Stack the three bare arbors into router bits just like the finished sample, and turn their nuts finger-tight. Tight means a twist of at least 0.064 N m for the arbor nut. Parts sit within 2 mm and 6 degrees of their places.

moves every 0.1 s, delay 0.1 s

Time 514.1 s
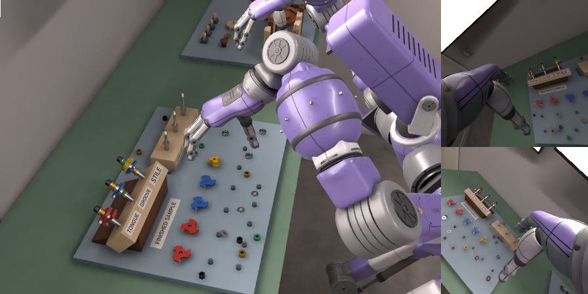C541 R531648525500600500400500492096t515488623i521606624m504606625r487607622e579652576 L506648430500600500600500509096t515512623i521394624m504394625r487393622e562635373

hold
R500497500 L500497500e496503501
R501490500e489498497 L501490500e490505504
R501482500e483495494 L501482500e488501507
R500477500500500500500e487487494 L500476500500500501500e488497510
R501473500e494480495 L501473500e490493512
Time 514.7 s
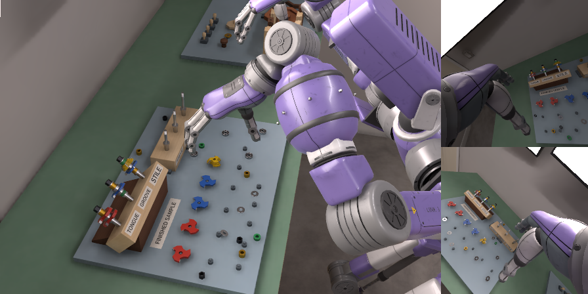C541 R531643525500600500400500492096t515488623i521606624m504606625r487607622e575650575 L506642429500600500600500509096t515512623i521394624m504394625r487393622e558636374

R501477500e498481497 L501477500e493491509
R500481500e500482499 L500481500e494490508
R499480500e501480500 L499480500e495489508
R499479500e502479499 L499480501e497487507
R500483500e501483499 L500484500e499487504
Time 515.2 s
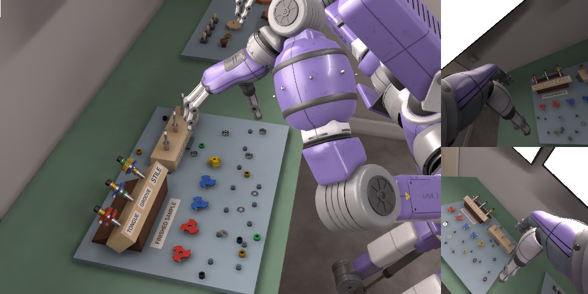C541 R531631525500600500400500492096t515488623i521606624m504606625r487607622e574640573 L506630430499600500600501508096t515512623i521394624m504394625r487393622e555631379

R499489500e503487502 L499490500500500499500e500489501
R498498500e503493503 L498498500e500495500
Le500499499
hold
R501498500500500500500 L501498500
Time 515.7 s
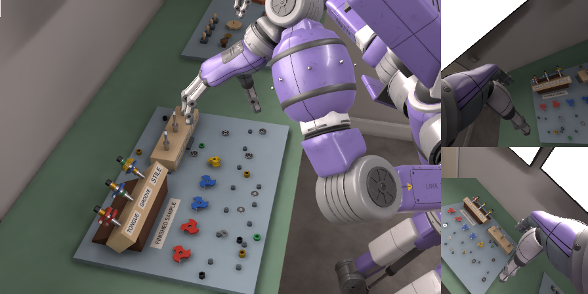C541 R531628525500600500400500492096t515488623i521606624m504606625r487607622e575634574 L505627430500600500600500509096t515512623i521394624m504394625r487393622e554627380

hold
B500499501
B499493505
R500500500 B498484511
B497477516
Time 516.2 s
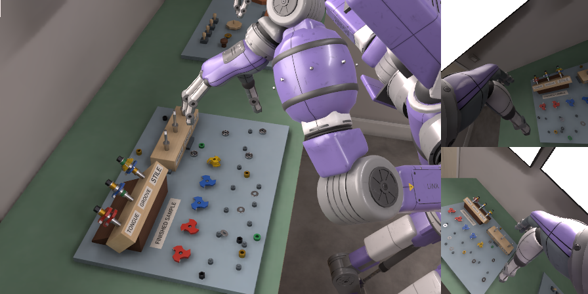C541 R530627525500600500400500491096t515488623i521606624m504606625r487607622e574634574 L506627429500600500600500510096t515512623i521394624m504394625r487393622e555627380

B497474518
B498476517
B499483512
hold
hold
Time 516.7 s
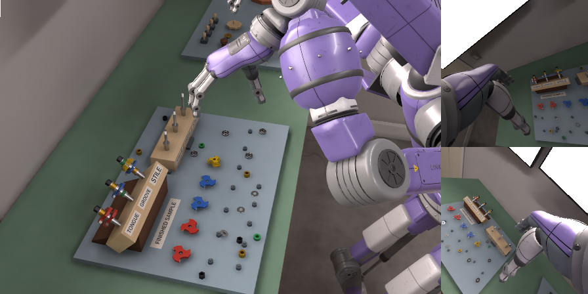C541 R527627532500600500401500485096t515488623i521606624m504606625r487607622e568634582 L508627435500600500599500515096t515512623i521394624m504394625r487393622e560627388

hold
hold
hold
hold
hold
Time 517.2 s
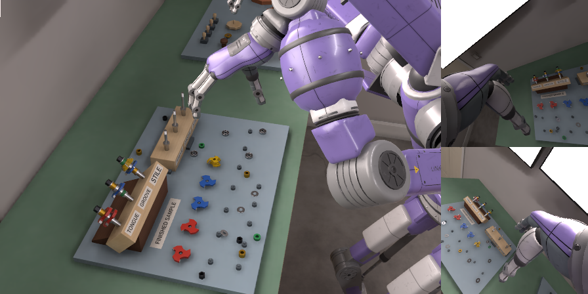C541 R527627531500600500401500485096t515488623i521606624m504606625r487607622e568634582 L508627434500600500599500515096t515512623i521394624m504394625r487393622e560627388

hold
hold
Ri499500500m500493500r500499500
Ri497500500m500467494r500480501
Ri495500500m501445473r501448487
Rm502451457r502439457
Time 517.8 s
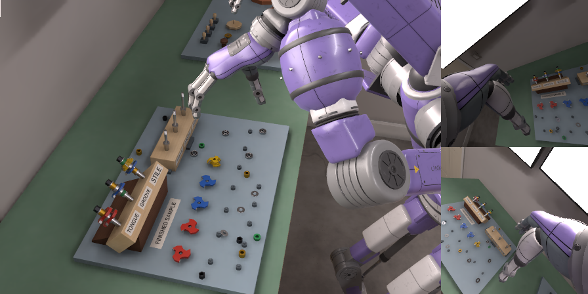C541 R527627531500600500401500485096t515488623i520606624m504593625r487600622e568634582 L508627434500600500599500515096t515512623i521394624m504394625r487393622e560627388

Ri497500500m502475462r502461448
Rm501493480r502488463
Rm500498493r501498488
Rm500499495r500500495
hold
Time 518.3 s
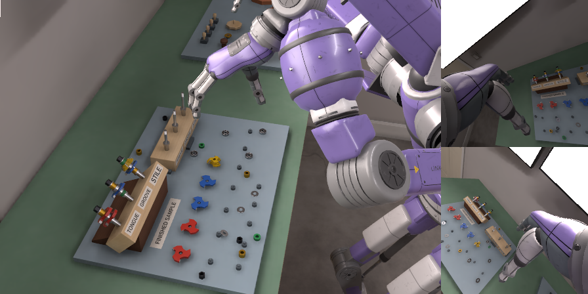C541 R527627531500600500401500485072t515488623i515605624m506544578r490540569e568634582 L508627434500600500599500515096t515512623i521394624m504394625r487393622e560627388

R500500499
R500501497498500499500
R500503494495500498500
R500504492493501497500
R501505489491501495500
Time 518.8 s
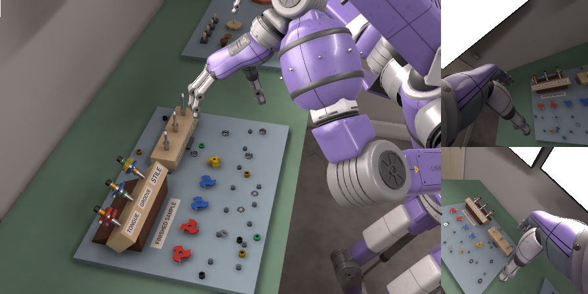C541 R527628530501600497401501485072t515488623i515605624m506543575r490540566e568635582 L508627434500600500599500515096t515512623i521394624m504394625r487393622e560627388

R502505485488502494500e501502501
R502506482486503492500e503503503
R503505480484503490500e503503503
R504505478481504488500e504505504
R505503477479505486500e504505504
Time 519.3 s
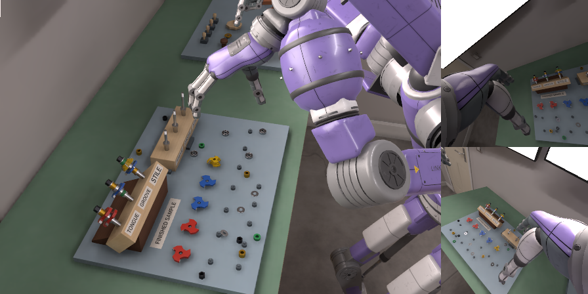C541 R529630520513596474401510488072t515488623i515605624m506543575r490540566e568636583 L508627434500600500599500515096t515512623i521394624m504394625r487393622e560627388

R506501475477507483500e504506504
R507498473475508479500e504506504
R507495474473509475500e504507504
R507490475471511472500e506507505
R505486477471513468500
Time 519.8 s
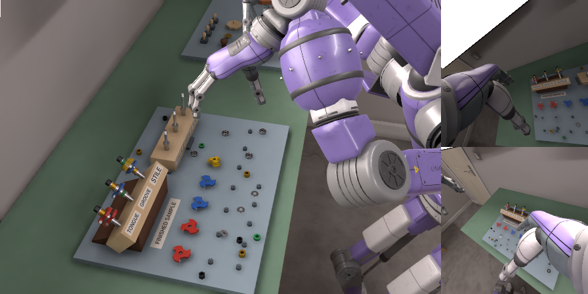C541 R533629505536567435409539490072t515488623i515605624m506543575r490540566e570639585 L508627434500600500599500515096t515512623i521394624m504394625r487393622e560627388

R501481480470514464500
R496477483469515459500
R490474489469515454500e507508505
R483473496469516449500e508506505
R474473503468516445500e509506505
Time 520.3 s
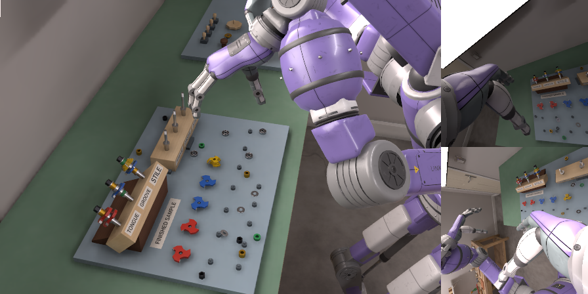C541 R532616494535493407449582475072t515488623i515605624m506543575r490540566e573643587 L508627434500600500599500515096t515512623i521394624m504394625r487393622e560627388

R465477510467515442500e509507505
R456481519465514436500
R449490527465513434500
R442501534463512431500
R437513540459511430500
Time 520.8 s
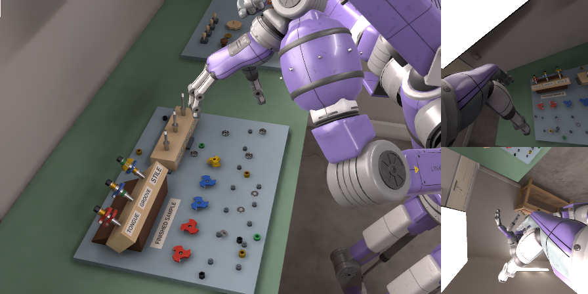C541 R510602502464437431528563427072t515488623i515605624m506543575r490540566e577647590 L508627434500600500599500515096t515512623i521394624m504394625r487393622e560627388

R434527544456512429500
R434541545455513431500
R439549541455515436500
R446555534459517442500
R455555525465519449500
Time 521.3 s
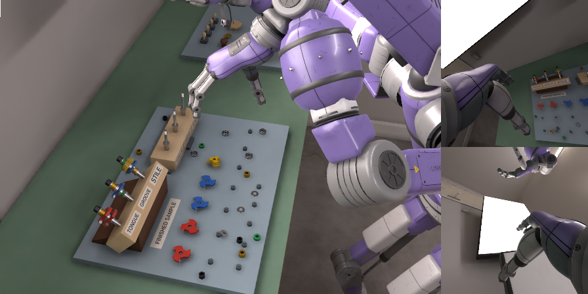C541 R473621527402499481516448416072t515488623i515605624m506543575r490540566e578651591 L508627434500600500599500515096t515512623i521394624m504394625r487393622e560627388

R462552516472521455500
R469550508478522459500
R478544502485522464500
R486539498490522466500
R495533495493523468500e473485478
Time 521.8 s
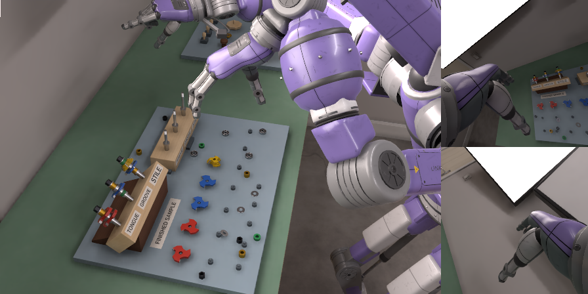C541 R455651536427569498438433459072t515488623i515605624m506543575r490540566e568647585 L508627434500600500599500515096t515512623i521394624m504394625r487393622e560627388

R503529495496524470500e475481477
R510524497499524472500e477480476
R517519499502524473500e479479475
R523513499504524474500e481479474
R528505500506524476500e483480474
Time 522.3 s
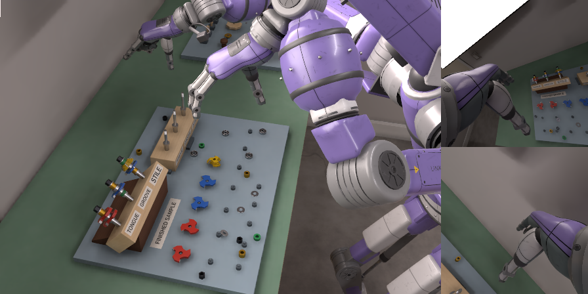C541 R460668535476596513403476499072t515488623i515605624m506543575r490540566e555638573 L508627434500600500599500515096t515512623i521394624m504394625r487393622e560627388

R532499499508522476500e485480473
R535493497510518475500e485481471
R534492493510506473500e484492473
R525496489505491473500e486504480
R511504490498479477500e487513487
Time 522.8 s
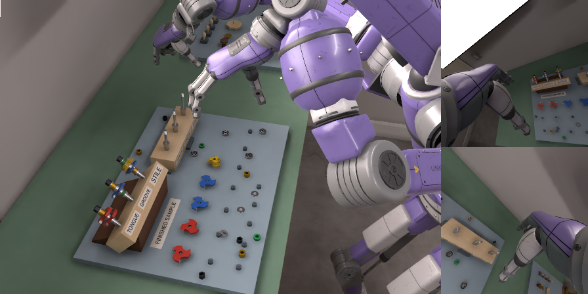C541 R478667534526593527406517531072t515488623i515605624m506543575r490540566e547629560 L508627434500600500599500515096t515512623i521394624m504394625r487393622e560627388

R500509494494474484500e492518496
R494512499492474489500e496519501
R492511502491475493500e497518503
R492511503491477496500e497519504
R492511505492479498500e498518505
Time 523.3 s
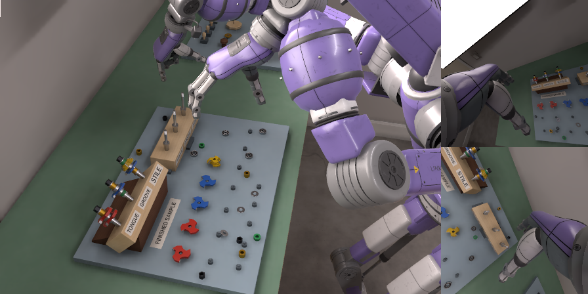C541 R480671532538586534411544487072t515488623i515605624m506543575r490540566e543638557 L508627434500600500599500515096t515512623i521394624m504394625r487393622e560627388

R491512506493480499500e500517503
R492510507494482500500e499514503
R493510508495484501500e502514505
R494511508495486501500e501514504
R494508508495488501500e500511502
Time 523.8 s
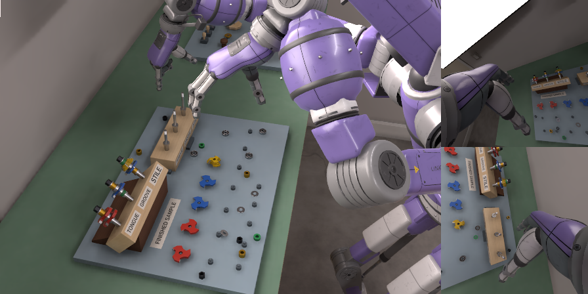C541 R475677535528590535423542453072t515488623i515605624m506543575r490540566e543646559 L508627434500600500599500515096t515512623i521394624m504394625r487393622e560627388

R495508507496489501500e501511502
R496507506497490502500
R496506506498492502500
R497505506498494502500
R498504504498496501500
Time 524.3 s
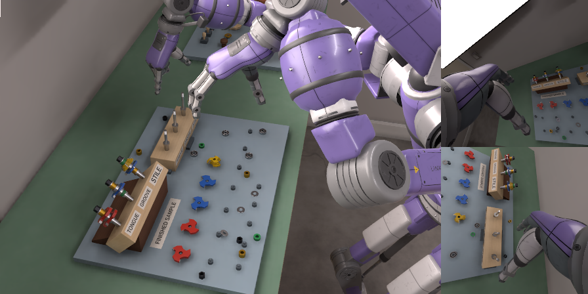C541 R472681539519593533433536436072t515488623i515605624m506543575r490540566e543651561 L508627434500600500599500515096t515512623i521394624m504394625r487393622e560627388

R498503503499497501500
Re499504499
R500501501500499500500
hold
R500500500
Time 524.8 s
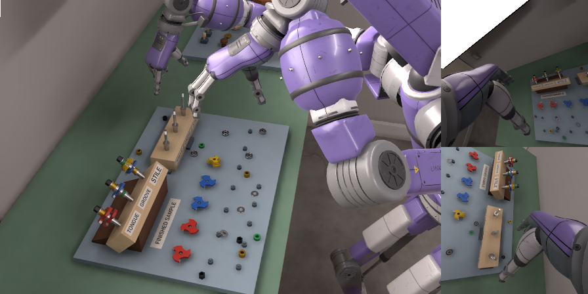C541 R471683540516593532436534432072t515488623i515605624m506543575r490540566e544653561 L508627434500600500599500515096t515512623i521394624m504394625r487393622e560627388

hold
R500501501 L500499499
R500507509 L501492492500499500500e507490495
R499516518 L503483483500497500500e515480490
R499525525 L504478478500496500500e520475488
R500532528 L504478478500496500500e520475491
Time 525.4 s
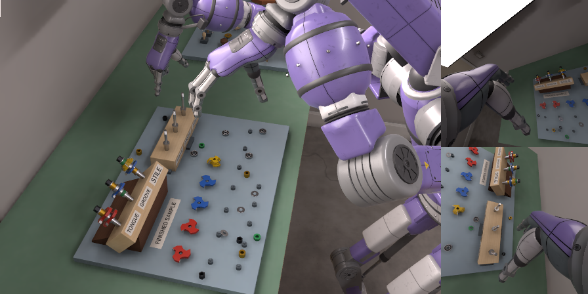C541 R471687545516593532436534432072t515488623i515605624m506543575r490540566e545654563 L509622430500600500598500517096t515512623i521394624m504394625r487393622e563623386

R499536530 L503480481500497500500e518479493
R499538530 L502484485500498500500e515484495
R499537528 L501491491e510490497
R499537526 L501497497500499500500e504497499
R499530520 L500500500
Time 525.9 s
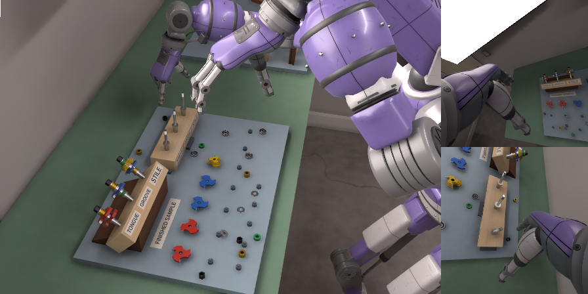C541 R471706560516593532436534431072t515488623i515605624m506543575r490540566e548661567 L510614422500600500598500521096t515512623i521394624m504394625r487393622e571613382

R499525515
R500513507
R500505502
hold
hold
R500508499
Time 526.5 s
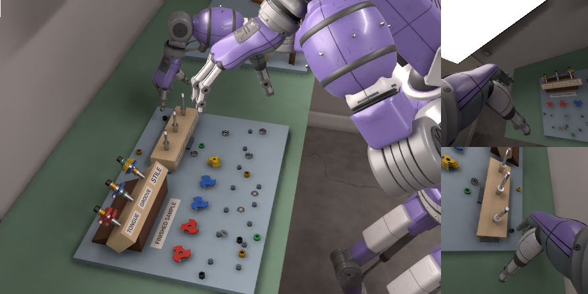C541 R471715566516593532436534431072t515488623i515605624m506543575r490540566e549665567 L510614422500600500598500522096t515512623i521394624m504394625r487393622e571613382

R500516498
R500518498
R500514499
R500509500
R501506501
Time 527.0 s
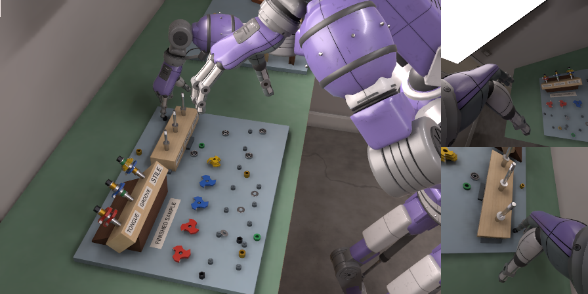C541 R471721565516593532436534432071t515488623i515605624m506543575r490540566e549668567 L510614422500600500598500522096t515512623i521394624m504394625r487393622e571613382

R503505505i501501500
R505505510
R507504515
R509504519i501498501
R509504519i501497501
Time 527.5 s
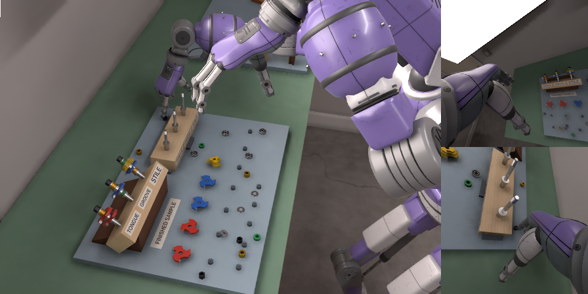C541 R472722568514594531435533431073t515488623i515608623m506543575r490540566e551668569 L510614422500600500598500522096t515512623i521394624m504394625r487393622e571613382

R508504516i501496502
R505502510
R502499504i501496502
R501490501
R501482501
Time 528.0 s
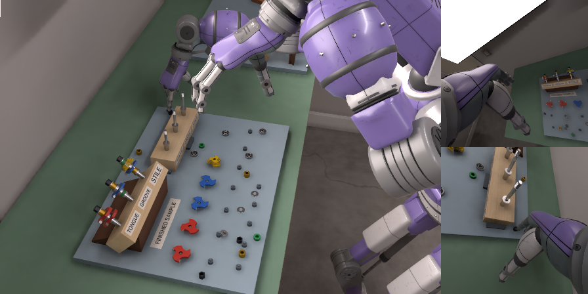C541 R475722574515594531435533431072t515488623i515605624m506543575r490540566e553668572 L510614422500600500598500522096t515512623i521394624m504394625r487393622e571613382

R500485501i500501500
Ri500503499
R500499499
Ri499502499
R500500500
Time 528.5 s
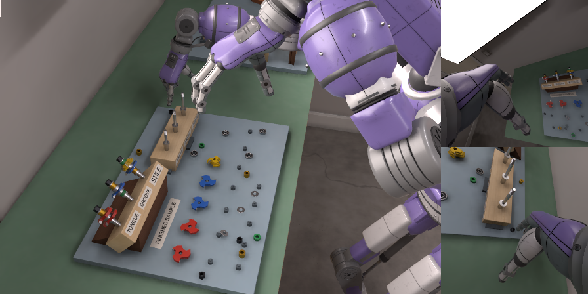C541 R475716574516593532436534432071t515488623i516605624m506543575r490540566e553666572 L510614422500600500598500522096t515512623i521394624m504394625r487393622e571613382

R500498500500501500500
R500486498500504499500
R502472495499507498500
R505462487499510498500
R509461479500513497500e502485505
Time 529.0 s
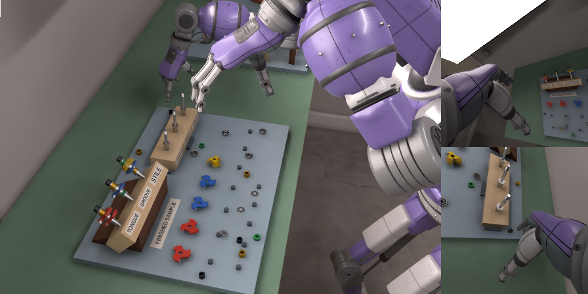C541 R475711573519593531433535435072t515488623i515606623m506543575r490540566e553664572 L510614422500600500598500522096t515512623i521394624m504394625r487393622e571613382

R514468468500515496500e504488506
R517480462499515496500
R518491457499514496500
R520499456499515496500
R520506455498515496500
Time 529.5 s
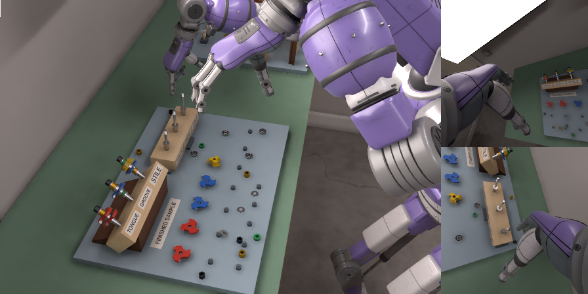C541 R483697556531592524421539453072t515488623i515606623m506543575r490540566e555660575 L510614422500600500598500522096t515512623i521394624m504394625r487393622e571613382

R519511456498514496500
R519515457499513496500
R519519458499511497500e497507496
R518523460499506498500
R516526465
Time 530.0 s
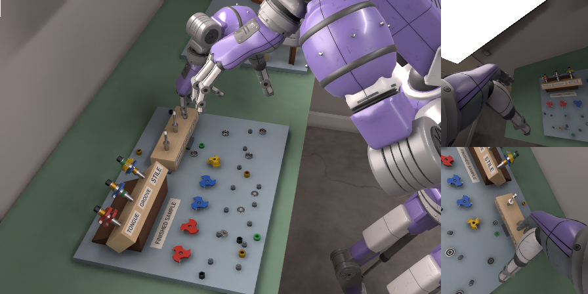C541 R494703532541590514414543473072t515488623i515606623m506543575r490540566e555664574 L510614422500600500598500522096t515512623i521394624m504394625r487393622e571613382

R512526474
R507523484
R503514493 L500500500
hold
R500500500
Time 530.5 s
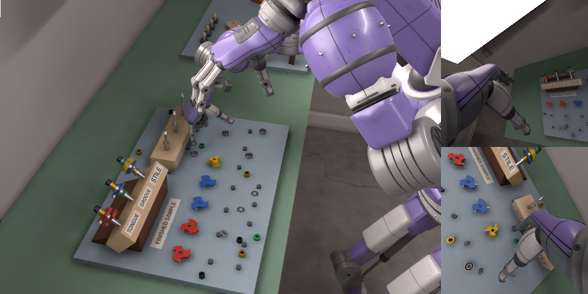C541 R499714520542590513414544474072t515488623i515606623m506543575r490540566e554669572 L510614422500600500598500522096t515512623i521394624m504394625r487393622e571613382

hold
hold
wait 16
R500508500
R500516499
R501518499
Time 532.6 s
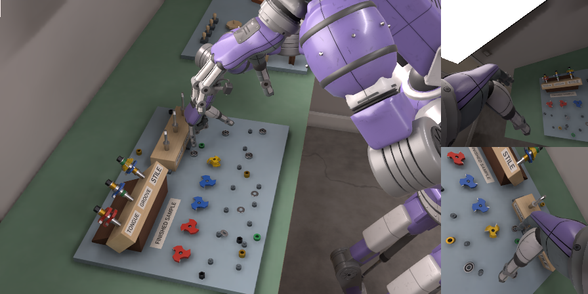C541 R499717520542590513414544474072t515488623i515606623m506543575r490540566e554669572 L510614422500600500598500522096t515512623i521394624m504394625r487393622e571613382

R500514500
R500510500
R501506500
R505506500
R509506501i502502500
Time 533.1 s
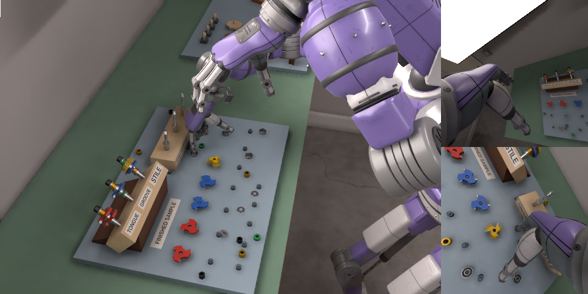C541 R499721520541591512413542474071t515488623i514605624m506543575r490540566e555672572 L510614422500600500598500522096t515512623i521394624m504394625r487393622e571613382

R513505501
R517505502
R516504503i503497501
R514504503
R509502502i502496501
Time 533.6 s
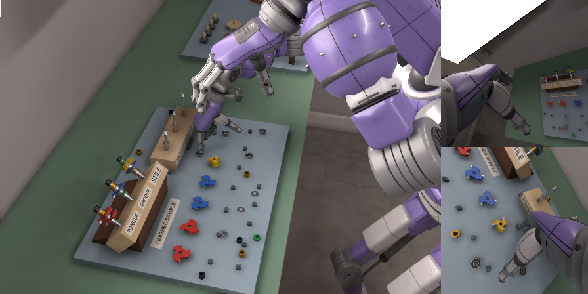C541 R505721520540591512413542474073t515488623i515607623m506543575r490540566e558672575 L510614422500600500598500522096t515512623i521394624m504394625r487393622e571613382

R505498501i501497501
R502489501
R501482500e497490500
R500485500i499501500
hold
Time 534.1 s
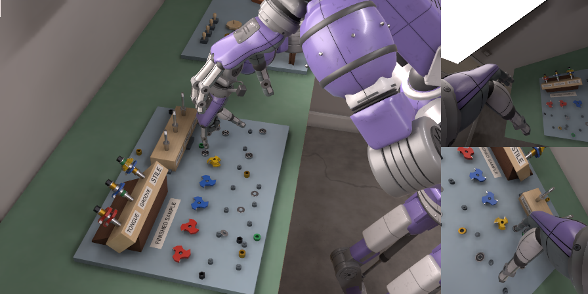C541 R507716521541590513414543474071t515488623i517604624m506543575r490540566e559669576 L510614422500600500598500522096t515512623i521394624m504394625r487393622e571613382

Ri499501500
hold
hold
R502496486500501500500
R505493472500502500500
R508493459500503500500
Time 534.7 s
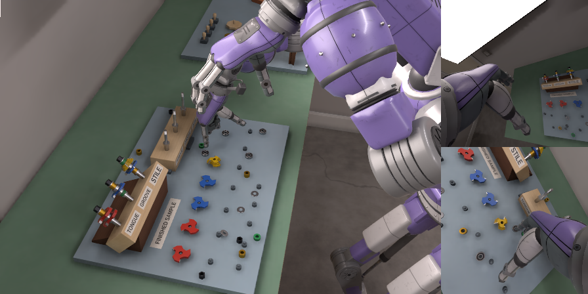C541 R508715519542590512414544474072t515488623i516606624m506543575r490540566e558669576 L510614422500600500598500522096t515512623i521394624m504394625r487393622e571613382

R509495455500503500500
R509497451500503500500
R509498450500504500500
R509499451500504500500e478503466
R510499452500503500500
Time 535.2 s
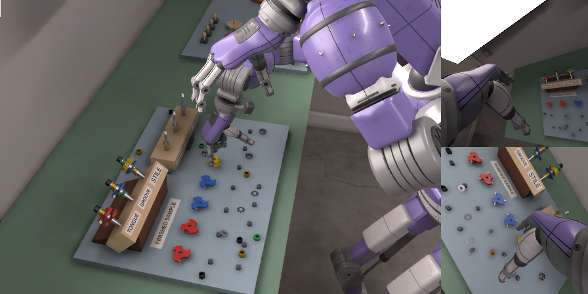C541 R512713495543590510413544480072t515488623i516606624m506543575r490540566e547672562 L510614422500600500598500522096t515512623i521394624m504394625r487393622e571613382

R510499452500503500500
R509499450500503500500
R509500451500503500500
R509501452500504500500
R510501453499504500500
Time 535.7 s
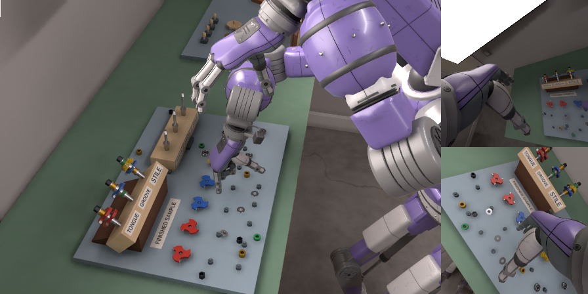C541 R517712469543590508412544485072t515488623i516606624m506543575r490540566e537674540 L510614422500600500598500522096t515512623i521394624m504394625r487393622e571613383

R509502455499503500500e494499460
R507504463500502501500
R506505472
R503504486500501500500
R501501495
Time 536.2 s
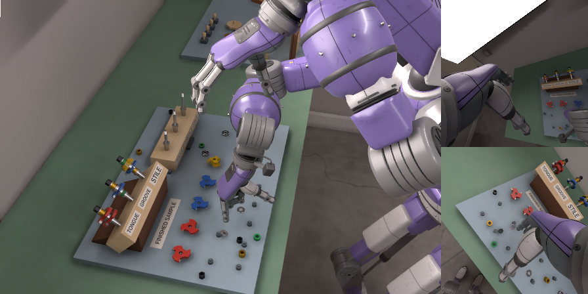C541 R521714448543590506411544489072t515488623i516606624m506543575r490540566e534674521 L510614422500600500598500522096t515512623i521394624m504394625r487393622e571613382

hold
hold
R500509501
R500517501
R500518500
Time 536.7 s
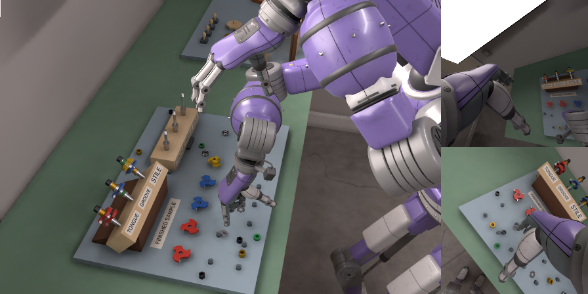C541 R521716447544590505411544490072t515488623i516606624m506543575r490540566e534675520 L510614422500600500598500522096t515512623i521394624m504394625r487393622e571613382

R499514500
R500510500
R500506501
R501506504
R501508507500500499500
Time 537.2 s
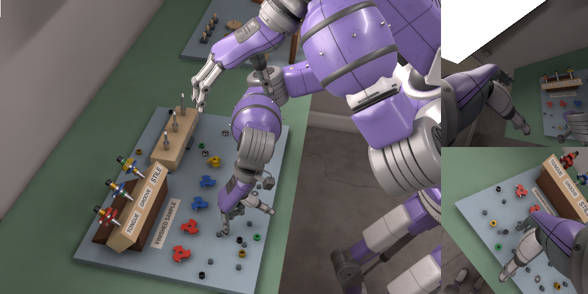C541 R521721447543590505410543490071t515488623i515605624m506543575r490540566e535678521 L510614422500600500598500522096t515512623i521394624m504394625r487393622e571613382

R498508512
R495508516i499502499
R494507516
R493505513
R496503508i499504498
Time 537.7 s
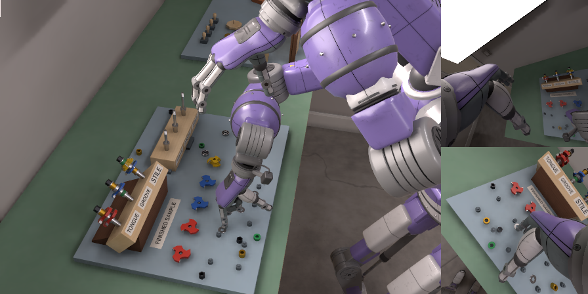C541 R519722452541591504410542489071t515488623i516603625m506543575r490540566e536679526 L510614422500600500598500522096t515512623i521394624m504394625r487393622e571613382

R499500504i499505498
R500491501
R500482500i499505498e496488499
R500484500i500502499
hold
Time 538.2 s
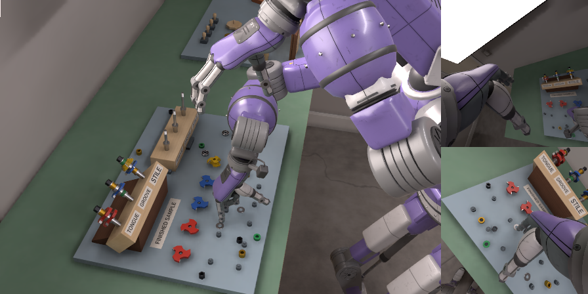C541 R518719453543590505411543489071t515488623i515605624m506543575r490540566e535677527 L510614422500600500598500522096t515512623i521394624m504394625r487393622e571613382

Ri501501500
hold
R499500500t500502501i500497501
R495498499500501502500t500508501i500490501
R489497498500502504500t500512501i500488501
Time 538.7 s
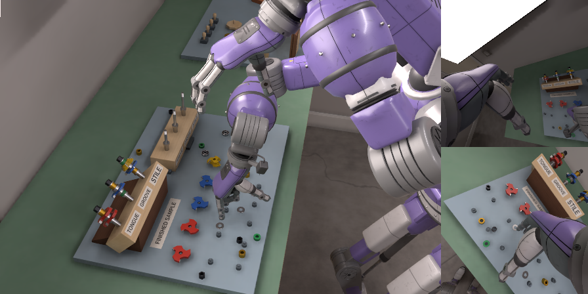C541 R518717454544590505411544490071t515488623i515604624m506543575r490540566e535675527 L510614422500600500598500522096t515512623i521394624m504394625r487393622e571613382

R487497498500502506500t500513501i500489496
R486497498500502506500i500489489
R486498498499502506500i501487483
R485499498499502506500t500501497i500495492
R485501498500502507500t500505493i500497494
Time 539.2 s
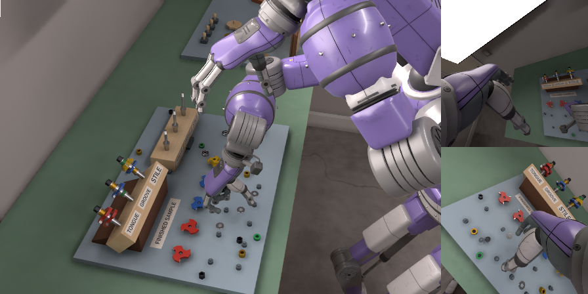C541 R511716452535594503407535493043t515504625i516581614m506543575r490540566e534674526 L510614422500600500598500522096t515512623i521394624m504394625r487393622e571613382

R484501498500503507500t500511485i500499497
R483501498500503507500t501513489i500497499m500500499
R483501498500503507500t501516500i502487495m500500497r500500498
R484502497500503508500t499496501i500500499m500501500r501500500
R484503497499503508500t500498495i500502499m500500501
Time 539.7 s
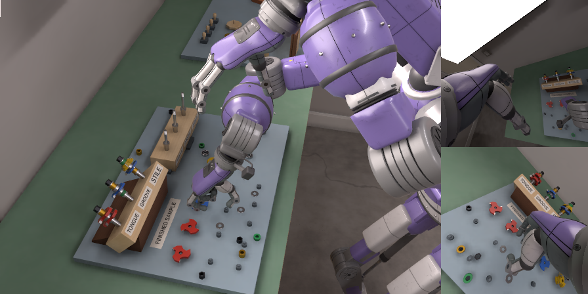C541 R502716451524597502403524497024t516519614i516574608m506543573r490540566e534673524 L510614422500600500598500522096t515512623i521394624m504394625r487393622e571613382

R483503498499502507500t500496491i499507501r500500501
R483503498500502507500
R485504498500503507500
R486504497500503506500e499498496
R487505498500502506500
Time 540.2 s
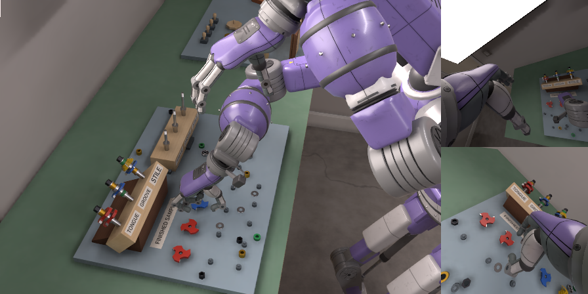C541 R493718450511599501401511502029t516516607i516577607m506543574r490540566e534674522 L510614422500600500598500522096t515512623i521394624m504394625r487393622e571613382

R487504499500502506500
R488505499499502505500
R489507498499502505500
R493514498
R498519499
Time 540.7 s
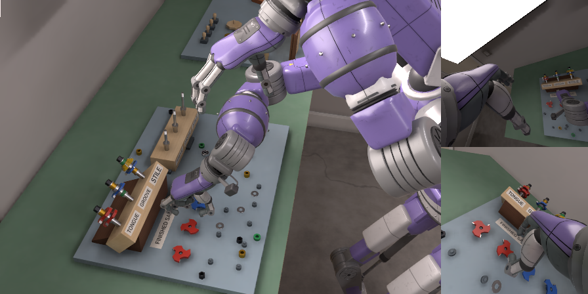C541 R486721449501600500400501506029t516516607i516578607m506543574r490540566e534675520 L510614422500600500598500522096t515512623i521394624m504394625r487393622e571613383

R500515500
hold
hold
hold
R501507501
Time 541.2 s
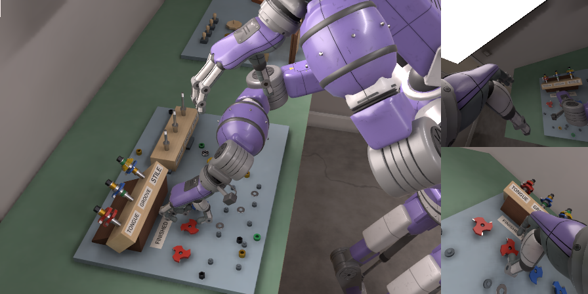C541 R485726449500600500400500506029t516516607i516578607m506543574r490540566e535677520 L510614422500600500598500522096t515512623i521394624m504394625r487393622e571613382

R501513501
R500514501
R500511500
hold
hold
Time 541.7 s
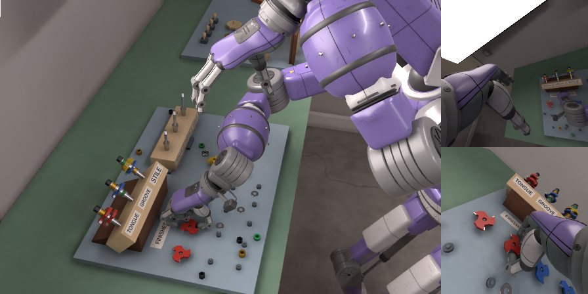C541 R485732449500600500400500506029t516516607i516578607m506543574r490540566e536680520 L510614422500600500598500522096t515512623i521394624m504394625r487393622e571613382

R500500500
hold
Rt500502500i500498501
Rt500505500i500495501
hold
Rt501504500i501495500
Ri501495500
Ri501495500
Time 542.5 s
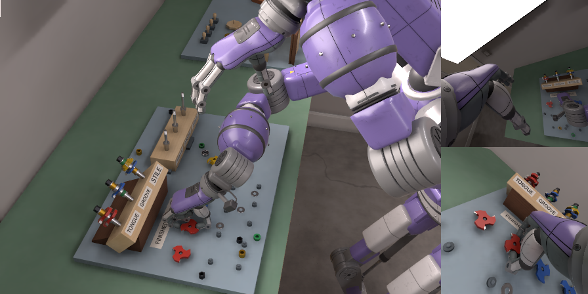C541 R485732449500600500400500506022t516521607i517572608m506543574r490540566e536680520 L510614422500600500598500522096t515512623i521394624m504394625r487393622e571613382

Rt500501500i500495500
Rt500503500i500499500
Rt500502499i500498499
Rt500505498i501495497m500500497r500500497
Rt501508497i502491496
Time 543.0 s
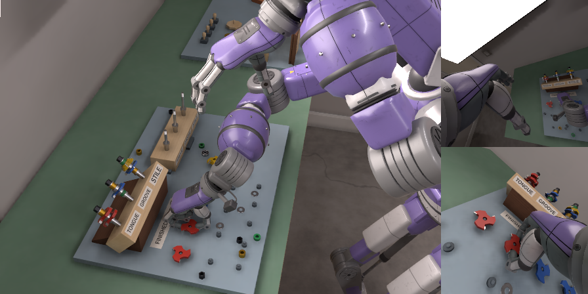C541 R485732449500600500400500506018t517523607i517568608m506543574r490540566e536680520 L510614422500600500598500522096t515512623i521394624m504394625r487393622e571613382

Ri502491496m500500497r500500497
Rt501509498i502490497m500500497r500500497
Rm500500497r500500497
Rm500500497r500500497
Rt501509497i501490496m500500497r500501497
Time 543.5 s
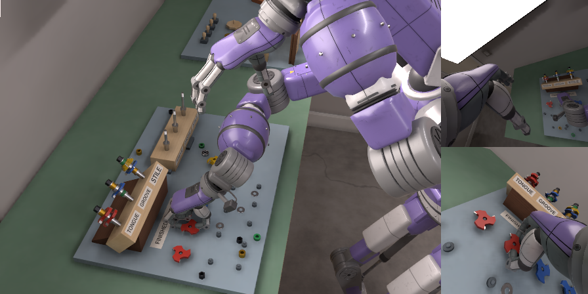C541 R485732449500600500400500506015t517525607i518567608m506543569r490540561e536680520 L510614422500600500598500522096t515512623i521394624m504394625r487393622e571613382

hold
R500499500m500500497r500501497
R500493500
R499486503e497490503
R496482514m500501498r500501499
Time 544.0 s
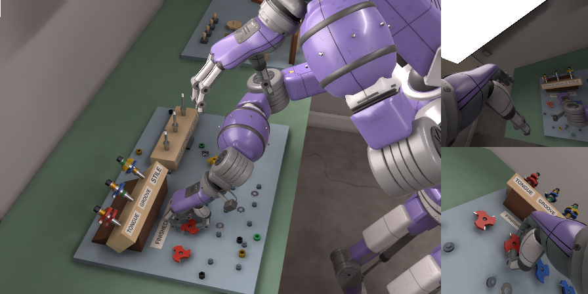C541 R485731449500600500400500506015t517525607i518567608m506544565r490542557e536680520 L510614422500600500598500522096t515512623i521394624m504394625r487393622e571613382

R493479526500499500500
R491478536500498500500
R490477540
R488476543500499500500e503485537
R489478542501498499500e505484535
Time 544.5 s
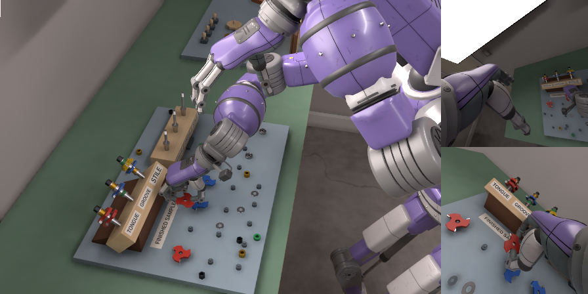C541 R482720463500600499400500504016t517525607i518567608m506544563r490543556e535674533 L510614422500600500598500522096t515512623i521394624m504394625r487393622e571613382

R489478543e507486534
R489479543500498500500e509488533
R489480544e511489533
R489479543500498500500e511488529
R489480543e512489527
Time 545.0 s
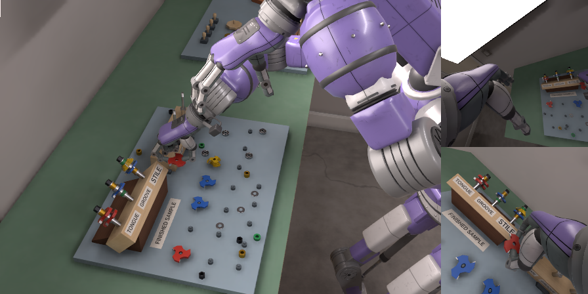C541 R476708486500600500400500501016t517525607i518567608m506544563r490543556e540667551 L510614422500600500598500522096t515512623i521394624m504394625r487393622e571613382

R488481543500499500500e512490524
R488482542500499500500e512490522
R489484539500498500500
R491488533
R494493525
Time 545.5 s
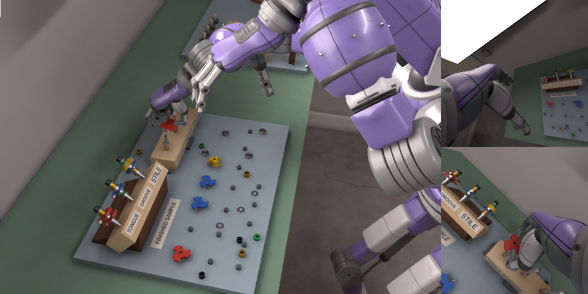C541 R470699509500600500400500498016t517525607i518567608m506544563r490543556e546662564 L510614422500600500598500522096t515512623i521394624m504394625r487393622e571613382

R497497513
R499499504
hold
hold
R499509496499500500500
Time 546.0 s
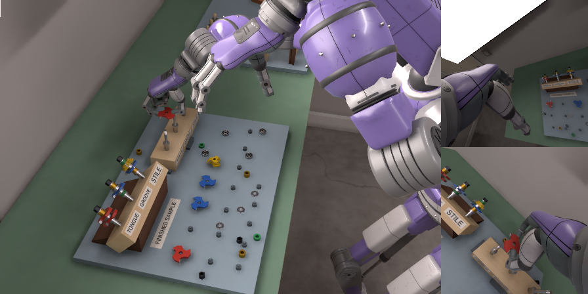C541 R468697515500600500400500498016t517525607i518567608m506544563r490543556e548661567 L510614422500600500598500522096t515512623i521394624m504394625r487393622e571613382

R497517492497500500500
R497520491497500500500
R497517492497500501500
R499512495
R500507498
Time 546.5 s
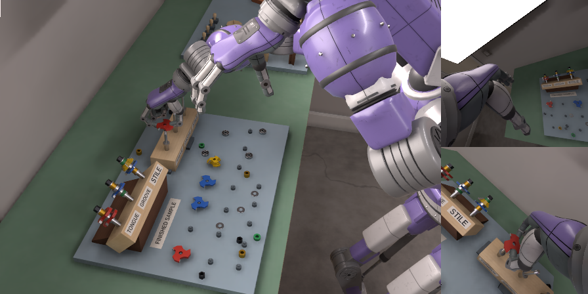C541 R467705512499600495400499498016t517525607i518567608m506544563r490543556e548665565 L510614422500600500598500522096t515512623i521394624m504394625r487393622e571613382

R500504500
R500504500
R500506500
R500507500
R500510500
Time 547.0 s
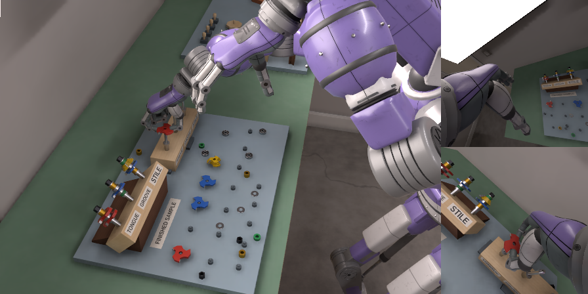C541 R467708512499600495400499498016t517525607i518567608m506544563r490543556e548666565 L510614422500600500598500522096t515512623i521394624m504394625r487393622e571613382

R500513500
R500517500
R500518500e501504500
R500515500
R500512501
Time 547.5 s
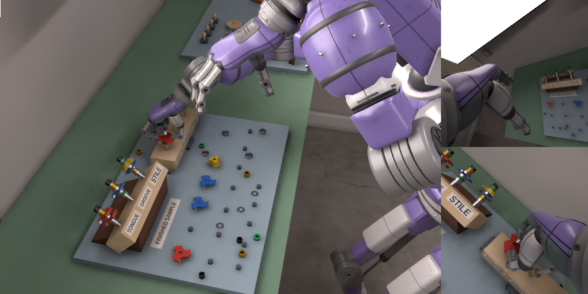C541 R467715511499600495400499498016t517525607i518567608m506544563r490543556e548669565 L510614422500600500598500522096t515512623i521394624m504394625r487393622e571613382

R500507500
hold
hold
Rt500506497i501493497
Rt500502499i500497499
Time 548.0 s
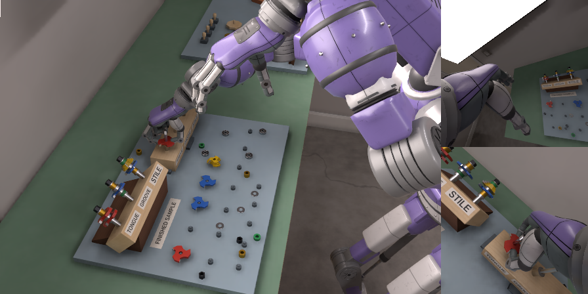C541 R467718511499600495400499498016t517525607i518567608m506544563r490543556e548670565 L510614422500600500598500522096t515512623i521394624m504394625r487393622e571613382

Rt500499500i500501500
Rt500498500
Rt500497500i500501500
Rt500497500i500502500
Rt499495500i499506499m500500502r500499502
Rt499497500m500499506r500499505
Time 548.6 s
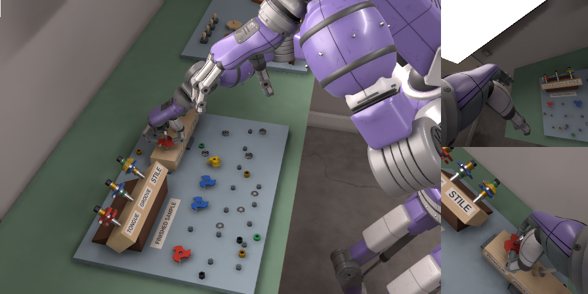C541 R467718511499600495400499498021t517521607i517570608m506544563r490542556e548670565 L510614422500600500598500522096t515512623i521394624m504394625r487393622e571613382

Rt499499500i499503500m500498507r500498506
Rm500499507r500499506
Rm500500505r500499505
hold
R500498500m500501502r500500502
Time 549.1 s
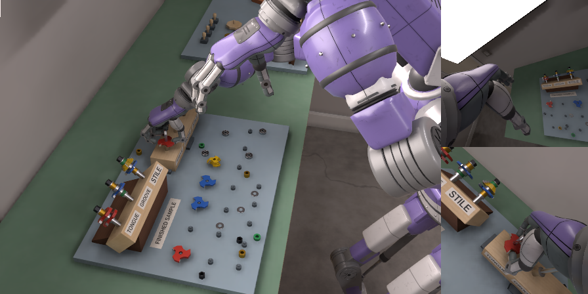C541 R467718511499600495400499498024t516519607i516574608m506543573r490540565e548670565 L510614422500600500598500522096t515512623i521394624m504394625r487393622e571613382

R500487500
R501473501
R505461502500498500500
R512460502501496499500
R527477505501494499500
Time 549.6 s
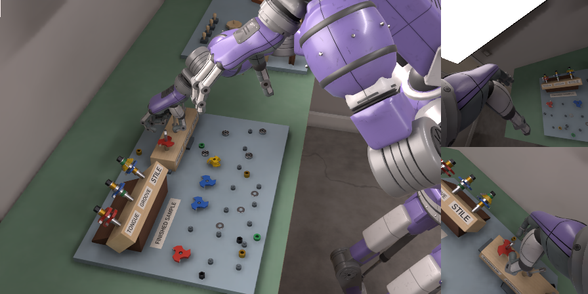C541 R469706512499600495400499496025t516519607i516574608m506544574r490540566e549666566 L510614422500600500598500522096t515512623i521394624m504394625r487393622e571613382

R542501509501492500500e525495529
R546521511502491500500
R542533509502491499500
R533541506501491499500
R524544504501491499500
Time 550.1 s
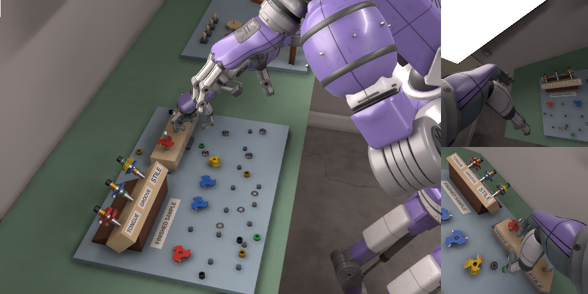C541 R488711516500600499402499482025t516519607i516574608m506544574r490540566e560665579 L510614422500600500598500522096t515512623i521394624m504394625r487393622e571613382

R515541503501492500500
R507532502501495500500
R503519501
R501507500500499500500
hold
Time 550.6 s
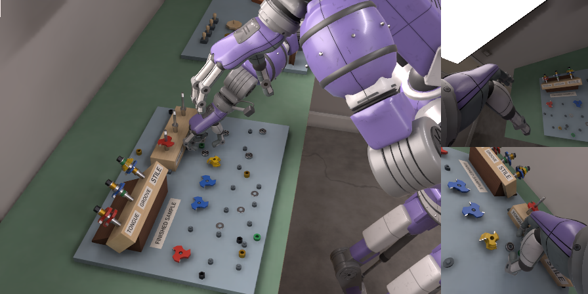C541 R494727517500600500404500472025t516519607i516574608m506544574r490540566e566670582 L510614422500600500598500522096t515512623i521394624m504394625r487393622e571613382

hold
R499506499t500502500i500497500
R499513499t500501499i500498499
R500515500t501504499i501496499m500500499r500500499
R500512500i500498500m500500501r500500501
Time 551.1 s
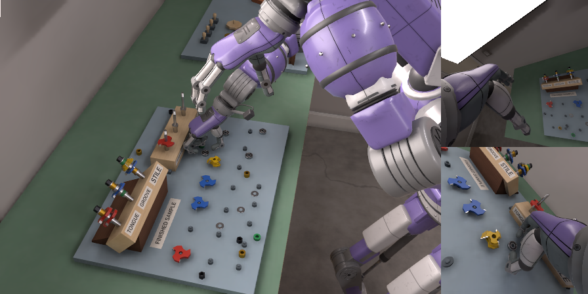C541 R494731517500600500404500472022t516521606i517572607m506544574r490540566e566671581 L510614422500600500598500522096t515512623i521394624m504394625r487393622e571613382

R500506500t500501500i500497500m500500499r500500499
Rt500500501i500500501m500500501r500500501
Rt500501500i500498500m500499500r500500499
Rt501505499i501495499m500500497r500500498
Rt500508498i501492498m500500497r500500497
Rt501509498i501492498m500500497r500500497
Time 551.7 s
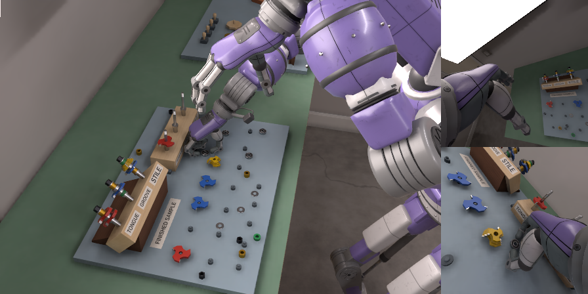C541 R494733517500600500404500472014t517526605i518566606m506544572r490540564e566672581 L510614422500600500598500522096t515512623i521394624m504394625r487393622e571613382

Rt501507498i501493498m500500497r500500497
Rt501505499m500500497r500500497
Rt500506499i501494499m500500497r500500497
Rt500507498i501493498m500500497r500501497
Rt500508498i501492498m500500497r500501497
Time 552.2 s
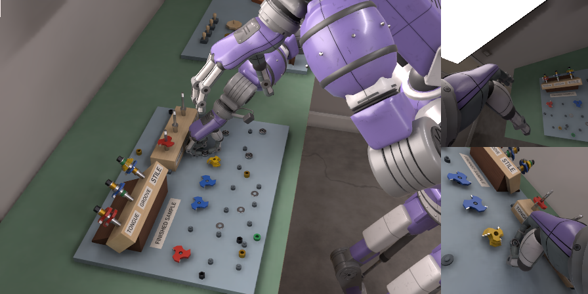C541 R494733517500600500404500472007t518531605i518563606m506543567r490540559e566672581 L510614422500600500598500522096t515512623i521394624m504394625r487393622e571613382

Rt500508497i501491497m500500497
Rr500501498
Rm500501498
hold
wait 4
R500495500e499494501
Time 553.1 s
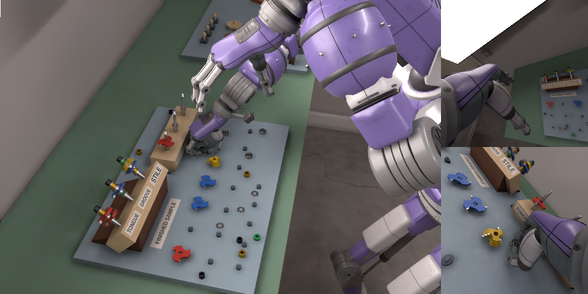C541 R494733517500600500404500472007t518531606i518562607m506545563r490542556e566672581 L510614422500600500598500522096t515512623i521394624m504394625r487393622e571613382

R500486500t500506497i502492497r500501500
R499472500
R498463500i502493497
R491457498t500505498
R483456496i500493496
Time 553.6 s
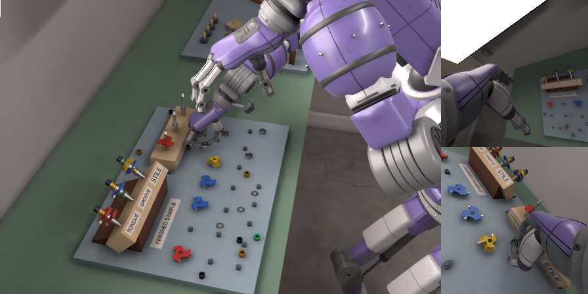C541 R494722517500600500404500472007t518531606i519562608m506545563r490543556e565667582 L510614422500600500598500522096t515512623i521394624m504394625r487393622e571613382

R474459494
R467465493
R462473492e473491477
R461482492
R466491493
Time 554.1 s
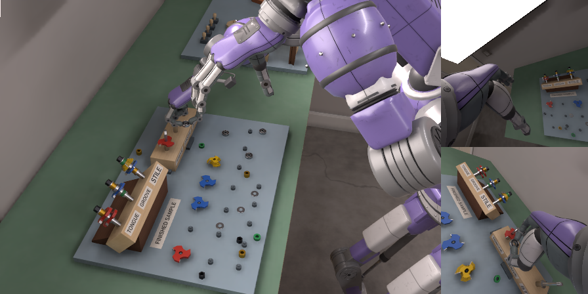C541 R480703514500600500404500472007t518531606i518562608m506545563r490543556e555663575 L510614422500600500598500522096t515512623i521394624m504394625r487393622e571613382

R475499495
R487501498
R496501499
hold
hold
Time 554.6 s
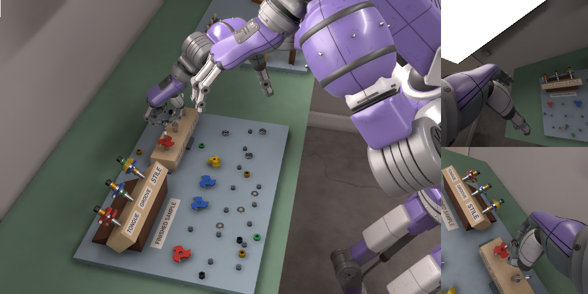C541 R468701512500600500404500472007t518531606i518562608m506545563r490543556e549662567 L510614422500600500598500522096t515512623i521394624m504394625r487393622e571613382

R499508499501500500500
R498514497502500500500
R498512497
hold
Rt499504498
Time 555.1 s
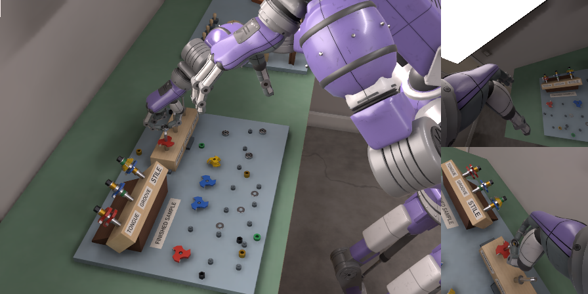C541 R468705511500600502404500472007t518531606i518562608m506545563r490543556e548664566 L510614422500600500598500522096t515512623i521394624m504394625r487393622e571613382

hold
hold
R500502500
R501503500
R501504500
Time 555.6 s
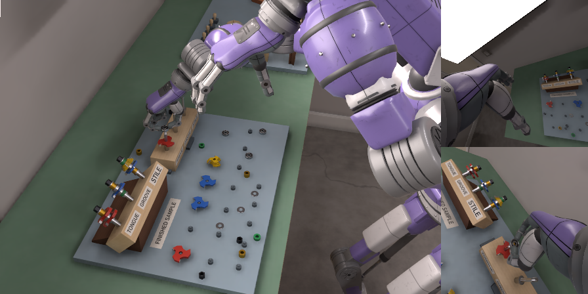C541 R468705511500600502404500472007t517531606i518562608m506545563r490543556e548664566 L510614422500600500598500522096t515512623i521394624m504394625r487393622e571613382

R500506500
R500506500
R500506500
hold
hold
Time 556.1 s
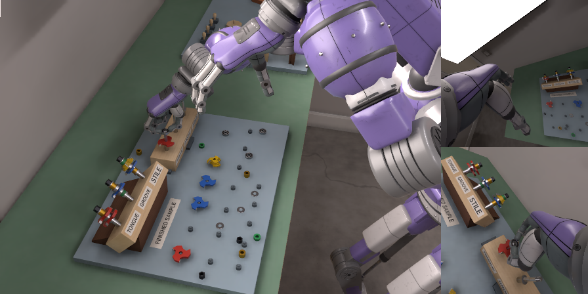C541 R468708511500600502404500472007t517531606i518562607m506545563r490543556e548665566 L510614422500600500598500522096t515512623i521394624m504394625r487393622e571613382

hold
R499502500
R499503501
R499505501
R499506501
R499505500
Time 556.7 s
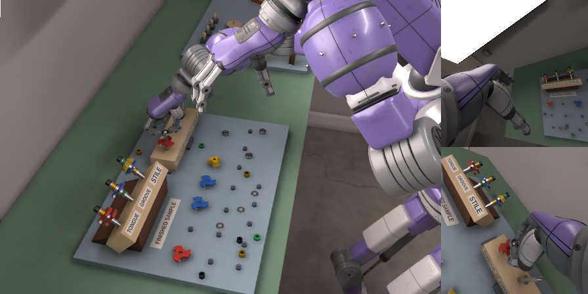C541 R468709511500600502404500472007t517531606i518562607m506545563r490543556e548666566 L510614422500600500598500522096t515512623i521394624m504394625r487393622e571613382

hold
R500500500
hold
hold
hold
R500500500500507500500
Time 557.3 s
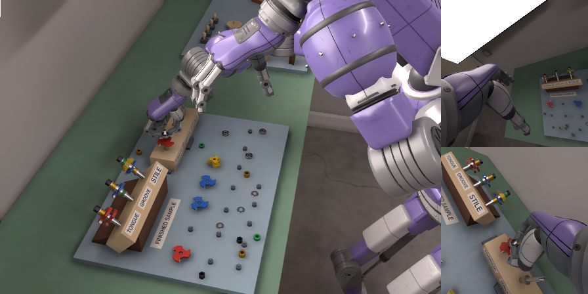C541 R468710511500600502404500472007t517531606i518562607m506545563r490543556e548666566 L510614422500600500598500522096t515512623i521394624m504394625r487393622e571613382

R500501500500513500500
R500502500500517500500
R500502500500519500500
R500501500500519500500e494499492
R501502500500516500500
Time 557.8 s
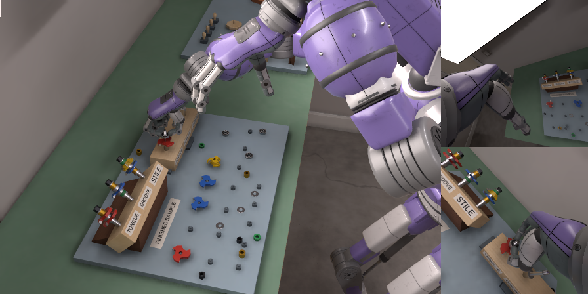C541 R468711511500600501400500494007t516531606i518562607m506545563r490543556e547667564 L510614422500600500598500522096t515512623i521394624m504394625r487393622e571613382

R501503500500504500500
R501504501500490499500
R500504500500483499500
R500505500500481500500
R500505499500481500500
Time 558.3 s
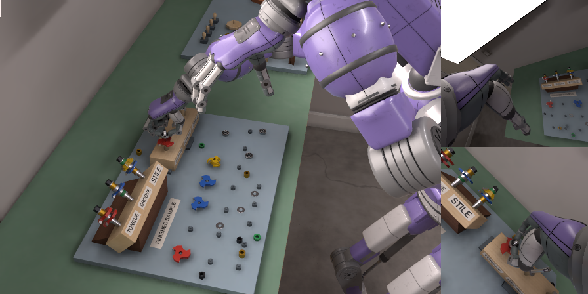C541 R468711511500600501400500495007t517531606i518562607m506545563r490543556e547667564 L510614422500600500598500522096t515512623i521394624m504394625r487393622e571613382

R500505500500483500500
R500505500500489500500
hold
hold
R500501500502505498500
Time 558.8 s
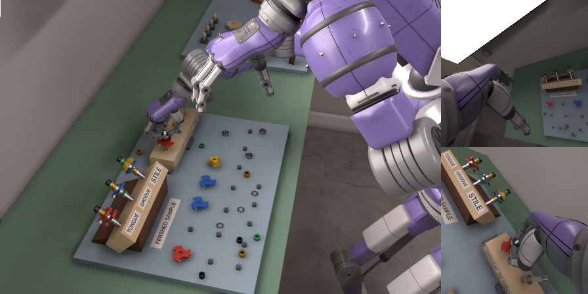C541 R468712511499600501404500473007t517531606i518562606m506545563r490543556e549667566 L510614422500600500598500522096t515512623i521394624m504394625r487393622e571613382

R500500499504512497500e493495492
R500501499503517498500
R501501500501516499500
R500502500500503500500
R499503500500490500500
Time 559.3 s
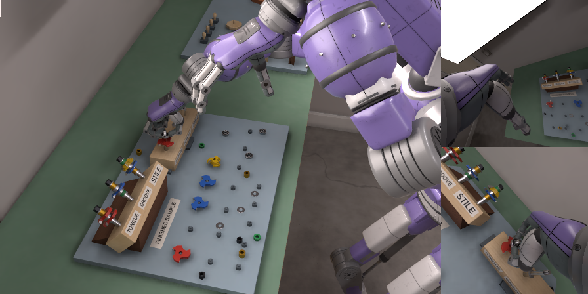C541 R468712511503600504400503493007t516531606i518562606m506545563r490543556e546666563 L510614422500600500598500522096t515512623i521394624m504394625r487393622e571613382

R499503500500484500500
R500504500500483500500
R500504500500489500500
hold
hold
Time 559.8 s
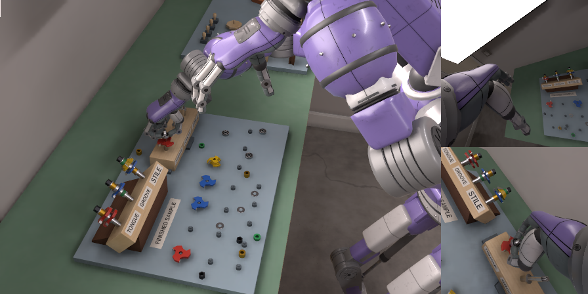C541 R468712511502600504404503473007t517531606i518561606m506545563r490543556e547666565 L510614422500600500598500522096t515512623i521394624m504394625r487393622e571613382

R500501500502506498500
R500500500503512497500
R500501499503516498500
R500502499501515499500e494497492
R500502500500504500500
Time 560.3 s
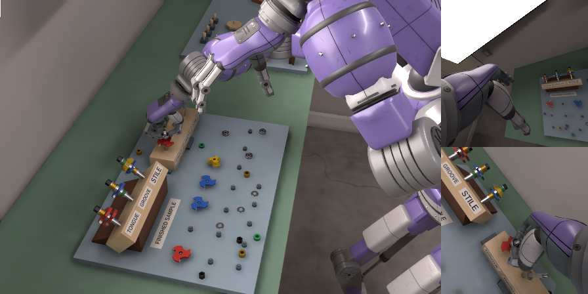C541 R468712511505600507401506487007t516531606i518561606m506545563r490543556e545666562 L510614422500600500598500522096t515512623i521394624m504394625r487393622e571613382

R501503500500491500500i501495499
R500504500501483500500
R499504500500483499500
R499504500500489499500
hold
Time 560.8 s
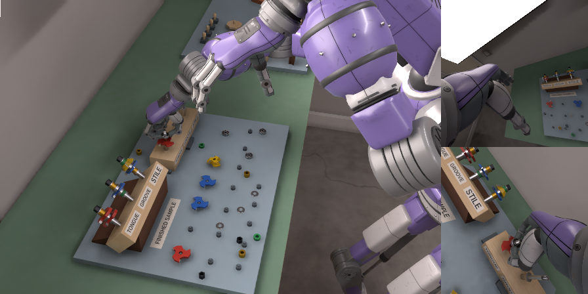C541 R468712511504600508403506476007t517531606i518562606m506545563r490543556e546666563 L510614422500600500598500522096t515512623i521394624m504394625r487393622e571613382

hold
R500503500500499500500
hold
R500502500500500500500
R500501499501506498500
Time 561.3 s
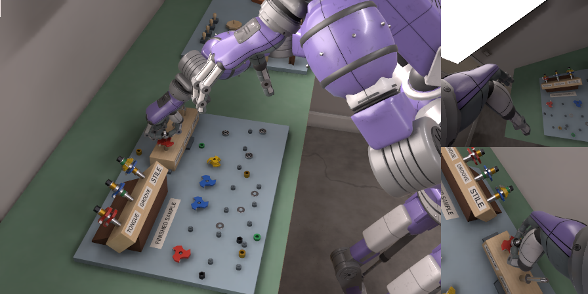C541 R468712511504600508404506472007t517531606i518562606m506545563r490543556e546666563 L510614422500600500598500522096t515512623i521394624m504394625r487393622e571613382

R500500499502512497500
R500501500501517498500
R500502500500516499500
R500502500500504499500
R499503500501490499500t502505497
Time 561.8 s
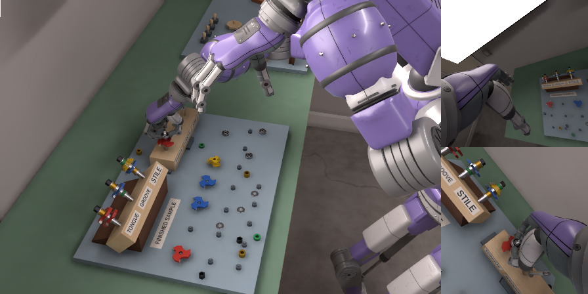C541 R468712511508599507401509493007t516531606i519561606m506545563r490543556e544666560 L510614422500600500598500522096t515512623i521394624m504394625r487393622e571613382

R499504500501483500500
R499504500500483500500e503498505
R499504500500489500500
R500503499500495500500
R500503499
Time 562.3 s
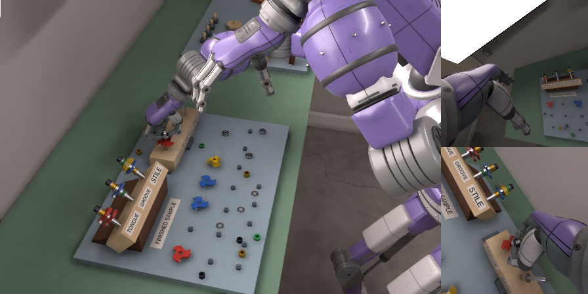C541 R468713511506599510404509473007t518531606i518562606m506545563r490543556e545665562 L510614422500600500598500522096t515512623i521394624m504394625r487393622e571613382

hold
Rt500503499i500496499
R500500500t500501500i500499500
R500499500t500499500i500501500
R500499500t500498500i500502499
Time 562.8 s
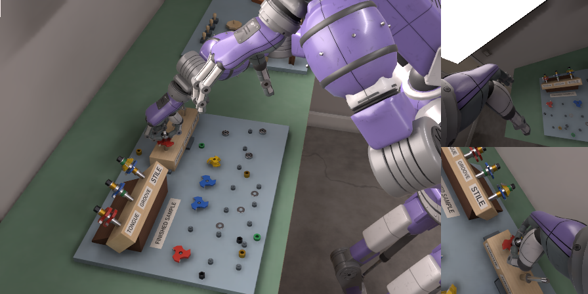C541 R468713511507599510404509472007t518532606i518562608m506545563r490543556e545665562 L510614422500600500598500522096t515512623i521394624m504394625r487393622e571613382

R500499500t500497500i500502499
Rt500497500i500502499
Rt500495500i500504500m500500502r500499501
Rt499496500m500499506r500499505
Ri499503501m500500506r500497506
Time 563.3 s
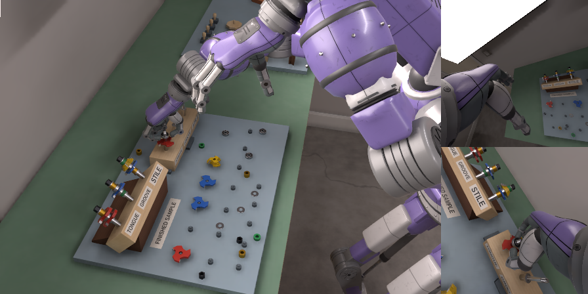C541 R468713511507599510404509472015t518526606i518567607m506544564r490542557e545665562 L510614422500600500598500522096t515512623i521394624m504394625r487393622e571613382

Rm500498506r500498506
Rm500498506r500499505
R500500500499500500500m500499506
R499497500495500503500m500501504r500500502
R499495501491500507500m500502501
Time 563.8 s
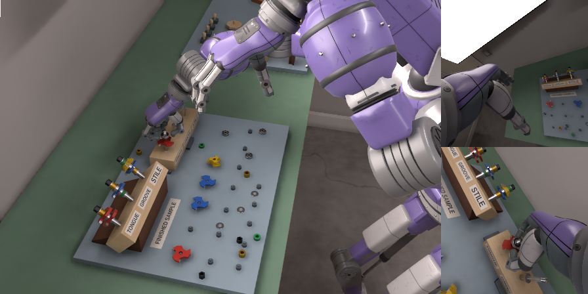C541 R468712511506599508404508472016t517525606i517569608m506542574r490540565e545665562 L510614422500600500598500522096t515512623i521394624m504394625r487393622e571613382

R500497501492500506500
R500501501
hold
hold
hold
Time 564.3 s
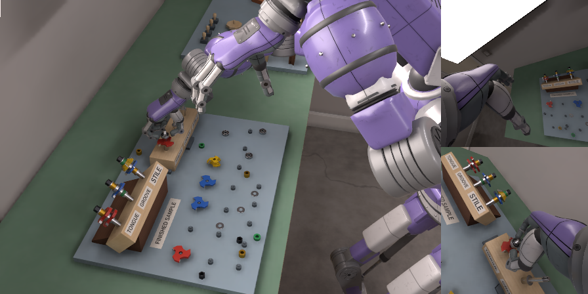C541 R468712511500600500404500471017t517525606i517569608m506544575r490540566e549667567 L510614422500600500598500522096t515512623i521394624m504394625r487393622e571613382

hold
Rt501504501i501495500
hold
Rt501504500i501495500
Ri500495500
Rt500502500i500495500
Rt500499500i500499500
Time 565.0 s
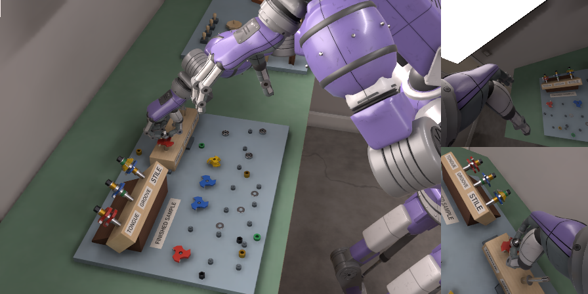C541 R468712511500600500404500471009t518529606i518562608m506544575r490540566e549666567 L510614422500600500598500522096t515512623i521394624m504394625r487393622e571613382

Rt500501499i501498498m500500499
Rt500504498i501495497m500500497r500500497
Rt500506498i501494497
Rm500500497r500500497
Rt500506497i501492497m500500497r500500497
Rm500500497
Rm500500497r500500497
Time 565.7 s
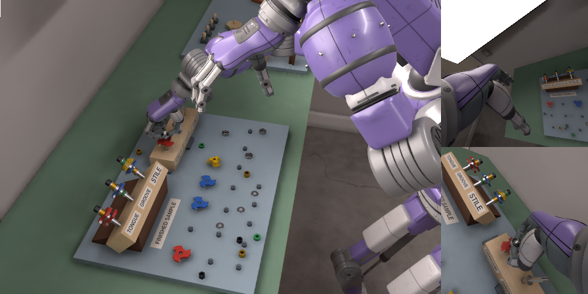C541 R468712511500600500404500471007t518531606i518561607m506544570r490540562e549667567 L510614422500600500598500522096t515512623i521394624m504394625r487393622e571613382

Rt500505498m500500497r500501497
hold
R500500500501504499500m500500497r500501498
R500500500503510498500
R500500499503515498500m500500497r500501498
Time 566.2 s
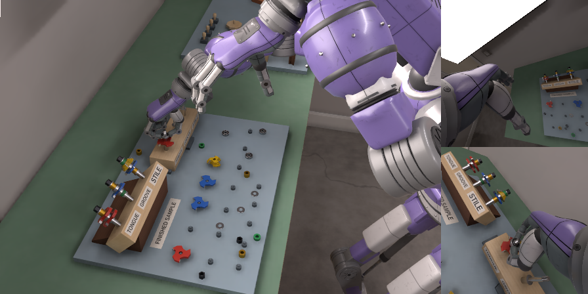C541 R468712511500600500404500473007t518531606i518561608m506544566r490541558e549666566 L510614422500600500598500522096t515512623i521394624m504394625r487393622e571613382

R500501499502518498500
hold
R500502500500497500500
R500503500500486500500
R499503500500482500500
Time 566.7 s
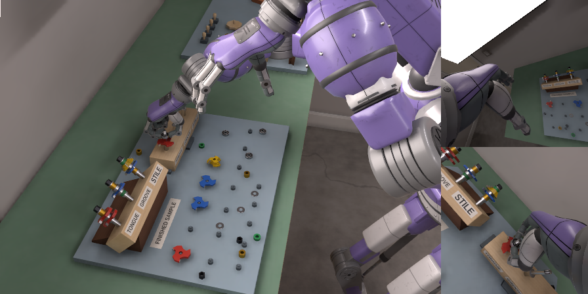C541 R468712511503600503400503491006t517531606i518561608m506544563r490542556e546666563 L510614422500600500598500522096t515512623i521394624m504394625r487393622e571613382

R499503499500486500500
R499503500500493500500
hold
hold
R500501499501506500500
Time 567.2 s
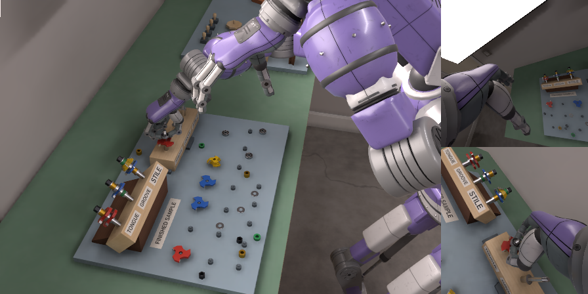C541 R468712511502600503404503472007t518531606i518561608m506544563r490542556e548667565 L510614422500600500598500522096t515512623i521394624m504394625r487393622e571613382

R500498500501513500500e496496496
R500499500501517500500
R501500500501516500500
R500500499500504500500
R498501499500491500500
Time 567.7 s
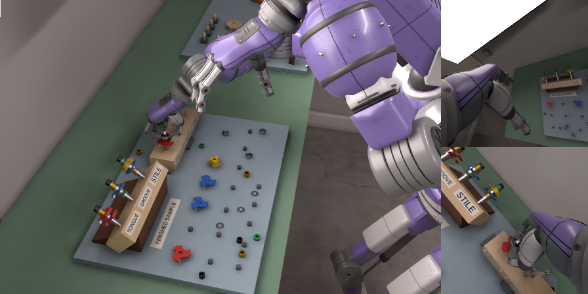C541 R468713511503600504400503493006t517531607i518561608m506544563r490542556e546666563 L510614422500600500598500522096t515512623i521394624m504394625r487393622e571613382

R499502500500484500500
R499502500500483500500
R499502500500489500500
R500502499
hold
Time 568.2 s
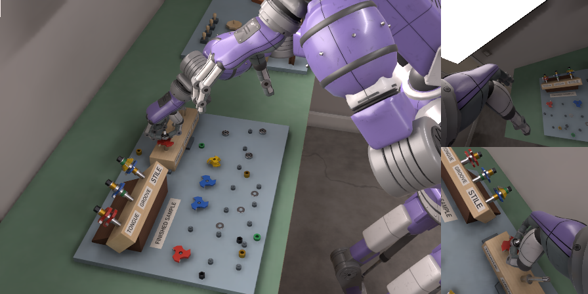C541 R468713511502600505404503473007t519531607i518561608m506544563r490542556e547666565 L510614422500600500598500522096t515512623i521394624m504394625r487393622e571613382

hold
R500501500500506499500
R500501500500513499500
R500501499500517500500
R500502499500518500500e495499493
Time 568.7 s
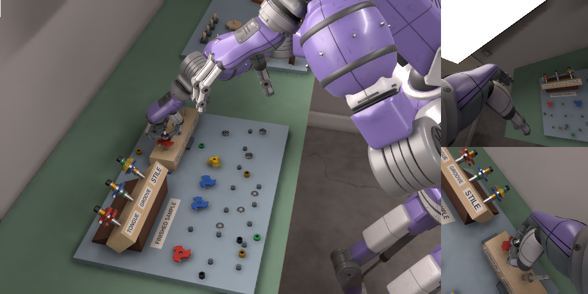C541 R468713511503600504402503481007t518531607i518561608m506544563r490542556e547667564 L510614422500600500598500522096t515512623i521394624m504394625r487393622e571613382

R500503500500519500500
R500503500501517500500
R500504500501504500500
R500504501500490500500
R500504501500483499500
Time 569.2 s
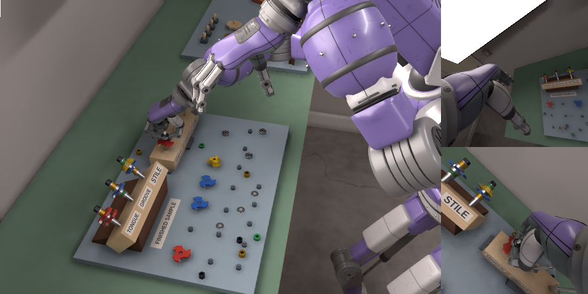C541 R468713511503600504400503506006t516531606i518561607m506544563r490542556e545667561 L510614422500600500598500522096t515512623i521394624m504394625r487393622e571613382

R500505500500482499500
R499506500500482500500
R499506500500483500500
R499504500500489500500
Rt500507498i501495499m500501500r500501500
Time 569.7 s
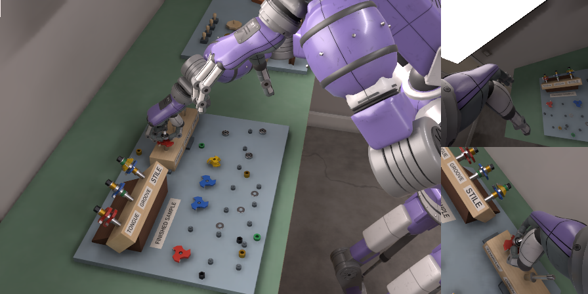C541 R468715511502600504403503476003t518532606i519557606m506544563r490542556e547667564 L510614422500600500598500522096t515512623i521394624m504394625r487393622e571613382

hold
Rt500507497
Rt500505497
R500498500t500500499i500499500
R501495500t500497501i499502500
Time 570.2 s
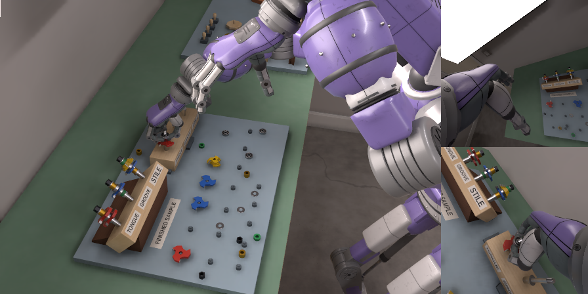C541 R467715511501600504404503472000t518535606i519554606m506545563r490543556e547667565 L510614422500600500598500522096t515512623i521394624m504394625r487393622e571613382

R500494500t500497501i499503500
Rt500497500i500503500
R500497500t500497499i500503499
Rt500494499i500507499m500499502r500499502
Rt499492501i499511499m500499505r500499505
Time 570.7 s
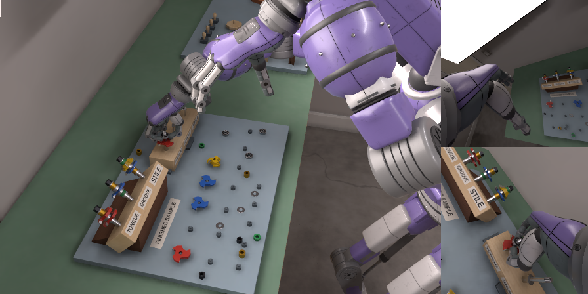C541 R468714511502600504404503472007t518530607i518559608m506545563r490543556e547667565 L510614422500600500598500522096t515512623i521394624m504394625r487393622e571613382

Rt499496500i498510499m500498507r500497506
Rt499500500i499505501m500499507r500498506
Ri500500501m500500506r500499505
Rt500501500i500498501
Rr500500502
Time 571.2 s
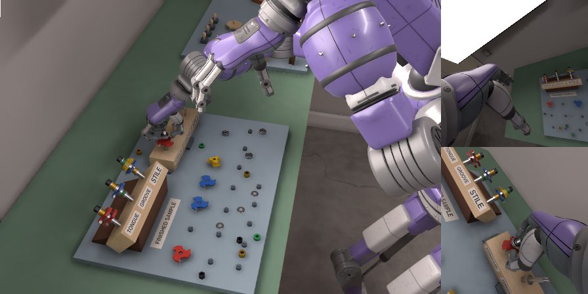C541 R468713511502600504404503472017t517524606i517570607m506543572r490540564e547667565 L510614422500600500598500522096t515512623i521394624m504394625r487393622e571613382

hold
hold
R500496501498500501500e501496503
R499493501496500502500
hold
R500501500498500500500
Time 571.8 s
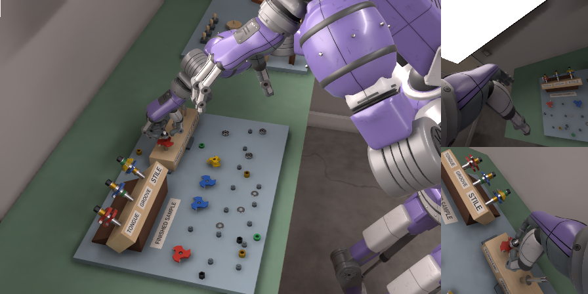C541 R467711511500600501404500472016t517525606i517569608m506543574r490540566e548666566 L510614422500600500598500522096t515512623i521394624m504394625r487393622e571613382

hold
hold
hold
Rt501504500i501495500
hold
Rt500504500i500495500
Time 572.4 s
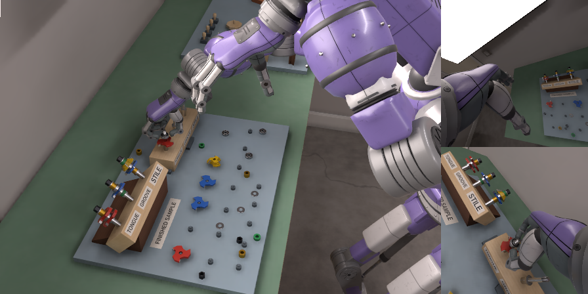C541 R467712511500600500404500472013t517527607i518566608m506543574r490540566e548666566 L510614422500600500598500522096t515512623i521394624m504394625r487393622e571613382

Ri500495500
Rt500502500i501495500
Rt500497500i501497500
Rt500501499i500498499
Rt500504498i500496497m500500497r500500498
Rt501507497i501494496r500500497
Rm500500497r500500497
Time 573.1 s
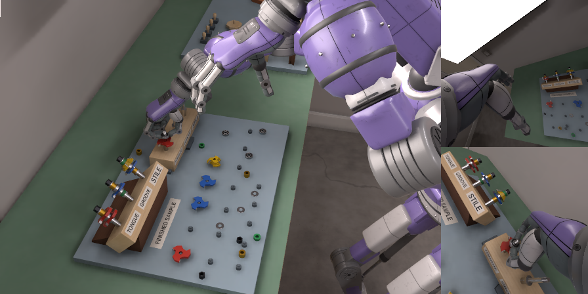C541 R467712511500600500404500472008t517529606i518561608m506543573r490540565e548666566 L510614422500600500598500522096t515512623i521394624m504394625r487393622e571613382

Rt500506498i501492497m500500497r500500497
Rm500500497r500500497
Rm500500497r500500497
Rm500500497r500501497
hold
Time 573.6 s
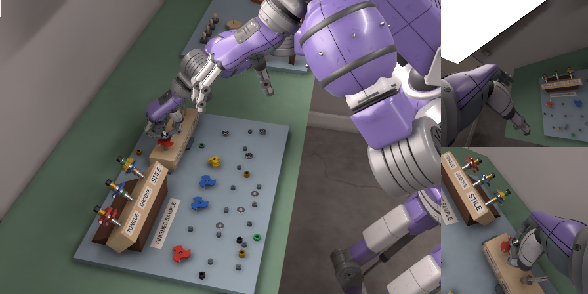C541 R467712511500600500404500472006t518531607i518561608m507543568r490540560e548666566 L510614422500600500598500522096t515512623i521394624m504394625r487393622e571613382

R500500500500503500500m500500497r500501498
R500501500498510500500
R500501500498515500500m500501498r500501498
R500501500499518500500
hold
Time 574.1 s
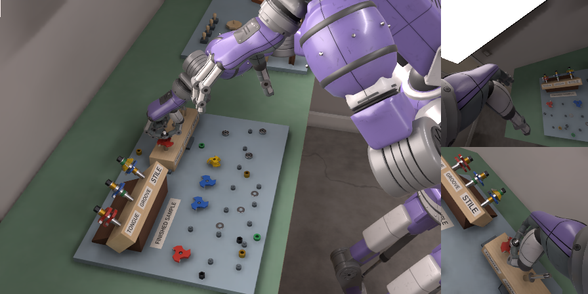C541 R467712511500600498401500484006t517531607i518561608m507544564r490542557e548667566 L510614422500600500598500522096t515512623i521394624m504394625r487393622e571613382

R500502500500497501500
R500502500500486500500
R500503500500482500500
R499503499500486500500
R499503499500493500500
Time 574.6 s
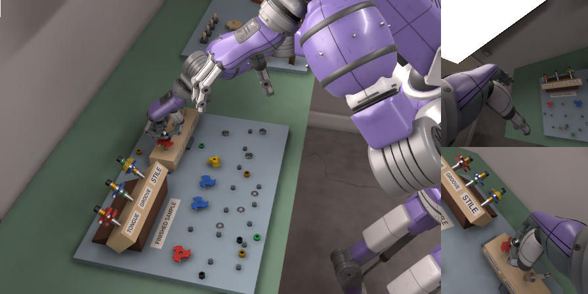C541 R467712511500600498402499478007t518531606i518561608m507544563r490542556e549667567 L510614422500600500598500522096t515512623i521394624m504394625r487393622e571613382

hold
hold
R500501500501506500500
R500499500501513500500
R501499500501517500500e496497496
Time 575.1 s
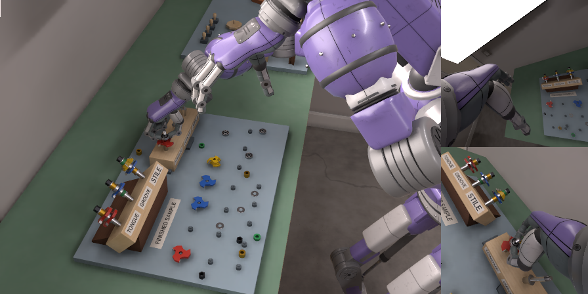C541 R467713511500600498403499476007t518531607i518561608m507544563r490542556e549667567 L510614422500600500598500522096t515512623i521394624m504394625r487393622e571613382

R501500500501516500500
R500500500500504500500
R498501499500490500500
R499502500500483500500
R499502500500483500500
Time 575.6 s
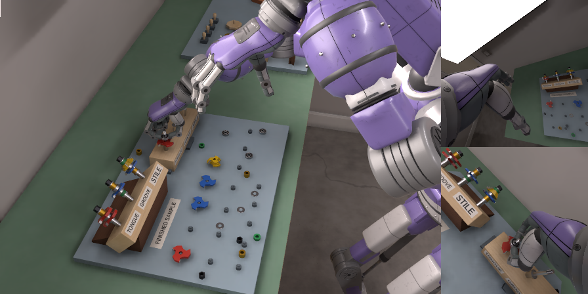C541 R468713511499600499401499488007t517531607i518561608m507544563r490542556e548667566 L510614422500600500598500522096t515512623i521394624m504394625r487393622e571613382

R499502500500489500500
hold
R500501500
hold
R500500500500501500500
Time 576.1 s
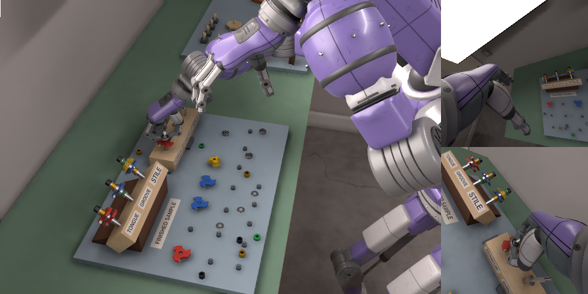C541 R467713511499600499404499472007t518531607i518561608m507544563r490542556e549667567 L510614422500600500598500522096t515512623i521394624m504394625r487393622e571613382

R500501500500507500500
R500501500500513500500
R500501500500517500500
R500502500500518500500
R500502500500519500500e495499493
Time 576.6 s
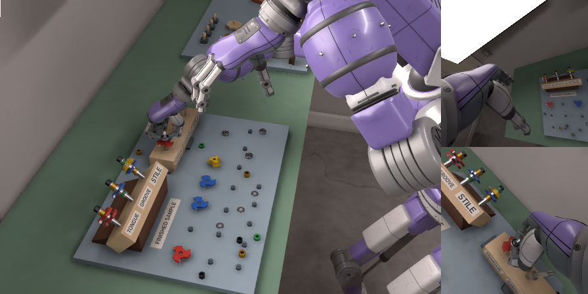C541 R467714511499600499400499491007t516531607i518561608m507544563r490542556e548668566 L510614422500600500598500522096t515512623i521394624m504394625r487393622e571613382

R501502500501517500500
R500502500501504500500
R500503500500489500500
R500503500500483500500
R500503500500481499500
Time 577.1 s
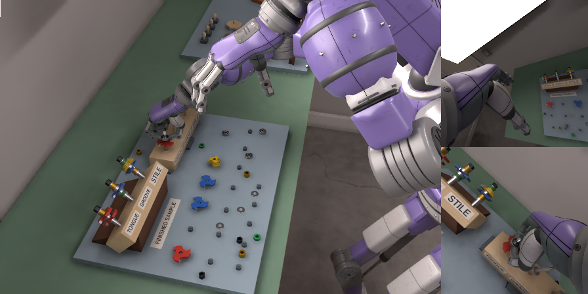C541 R468714511498600499400498498007t517531606i518561608m507544563r490542556e547667564 L510614422500600500598500522096t515512623i521394624m504394625r487393622e571613382

R500504500500481499500
R499504499500483500500
R499504499500489500500
hold
R500502500
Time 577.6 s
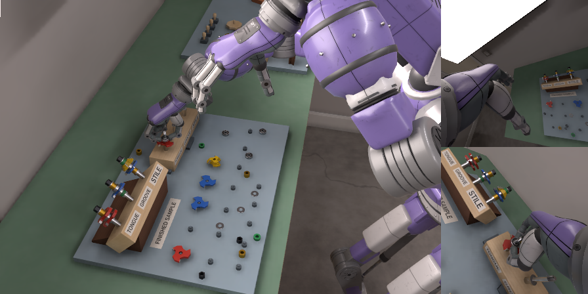C541 R467715511499600499404499472007t518531606i518561608m507544563r490542556e549668566 L510614422500600500598500522096t515512623i521394624m504394625r487393622e571613382

hold
R500502500500501500500
R500501500500506500500
R500500500501512499500
R501500500501516499500e495496495
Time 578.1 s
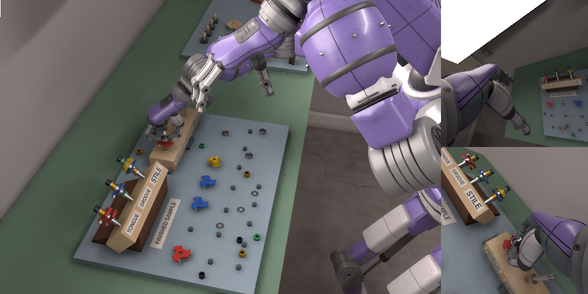C541 R467715511499600499402499478007t518531606i518561608m507544563r490542556e549668566 L510614422500600500598500522096t515512623i521394624m504394625r487393622e571613382

R501501500500516500500
R500501500500504500500
R499501500500491500500
R499502500500484500500
R499502500500483500500
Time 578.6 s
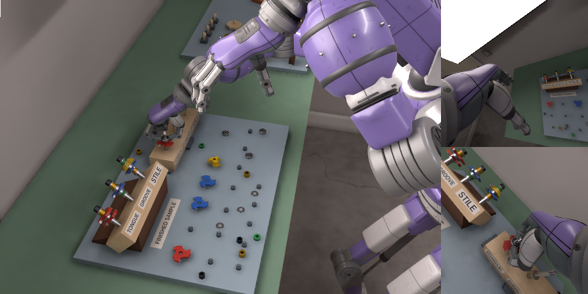C541 R467715511499600499401499485007t518531606i518561608m507544563r490542556e548667566 L510614422500600500598500522096t515512623i521394624m504394625r487393622e571613382

R500502500500489500500
hold
hold
R500501500501506499500
R500500500501513499500
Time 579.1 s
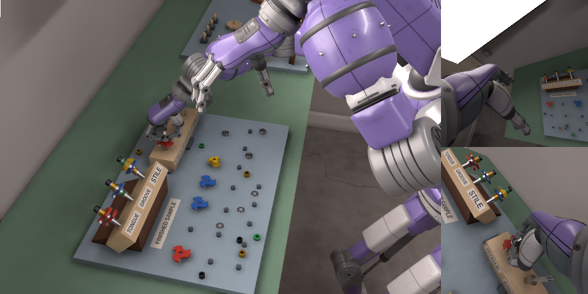C541 R467715511499600499404499473007t518531606i518561608m507544563r490542556e549667567 L510614422500600500598500522096t515512623i521394624m504394625r487393622e571613382

R500501500500517500500
R500501500500516500500
R500501500500504500500
R501501500500491500500
R500502500500484500500
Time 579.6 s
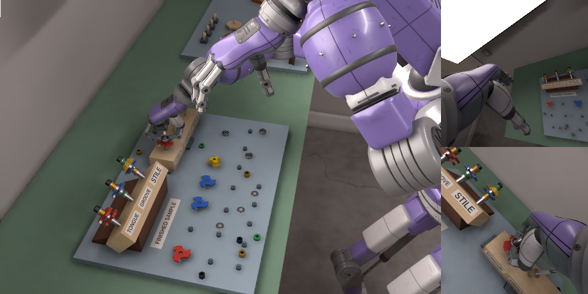C541 R468715511500600499400500491007t517531607i518561608m507544563r490542556e548667565 L510614422500600500598500522096t515512623i521394624m504394625r487393622e571613382

R499502500500483500500
R499502500500489500500
Rt499506497i501493498m500501499r500501500
R500502500500499500500
hold
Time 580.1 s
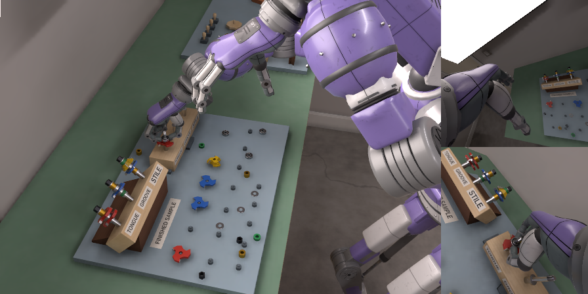C541 R467715511499600499404499473007t518531606i518561608m506545563r490543556e549667566 L510614422500600500598500522096t515512623i521394624m504394625r487393622e571613382

hold
R500501500501506499500
R500501500501513499500e497496497
R500501500500517500500
R501501501500516500500
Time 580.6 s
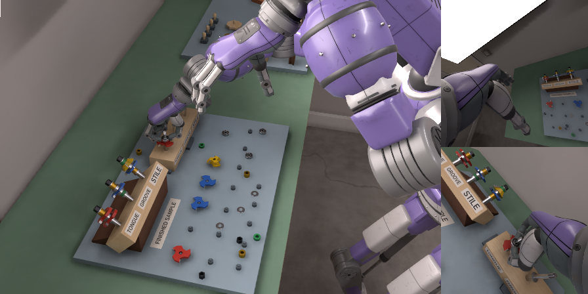C541 R468715511500600500401500484007t516531606i518561608m506545562r490543556e548667566 L510614422500600500598500522096t515512623i521394624m504394625r487393622e571613382

R500501501500505500500
R498502500500491500500
R498502500500483500500
R499502500500483500500
R500502500500489500500
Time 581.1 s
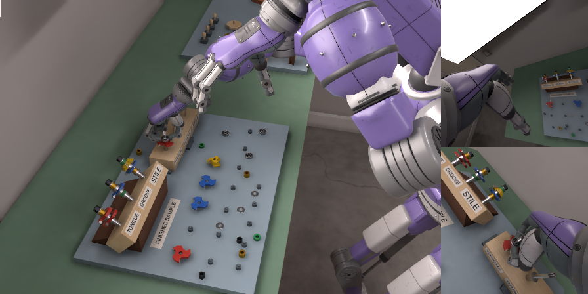C541 R467715511499600499402499479007t517531607i518561608m506545562r490543556e548667566 L510614422500600500598500522096t515512623i521394624m504394625r487393622e571613382

R500502500
hold
hold
R500501500t500503498i500496498
R500500500t501500500i500499500
Rt500499500i500501500
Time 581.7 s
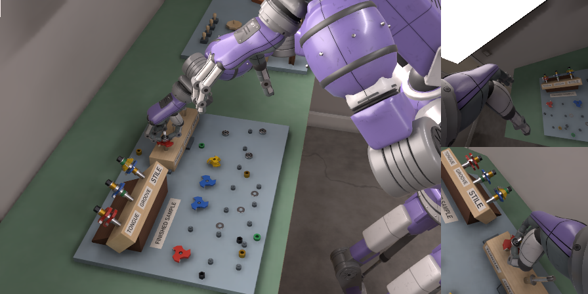C541 R467715511499600499404499473007t517531606i518561608m506545562r490543556e549667567 L510614422500600500598500522096t515512623i521394624m504394625r487393622e571613382

Rt500498500i500501500
Rt500497500i500502500
Rt500497500i500503500
Rt499494500i499507500m500499504r500499504
Rt500496500i499508500m500498507r500498506
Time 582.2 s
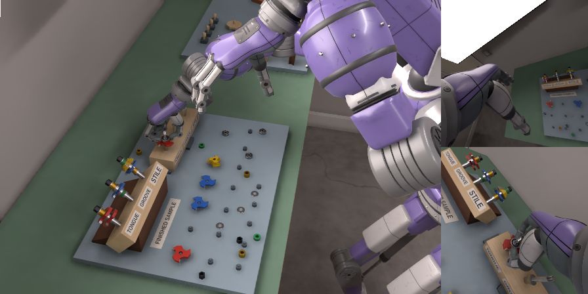C541 R467715511499600499404499472012t517528607i518564608m506545562r490543556e549667567 L510614422500600500598500522096t515512623i521394624m504394625r487393622e571613382

Rt500499500m500498507r500497507
Ri499504500m500500506r500499505
Rt500497499i499505499m500500505r500500504
Rt498491500i498511499r500500502
Rt499492500i499509499
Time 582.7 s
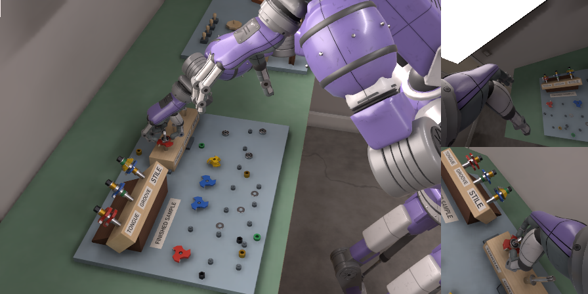C541 R467715511499600499404499472019t517524607i516573607m506543572r490541565e549667567 L510614422500600500598500522096t515512623i521394624m504394625r487393622e571613382

Ri500502500
hold
Ri500497501
R500498500
R500488500
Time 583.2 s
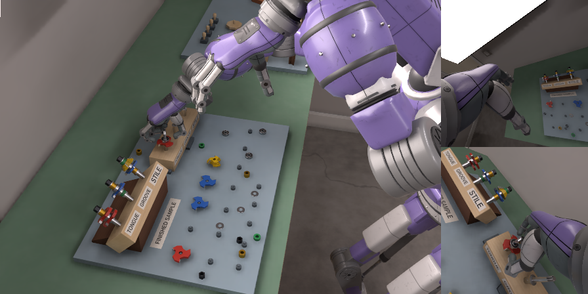C541 R467715511499600499404499472030t516516607i516579607m506543574r490540566e549667567 L510614422500600500598500522096t515512623i521394624m504394625r487393622e571613382

R501477498
R503476488
R505482475500502499500
R507494463501503499500e486496481
R508504455501504500500e485499477
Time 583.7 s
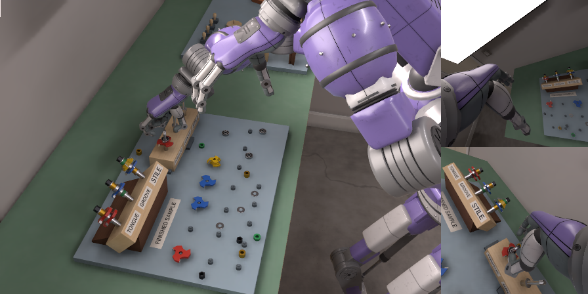C541 R469706506500600499404500473029t516516607i516578608m506543574r490540566e547664565 L510614422500600500598500522096t515512623i521394624m504394625r487393622e571613382

R509510451500504500500
R510511450500504500500
R510512452500505500500
R510513452500505500500
R509512453500504500500e488506463
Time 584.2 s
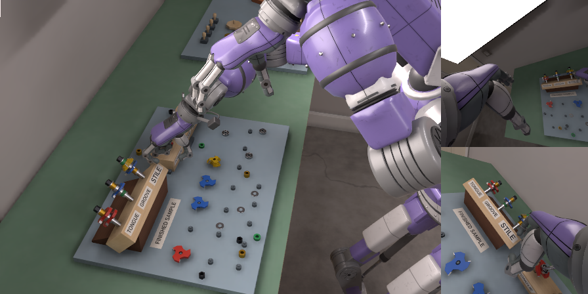C541 R473710481500600500402500481029t516516607i516578608m506543574r490540566e539666550 L510614422500600500598500522096t515512623i521394624m504394625r487393622e571613382

R510512452500504500500e489504461
R510512452500504501500
R510513452500505500500
R509513453500505500500
R510515452500504500500
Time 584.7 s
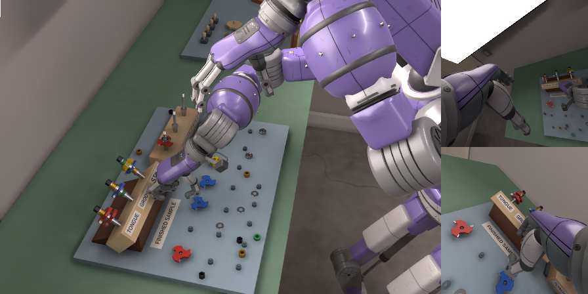C541 R478716456500600500401500489029t516516607i516578608m506543574r490540566e534670528 L510614422500600500598500522096t515512623i521394624m504394625r487393622e571613383

R509515454500504501500e502505454
R509514456500504501500e505503454
R507513463500503500500e507503461
R506512474500502500500
R503507487
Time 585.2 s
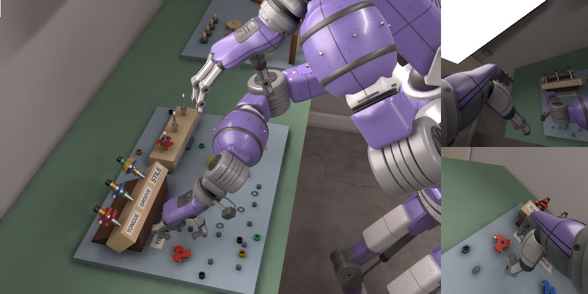C541 R483724433500600500400500496029t516516607i516578608m506543574r490540566e535673505 L510614422500600500598500522096t515512623i521394624m504394625r487393622e571613382

hold
hold
hold
R499508500
R499514500
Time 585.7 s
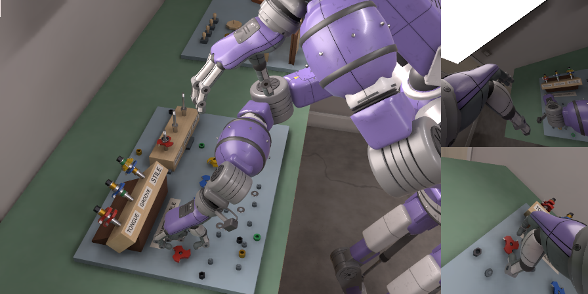C541 R484726429500600500400500497029t516516607i516578608m506543574r490540566e536674501 L510614422500600500598500522096t515512623i521394624m504394625r487393622e571613382

R499515500
R499511500
R500507500
hold
hold
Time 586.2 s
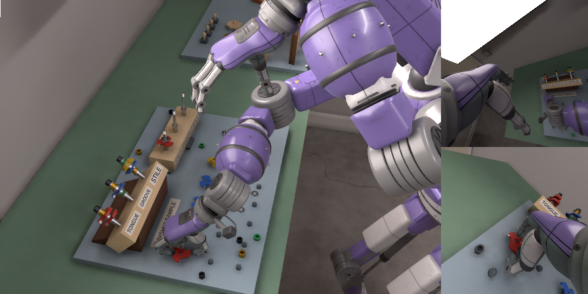C541 R483732429500600500400500497029t516516607i516578608m506543574r490540566e537677500 L510614422500600500598500522096t515512623i521394624m504394625r487393622e571613382

Rt500502500i500498500
Rt501505500i501496500
Ri501495500
Rt501504500i501495500
Ri500495500
Rt500502500i500495500
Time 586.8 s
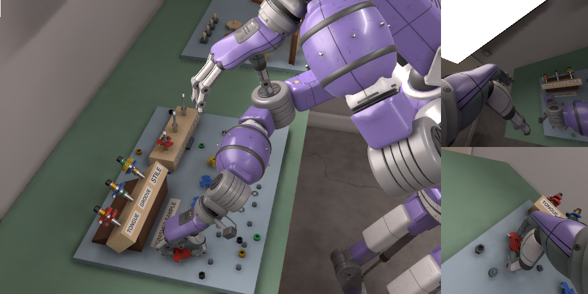C541 R483732429500600500400500497022t517521607i517573608m506543574r490540566e537677500 L510614422500600500598500522096t515512623i521394624m504394625r487393622e571613382

Ri501495500
Rt499499499i500499499
Rt500503498i501496498m500500498r500500499
Rt501507498i501493497m500500497r500500497
Rt501508498i501492497m500500497
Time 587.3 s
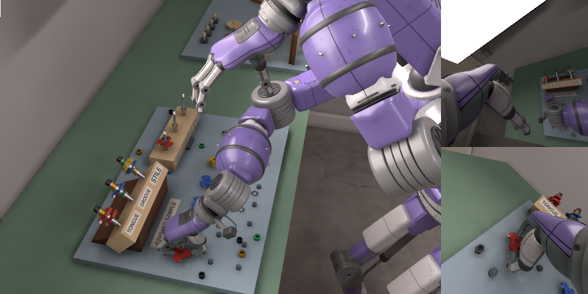C541 R483732429500600500400500497019t516522606i517569607m506543573r490540565e537677500 L510614422500600500598500522096t515512623i521394624m504394625r487393622e571613382

Rt501509498i502490497m500500497r500500497
Rm500500497r500500497
R500500500m500500497
Rt501509497m500500497r500500497
R500499500
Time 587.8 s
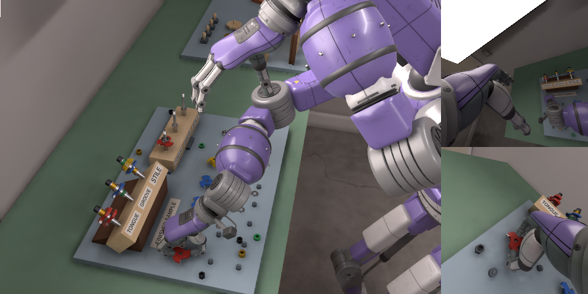C541 R483732429500600500400500497017t517524607i518568608m507543568r490540561e537677500 L510614422500600500598500522096t515512623i521394624m504394625r487393622e571613382

R500493501i501490496m500500497r500501497
R499486504
R497482516
R495481529m500501498r500501499e492492531
R493480539e491488539
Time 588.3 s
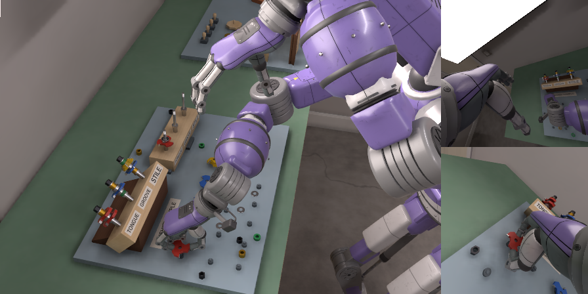C541 R483727432500600500400500497017t518524606i517568608m507543564r490541557e536675504 L510614422500600500598500522096t515512623i521394624m504394625r487393622e571613382

R492479544
R492480546
R491480546m500501500r499501499
R491481546
R491482548e504489541
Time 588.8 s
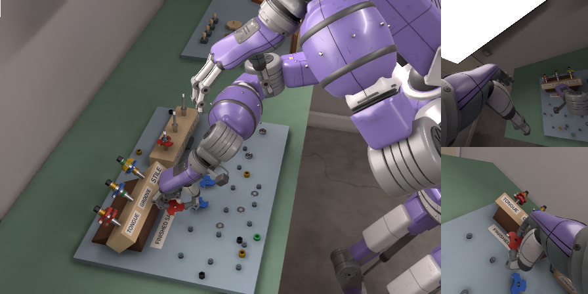C541 R479716455499600500400499497017t518524606i517568608m507545563r490542556e533670526 L510614422500600500598500522096t515512623i521394624m504394625r487393622e571613382

R492482547e506488539
R492482546e508489537
R491482547
R491483547
R491482547
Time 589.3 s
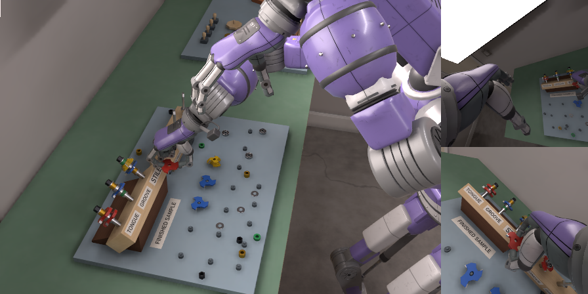C541 R474707480500600500400500497018t518524606i517568608m507545563r489543555e537665546 L510614422500600500598500522096t515512623i521394624m504394625r487393622e571613382

R492483546
R492484546e514490528
R492486543e513490524
R493490536
R495494526
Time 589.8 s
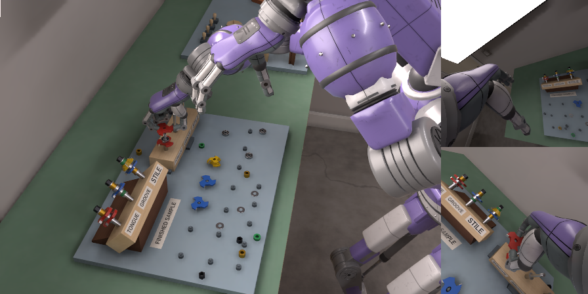C541 R470698504500600500400500497018t518524606i517568608m507545563r489543555e544660562 L510614422500600500598500522096t515512623i521394624m504394625r487393622e571613382

R498498514
R500500504
hold
R500500500
R500501500
R500508500499500501500
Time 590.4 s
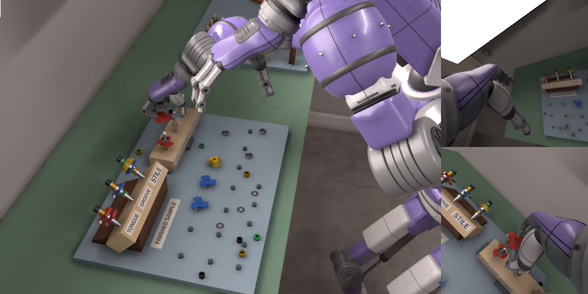C541 R469697511500600500400500497018t518524606i517568608m507545563r489543555e547660565 L510614422500600500598500522096t515512623i521394624m504394625r487393622e571613382

R500516500497500501500
R500520501496500502500
R500518501497500502500
R500514501
R500509500
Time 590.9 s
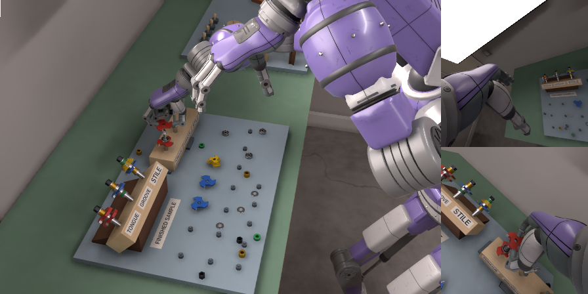C541 R469704511498600496400497497018t518524606i517568608m507545563r489543555e548664567 L510614422500600500598500522096t515512623i521394624m504394625r487393622e571613382

R500508500
R500508500
R500509500
R500511500
R500511500
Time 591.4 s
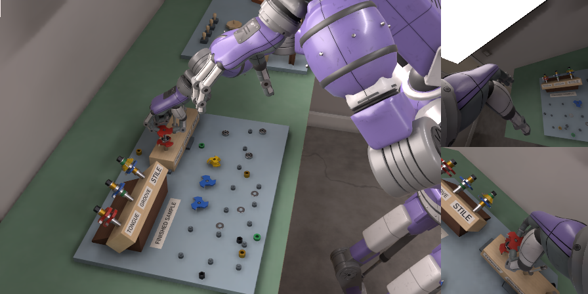C541 R469709511497600496400497497017t518524606i517568608m507545563r489543555e549666567 L510614422500600500598500522096t515512623i521394624m504394625r487393622e571613382

R500511500
R500509500
R500507500
R500504500
hold
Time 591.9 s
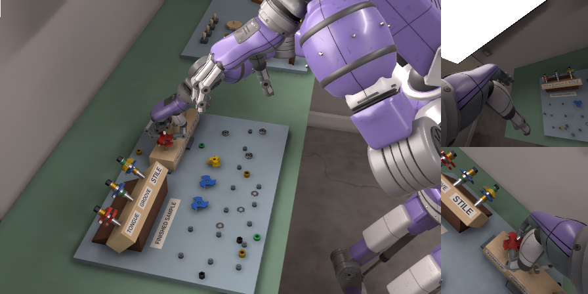C541 R469714511497600496400497497018t518524606i517568608m507545563r489543555e549668567 L510614422500600500598500522096t515512623i521394624m504394625r487393622e571613382

hold
Rt500504499i501494498
Rt500499500i500499500
Ri500501500
Rt500498500i500501500
Rt500498500i500502500
Rt500497500i500502500
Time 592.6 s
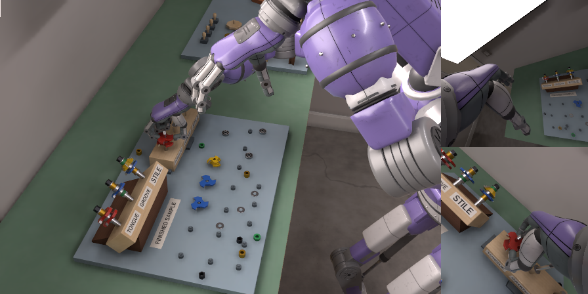C541 R469714511497600496400497497021t518522607i517570608m507545563r489543555e549668567 L510614422500600500598500522096t515512623i521394624m504394625r487393622e571613382

Rt499496500i499503500
Rt499499500i499503500m500499503r500499503
Rm500498507r501498506
Rm500498507r501498507
Ri500500499m500500506r500499506
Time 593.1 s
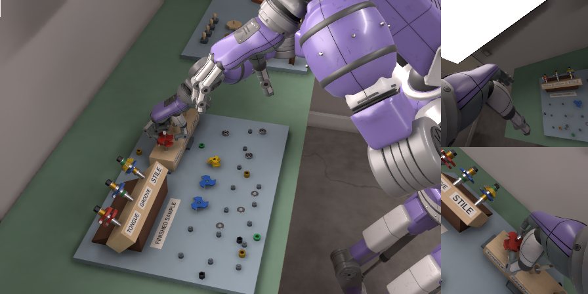C541 R469714511497600496400497497024t517520607i516574608m507543568r490541560e549668567 L510614422500600500598500522096t515512623i521394624m504394625r487393622e571613382

Rm500500505r500499504
R500494500r500500503e500495501
R500483500r500500502e499490501
R505474499e500488503
R514472496e502487506
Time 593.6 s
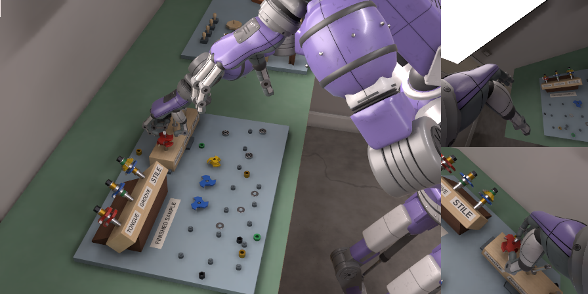C541 R469710511497600496400497497024t517520607i516574607m507543574r490540566e549666567 L510614422500600500598500522096t515512623i521394624m504394625r487393622e571613382

R525480493e506492509
R537496489501500499500
R543510487
R544517487501500499500
R543519487501500499500
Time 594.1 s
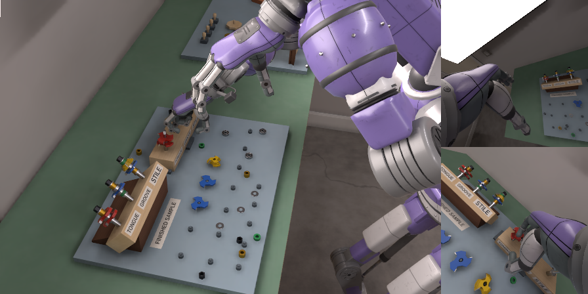C541 R486706506497600497400497497024t517520607i516574607m507543574r490540566e553664572 L510614422500600500598500522096t515512623i521394624m504394625r487393622e571613382

R543521487
R543522487501500498500e504507503
R542522488
R541523488501500499500
R539524488501500499500
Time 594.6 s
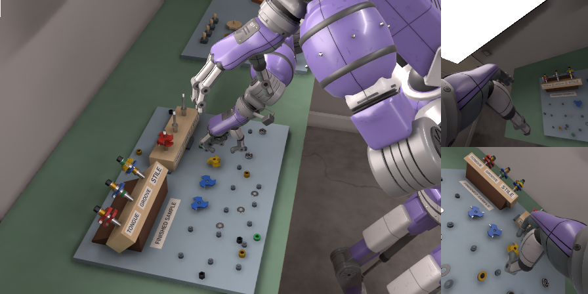C541 R509717500499600498400499498024t517520607i516574607m507543574r490540566e556668574 L510614422500600500598500522096t515512623i521394624m504394625r487393622e571613382

R534522489501500499500
R527519491
R516513495
R507507498
hold
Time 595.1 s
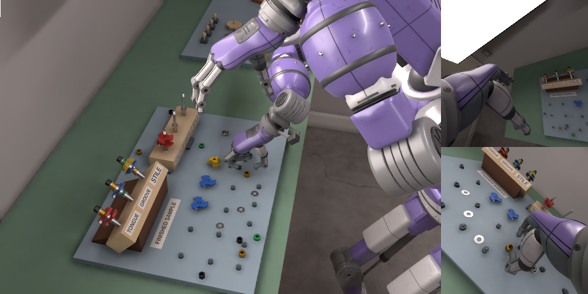C541 R522727495499600499400499498024t517520607i516574607m507543574r490540566e556676572 L510614422500600500598500522096t515512623i521394624m504394625r487393622e571613382

hold
hold
R500507500t500506500i500495501
R500514500e501503499
R500515500i500495500
R500511500
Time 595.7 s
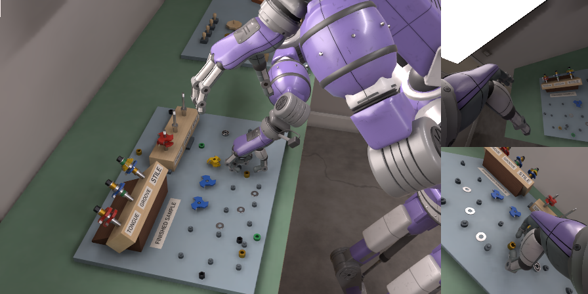C541 R523730495500600499400500498018t517524607i517570608m506543574r490540566e557677572 L510614422500600500598500522096t515512623i521394624m504394625r487393622e571613382

R500507500
Rt500499499i500497499
Rt500503498i501494498m500500498r500500498
Rt501507498i502491497m500500497r500500497
Rm500500497r500500497
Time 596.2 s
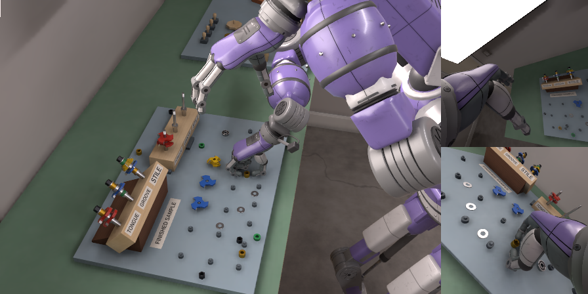C541 R523733495500600499400500498013t517526606i518565607m507543573r490540566e557678572 L510614422500600500598500522096t515512623i521394624m504394625r487393622e571613382

Rt501505499i501495499m500500497r500500497
Rm500500497r500500497
Ri500497500m500500497r500500497
Rt500503500i500496500m500500497r500501497
Rt500504499i500495499m500500497r500501497
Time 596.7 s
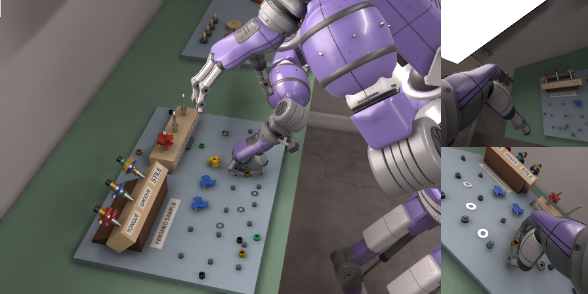C541 R523733495500600499400500498004t518532605i519559606m507543568r490541560e557678572 L510614422500600500598500522096t515512623i521394624m504394625r487393622e571613382

Ri501494498m500500497r500501497
Ri501493498
Rt500504498m500501498r500501498
hold
hold
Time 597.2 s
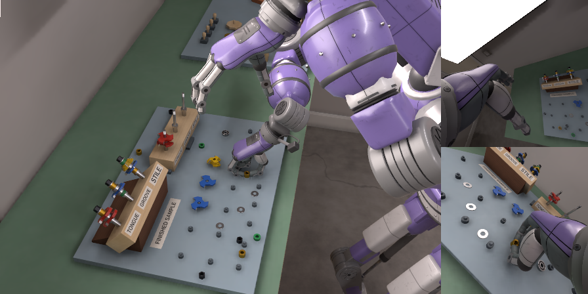C541 R523732495499600499400499498003t518533606i518559607m507544564r490542556e557678572 L510614422500600500598500522096t515512623i521394624m504394625r487393622e571613382

hold
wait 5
R500494500
R497487501
R487481504t499503498i502493495m500501499r500501500
R475478507
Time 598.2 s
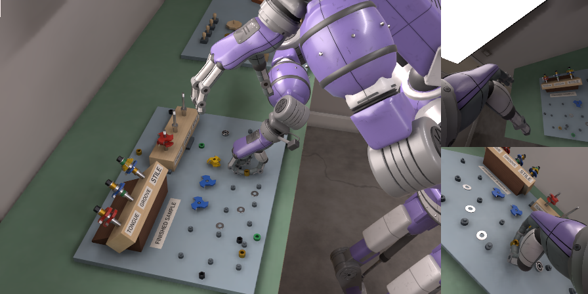C541 R522730496500600499400500498003t518533606i518559608m507544563r490543556e557677572 L510614422500600500598500522096t515512623i521394624m504394625r487393622e571613382

R466476509
R460475511e496482502
R459476511e495483500
R459476511
R458477512
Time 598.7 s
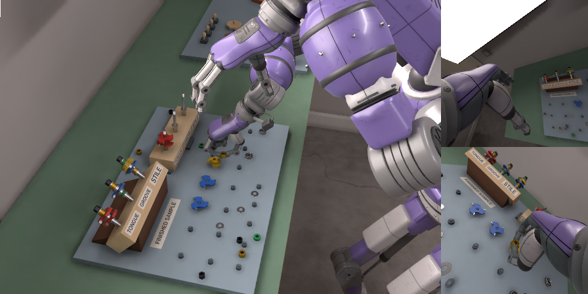C541 R505718500500600499400500498004t518533606i519559607m507545562r490544556e555669573 L510614422500600500598500522096t515512623i521394624m504394625r487393622e571613382

R457477512
R458478512
R458478512
R459480511e488489488
R462482510
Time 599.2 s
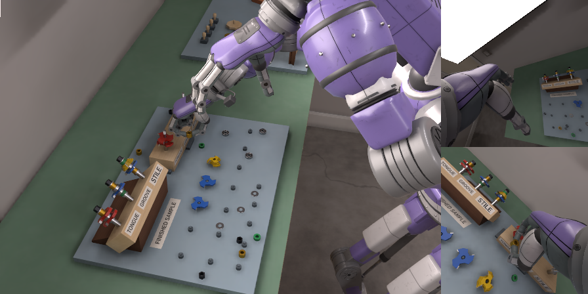C541 R482706507500600499400500497004t518533606i519559607m507545562r490544556e551664570 L510614422500600500598500522096t515512623i521394624m504394625r487393622e571613382

R468487509
R477492507
R487496504
hold
hold
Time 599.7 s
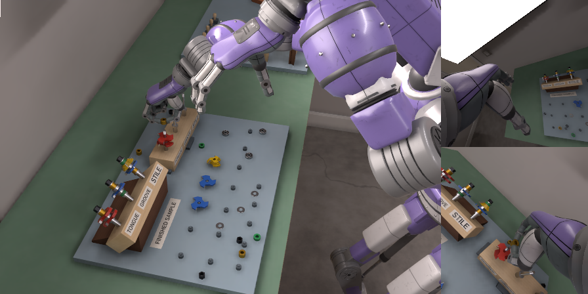C541 R467699511500600499400500498004t518533606i519559607m507545562r490544556e546661564 L510614422500600500598500522096t515512623i521394624m504394625r487393622e571613382

R501501500501500500500
hold
hold
R500507499503500504500
R500514499505500507500
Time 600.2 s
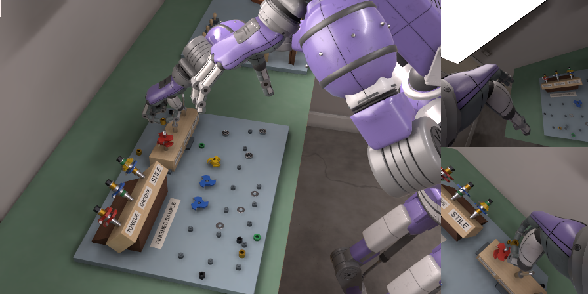C541 R467700511500600500400500498004t518533606i519559607m507545562r490544556e546661564 L510614422500600500598500522096t515512623i521394624m504394625r487393622e571613382

R501515500504500505500
R500510500
R500509500
R500508500
R500510500
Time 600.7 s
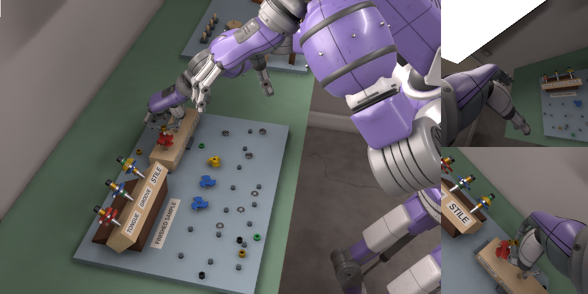C541 R467705511493600505400493497004t518533606i519559607m507545562r490544556e547664565 L510614422500600500598500522096t515512623i521394624m504394625r487393622e571613382

R500513500
R500512500
R500510500
hold
R500502500
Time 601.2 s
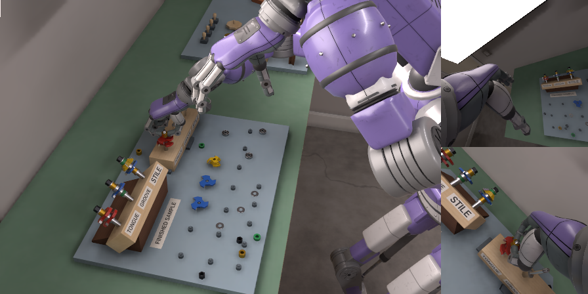C541 R467711511493600505400494497004t517533606i519559607m507545562r490544556e547666565 L510614422500600500598500522096t515512623i521394624m504394625r487393622e571613382

hold
hold
Rt500502499i501494497
Rt500501500i500498499
Rt500499500i500501500
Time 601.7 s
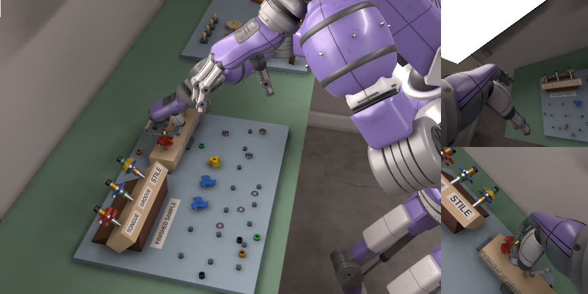C541 R467711511493600505400494497003t517533606i519559607m507545562r490544556e547666565 L510614422500600500598500522096t515512623i521394624m504394625r487393622e571613382

Rt500498500i500501500
Rt500497500i500502500
Ri500502500
R500500500t500494502i499506500m500499502r500499502
Rt499492501i498507500m500499506r500499505
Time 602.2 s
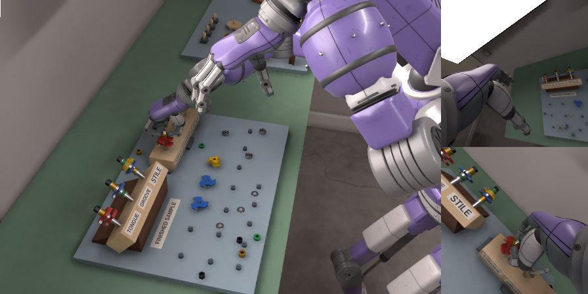C541 R467711511493600505400494497007t517531605i519561607m507545562r490544556e547666565 L510614422500600500598500522096t515512623i521394624m504394625r487393622e571613382

Rt499491501i498506501r500499505
Rm500500506r500499505
Rm500500506r500499505
Rr500499504
R500498500t501500500m500500503r500499503
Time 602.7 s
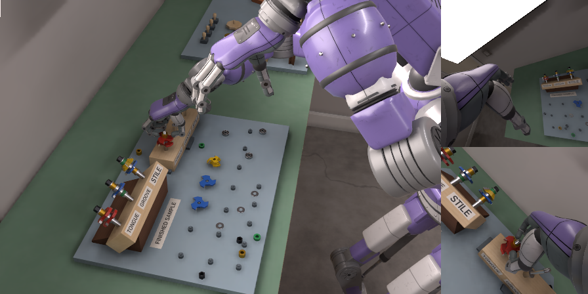C541 R467711511494600505400494497020t516522607i517569608m507544571r490541563e547666565 L510614422500600500598500522096t515512623i521394624m504394625r487393622e571613382

R500487500
R502476498t501501500e498489500
R514478487499504500500t500503500e497488499
R528489474499508499500
R536501467499510499500
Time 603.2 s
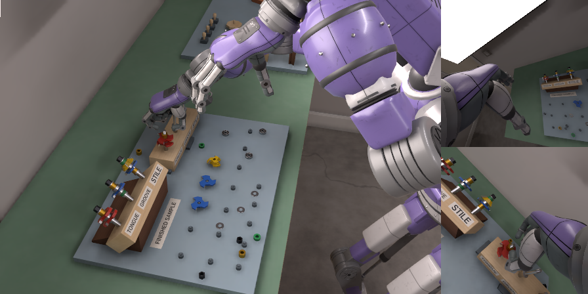C541 R470704509494600505400494500019t517523607i517569608m507544574r490541566e547663565 L510614422500600500598500522096t515512623i521394624m504394625r487393622e571613382

R538509464499511499500
R537516465499512499500
R537518465499512498500
R538519465498511498500e489514473
R538520465498511498500e489514469
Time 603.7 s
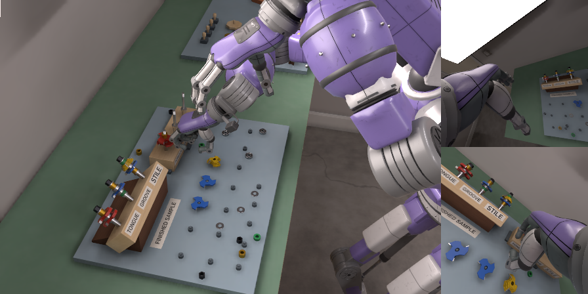C541 R489709491496600503402495520017t517524607i517569608m507544574r490541566e542668556 L510614422500600500598500522096t515512623i521394624m504394625r487393622e571613382

R537521466499511499500e490517466
R536522466499511498500e490513463
R535522467498511498500e490503462
R533522469499511499500e490495462
R527520475499508499500e492493467
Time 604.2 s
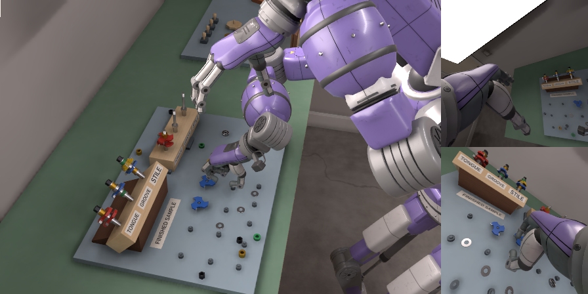C541 R509720473499600501408499539017t517524607i517569608m507544574r490541566e536674538 L510614422500600500598500522096t515512623i521394624m504394625r487393622e571613382

R520517481499506499500e494492474
R511510490e497494485
R504503497
hold
hold
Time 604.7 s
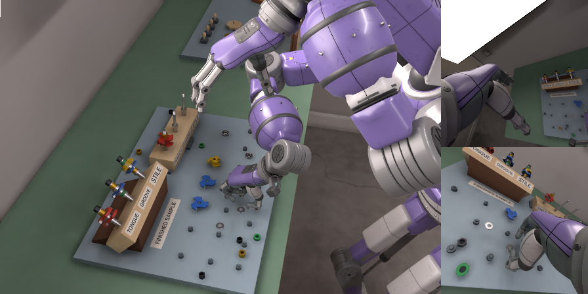C541 R518727464499600500412500548017t517524607i517569608m507544574r490540566e534671526 L510614422500600500598500522096t515512623i521394624m504394625r487393622e571613382

R500507500e499497499
R500514500e498495498
R500515501e499498498
R500511501
R500506500
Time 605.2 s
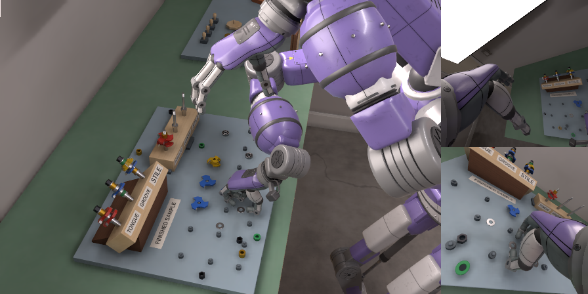C541 R518732465500600500412500548017t517524607i517569608m507544574r490540566e533670526 L510614422500600500598500522096t515512623i521394624m504394625r487393622e571613382

hold
hold
Rt500502500i500498501
Rt500504500i500496501
Ri500495501
Rt500503500i500495500
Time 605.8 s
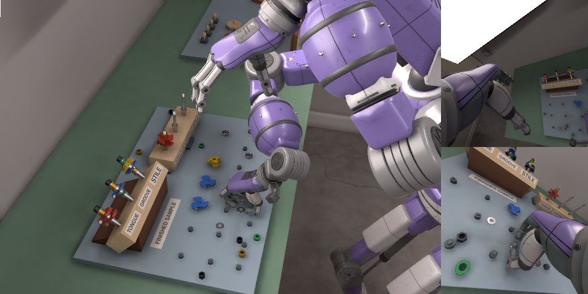C541 R518733465499600500412500548013t517527606i517566607m507544574r490540566e533670526 L510614422500600500598500522096t515512623i521394624m504394625r487393622e571613382

Rt500503500i500495500
Ri500495500
Rt500503500i500496501
Rt500503500i500496501
Rt501502499i501498499
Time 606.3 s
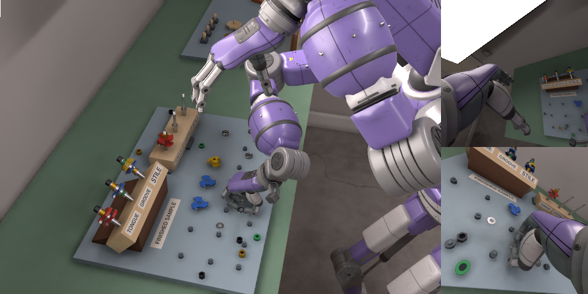C541 R518733465499600500412500548007t517530607i518560608m507544574r490540566e533670526 L510614422500600500598500522096t515512623i521394624m504394625r487393622e571613382

Rt501505497i501495497m500500497r500500497
Rt501508495i501492495
Rm500500497r500500497
Rt501509496i502490496m500500497r500500497
Rm500500497
Rm500500497r500500497
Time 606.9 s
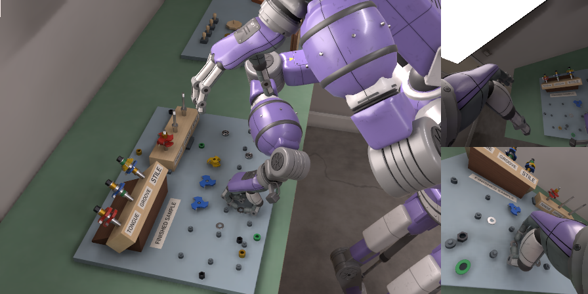C541 R518733464499600500412500548006t517531607i518561608m507544570r490541562e533670526 L510614422500600500598500522096t515512623i521394624m504394625r487393622e571613382

R500501501
R500496501t500508496m500500497r500501497e498491499
R499488502t500507496i501491496m500500497e497482500
R492479507t500506496i501493496m500500497r500501498e497477507
R485474514t501506497m500501498r500501498
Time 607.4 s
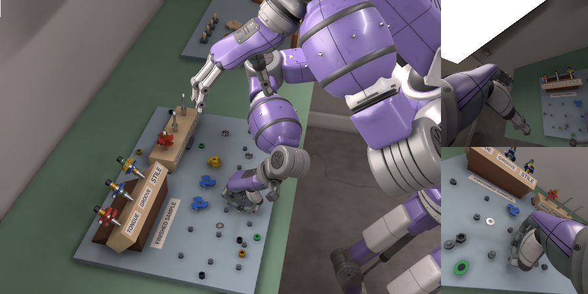C541 R518730465500600500412500548006t517531607i518561608m507544565r490541558e533667526 L510614422500600500598500522096t515512623i521394624m504394625r487393622e571613382

R477474522m500501498
R471474527t500504497i501494497r500501499
R468477531t500503498i501495498m500500501r500500501
R467478532
R467481531r500500502e508485527
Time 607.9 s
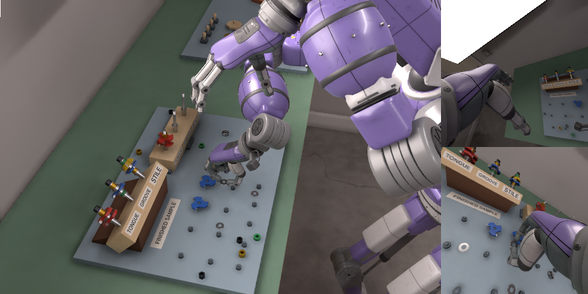C541 R505717477500600500412500548007t518531607i518561608m507545563r490543556e534657539 L510614422500600500598500522096t515512623i521394624m504394625r487393622e571613382

R467482531m500499501r500500501e508485523
R467483532
R467484532
R466484532
R466485532
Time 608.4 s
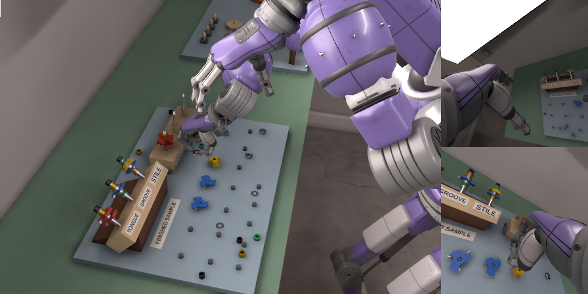C541 R488708493500600500412500548006t518531607i518561608m507544565r490542558e538651552 L510614422500600500598500522096t515512623i521394624m504394625r487393622e571613382

R467487532
R469489530
R475493524
R482497518i501494497
R490499510m500501499
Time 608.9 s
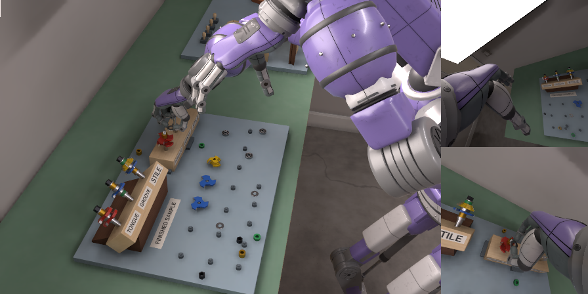C541 R472701509500600500412500548006t518531607i518561608m507544565r490542558e541650557 L510614422500600500598500522096t515512623i521394624m504394625r487393622e571613382

Rr500500499
R500500500
hold
R500501500
R498505498501500500500
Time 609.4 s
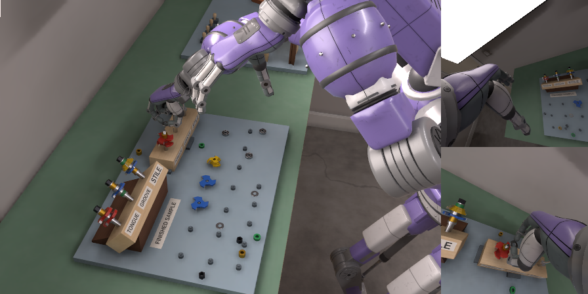C541 R469701512500600500412500548007t518531607i518561608m507545564r490542557e541650557 L510614422500600500598500522096t515512623i521394624m504394625r487393622e571613382

R496509497502500499500
R497508498502500499500
R498505499
R500504500
R500505500
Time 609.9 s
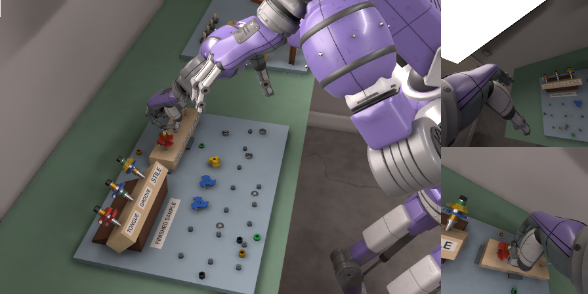C541 R468704511501600502412500548007t518531607i518561608m507545564r490542557e540651555 L510614422500600500598500522096t515512623i521394624m504394625r487393622e571613383

R500506500
R500507500
R500508500
R500508500t499502498i500496497
Rm500499501r500500501
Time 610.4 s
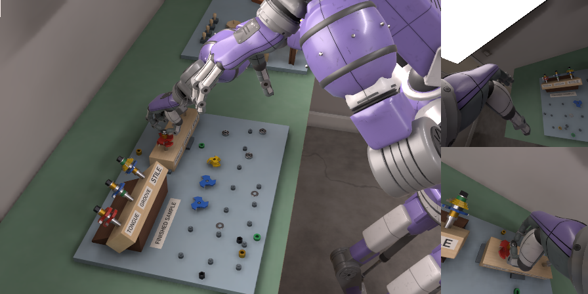C541 R468707511501600502412500548007t518531607i518561608m507545564r490542557e540653555 L510614422500600500598500522096t515512623i521394624m504394625r487393622e571613383

Ri501496498m500499502r500500502
hold
R500501500i501495498m500500502r500499501
Rt500501499i501496498m500500501
Ri500499500m500500499r500500499
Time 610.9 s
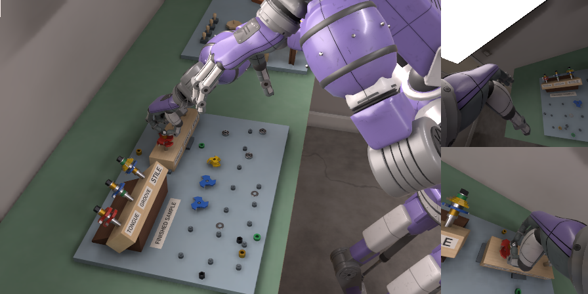C541 R468708511501600502412500548006t517531607i518561608m507544566r490542559e540653555 L510614422500600500598500522096t515512623i521394624m504394625r487393622e571613382

Rt500499500i500501500m500500499
Rt500498500r500501500
Rt500497500i500502500
Rt500497500i500503500
Rt500497500i499505500m500500503r500499503
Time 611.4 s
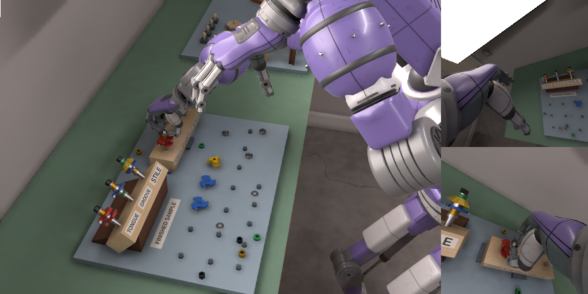C541 R468709511501600502412500548010t517529607i518563608m507544565r490543558e540653555 L510614422500600500598500522096t515512623i521394624m504394625r487393622e571613382

Rm500499505r500499504
Rm500500506r500499505
Rm500500505r500499504
Rr500499503
Rm500500502r500499502
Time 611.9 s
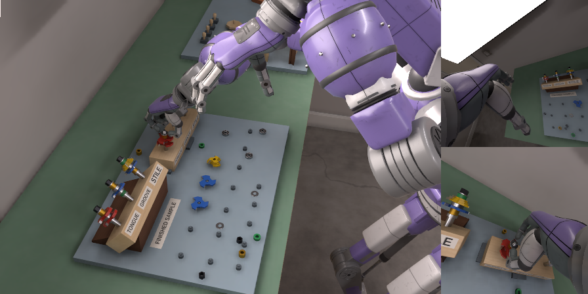C541 R468709511501600502412500548014t517526607i517567608m507544573r490541565e540653555 L510614422500600500598500522096t515512623i521394624m504394625r487393622e571613382

R500498501
R500487503
R500476509500498500500
R499472524500491500500e513487522
R499475540500485500500e522488534
R499480550499482500500e527493538
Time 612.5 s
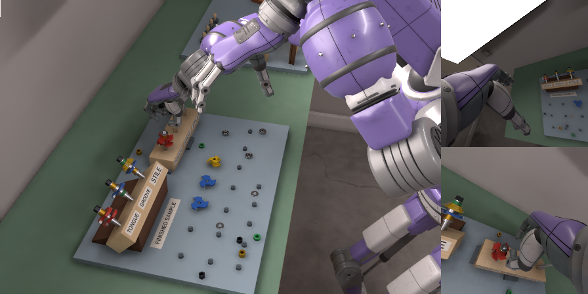C541 R468701516501600502410500543014t517526607i517567608m507544574r490540566e543650559 L510614422500600500598500522096t515512623i521394624m504394625r487393622e571613383

R498484553499481500500
R498492554499481500500
R498500553499481500500
R499511554500481500500
R499521549500481500500
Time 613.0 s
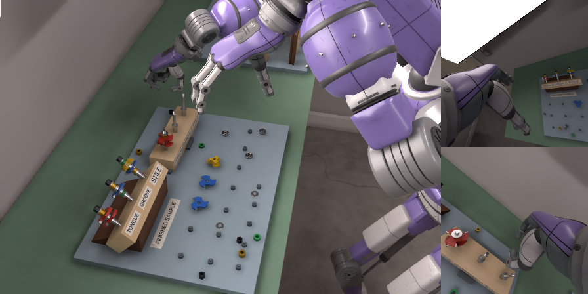C541 R467694543500600501400500510014t517526607i517567608m507544574r490540566e557650577 L510614422500600500598500522096t515512623i521394624m504394625r487393622e571613382

R499533541500481500500
R499542533500481500500e505513504
R499548522500481500500e500515499
R499549514500482501500e494518495
R500546508500485500500
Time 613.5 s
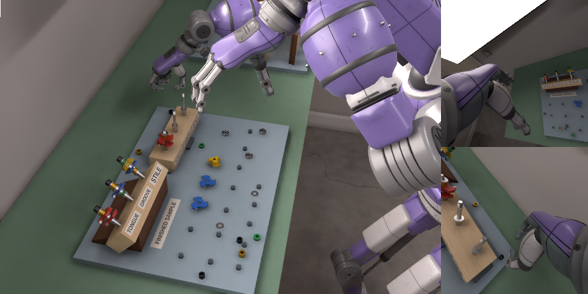C541 R466712563500600500403500476014t517526607i517567608m507544574r490540566e562656581 L510614422500600500598500522096t515512623i521394624m504394625r487393622e571613382

R500534504500490500500
R500520500500494500500
R500507500
hold
hold
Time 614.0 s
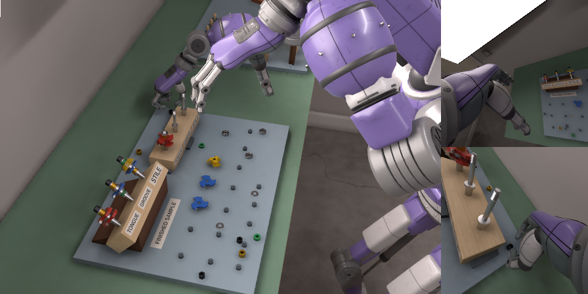C541 R466727565500600500408500460014t517526607i517567608m507544574r490540566e560663578 L510614422500600500598500522096t515512623i521394624m504394625r487393622e571613382

R500507499t500501500i500499500
R500513499
R500514500
R500511500
R500506500
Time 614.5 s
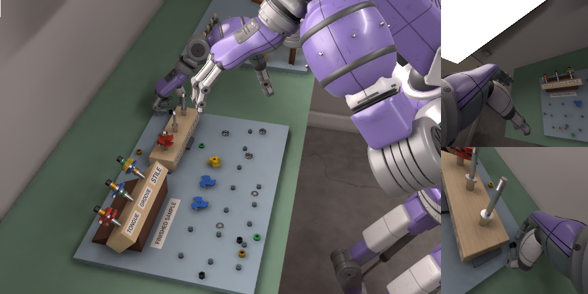C541 R466731565500600500408500460013t517527607i517566608m507544574r490540566e559665578 L510614422500600500598500522096t515512623i521394624m504394625r487393622e571613382

hold
hold
Rt500505500i500495500
hold
Ri500495500
Rt500502500i500495500
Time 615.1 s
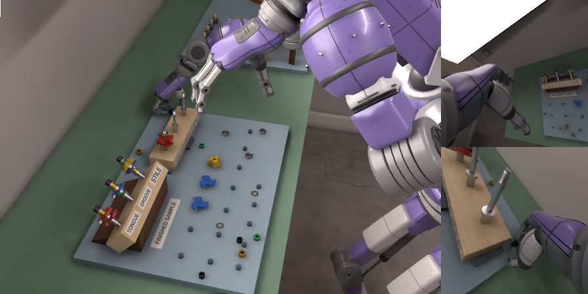C541 R466732565500600500408500460007t517531607i518563608m507544574r490540566e559666577 L510614422500600500598500522096t515512623i521394624m504394625r487393622e571613382

Ri500495500
Rt500502500i500495500
Rt500499499i500499499
Rt501503498i501497498m500500499r500500499
Rt501506497i501495497m500500497r500500497
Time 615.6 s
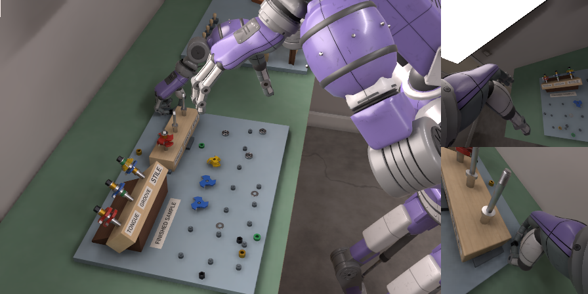C541 R466732565500600500408500460004t517532607i518558608m507544574r490540566e559666577 L510614422500600500598500522096t515512623i521394624m504394625r487393622e571613382

Rt501507497i501494497
Rt500507497i501493497m500500497r500500497
Ri501492497m500500497r500500497
Rm500500497
Rm500500497r500500497
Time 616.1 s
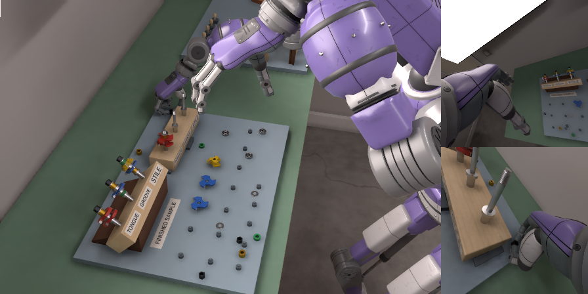C541 R466732565500600500408500460002t518534606i518557608m507544570r490540561e559666577 L510614422500600500598500522096t515512623i521394624m504394625r487393622e571613382

hold
R500497500m500500497r500501497
R500488500
R499475500t501507496i502492495m500500497
R500463499m500501498r500501499
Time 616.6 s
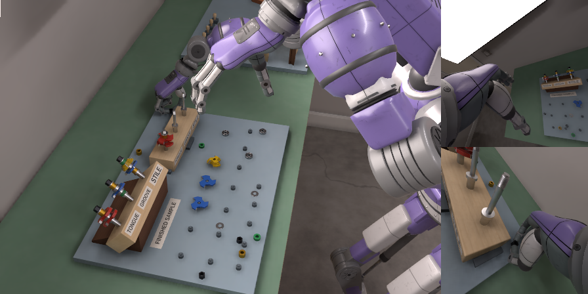C541 R466730565500600500408500460002t517534606i518557608m507544565r490541557e559665578 L510614422500600500598500522096t515512623i521394624m504394625r487393622e571613382

R500455493500499500500e505480506
R500452485500497500500e501480503
R500453475500496500500r500501499e498482500
R501460465500496500500
R501471457500497499500
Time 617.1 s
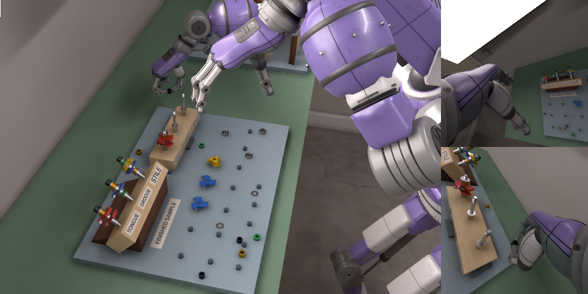C541 R466708559499600500410499457002t518534606i519557608m507545563r490542556e561656580 L510614422500600500598500522096t515512623i521394624m504394625r487393622e571613382

R501479451500497500500
R501486447499496500500
R501493446499496500500e486494487
R501499447500497500500
R501503448500497500500
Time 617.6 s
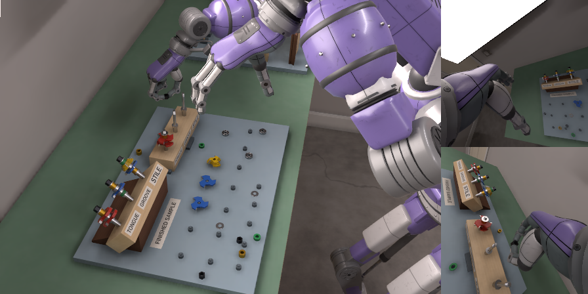C541 R467697533500600500413500452002t518534606i519557608m507545563r490543556e555652576 L510614422500600500598500522096t515512623i521394624m504394625r487393622e571613382

R501507455500497500500
R501509465
R500509478499498500500
R500505491
R500501499500500500500
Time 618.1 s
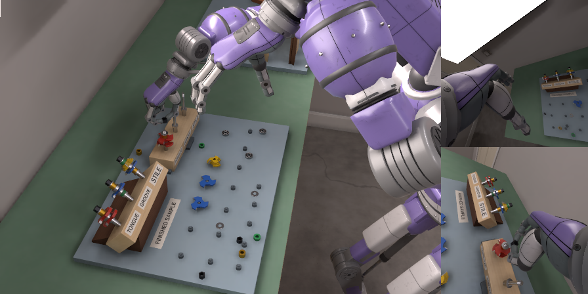C541 R467701512500600500415500448002t518534606i519557608m507545563r490543556e549653568 L510614422500600500598500522096t515512623i521394624m504394625r487393622e571613382

hold
hold
R499505498
R499510496
R499509497
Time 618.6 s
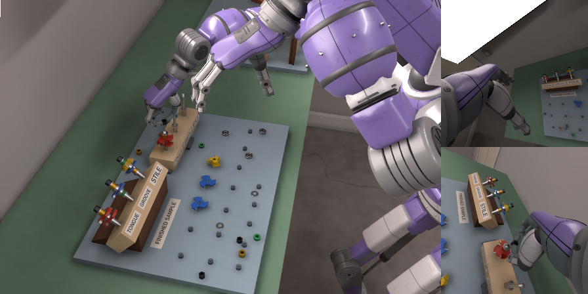C541 R467701512500600500415500448002t518534606i519557608m507545563r490543556e548653568 L510614422500600500598500522096t515512623i521394624m504394625r487393622e571613382

R500506498
R500504500
R500505500
R500506500
R500507500e500498500
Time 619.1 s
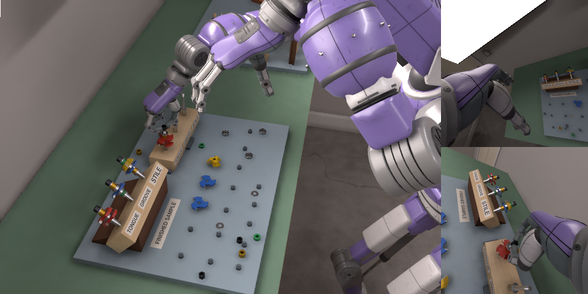C541 R467705511500600500415500448002t518534606i519557608m507545563r490543556e548654567 L510614422500600500598500522096t515512623i521394624m504394625r487393622e571613382

Re500497500
hold
hold
hold
R500501500501517500500t501506498
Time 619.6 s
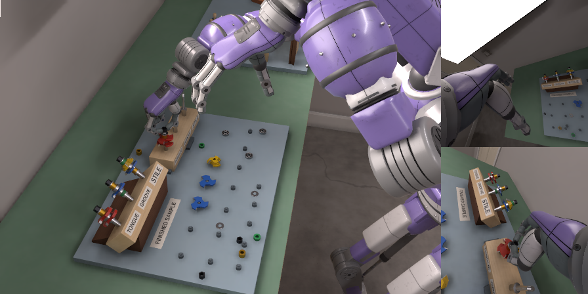C541 R467706511500600500415499448002t518534606i519557608m507545563r490543556e548654567 L510614422500600500598500522096t515512623i521394624m504394625r487393622e571613382

R501502501501534499500i501493496e499503498
R501501501500543500500
R501501500500548500500
R501501500500549500500t500506498
R501501500500550500500e481498470
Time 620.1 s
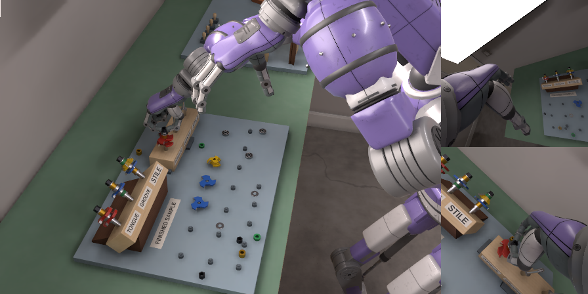C541 R468707511500600500401500511003t518533607i520557607m507545563r490543556e546655564 L510614422500600500598500522096t515512623i521394624m504394625r487393622e571613382

R500501500501550500500
R500501499501550500500e481496460
R500500499501550501500
R500500499501550500500
R500501499500550500500e486503449
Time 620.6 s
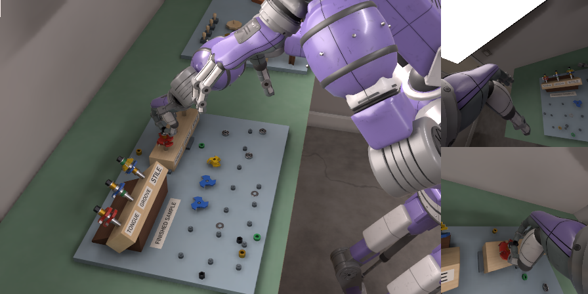C541 R468707511500600500446500584003t517533607i520557607m507545563r490543556e536654546 L510614422500600500598500522096t515512623i521394624m504394625r487393622e571613382

R500501499500549500500
R500500499501534500500
R500501499501517500500
R500501500500504500500
Rt502506497i500494497
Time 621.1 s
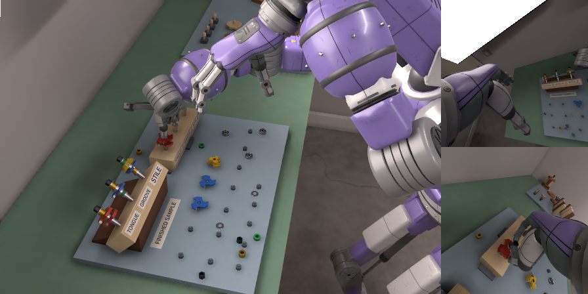C541 R469706511500600501502499600003t517533607i519557608m507545563r490543556e532656525 L510614422500600500598500522096t515512623i521394624m504394625r487393622e571613382

hold
R499500500500499500500t501503498i500497498
R499500500500498500500t499500500i501500500
R499500501500492500500t499499500i500501500
R499500501500483500500t500498500i501501500
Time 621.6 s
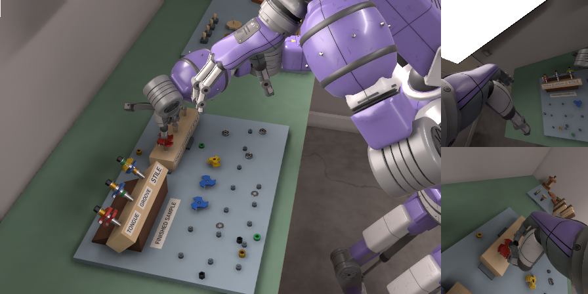C541 R469707511500600500499500600003t517533607i519558608m507545563r490543556e532656526 L510614422500600500598500522096t515512623i521394624m504394625r487393622e571613382

R499500501500471500500t500497500i500502500
R499501502500460499500t500497500i500503500e510494544
R499500502500453499500t500495501i500504500
R499500501499451500500t499497500
R499500501499448500500t500499500i500502500m500500501r500500501e519496547
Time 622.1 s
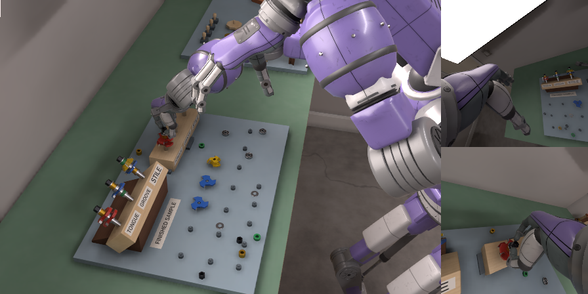C541 R468707511500600501439499579011t517527607i519562608m507545563r490543556e535654543 L510614422500600500598500522096t515512623i521394624m504394625r487393622e571613382

R499500501500449500500t500502499i499502500m500499505r500499505
R499499500500449500500m500500506r500497506
R499500499499449499500m499500506r500498507
R498500499499451499500m499500506r500499505e516501523
R498500500499454500500r500500504
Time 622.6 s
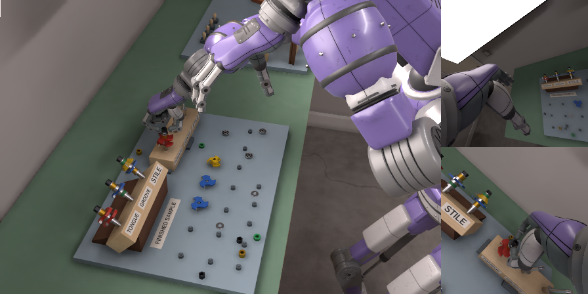C541 R468707511501600501400501498011t517529606i518564608m506544570r490540563e545654563 L510614422500600500598500522096t515512623i521394624m504394625r487393622e571613382

R497499500499456500500
R498500500499457500500m500500501
R498500499499458500500
R498500499499456500500
R499500499500455500500
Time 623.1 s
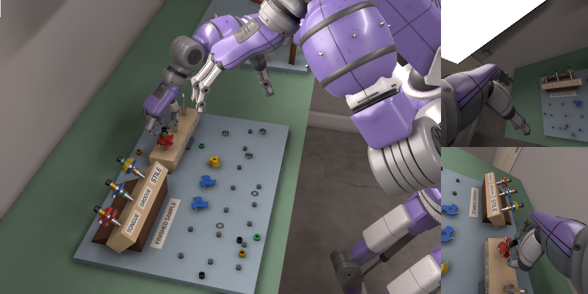C541 R467707511500600501431501427010t517529606i518565608m506544574r490540566e547657566 L510614422500600500598500522096t515512623i521394624m504394625r487393622e571613382

R500500498500457500500
R500500498500462500500i499500500
R499500498500466500500
R500500499500474500500t501501500
R500500499501486500500
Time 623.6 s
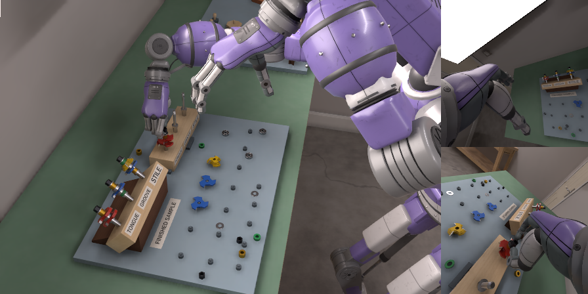C541 R467707510500600499495499400010t517529606i517565608m506544574r490540566e537660547 L510614422500600500598500522096t515512623i521394624m504394625r487393622e571613382

hold
hold
R500500501
hold
hold
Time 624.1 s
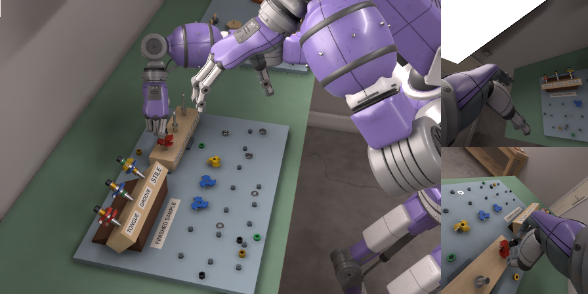C541 R467707510500600501502501400010t518530606i517565608m506544574r490540566e534658540 L510614422500600500598500522096t515512623i521394624m504394625r487393622e571613382

Rt500504500i501495500
hold
Rt500504500i501495500
Ri501495500
Ri500495500
Rt500499499i500498498
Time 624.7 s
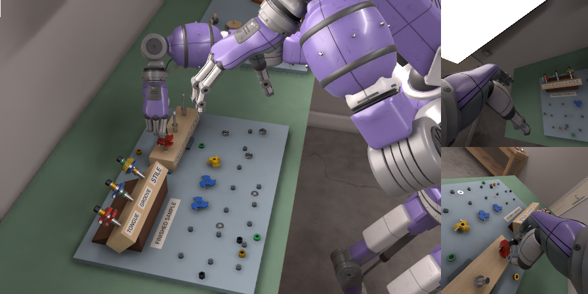C541 R467707510500600501502501400003t518534607i519559609m506544574r490540566e534658540 L510614422500600500598500522096t515512623i521394624m504394625r487393622e571613382

R500501500t500501498i500497497m500500498r500500498
Rt500504497i501495496m500500497r500500497
Rm500500497r500500497
Rt500505498i501494498m500500497r500500497
Rm500500497r500500497
Rm500500497r500500497
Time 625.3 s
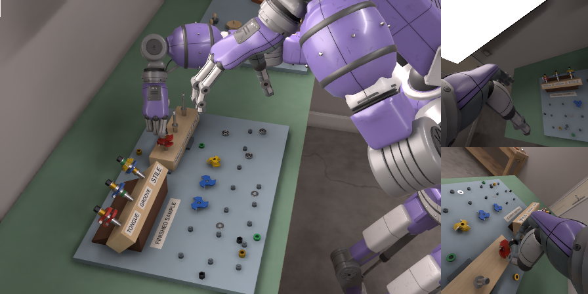C541 R467707510500600501502501400002t518534605i518558607m506544570r490540562e534659540 L510614422500600500598500522096t515512623i521394624m504394625r487393622e571613382

Ri501494497m500500497r500501497
hold
R500500500500507500500m500500497r500501498
R499500501500520501500e514501539
R500500502500530501500m500501497r500501498
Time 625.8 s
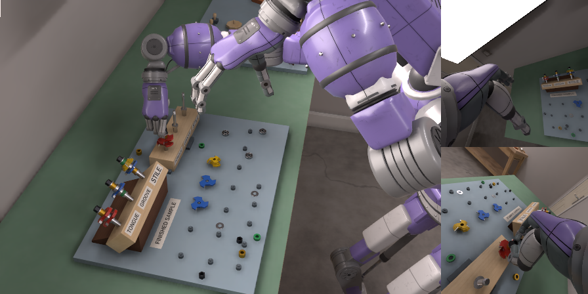C541 R467707510500600501499501400001t518534606i518557608m506544566r490541558e535659543 L510614422500600500598500522096t515512623i521394624m504394625r487393622e571613382

R501500501499534500500
R500500501499539500500
R500500501499543500500
R501499501499544501500e516486524
R501500501499543501500
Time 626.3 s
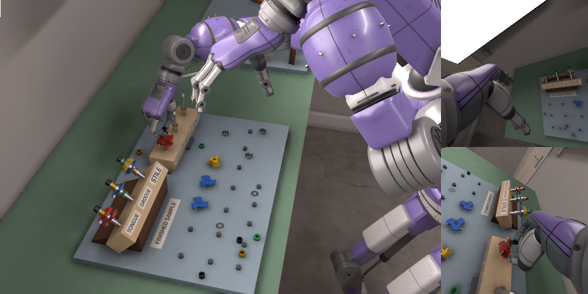C541 R467707511500600501438501421002t517534606i518557607m506545563r490542556e545658563 L510614422500600500598500522096t515512623i521394624m504394625r487393622e571613382

R501500500499543500500
R501500500499545500500
R501500500500547500500
R501500500500551500500
R501500499500553500500
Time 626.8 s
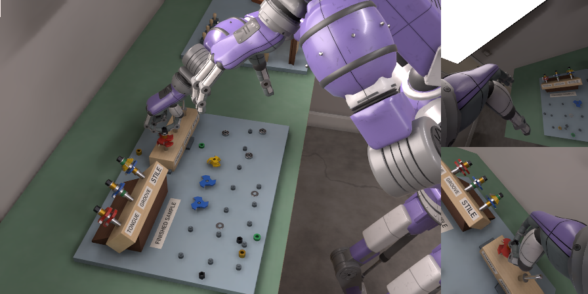C541 R468707511500600500400500490002t517534606i518557608m506545563r490542556e547653566 L510614422500600500598500522096t515512623i521394624m504394625r487393622e571613382

R501499499500555500500
R500499499501555500500
R500500499501555500500e479501451
R501500498500554499500
R501500498500555499500
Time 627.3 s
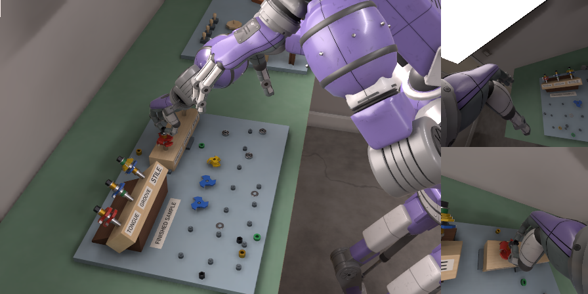C541 R468707511499600500436500577002t517534606i518557608m506545563r490542556e537654547 L510614422500600500598500522096t515512623i521394624m504394625r487393622e571613382

R501500498500553499500
R502500498501536499500
Rt502505498r500501500
R502500499500503499500
hold
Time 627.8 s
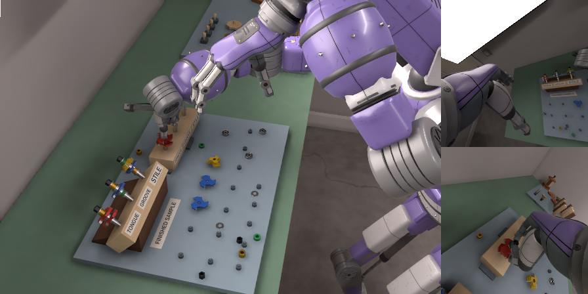C541 R468707511499600501501499600002t517534606i518558608m506545563r490543556e532656525 L510614422500600500598500522096t515512623i521394624m504394625r487393622e571613382

hold
R500500500500498499500t501502499i501497498
R499500500500495499500t499500500i500499500
R499500500500487500500t500499500i500501500e502495516
R499500501500477500500t500498500i500501500
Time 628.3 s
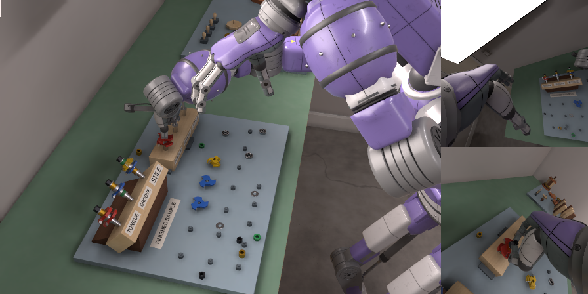C541 R469707510500600501498499600002t517534606i518558608m506545563r490543556e532656526 L510614422500600500598500522096t515512623i521394624m504394625r487393622e571613382

R499500501500464500500t501497500i500502499
R499500502499455500500t500497500i499503500
R500500502499450499500t500496500i499504500e516494551
R499500501500450499500
R499500500500449500500t500499500m500499502r500499501
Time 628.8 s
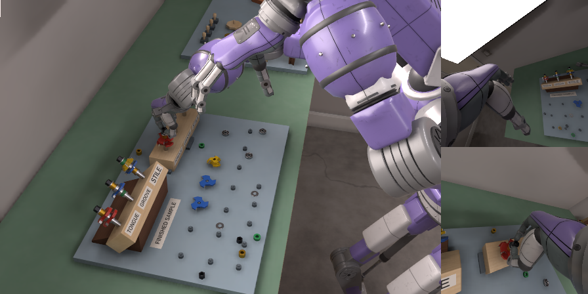C541 R468707511500600500437500578009t517530606i518562608m506545563r490543556e536653546 L510614422500600500598500522096t515512623i521394624m504394625r487393622e571613382

R499500500500449500500t500501500m500499506r500498505e521499540
R499500501499449500500m500498507r500497506
R498500501499450499500t501501500m500499507r500498506
R498500500499452500500m500500505r500499505
R497500500499455500500m500501504e509502511
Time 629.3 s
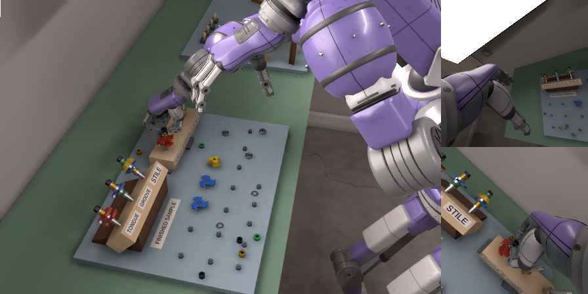C541 R468707511500600501400500496009t517529606i518564608m506543570r490540562e546654565 L510614422500600500598500522096t515512623i521394624m504394625r487393622e571613383

R497500500499456500500
R497499500499458500500
R499501499500457500500
R499500499500456500500
R499500498500456500500
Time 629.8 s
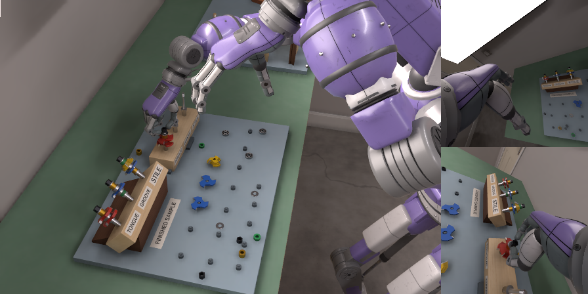C541 R467707511500600501433500426009t518530606i517564608m506544574r490540565e546657565 L510614422500600500598500522096t515512623i521394624m504394625r487393622e571613382

R500500498500460500500r500500501
R500501498500465500500
R500500499500470500500
R500500500501481500500
R500500500501492500500
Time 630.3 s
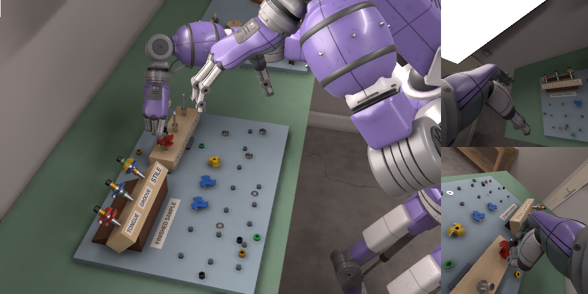C541 R467707510500600500496500400009t518530606i517564608m506544574r490540566e536659545 L510614422500600500598500522096t515512623i521394624m504394625r487393622e571613382

hold
hold
hold
hold
R500500500500499500500t500505500i501494499
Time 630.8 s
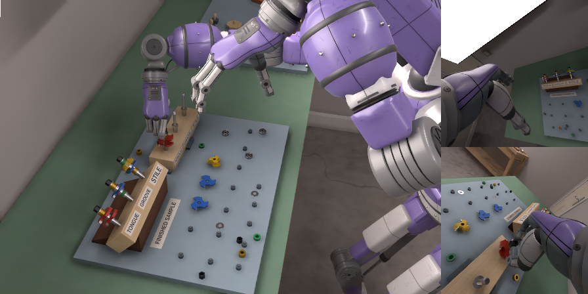C541 R467707510500600500503500400009t518530606i517564608m506544574r490540566e534659540 L510614422500600500598500522096t515512623i521394624m504394625r487393622e571613382

R500500500500497500500
R500499500500496500500i501495500
R500499500500497500500i501495500
R500500500t500499499i500499499r500500499
Rt500501498i500497497m500500498r500500498
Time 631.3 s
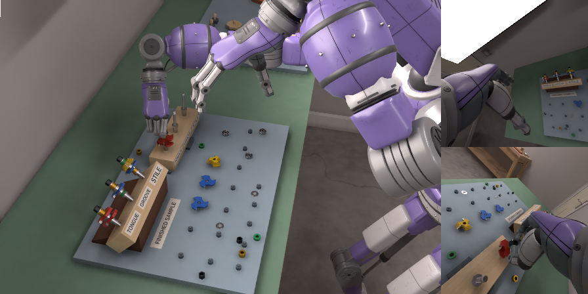C541 R467707510500600500507500400003t518533607i519558609m506544574r490540566e534658537 L510614422500600500598500522096t515512623i521394624m504394625r487393622e571613382

Rt501504497i501495496m500500497r500500497
R499500500500502500500m500500497r500500497
R499500501500511500500t500505498i501494498m500500497r500500497
R500499501500520500500m500500497r500500497e514503544
R501499502500525500500m500500497r500500497
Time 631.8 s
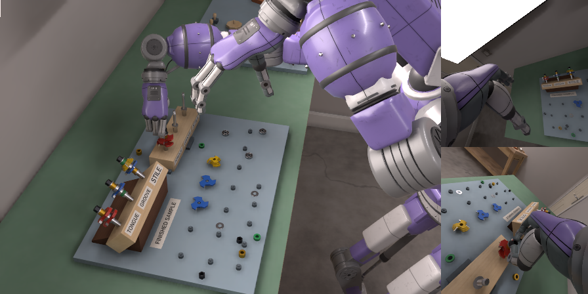C541 R466707510500600501497501400002t518534606i519558607m506544570r490540562e535659541 L510614422500600500598500522096t515512623i521394624m504394625r487393622e571613382

R500500502500526500500i501494497m500500497r500500497
R500500501500532501500
R500500501500540501500m500500497r500501498
R501499502499544501500e517488529
R501499501499544500500m500500497r500501498
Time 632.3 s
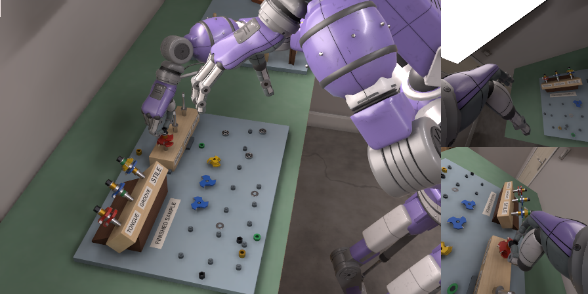C541 R467707511500600502441501419001t518534606i519557608m506544565r490541558e544658561 L510614422500600500598500522096t515512623i521394624m504394625r487393622e571613383

R501500500499543500500
R501500500499544500500
R501499500499546500500t501504498m500501499r500502499
R501499500500550500500
R501500500500552500500
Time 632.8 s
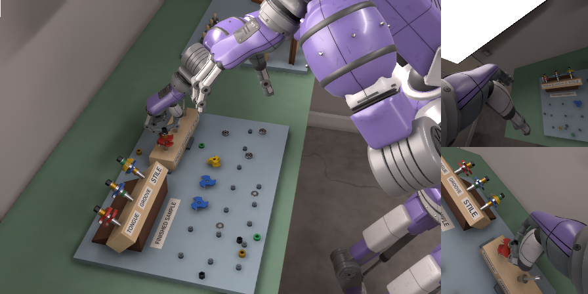C541 R467707511500600500401500487002t517534606i519558608m506544563r490542556e547653566 L510614422500600500598500522096t515512623i521394624m504394625r487393622e571613383

R501499499500555500500
R501499499501556500500
R500499498501556500500e477499452
R500500498501556500500
R501499498501555499500
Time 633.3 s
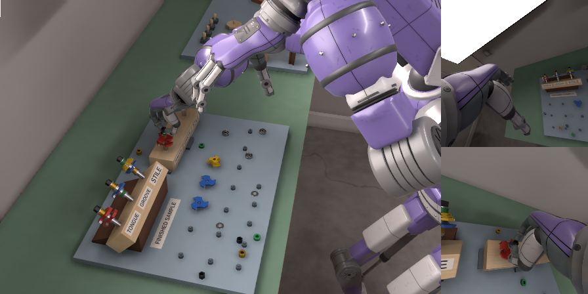C541 R468707511499600500434500575002t517534606i518558608m506545562r490543556e538653550 L510614422500600500598500522096t515512623i521394624m504394625r487393622e571613382

R502500498500556499500
R502500497500546499500
R502500498500526499500
hold
hold
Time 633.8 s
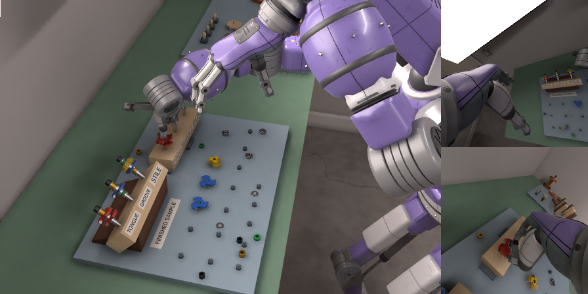C541 R468707511499600500501500600002t517534606i518558608m506545562r490543556e532656526 L510614422500600500598500522096t515512623i521394624m504394625r487393622e571613382

hold
R501500499
Rt501503499
R500500500500499499500t500501500i500498499
R500500500500497499500t500499500i500501500
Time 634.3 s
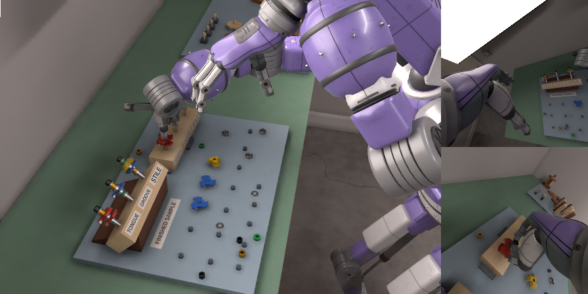C541 R469707510499600500501500600002t517534606i518558608m506545562r490543556e532656525 L510614422500600500598500522096t515512623i521394624m504394625r487393622e571613382

R500500500500489500500e501495514
R499500501500479500500t500498500i500502500
R499500501500466500500t500497500
R499500501500456500500t500495500i499504499
R500500502500451500500t500497500i499504500m500500501r500499501e515493550
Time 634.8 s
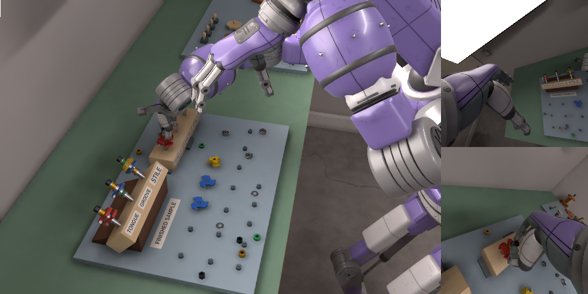C541 R468707511500600500464500593007t517531606i518561608m506545562r490543556e533654535 L510614422500600500598500522096t515512623i521394624m504394625r487393622e571613382

R499500502500449500500t501500500i500503500m500499505r500498504
R499500500500450499500m500498507r500498506
R499500500500450499500m500499507r500498506e520499539
R498500500499450500500m500500506r500499506
R498500501499450500500
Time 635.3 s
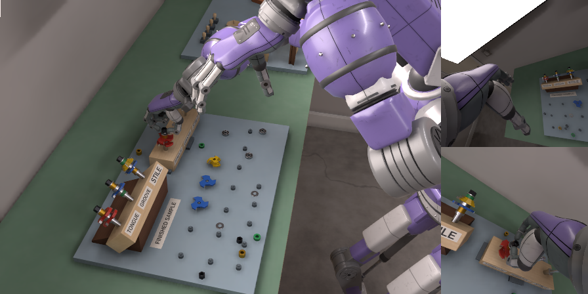C541 R468707511500600501404500527009t518530606i518564608m506543570r490540562e542652558 L510614422500600500598500522096t515512623i521394624m504394625r487393622e571613382

R498500500499452500500m500500503
R498500500499455500500r500500501e508502511
R498500500499457499500
R498499500499457500500
R498500499499458500500
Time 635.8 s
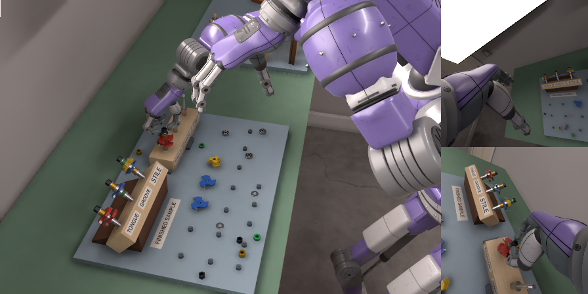C541 R467707511500600501416501445009t518530606i518564608m506543574r490540566e548654567 L510614422500600500598500522096t515512623i521394624m504394625r487393622e571613382

R498500499500456500500
R499501498500455500500
R500501498500459500500
R500500499500466500500
R500500499501468500500
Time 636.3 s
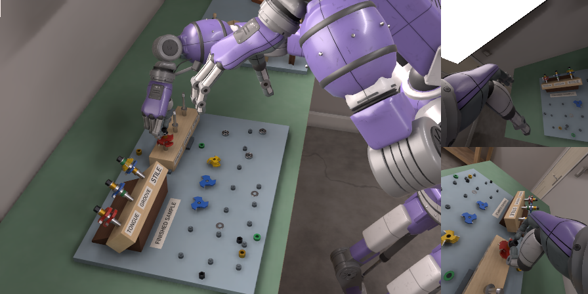C541 R467707510500600500476500403009t518530606i518564608m506543574r490540566e540660555 L510614422500600500598500522096t515512623i521394624m504394625r487393622e571613382

R500500499501476500500
R500500499
hold
hold
R500500500500500500500i500499500
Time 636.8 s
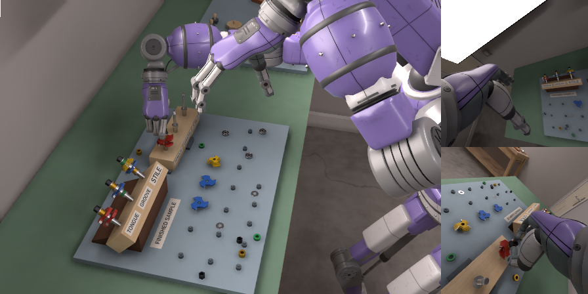C541 R467707510500600500503500400009t518530606i518564608m506543574r490540566e534658540 L510614422500600500598500522096t515512623i521394624m504394625r487393622e571613382

R500500500500498500500t500505501i500495500
R500500500500497500500i500495500
R500500500500496500500t500504500i501495500
R500500501500496500500t500497500i501494500
Rt500498499i500498499
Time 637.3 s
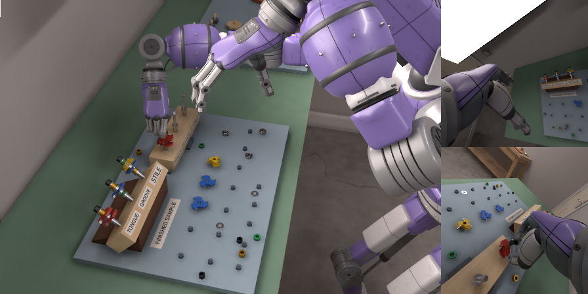C541 R467707510500600500508500400002t518534607i518559609m506543574r490540566e533658537 L510614422500600500598500522096t515512623i521394624m504394625r487393622e571613382

Rt500501498i500497497m500500499r500500499
Rt500505497i501495496m500500497r500500497
R500501501500502500500
R499500501500510500500t500505498i501493497m500500497r500500497
R500500502500519500500m500500497r500500497e514504547
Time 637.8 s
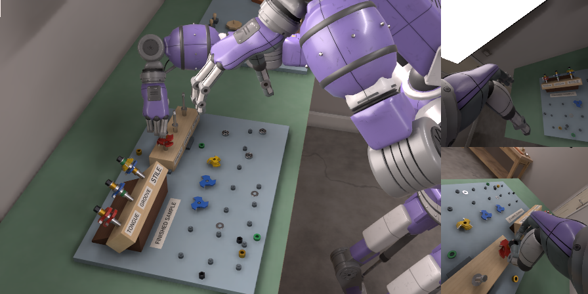C541 R467707510500600500507500400002t518534605i519558607m506543571r490540563e533658535 L510614422500600500598500522096t515512623i521394624m504394625r487393622e571613382

R500499502500523501500m500500497
R500500502500524501500m500500497r500500497
R500500501499528500500m500500497
R500500502499536500500m500500497r500501497
R501500502499543500500
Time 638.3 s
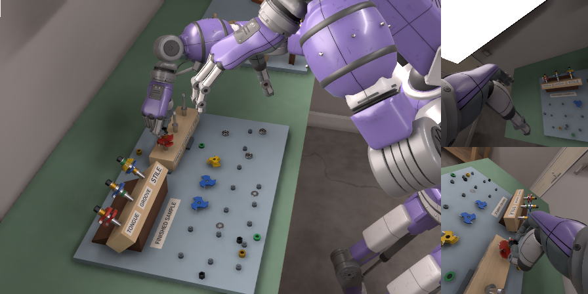C541 R467707511500600501462501408001t517535605i518558608m507543566r490540559e541659556 L510614422500600500598500522096t515512623i521394624m504394625r487393622e571613382

R501499502499544501500m500501498e516486526
R501499501500544501500m500501498r500501499
R501500501500543500500
R501500501499545500500
R501500500499546501500m500501499r500502499
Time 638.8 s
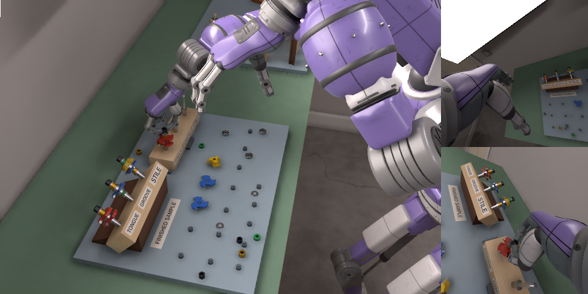C541 R467707511500600501407501462001t517535605i518558608m507544563r490542556e548653567 L510614422500600500598500522096t515512623i521394624m504394625r487393622e571613382

R501500500500551501500
R501499500500554500500
R501499499500556500500
R500499499500555500500e478501458
R500500499500557500500
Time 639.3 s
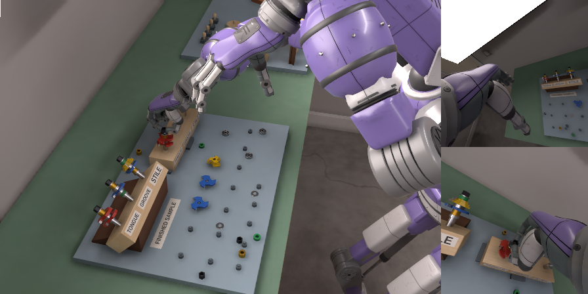C541 R468707511500600500415500553002t517534605i518558608m507545563r490544555e541653557 L510614422500600500598500522096t515512623i521394624m504394625r487393622e571613382

R501500499501556500500e481502447
R501500498501554499500
R501500498500553499500
R502500498500537499500
hold
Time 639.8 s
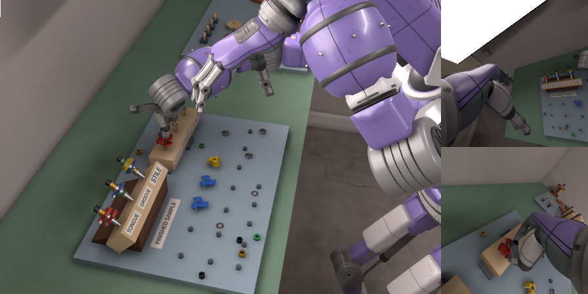C541 R468707511500600500495500600002t517535605i518558608m507545563r490544555e532655530 L510614422500600500598500522096t515512623i521394624m504394625r487393622e571613382

R501500500500503500500
hold
hold
R499500500500499500500t502503499i501494497
R499500501500495500500t501501500i501498499
R499499501500486500500t500499500i500501500
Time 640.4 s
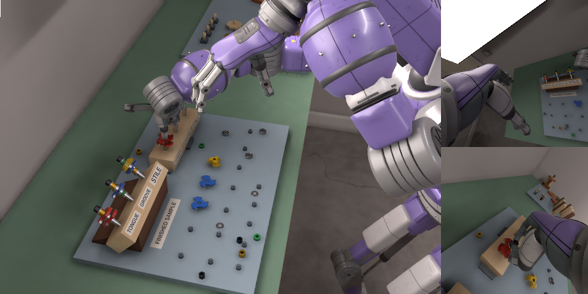C541 R469707510499600501501499600002t517534606i518558608m507545563r490544555e532656525 L510614422500600500598500522096t515512623i521394624m504394625r487393622e571613382

R499500501500477499500e504494526
R499500502500464499500t500498499i500502499
R499500502499455499500t500498500i500502500
R499500502499450500500t499496500i499504500
R499500501500449500500t499496500e518495547
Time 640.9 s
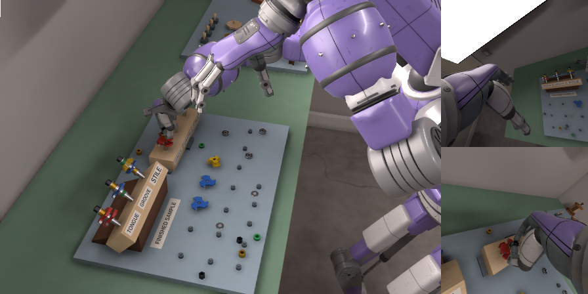C541 R468707511500600501452499588006t517531606i518560608m507545563r490544555e534653541 L510614422500600500598500522096t515512623i521394624m504394625r487393622e571613382

R499501501500450500500
R499501500499449499500t501500500i500502500m500499504r500498503
R499500500499449499500t501502500m500499506r500497506e520501534
R499500500499449500500m500500506r500497506
R499500500499452500500m500500506r500499506
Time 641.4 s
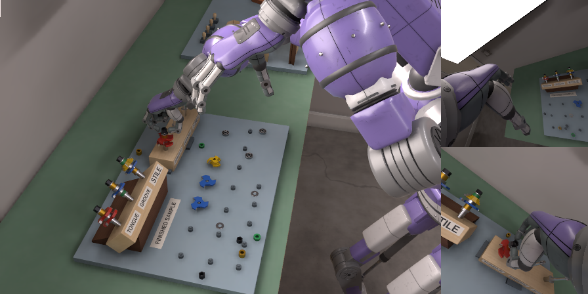C541 R467707511500600501401500515011t517529606i518564608m507544566r490542559e544653562 L510614422500600500598500522096t515512623i521394624m504394625r487393622e571613382

R498499499499454500500m500499505r500500505
R498500499499455500500m500499504
R498500499499458500500
R499500499500457500500i500500499e492508488
R499500499500455500500
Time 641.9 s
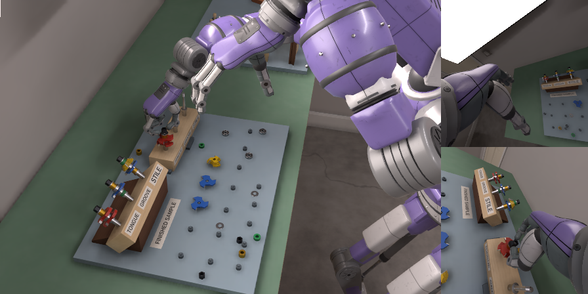C541 R467707511501600501422501437009t517530606i518565608m507543574r490541566e547656566 L510614422500600500598500522096t515512623i521394624m504394625r487393622e571613383

R500500498500456500500
R500501498499460500500
R499500499500465501500
R500501499500469500500
R501500499501480500500
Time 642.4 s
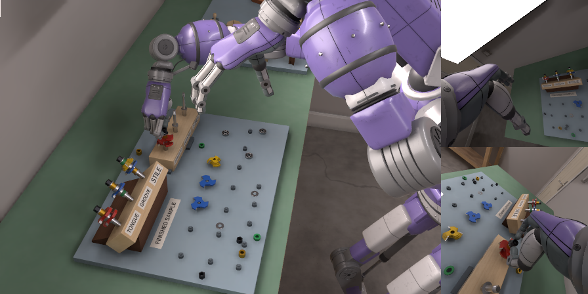C541 R467707510500600500485500401009t517530606i518565607m507543574r490541566e538660550 L510614422500600500598500522096t515512623i521394624m504394625r487393622e571613382

hold
R500500502501499500500
hold
R499500500
hold
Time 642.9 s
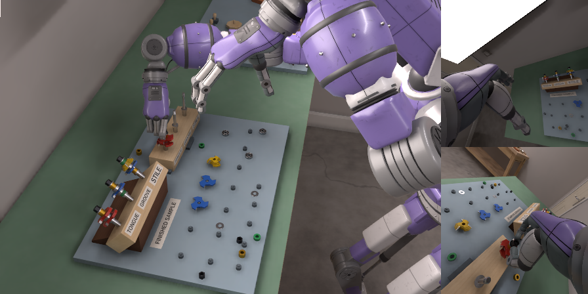C541 R467707510500600500503500400009t517530606i518565607m507543574r490541566e535659541 L510614422500600500598500522096t515512623i521394624m504394625r487393622e571613383

hold
R500500500500498500500t500502500i500498500
R500500500500495500500t500505500i500495500
R499500499500494500500
R500500499500495500500i500495500
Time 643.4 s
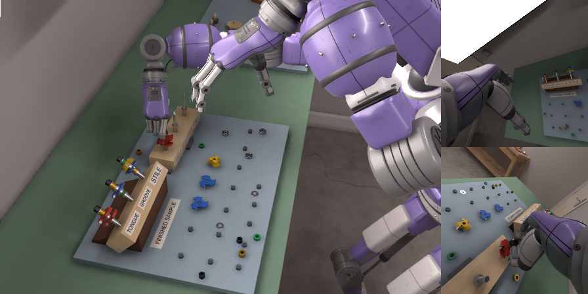C541 R467707510500600500506500400006t517532606i518563608m507543574r490541566e534658537 L510614422500600500598500522096t515512623i521394624m504394625r487393622e571613382

Rt500499500i500495500
Rt500497500i500495500
Rt500500499i500499499
R499500501501501500500t501503499i501497498m500500498r500500498
R499500501501508500500t501506498i501495497m500500497r500500497
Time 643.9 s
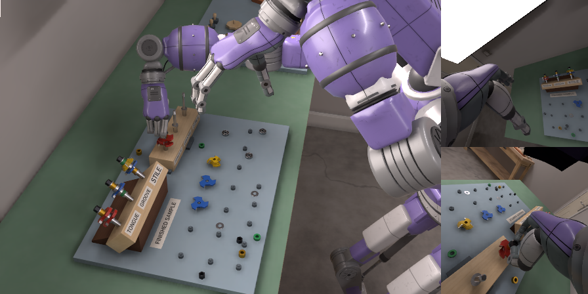C541 R467707510500600500511500401004t517532606i518558608m507543574r490541566e532657532 L510614422500600500598500522096t515512623i521394624m504394625r487393622e571613382

R499500501500515501500i501495497m500500497r500500497
R501500502499518501500t500506497i501494497m500500497r500500497e513505546
R501500502499518500500t500506498m500500497r500500497
R500500501499519500500m500500497r500500497
R500500501500521500500m500500497r500500497
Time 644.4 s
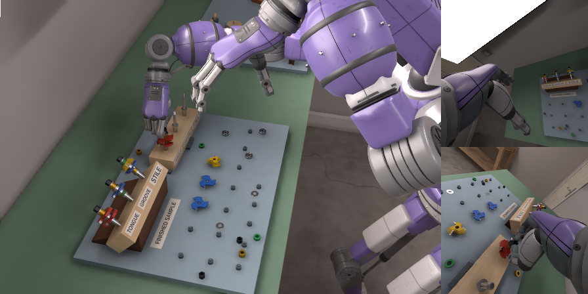C541 R467707510500600501487501401001t517534606i518558608m507543569r490541561e537659549 L510614422500600500598500522096t515512623i521394624m504394625r487393622e571613382

R500500502500530500500e517495532
R501500502499540500500m500500497r500501498
R501500502499544501500
R501500501499543501500
R501499501499542500500m500501498r500501499
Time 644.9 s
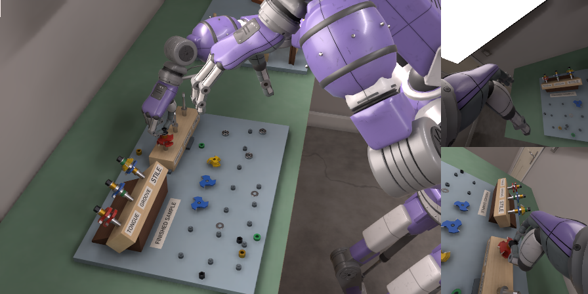C541 R467707511500600501433501425001t517534606i519557608m507544565r490541557e546657565 L510614422500600500598500522096t515512623i521394624m504394625r487393622e571613382

R501499500499543500500e503487503
R501500500500544500500
R501500500500547500500
R501500500500552500500e484495477
R501500499500555500500
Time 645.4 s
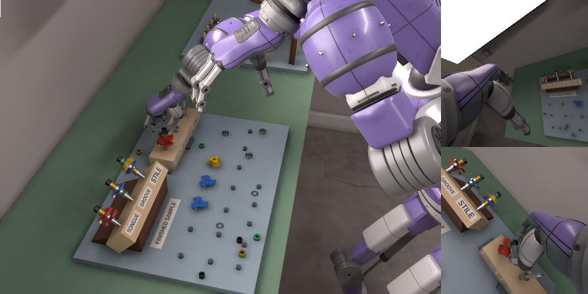C541 R467707511500600500400500495002t517534606i519557608m507545563r490542557e546652565 L510614422500600500598500522096t515512623i521394624m504394625r487393622e571613382

R501499499501556500500
R501499499501557500500e478500454
R500499498501558500500
R500499498501557500500
R501500498500556499500
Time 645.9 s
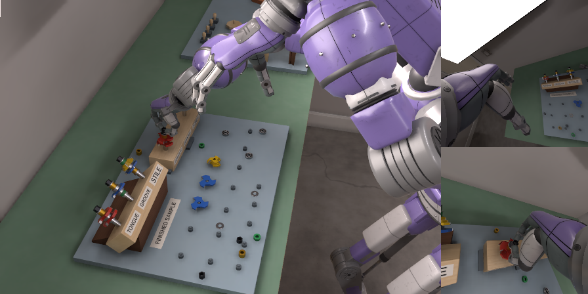C541 R468707511499600500442500582002t516534606i519557608m507545563r490542557e536651545 L510614422500600500598500522096t515512623i521394624m504394625r487393622e571613383

R501500498500547499500e491505446
R501500498500525499500
R501500499500508499500
R501500499500502499500
hold
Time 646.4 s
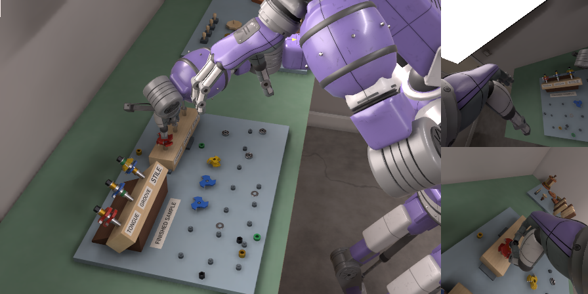C541 R468707511499600500501500600002t516534606i518557608m507545563r490542557e532654525 L510614422500600500598500522096t515512623i521394624m504394625r487393622e571613383

hold
R500500500500498499500t502504498i501496498
R500500500500495499500t500501499i500499499
R499500500500486500500t500499500i500501500
R499500501500476500500t500498500i500501500
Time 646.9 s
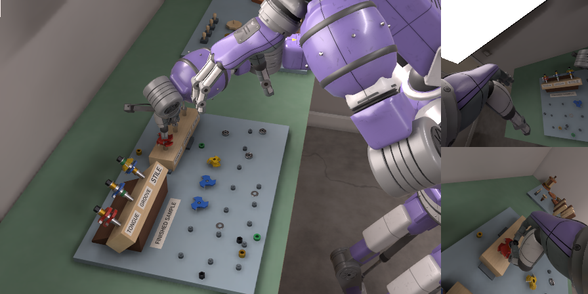C541 R469707511500600501499499600002t516534606i518558608m507545563r490542557e532654526 L510614422500600500598500522096t515512623i521394624m504394625r487393622e571613382

R499500501500464500500t500497500i500501500
R499500501499456499500t500497500i500502499e511491545
R499500502499451499500t500496501i500504500
R499500502500449500500t500496500
R499500501500449500500t500498500
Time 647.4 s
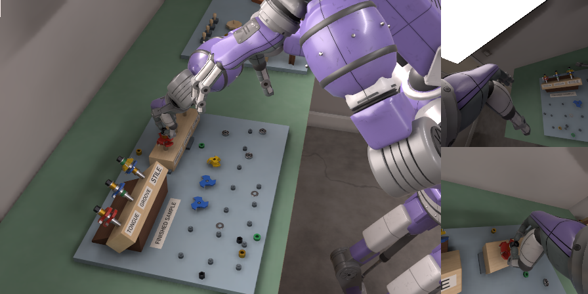C541 R468707511500600500437500578008t516530606i518561608m507545563r490542557e536651546 L510614422500600500598500522096t515512623i521394624m504394625r487393622e571613382

R499500500499450500500t500501500i499502500m500499505r500499504e519499537
R499500500499449499500t501502500m500498507r500499505
R499500500499450499500m500499507r500499505
R498501500499452500500m500500506r500499505
R497500500499455500500r500499504
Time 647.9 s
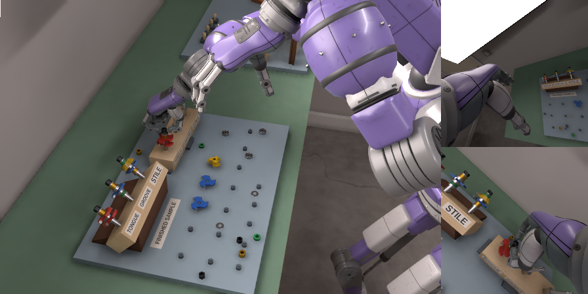C541 R468707511501600501400501497009t517529606i517565608m507543569r490541561e546651564 L510614422500600500598500522096t515512623i521394624m504394625r487393622e571613382

R498499500499457500500m500501503
R498500500499458500500
R498500500500457500500r500500501
R499501499500456500500e486509479
R500500498500455500500
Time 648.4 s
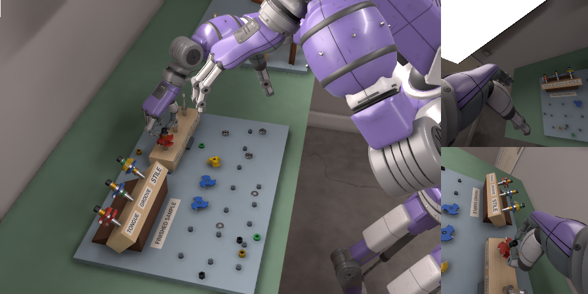C541 R467707511500600501433501426010t517529606i517565608m507544574r490540565e546656565 L510614422500600500598500522096t515512623i521394624m504394625r487393622e571613382

R500500498500460500500
R500500498500465500500
R500500499500468500500
R500500499500480500500
hold
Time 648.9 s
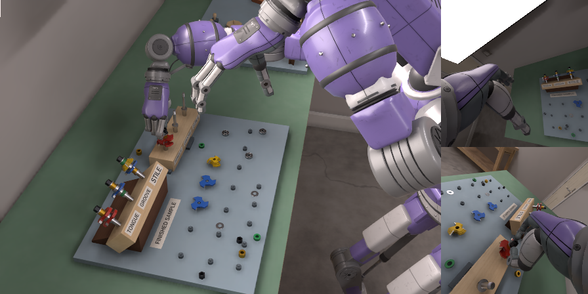C541 R467707510500600500496500400010t517529606i517565608m507544574r490540566e536658545 L510614422500600500598500522096t515512623i521394624m504394625r487393622e571613382

R500500501501499500500
hold
hold
R499501501501497500500t500502500i500497499
R499501501500494500500t501505500i501494499
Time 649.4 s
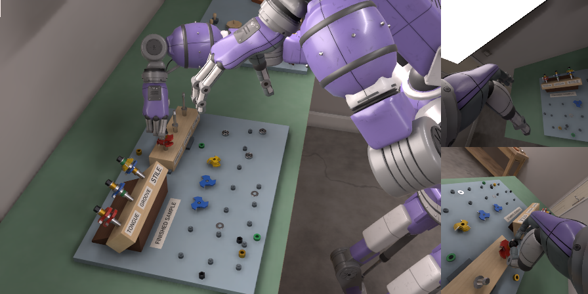C541 R467707510500600500503500400010t517529606i517565608m507544574r490540566e534658540 L510614422500600500598500522096t515512623i521394624m504394625r487393622e571613382

R499501500500493500500i501495500
R501500499500494500500t500503500i500495500e494495468
R502500499500496500500i500501500
Rt500498499i500499499
Rt501501498i501497498m500500499r500500499
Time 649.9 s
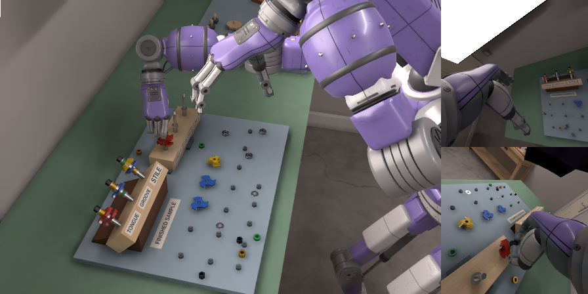C541 R467707510500600500513500401003t517533607i518559608m507544574r490540566e532656528 L510614422500600500598500522096t515512623i521394624m504394625r487393622e571613382

R499500500501502500500t501503497i501494497m500500497r500500497e502501514
R498500501501508500500t501504498e507504537
R498500502500515500500t500505498i501494498m500500497r500500497
R499500502500519501500m500500497r500500497
R500500501500520500500m500500497r500500497
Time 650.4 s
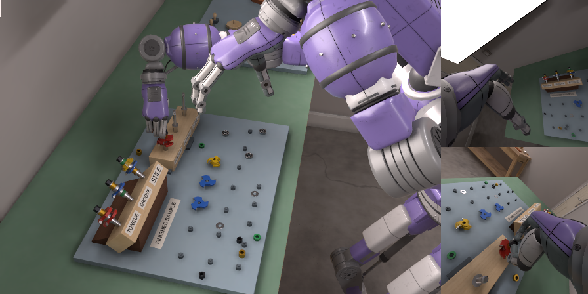C541 R466707510500600501502501400002t518534605i518558607m507544571r490540563e534658540 L510614422500600500598500522096t515512623i521394624m504394625r487393622e571613382

R500500501499520500500i501494497m500500497r500500497
R499500501499523500500m500500497r500501497
R500500502500533501500t500505498m500500497e517494535
R500500502500542501500
R501499502499545501500m500500497r500501498
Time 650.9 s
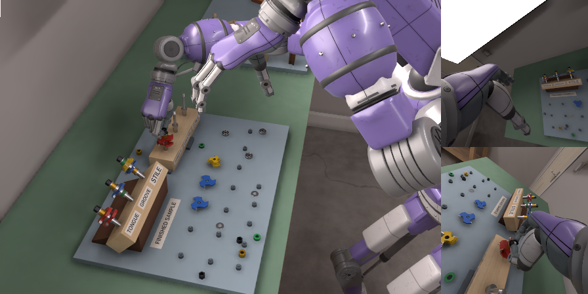C541 R466708511500600502460501409001t518534605i519558607m507544566r490541558e542658558 L510614422500600500598500522096t515512623i521394624m504394625r487393622e571613382

R500499501499543500500
R500500501499542500500
R501500500499543500500e501486501
R501499500499543500500
R501499500500547500500
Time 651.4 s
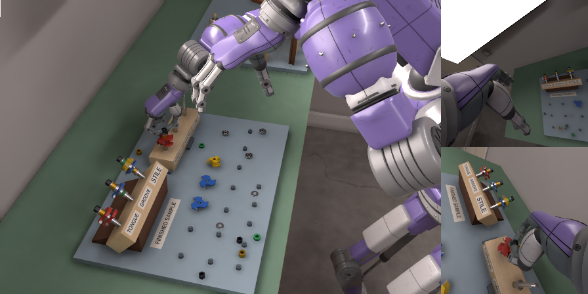C541 R467708511500600501407500464001t517534606i519558607m507544563r490542556e548651567 L510614422500600500598500522096t515512623i521394624m504394625r487393622e571613382

R501500500500552500500
R501499500500556501500e480497468
R500499499501557501500
R500499499501557500500e477499451
R500499499500558499500
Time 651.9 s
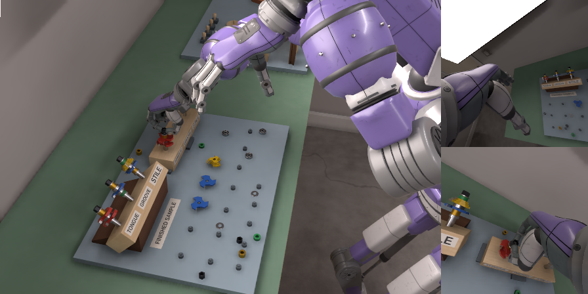C541 R468708511499600500415500553001t517534606i519557608m507544563r490542556e540650554 L510614422500600500598500522096t515512623i521394624m504394625r487393622e571613383

R501499498500557499500
R501500498500555499500
R501500498501544499500
R502500499501524499500
hold
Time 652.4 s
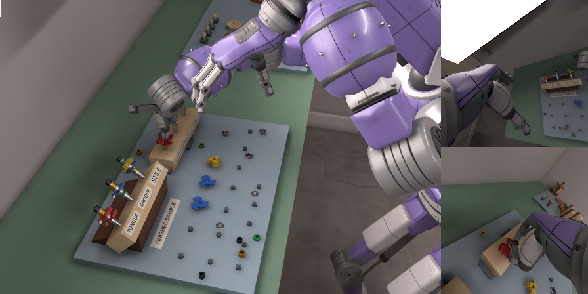C541 R468707511499600500495500600001t516534606i519558608m507544563r490542556e532653527 L510614422500600500598500522096t515512623i521394624m504394625r487393622e571613382

hold
hold
R500499500500498500500t502503499i501495498m500501500r500501500
R500499500500495500500t500501500i500499500m500501500r500501500e500495506
R499499500499487500500t500499500i500501500m500499500r500499500e501492515
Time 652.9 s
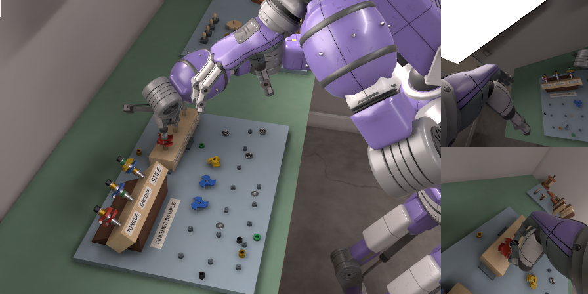C541 R468707511500600501501499600002t517534606i519558608m507544563r490542556e532654525 L510614422500600500598500522096t515512623i521394624m504394625r487393622e571613382

R499500501499477500500t500499500m500499500r500499500
R499500502500464499500t500498500i500502499
R499500502500454499500t500497500i500502499
R499500502500450500500t500496500i500504500e515492549
R500500501500450500500t499496499
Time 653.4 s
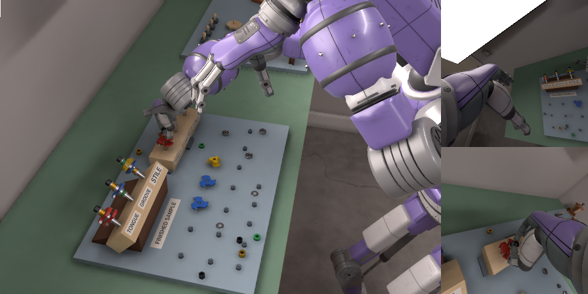C541 R468707511500600501452499587006t517531606i518560608m507544563r490542556e534650541 L510614422500600500598500522096t515512623i521394624m504394625r487393622e571613382

R500500501500450499500
R499501500499450499500t500501500i499502500m500500503r500499503
R498501500499449500500i499501500m500500506r500499505e520500534
R498500500499449500500t501502501m500499507r500499505
R498499500499452500500m499500506r500499506
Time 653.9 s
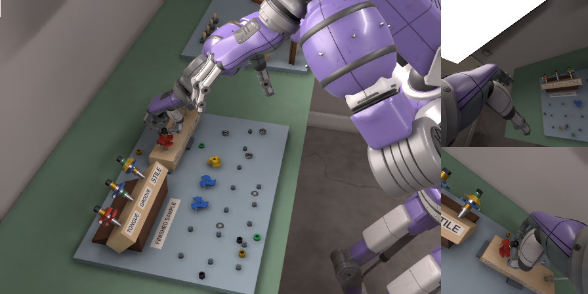C541 R468708511500600501401500516010t517529606i518564608m507544566r490541559e544650561 L510614422500600500598500522096t515512623i521394624m504394625r487393622e571613382

R498501500499456500500m499500505
R498501500499458500500r500500503
R498500500499460500500r500500502
R498500500500459500500
R499500499500455500500m500501501
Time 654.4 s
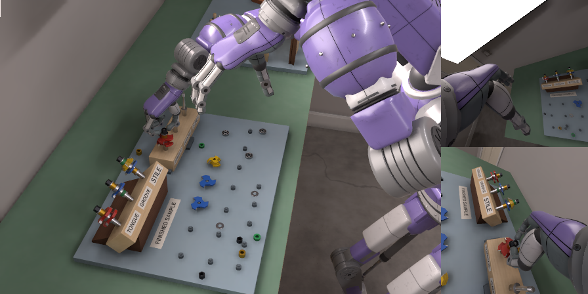C541 R467707511500600500420500440009t517530607i518565608m506543573r490540565e547653566 L510614422500600500598500522096t515512623i521394624m504394625r487393622e571613382

R500500498500453500500
R500500498500458500500
R500501498500465500500
R500501499500469500500
R500500499500479500500
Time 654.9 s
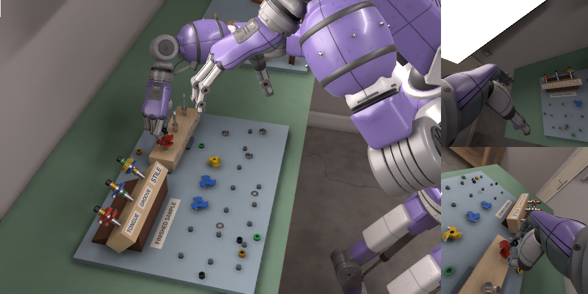C541 R467707510500600500484500401009t517530607i518565608m506544574r490540566e538659550 L510614422500600500598500522096t515512623i521394624m504394625r487393622e571613382

hold
hold
R500500502501500500500
hold
hold
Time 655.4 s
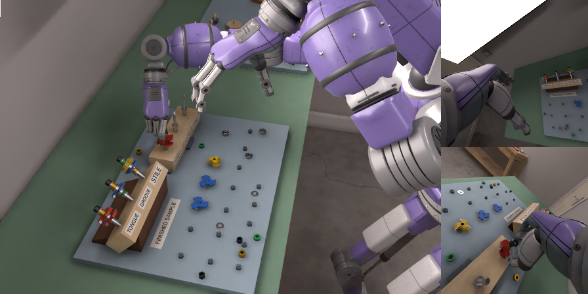C541 R467707510500600500503500400009t517530607i518565608m506544574r490540566e534658540 L510614422500600500598500522096t515512623i521394624m504394625r487393622e571613382

R499501500500497500500t500501500i500498500
R499501500500495500500t500505500i500495500
R499500499500494500500i500494500
R501500499501494500500i501494500e494496469
R502500499501496500500i501494500
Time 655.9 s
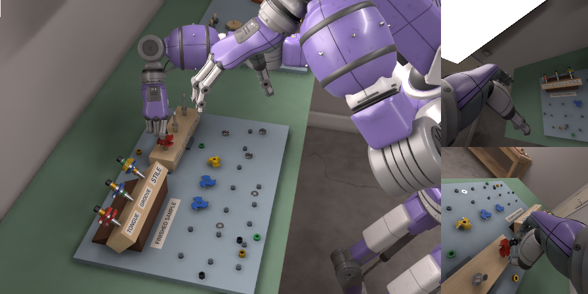C541 R466708510500600500509500400004t517534607i518561608m506544574r490540566e532657532 L510614422500600500598500522096t515512623i521394624m504394625r487393622e571613382

Rt500497499i500498499
Rt501501498i500497497m500500499r500500499
R499501501500502500500t501504497i501495496m500500497r500500497e501501509
R498501501500506500500t501505498i501493496e507504532
R499500501500511500500m500500497r500500497
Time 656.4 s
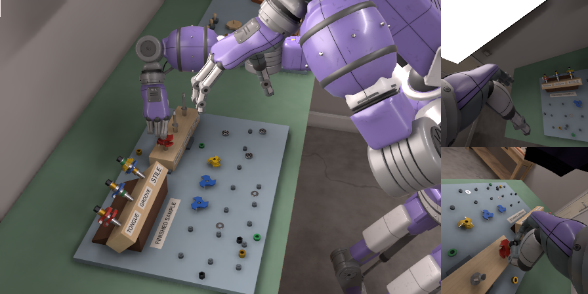C541 R467708510500600501511501401003t518533606i518558608m506544573r490540565e532657529 L510614422500600500598500522096t515512623i521394624m504394625r487393622e571613382

R500499501500514500500t500505498i501494498m500500497r500500497
R500499501499515501500m500500497r500500497
R500500501499515501500m500500497r500500497
R500500501499514500500m500500497r500501497
R500500501500514500500
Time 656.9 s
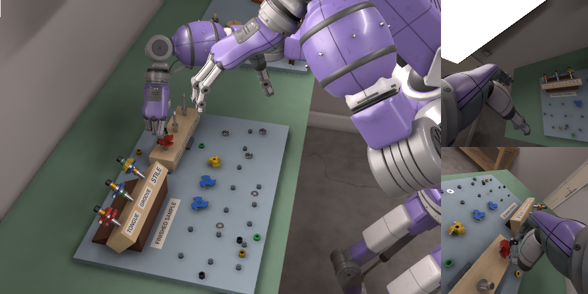C541 R466708510500600501488501401002t517534606i518557608m506544568r490540560e537659549 L510614422500600500598500522096t515512623i521394624m504394625r487393622e571613383

R500500501500517500500m500500497r500501498
R500500501500530500500
R501500502500542500500
R501499502499545501500m500501498r500501499
R501499501499543501500
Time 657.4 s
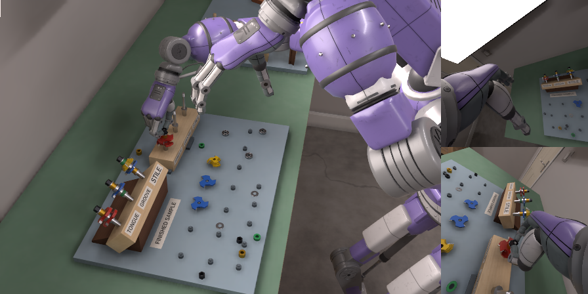C541 R467708511500600502445501417001t517534606i518557608m506544564r490541557e544657562 L510614422500600500598500522096t515512623i521394624m504394625r487393622e571613383

R501500500499542500500
R501499500499543500500e501487501
R501499500500543500500
R501500500500547500500
R501500500500552500500
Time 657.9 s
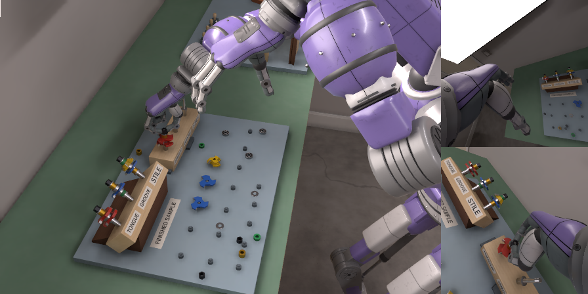C541 R467708511500600500402500479002t517534606i518557608m506545562r490542556e547652566 L510614422500600500598500522096t515512623i521394624m504394625r487393622e571613382

R501499499500556500500e479495466
R501499499501557500500
R501499499501557500500
R501499498501556500500e480503449
R501499498501557499500
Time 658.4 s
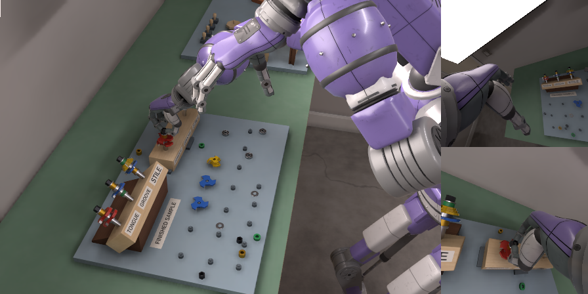C541 R468708511499600499428500570002t517534606i518557608m506545562r490542556e538651550 L510614422500600500598500522096t515512623i521394624m504394625r487393622e571613382

R501499498501556499500
R501499498500544499500
R502499498500524499500
hold
hold
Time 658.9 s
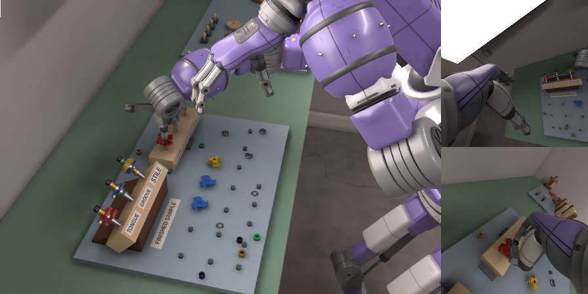C541 R468707511499600500501500600002t516534606i518557608m506545562r490542556e532655526 L510614422500600500598500522096t515512623i521394624m504394625r487393622e571613383

hold
R500499499500499499500t501503498i501497498
R500499500500495500500t500501500i500499500
R499499500500486500500t500499500i500501500
R499500501500477500500t500498500i500501500e503493525
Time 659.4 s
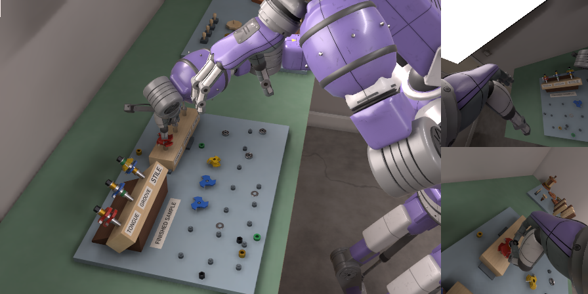C541 R469707511500600501498499600003t517534606i518558609m506545562r490542556e532654526 L510614422500600500598500522096t515512623i521394624m504394625r487393622e571613382

R499500501500465499500t500497500i500502499
R500500502500455499500i500502499
R500501502500451500500t500496500i499506499m500499504r500499503e514494548
R499500501499450500500i499504500m500499506r500499505
R499500500499450499500t501498500m500500507r500498506
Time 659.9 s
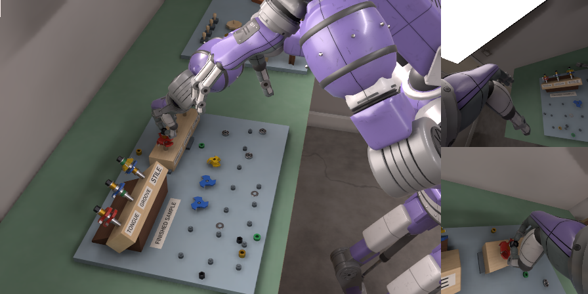C541 R468707511500600501437499577009t516530607i518562608m506545563r490542557e536651546 L510614422500600500598500522096t515512623i521394624m504394625r487393622e571613382

R499500501499449499500t501501500m500500506r500499506e521499540
R499500501499449500500m500500505
R498500500499450500500m500500502r500500503
R498500500500453500500m500500502
R498500500499456500500i500500499
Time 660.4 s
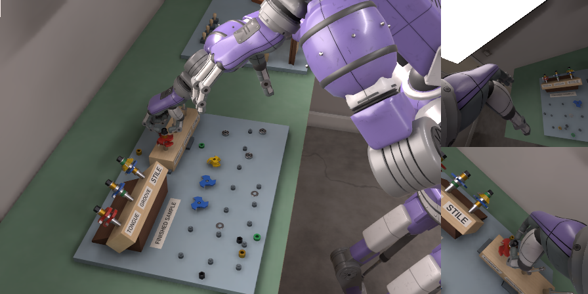C541 R468707511500600501400500496010t517529607i517565608m506544572r490540565e546651565 L510614422500600500598500522096t515512623i521394624m504394625r487393622e571613382

R498500500499457500500m500500502
R498500500499458500500
R498500499500457500500
R498500499500456500500
R499501498500455500500
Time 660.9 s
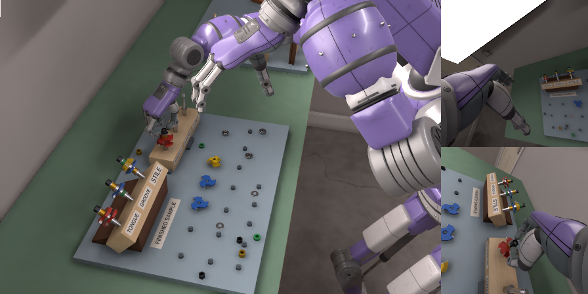C541 R467707511500600501433501426010t517529606i518565608m506544574r490540566e546656565 L510614422500600500598500522096t515512623i521394624m504394625r487393622e571613382

R500501498500460500500
R500500498500465500500
R500500499500469500500
R500500499501480500500
hold
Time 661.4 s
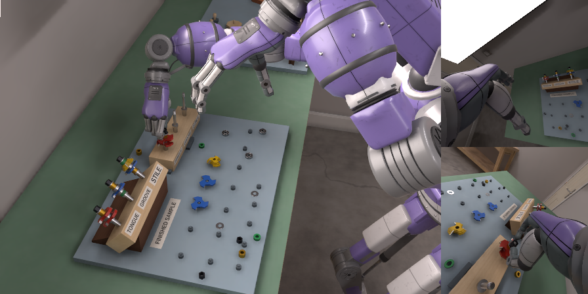C541 R467707510500600499496499400010t517529606i518565608m506544574r490540566e536659545 L510614422500600500598500522096t515512623i521394624m504394625r487393622e571613382

R500500502
hold
R500500501500500500500t500502500i500498500
R500500500500498500500t500505500i500495500
R500501500500496500500
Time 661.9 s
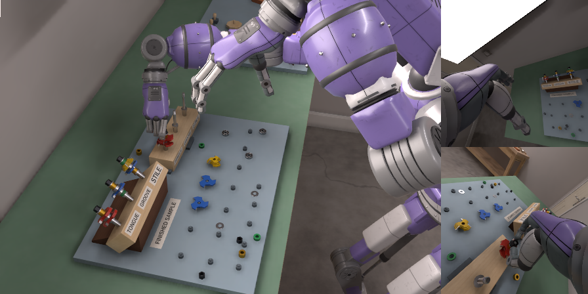C541 R467707510500600500503500400009t517530607i518564608m506544574r490540566e534658540 L510614422500600500598500522096t515512623i521394624m504394625r487393622e571613382

R499501501500495500500i501495500
R500500500500495500500i501495500
R500500500t500501500i500500499
Rt500499499i500499499
Rt500501498i500497498m500500498r500500499
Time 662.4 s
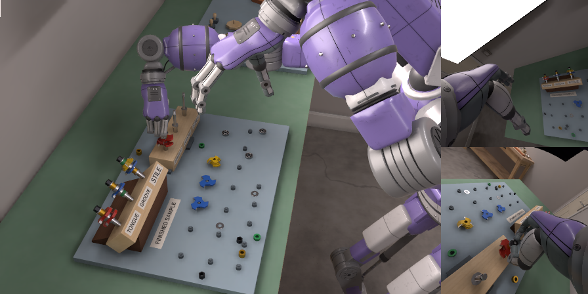C541 R467707510500600500510500401003t517534607i518559608m506544574r490540566e533657533 L510614422500600500598500522096t515512623i521394624m504394625r487393622e571613382

R500500500500501500500t501503497i501494497m500500497r500500497
R499500501501507500500t501504498i501493497m500500497
R500500502500515500500t500505498m500500497r500500497
R500500502500519500500m500500497r500500497
R500499502499520500500m500500497r500500497
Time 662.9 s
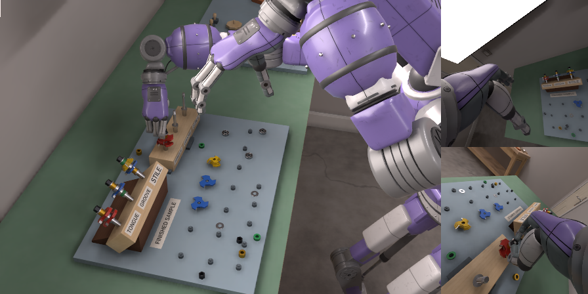C541 R466708510500600501500501400002t518534605i518558607m506544571r490540563e535659541 L510614422500600500598500522096t515512623i521394624m504394625r487393622e571613382

R500500502499520500500i501493497m500500497r500500497
R500500502500524501500t501504498m500500497r500501497e515498532
R500499502500533501500m500500497
R501499502499542500500m500500497r500501498
R501499502499545500500
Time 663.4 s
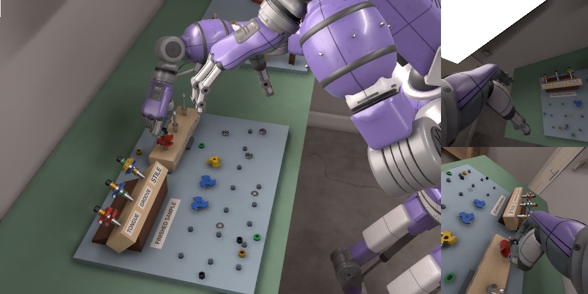C541 R467708511500600502458501409001t518535605i518558608m506544566r490541558e543659559 L510614422500600500598500522096t515512623i521394624m504394625r487393622e571613382

R501499501499545501500t500505498m500501498r500501499e513485519
R501499501499545501500
R502499501499544501500
R501499500499546500500r499501499
R501499500500549500500
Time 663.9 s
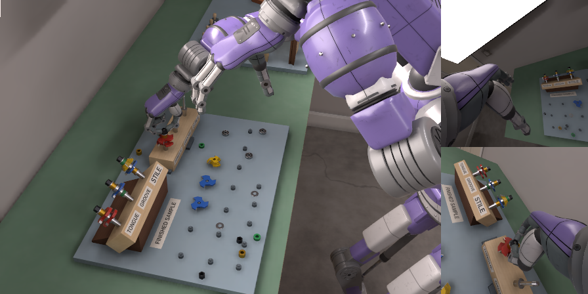C541 R467708511500600501405500468002t517535605i518558608m506545563r490542556e548654567 L510614422500600500598500522096t515512623i521394624m504394625r487393622e571613382

R501499500500553501500
R501499500500556501500
R501498499500557500500
R501498499500557500500e478500452
R500498499500557500500
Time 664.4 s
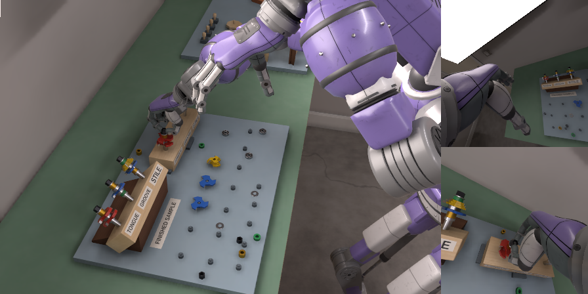C541 R468708511500600500419500559002t517534606i518558608m506545563r489543556e539654553 L510614422500600500598500522096t515512623i521394624m504394625r487393622e571613382

R500498498500555500500
R501499498500553500500
R501499498500538499500
R501499499500517499500
hold
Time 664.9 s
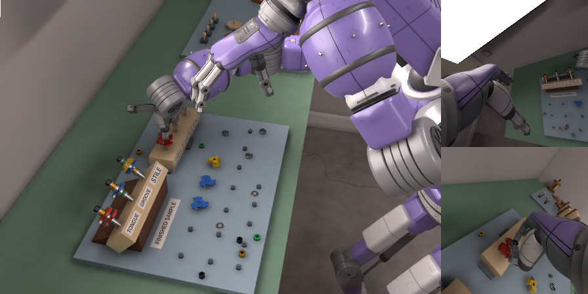C541 R468707511500600500498500600002t517534606i518558609m506545563r489543556e532657527 L510614422500600500598500522096t515512623i521394624m504394625r487393622e571613383

hold
R500499500500498500500t502505498
R500499500500495500500t501502499i501497498e501495507
R500499501500486500500t500499500i500501500
R499499501500476500500
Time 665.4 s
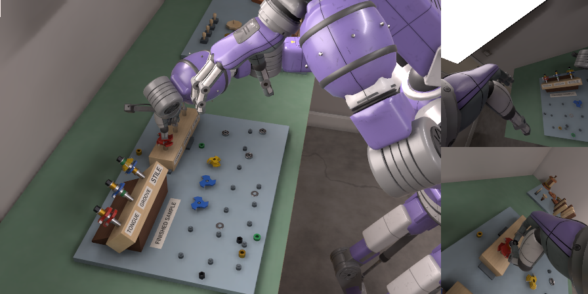C541 R469707511500600500499500600002t517534606i518558609m506545563r489543556e532656526 L510614422500600500598500522096t515512623i521394624m504394625r487393622e571613382

R499500502500463500500t500498500i500502500
R499500502500454500500t500498500i500502500
R500500502500449499500t499496500i499504500e516494550
R499500501500448499500t500495500i499505499m500499505r500498504
R499500501499447499500t500497500m500500506r500499505
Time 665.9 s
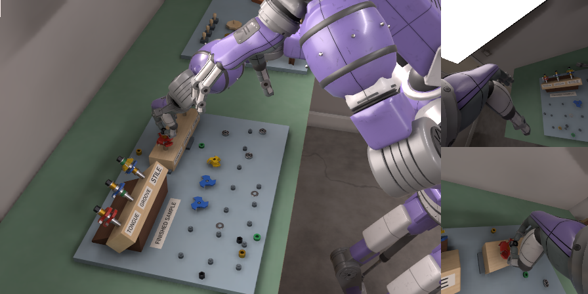C541 R468707511500600501436499577008t517530606i518561609m506545563r489543556e536654546 L510614422500600500598500522096t515512623i521394624m504394625r487393622e571613382

R499501500499449500500t501501500i500501499m500500506r500500506e521499539
R498501500499447500500m500500506r501499506
R498500500499448500500m500499505
R498500500499450500500r500499503
R498500500499455500500
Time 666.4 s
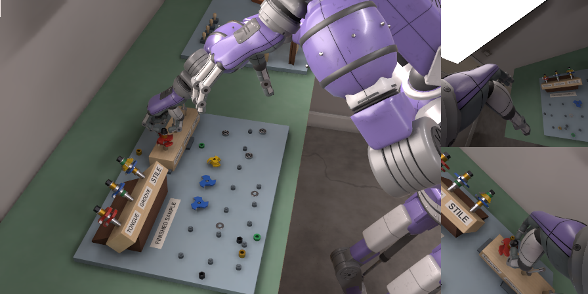C541 R468707511500600501400500492010t517529606i518565608m507544573r490541564e546654565 L510614422500600500598500522096t515512623i521394624m504394625r487393622e571613382

R498500500499468500500
R498500500499485501500
Rm500500501
hold
hold
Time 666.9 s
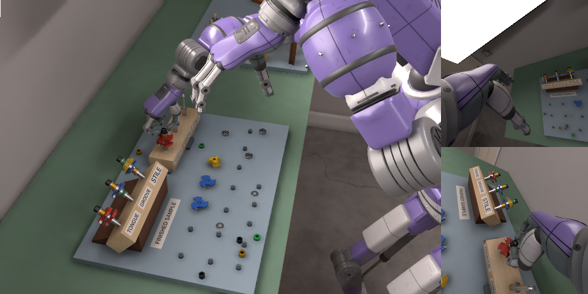C541 R467707511499600500415499448009t517530606i518565608m507543574r490541566e548656567 L510614422500600500598500522096t515512623i521394624m504394625r487393622e571613382

R500500500500498499500t500505500i500495500
R499500500500495499500e498497498
R499500500500492500500i500495500
R499499500500491500500t500499500i501495500
R499499500500494500500t500497500i501495500
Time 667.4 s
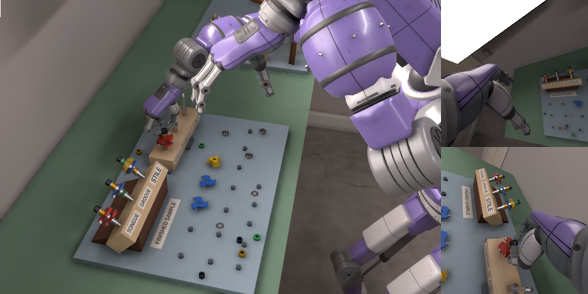C541 R467707511500600500420500441003t517533607i518560608m507543574r490541566e548656567 L510614422500600500598500522096t515512623i521394624m504394625r487393622e571613382

Rt501503498i501496498m500500499
Rt501513493i502490493m500500497r500500498
Rt502521488i503484488r500500497
R501500500500501500500t503521487i504482487m500500497
Rt503523486i504480486m500500497r500500497
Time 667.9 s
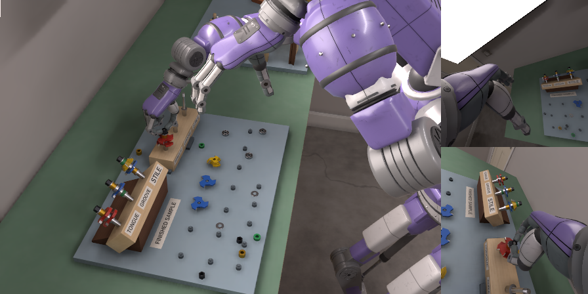C541 R467707511500600500422500438001t518534606i519557608m507543572r490541563e547656566 L510614422500600500598500522096t515512623i521394624m504394625r487393622e571613383

R500500500500511500500m500500497r500500497
R501500501500527500500m500500497
R501501501500539500500m500500497r500501497
R501501500500546500500
R501500500500548500500i505479485m500500497r500501497
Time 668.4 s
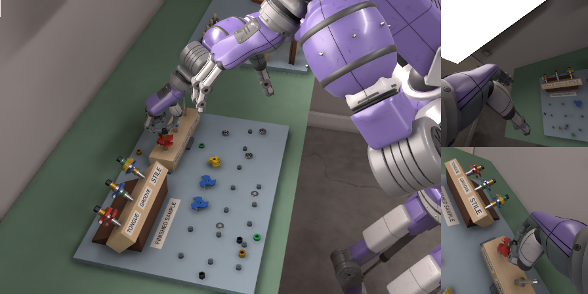C541 R467707512500600500403500475001t518534606i519557608m507544567r490541559e548654567 L510614422500600500598500522096t515512623i521394624m504394625r487393622e571613382

R501500499500551500500
R501500499500553500500
R501500499500553500500m500501498r500501499e478499460
R500500499500549499500
R500500499500532499500
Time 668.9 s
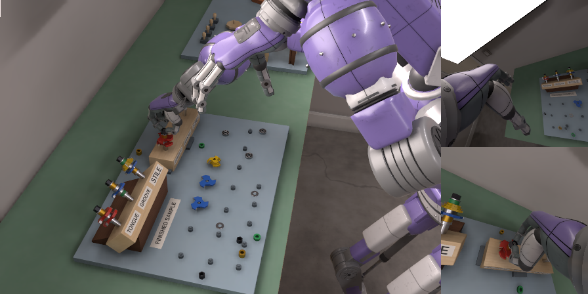C541 R468707511499600500422499562001t515534607i518557609m507544563r490543556e540654554 L510614422500600500598500522096t515512623i521394624m504394625r487393622e571613382

hold
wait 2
Rt506518489i504484489
Rt502506497i501494497
Rt500499500i500501500
Rt500498500
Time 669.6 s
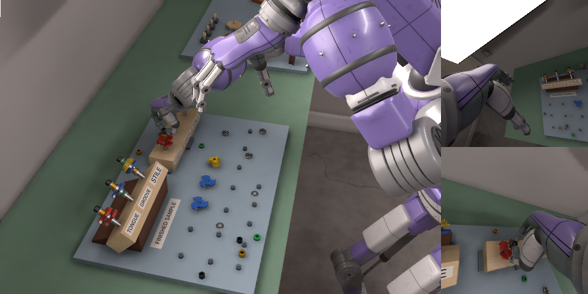C541 R468707511499600500435499576002t514534607i518557609m507545563r490543556e537654547 L510614422500600500598500522096t515512623i521394624m504394625r487393622e571613382

Rt500498500i500502500
R500500500t501497500i500503500
Rt501495500i499507500m500500502r500499501
Rt502491500i499509499m500499506r500499505
Rt502495499r500499505
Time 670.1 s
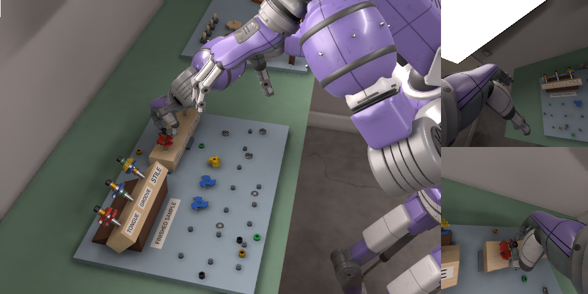C541 R468707511500600500435500576011t514528607i518564609m507544564r490542557e536654547 L510614422500600500598500522096t515512623i521394624m504394625r487393622e571613382

Rt502499499m500500506r500499506
Rm500500506r500499505
Rt501501500r500499504
hold
Rt501500500
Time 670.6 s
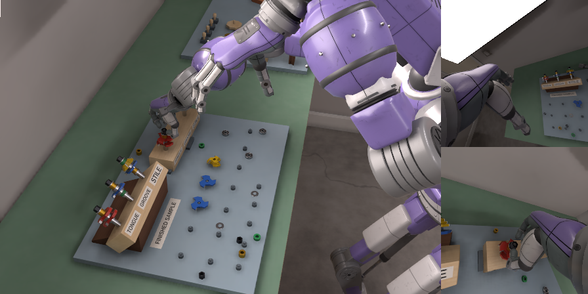C541 R468707511500600500435500576015t516526606i517569608m507543574r490540565e536654547 L510614422500600500598500522096t515512623i521394624m504394625r487393622e571613382

R500498500
R502489501500501500500
R505479503500502500500
R518479510500507500500
R531486518500513500500e510492522
R539499523500516500500e511497524
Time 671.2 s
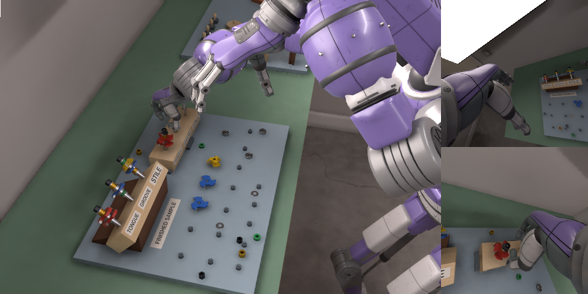C541 R471701513500600500439500579015t517526606i517569608m507544574r490540566e537652549 L510614422500600500598500522096t515512623i521394624m504394625r487393622e571613382

R539512522500516500500e512496523
R534528519500517499500e509497516
R526537515500517499500e504505507
R518544511500517499500e499515499
R511545506500516499500
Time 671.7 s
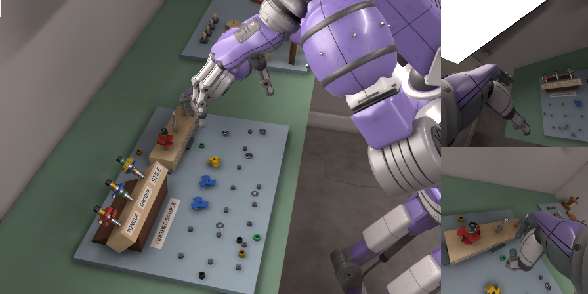C541 R489709523499600500465500594015t517526606i517569608m507544574r490540566e543651559 L510614422500600500598500522096t515512623i521394624m504394625r487393622e571613382

R506540503500513499500
R503530501500509500500
R501517501
R500506500
R500500500500500500500
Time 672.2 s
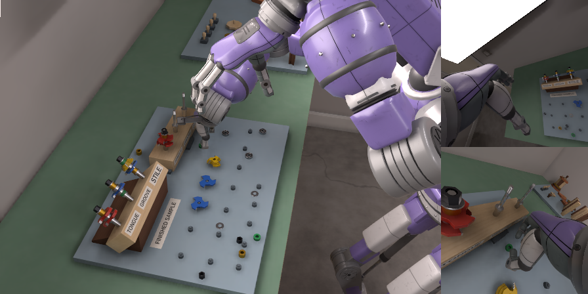C541 R493727525500600500484500599015t517526606i517569608m507544574r490540566e541660557 L510614422500600500598500522096t515512623i521394624m504394625r487393622e571613382

hold
R500501500
R499507500
R499514499
R499515499
R500512499
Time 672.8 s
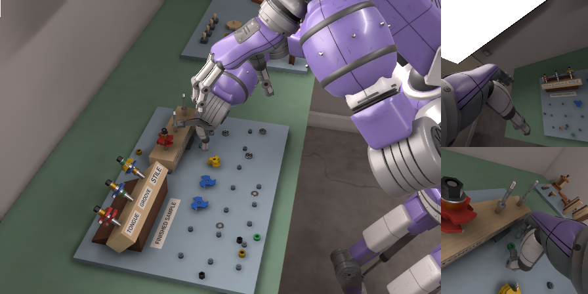C541 R492730525500600500484500599015t517526606i517569608m507544574r490540566e541661556 L510614422500600500598500522096t515512623i521394624m504394625r487393622e571613382

hold
R500502500
hold
Ri500499501
Rt500502500i500498501
Rt500505500i500496501
Ri500496500
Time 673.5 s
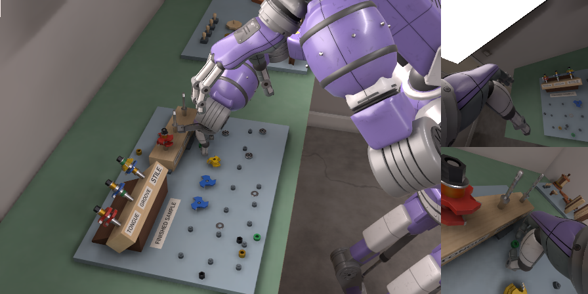C541 R492733525500600500484500599015t517526606i517568607m507544574r490540566e541663556 L510614422500600500598500522096t515512623i521394624m504394625r487393622e571613382

Ri500495500
Rt500502500i500496500
Ri500496501
Rt500502500i500496501
Rt500503500i500496500
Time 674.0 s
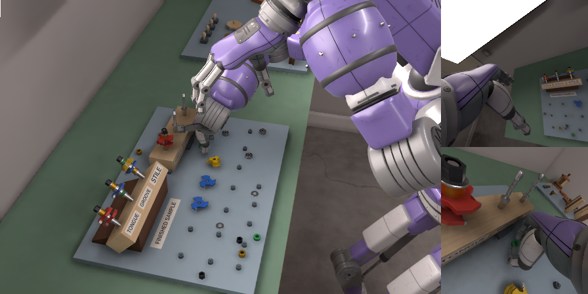C541 R492733525500600500484500599006t517531606i518561607m507544574r490540566e541663556 L510614422500600500598500522096t515512623i521394624m504394625r487393622e571613382

Rt501500500i500499500
Rt501503498i501496498m500500499r500500499
Rt501507496i501493496m500500497r500500497
Rt501508496i502492496
Rt501509496i502491496m500500497r500500497
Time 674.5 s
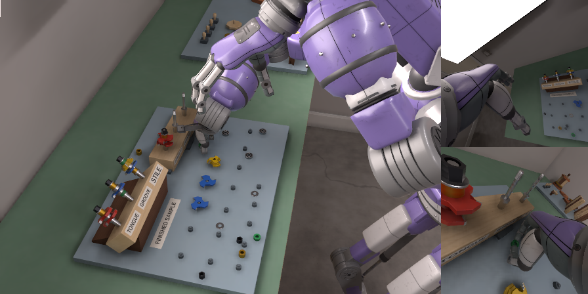C541 R492733525500600500484500599004t518533606i518559607m507544572r490540564e541663556 L510614422500600500598500522096t515512623i521394624m504394625r487393622e571613382

Rm500500497r500500497
Rm500500497
Rm500500497r500501497
hold
R500500500i501492496m500500497r500501497
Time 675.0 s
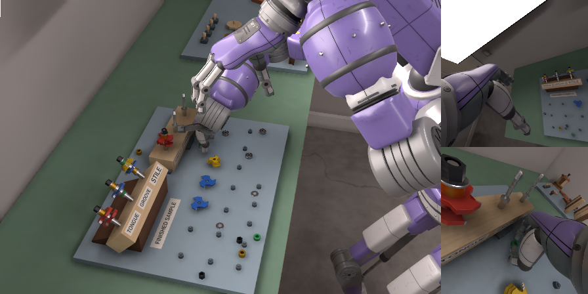C541 R492733525500600500484500599003t518533606i519560607m507544567r490541560e541663555 L510614422500600500598500522096t515512623i521394624m504394625r487393622e571613382

R500493500t500507497i500492497m500500497
R499484500i500493497r500501498e499489501
R497472500t500506497i501493497m500501498
R496465501500499500500t501506497r500501499
R494466502500492500500
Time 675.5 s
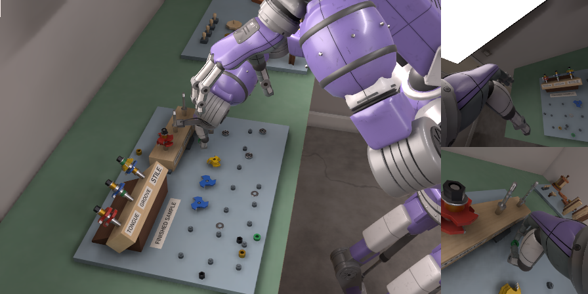C541 R492726525500600500484500599004t517533606i518560608m507544564r490542556e541659556 L510614422500600500598500522096t515512623i521394624m504394625r487393622e571613382

R492472503500485500500
R490475503500482500500t500505497
R489478503500482500500i501494497
R488480503500482500500
R487480504500481500500e508487511
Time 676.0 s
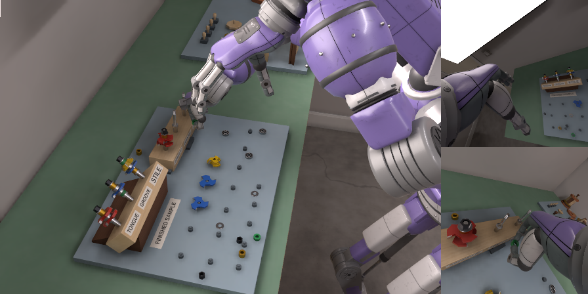C541 R487711526500600500461500592004t518533606i518560608m507545563r490543556e544652561 L510614422500600500598500522096t515512623i521394624m504394625r487393622e571613382

R486481504500481500500e507486509
R485482505500482500500e508490510
R484483505500482500500
R482484505500482501500
R482489505500484500500
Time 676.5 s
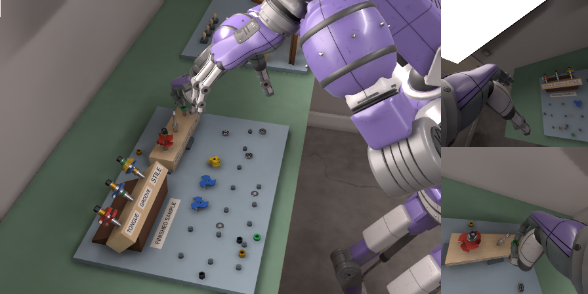C541 R480701528500600500432500574004t517533606i518560608m507545563r490543556e547647566 L510614422500600500598500522096t515512623i521394624m504394625r487393622e571613382

R484493505500487500500
R489496503500492501500
R496499501500497501500
hold
hold
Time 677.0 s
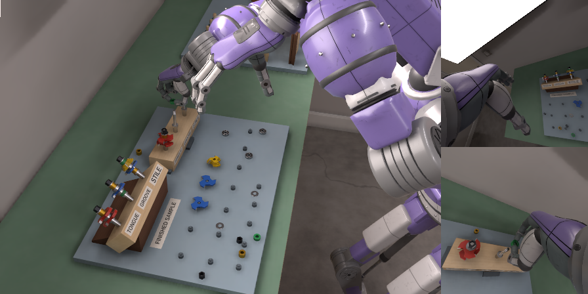C541 R473698530500600500419500559004t517533606i518560608m507545563r490543556e549646568 L510614422500600500598500522096t515512623i521394624m504394625r487393622e571613382

hold
hold
R500508500501500500500
R501516500502500501500
R501516500
R500511500
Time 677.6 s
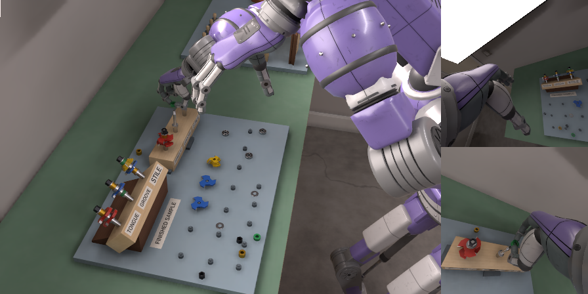C541 R473701530499600501419498559004t517533606i518560608m507545563r490543556e549647568 L510614422500600500598500522096t515512623i521394624m504394625r487393622e571613382

R500508500
R500508500
R500510500
R500512500
R500515500e499502499
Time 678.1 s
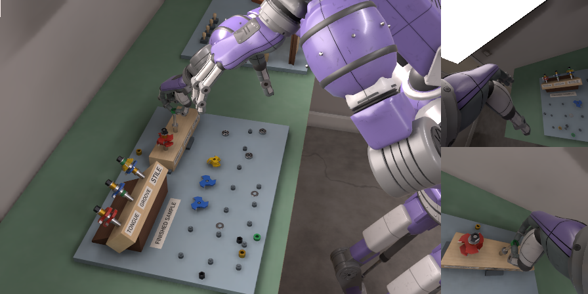C541 R473706530499600502419498559004t517533606i518560608m507545563r490543556e548650568 L510614422500600500598500522096t515512623i521394624m504394625r487393622e571613382

R500517501
R500516500
R500515500
R500512500
R500509500
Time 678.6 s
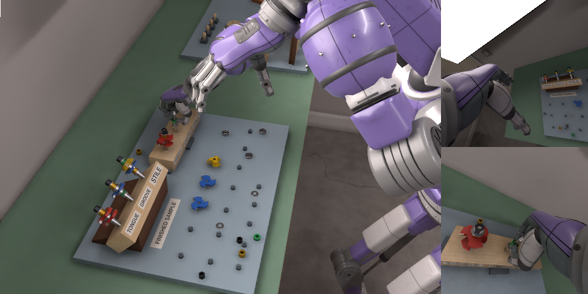C541 R473714530499600502419498559004t517533606i518560608m507545563r490543556e548652567 L510614422500600500598500522096t515512623i521394624m504394625r487393622e571613383

hold
hold
hold
Rt500502499i501497498
Rt500500501i500499500
Rt500499500i500501500
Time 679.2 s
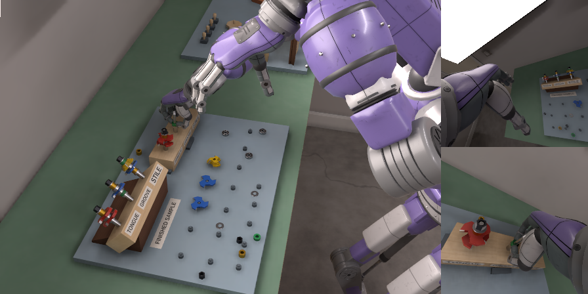C541 R473716530499600502419498559004t517533606i518560607m507545563r490543556e548653567 L510614422500600500598500522096t515512623i521394624m504394625r487393622e571613383

Rt500498500i500502500
Rt500497500i500502500
Rt500497501i499503500
Rt500492501i499508500m500499504r500499504
Rm500498507r500499505
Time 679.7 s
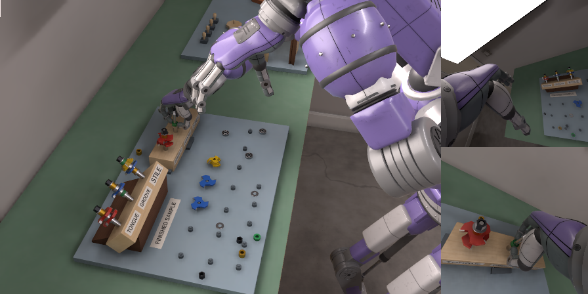C541 R473717530499600502419498559010t517529607i518564608m507545563r490543556e548653567 L510614422500600500598500522096t515512623i521394624m504394625r487393622e571613383

Ri499505500m500498507r500499505
Rt500499499m499500506r500499505
Ri500501500m499501504r500499505
Rm500501503
R499493500
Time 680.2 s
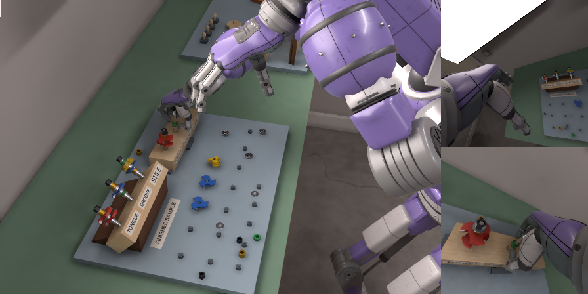C541 R473717530499600502419498559018t517523606i517570608m506543573r490541565e548653567 L510614422500600500598500522096t515512623i521394624m504394625r487393622e571613383

R499480500
R504471501
R513471503
R523485507e515493517
R535506510e521500523
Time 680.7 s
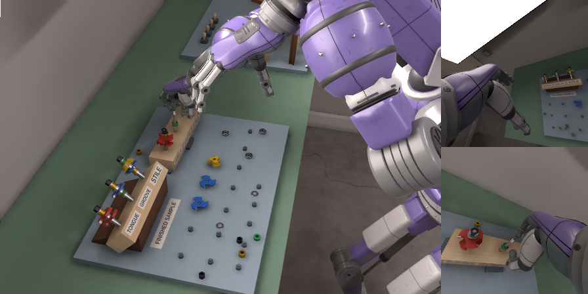C541 R477705531498600502419498559019t517523606i517571608m506543574r490541565e549650569 L510614422500600500598500522096t515512623i521394624m504394625r487393622e571613383

R542523512499500499500e523507523
R545530512e525511523
R543531511499500499500e524511520
R543533511e524510519
R535528509499500499500e520510514
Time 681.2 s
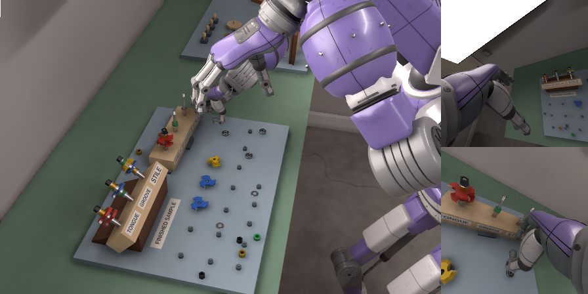C541 R499718537499600501419499559019t517523606i517571608m506543574r490541565e562653581 L510614422500600500598500522096t515512623i521394624m504394625r487393622e571613382

R527524507e516509511
R517517505
hold
R501501500
hold
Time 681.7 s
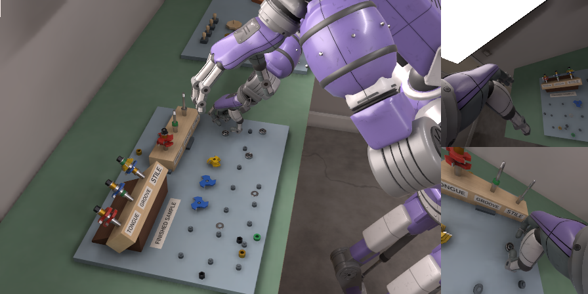C541 R509727540500600500419500559019t517523606i517571608m506543574r490541565e569657586 L510614422500600500598500522096t515512623i521394624m504394625r487393622e571613382

hold
R500507500
R500514500
R500515500
R500511500
R500507499
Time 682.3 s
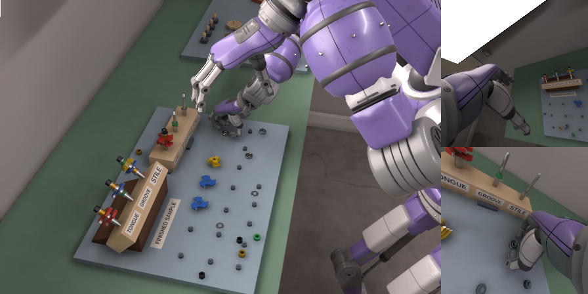C541 R509732540500600500419500559019t517523606i517571608m506543574r490541565e568658585 L510614422500600500598500522096t515512623i521394624m504394625r487393622e571613382

hold
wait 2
Rt500505501i500496501
hold
Ri500496501
Ri500496501
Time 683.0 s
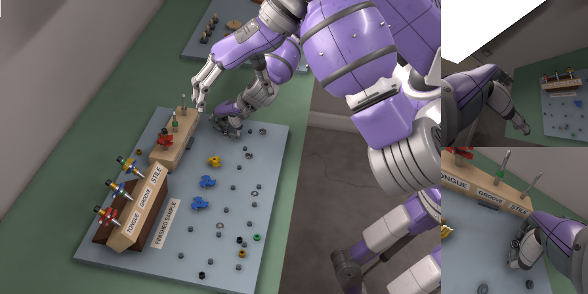C541 R509733539499600500419500559014t517526606i517568607m506543574r490541565e568659585 L510614422500600500598500522096t515512623i521394624m504394625r487393622e571613382

Ri501495501
Rt501502500i501495500
Rt501503500i501495500
Rt500501499i500499499
Rt500504498i500496498m500500498r500500499
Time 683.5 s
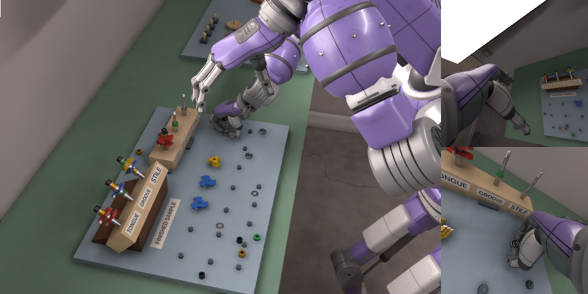C541 R509733539499600500419500559009t517529607i518562608m506543574r490541565e568659585 L510614422500600500598500522096t515512623i521394624m504394625r487393622e571613382

Rt501507497i501493497m500500497r500500497
Rt501508497i501492497m500500497
Rt501508497i502491497m500500497r500500497
Rt501508497i502491497m500500497r500500497
Rm500500497
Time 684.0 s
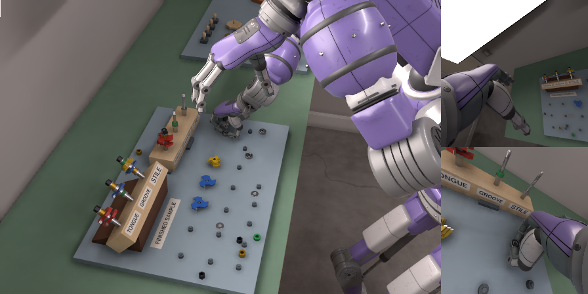C541 R509733539499600500419500559007t517530606i518562607m507544570r490541562e568659585 L510614422500600500598500522096t515512623i521394624m504394625r487393622e571613382

Rm500500497r500501497
R500498501
R499490500t501506497i501492497m500500497r500501497
R493480499500495500500t501505497i500494497m500500497
R485472496500488500500r500501498
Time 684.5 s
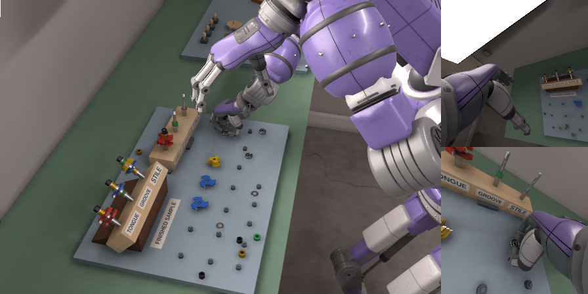C541 R509731539500600500419500559007t517531607i519562608m507544566r490542558e568658585 L510614422500600500598500522096t515512623i521394624m504394625r487393622e571613382

R477468495500483500500m500501498
R473468494500482500500e500488500
R471468494500481500500e498487499
R471469493500480500500
R470471494500480500500
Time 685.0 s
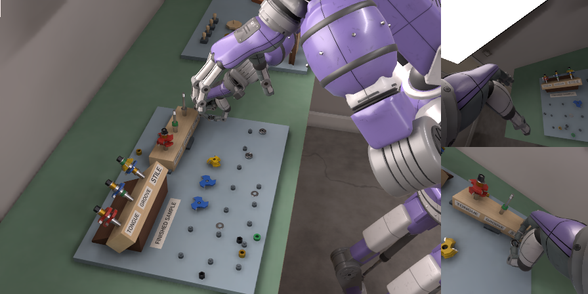C541 R497715537500600500406500534007t518531606i518562608m507545563r490543556e569653586 L510614422500600500598500522096t515512623i521394624m504394625r487393622e571613382

R470471493500481500500
R469473493500481500500
R467475493500481501500
R468481494500482501500
R475494494500486500500
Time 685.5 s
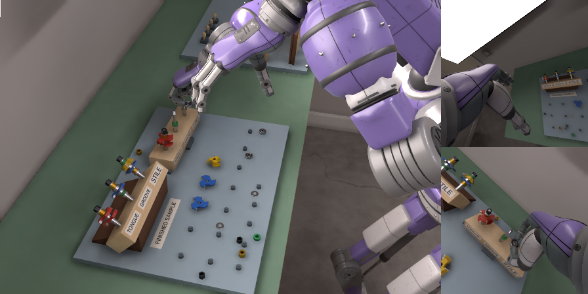C541 R481700533500600500400500499008t518531606i518562608m507545563r490543556e563649582 L510614422500600500598500522096t515512623i521394624m504394625r487393622e571613382

R484502496500491500500e490497492
R493503499500496501500
hold
R500500500
hold
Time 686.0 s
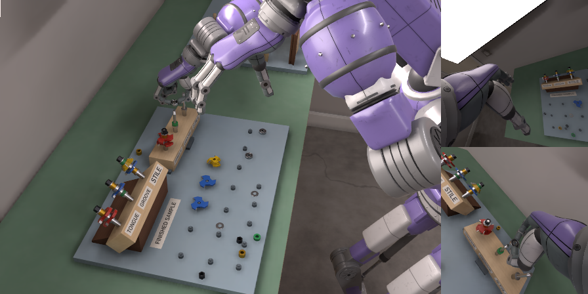C541 R473699532500600500401500484008t518531606i518562608m507545563r490543556e559647579 L510614422500600500598500522096t515512623i521394624m504394625r487393622e571613383

R500504498
R500511496
R499513496
hold
hold
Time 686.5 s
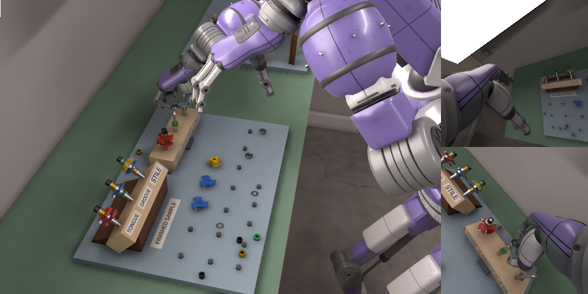C541 R473703530500600500401500485008t518531606i518562608m507545563r490543556e559649578 L510614422500600500598500522096t515512623i521394624m504394625r487393622e571613383

R500500500
hold
R500501500t500504498i501493497
R500502500
R501504500
R501505500
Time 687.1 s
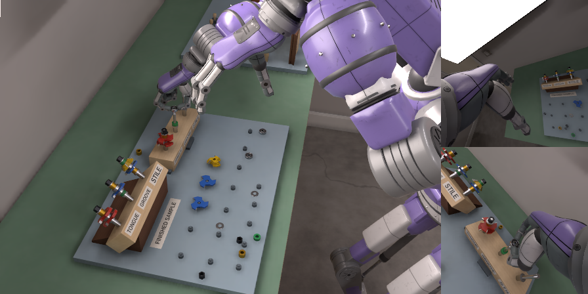C541 R473704530499600500401499485008t517531607i518562608m507545563r490543556e558649578 L510614422500600500598500522096t515512623i521394624m504394625r487393622e571613383

R500506500
R500507500500500499500
R500505500
hold
hold
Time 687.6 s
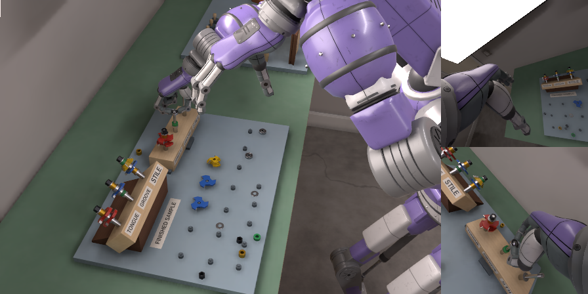C541 R473706530500600500401500485008t517531607i518562608m507545563r490543556e558650578 L510614422500600500598500522096t515512623i521394624m504394625r487393622e571613383

R500500500
hold
R500501500
R499502500
R499503500
R500505500
R500505500
hold
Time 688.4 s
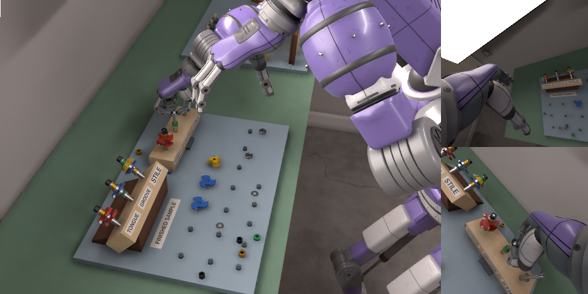C541 R473708530500600500401500484008t517531607i518562608m507545563r490543556e558650578 L510614422500600500598500522096t515512623i521394624m504394625r487393622e571613383

hold
hold
R500504500
R500508500
R500511500
R500511500
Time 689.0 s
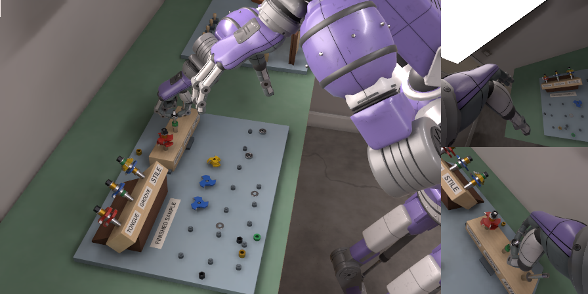C541 R473710530500600500401500485008t517531607i518562608m507545563r490543556e558651578 L510614422500600500598500522096t515512623i521394624m504394625r487393622e571613383

R500509500
R500507500
R500506500
hold
hold
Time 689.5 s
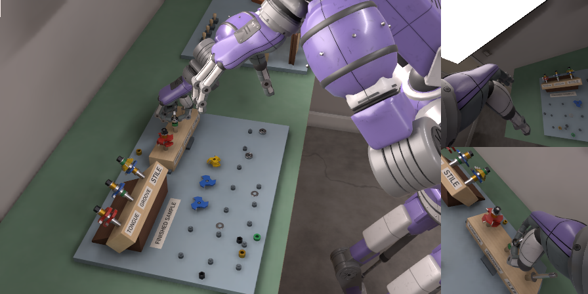C541 R473713530500600500401500484007t517531606i518561607m507545563r490543556e557653577 L510614422500600500598500522096t515512623i521394624m504394625r487393622e571613383

hold
R500502500t500502499i501497499
R500500500t500499500i500499500
Ri500501500
Rt500498500i500501500
Rt500498500i500502500
Rt500497500i500503500
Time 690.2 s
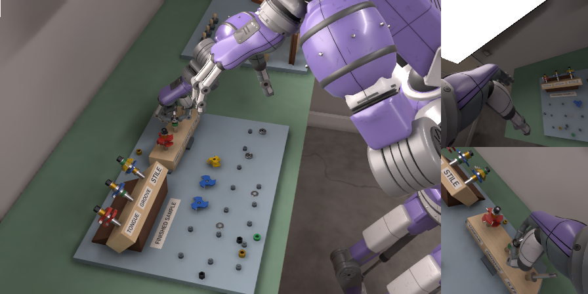C541 R473713530500600500401500484010t518529606i518563607m507545563r490543556e557653577 L510614422500600500598500522096t515512623i521394624m504394625r487393622e571613383

Rt499495500i499505500m500499504r500499504
Rt499497500m500498507r500498506
Rm500499509r500498507
Rr500499505
Rm500501504r500500504
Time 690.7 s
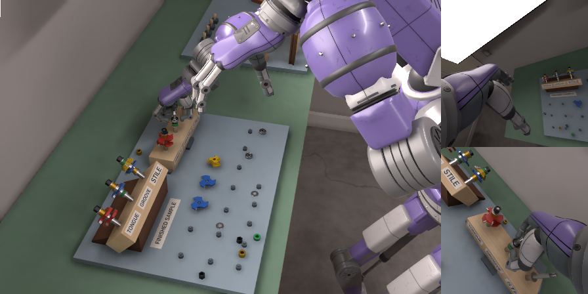C541 R473714530500600500401500485016t517525606i517568607m507543571r490541563e557653577 L510614422500600500598500522096t515512623i521394624m504394625r487393622e571613383

R500498500r500500502
R500497501i500501501
R500499501m500500501
R500502501r500500501
hold
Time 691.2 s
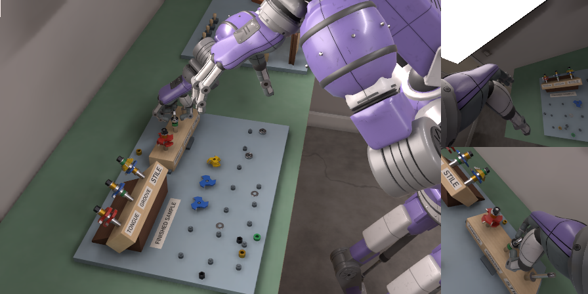C541 R473713530500600500401500484017t517525606i517569608m507544574r490540565e557652577 L510614422500600500598500522096t515512623i521394624m504394625r487393622e571613383

hold
hold
Rt501505500i501495500
hold
Ri500495500
Rt500502500i500495500
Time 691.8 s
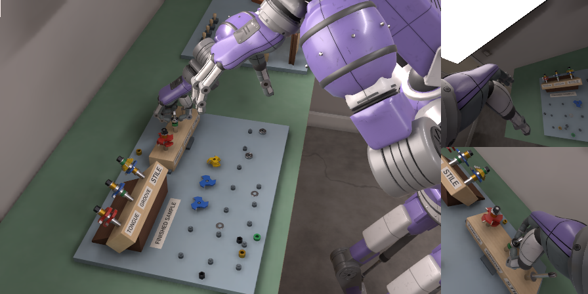C541 R473713530500600500401500485011t518529606i518565608m507544574r490541566e557653577 L510614422500600500598500522096t515512623i521394624m504394625r487393622e571613383

Rt499500500i501495500
Rt499498500i500499500
Rt500501499i500498498m500500499r500500499
Rt501504498i501495497m500500497r500500497
R500500500t501506497i501493496
Rt500504498i501494497m500500497r500500497
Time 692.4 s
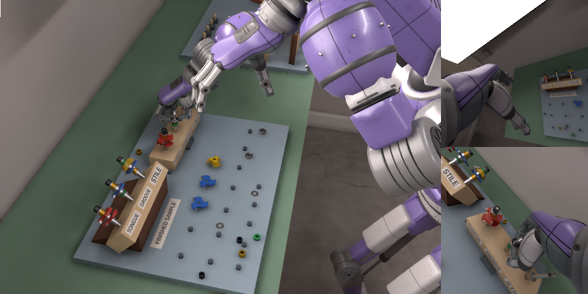C541 R473713530500600500401500485008t518530606i518562608m507544572r490541564e557653577 L510614422500600500598500522096t515512623i521394624m504394625r487393622e571613383

Rt500506498i501492497m500500497r500500497
Rm500500497
Rm500500497r500500497
Rm500500497
Rm500500497r500501497
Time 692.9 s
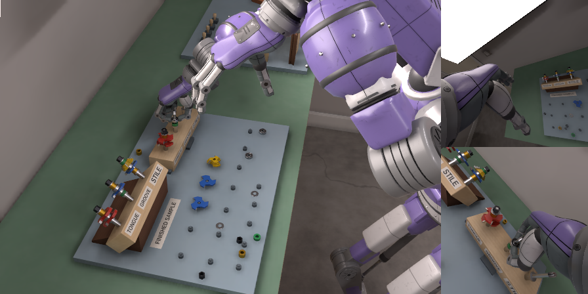C541 R473713530500600500401500485007t518531606i518561608m507544567r490541560e557653577 L510614422500600500598500522096t515512623i521394624m504394625r487393622e571613383

R500500500500503500500
R500500500501510500500m500500497r500501498
R500501500501515499500e495496495
R499501499501518499500m500501498r500501498
R499501500
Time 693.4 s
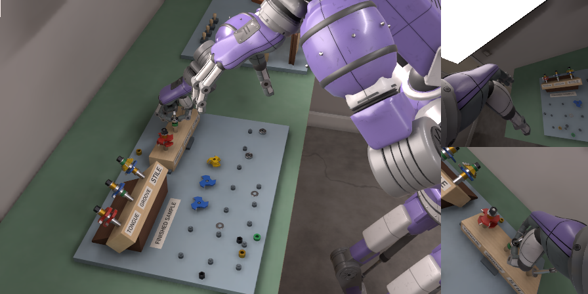C541 R473713531501600500400501500006t517531606i518561608m507544563r490542557e556652576 L510614422500600500598500522096t515512623i521394624m504394625r487393622e571613382

R500502500500497500500
R500503500500486500500
R499503500500482500500
R499501500500486500500
R499500500500493500500
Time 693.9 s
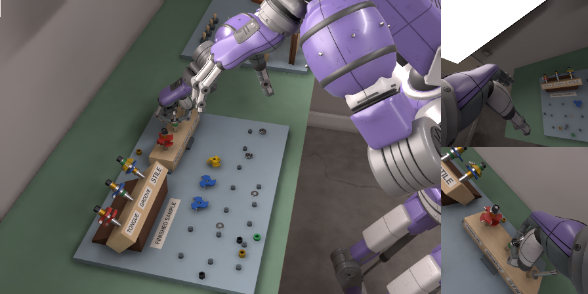C541 R473714531501600501401501488007t518531606i518561608m507545562r490543555e557652577 L510614422500600500598500522096t515512623i521394624m504394625r487393622e571613382

hold
hold
R500500500500507500500
R500500500500514500500
R501500500500517500500
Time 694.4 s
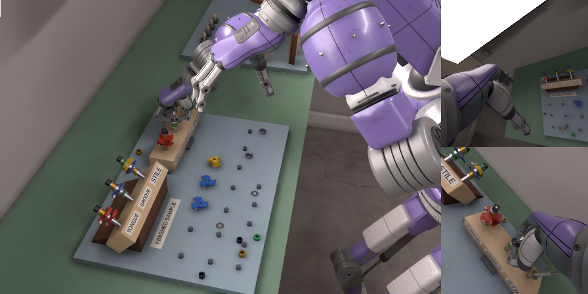C541 R473714531501600501400501491007t518531606i518561608m507545562r490543555e557653577 L510614422500600500598500522096t515512623i521394624m504394625r487393622e571613382

R501501500500516500500e496497496
R500502499500504500500
R498501499500491500500
R499501500500484500500
R499501500500483500500
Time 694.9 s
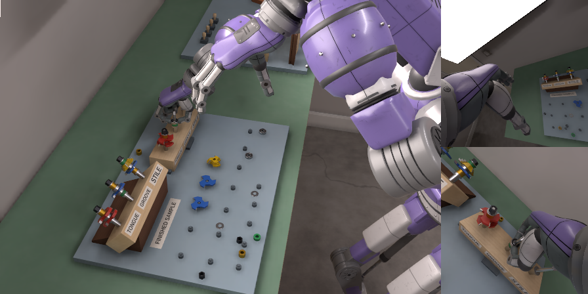C541 R473715530501600501400501498007t517531606i518561608m507545562r490543555e556652576 L510614422500600500598500522096t515512623i521394624m504394625r487393622e571613382

R499501500500489500500
R500500500500496500500
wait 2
Rt499504498i501494497
Rt500501499i501498499
Rt500499500i500501500
Rt500498500i500501500
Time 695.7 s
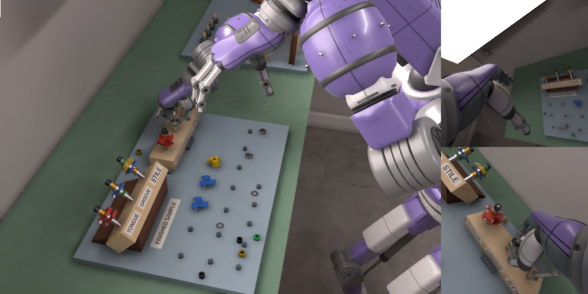C541 R473715530501600501401501484008t518531606i518562608m507545562r490543555e557653577 L510614422500600500598500522096t515512623i521394624m504394625r487393622e571613382

Rt500498500i500501500
Rt500497500i500502500
Rt499494500i499506499m500500502r500499502
Rt498490501i498511499m500499506r500499505
Rt498489501i498512499m500498507r500499506
Rt498493500m500499507r500499506
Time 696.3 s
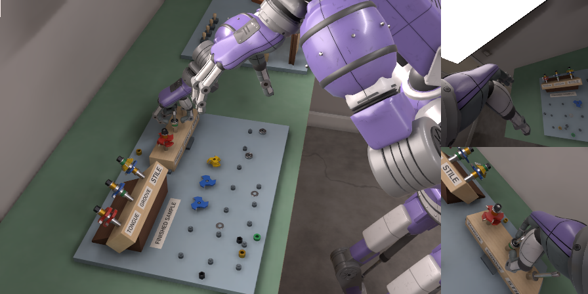C541 R473715530501600501401501484022t516521607i517572608m507544567r490542559e557653577 L510614422500600500598500522096t515512623i521394624m504394625r487393622e571613382

Rt500497500m500500505r500499505
Ri500501500m500501504r500499504
hold
hold
R500498500
R500486500
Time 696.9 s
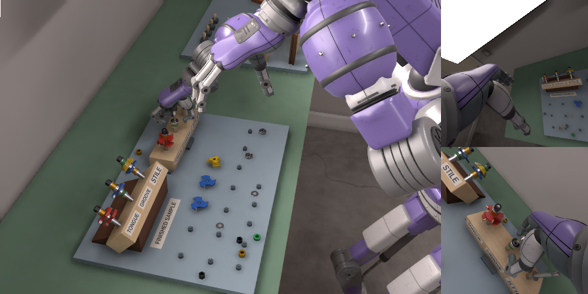C541 R473715530501600501401501484030t516516607i516578607m507544574r490540566e557653577 L510614422500600500598500522096t515512623i521394624m504394625r487393622e571613382

R501473499
R504465492500498500500e502485501
R509467483500496500500
R516483469500493500500
R521502458500490500500
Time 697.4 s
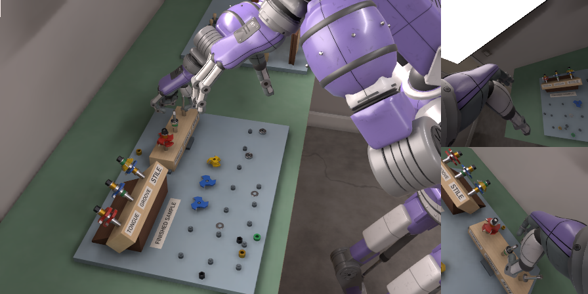C541 R475702527500600501402500482030t516516607i516578607m507544574r490540566e558648577 L510614422500600500598500522096t515512623i521394624m504394625r487393622e571613382

R523516454500489499500
R523521453499489500500e489505490
R522525456499489500500e487506487
R522527458499489500500e488508488
R520530461499489500500e487511486
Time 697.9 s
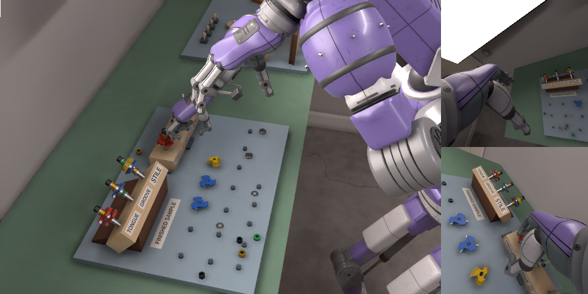C541 R486709504500600501407500463030t516516607i516578607m507544574r490540566e553649573 L510614422500600500598500522096t515512623i521394624m504394625r487393622e571614382

R519533464499490500500
R513531474500492500500
R509526483500494500500
R504516492
R501505498499499500500
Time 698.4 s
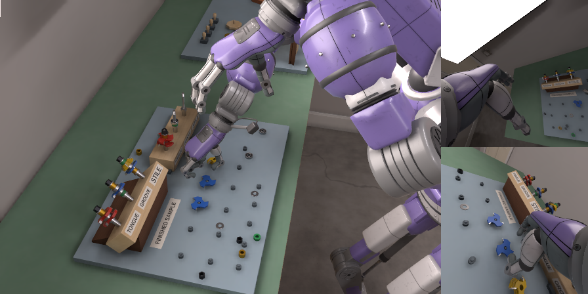C541 R494725488500600501414500449030t516516607i516578607m507544574r490540566e547656566 L510614422500600500598500522096t515512623i521394624m504394625r487393622e571613383

hold
hold
R499507500
R499514500
R499515500
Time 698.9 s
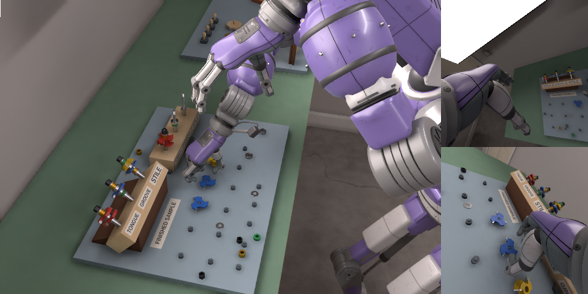C541 R494727487500600500415500448030t516516607i516578607m507544574r490540566e547658566 L510614422500600500598500522096t515512623i521394624m504394625r487393622e571613383

R500511500
R500506501
hold
hold
R500500500
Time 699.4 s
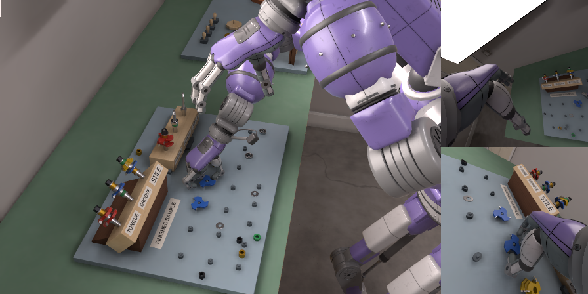C541 R494732487500600500415500448030t516516607i516578607m507544574r490540566e546660565 L510614422500600500598500522096t515512623i521394624m504394625r487393622e571613383

Rt500502499i500497500
Rt500504499i500495500
Rt500505499
Rt501505500i501495500
Ri501495500
Ri500495500
Rt500501500i500495500
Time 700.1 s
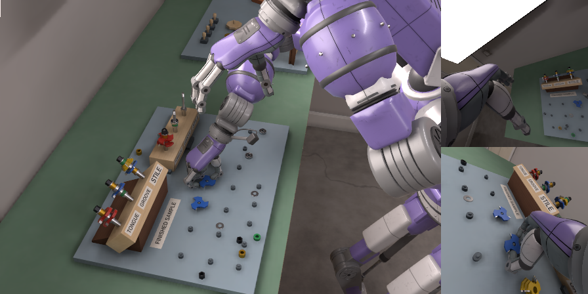C541 R494732487500600500415500448020t517522607i517570607m507544574r490540566e546660565 L510614422500600500598500522096t515512623i521394624m504394625r487393622e571613383

Rt500501500i500500501
Rt500502499i501498499
Rt500506498i501495497m500500497r500500497
Rt500508497i501491496
Ri501492497m500500497r500500497
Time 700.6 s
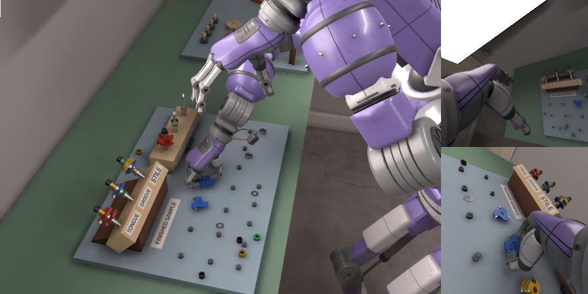C541 R494732487500600500415500448017t517524606i518567607m507544573r490540565e546660565 L510614422500600500598500522096t515512623i521394624m504394625r487393622e571613383

Rt501509498i502491497m500500497r500500497
Rm500500497
Rm500500497r500500497
R500499500m500500497r500501497
R500493500
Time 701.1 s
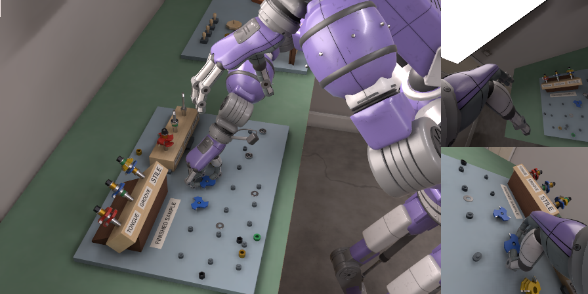C541 R494732487500600500415500448015t517525607i518567607m507544568r490540560e546660565 L510614422500600500598500522096t515512623i521394624m504394625r487393622e571613383

R499486501i501490497m500500497r500501498
R496478507e503485505
R492472516
R487468525i501490496m500501498r500501499
R485470531
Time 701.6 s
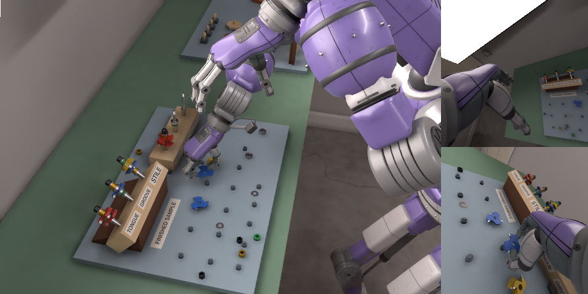C541 R492723490500600500415500448015t517525607i518567608m507544564r490541557e548655568 L510614422500600500598500522096t515512623i521394624m504394625r487393622e571613382

R482470535
R481473536
R481475537
R481476537e511491510
R481477537
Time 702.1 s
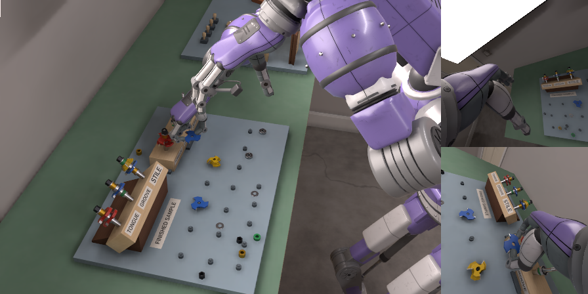C541 R483708509500600499415500448016t517525607i517567608m507545563r490542556e555650575 L510614422500600500598500522096t515512623i521394624m504394625r487393622e571613382

R481478538501500500500
R480479538
R481482536
R485488529
R489493521
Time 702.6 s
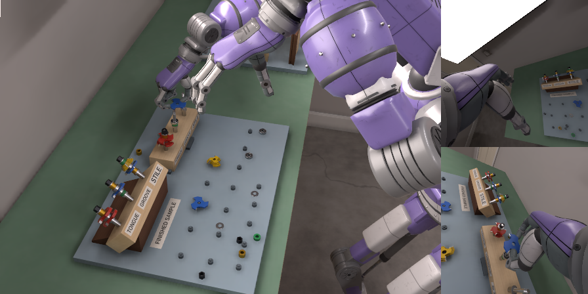C541 R473697528500600500415500448016t517525607i517567608m507545563r490542556e558647578 L510614422500600500598500522096t515512623i521394624m504394625r487393622e571613382

R494497511
R498499504
hold
hold
R501509496498500500500
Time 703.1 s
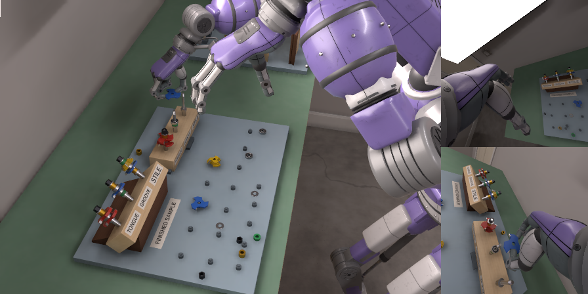C541 R470695534500600500415500448016t517525607i517567608m507545563r490542556e558648578 L510614422500600500598500522096t515512623i521394624m504394625r487393622e571613382

R501517492495500499500
R502521490494500498500e498506499
R501517491495500499500e498505499
R501511495497500499500e499502499
R501507498e501501500
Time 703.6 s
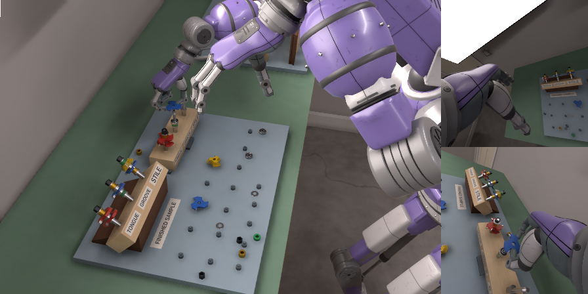C541 R471703530502600493415498448016t517525607i517567608m507545563r490542556e557650577 L510614422500600500598500522096t515512623i521394624m504394625r487393622e571613382

R500504500e500501500
R500506500
R500505500
R500506500
R500510500
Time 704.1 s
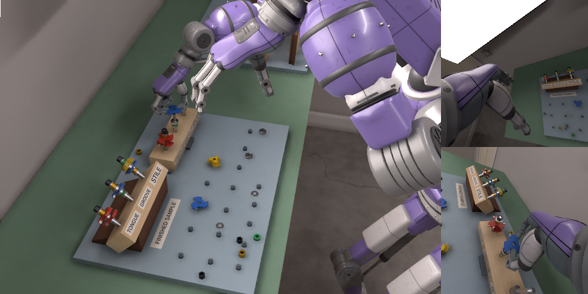C541 R471706530502600492415498448016t517525607i517567608m507545563r490542556e557651577 L510614422500600500598500522096t515512623i521394624m504394625r487393622e571613383

R500512500
R500513500
R500513500
R500512500
R500509500
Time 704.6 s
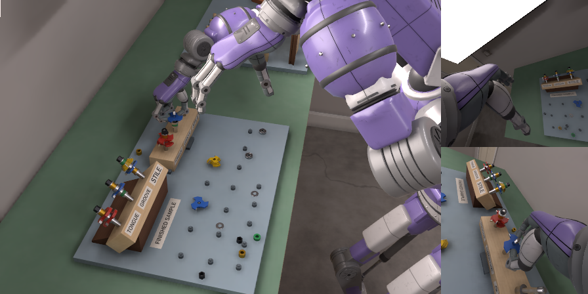C541 R471712530503600492415498448016t517525607i517567608m507545563r490542556e557653577 L510614422500600500598500522096t515512623i521394624m504394625r487393622e571613383

R500505500
R500502500
hold
hold
Rt501504499i501495498
Rt500500501i500499500
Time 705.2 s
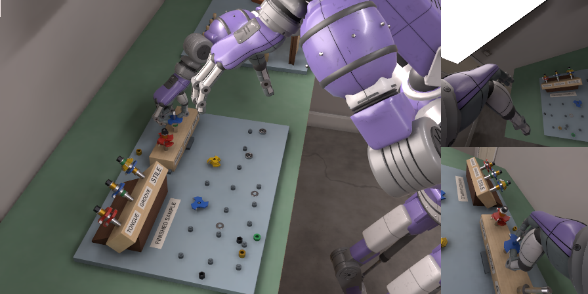C541 R471714530502600492415498448016t517525607i517567608m507545563r490542556e557654577 L510614422500600500598500522096t515512623i521394624m504394625r487393622e571613383

Rt500499500i500501500
Rt500498500i500501500
Rt500497500i500502500
Rt499497500
Rt499495499i499505499m500499504r500499503
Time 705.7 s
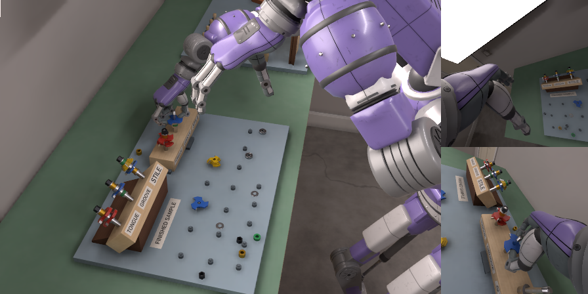C541 R471714530502600492415498448020t517522607i517570608m507545563r490542556e557654577 L510614422500600500598500522096t515512623i521394624m504394625r487393622e571613382

Rt499498499m500499506r500499505
Rt500499500m500500506r500499505
Rm500500506r500499505
Rm499500505r500499505
Rm499499504
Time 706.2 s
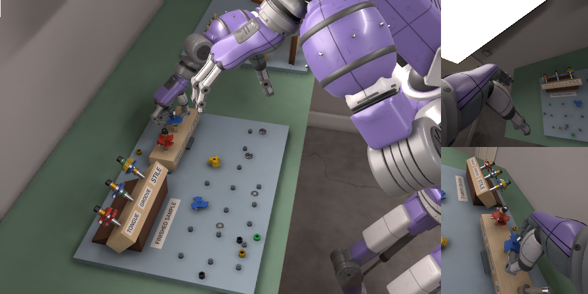C541 R471714530502600492415498448025t516519607i516574607m507544571r490540563e557654577 L510614422500600500598500522096t515512623i521394624m504394625r487393622e571613383

R500493500
R500482500m500500501
R504472499
R511467497500499501500
R523476494501498501500e516488513
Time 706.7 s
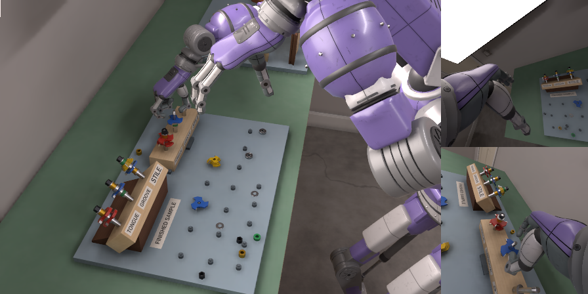C541 R472706530502600492415498448025t517519607i516574607m506544574r490540566e557652578 L510614422500600500598500522096t515512623i521394624m504394625r487393622e571613383

R536494489502497500500
R544511487502497500500
R544518487501497500500
R544521487501497500500
R543523488502497500500
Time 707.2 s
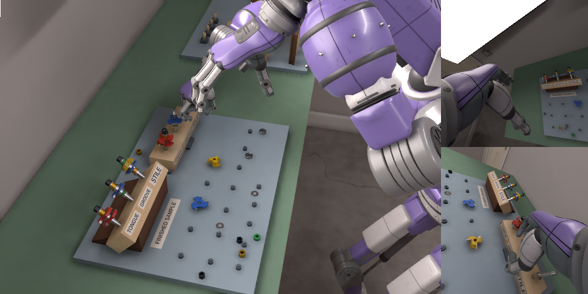C541 R492707524501600495417498444025t517519607i516574607m506544574r490540566e568651586 L510614422500600500598500522096t515512623i521394624m504394625r487393622e571613383

R544524487502497500500
R543525487501497500500
R542525488501497500500
R540526489502497500500
R534524489502497500500
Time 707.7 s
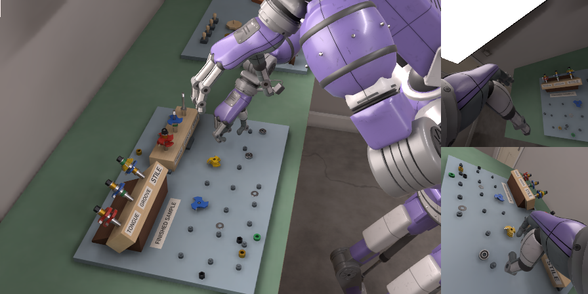C541 R515720517500600498420499439025t517519607i516574607m506544574r490540566e578655591 L510614422500600500598500522096t515512623i521394624m504394625r487393622e571613383

R527521492501497500500
R517515495
R507507498
R501501499
hold
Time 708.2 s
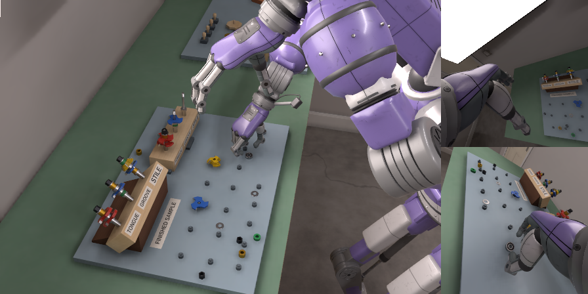C541 R525727514500600500422500437025t517519607i516574607m506544574r490540566e580658592 L510614422500600500598500522096t515512623i521394624m504394625r487393622e571613383

hold
R500507500t500503500i500499500e497498499
R500514500t500502499i501497499
R500515500t500501500i500498501
R500511500i500499500
R500506501t500504499i500495499m500500498r500500498
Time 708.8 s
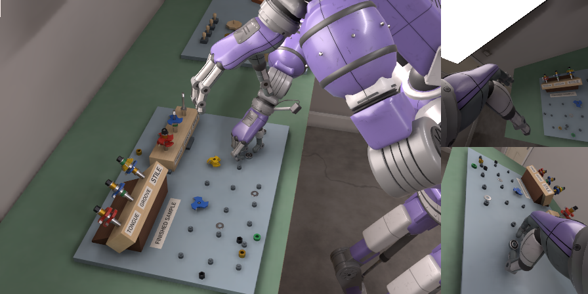C541 R524732514500600500422500437022t517521606i517572608m506544574r490540566e579658591 L510614422500600500598500522096t515512623i521394624m504394625r487393622e571613382

Rt500501500i500499500m501500500r501500500
Rt500504499i500496499m500500499r500500499
Rt501507499i501494499m500500497r500500497
Rt501508498i501493498
Rt501508498i501493498m500500497r500500497
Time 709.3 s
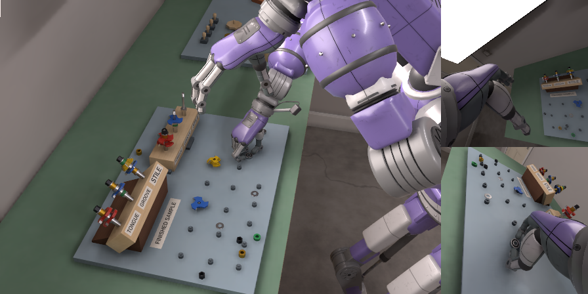C541 R524733515500600500422500437012t517527605i518565606m506544571r490540563e579658591 L510614422500600500598500522096t515512623i521394624m504394625r487393622e571613382

Rt501506499i501494499m500500497r500500497
Rt501505499m500500497
Rt501506499i501494499m500500497r500501497
Rt501507498i501493498m500500497r500501497
Rt500508498i501492498m500500497
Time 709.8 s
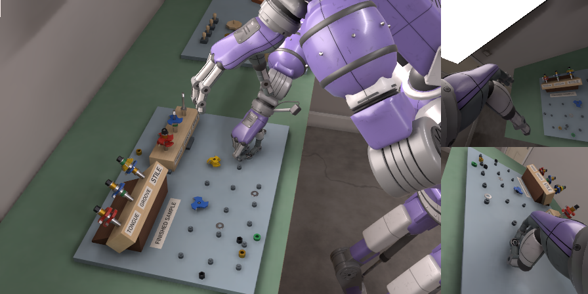C541 R524733515500600500422500437007t518531605i518563606m506544566r490541559e579658591 L510614422500600500598500522096t515512623i521394624m504394625r487393622e571613382

Rt500508497i501491497r500501498
Rm500501498
hold
hold
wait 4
R499494501
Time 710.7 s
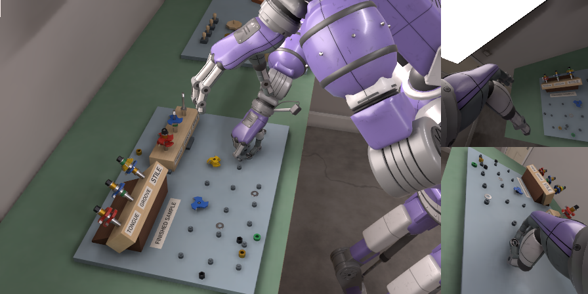C541 R524733514500600500422500437007t518531606i518562607m506545563r490542556e579658591 L510614422500600500598500522096t515512623i521394624m504394625r487393622e571613382

R495485502t500507497i501493497r500501500
R483477505t500505498i501494498
R470473509
R460471512i501494497
R456471514
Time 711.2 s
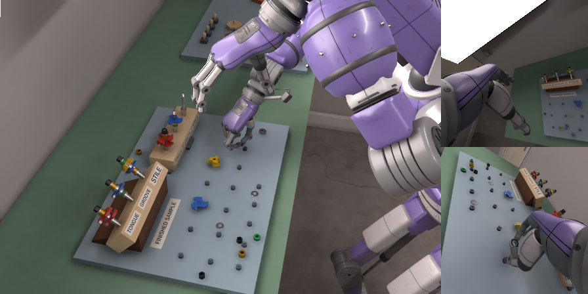C541 R516723517500600500422500437007t517531606i518562608m506545563r490543556e578656591 L510614422500600500598500522096t515512623i521394624m504394625r487393622e571613382

R454471514
R455473514e482489491
R454473515
R453473515
R455476514
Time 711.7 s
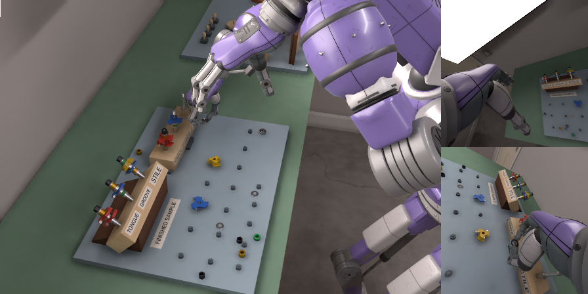C541 R492708525500600500422500437007t517531606i518562608m506545563r490543556e569651586 L510614422500600500598500522096t515512623i521394624m504394625r487393622e571613382

R456477514
R464484512
R473490509
R485496505
hold
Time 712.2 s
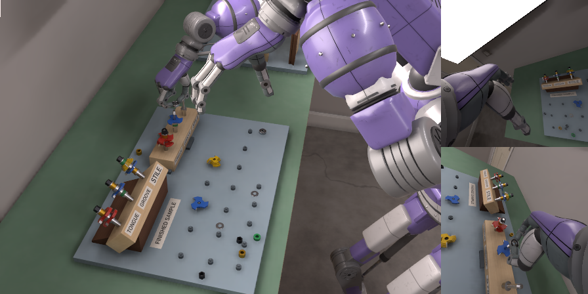C541 R473699531500600500423500437007t517531606i518562608m506545563r490543556e558649578 L510614422500600500598500522096t515512623i521394624m504394625r487393622e571613382

hold
hold
R500507498501500499500e498497498
R500513497502500498500
R500510497
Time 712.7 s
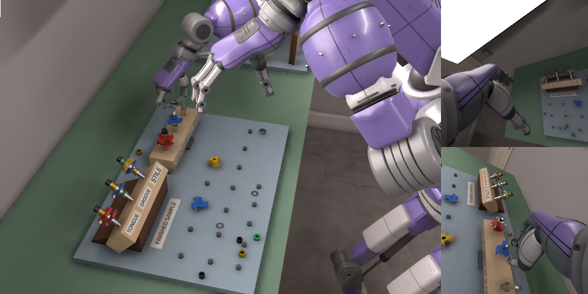C541 R472701531501600501423501437007t517531606i518562608m506545563r490543556e557649577 L510614422500600500598500522096t515512623i521394624m504394625r487393622e571613382

R500504499
hold
hold
R500502500
R500504499
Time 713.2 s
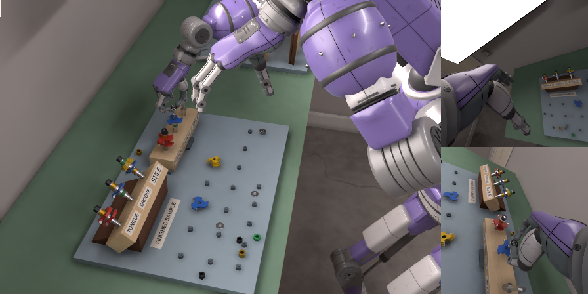C541 R472703530502600502422502437007t517531606i518562608m506545563r490543556e556649576 L510614422500600500598500522096t515512623i521394624m504394625r487393622e571613382

R500504499
R500504500
R500506500
R500506500
R500504500
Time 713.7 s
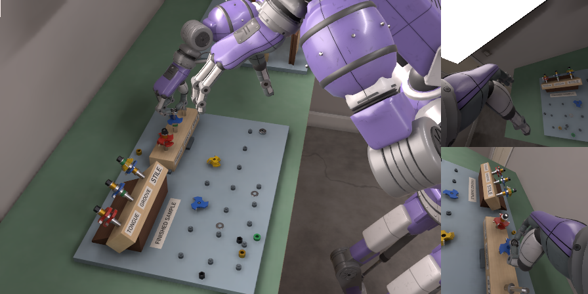C541 R472706530502600502422502437007t517531606i518562608m506545563r490543556e556650576 L510614422500600500598500522096t515512623i521394624m504394625r487393622e571613382

hold
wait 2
R500501500
R500503500
R500505500
R500505500
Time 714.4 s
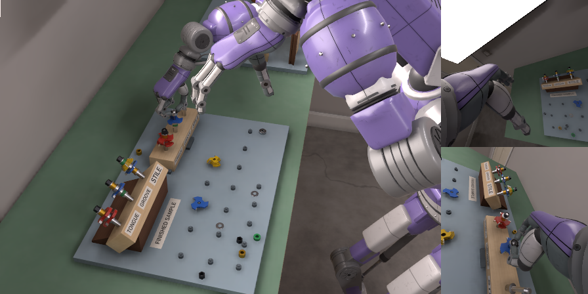C541 R472707530502600502422502437007t517531606i518562607m506545563r490543556e556650576 L510614422500600500598500522096t515512623i521394624m504394625r487393622e571613382

R500505500
hold
hold
hold
R501501500504507500500
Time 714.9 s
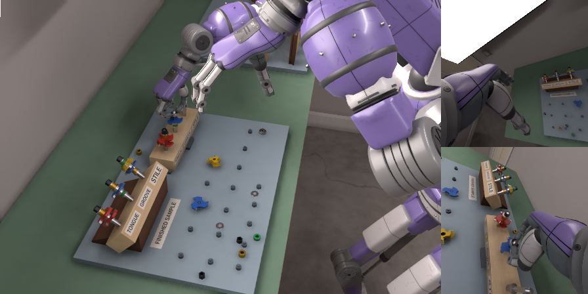C541 R472708530502600501422502437007t517531606i518562607m506545563r490543556e556651576 L510614422500600500598500522096t515512623i521394624m504394625r487393622e571613382

R501500500506514501500
R500500499505517501500
R500501499502516501500
R500502500500504500500
R500501501500491500500
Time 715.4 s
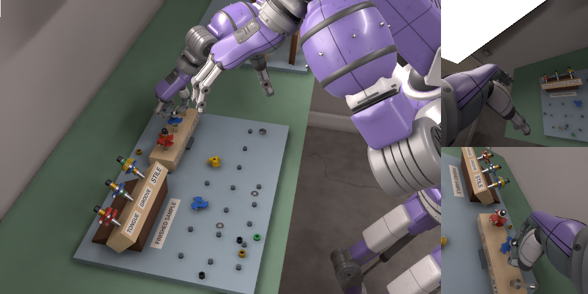C541 R473708530502600507411505455007t517531606i518562607m506545563r490543556e556648576 L510614422500600500598500522096t515512623i521394624m504394625r487393622e571613382

R500502500500484500500
R500502499500483500500e498501498
R500502499500489500500
hold
R500501500500499500500
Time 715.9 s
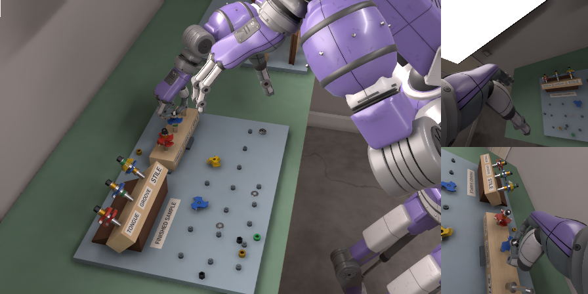C541 R472708530500600507422505438007t518531606i518562607m506545563r490543556e556649576 L510614422500600500598500522096t515512623i521394624m504394625r487393622e571613382

hold
hold
R500501500500507500500
R500501500500514500500
R500501500500517500500
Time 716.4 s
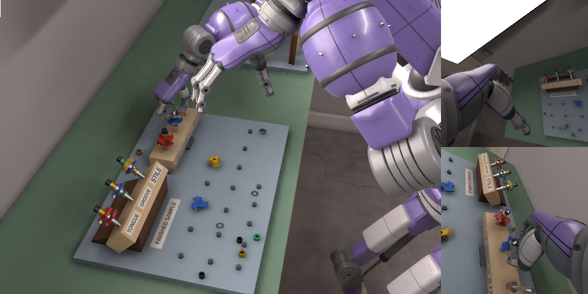C541 R472708530500600507418505442007t517531606i518562607m506545563r490543556e556649576 L510614422500600500598500522096t515512623i521394624m504394625r487393622e571613382

R501502500500518500500
R501502501500519500500
R501503501500517500500
R500504500500504499500
R499504499501490499500
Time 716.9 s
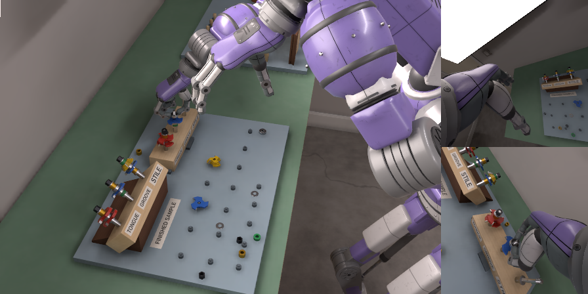C541 R473709530502600506405504469007t516531606i518562607m506545563r490543556e556648576 L510614422500600500598500522096t515512623i521394624m504394625r487393622e571613382

R499503499500483500500
R499501499500482501500e500501500
R500501499500482500500
R500502499500483500500
R500502500500489500500
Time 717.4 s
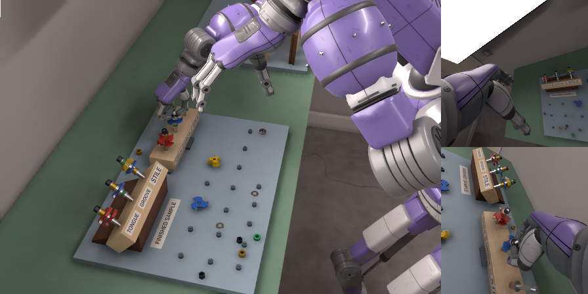C541 R472710530501600507418505442007t518531606i518562607m506545563r490543556e556649576 L510614422500600500598500522096t515512623i521394624m504394625r487393622e571613382

R500501500
hold
hold
R500500500500507500500
R500500500500514500500
R500500500500517500500
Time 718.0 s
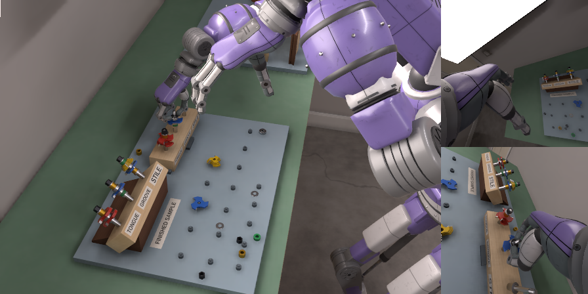C541 R472710530500600507420505440007t517531606i518562607m506545563r490543556e556650576 L510614422500600500598500522096t515512623i521394624m504394625r487393622e571613382

R500501500500516500500
R500501501500504500500
R501502501500491500500
R500503500500484500500e499500499
R500503499500483500500
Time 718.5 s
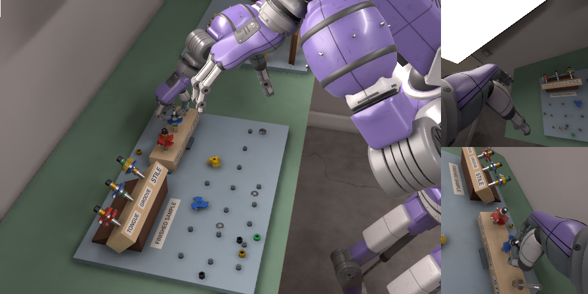C541 R473710530501600507413505451007t517531606i518562607m506545563r490543556e556649576 L510614422500600500598500522096t515512623i521394624m504394625r487393622e571613382

R500503499500489500500
hold
hold
R500501500501506498500
R500500500502513497500
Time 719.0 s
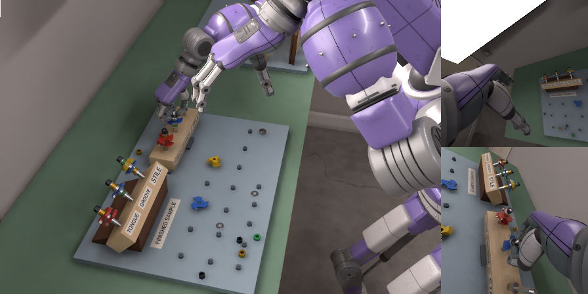C541 R472710530500600507422504438007t518531606i518562607m506545563r490543556e556649576 L510614422500600500598500522096t515512623i521394624m504394625r487393622e571613382

R500500500502516498500
R500501500501516500500
R500502499500504500500
R499502499500491500500
R499503499500483500500
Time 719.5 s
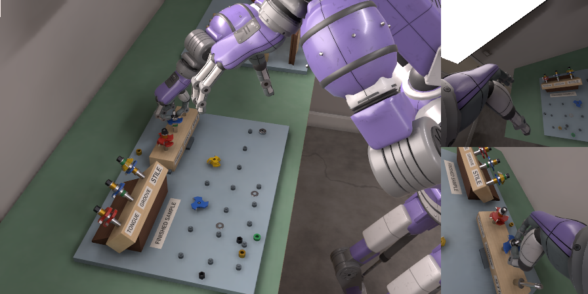C541 R473710530504600508411507455007t516531606i518562607m506545563r490543556e555648575 L510614422500600500598500522096t515512623i521394624m504394625r487393622e571613382

R500503499500483500500
R500503499500489500500
hold
hold
hold
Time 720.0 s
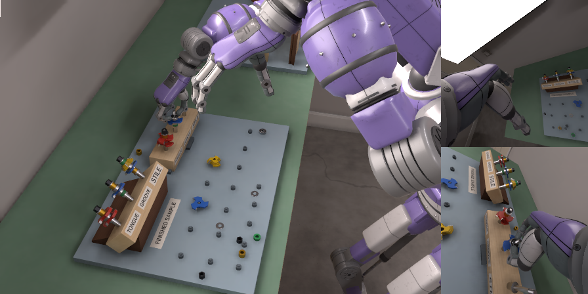C541 R472710530502600509422507438007t518531606i518562607m506545563r490543556e555649575 L510614422500600500598500522096t515512623i521394624m504394625r487393622e571613382

Rt500502499i501497498
Rt500501500i500499500
Rt500499500i500501500
Rt500498500i500502500
Rt500497501i500503500
R500501500500499500500t500496501i500503500
Rt500497500
hold
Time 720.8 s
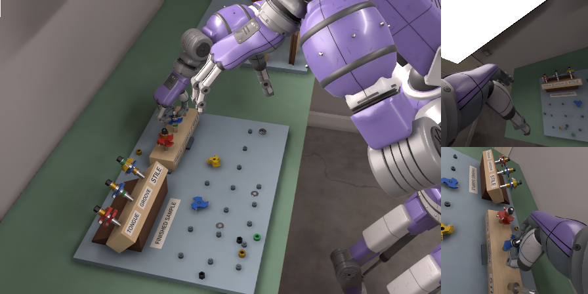C541 R472711530502600509422507438012t518528607i518565607m506545563r490543556e554650574 L510614422500600500598500522096t515512623i521394624m504394625r487393622e571613382

hold
Ri499501500m500499505r500498504
R499493500m500500506r500499505
R500481500t499500500m500500506r500499505
R504477491m500500506r500499505e501487500
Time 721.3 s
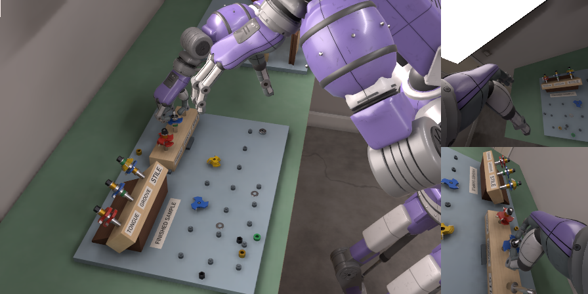C541 R472709530502600509422507437015t518526606i517567607m506544568r490542560e555650575 L510614422500600500598500522096t515512623i521394624m504394625r487393622e571613382

R511483477500501500500i500500501m500499505r500499505
R516492464500502500500
R519500456499503500500
R520504453498504500500m500500501
R521506454498504500500e490494490
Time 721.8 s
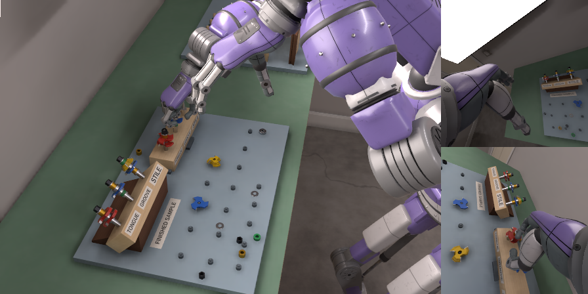C541 R479703514502600508420507440014t517526606i517567608m506543574r490541566e554645573 L510614422500600500598500522096t515512623i521394624m504394625r487393622e571613382

R522507453499504501500
R521508453499503501500
R521509453498503500500
R521509454498504500500e483498476
R521509453499504500500
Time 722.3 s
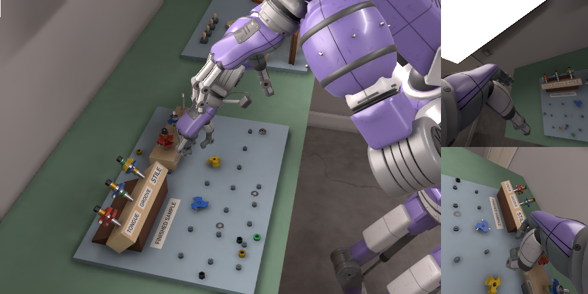C541 R491708489502600506416504445014t517526606i517567608m506543574r490541566e548643566 L510614422500600500598500522096t515512623i521394624m504394625r487393622e571613382

R521509453499504500500
R521510452498504500500
R521510454498504501500e483504465
R521511454498503501500e484505461
R520512455499503501500e486506461
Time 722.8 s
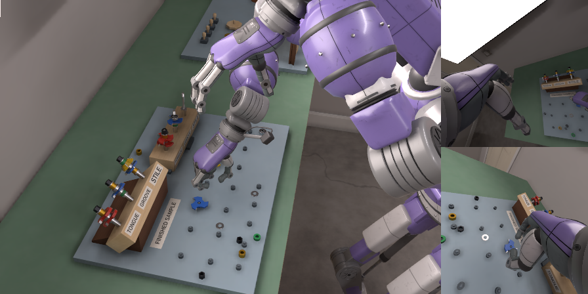C541 R502713464501600503413502451014t517526606i517567608m506543574r490541566e538644549 L510614422500600500598500522096t515512623i521394624m504394625r487393622e571613382

R521512454499504500500e487509456
R521513454499504500500e490511455
R520515456498503501500e493514456
R519516456498503501500e496515455
R517519464499503500500e499517460
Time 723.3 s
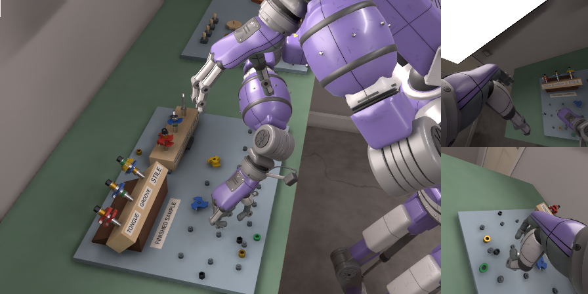C541 R512720440500600501410500457014t517526606i517567608m506543574r490541566e532649526 L510614422500600500598500522096t515512623i521394624m504394625r487393622e571613382

R512518473e501515470
R507515485499501501500e501511483
R503508494
hold
hold
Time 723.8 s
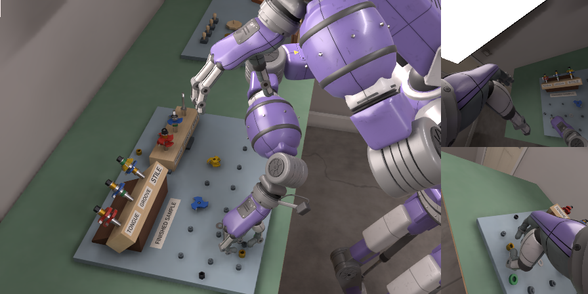C541 R517727430500600500409499459014t517526606i517567608m506543574r490541566e532656512 L510614422500600500598500522096t515512623i521394624m504394625r487393622e571613382

hold
R500508500
R500514501
R500516501
R499512500
hold
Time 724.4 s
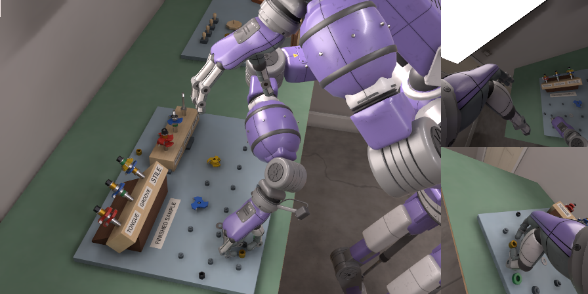C541 R517731430500600500409500459014t517526606i517567608m506543574r490541566e532659512 L510614422500600500598500522096t515512623i521394624m504394625r487393622e571613382

R500502500
hold
hold
Rt500505500i500495500
hold
Ri501495500
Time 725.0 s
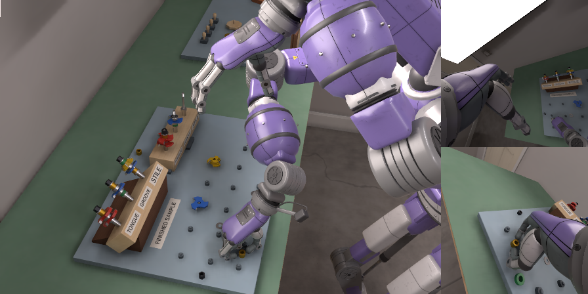C541 R517733430499600500409499459010t517529606i518565608m506543574r490541566e532660512 L510614422500600500598500522096t515512623i521394624m504394625r487393622e571613382

Ri501495500
Rt500501500
Rt500502500i500496500
Rt501499500i499500500
Rt501501499i500498499m500500499r500500499
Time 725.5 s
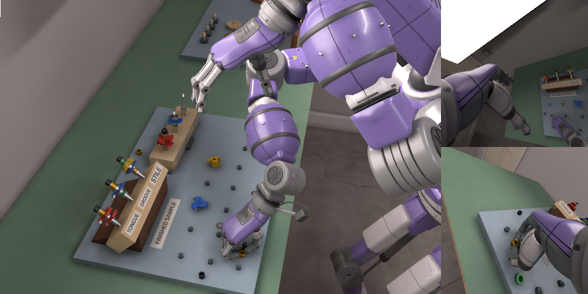C541 R517733430499600500409499459005t517532606i518559608m506543574r490541566e532660512 L510614422500600500598500522096t515512623i521394624m504394625r487393622e571613382

Rt501504498i501496498m500500497r500500497
Rt500505498i501495498
Rm500500497r500500497
Rt500503499m500500497r500500497
Rt500501500i500497500m500500497
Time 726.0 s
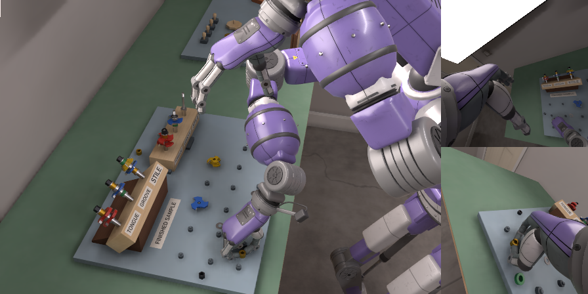C541 R517733430499600500409499459003t518533606i518559607m506543570r490541562e532660512 L510614422500600500598500522096t515512623i521394624m504394625r487393622e571613382

Rm500500497r500501497
Ri500497499
R500497501t500503498i501496498m500501498
R499490502i501495498m500501498r500501498
R495484509t500501499i501497499m500501498r500501499
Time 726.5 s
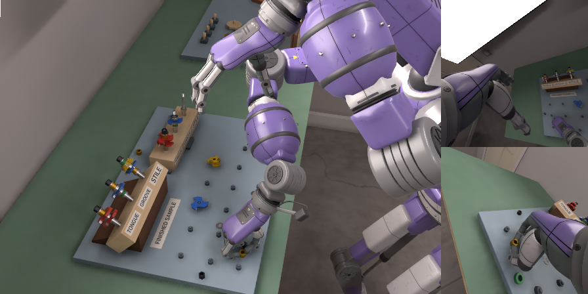C541 R517732430499600500409499459003t518533606i518559608m506544566r490542559e532660512 L510614422500600500598500522096t515512623i521394624m504394625r487393622e571613382

R490482523e498483524
R484483535m500500501r500499501
R481484542i500497498
R480484544
R479484545e508485544
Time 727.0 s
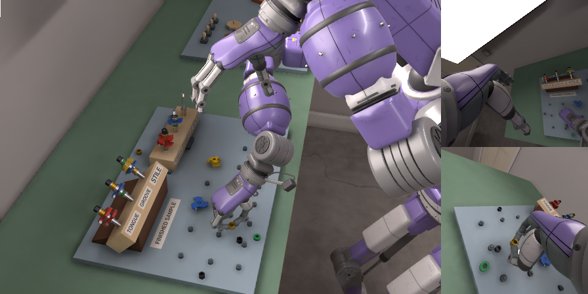C541 R510723446499600500409499459004t518533606i518559608m506544566r490542558e532653527 L510614422500600500598500522096t515512623i521394624m504394625r487393622e571613382

R479484546e511484543
R480484545e513486540
R480485546
R479485546
R479485546
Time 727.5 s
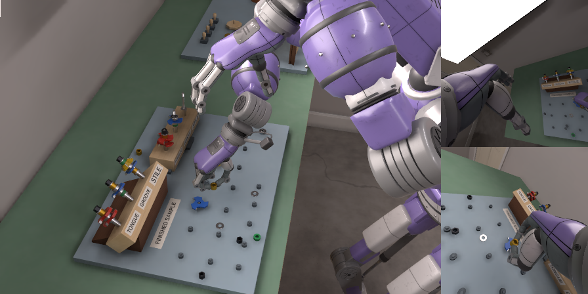C541 R499714470499600500409499459004t518533606i518559608m506544566r490541558e538646549 L510614422500600500598500522096t515512623i521394624m504394625r487393622e571613382

R479485546i501496498r500500501e519493532
R480486545e519492528
R479486545
R479486546t499502499
R479487547i501495498m500500499r500501499
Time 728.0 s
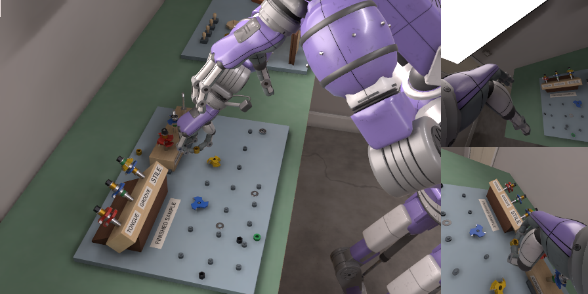C541 R488707494499600500409499459004t518533606i519559608m506544566r490541559e548643566 L510614422500600500598500522096t515512623i521394624m504394625r487393622e571613382

R480487545i501496498
R480487545501500500500t500502499i500495498m500500498r500501498e514498513
R479487545t501503498i501495497e512498511
R480488544t501504498i501494497m500500498r500500498e510499509
R482492539
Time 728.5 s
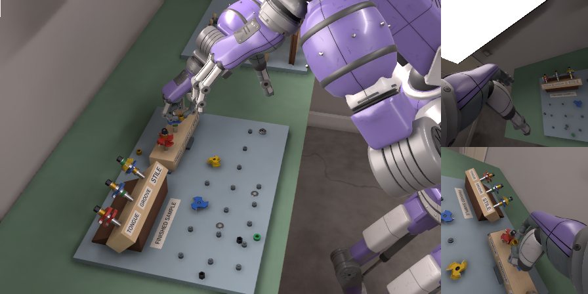C541 R477700519500600500409500459003t517533606i519559608m506544564r490543557e556643576 L510614422500600500598500522096t515512623i521394624m504394625r487393622e571613382

R486494531
R492498520r500501499
R496499508t500503498
Rt500501499i501496498
R500500499i501497498m500500501r500499502
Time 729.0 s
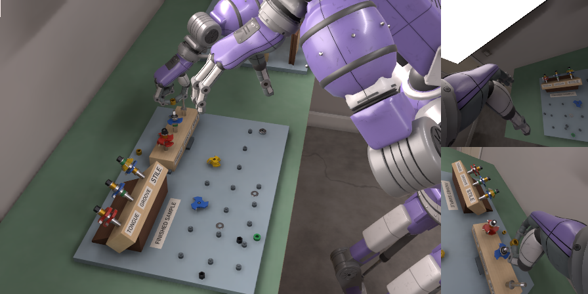C541 R472698530500600500409500459003t517533606i518559608m506544563r490543556e558644578 L510614422500600500598500522096t515512623i521394624m504394625r487393622e571613382

Rm500500502
R500504500499500502500m500500503r500499503
R501512501496500505500
R501515502496500505500
R501513502
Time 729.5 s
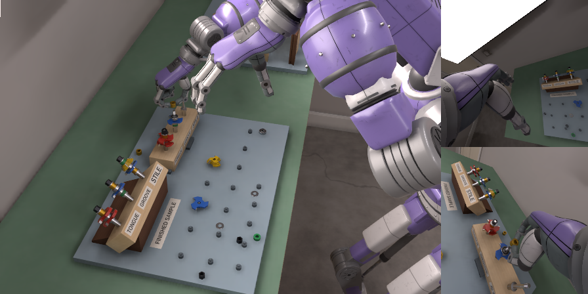C541 R472701530495600497409495459003t517533606i519559607m506544566r490542559e560645579 L510614422500600500598500522096t515512623i521394624m504394625r487393622e571613382

R500509500
R500508499
R500509500
R500512500
R500512500
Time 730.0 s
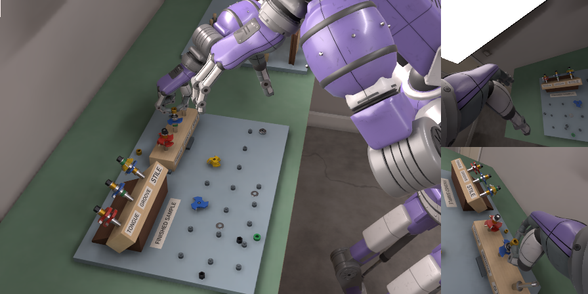C541 R472706531494600496409493459003t517533606i519559607m506544566r490542559e560648580 L510614422500600500598500522096t515512623i521394624m504394625r487393622e571613382

R499510500
R500508500
Ri500497499
Rt500502500i500496499m500500499r500500499
Rm500500498r500500498
Rt501503499i501495498r500501498
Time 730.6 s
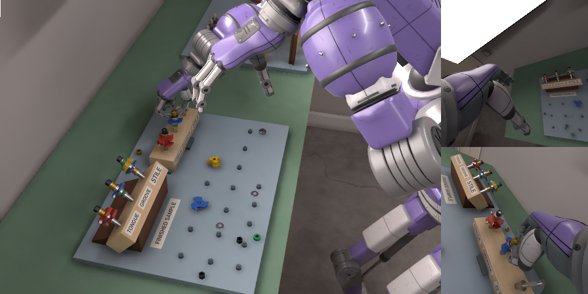C541 R472709531494600496409493459002t517534605i519558606m506544566r490542559e560649579 L510614422500600500598500522096t515512623i521394624m504394625r487393622e571613382

Rt500501499i500498499r500500499
R500501500t500499500i500500499m500500501r500500501
Ri500501500
R500500500t500498500i500502500
R500500499501500498500t500497500i500502500m500500501r500500501
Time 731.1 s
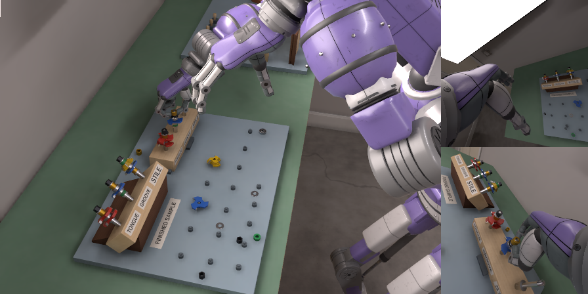C541 R472709531494600496409493459003t516533605i518559606m506544565r490542558e560649579 L510614422500600500598500522096t515512623i521394624m504394625r487393622e571613382

R500499498503500495500t500496501i499503500e492494493
R500497498504500495500t500495501i499506501m500499503r500499503
R500496499t501497501m500499505r500499505
R501498500m500500506r500499505
Rm500500505r500499504
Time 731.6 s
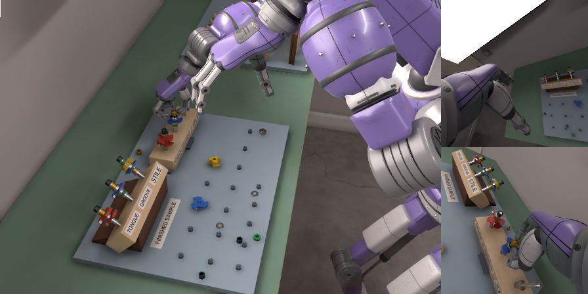C541 R472708530500600500409500459012t516528606i518565607m506543569r490541561e558647577 L510614422500600500598500522096t515512623i521394624m504394625r487393622e571613382

hold
Rr500499502
Rm500500501
Rt500505500i500496500
R500501500
Ri500496500
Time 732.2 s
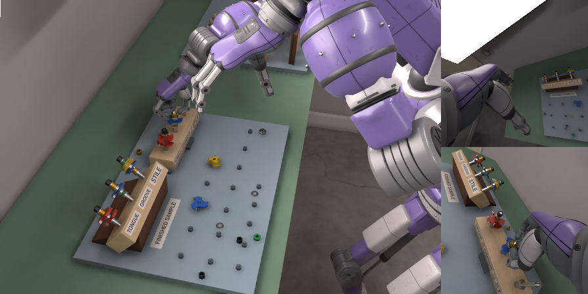C541 R472708530500600500409500459011t517528606i518565607m506543574r490540566e558647577 L510614422500600500598500522096t515512623i521394624m504394625r487393622e571613382

Rt500502500i500496500
Rt500497500i500496500
R500500500500501500500i500495500
Rt501502499i501498499
Rt501508497i501495497m500500497r500500497
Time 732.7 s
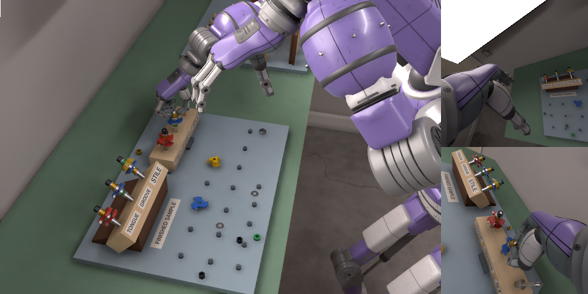C541 R472708530500600500408500460007t517530606i518559608m506543574r490540566e558647577 L510614422500600500598500522096t515512623i521394624m504394625r487393622e571613382

R500501500500501500500
R500501500500503500500t501507497i501494497m500500497r500500497
R500502500500508500500i501493497m500500497r500500497
R500503500500513500500m500500497r500500497
R500503500500516500500t501508497i502491496m500500497r500500497
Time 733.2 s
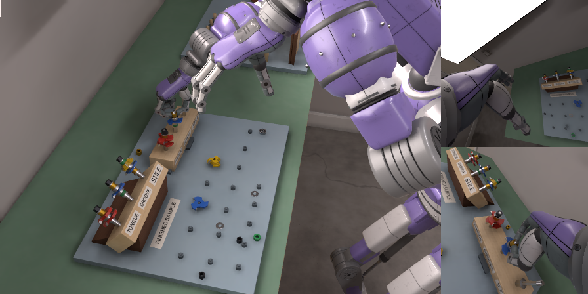C541 R472709530500600500406500465003t518533606i518559607m507543570r490540562e558647577 L510614422500600500598500522096t515512623i521394624m504394625r487393622e571613382

R500504500500517500500t501509496i502490495m500500497r500501497
Rt501511495i502488494m500500497r500501497
R500505499500496499500t502512494i502487493m500500497e500498500
R499505499501486499500t503514493i503486492m500500497r500501498e499499499
R499505499501482499500m500501498e500502500
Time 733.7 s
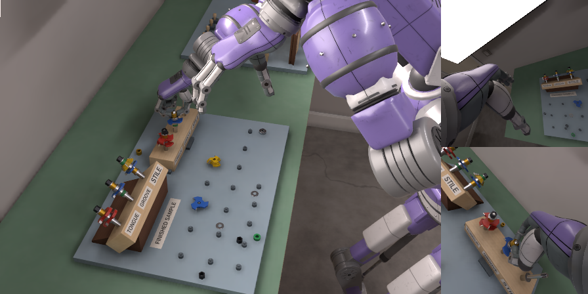C541 R473709530499600500402499481003t517533606i518559607m507544565r490541558e558646577 L510614422500600500598500522096t515512623i521394624m504394625r487393622e571613382

R499505499500485500500r500501499e499504500
Rm500501499r500502499
hold
hold
hold
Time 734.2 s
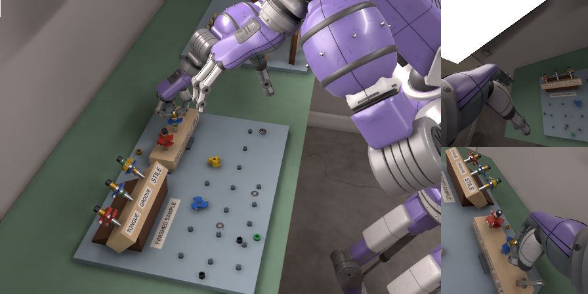C541 R472709530499600500407499463003t517533606i518558607m507545563r490543556e558647577 L510614422500600500598500522096t515512623i521394624m504394625r487393622e571613383

R500502499t501507497i501492497
R500500499t500499500i500499500
R500499499i500501500
Rt500498500i500502500
Rt500498500i500502500
R500501500t500497500i500503499
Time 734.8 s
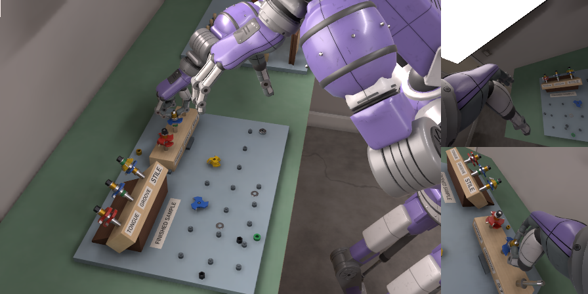C541 R472709530499600500407499463006t517531606i518560608m507545563r490544555e558647577 L510614422500600500598500522096t515512623i521394624m504394625r487393622e571613382

R500502500t500491500i499509500m500499504r500498504
R500504500t500493500m500499506r500499505
R500504500t500496500m500500506r500499505
R500504500m500500506r500499505
R500503500m500500505r500499505
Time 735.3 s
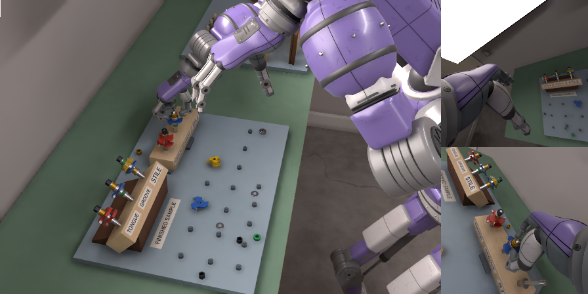C541 R472710530500600500407499463018t517523606i517569608m507544569r490542561e558647577 L510614422500600500598500522096t515512623i521394624m504394625r487393622e571613383

R500503500m500500504r500499504
Rr500499502
hold
R500501500m499500502
hold
Rt500502500i500497500
R500501500t500505500i500495500
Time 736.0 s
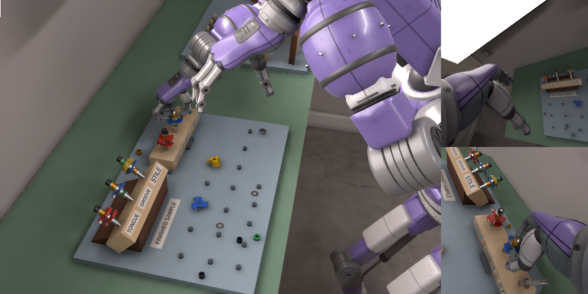C541 R472711530499600500407499463018t517523606i517570608m506544574r490540566e558647577 L510614422500600500598500522096t515512623i521394624m504394625r487393622e571613383

R500502500i500495500
Ri500495500
Rt501502500i501495500m501500500
Rt500502500i500495500
Rt500500501i500497500
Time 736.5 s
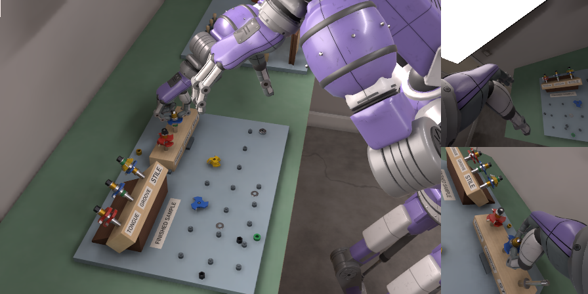C541 R472711530499600500407499463010t517528606i518563608m506544574r490540566e558648577 L510614422500600500598500522096t515512623i521394624m504394625r487393622e571613383

Rt500501499i500498499m500500499
R500501500501501499500t501504498i501496498m500500497r500500497
R500500500500506500500t500506497i501494497m500500497
R500499500500510500500t500505498m500500497r500500497
R500498500500514500500t501506498i501492497m500500497r500500497
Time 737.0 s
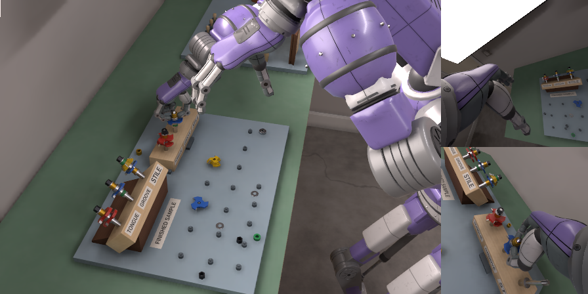C541 R472711530500600500406500466007t517530606i518561607m507544572r490540563e557647577 L510614422500600500598500522096t515512623i521394624m504394625r487393622e571613383

R500498499500514500500t501505499i501493498m500500497
R500498499500509501500t501505498m500500497r500500497
Rt501506497i501493497m500500497r500501497
Rt502506497m500500497
Rm500500497r500501498
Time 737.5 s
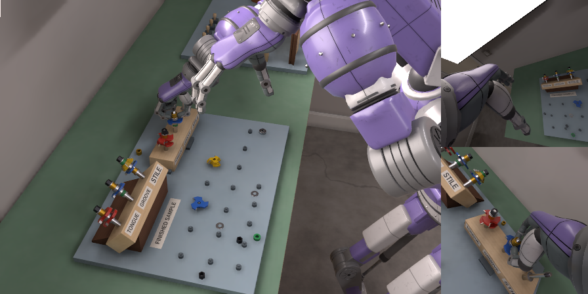C541 R473711531500600500401500484006t516531606i518561608m507544567r490541559e557647577 L510614422500600500598500522096t515512623i521394624m504394625r487393622e571613383

R499499498500500500500t502504498i501495498
Rt500501499i500498499m500500501r500500501
R500500498t500499500i500501500m500500502
Rt500498500i500501500
R499500499500499500500t500498500i500501500
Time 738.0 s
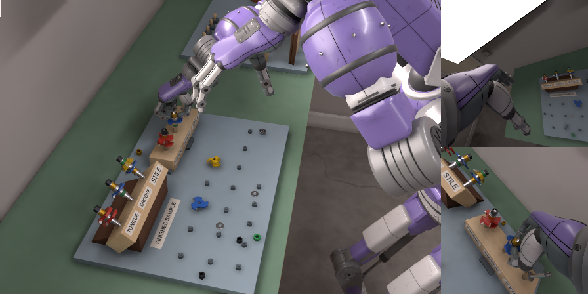C541 R473711530500600500401500484008t516530607i518562608m507544566r490541558e557647577 L510614422500600500598500522096t515512623i521394624m504394625r487393622e571613383

R499500499500494500500t501497500i500502500
R499499499500489500500t500494500i499507500m500500501r500499501
R499499500500486500500t501494499i499507499m500500505r500499504e501499501
R500500500500485500500t501498499i500504499m500500506r500499505
R500500500500490500500t501501500m500500505r500500505
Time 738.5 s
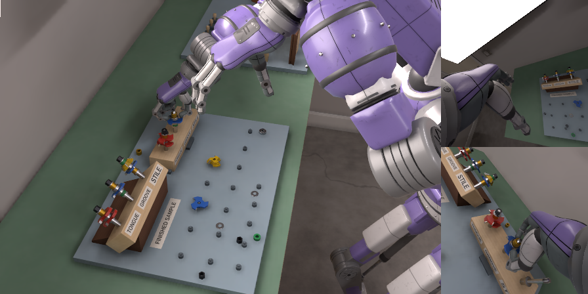C541 R472711530500600500405500468018t516523606i517569608m507544569r490540561e557647577 L510614422500600500598500522096t515512623i521394624m504394625r487393622e571613382

Ri500499500m500500503
Rm499500502r500500502
Rt500501500m499500502
Rm499500502r500500501
Rm500500502
hold
R500501500
hold
Rm500501501
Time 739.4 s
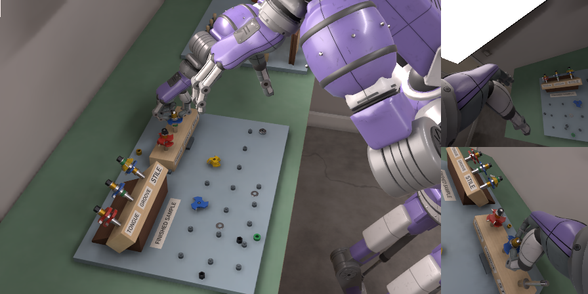C541 R472711530500600499407500463015t517526606i517569607m506543575r490540566e557647577 L510614422500600500598500522096t515512623i521394624m504394625r487393622e571613383

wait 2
R501500500t500505500i500495500m500500499
R501499500
Ri501495500
Ri501495500
Rt500497500i500495500
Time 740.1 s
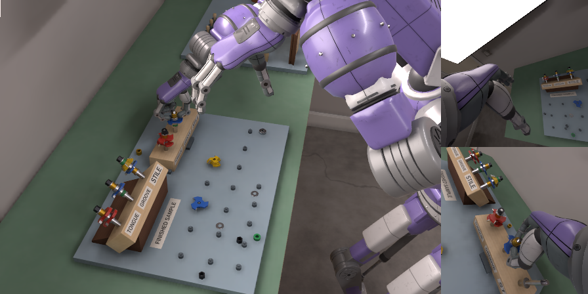C541 R473711530500600500407500463009t517530607i518564608m506544574r490540566e558647577 L510614422500600500598500522096t515512623i521394624m504394625r487393622e571613383

Rt500500499i500497499
R500500500501501500500t501507497i501493496m500500497r500500497
R500500500501502500500t501513495i502488493
R500500500500507500500t501508496i502492495m500500497r500500497
R500501500500513500500t501503499i501496498m500500497r500500497
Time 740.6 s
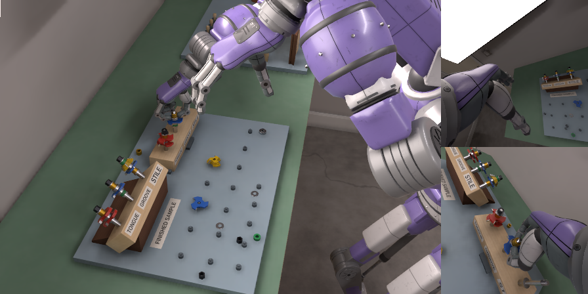C541 R472711530500600500407500464007t517531606i518561607m506544572r490540564e557647577 L510614422500600500598500522096t515512623i521394624m504394625r487393622e571613383

R501502500500517500500m500500497r500500497
R500502499500518500500t501504498i501495498m500500497r500500497
R500503499500519500500t501505497i501493497m500500497r500501497e495495495
R501503498500519500500t502506497i501492496m500500497
R501502498500519500500t502508496i501491495m500500497r500501498
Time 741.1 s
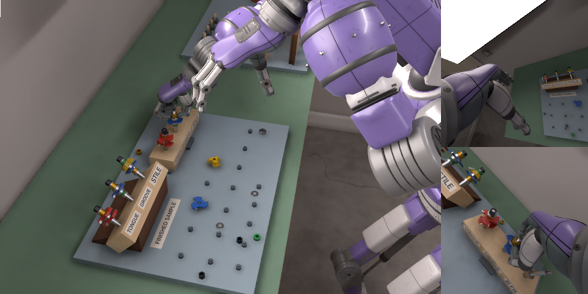C541 R473712531500600500400500493006t516532605i518561607m506544567r490541559e556646576 L510614422500600500598500522096t515512623i521394624m504394625r487393622e571613383

R501502499500519500500t502509496i502489495m500500497r500501498
R501502499500518500500t502510495i502488494m500501498
R500502499501516500500t503510495r500501499
R499502498501504500500t503513494i502486494
R498503497500490500500
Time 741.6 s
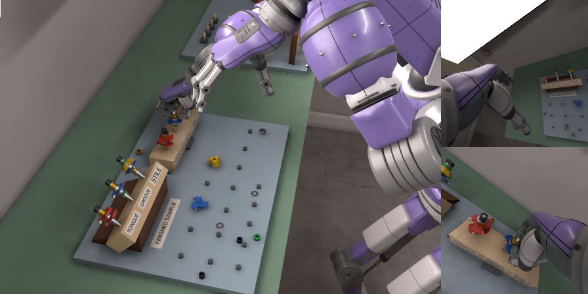C541 R473712531499600500403499525005t516533605i518560606m506545563r490542556e553645573 L510614422500600500598500522096t515512623i521394624m504394625r487393622e571613382

R498503497500482499500
R499503497500481499500e506499506
R499504497500480500500
R500504498500480499500
R500504498501480499500
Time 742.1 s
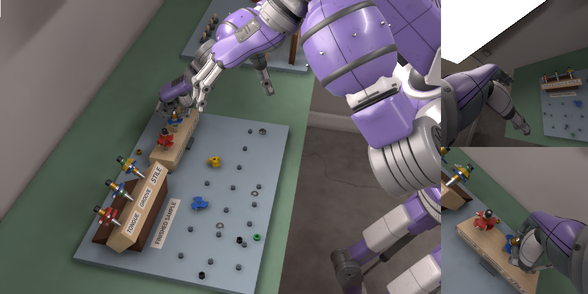C541 R473712531499600500400499500004t516533605i518560607m506545563r490543556e556646576 L510614422500600500598500522096t515512623i521394624m504394625r487393622e571613382

R499504497501480499500
R499504496500481499500
R500503496500482500500
R501503496500488500500
hold
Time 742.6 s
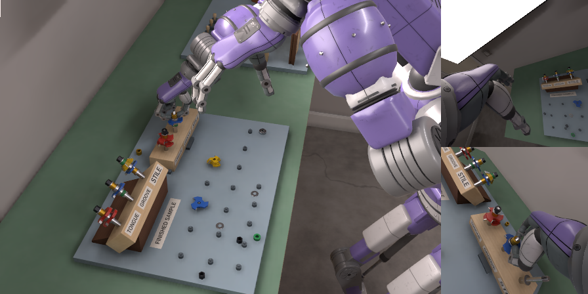C541 R472712531499600500406499467004t516534605i518560606m506545563r490543556e558647577 L510614422500600500598500522096t515512623i521394624m504394625r487393622e571613382

hold
hold
R501502497t502506497i501493498
R501501498t501500500i500499500
R501500499t500499500i500501500
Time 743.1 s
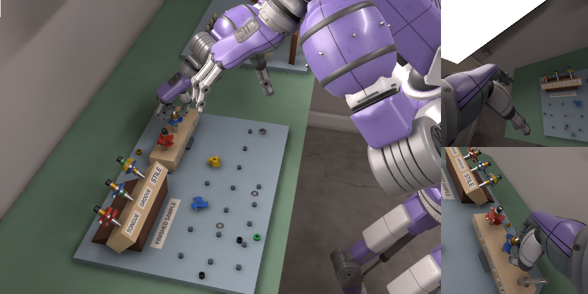C541 R472712531499600500407499463004t516533606i518560607m506545563r490543556e558647577 L510614422500600500598500522096t515512623i521394624m504394625r487393622e571613382

Rt500498500
R500501499t500498499i500501499
R500500499t500497499i500502499
R500498499t500493500i499507500m500499504r500499504
R500495500t501493501i499507501m500499507r500499505
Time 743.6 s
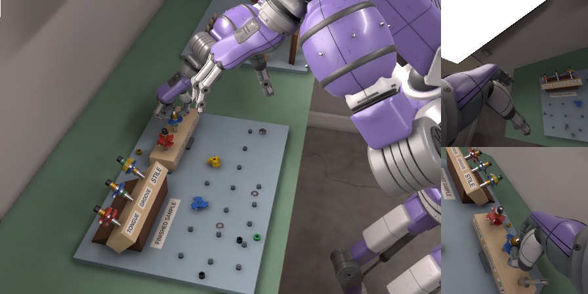C541 R472711531500600500407500463010t516529605i518563606m506545563r490543556e558647577 L510614422500600500598500522096t515512623i521394624m504394625r487393622e571613382

R500496500t500496501i499504501m500499507r500499505
Rt501500501m500500506r500499505
Rm500500504r500499505
hold
hold
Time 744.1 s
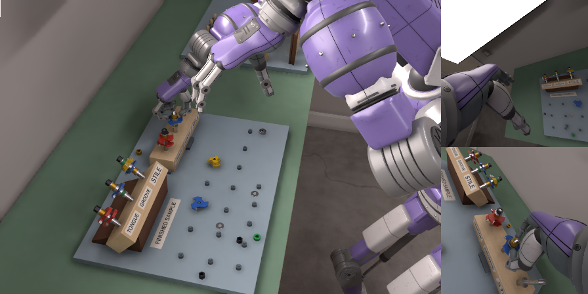C541 R472710531500600500407500463017t517525607i517569607m506543573r490541565e558647577 L510614422500600500598500522096t515512623i521394624m504394625r487393622e571613382

Rm500500501
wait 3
R500499500
R500497500e500495500
R500487500
R501478497
R506477485
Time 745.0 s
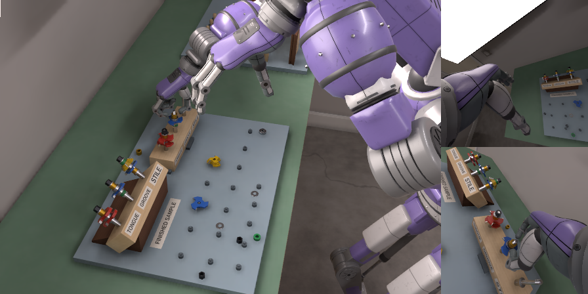C541 R472707531499600500407499463016t517525607i517569607m506543574r490541566e558646577 L510614422500600500598500522096t515512623i521394624m504394625r487393622e571613383

R512483471500501500500
R516494460
R518504454500502500500e489492488
R519512453
R519513454500501500500
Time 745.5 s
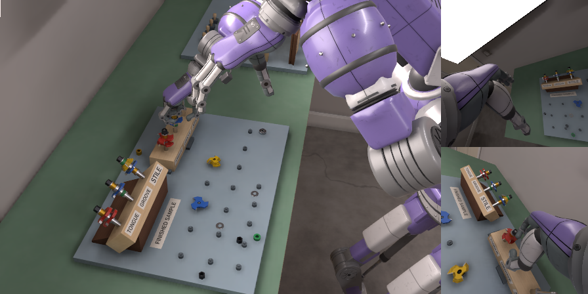C541 R479702513499600500406499465016t517525607i517569607m506543574r490541566e556642575 L510614422500600500598500522096t515512623i521394624m504394625r487393622e571613382

R520516454500501499500
R518515454500502499500e480501476
R518515454500502500500e480499474
R519516454e479502471
R519517455499502500500e481506469
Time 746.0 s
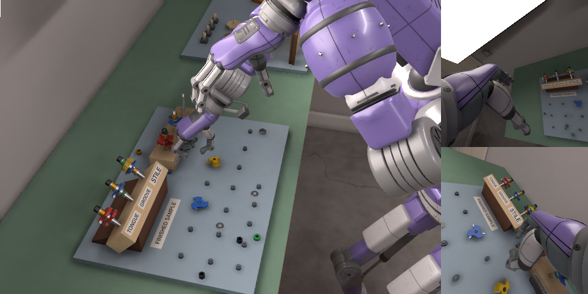C541 R489710489500600501405500467016t517525607i517569607m506543574r490541566e546642563 L510614422500600500598500522096t515512623i521394624m504394625r487393622e571613382

R518518456e481508467
R518518455500501500500
R518520456500501500500
R517518456500502500500
R516518460e488512460
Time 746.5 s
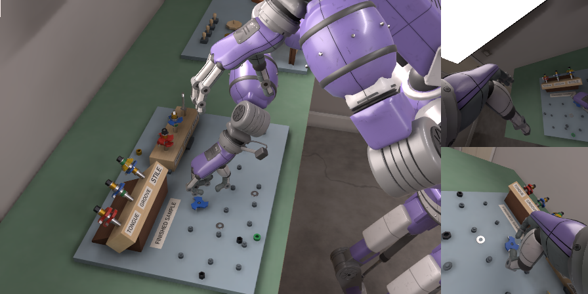C541 R499720465500600500405500470016t517525607i517569608m506543574r490541566e536646545 L510614422500600500598500522096t515512623i521394624m504394625r487393622e571613382

R514517467e492510467
R511514476e495510475
R505508487499501500500e498506487
hold
hold
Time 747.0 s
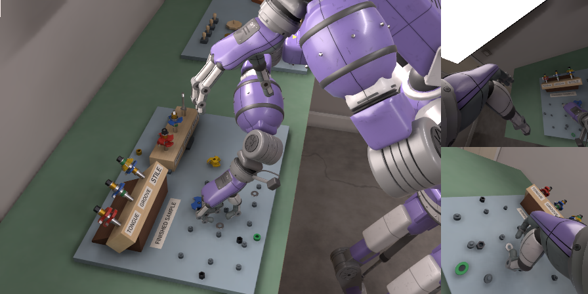C541 R504727452500600500404500472016t517525607i517569607m506543574r490541566e532652530 L510614422500600500598500522096t515512623i521394624m504394625r487393622e571613382

hold
R500508500
R501514500
R501516500
R500511500
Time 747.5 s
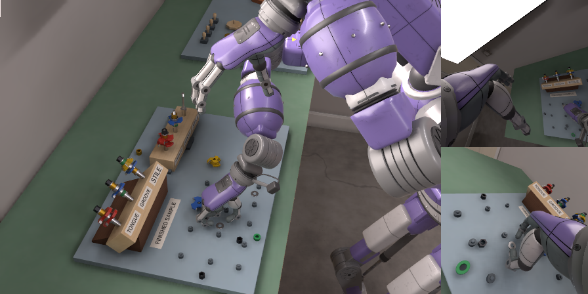C541 R504731452500600500404500472016t517525607i517569607m506543574r490541566e532654529 L510614422500600500598500522096t515512623i521394624m504394625r487393622e571613382

R500507500
hold
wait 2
Rt500505500i500496501
hold
Ri500496501
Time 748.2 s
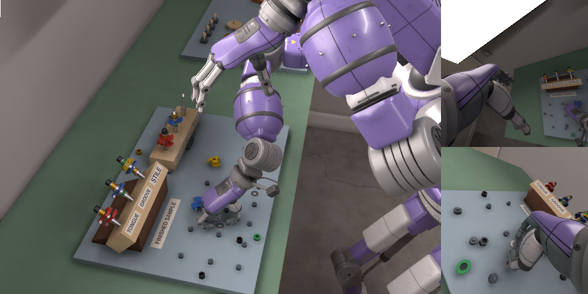C541 R504733452500600499404500472015t517526606i517568607m506543574r490541566e532656529 L510614422500600500598500522096t515512623i521394624m504394625r487393622e571613382

Ri500495500
Rt500502500
Ri500496500
Rt500503500i500496501
Rt500503500i500496501
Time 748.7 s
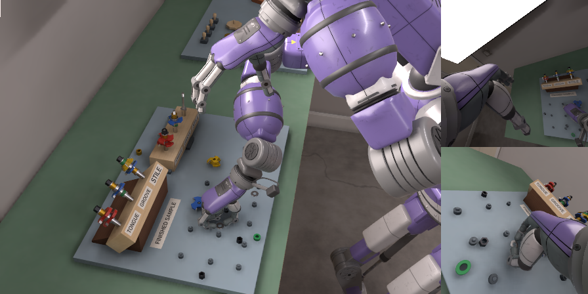C541 R504733451500600499404500472007t517531606i518562607m506543574r490541566e532656529 L510614422500600500598500522096t515512623i521394624m504394625r487393622e571613382

Rt501500500i500500501
R501503501t501503498i501497498m500500499r500500499
Rt501506497i501494497m500500497r500500497
Rt501509496i501492496
Rt501508496m500500497r500500497
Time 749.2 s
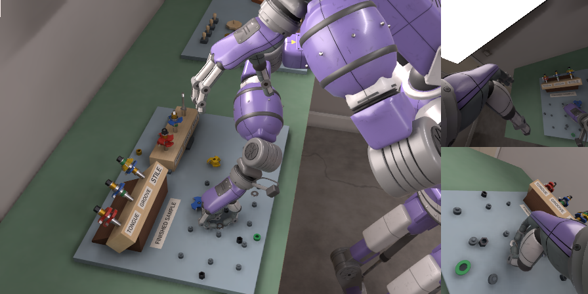C541 R504733452500600499404500472005t518532606i518561607m506543573r490541565e532656529 L510614422500600500598500522096t515512623i521394624m504394625r487393622e571613382

Rt501509496i502491496m500500497r500500497
Rm500500497
Rm500500497r500500497
hold
R500499501t501508496m500500497r500501497
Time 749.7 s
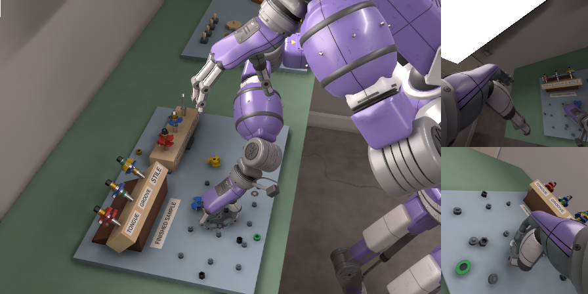C541 R504733452500600499404500472005t518532606i519561607m506543568r490541560e532656529 L510614422500600500598500522096t515512623i521394624m504394625r487393622e571613382

R500492502i501492497m500500497
R496485510t501507497m500500497r500501498
R491480523t500506497i500494497m500501498r500501499e504483523
R487480534e507482532
R484480541m500501499r499501499e511483539
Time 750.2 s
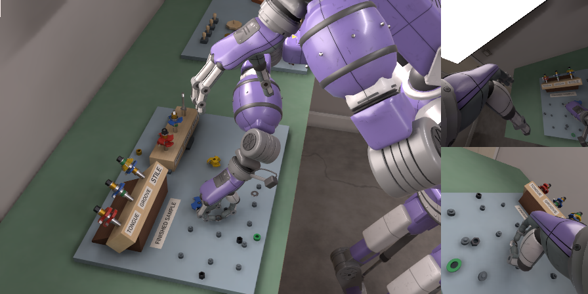C541 R503727456500600500404500472005t518532607i518561608m506544564r490542556e533652534 L510614422500600500598500522096t515512623i521394624m504394625r487393622e571613382

R482481544t500505497e514485541
R482481544t500503498i501496498e516488539
R482482545t500502499m500500501r500500501e517489535
R482481545m500500502r501499502
R482483544m500499503r501499503
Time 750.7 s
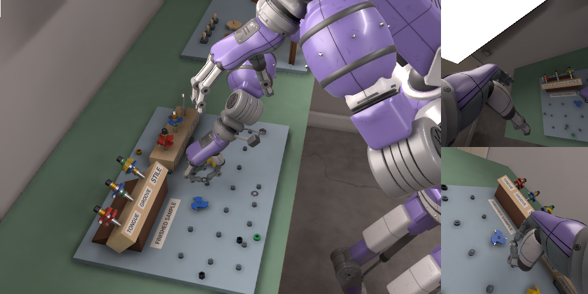C541 R493717479500600500404500472006t517532607i518561608m506545563r489543556e540644555 L510614422500600500598500522096t515512623i521394624m504394625r487393622e571613382

R482484545501500500500
R481483546t500503498m500500501e521495526
R482483546e519494522
R482483545t500504498m500501499r500500499e518496520
R482483546i501495497m500500498r500501498e517499518
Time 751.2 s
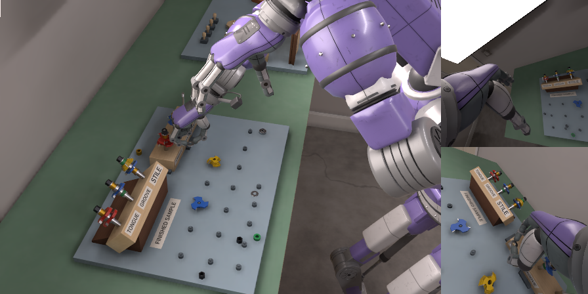C541 R484708503500600500404500472006t517532607i518561608m506544566r490542559e551641569 L510614422500600500598500522096t515512623i521394624m504394625r487393622e571613382

R482484545t501505497i501494497m500500498e515499515
R482487544t501506497e513499512
R484488538r499500499
R488493530t500506497m500501499
R492497520
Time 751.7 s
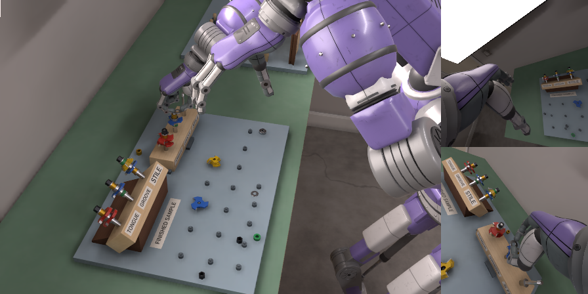C541 R475700526500600500404500472006t518532607i518561608m506544564r490543557e558641577 L510614422500600500598500522096t515512623i521394624m504394625r487393622e571613382

hold
R499500501
hold
hold
R500504498503500501500
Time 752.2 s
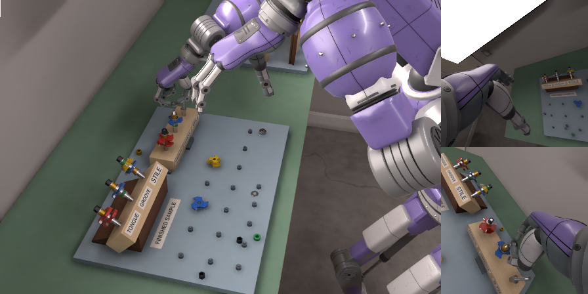C541 R473699531500600500404500472006t517532607i518561608m506545563r489543556e559642578 L510614422500600500598500522096t515512623i521394624m504394625r487393622e571613382

R499509495505500502500
R499508495
R500505497501500501500
R500504500
R500505501
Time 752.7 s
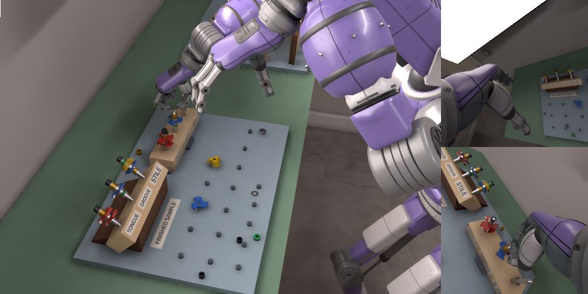C541 R472702530498600505404499472006t517532607i518561608m506545563r489543556e558642577 L510614422500600500598500522096t515512623i521394624m504394625r487393622e571613382

R500506501
R500508500
R500508500
R500509500
R500505500t500504498i500495498m500499501r501500501
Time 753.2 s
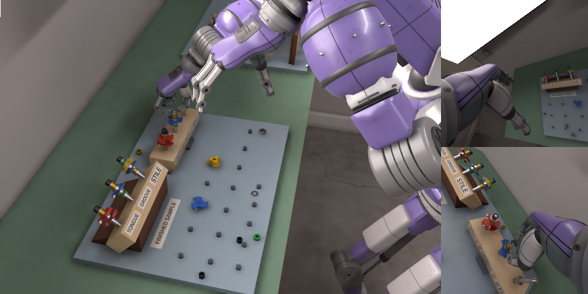C541 R473705530498600505404499472006t517532607i518560608m506545563r489543556e558643577 L510614422500600500598500522096t515512623i521394624m504394625r487393622e571613382

Rm500499502r501499502
hold
Rm500500503r500499502
Rt500503499i501497499m500500502
Rt500501500i500499500m500500499r500500499
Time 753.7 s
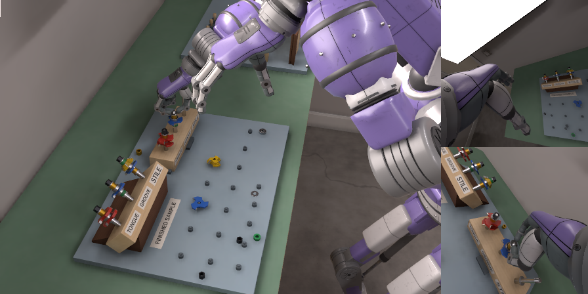C541 R472706530498600505404499472005t517532607i518560608m506544565r490542558e558644577 L510614422500600500598500522096t515512623i521394624m504394625r487393622e571613382

Rt500499500i500501500
Rt500498500
Rt500498500i500502500
Rt500497500i500503500
Rt500496500i499505500m500500502r500500502
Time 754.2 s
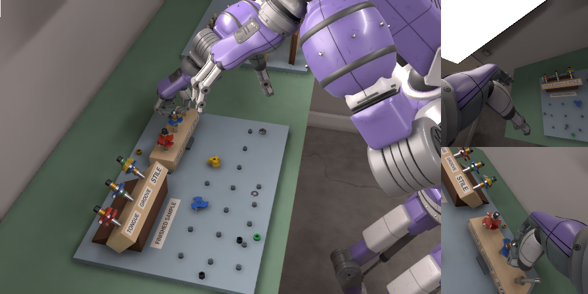C541 R473707530498600505404499472008t517530607i518562608m506544564r490542557e557644577 L510614422500600500598500522096t515512623i521394624m504394625r487393622e571613382

Rt500497500m500499506r500499505
Rt500499500m500500506r500499506
Ri500501500m500500506r500499505
Rm500500504r500499504
Rm500500503
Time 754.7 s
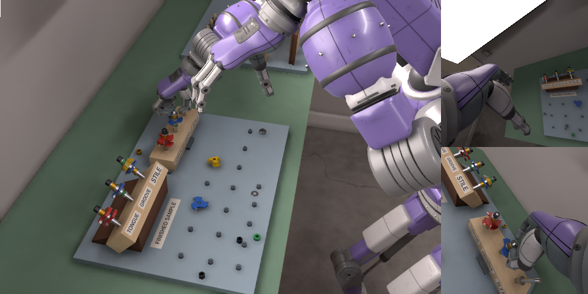C541 R473707530498600505404499472014t517527607i517567608m506544571r490541564e557644577 L510614422500600500598500522096t515512623i521394624m504394625r487393622e571613382

R500498499r500500501
R500490496m500500501
R502483490
R505487474500501500500e493489491
R508497458500502500500e487490485
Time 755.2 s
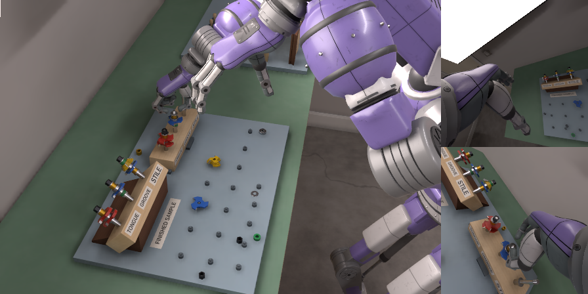C541 R473703528498600505404499472014t517527607i517567608m506544574r490540566e557642576 L510614422500600500598500522096t515512623i521394624m504394625r487393622e571613382

R510504449500502499500e482492479
R510506447499502499500
R510506449499503500500
R510507448499503500500
R510508449499503500500e479498467
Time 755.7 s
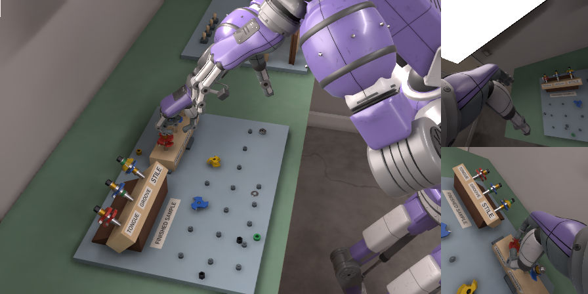C541 R478704503499600504403500476013t517527607i517567608m506544574r490540566e548639565 L510614422500600500598500522096t515512623i521394624m504394625r487393622e571613383

R510508447499502500500e479498463
R511509448499502500500e481499462
R510509450499503500500e483502461
R510509449499503500500e483504457
R510510448e486506454
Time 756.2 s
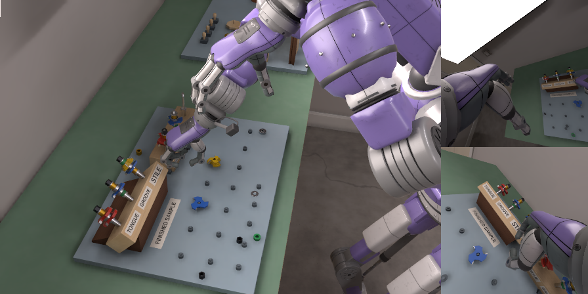C541 R483708476499600503402499481013t517527607i517567608m506544574r490540566e538639546 L510614422500600500598500522096t515512623i521394624m504394625r487393622e571613382

R510509447499502500500e489506454
R510511449499503500500e492508454
R510511449499503500500e494511451
R510512449499502500500e497513451
R511514449499502500500e501513451
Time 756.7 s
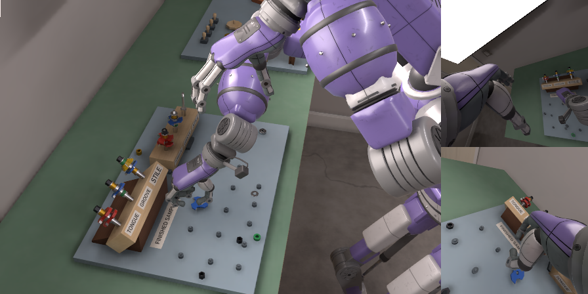C541 R488714448499600501401500485013t517527607i517567608m506544574r490540566e532642521 L510614422500600500598500522096t515512623i521394624m504394625r487393622e571613382

R510513449499503500500
R510516451e507524451
R510518454499502500500e509534458
R507518465499502501500e510534468
R505518476e509529476
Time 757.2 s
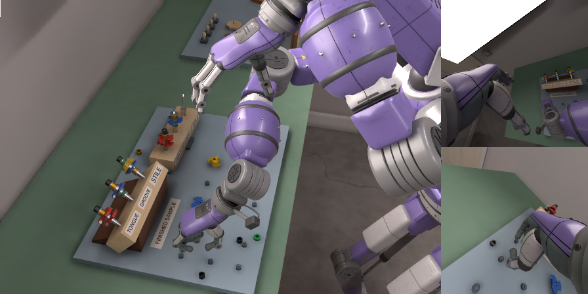C541 R493722422500600501401500490013t517527607i517567608m506544574r490540566e535654496 L510614422500600500598500522096t515512623i521394624m504394625r487393622e571613382

R502511488e505516487
hold
R499500500
hold
hold
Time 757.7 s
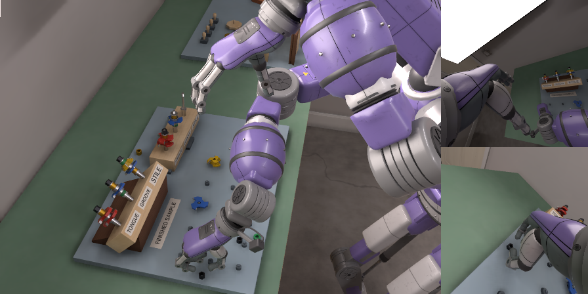C541 R495726416500600500400500491013t517527607i517567608m506544574r490540566e537661490 L510614422500600500598500522096t515512623i521394624m504394625r487393622e571613383

hold
R500508500e501509500
R499515500e503518500
R499516500e503519500
R499511500e503513501
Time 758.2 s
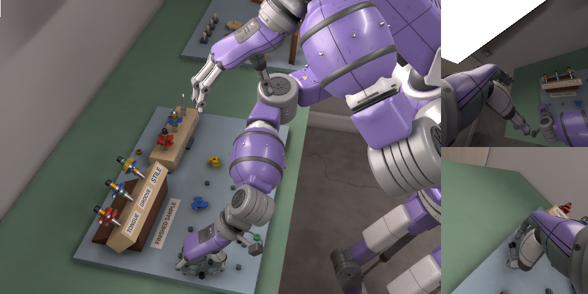C541 R494730416500600500400500491013t517527607i517567608m506544574r490540566e538665490 L510614422500600500598500522096t515512623i521394624m504394625r487393622e571613382

R500507500
hold
hold
hold
Rt500505500i500495501
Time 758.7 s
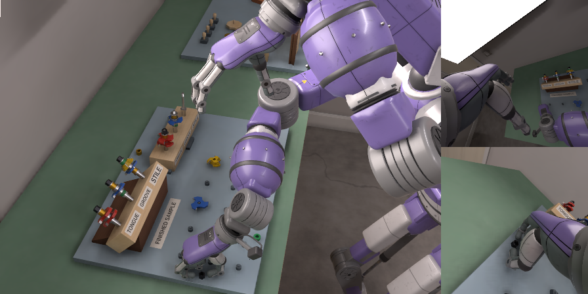C541 R494733416499600500400499491013t517527606i517567607m506544574r490540566e539669490 L510614422500600500598500522096t515512623i521394624m504394625r487393622e571613382

hold
hold
Rt500502500i500495500
Ri501495500
Rt500502500i500495500
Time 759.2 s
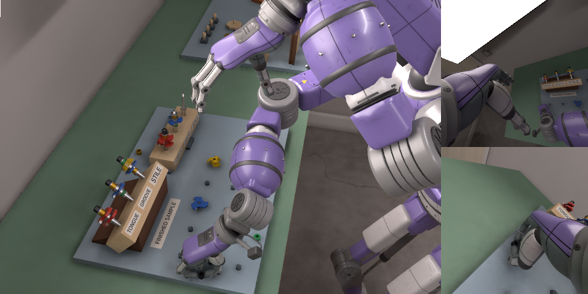C541 R494733416499600500400499491005t517532607i518560608m506544574r490540566e539668490 L510614422500600500598500522096t515512623i521394624m504394625r487393622e571613382

Rt500503500i500495500
Rt500500499i500499499
Rt501503498i501497498m500500498r500500499
Rt501506496i501494496m500500497r500500497
Rm500500497
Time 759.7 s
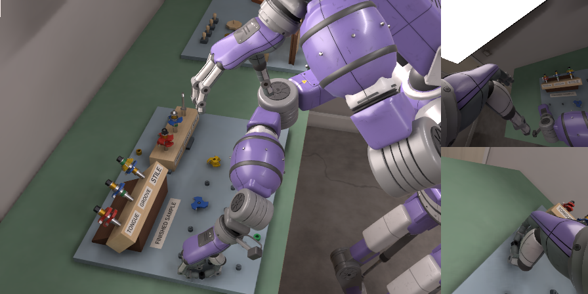C541 R494733416499600500400499491002t518533606i519558607m506544573r490540565e539669490 L510614422500600500598500522096t515512623i521394624m504394625r487393622e571613382

Rt500507497i501493497m500500497r500500497
Rm500500497r500500497
Rm500500497
Rm500500497r500500497
R500497501
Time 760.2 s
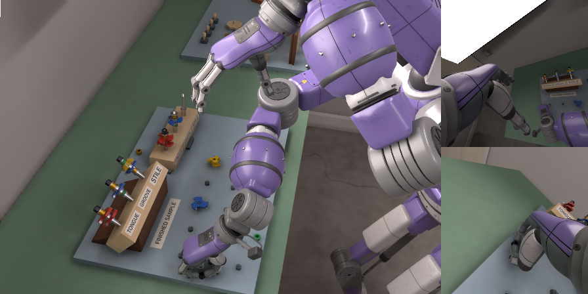C541 R494733416499600500400499491002t517534606i518558607m506544568r490540560e539668490 L510614422500600500598500522096t515512623i521394624m504394625r487393622e571613382

R500490503t501506497m500500497r500501497e498501506
R497484513500499500500e494506519
R494483528500497500500e490506535
R491482542500495500500i501492496m500501498r500501499
R490482548500494499500
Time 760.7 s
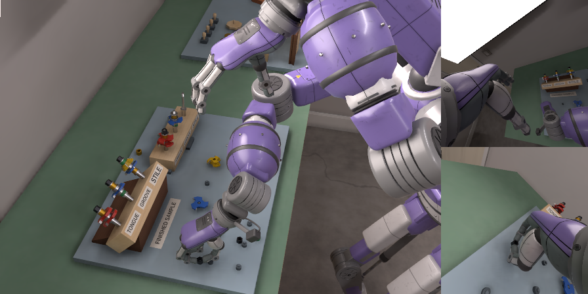C541 R493726424499600500401499488002t518534606i518558607m506544564r490541557e536670498 L510614422500600500598500522096t515512623i521394624m504394625r487393622e571613382

R490484551500494499500
R490485550500494500500r499501499e496490554
R490484551500494500500e499488552
R490484552500494499500e504489553
R490485553500494499500e508490551
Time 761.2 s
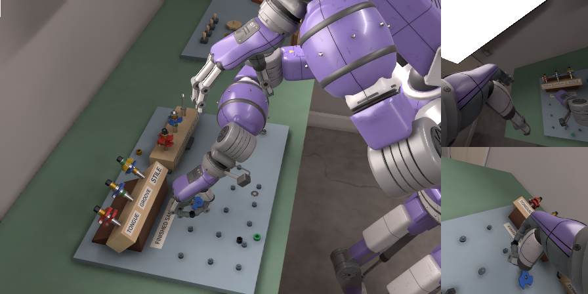C541 R487718450499600500403499477002t518534606i518558608m506545563r489543556e533666527 L510614422500600500598500522096t515512623i521394624m504394625r487393622e571613382

R489485552501494500500e511490548
R490486552501494500500e514491546
R490487551500494499500e516491543
R489485551500494499500e518490540
R489486552500494500500e520490538
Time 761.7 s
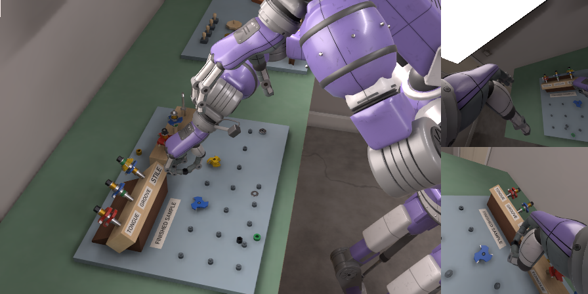C541 R482710478500600500406500466002t518534606i518558608m506545563r489543556e539661552 L510614422500600500598500522096t515512623i521394624m504394625r487393622e571613382

R490486552500494500500e520493533
R490487551500494499500e520495529
R489487552500494500500e520493527
R489487553500494500500
R490488551501494500500
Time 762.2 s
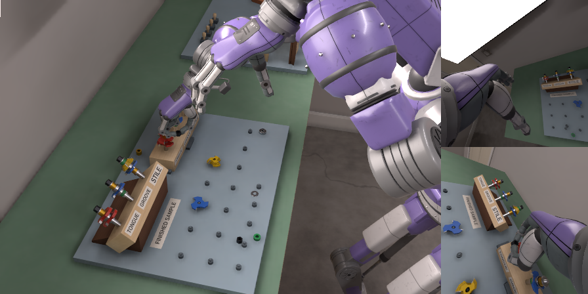C541 R477703506500600500410500456002t518534606i518558608m506545563r489543556e550657569 L510614422500600500598500522096t515512623i521394624m504394625r487393622e571613382

R490487551500494500500
R492492544500495500500
R493495537500496500500
R495497523
R498499510
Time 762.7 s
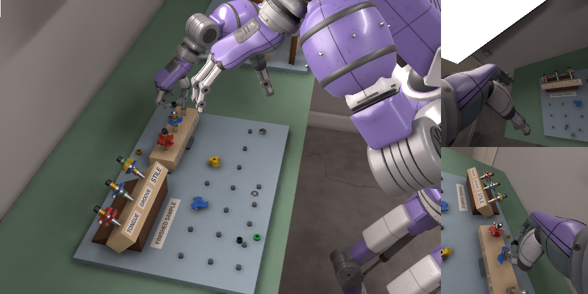C541 R472698529500600499415499448002t518534606i518558608m506545563r489543556e557656577 L510614422500600500598500522096t515512623i521394624m504394625r487393622e571614383

R499500502501500500500
hold
hold
R501508500
R501515500
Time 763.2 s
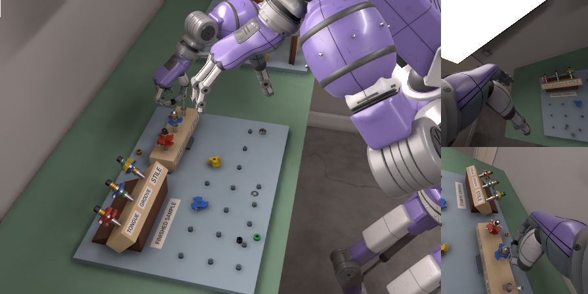C541 R472698530500600500415500448002t518534606i518558608m506545563r489543555e557656578 L510614422500600500598500522096t515512623i521394624m504394625r487393622e571614383

R500516500
R499511500
R500508500
R500507500
R500505500
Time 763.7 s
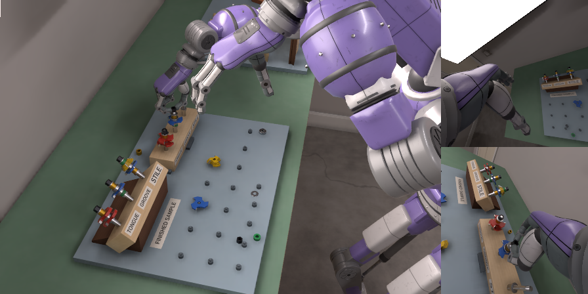C541 R472704530500600500415500448002t518534606i518557607m506545563r489543556e558658578 L510614422500600500598500522096t515512623i521394624m504394625r487393622e571614383

hold
hold
R501502500500518499500e501495501
R501502500500536499500t499506498
R501501500500546500500
R501501500500550500500
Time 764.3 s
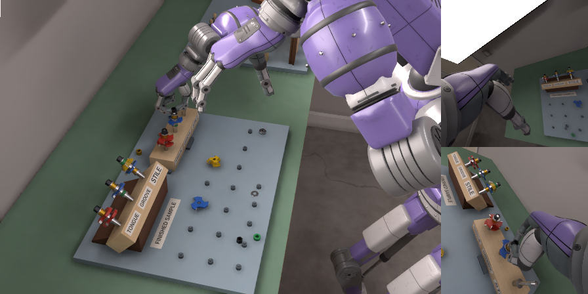C541 R472705530500600500405500470002t518534605i518557607m506545563r489543556e558657578 L510614422500600500598500522096t515512623i521394624m504394625r487393622e571613382

R501501500500551500500t501505498e481498482
R501501500501553500500
R501501499501553500500
R501501499501553500500
R501501499501551500500e473499461
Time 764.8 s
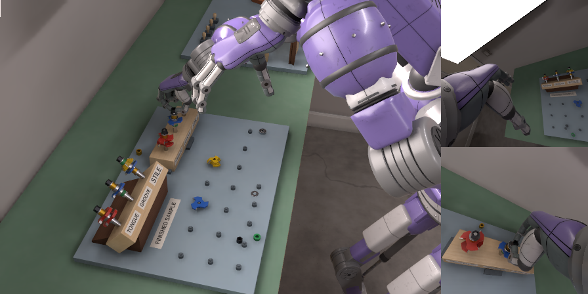C541 R473705530500600499419500558002t517534606i518557607m506545563r489543555e549657568 L510614422500600500598500522096t515512623i521394624m504394625r487393622e571613382

R500501498501552499500
R500501498501551499500e476495454
R501501498500550499500e479486454
R500500499501537500500t501505498e487485465
R499499499501517500500
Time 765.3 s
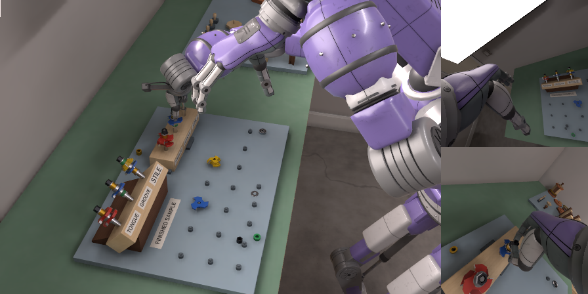C541 R474705530501600499498501600002t517534606i519557607m506545563r489543556e536655547 L510614422500600500598500522096t515512623i521394624m504394625r487393622e571613383

hold
R500500500
Ri501494497
R499500500500499500500t501502499i501497498
R499500500500497500500t500499500i500501500e501495502
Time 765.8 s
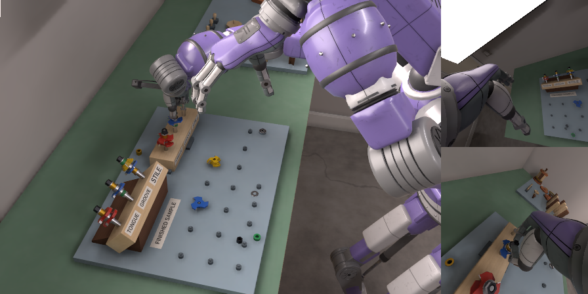C541 R474705530500600500513500599002t516534606i518557608m506545563r489543555e535653542 L510614422500600500598500522096t515512623i521394624m504394625r487393622e571613382

R500500501500489500500e503491510
R500500501500479500500t500498500i500501500
R499500501500468500500t500497500i500502500
R499500502500457500500t500495501i499504499e517492537
R500500502500451500500t500496500
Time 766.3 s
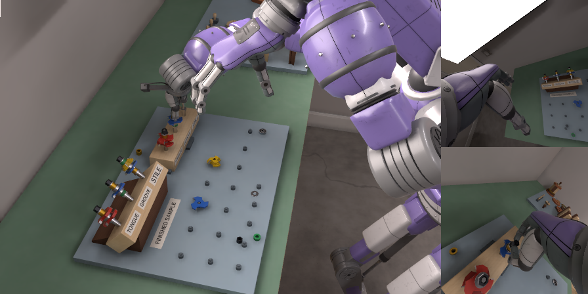C541 R473705530500600500484500599006t516532606i518560608m506545563r489543555e538650550 L510614422500600500598500522096t515512623i521394624m504394625r487393622e571613383

R500500501499450500500t500499500i499503500m500500501r500500501
R499500500499450500500t501501500m500499505r500498505
R498500501499450500500m500500506r501497506
R498500501500449500500i500501500m500500506r501498506
R499500501500450500500m500500506r500500505
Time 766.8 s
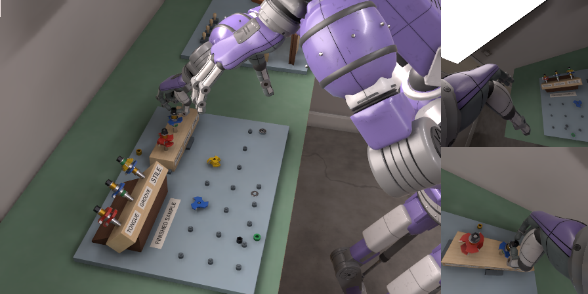C541 R473705530500600500412500547010t517529606i518564608m506544567r490541560e550649570 L510614422500600500598500522096t515512623i521394624m504394625r487393622e571613382

R499499500499451500500m500499505r500500504e517501517
R498500500499455500500
R497500500499457500500
R498501500499458500500
R498499499499458500500
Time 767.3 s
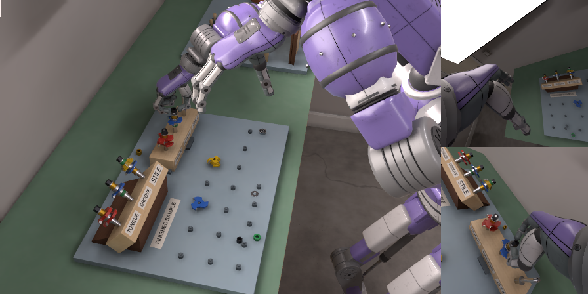C541 R473705530500600501407501464010t517529607i518565608m506543574r490540566e558651578 L510614422500600500598500522096t515512623i521394624m504394625r487393622e571613382

R498500499499456500500
R499500499500454500500
R499500498500453500500
R500500498500453500500
R500500498500465500500
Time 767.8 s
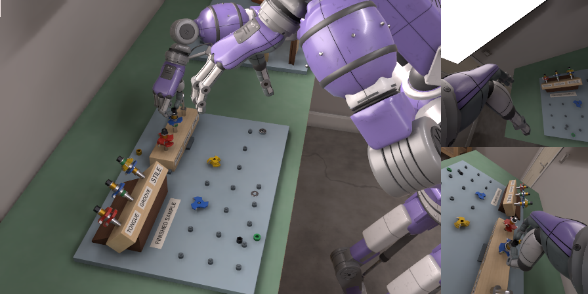C541 R472705530500600500461500408010t517529607i518565608m506543574r490540566e549656569 L510614422500600500598500522096t515512623i521394624m504394625r487393622e571613382

R501500498500483500500
hold
R500500501
hold
hold
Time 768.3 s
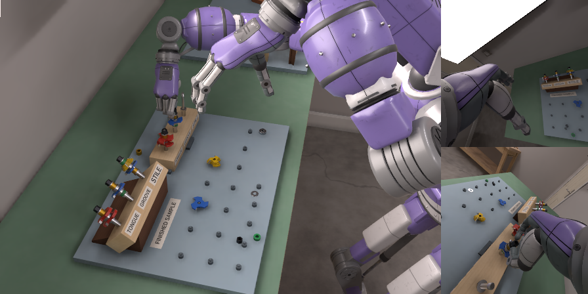C541 R472705529500600500492500400010t517529607i518565608m506543574r490540566e543657559 L510614422500600500598500522096t515512623i521394624m504394625r487393622e571613382

R500500499500498500500t500501500i500499500
R500500499500496500500t500505500i500495500
R499500500500494500500
R499500500500494500500i500495500
Rt500498500i500495500
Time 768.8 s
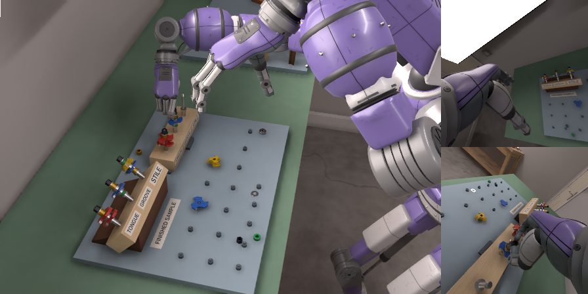C541 R472705529500600500497500400004t517533607i518561608m507543574r490540566e541657557 L510614422500600500598500522096t515512623i521394624m504394625r487393622e571613382

Rt500497499i500495500
Rt500499499i500500499
R500501501501503500500t500503499i500498498m500500499r500500499
R500501502501518500500t501506498i501496497m500500497r500500497e515497527
R500500502500534500500i501495498
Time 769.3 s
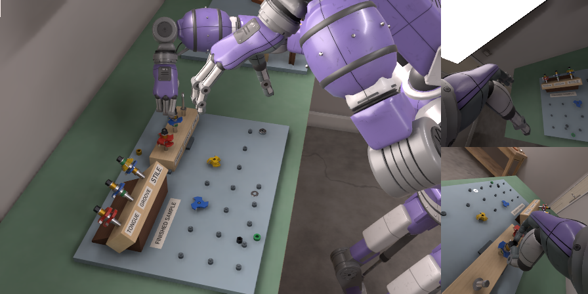C541 R472705529500600500499500400004t517532606i518558607m507543574r490540565e541657556 L510614422500600500598500522096t515512623i521394624m504394625r487393622e571613382

R501500502499542500500t501505498i501494498m500500497r500500497
R501499502499545500500t501505498m500500497r500500497
R501500501500546501500m500500497e527488529
R501500500500544501500m500500497r500501497
R502500500499542501500m500500497
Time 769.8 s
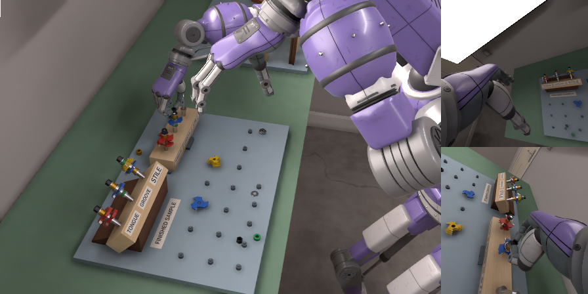C541 R472705530501600501432501426001t518534606i519557607m507543569r490540560e555654575 L510614422500600500598500522096t515512623i521394624m504394625r487393622e571613382

R502500500499543500500m500500497r500501497
R502500499500544500500
R501500499501544500500m500501498r500501498
R501500499501549501500
R501500498501554501500
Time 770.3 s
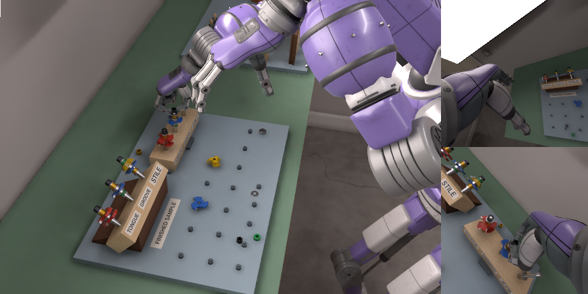C541 R473705531501600500400501495001t517534606i518557608m507544565r490542557e557650577 L510614422500600500598500522096t515512623i521394624m504394625r487393622e571613382

R501500498501556501500m500501499r500501499e472496469
R501500498501557500500
R500499497501557500500
R500500497501556500500e471503453
R500500497501557500500
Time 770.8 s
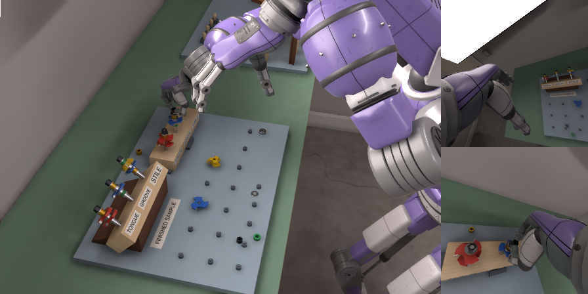C541 R474705530500600499441501581002t517534606i518557608m507545563r490543555e544650562 L510614422500600500598500522096t515512623i521394624m504394625r487393622e571613383

R500501497501555499500e478500448
R500501497501539499500
R499499498501517500500
hold
hold
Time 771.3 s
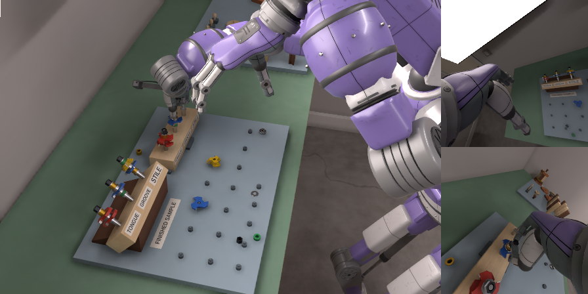C541 R474705530500600500512500599002t517534606i518557608m507545563r490543555e535650542 L510614422500600500598500522096t515512623i521394624m504394625r487393622e571613382

R499500499500498499500i501495497
R499500499500495499500t500501499i500498499
R499500500500486500500t500499500i500500501
R499500500500476500500i500501500e508493521
R499500501500464500500t500498500i500501499
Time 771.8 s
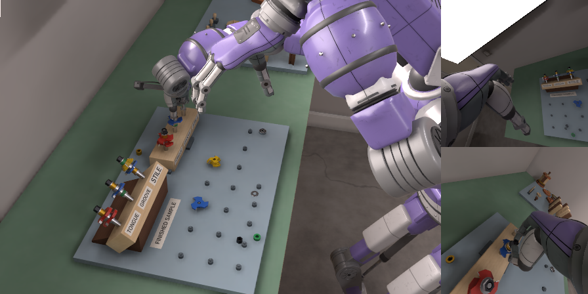C541 R474705530500600500504500600003t517534606i518559608m507545563r490543555e536650544 L510614422500600500598500522096t515512623i521394624m504394625r487393622e571613382

R499500501499455499500t500497500i500502499
R499500502499450499500t500495500i500503499e522494541
R499500501500450500500i500503500
R499499501500450500500t500499500i499503500m500499503r500499503
R499500501499451500500m500498506r500498506
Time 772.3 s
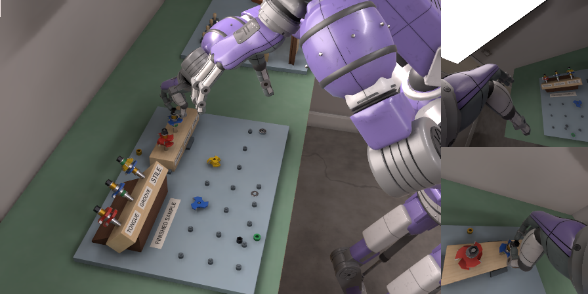C541 R473705530500600500430500572010t517529606i518563608m507545563r490543555e545647563 L510614422500600500598500522096t515512623i521394624m504394625r487393622e571613382

R498500501499450500500i500501500m500498507r500498508e525503529
R498500500499450500500m500500506
R498499500499453500500m500500505r500499504
R498500501499455500500
R498500501499457500500r500500502e503503503
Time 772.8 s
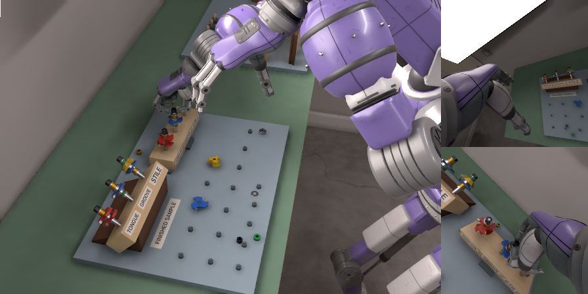C541 R473705530501600501401501490010t517529606i518564608m507543572r490540564e557649577 L510614422500600500598500522096t515512623i521394624m504394625r487393622e571613383

R498500500499458500500t501500501
R498499499499456500500
R499501499500454500500e484517484
R499500498500452500500
R500501498500451500500
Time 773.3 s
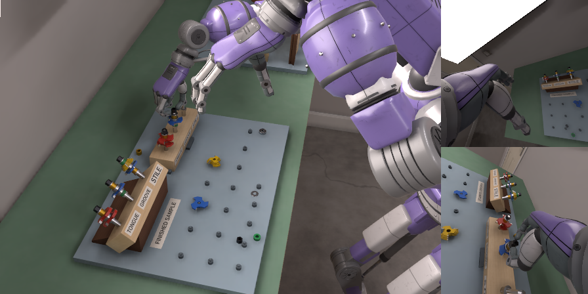C541 R472705530500600500437501422010t518529607i518564608m507543574r490540566e554653574 L510614422500600500598500522096t515512623i521394624m504394625r487393622e571613382

R500500498500455500500
R500500498500473500500
R500500499500490500500
hold
hold
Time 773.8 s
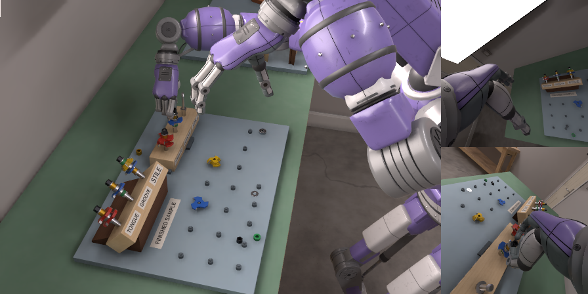C541 R472705529500600499492499400010t518529607i518564608m507543574r490540566e542657559 L510614422500600500598500522096t515512623i521394624m504394625r487393622e571613382

R500500500501498500500t500504500i500497500
R500500500501497500500t500505500i501495500
R500500501500496500500
R500500501500496500500t500499500i501495500
R500500500t500497499i500495500
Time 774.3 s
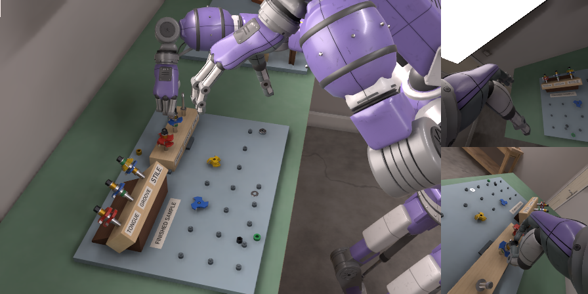C541 R472705529500600500496500400004t518533607i519560608m507543574r490540566e542657558 L510614422500600500598500522096t515512623i521394624m504394625r487393622e571613382

Rt500499499i500499499
Rt500503498i500498498m500500499r500500498
R500500502500504500500t500506498i501496497m500500497r500500497
R500500502500519500500r500500497
R500500502500536500500t500505498i501494497m500500497r500500497e528496542
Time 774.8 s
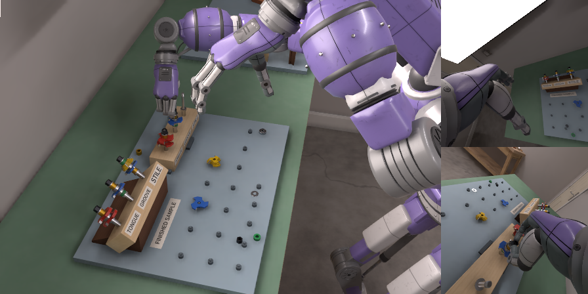C541 R472705529500600500496500400002t518533605i519558607m507543572r490540564e542657558 L510614422500600500598500522096t515512623i521394624m504394625r487393622e571613382

R501500502500545501500m500500497r500500497
R501500502500546501500m500500497r500500497
R501500501499546501500i501494498m500500497r500500497
R501499501499545501500m500500497r500501497
R501500501499543501500m500500497e511488510
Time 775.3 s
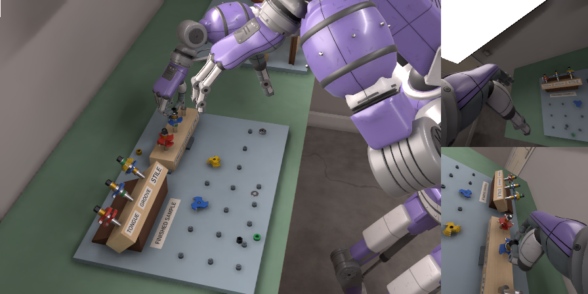C541 R472705530500600501429501430001t517535605i519558607m507543567r490540559e556654576 L510614422500600500598500522096t515512623i521394624m504394625r487393622e571613382

R502501500499544500500
R502500500499545500500i501494497m500501498r500501498e498500498
R501500500500547500500
R501500500500551500500
R501500499500554500500
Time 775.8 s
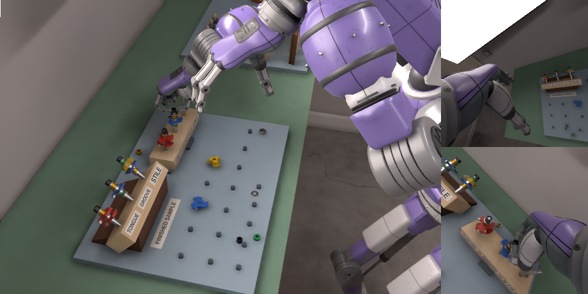C541 R473705530501600500400501504001t517535605i519558608m507544564r490542556e557651577 L510614422500600500598500522096t515512623i521394624m504394625r487393622e571613382

R501500499500556500500e471498467
R501500498501556500500e469493459
R501500498501556499500
R501500498501556499500e473500452
R502501497500556499500e474502449
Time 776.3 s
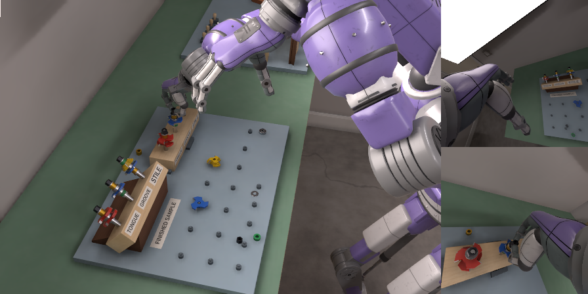C541 R473705530499600500448500586002t517534606i519557608m507544564r490542556e543650559 L510614422500600500598500522096t515512623i521394624m504394625r487393622e571613382

R501501497500550499500e480497452
R501500498500529499500
hold
Rt503504498m500501499r500501500
hold
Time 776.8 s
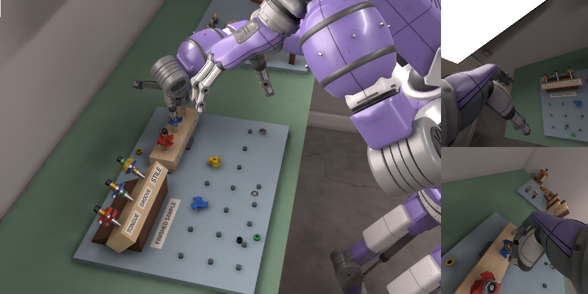C541 R474705530499600500512500599001t517534606i519558608m507544564r490542556e535650542 L510614422500600500598500522096t515512623i521394624m504394625r487393622e571613382

hold
R499500499500498500500t501504498
R499500500500495500500t500502499i500497499
R499500500500487500500t499500500i500501500
R500500500500477499500t500499500
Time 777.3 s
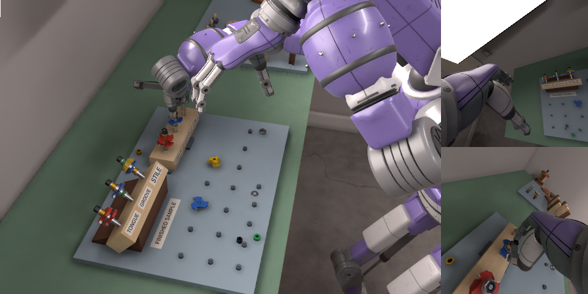C541 R474705530500600500509500600002t518534606i519558608m507545563r490543556e535649543 L510614422500600500598500522096t515512623i521394624m504394625r487393622e571613382

R499501501500464499500t500498500i500501500e514490531
R499500502499454500500t500497500i500501499
R500500502499450500500t500495500i500503499
R500500501500449500500i500504499
R499500501500450500500t500498500m500499502r500499501e526500537
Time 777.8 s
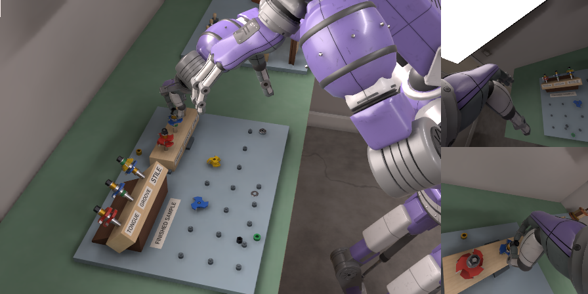C541 R474705530500600500446500584008t518530606i518561608m507545563r490543556e543646559 L510614422500600500598500522096t515512623i521394624m504394625r487393622e571613382

R498500501499449500500t500501500i499502500m500499505r500499505
R498500501499449500500m500500506r500497506
R499501501499451500500m500500506r500498507e520505522
R498499500499453500500m499500506r500499505
R498499500499457500500m499499505
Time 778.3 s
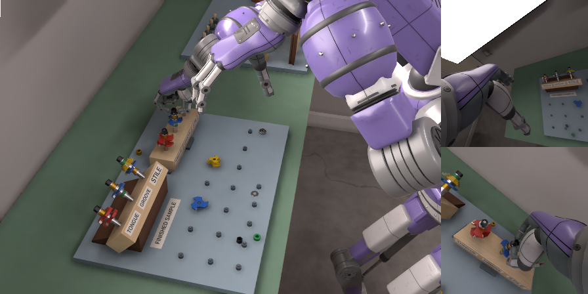C541 R473706530501600501400501507010t518530606i518564607m507544569r490540562e556648576 L510614422500600500598500522096t515512623i521394624m504394625r487393622e571613382

R498499500499458500500r500500502
R498501501500459500500
R498500500500458500500
R499500499500456500500
R499500498499453500500
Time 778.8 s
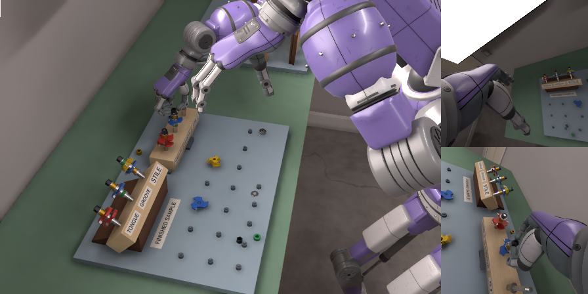C541 R472705530501600501424501435009t518530606i518565607m506543574r490540566e556652576 L510614422500600500598500522096t515512623i521394624m504394625r487393622e571614383

R499500498499451500500
R500500498500454500500
R500500498500469500500
R500501499500488500500
R501500501
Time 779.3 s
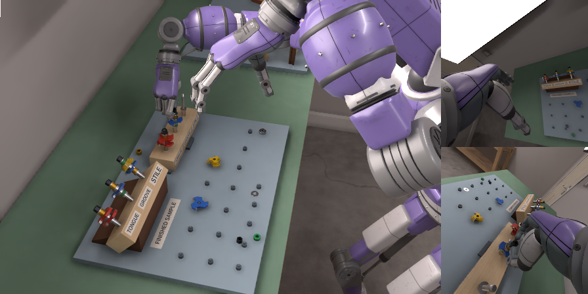C541 R472705529500600499490499401009t518530606i518565607m506543574r490540566e543656560 L509614422500600500598500522096t515512623i521394624m504394625r487393622e571614383

hold
hold
R499501500501499500500t499502500i500498500
R498501500t500505500i501495500
R499500499500499500500
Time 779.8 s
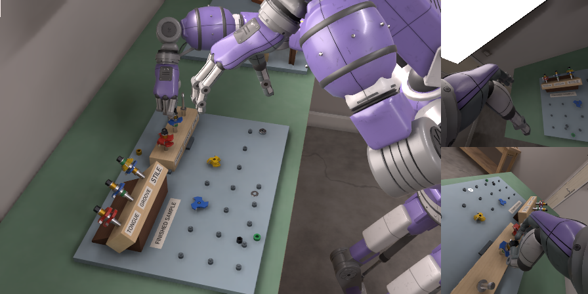C541 R472705529500600500492500400009t518530606i518565607m506543574r490540566e542657559 L510614422500600500598500522096t515512623i521394624m504394625r487393622e571614383

Ri500495500
R500500500t500497500i500495500
Ri500495500
Rt500499500i500499500
R499500501500503500500t500503499i500498498m500500499r500500499
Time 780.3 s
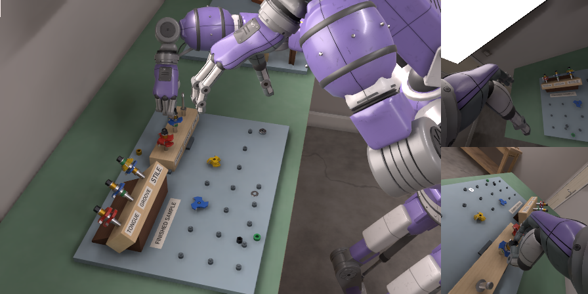C541 R472705529500600500493500400004t518531606i518558608m506543574r490540566e542657558 L510614422500600500598500522096t515512623i521394624m504394625r487393622e571614383

R499500502501520500500t500506498i501496497m501500497r500500497
R500500502501537500500t500506498i501495497e528495540
R502500502500545501500t500505498i501494498m500500497r500500497
R502500502499547501500t501505498m500500497r500500497
R502500501499545501500m500500497r500500497
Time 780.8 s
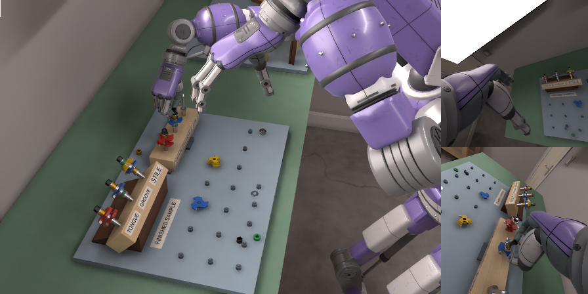C541 R472706530500600502451502413002t517534606i518557607m507543571r490540563e551655571 L510614422500600500598500522096t515512623i521394624m504394625r487393622e571613382

R502500500499544500500i501494497m500500497r500500497e516488515
R502500500499543500500m500500497r500501497
R502500500500543500500m500500497r500501497
R501500499500545501500
R501500499500547501500m500501498r500501498
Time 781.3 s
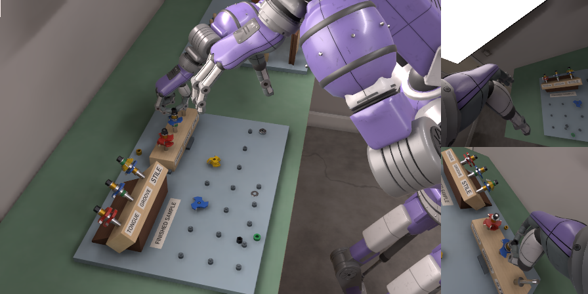C541 R472706531501600500404501474001t517534606i518557608m507543566r490541558e558650578 L510614422500600500598500522096t515512623i521394624m504394625r487393622e571613382

R501500499501550500500
R501500498501553500500
R501500497501555500500
R501500497501556500500e470497459
R500500497501555500500
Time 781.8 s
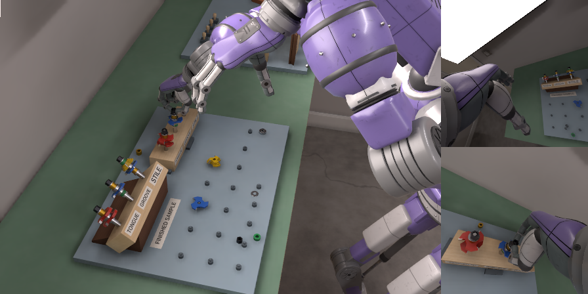C541 R473706531500600499421501561002t517534606i518557607m507544564r490542556e548650567 L510614422500600500598500522096t515512623i521394624m504394625r487393622e571613383

R500500497501555500500
R500501497501556499500e476504449
R500500497501547499500e481497453
R500500498501526500500
R500500498501509500500
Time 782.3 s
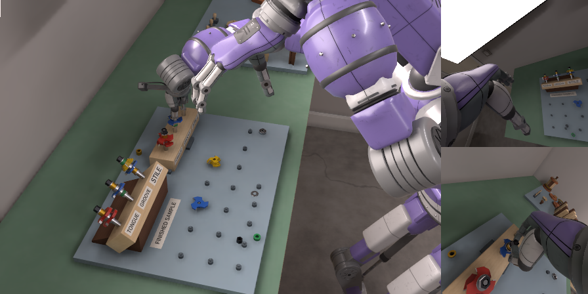C541 R474706530500600499505501600002t517534606i518557607m507544564r490542556e536650544 L510614422500600500598500522096t515512623i521394624m504394625r487393622e571613382

R500500499
hold
R499500499500499500500t501503499i500496499m500500499r500501500
R499500499500498500500t500501500i500499500m500500499r500501500
R499500500500493500500t500499500i500501500m500500501r500499500
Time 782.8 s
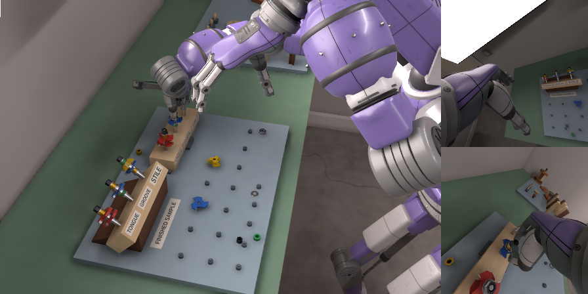C541 R474706529500600500512500599002t517534606i518558608m507544563r490542556e535650542 L510614422500600500598500522096t515512623i521394624m504394625r487393622e571613382

R498500500500484500500t500498500m500500501r500499500
R499500501500472499500t500497500i500502499
R499500501500461499500t500497500e514493533
R499500501500453500500t500497500i499504500
R499500502500450500500t500499500i499503500e524495542
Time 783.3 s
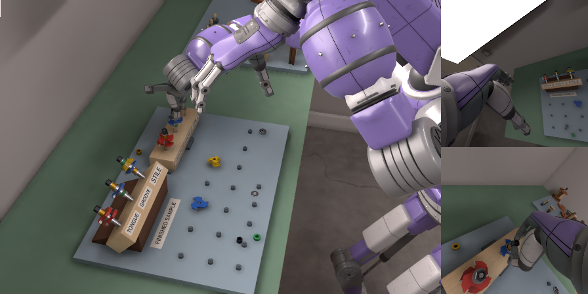C541 R473706530500600500474500596006t516531606i518561607m507544564r490542556e539648552 L510614422500600500598500522096t515512623i521394624m504394625r487393622e571613382

R499499502499450500500m500500501r500500501
R499500501499450500500t501500500i500501500m500499505r500499505e527499537
R499501500499451500500m500499507r500499505
R498500500499449500500m500499507r500499506
R498500501500450500500m500500505r500499505
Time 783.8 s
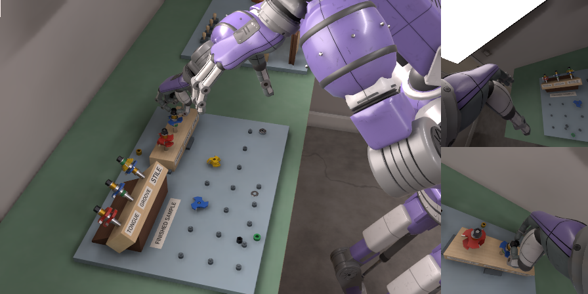C541 R473706530500600500407500538009t517530606i518564608m507543569r490541560e552647571 L510614422500600500598500522096t515512623i521394624m504394625r487393622e571613382

R498499501499455500500r500500504e513502513
R498500500499457500500
R498500500499459500500r500500501
R498500500499459500500m500500501r500500501
R498500500499458500500
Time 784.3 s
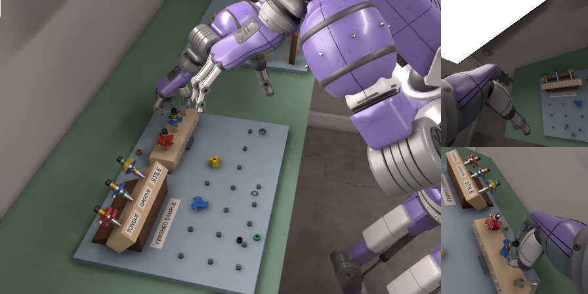C541 R472706530501600501410501457009t517530606i518564608m507543573r490540565e558650578 L510614422500600500598500522096t515512623i521394624m504394625r487393622e571613382

R499500499500455500500
R499500498500453500500
R499500498500452500500
R500501498500456500500
R500500498500474500500
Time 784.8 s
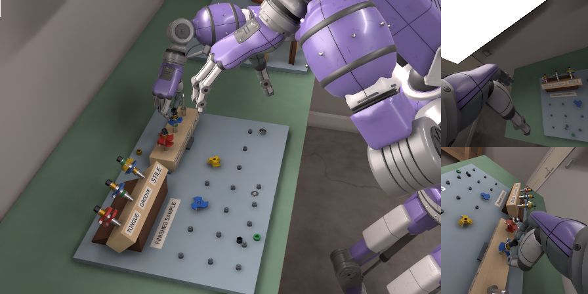C541 R472706530501600500469500405009t517530606i518564608m507543574r490540566e547656566 L510614422500600500598500522096t515512623i521394624m504394625r487393622e571613383

R501500499500490500500
hold
hold
hold
hold
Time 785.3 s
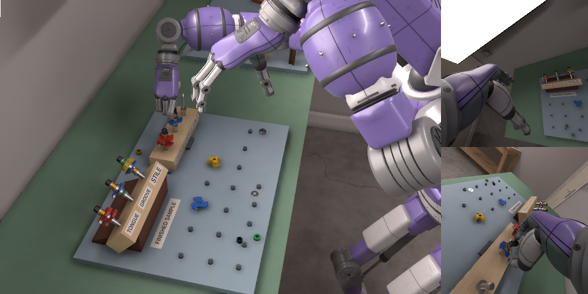C541 R472706529500600500492500400009t517530606i518564608m507543574r490540566e542656559 L510614422500600500598500522096t515512623i521394624m504394625r487393622e571613383

R499500500500497500500t500505500i500495500
R499500500500495500500
R499500500500493500500i501495500
R500500500500493500500t500497500i501495500
Rt500497500i500499500
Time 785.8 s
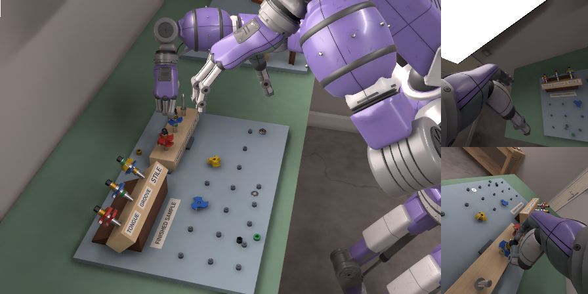C541 R472706529500600500499500400003t517534606i518560608m507543574r490540566e540656556 L510614422500600500598500522096t515512623i521394624m504394625r487393622e571613383

Rt500501499i500498498m500500499r500500499
Rt501504498i501496497m500500497r500500497
R500500501501503500500t501505498i501495497
R500500501501517500500m500500497r500500497
R500500502500531500500t500505499i501494498m500500497r500500497
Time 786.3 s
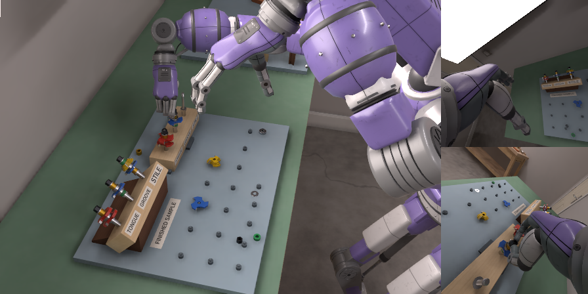C541 R472706529500600500501500400002t518534605i519558607m507543572r490540564e540656555 L510614422500600500598500522096t515512623i521394624m504394625r487393622e571613383

R501499502499539501500m500500497r500500497e530496544
R501500502500544501500t500505498m500500497r500500497
R501500501500547500500i501494497m500500497r500501497
R501500501499545500500m500500497
R501500500499543501500e516489515
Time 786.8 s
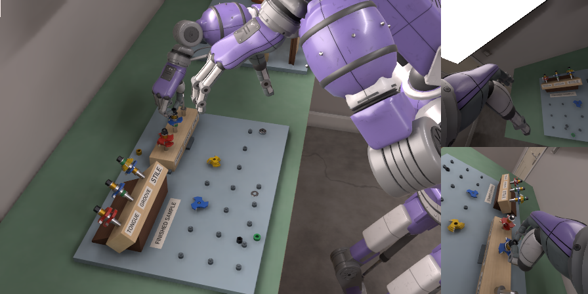C541 R472706530501600501436502423001t517534606i519557608m507543567r490541559e554654574 L510614422500600500598500522096t515512623i521394624m504394625r487393622e571613382

R502500500500542501500m500501497r500501498
R502500499500543500500
R501500499499544500500
R501500499500548501500
R501500499500553500500
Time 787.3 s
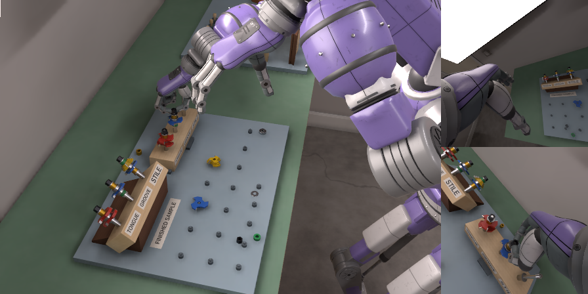C541 R473706531501600500400501490001t516534606i519557608m507544563r490542556e557650577 L510614422500600500598500522096t515512623i521394624m504394625r487393622e571613383

R501500498500556500500e473495470
R501500498501557500500
R501500498501557500500
R501501497501556499500
R500501497501557499500e472503449
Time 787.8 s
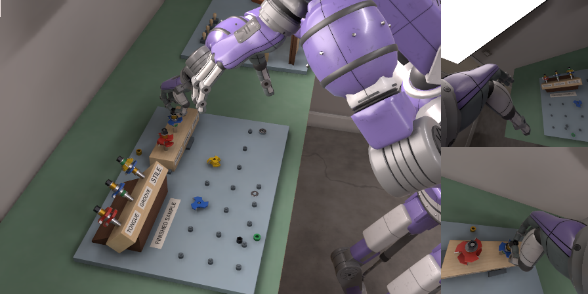C541 R474706530499600499437500578002t516534606i519557608m507544563r490542556e545649563 L510614422500600500598500522096t515512623i521394624m504394625r487393622e571613382

R501501497500556498500e476501448
R501500497500544499500e482500457
R500500498501521499500t503505498m500501499r500501500
R500500499500505499500
hold
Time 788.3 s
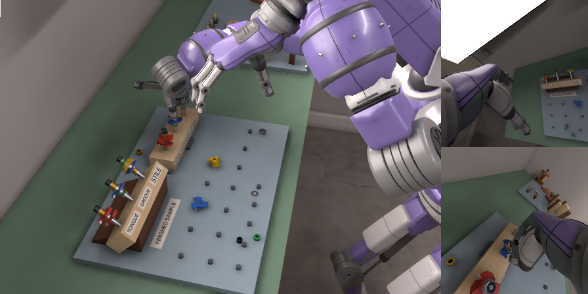C541 R474706530499600501512500599002t516534606i519557608m507545563r490543556e535650543 L510614422500600500598500522096t515512623i521394624m504394625r487393622e571613382

hold
R500501499500499499500t501502499i500497499
R500501499500498499500t499500500i500499500
R500501499499491499500t500499500i500501500
R500501500499481499500t500498500i500501500
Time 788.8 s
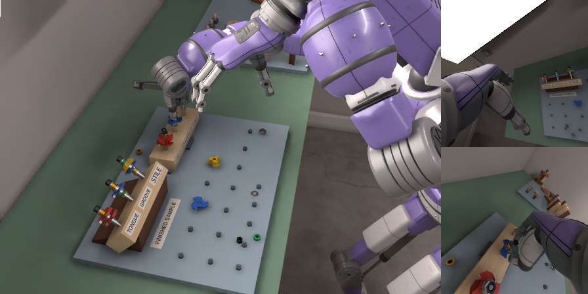C541 R474706530499600501511499599003t517534606i518558608m507545562r490543556e535650543 L510614422500600500598500522096t515512623i521394624m504394625r487393622e571613383

R500500501500468499500t500497500i500502499e511491527
R500500501500458499500t500496500i500503499
R500500501500452499500t500496500i500504500
R499501501499450499500t501498500i500504500m500499502r500499501
R499500501499449500500t501500500m500498506r500498505e526497539
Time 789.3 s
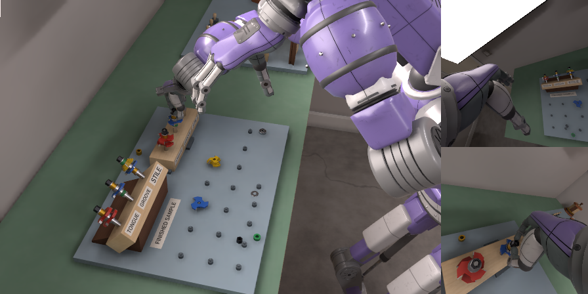C541 R474706530500600501452500588010t516529606i518562608m507545562r490543556e542647557 L510614422500600500598500522096t515512623i521394624m504394625r487393622e571613382

R499500501499450500500m500498507r500497506
R499500501499450500500i499500500m500499507r500498506
R498500501499449500500m499500506r500499505
R498499500499452500500
R498500500499456500500
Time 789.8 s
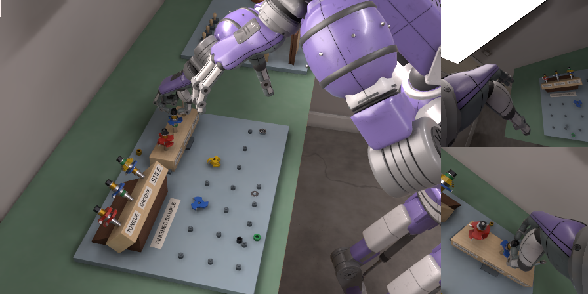C541 R473706530501600500401500513010t517529606i518564608m506543572r490540564e555648575 L510614422500600500598500522096t515512623i521394624m504394625r487393622e571613382

R498500500499457500500e505502505
R498500500499459500500
R498499500500460500500
R498500500500457500500r500500501
R498500499500454500500m500501501
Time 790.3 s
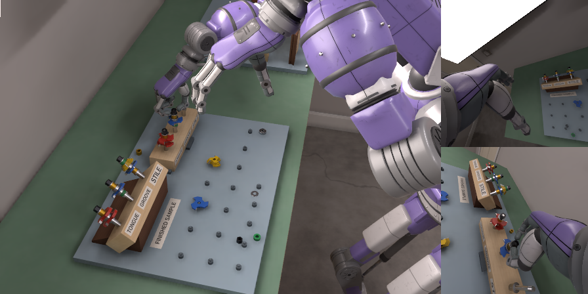C541 R472706530501600500420501440010t517529606i518565608m506543573r490540565e557651577 L510614422500600500598500522096t515512623i521394624m504394625r487393622e571613382

R499500498499452500500
R500500497499452500500
R500501498500462501500
R500500499500480501500
R501500500501494500500
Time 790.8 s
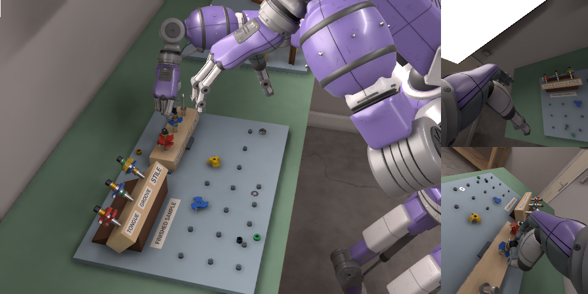C541 R472706529500600499487499401010t517529606i518565608m506544574r490540566e544656561 L510614422500600500598500522096t515512623i521394624m504394625r487393622e571613382

hold
R500500501
hold
Rt500502500i500498500
R500500500500498500500t500505500i500495500
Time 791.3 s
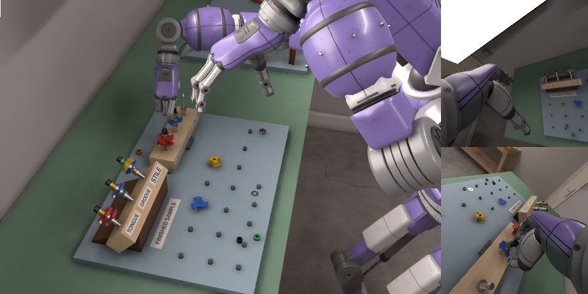C541 R472706529500600500492500400010t517529606i518565608m506544574r490540566e542656559 L510614422500600500598500522096t515512623i521394624m504394625r487393622e571613382

R500499500500495500500
R499499500500494500500i500495500
R499500500500494500500t500502500i500495500
R500500500500496500500t500497500i501495500
R500500500t500499500i500499499
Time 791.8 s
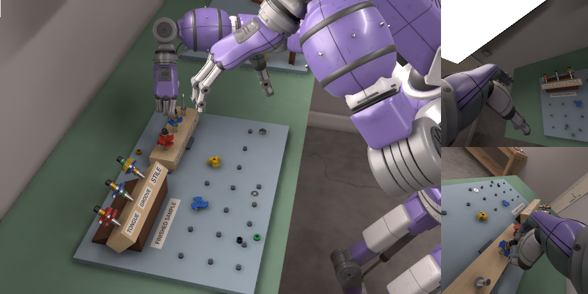C541 R472706529500600500501500400003t517533607i518559609m506544574r490540566e540656555 L510614422500600500598500522096t515512623i521394624m504394625r487393622e571613382

Rt501502498i501497497m500500498r500501498
R500501501500503500500t501505497i501495496m500500497r500500497
R500501501500516500500m500500497r500500497
R500500501500531500500t500505498i501494497m500500497r500500497
R501499502500540500500i501494498m500500497r500500497
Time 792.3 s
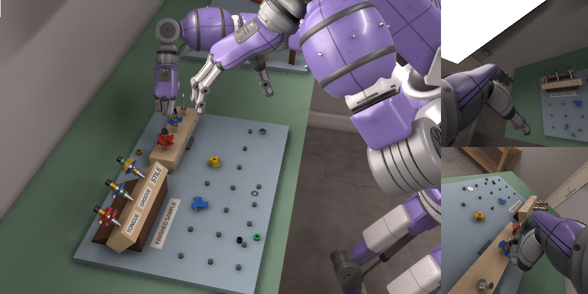C541 R471706529500600501486501401002t518534605i519558607m506544571r490540563e542657558 L510614422500600500598500522096t515512623i521394624m504394625r487393622e571613382

R501499502500545500500m500500497r500500497e531492539
R501500501500547500500m500500497r500500497
R501500501499547501500m500500497r500501497
R501500500499543501500
R502500500499542501500m500500497r500501498
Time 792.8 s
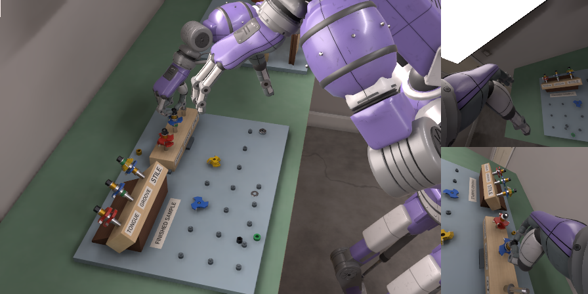C541 R472706530500600501418501442001t517534606i519557608m506544566r490541558e556653576 L510614422500600500598500522096t515512623i521394624m504394625r487393622e571613382

R502500499500543500500
R501500499500545500500
R501501499500549500500m500501499r500501499
R501500499500552500500e478496478
R501500498501556500500
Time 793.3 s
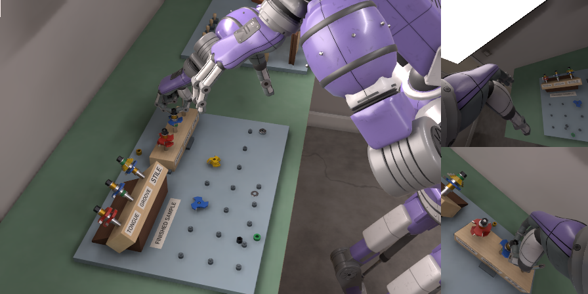C541 R473706531500600499402500520002t517534606i519557608m506545563r490542556e556651576 L510614422500600500598500522096t515512623i521394624m504394625r487393622e571613382

R501500498501557500500e469496462
R500501498501556499500
R500501498501557499500
R501501497501558499500e473505449
R501502497500556499500e477500448
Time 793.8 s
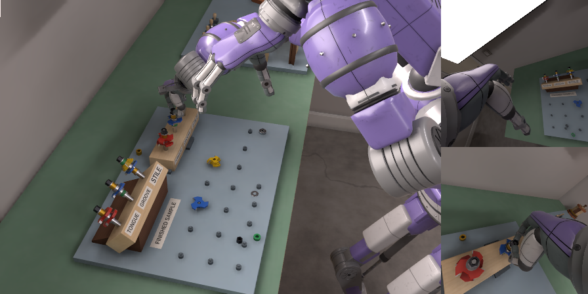C541 R474706530499600500466500594002t516534606i519557608m506545563r490543556e541650557 L510614422500600500598500522096t515512623i521394624m504394625r487393622e571613383

R501501497500540499500
R501501498501518499500
R500501499500505498500
R500501499
hold
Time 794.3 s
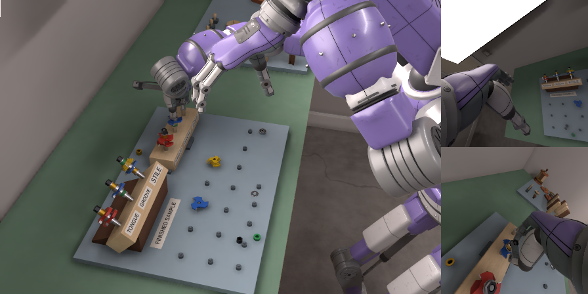C541 R474706530499600500512500599002t516534606i519557608m506545563r490543556e535651542 L510614422500600500598500522096t515512623i521394624m504394625r487393622e571613382

hold
R500501499500498499500t501502499i500497498
R500501499500495499500t500501500i500499500
R500501500499487499500t500499500i500501500
R499501500499477499500t500498500i500501500e508492520
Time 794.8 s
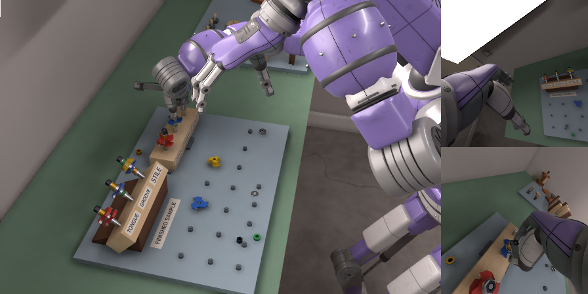C541 R474706529499600501507499600002t516534606i518559608m506545563r490543556e535651543 L510614422500600500598500522096t515512623i521394624m504394625r487393622e571613382

R499501501500464499500t500497500i500502499
R499500501500454499500t500497501i500502500
R500500501499451499500t500496500i500504500
R500500501499450500500i500503500e525497541
R499500501499449500500t501500500i500503500m500499504r500499504
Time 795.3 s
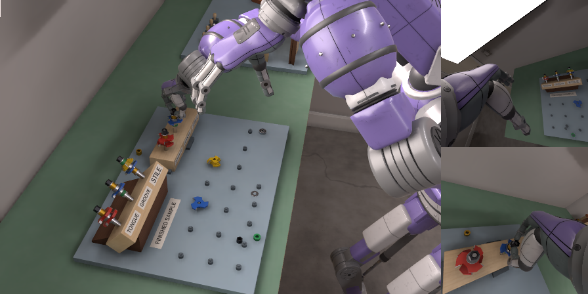C541 R473706530500600500438500579009t516529606i518563608m506545563r490543556e543648559 L510614422500600500598500522096t515512623i521394624m504394625r487393622e571613382

R499500501500449500500m500500506r500499505
R498499501500450500500t501501500i499501500m500500506r500499505e524502528
R498500501499451500500m500500506r500499505
R498499501499454500500m500499505r500499505
R498499501499456500500m500500502
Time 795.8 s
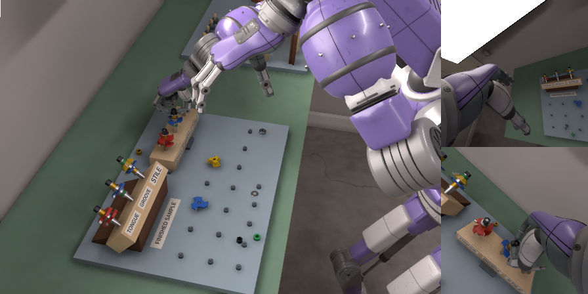C541 R473706530500600501400500498010t517530606i518565608m506544571r490541563e556648575 L510614422500600500598500522096t515512623i521394624m504394625r487393622e571614383

R498500500499458499500m500500502
R498500500499460500500e496505497
R498500499499459500500
R498500499500455500500
R499501498500452500500
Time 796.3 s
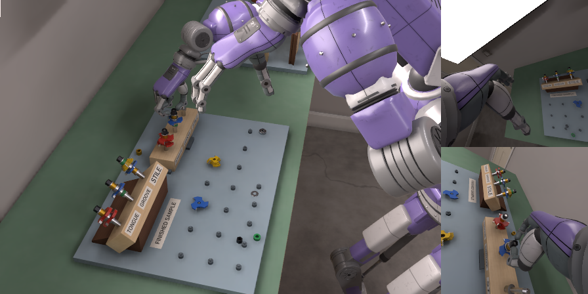C541 R472706530501600500429500430010t517530606i517565608m506544574r490540566e556651576 L510614422500600500598500522096t515512623i521394624m504394625r487393622e571613382

R500500498500452500500
R500500498500455500500
R500500498500468500500
R500500499500486500500
hold
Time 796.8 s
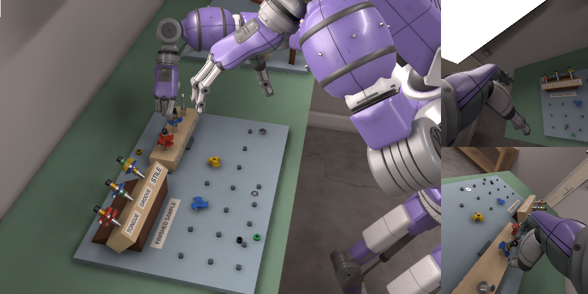C541 R472706529500600500492500400010t517530606i517565608m506544574r490540566e543656560 L510614422500600500598500522096t515512623i521394624m504394625r487393622e571613383

hold
R501500500500498500500t500501500i500498500
R501500500500495500500t500505500i500495500
R500500500500493500500
R500500500500494500500i500495500
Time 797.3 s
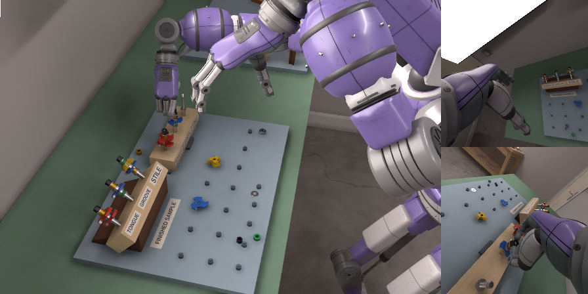C541 R472706529500600500498500400005t517533606i518562608m506544574r490540566e541657558 L510614422500600500598500522096t515512623i521394624m504394625r487393622e571613382

Rt500499500i500495500
R500500500501499500500t500496500i500495500
Rt500499499i500499499
R499501501501503500500t501503498i501497497m500500498r500500498
R499501502500517500500t501506497i501495496m500500497r500500497
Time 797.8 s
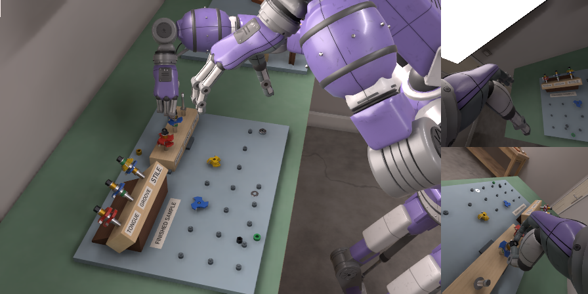C541 R472706529500600500502500400004t517532606i518558608m506544574r490540566e540656555 L510614422500600500598500522096t515512623i521394624m504394625r487393622e571613382

R500500502500532500500t501505498m500500497r500500497
R501499502500541501500t500505499i501494498m500500497r500500497
R501499502500546501500m500500497r500500497e533492540
R501499502499548501500m500500497r500500497
R501500501499546501500m500500497r500500497
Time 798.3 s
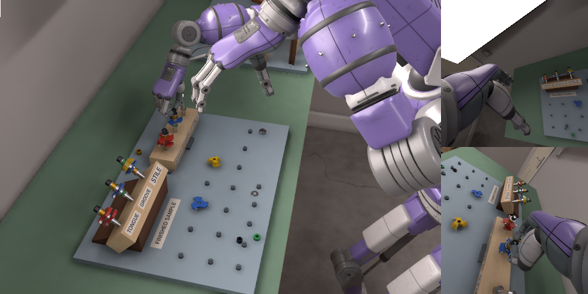C541 R472706530500600502441502419001t517534606i519558608m506544569r490540561e552655572 L510614422500600500598500522096t515512623i521394624m504394625r487393622e571613382

R501500501499544501500m500500497r500501497
R502500500499543500500
R502500500499543500500m500500497r500501498
R501500500500545500500
R501500500500549500500
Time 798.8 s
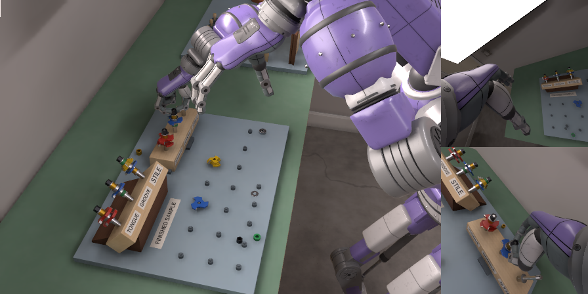C541 R473706530501600500401501486001t517534606i519558608m506544564r490542557e558651578 L510614422500600500598500522096t515512623i521394624m504394625r487393622e571613382

R501500499500553500500m500501499r500502499e478496478
R501500499501556500500
R501500499501556500500e470495462
R501500498501556500500
R501501498501557500500
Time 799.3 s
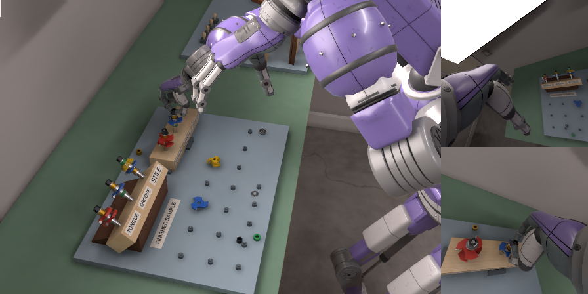C541 R473706530500600499433500575002t517534606i519557608m506545563r490544555e547650566 L510614422500600500598500522096t515512623i521394624m504394625r487393622e571613383

R501501497500556499500
R501501497500556499500e477500448
R501501497500538499500
R500500498501517499500
hold
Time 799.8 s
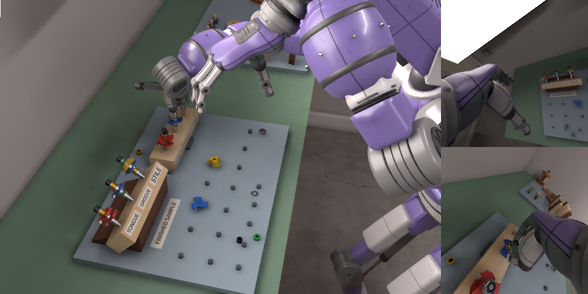C541 R474706530499600500512500599002t516534606i519558608m506545563r490544555e535651543 L510614422500600500598500522096t515512623i521394624m504394625r487393622e571613382

hold
R500500499499498499500t502504498i501496497
R500500499499495499500t501502499i500498499
R500500500499486499500t500499500i499500500
R500500501500476499500i500501500
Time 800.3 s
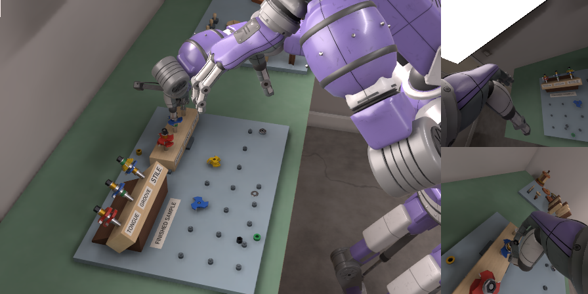C541 R474706529500600500507500600002t517534606i518558608m506545563r490544555e535651543 L510614422500600500598500522096t515512623i521394624m504394625r487393622e571613382

R499501501500464500500t500498500i500501500e513490531
R499501501500455500500t500497500i500502499
R500500502500451499500t500495500i500504500
R499500502499450499500i500504500
R499500501499450500500t500499500m500499503r500499502e527499538
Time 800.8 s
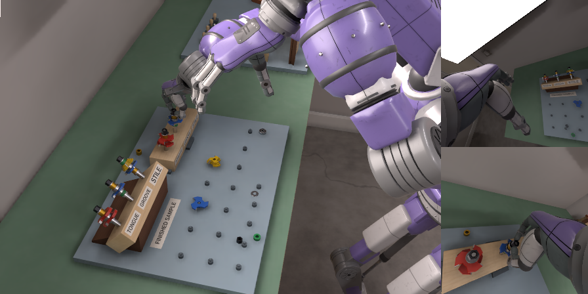C541 R473706530500600501438500578009t517529606i518562608m506545563r490544555e543648559 L510614422500600500598500522096t515512623i521394624m504394625r487393622e571613382

R499500500499449500500m500499506r500497506
R498499500499449500500m500500506r500497506
R498501501499451500500t501501501m500500506r500498506
R498500501499454500500m500500505r500500505
R498500500499457500500t501500500m500500504
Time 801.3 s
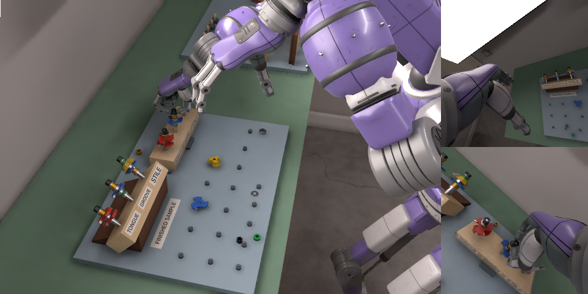C541 R473706530500600501400500498010t517529607i518564608m506544571r490540563e556649576 L510614422500600500598500522096t515512623i521394624m504394625r487393622e571613382

R498500500499459500500r500500502e503502503
R498500500499460500500m500500501
R498499500500459500500
R499500499500456500500
R499501498500453500500
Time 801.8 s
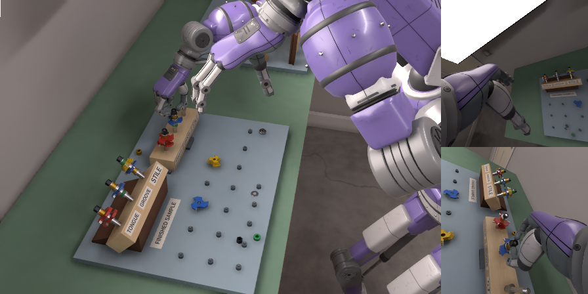C541 R472706530500600501429501430010t518529606i518564608m506544574r490540566e556652576 L510614422500600500598500522096t515512623i521394624m504394625r487393622e571613382

R499501498500452500500
R500500498500454500500
R501500498500468500500
R501500499500487500500
hold
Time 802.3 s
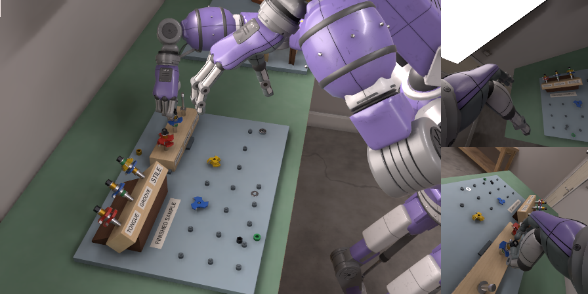C541 R472706529500600500492500400010t518529606i518564608m506544574r490540566e543657560 L510614422500600500598500522096t515512623i521394624m504394625r487393622e571613382

hold
R499500500501497500500t500502500i500498500
R499500500500493500500t500505500i500495500
R499499500500492500500i500495500
R500500500500493500500i501495500
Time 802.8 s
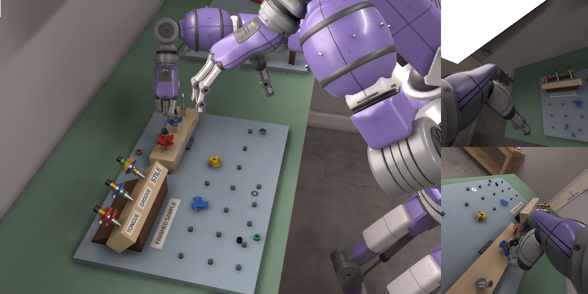C541 R472706529500600500498500400005t518532606i518561608m506544574r490540566e541657557 L510614422500600500598500522096t515512623i521394624m504394625r487393622e571613382

Rt500502500i501495500
R500500500t500498500i500498499
Rt500501498i500497497m500500499r500500499
R500500501501503500500t501504497i501495496m500500497r500500497
R500500501501516500500
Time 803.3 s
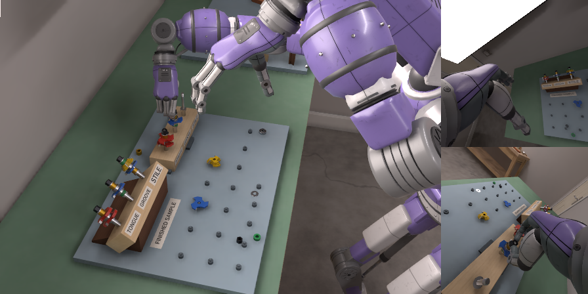C541 R472706529500600500503500400003t518533606i518558608m506544573r490540565e539657554 L510614422500600500598500522096t515512623i521394624m504394625r487393622e571613382

R500500502500531500500t500505498i501493497m500500497r500500497
R501499502499540500500m500500497r500500497
R501499502499544500500m500500497r500500497e531493539
R501500502500547500500m500500497r500500497
R501500501499545501500m500500497r500501497
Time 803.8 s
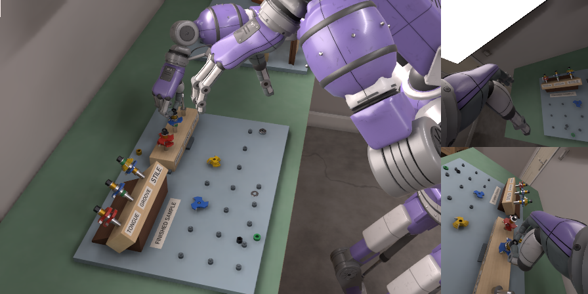C541 R472706530501600501444502417001t518534606i518557608m506544568r490540560e551656571 L510614422500600500598500522096t515512623i521394624m504394625r487393622e571613382

R501499501499544501500
R502500500499543501500m500500497r500501498
R502500500500543500500
R501500500500544500500
R501500499500548500500m500501499r499501499
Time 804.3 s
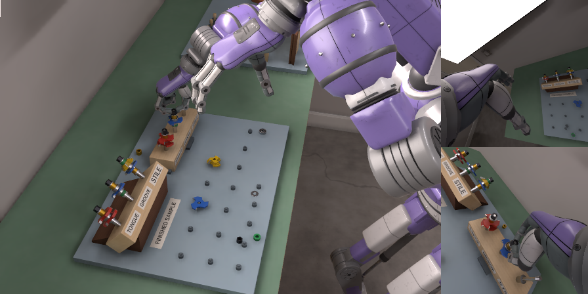C541 R473706530501600500402501482001t517534606i518557608m507544564r490542557e558651578 L510614422500600500598500522096t515512623i521394624m504394625r487393622e571613382

R501500499500553501500e481496481
R501500499501556500500
R501500499501556500500
R501500498501558500500e469500458
R501500498501558500500
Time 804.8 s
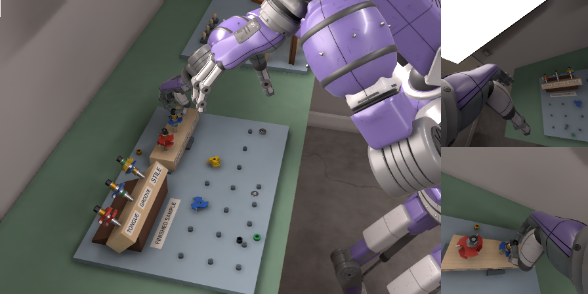C541 R473706530500600499429500571002t517534606i518557608m507545563r489543556e548651567 L510614422500600500598500522096t515512623i521394624m504394625r487393622e571613382

R501500498500558499500e472501449
R501500497500557499500
R501500497500542499500e484498459
R501501498500520498500
R500500499500506499500
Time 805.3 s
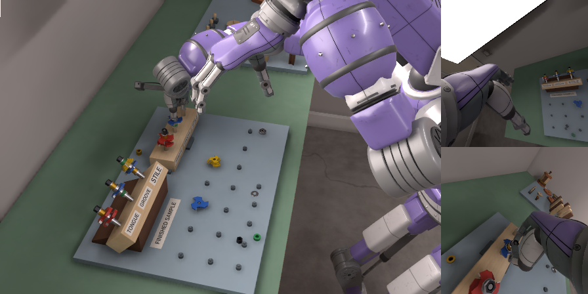C541 R474706530499600500510500599002t517534606i518557608m507545563r489543556e535651544 L510614422500600500598500522096t515512623i521394624m504394625r487393622e571613382

hold
hold
Rt502504498i501494497r500501500
R500500500500498499500t501502499i500497499
R500500500500495499500t500499500i500499500r500499500
R499500500500486500500i500501500r500499500
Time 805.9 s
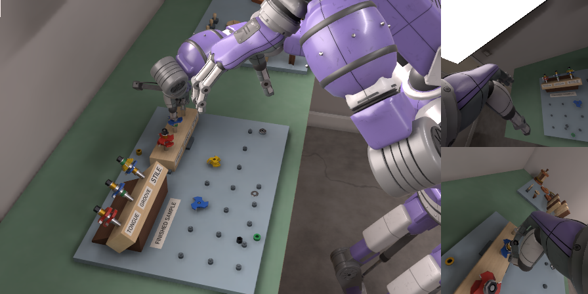C541 R474706529500600500511500599002t517534606i518558608m507545563r489543556e535651542 L510614422500600500598500522096t515512623i521394624m504394625r487393622e571613382

R499500501500476500500t500498500i500502500
R499500501500464500500t500498500i500502500
R499500501500454500500t500496501i500503500e519491539
R500500502499449499500t500496500i500503500
R499500502499448499500i499503499m500500501
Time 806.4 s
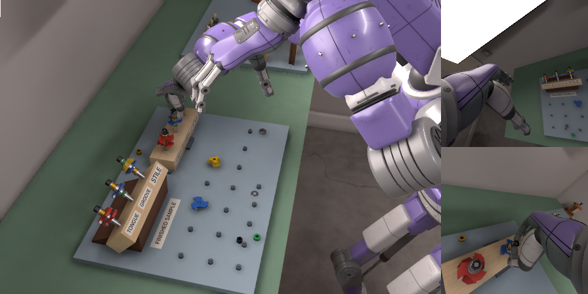C541 R473706530500600501452499587008t517530607i518561608m507545563r489542556e540648555 L510614422500600500598500522096t515512623i521394624m504394625r487393622e571613382

R499501501500448500500t500501499i499503499m500499505r500499505
R498500501500447500500t501501500m500500506e528501535
R499500501499448500500i500501500m500500506r501499505
R498499501499449500500m500500505r501499505
R498499500499453500500m500499505r500499505
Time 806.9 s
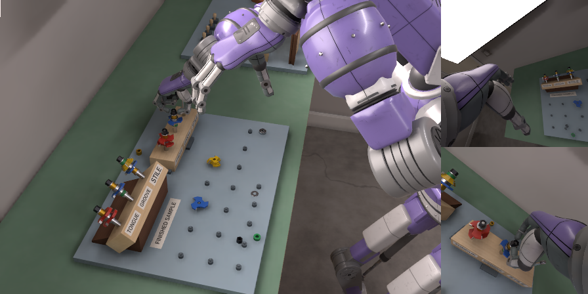C541 R473706530501600501401501512010t517529606i518565607m507544570r490541562e554648574 L510614422500600500598500522096t515512623i521394624m504394625r487393622e571613382

R498500500499456500500
R498500500498468500500
R498499501499484501500
hold
hold
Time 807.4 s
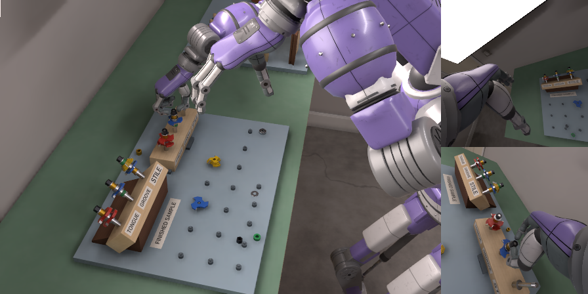C541 R472706530499600500410500457010t517529606i518565607m507543574r490540566e558651578 L510614422500600500598500522096t515512623i521394624m504394625r487393622e571613382

R500501500
hold
hold
R500501500
R501501500500500499500
hold
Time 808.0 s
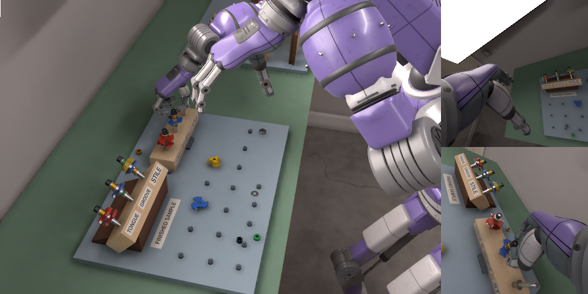C541 R472706530500600500410500457010t517529606i518565607m507543574r490540566e558651578 L510614422500600500598500522096t515512623i521394624m504394625r487393622e571613382

R500500500
hold
R500500500500499500500t500503500i500498500
R499499500500497500500t500505500i500495500
R499499500500495500500e499496499
R499499500500495500500i500495500
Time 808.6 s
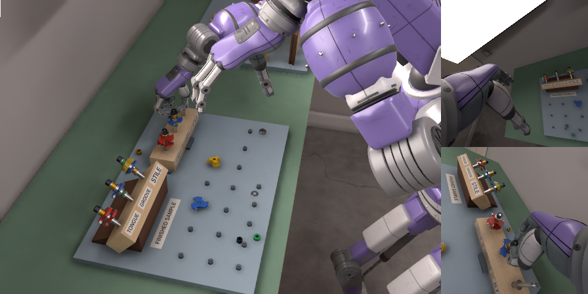C541 R472706530500600500411500455005t517532606i518562608m507543574r490540566e558651578 L510614422500600500598500522096t515512623i521394624m504394625r487393622e571613382

R499499500500495500500t500497500i500495500
Ri501495500
Ri500497500
Rt501509497i502493496m500500499r500500499
Rt502518491i503487490m500500497r500500497
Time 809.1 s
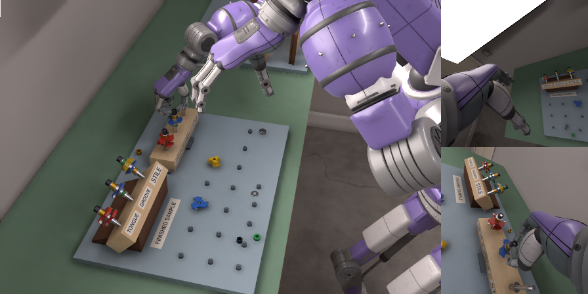C541 R472706530500600500414500450005t517530606i518556608m507543574r490540566e557650577 L510614422500600500598500522096t515512623i521394624m504394625r487393622e571613382

Rt503523487i504481485
R501500500500503500500m500500497r500500497
R501500500500517500500t503522487i505479485m500500497r500500497
R502501500500533500500m500500497
R502502500500543500500t503522486i505479484m500500497r500501497e495502496
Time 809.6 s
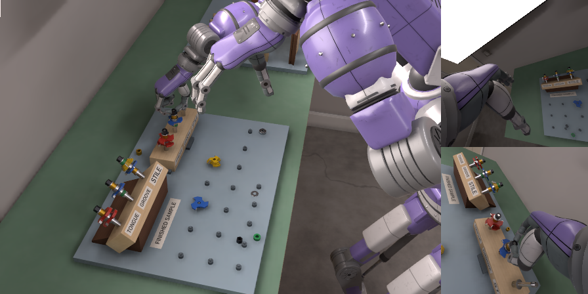C541 R472706530500600500406500465001t518534607i518557608m507544569r490540561e558650578 L510614422500600500598500522096t515512623i521394624m504394625r487393622e571613382

R502502500500546500500
R502502499500548500500m500500497r500501497
R501502499500549500500
R501503498501550500500m500500497r500501498e474497470
R501503498501548499500
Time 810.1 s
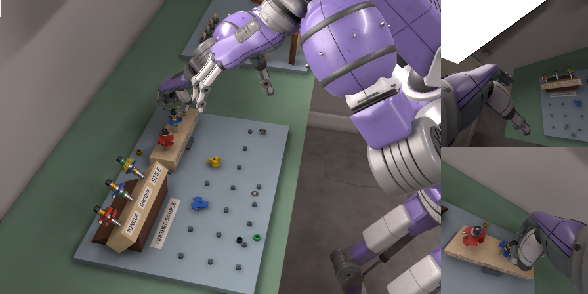C541 R473706531500600499412500547001t518534607i518557608m507544565r490542557e552650572 L510614422500600500598500522096t515512623i521394624m504394625r487393622e571614383

R501503498500535499500
R500503498500516499500m500501499r500501499
hold
hold
Rt503520488i505480486
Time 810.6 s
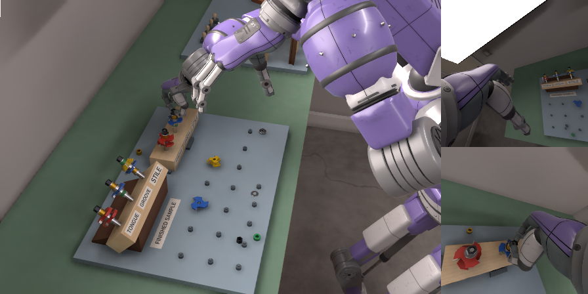C541 R474706530500600500437500578002t517534606i518557608m507545563r490543556e544650562 L510614422500600500598500522096t515512623i521394624m504394625r487393622e571613383

Rt501509495i502490494
Rt500499500i500499500
R499503499500499500500i500501500
R499502499500498500500t500498500i500502500
R500502500500494499500t500497500i500503500
R499501500500479499500t500495501i499504500
R498501500500463499500t500495500i499507500m500499505r500498504e519499525
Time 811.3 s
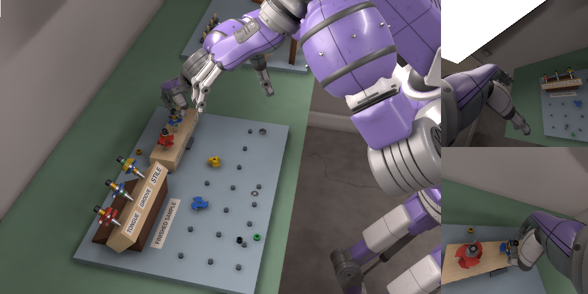C541 R473706530500600500434500575005t517532606i518559608m507545563r490543556e545650563 L510614422500600500598500522096t515512623i521394624m504394625r487393622e571613382

R498501501499455500500t500499500i499507500m500498507r501497506
R499499501499454500500i499503500m500499507r501497507
R499499500500454500500t500502500i500499500m500500506r500499506e520501521
R498499499499457501500
R498499500499473501500m499501503r500501502
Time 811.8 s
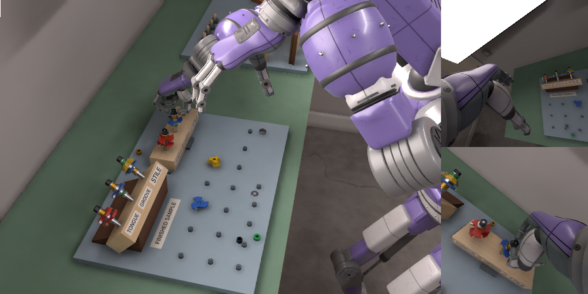C541 R473706530501600501400501509010t517529607i517565608m507543571r490540563e555650575 L510614422500600500598500522096t515512623i521394624m504394625r487393622e571614383

hold
Rm500500501r500500501
hold
hold
hold
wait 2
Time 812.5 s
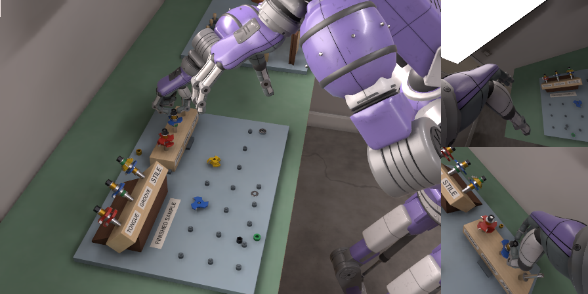C541 R472706530500600500401500485009t517530607i518564608m506543574r490540566e558651578 L510614422500600500598500522096t515512623i521394624m504394625r487393622e571614383

hold
R501499500t501505500i501495500
hold
R501499500t500504500i500495500
R500499500t500497500i501495500
Ri501495500
Rt501508495i502491494m500500499r500500499
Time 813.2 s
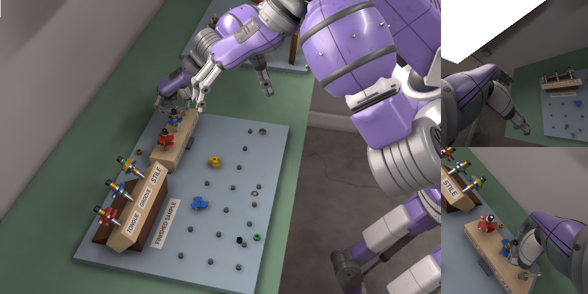C541 R473706530500600500401500485003t518533607i518559609m506543574r490540566e558651578 L510614422500600500598500522096t515512623i521394624m504394625r487393622e571614383

Rt502520489i503483487m500500497r500500497
R501500500t503527483i505478481
Rt503525484i505477481m500500497r500500497
R501500500500504500500t504527482i506475479m500500497r500500497
R501501500500519499500m500500497r500500497
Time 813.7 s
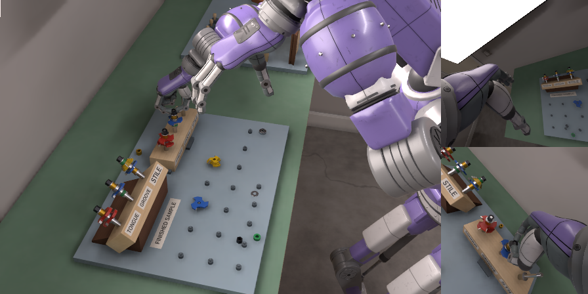C541 R472706530500600500401500485001t518534606i519557608m506543571r490540563e558651578 L510614422500600500598500522096t515512623i521394624m504394625r487393622e571614383

R501501500500535499500i506474478m500500497r500500497
R502502500500544500500e482496482
R502502500501546500500t504526481m500500497r500501497
R502502500501547500500
R502502500500544500500m500500497e476500470
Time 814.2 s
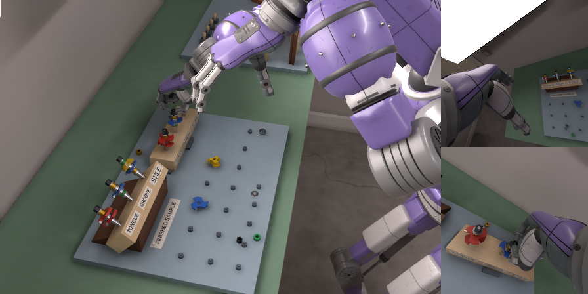C541 R473706530500600500409500542001t516535607i519558609m507543567r490540558e551650571 L510614422500600500598500522096t515512623i521394624m504394625r487393622e571613383

R501503500500529499500m500501498r500501499
R501503500
hold
Rm500501499r500501499
Rt507521486i504478484
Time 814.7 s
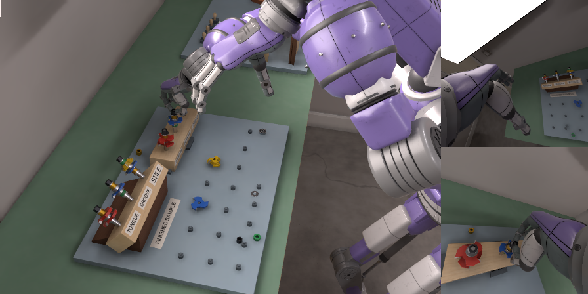C541 R473705530500600500435500576002t513535607i519558609m507544564r490542556e545649563 L510614422500600500598500522096t515512623i521394624m504394625r487393622e571614383

Rt502508496i501492496
Rt500499500i500501500m500499501r500499501
hold
R500502500500499500500t500497500i500502500
R500501500500498500500t500497500i500503500
R500501500500495500500t501494500i499507500m500500502r500500501
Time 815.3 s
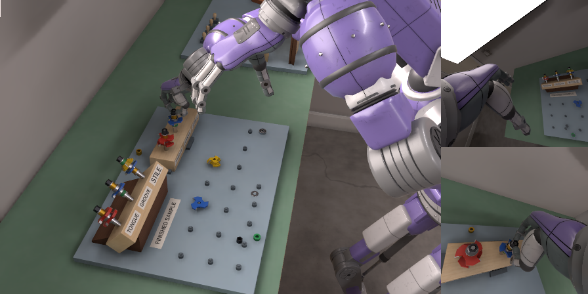C541 R473706530500600500434500575005t513532606i519560609m507544564r490542557e545650563 L510614422500600500598500522096t515512623i521394624m504394625r487393622e571614383

R500500500500485500500t503497500i499507500m500499506r500499505
R499499501500475500500t503499500i499503499m500500506r500499505
R499499502500470500500t503501500i500499499m500500506r500499506e516499520
R499499501500471500500m500500505r500500505
R499499500500482500500i500499500
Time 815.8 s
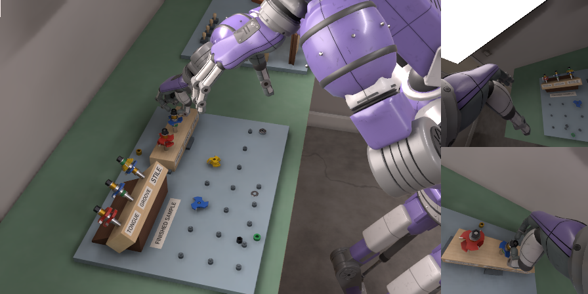C541 R473706531500600500411500546010t516529606i518565608m507544571r490540563e550650569 L510614422500600500598500522096t515512623i521394624m504394625r487393622e571613383

R500501500500493500500r500500502
hold
hold
Rt500502500i500497500
Rt500505500i500495500
Ri500495500
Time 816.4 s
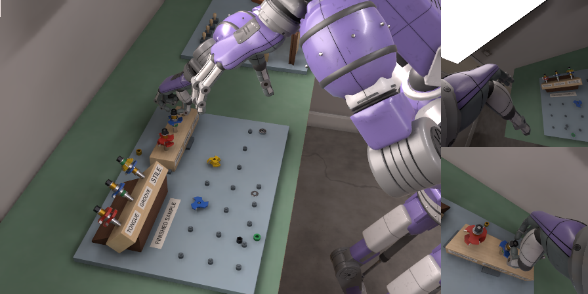C541 R473706530500600501407500536009t517530607i518564608m507543574r490540566e552650572 L510614422500600500598500522096t515512623i521394624m504394625r487393622e571613382

R500499500500501500500i501495500
Rt501497500i501495500
Ri500497500
Rt501509494i501491494m500500499r500500499
Rt502521489i504483487m500500497r500500497
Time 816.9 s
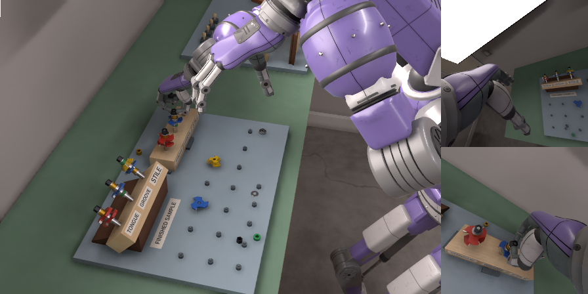C541 R473706531500600501407500537005t518531607i519558609m507543574r490540566e552650572 L510614422500600500598500522096t515512623i521394624m504394625r487393622e571613382

R501500500500501500500t503527483i506477481m500500497
R501500500500503500500m500500497r500500497
R501501500500514500500t503527482i506475479m500500497r500500497
R501501500500525500500m500500497r500500497e487496484
R502502499500532500500m500500497r500500497
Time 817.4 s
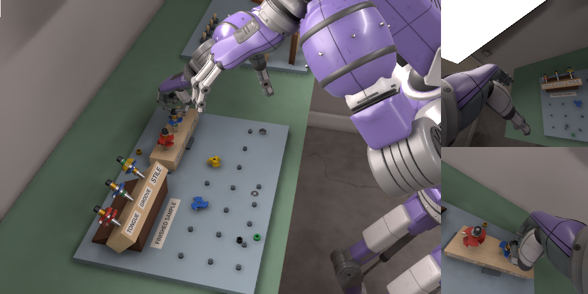C541 R473706530500600500410500544001t517534606i518558608m507543569r490540562e551650571 L510614422500600500598500522096t515512623i521394624m504394625r487393622e571613382

R502503499500531500500
R502503500500520499500t507526480i506473477m500500497r500501497
R501503501500508499500
hold
Rt509526481m500501498r500501499
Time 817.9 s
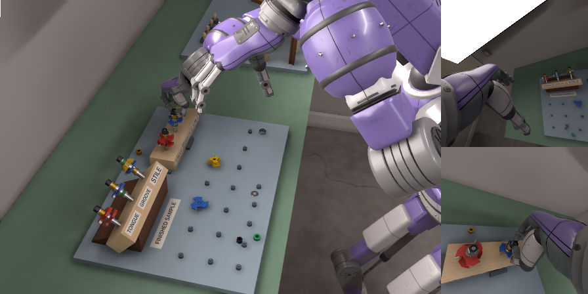C541 R473705530500600500435500576001t513535606i519558609m507543565r490541557e545649563 L510614422500600500598500522096t515512623i521394624m504394625r487393622e571613382

Rt507521487i504478484m500501499
Rt502508496i501491495
Rt500499500i500501500m500499501r500499501
Rt500498500
R501502500t500498500i500502500
Rt500497500i500503500
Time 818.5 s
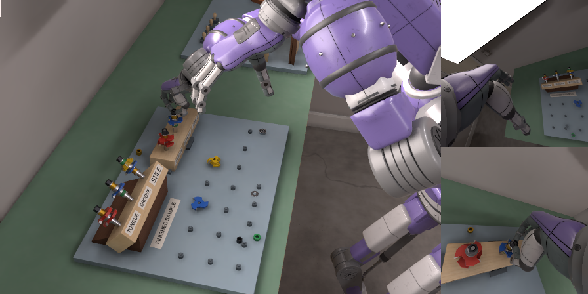C541 R474706530500600500435500576003t513533606i519559609m507543564r490541557e545649563 L510614422500600500598500522096t515512623i521394624m504394625r487393622e571613382

Rt500495500i499507500m500500502r500500501
Rt502493500i499510500m500500505r500499504
Rt503496500i499506499m500500506r500499506
Ri499502499m500500506r500499506
Rt502500500m499500505r500500504
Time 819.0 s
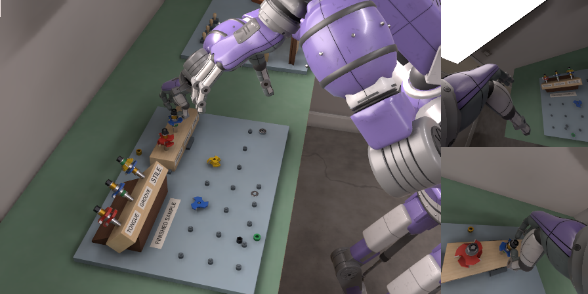C541 R474706530500600500435500576015t515526606i518569608m507543570r490540562e545650563 L510614422500600500598500522096t515512623i521394624m504394625r487393622e571613382

Ri500499500
Rr500500501
Rr500500501
R499498500
R498490499500499500500
R495483498500496500500
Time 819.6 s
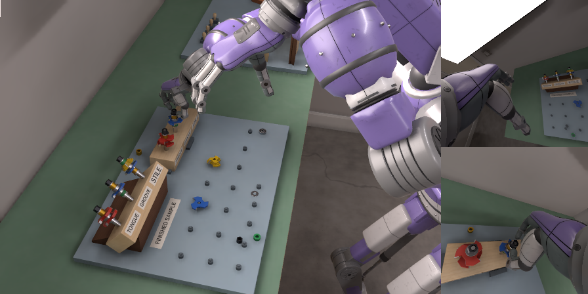C541 R474705530500600500435500576014t517526606i517568608m506543574r490540566e545649563 L510614422500600500598500522096t515512623i521394624m504394625r487393622e571613382

R491489495500490500500
R487501493500484500500
R485508493500481500500
R485509493500481500500e500503501
R486509493500481500500e500503501
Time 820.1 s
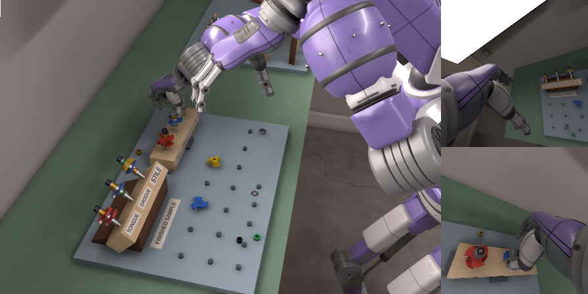C541 R468704527500600500419500558014t517526606i517568608m506543574r490540566e545649563 L510614422500600500598500522096t515512623i521394624m504394625r487393622e571613382

R486510493500481500500e501503501
R486509494499481501500
R487511493499481501500
R487512494500481500500
R487511494500481500500
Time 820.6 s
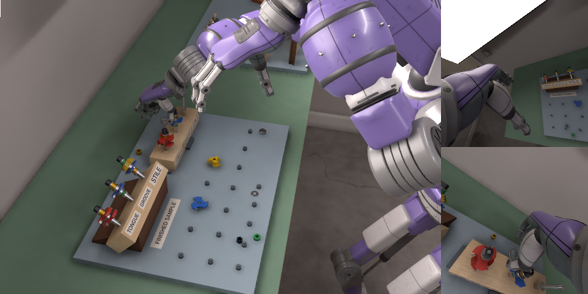C541 R460709524500600500404500526014t517526606i517568608m506543574r490540566e545651562 L510614422500600500598500522096t515512623i521394624m504394625r487393622e571613382

R488512494500481500500
R487513493499480501500
R488513494499481501500
R488513494500481500500
R489513495500481500500
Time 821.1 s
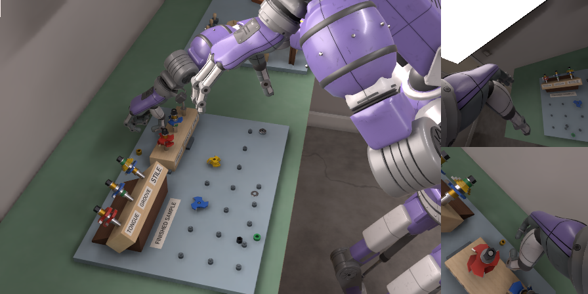C541 R454715520500600500400500491014t517526606i517568608m506543574r490540566e543656560 L510614422500600500598500522096t515512623i521394624m504394625r487393622e571613382

R490514495500481501500
R490516496500480501500
R491516495500481500500
R494517496500482500500
R496516498500484500500
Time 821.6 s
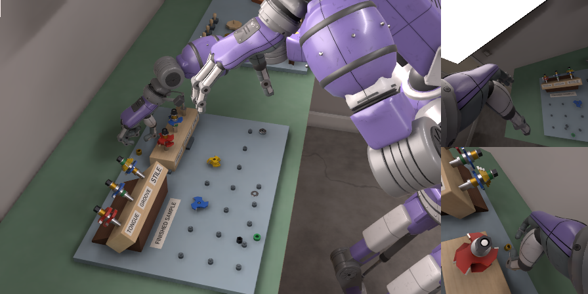C541 R448723518500600500409500458014t517526606i517568608m506543574r490540566e540663553 L510614422500600500598500522096t515512623i521394624m504394625r487393622e571613382

R498511500500490500500
R499504500
hold
hold
hold
hold
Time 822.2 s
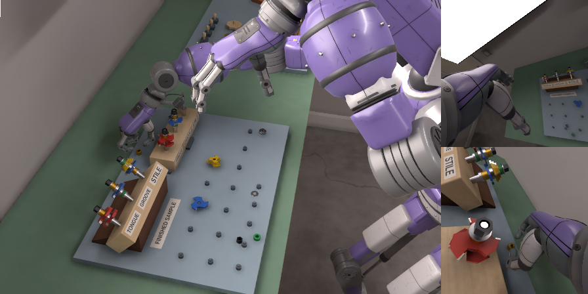C541 R448727517500600500415500447014t517526606i517568608m506543574r490540566e538667547 L510614422500600500598500522096t515512623i521394624m504394625r487393622e571613382

hold
R499499500
hold
R500500500
hold
R500502500
R500507500
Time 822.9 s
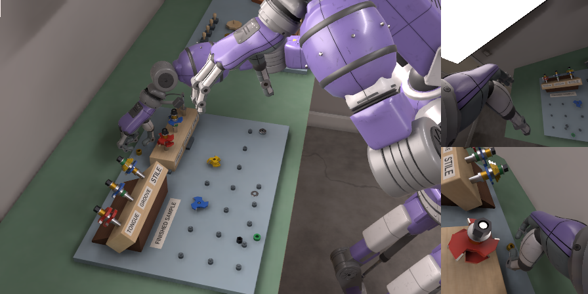C541 R447727517500600500415500447014t517526606i517568608m506543574r490540566e538667547 L510614422500600500598500522096t515512623i521394624m504394625r487393622e571613382

R500513500
R500514501
R499512500
R499506500
R500502500
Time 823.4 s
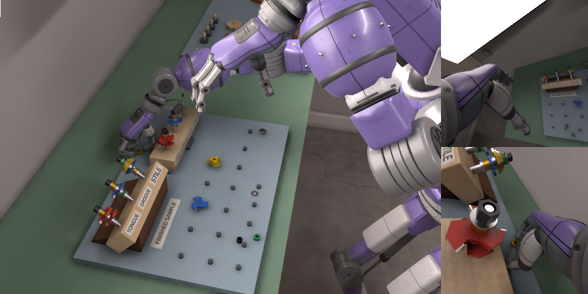C541 R447732518500600500415500447014t517526606i517568608m506543574r490540566e538670545 L510614422500600500598500522096t515512623i521394624m504394625r487393622e571613382

hold
hold
Rt501505500i500495500
hold
hold
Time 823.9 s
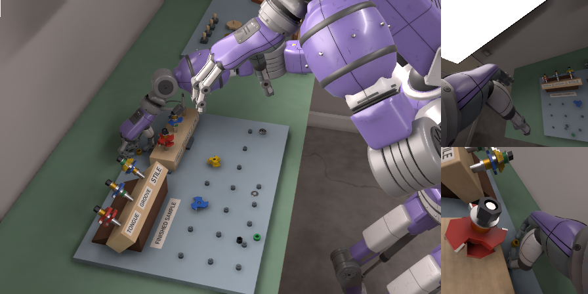C541 R447733518500600499415500447011t517528606i518565607m506543574r490540566e538670545 L510614422500600500598500522096t515512623i521394624m504394625r487393622e571613382

Ri500496501
Rt500501500i501496501
Rt500502500i501495500
Rt500503500i501495500
Rt500501500i499500500
Rt500501499i500498499
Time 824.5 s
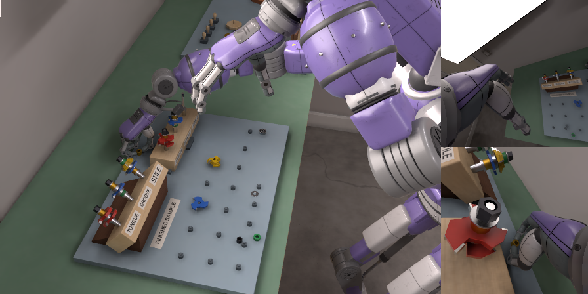C541 R447732518500600499415500447004t518532607i519559608m506543574r490540566e538670545 L510614422500600500598500522096t515512623i521394624m504394625r487393622e571613382

Rt500503498i500496498m501500498r500500497
Rt501505497i501494497m501500497
Ri501495498m500500497r500500497
Rt501506498i501494498m500500497r500500497
Rt500505498m500500497
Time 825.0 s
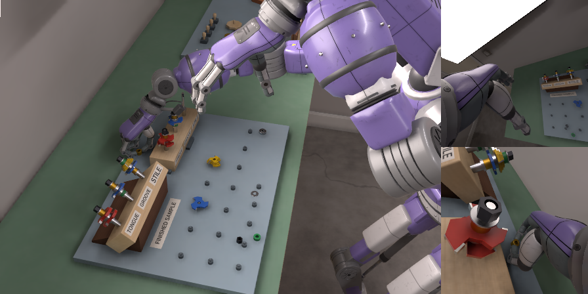C541 R447733518500600500415500447003t518533606i518559607m507543571r490540563e538670545 L510614422500600500598500522096t515512623i521394624m504394625r487393622e571613382

Rm500500497r500500497
Rm500500497r500501497
hold
R500497500m500500497r500501498
R500490500e501491505
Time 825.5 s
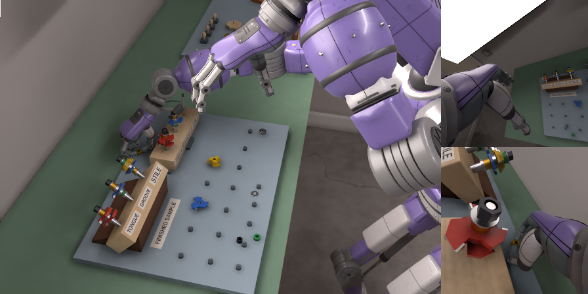C541 R447732518500600499415500447003t518533606i518559607m507543566r490541558e538670545 L510614422500600500598500522096t515512623i521394624m504394625r487393622e571613382

R502478502e502484513
R505466506m500501498r500501499
R511460512
R517459519500500500500
R523462525
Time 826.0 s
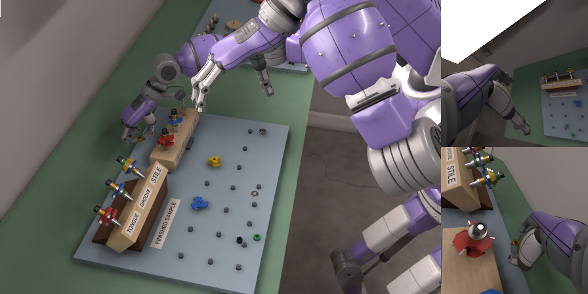C541 R450720520500600500415500447003t518533606i518559608m507544563r490542557e540663553 L510614422500600500598500522096t515512623i521394624m504394625r487393622e571613382

R527467528
R529471531
R530474533e529487534
R531477534e532488532
R532481534
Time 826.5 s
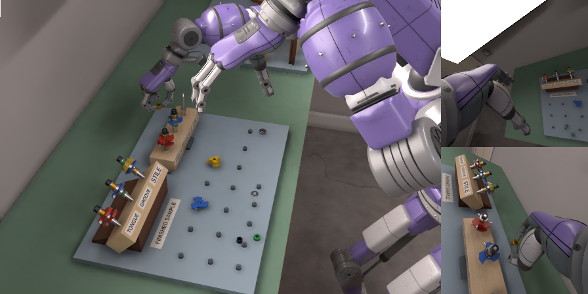C541 R464703535499600500415499448003t518533606i518559608m507544563r490542556e553655573 L510614422500600500598500522096t515512623i521394624m504394625r487393622e571613382

R528487529
R522493524
R514497515
R506500507
hold
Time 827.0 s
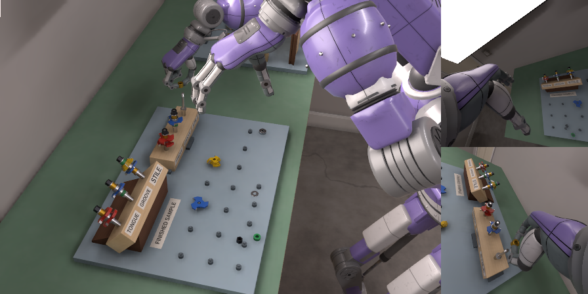C541 R477697549499600500415499447003t518533606i518559608m507544563r490542556e567653585 L510614422500600500598500522096t515512623i521394624m504394625r487393622e571613382

hold
R500500500
R501504500499500502500
R501511500497500505500
R500515501497500505500
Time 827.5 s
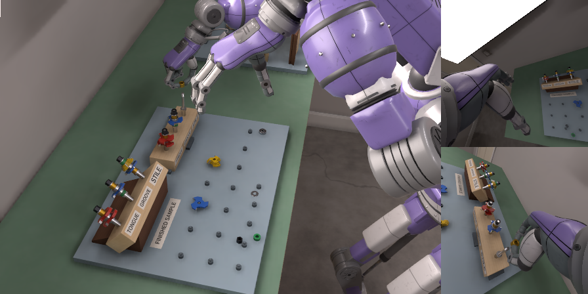C541 R477697549499600499415499447003t518533606i518559608m507544563r490542556e568653585 L510614422500600500598500522096t515512623i521394624m504394625r487393622e571613382

R500512500
R500509500
R500508500
R500509500
R500512500
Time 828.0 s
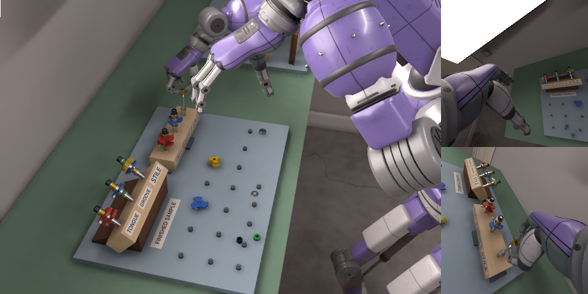C541 R477703549494600497415493447003t518533606i518559608m507544563r490542556e570655587 L510614422500600500598500522096t515512623i521394624m504394625r487393622e571613382

R499515500
R500518500
R500520500
R500518500
R500515500
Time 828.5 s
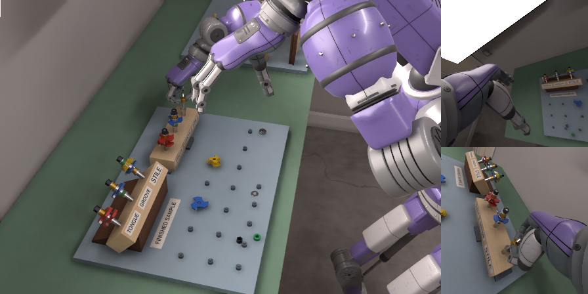C541 R477711549495600497415494447003t518534606i518559608m507544563r490542556e570657586 L510614422500600500598500522096t515512623i521394624m504394625r487393622e571613382

R500512500
R500507500
R500503500
hold
hold
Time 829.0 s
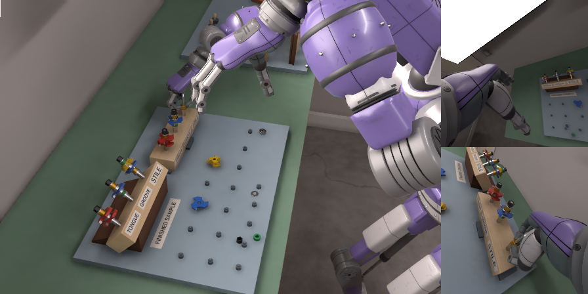C541 R477716549494600497415494447003t518534606i518559608m507544563r490542556e569659586 L510614422500600500598500522096t515512623i521394624m504394625r487393622e571613382

hold
Rt500503499m500501500r500501499
Rt500501499i500498499m500501500r500501500
Rt500499500i500501500m500499500r500499500
Rt500498500m500499500r500499501
Rt500498500i500502500
Rt500497501i500502500
Rt500494502i499507500m500500502r500500501
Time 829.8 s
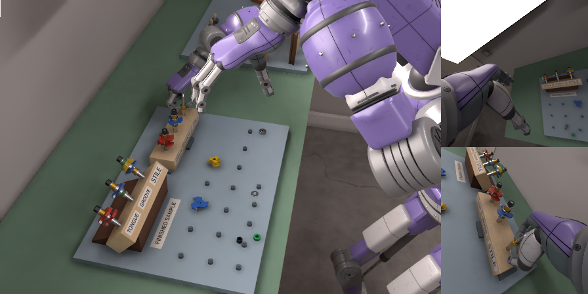C541 R477716549495600497415494447005t518532606i518560608m507544563r490542557e569659586 L510614422500600500598500522096t515512623i521394624m504394625r487393622e571613382

Rt499489501i498511500m500499506r500499505
Rt497486501i498515500m500499508r500499505
Rt499491500m500500506r500499506
Rt499496499m500501505r500499504
Rt500499499r500499503
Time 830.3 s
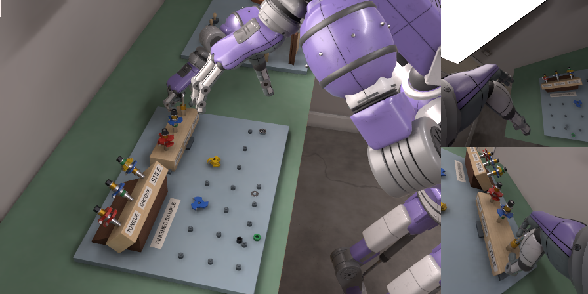C541 R477716549495600497415494447028t516517608i516577608m507543570r490541562e569659586 L510614422500600500598500522096t515512623i521394624m504394625r487393622e571613382

Rm500500502
Rm500500501r500500501
R500498500
R500487500
R500473499
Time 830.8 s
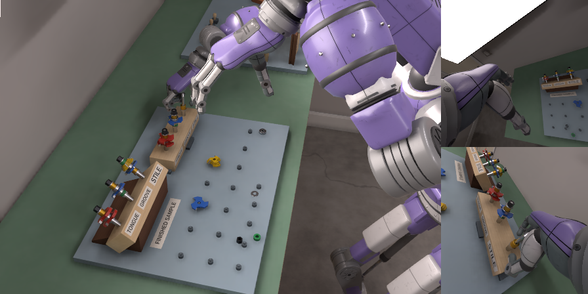C541 R477716549495600497415494447030t516516607i516578608m507544574r490540566e569659586 L510614422500600500598500522096t515512623i521394624m504394625r487393622e571613382

R500461496e500487501
R502459489
R505472472
R507490455500500499500
R508502446
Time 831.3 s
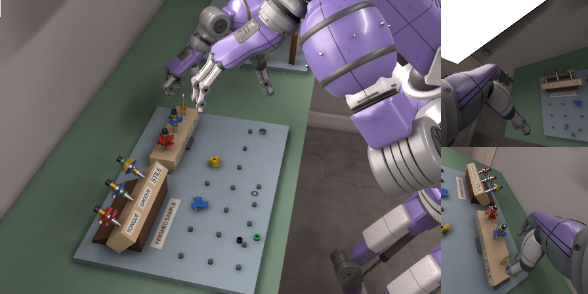C541 R479700541495600497415494447030t516516607i516578608m507544574r490540566e569654586 L510614422500600500598500522096t515512623i521394624m504394625r487393622e571613382

R508507446501500499500
R509511448e482499487
R509513448500500499500e478499483
R508514449500500499500e477501481
R509516447501500498500
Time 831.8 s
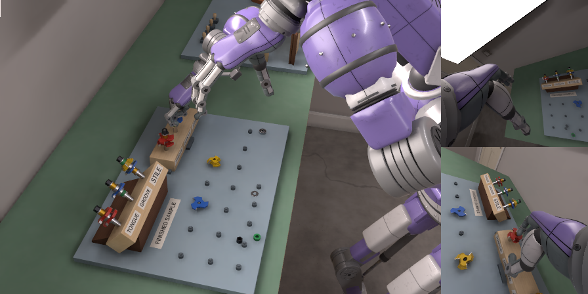C541 R483704513496600498415496448030t516516607i516578608m507544574r490540566e560654580 L510614422500600500598500522096t515512623i521394624m504394625r487393622e571613382

R508515449
R508518449
R508520450500500499500
R508520451e478508469
R508523452501500499500e479509466
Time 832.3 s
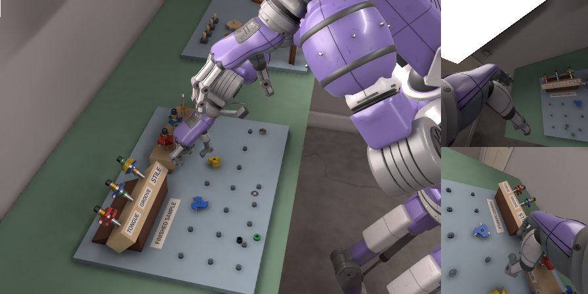C541 R487714486499600499415498448030t516516607i516578608m507544574r490540566e547658566 L510614422500600500598500522096t515512623i521394624m504394625r487393622e571613383

R508525455e481512465
R505525467
R504522478500500500500
R502513490
hold
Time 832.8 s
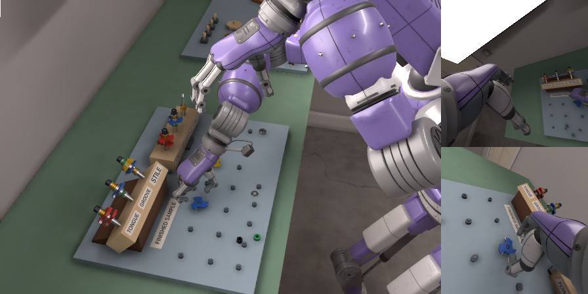C541 R490726468500600500415500448030t516516607i516578608m507544574r490540566e539664551 L510614422500600500598500522096t515512623i521394624m504394625r487393622e571613382

hold
hold
R499507500
R498514500
R498515500
R499511500
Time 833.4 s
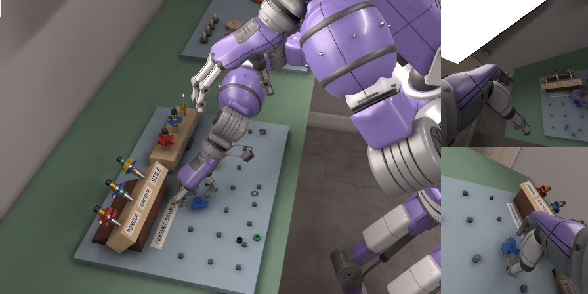C541 R490729468500600500415500448030t516516607i516578608m507544574r490540566e539666549 L510614422500600500598500522096t515512623i521394624m504394625r487393622e571613382

R499506500
hold
hold
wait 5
Rt501505500i501496500
hold
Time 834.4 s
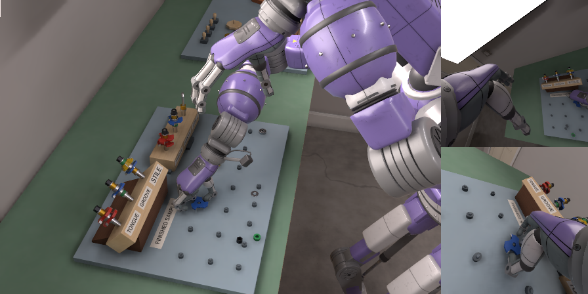C541 R489732468500600500415500448029t516516607i516578608m507544574r490540566e539668549 L510614422500600500598500522096t515512623i521394624m504394625r487393622e571613382

Ri501496500
Rt500503500i500495500
Ri500495500
Ri500495500
Rt501501500i501495500
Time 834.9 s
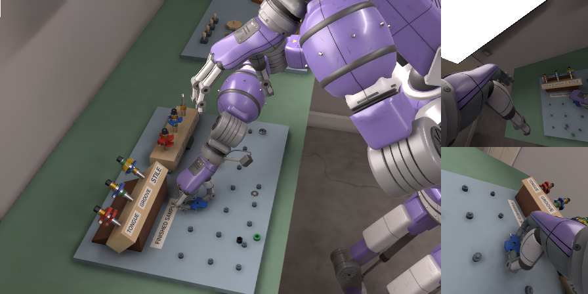C541 R489732468500600500415500448019t516522607i517570608m507544574r490540566e539668549 L510614422500600500598500522096t515512623i521394624m504394625r487393622e571613382

Rt501503500i501495500
Rt500500499i500498499
Rt500504498i501496497m500500499r500500499
Rt500508497i501493496m500500497r500500497
Rt500509497i501492496
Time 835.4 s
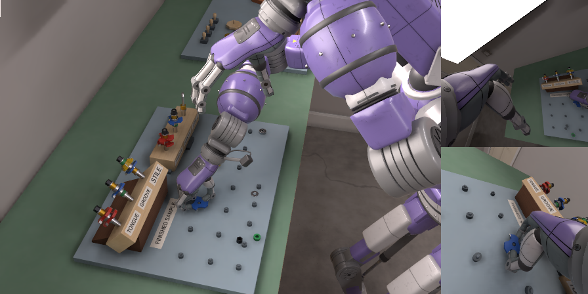C541 R489732468500600500415500448017t517524606i518567607m507544573r490540565e539668549 L510614422500600500598500522096t515512623i521394624m504394625r487393622e571613382

Rt501509498i502490497m500500497r500500497
Rm500500497r500500497
Rm500500497
Rt501509497m500500497r500500497
hold
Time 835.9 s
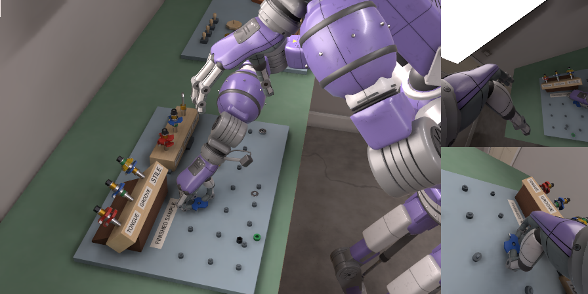C541 R489732468500600500415500448015t517525607i518566608m507544568r490540560e539668549 L510614422500600500598500522096t515512623i521394624m504394625r487393622e571613382

R501496500i501490496m500500497r500501497
R500488500
R498480508m500500497
R496474521m500501498r500501499e505482518
R495472533e510480526
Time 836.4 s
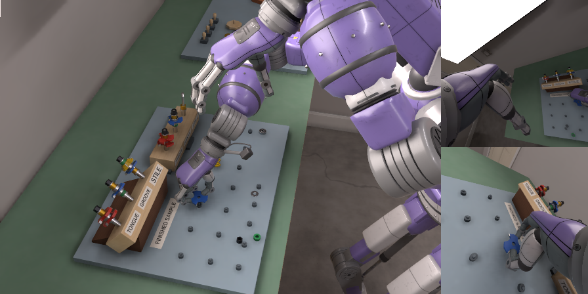C541 R489726470499600500415500448015t517525607i518566608m507544564r490541557e539666551 L510614422500600500598500522096t515512623i521394624m504394625r487393622e571613382

R493473542e515483531
R492475547r500501499e519486533
R492478549e521488532
R492479548e521489528
R492480549e521490525
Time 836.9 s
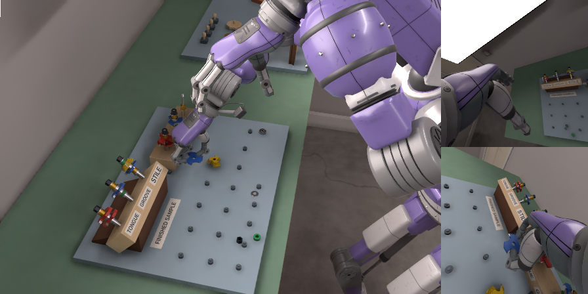C541 R485713493499600500415499448015t517525607i518566608m507545563r490543556e547657566 L510614422500600500598500522096t515512623i521394624m504394625r487393622e571613382

R492481549
R491482550
R491482551
R491483551
R491483550
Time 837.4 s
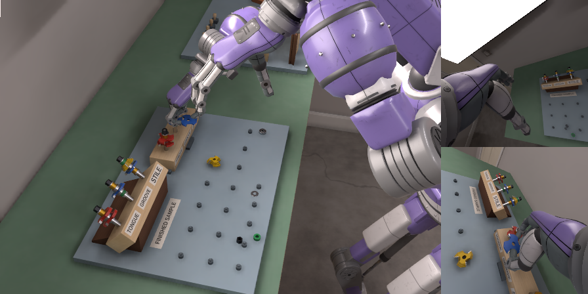C541 R481703519499600500415499448015t517525607i518566608m507545563r490543556e559654579 L510614422500600500598500522096t515512623i521394624m504394625r487393622e571613382

R492484550
R492485550
R492487549e508496506
R493490543e506496504
R494493535e502496502
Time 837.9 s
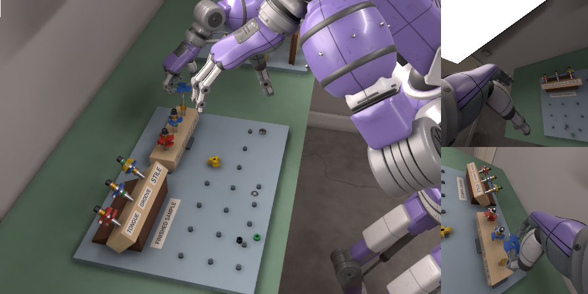C541 R477695546500600500415499448015t517525607i518566608m507545563r490543556e566652584 L510614422500600500598500522096t515512623i521394624m504394625r487393622e571613382

R496497522
R498499509
hold
hold
hold
R500508496498500499500
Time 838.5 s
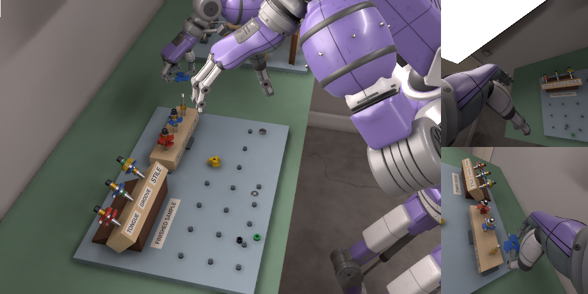C541 R476694553500600500415500448015t517525607i518566608m507545563r490543556e567652584 L510614422500600500598500522096t515512623i521394624m504394625r487393622e571613383

R501517492496500497500
R501520491496500497500
R500517491496500498500
R500511495
R500506498
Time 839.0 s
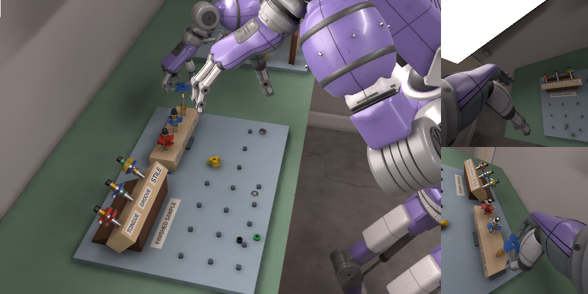C541 R476701550503600494415500448015t517525607i518566608m507545563r490543556e565654584 L510614422500600500598500522096t515512623i521394624m504394625r487393622e571613383

R500504500
R500505500
R500506500
R500508500
R500511500
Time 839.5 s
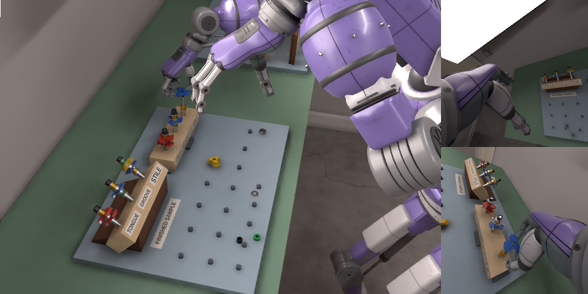C541 R476704549503600494415500448015t517525607i518566608m507545563r490543556e565655584 L510614422500600500598500522096t515512623i521394624m504394625r487393622e571613383

R500516500
R500518500
R500518499
R500515499
R500511500
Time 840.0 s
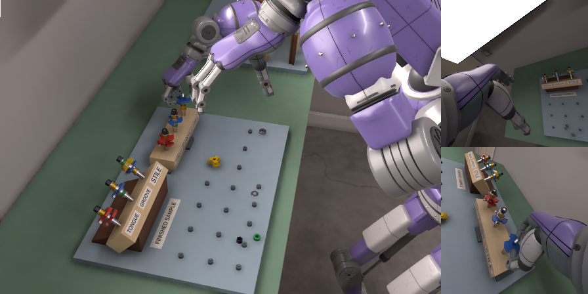C541 R476712549503600494415500448015t517525607i518566608m507545563r490543556e565657583 L510614422500600500598500522096t515512623i521394624m504394625r487393622e571613383

R500506500
hold
hold
Rt501506497i501493497
Rt500502499i500497499
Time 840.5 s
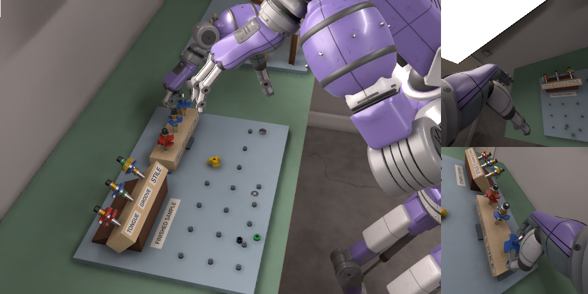C541 R476715549503600494415499448015t517525607i518566608m507545563r490543556e565658583 L510614422500600500598500522096t515512623i521394624m504394625r487393622e571613383

Rt500499500i500501500
R499500499t499498500
Rt499498500i500501500
Rt500497500i500502500
Rt499495500i499506499m500500502r500499502
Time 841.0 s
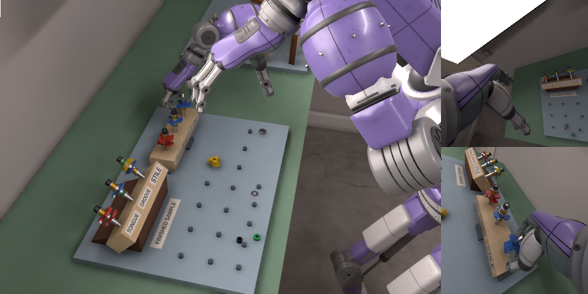C541 R476715549503600494415499448018t517523607i518568608m507545563r490543556e565658583 L510614422500600500598500522096t515512623i521394624m504394625r487393622e571613383

Rt499495500m500499506r500499505
Rt500498500m500500506r500497506
Rt501501499m500500506r500498506
Rm500500505r500499505
Rt500501500m500499504
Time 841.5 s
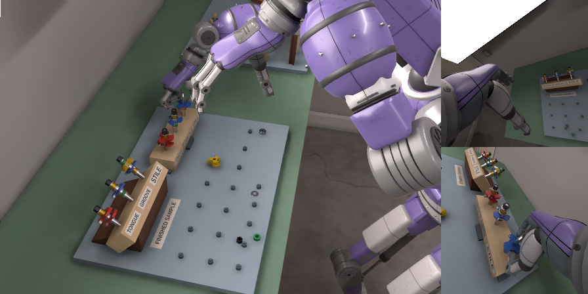C541 R476715549503600494415500448026t516519607i517574607m507544570r490540562e565658583 L510614422500600500598500522096t515512623i521394624m504394625r487393622e571613383

R500498500r500500502
R500487500
R502474500
R508465500500498500500
R516464498500495500500
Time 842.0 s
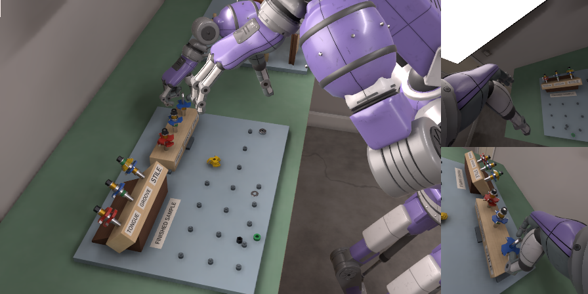C541 R476710549503600494415499448024t516519607i517574607m507543574r490540566e565657584 L510614422500600500598500522096t515512623i521394624m504394625r487393622e571613383

R531481495501489500500e522493513
R545503494501484501500m500500501e530497517
R550517494501482501500
R551522493501481501500
R549522492500481501500
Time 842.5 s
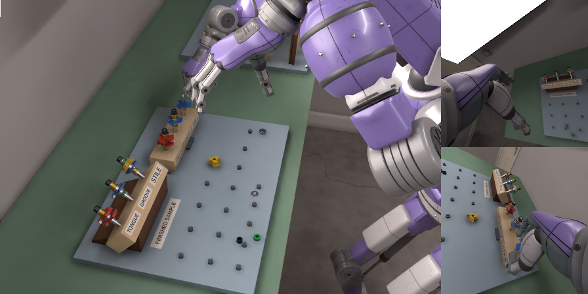C541 R494704547503600496428499431024t516519607i517574607m507543574r490540566e578654591 L510614422500600500598500522096t515512623i521394624m504394625r487393622e571613382

R549524493500480501500
R548526493501481501500
R548527493501481500500
R547527493501481500500
R544526494501483501500
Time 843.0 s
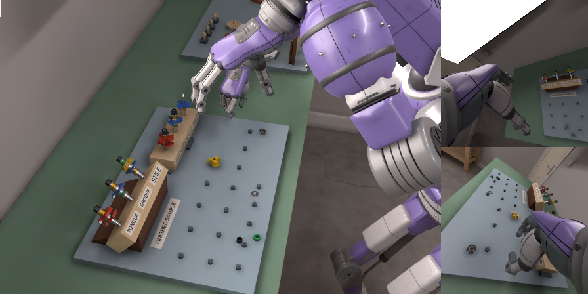C541 R519716543501600499456499410024t516520607i517574607m507543575r490540566e593654596 L510614422500600500598500522096t515512623i521394624m504394625r487393622e571613382

R535524495500487501500
R525519497500491500500
R513511498500495500500
hold
hold
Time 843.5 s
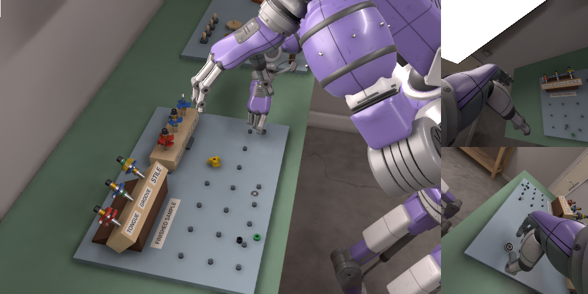C541 R536727541499600500476500403024t516520607i517574607m507543575r490540566e600653597 L510614422500600500598500522096t515512623i521394624m504394625r487393622e571613382

R500500500
R500501500t500502500i500498501
R500507501t500501500i500499500
R499514501t500504499i500496499m500500498r500501499
R500515501t500503500i500498500m499500500r500500501
R500511500t500502499i500496499m500500499r500501500
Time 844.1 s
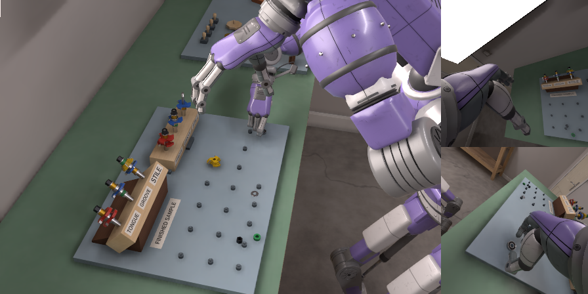C541 R536730541499600500476500403021t516521606i517572607m507543574r490540565e598654597 L510614422500600500598500522096t515512623i521394624m504394625r487393622e571613382

R500506500t501500500i500500501m500500501r500500501
Rt500501500i500498500m500501500
Rt501504499i501495499m500500497r500500497
Rt501506499i501494499
Rt501506499i501495499m500500497r500500497
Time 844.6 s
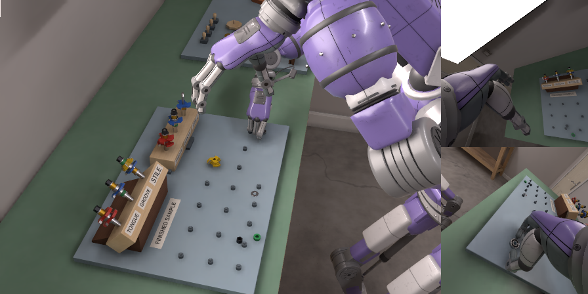C541 R536733541499600500476499403017t517524606i517568606m506544573r490540565e597654596 L510614422500600500598500522096t515512623i521394624m504394625r487393622e571613382

Rt501507499i501494499m500500497r500500497
Rt501507499i501494499m500500497
Rt501506499i501494499m500500497r500500497
Rt501507498i501493498m500500497r500501497
Ri501492498m500500497
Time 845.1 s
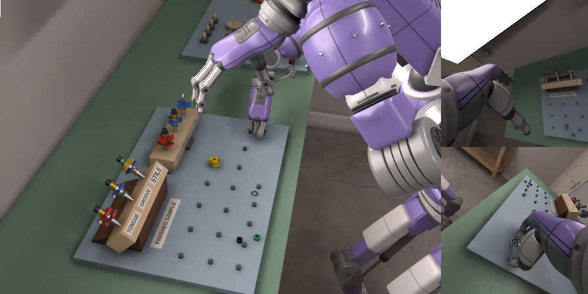C541 R536733541499600500476499403007t518531605i518563606m506544568r490541560e597654596 L510614422500600500598500522096t515512623i521394624m504394625r487393622e571613382

Rt500508497m500500497r500501498
Rm500501498r500501498
hold
hold
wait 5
R499495500
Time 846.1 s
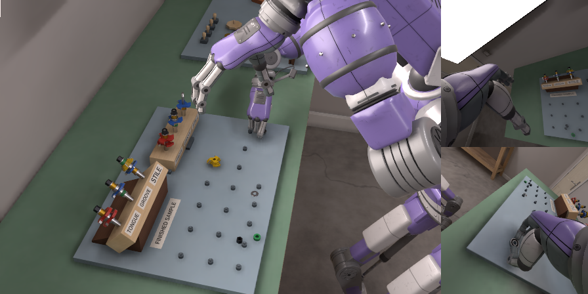C541 R536733541499600499476499403007t518531606i518563607m506544564r490542556e598654596 L510614422500600500598500522096t515512623i521394624m504394625r487393622e571613382

R496487501t500506497i501493497m500501499r500501499
R485479502500501500500t500505498
R473476504500503500500
R463474505500505500500
R459474505500506499500
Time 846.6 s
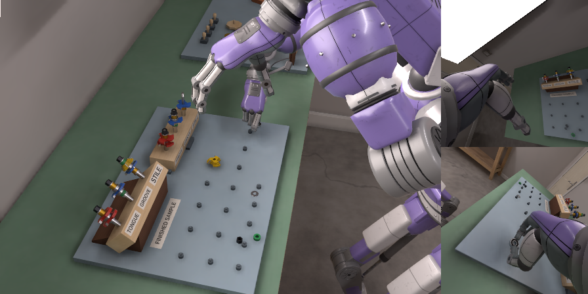C541 R530725542499600500474499403007t518532606i518563607m506545563r490543555e596654596 L510614422500600500598500522096t515512623i521394624m504394625r487393622e571613382

R457473505500506500500t500504498
R456473506501506500500
R455474506501506500500e471498491
R457476506500506500500
R455474506500506501500
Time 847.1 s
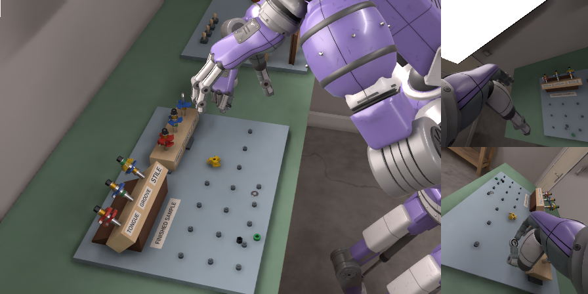C541 R507711545501600500464500407007t518532606i518563607m506545563r490543555e582656592 L510614422500600500598500522096t515512623i521394624m504394625r487393622e571613382

R455476506500506501500
R456478506501506500500
R459480506501505500500
R465484504500504501500
R475491503500503501500
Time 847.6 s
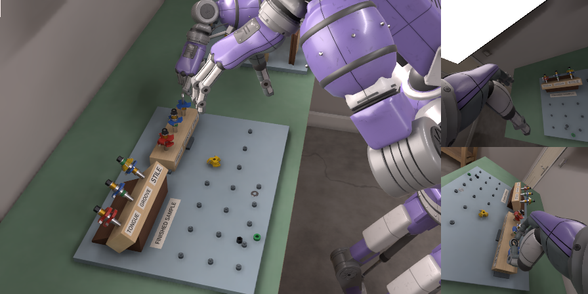C541 R484699548500600500455500411007t518532606i518563607m506545563r490543555e564654583 L510614422500600500598500522096t515512623i521394624m504394625r487393622e571613382

R487496502
hold
R499500501
hold
hold
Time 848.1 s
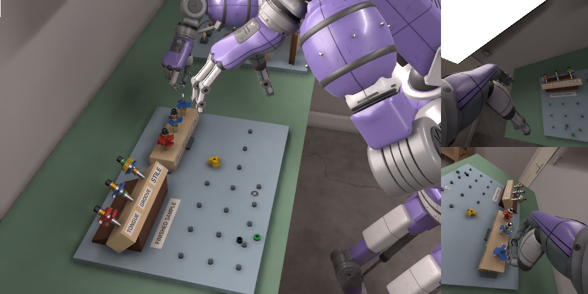C541 R477696549500600500452499412007t518532606i518563607m506545563r490543555e558653578 L510614422500600500598500522096t515512623i521394624m504394625r487393622e571613382

R500507500501500500500e499499500
R499513500
R499513500
R500511500
R500506500
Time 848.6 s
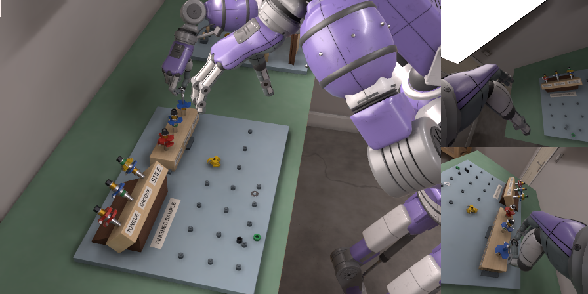C541 R477701549500600500452500412007t518532606i518563607m506545563r490543555e558654578 L510614422500600500598500522096t515512623i521394624m504394625r487393622e571613382

hold
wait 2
R500501500
R500502500
R500504500
R500505500
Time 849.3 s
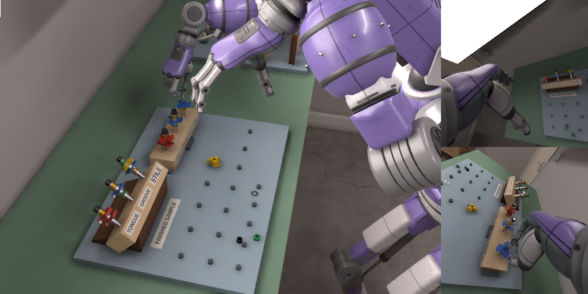C541 R477702549500600500452500412007t518532606i518563607m506545563r490543555e558655578 L510614422500600500598500522096t515512623i521394624m504394625r487393622e571613382

R500506500
R499506500
hold
hold
hold
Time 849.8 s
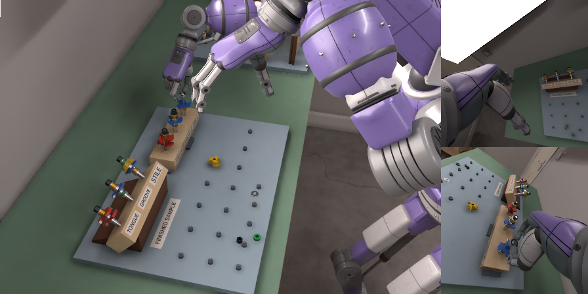C541 R477705549500600500452500412007t518531606i518562607m506545563r490543555e558656578 L510614422500600500598500522096t515512623i521394624m504394625r487393622e571613382

R500502500t498504499
R500503500
R500505500
R499506500
hold
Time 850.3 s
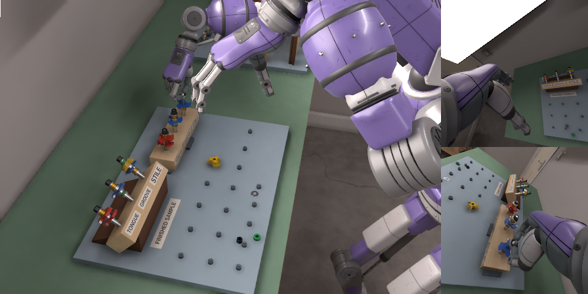C541 R477706549500600500452500412008t516531607i518562607m506545563r490543555e558656578 L510614422500600500598500522096t515512623i521394624m504394625r487393622e571613382

Rt500506498i501493497
R500501500
hold
R500501500500501500500
R500501500500507500500
R500501500500513500500
R500501501500517500500
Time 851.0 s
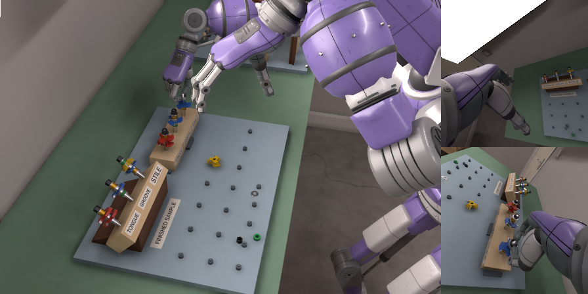C541 R477707549500600501449500414007t516531607i518562607m506545563r490543555e559657579 L510614422500600500598500522096t515512623i521394624m504394625r487393622e571613382

R500502501500519500500e512495510
R500503501500519500500t503506497
R501504500500517500500
R501504500500504500500
R501504499500490499500
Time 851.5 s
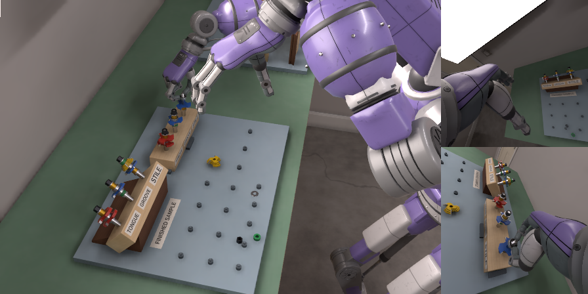C541 R477707550499600501425500434007t515531607i518561607m506545563r490543555e565655583 L510614422500600500598500522096t515512623i521394624m504394625r487393622e571613383

R501504498500483499500
R501505498500481500500
R501505498500481500500
R501505498500483499500
R501504498500489499500
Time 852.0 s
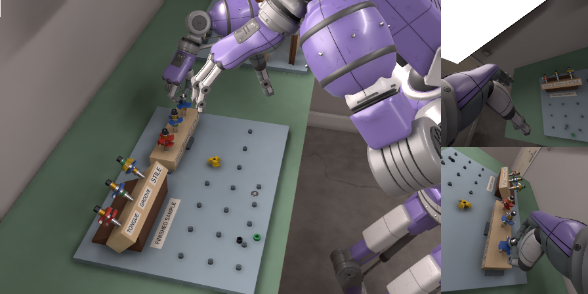C541 R476708550499600501444500417006t517532606i518560607m506545563r490543555e560657580 L510614422500600500598500522096t515512623i521394624m504394625r487393622e571613383

R501504498500495500500
hold
hold
R502501498503500500500
R502500498505501501500
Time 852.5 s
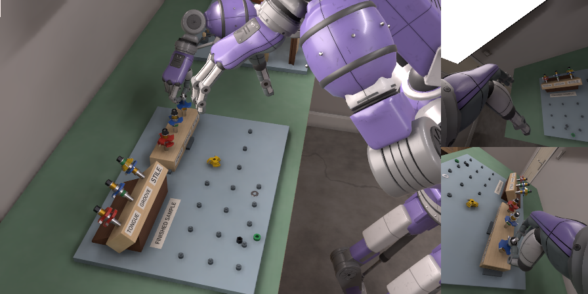C541 R476708550499600500452500412006t517532606i518560606m506545563r490543555e558657578 L510614422500600500598500522096t515512623i521394624m504394625r487393622e571613383

R502500498506506501500
R501501499505512501500e508492507
R502501499503517500500
R502502499501516500500
R501503498500504500500
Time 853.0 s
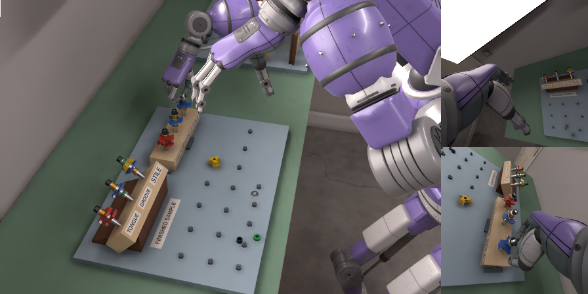C541 R476708550499600508439506421006t516532606i518560606m506545563r490543555e561654581 L510614422500600500598500522096t515512623i521394624m504394625r487393622e571613382

R500503497500491500500
R501503497500484500500
R501504498500483500500t503506498i500497500
R502504498500488500500
hold
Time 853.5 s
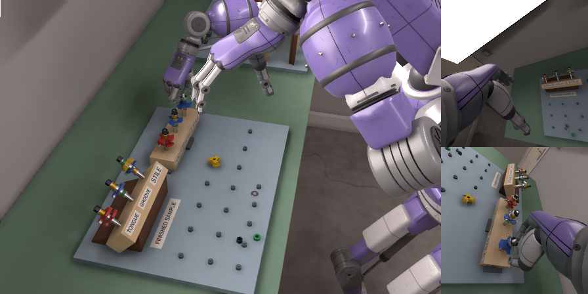C541 R476709550497600508448505414006t516532606i518560606m506545563r490543555e560656579 L510614422500600500598500522096t515512623i521394624m504394625r487393622e571613382

hold
R502501498503506499500i501495498
R501500498505513498500
R501500498504517498500
R501501498502519499500
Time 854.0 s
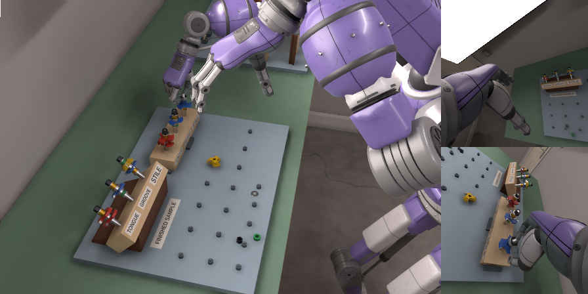C541 R476709550499599511444509417005t516532606i518560607m506545563r490543555e560655579 L510614422500600500598500522096t515512623i521394624m504394625r487393622e571613382

R502502498500520500500
R502502498500519500500
R502502499500519500500e507495505
R502502499500517500500
R501502498500504500500
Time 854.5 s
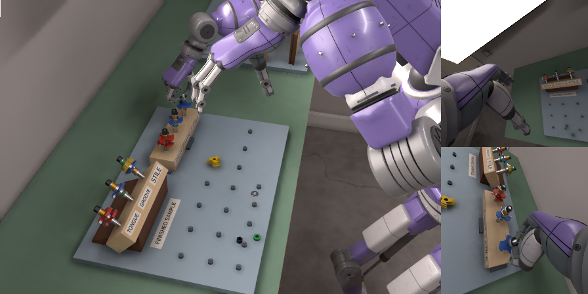C541 R477709550504599512420510441005t515533606i519559606m506545563r490543555e563653582 L510614422500600500598500522096t515512623i521394624m504394625r487393622e571613382

R501502497500490500500
R500502496500483500500
R500502496500482500500t505505497i500497499
R501502496501481500500
R502502497501480500500
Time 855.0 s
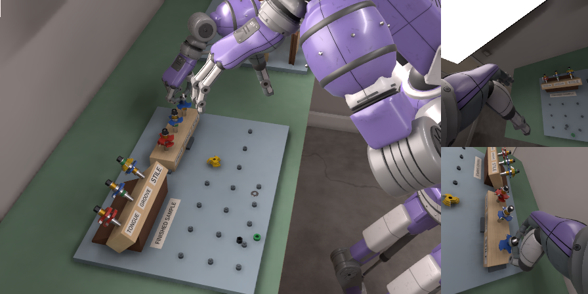C541 R476709551502599512428509431004t516533606i518559606m506545563r490543555e562654581 L510614422500600500598500522096t515512623i521394624m504394625r487393622e571613382

R502502496500481499500
R501502496500482499500
R501502496500488500500
hold
Rt501504499i501495498
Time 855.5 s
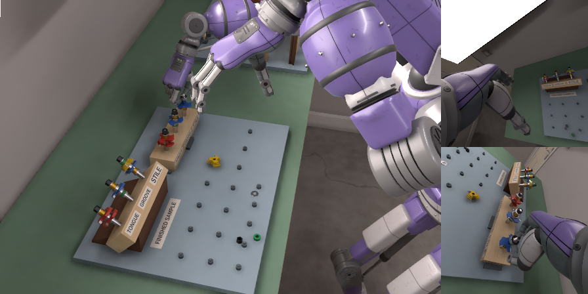C541 R476710550498599512452510413004t519534605i518560607m506545563r490543555e559656578 L510614422500600500598500522096t515512623i521394624m504394625r487393622e571613382

hold
Rt500503499i500496498
R500499498t500501499i500499499
R500498500t500500499i500501500
Rt501499500i500502500
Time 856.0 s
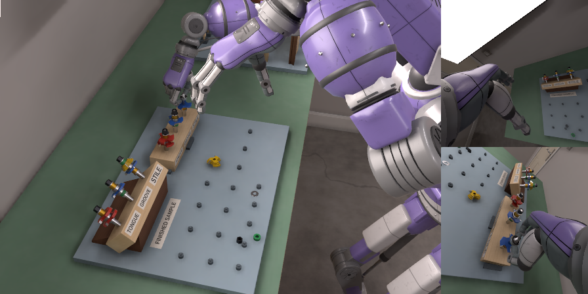C541 R476710550498599512452510413004t518533605i518560607m506545563r490543555e558656578 L510614422500600500598500522096t515512623i521394624m504394625r487393622e571613382

Rt501497500i500502499
Rt501497501i500502500
Rt499494501i499505500m500499502r500499502
Rt499494501i499506500m500499505r500499505
Rm500500506r500499505
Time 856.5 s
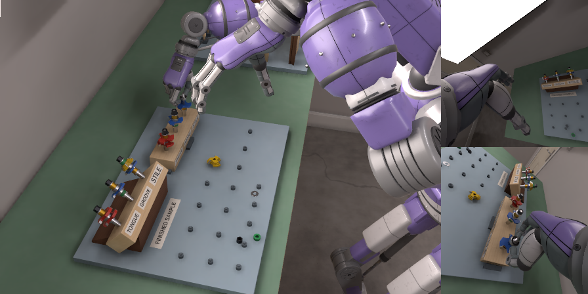C541 R477709550498599512452510413011t519529606i518565608m506545563r490543556e558656578 L510614422500600500598500522096t515512623i521394624m504394625r487393622e571613382

Rt499498500i500502500m500500506r500499505
Rm500500505r500499505
Rm500499505r500499504
Rr500499503
hold
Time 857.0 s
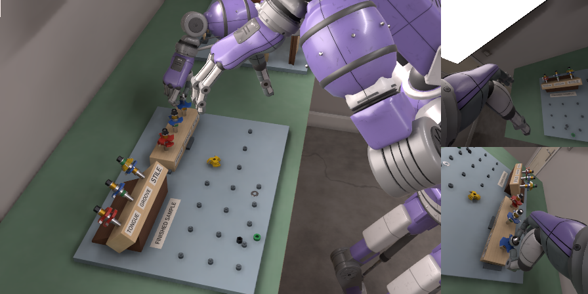C541 R477709550498599512452510413017t517525606i517569607m506544573r490541564e558656578 L510614422500600500598500522096t515512623i521394624m504394625r487393622e571613382

hold
R500499499497506499500
R501497499493512499500
R502496499491514500500e512497510
R502496499492513500500
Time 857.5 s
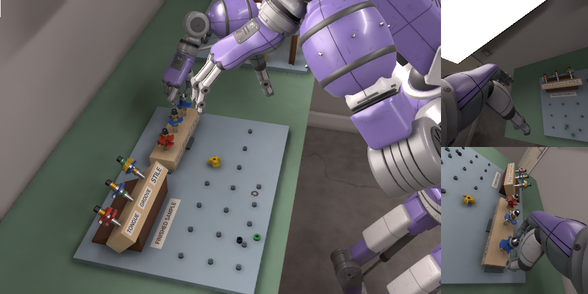C541 R477708550500600506443505418017t517525606i517569607m506544574r490540566e560656579 L510614422500600500598500522096t515512623i521394624m504394625r487393622e571613382

R502499499495509500500
R500501500
R500503500
hold
hold
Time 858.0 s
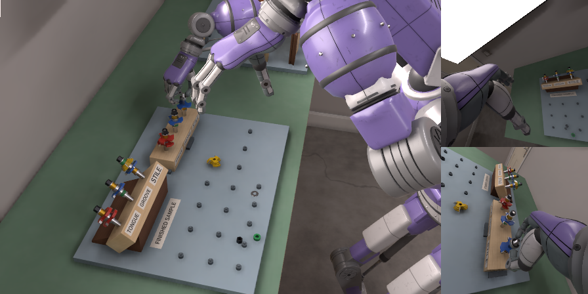C541 R477708549500600500435500424017t517525606i517569607m506544574r490540566e563655582 L510614422500600500598500522096t515512623i521394624m504394625r487393622e571613383

hold
Rt500505500i500495500
hold
Ri501495500
Rt500501500i500495500
Rt500497500i500495500
Ri500498500
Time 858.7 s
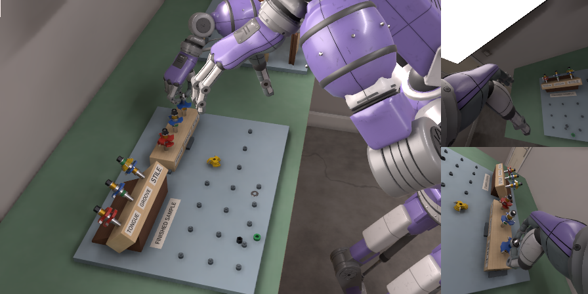C541 R477709549500600500435500424010t517529607i518563608m506544574r490540566e563655582 L510614422500600500598500522096t515512623i521394624m504394625r487393622e571613383

Rt500501499i500499499
Rt501505499i501497498m500500497r500500497
Rt501505499i501496498
Rt500502499i500498499m500500497r500500497
Rt500502499i500497499m500500497r500500497
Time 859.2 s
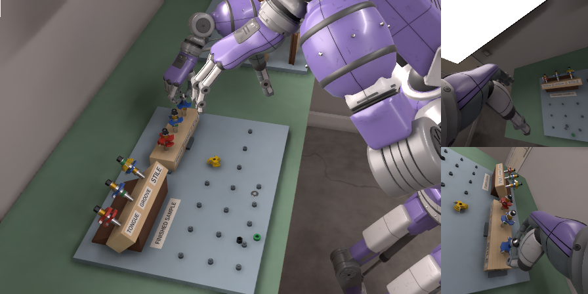C541 R477709549500600500435500424008t517529606i518562607m506544571r490540563e563655582 L510614422500600500598500522096t515512623i521394624m504394625r487393622e571613383

Rt500503499i500496499m500500497
Rm500500497r500500497
Rm500500497r500501498
Rm500500497
R500500500502503500500i501495498m500501498r500501499
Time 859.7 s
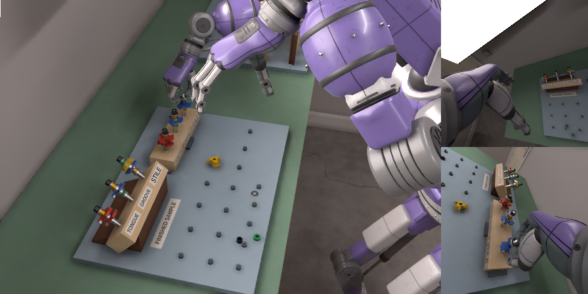C541 R477709549500600500435500424007t517530606i518562608m506544567r490541559e563655582 L510614422500600500598500522096t515512623i521394624m504394625r487393622e571613383

R500500499505510501500t501503498m500501498r500501498
R500500499506515501500i501494497m500501498
R500500498503518501500t501504498
R500501499t501505497i501493497m500500499r499501499
R500501499500497500500
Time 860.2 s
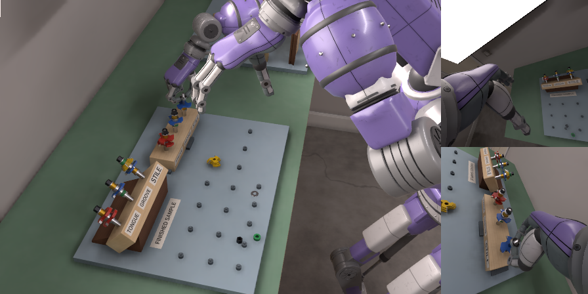C541 R477709550499600506420503440007t516531607i518561607m506545564r490542557e566654584 L510614422500600500598500522096t515512623i521394624m504394625r487393622e571613383

R500502499501486500500
R500503498500483500500
R500503498500486500500
hold
hold
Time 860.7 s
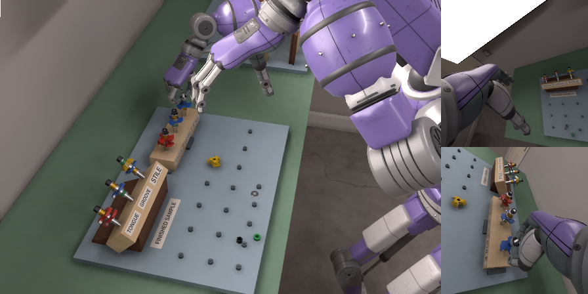C541 R477709550498600506434503425006t517532606i518561607m506545563r489543556e564655582 L510614422500600500598500522096t515512623i521394624m504394625r487393622e571613383

R501502498500499500500
hold
hold
R501501498502507498500
R501500498503513497500
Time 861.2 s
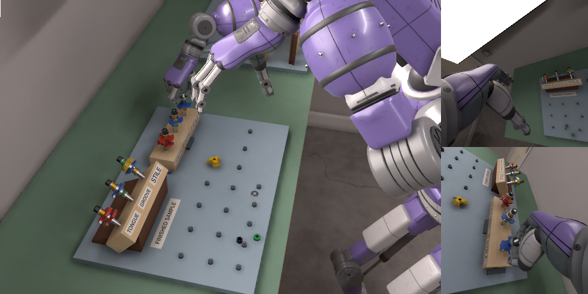C541 R477709550498600506434503425006t517532606i518561607m506545563r489543556e563655582 L510614422500600500598500522096t515512623i521394624m504394625r487393622e571613383

R501500498503517497500
R501501498501516499500
R500502497500505500500e502496501
R500503497500491500500
R500503497501483500500
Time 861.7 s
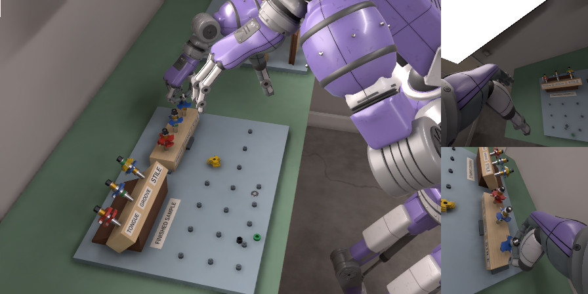C541 R477709550502600508422506438006t515532606i518561607m506545563r489543556e565654583 L510614422500600500598500522096t515512623i521394624m504394625r487393622e571613383

R500504497501483500500
R501503497500489499500
hold
R500500497500499500500
Rm500500499
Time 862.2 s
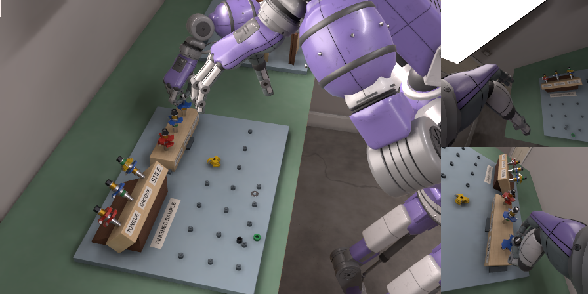C541 R478710550501600509435507424003t517533605i519557606m506545563r489543556e562655581 L510614422500600500598500522096t515512623i521394624m504394625r487393622e571614383

R500499497t501502499i500498499
R500497499t500501500i500499500m500500501
R500496500t500499500i500501500m500500501
Rt500498500i500501499
Rt500497501i500501499
Rt500497501i500502499
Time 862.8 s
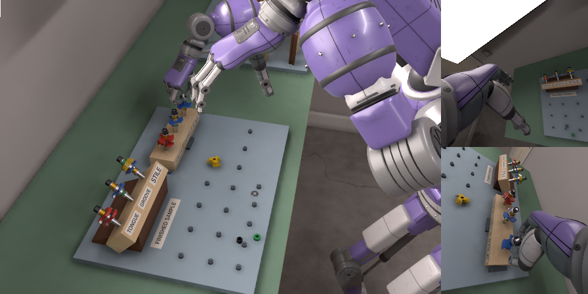C541 R478710550501600509435507424006t516532606i518560608m506545563r489543556e562654581 L510614422500600500598500522096t515512623i521394624m504394625r487393622e571613382

Rt500494500i499507499m500500501r500499501
Rt500495500i499509499m500499505r500499505
Ri499508499m500498507r501497506
Rt501499500i500503500m500499507r501498506
Ri500500501m500500505r500499505
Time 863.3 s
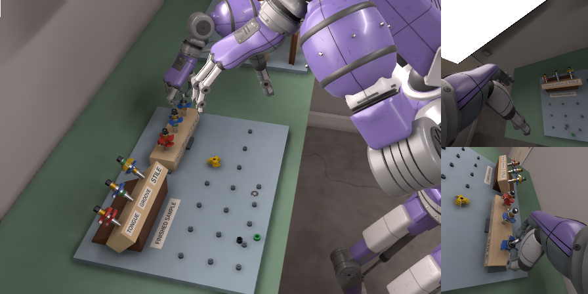C541 R477709550501600509435507424016t516525606i517570607m506543569r490541562e562654581 L510614422500600500598500522096t515512623i521394624m504394625r487393622e571613383

Rm500501503r500500503
Rm500500502r500500502
Ri500499500
Rm500500501
Rt500497500i500503500
Rt499492501i499508500
hold
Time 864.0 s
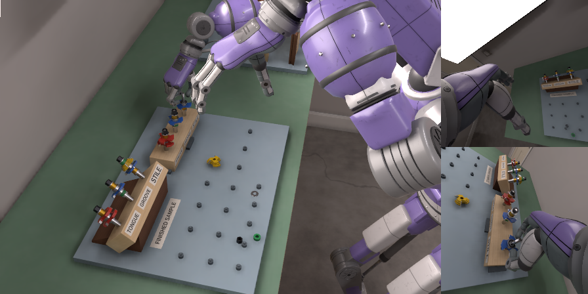C541 R478709550501600509435507424017t517524606i517570608m506543574r490540566e562654581 L510614422500600500598500522096t515512623i521394624m504394625r487393622e571613383

Rt499495500
hold
hold
R500498500
R500487500
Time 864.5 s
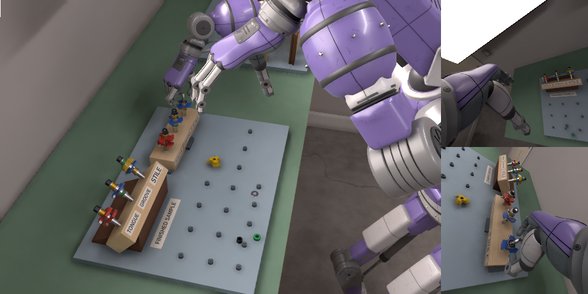C541 R478709550501600509435507424028t516517607i516577608m506544574r490540566e562654581 L510614422500600500598500522096t515512623i521394624m504394625r487393622e571613383

R501476498
R508475487500499500500
R516483473499498500500
R520497463498498500500
R522510459497497500500e506500504
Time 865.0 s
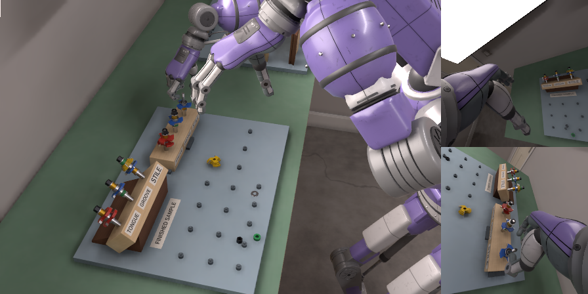C541 R481700544500600508436507423028t516517607i516577608m506544574r490540566e564652583 L510614422500600500598500522096t515512623i521394624m504394625r487393622e571613383

R524519458497497500500e504501503
R524523459497497500500
R523526460497497499500
R521526461497497500500
R520531463497497500500
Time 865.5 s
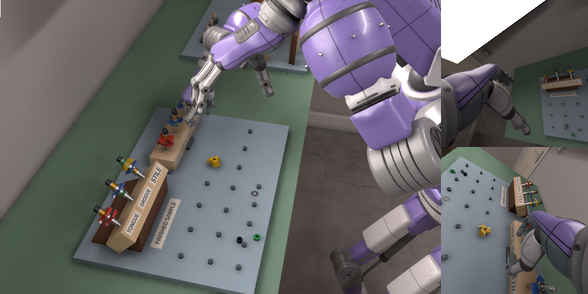C541 R492709523500600504440503420028t516517607i516577608m506544574r490540566e565654584 L510614422500600500598500522096t515512623i521394624m504394625r487393622e571614383

R517531468497497500500
R514530476
R509525486499499500500
R504515494499499500500
hold
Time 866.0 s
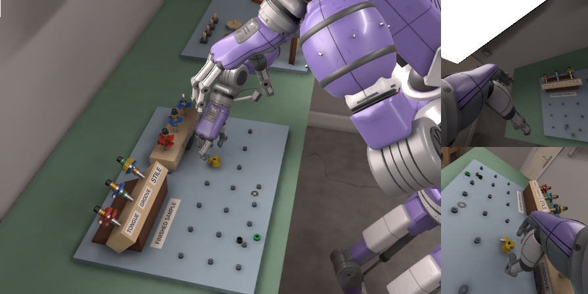C541 R501725508500600500443500418028t516517607i516577608m506544574r490540566e562659581 L510614422500600500598500522096t515512623i521394624m504394625r487393622e571613383

R500501500
hold
R499501500
R499507500e498500498
R499514500e497502497
R499515500500499500500e497504497
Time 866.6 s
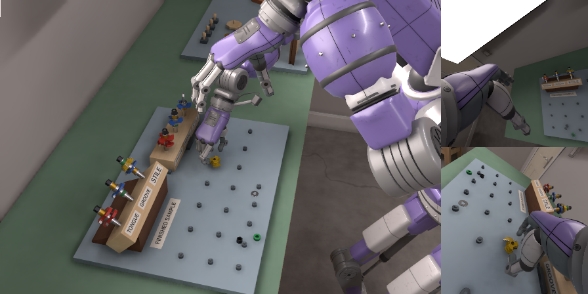C541 R501727507500600500444500417028t516517607i516577608m506544574r490540566e561659581 L510614422500600500598500522096t515512623i521394624m504394625r487393622e571613382

R500512500e498504498
R500506500e499502499
Re500501500
hold
hold
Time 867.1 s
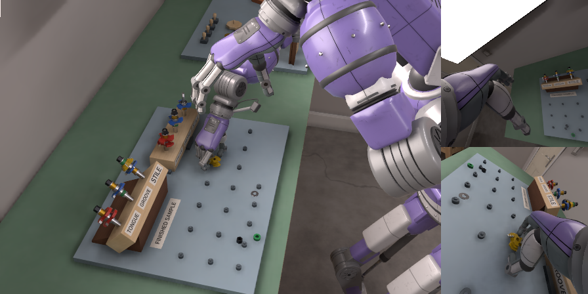C541 R500732507500600500445500417028t516517607i516577608m506544574r490540566e561661580 L510614422500600500598500522096t515512623i521394624m504394625r487393622e571613382

Rt500502500i500497500
Rt501505500i501495500
Ri501495500
Rt501504500i501495500
Ri500495500
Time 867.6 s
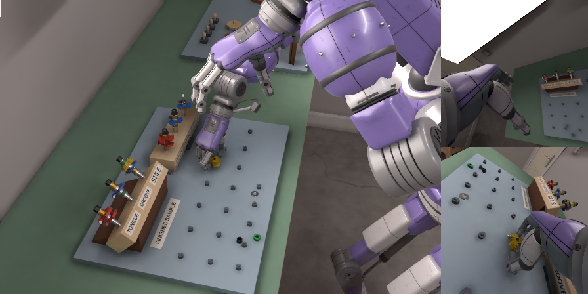C541 R500732507500600500445500417022t517521607i517572608m506544574r490540566e561661580 L510614422500600500598500522096t515512623i521394624m504394625r487393622e571613382

Ri500495500
Rt500501500i501495500
Rt500504500i500499500
Rt500500499i500499499
Rt500503498i500496498m500500499r500500499
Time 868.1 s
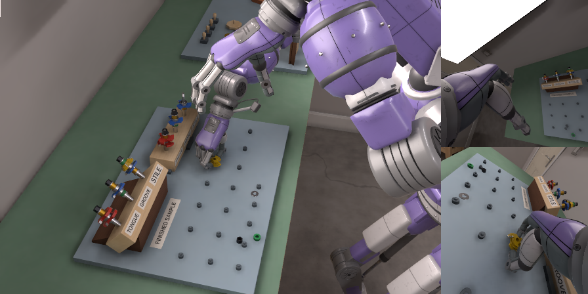C541 R500732507500600500445500417017t517523607i517567608m506543574r490540566e561661580 L510614422500600500598500522096t515512623i521394624m504394625r487393622e571613382

Rt500507498i501492497m500500497r500500497
Rt501509497i502491496m500500497
Rm500500497r500500497
Rt501509497i502490496m500500497r500500497
Rm500500497
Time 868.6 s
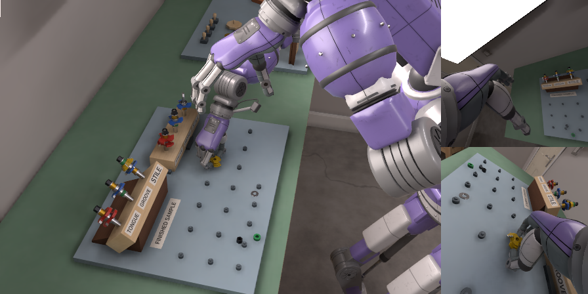C541 R500732507500600500445500417015t517525606i518566607m506544571r490540563e561661580 L510614422500600500598500522096t515512623i521394624m504394625r487393622e571613382

Rm500500497r500500497
hold
R500499500m500500497r500501497
R500493500
R498485503i501490496m500500497r500501498
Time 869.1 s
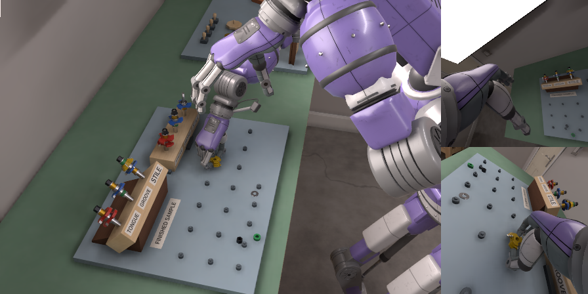C541 R500732507500600500445500417014t517526606i518566607m506544566r490541558e561661580 L510614422500600500598500522096t515512623i521394624m504394625r487393622e571613382

R493477513
R488471524500501500500
R483468532m500501499r500502499
R481468535500501500500
R481468536500501500500e505489504
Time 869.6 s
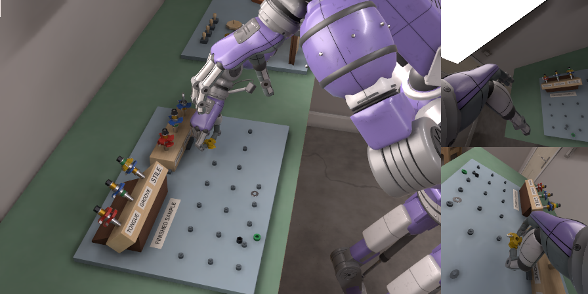C541 R496720516500600500444500417014t518526606i517566608m506544563r490542556e564657583 L510614422500600500598500522096t515512623i521394624m504394625r487393622e571613382

R480468538
R480469538500501500500
R480471538
R480471537501502500500
R481473535
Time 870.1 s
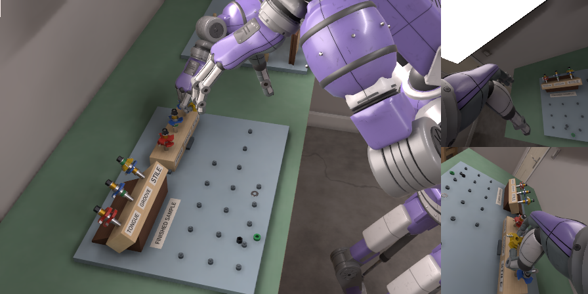C541 R485703536500600499443499418015t518526606i517566608m506545563r490543556e566653584 L510614422500600500598500522096t515512623i521394624m504394625r487393622e571613382

R484480530
R488488522
R493494512
hold
R500500500
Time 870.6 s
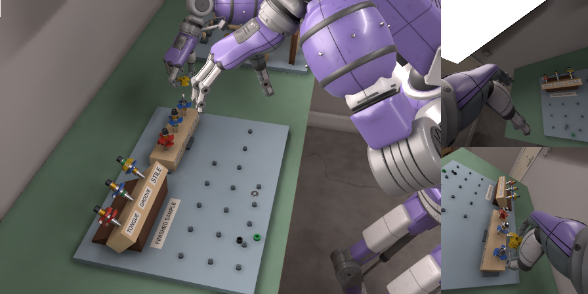C541 R478694550500600500441500419015t518526606i517566608m506545563r490543556e562651581 L510614422500600500598500522096t515512623i521394624m504394625r487393622e571613382

R500500500
R500501500
R499508501499500501500
R499516501498500502500
R499519501497501503500
R499517501497500502500e503504502
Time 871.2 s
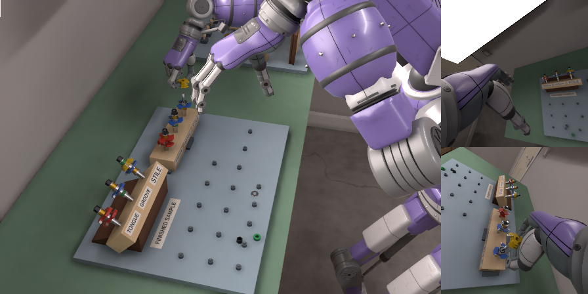C541 R478697550498600499441498419015t518526606i517566608m506545563r490543556e563653582 L510614422500600500598500522096t515512623i521394624m504394625r487393622e571613382

R500514501
R500510500500500501500
R500509500
R500508501
R500509500
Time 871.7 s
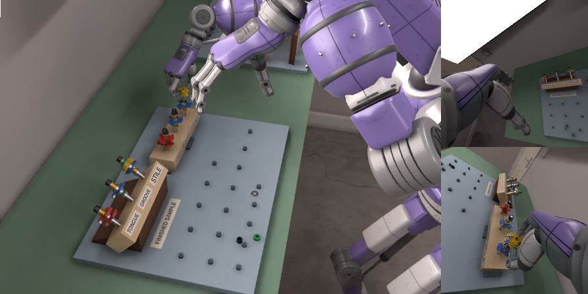C541 R478704550496600497441495419015t518526606i517566608m506545563r490543556e564655582 L510614422500600500598500522096t515512623i521394624m504394625r487393622e571613382

R500510500
R500511500
R500512500
R500510500
R500508500
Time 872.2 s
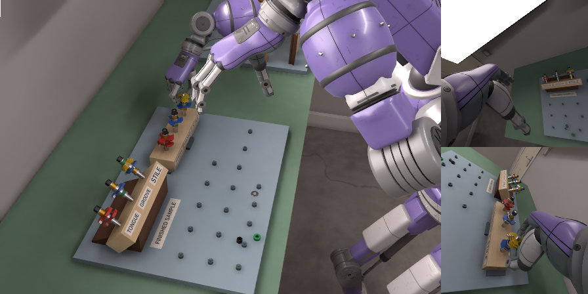C541 R477710550496600496441495419015t518526606i517566608m506545563r490543556e564657582 L510614422500600500598500522096t515512623i521394624m504394625r487393622e571613382

R500504500
hold
hold
Rt499505498i501493497
Rt500501500i500498500
Rt500499500i500501500
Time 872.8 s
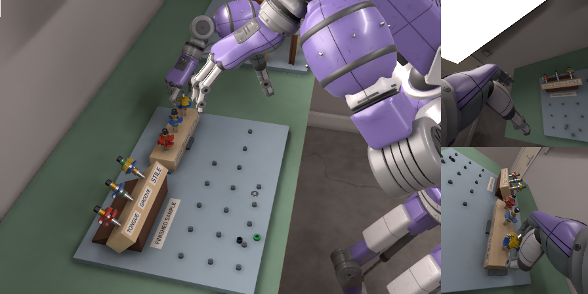C541 R478712550496600496441495419015t518526606i517567608m506545563r490543556e564657582 L510614422500600500598500522096t515512623i521394624m504394625r487393622e571613382

Rt500498500i500501500
Rt500497499i500501499
Rt500497500i500502500
Rt499496500i499505499m500499503r500499502
Rt499498500m500499506r500499505
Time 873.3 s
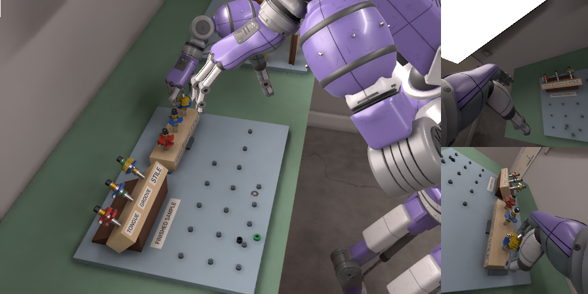C541 R478712550496600497441495419019t518523606i517569608m506545563r490543556e564657582 L510614422500600500598500522096t515512623i521394624m504394625r487393622e571613382

Ri500502500m500500506r500499505
Rm500500506r500499505
Rm500500505r500499505
Rm500500504r500499504
R500496500r500499503
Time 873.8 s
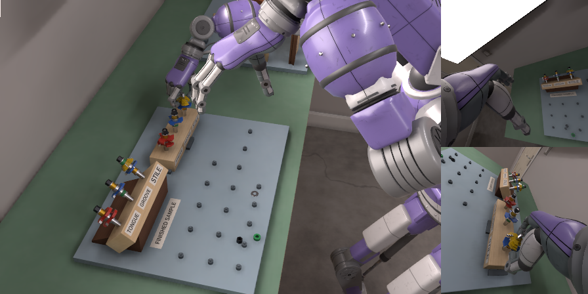C541 R478712550496600497441495419023t517521606i517573608m506544572r490541563e564657582 L510614422500600500598500522096t515512623i521394624m504394625r487393622e571613382

R500484500
R502474496500501500500m500500501
R508476483500505500500
R513486471500510499500
R518498461500515499500e513492509
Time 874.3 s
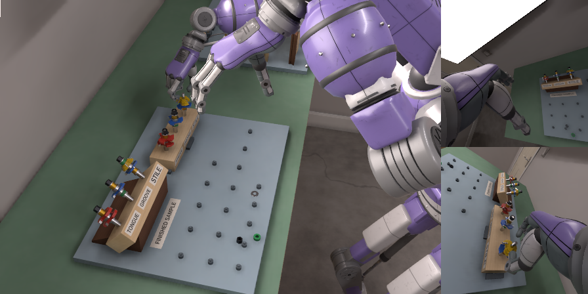C541 R479704548496600497439495421023t517521606i517573608m506544574r490540566e565655584 L510614422500600500598500522096t515512623i521394624m504394625r487393622e571613382

R520505457499518499500
R522508454499519499500
R521509453499520499500
R520510454500520499500
R520510455500519499500
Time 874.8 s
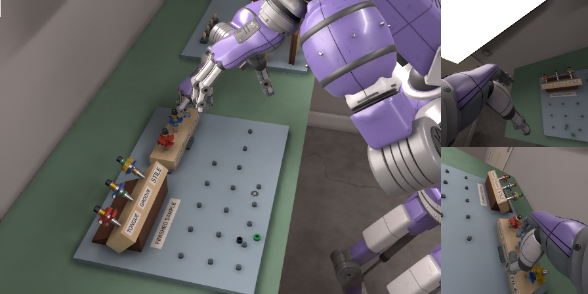C541 R489705525496600498417496444023t517521606i517573608m506544574r490540566e569653586 L510614422500600500598500522096t515512623i521394624m504394625r487393622e571613382

R520510455499520500500
R520509455499520500500e472501478
R520509455499520499500e467501472
R520510456500520499500e464505465
R520511456500520499500e463508459
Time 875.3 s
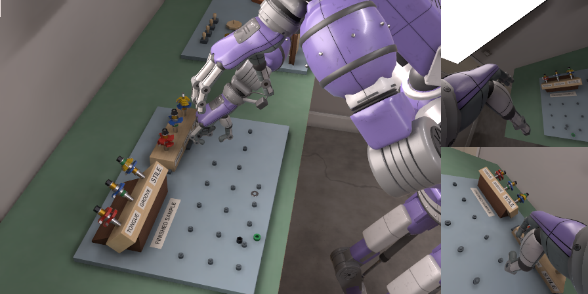C541 R500711501497600499403497477023t517521606i517573608m506544574r490540566e556654576 L510614422500600500598500522096t515512623i521394624m504394625r487393622e571613382

R520511454500520499500e462509450
R520512454500520499500e465511445
R520511455500520500500e470512441
R521511455500520499500e475512437
R521512455500520499500e482516433
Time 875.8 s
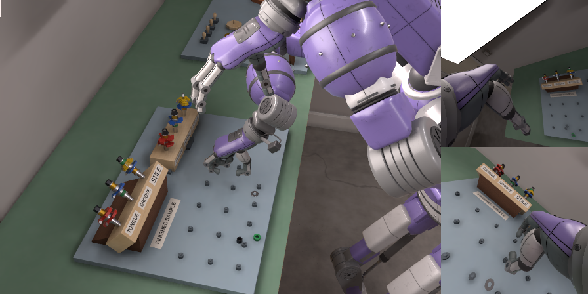C541 R511716477498600499401498512023t517521606i517573608m506544574r490540566e538659550 L510614422500600500598500522096t515512623i521394624m504394625r487393622e571613382

R521512454500520499500e487509432
R521512454500520499500e492495431
R520512456500519499500e498488432
R519512459500517500500e504494440
R516512466500513500500e508502452
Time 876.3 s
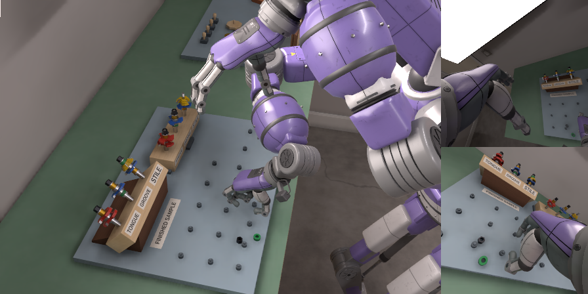C541 R522723453499600500412500547023t517521606i517573608m506544574r490540566e532660514 L510614422500600500598500522096t515512623i521394624m504394625r487393622e571613383

R511510475500508500500e508504466
R506506487
R502502497499501499500
hold
hold
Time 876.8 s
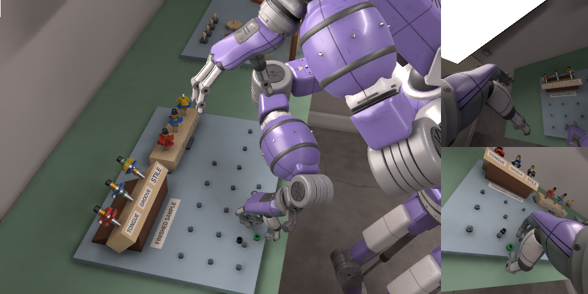C541 R527727442500600500419500559023t517521606i517573608m506544574r490540566e535662498 L510614422500600500598500522096t515512623i521394624m504394625r487393622e571613382

R500507499t500504500i500496500
R500513499t500505500i500495500
R500515500t500502500i500499500
R500511500t500502500i500498499m500500499r500500499e501510501
R500506500t500499500i500499500m499500500r500500501e501508500
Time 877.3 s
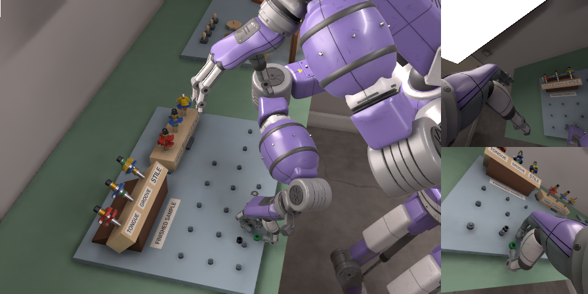C541 R527731442500600500419500559017t517524606i517569608m506544574r490540566e535664498 L510614422500600500598500522096t515512623i521394624m504394625r487393622e571613382

R500502500i500498500r500500501
Rt500503499i501495499m500500498r500500498
Rt500508498i501492497m501500497r500500497
Ri501493498m501500497r500500497
Rt501507499i501494499m500500497r500500497
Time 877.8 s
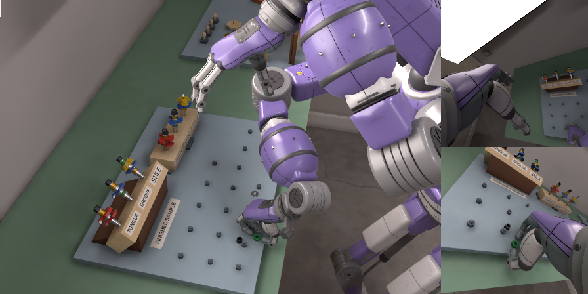C541 R527733442500600500419500559011t517528605i518564606m506544572r490540564e535666498 L510614422500600500598500522096t515512623i521394624m504394625r487393622e571613382

Rt501505499i501495499m500500497r500500497
Rt501505499i501495499m500500497r500500497
Rt501506498i501493498m500500497r500500497
Rt501507498i501492498m500500497
Rt501508497m500500497r500501497
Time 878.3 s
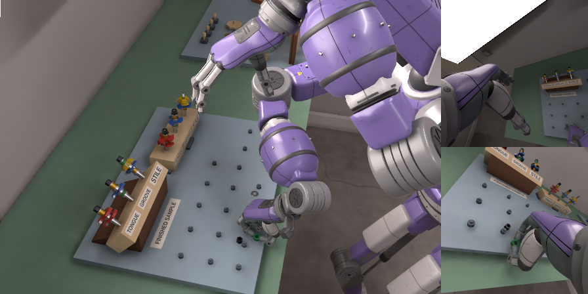C541 R527733442500600500419500559004t517533605i519560606m507544567r490540560e535666498 L510614422500600500598500522096t515512623i521394624m504394625r487393622e571613382

Ri501491497m500500497
Rm500501498
Rr500501499
hold
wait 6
R499494502t501506497i502492496r500501499
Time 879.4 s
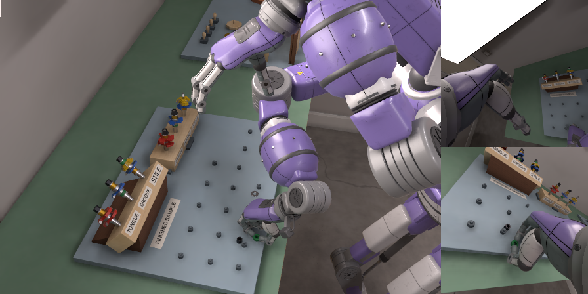C541 R527732442500600500419500559004t517533606i518560607m507545563r490542556e535666498 L510614422500600500598500522096t515512623i521394624m504394625r487393622e571613382

R498487506t500506497i501493496
R491483519
R485483534t500505498
R481482544i501494497e492483545
R480483546e495476545
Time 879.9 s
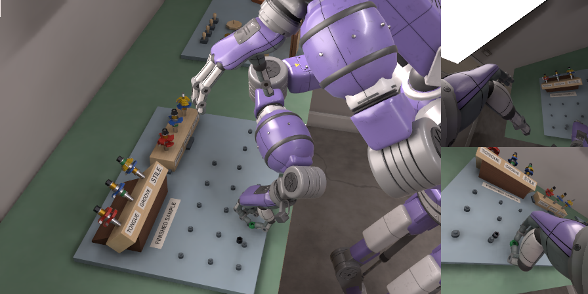C541 R523726450500600500419500559004t517533606i518559607m507545563r490543555e533662507 L510614422500600500598500522096t515512623i521394624m504394625r487393622e571613382

R479484547e498470546
R479485549e502475548
R479485549t500504498i501495497e506482550
R478485549e510486549
R478485549e514488549
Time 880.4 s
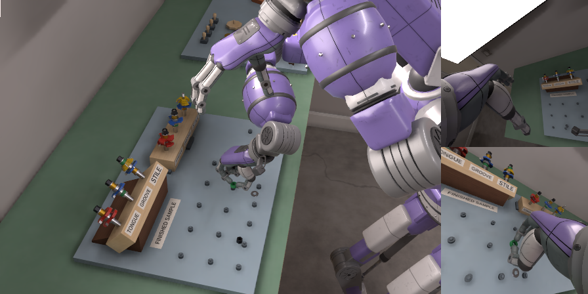C541 R513718475500600499419500559004t517533606i518559607m507545563r490543555e533650533 L510614422500600500598500522096t515512623i521394624m504394625r487393622e571614382

R479485549501500500500e516489545
R479485548e519490544
R479486549e521495542
R477484548e523492539
R479488549e524500537
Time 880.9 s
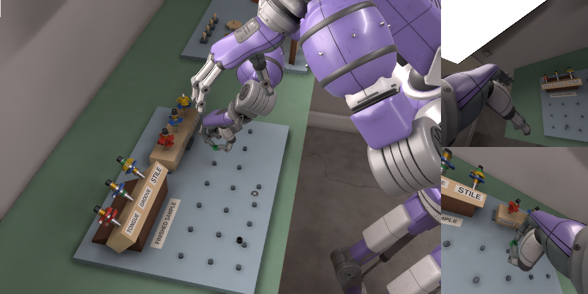C541 R501709501500600500419500559004t517533606i518559607m507545563r490543555e542645557 L510614422500600500598500522096t515512623i521394624m504394625r487393622e571613382

R478485549
R479488549
R479487548
R479487548
R479488548
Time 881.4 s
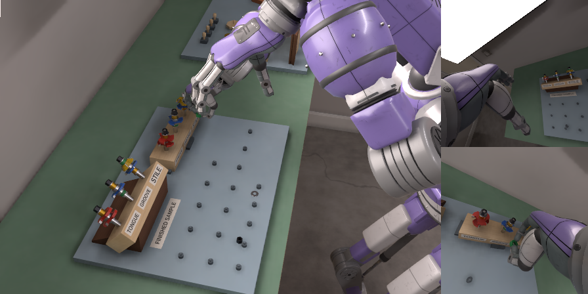C541 R490703527500600500419500559004t517533606i518559607m507545563r490543555e554645574 L510614422500600500598500522096t515512623i521394624m504394625r487393622e571613382

R479489546e515499514
R483493538e511499510
R488496528e507500506
R493499516e504501503
Re501500501
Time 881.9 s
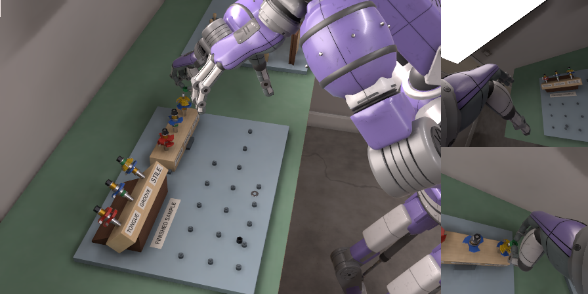C541 R481698549501600500419501559004t517533606i518559607m507545563r490543555e561645580 L510614422500600500598500522096t515512623i521394624m504394625r487393622e571613382

hold
hold
hold
R498504499504500499500
R496508498507500497500
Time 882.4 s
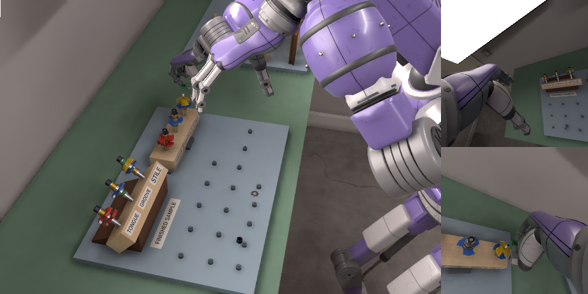C541 R480698550500600500419500559004t517533606i518559607m507545563r490543555e561645580 L510614422500600500598500522096t515512623i521394624m504394625r487393622e571613382

R496508498506500497500
R498506500
R500505501
R501505501
R500506500
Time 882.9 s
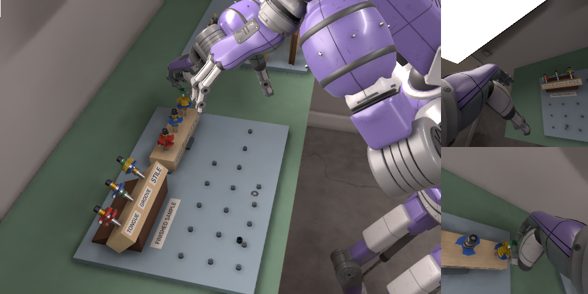C541 R479701550503600507419498559004t517533606i518559607m507545563r490543555e558646577 L510614422500600500598500522096t515512623i521394624m504394625r487393622e571613382

R500507499
R500509500t500506497i501494497
R499510500
R499509500
R499510499
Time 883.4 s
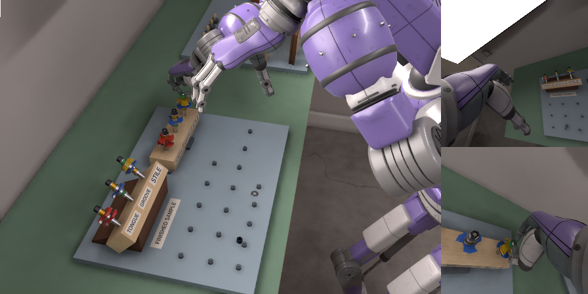C541 R479705550503600507419498559004t516533606i518559607m507545563r490543555e558647577 L510614422500600500598500522096t515512623i521394624m504394625r487393622e571613382

R499506499
hold
Rt502505498
hold
Ri501494498
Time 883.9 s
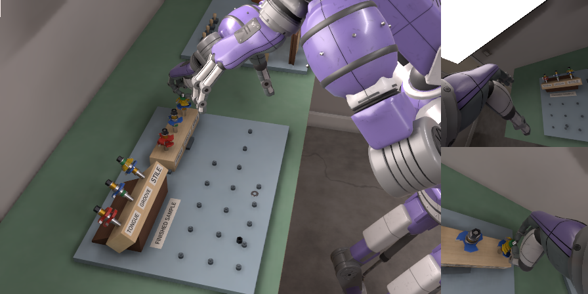C541 R479706550503600507419498559003t516533606i518559606m507545563r490543555e558648577 L510614422500600500598500522096t515512623i521394624m504394625r487393622e571613382

R500502499t501502499i500497499
R500500499t499500500i500501500
Rt500499500
Rt500498500i500502500
Rt500497500i499503500
Rt500495500i499504500
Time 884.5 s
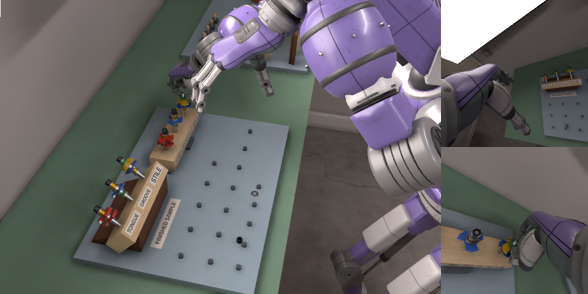C541 R479706550503600507419498559005t515532606i518560606m507545563r490543555e558648577 L510614422500600500598500522096t515512623i521394624m504394625r487393622e571613382

Rt501495500i499505500m500499505r500498504
Ri499504501m500500506r500497506
Rm500500506r500497507
Rt501500500m500500506r500499506
Rt501499500i500502500r500500504
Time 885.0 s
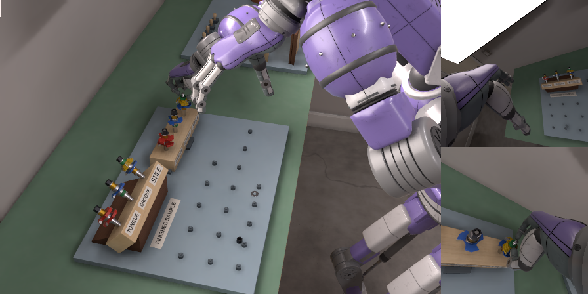C541 R479707550503600507419498559014t516527606i517567607m507544569r490540561e558648577 L510614422500600500598500522096t515512623i521394624m504394625r487393622e571613382

Rt501498500m500500503r500501503
hold
Rr500500501
R500499500
R501491500
R501480498e502491501
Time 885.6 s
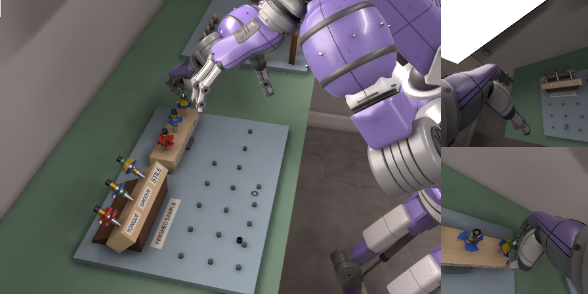C541 R479706550503600507419498559017t517525606i517569607m507544574r490540566e558648577 L510614422500600500598500522096t515512623i521394624m504394625r487393622e571613382

R509481487499498500500e502491502
R519490472499496500500e502494502
R526501463499495500500e499499499
R527506459499494500500e496500497
R528512459499493500500e494501495
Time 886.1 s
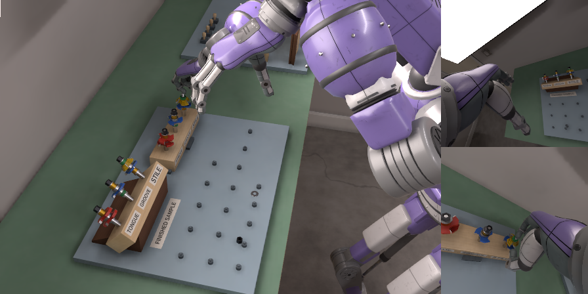C541 R486700540502600506416498555017t517525606i517569607m506544574r490540566e558645578 L510614422500600500598500522096t515512623i521394624m504394625r487393622e571613382

R528514460499493500500e492501493
R528515460498493500500e490502490
R527516460498494500500
R526516460498494500500
R527517460499494499500
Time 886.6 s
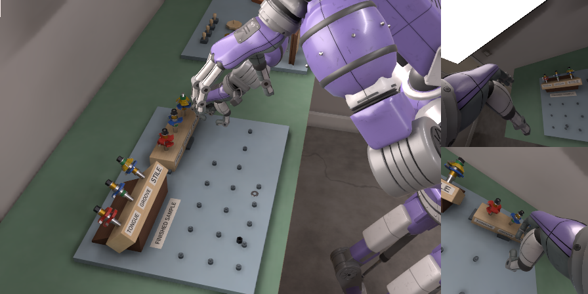C541 R500707518500600504410499544017t517525606i517569607m506544574r490540566e554646573 L510614422500600500598500522096t515512623i521394624m504394625r487393622e571613382

R526516462499494500500e482505479
R527518461498493500500e481504475
R527519461498493500500
R527519461499493500500
R526518462499494500500
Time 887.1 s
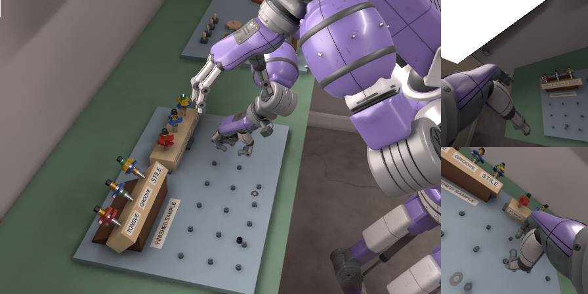C541 R514717498500600502406499534017t517525606i517569607m506544574r490540566e544649561 L510614422500600500598500522096t515512623i521394624m504394625r487393622e571614383

R525519463498494500500
R521518469498495500500e488514470
R516516477499496500500e491510474
R509510486
R504504495
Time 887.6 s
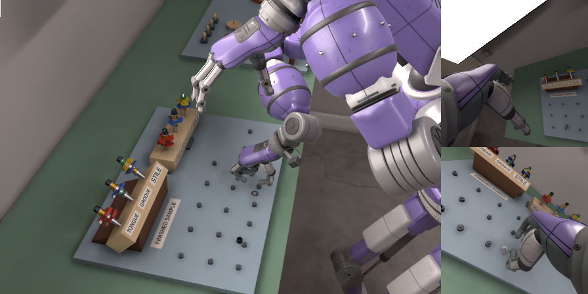C541 R526726480499600500403499524017t517525606i517569607m506544574r490540566e536657544 L510614422500600500598500522096t515512623i521394624m504394625r487393622e571613382

hold
hold
R500508500
R500515500
R500515500
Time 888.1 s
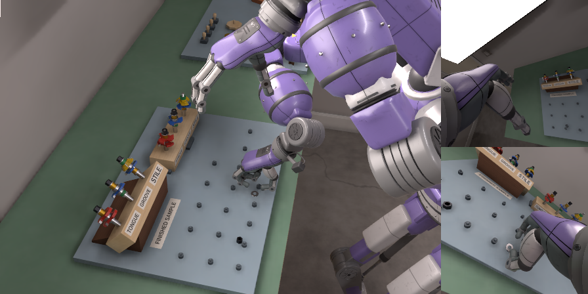C541 R527728479499600500403500524017t517525606i517569607m506544574r490540566e535658543 L510614422500600500598500522096t515512623i521394624m504394625r487393622e571613383

R500511500
R500506500
hold
R500502500t500500501i500501501
hold
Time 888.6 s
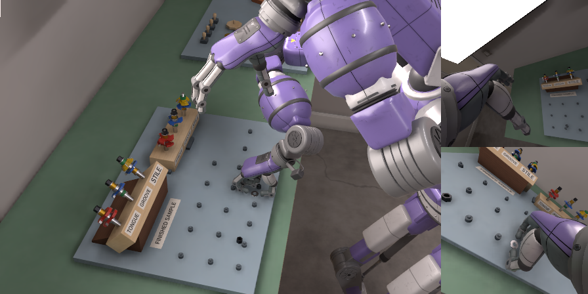C541 R527733479499600500403499524016t517525606i517569607m506544574r490540566e535661542 L510614422500600500598500522096t515512623i521394624m504394625r487393622e571613383

Rt500502501i500498501
Rt500505500i500496501
hold
Ri500496500
Ri500496501
Rt500502501i500496501
Rt500502501i500496501
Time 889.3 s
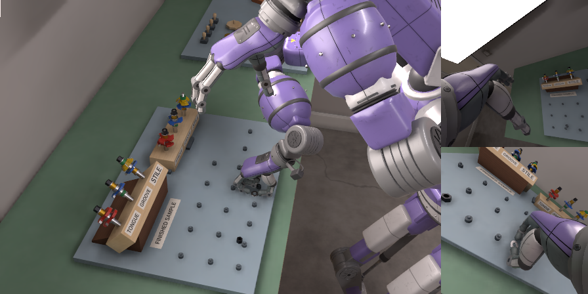C541 R527733479499600500403499524009t517530606i518563607m507544574r490540566e535662542 L510614422500600500598500522096t515512623i521394624m504394625r487393622e571614383

Rt500503500i500496500
Rt500503500i500495500
Rt500501499i500498499
Rt501504498i501495498m500500498r500500498
Rt501508496i501492496m500500497r500500497
Rt501509496m500500497r500500497
Rt501509496i502490496m500500497r500500497
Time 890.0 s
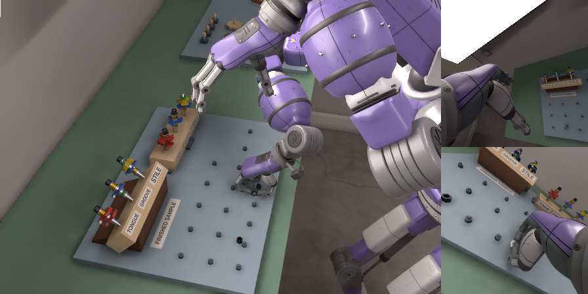C541 R527733478499600500403499524006t517532606i518561607m507544572r490540564e535661542 L510614422500600500598500522096t515512623i521394624m504394625r487393622e571613383

Rm500500497r500500497
Rm500500497r500500497
hold
R501501500i501491496m500500497r500501497
R500495501t501508496m500500497
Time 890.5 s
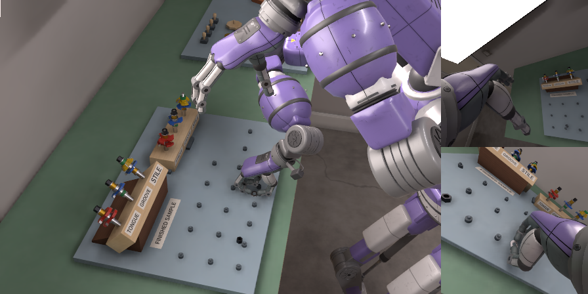C541 R527733479499600500403499524006t517532607i518561608m507544567r490540560e535661542 L510614422500600500598500522096t515512623i521394624m504394625r487393622e571613383

R498488504i501492496m500500497r500501498
R490481515t501506497i501493497m500501497r500501498e506483519
R482479527t501504498i501495498e512479532
R476478534t500502498i500497498m500501500r500501500e518480542
R474478538i501497498m500499502r500500501e523483545
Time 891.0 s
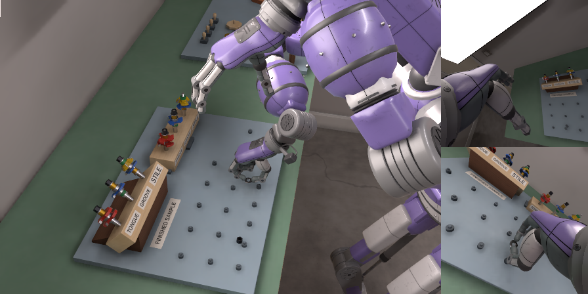C541 R522725486499600500403499524006t518532607i518560608m507545563r490542556e538656550 L510614422500600500598500522096t515512623i521394624m504394625r487393622e571613382

R472478540m500499503r500500502e526482543
R472479540i501496498
R473479539t500502499
R472479540t500503499i501495498
R472480540t500503498m500500499r500500499
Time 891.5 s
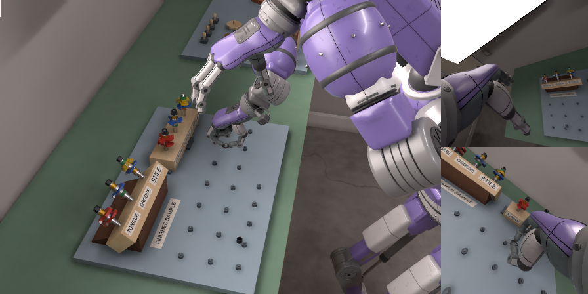C541 R507713507500600500403500523006t518532607i518561608m507544566r490542558e551648571 L510614422500600500598500522096t515512623i521394624m504394625r487393622e571613382

R473480540t500504498
R472480541t500505497i501494497m500501498r500501498e520495517
R473481539e518495513
R472481540t500506497i501493497e515497510
R472482540m500500499e512498508
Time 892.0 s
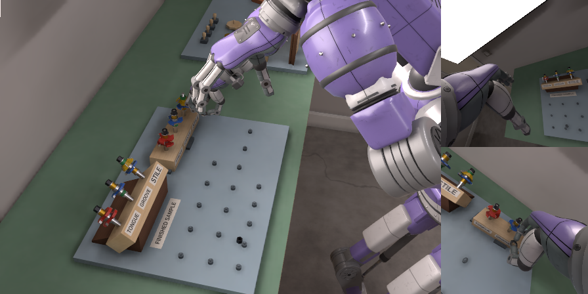C541 R493703529500600499403500524006t518532607i519561608m507545564r490543556e563646582 L510614422500600500598500522096t515512623i521394624m504394625r487393622e571613382

R472483540e509498506
R474484538e505498503
R479488531
R484493523
R491497512
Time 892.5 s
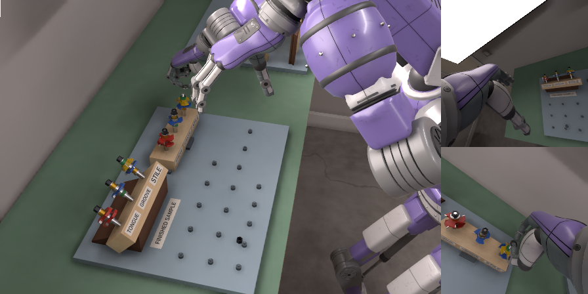C541 R480695548500600499403500524006t518532607i519560608m507545563r490543556e567645584 L510614422500600500598500522096t515512623i521394624m504394625r487393622e571613382

hold
hold
hold
R500507500502500500500
R499513500504500500500
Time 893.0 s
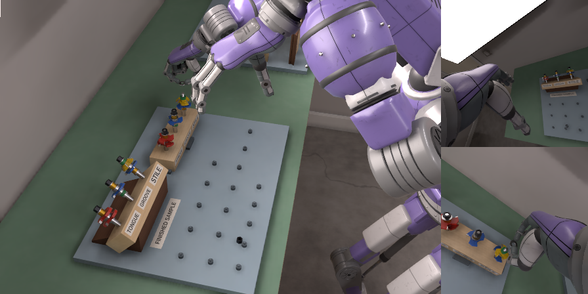C541 R478695550499600500403499524006t518532607i519560608m507545563r490543556e567645584 L510614422500600500598500522096t515512623i521394624m504394625r487393622e571613382

R499515499504500499500
R500514499503500499500
R500511500502500500500
R500508500
R500508500
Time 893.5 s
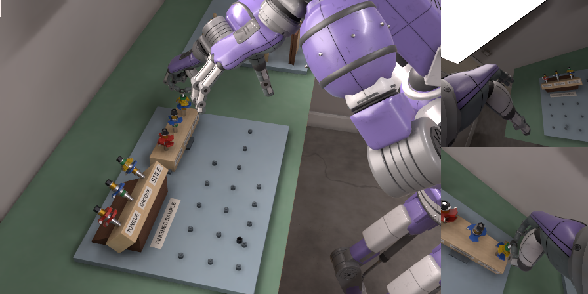C541 R478701550500600506403499524006t518532607i519560608m507545563r490543556e565646583 L510614422500600500598500522096t515512623i521394624m504394625r487393622e571613382

R500508500
R500508500
R500507500
R500505500
hold
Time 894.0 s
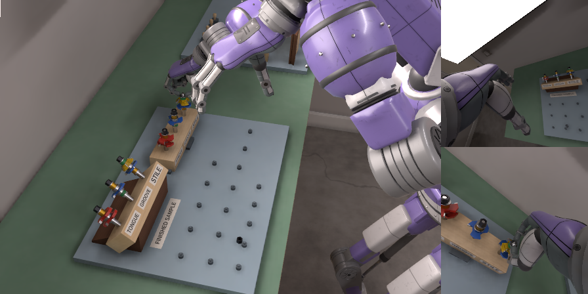C541 R478705550500600506403499523006t517532607i519560608m507545563r490543556e565648583 L510614422500600500598500522096t515512623i521394624m504394625r487393622e571613382

hold
Rt500503499i500496498
Rt501500500i500499500
R500501500t500499500i500501500
Rt500498500i500502500
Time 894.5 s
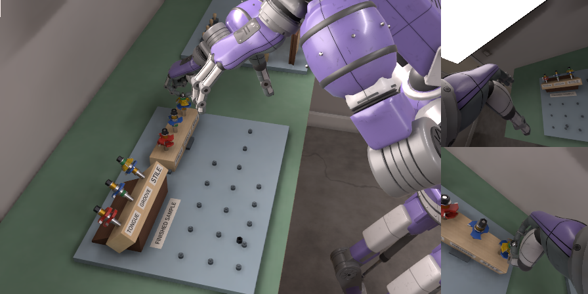C541 R478705550500600505403499523006t517531607i519560608m507545563r490543556e565648583 L510614422500600500598500522096t515512623i521394624m504394625r487393622e571613382

Rt500497500i500503500
Rt500497500i500503500
Rt500497500i499505500m500499505r500498504
Rm500498507r500497506
Rm500498507r500498507
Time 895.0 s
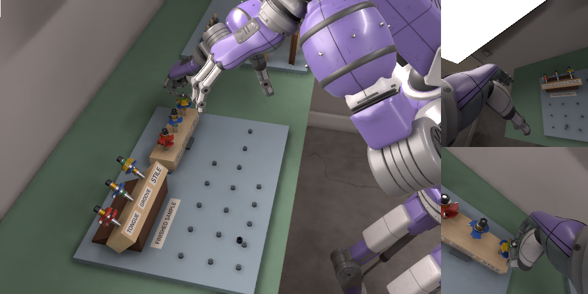C541 R478706550500600506403499523013t517527607i518566608m507544566r490542558e565648583 L510614422500600500598500522096t515512623i521394624m504394625r487393622e571613382

Rm500500506r500499505
Rr500500504
hold
R500493499m500500501
R501482496
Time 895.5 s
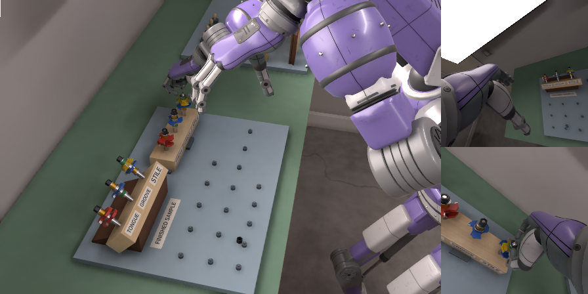C541 R478705550500600506403499523014t517526607i518567608m507544573r490540566e565648583 L510614422500600500598500522096t515512623i521394624m504394625r487393622e571613382

R505480485500497500500e499491498
R511488468500492499500e497492496
R516498455499488499500e495494494
R518506450499487499500
R517507450499487500500
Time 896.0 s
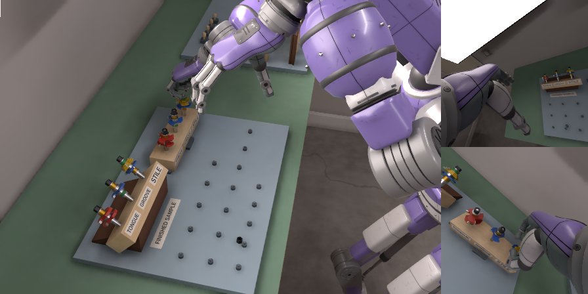C541 R483700535500600505401500511014t517526607i518567608m507543574r490540566e564645582 L510615422500600500598500522096t515512623i521394624m504394625r487393622e571613382

R517509451499487500500
R517511450499486499500e484500487
R517511451499486499500e483498485
R517512450499486500500e482499482
R516512452499487500500e481501480
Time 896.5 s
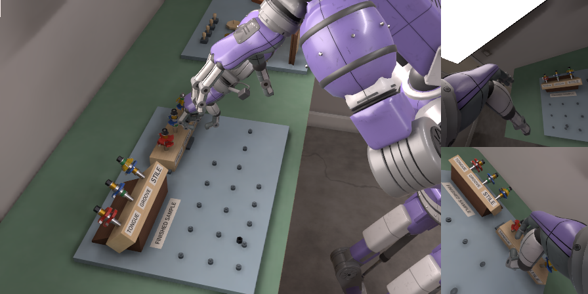C541 R492705508499600504401500486014t517526607i518567608m507543574r490540566e556644575 L510614422500600500598500522096t515512623i521394624m504394625r487393622e571613382

R517513452499486499500e481502479
R517513452499486499500e481503478
R516514451499486500500e480504474
R516515451499487500500e480506472
R516513452499487500500e481505469
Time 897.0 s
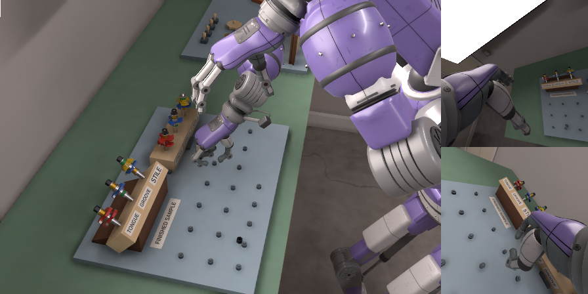C541 R501712482499600503408500462014t517526607i518567608m507543574r490540566e545646563 L510614422500600500598500522096t515512623i521394624m504394625r487393622e571613383

R517515452499486499500
R516515452499486500500
R516515452499487500500
R516516452498487500500e487510464
R516516454498487500500e489509463
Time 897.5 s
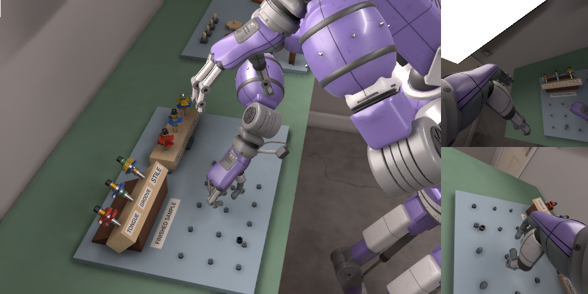C541 R509720456499600501420500440014t517526607i518567608m507543574r490540566e536650546 L510614422500600500598500522096t515512623i521394624m504394625r487393622e571613382

R514515460499489500500
R512514467500492500500
R507509479499495500500
R503505491
hold
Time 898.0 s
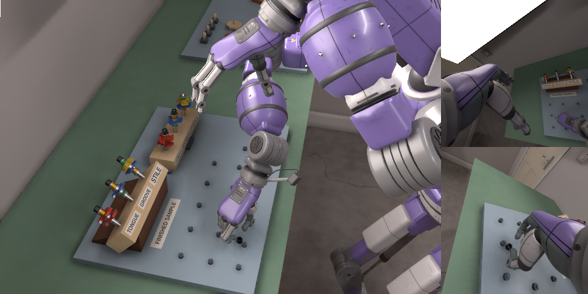C541 R515727440500600500430500429014t517527607i518567608m507543574r490540566e532655530 L510614422500600500598500522096t515512623i521394624m504394625r487393622e571613383

hold
hold
hold
R500507500500501500500i500499500
R500514501
R500515501
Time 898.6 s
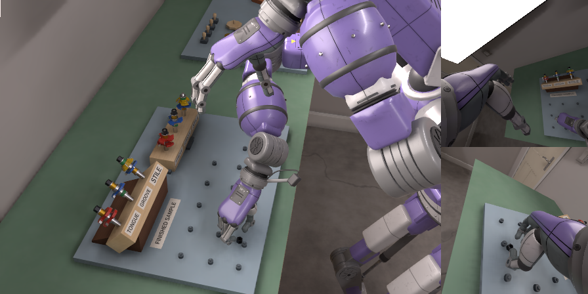C541 R515728440499600499430499429014t517526607i518567608m507543574r490540566e532657530 L510614422500600500598500522096t515512623i521394624m504394625r487393622e571613383

R501511500500501500500
R501506500
hold
Rt500501500
Rt500501499
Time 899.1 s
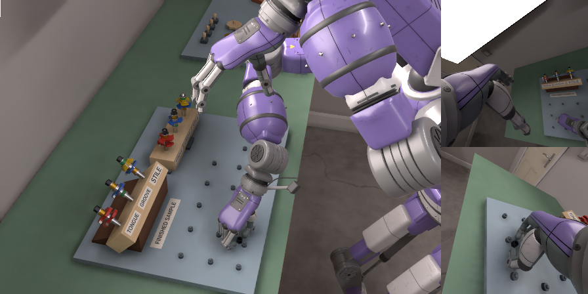C541 R515732440499600500429499430013t517527607i518566608m507543574r490540566e532660529 L510614422500600500598500522096t515512623i521394624m504394625r487393622e571613383

Rt500503499i500497500
Rt500505500i500495500
Ri500495500
Rt500503500i500495500
Rt500502500i500495500
Rt500502500i500495500
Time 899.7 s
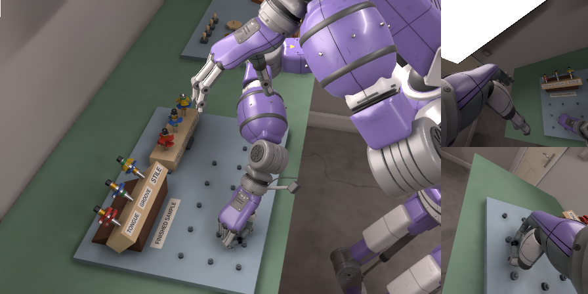C541 R515733440499600500429499430004t517532606i518560608m507543574r490540566e532660529 L510614422500600500598500522096t515512623i521394624m504394625r487393622e571614383

Ri500500501
Rt500501499i500498499
Rt501504497i501496497m500500497r500500497
Rt501506496i501493496
Rm500500497r500500497
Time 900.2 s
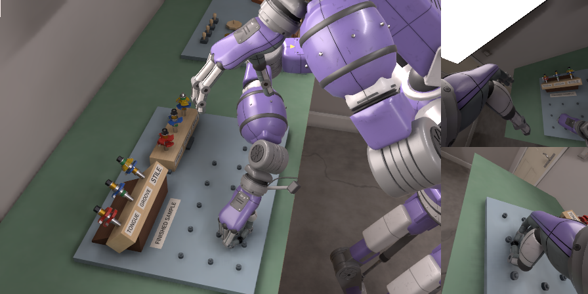C541 R515733440500600500429499430002t518534606i518558607m507543572r490540564e532660529 L510614422500600500598500522096t515512623i521394624m504394625r487393622e571614383

Rt500507497i501492497m500500497r500500497
Rm500500497
Rm500500497r500500497
Rm500500497r500500497
R500500500
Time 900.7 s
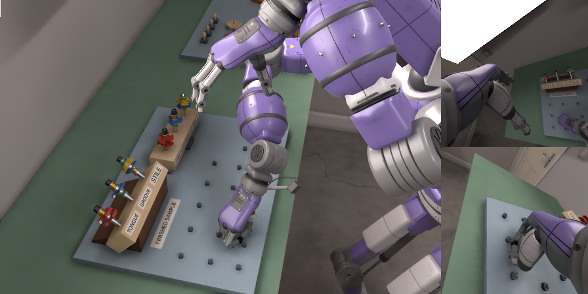C541 R515732440499600500429499430002t518534606i518558608m507543567r490540560e532660529 L510614422500600500598500522096t515512623i521394624m504394625r487393622e571613383

R499493501m500500497r500501498
R498486505e500486505
R493482519
R488483534m500501499r500501499
R484483545
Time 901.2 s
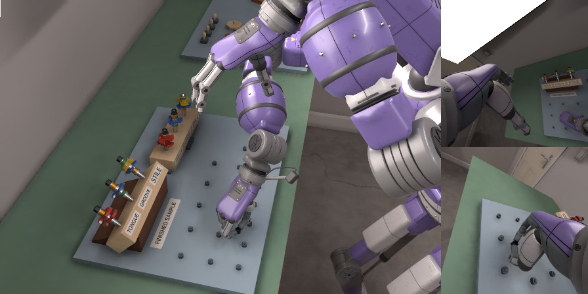C541 R513727445499600500429499430002t517534606i518557608m507544564r490541557e533656533 L510614422500600500598500522096t515512623i521394624m504394625r487393622e571613382

R483482548500499499500e514482544
R483483548m500501499r500501499e517481543
R483484549e519483539
R483484549
R483484550
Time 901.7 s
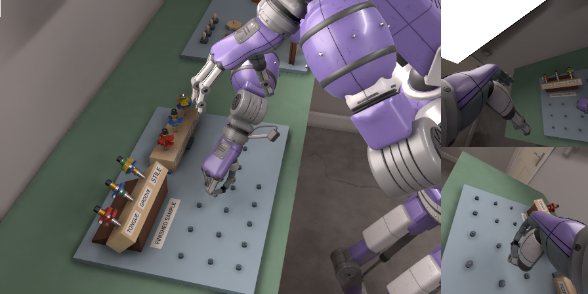C541 R505718470500600499429499429002t517534606i518557608m507545562r490543556e540648555 L510614422500600500598500522096t515512623i521394624m504394625r487393622e571613382

R483485550501499500500
R482485549
R482485549e523496527
R482485550e523498525
R482485550e522501522
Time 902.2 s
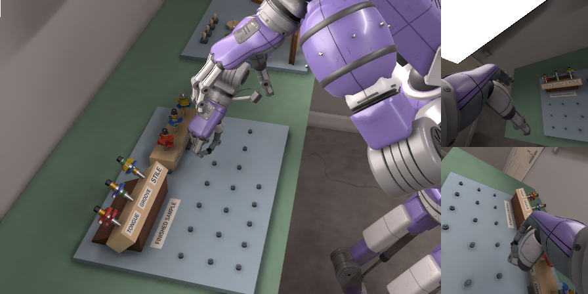C541 R496710497500600500430500429002t517534606i518557608m507545562r490543556e553644572 L510614422500600500598500522096t515512623i521394624m504394625r487393622e571613382

R483486549e519502518
R483487549e517503515
R482486550500499500500e514503513
R483487550e511503509
R483486549e508502505
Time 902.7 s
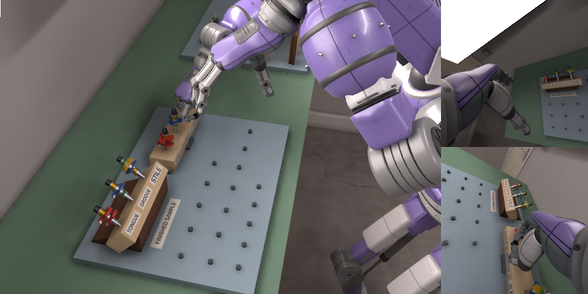C541 R487702523500600499430499428002t517534606i518557608m507545562r490543556e563646581 L510614422500600500598500522096t515512623i521394624m504394625r487393622e571613382

R483488549e504501502
R483489546
R486492539
R490496529
R495498515
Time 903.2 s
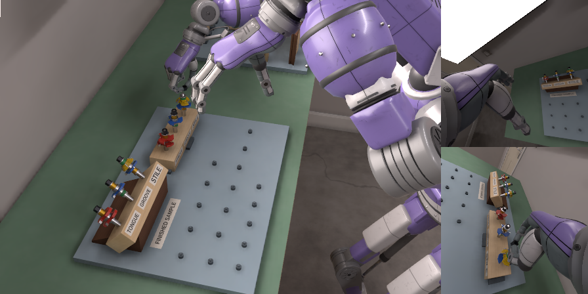C541 R479697547500600499431499428002t517534606i518557608m507545562r490543556e565646583 L510614422500600500598500522096t515512623i521394624m504394625r487393622e571613382

hold
hold
hold
R498508499501500500500t501506497i502492495
R497516499
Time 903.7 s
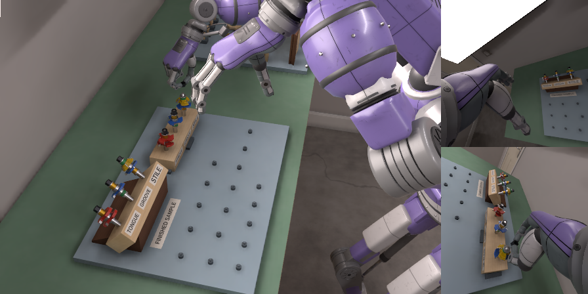C541 R478697549500600500431500428002t517534606i518557608m507545562r490543556e565647583 L510614422500600500598500522096t515512623i521394624m504394625r487393622e571613382

R498516500
R499510500
R500508500
R500507500
R500505500
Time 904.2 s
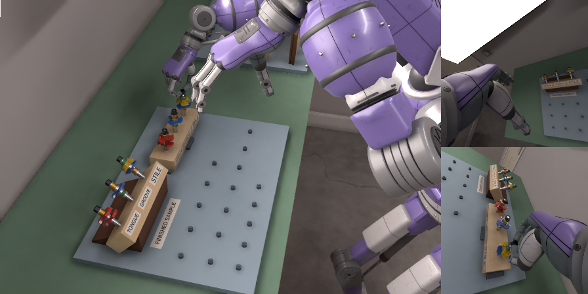C541 R477703549500600500431500428002t518534606i519557607m507545562r490543556e563649582 L510614422500600500598500522096t515512623i521394624m504394625r487393622e571613382

hold
hold
R501501500500516500500e507494506
R501501501500532500500
R501501501500539500500t501505498i501494497
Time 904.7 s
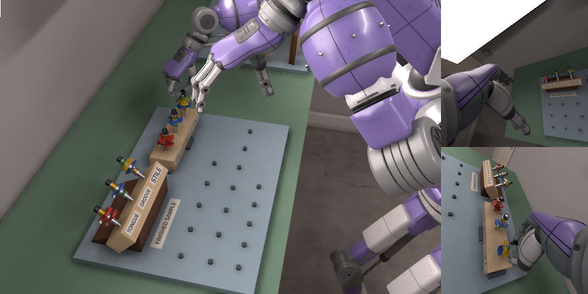C541 R477704549500600500421500439003t518534606i519557607m507545562r490543556e565648583 L510614422500600500598500522096t515512623i521394624m504394625r487393622e571613382

R501501501500540500500
R501501500500540500500
R501501500500543500500i500494497
R501501500500547500500
R501501500501551500500
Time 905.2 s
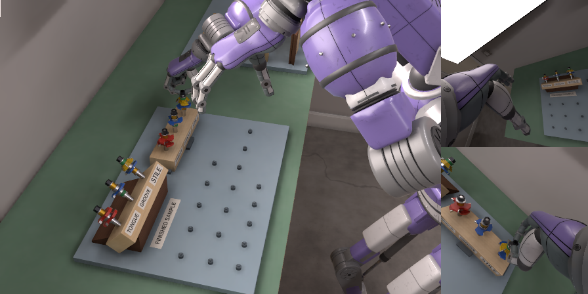C541 R478704550500600500400500510003t518534606i519557607m507545562r490543556e568645585 L510614422500600500598500522096t515512623i521394624m504394625r487393622e571613382

R501501500501552500500e471490476
R501501500501553500500
R501501499501553500500
R501501499501553500500e466494462
R501500499500553500500
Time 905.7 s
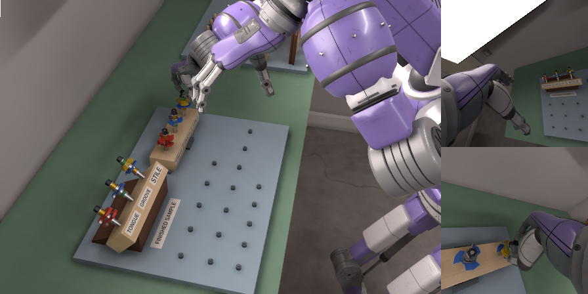C541 R479704550500600500449500586003t518533606i519557607m507545562r490543556e554642573 L510614422500600500598500522096t515512623i521394624m504394625r487393622e571613382

R500500499500552500500
R500501498501552500500
R501501498501537499500
R500501499500518499500
hold
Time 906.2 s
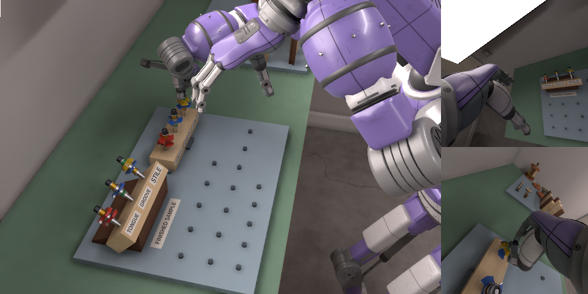C541 R479704549500600501526500597003t518534606i518557607m507545562r490543556e541644555 L510614422500600500598500522096t515512623i521394624m504394625r487393622e571613382

hold
R500500500500498500500
R500500500500495500500t500502499i500497499e503495504
R500501501500487500500t500499500i500501500e505494509
R499500501500477500500
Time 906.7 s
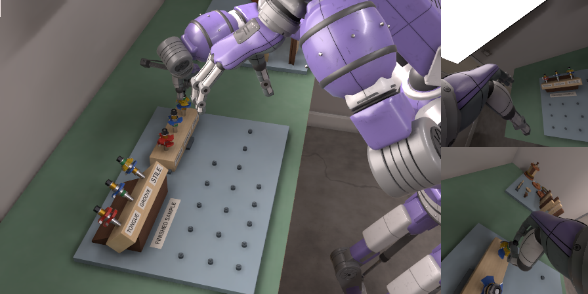C541 R479704549500600500522500598003t518533606i518558608m507545562r490543556e540644554 L510614422500600500598500522096t515512623i521394624m504394625r487393622e571613382

R499500502500464500500t500498500i500502500
R500501502500455500500t500497500i500502500e524495534
R500500502500450500500t500495501i500504499
R499500501500450500500t499496500
R499500501500450500500t499499500i499503500m500499504r500499503e532502533
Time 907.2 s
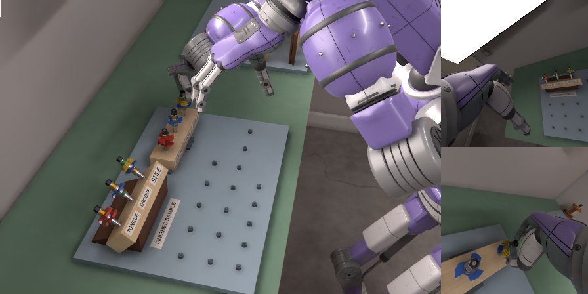C541 R479704550500600501450499587010t518528607i518562607m507545562r490543556e550641569 L510614422500600500598500522096t515512623i521394624m504394625r487393622e571613382

R499500501500450500500t499502500m500499506r500497506
R498499500499450499500t500502500m500500506r500497507
R498499500499451500500m499500506r500499506
R498500501499454500500m499499505r500500504
R498500501499456500500m500499504e513504508
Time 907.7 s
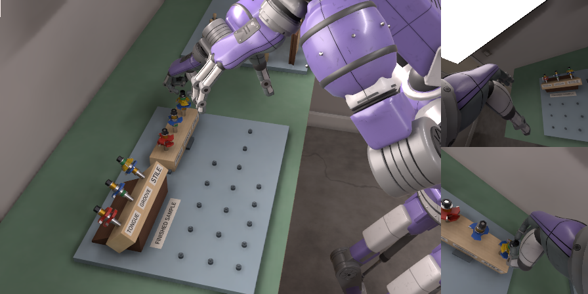C541 R478704549500600501401500514010t518529607i518564607m506544571r490540564e566645583 L510614422500600500598500522096t515512623i521394624m504394625r487393622e571613383

R498499500499458500500m500500502
R498499500499459500500m500500502r500500501
R498500500500458500500m500500501
R498499499500456501500e485513490
R499500498500455500500
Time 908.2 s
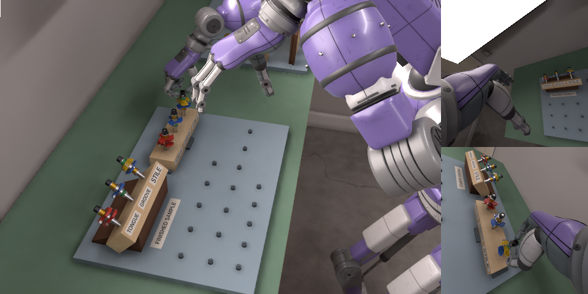C541 R477704550500600501419501441009t518529607i518564608m506543574r490540566e567647584 L510614422500600500598500522096t515512623i521394624m504394625r487393622e571613382

R500501498500453500500
R499500497499453500500
R500500498499467500500
R500500499500487500500
hold
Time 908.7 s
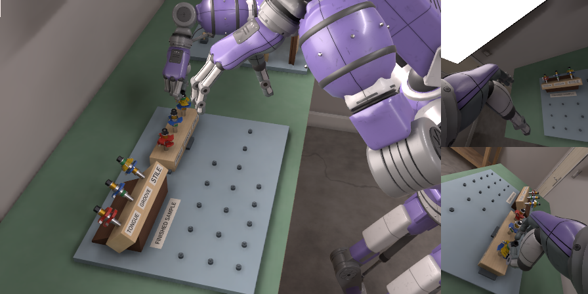C541 R477704548500600499476499403009t518529607i518564608m506543574r490540566e552653573 L509614422500600500598500522096t515512623i521394624m504394625r487393622e571614383

hold
hold
hold
hold
R499501501
hold
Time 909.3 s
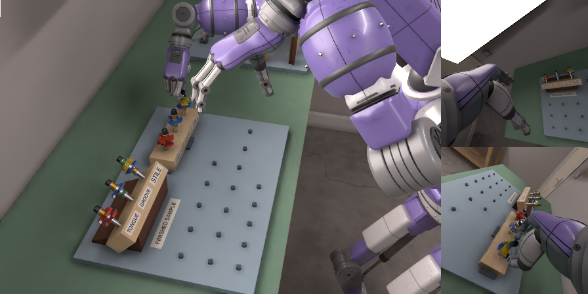C541 R477704549500600500477500403009t518529607i518564608m506543574r490540566e552653572 L510614422500600500598500522096t515512623i521394624m504394625r487393622e571614383

hold
hold
R500499499500501500500t500505499i501495500
hold
R500499500500502500500t500504500i501495500
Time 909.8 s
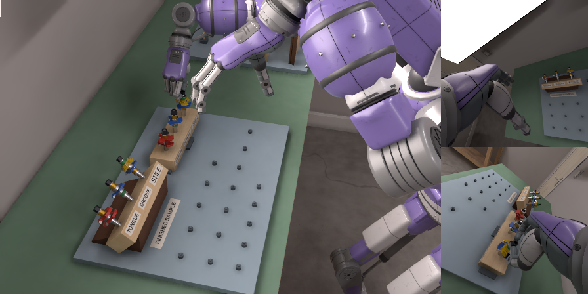C541 R477704549500600500476500403006t518532606i518562608m506543574r490540566e552653572 L510614422500600500598500522096t515512623i521394624m504394625r487393622e571614383

R500499500500502500500t500498500i500495500
Ri500495500
R500500500500501500500t500500499i500500499
Rt500503498i500498498m500500499r500500499
R500500501500504500500t501506498i501496497m500500497r500500497
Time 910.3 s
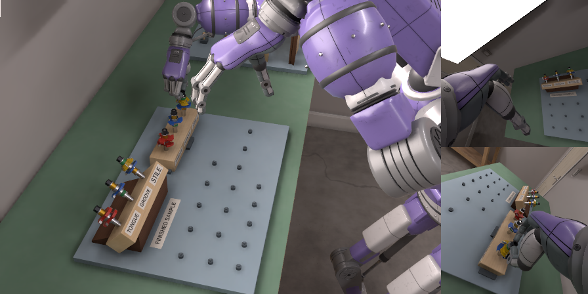C541 R477704548500600500474500404004t518531606i518558608m506543574r490540566e552653572 L510614422500600500598500522096t515512623i521394624m504394625r487393622e571614383

R500500501501522500500
R500500502501541500500t500505498i501494497m500500497r500500497
R502500502500547501500m500500497r500500497
R502500501499546501500t500505498m500500497r500500497e527491521
R501500500499544501500i501494497m500500497r500500497
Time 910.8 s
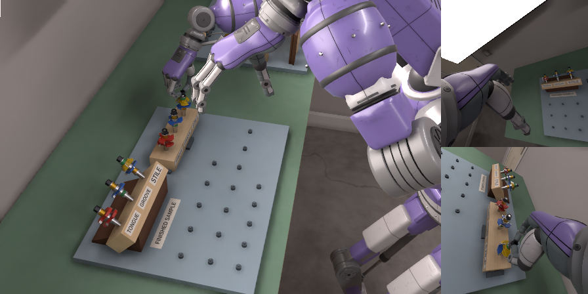C541 R477704549500600501426501433002t517534606i518558608m506543569r490540561e563651582 L510614422500600500598500522096t515512623i521394624m504394625r487393622e571614383

R501500500500542501500i501493497m500500497r500501497
R501500500500542500500
R501501500500543500500m500500497r500501498
R501501499500546500500
R501500499501549500500
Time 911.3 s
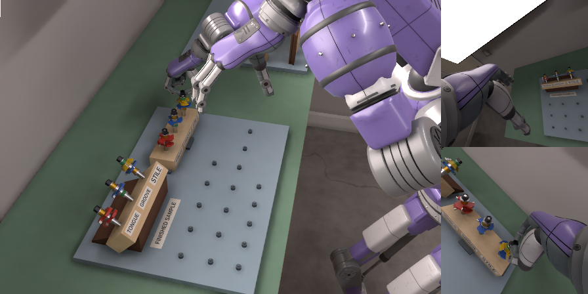C541 R478704550500600500400500504001t517534606i518557608m507543565r490541557e568648585 L510614422500600500598500522096t515512623i521394624m504394625r487393622e571614383

R501500499501552500500i501494497m500501499r500501499
R500500499501554500500
R500500498501554500500
R500501498501554500500e463495462
R500501498501554500500
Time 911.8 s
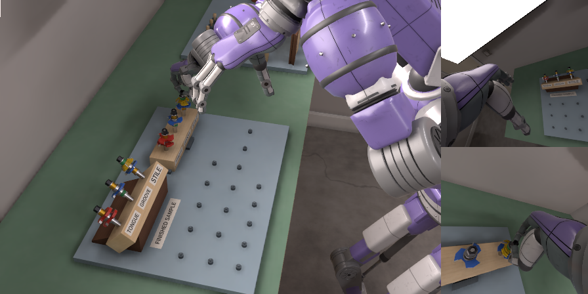C541 R478704550500600499445500583002t517534606i518557608m507544563r490542556e555647575 L510614422500600500598500522096t515512623i521394624m504394625r487393622e571613383

R500500498501555499500
R499501498501555499500e470505454
R499501498501540499500
R500501498501520499500e490498480
R501501499500505499500
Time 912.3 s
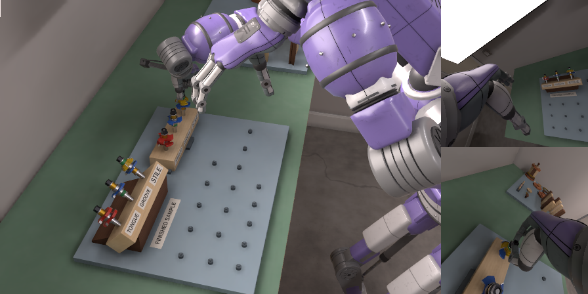C541 R478704549499600500526500597002t517534606i518557608m507544563r490542556e540648555 L510614422500600500598500522096t515512623i521394624m504394625r487393622e571613382

hold
hold
R499500499500498499500t502502499i501496498
R499500499500495499500t500501500i500499500
R499501500500487499500t500499500i500501500
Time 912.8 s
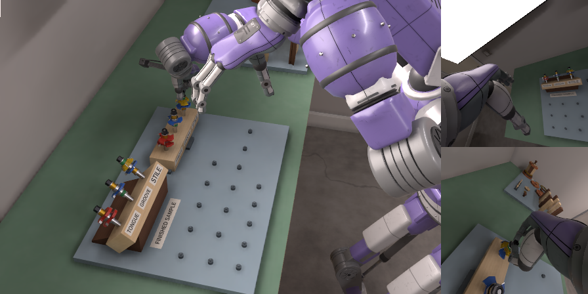C541 R479704549499600501526500597002t517534606i518558608m507544563r490542556e540647554 L510614422500600500598500522096t515512623i521394624m504394625r487393622e571613382

R499501501500476499500t500498500i500501500
R499501501500464499500t500497500i500501499
R500500501500455499500t500497500i500502499
R500499501500450500500t500496500i500504499e528495537
R500499501500451500500t500498500
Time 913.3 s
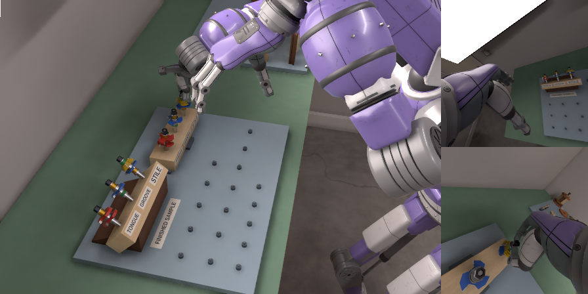C541 R478704549500600501467499594007t516531606i518561608m507544563r490542556e547646565 L510614422500600500598500522096t515512623i521394624m504394625r487393622e571613382

R499500501500450500500i499503500m500499503r500499503
R499501501499450499500t501501500m500500506r500499505
R499500501499451499500m500499507r500498506e530505526
R499500501499451500500m500500506r500499506
R498500501499452500500m500500505
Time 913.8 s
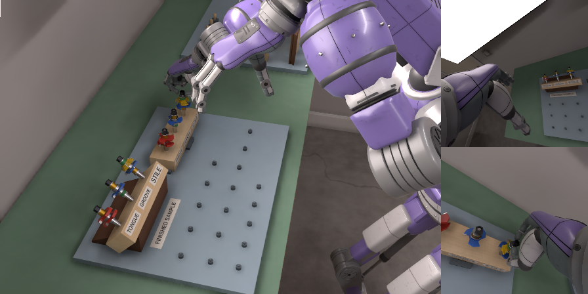C541 R478704549501600501405500532009t517530606i518564607m507543570r490541562e563647581 L510614422500600500598500522096t515512623i521394624m504394625r487393622e571613382

R498500501499454500500r500500503
R498500500499457500500
R498500501500458500500e498501499
R498500500500458500500
R498499499500457500500
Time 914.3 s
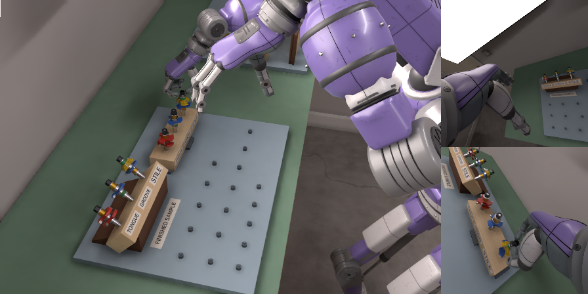C541 R477704549500600501412501453009t517530606i518565608m507544574r490540566e568649585 L510614422500600500598500522096t515512623i521394624m504394625r487393622e571613382

R499500499500455500500
R500500498500453500500
R500500498499454500500
R500500498499470500500
hold
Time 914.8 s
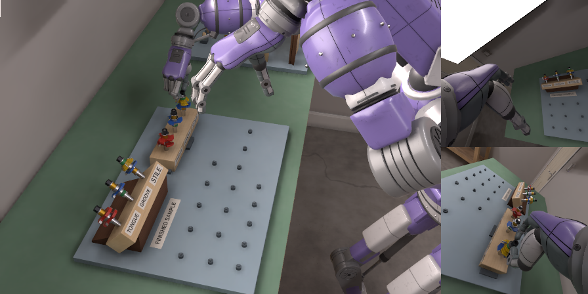C541 R477704549500600500472500404009t517530606i518565608m507544574r490540566e554653575 L510614422500600500598500522096t515512623i521394624m504394625r487393622e571613382

R501500500
R501500500501500500500
hold
Rt500502500i500498500
R499501501500497500500t500505500i500495500
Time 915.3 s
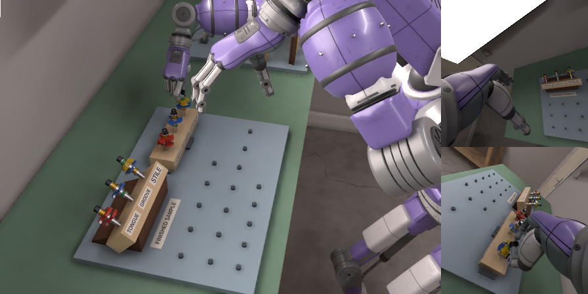C541 R477704548500600500477500403009t517530606i518565608m507544574r490540566e552653572 L510614422500600500598500522096t515512623i521394624m504394625r487393622e571613382

R499501502500495500500
R499501500500494499500i500495500
R500500500500494500500t500497500i501495500
R500500500500496500500t500497500i500499500
Rt500501499i500499499r500500499
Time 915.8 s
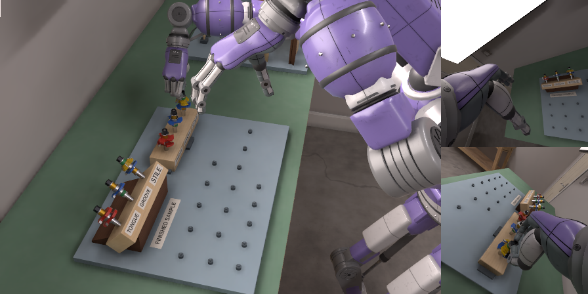C541 R477704549500600500486500401004t517532606i518559608m507544574r490540566e549654569 L510614422500600500598500522096t515512623i521394624m504394625r487393622e571613382

Rt501504498i501496497m500500497r500500497
R500500501501504500500t501505498i501495497
R500500501501521500500m500500497r500500497
R500500502500540500500t500505499i501494498m500500497r500500497
R501499502499547501500m500500497
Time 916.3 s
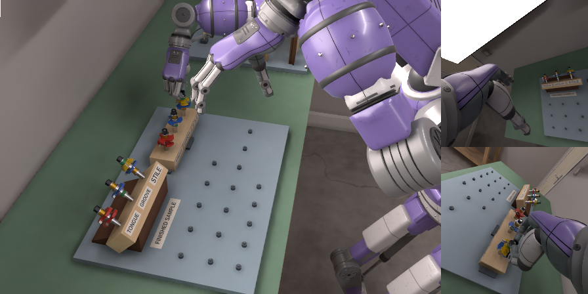C541 R477704549500600501466502406002t518534605i519558607m507544571r490540562e552653572 L509614422500600500598500522096t515512623i521394624m504394625r487393622e571613382

R501500502500547501500t500505498m500500497r500500497e535492528
R501500501500545501500m500500497
R501500501499543501500m500500497r500501497
R501500500499542501500
R501500500499542500500m500500497
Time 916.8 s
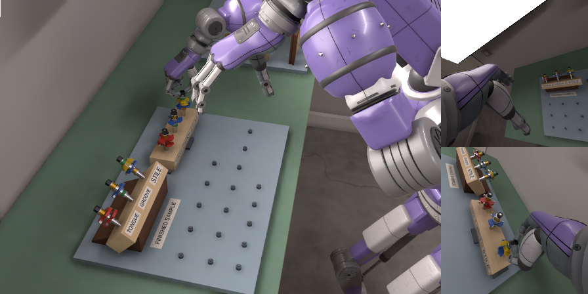C541 R477704550500600501408501461001t517534606i519558608m507544565r490541558e567650585 L510614422500600500598500522096t515512623i521394624m504394625r487393622e571614383

R501500500500543501500m500501498r500501499
R501500499500546501500
R500500499500550500500
R500500499500554500500m500501499r499501499
R500500499500556500500
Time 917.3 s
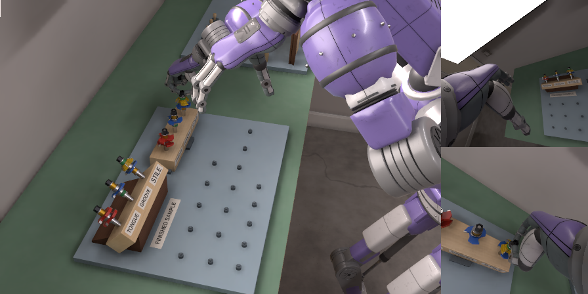C541 R478704550500600500410500543002t517534606i519557608m507545563r490542556e564649583 L510614422500600500598500522096t515512623i521394624m504394625r487393622e571614383

R500501498500557500500e463494465
R500501498501557500500
R500500498501556499500e464497456
R500501498500557499500
R500500497500552499500e474503457
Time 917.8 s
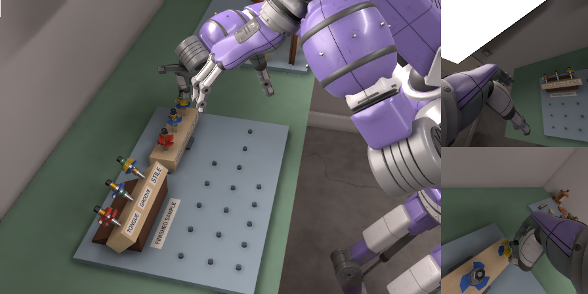C541 R478704549499600500490500599002t516534606i519557608m507545562r489543556e547648566 L510614422500600500598500522096t515512623i521394624m504394625r487393622e571613383

R501501498500531499500
R500501498500512499500
hold
hold
R499501500499498499500t502503499i501496498
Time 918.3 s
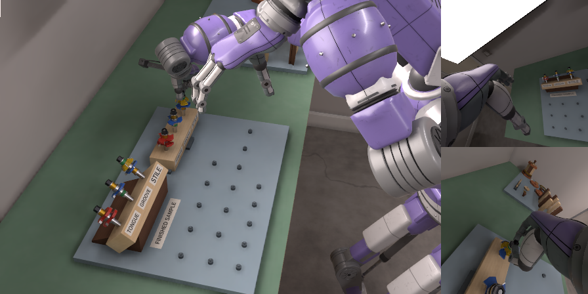C541 R478704549499600501528499596002t516535606i519558608m507545562r489543556e540649554 L510614422500600500598500522096t515512623i521394624m504394625r487393622e571613382

R499500500499495499500t500501500i500499500
R500500500500487499500t500499500i500501500
R500501500500476499500t500499500i500501500
R500501501499464499500t500498500i500502500e517494528
R500500502499455499500t500497500
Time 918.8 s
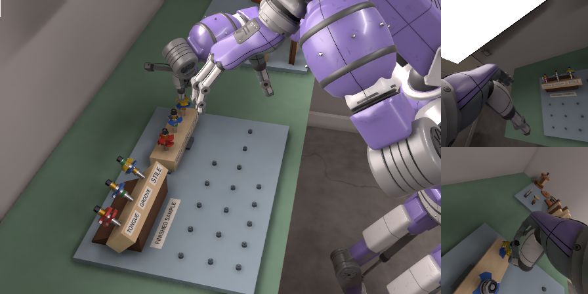C541 R478704549500600501502499600004t516533606i519560608m507545562r489543556e542648558 L510614422500600500598500522096t515512623i521394624m504394625r487393622e571613382

R500500502500450499500t500495501i499504499e530495538
R499500501500450500500t500496500i500503499
R499501501499450500500i500503499m500500501r500500501
R499502501499450499500t501501499i500501500m500499505r500499505
R499500501500450499500t501502500m500499506e530503526
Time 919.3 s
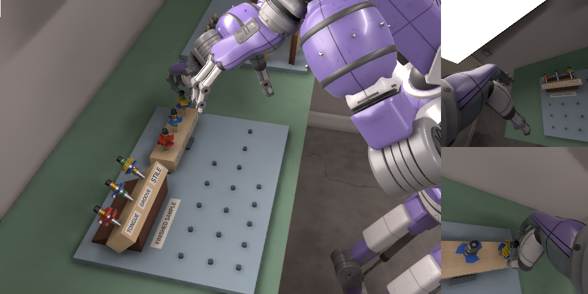C541 R478704550500600501423500564012t516528606i518564607m507545563r489543556e557647576 L510614422500600500598500522096t515512623i521394624m504394625r487393622e571613382

R499500501500450500500m500500506r500499505
R499499500499452500500m500500506r501499505
R498499501499454500500m500499505r501499504
R497500501499456500500r500499503
R497500501499458500500m500499502r500499502
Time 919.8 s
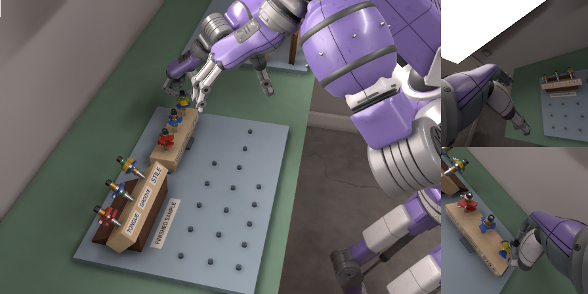C541 R477704550500600502402501482009t517530606i518564608m507544573r490541565e568649585 L510614422500600500598500522096t515512623i521394624m504394625r487393622e571613383

R498499499499457500500
R499500499499457500500
R499500499500455500500
R499500498500454500500
R499500498500455500500
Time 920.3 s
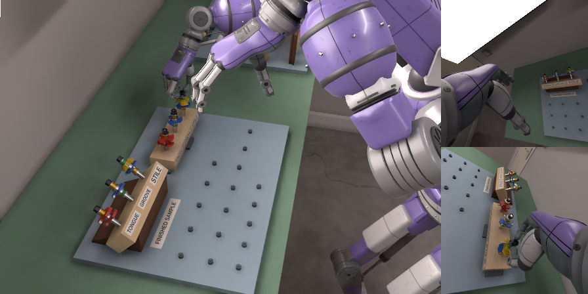C541 R477704549500600501444501417009t517530606i518564608m507543574r490540566e562653581 L510614422500600500598500522096t515512623i521394624m504394625r487393622e571614383

R500500498500469500500
R500500499500488500500
hold
hold
R500500500501498500500t500503500i500497500
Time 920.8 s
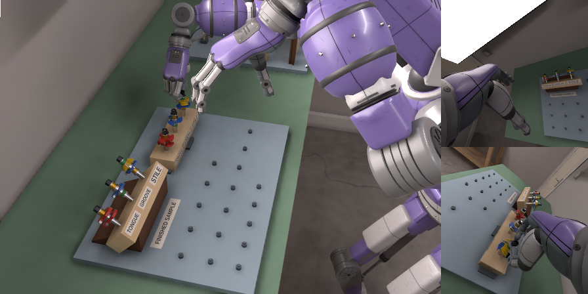C541 R477704549500600500477500403009t517530606i518564608m507543574r490540566e551655571 L510614422500600500598500522096t515512623i521394624m504394625r487393622e571614383

R500500500500495500500t500505500i500495500
R500499500500493500500i500495500
R500500500500493500500i500495500
Rt500497500i500497500
Rt500499499i500498499
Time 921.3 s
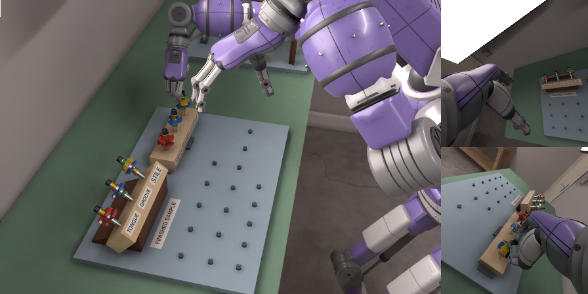C541 R477704549499600500486500401002t517534607i518559608m507543574r490540566e549655569 L510614422500600500598500522096t515512623i521394624m504394625r487393622e571614383

Rt501503498i501497498m500500497r500500497
R500500501501504500500t501505497i501495496
R500500502501521500500i501495497m500500497r500500497
R501500502500540500500t500505498i501494497m500500497r500500497e535494537
R501499502499548500500i501494498m500500497r500500497
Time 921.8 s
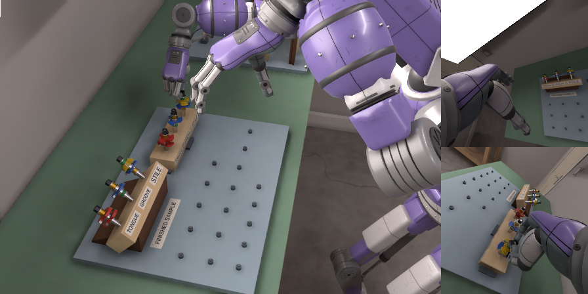C541 R476704549500600502466502406001t518534605i519558607m507543571r490540563e552655572 L509614422500600500598500522096t515512623i521394624m504394625r487393622e571614383

R501500502499548501500m500500497r500500497
R501500501500546501500m500500497r500501497
R501500501500543501500
R501500500499541501500m500500497r500501498
R502500500499542501500e504494503
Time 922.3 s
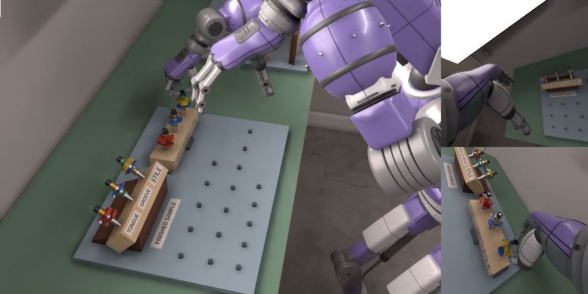C541 R477704550500600501408501462001t517534606i518557607m507543566r490541558e567651585 L510614422500600500598500522096t515512623i521394624m504394625r487393622e571613382

R501500500500544500500
R501500500500546500500m500501498r500501499
R501500499500550501500
R501500499500554500500
R500500499500558500500
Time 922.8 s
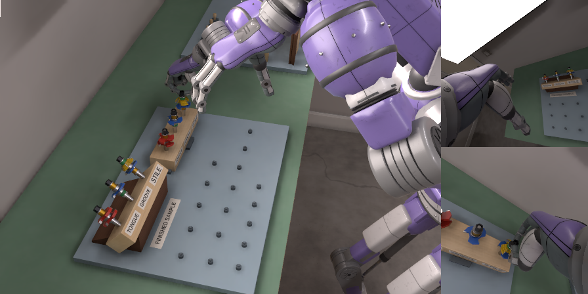C541 R478704550500600500410500544001t517534606i518557608m507544563r490542556e565649583 L510614422500600500598500522096t515512623i521394624m504394625r487393622e571613382

R500501498501558500500
R500501498501557499500e462497459
R500501498500556499500
R500500498500557499500
R500501497500550499500e474499457
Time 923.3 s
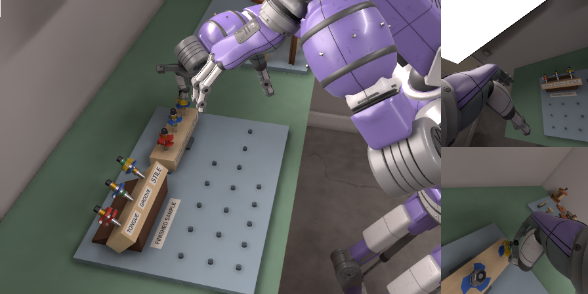C541 R478704549499600500492500600001t517534606i518557608m507544563r490542556e547649565 L510614422500600500598500522096t515512623i521394624m504394625r487393622e571613382

R500501498501529499500
R500500499
R500501499500502499500
hold
R500501499499500499500
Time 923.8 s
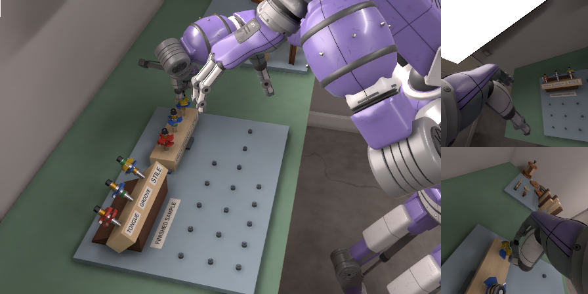C541 R478704549499600501528499596001t517534606i518557608m507544563r490542556e540649554 L510614422500600500598500522096t515512623i521394624m504394625r487393622e571613382

hold
hold
R499500500499498499500t502503499i501496498
R499500500499495499500t500501500i500499500
R499501500500487499500t500499500i500501500
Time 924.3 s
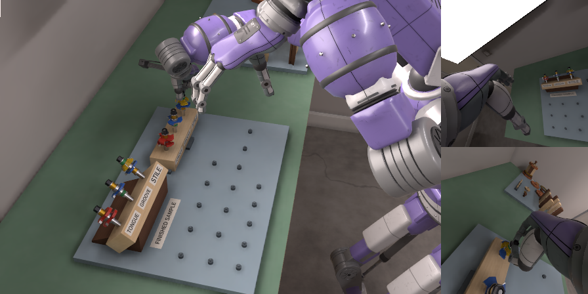C541 R478704549499600501526499597002t517534606i519558608m507544563r490542556e540649554 L510614422500600500598500522096t515512623i521394624m504394625r487393622e571613382

R500501500500476499500t500498500i500501500
R500501501499464499500t500498500i500502499e516493527
R500500501499455499500t500497500i500502499
R500500501500450499500t500496500i500504500
R500500501500450500500t500496500i500503500
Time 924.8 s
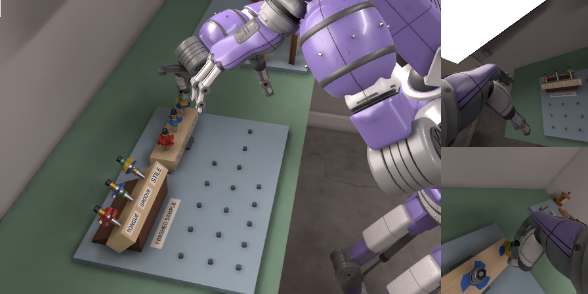C541 R478704549500600501467499594007t516531606i518561607m507544563r490542556e547647565 L510614422500600500598500522096t515512623i521394624m504394625r487393622e571614383

R499500501499450500500t500499500i499503500m500499504r500499503e533501534
R499500502499449499500t501501500m500499506r500499505
R499500501500450499500m499501507r500499505
R499501501500450500500m499500506r500499506
R498500500499453500500m500500505
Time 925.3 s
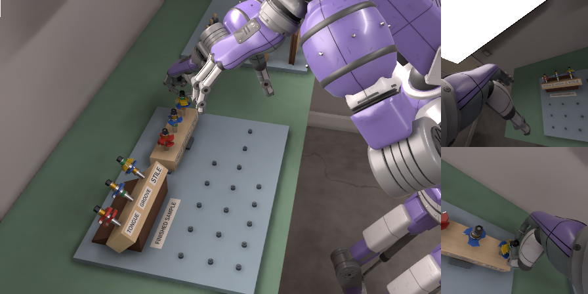C541 R478705550501600501405500531010t517529606i518565608m506544570r490541562e563648582 L510614422500600500598500522096t515512623i521394624m504394625r487393622e571613382

R498500501499455500500m500500502
R498499501499457500500m500500502r500500501e505499504
R498499501499458500500r500500501
R498499500499458500500
R499501499500457500500
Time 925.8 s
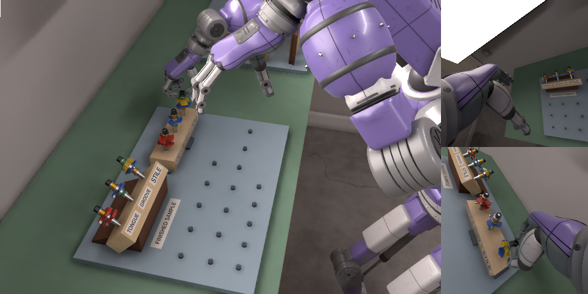C541 R477704550500600501412500452010t517530606i517565608m506543574r490540566e568650585 L510614422500600500598500522096t515512623i521394624m504394625r487393622e571614383

R499501498500456500500
R499500498500453500500
R500500498500454500500
R501500498500469500500
hold
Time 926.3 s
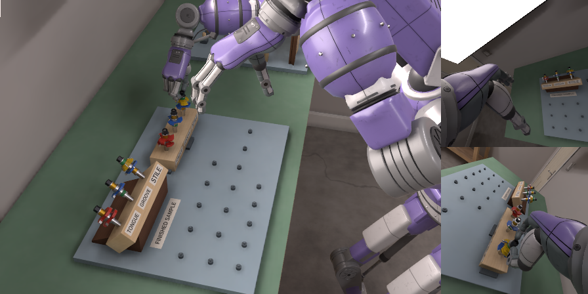C541 R477705549500600500472500404009t517530606i517565608m506543574r490540566e554654575 L510614422500600500598500522096t515512623i521394624m504394625r487393622e571614383

hold
hold
R499500500500500500500
hold
R500500500500498500500t500505500i500495500
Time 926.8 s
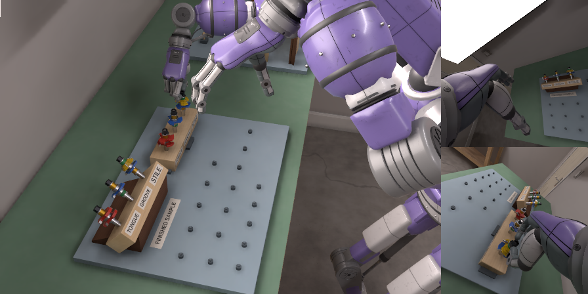C541 R477704549500600500477500403010t517530606i517565608m506543574r490540566e552654572 L510614422500600500598500522096t515512623i521394624m504394625r487393622e571613383

R500500500500496500500
R499500499500494500500i500495500
R499500499500493500500t500499500i501495500
R499499499500495500500t500497500i501495500
Rt500497500i501495500
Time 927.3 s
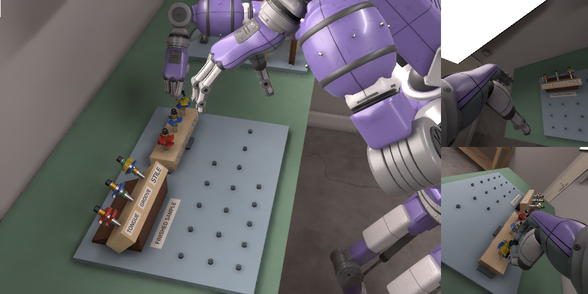C541 R476704549500600500485500401003t518532606i518559608m506543574r490540566e549654569 L510614422500600500598500522096t515512623i521394624m504394625r487393622e571614383

R500500501t500502499i500499499
Rt500505498i500497497m500500498r500500498
R500501502501511500500t501507497i501495496m500500497r500500497
R500500502501530500500t501505498m500500497r500500497
R501499502500543500500t500505498i501494497m500500497r500500497
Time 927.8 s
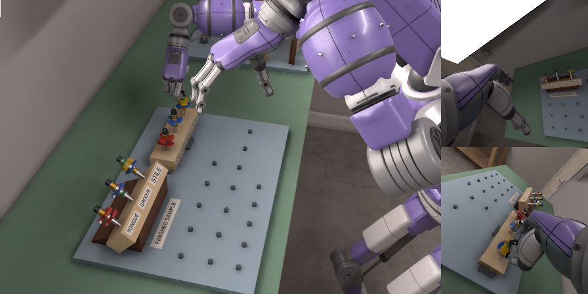C541 R476705549500600501475501403001t518534605i519557607m506543572r490540564e550654570 L510614422500600500598500522096t515512623i521394624m504394625r487393622e571614383

R501499502499548501500m500500497r500500497
R501500501499547501500m500500497r500500497e530492524
R501500500499546501500m500500497r500500497
R501500500499543501500
R501500500500542500500m500500497r500501497
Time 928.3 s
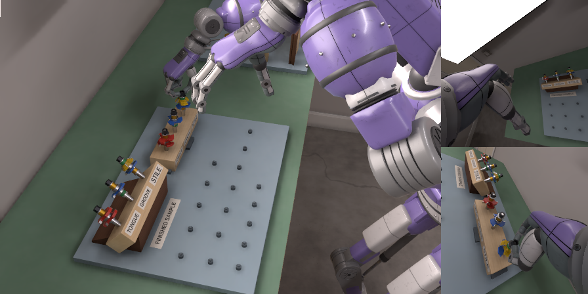C541 R477705550500600501411501454001t517534606i518557607m506543567r490540559e567651584 L510614422500600500598500522096t515512623i521394624m504394625r487393622e571613382

R501500499500543500500
R501500499500544501500
R501500499500547501500t502504498m500501498r500501499
R500500499500552500500
R500500498500556500500
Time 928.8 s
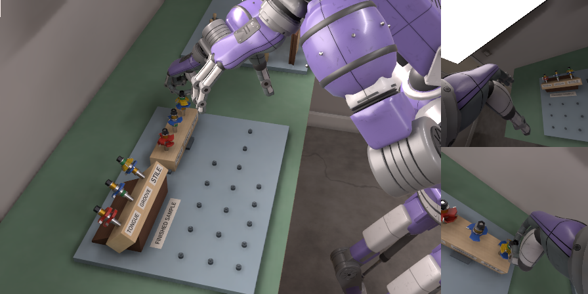C541 R478705550500600500406500533001t517534606i518557607m506544564r490542556e566650584 L510614422500600500598500522096t515512623i521394624m504394625r487393622e571613382

R500500498500557500500
R500501498501557499500e461495461
R500501497501557499500
R500500497501558499500
R501502497500557499500e469501453
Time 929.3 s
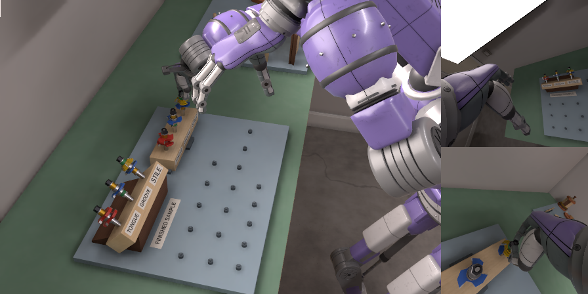C541 R478704550499600500480500598002t517534606i518557607m506544563r490542556e549649568 L510614422500600500598500522096t515512623i521394624m504394625r487393622e571613383

R501501497500542499500
R500500498500520499500e489497480
R500501499500506498500
hold
R500501499
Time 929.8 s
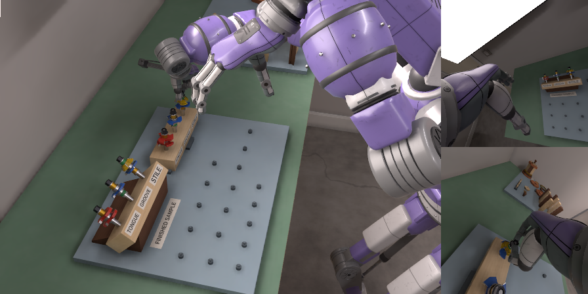C541 R478704549499600501528499596002t517534606i518557608m506544563r490542556e540649554 L510614422500600500598500522096t515512623i521394624m504394625r487393622e571614382

Ri501494498m500501500r500501500
R500501499499499499500t501502499i501497499
R500501499499497499500t500499500i500500499m500499500r500499500
R500501500500490499500i500501500m500499500r500499500
R500501500500481499500t500498500i500501500
R500500501500469499500t500497500i500502500
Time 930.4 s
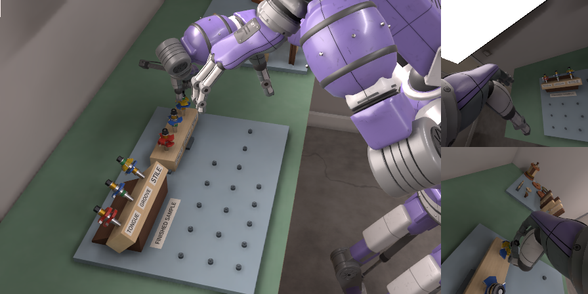C541 R478705549499600501521499598003t517533606i518559608m506544563r490542556e540649555 L510614422500600500598500522096t515512623i521394624m504394625r487393622e571613382

R500500501499458499500t500496500i499503499e521492532
R500500501499452499500i499503499
R500500501500451500500t500499500i499503500m500500504r500499503
R499500501500450500500m500500506r500499505
R499500501499451500500m500500506r500500507
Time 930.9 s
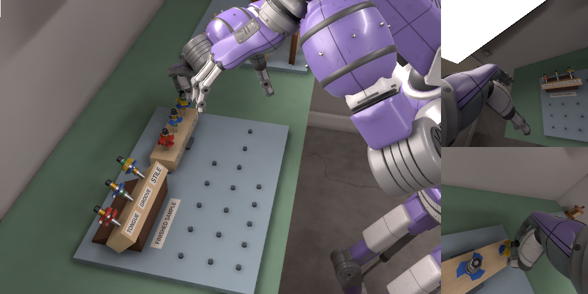C541 R478705549500600501449499586009t517529606i518563607m506544564r490542557e552647571 L510614422500600500598500522096t515512623i521394624m504394625r487393622e571613382

R499500501499449499500i500501500m500500506r500499506e533503529
R499500501499450500500t501500501m500500505r500499504
R498500501499452500500m500499503r500499503
R498500501500454500500m500500502
R498499500499456500500
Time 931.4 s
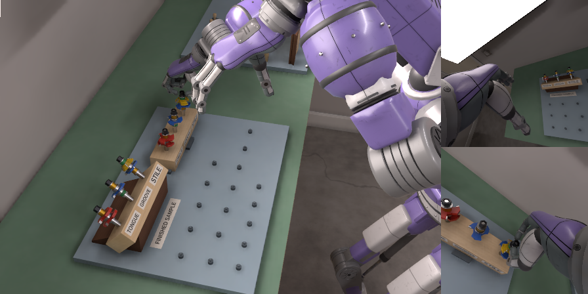C541 R477705550500600501401500512010t518529607i518565608m506543573r490540565e567649584 L510614422500600500598500522096t515512623i521394624m504394625r487393622e571613382

R498500500499458500500
R498500501499458500500e491501495
R498500500500457500500
R498499499500456500500
R499501498500453500500
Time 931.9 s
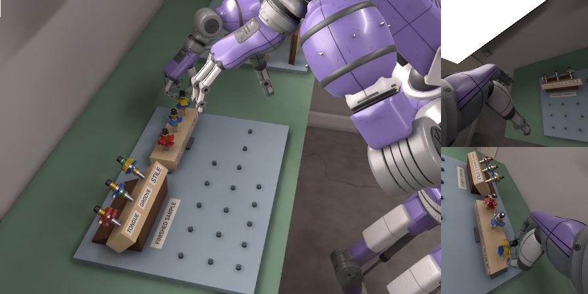C541 R476704550500600501421501439010t518529607i518565608m506544574r490540566e565651584 L510614422500600500598500522096t515512623i521394624m504394625r487393622e571613382

R500500498500452500500
R500500497500463500500
R500500498500482500500
R501500500500495500500
R501500501
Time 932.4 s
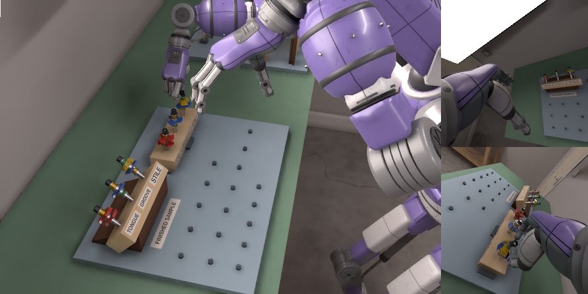C541 R476704549500600500476500403010t518529607i518565608m506544574r490540566e551654571 L509614422500600500598500522096t515512623i521394624m504394625r487393622e571613382

hold
Rt500501500
Rt500505500i501495500
R500500501500499500500
R500500501500497500500i501495500
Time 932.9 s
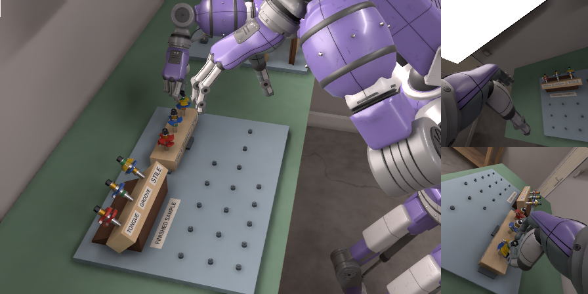C541 R476705549500600500477500403008t518531607i518563608m506544574r490540566e551654571 L510614422500600500598500522096t515512623i521394624m504394625r487393622e571613382

R500500500500497500500t500497499i500495500
R500500500501498500500i500495500
Rt500499499i500499499
Rt500504499i500498498m500500499r500500498
Rt500506498i501496497m500500497r500500497
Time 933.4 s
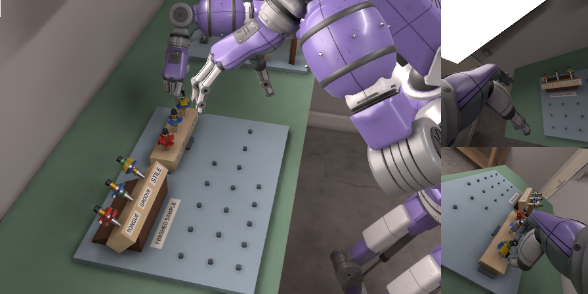C541 R476704549500600501480501402005t518531606i518558608m506544574r490540566e550654570 L510614422500600500598500522096t515512623i521394624m504394625r487393622e571613382

R500500501500514500500t500505498i501495497r500500497
R500500502500534500500t500505498i501494497m500500497r500500497
R501500502499546501500m500500497r500500497
R501500502499548501500m500500497r500500497
R501500501499545501500m500500497r500500497
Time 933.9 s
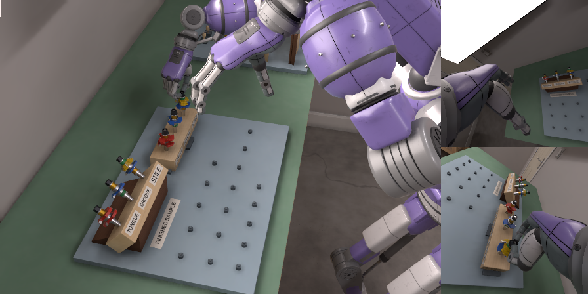C541 R476705549500600501443501418001t518534605i518558607m506544570r490540561e560654580 L510614422500600500598500522096t515512623i521394624m504394625r487393622e571613382

R501500501499543501500m500500497r500501497
R501500500500543500500e510491507
R501500500500543500500t501504498m500500497r500501498
R501500500500545501500
R500500500500546501500e490502493
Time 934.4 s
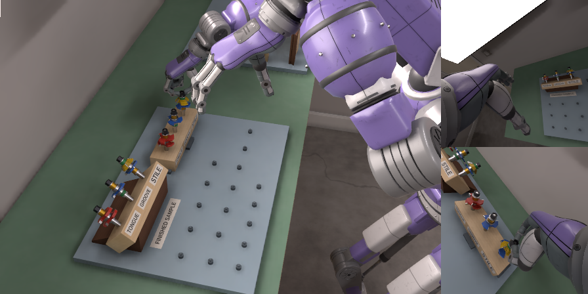C541 R477705550501600501401501483001t517534605i518558607m507544565r490541557e568650586 L510614422500600500598500522096t515512623i521394624m504394625r487393622e571614383

R500500499500550500500m500501498r500501499
R500500499500555500500
R500500499500556500500
R500500498500555500500e465496467
R500501498500557500500e462495460
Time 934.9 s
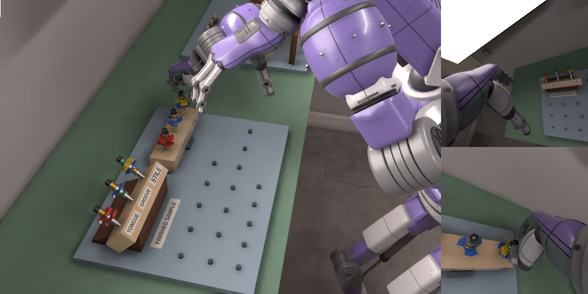C541 R478705550500600500426500567002t517534606i518557607m507545562r490542556e558651578 L510614422500600500598500522096t515512623i521394624m504394625r487393622e571613383

R500500498501557500500
R500501498501557499500e467503454
R500501498500552498500e473499455
R501501498500533499500
R501501499500512499500
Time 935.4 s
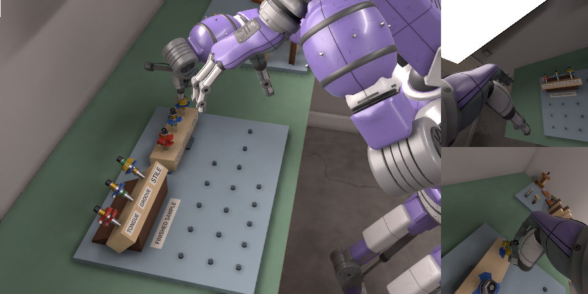C541 R478705549499600501517500599002t517534606i518557607m507545562r490542556e541650557 L510614422500600500598500522096t515512623i521394624m504394625r487393622e571613383

hold
hold
R500501500499499499500t501503498i501496498r500501500
R500501500499496499500t500501499i500498499r500501500
R500500500499487499500t500499500i500501500r500499500
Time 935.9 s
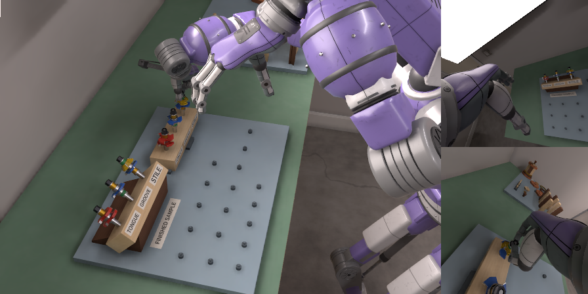C541 R478705549499600501527499596002t517534606i518558607m507545562r490543556e540650554 L510614422500600500598500522096t515512623i521394624m504394625r487393622e571613382

R500501501499476499500t500498500i500501500r500499500e511493519
R499501501499463499500t500498500i500502500
R500501501500455499500t501497500i500502500
R500500502500451499500t500496500i499503500
R500500502500450499500e532499537
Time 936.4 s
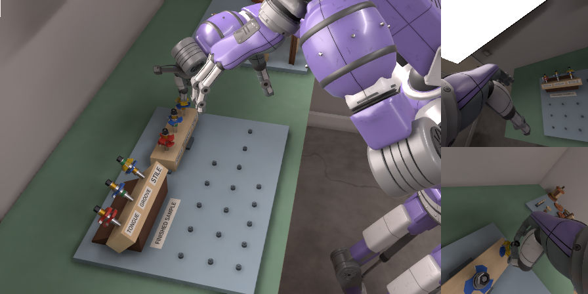C541 R478705549500600501477499597006t517531606i518560608m507545562r490542556e547647565 L510614422500600500598500522096t515512623i521394624m504394625r487393622e571613382

R499500501499450500500
R499500500499449500500t500501500i500502500m500499503r500499503
R499500501499449499500m500499506r500499505
R499500501499450499500m500500507r500498506e526503520
R498500500499452500500m500500506r500499506
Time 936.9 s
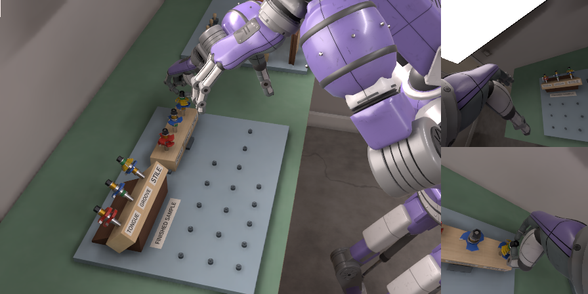C541 R477705550500600501408500540009t517529606i518564608m507544566r490541559e563649582 L510614422500600500598500522096t515512623i521394624m504394625r487393622e571613382

R498500500499455501500m500500505r500500505
R498500500499457500500m500499504
R498500501499458500500
R498499499499458500500
R498500499500457500500
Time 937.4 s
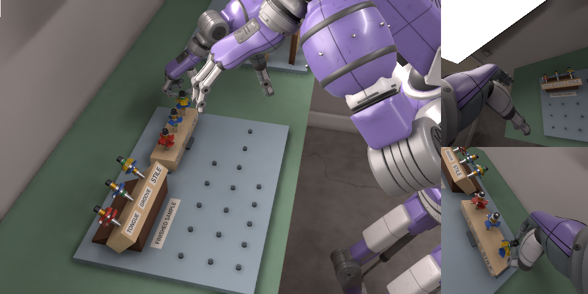C541 R477705550500600501409501459009t517530606i518564608m507543574r490540566e568651585 L510614422500600500598500522096t515512623i521394624m504394625r487393622e571613382

R499500499500456500500t501500501
R499500499500453500500
R499500498500453500500
R500500497500470500500
R501500498500488500500
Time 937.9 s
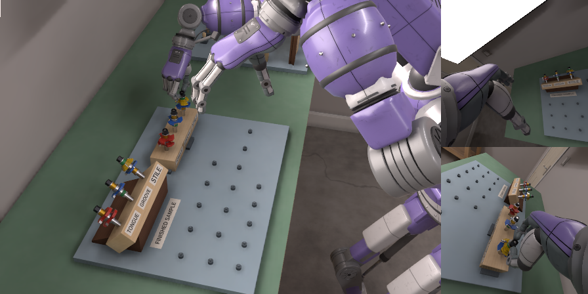C541 R476705549500600500467500406009t518530607i518564608m507543574r490541566e554655574 L510614422500600500598500522096t515512623i521394624m504394625r487393622e571613382

hold
hold
R499500501500498500500t500503500i500497500
R499500500500496500500t500505500i501495500
R500500500501495500500i501495500
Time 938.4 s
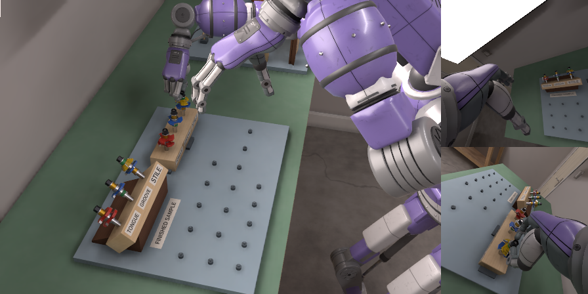C541 R476705549499600500478500402008t518530607i518564608m507543574r490541566e551655571 L510614422500600500598500522096t515512623i521394624m504394625r487393622e571613382

R500500501501495500500i501495500
R500500500t500497500i500497500
Rt500499498i500498498
Rt500503497i500497497m500500498r500500498
R500500501500504500500t500505497i501495497m500500497r500500497
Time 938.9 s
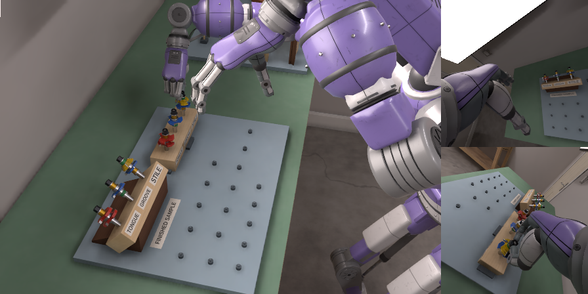C541 R476705549499600501484500401004t518532606i519558608m507543574r490541566e549655568 L510614422500600500598500522096t515512623i521394624m504394625r487393622e571613382

R500500502500521500500m500500497r500500497
R500499502500540500500t500505499i501494498m500500497r500500497e534495536
R501499502499547500500m500500497r500500497
R502500502499548501500m500500497r500500497
R501500501500546501500i501494497m500500497r500500497
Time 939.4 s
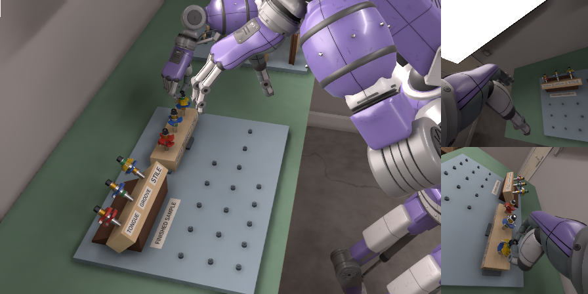C541 R476705550501600501442501419001t517534606i519558608m507543569r490541561e560654580 L510614422500600500598500522096t515512623i521394624m504394625r487393622e571613382

R501500501499544501500m500500497r500501497
R501500500499543501500e510491507
R501500500500543500500m500501497r500501498
R501500500500545500500
R501500499500548501500e487503491
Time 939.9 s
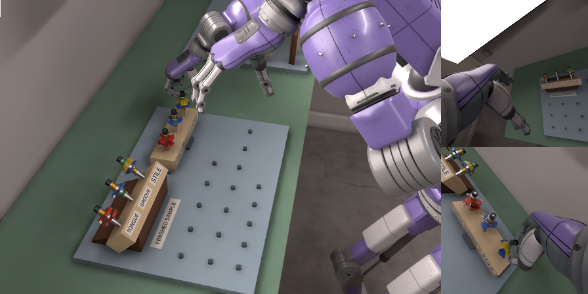C541 R477705550501600501401501486001t517534606i519557607m507544565r490542557e568650585 L510614422500600500598500522096t515512623i521394624m504394625r487393622e571614383

R501500499500552501500m500501499r499501499
R501500499500555500500
R500500498500557500500
R500500498500556500500e464495465
R500500498501556500500
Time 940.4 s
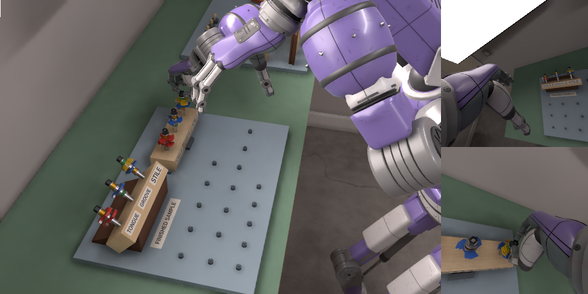C541 R478705550500600500430500572002t516534606i519557607m507545563r489543555e557651577 L510614422500600500598500522096t515512623i521394624m504394625r487393622e571613383

R500500498501557499500e464499455
R500501497500557499500t503505497
R500501497500547499500e474499458
R501501498500527499500
hold
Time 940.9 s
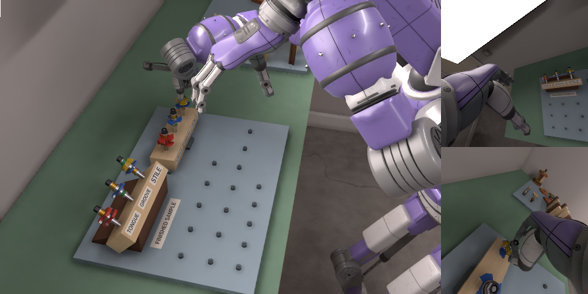C541 R478705549499600501519500598002t517534606i519557607m507545563r489543555e541650556 L510614422500600500598500522096t515512623i521394624m504394625r487393622e571613382

hold
hold
R500501499499499499500t501503499i501497499
R499500499499496499500t500501500i500499500
R499500500499487499500t500499500i500501500
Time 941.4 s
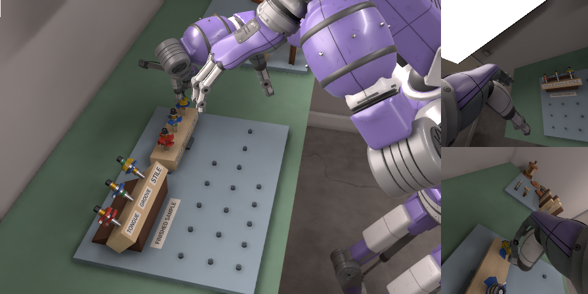C541 R478705549499600501526499596002t518534606i519558608m507545563r489543555e540650554 L510614422500600500598500522096t515512623i521394624m504394625r487393622e571613383

R500501501499476499500t500498499
R500501501500464499500t500497500i500502499e519493529
R500500501500454499500t500497500
R500500501500450499500t500496501i499504500
R500501501499450499500t500498500i499503500
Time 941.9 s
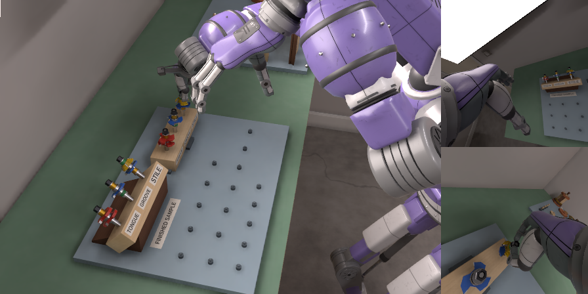C541 R478705549500600501468499595008t517530606i518561607m507545563r489543555e547647565 L510614422500600500598500522096t515512623i521394624m504394625r487393622e571613382

R499500501499449500500t501500500i499503500m500499504r500499504e532501534
R499500501499449500500t500501500m500499506r501499505
R499500501499449500500i500501500m500500506r501499505
R498499501499450500500m500500506r500499506e526503520
R498500501499453500500m500500505r500499505
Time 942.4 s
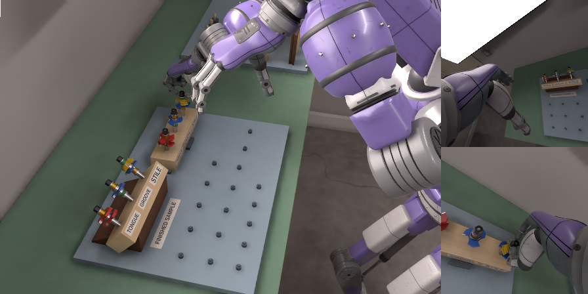C541 R477705550500600501405500531010t518530606i518564608m507544569r490541561e563649582 L510614422500600500598500522096t515512623i521394624m504394625r487393622e571614383

R498499501499455500500m500499504r500499504
R498500501499456500500
R498499500499458500500
R498500500500457500500
R498500499500456500500
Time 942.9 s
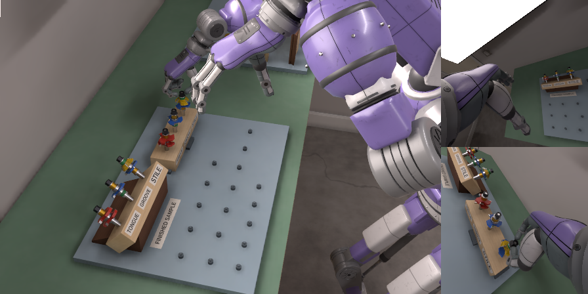C541 R477705550500600501412501453009t517530606i518564608m507543574r490540566e568651585 L510614422500600500598500522096t515512623i521394624m504394625r487393622e571614382

R499500499500455500500
R499500498500454500500e466502473
R500500498500455500500
R500499498499469500500
hold
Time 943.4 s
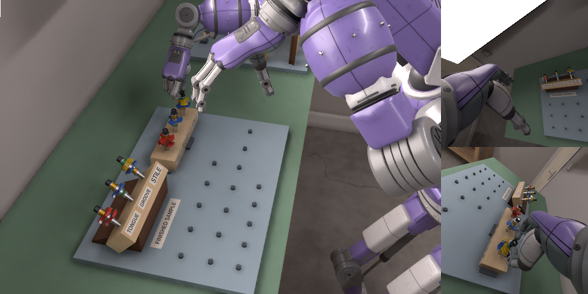C541 R476704549500600500472500404009t517530606i518564608m507543574r490540566e554653574 L510614422500600500598500522096t515512623i521394624m504394625r487393622e571613382

hold
R500500500501500500500
Rt500503500i500497500
R500500500501499500500t500505500i500495500
R500500501500498500500
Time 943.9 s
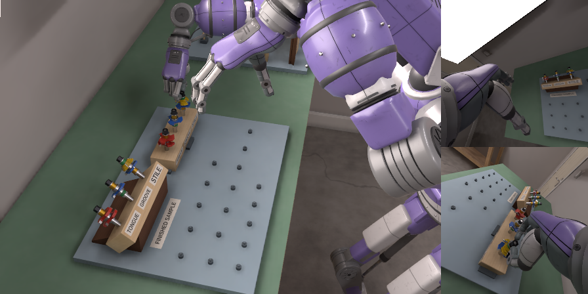C541 R476705549500600500477500403007t517531606i518563608m507543574r490540566e551654571 L510614422500600500598500522096t515512623i521394624m504394625r487393622e571613382

R500500501500497500500i501495500
R500500500500498500500t500497500i501495500
Rt500498499i500499499
Rt500501499i500498498m500500499r500500499
Rt501505498i501496497m500500497r500500497
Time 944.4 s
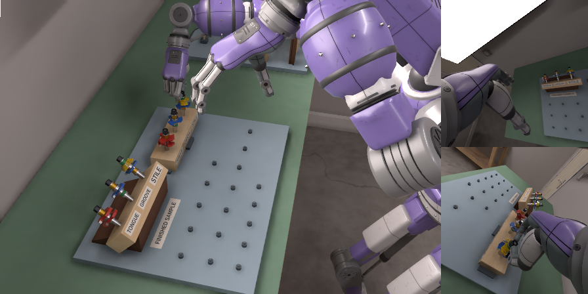C541 R476704549500600500480500402004t517532606i518559608m507543574r490540566e550654570 L510614422500600500598500522096t515512623i521394624m504394625r487393622e571613382

R500500500500503500500i501495497
R500500501500520500500t500505498i501494497m500500497r500500497
R500500502500539500500t500505498m500500497r500500497
R501500503500547501500m500500497
R501500502500546501500i501494498m500500497r500500497e531491525
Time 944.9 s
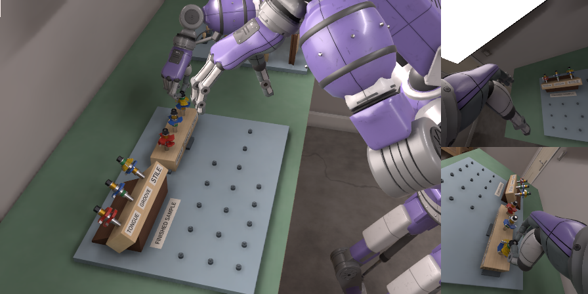C541 R476705550500600501446501416002t518534606i518558607m507543569r490540561e557653577 L510614422500600500598500522096t515512623i521394624m504394625r487393622e571613382

R501500501500545501500m500500497
R501500501499544501500m500500497r500501497
R501500500499543501500
R501500500499542500500m500501498
R501500500500543500500r500501499
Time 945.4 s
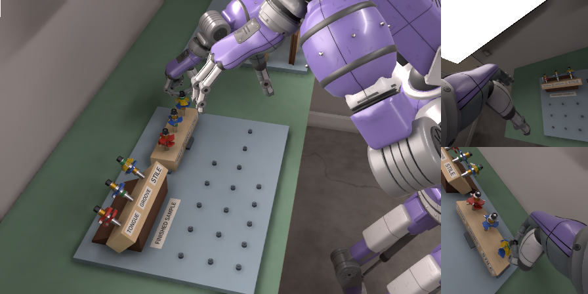C541 R477705550500600501402500480001t517534606i518558608m507543565r490541557e568650586 L510614422500600500598500522096t515512623i521394624m504394625r487393622e571613382

R501500499500546500500e486492491
R500500499500549500500m500501499r500501499
R500500499500550500500
R500500499501552500500
R500500499501551500500e465495467
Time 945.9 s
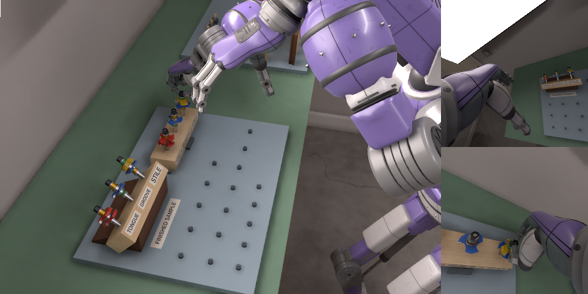C541 R478705550500600500421500561002t517534606i518558608m507545563r490542556e561647580 L510614422500600500598500522096t515512623i521394624m504394625r487393622e571613382

R500500498500550499500
R500500498500550499500
R500501498500548499500
R500501498501532499500
hold
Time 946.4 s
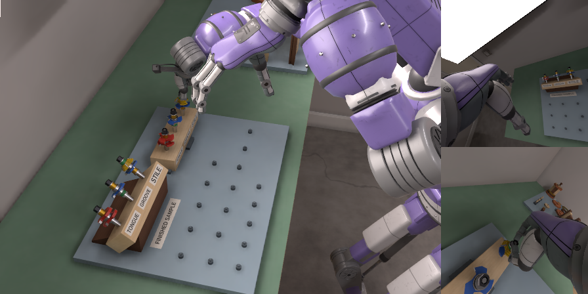C541 R478705549499600500496500600002t517534606i518558608m507545563r490542556e545647563 L510614422500600500598500522096t515512623i521394624m504394625r487393622e571614383

hold
hold
R499500500499499499500r500501500e501496500
R499500500499496499500t501502499i501497498
R499501500500487499500t500499500i500501500r500499500
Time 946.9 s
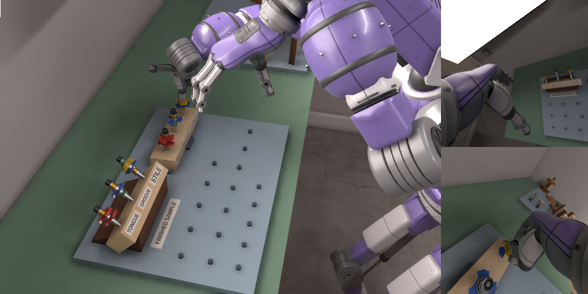C541 R478705549499600501499499600002t517534606i518558608m507545563r490543556e543647560 L510614422500600500598500522096t515512623i521394624m504394625r487393622e571613382

R500501500500476499500r500499500
R500501501499463499500t500498500i500502500
R499500502499454499500t500497500i500502500e528497534
R499500502500449499500t500495501i499504500
R500500501500447499500t499496500
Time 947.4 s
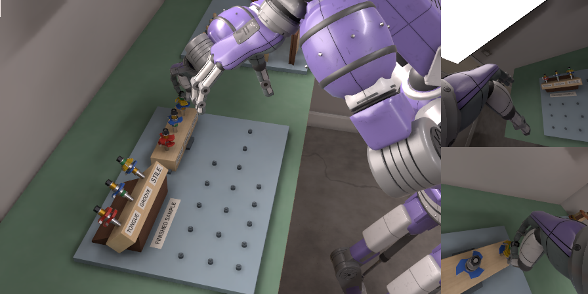C541 R477705550500600500442500581007t517531606i518561608m507545563r490542556e551646571 L510614422500600500598500522096t515512623i521394624m504394625r487393622e571613382

R500500501500448500500
R499500501499447500500t500501500i500502500m500499504r500499504e531504525
R499500501499450500500t501502500m500500506r500499505
R498499500499454500500m500500506r500499506
R498500500500456500500m499500506r500499506
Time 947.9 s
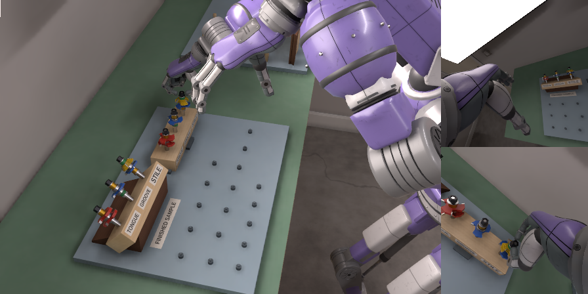C541 R477705550500600501400500503010t517529606i518565608m507545568r490541560e567648584 L510614422500600500598500522096t515512623i521394624m504394625r487393622e571613382

R498500500500456500500m499499505
R499500500499464500500r500500503
R499499499499479500500
Rm500500501
R500500500500498500500
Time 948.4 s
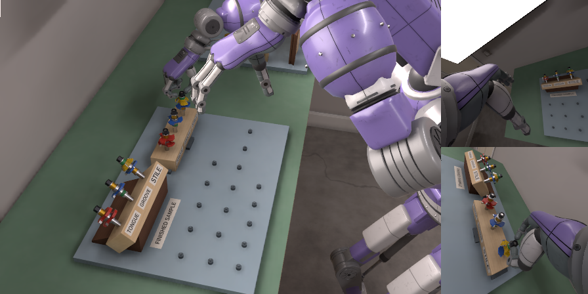C541 R476705550500600500415500447010t517530606i518565608m506544573r490540566e567651585 L510614422500600500598500522096t515512623i521394624m504394625r487393622e571613382

hold
hold
R500500500500498500500t500504500i500495499
R500500500500495500500t500505500
R500500500500493500500i500495500
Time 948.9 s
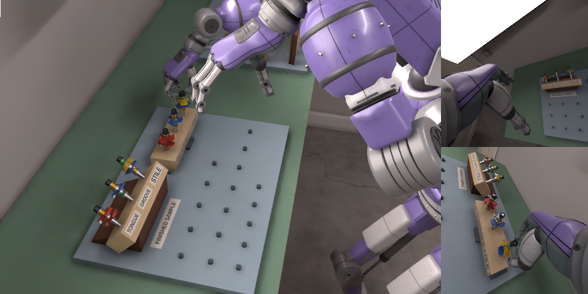C541 R476704550500600500417500444006t517532606i518563608m506543574r490541566e566651584 L510614422500600500598500522096t515512623i521394624m504394625r487393622e571613382

R500500500500493500500t500497500i500495500
Ri500495500
R500501500i501495500
Rt501507497i501493496m500500499r500500499
Rt502517492i503486490m500500497r500500497
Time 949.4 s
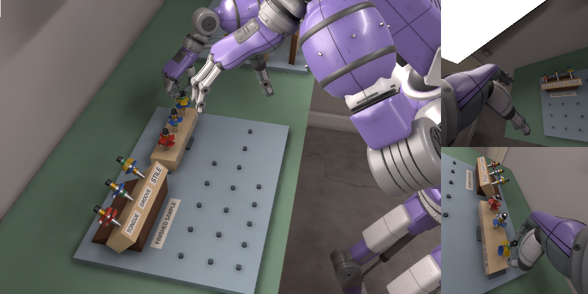C541 R476705550500600500421500438005t517530606i518557609m506543574r490541566e565651584 L510614422500600500598500522096t515512623i521394624m504394625r487393622e571613382

Rt503522488i505481485
R501500501500504500500m500500497r500500497
R501500501500518500500t503521488i505479485m500500497r500500497e507493505
R501501501501532500500i505478484m500500497
R501501501500539500500t502521487m500500497r500500497
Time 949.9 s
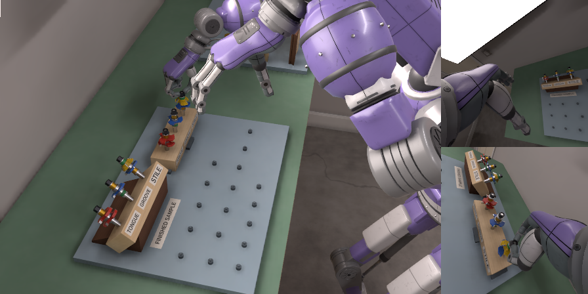C541 R477704550500600500412500452001t518534606i518557609m506544569r490541561e567650584 L510614422500600500598500522096t515512623i521394624m504394625r487393622e571613382

R501501500500542500500
R501501500500543500500m500500497r500501497
R501501500500543500500
R501501500500544500500m500500497r500501498e483494488
R500501500500544500500
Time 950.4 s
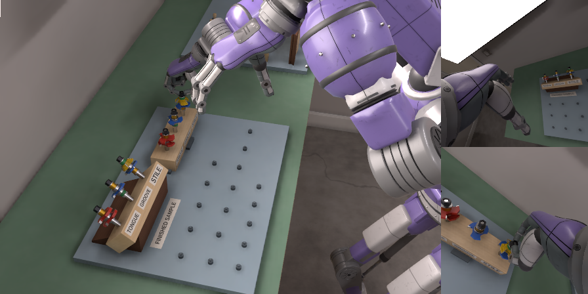C541 R477704550500600500403500526001t516534606i519557609m506544565r490542557e566648584 L510614422500600500598500522096t515512623i521394624m504394625r487393622e571613383

R500501500500531500500
Rt506521486i505478483m500501499r500501499
hold
hold
Rt506519489i504480486
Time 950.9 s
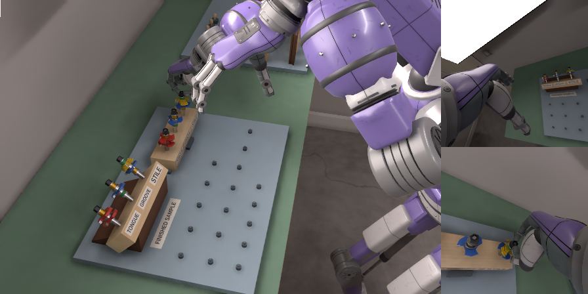C541 R478704550500600501418499558002t514534607i519557609m506545563r490543556e560647579 L510614422500600500598500522096t515512623i521394624m504394625r487393622e571613382

Rt503508496i502491495
Rt500499500i500500501
Ri500501500
Rt500498500i499503500
Rt500497500i499503500
Rt500495501i499505500m500500501r500500501
Rt502490501i499512499m500499505r500498505
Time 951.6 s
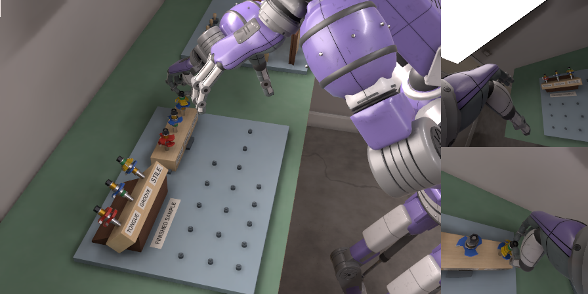C541 R477705550500600500418500558007t513531607i518560609m506545563r490543556e560647579 L510614422500600500598500522096t515512623i521394624m504394625r487393622e571613382

Rt502488500i499514498m500498507r500497506
Rt500485504i498515501m500499507r500498506
Rt499485511i498515510m500500506r500500505
Rt500486515i499513517r500500504
Rt502483512i500515513
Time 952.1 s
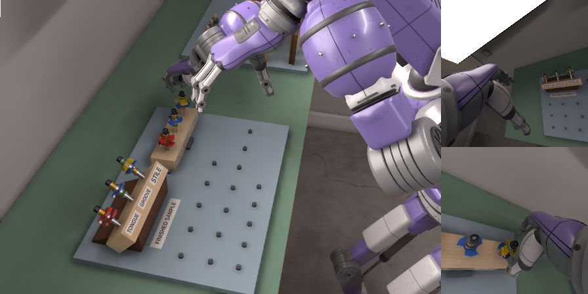C541 R477705550500600500418500558038t514510616i515584616m506543572r490540564e560647579 L510614422500600500598500522096t515512623i521394624m504394625r487393622e571613382

Rt502485505i500516505m500500501
Rt501487500i500515499
Rt499491498
Rt499495499i500503499
hold
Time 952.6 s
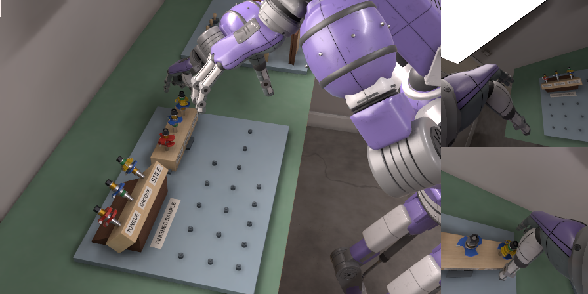C541 R477705550500600500418500558070t515489623i515606624m506543574r490540566e560647579 L510614422500600500598500522096t515512623i521394624m504394625r487393622e571613382

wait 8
R500499499
R503491497
R507481494
R517475487
R528473479e508488504
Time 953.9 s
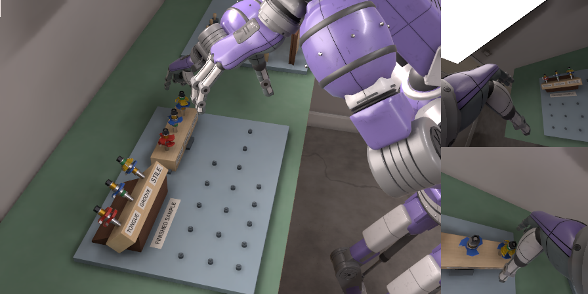C541 R479701549500600500418500558071t515488623i515606624m506543574r490540566e560646579 L510614422500600500598500522096t515512623i521394624m504394625r487393622e571613382

R534473473
R537474471
R537476472
R537477472
R537478471
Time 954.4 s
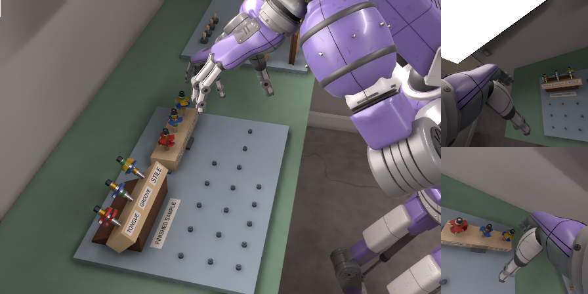C541 R496687536499600500418499558071t515488623i515606624m506543574r490540566e563641581 L510614422500600500598500522096t515512623i521394624m504394625r487393622e571613383

R537479470
R532485475e494485490
R525490480
R515495488
R506499495
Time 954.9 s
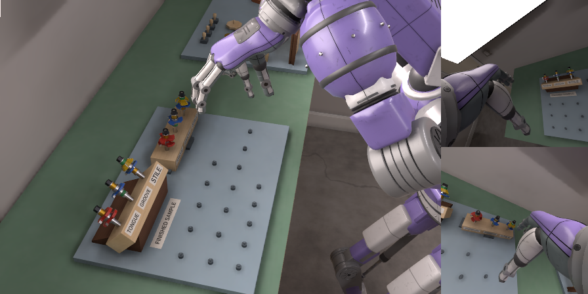C541 R513678522499600501418499558071t515488623i515606624m506543574r490540566e562634578 L510614422500600500598500522096t515512623i521394624m504394625r487393622e571613383

hold
hold
hold
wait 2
R500499499
hold
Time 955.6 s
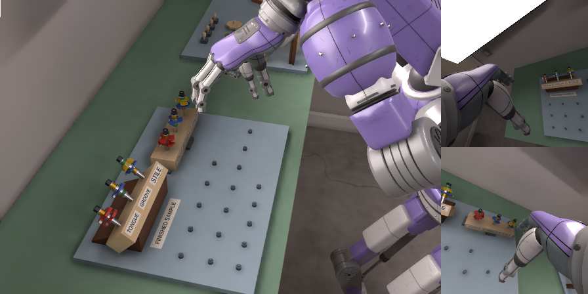C541 R515678521500600500418500558071t515488623i515606624m506543574r490540566e561634577 L510614422500600500598500522096t515512623i521394624m504394625r487393622e571613382

hold
hold
hold
hold
hold
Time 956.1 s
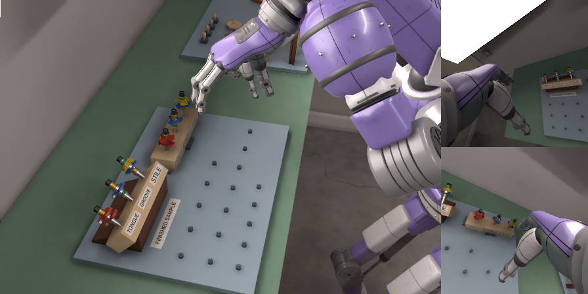C541 R515677521500600500418500558071t515488623i515606624m506543574r490540566e561634577 L510614422500600500598500522096t515512623i521394624m504394625r487393622e571613382

hold
hold
hold
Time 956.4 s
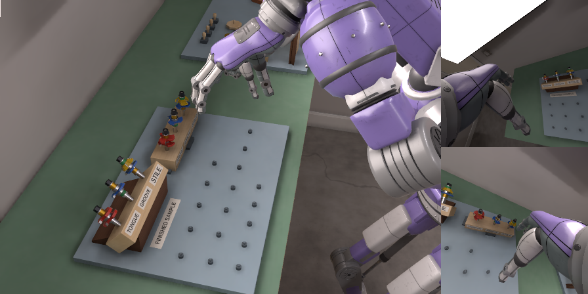C541 R515677521500600500418500558071t515488623i515606624m506543574r490540566e561634577 L510614422500600500598500522096t515512623i521394624m504394625r487393622e571613382

hold
hold
hold
hold
hold
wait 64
done
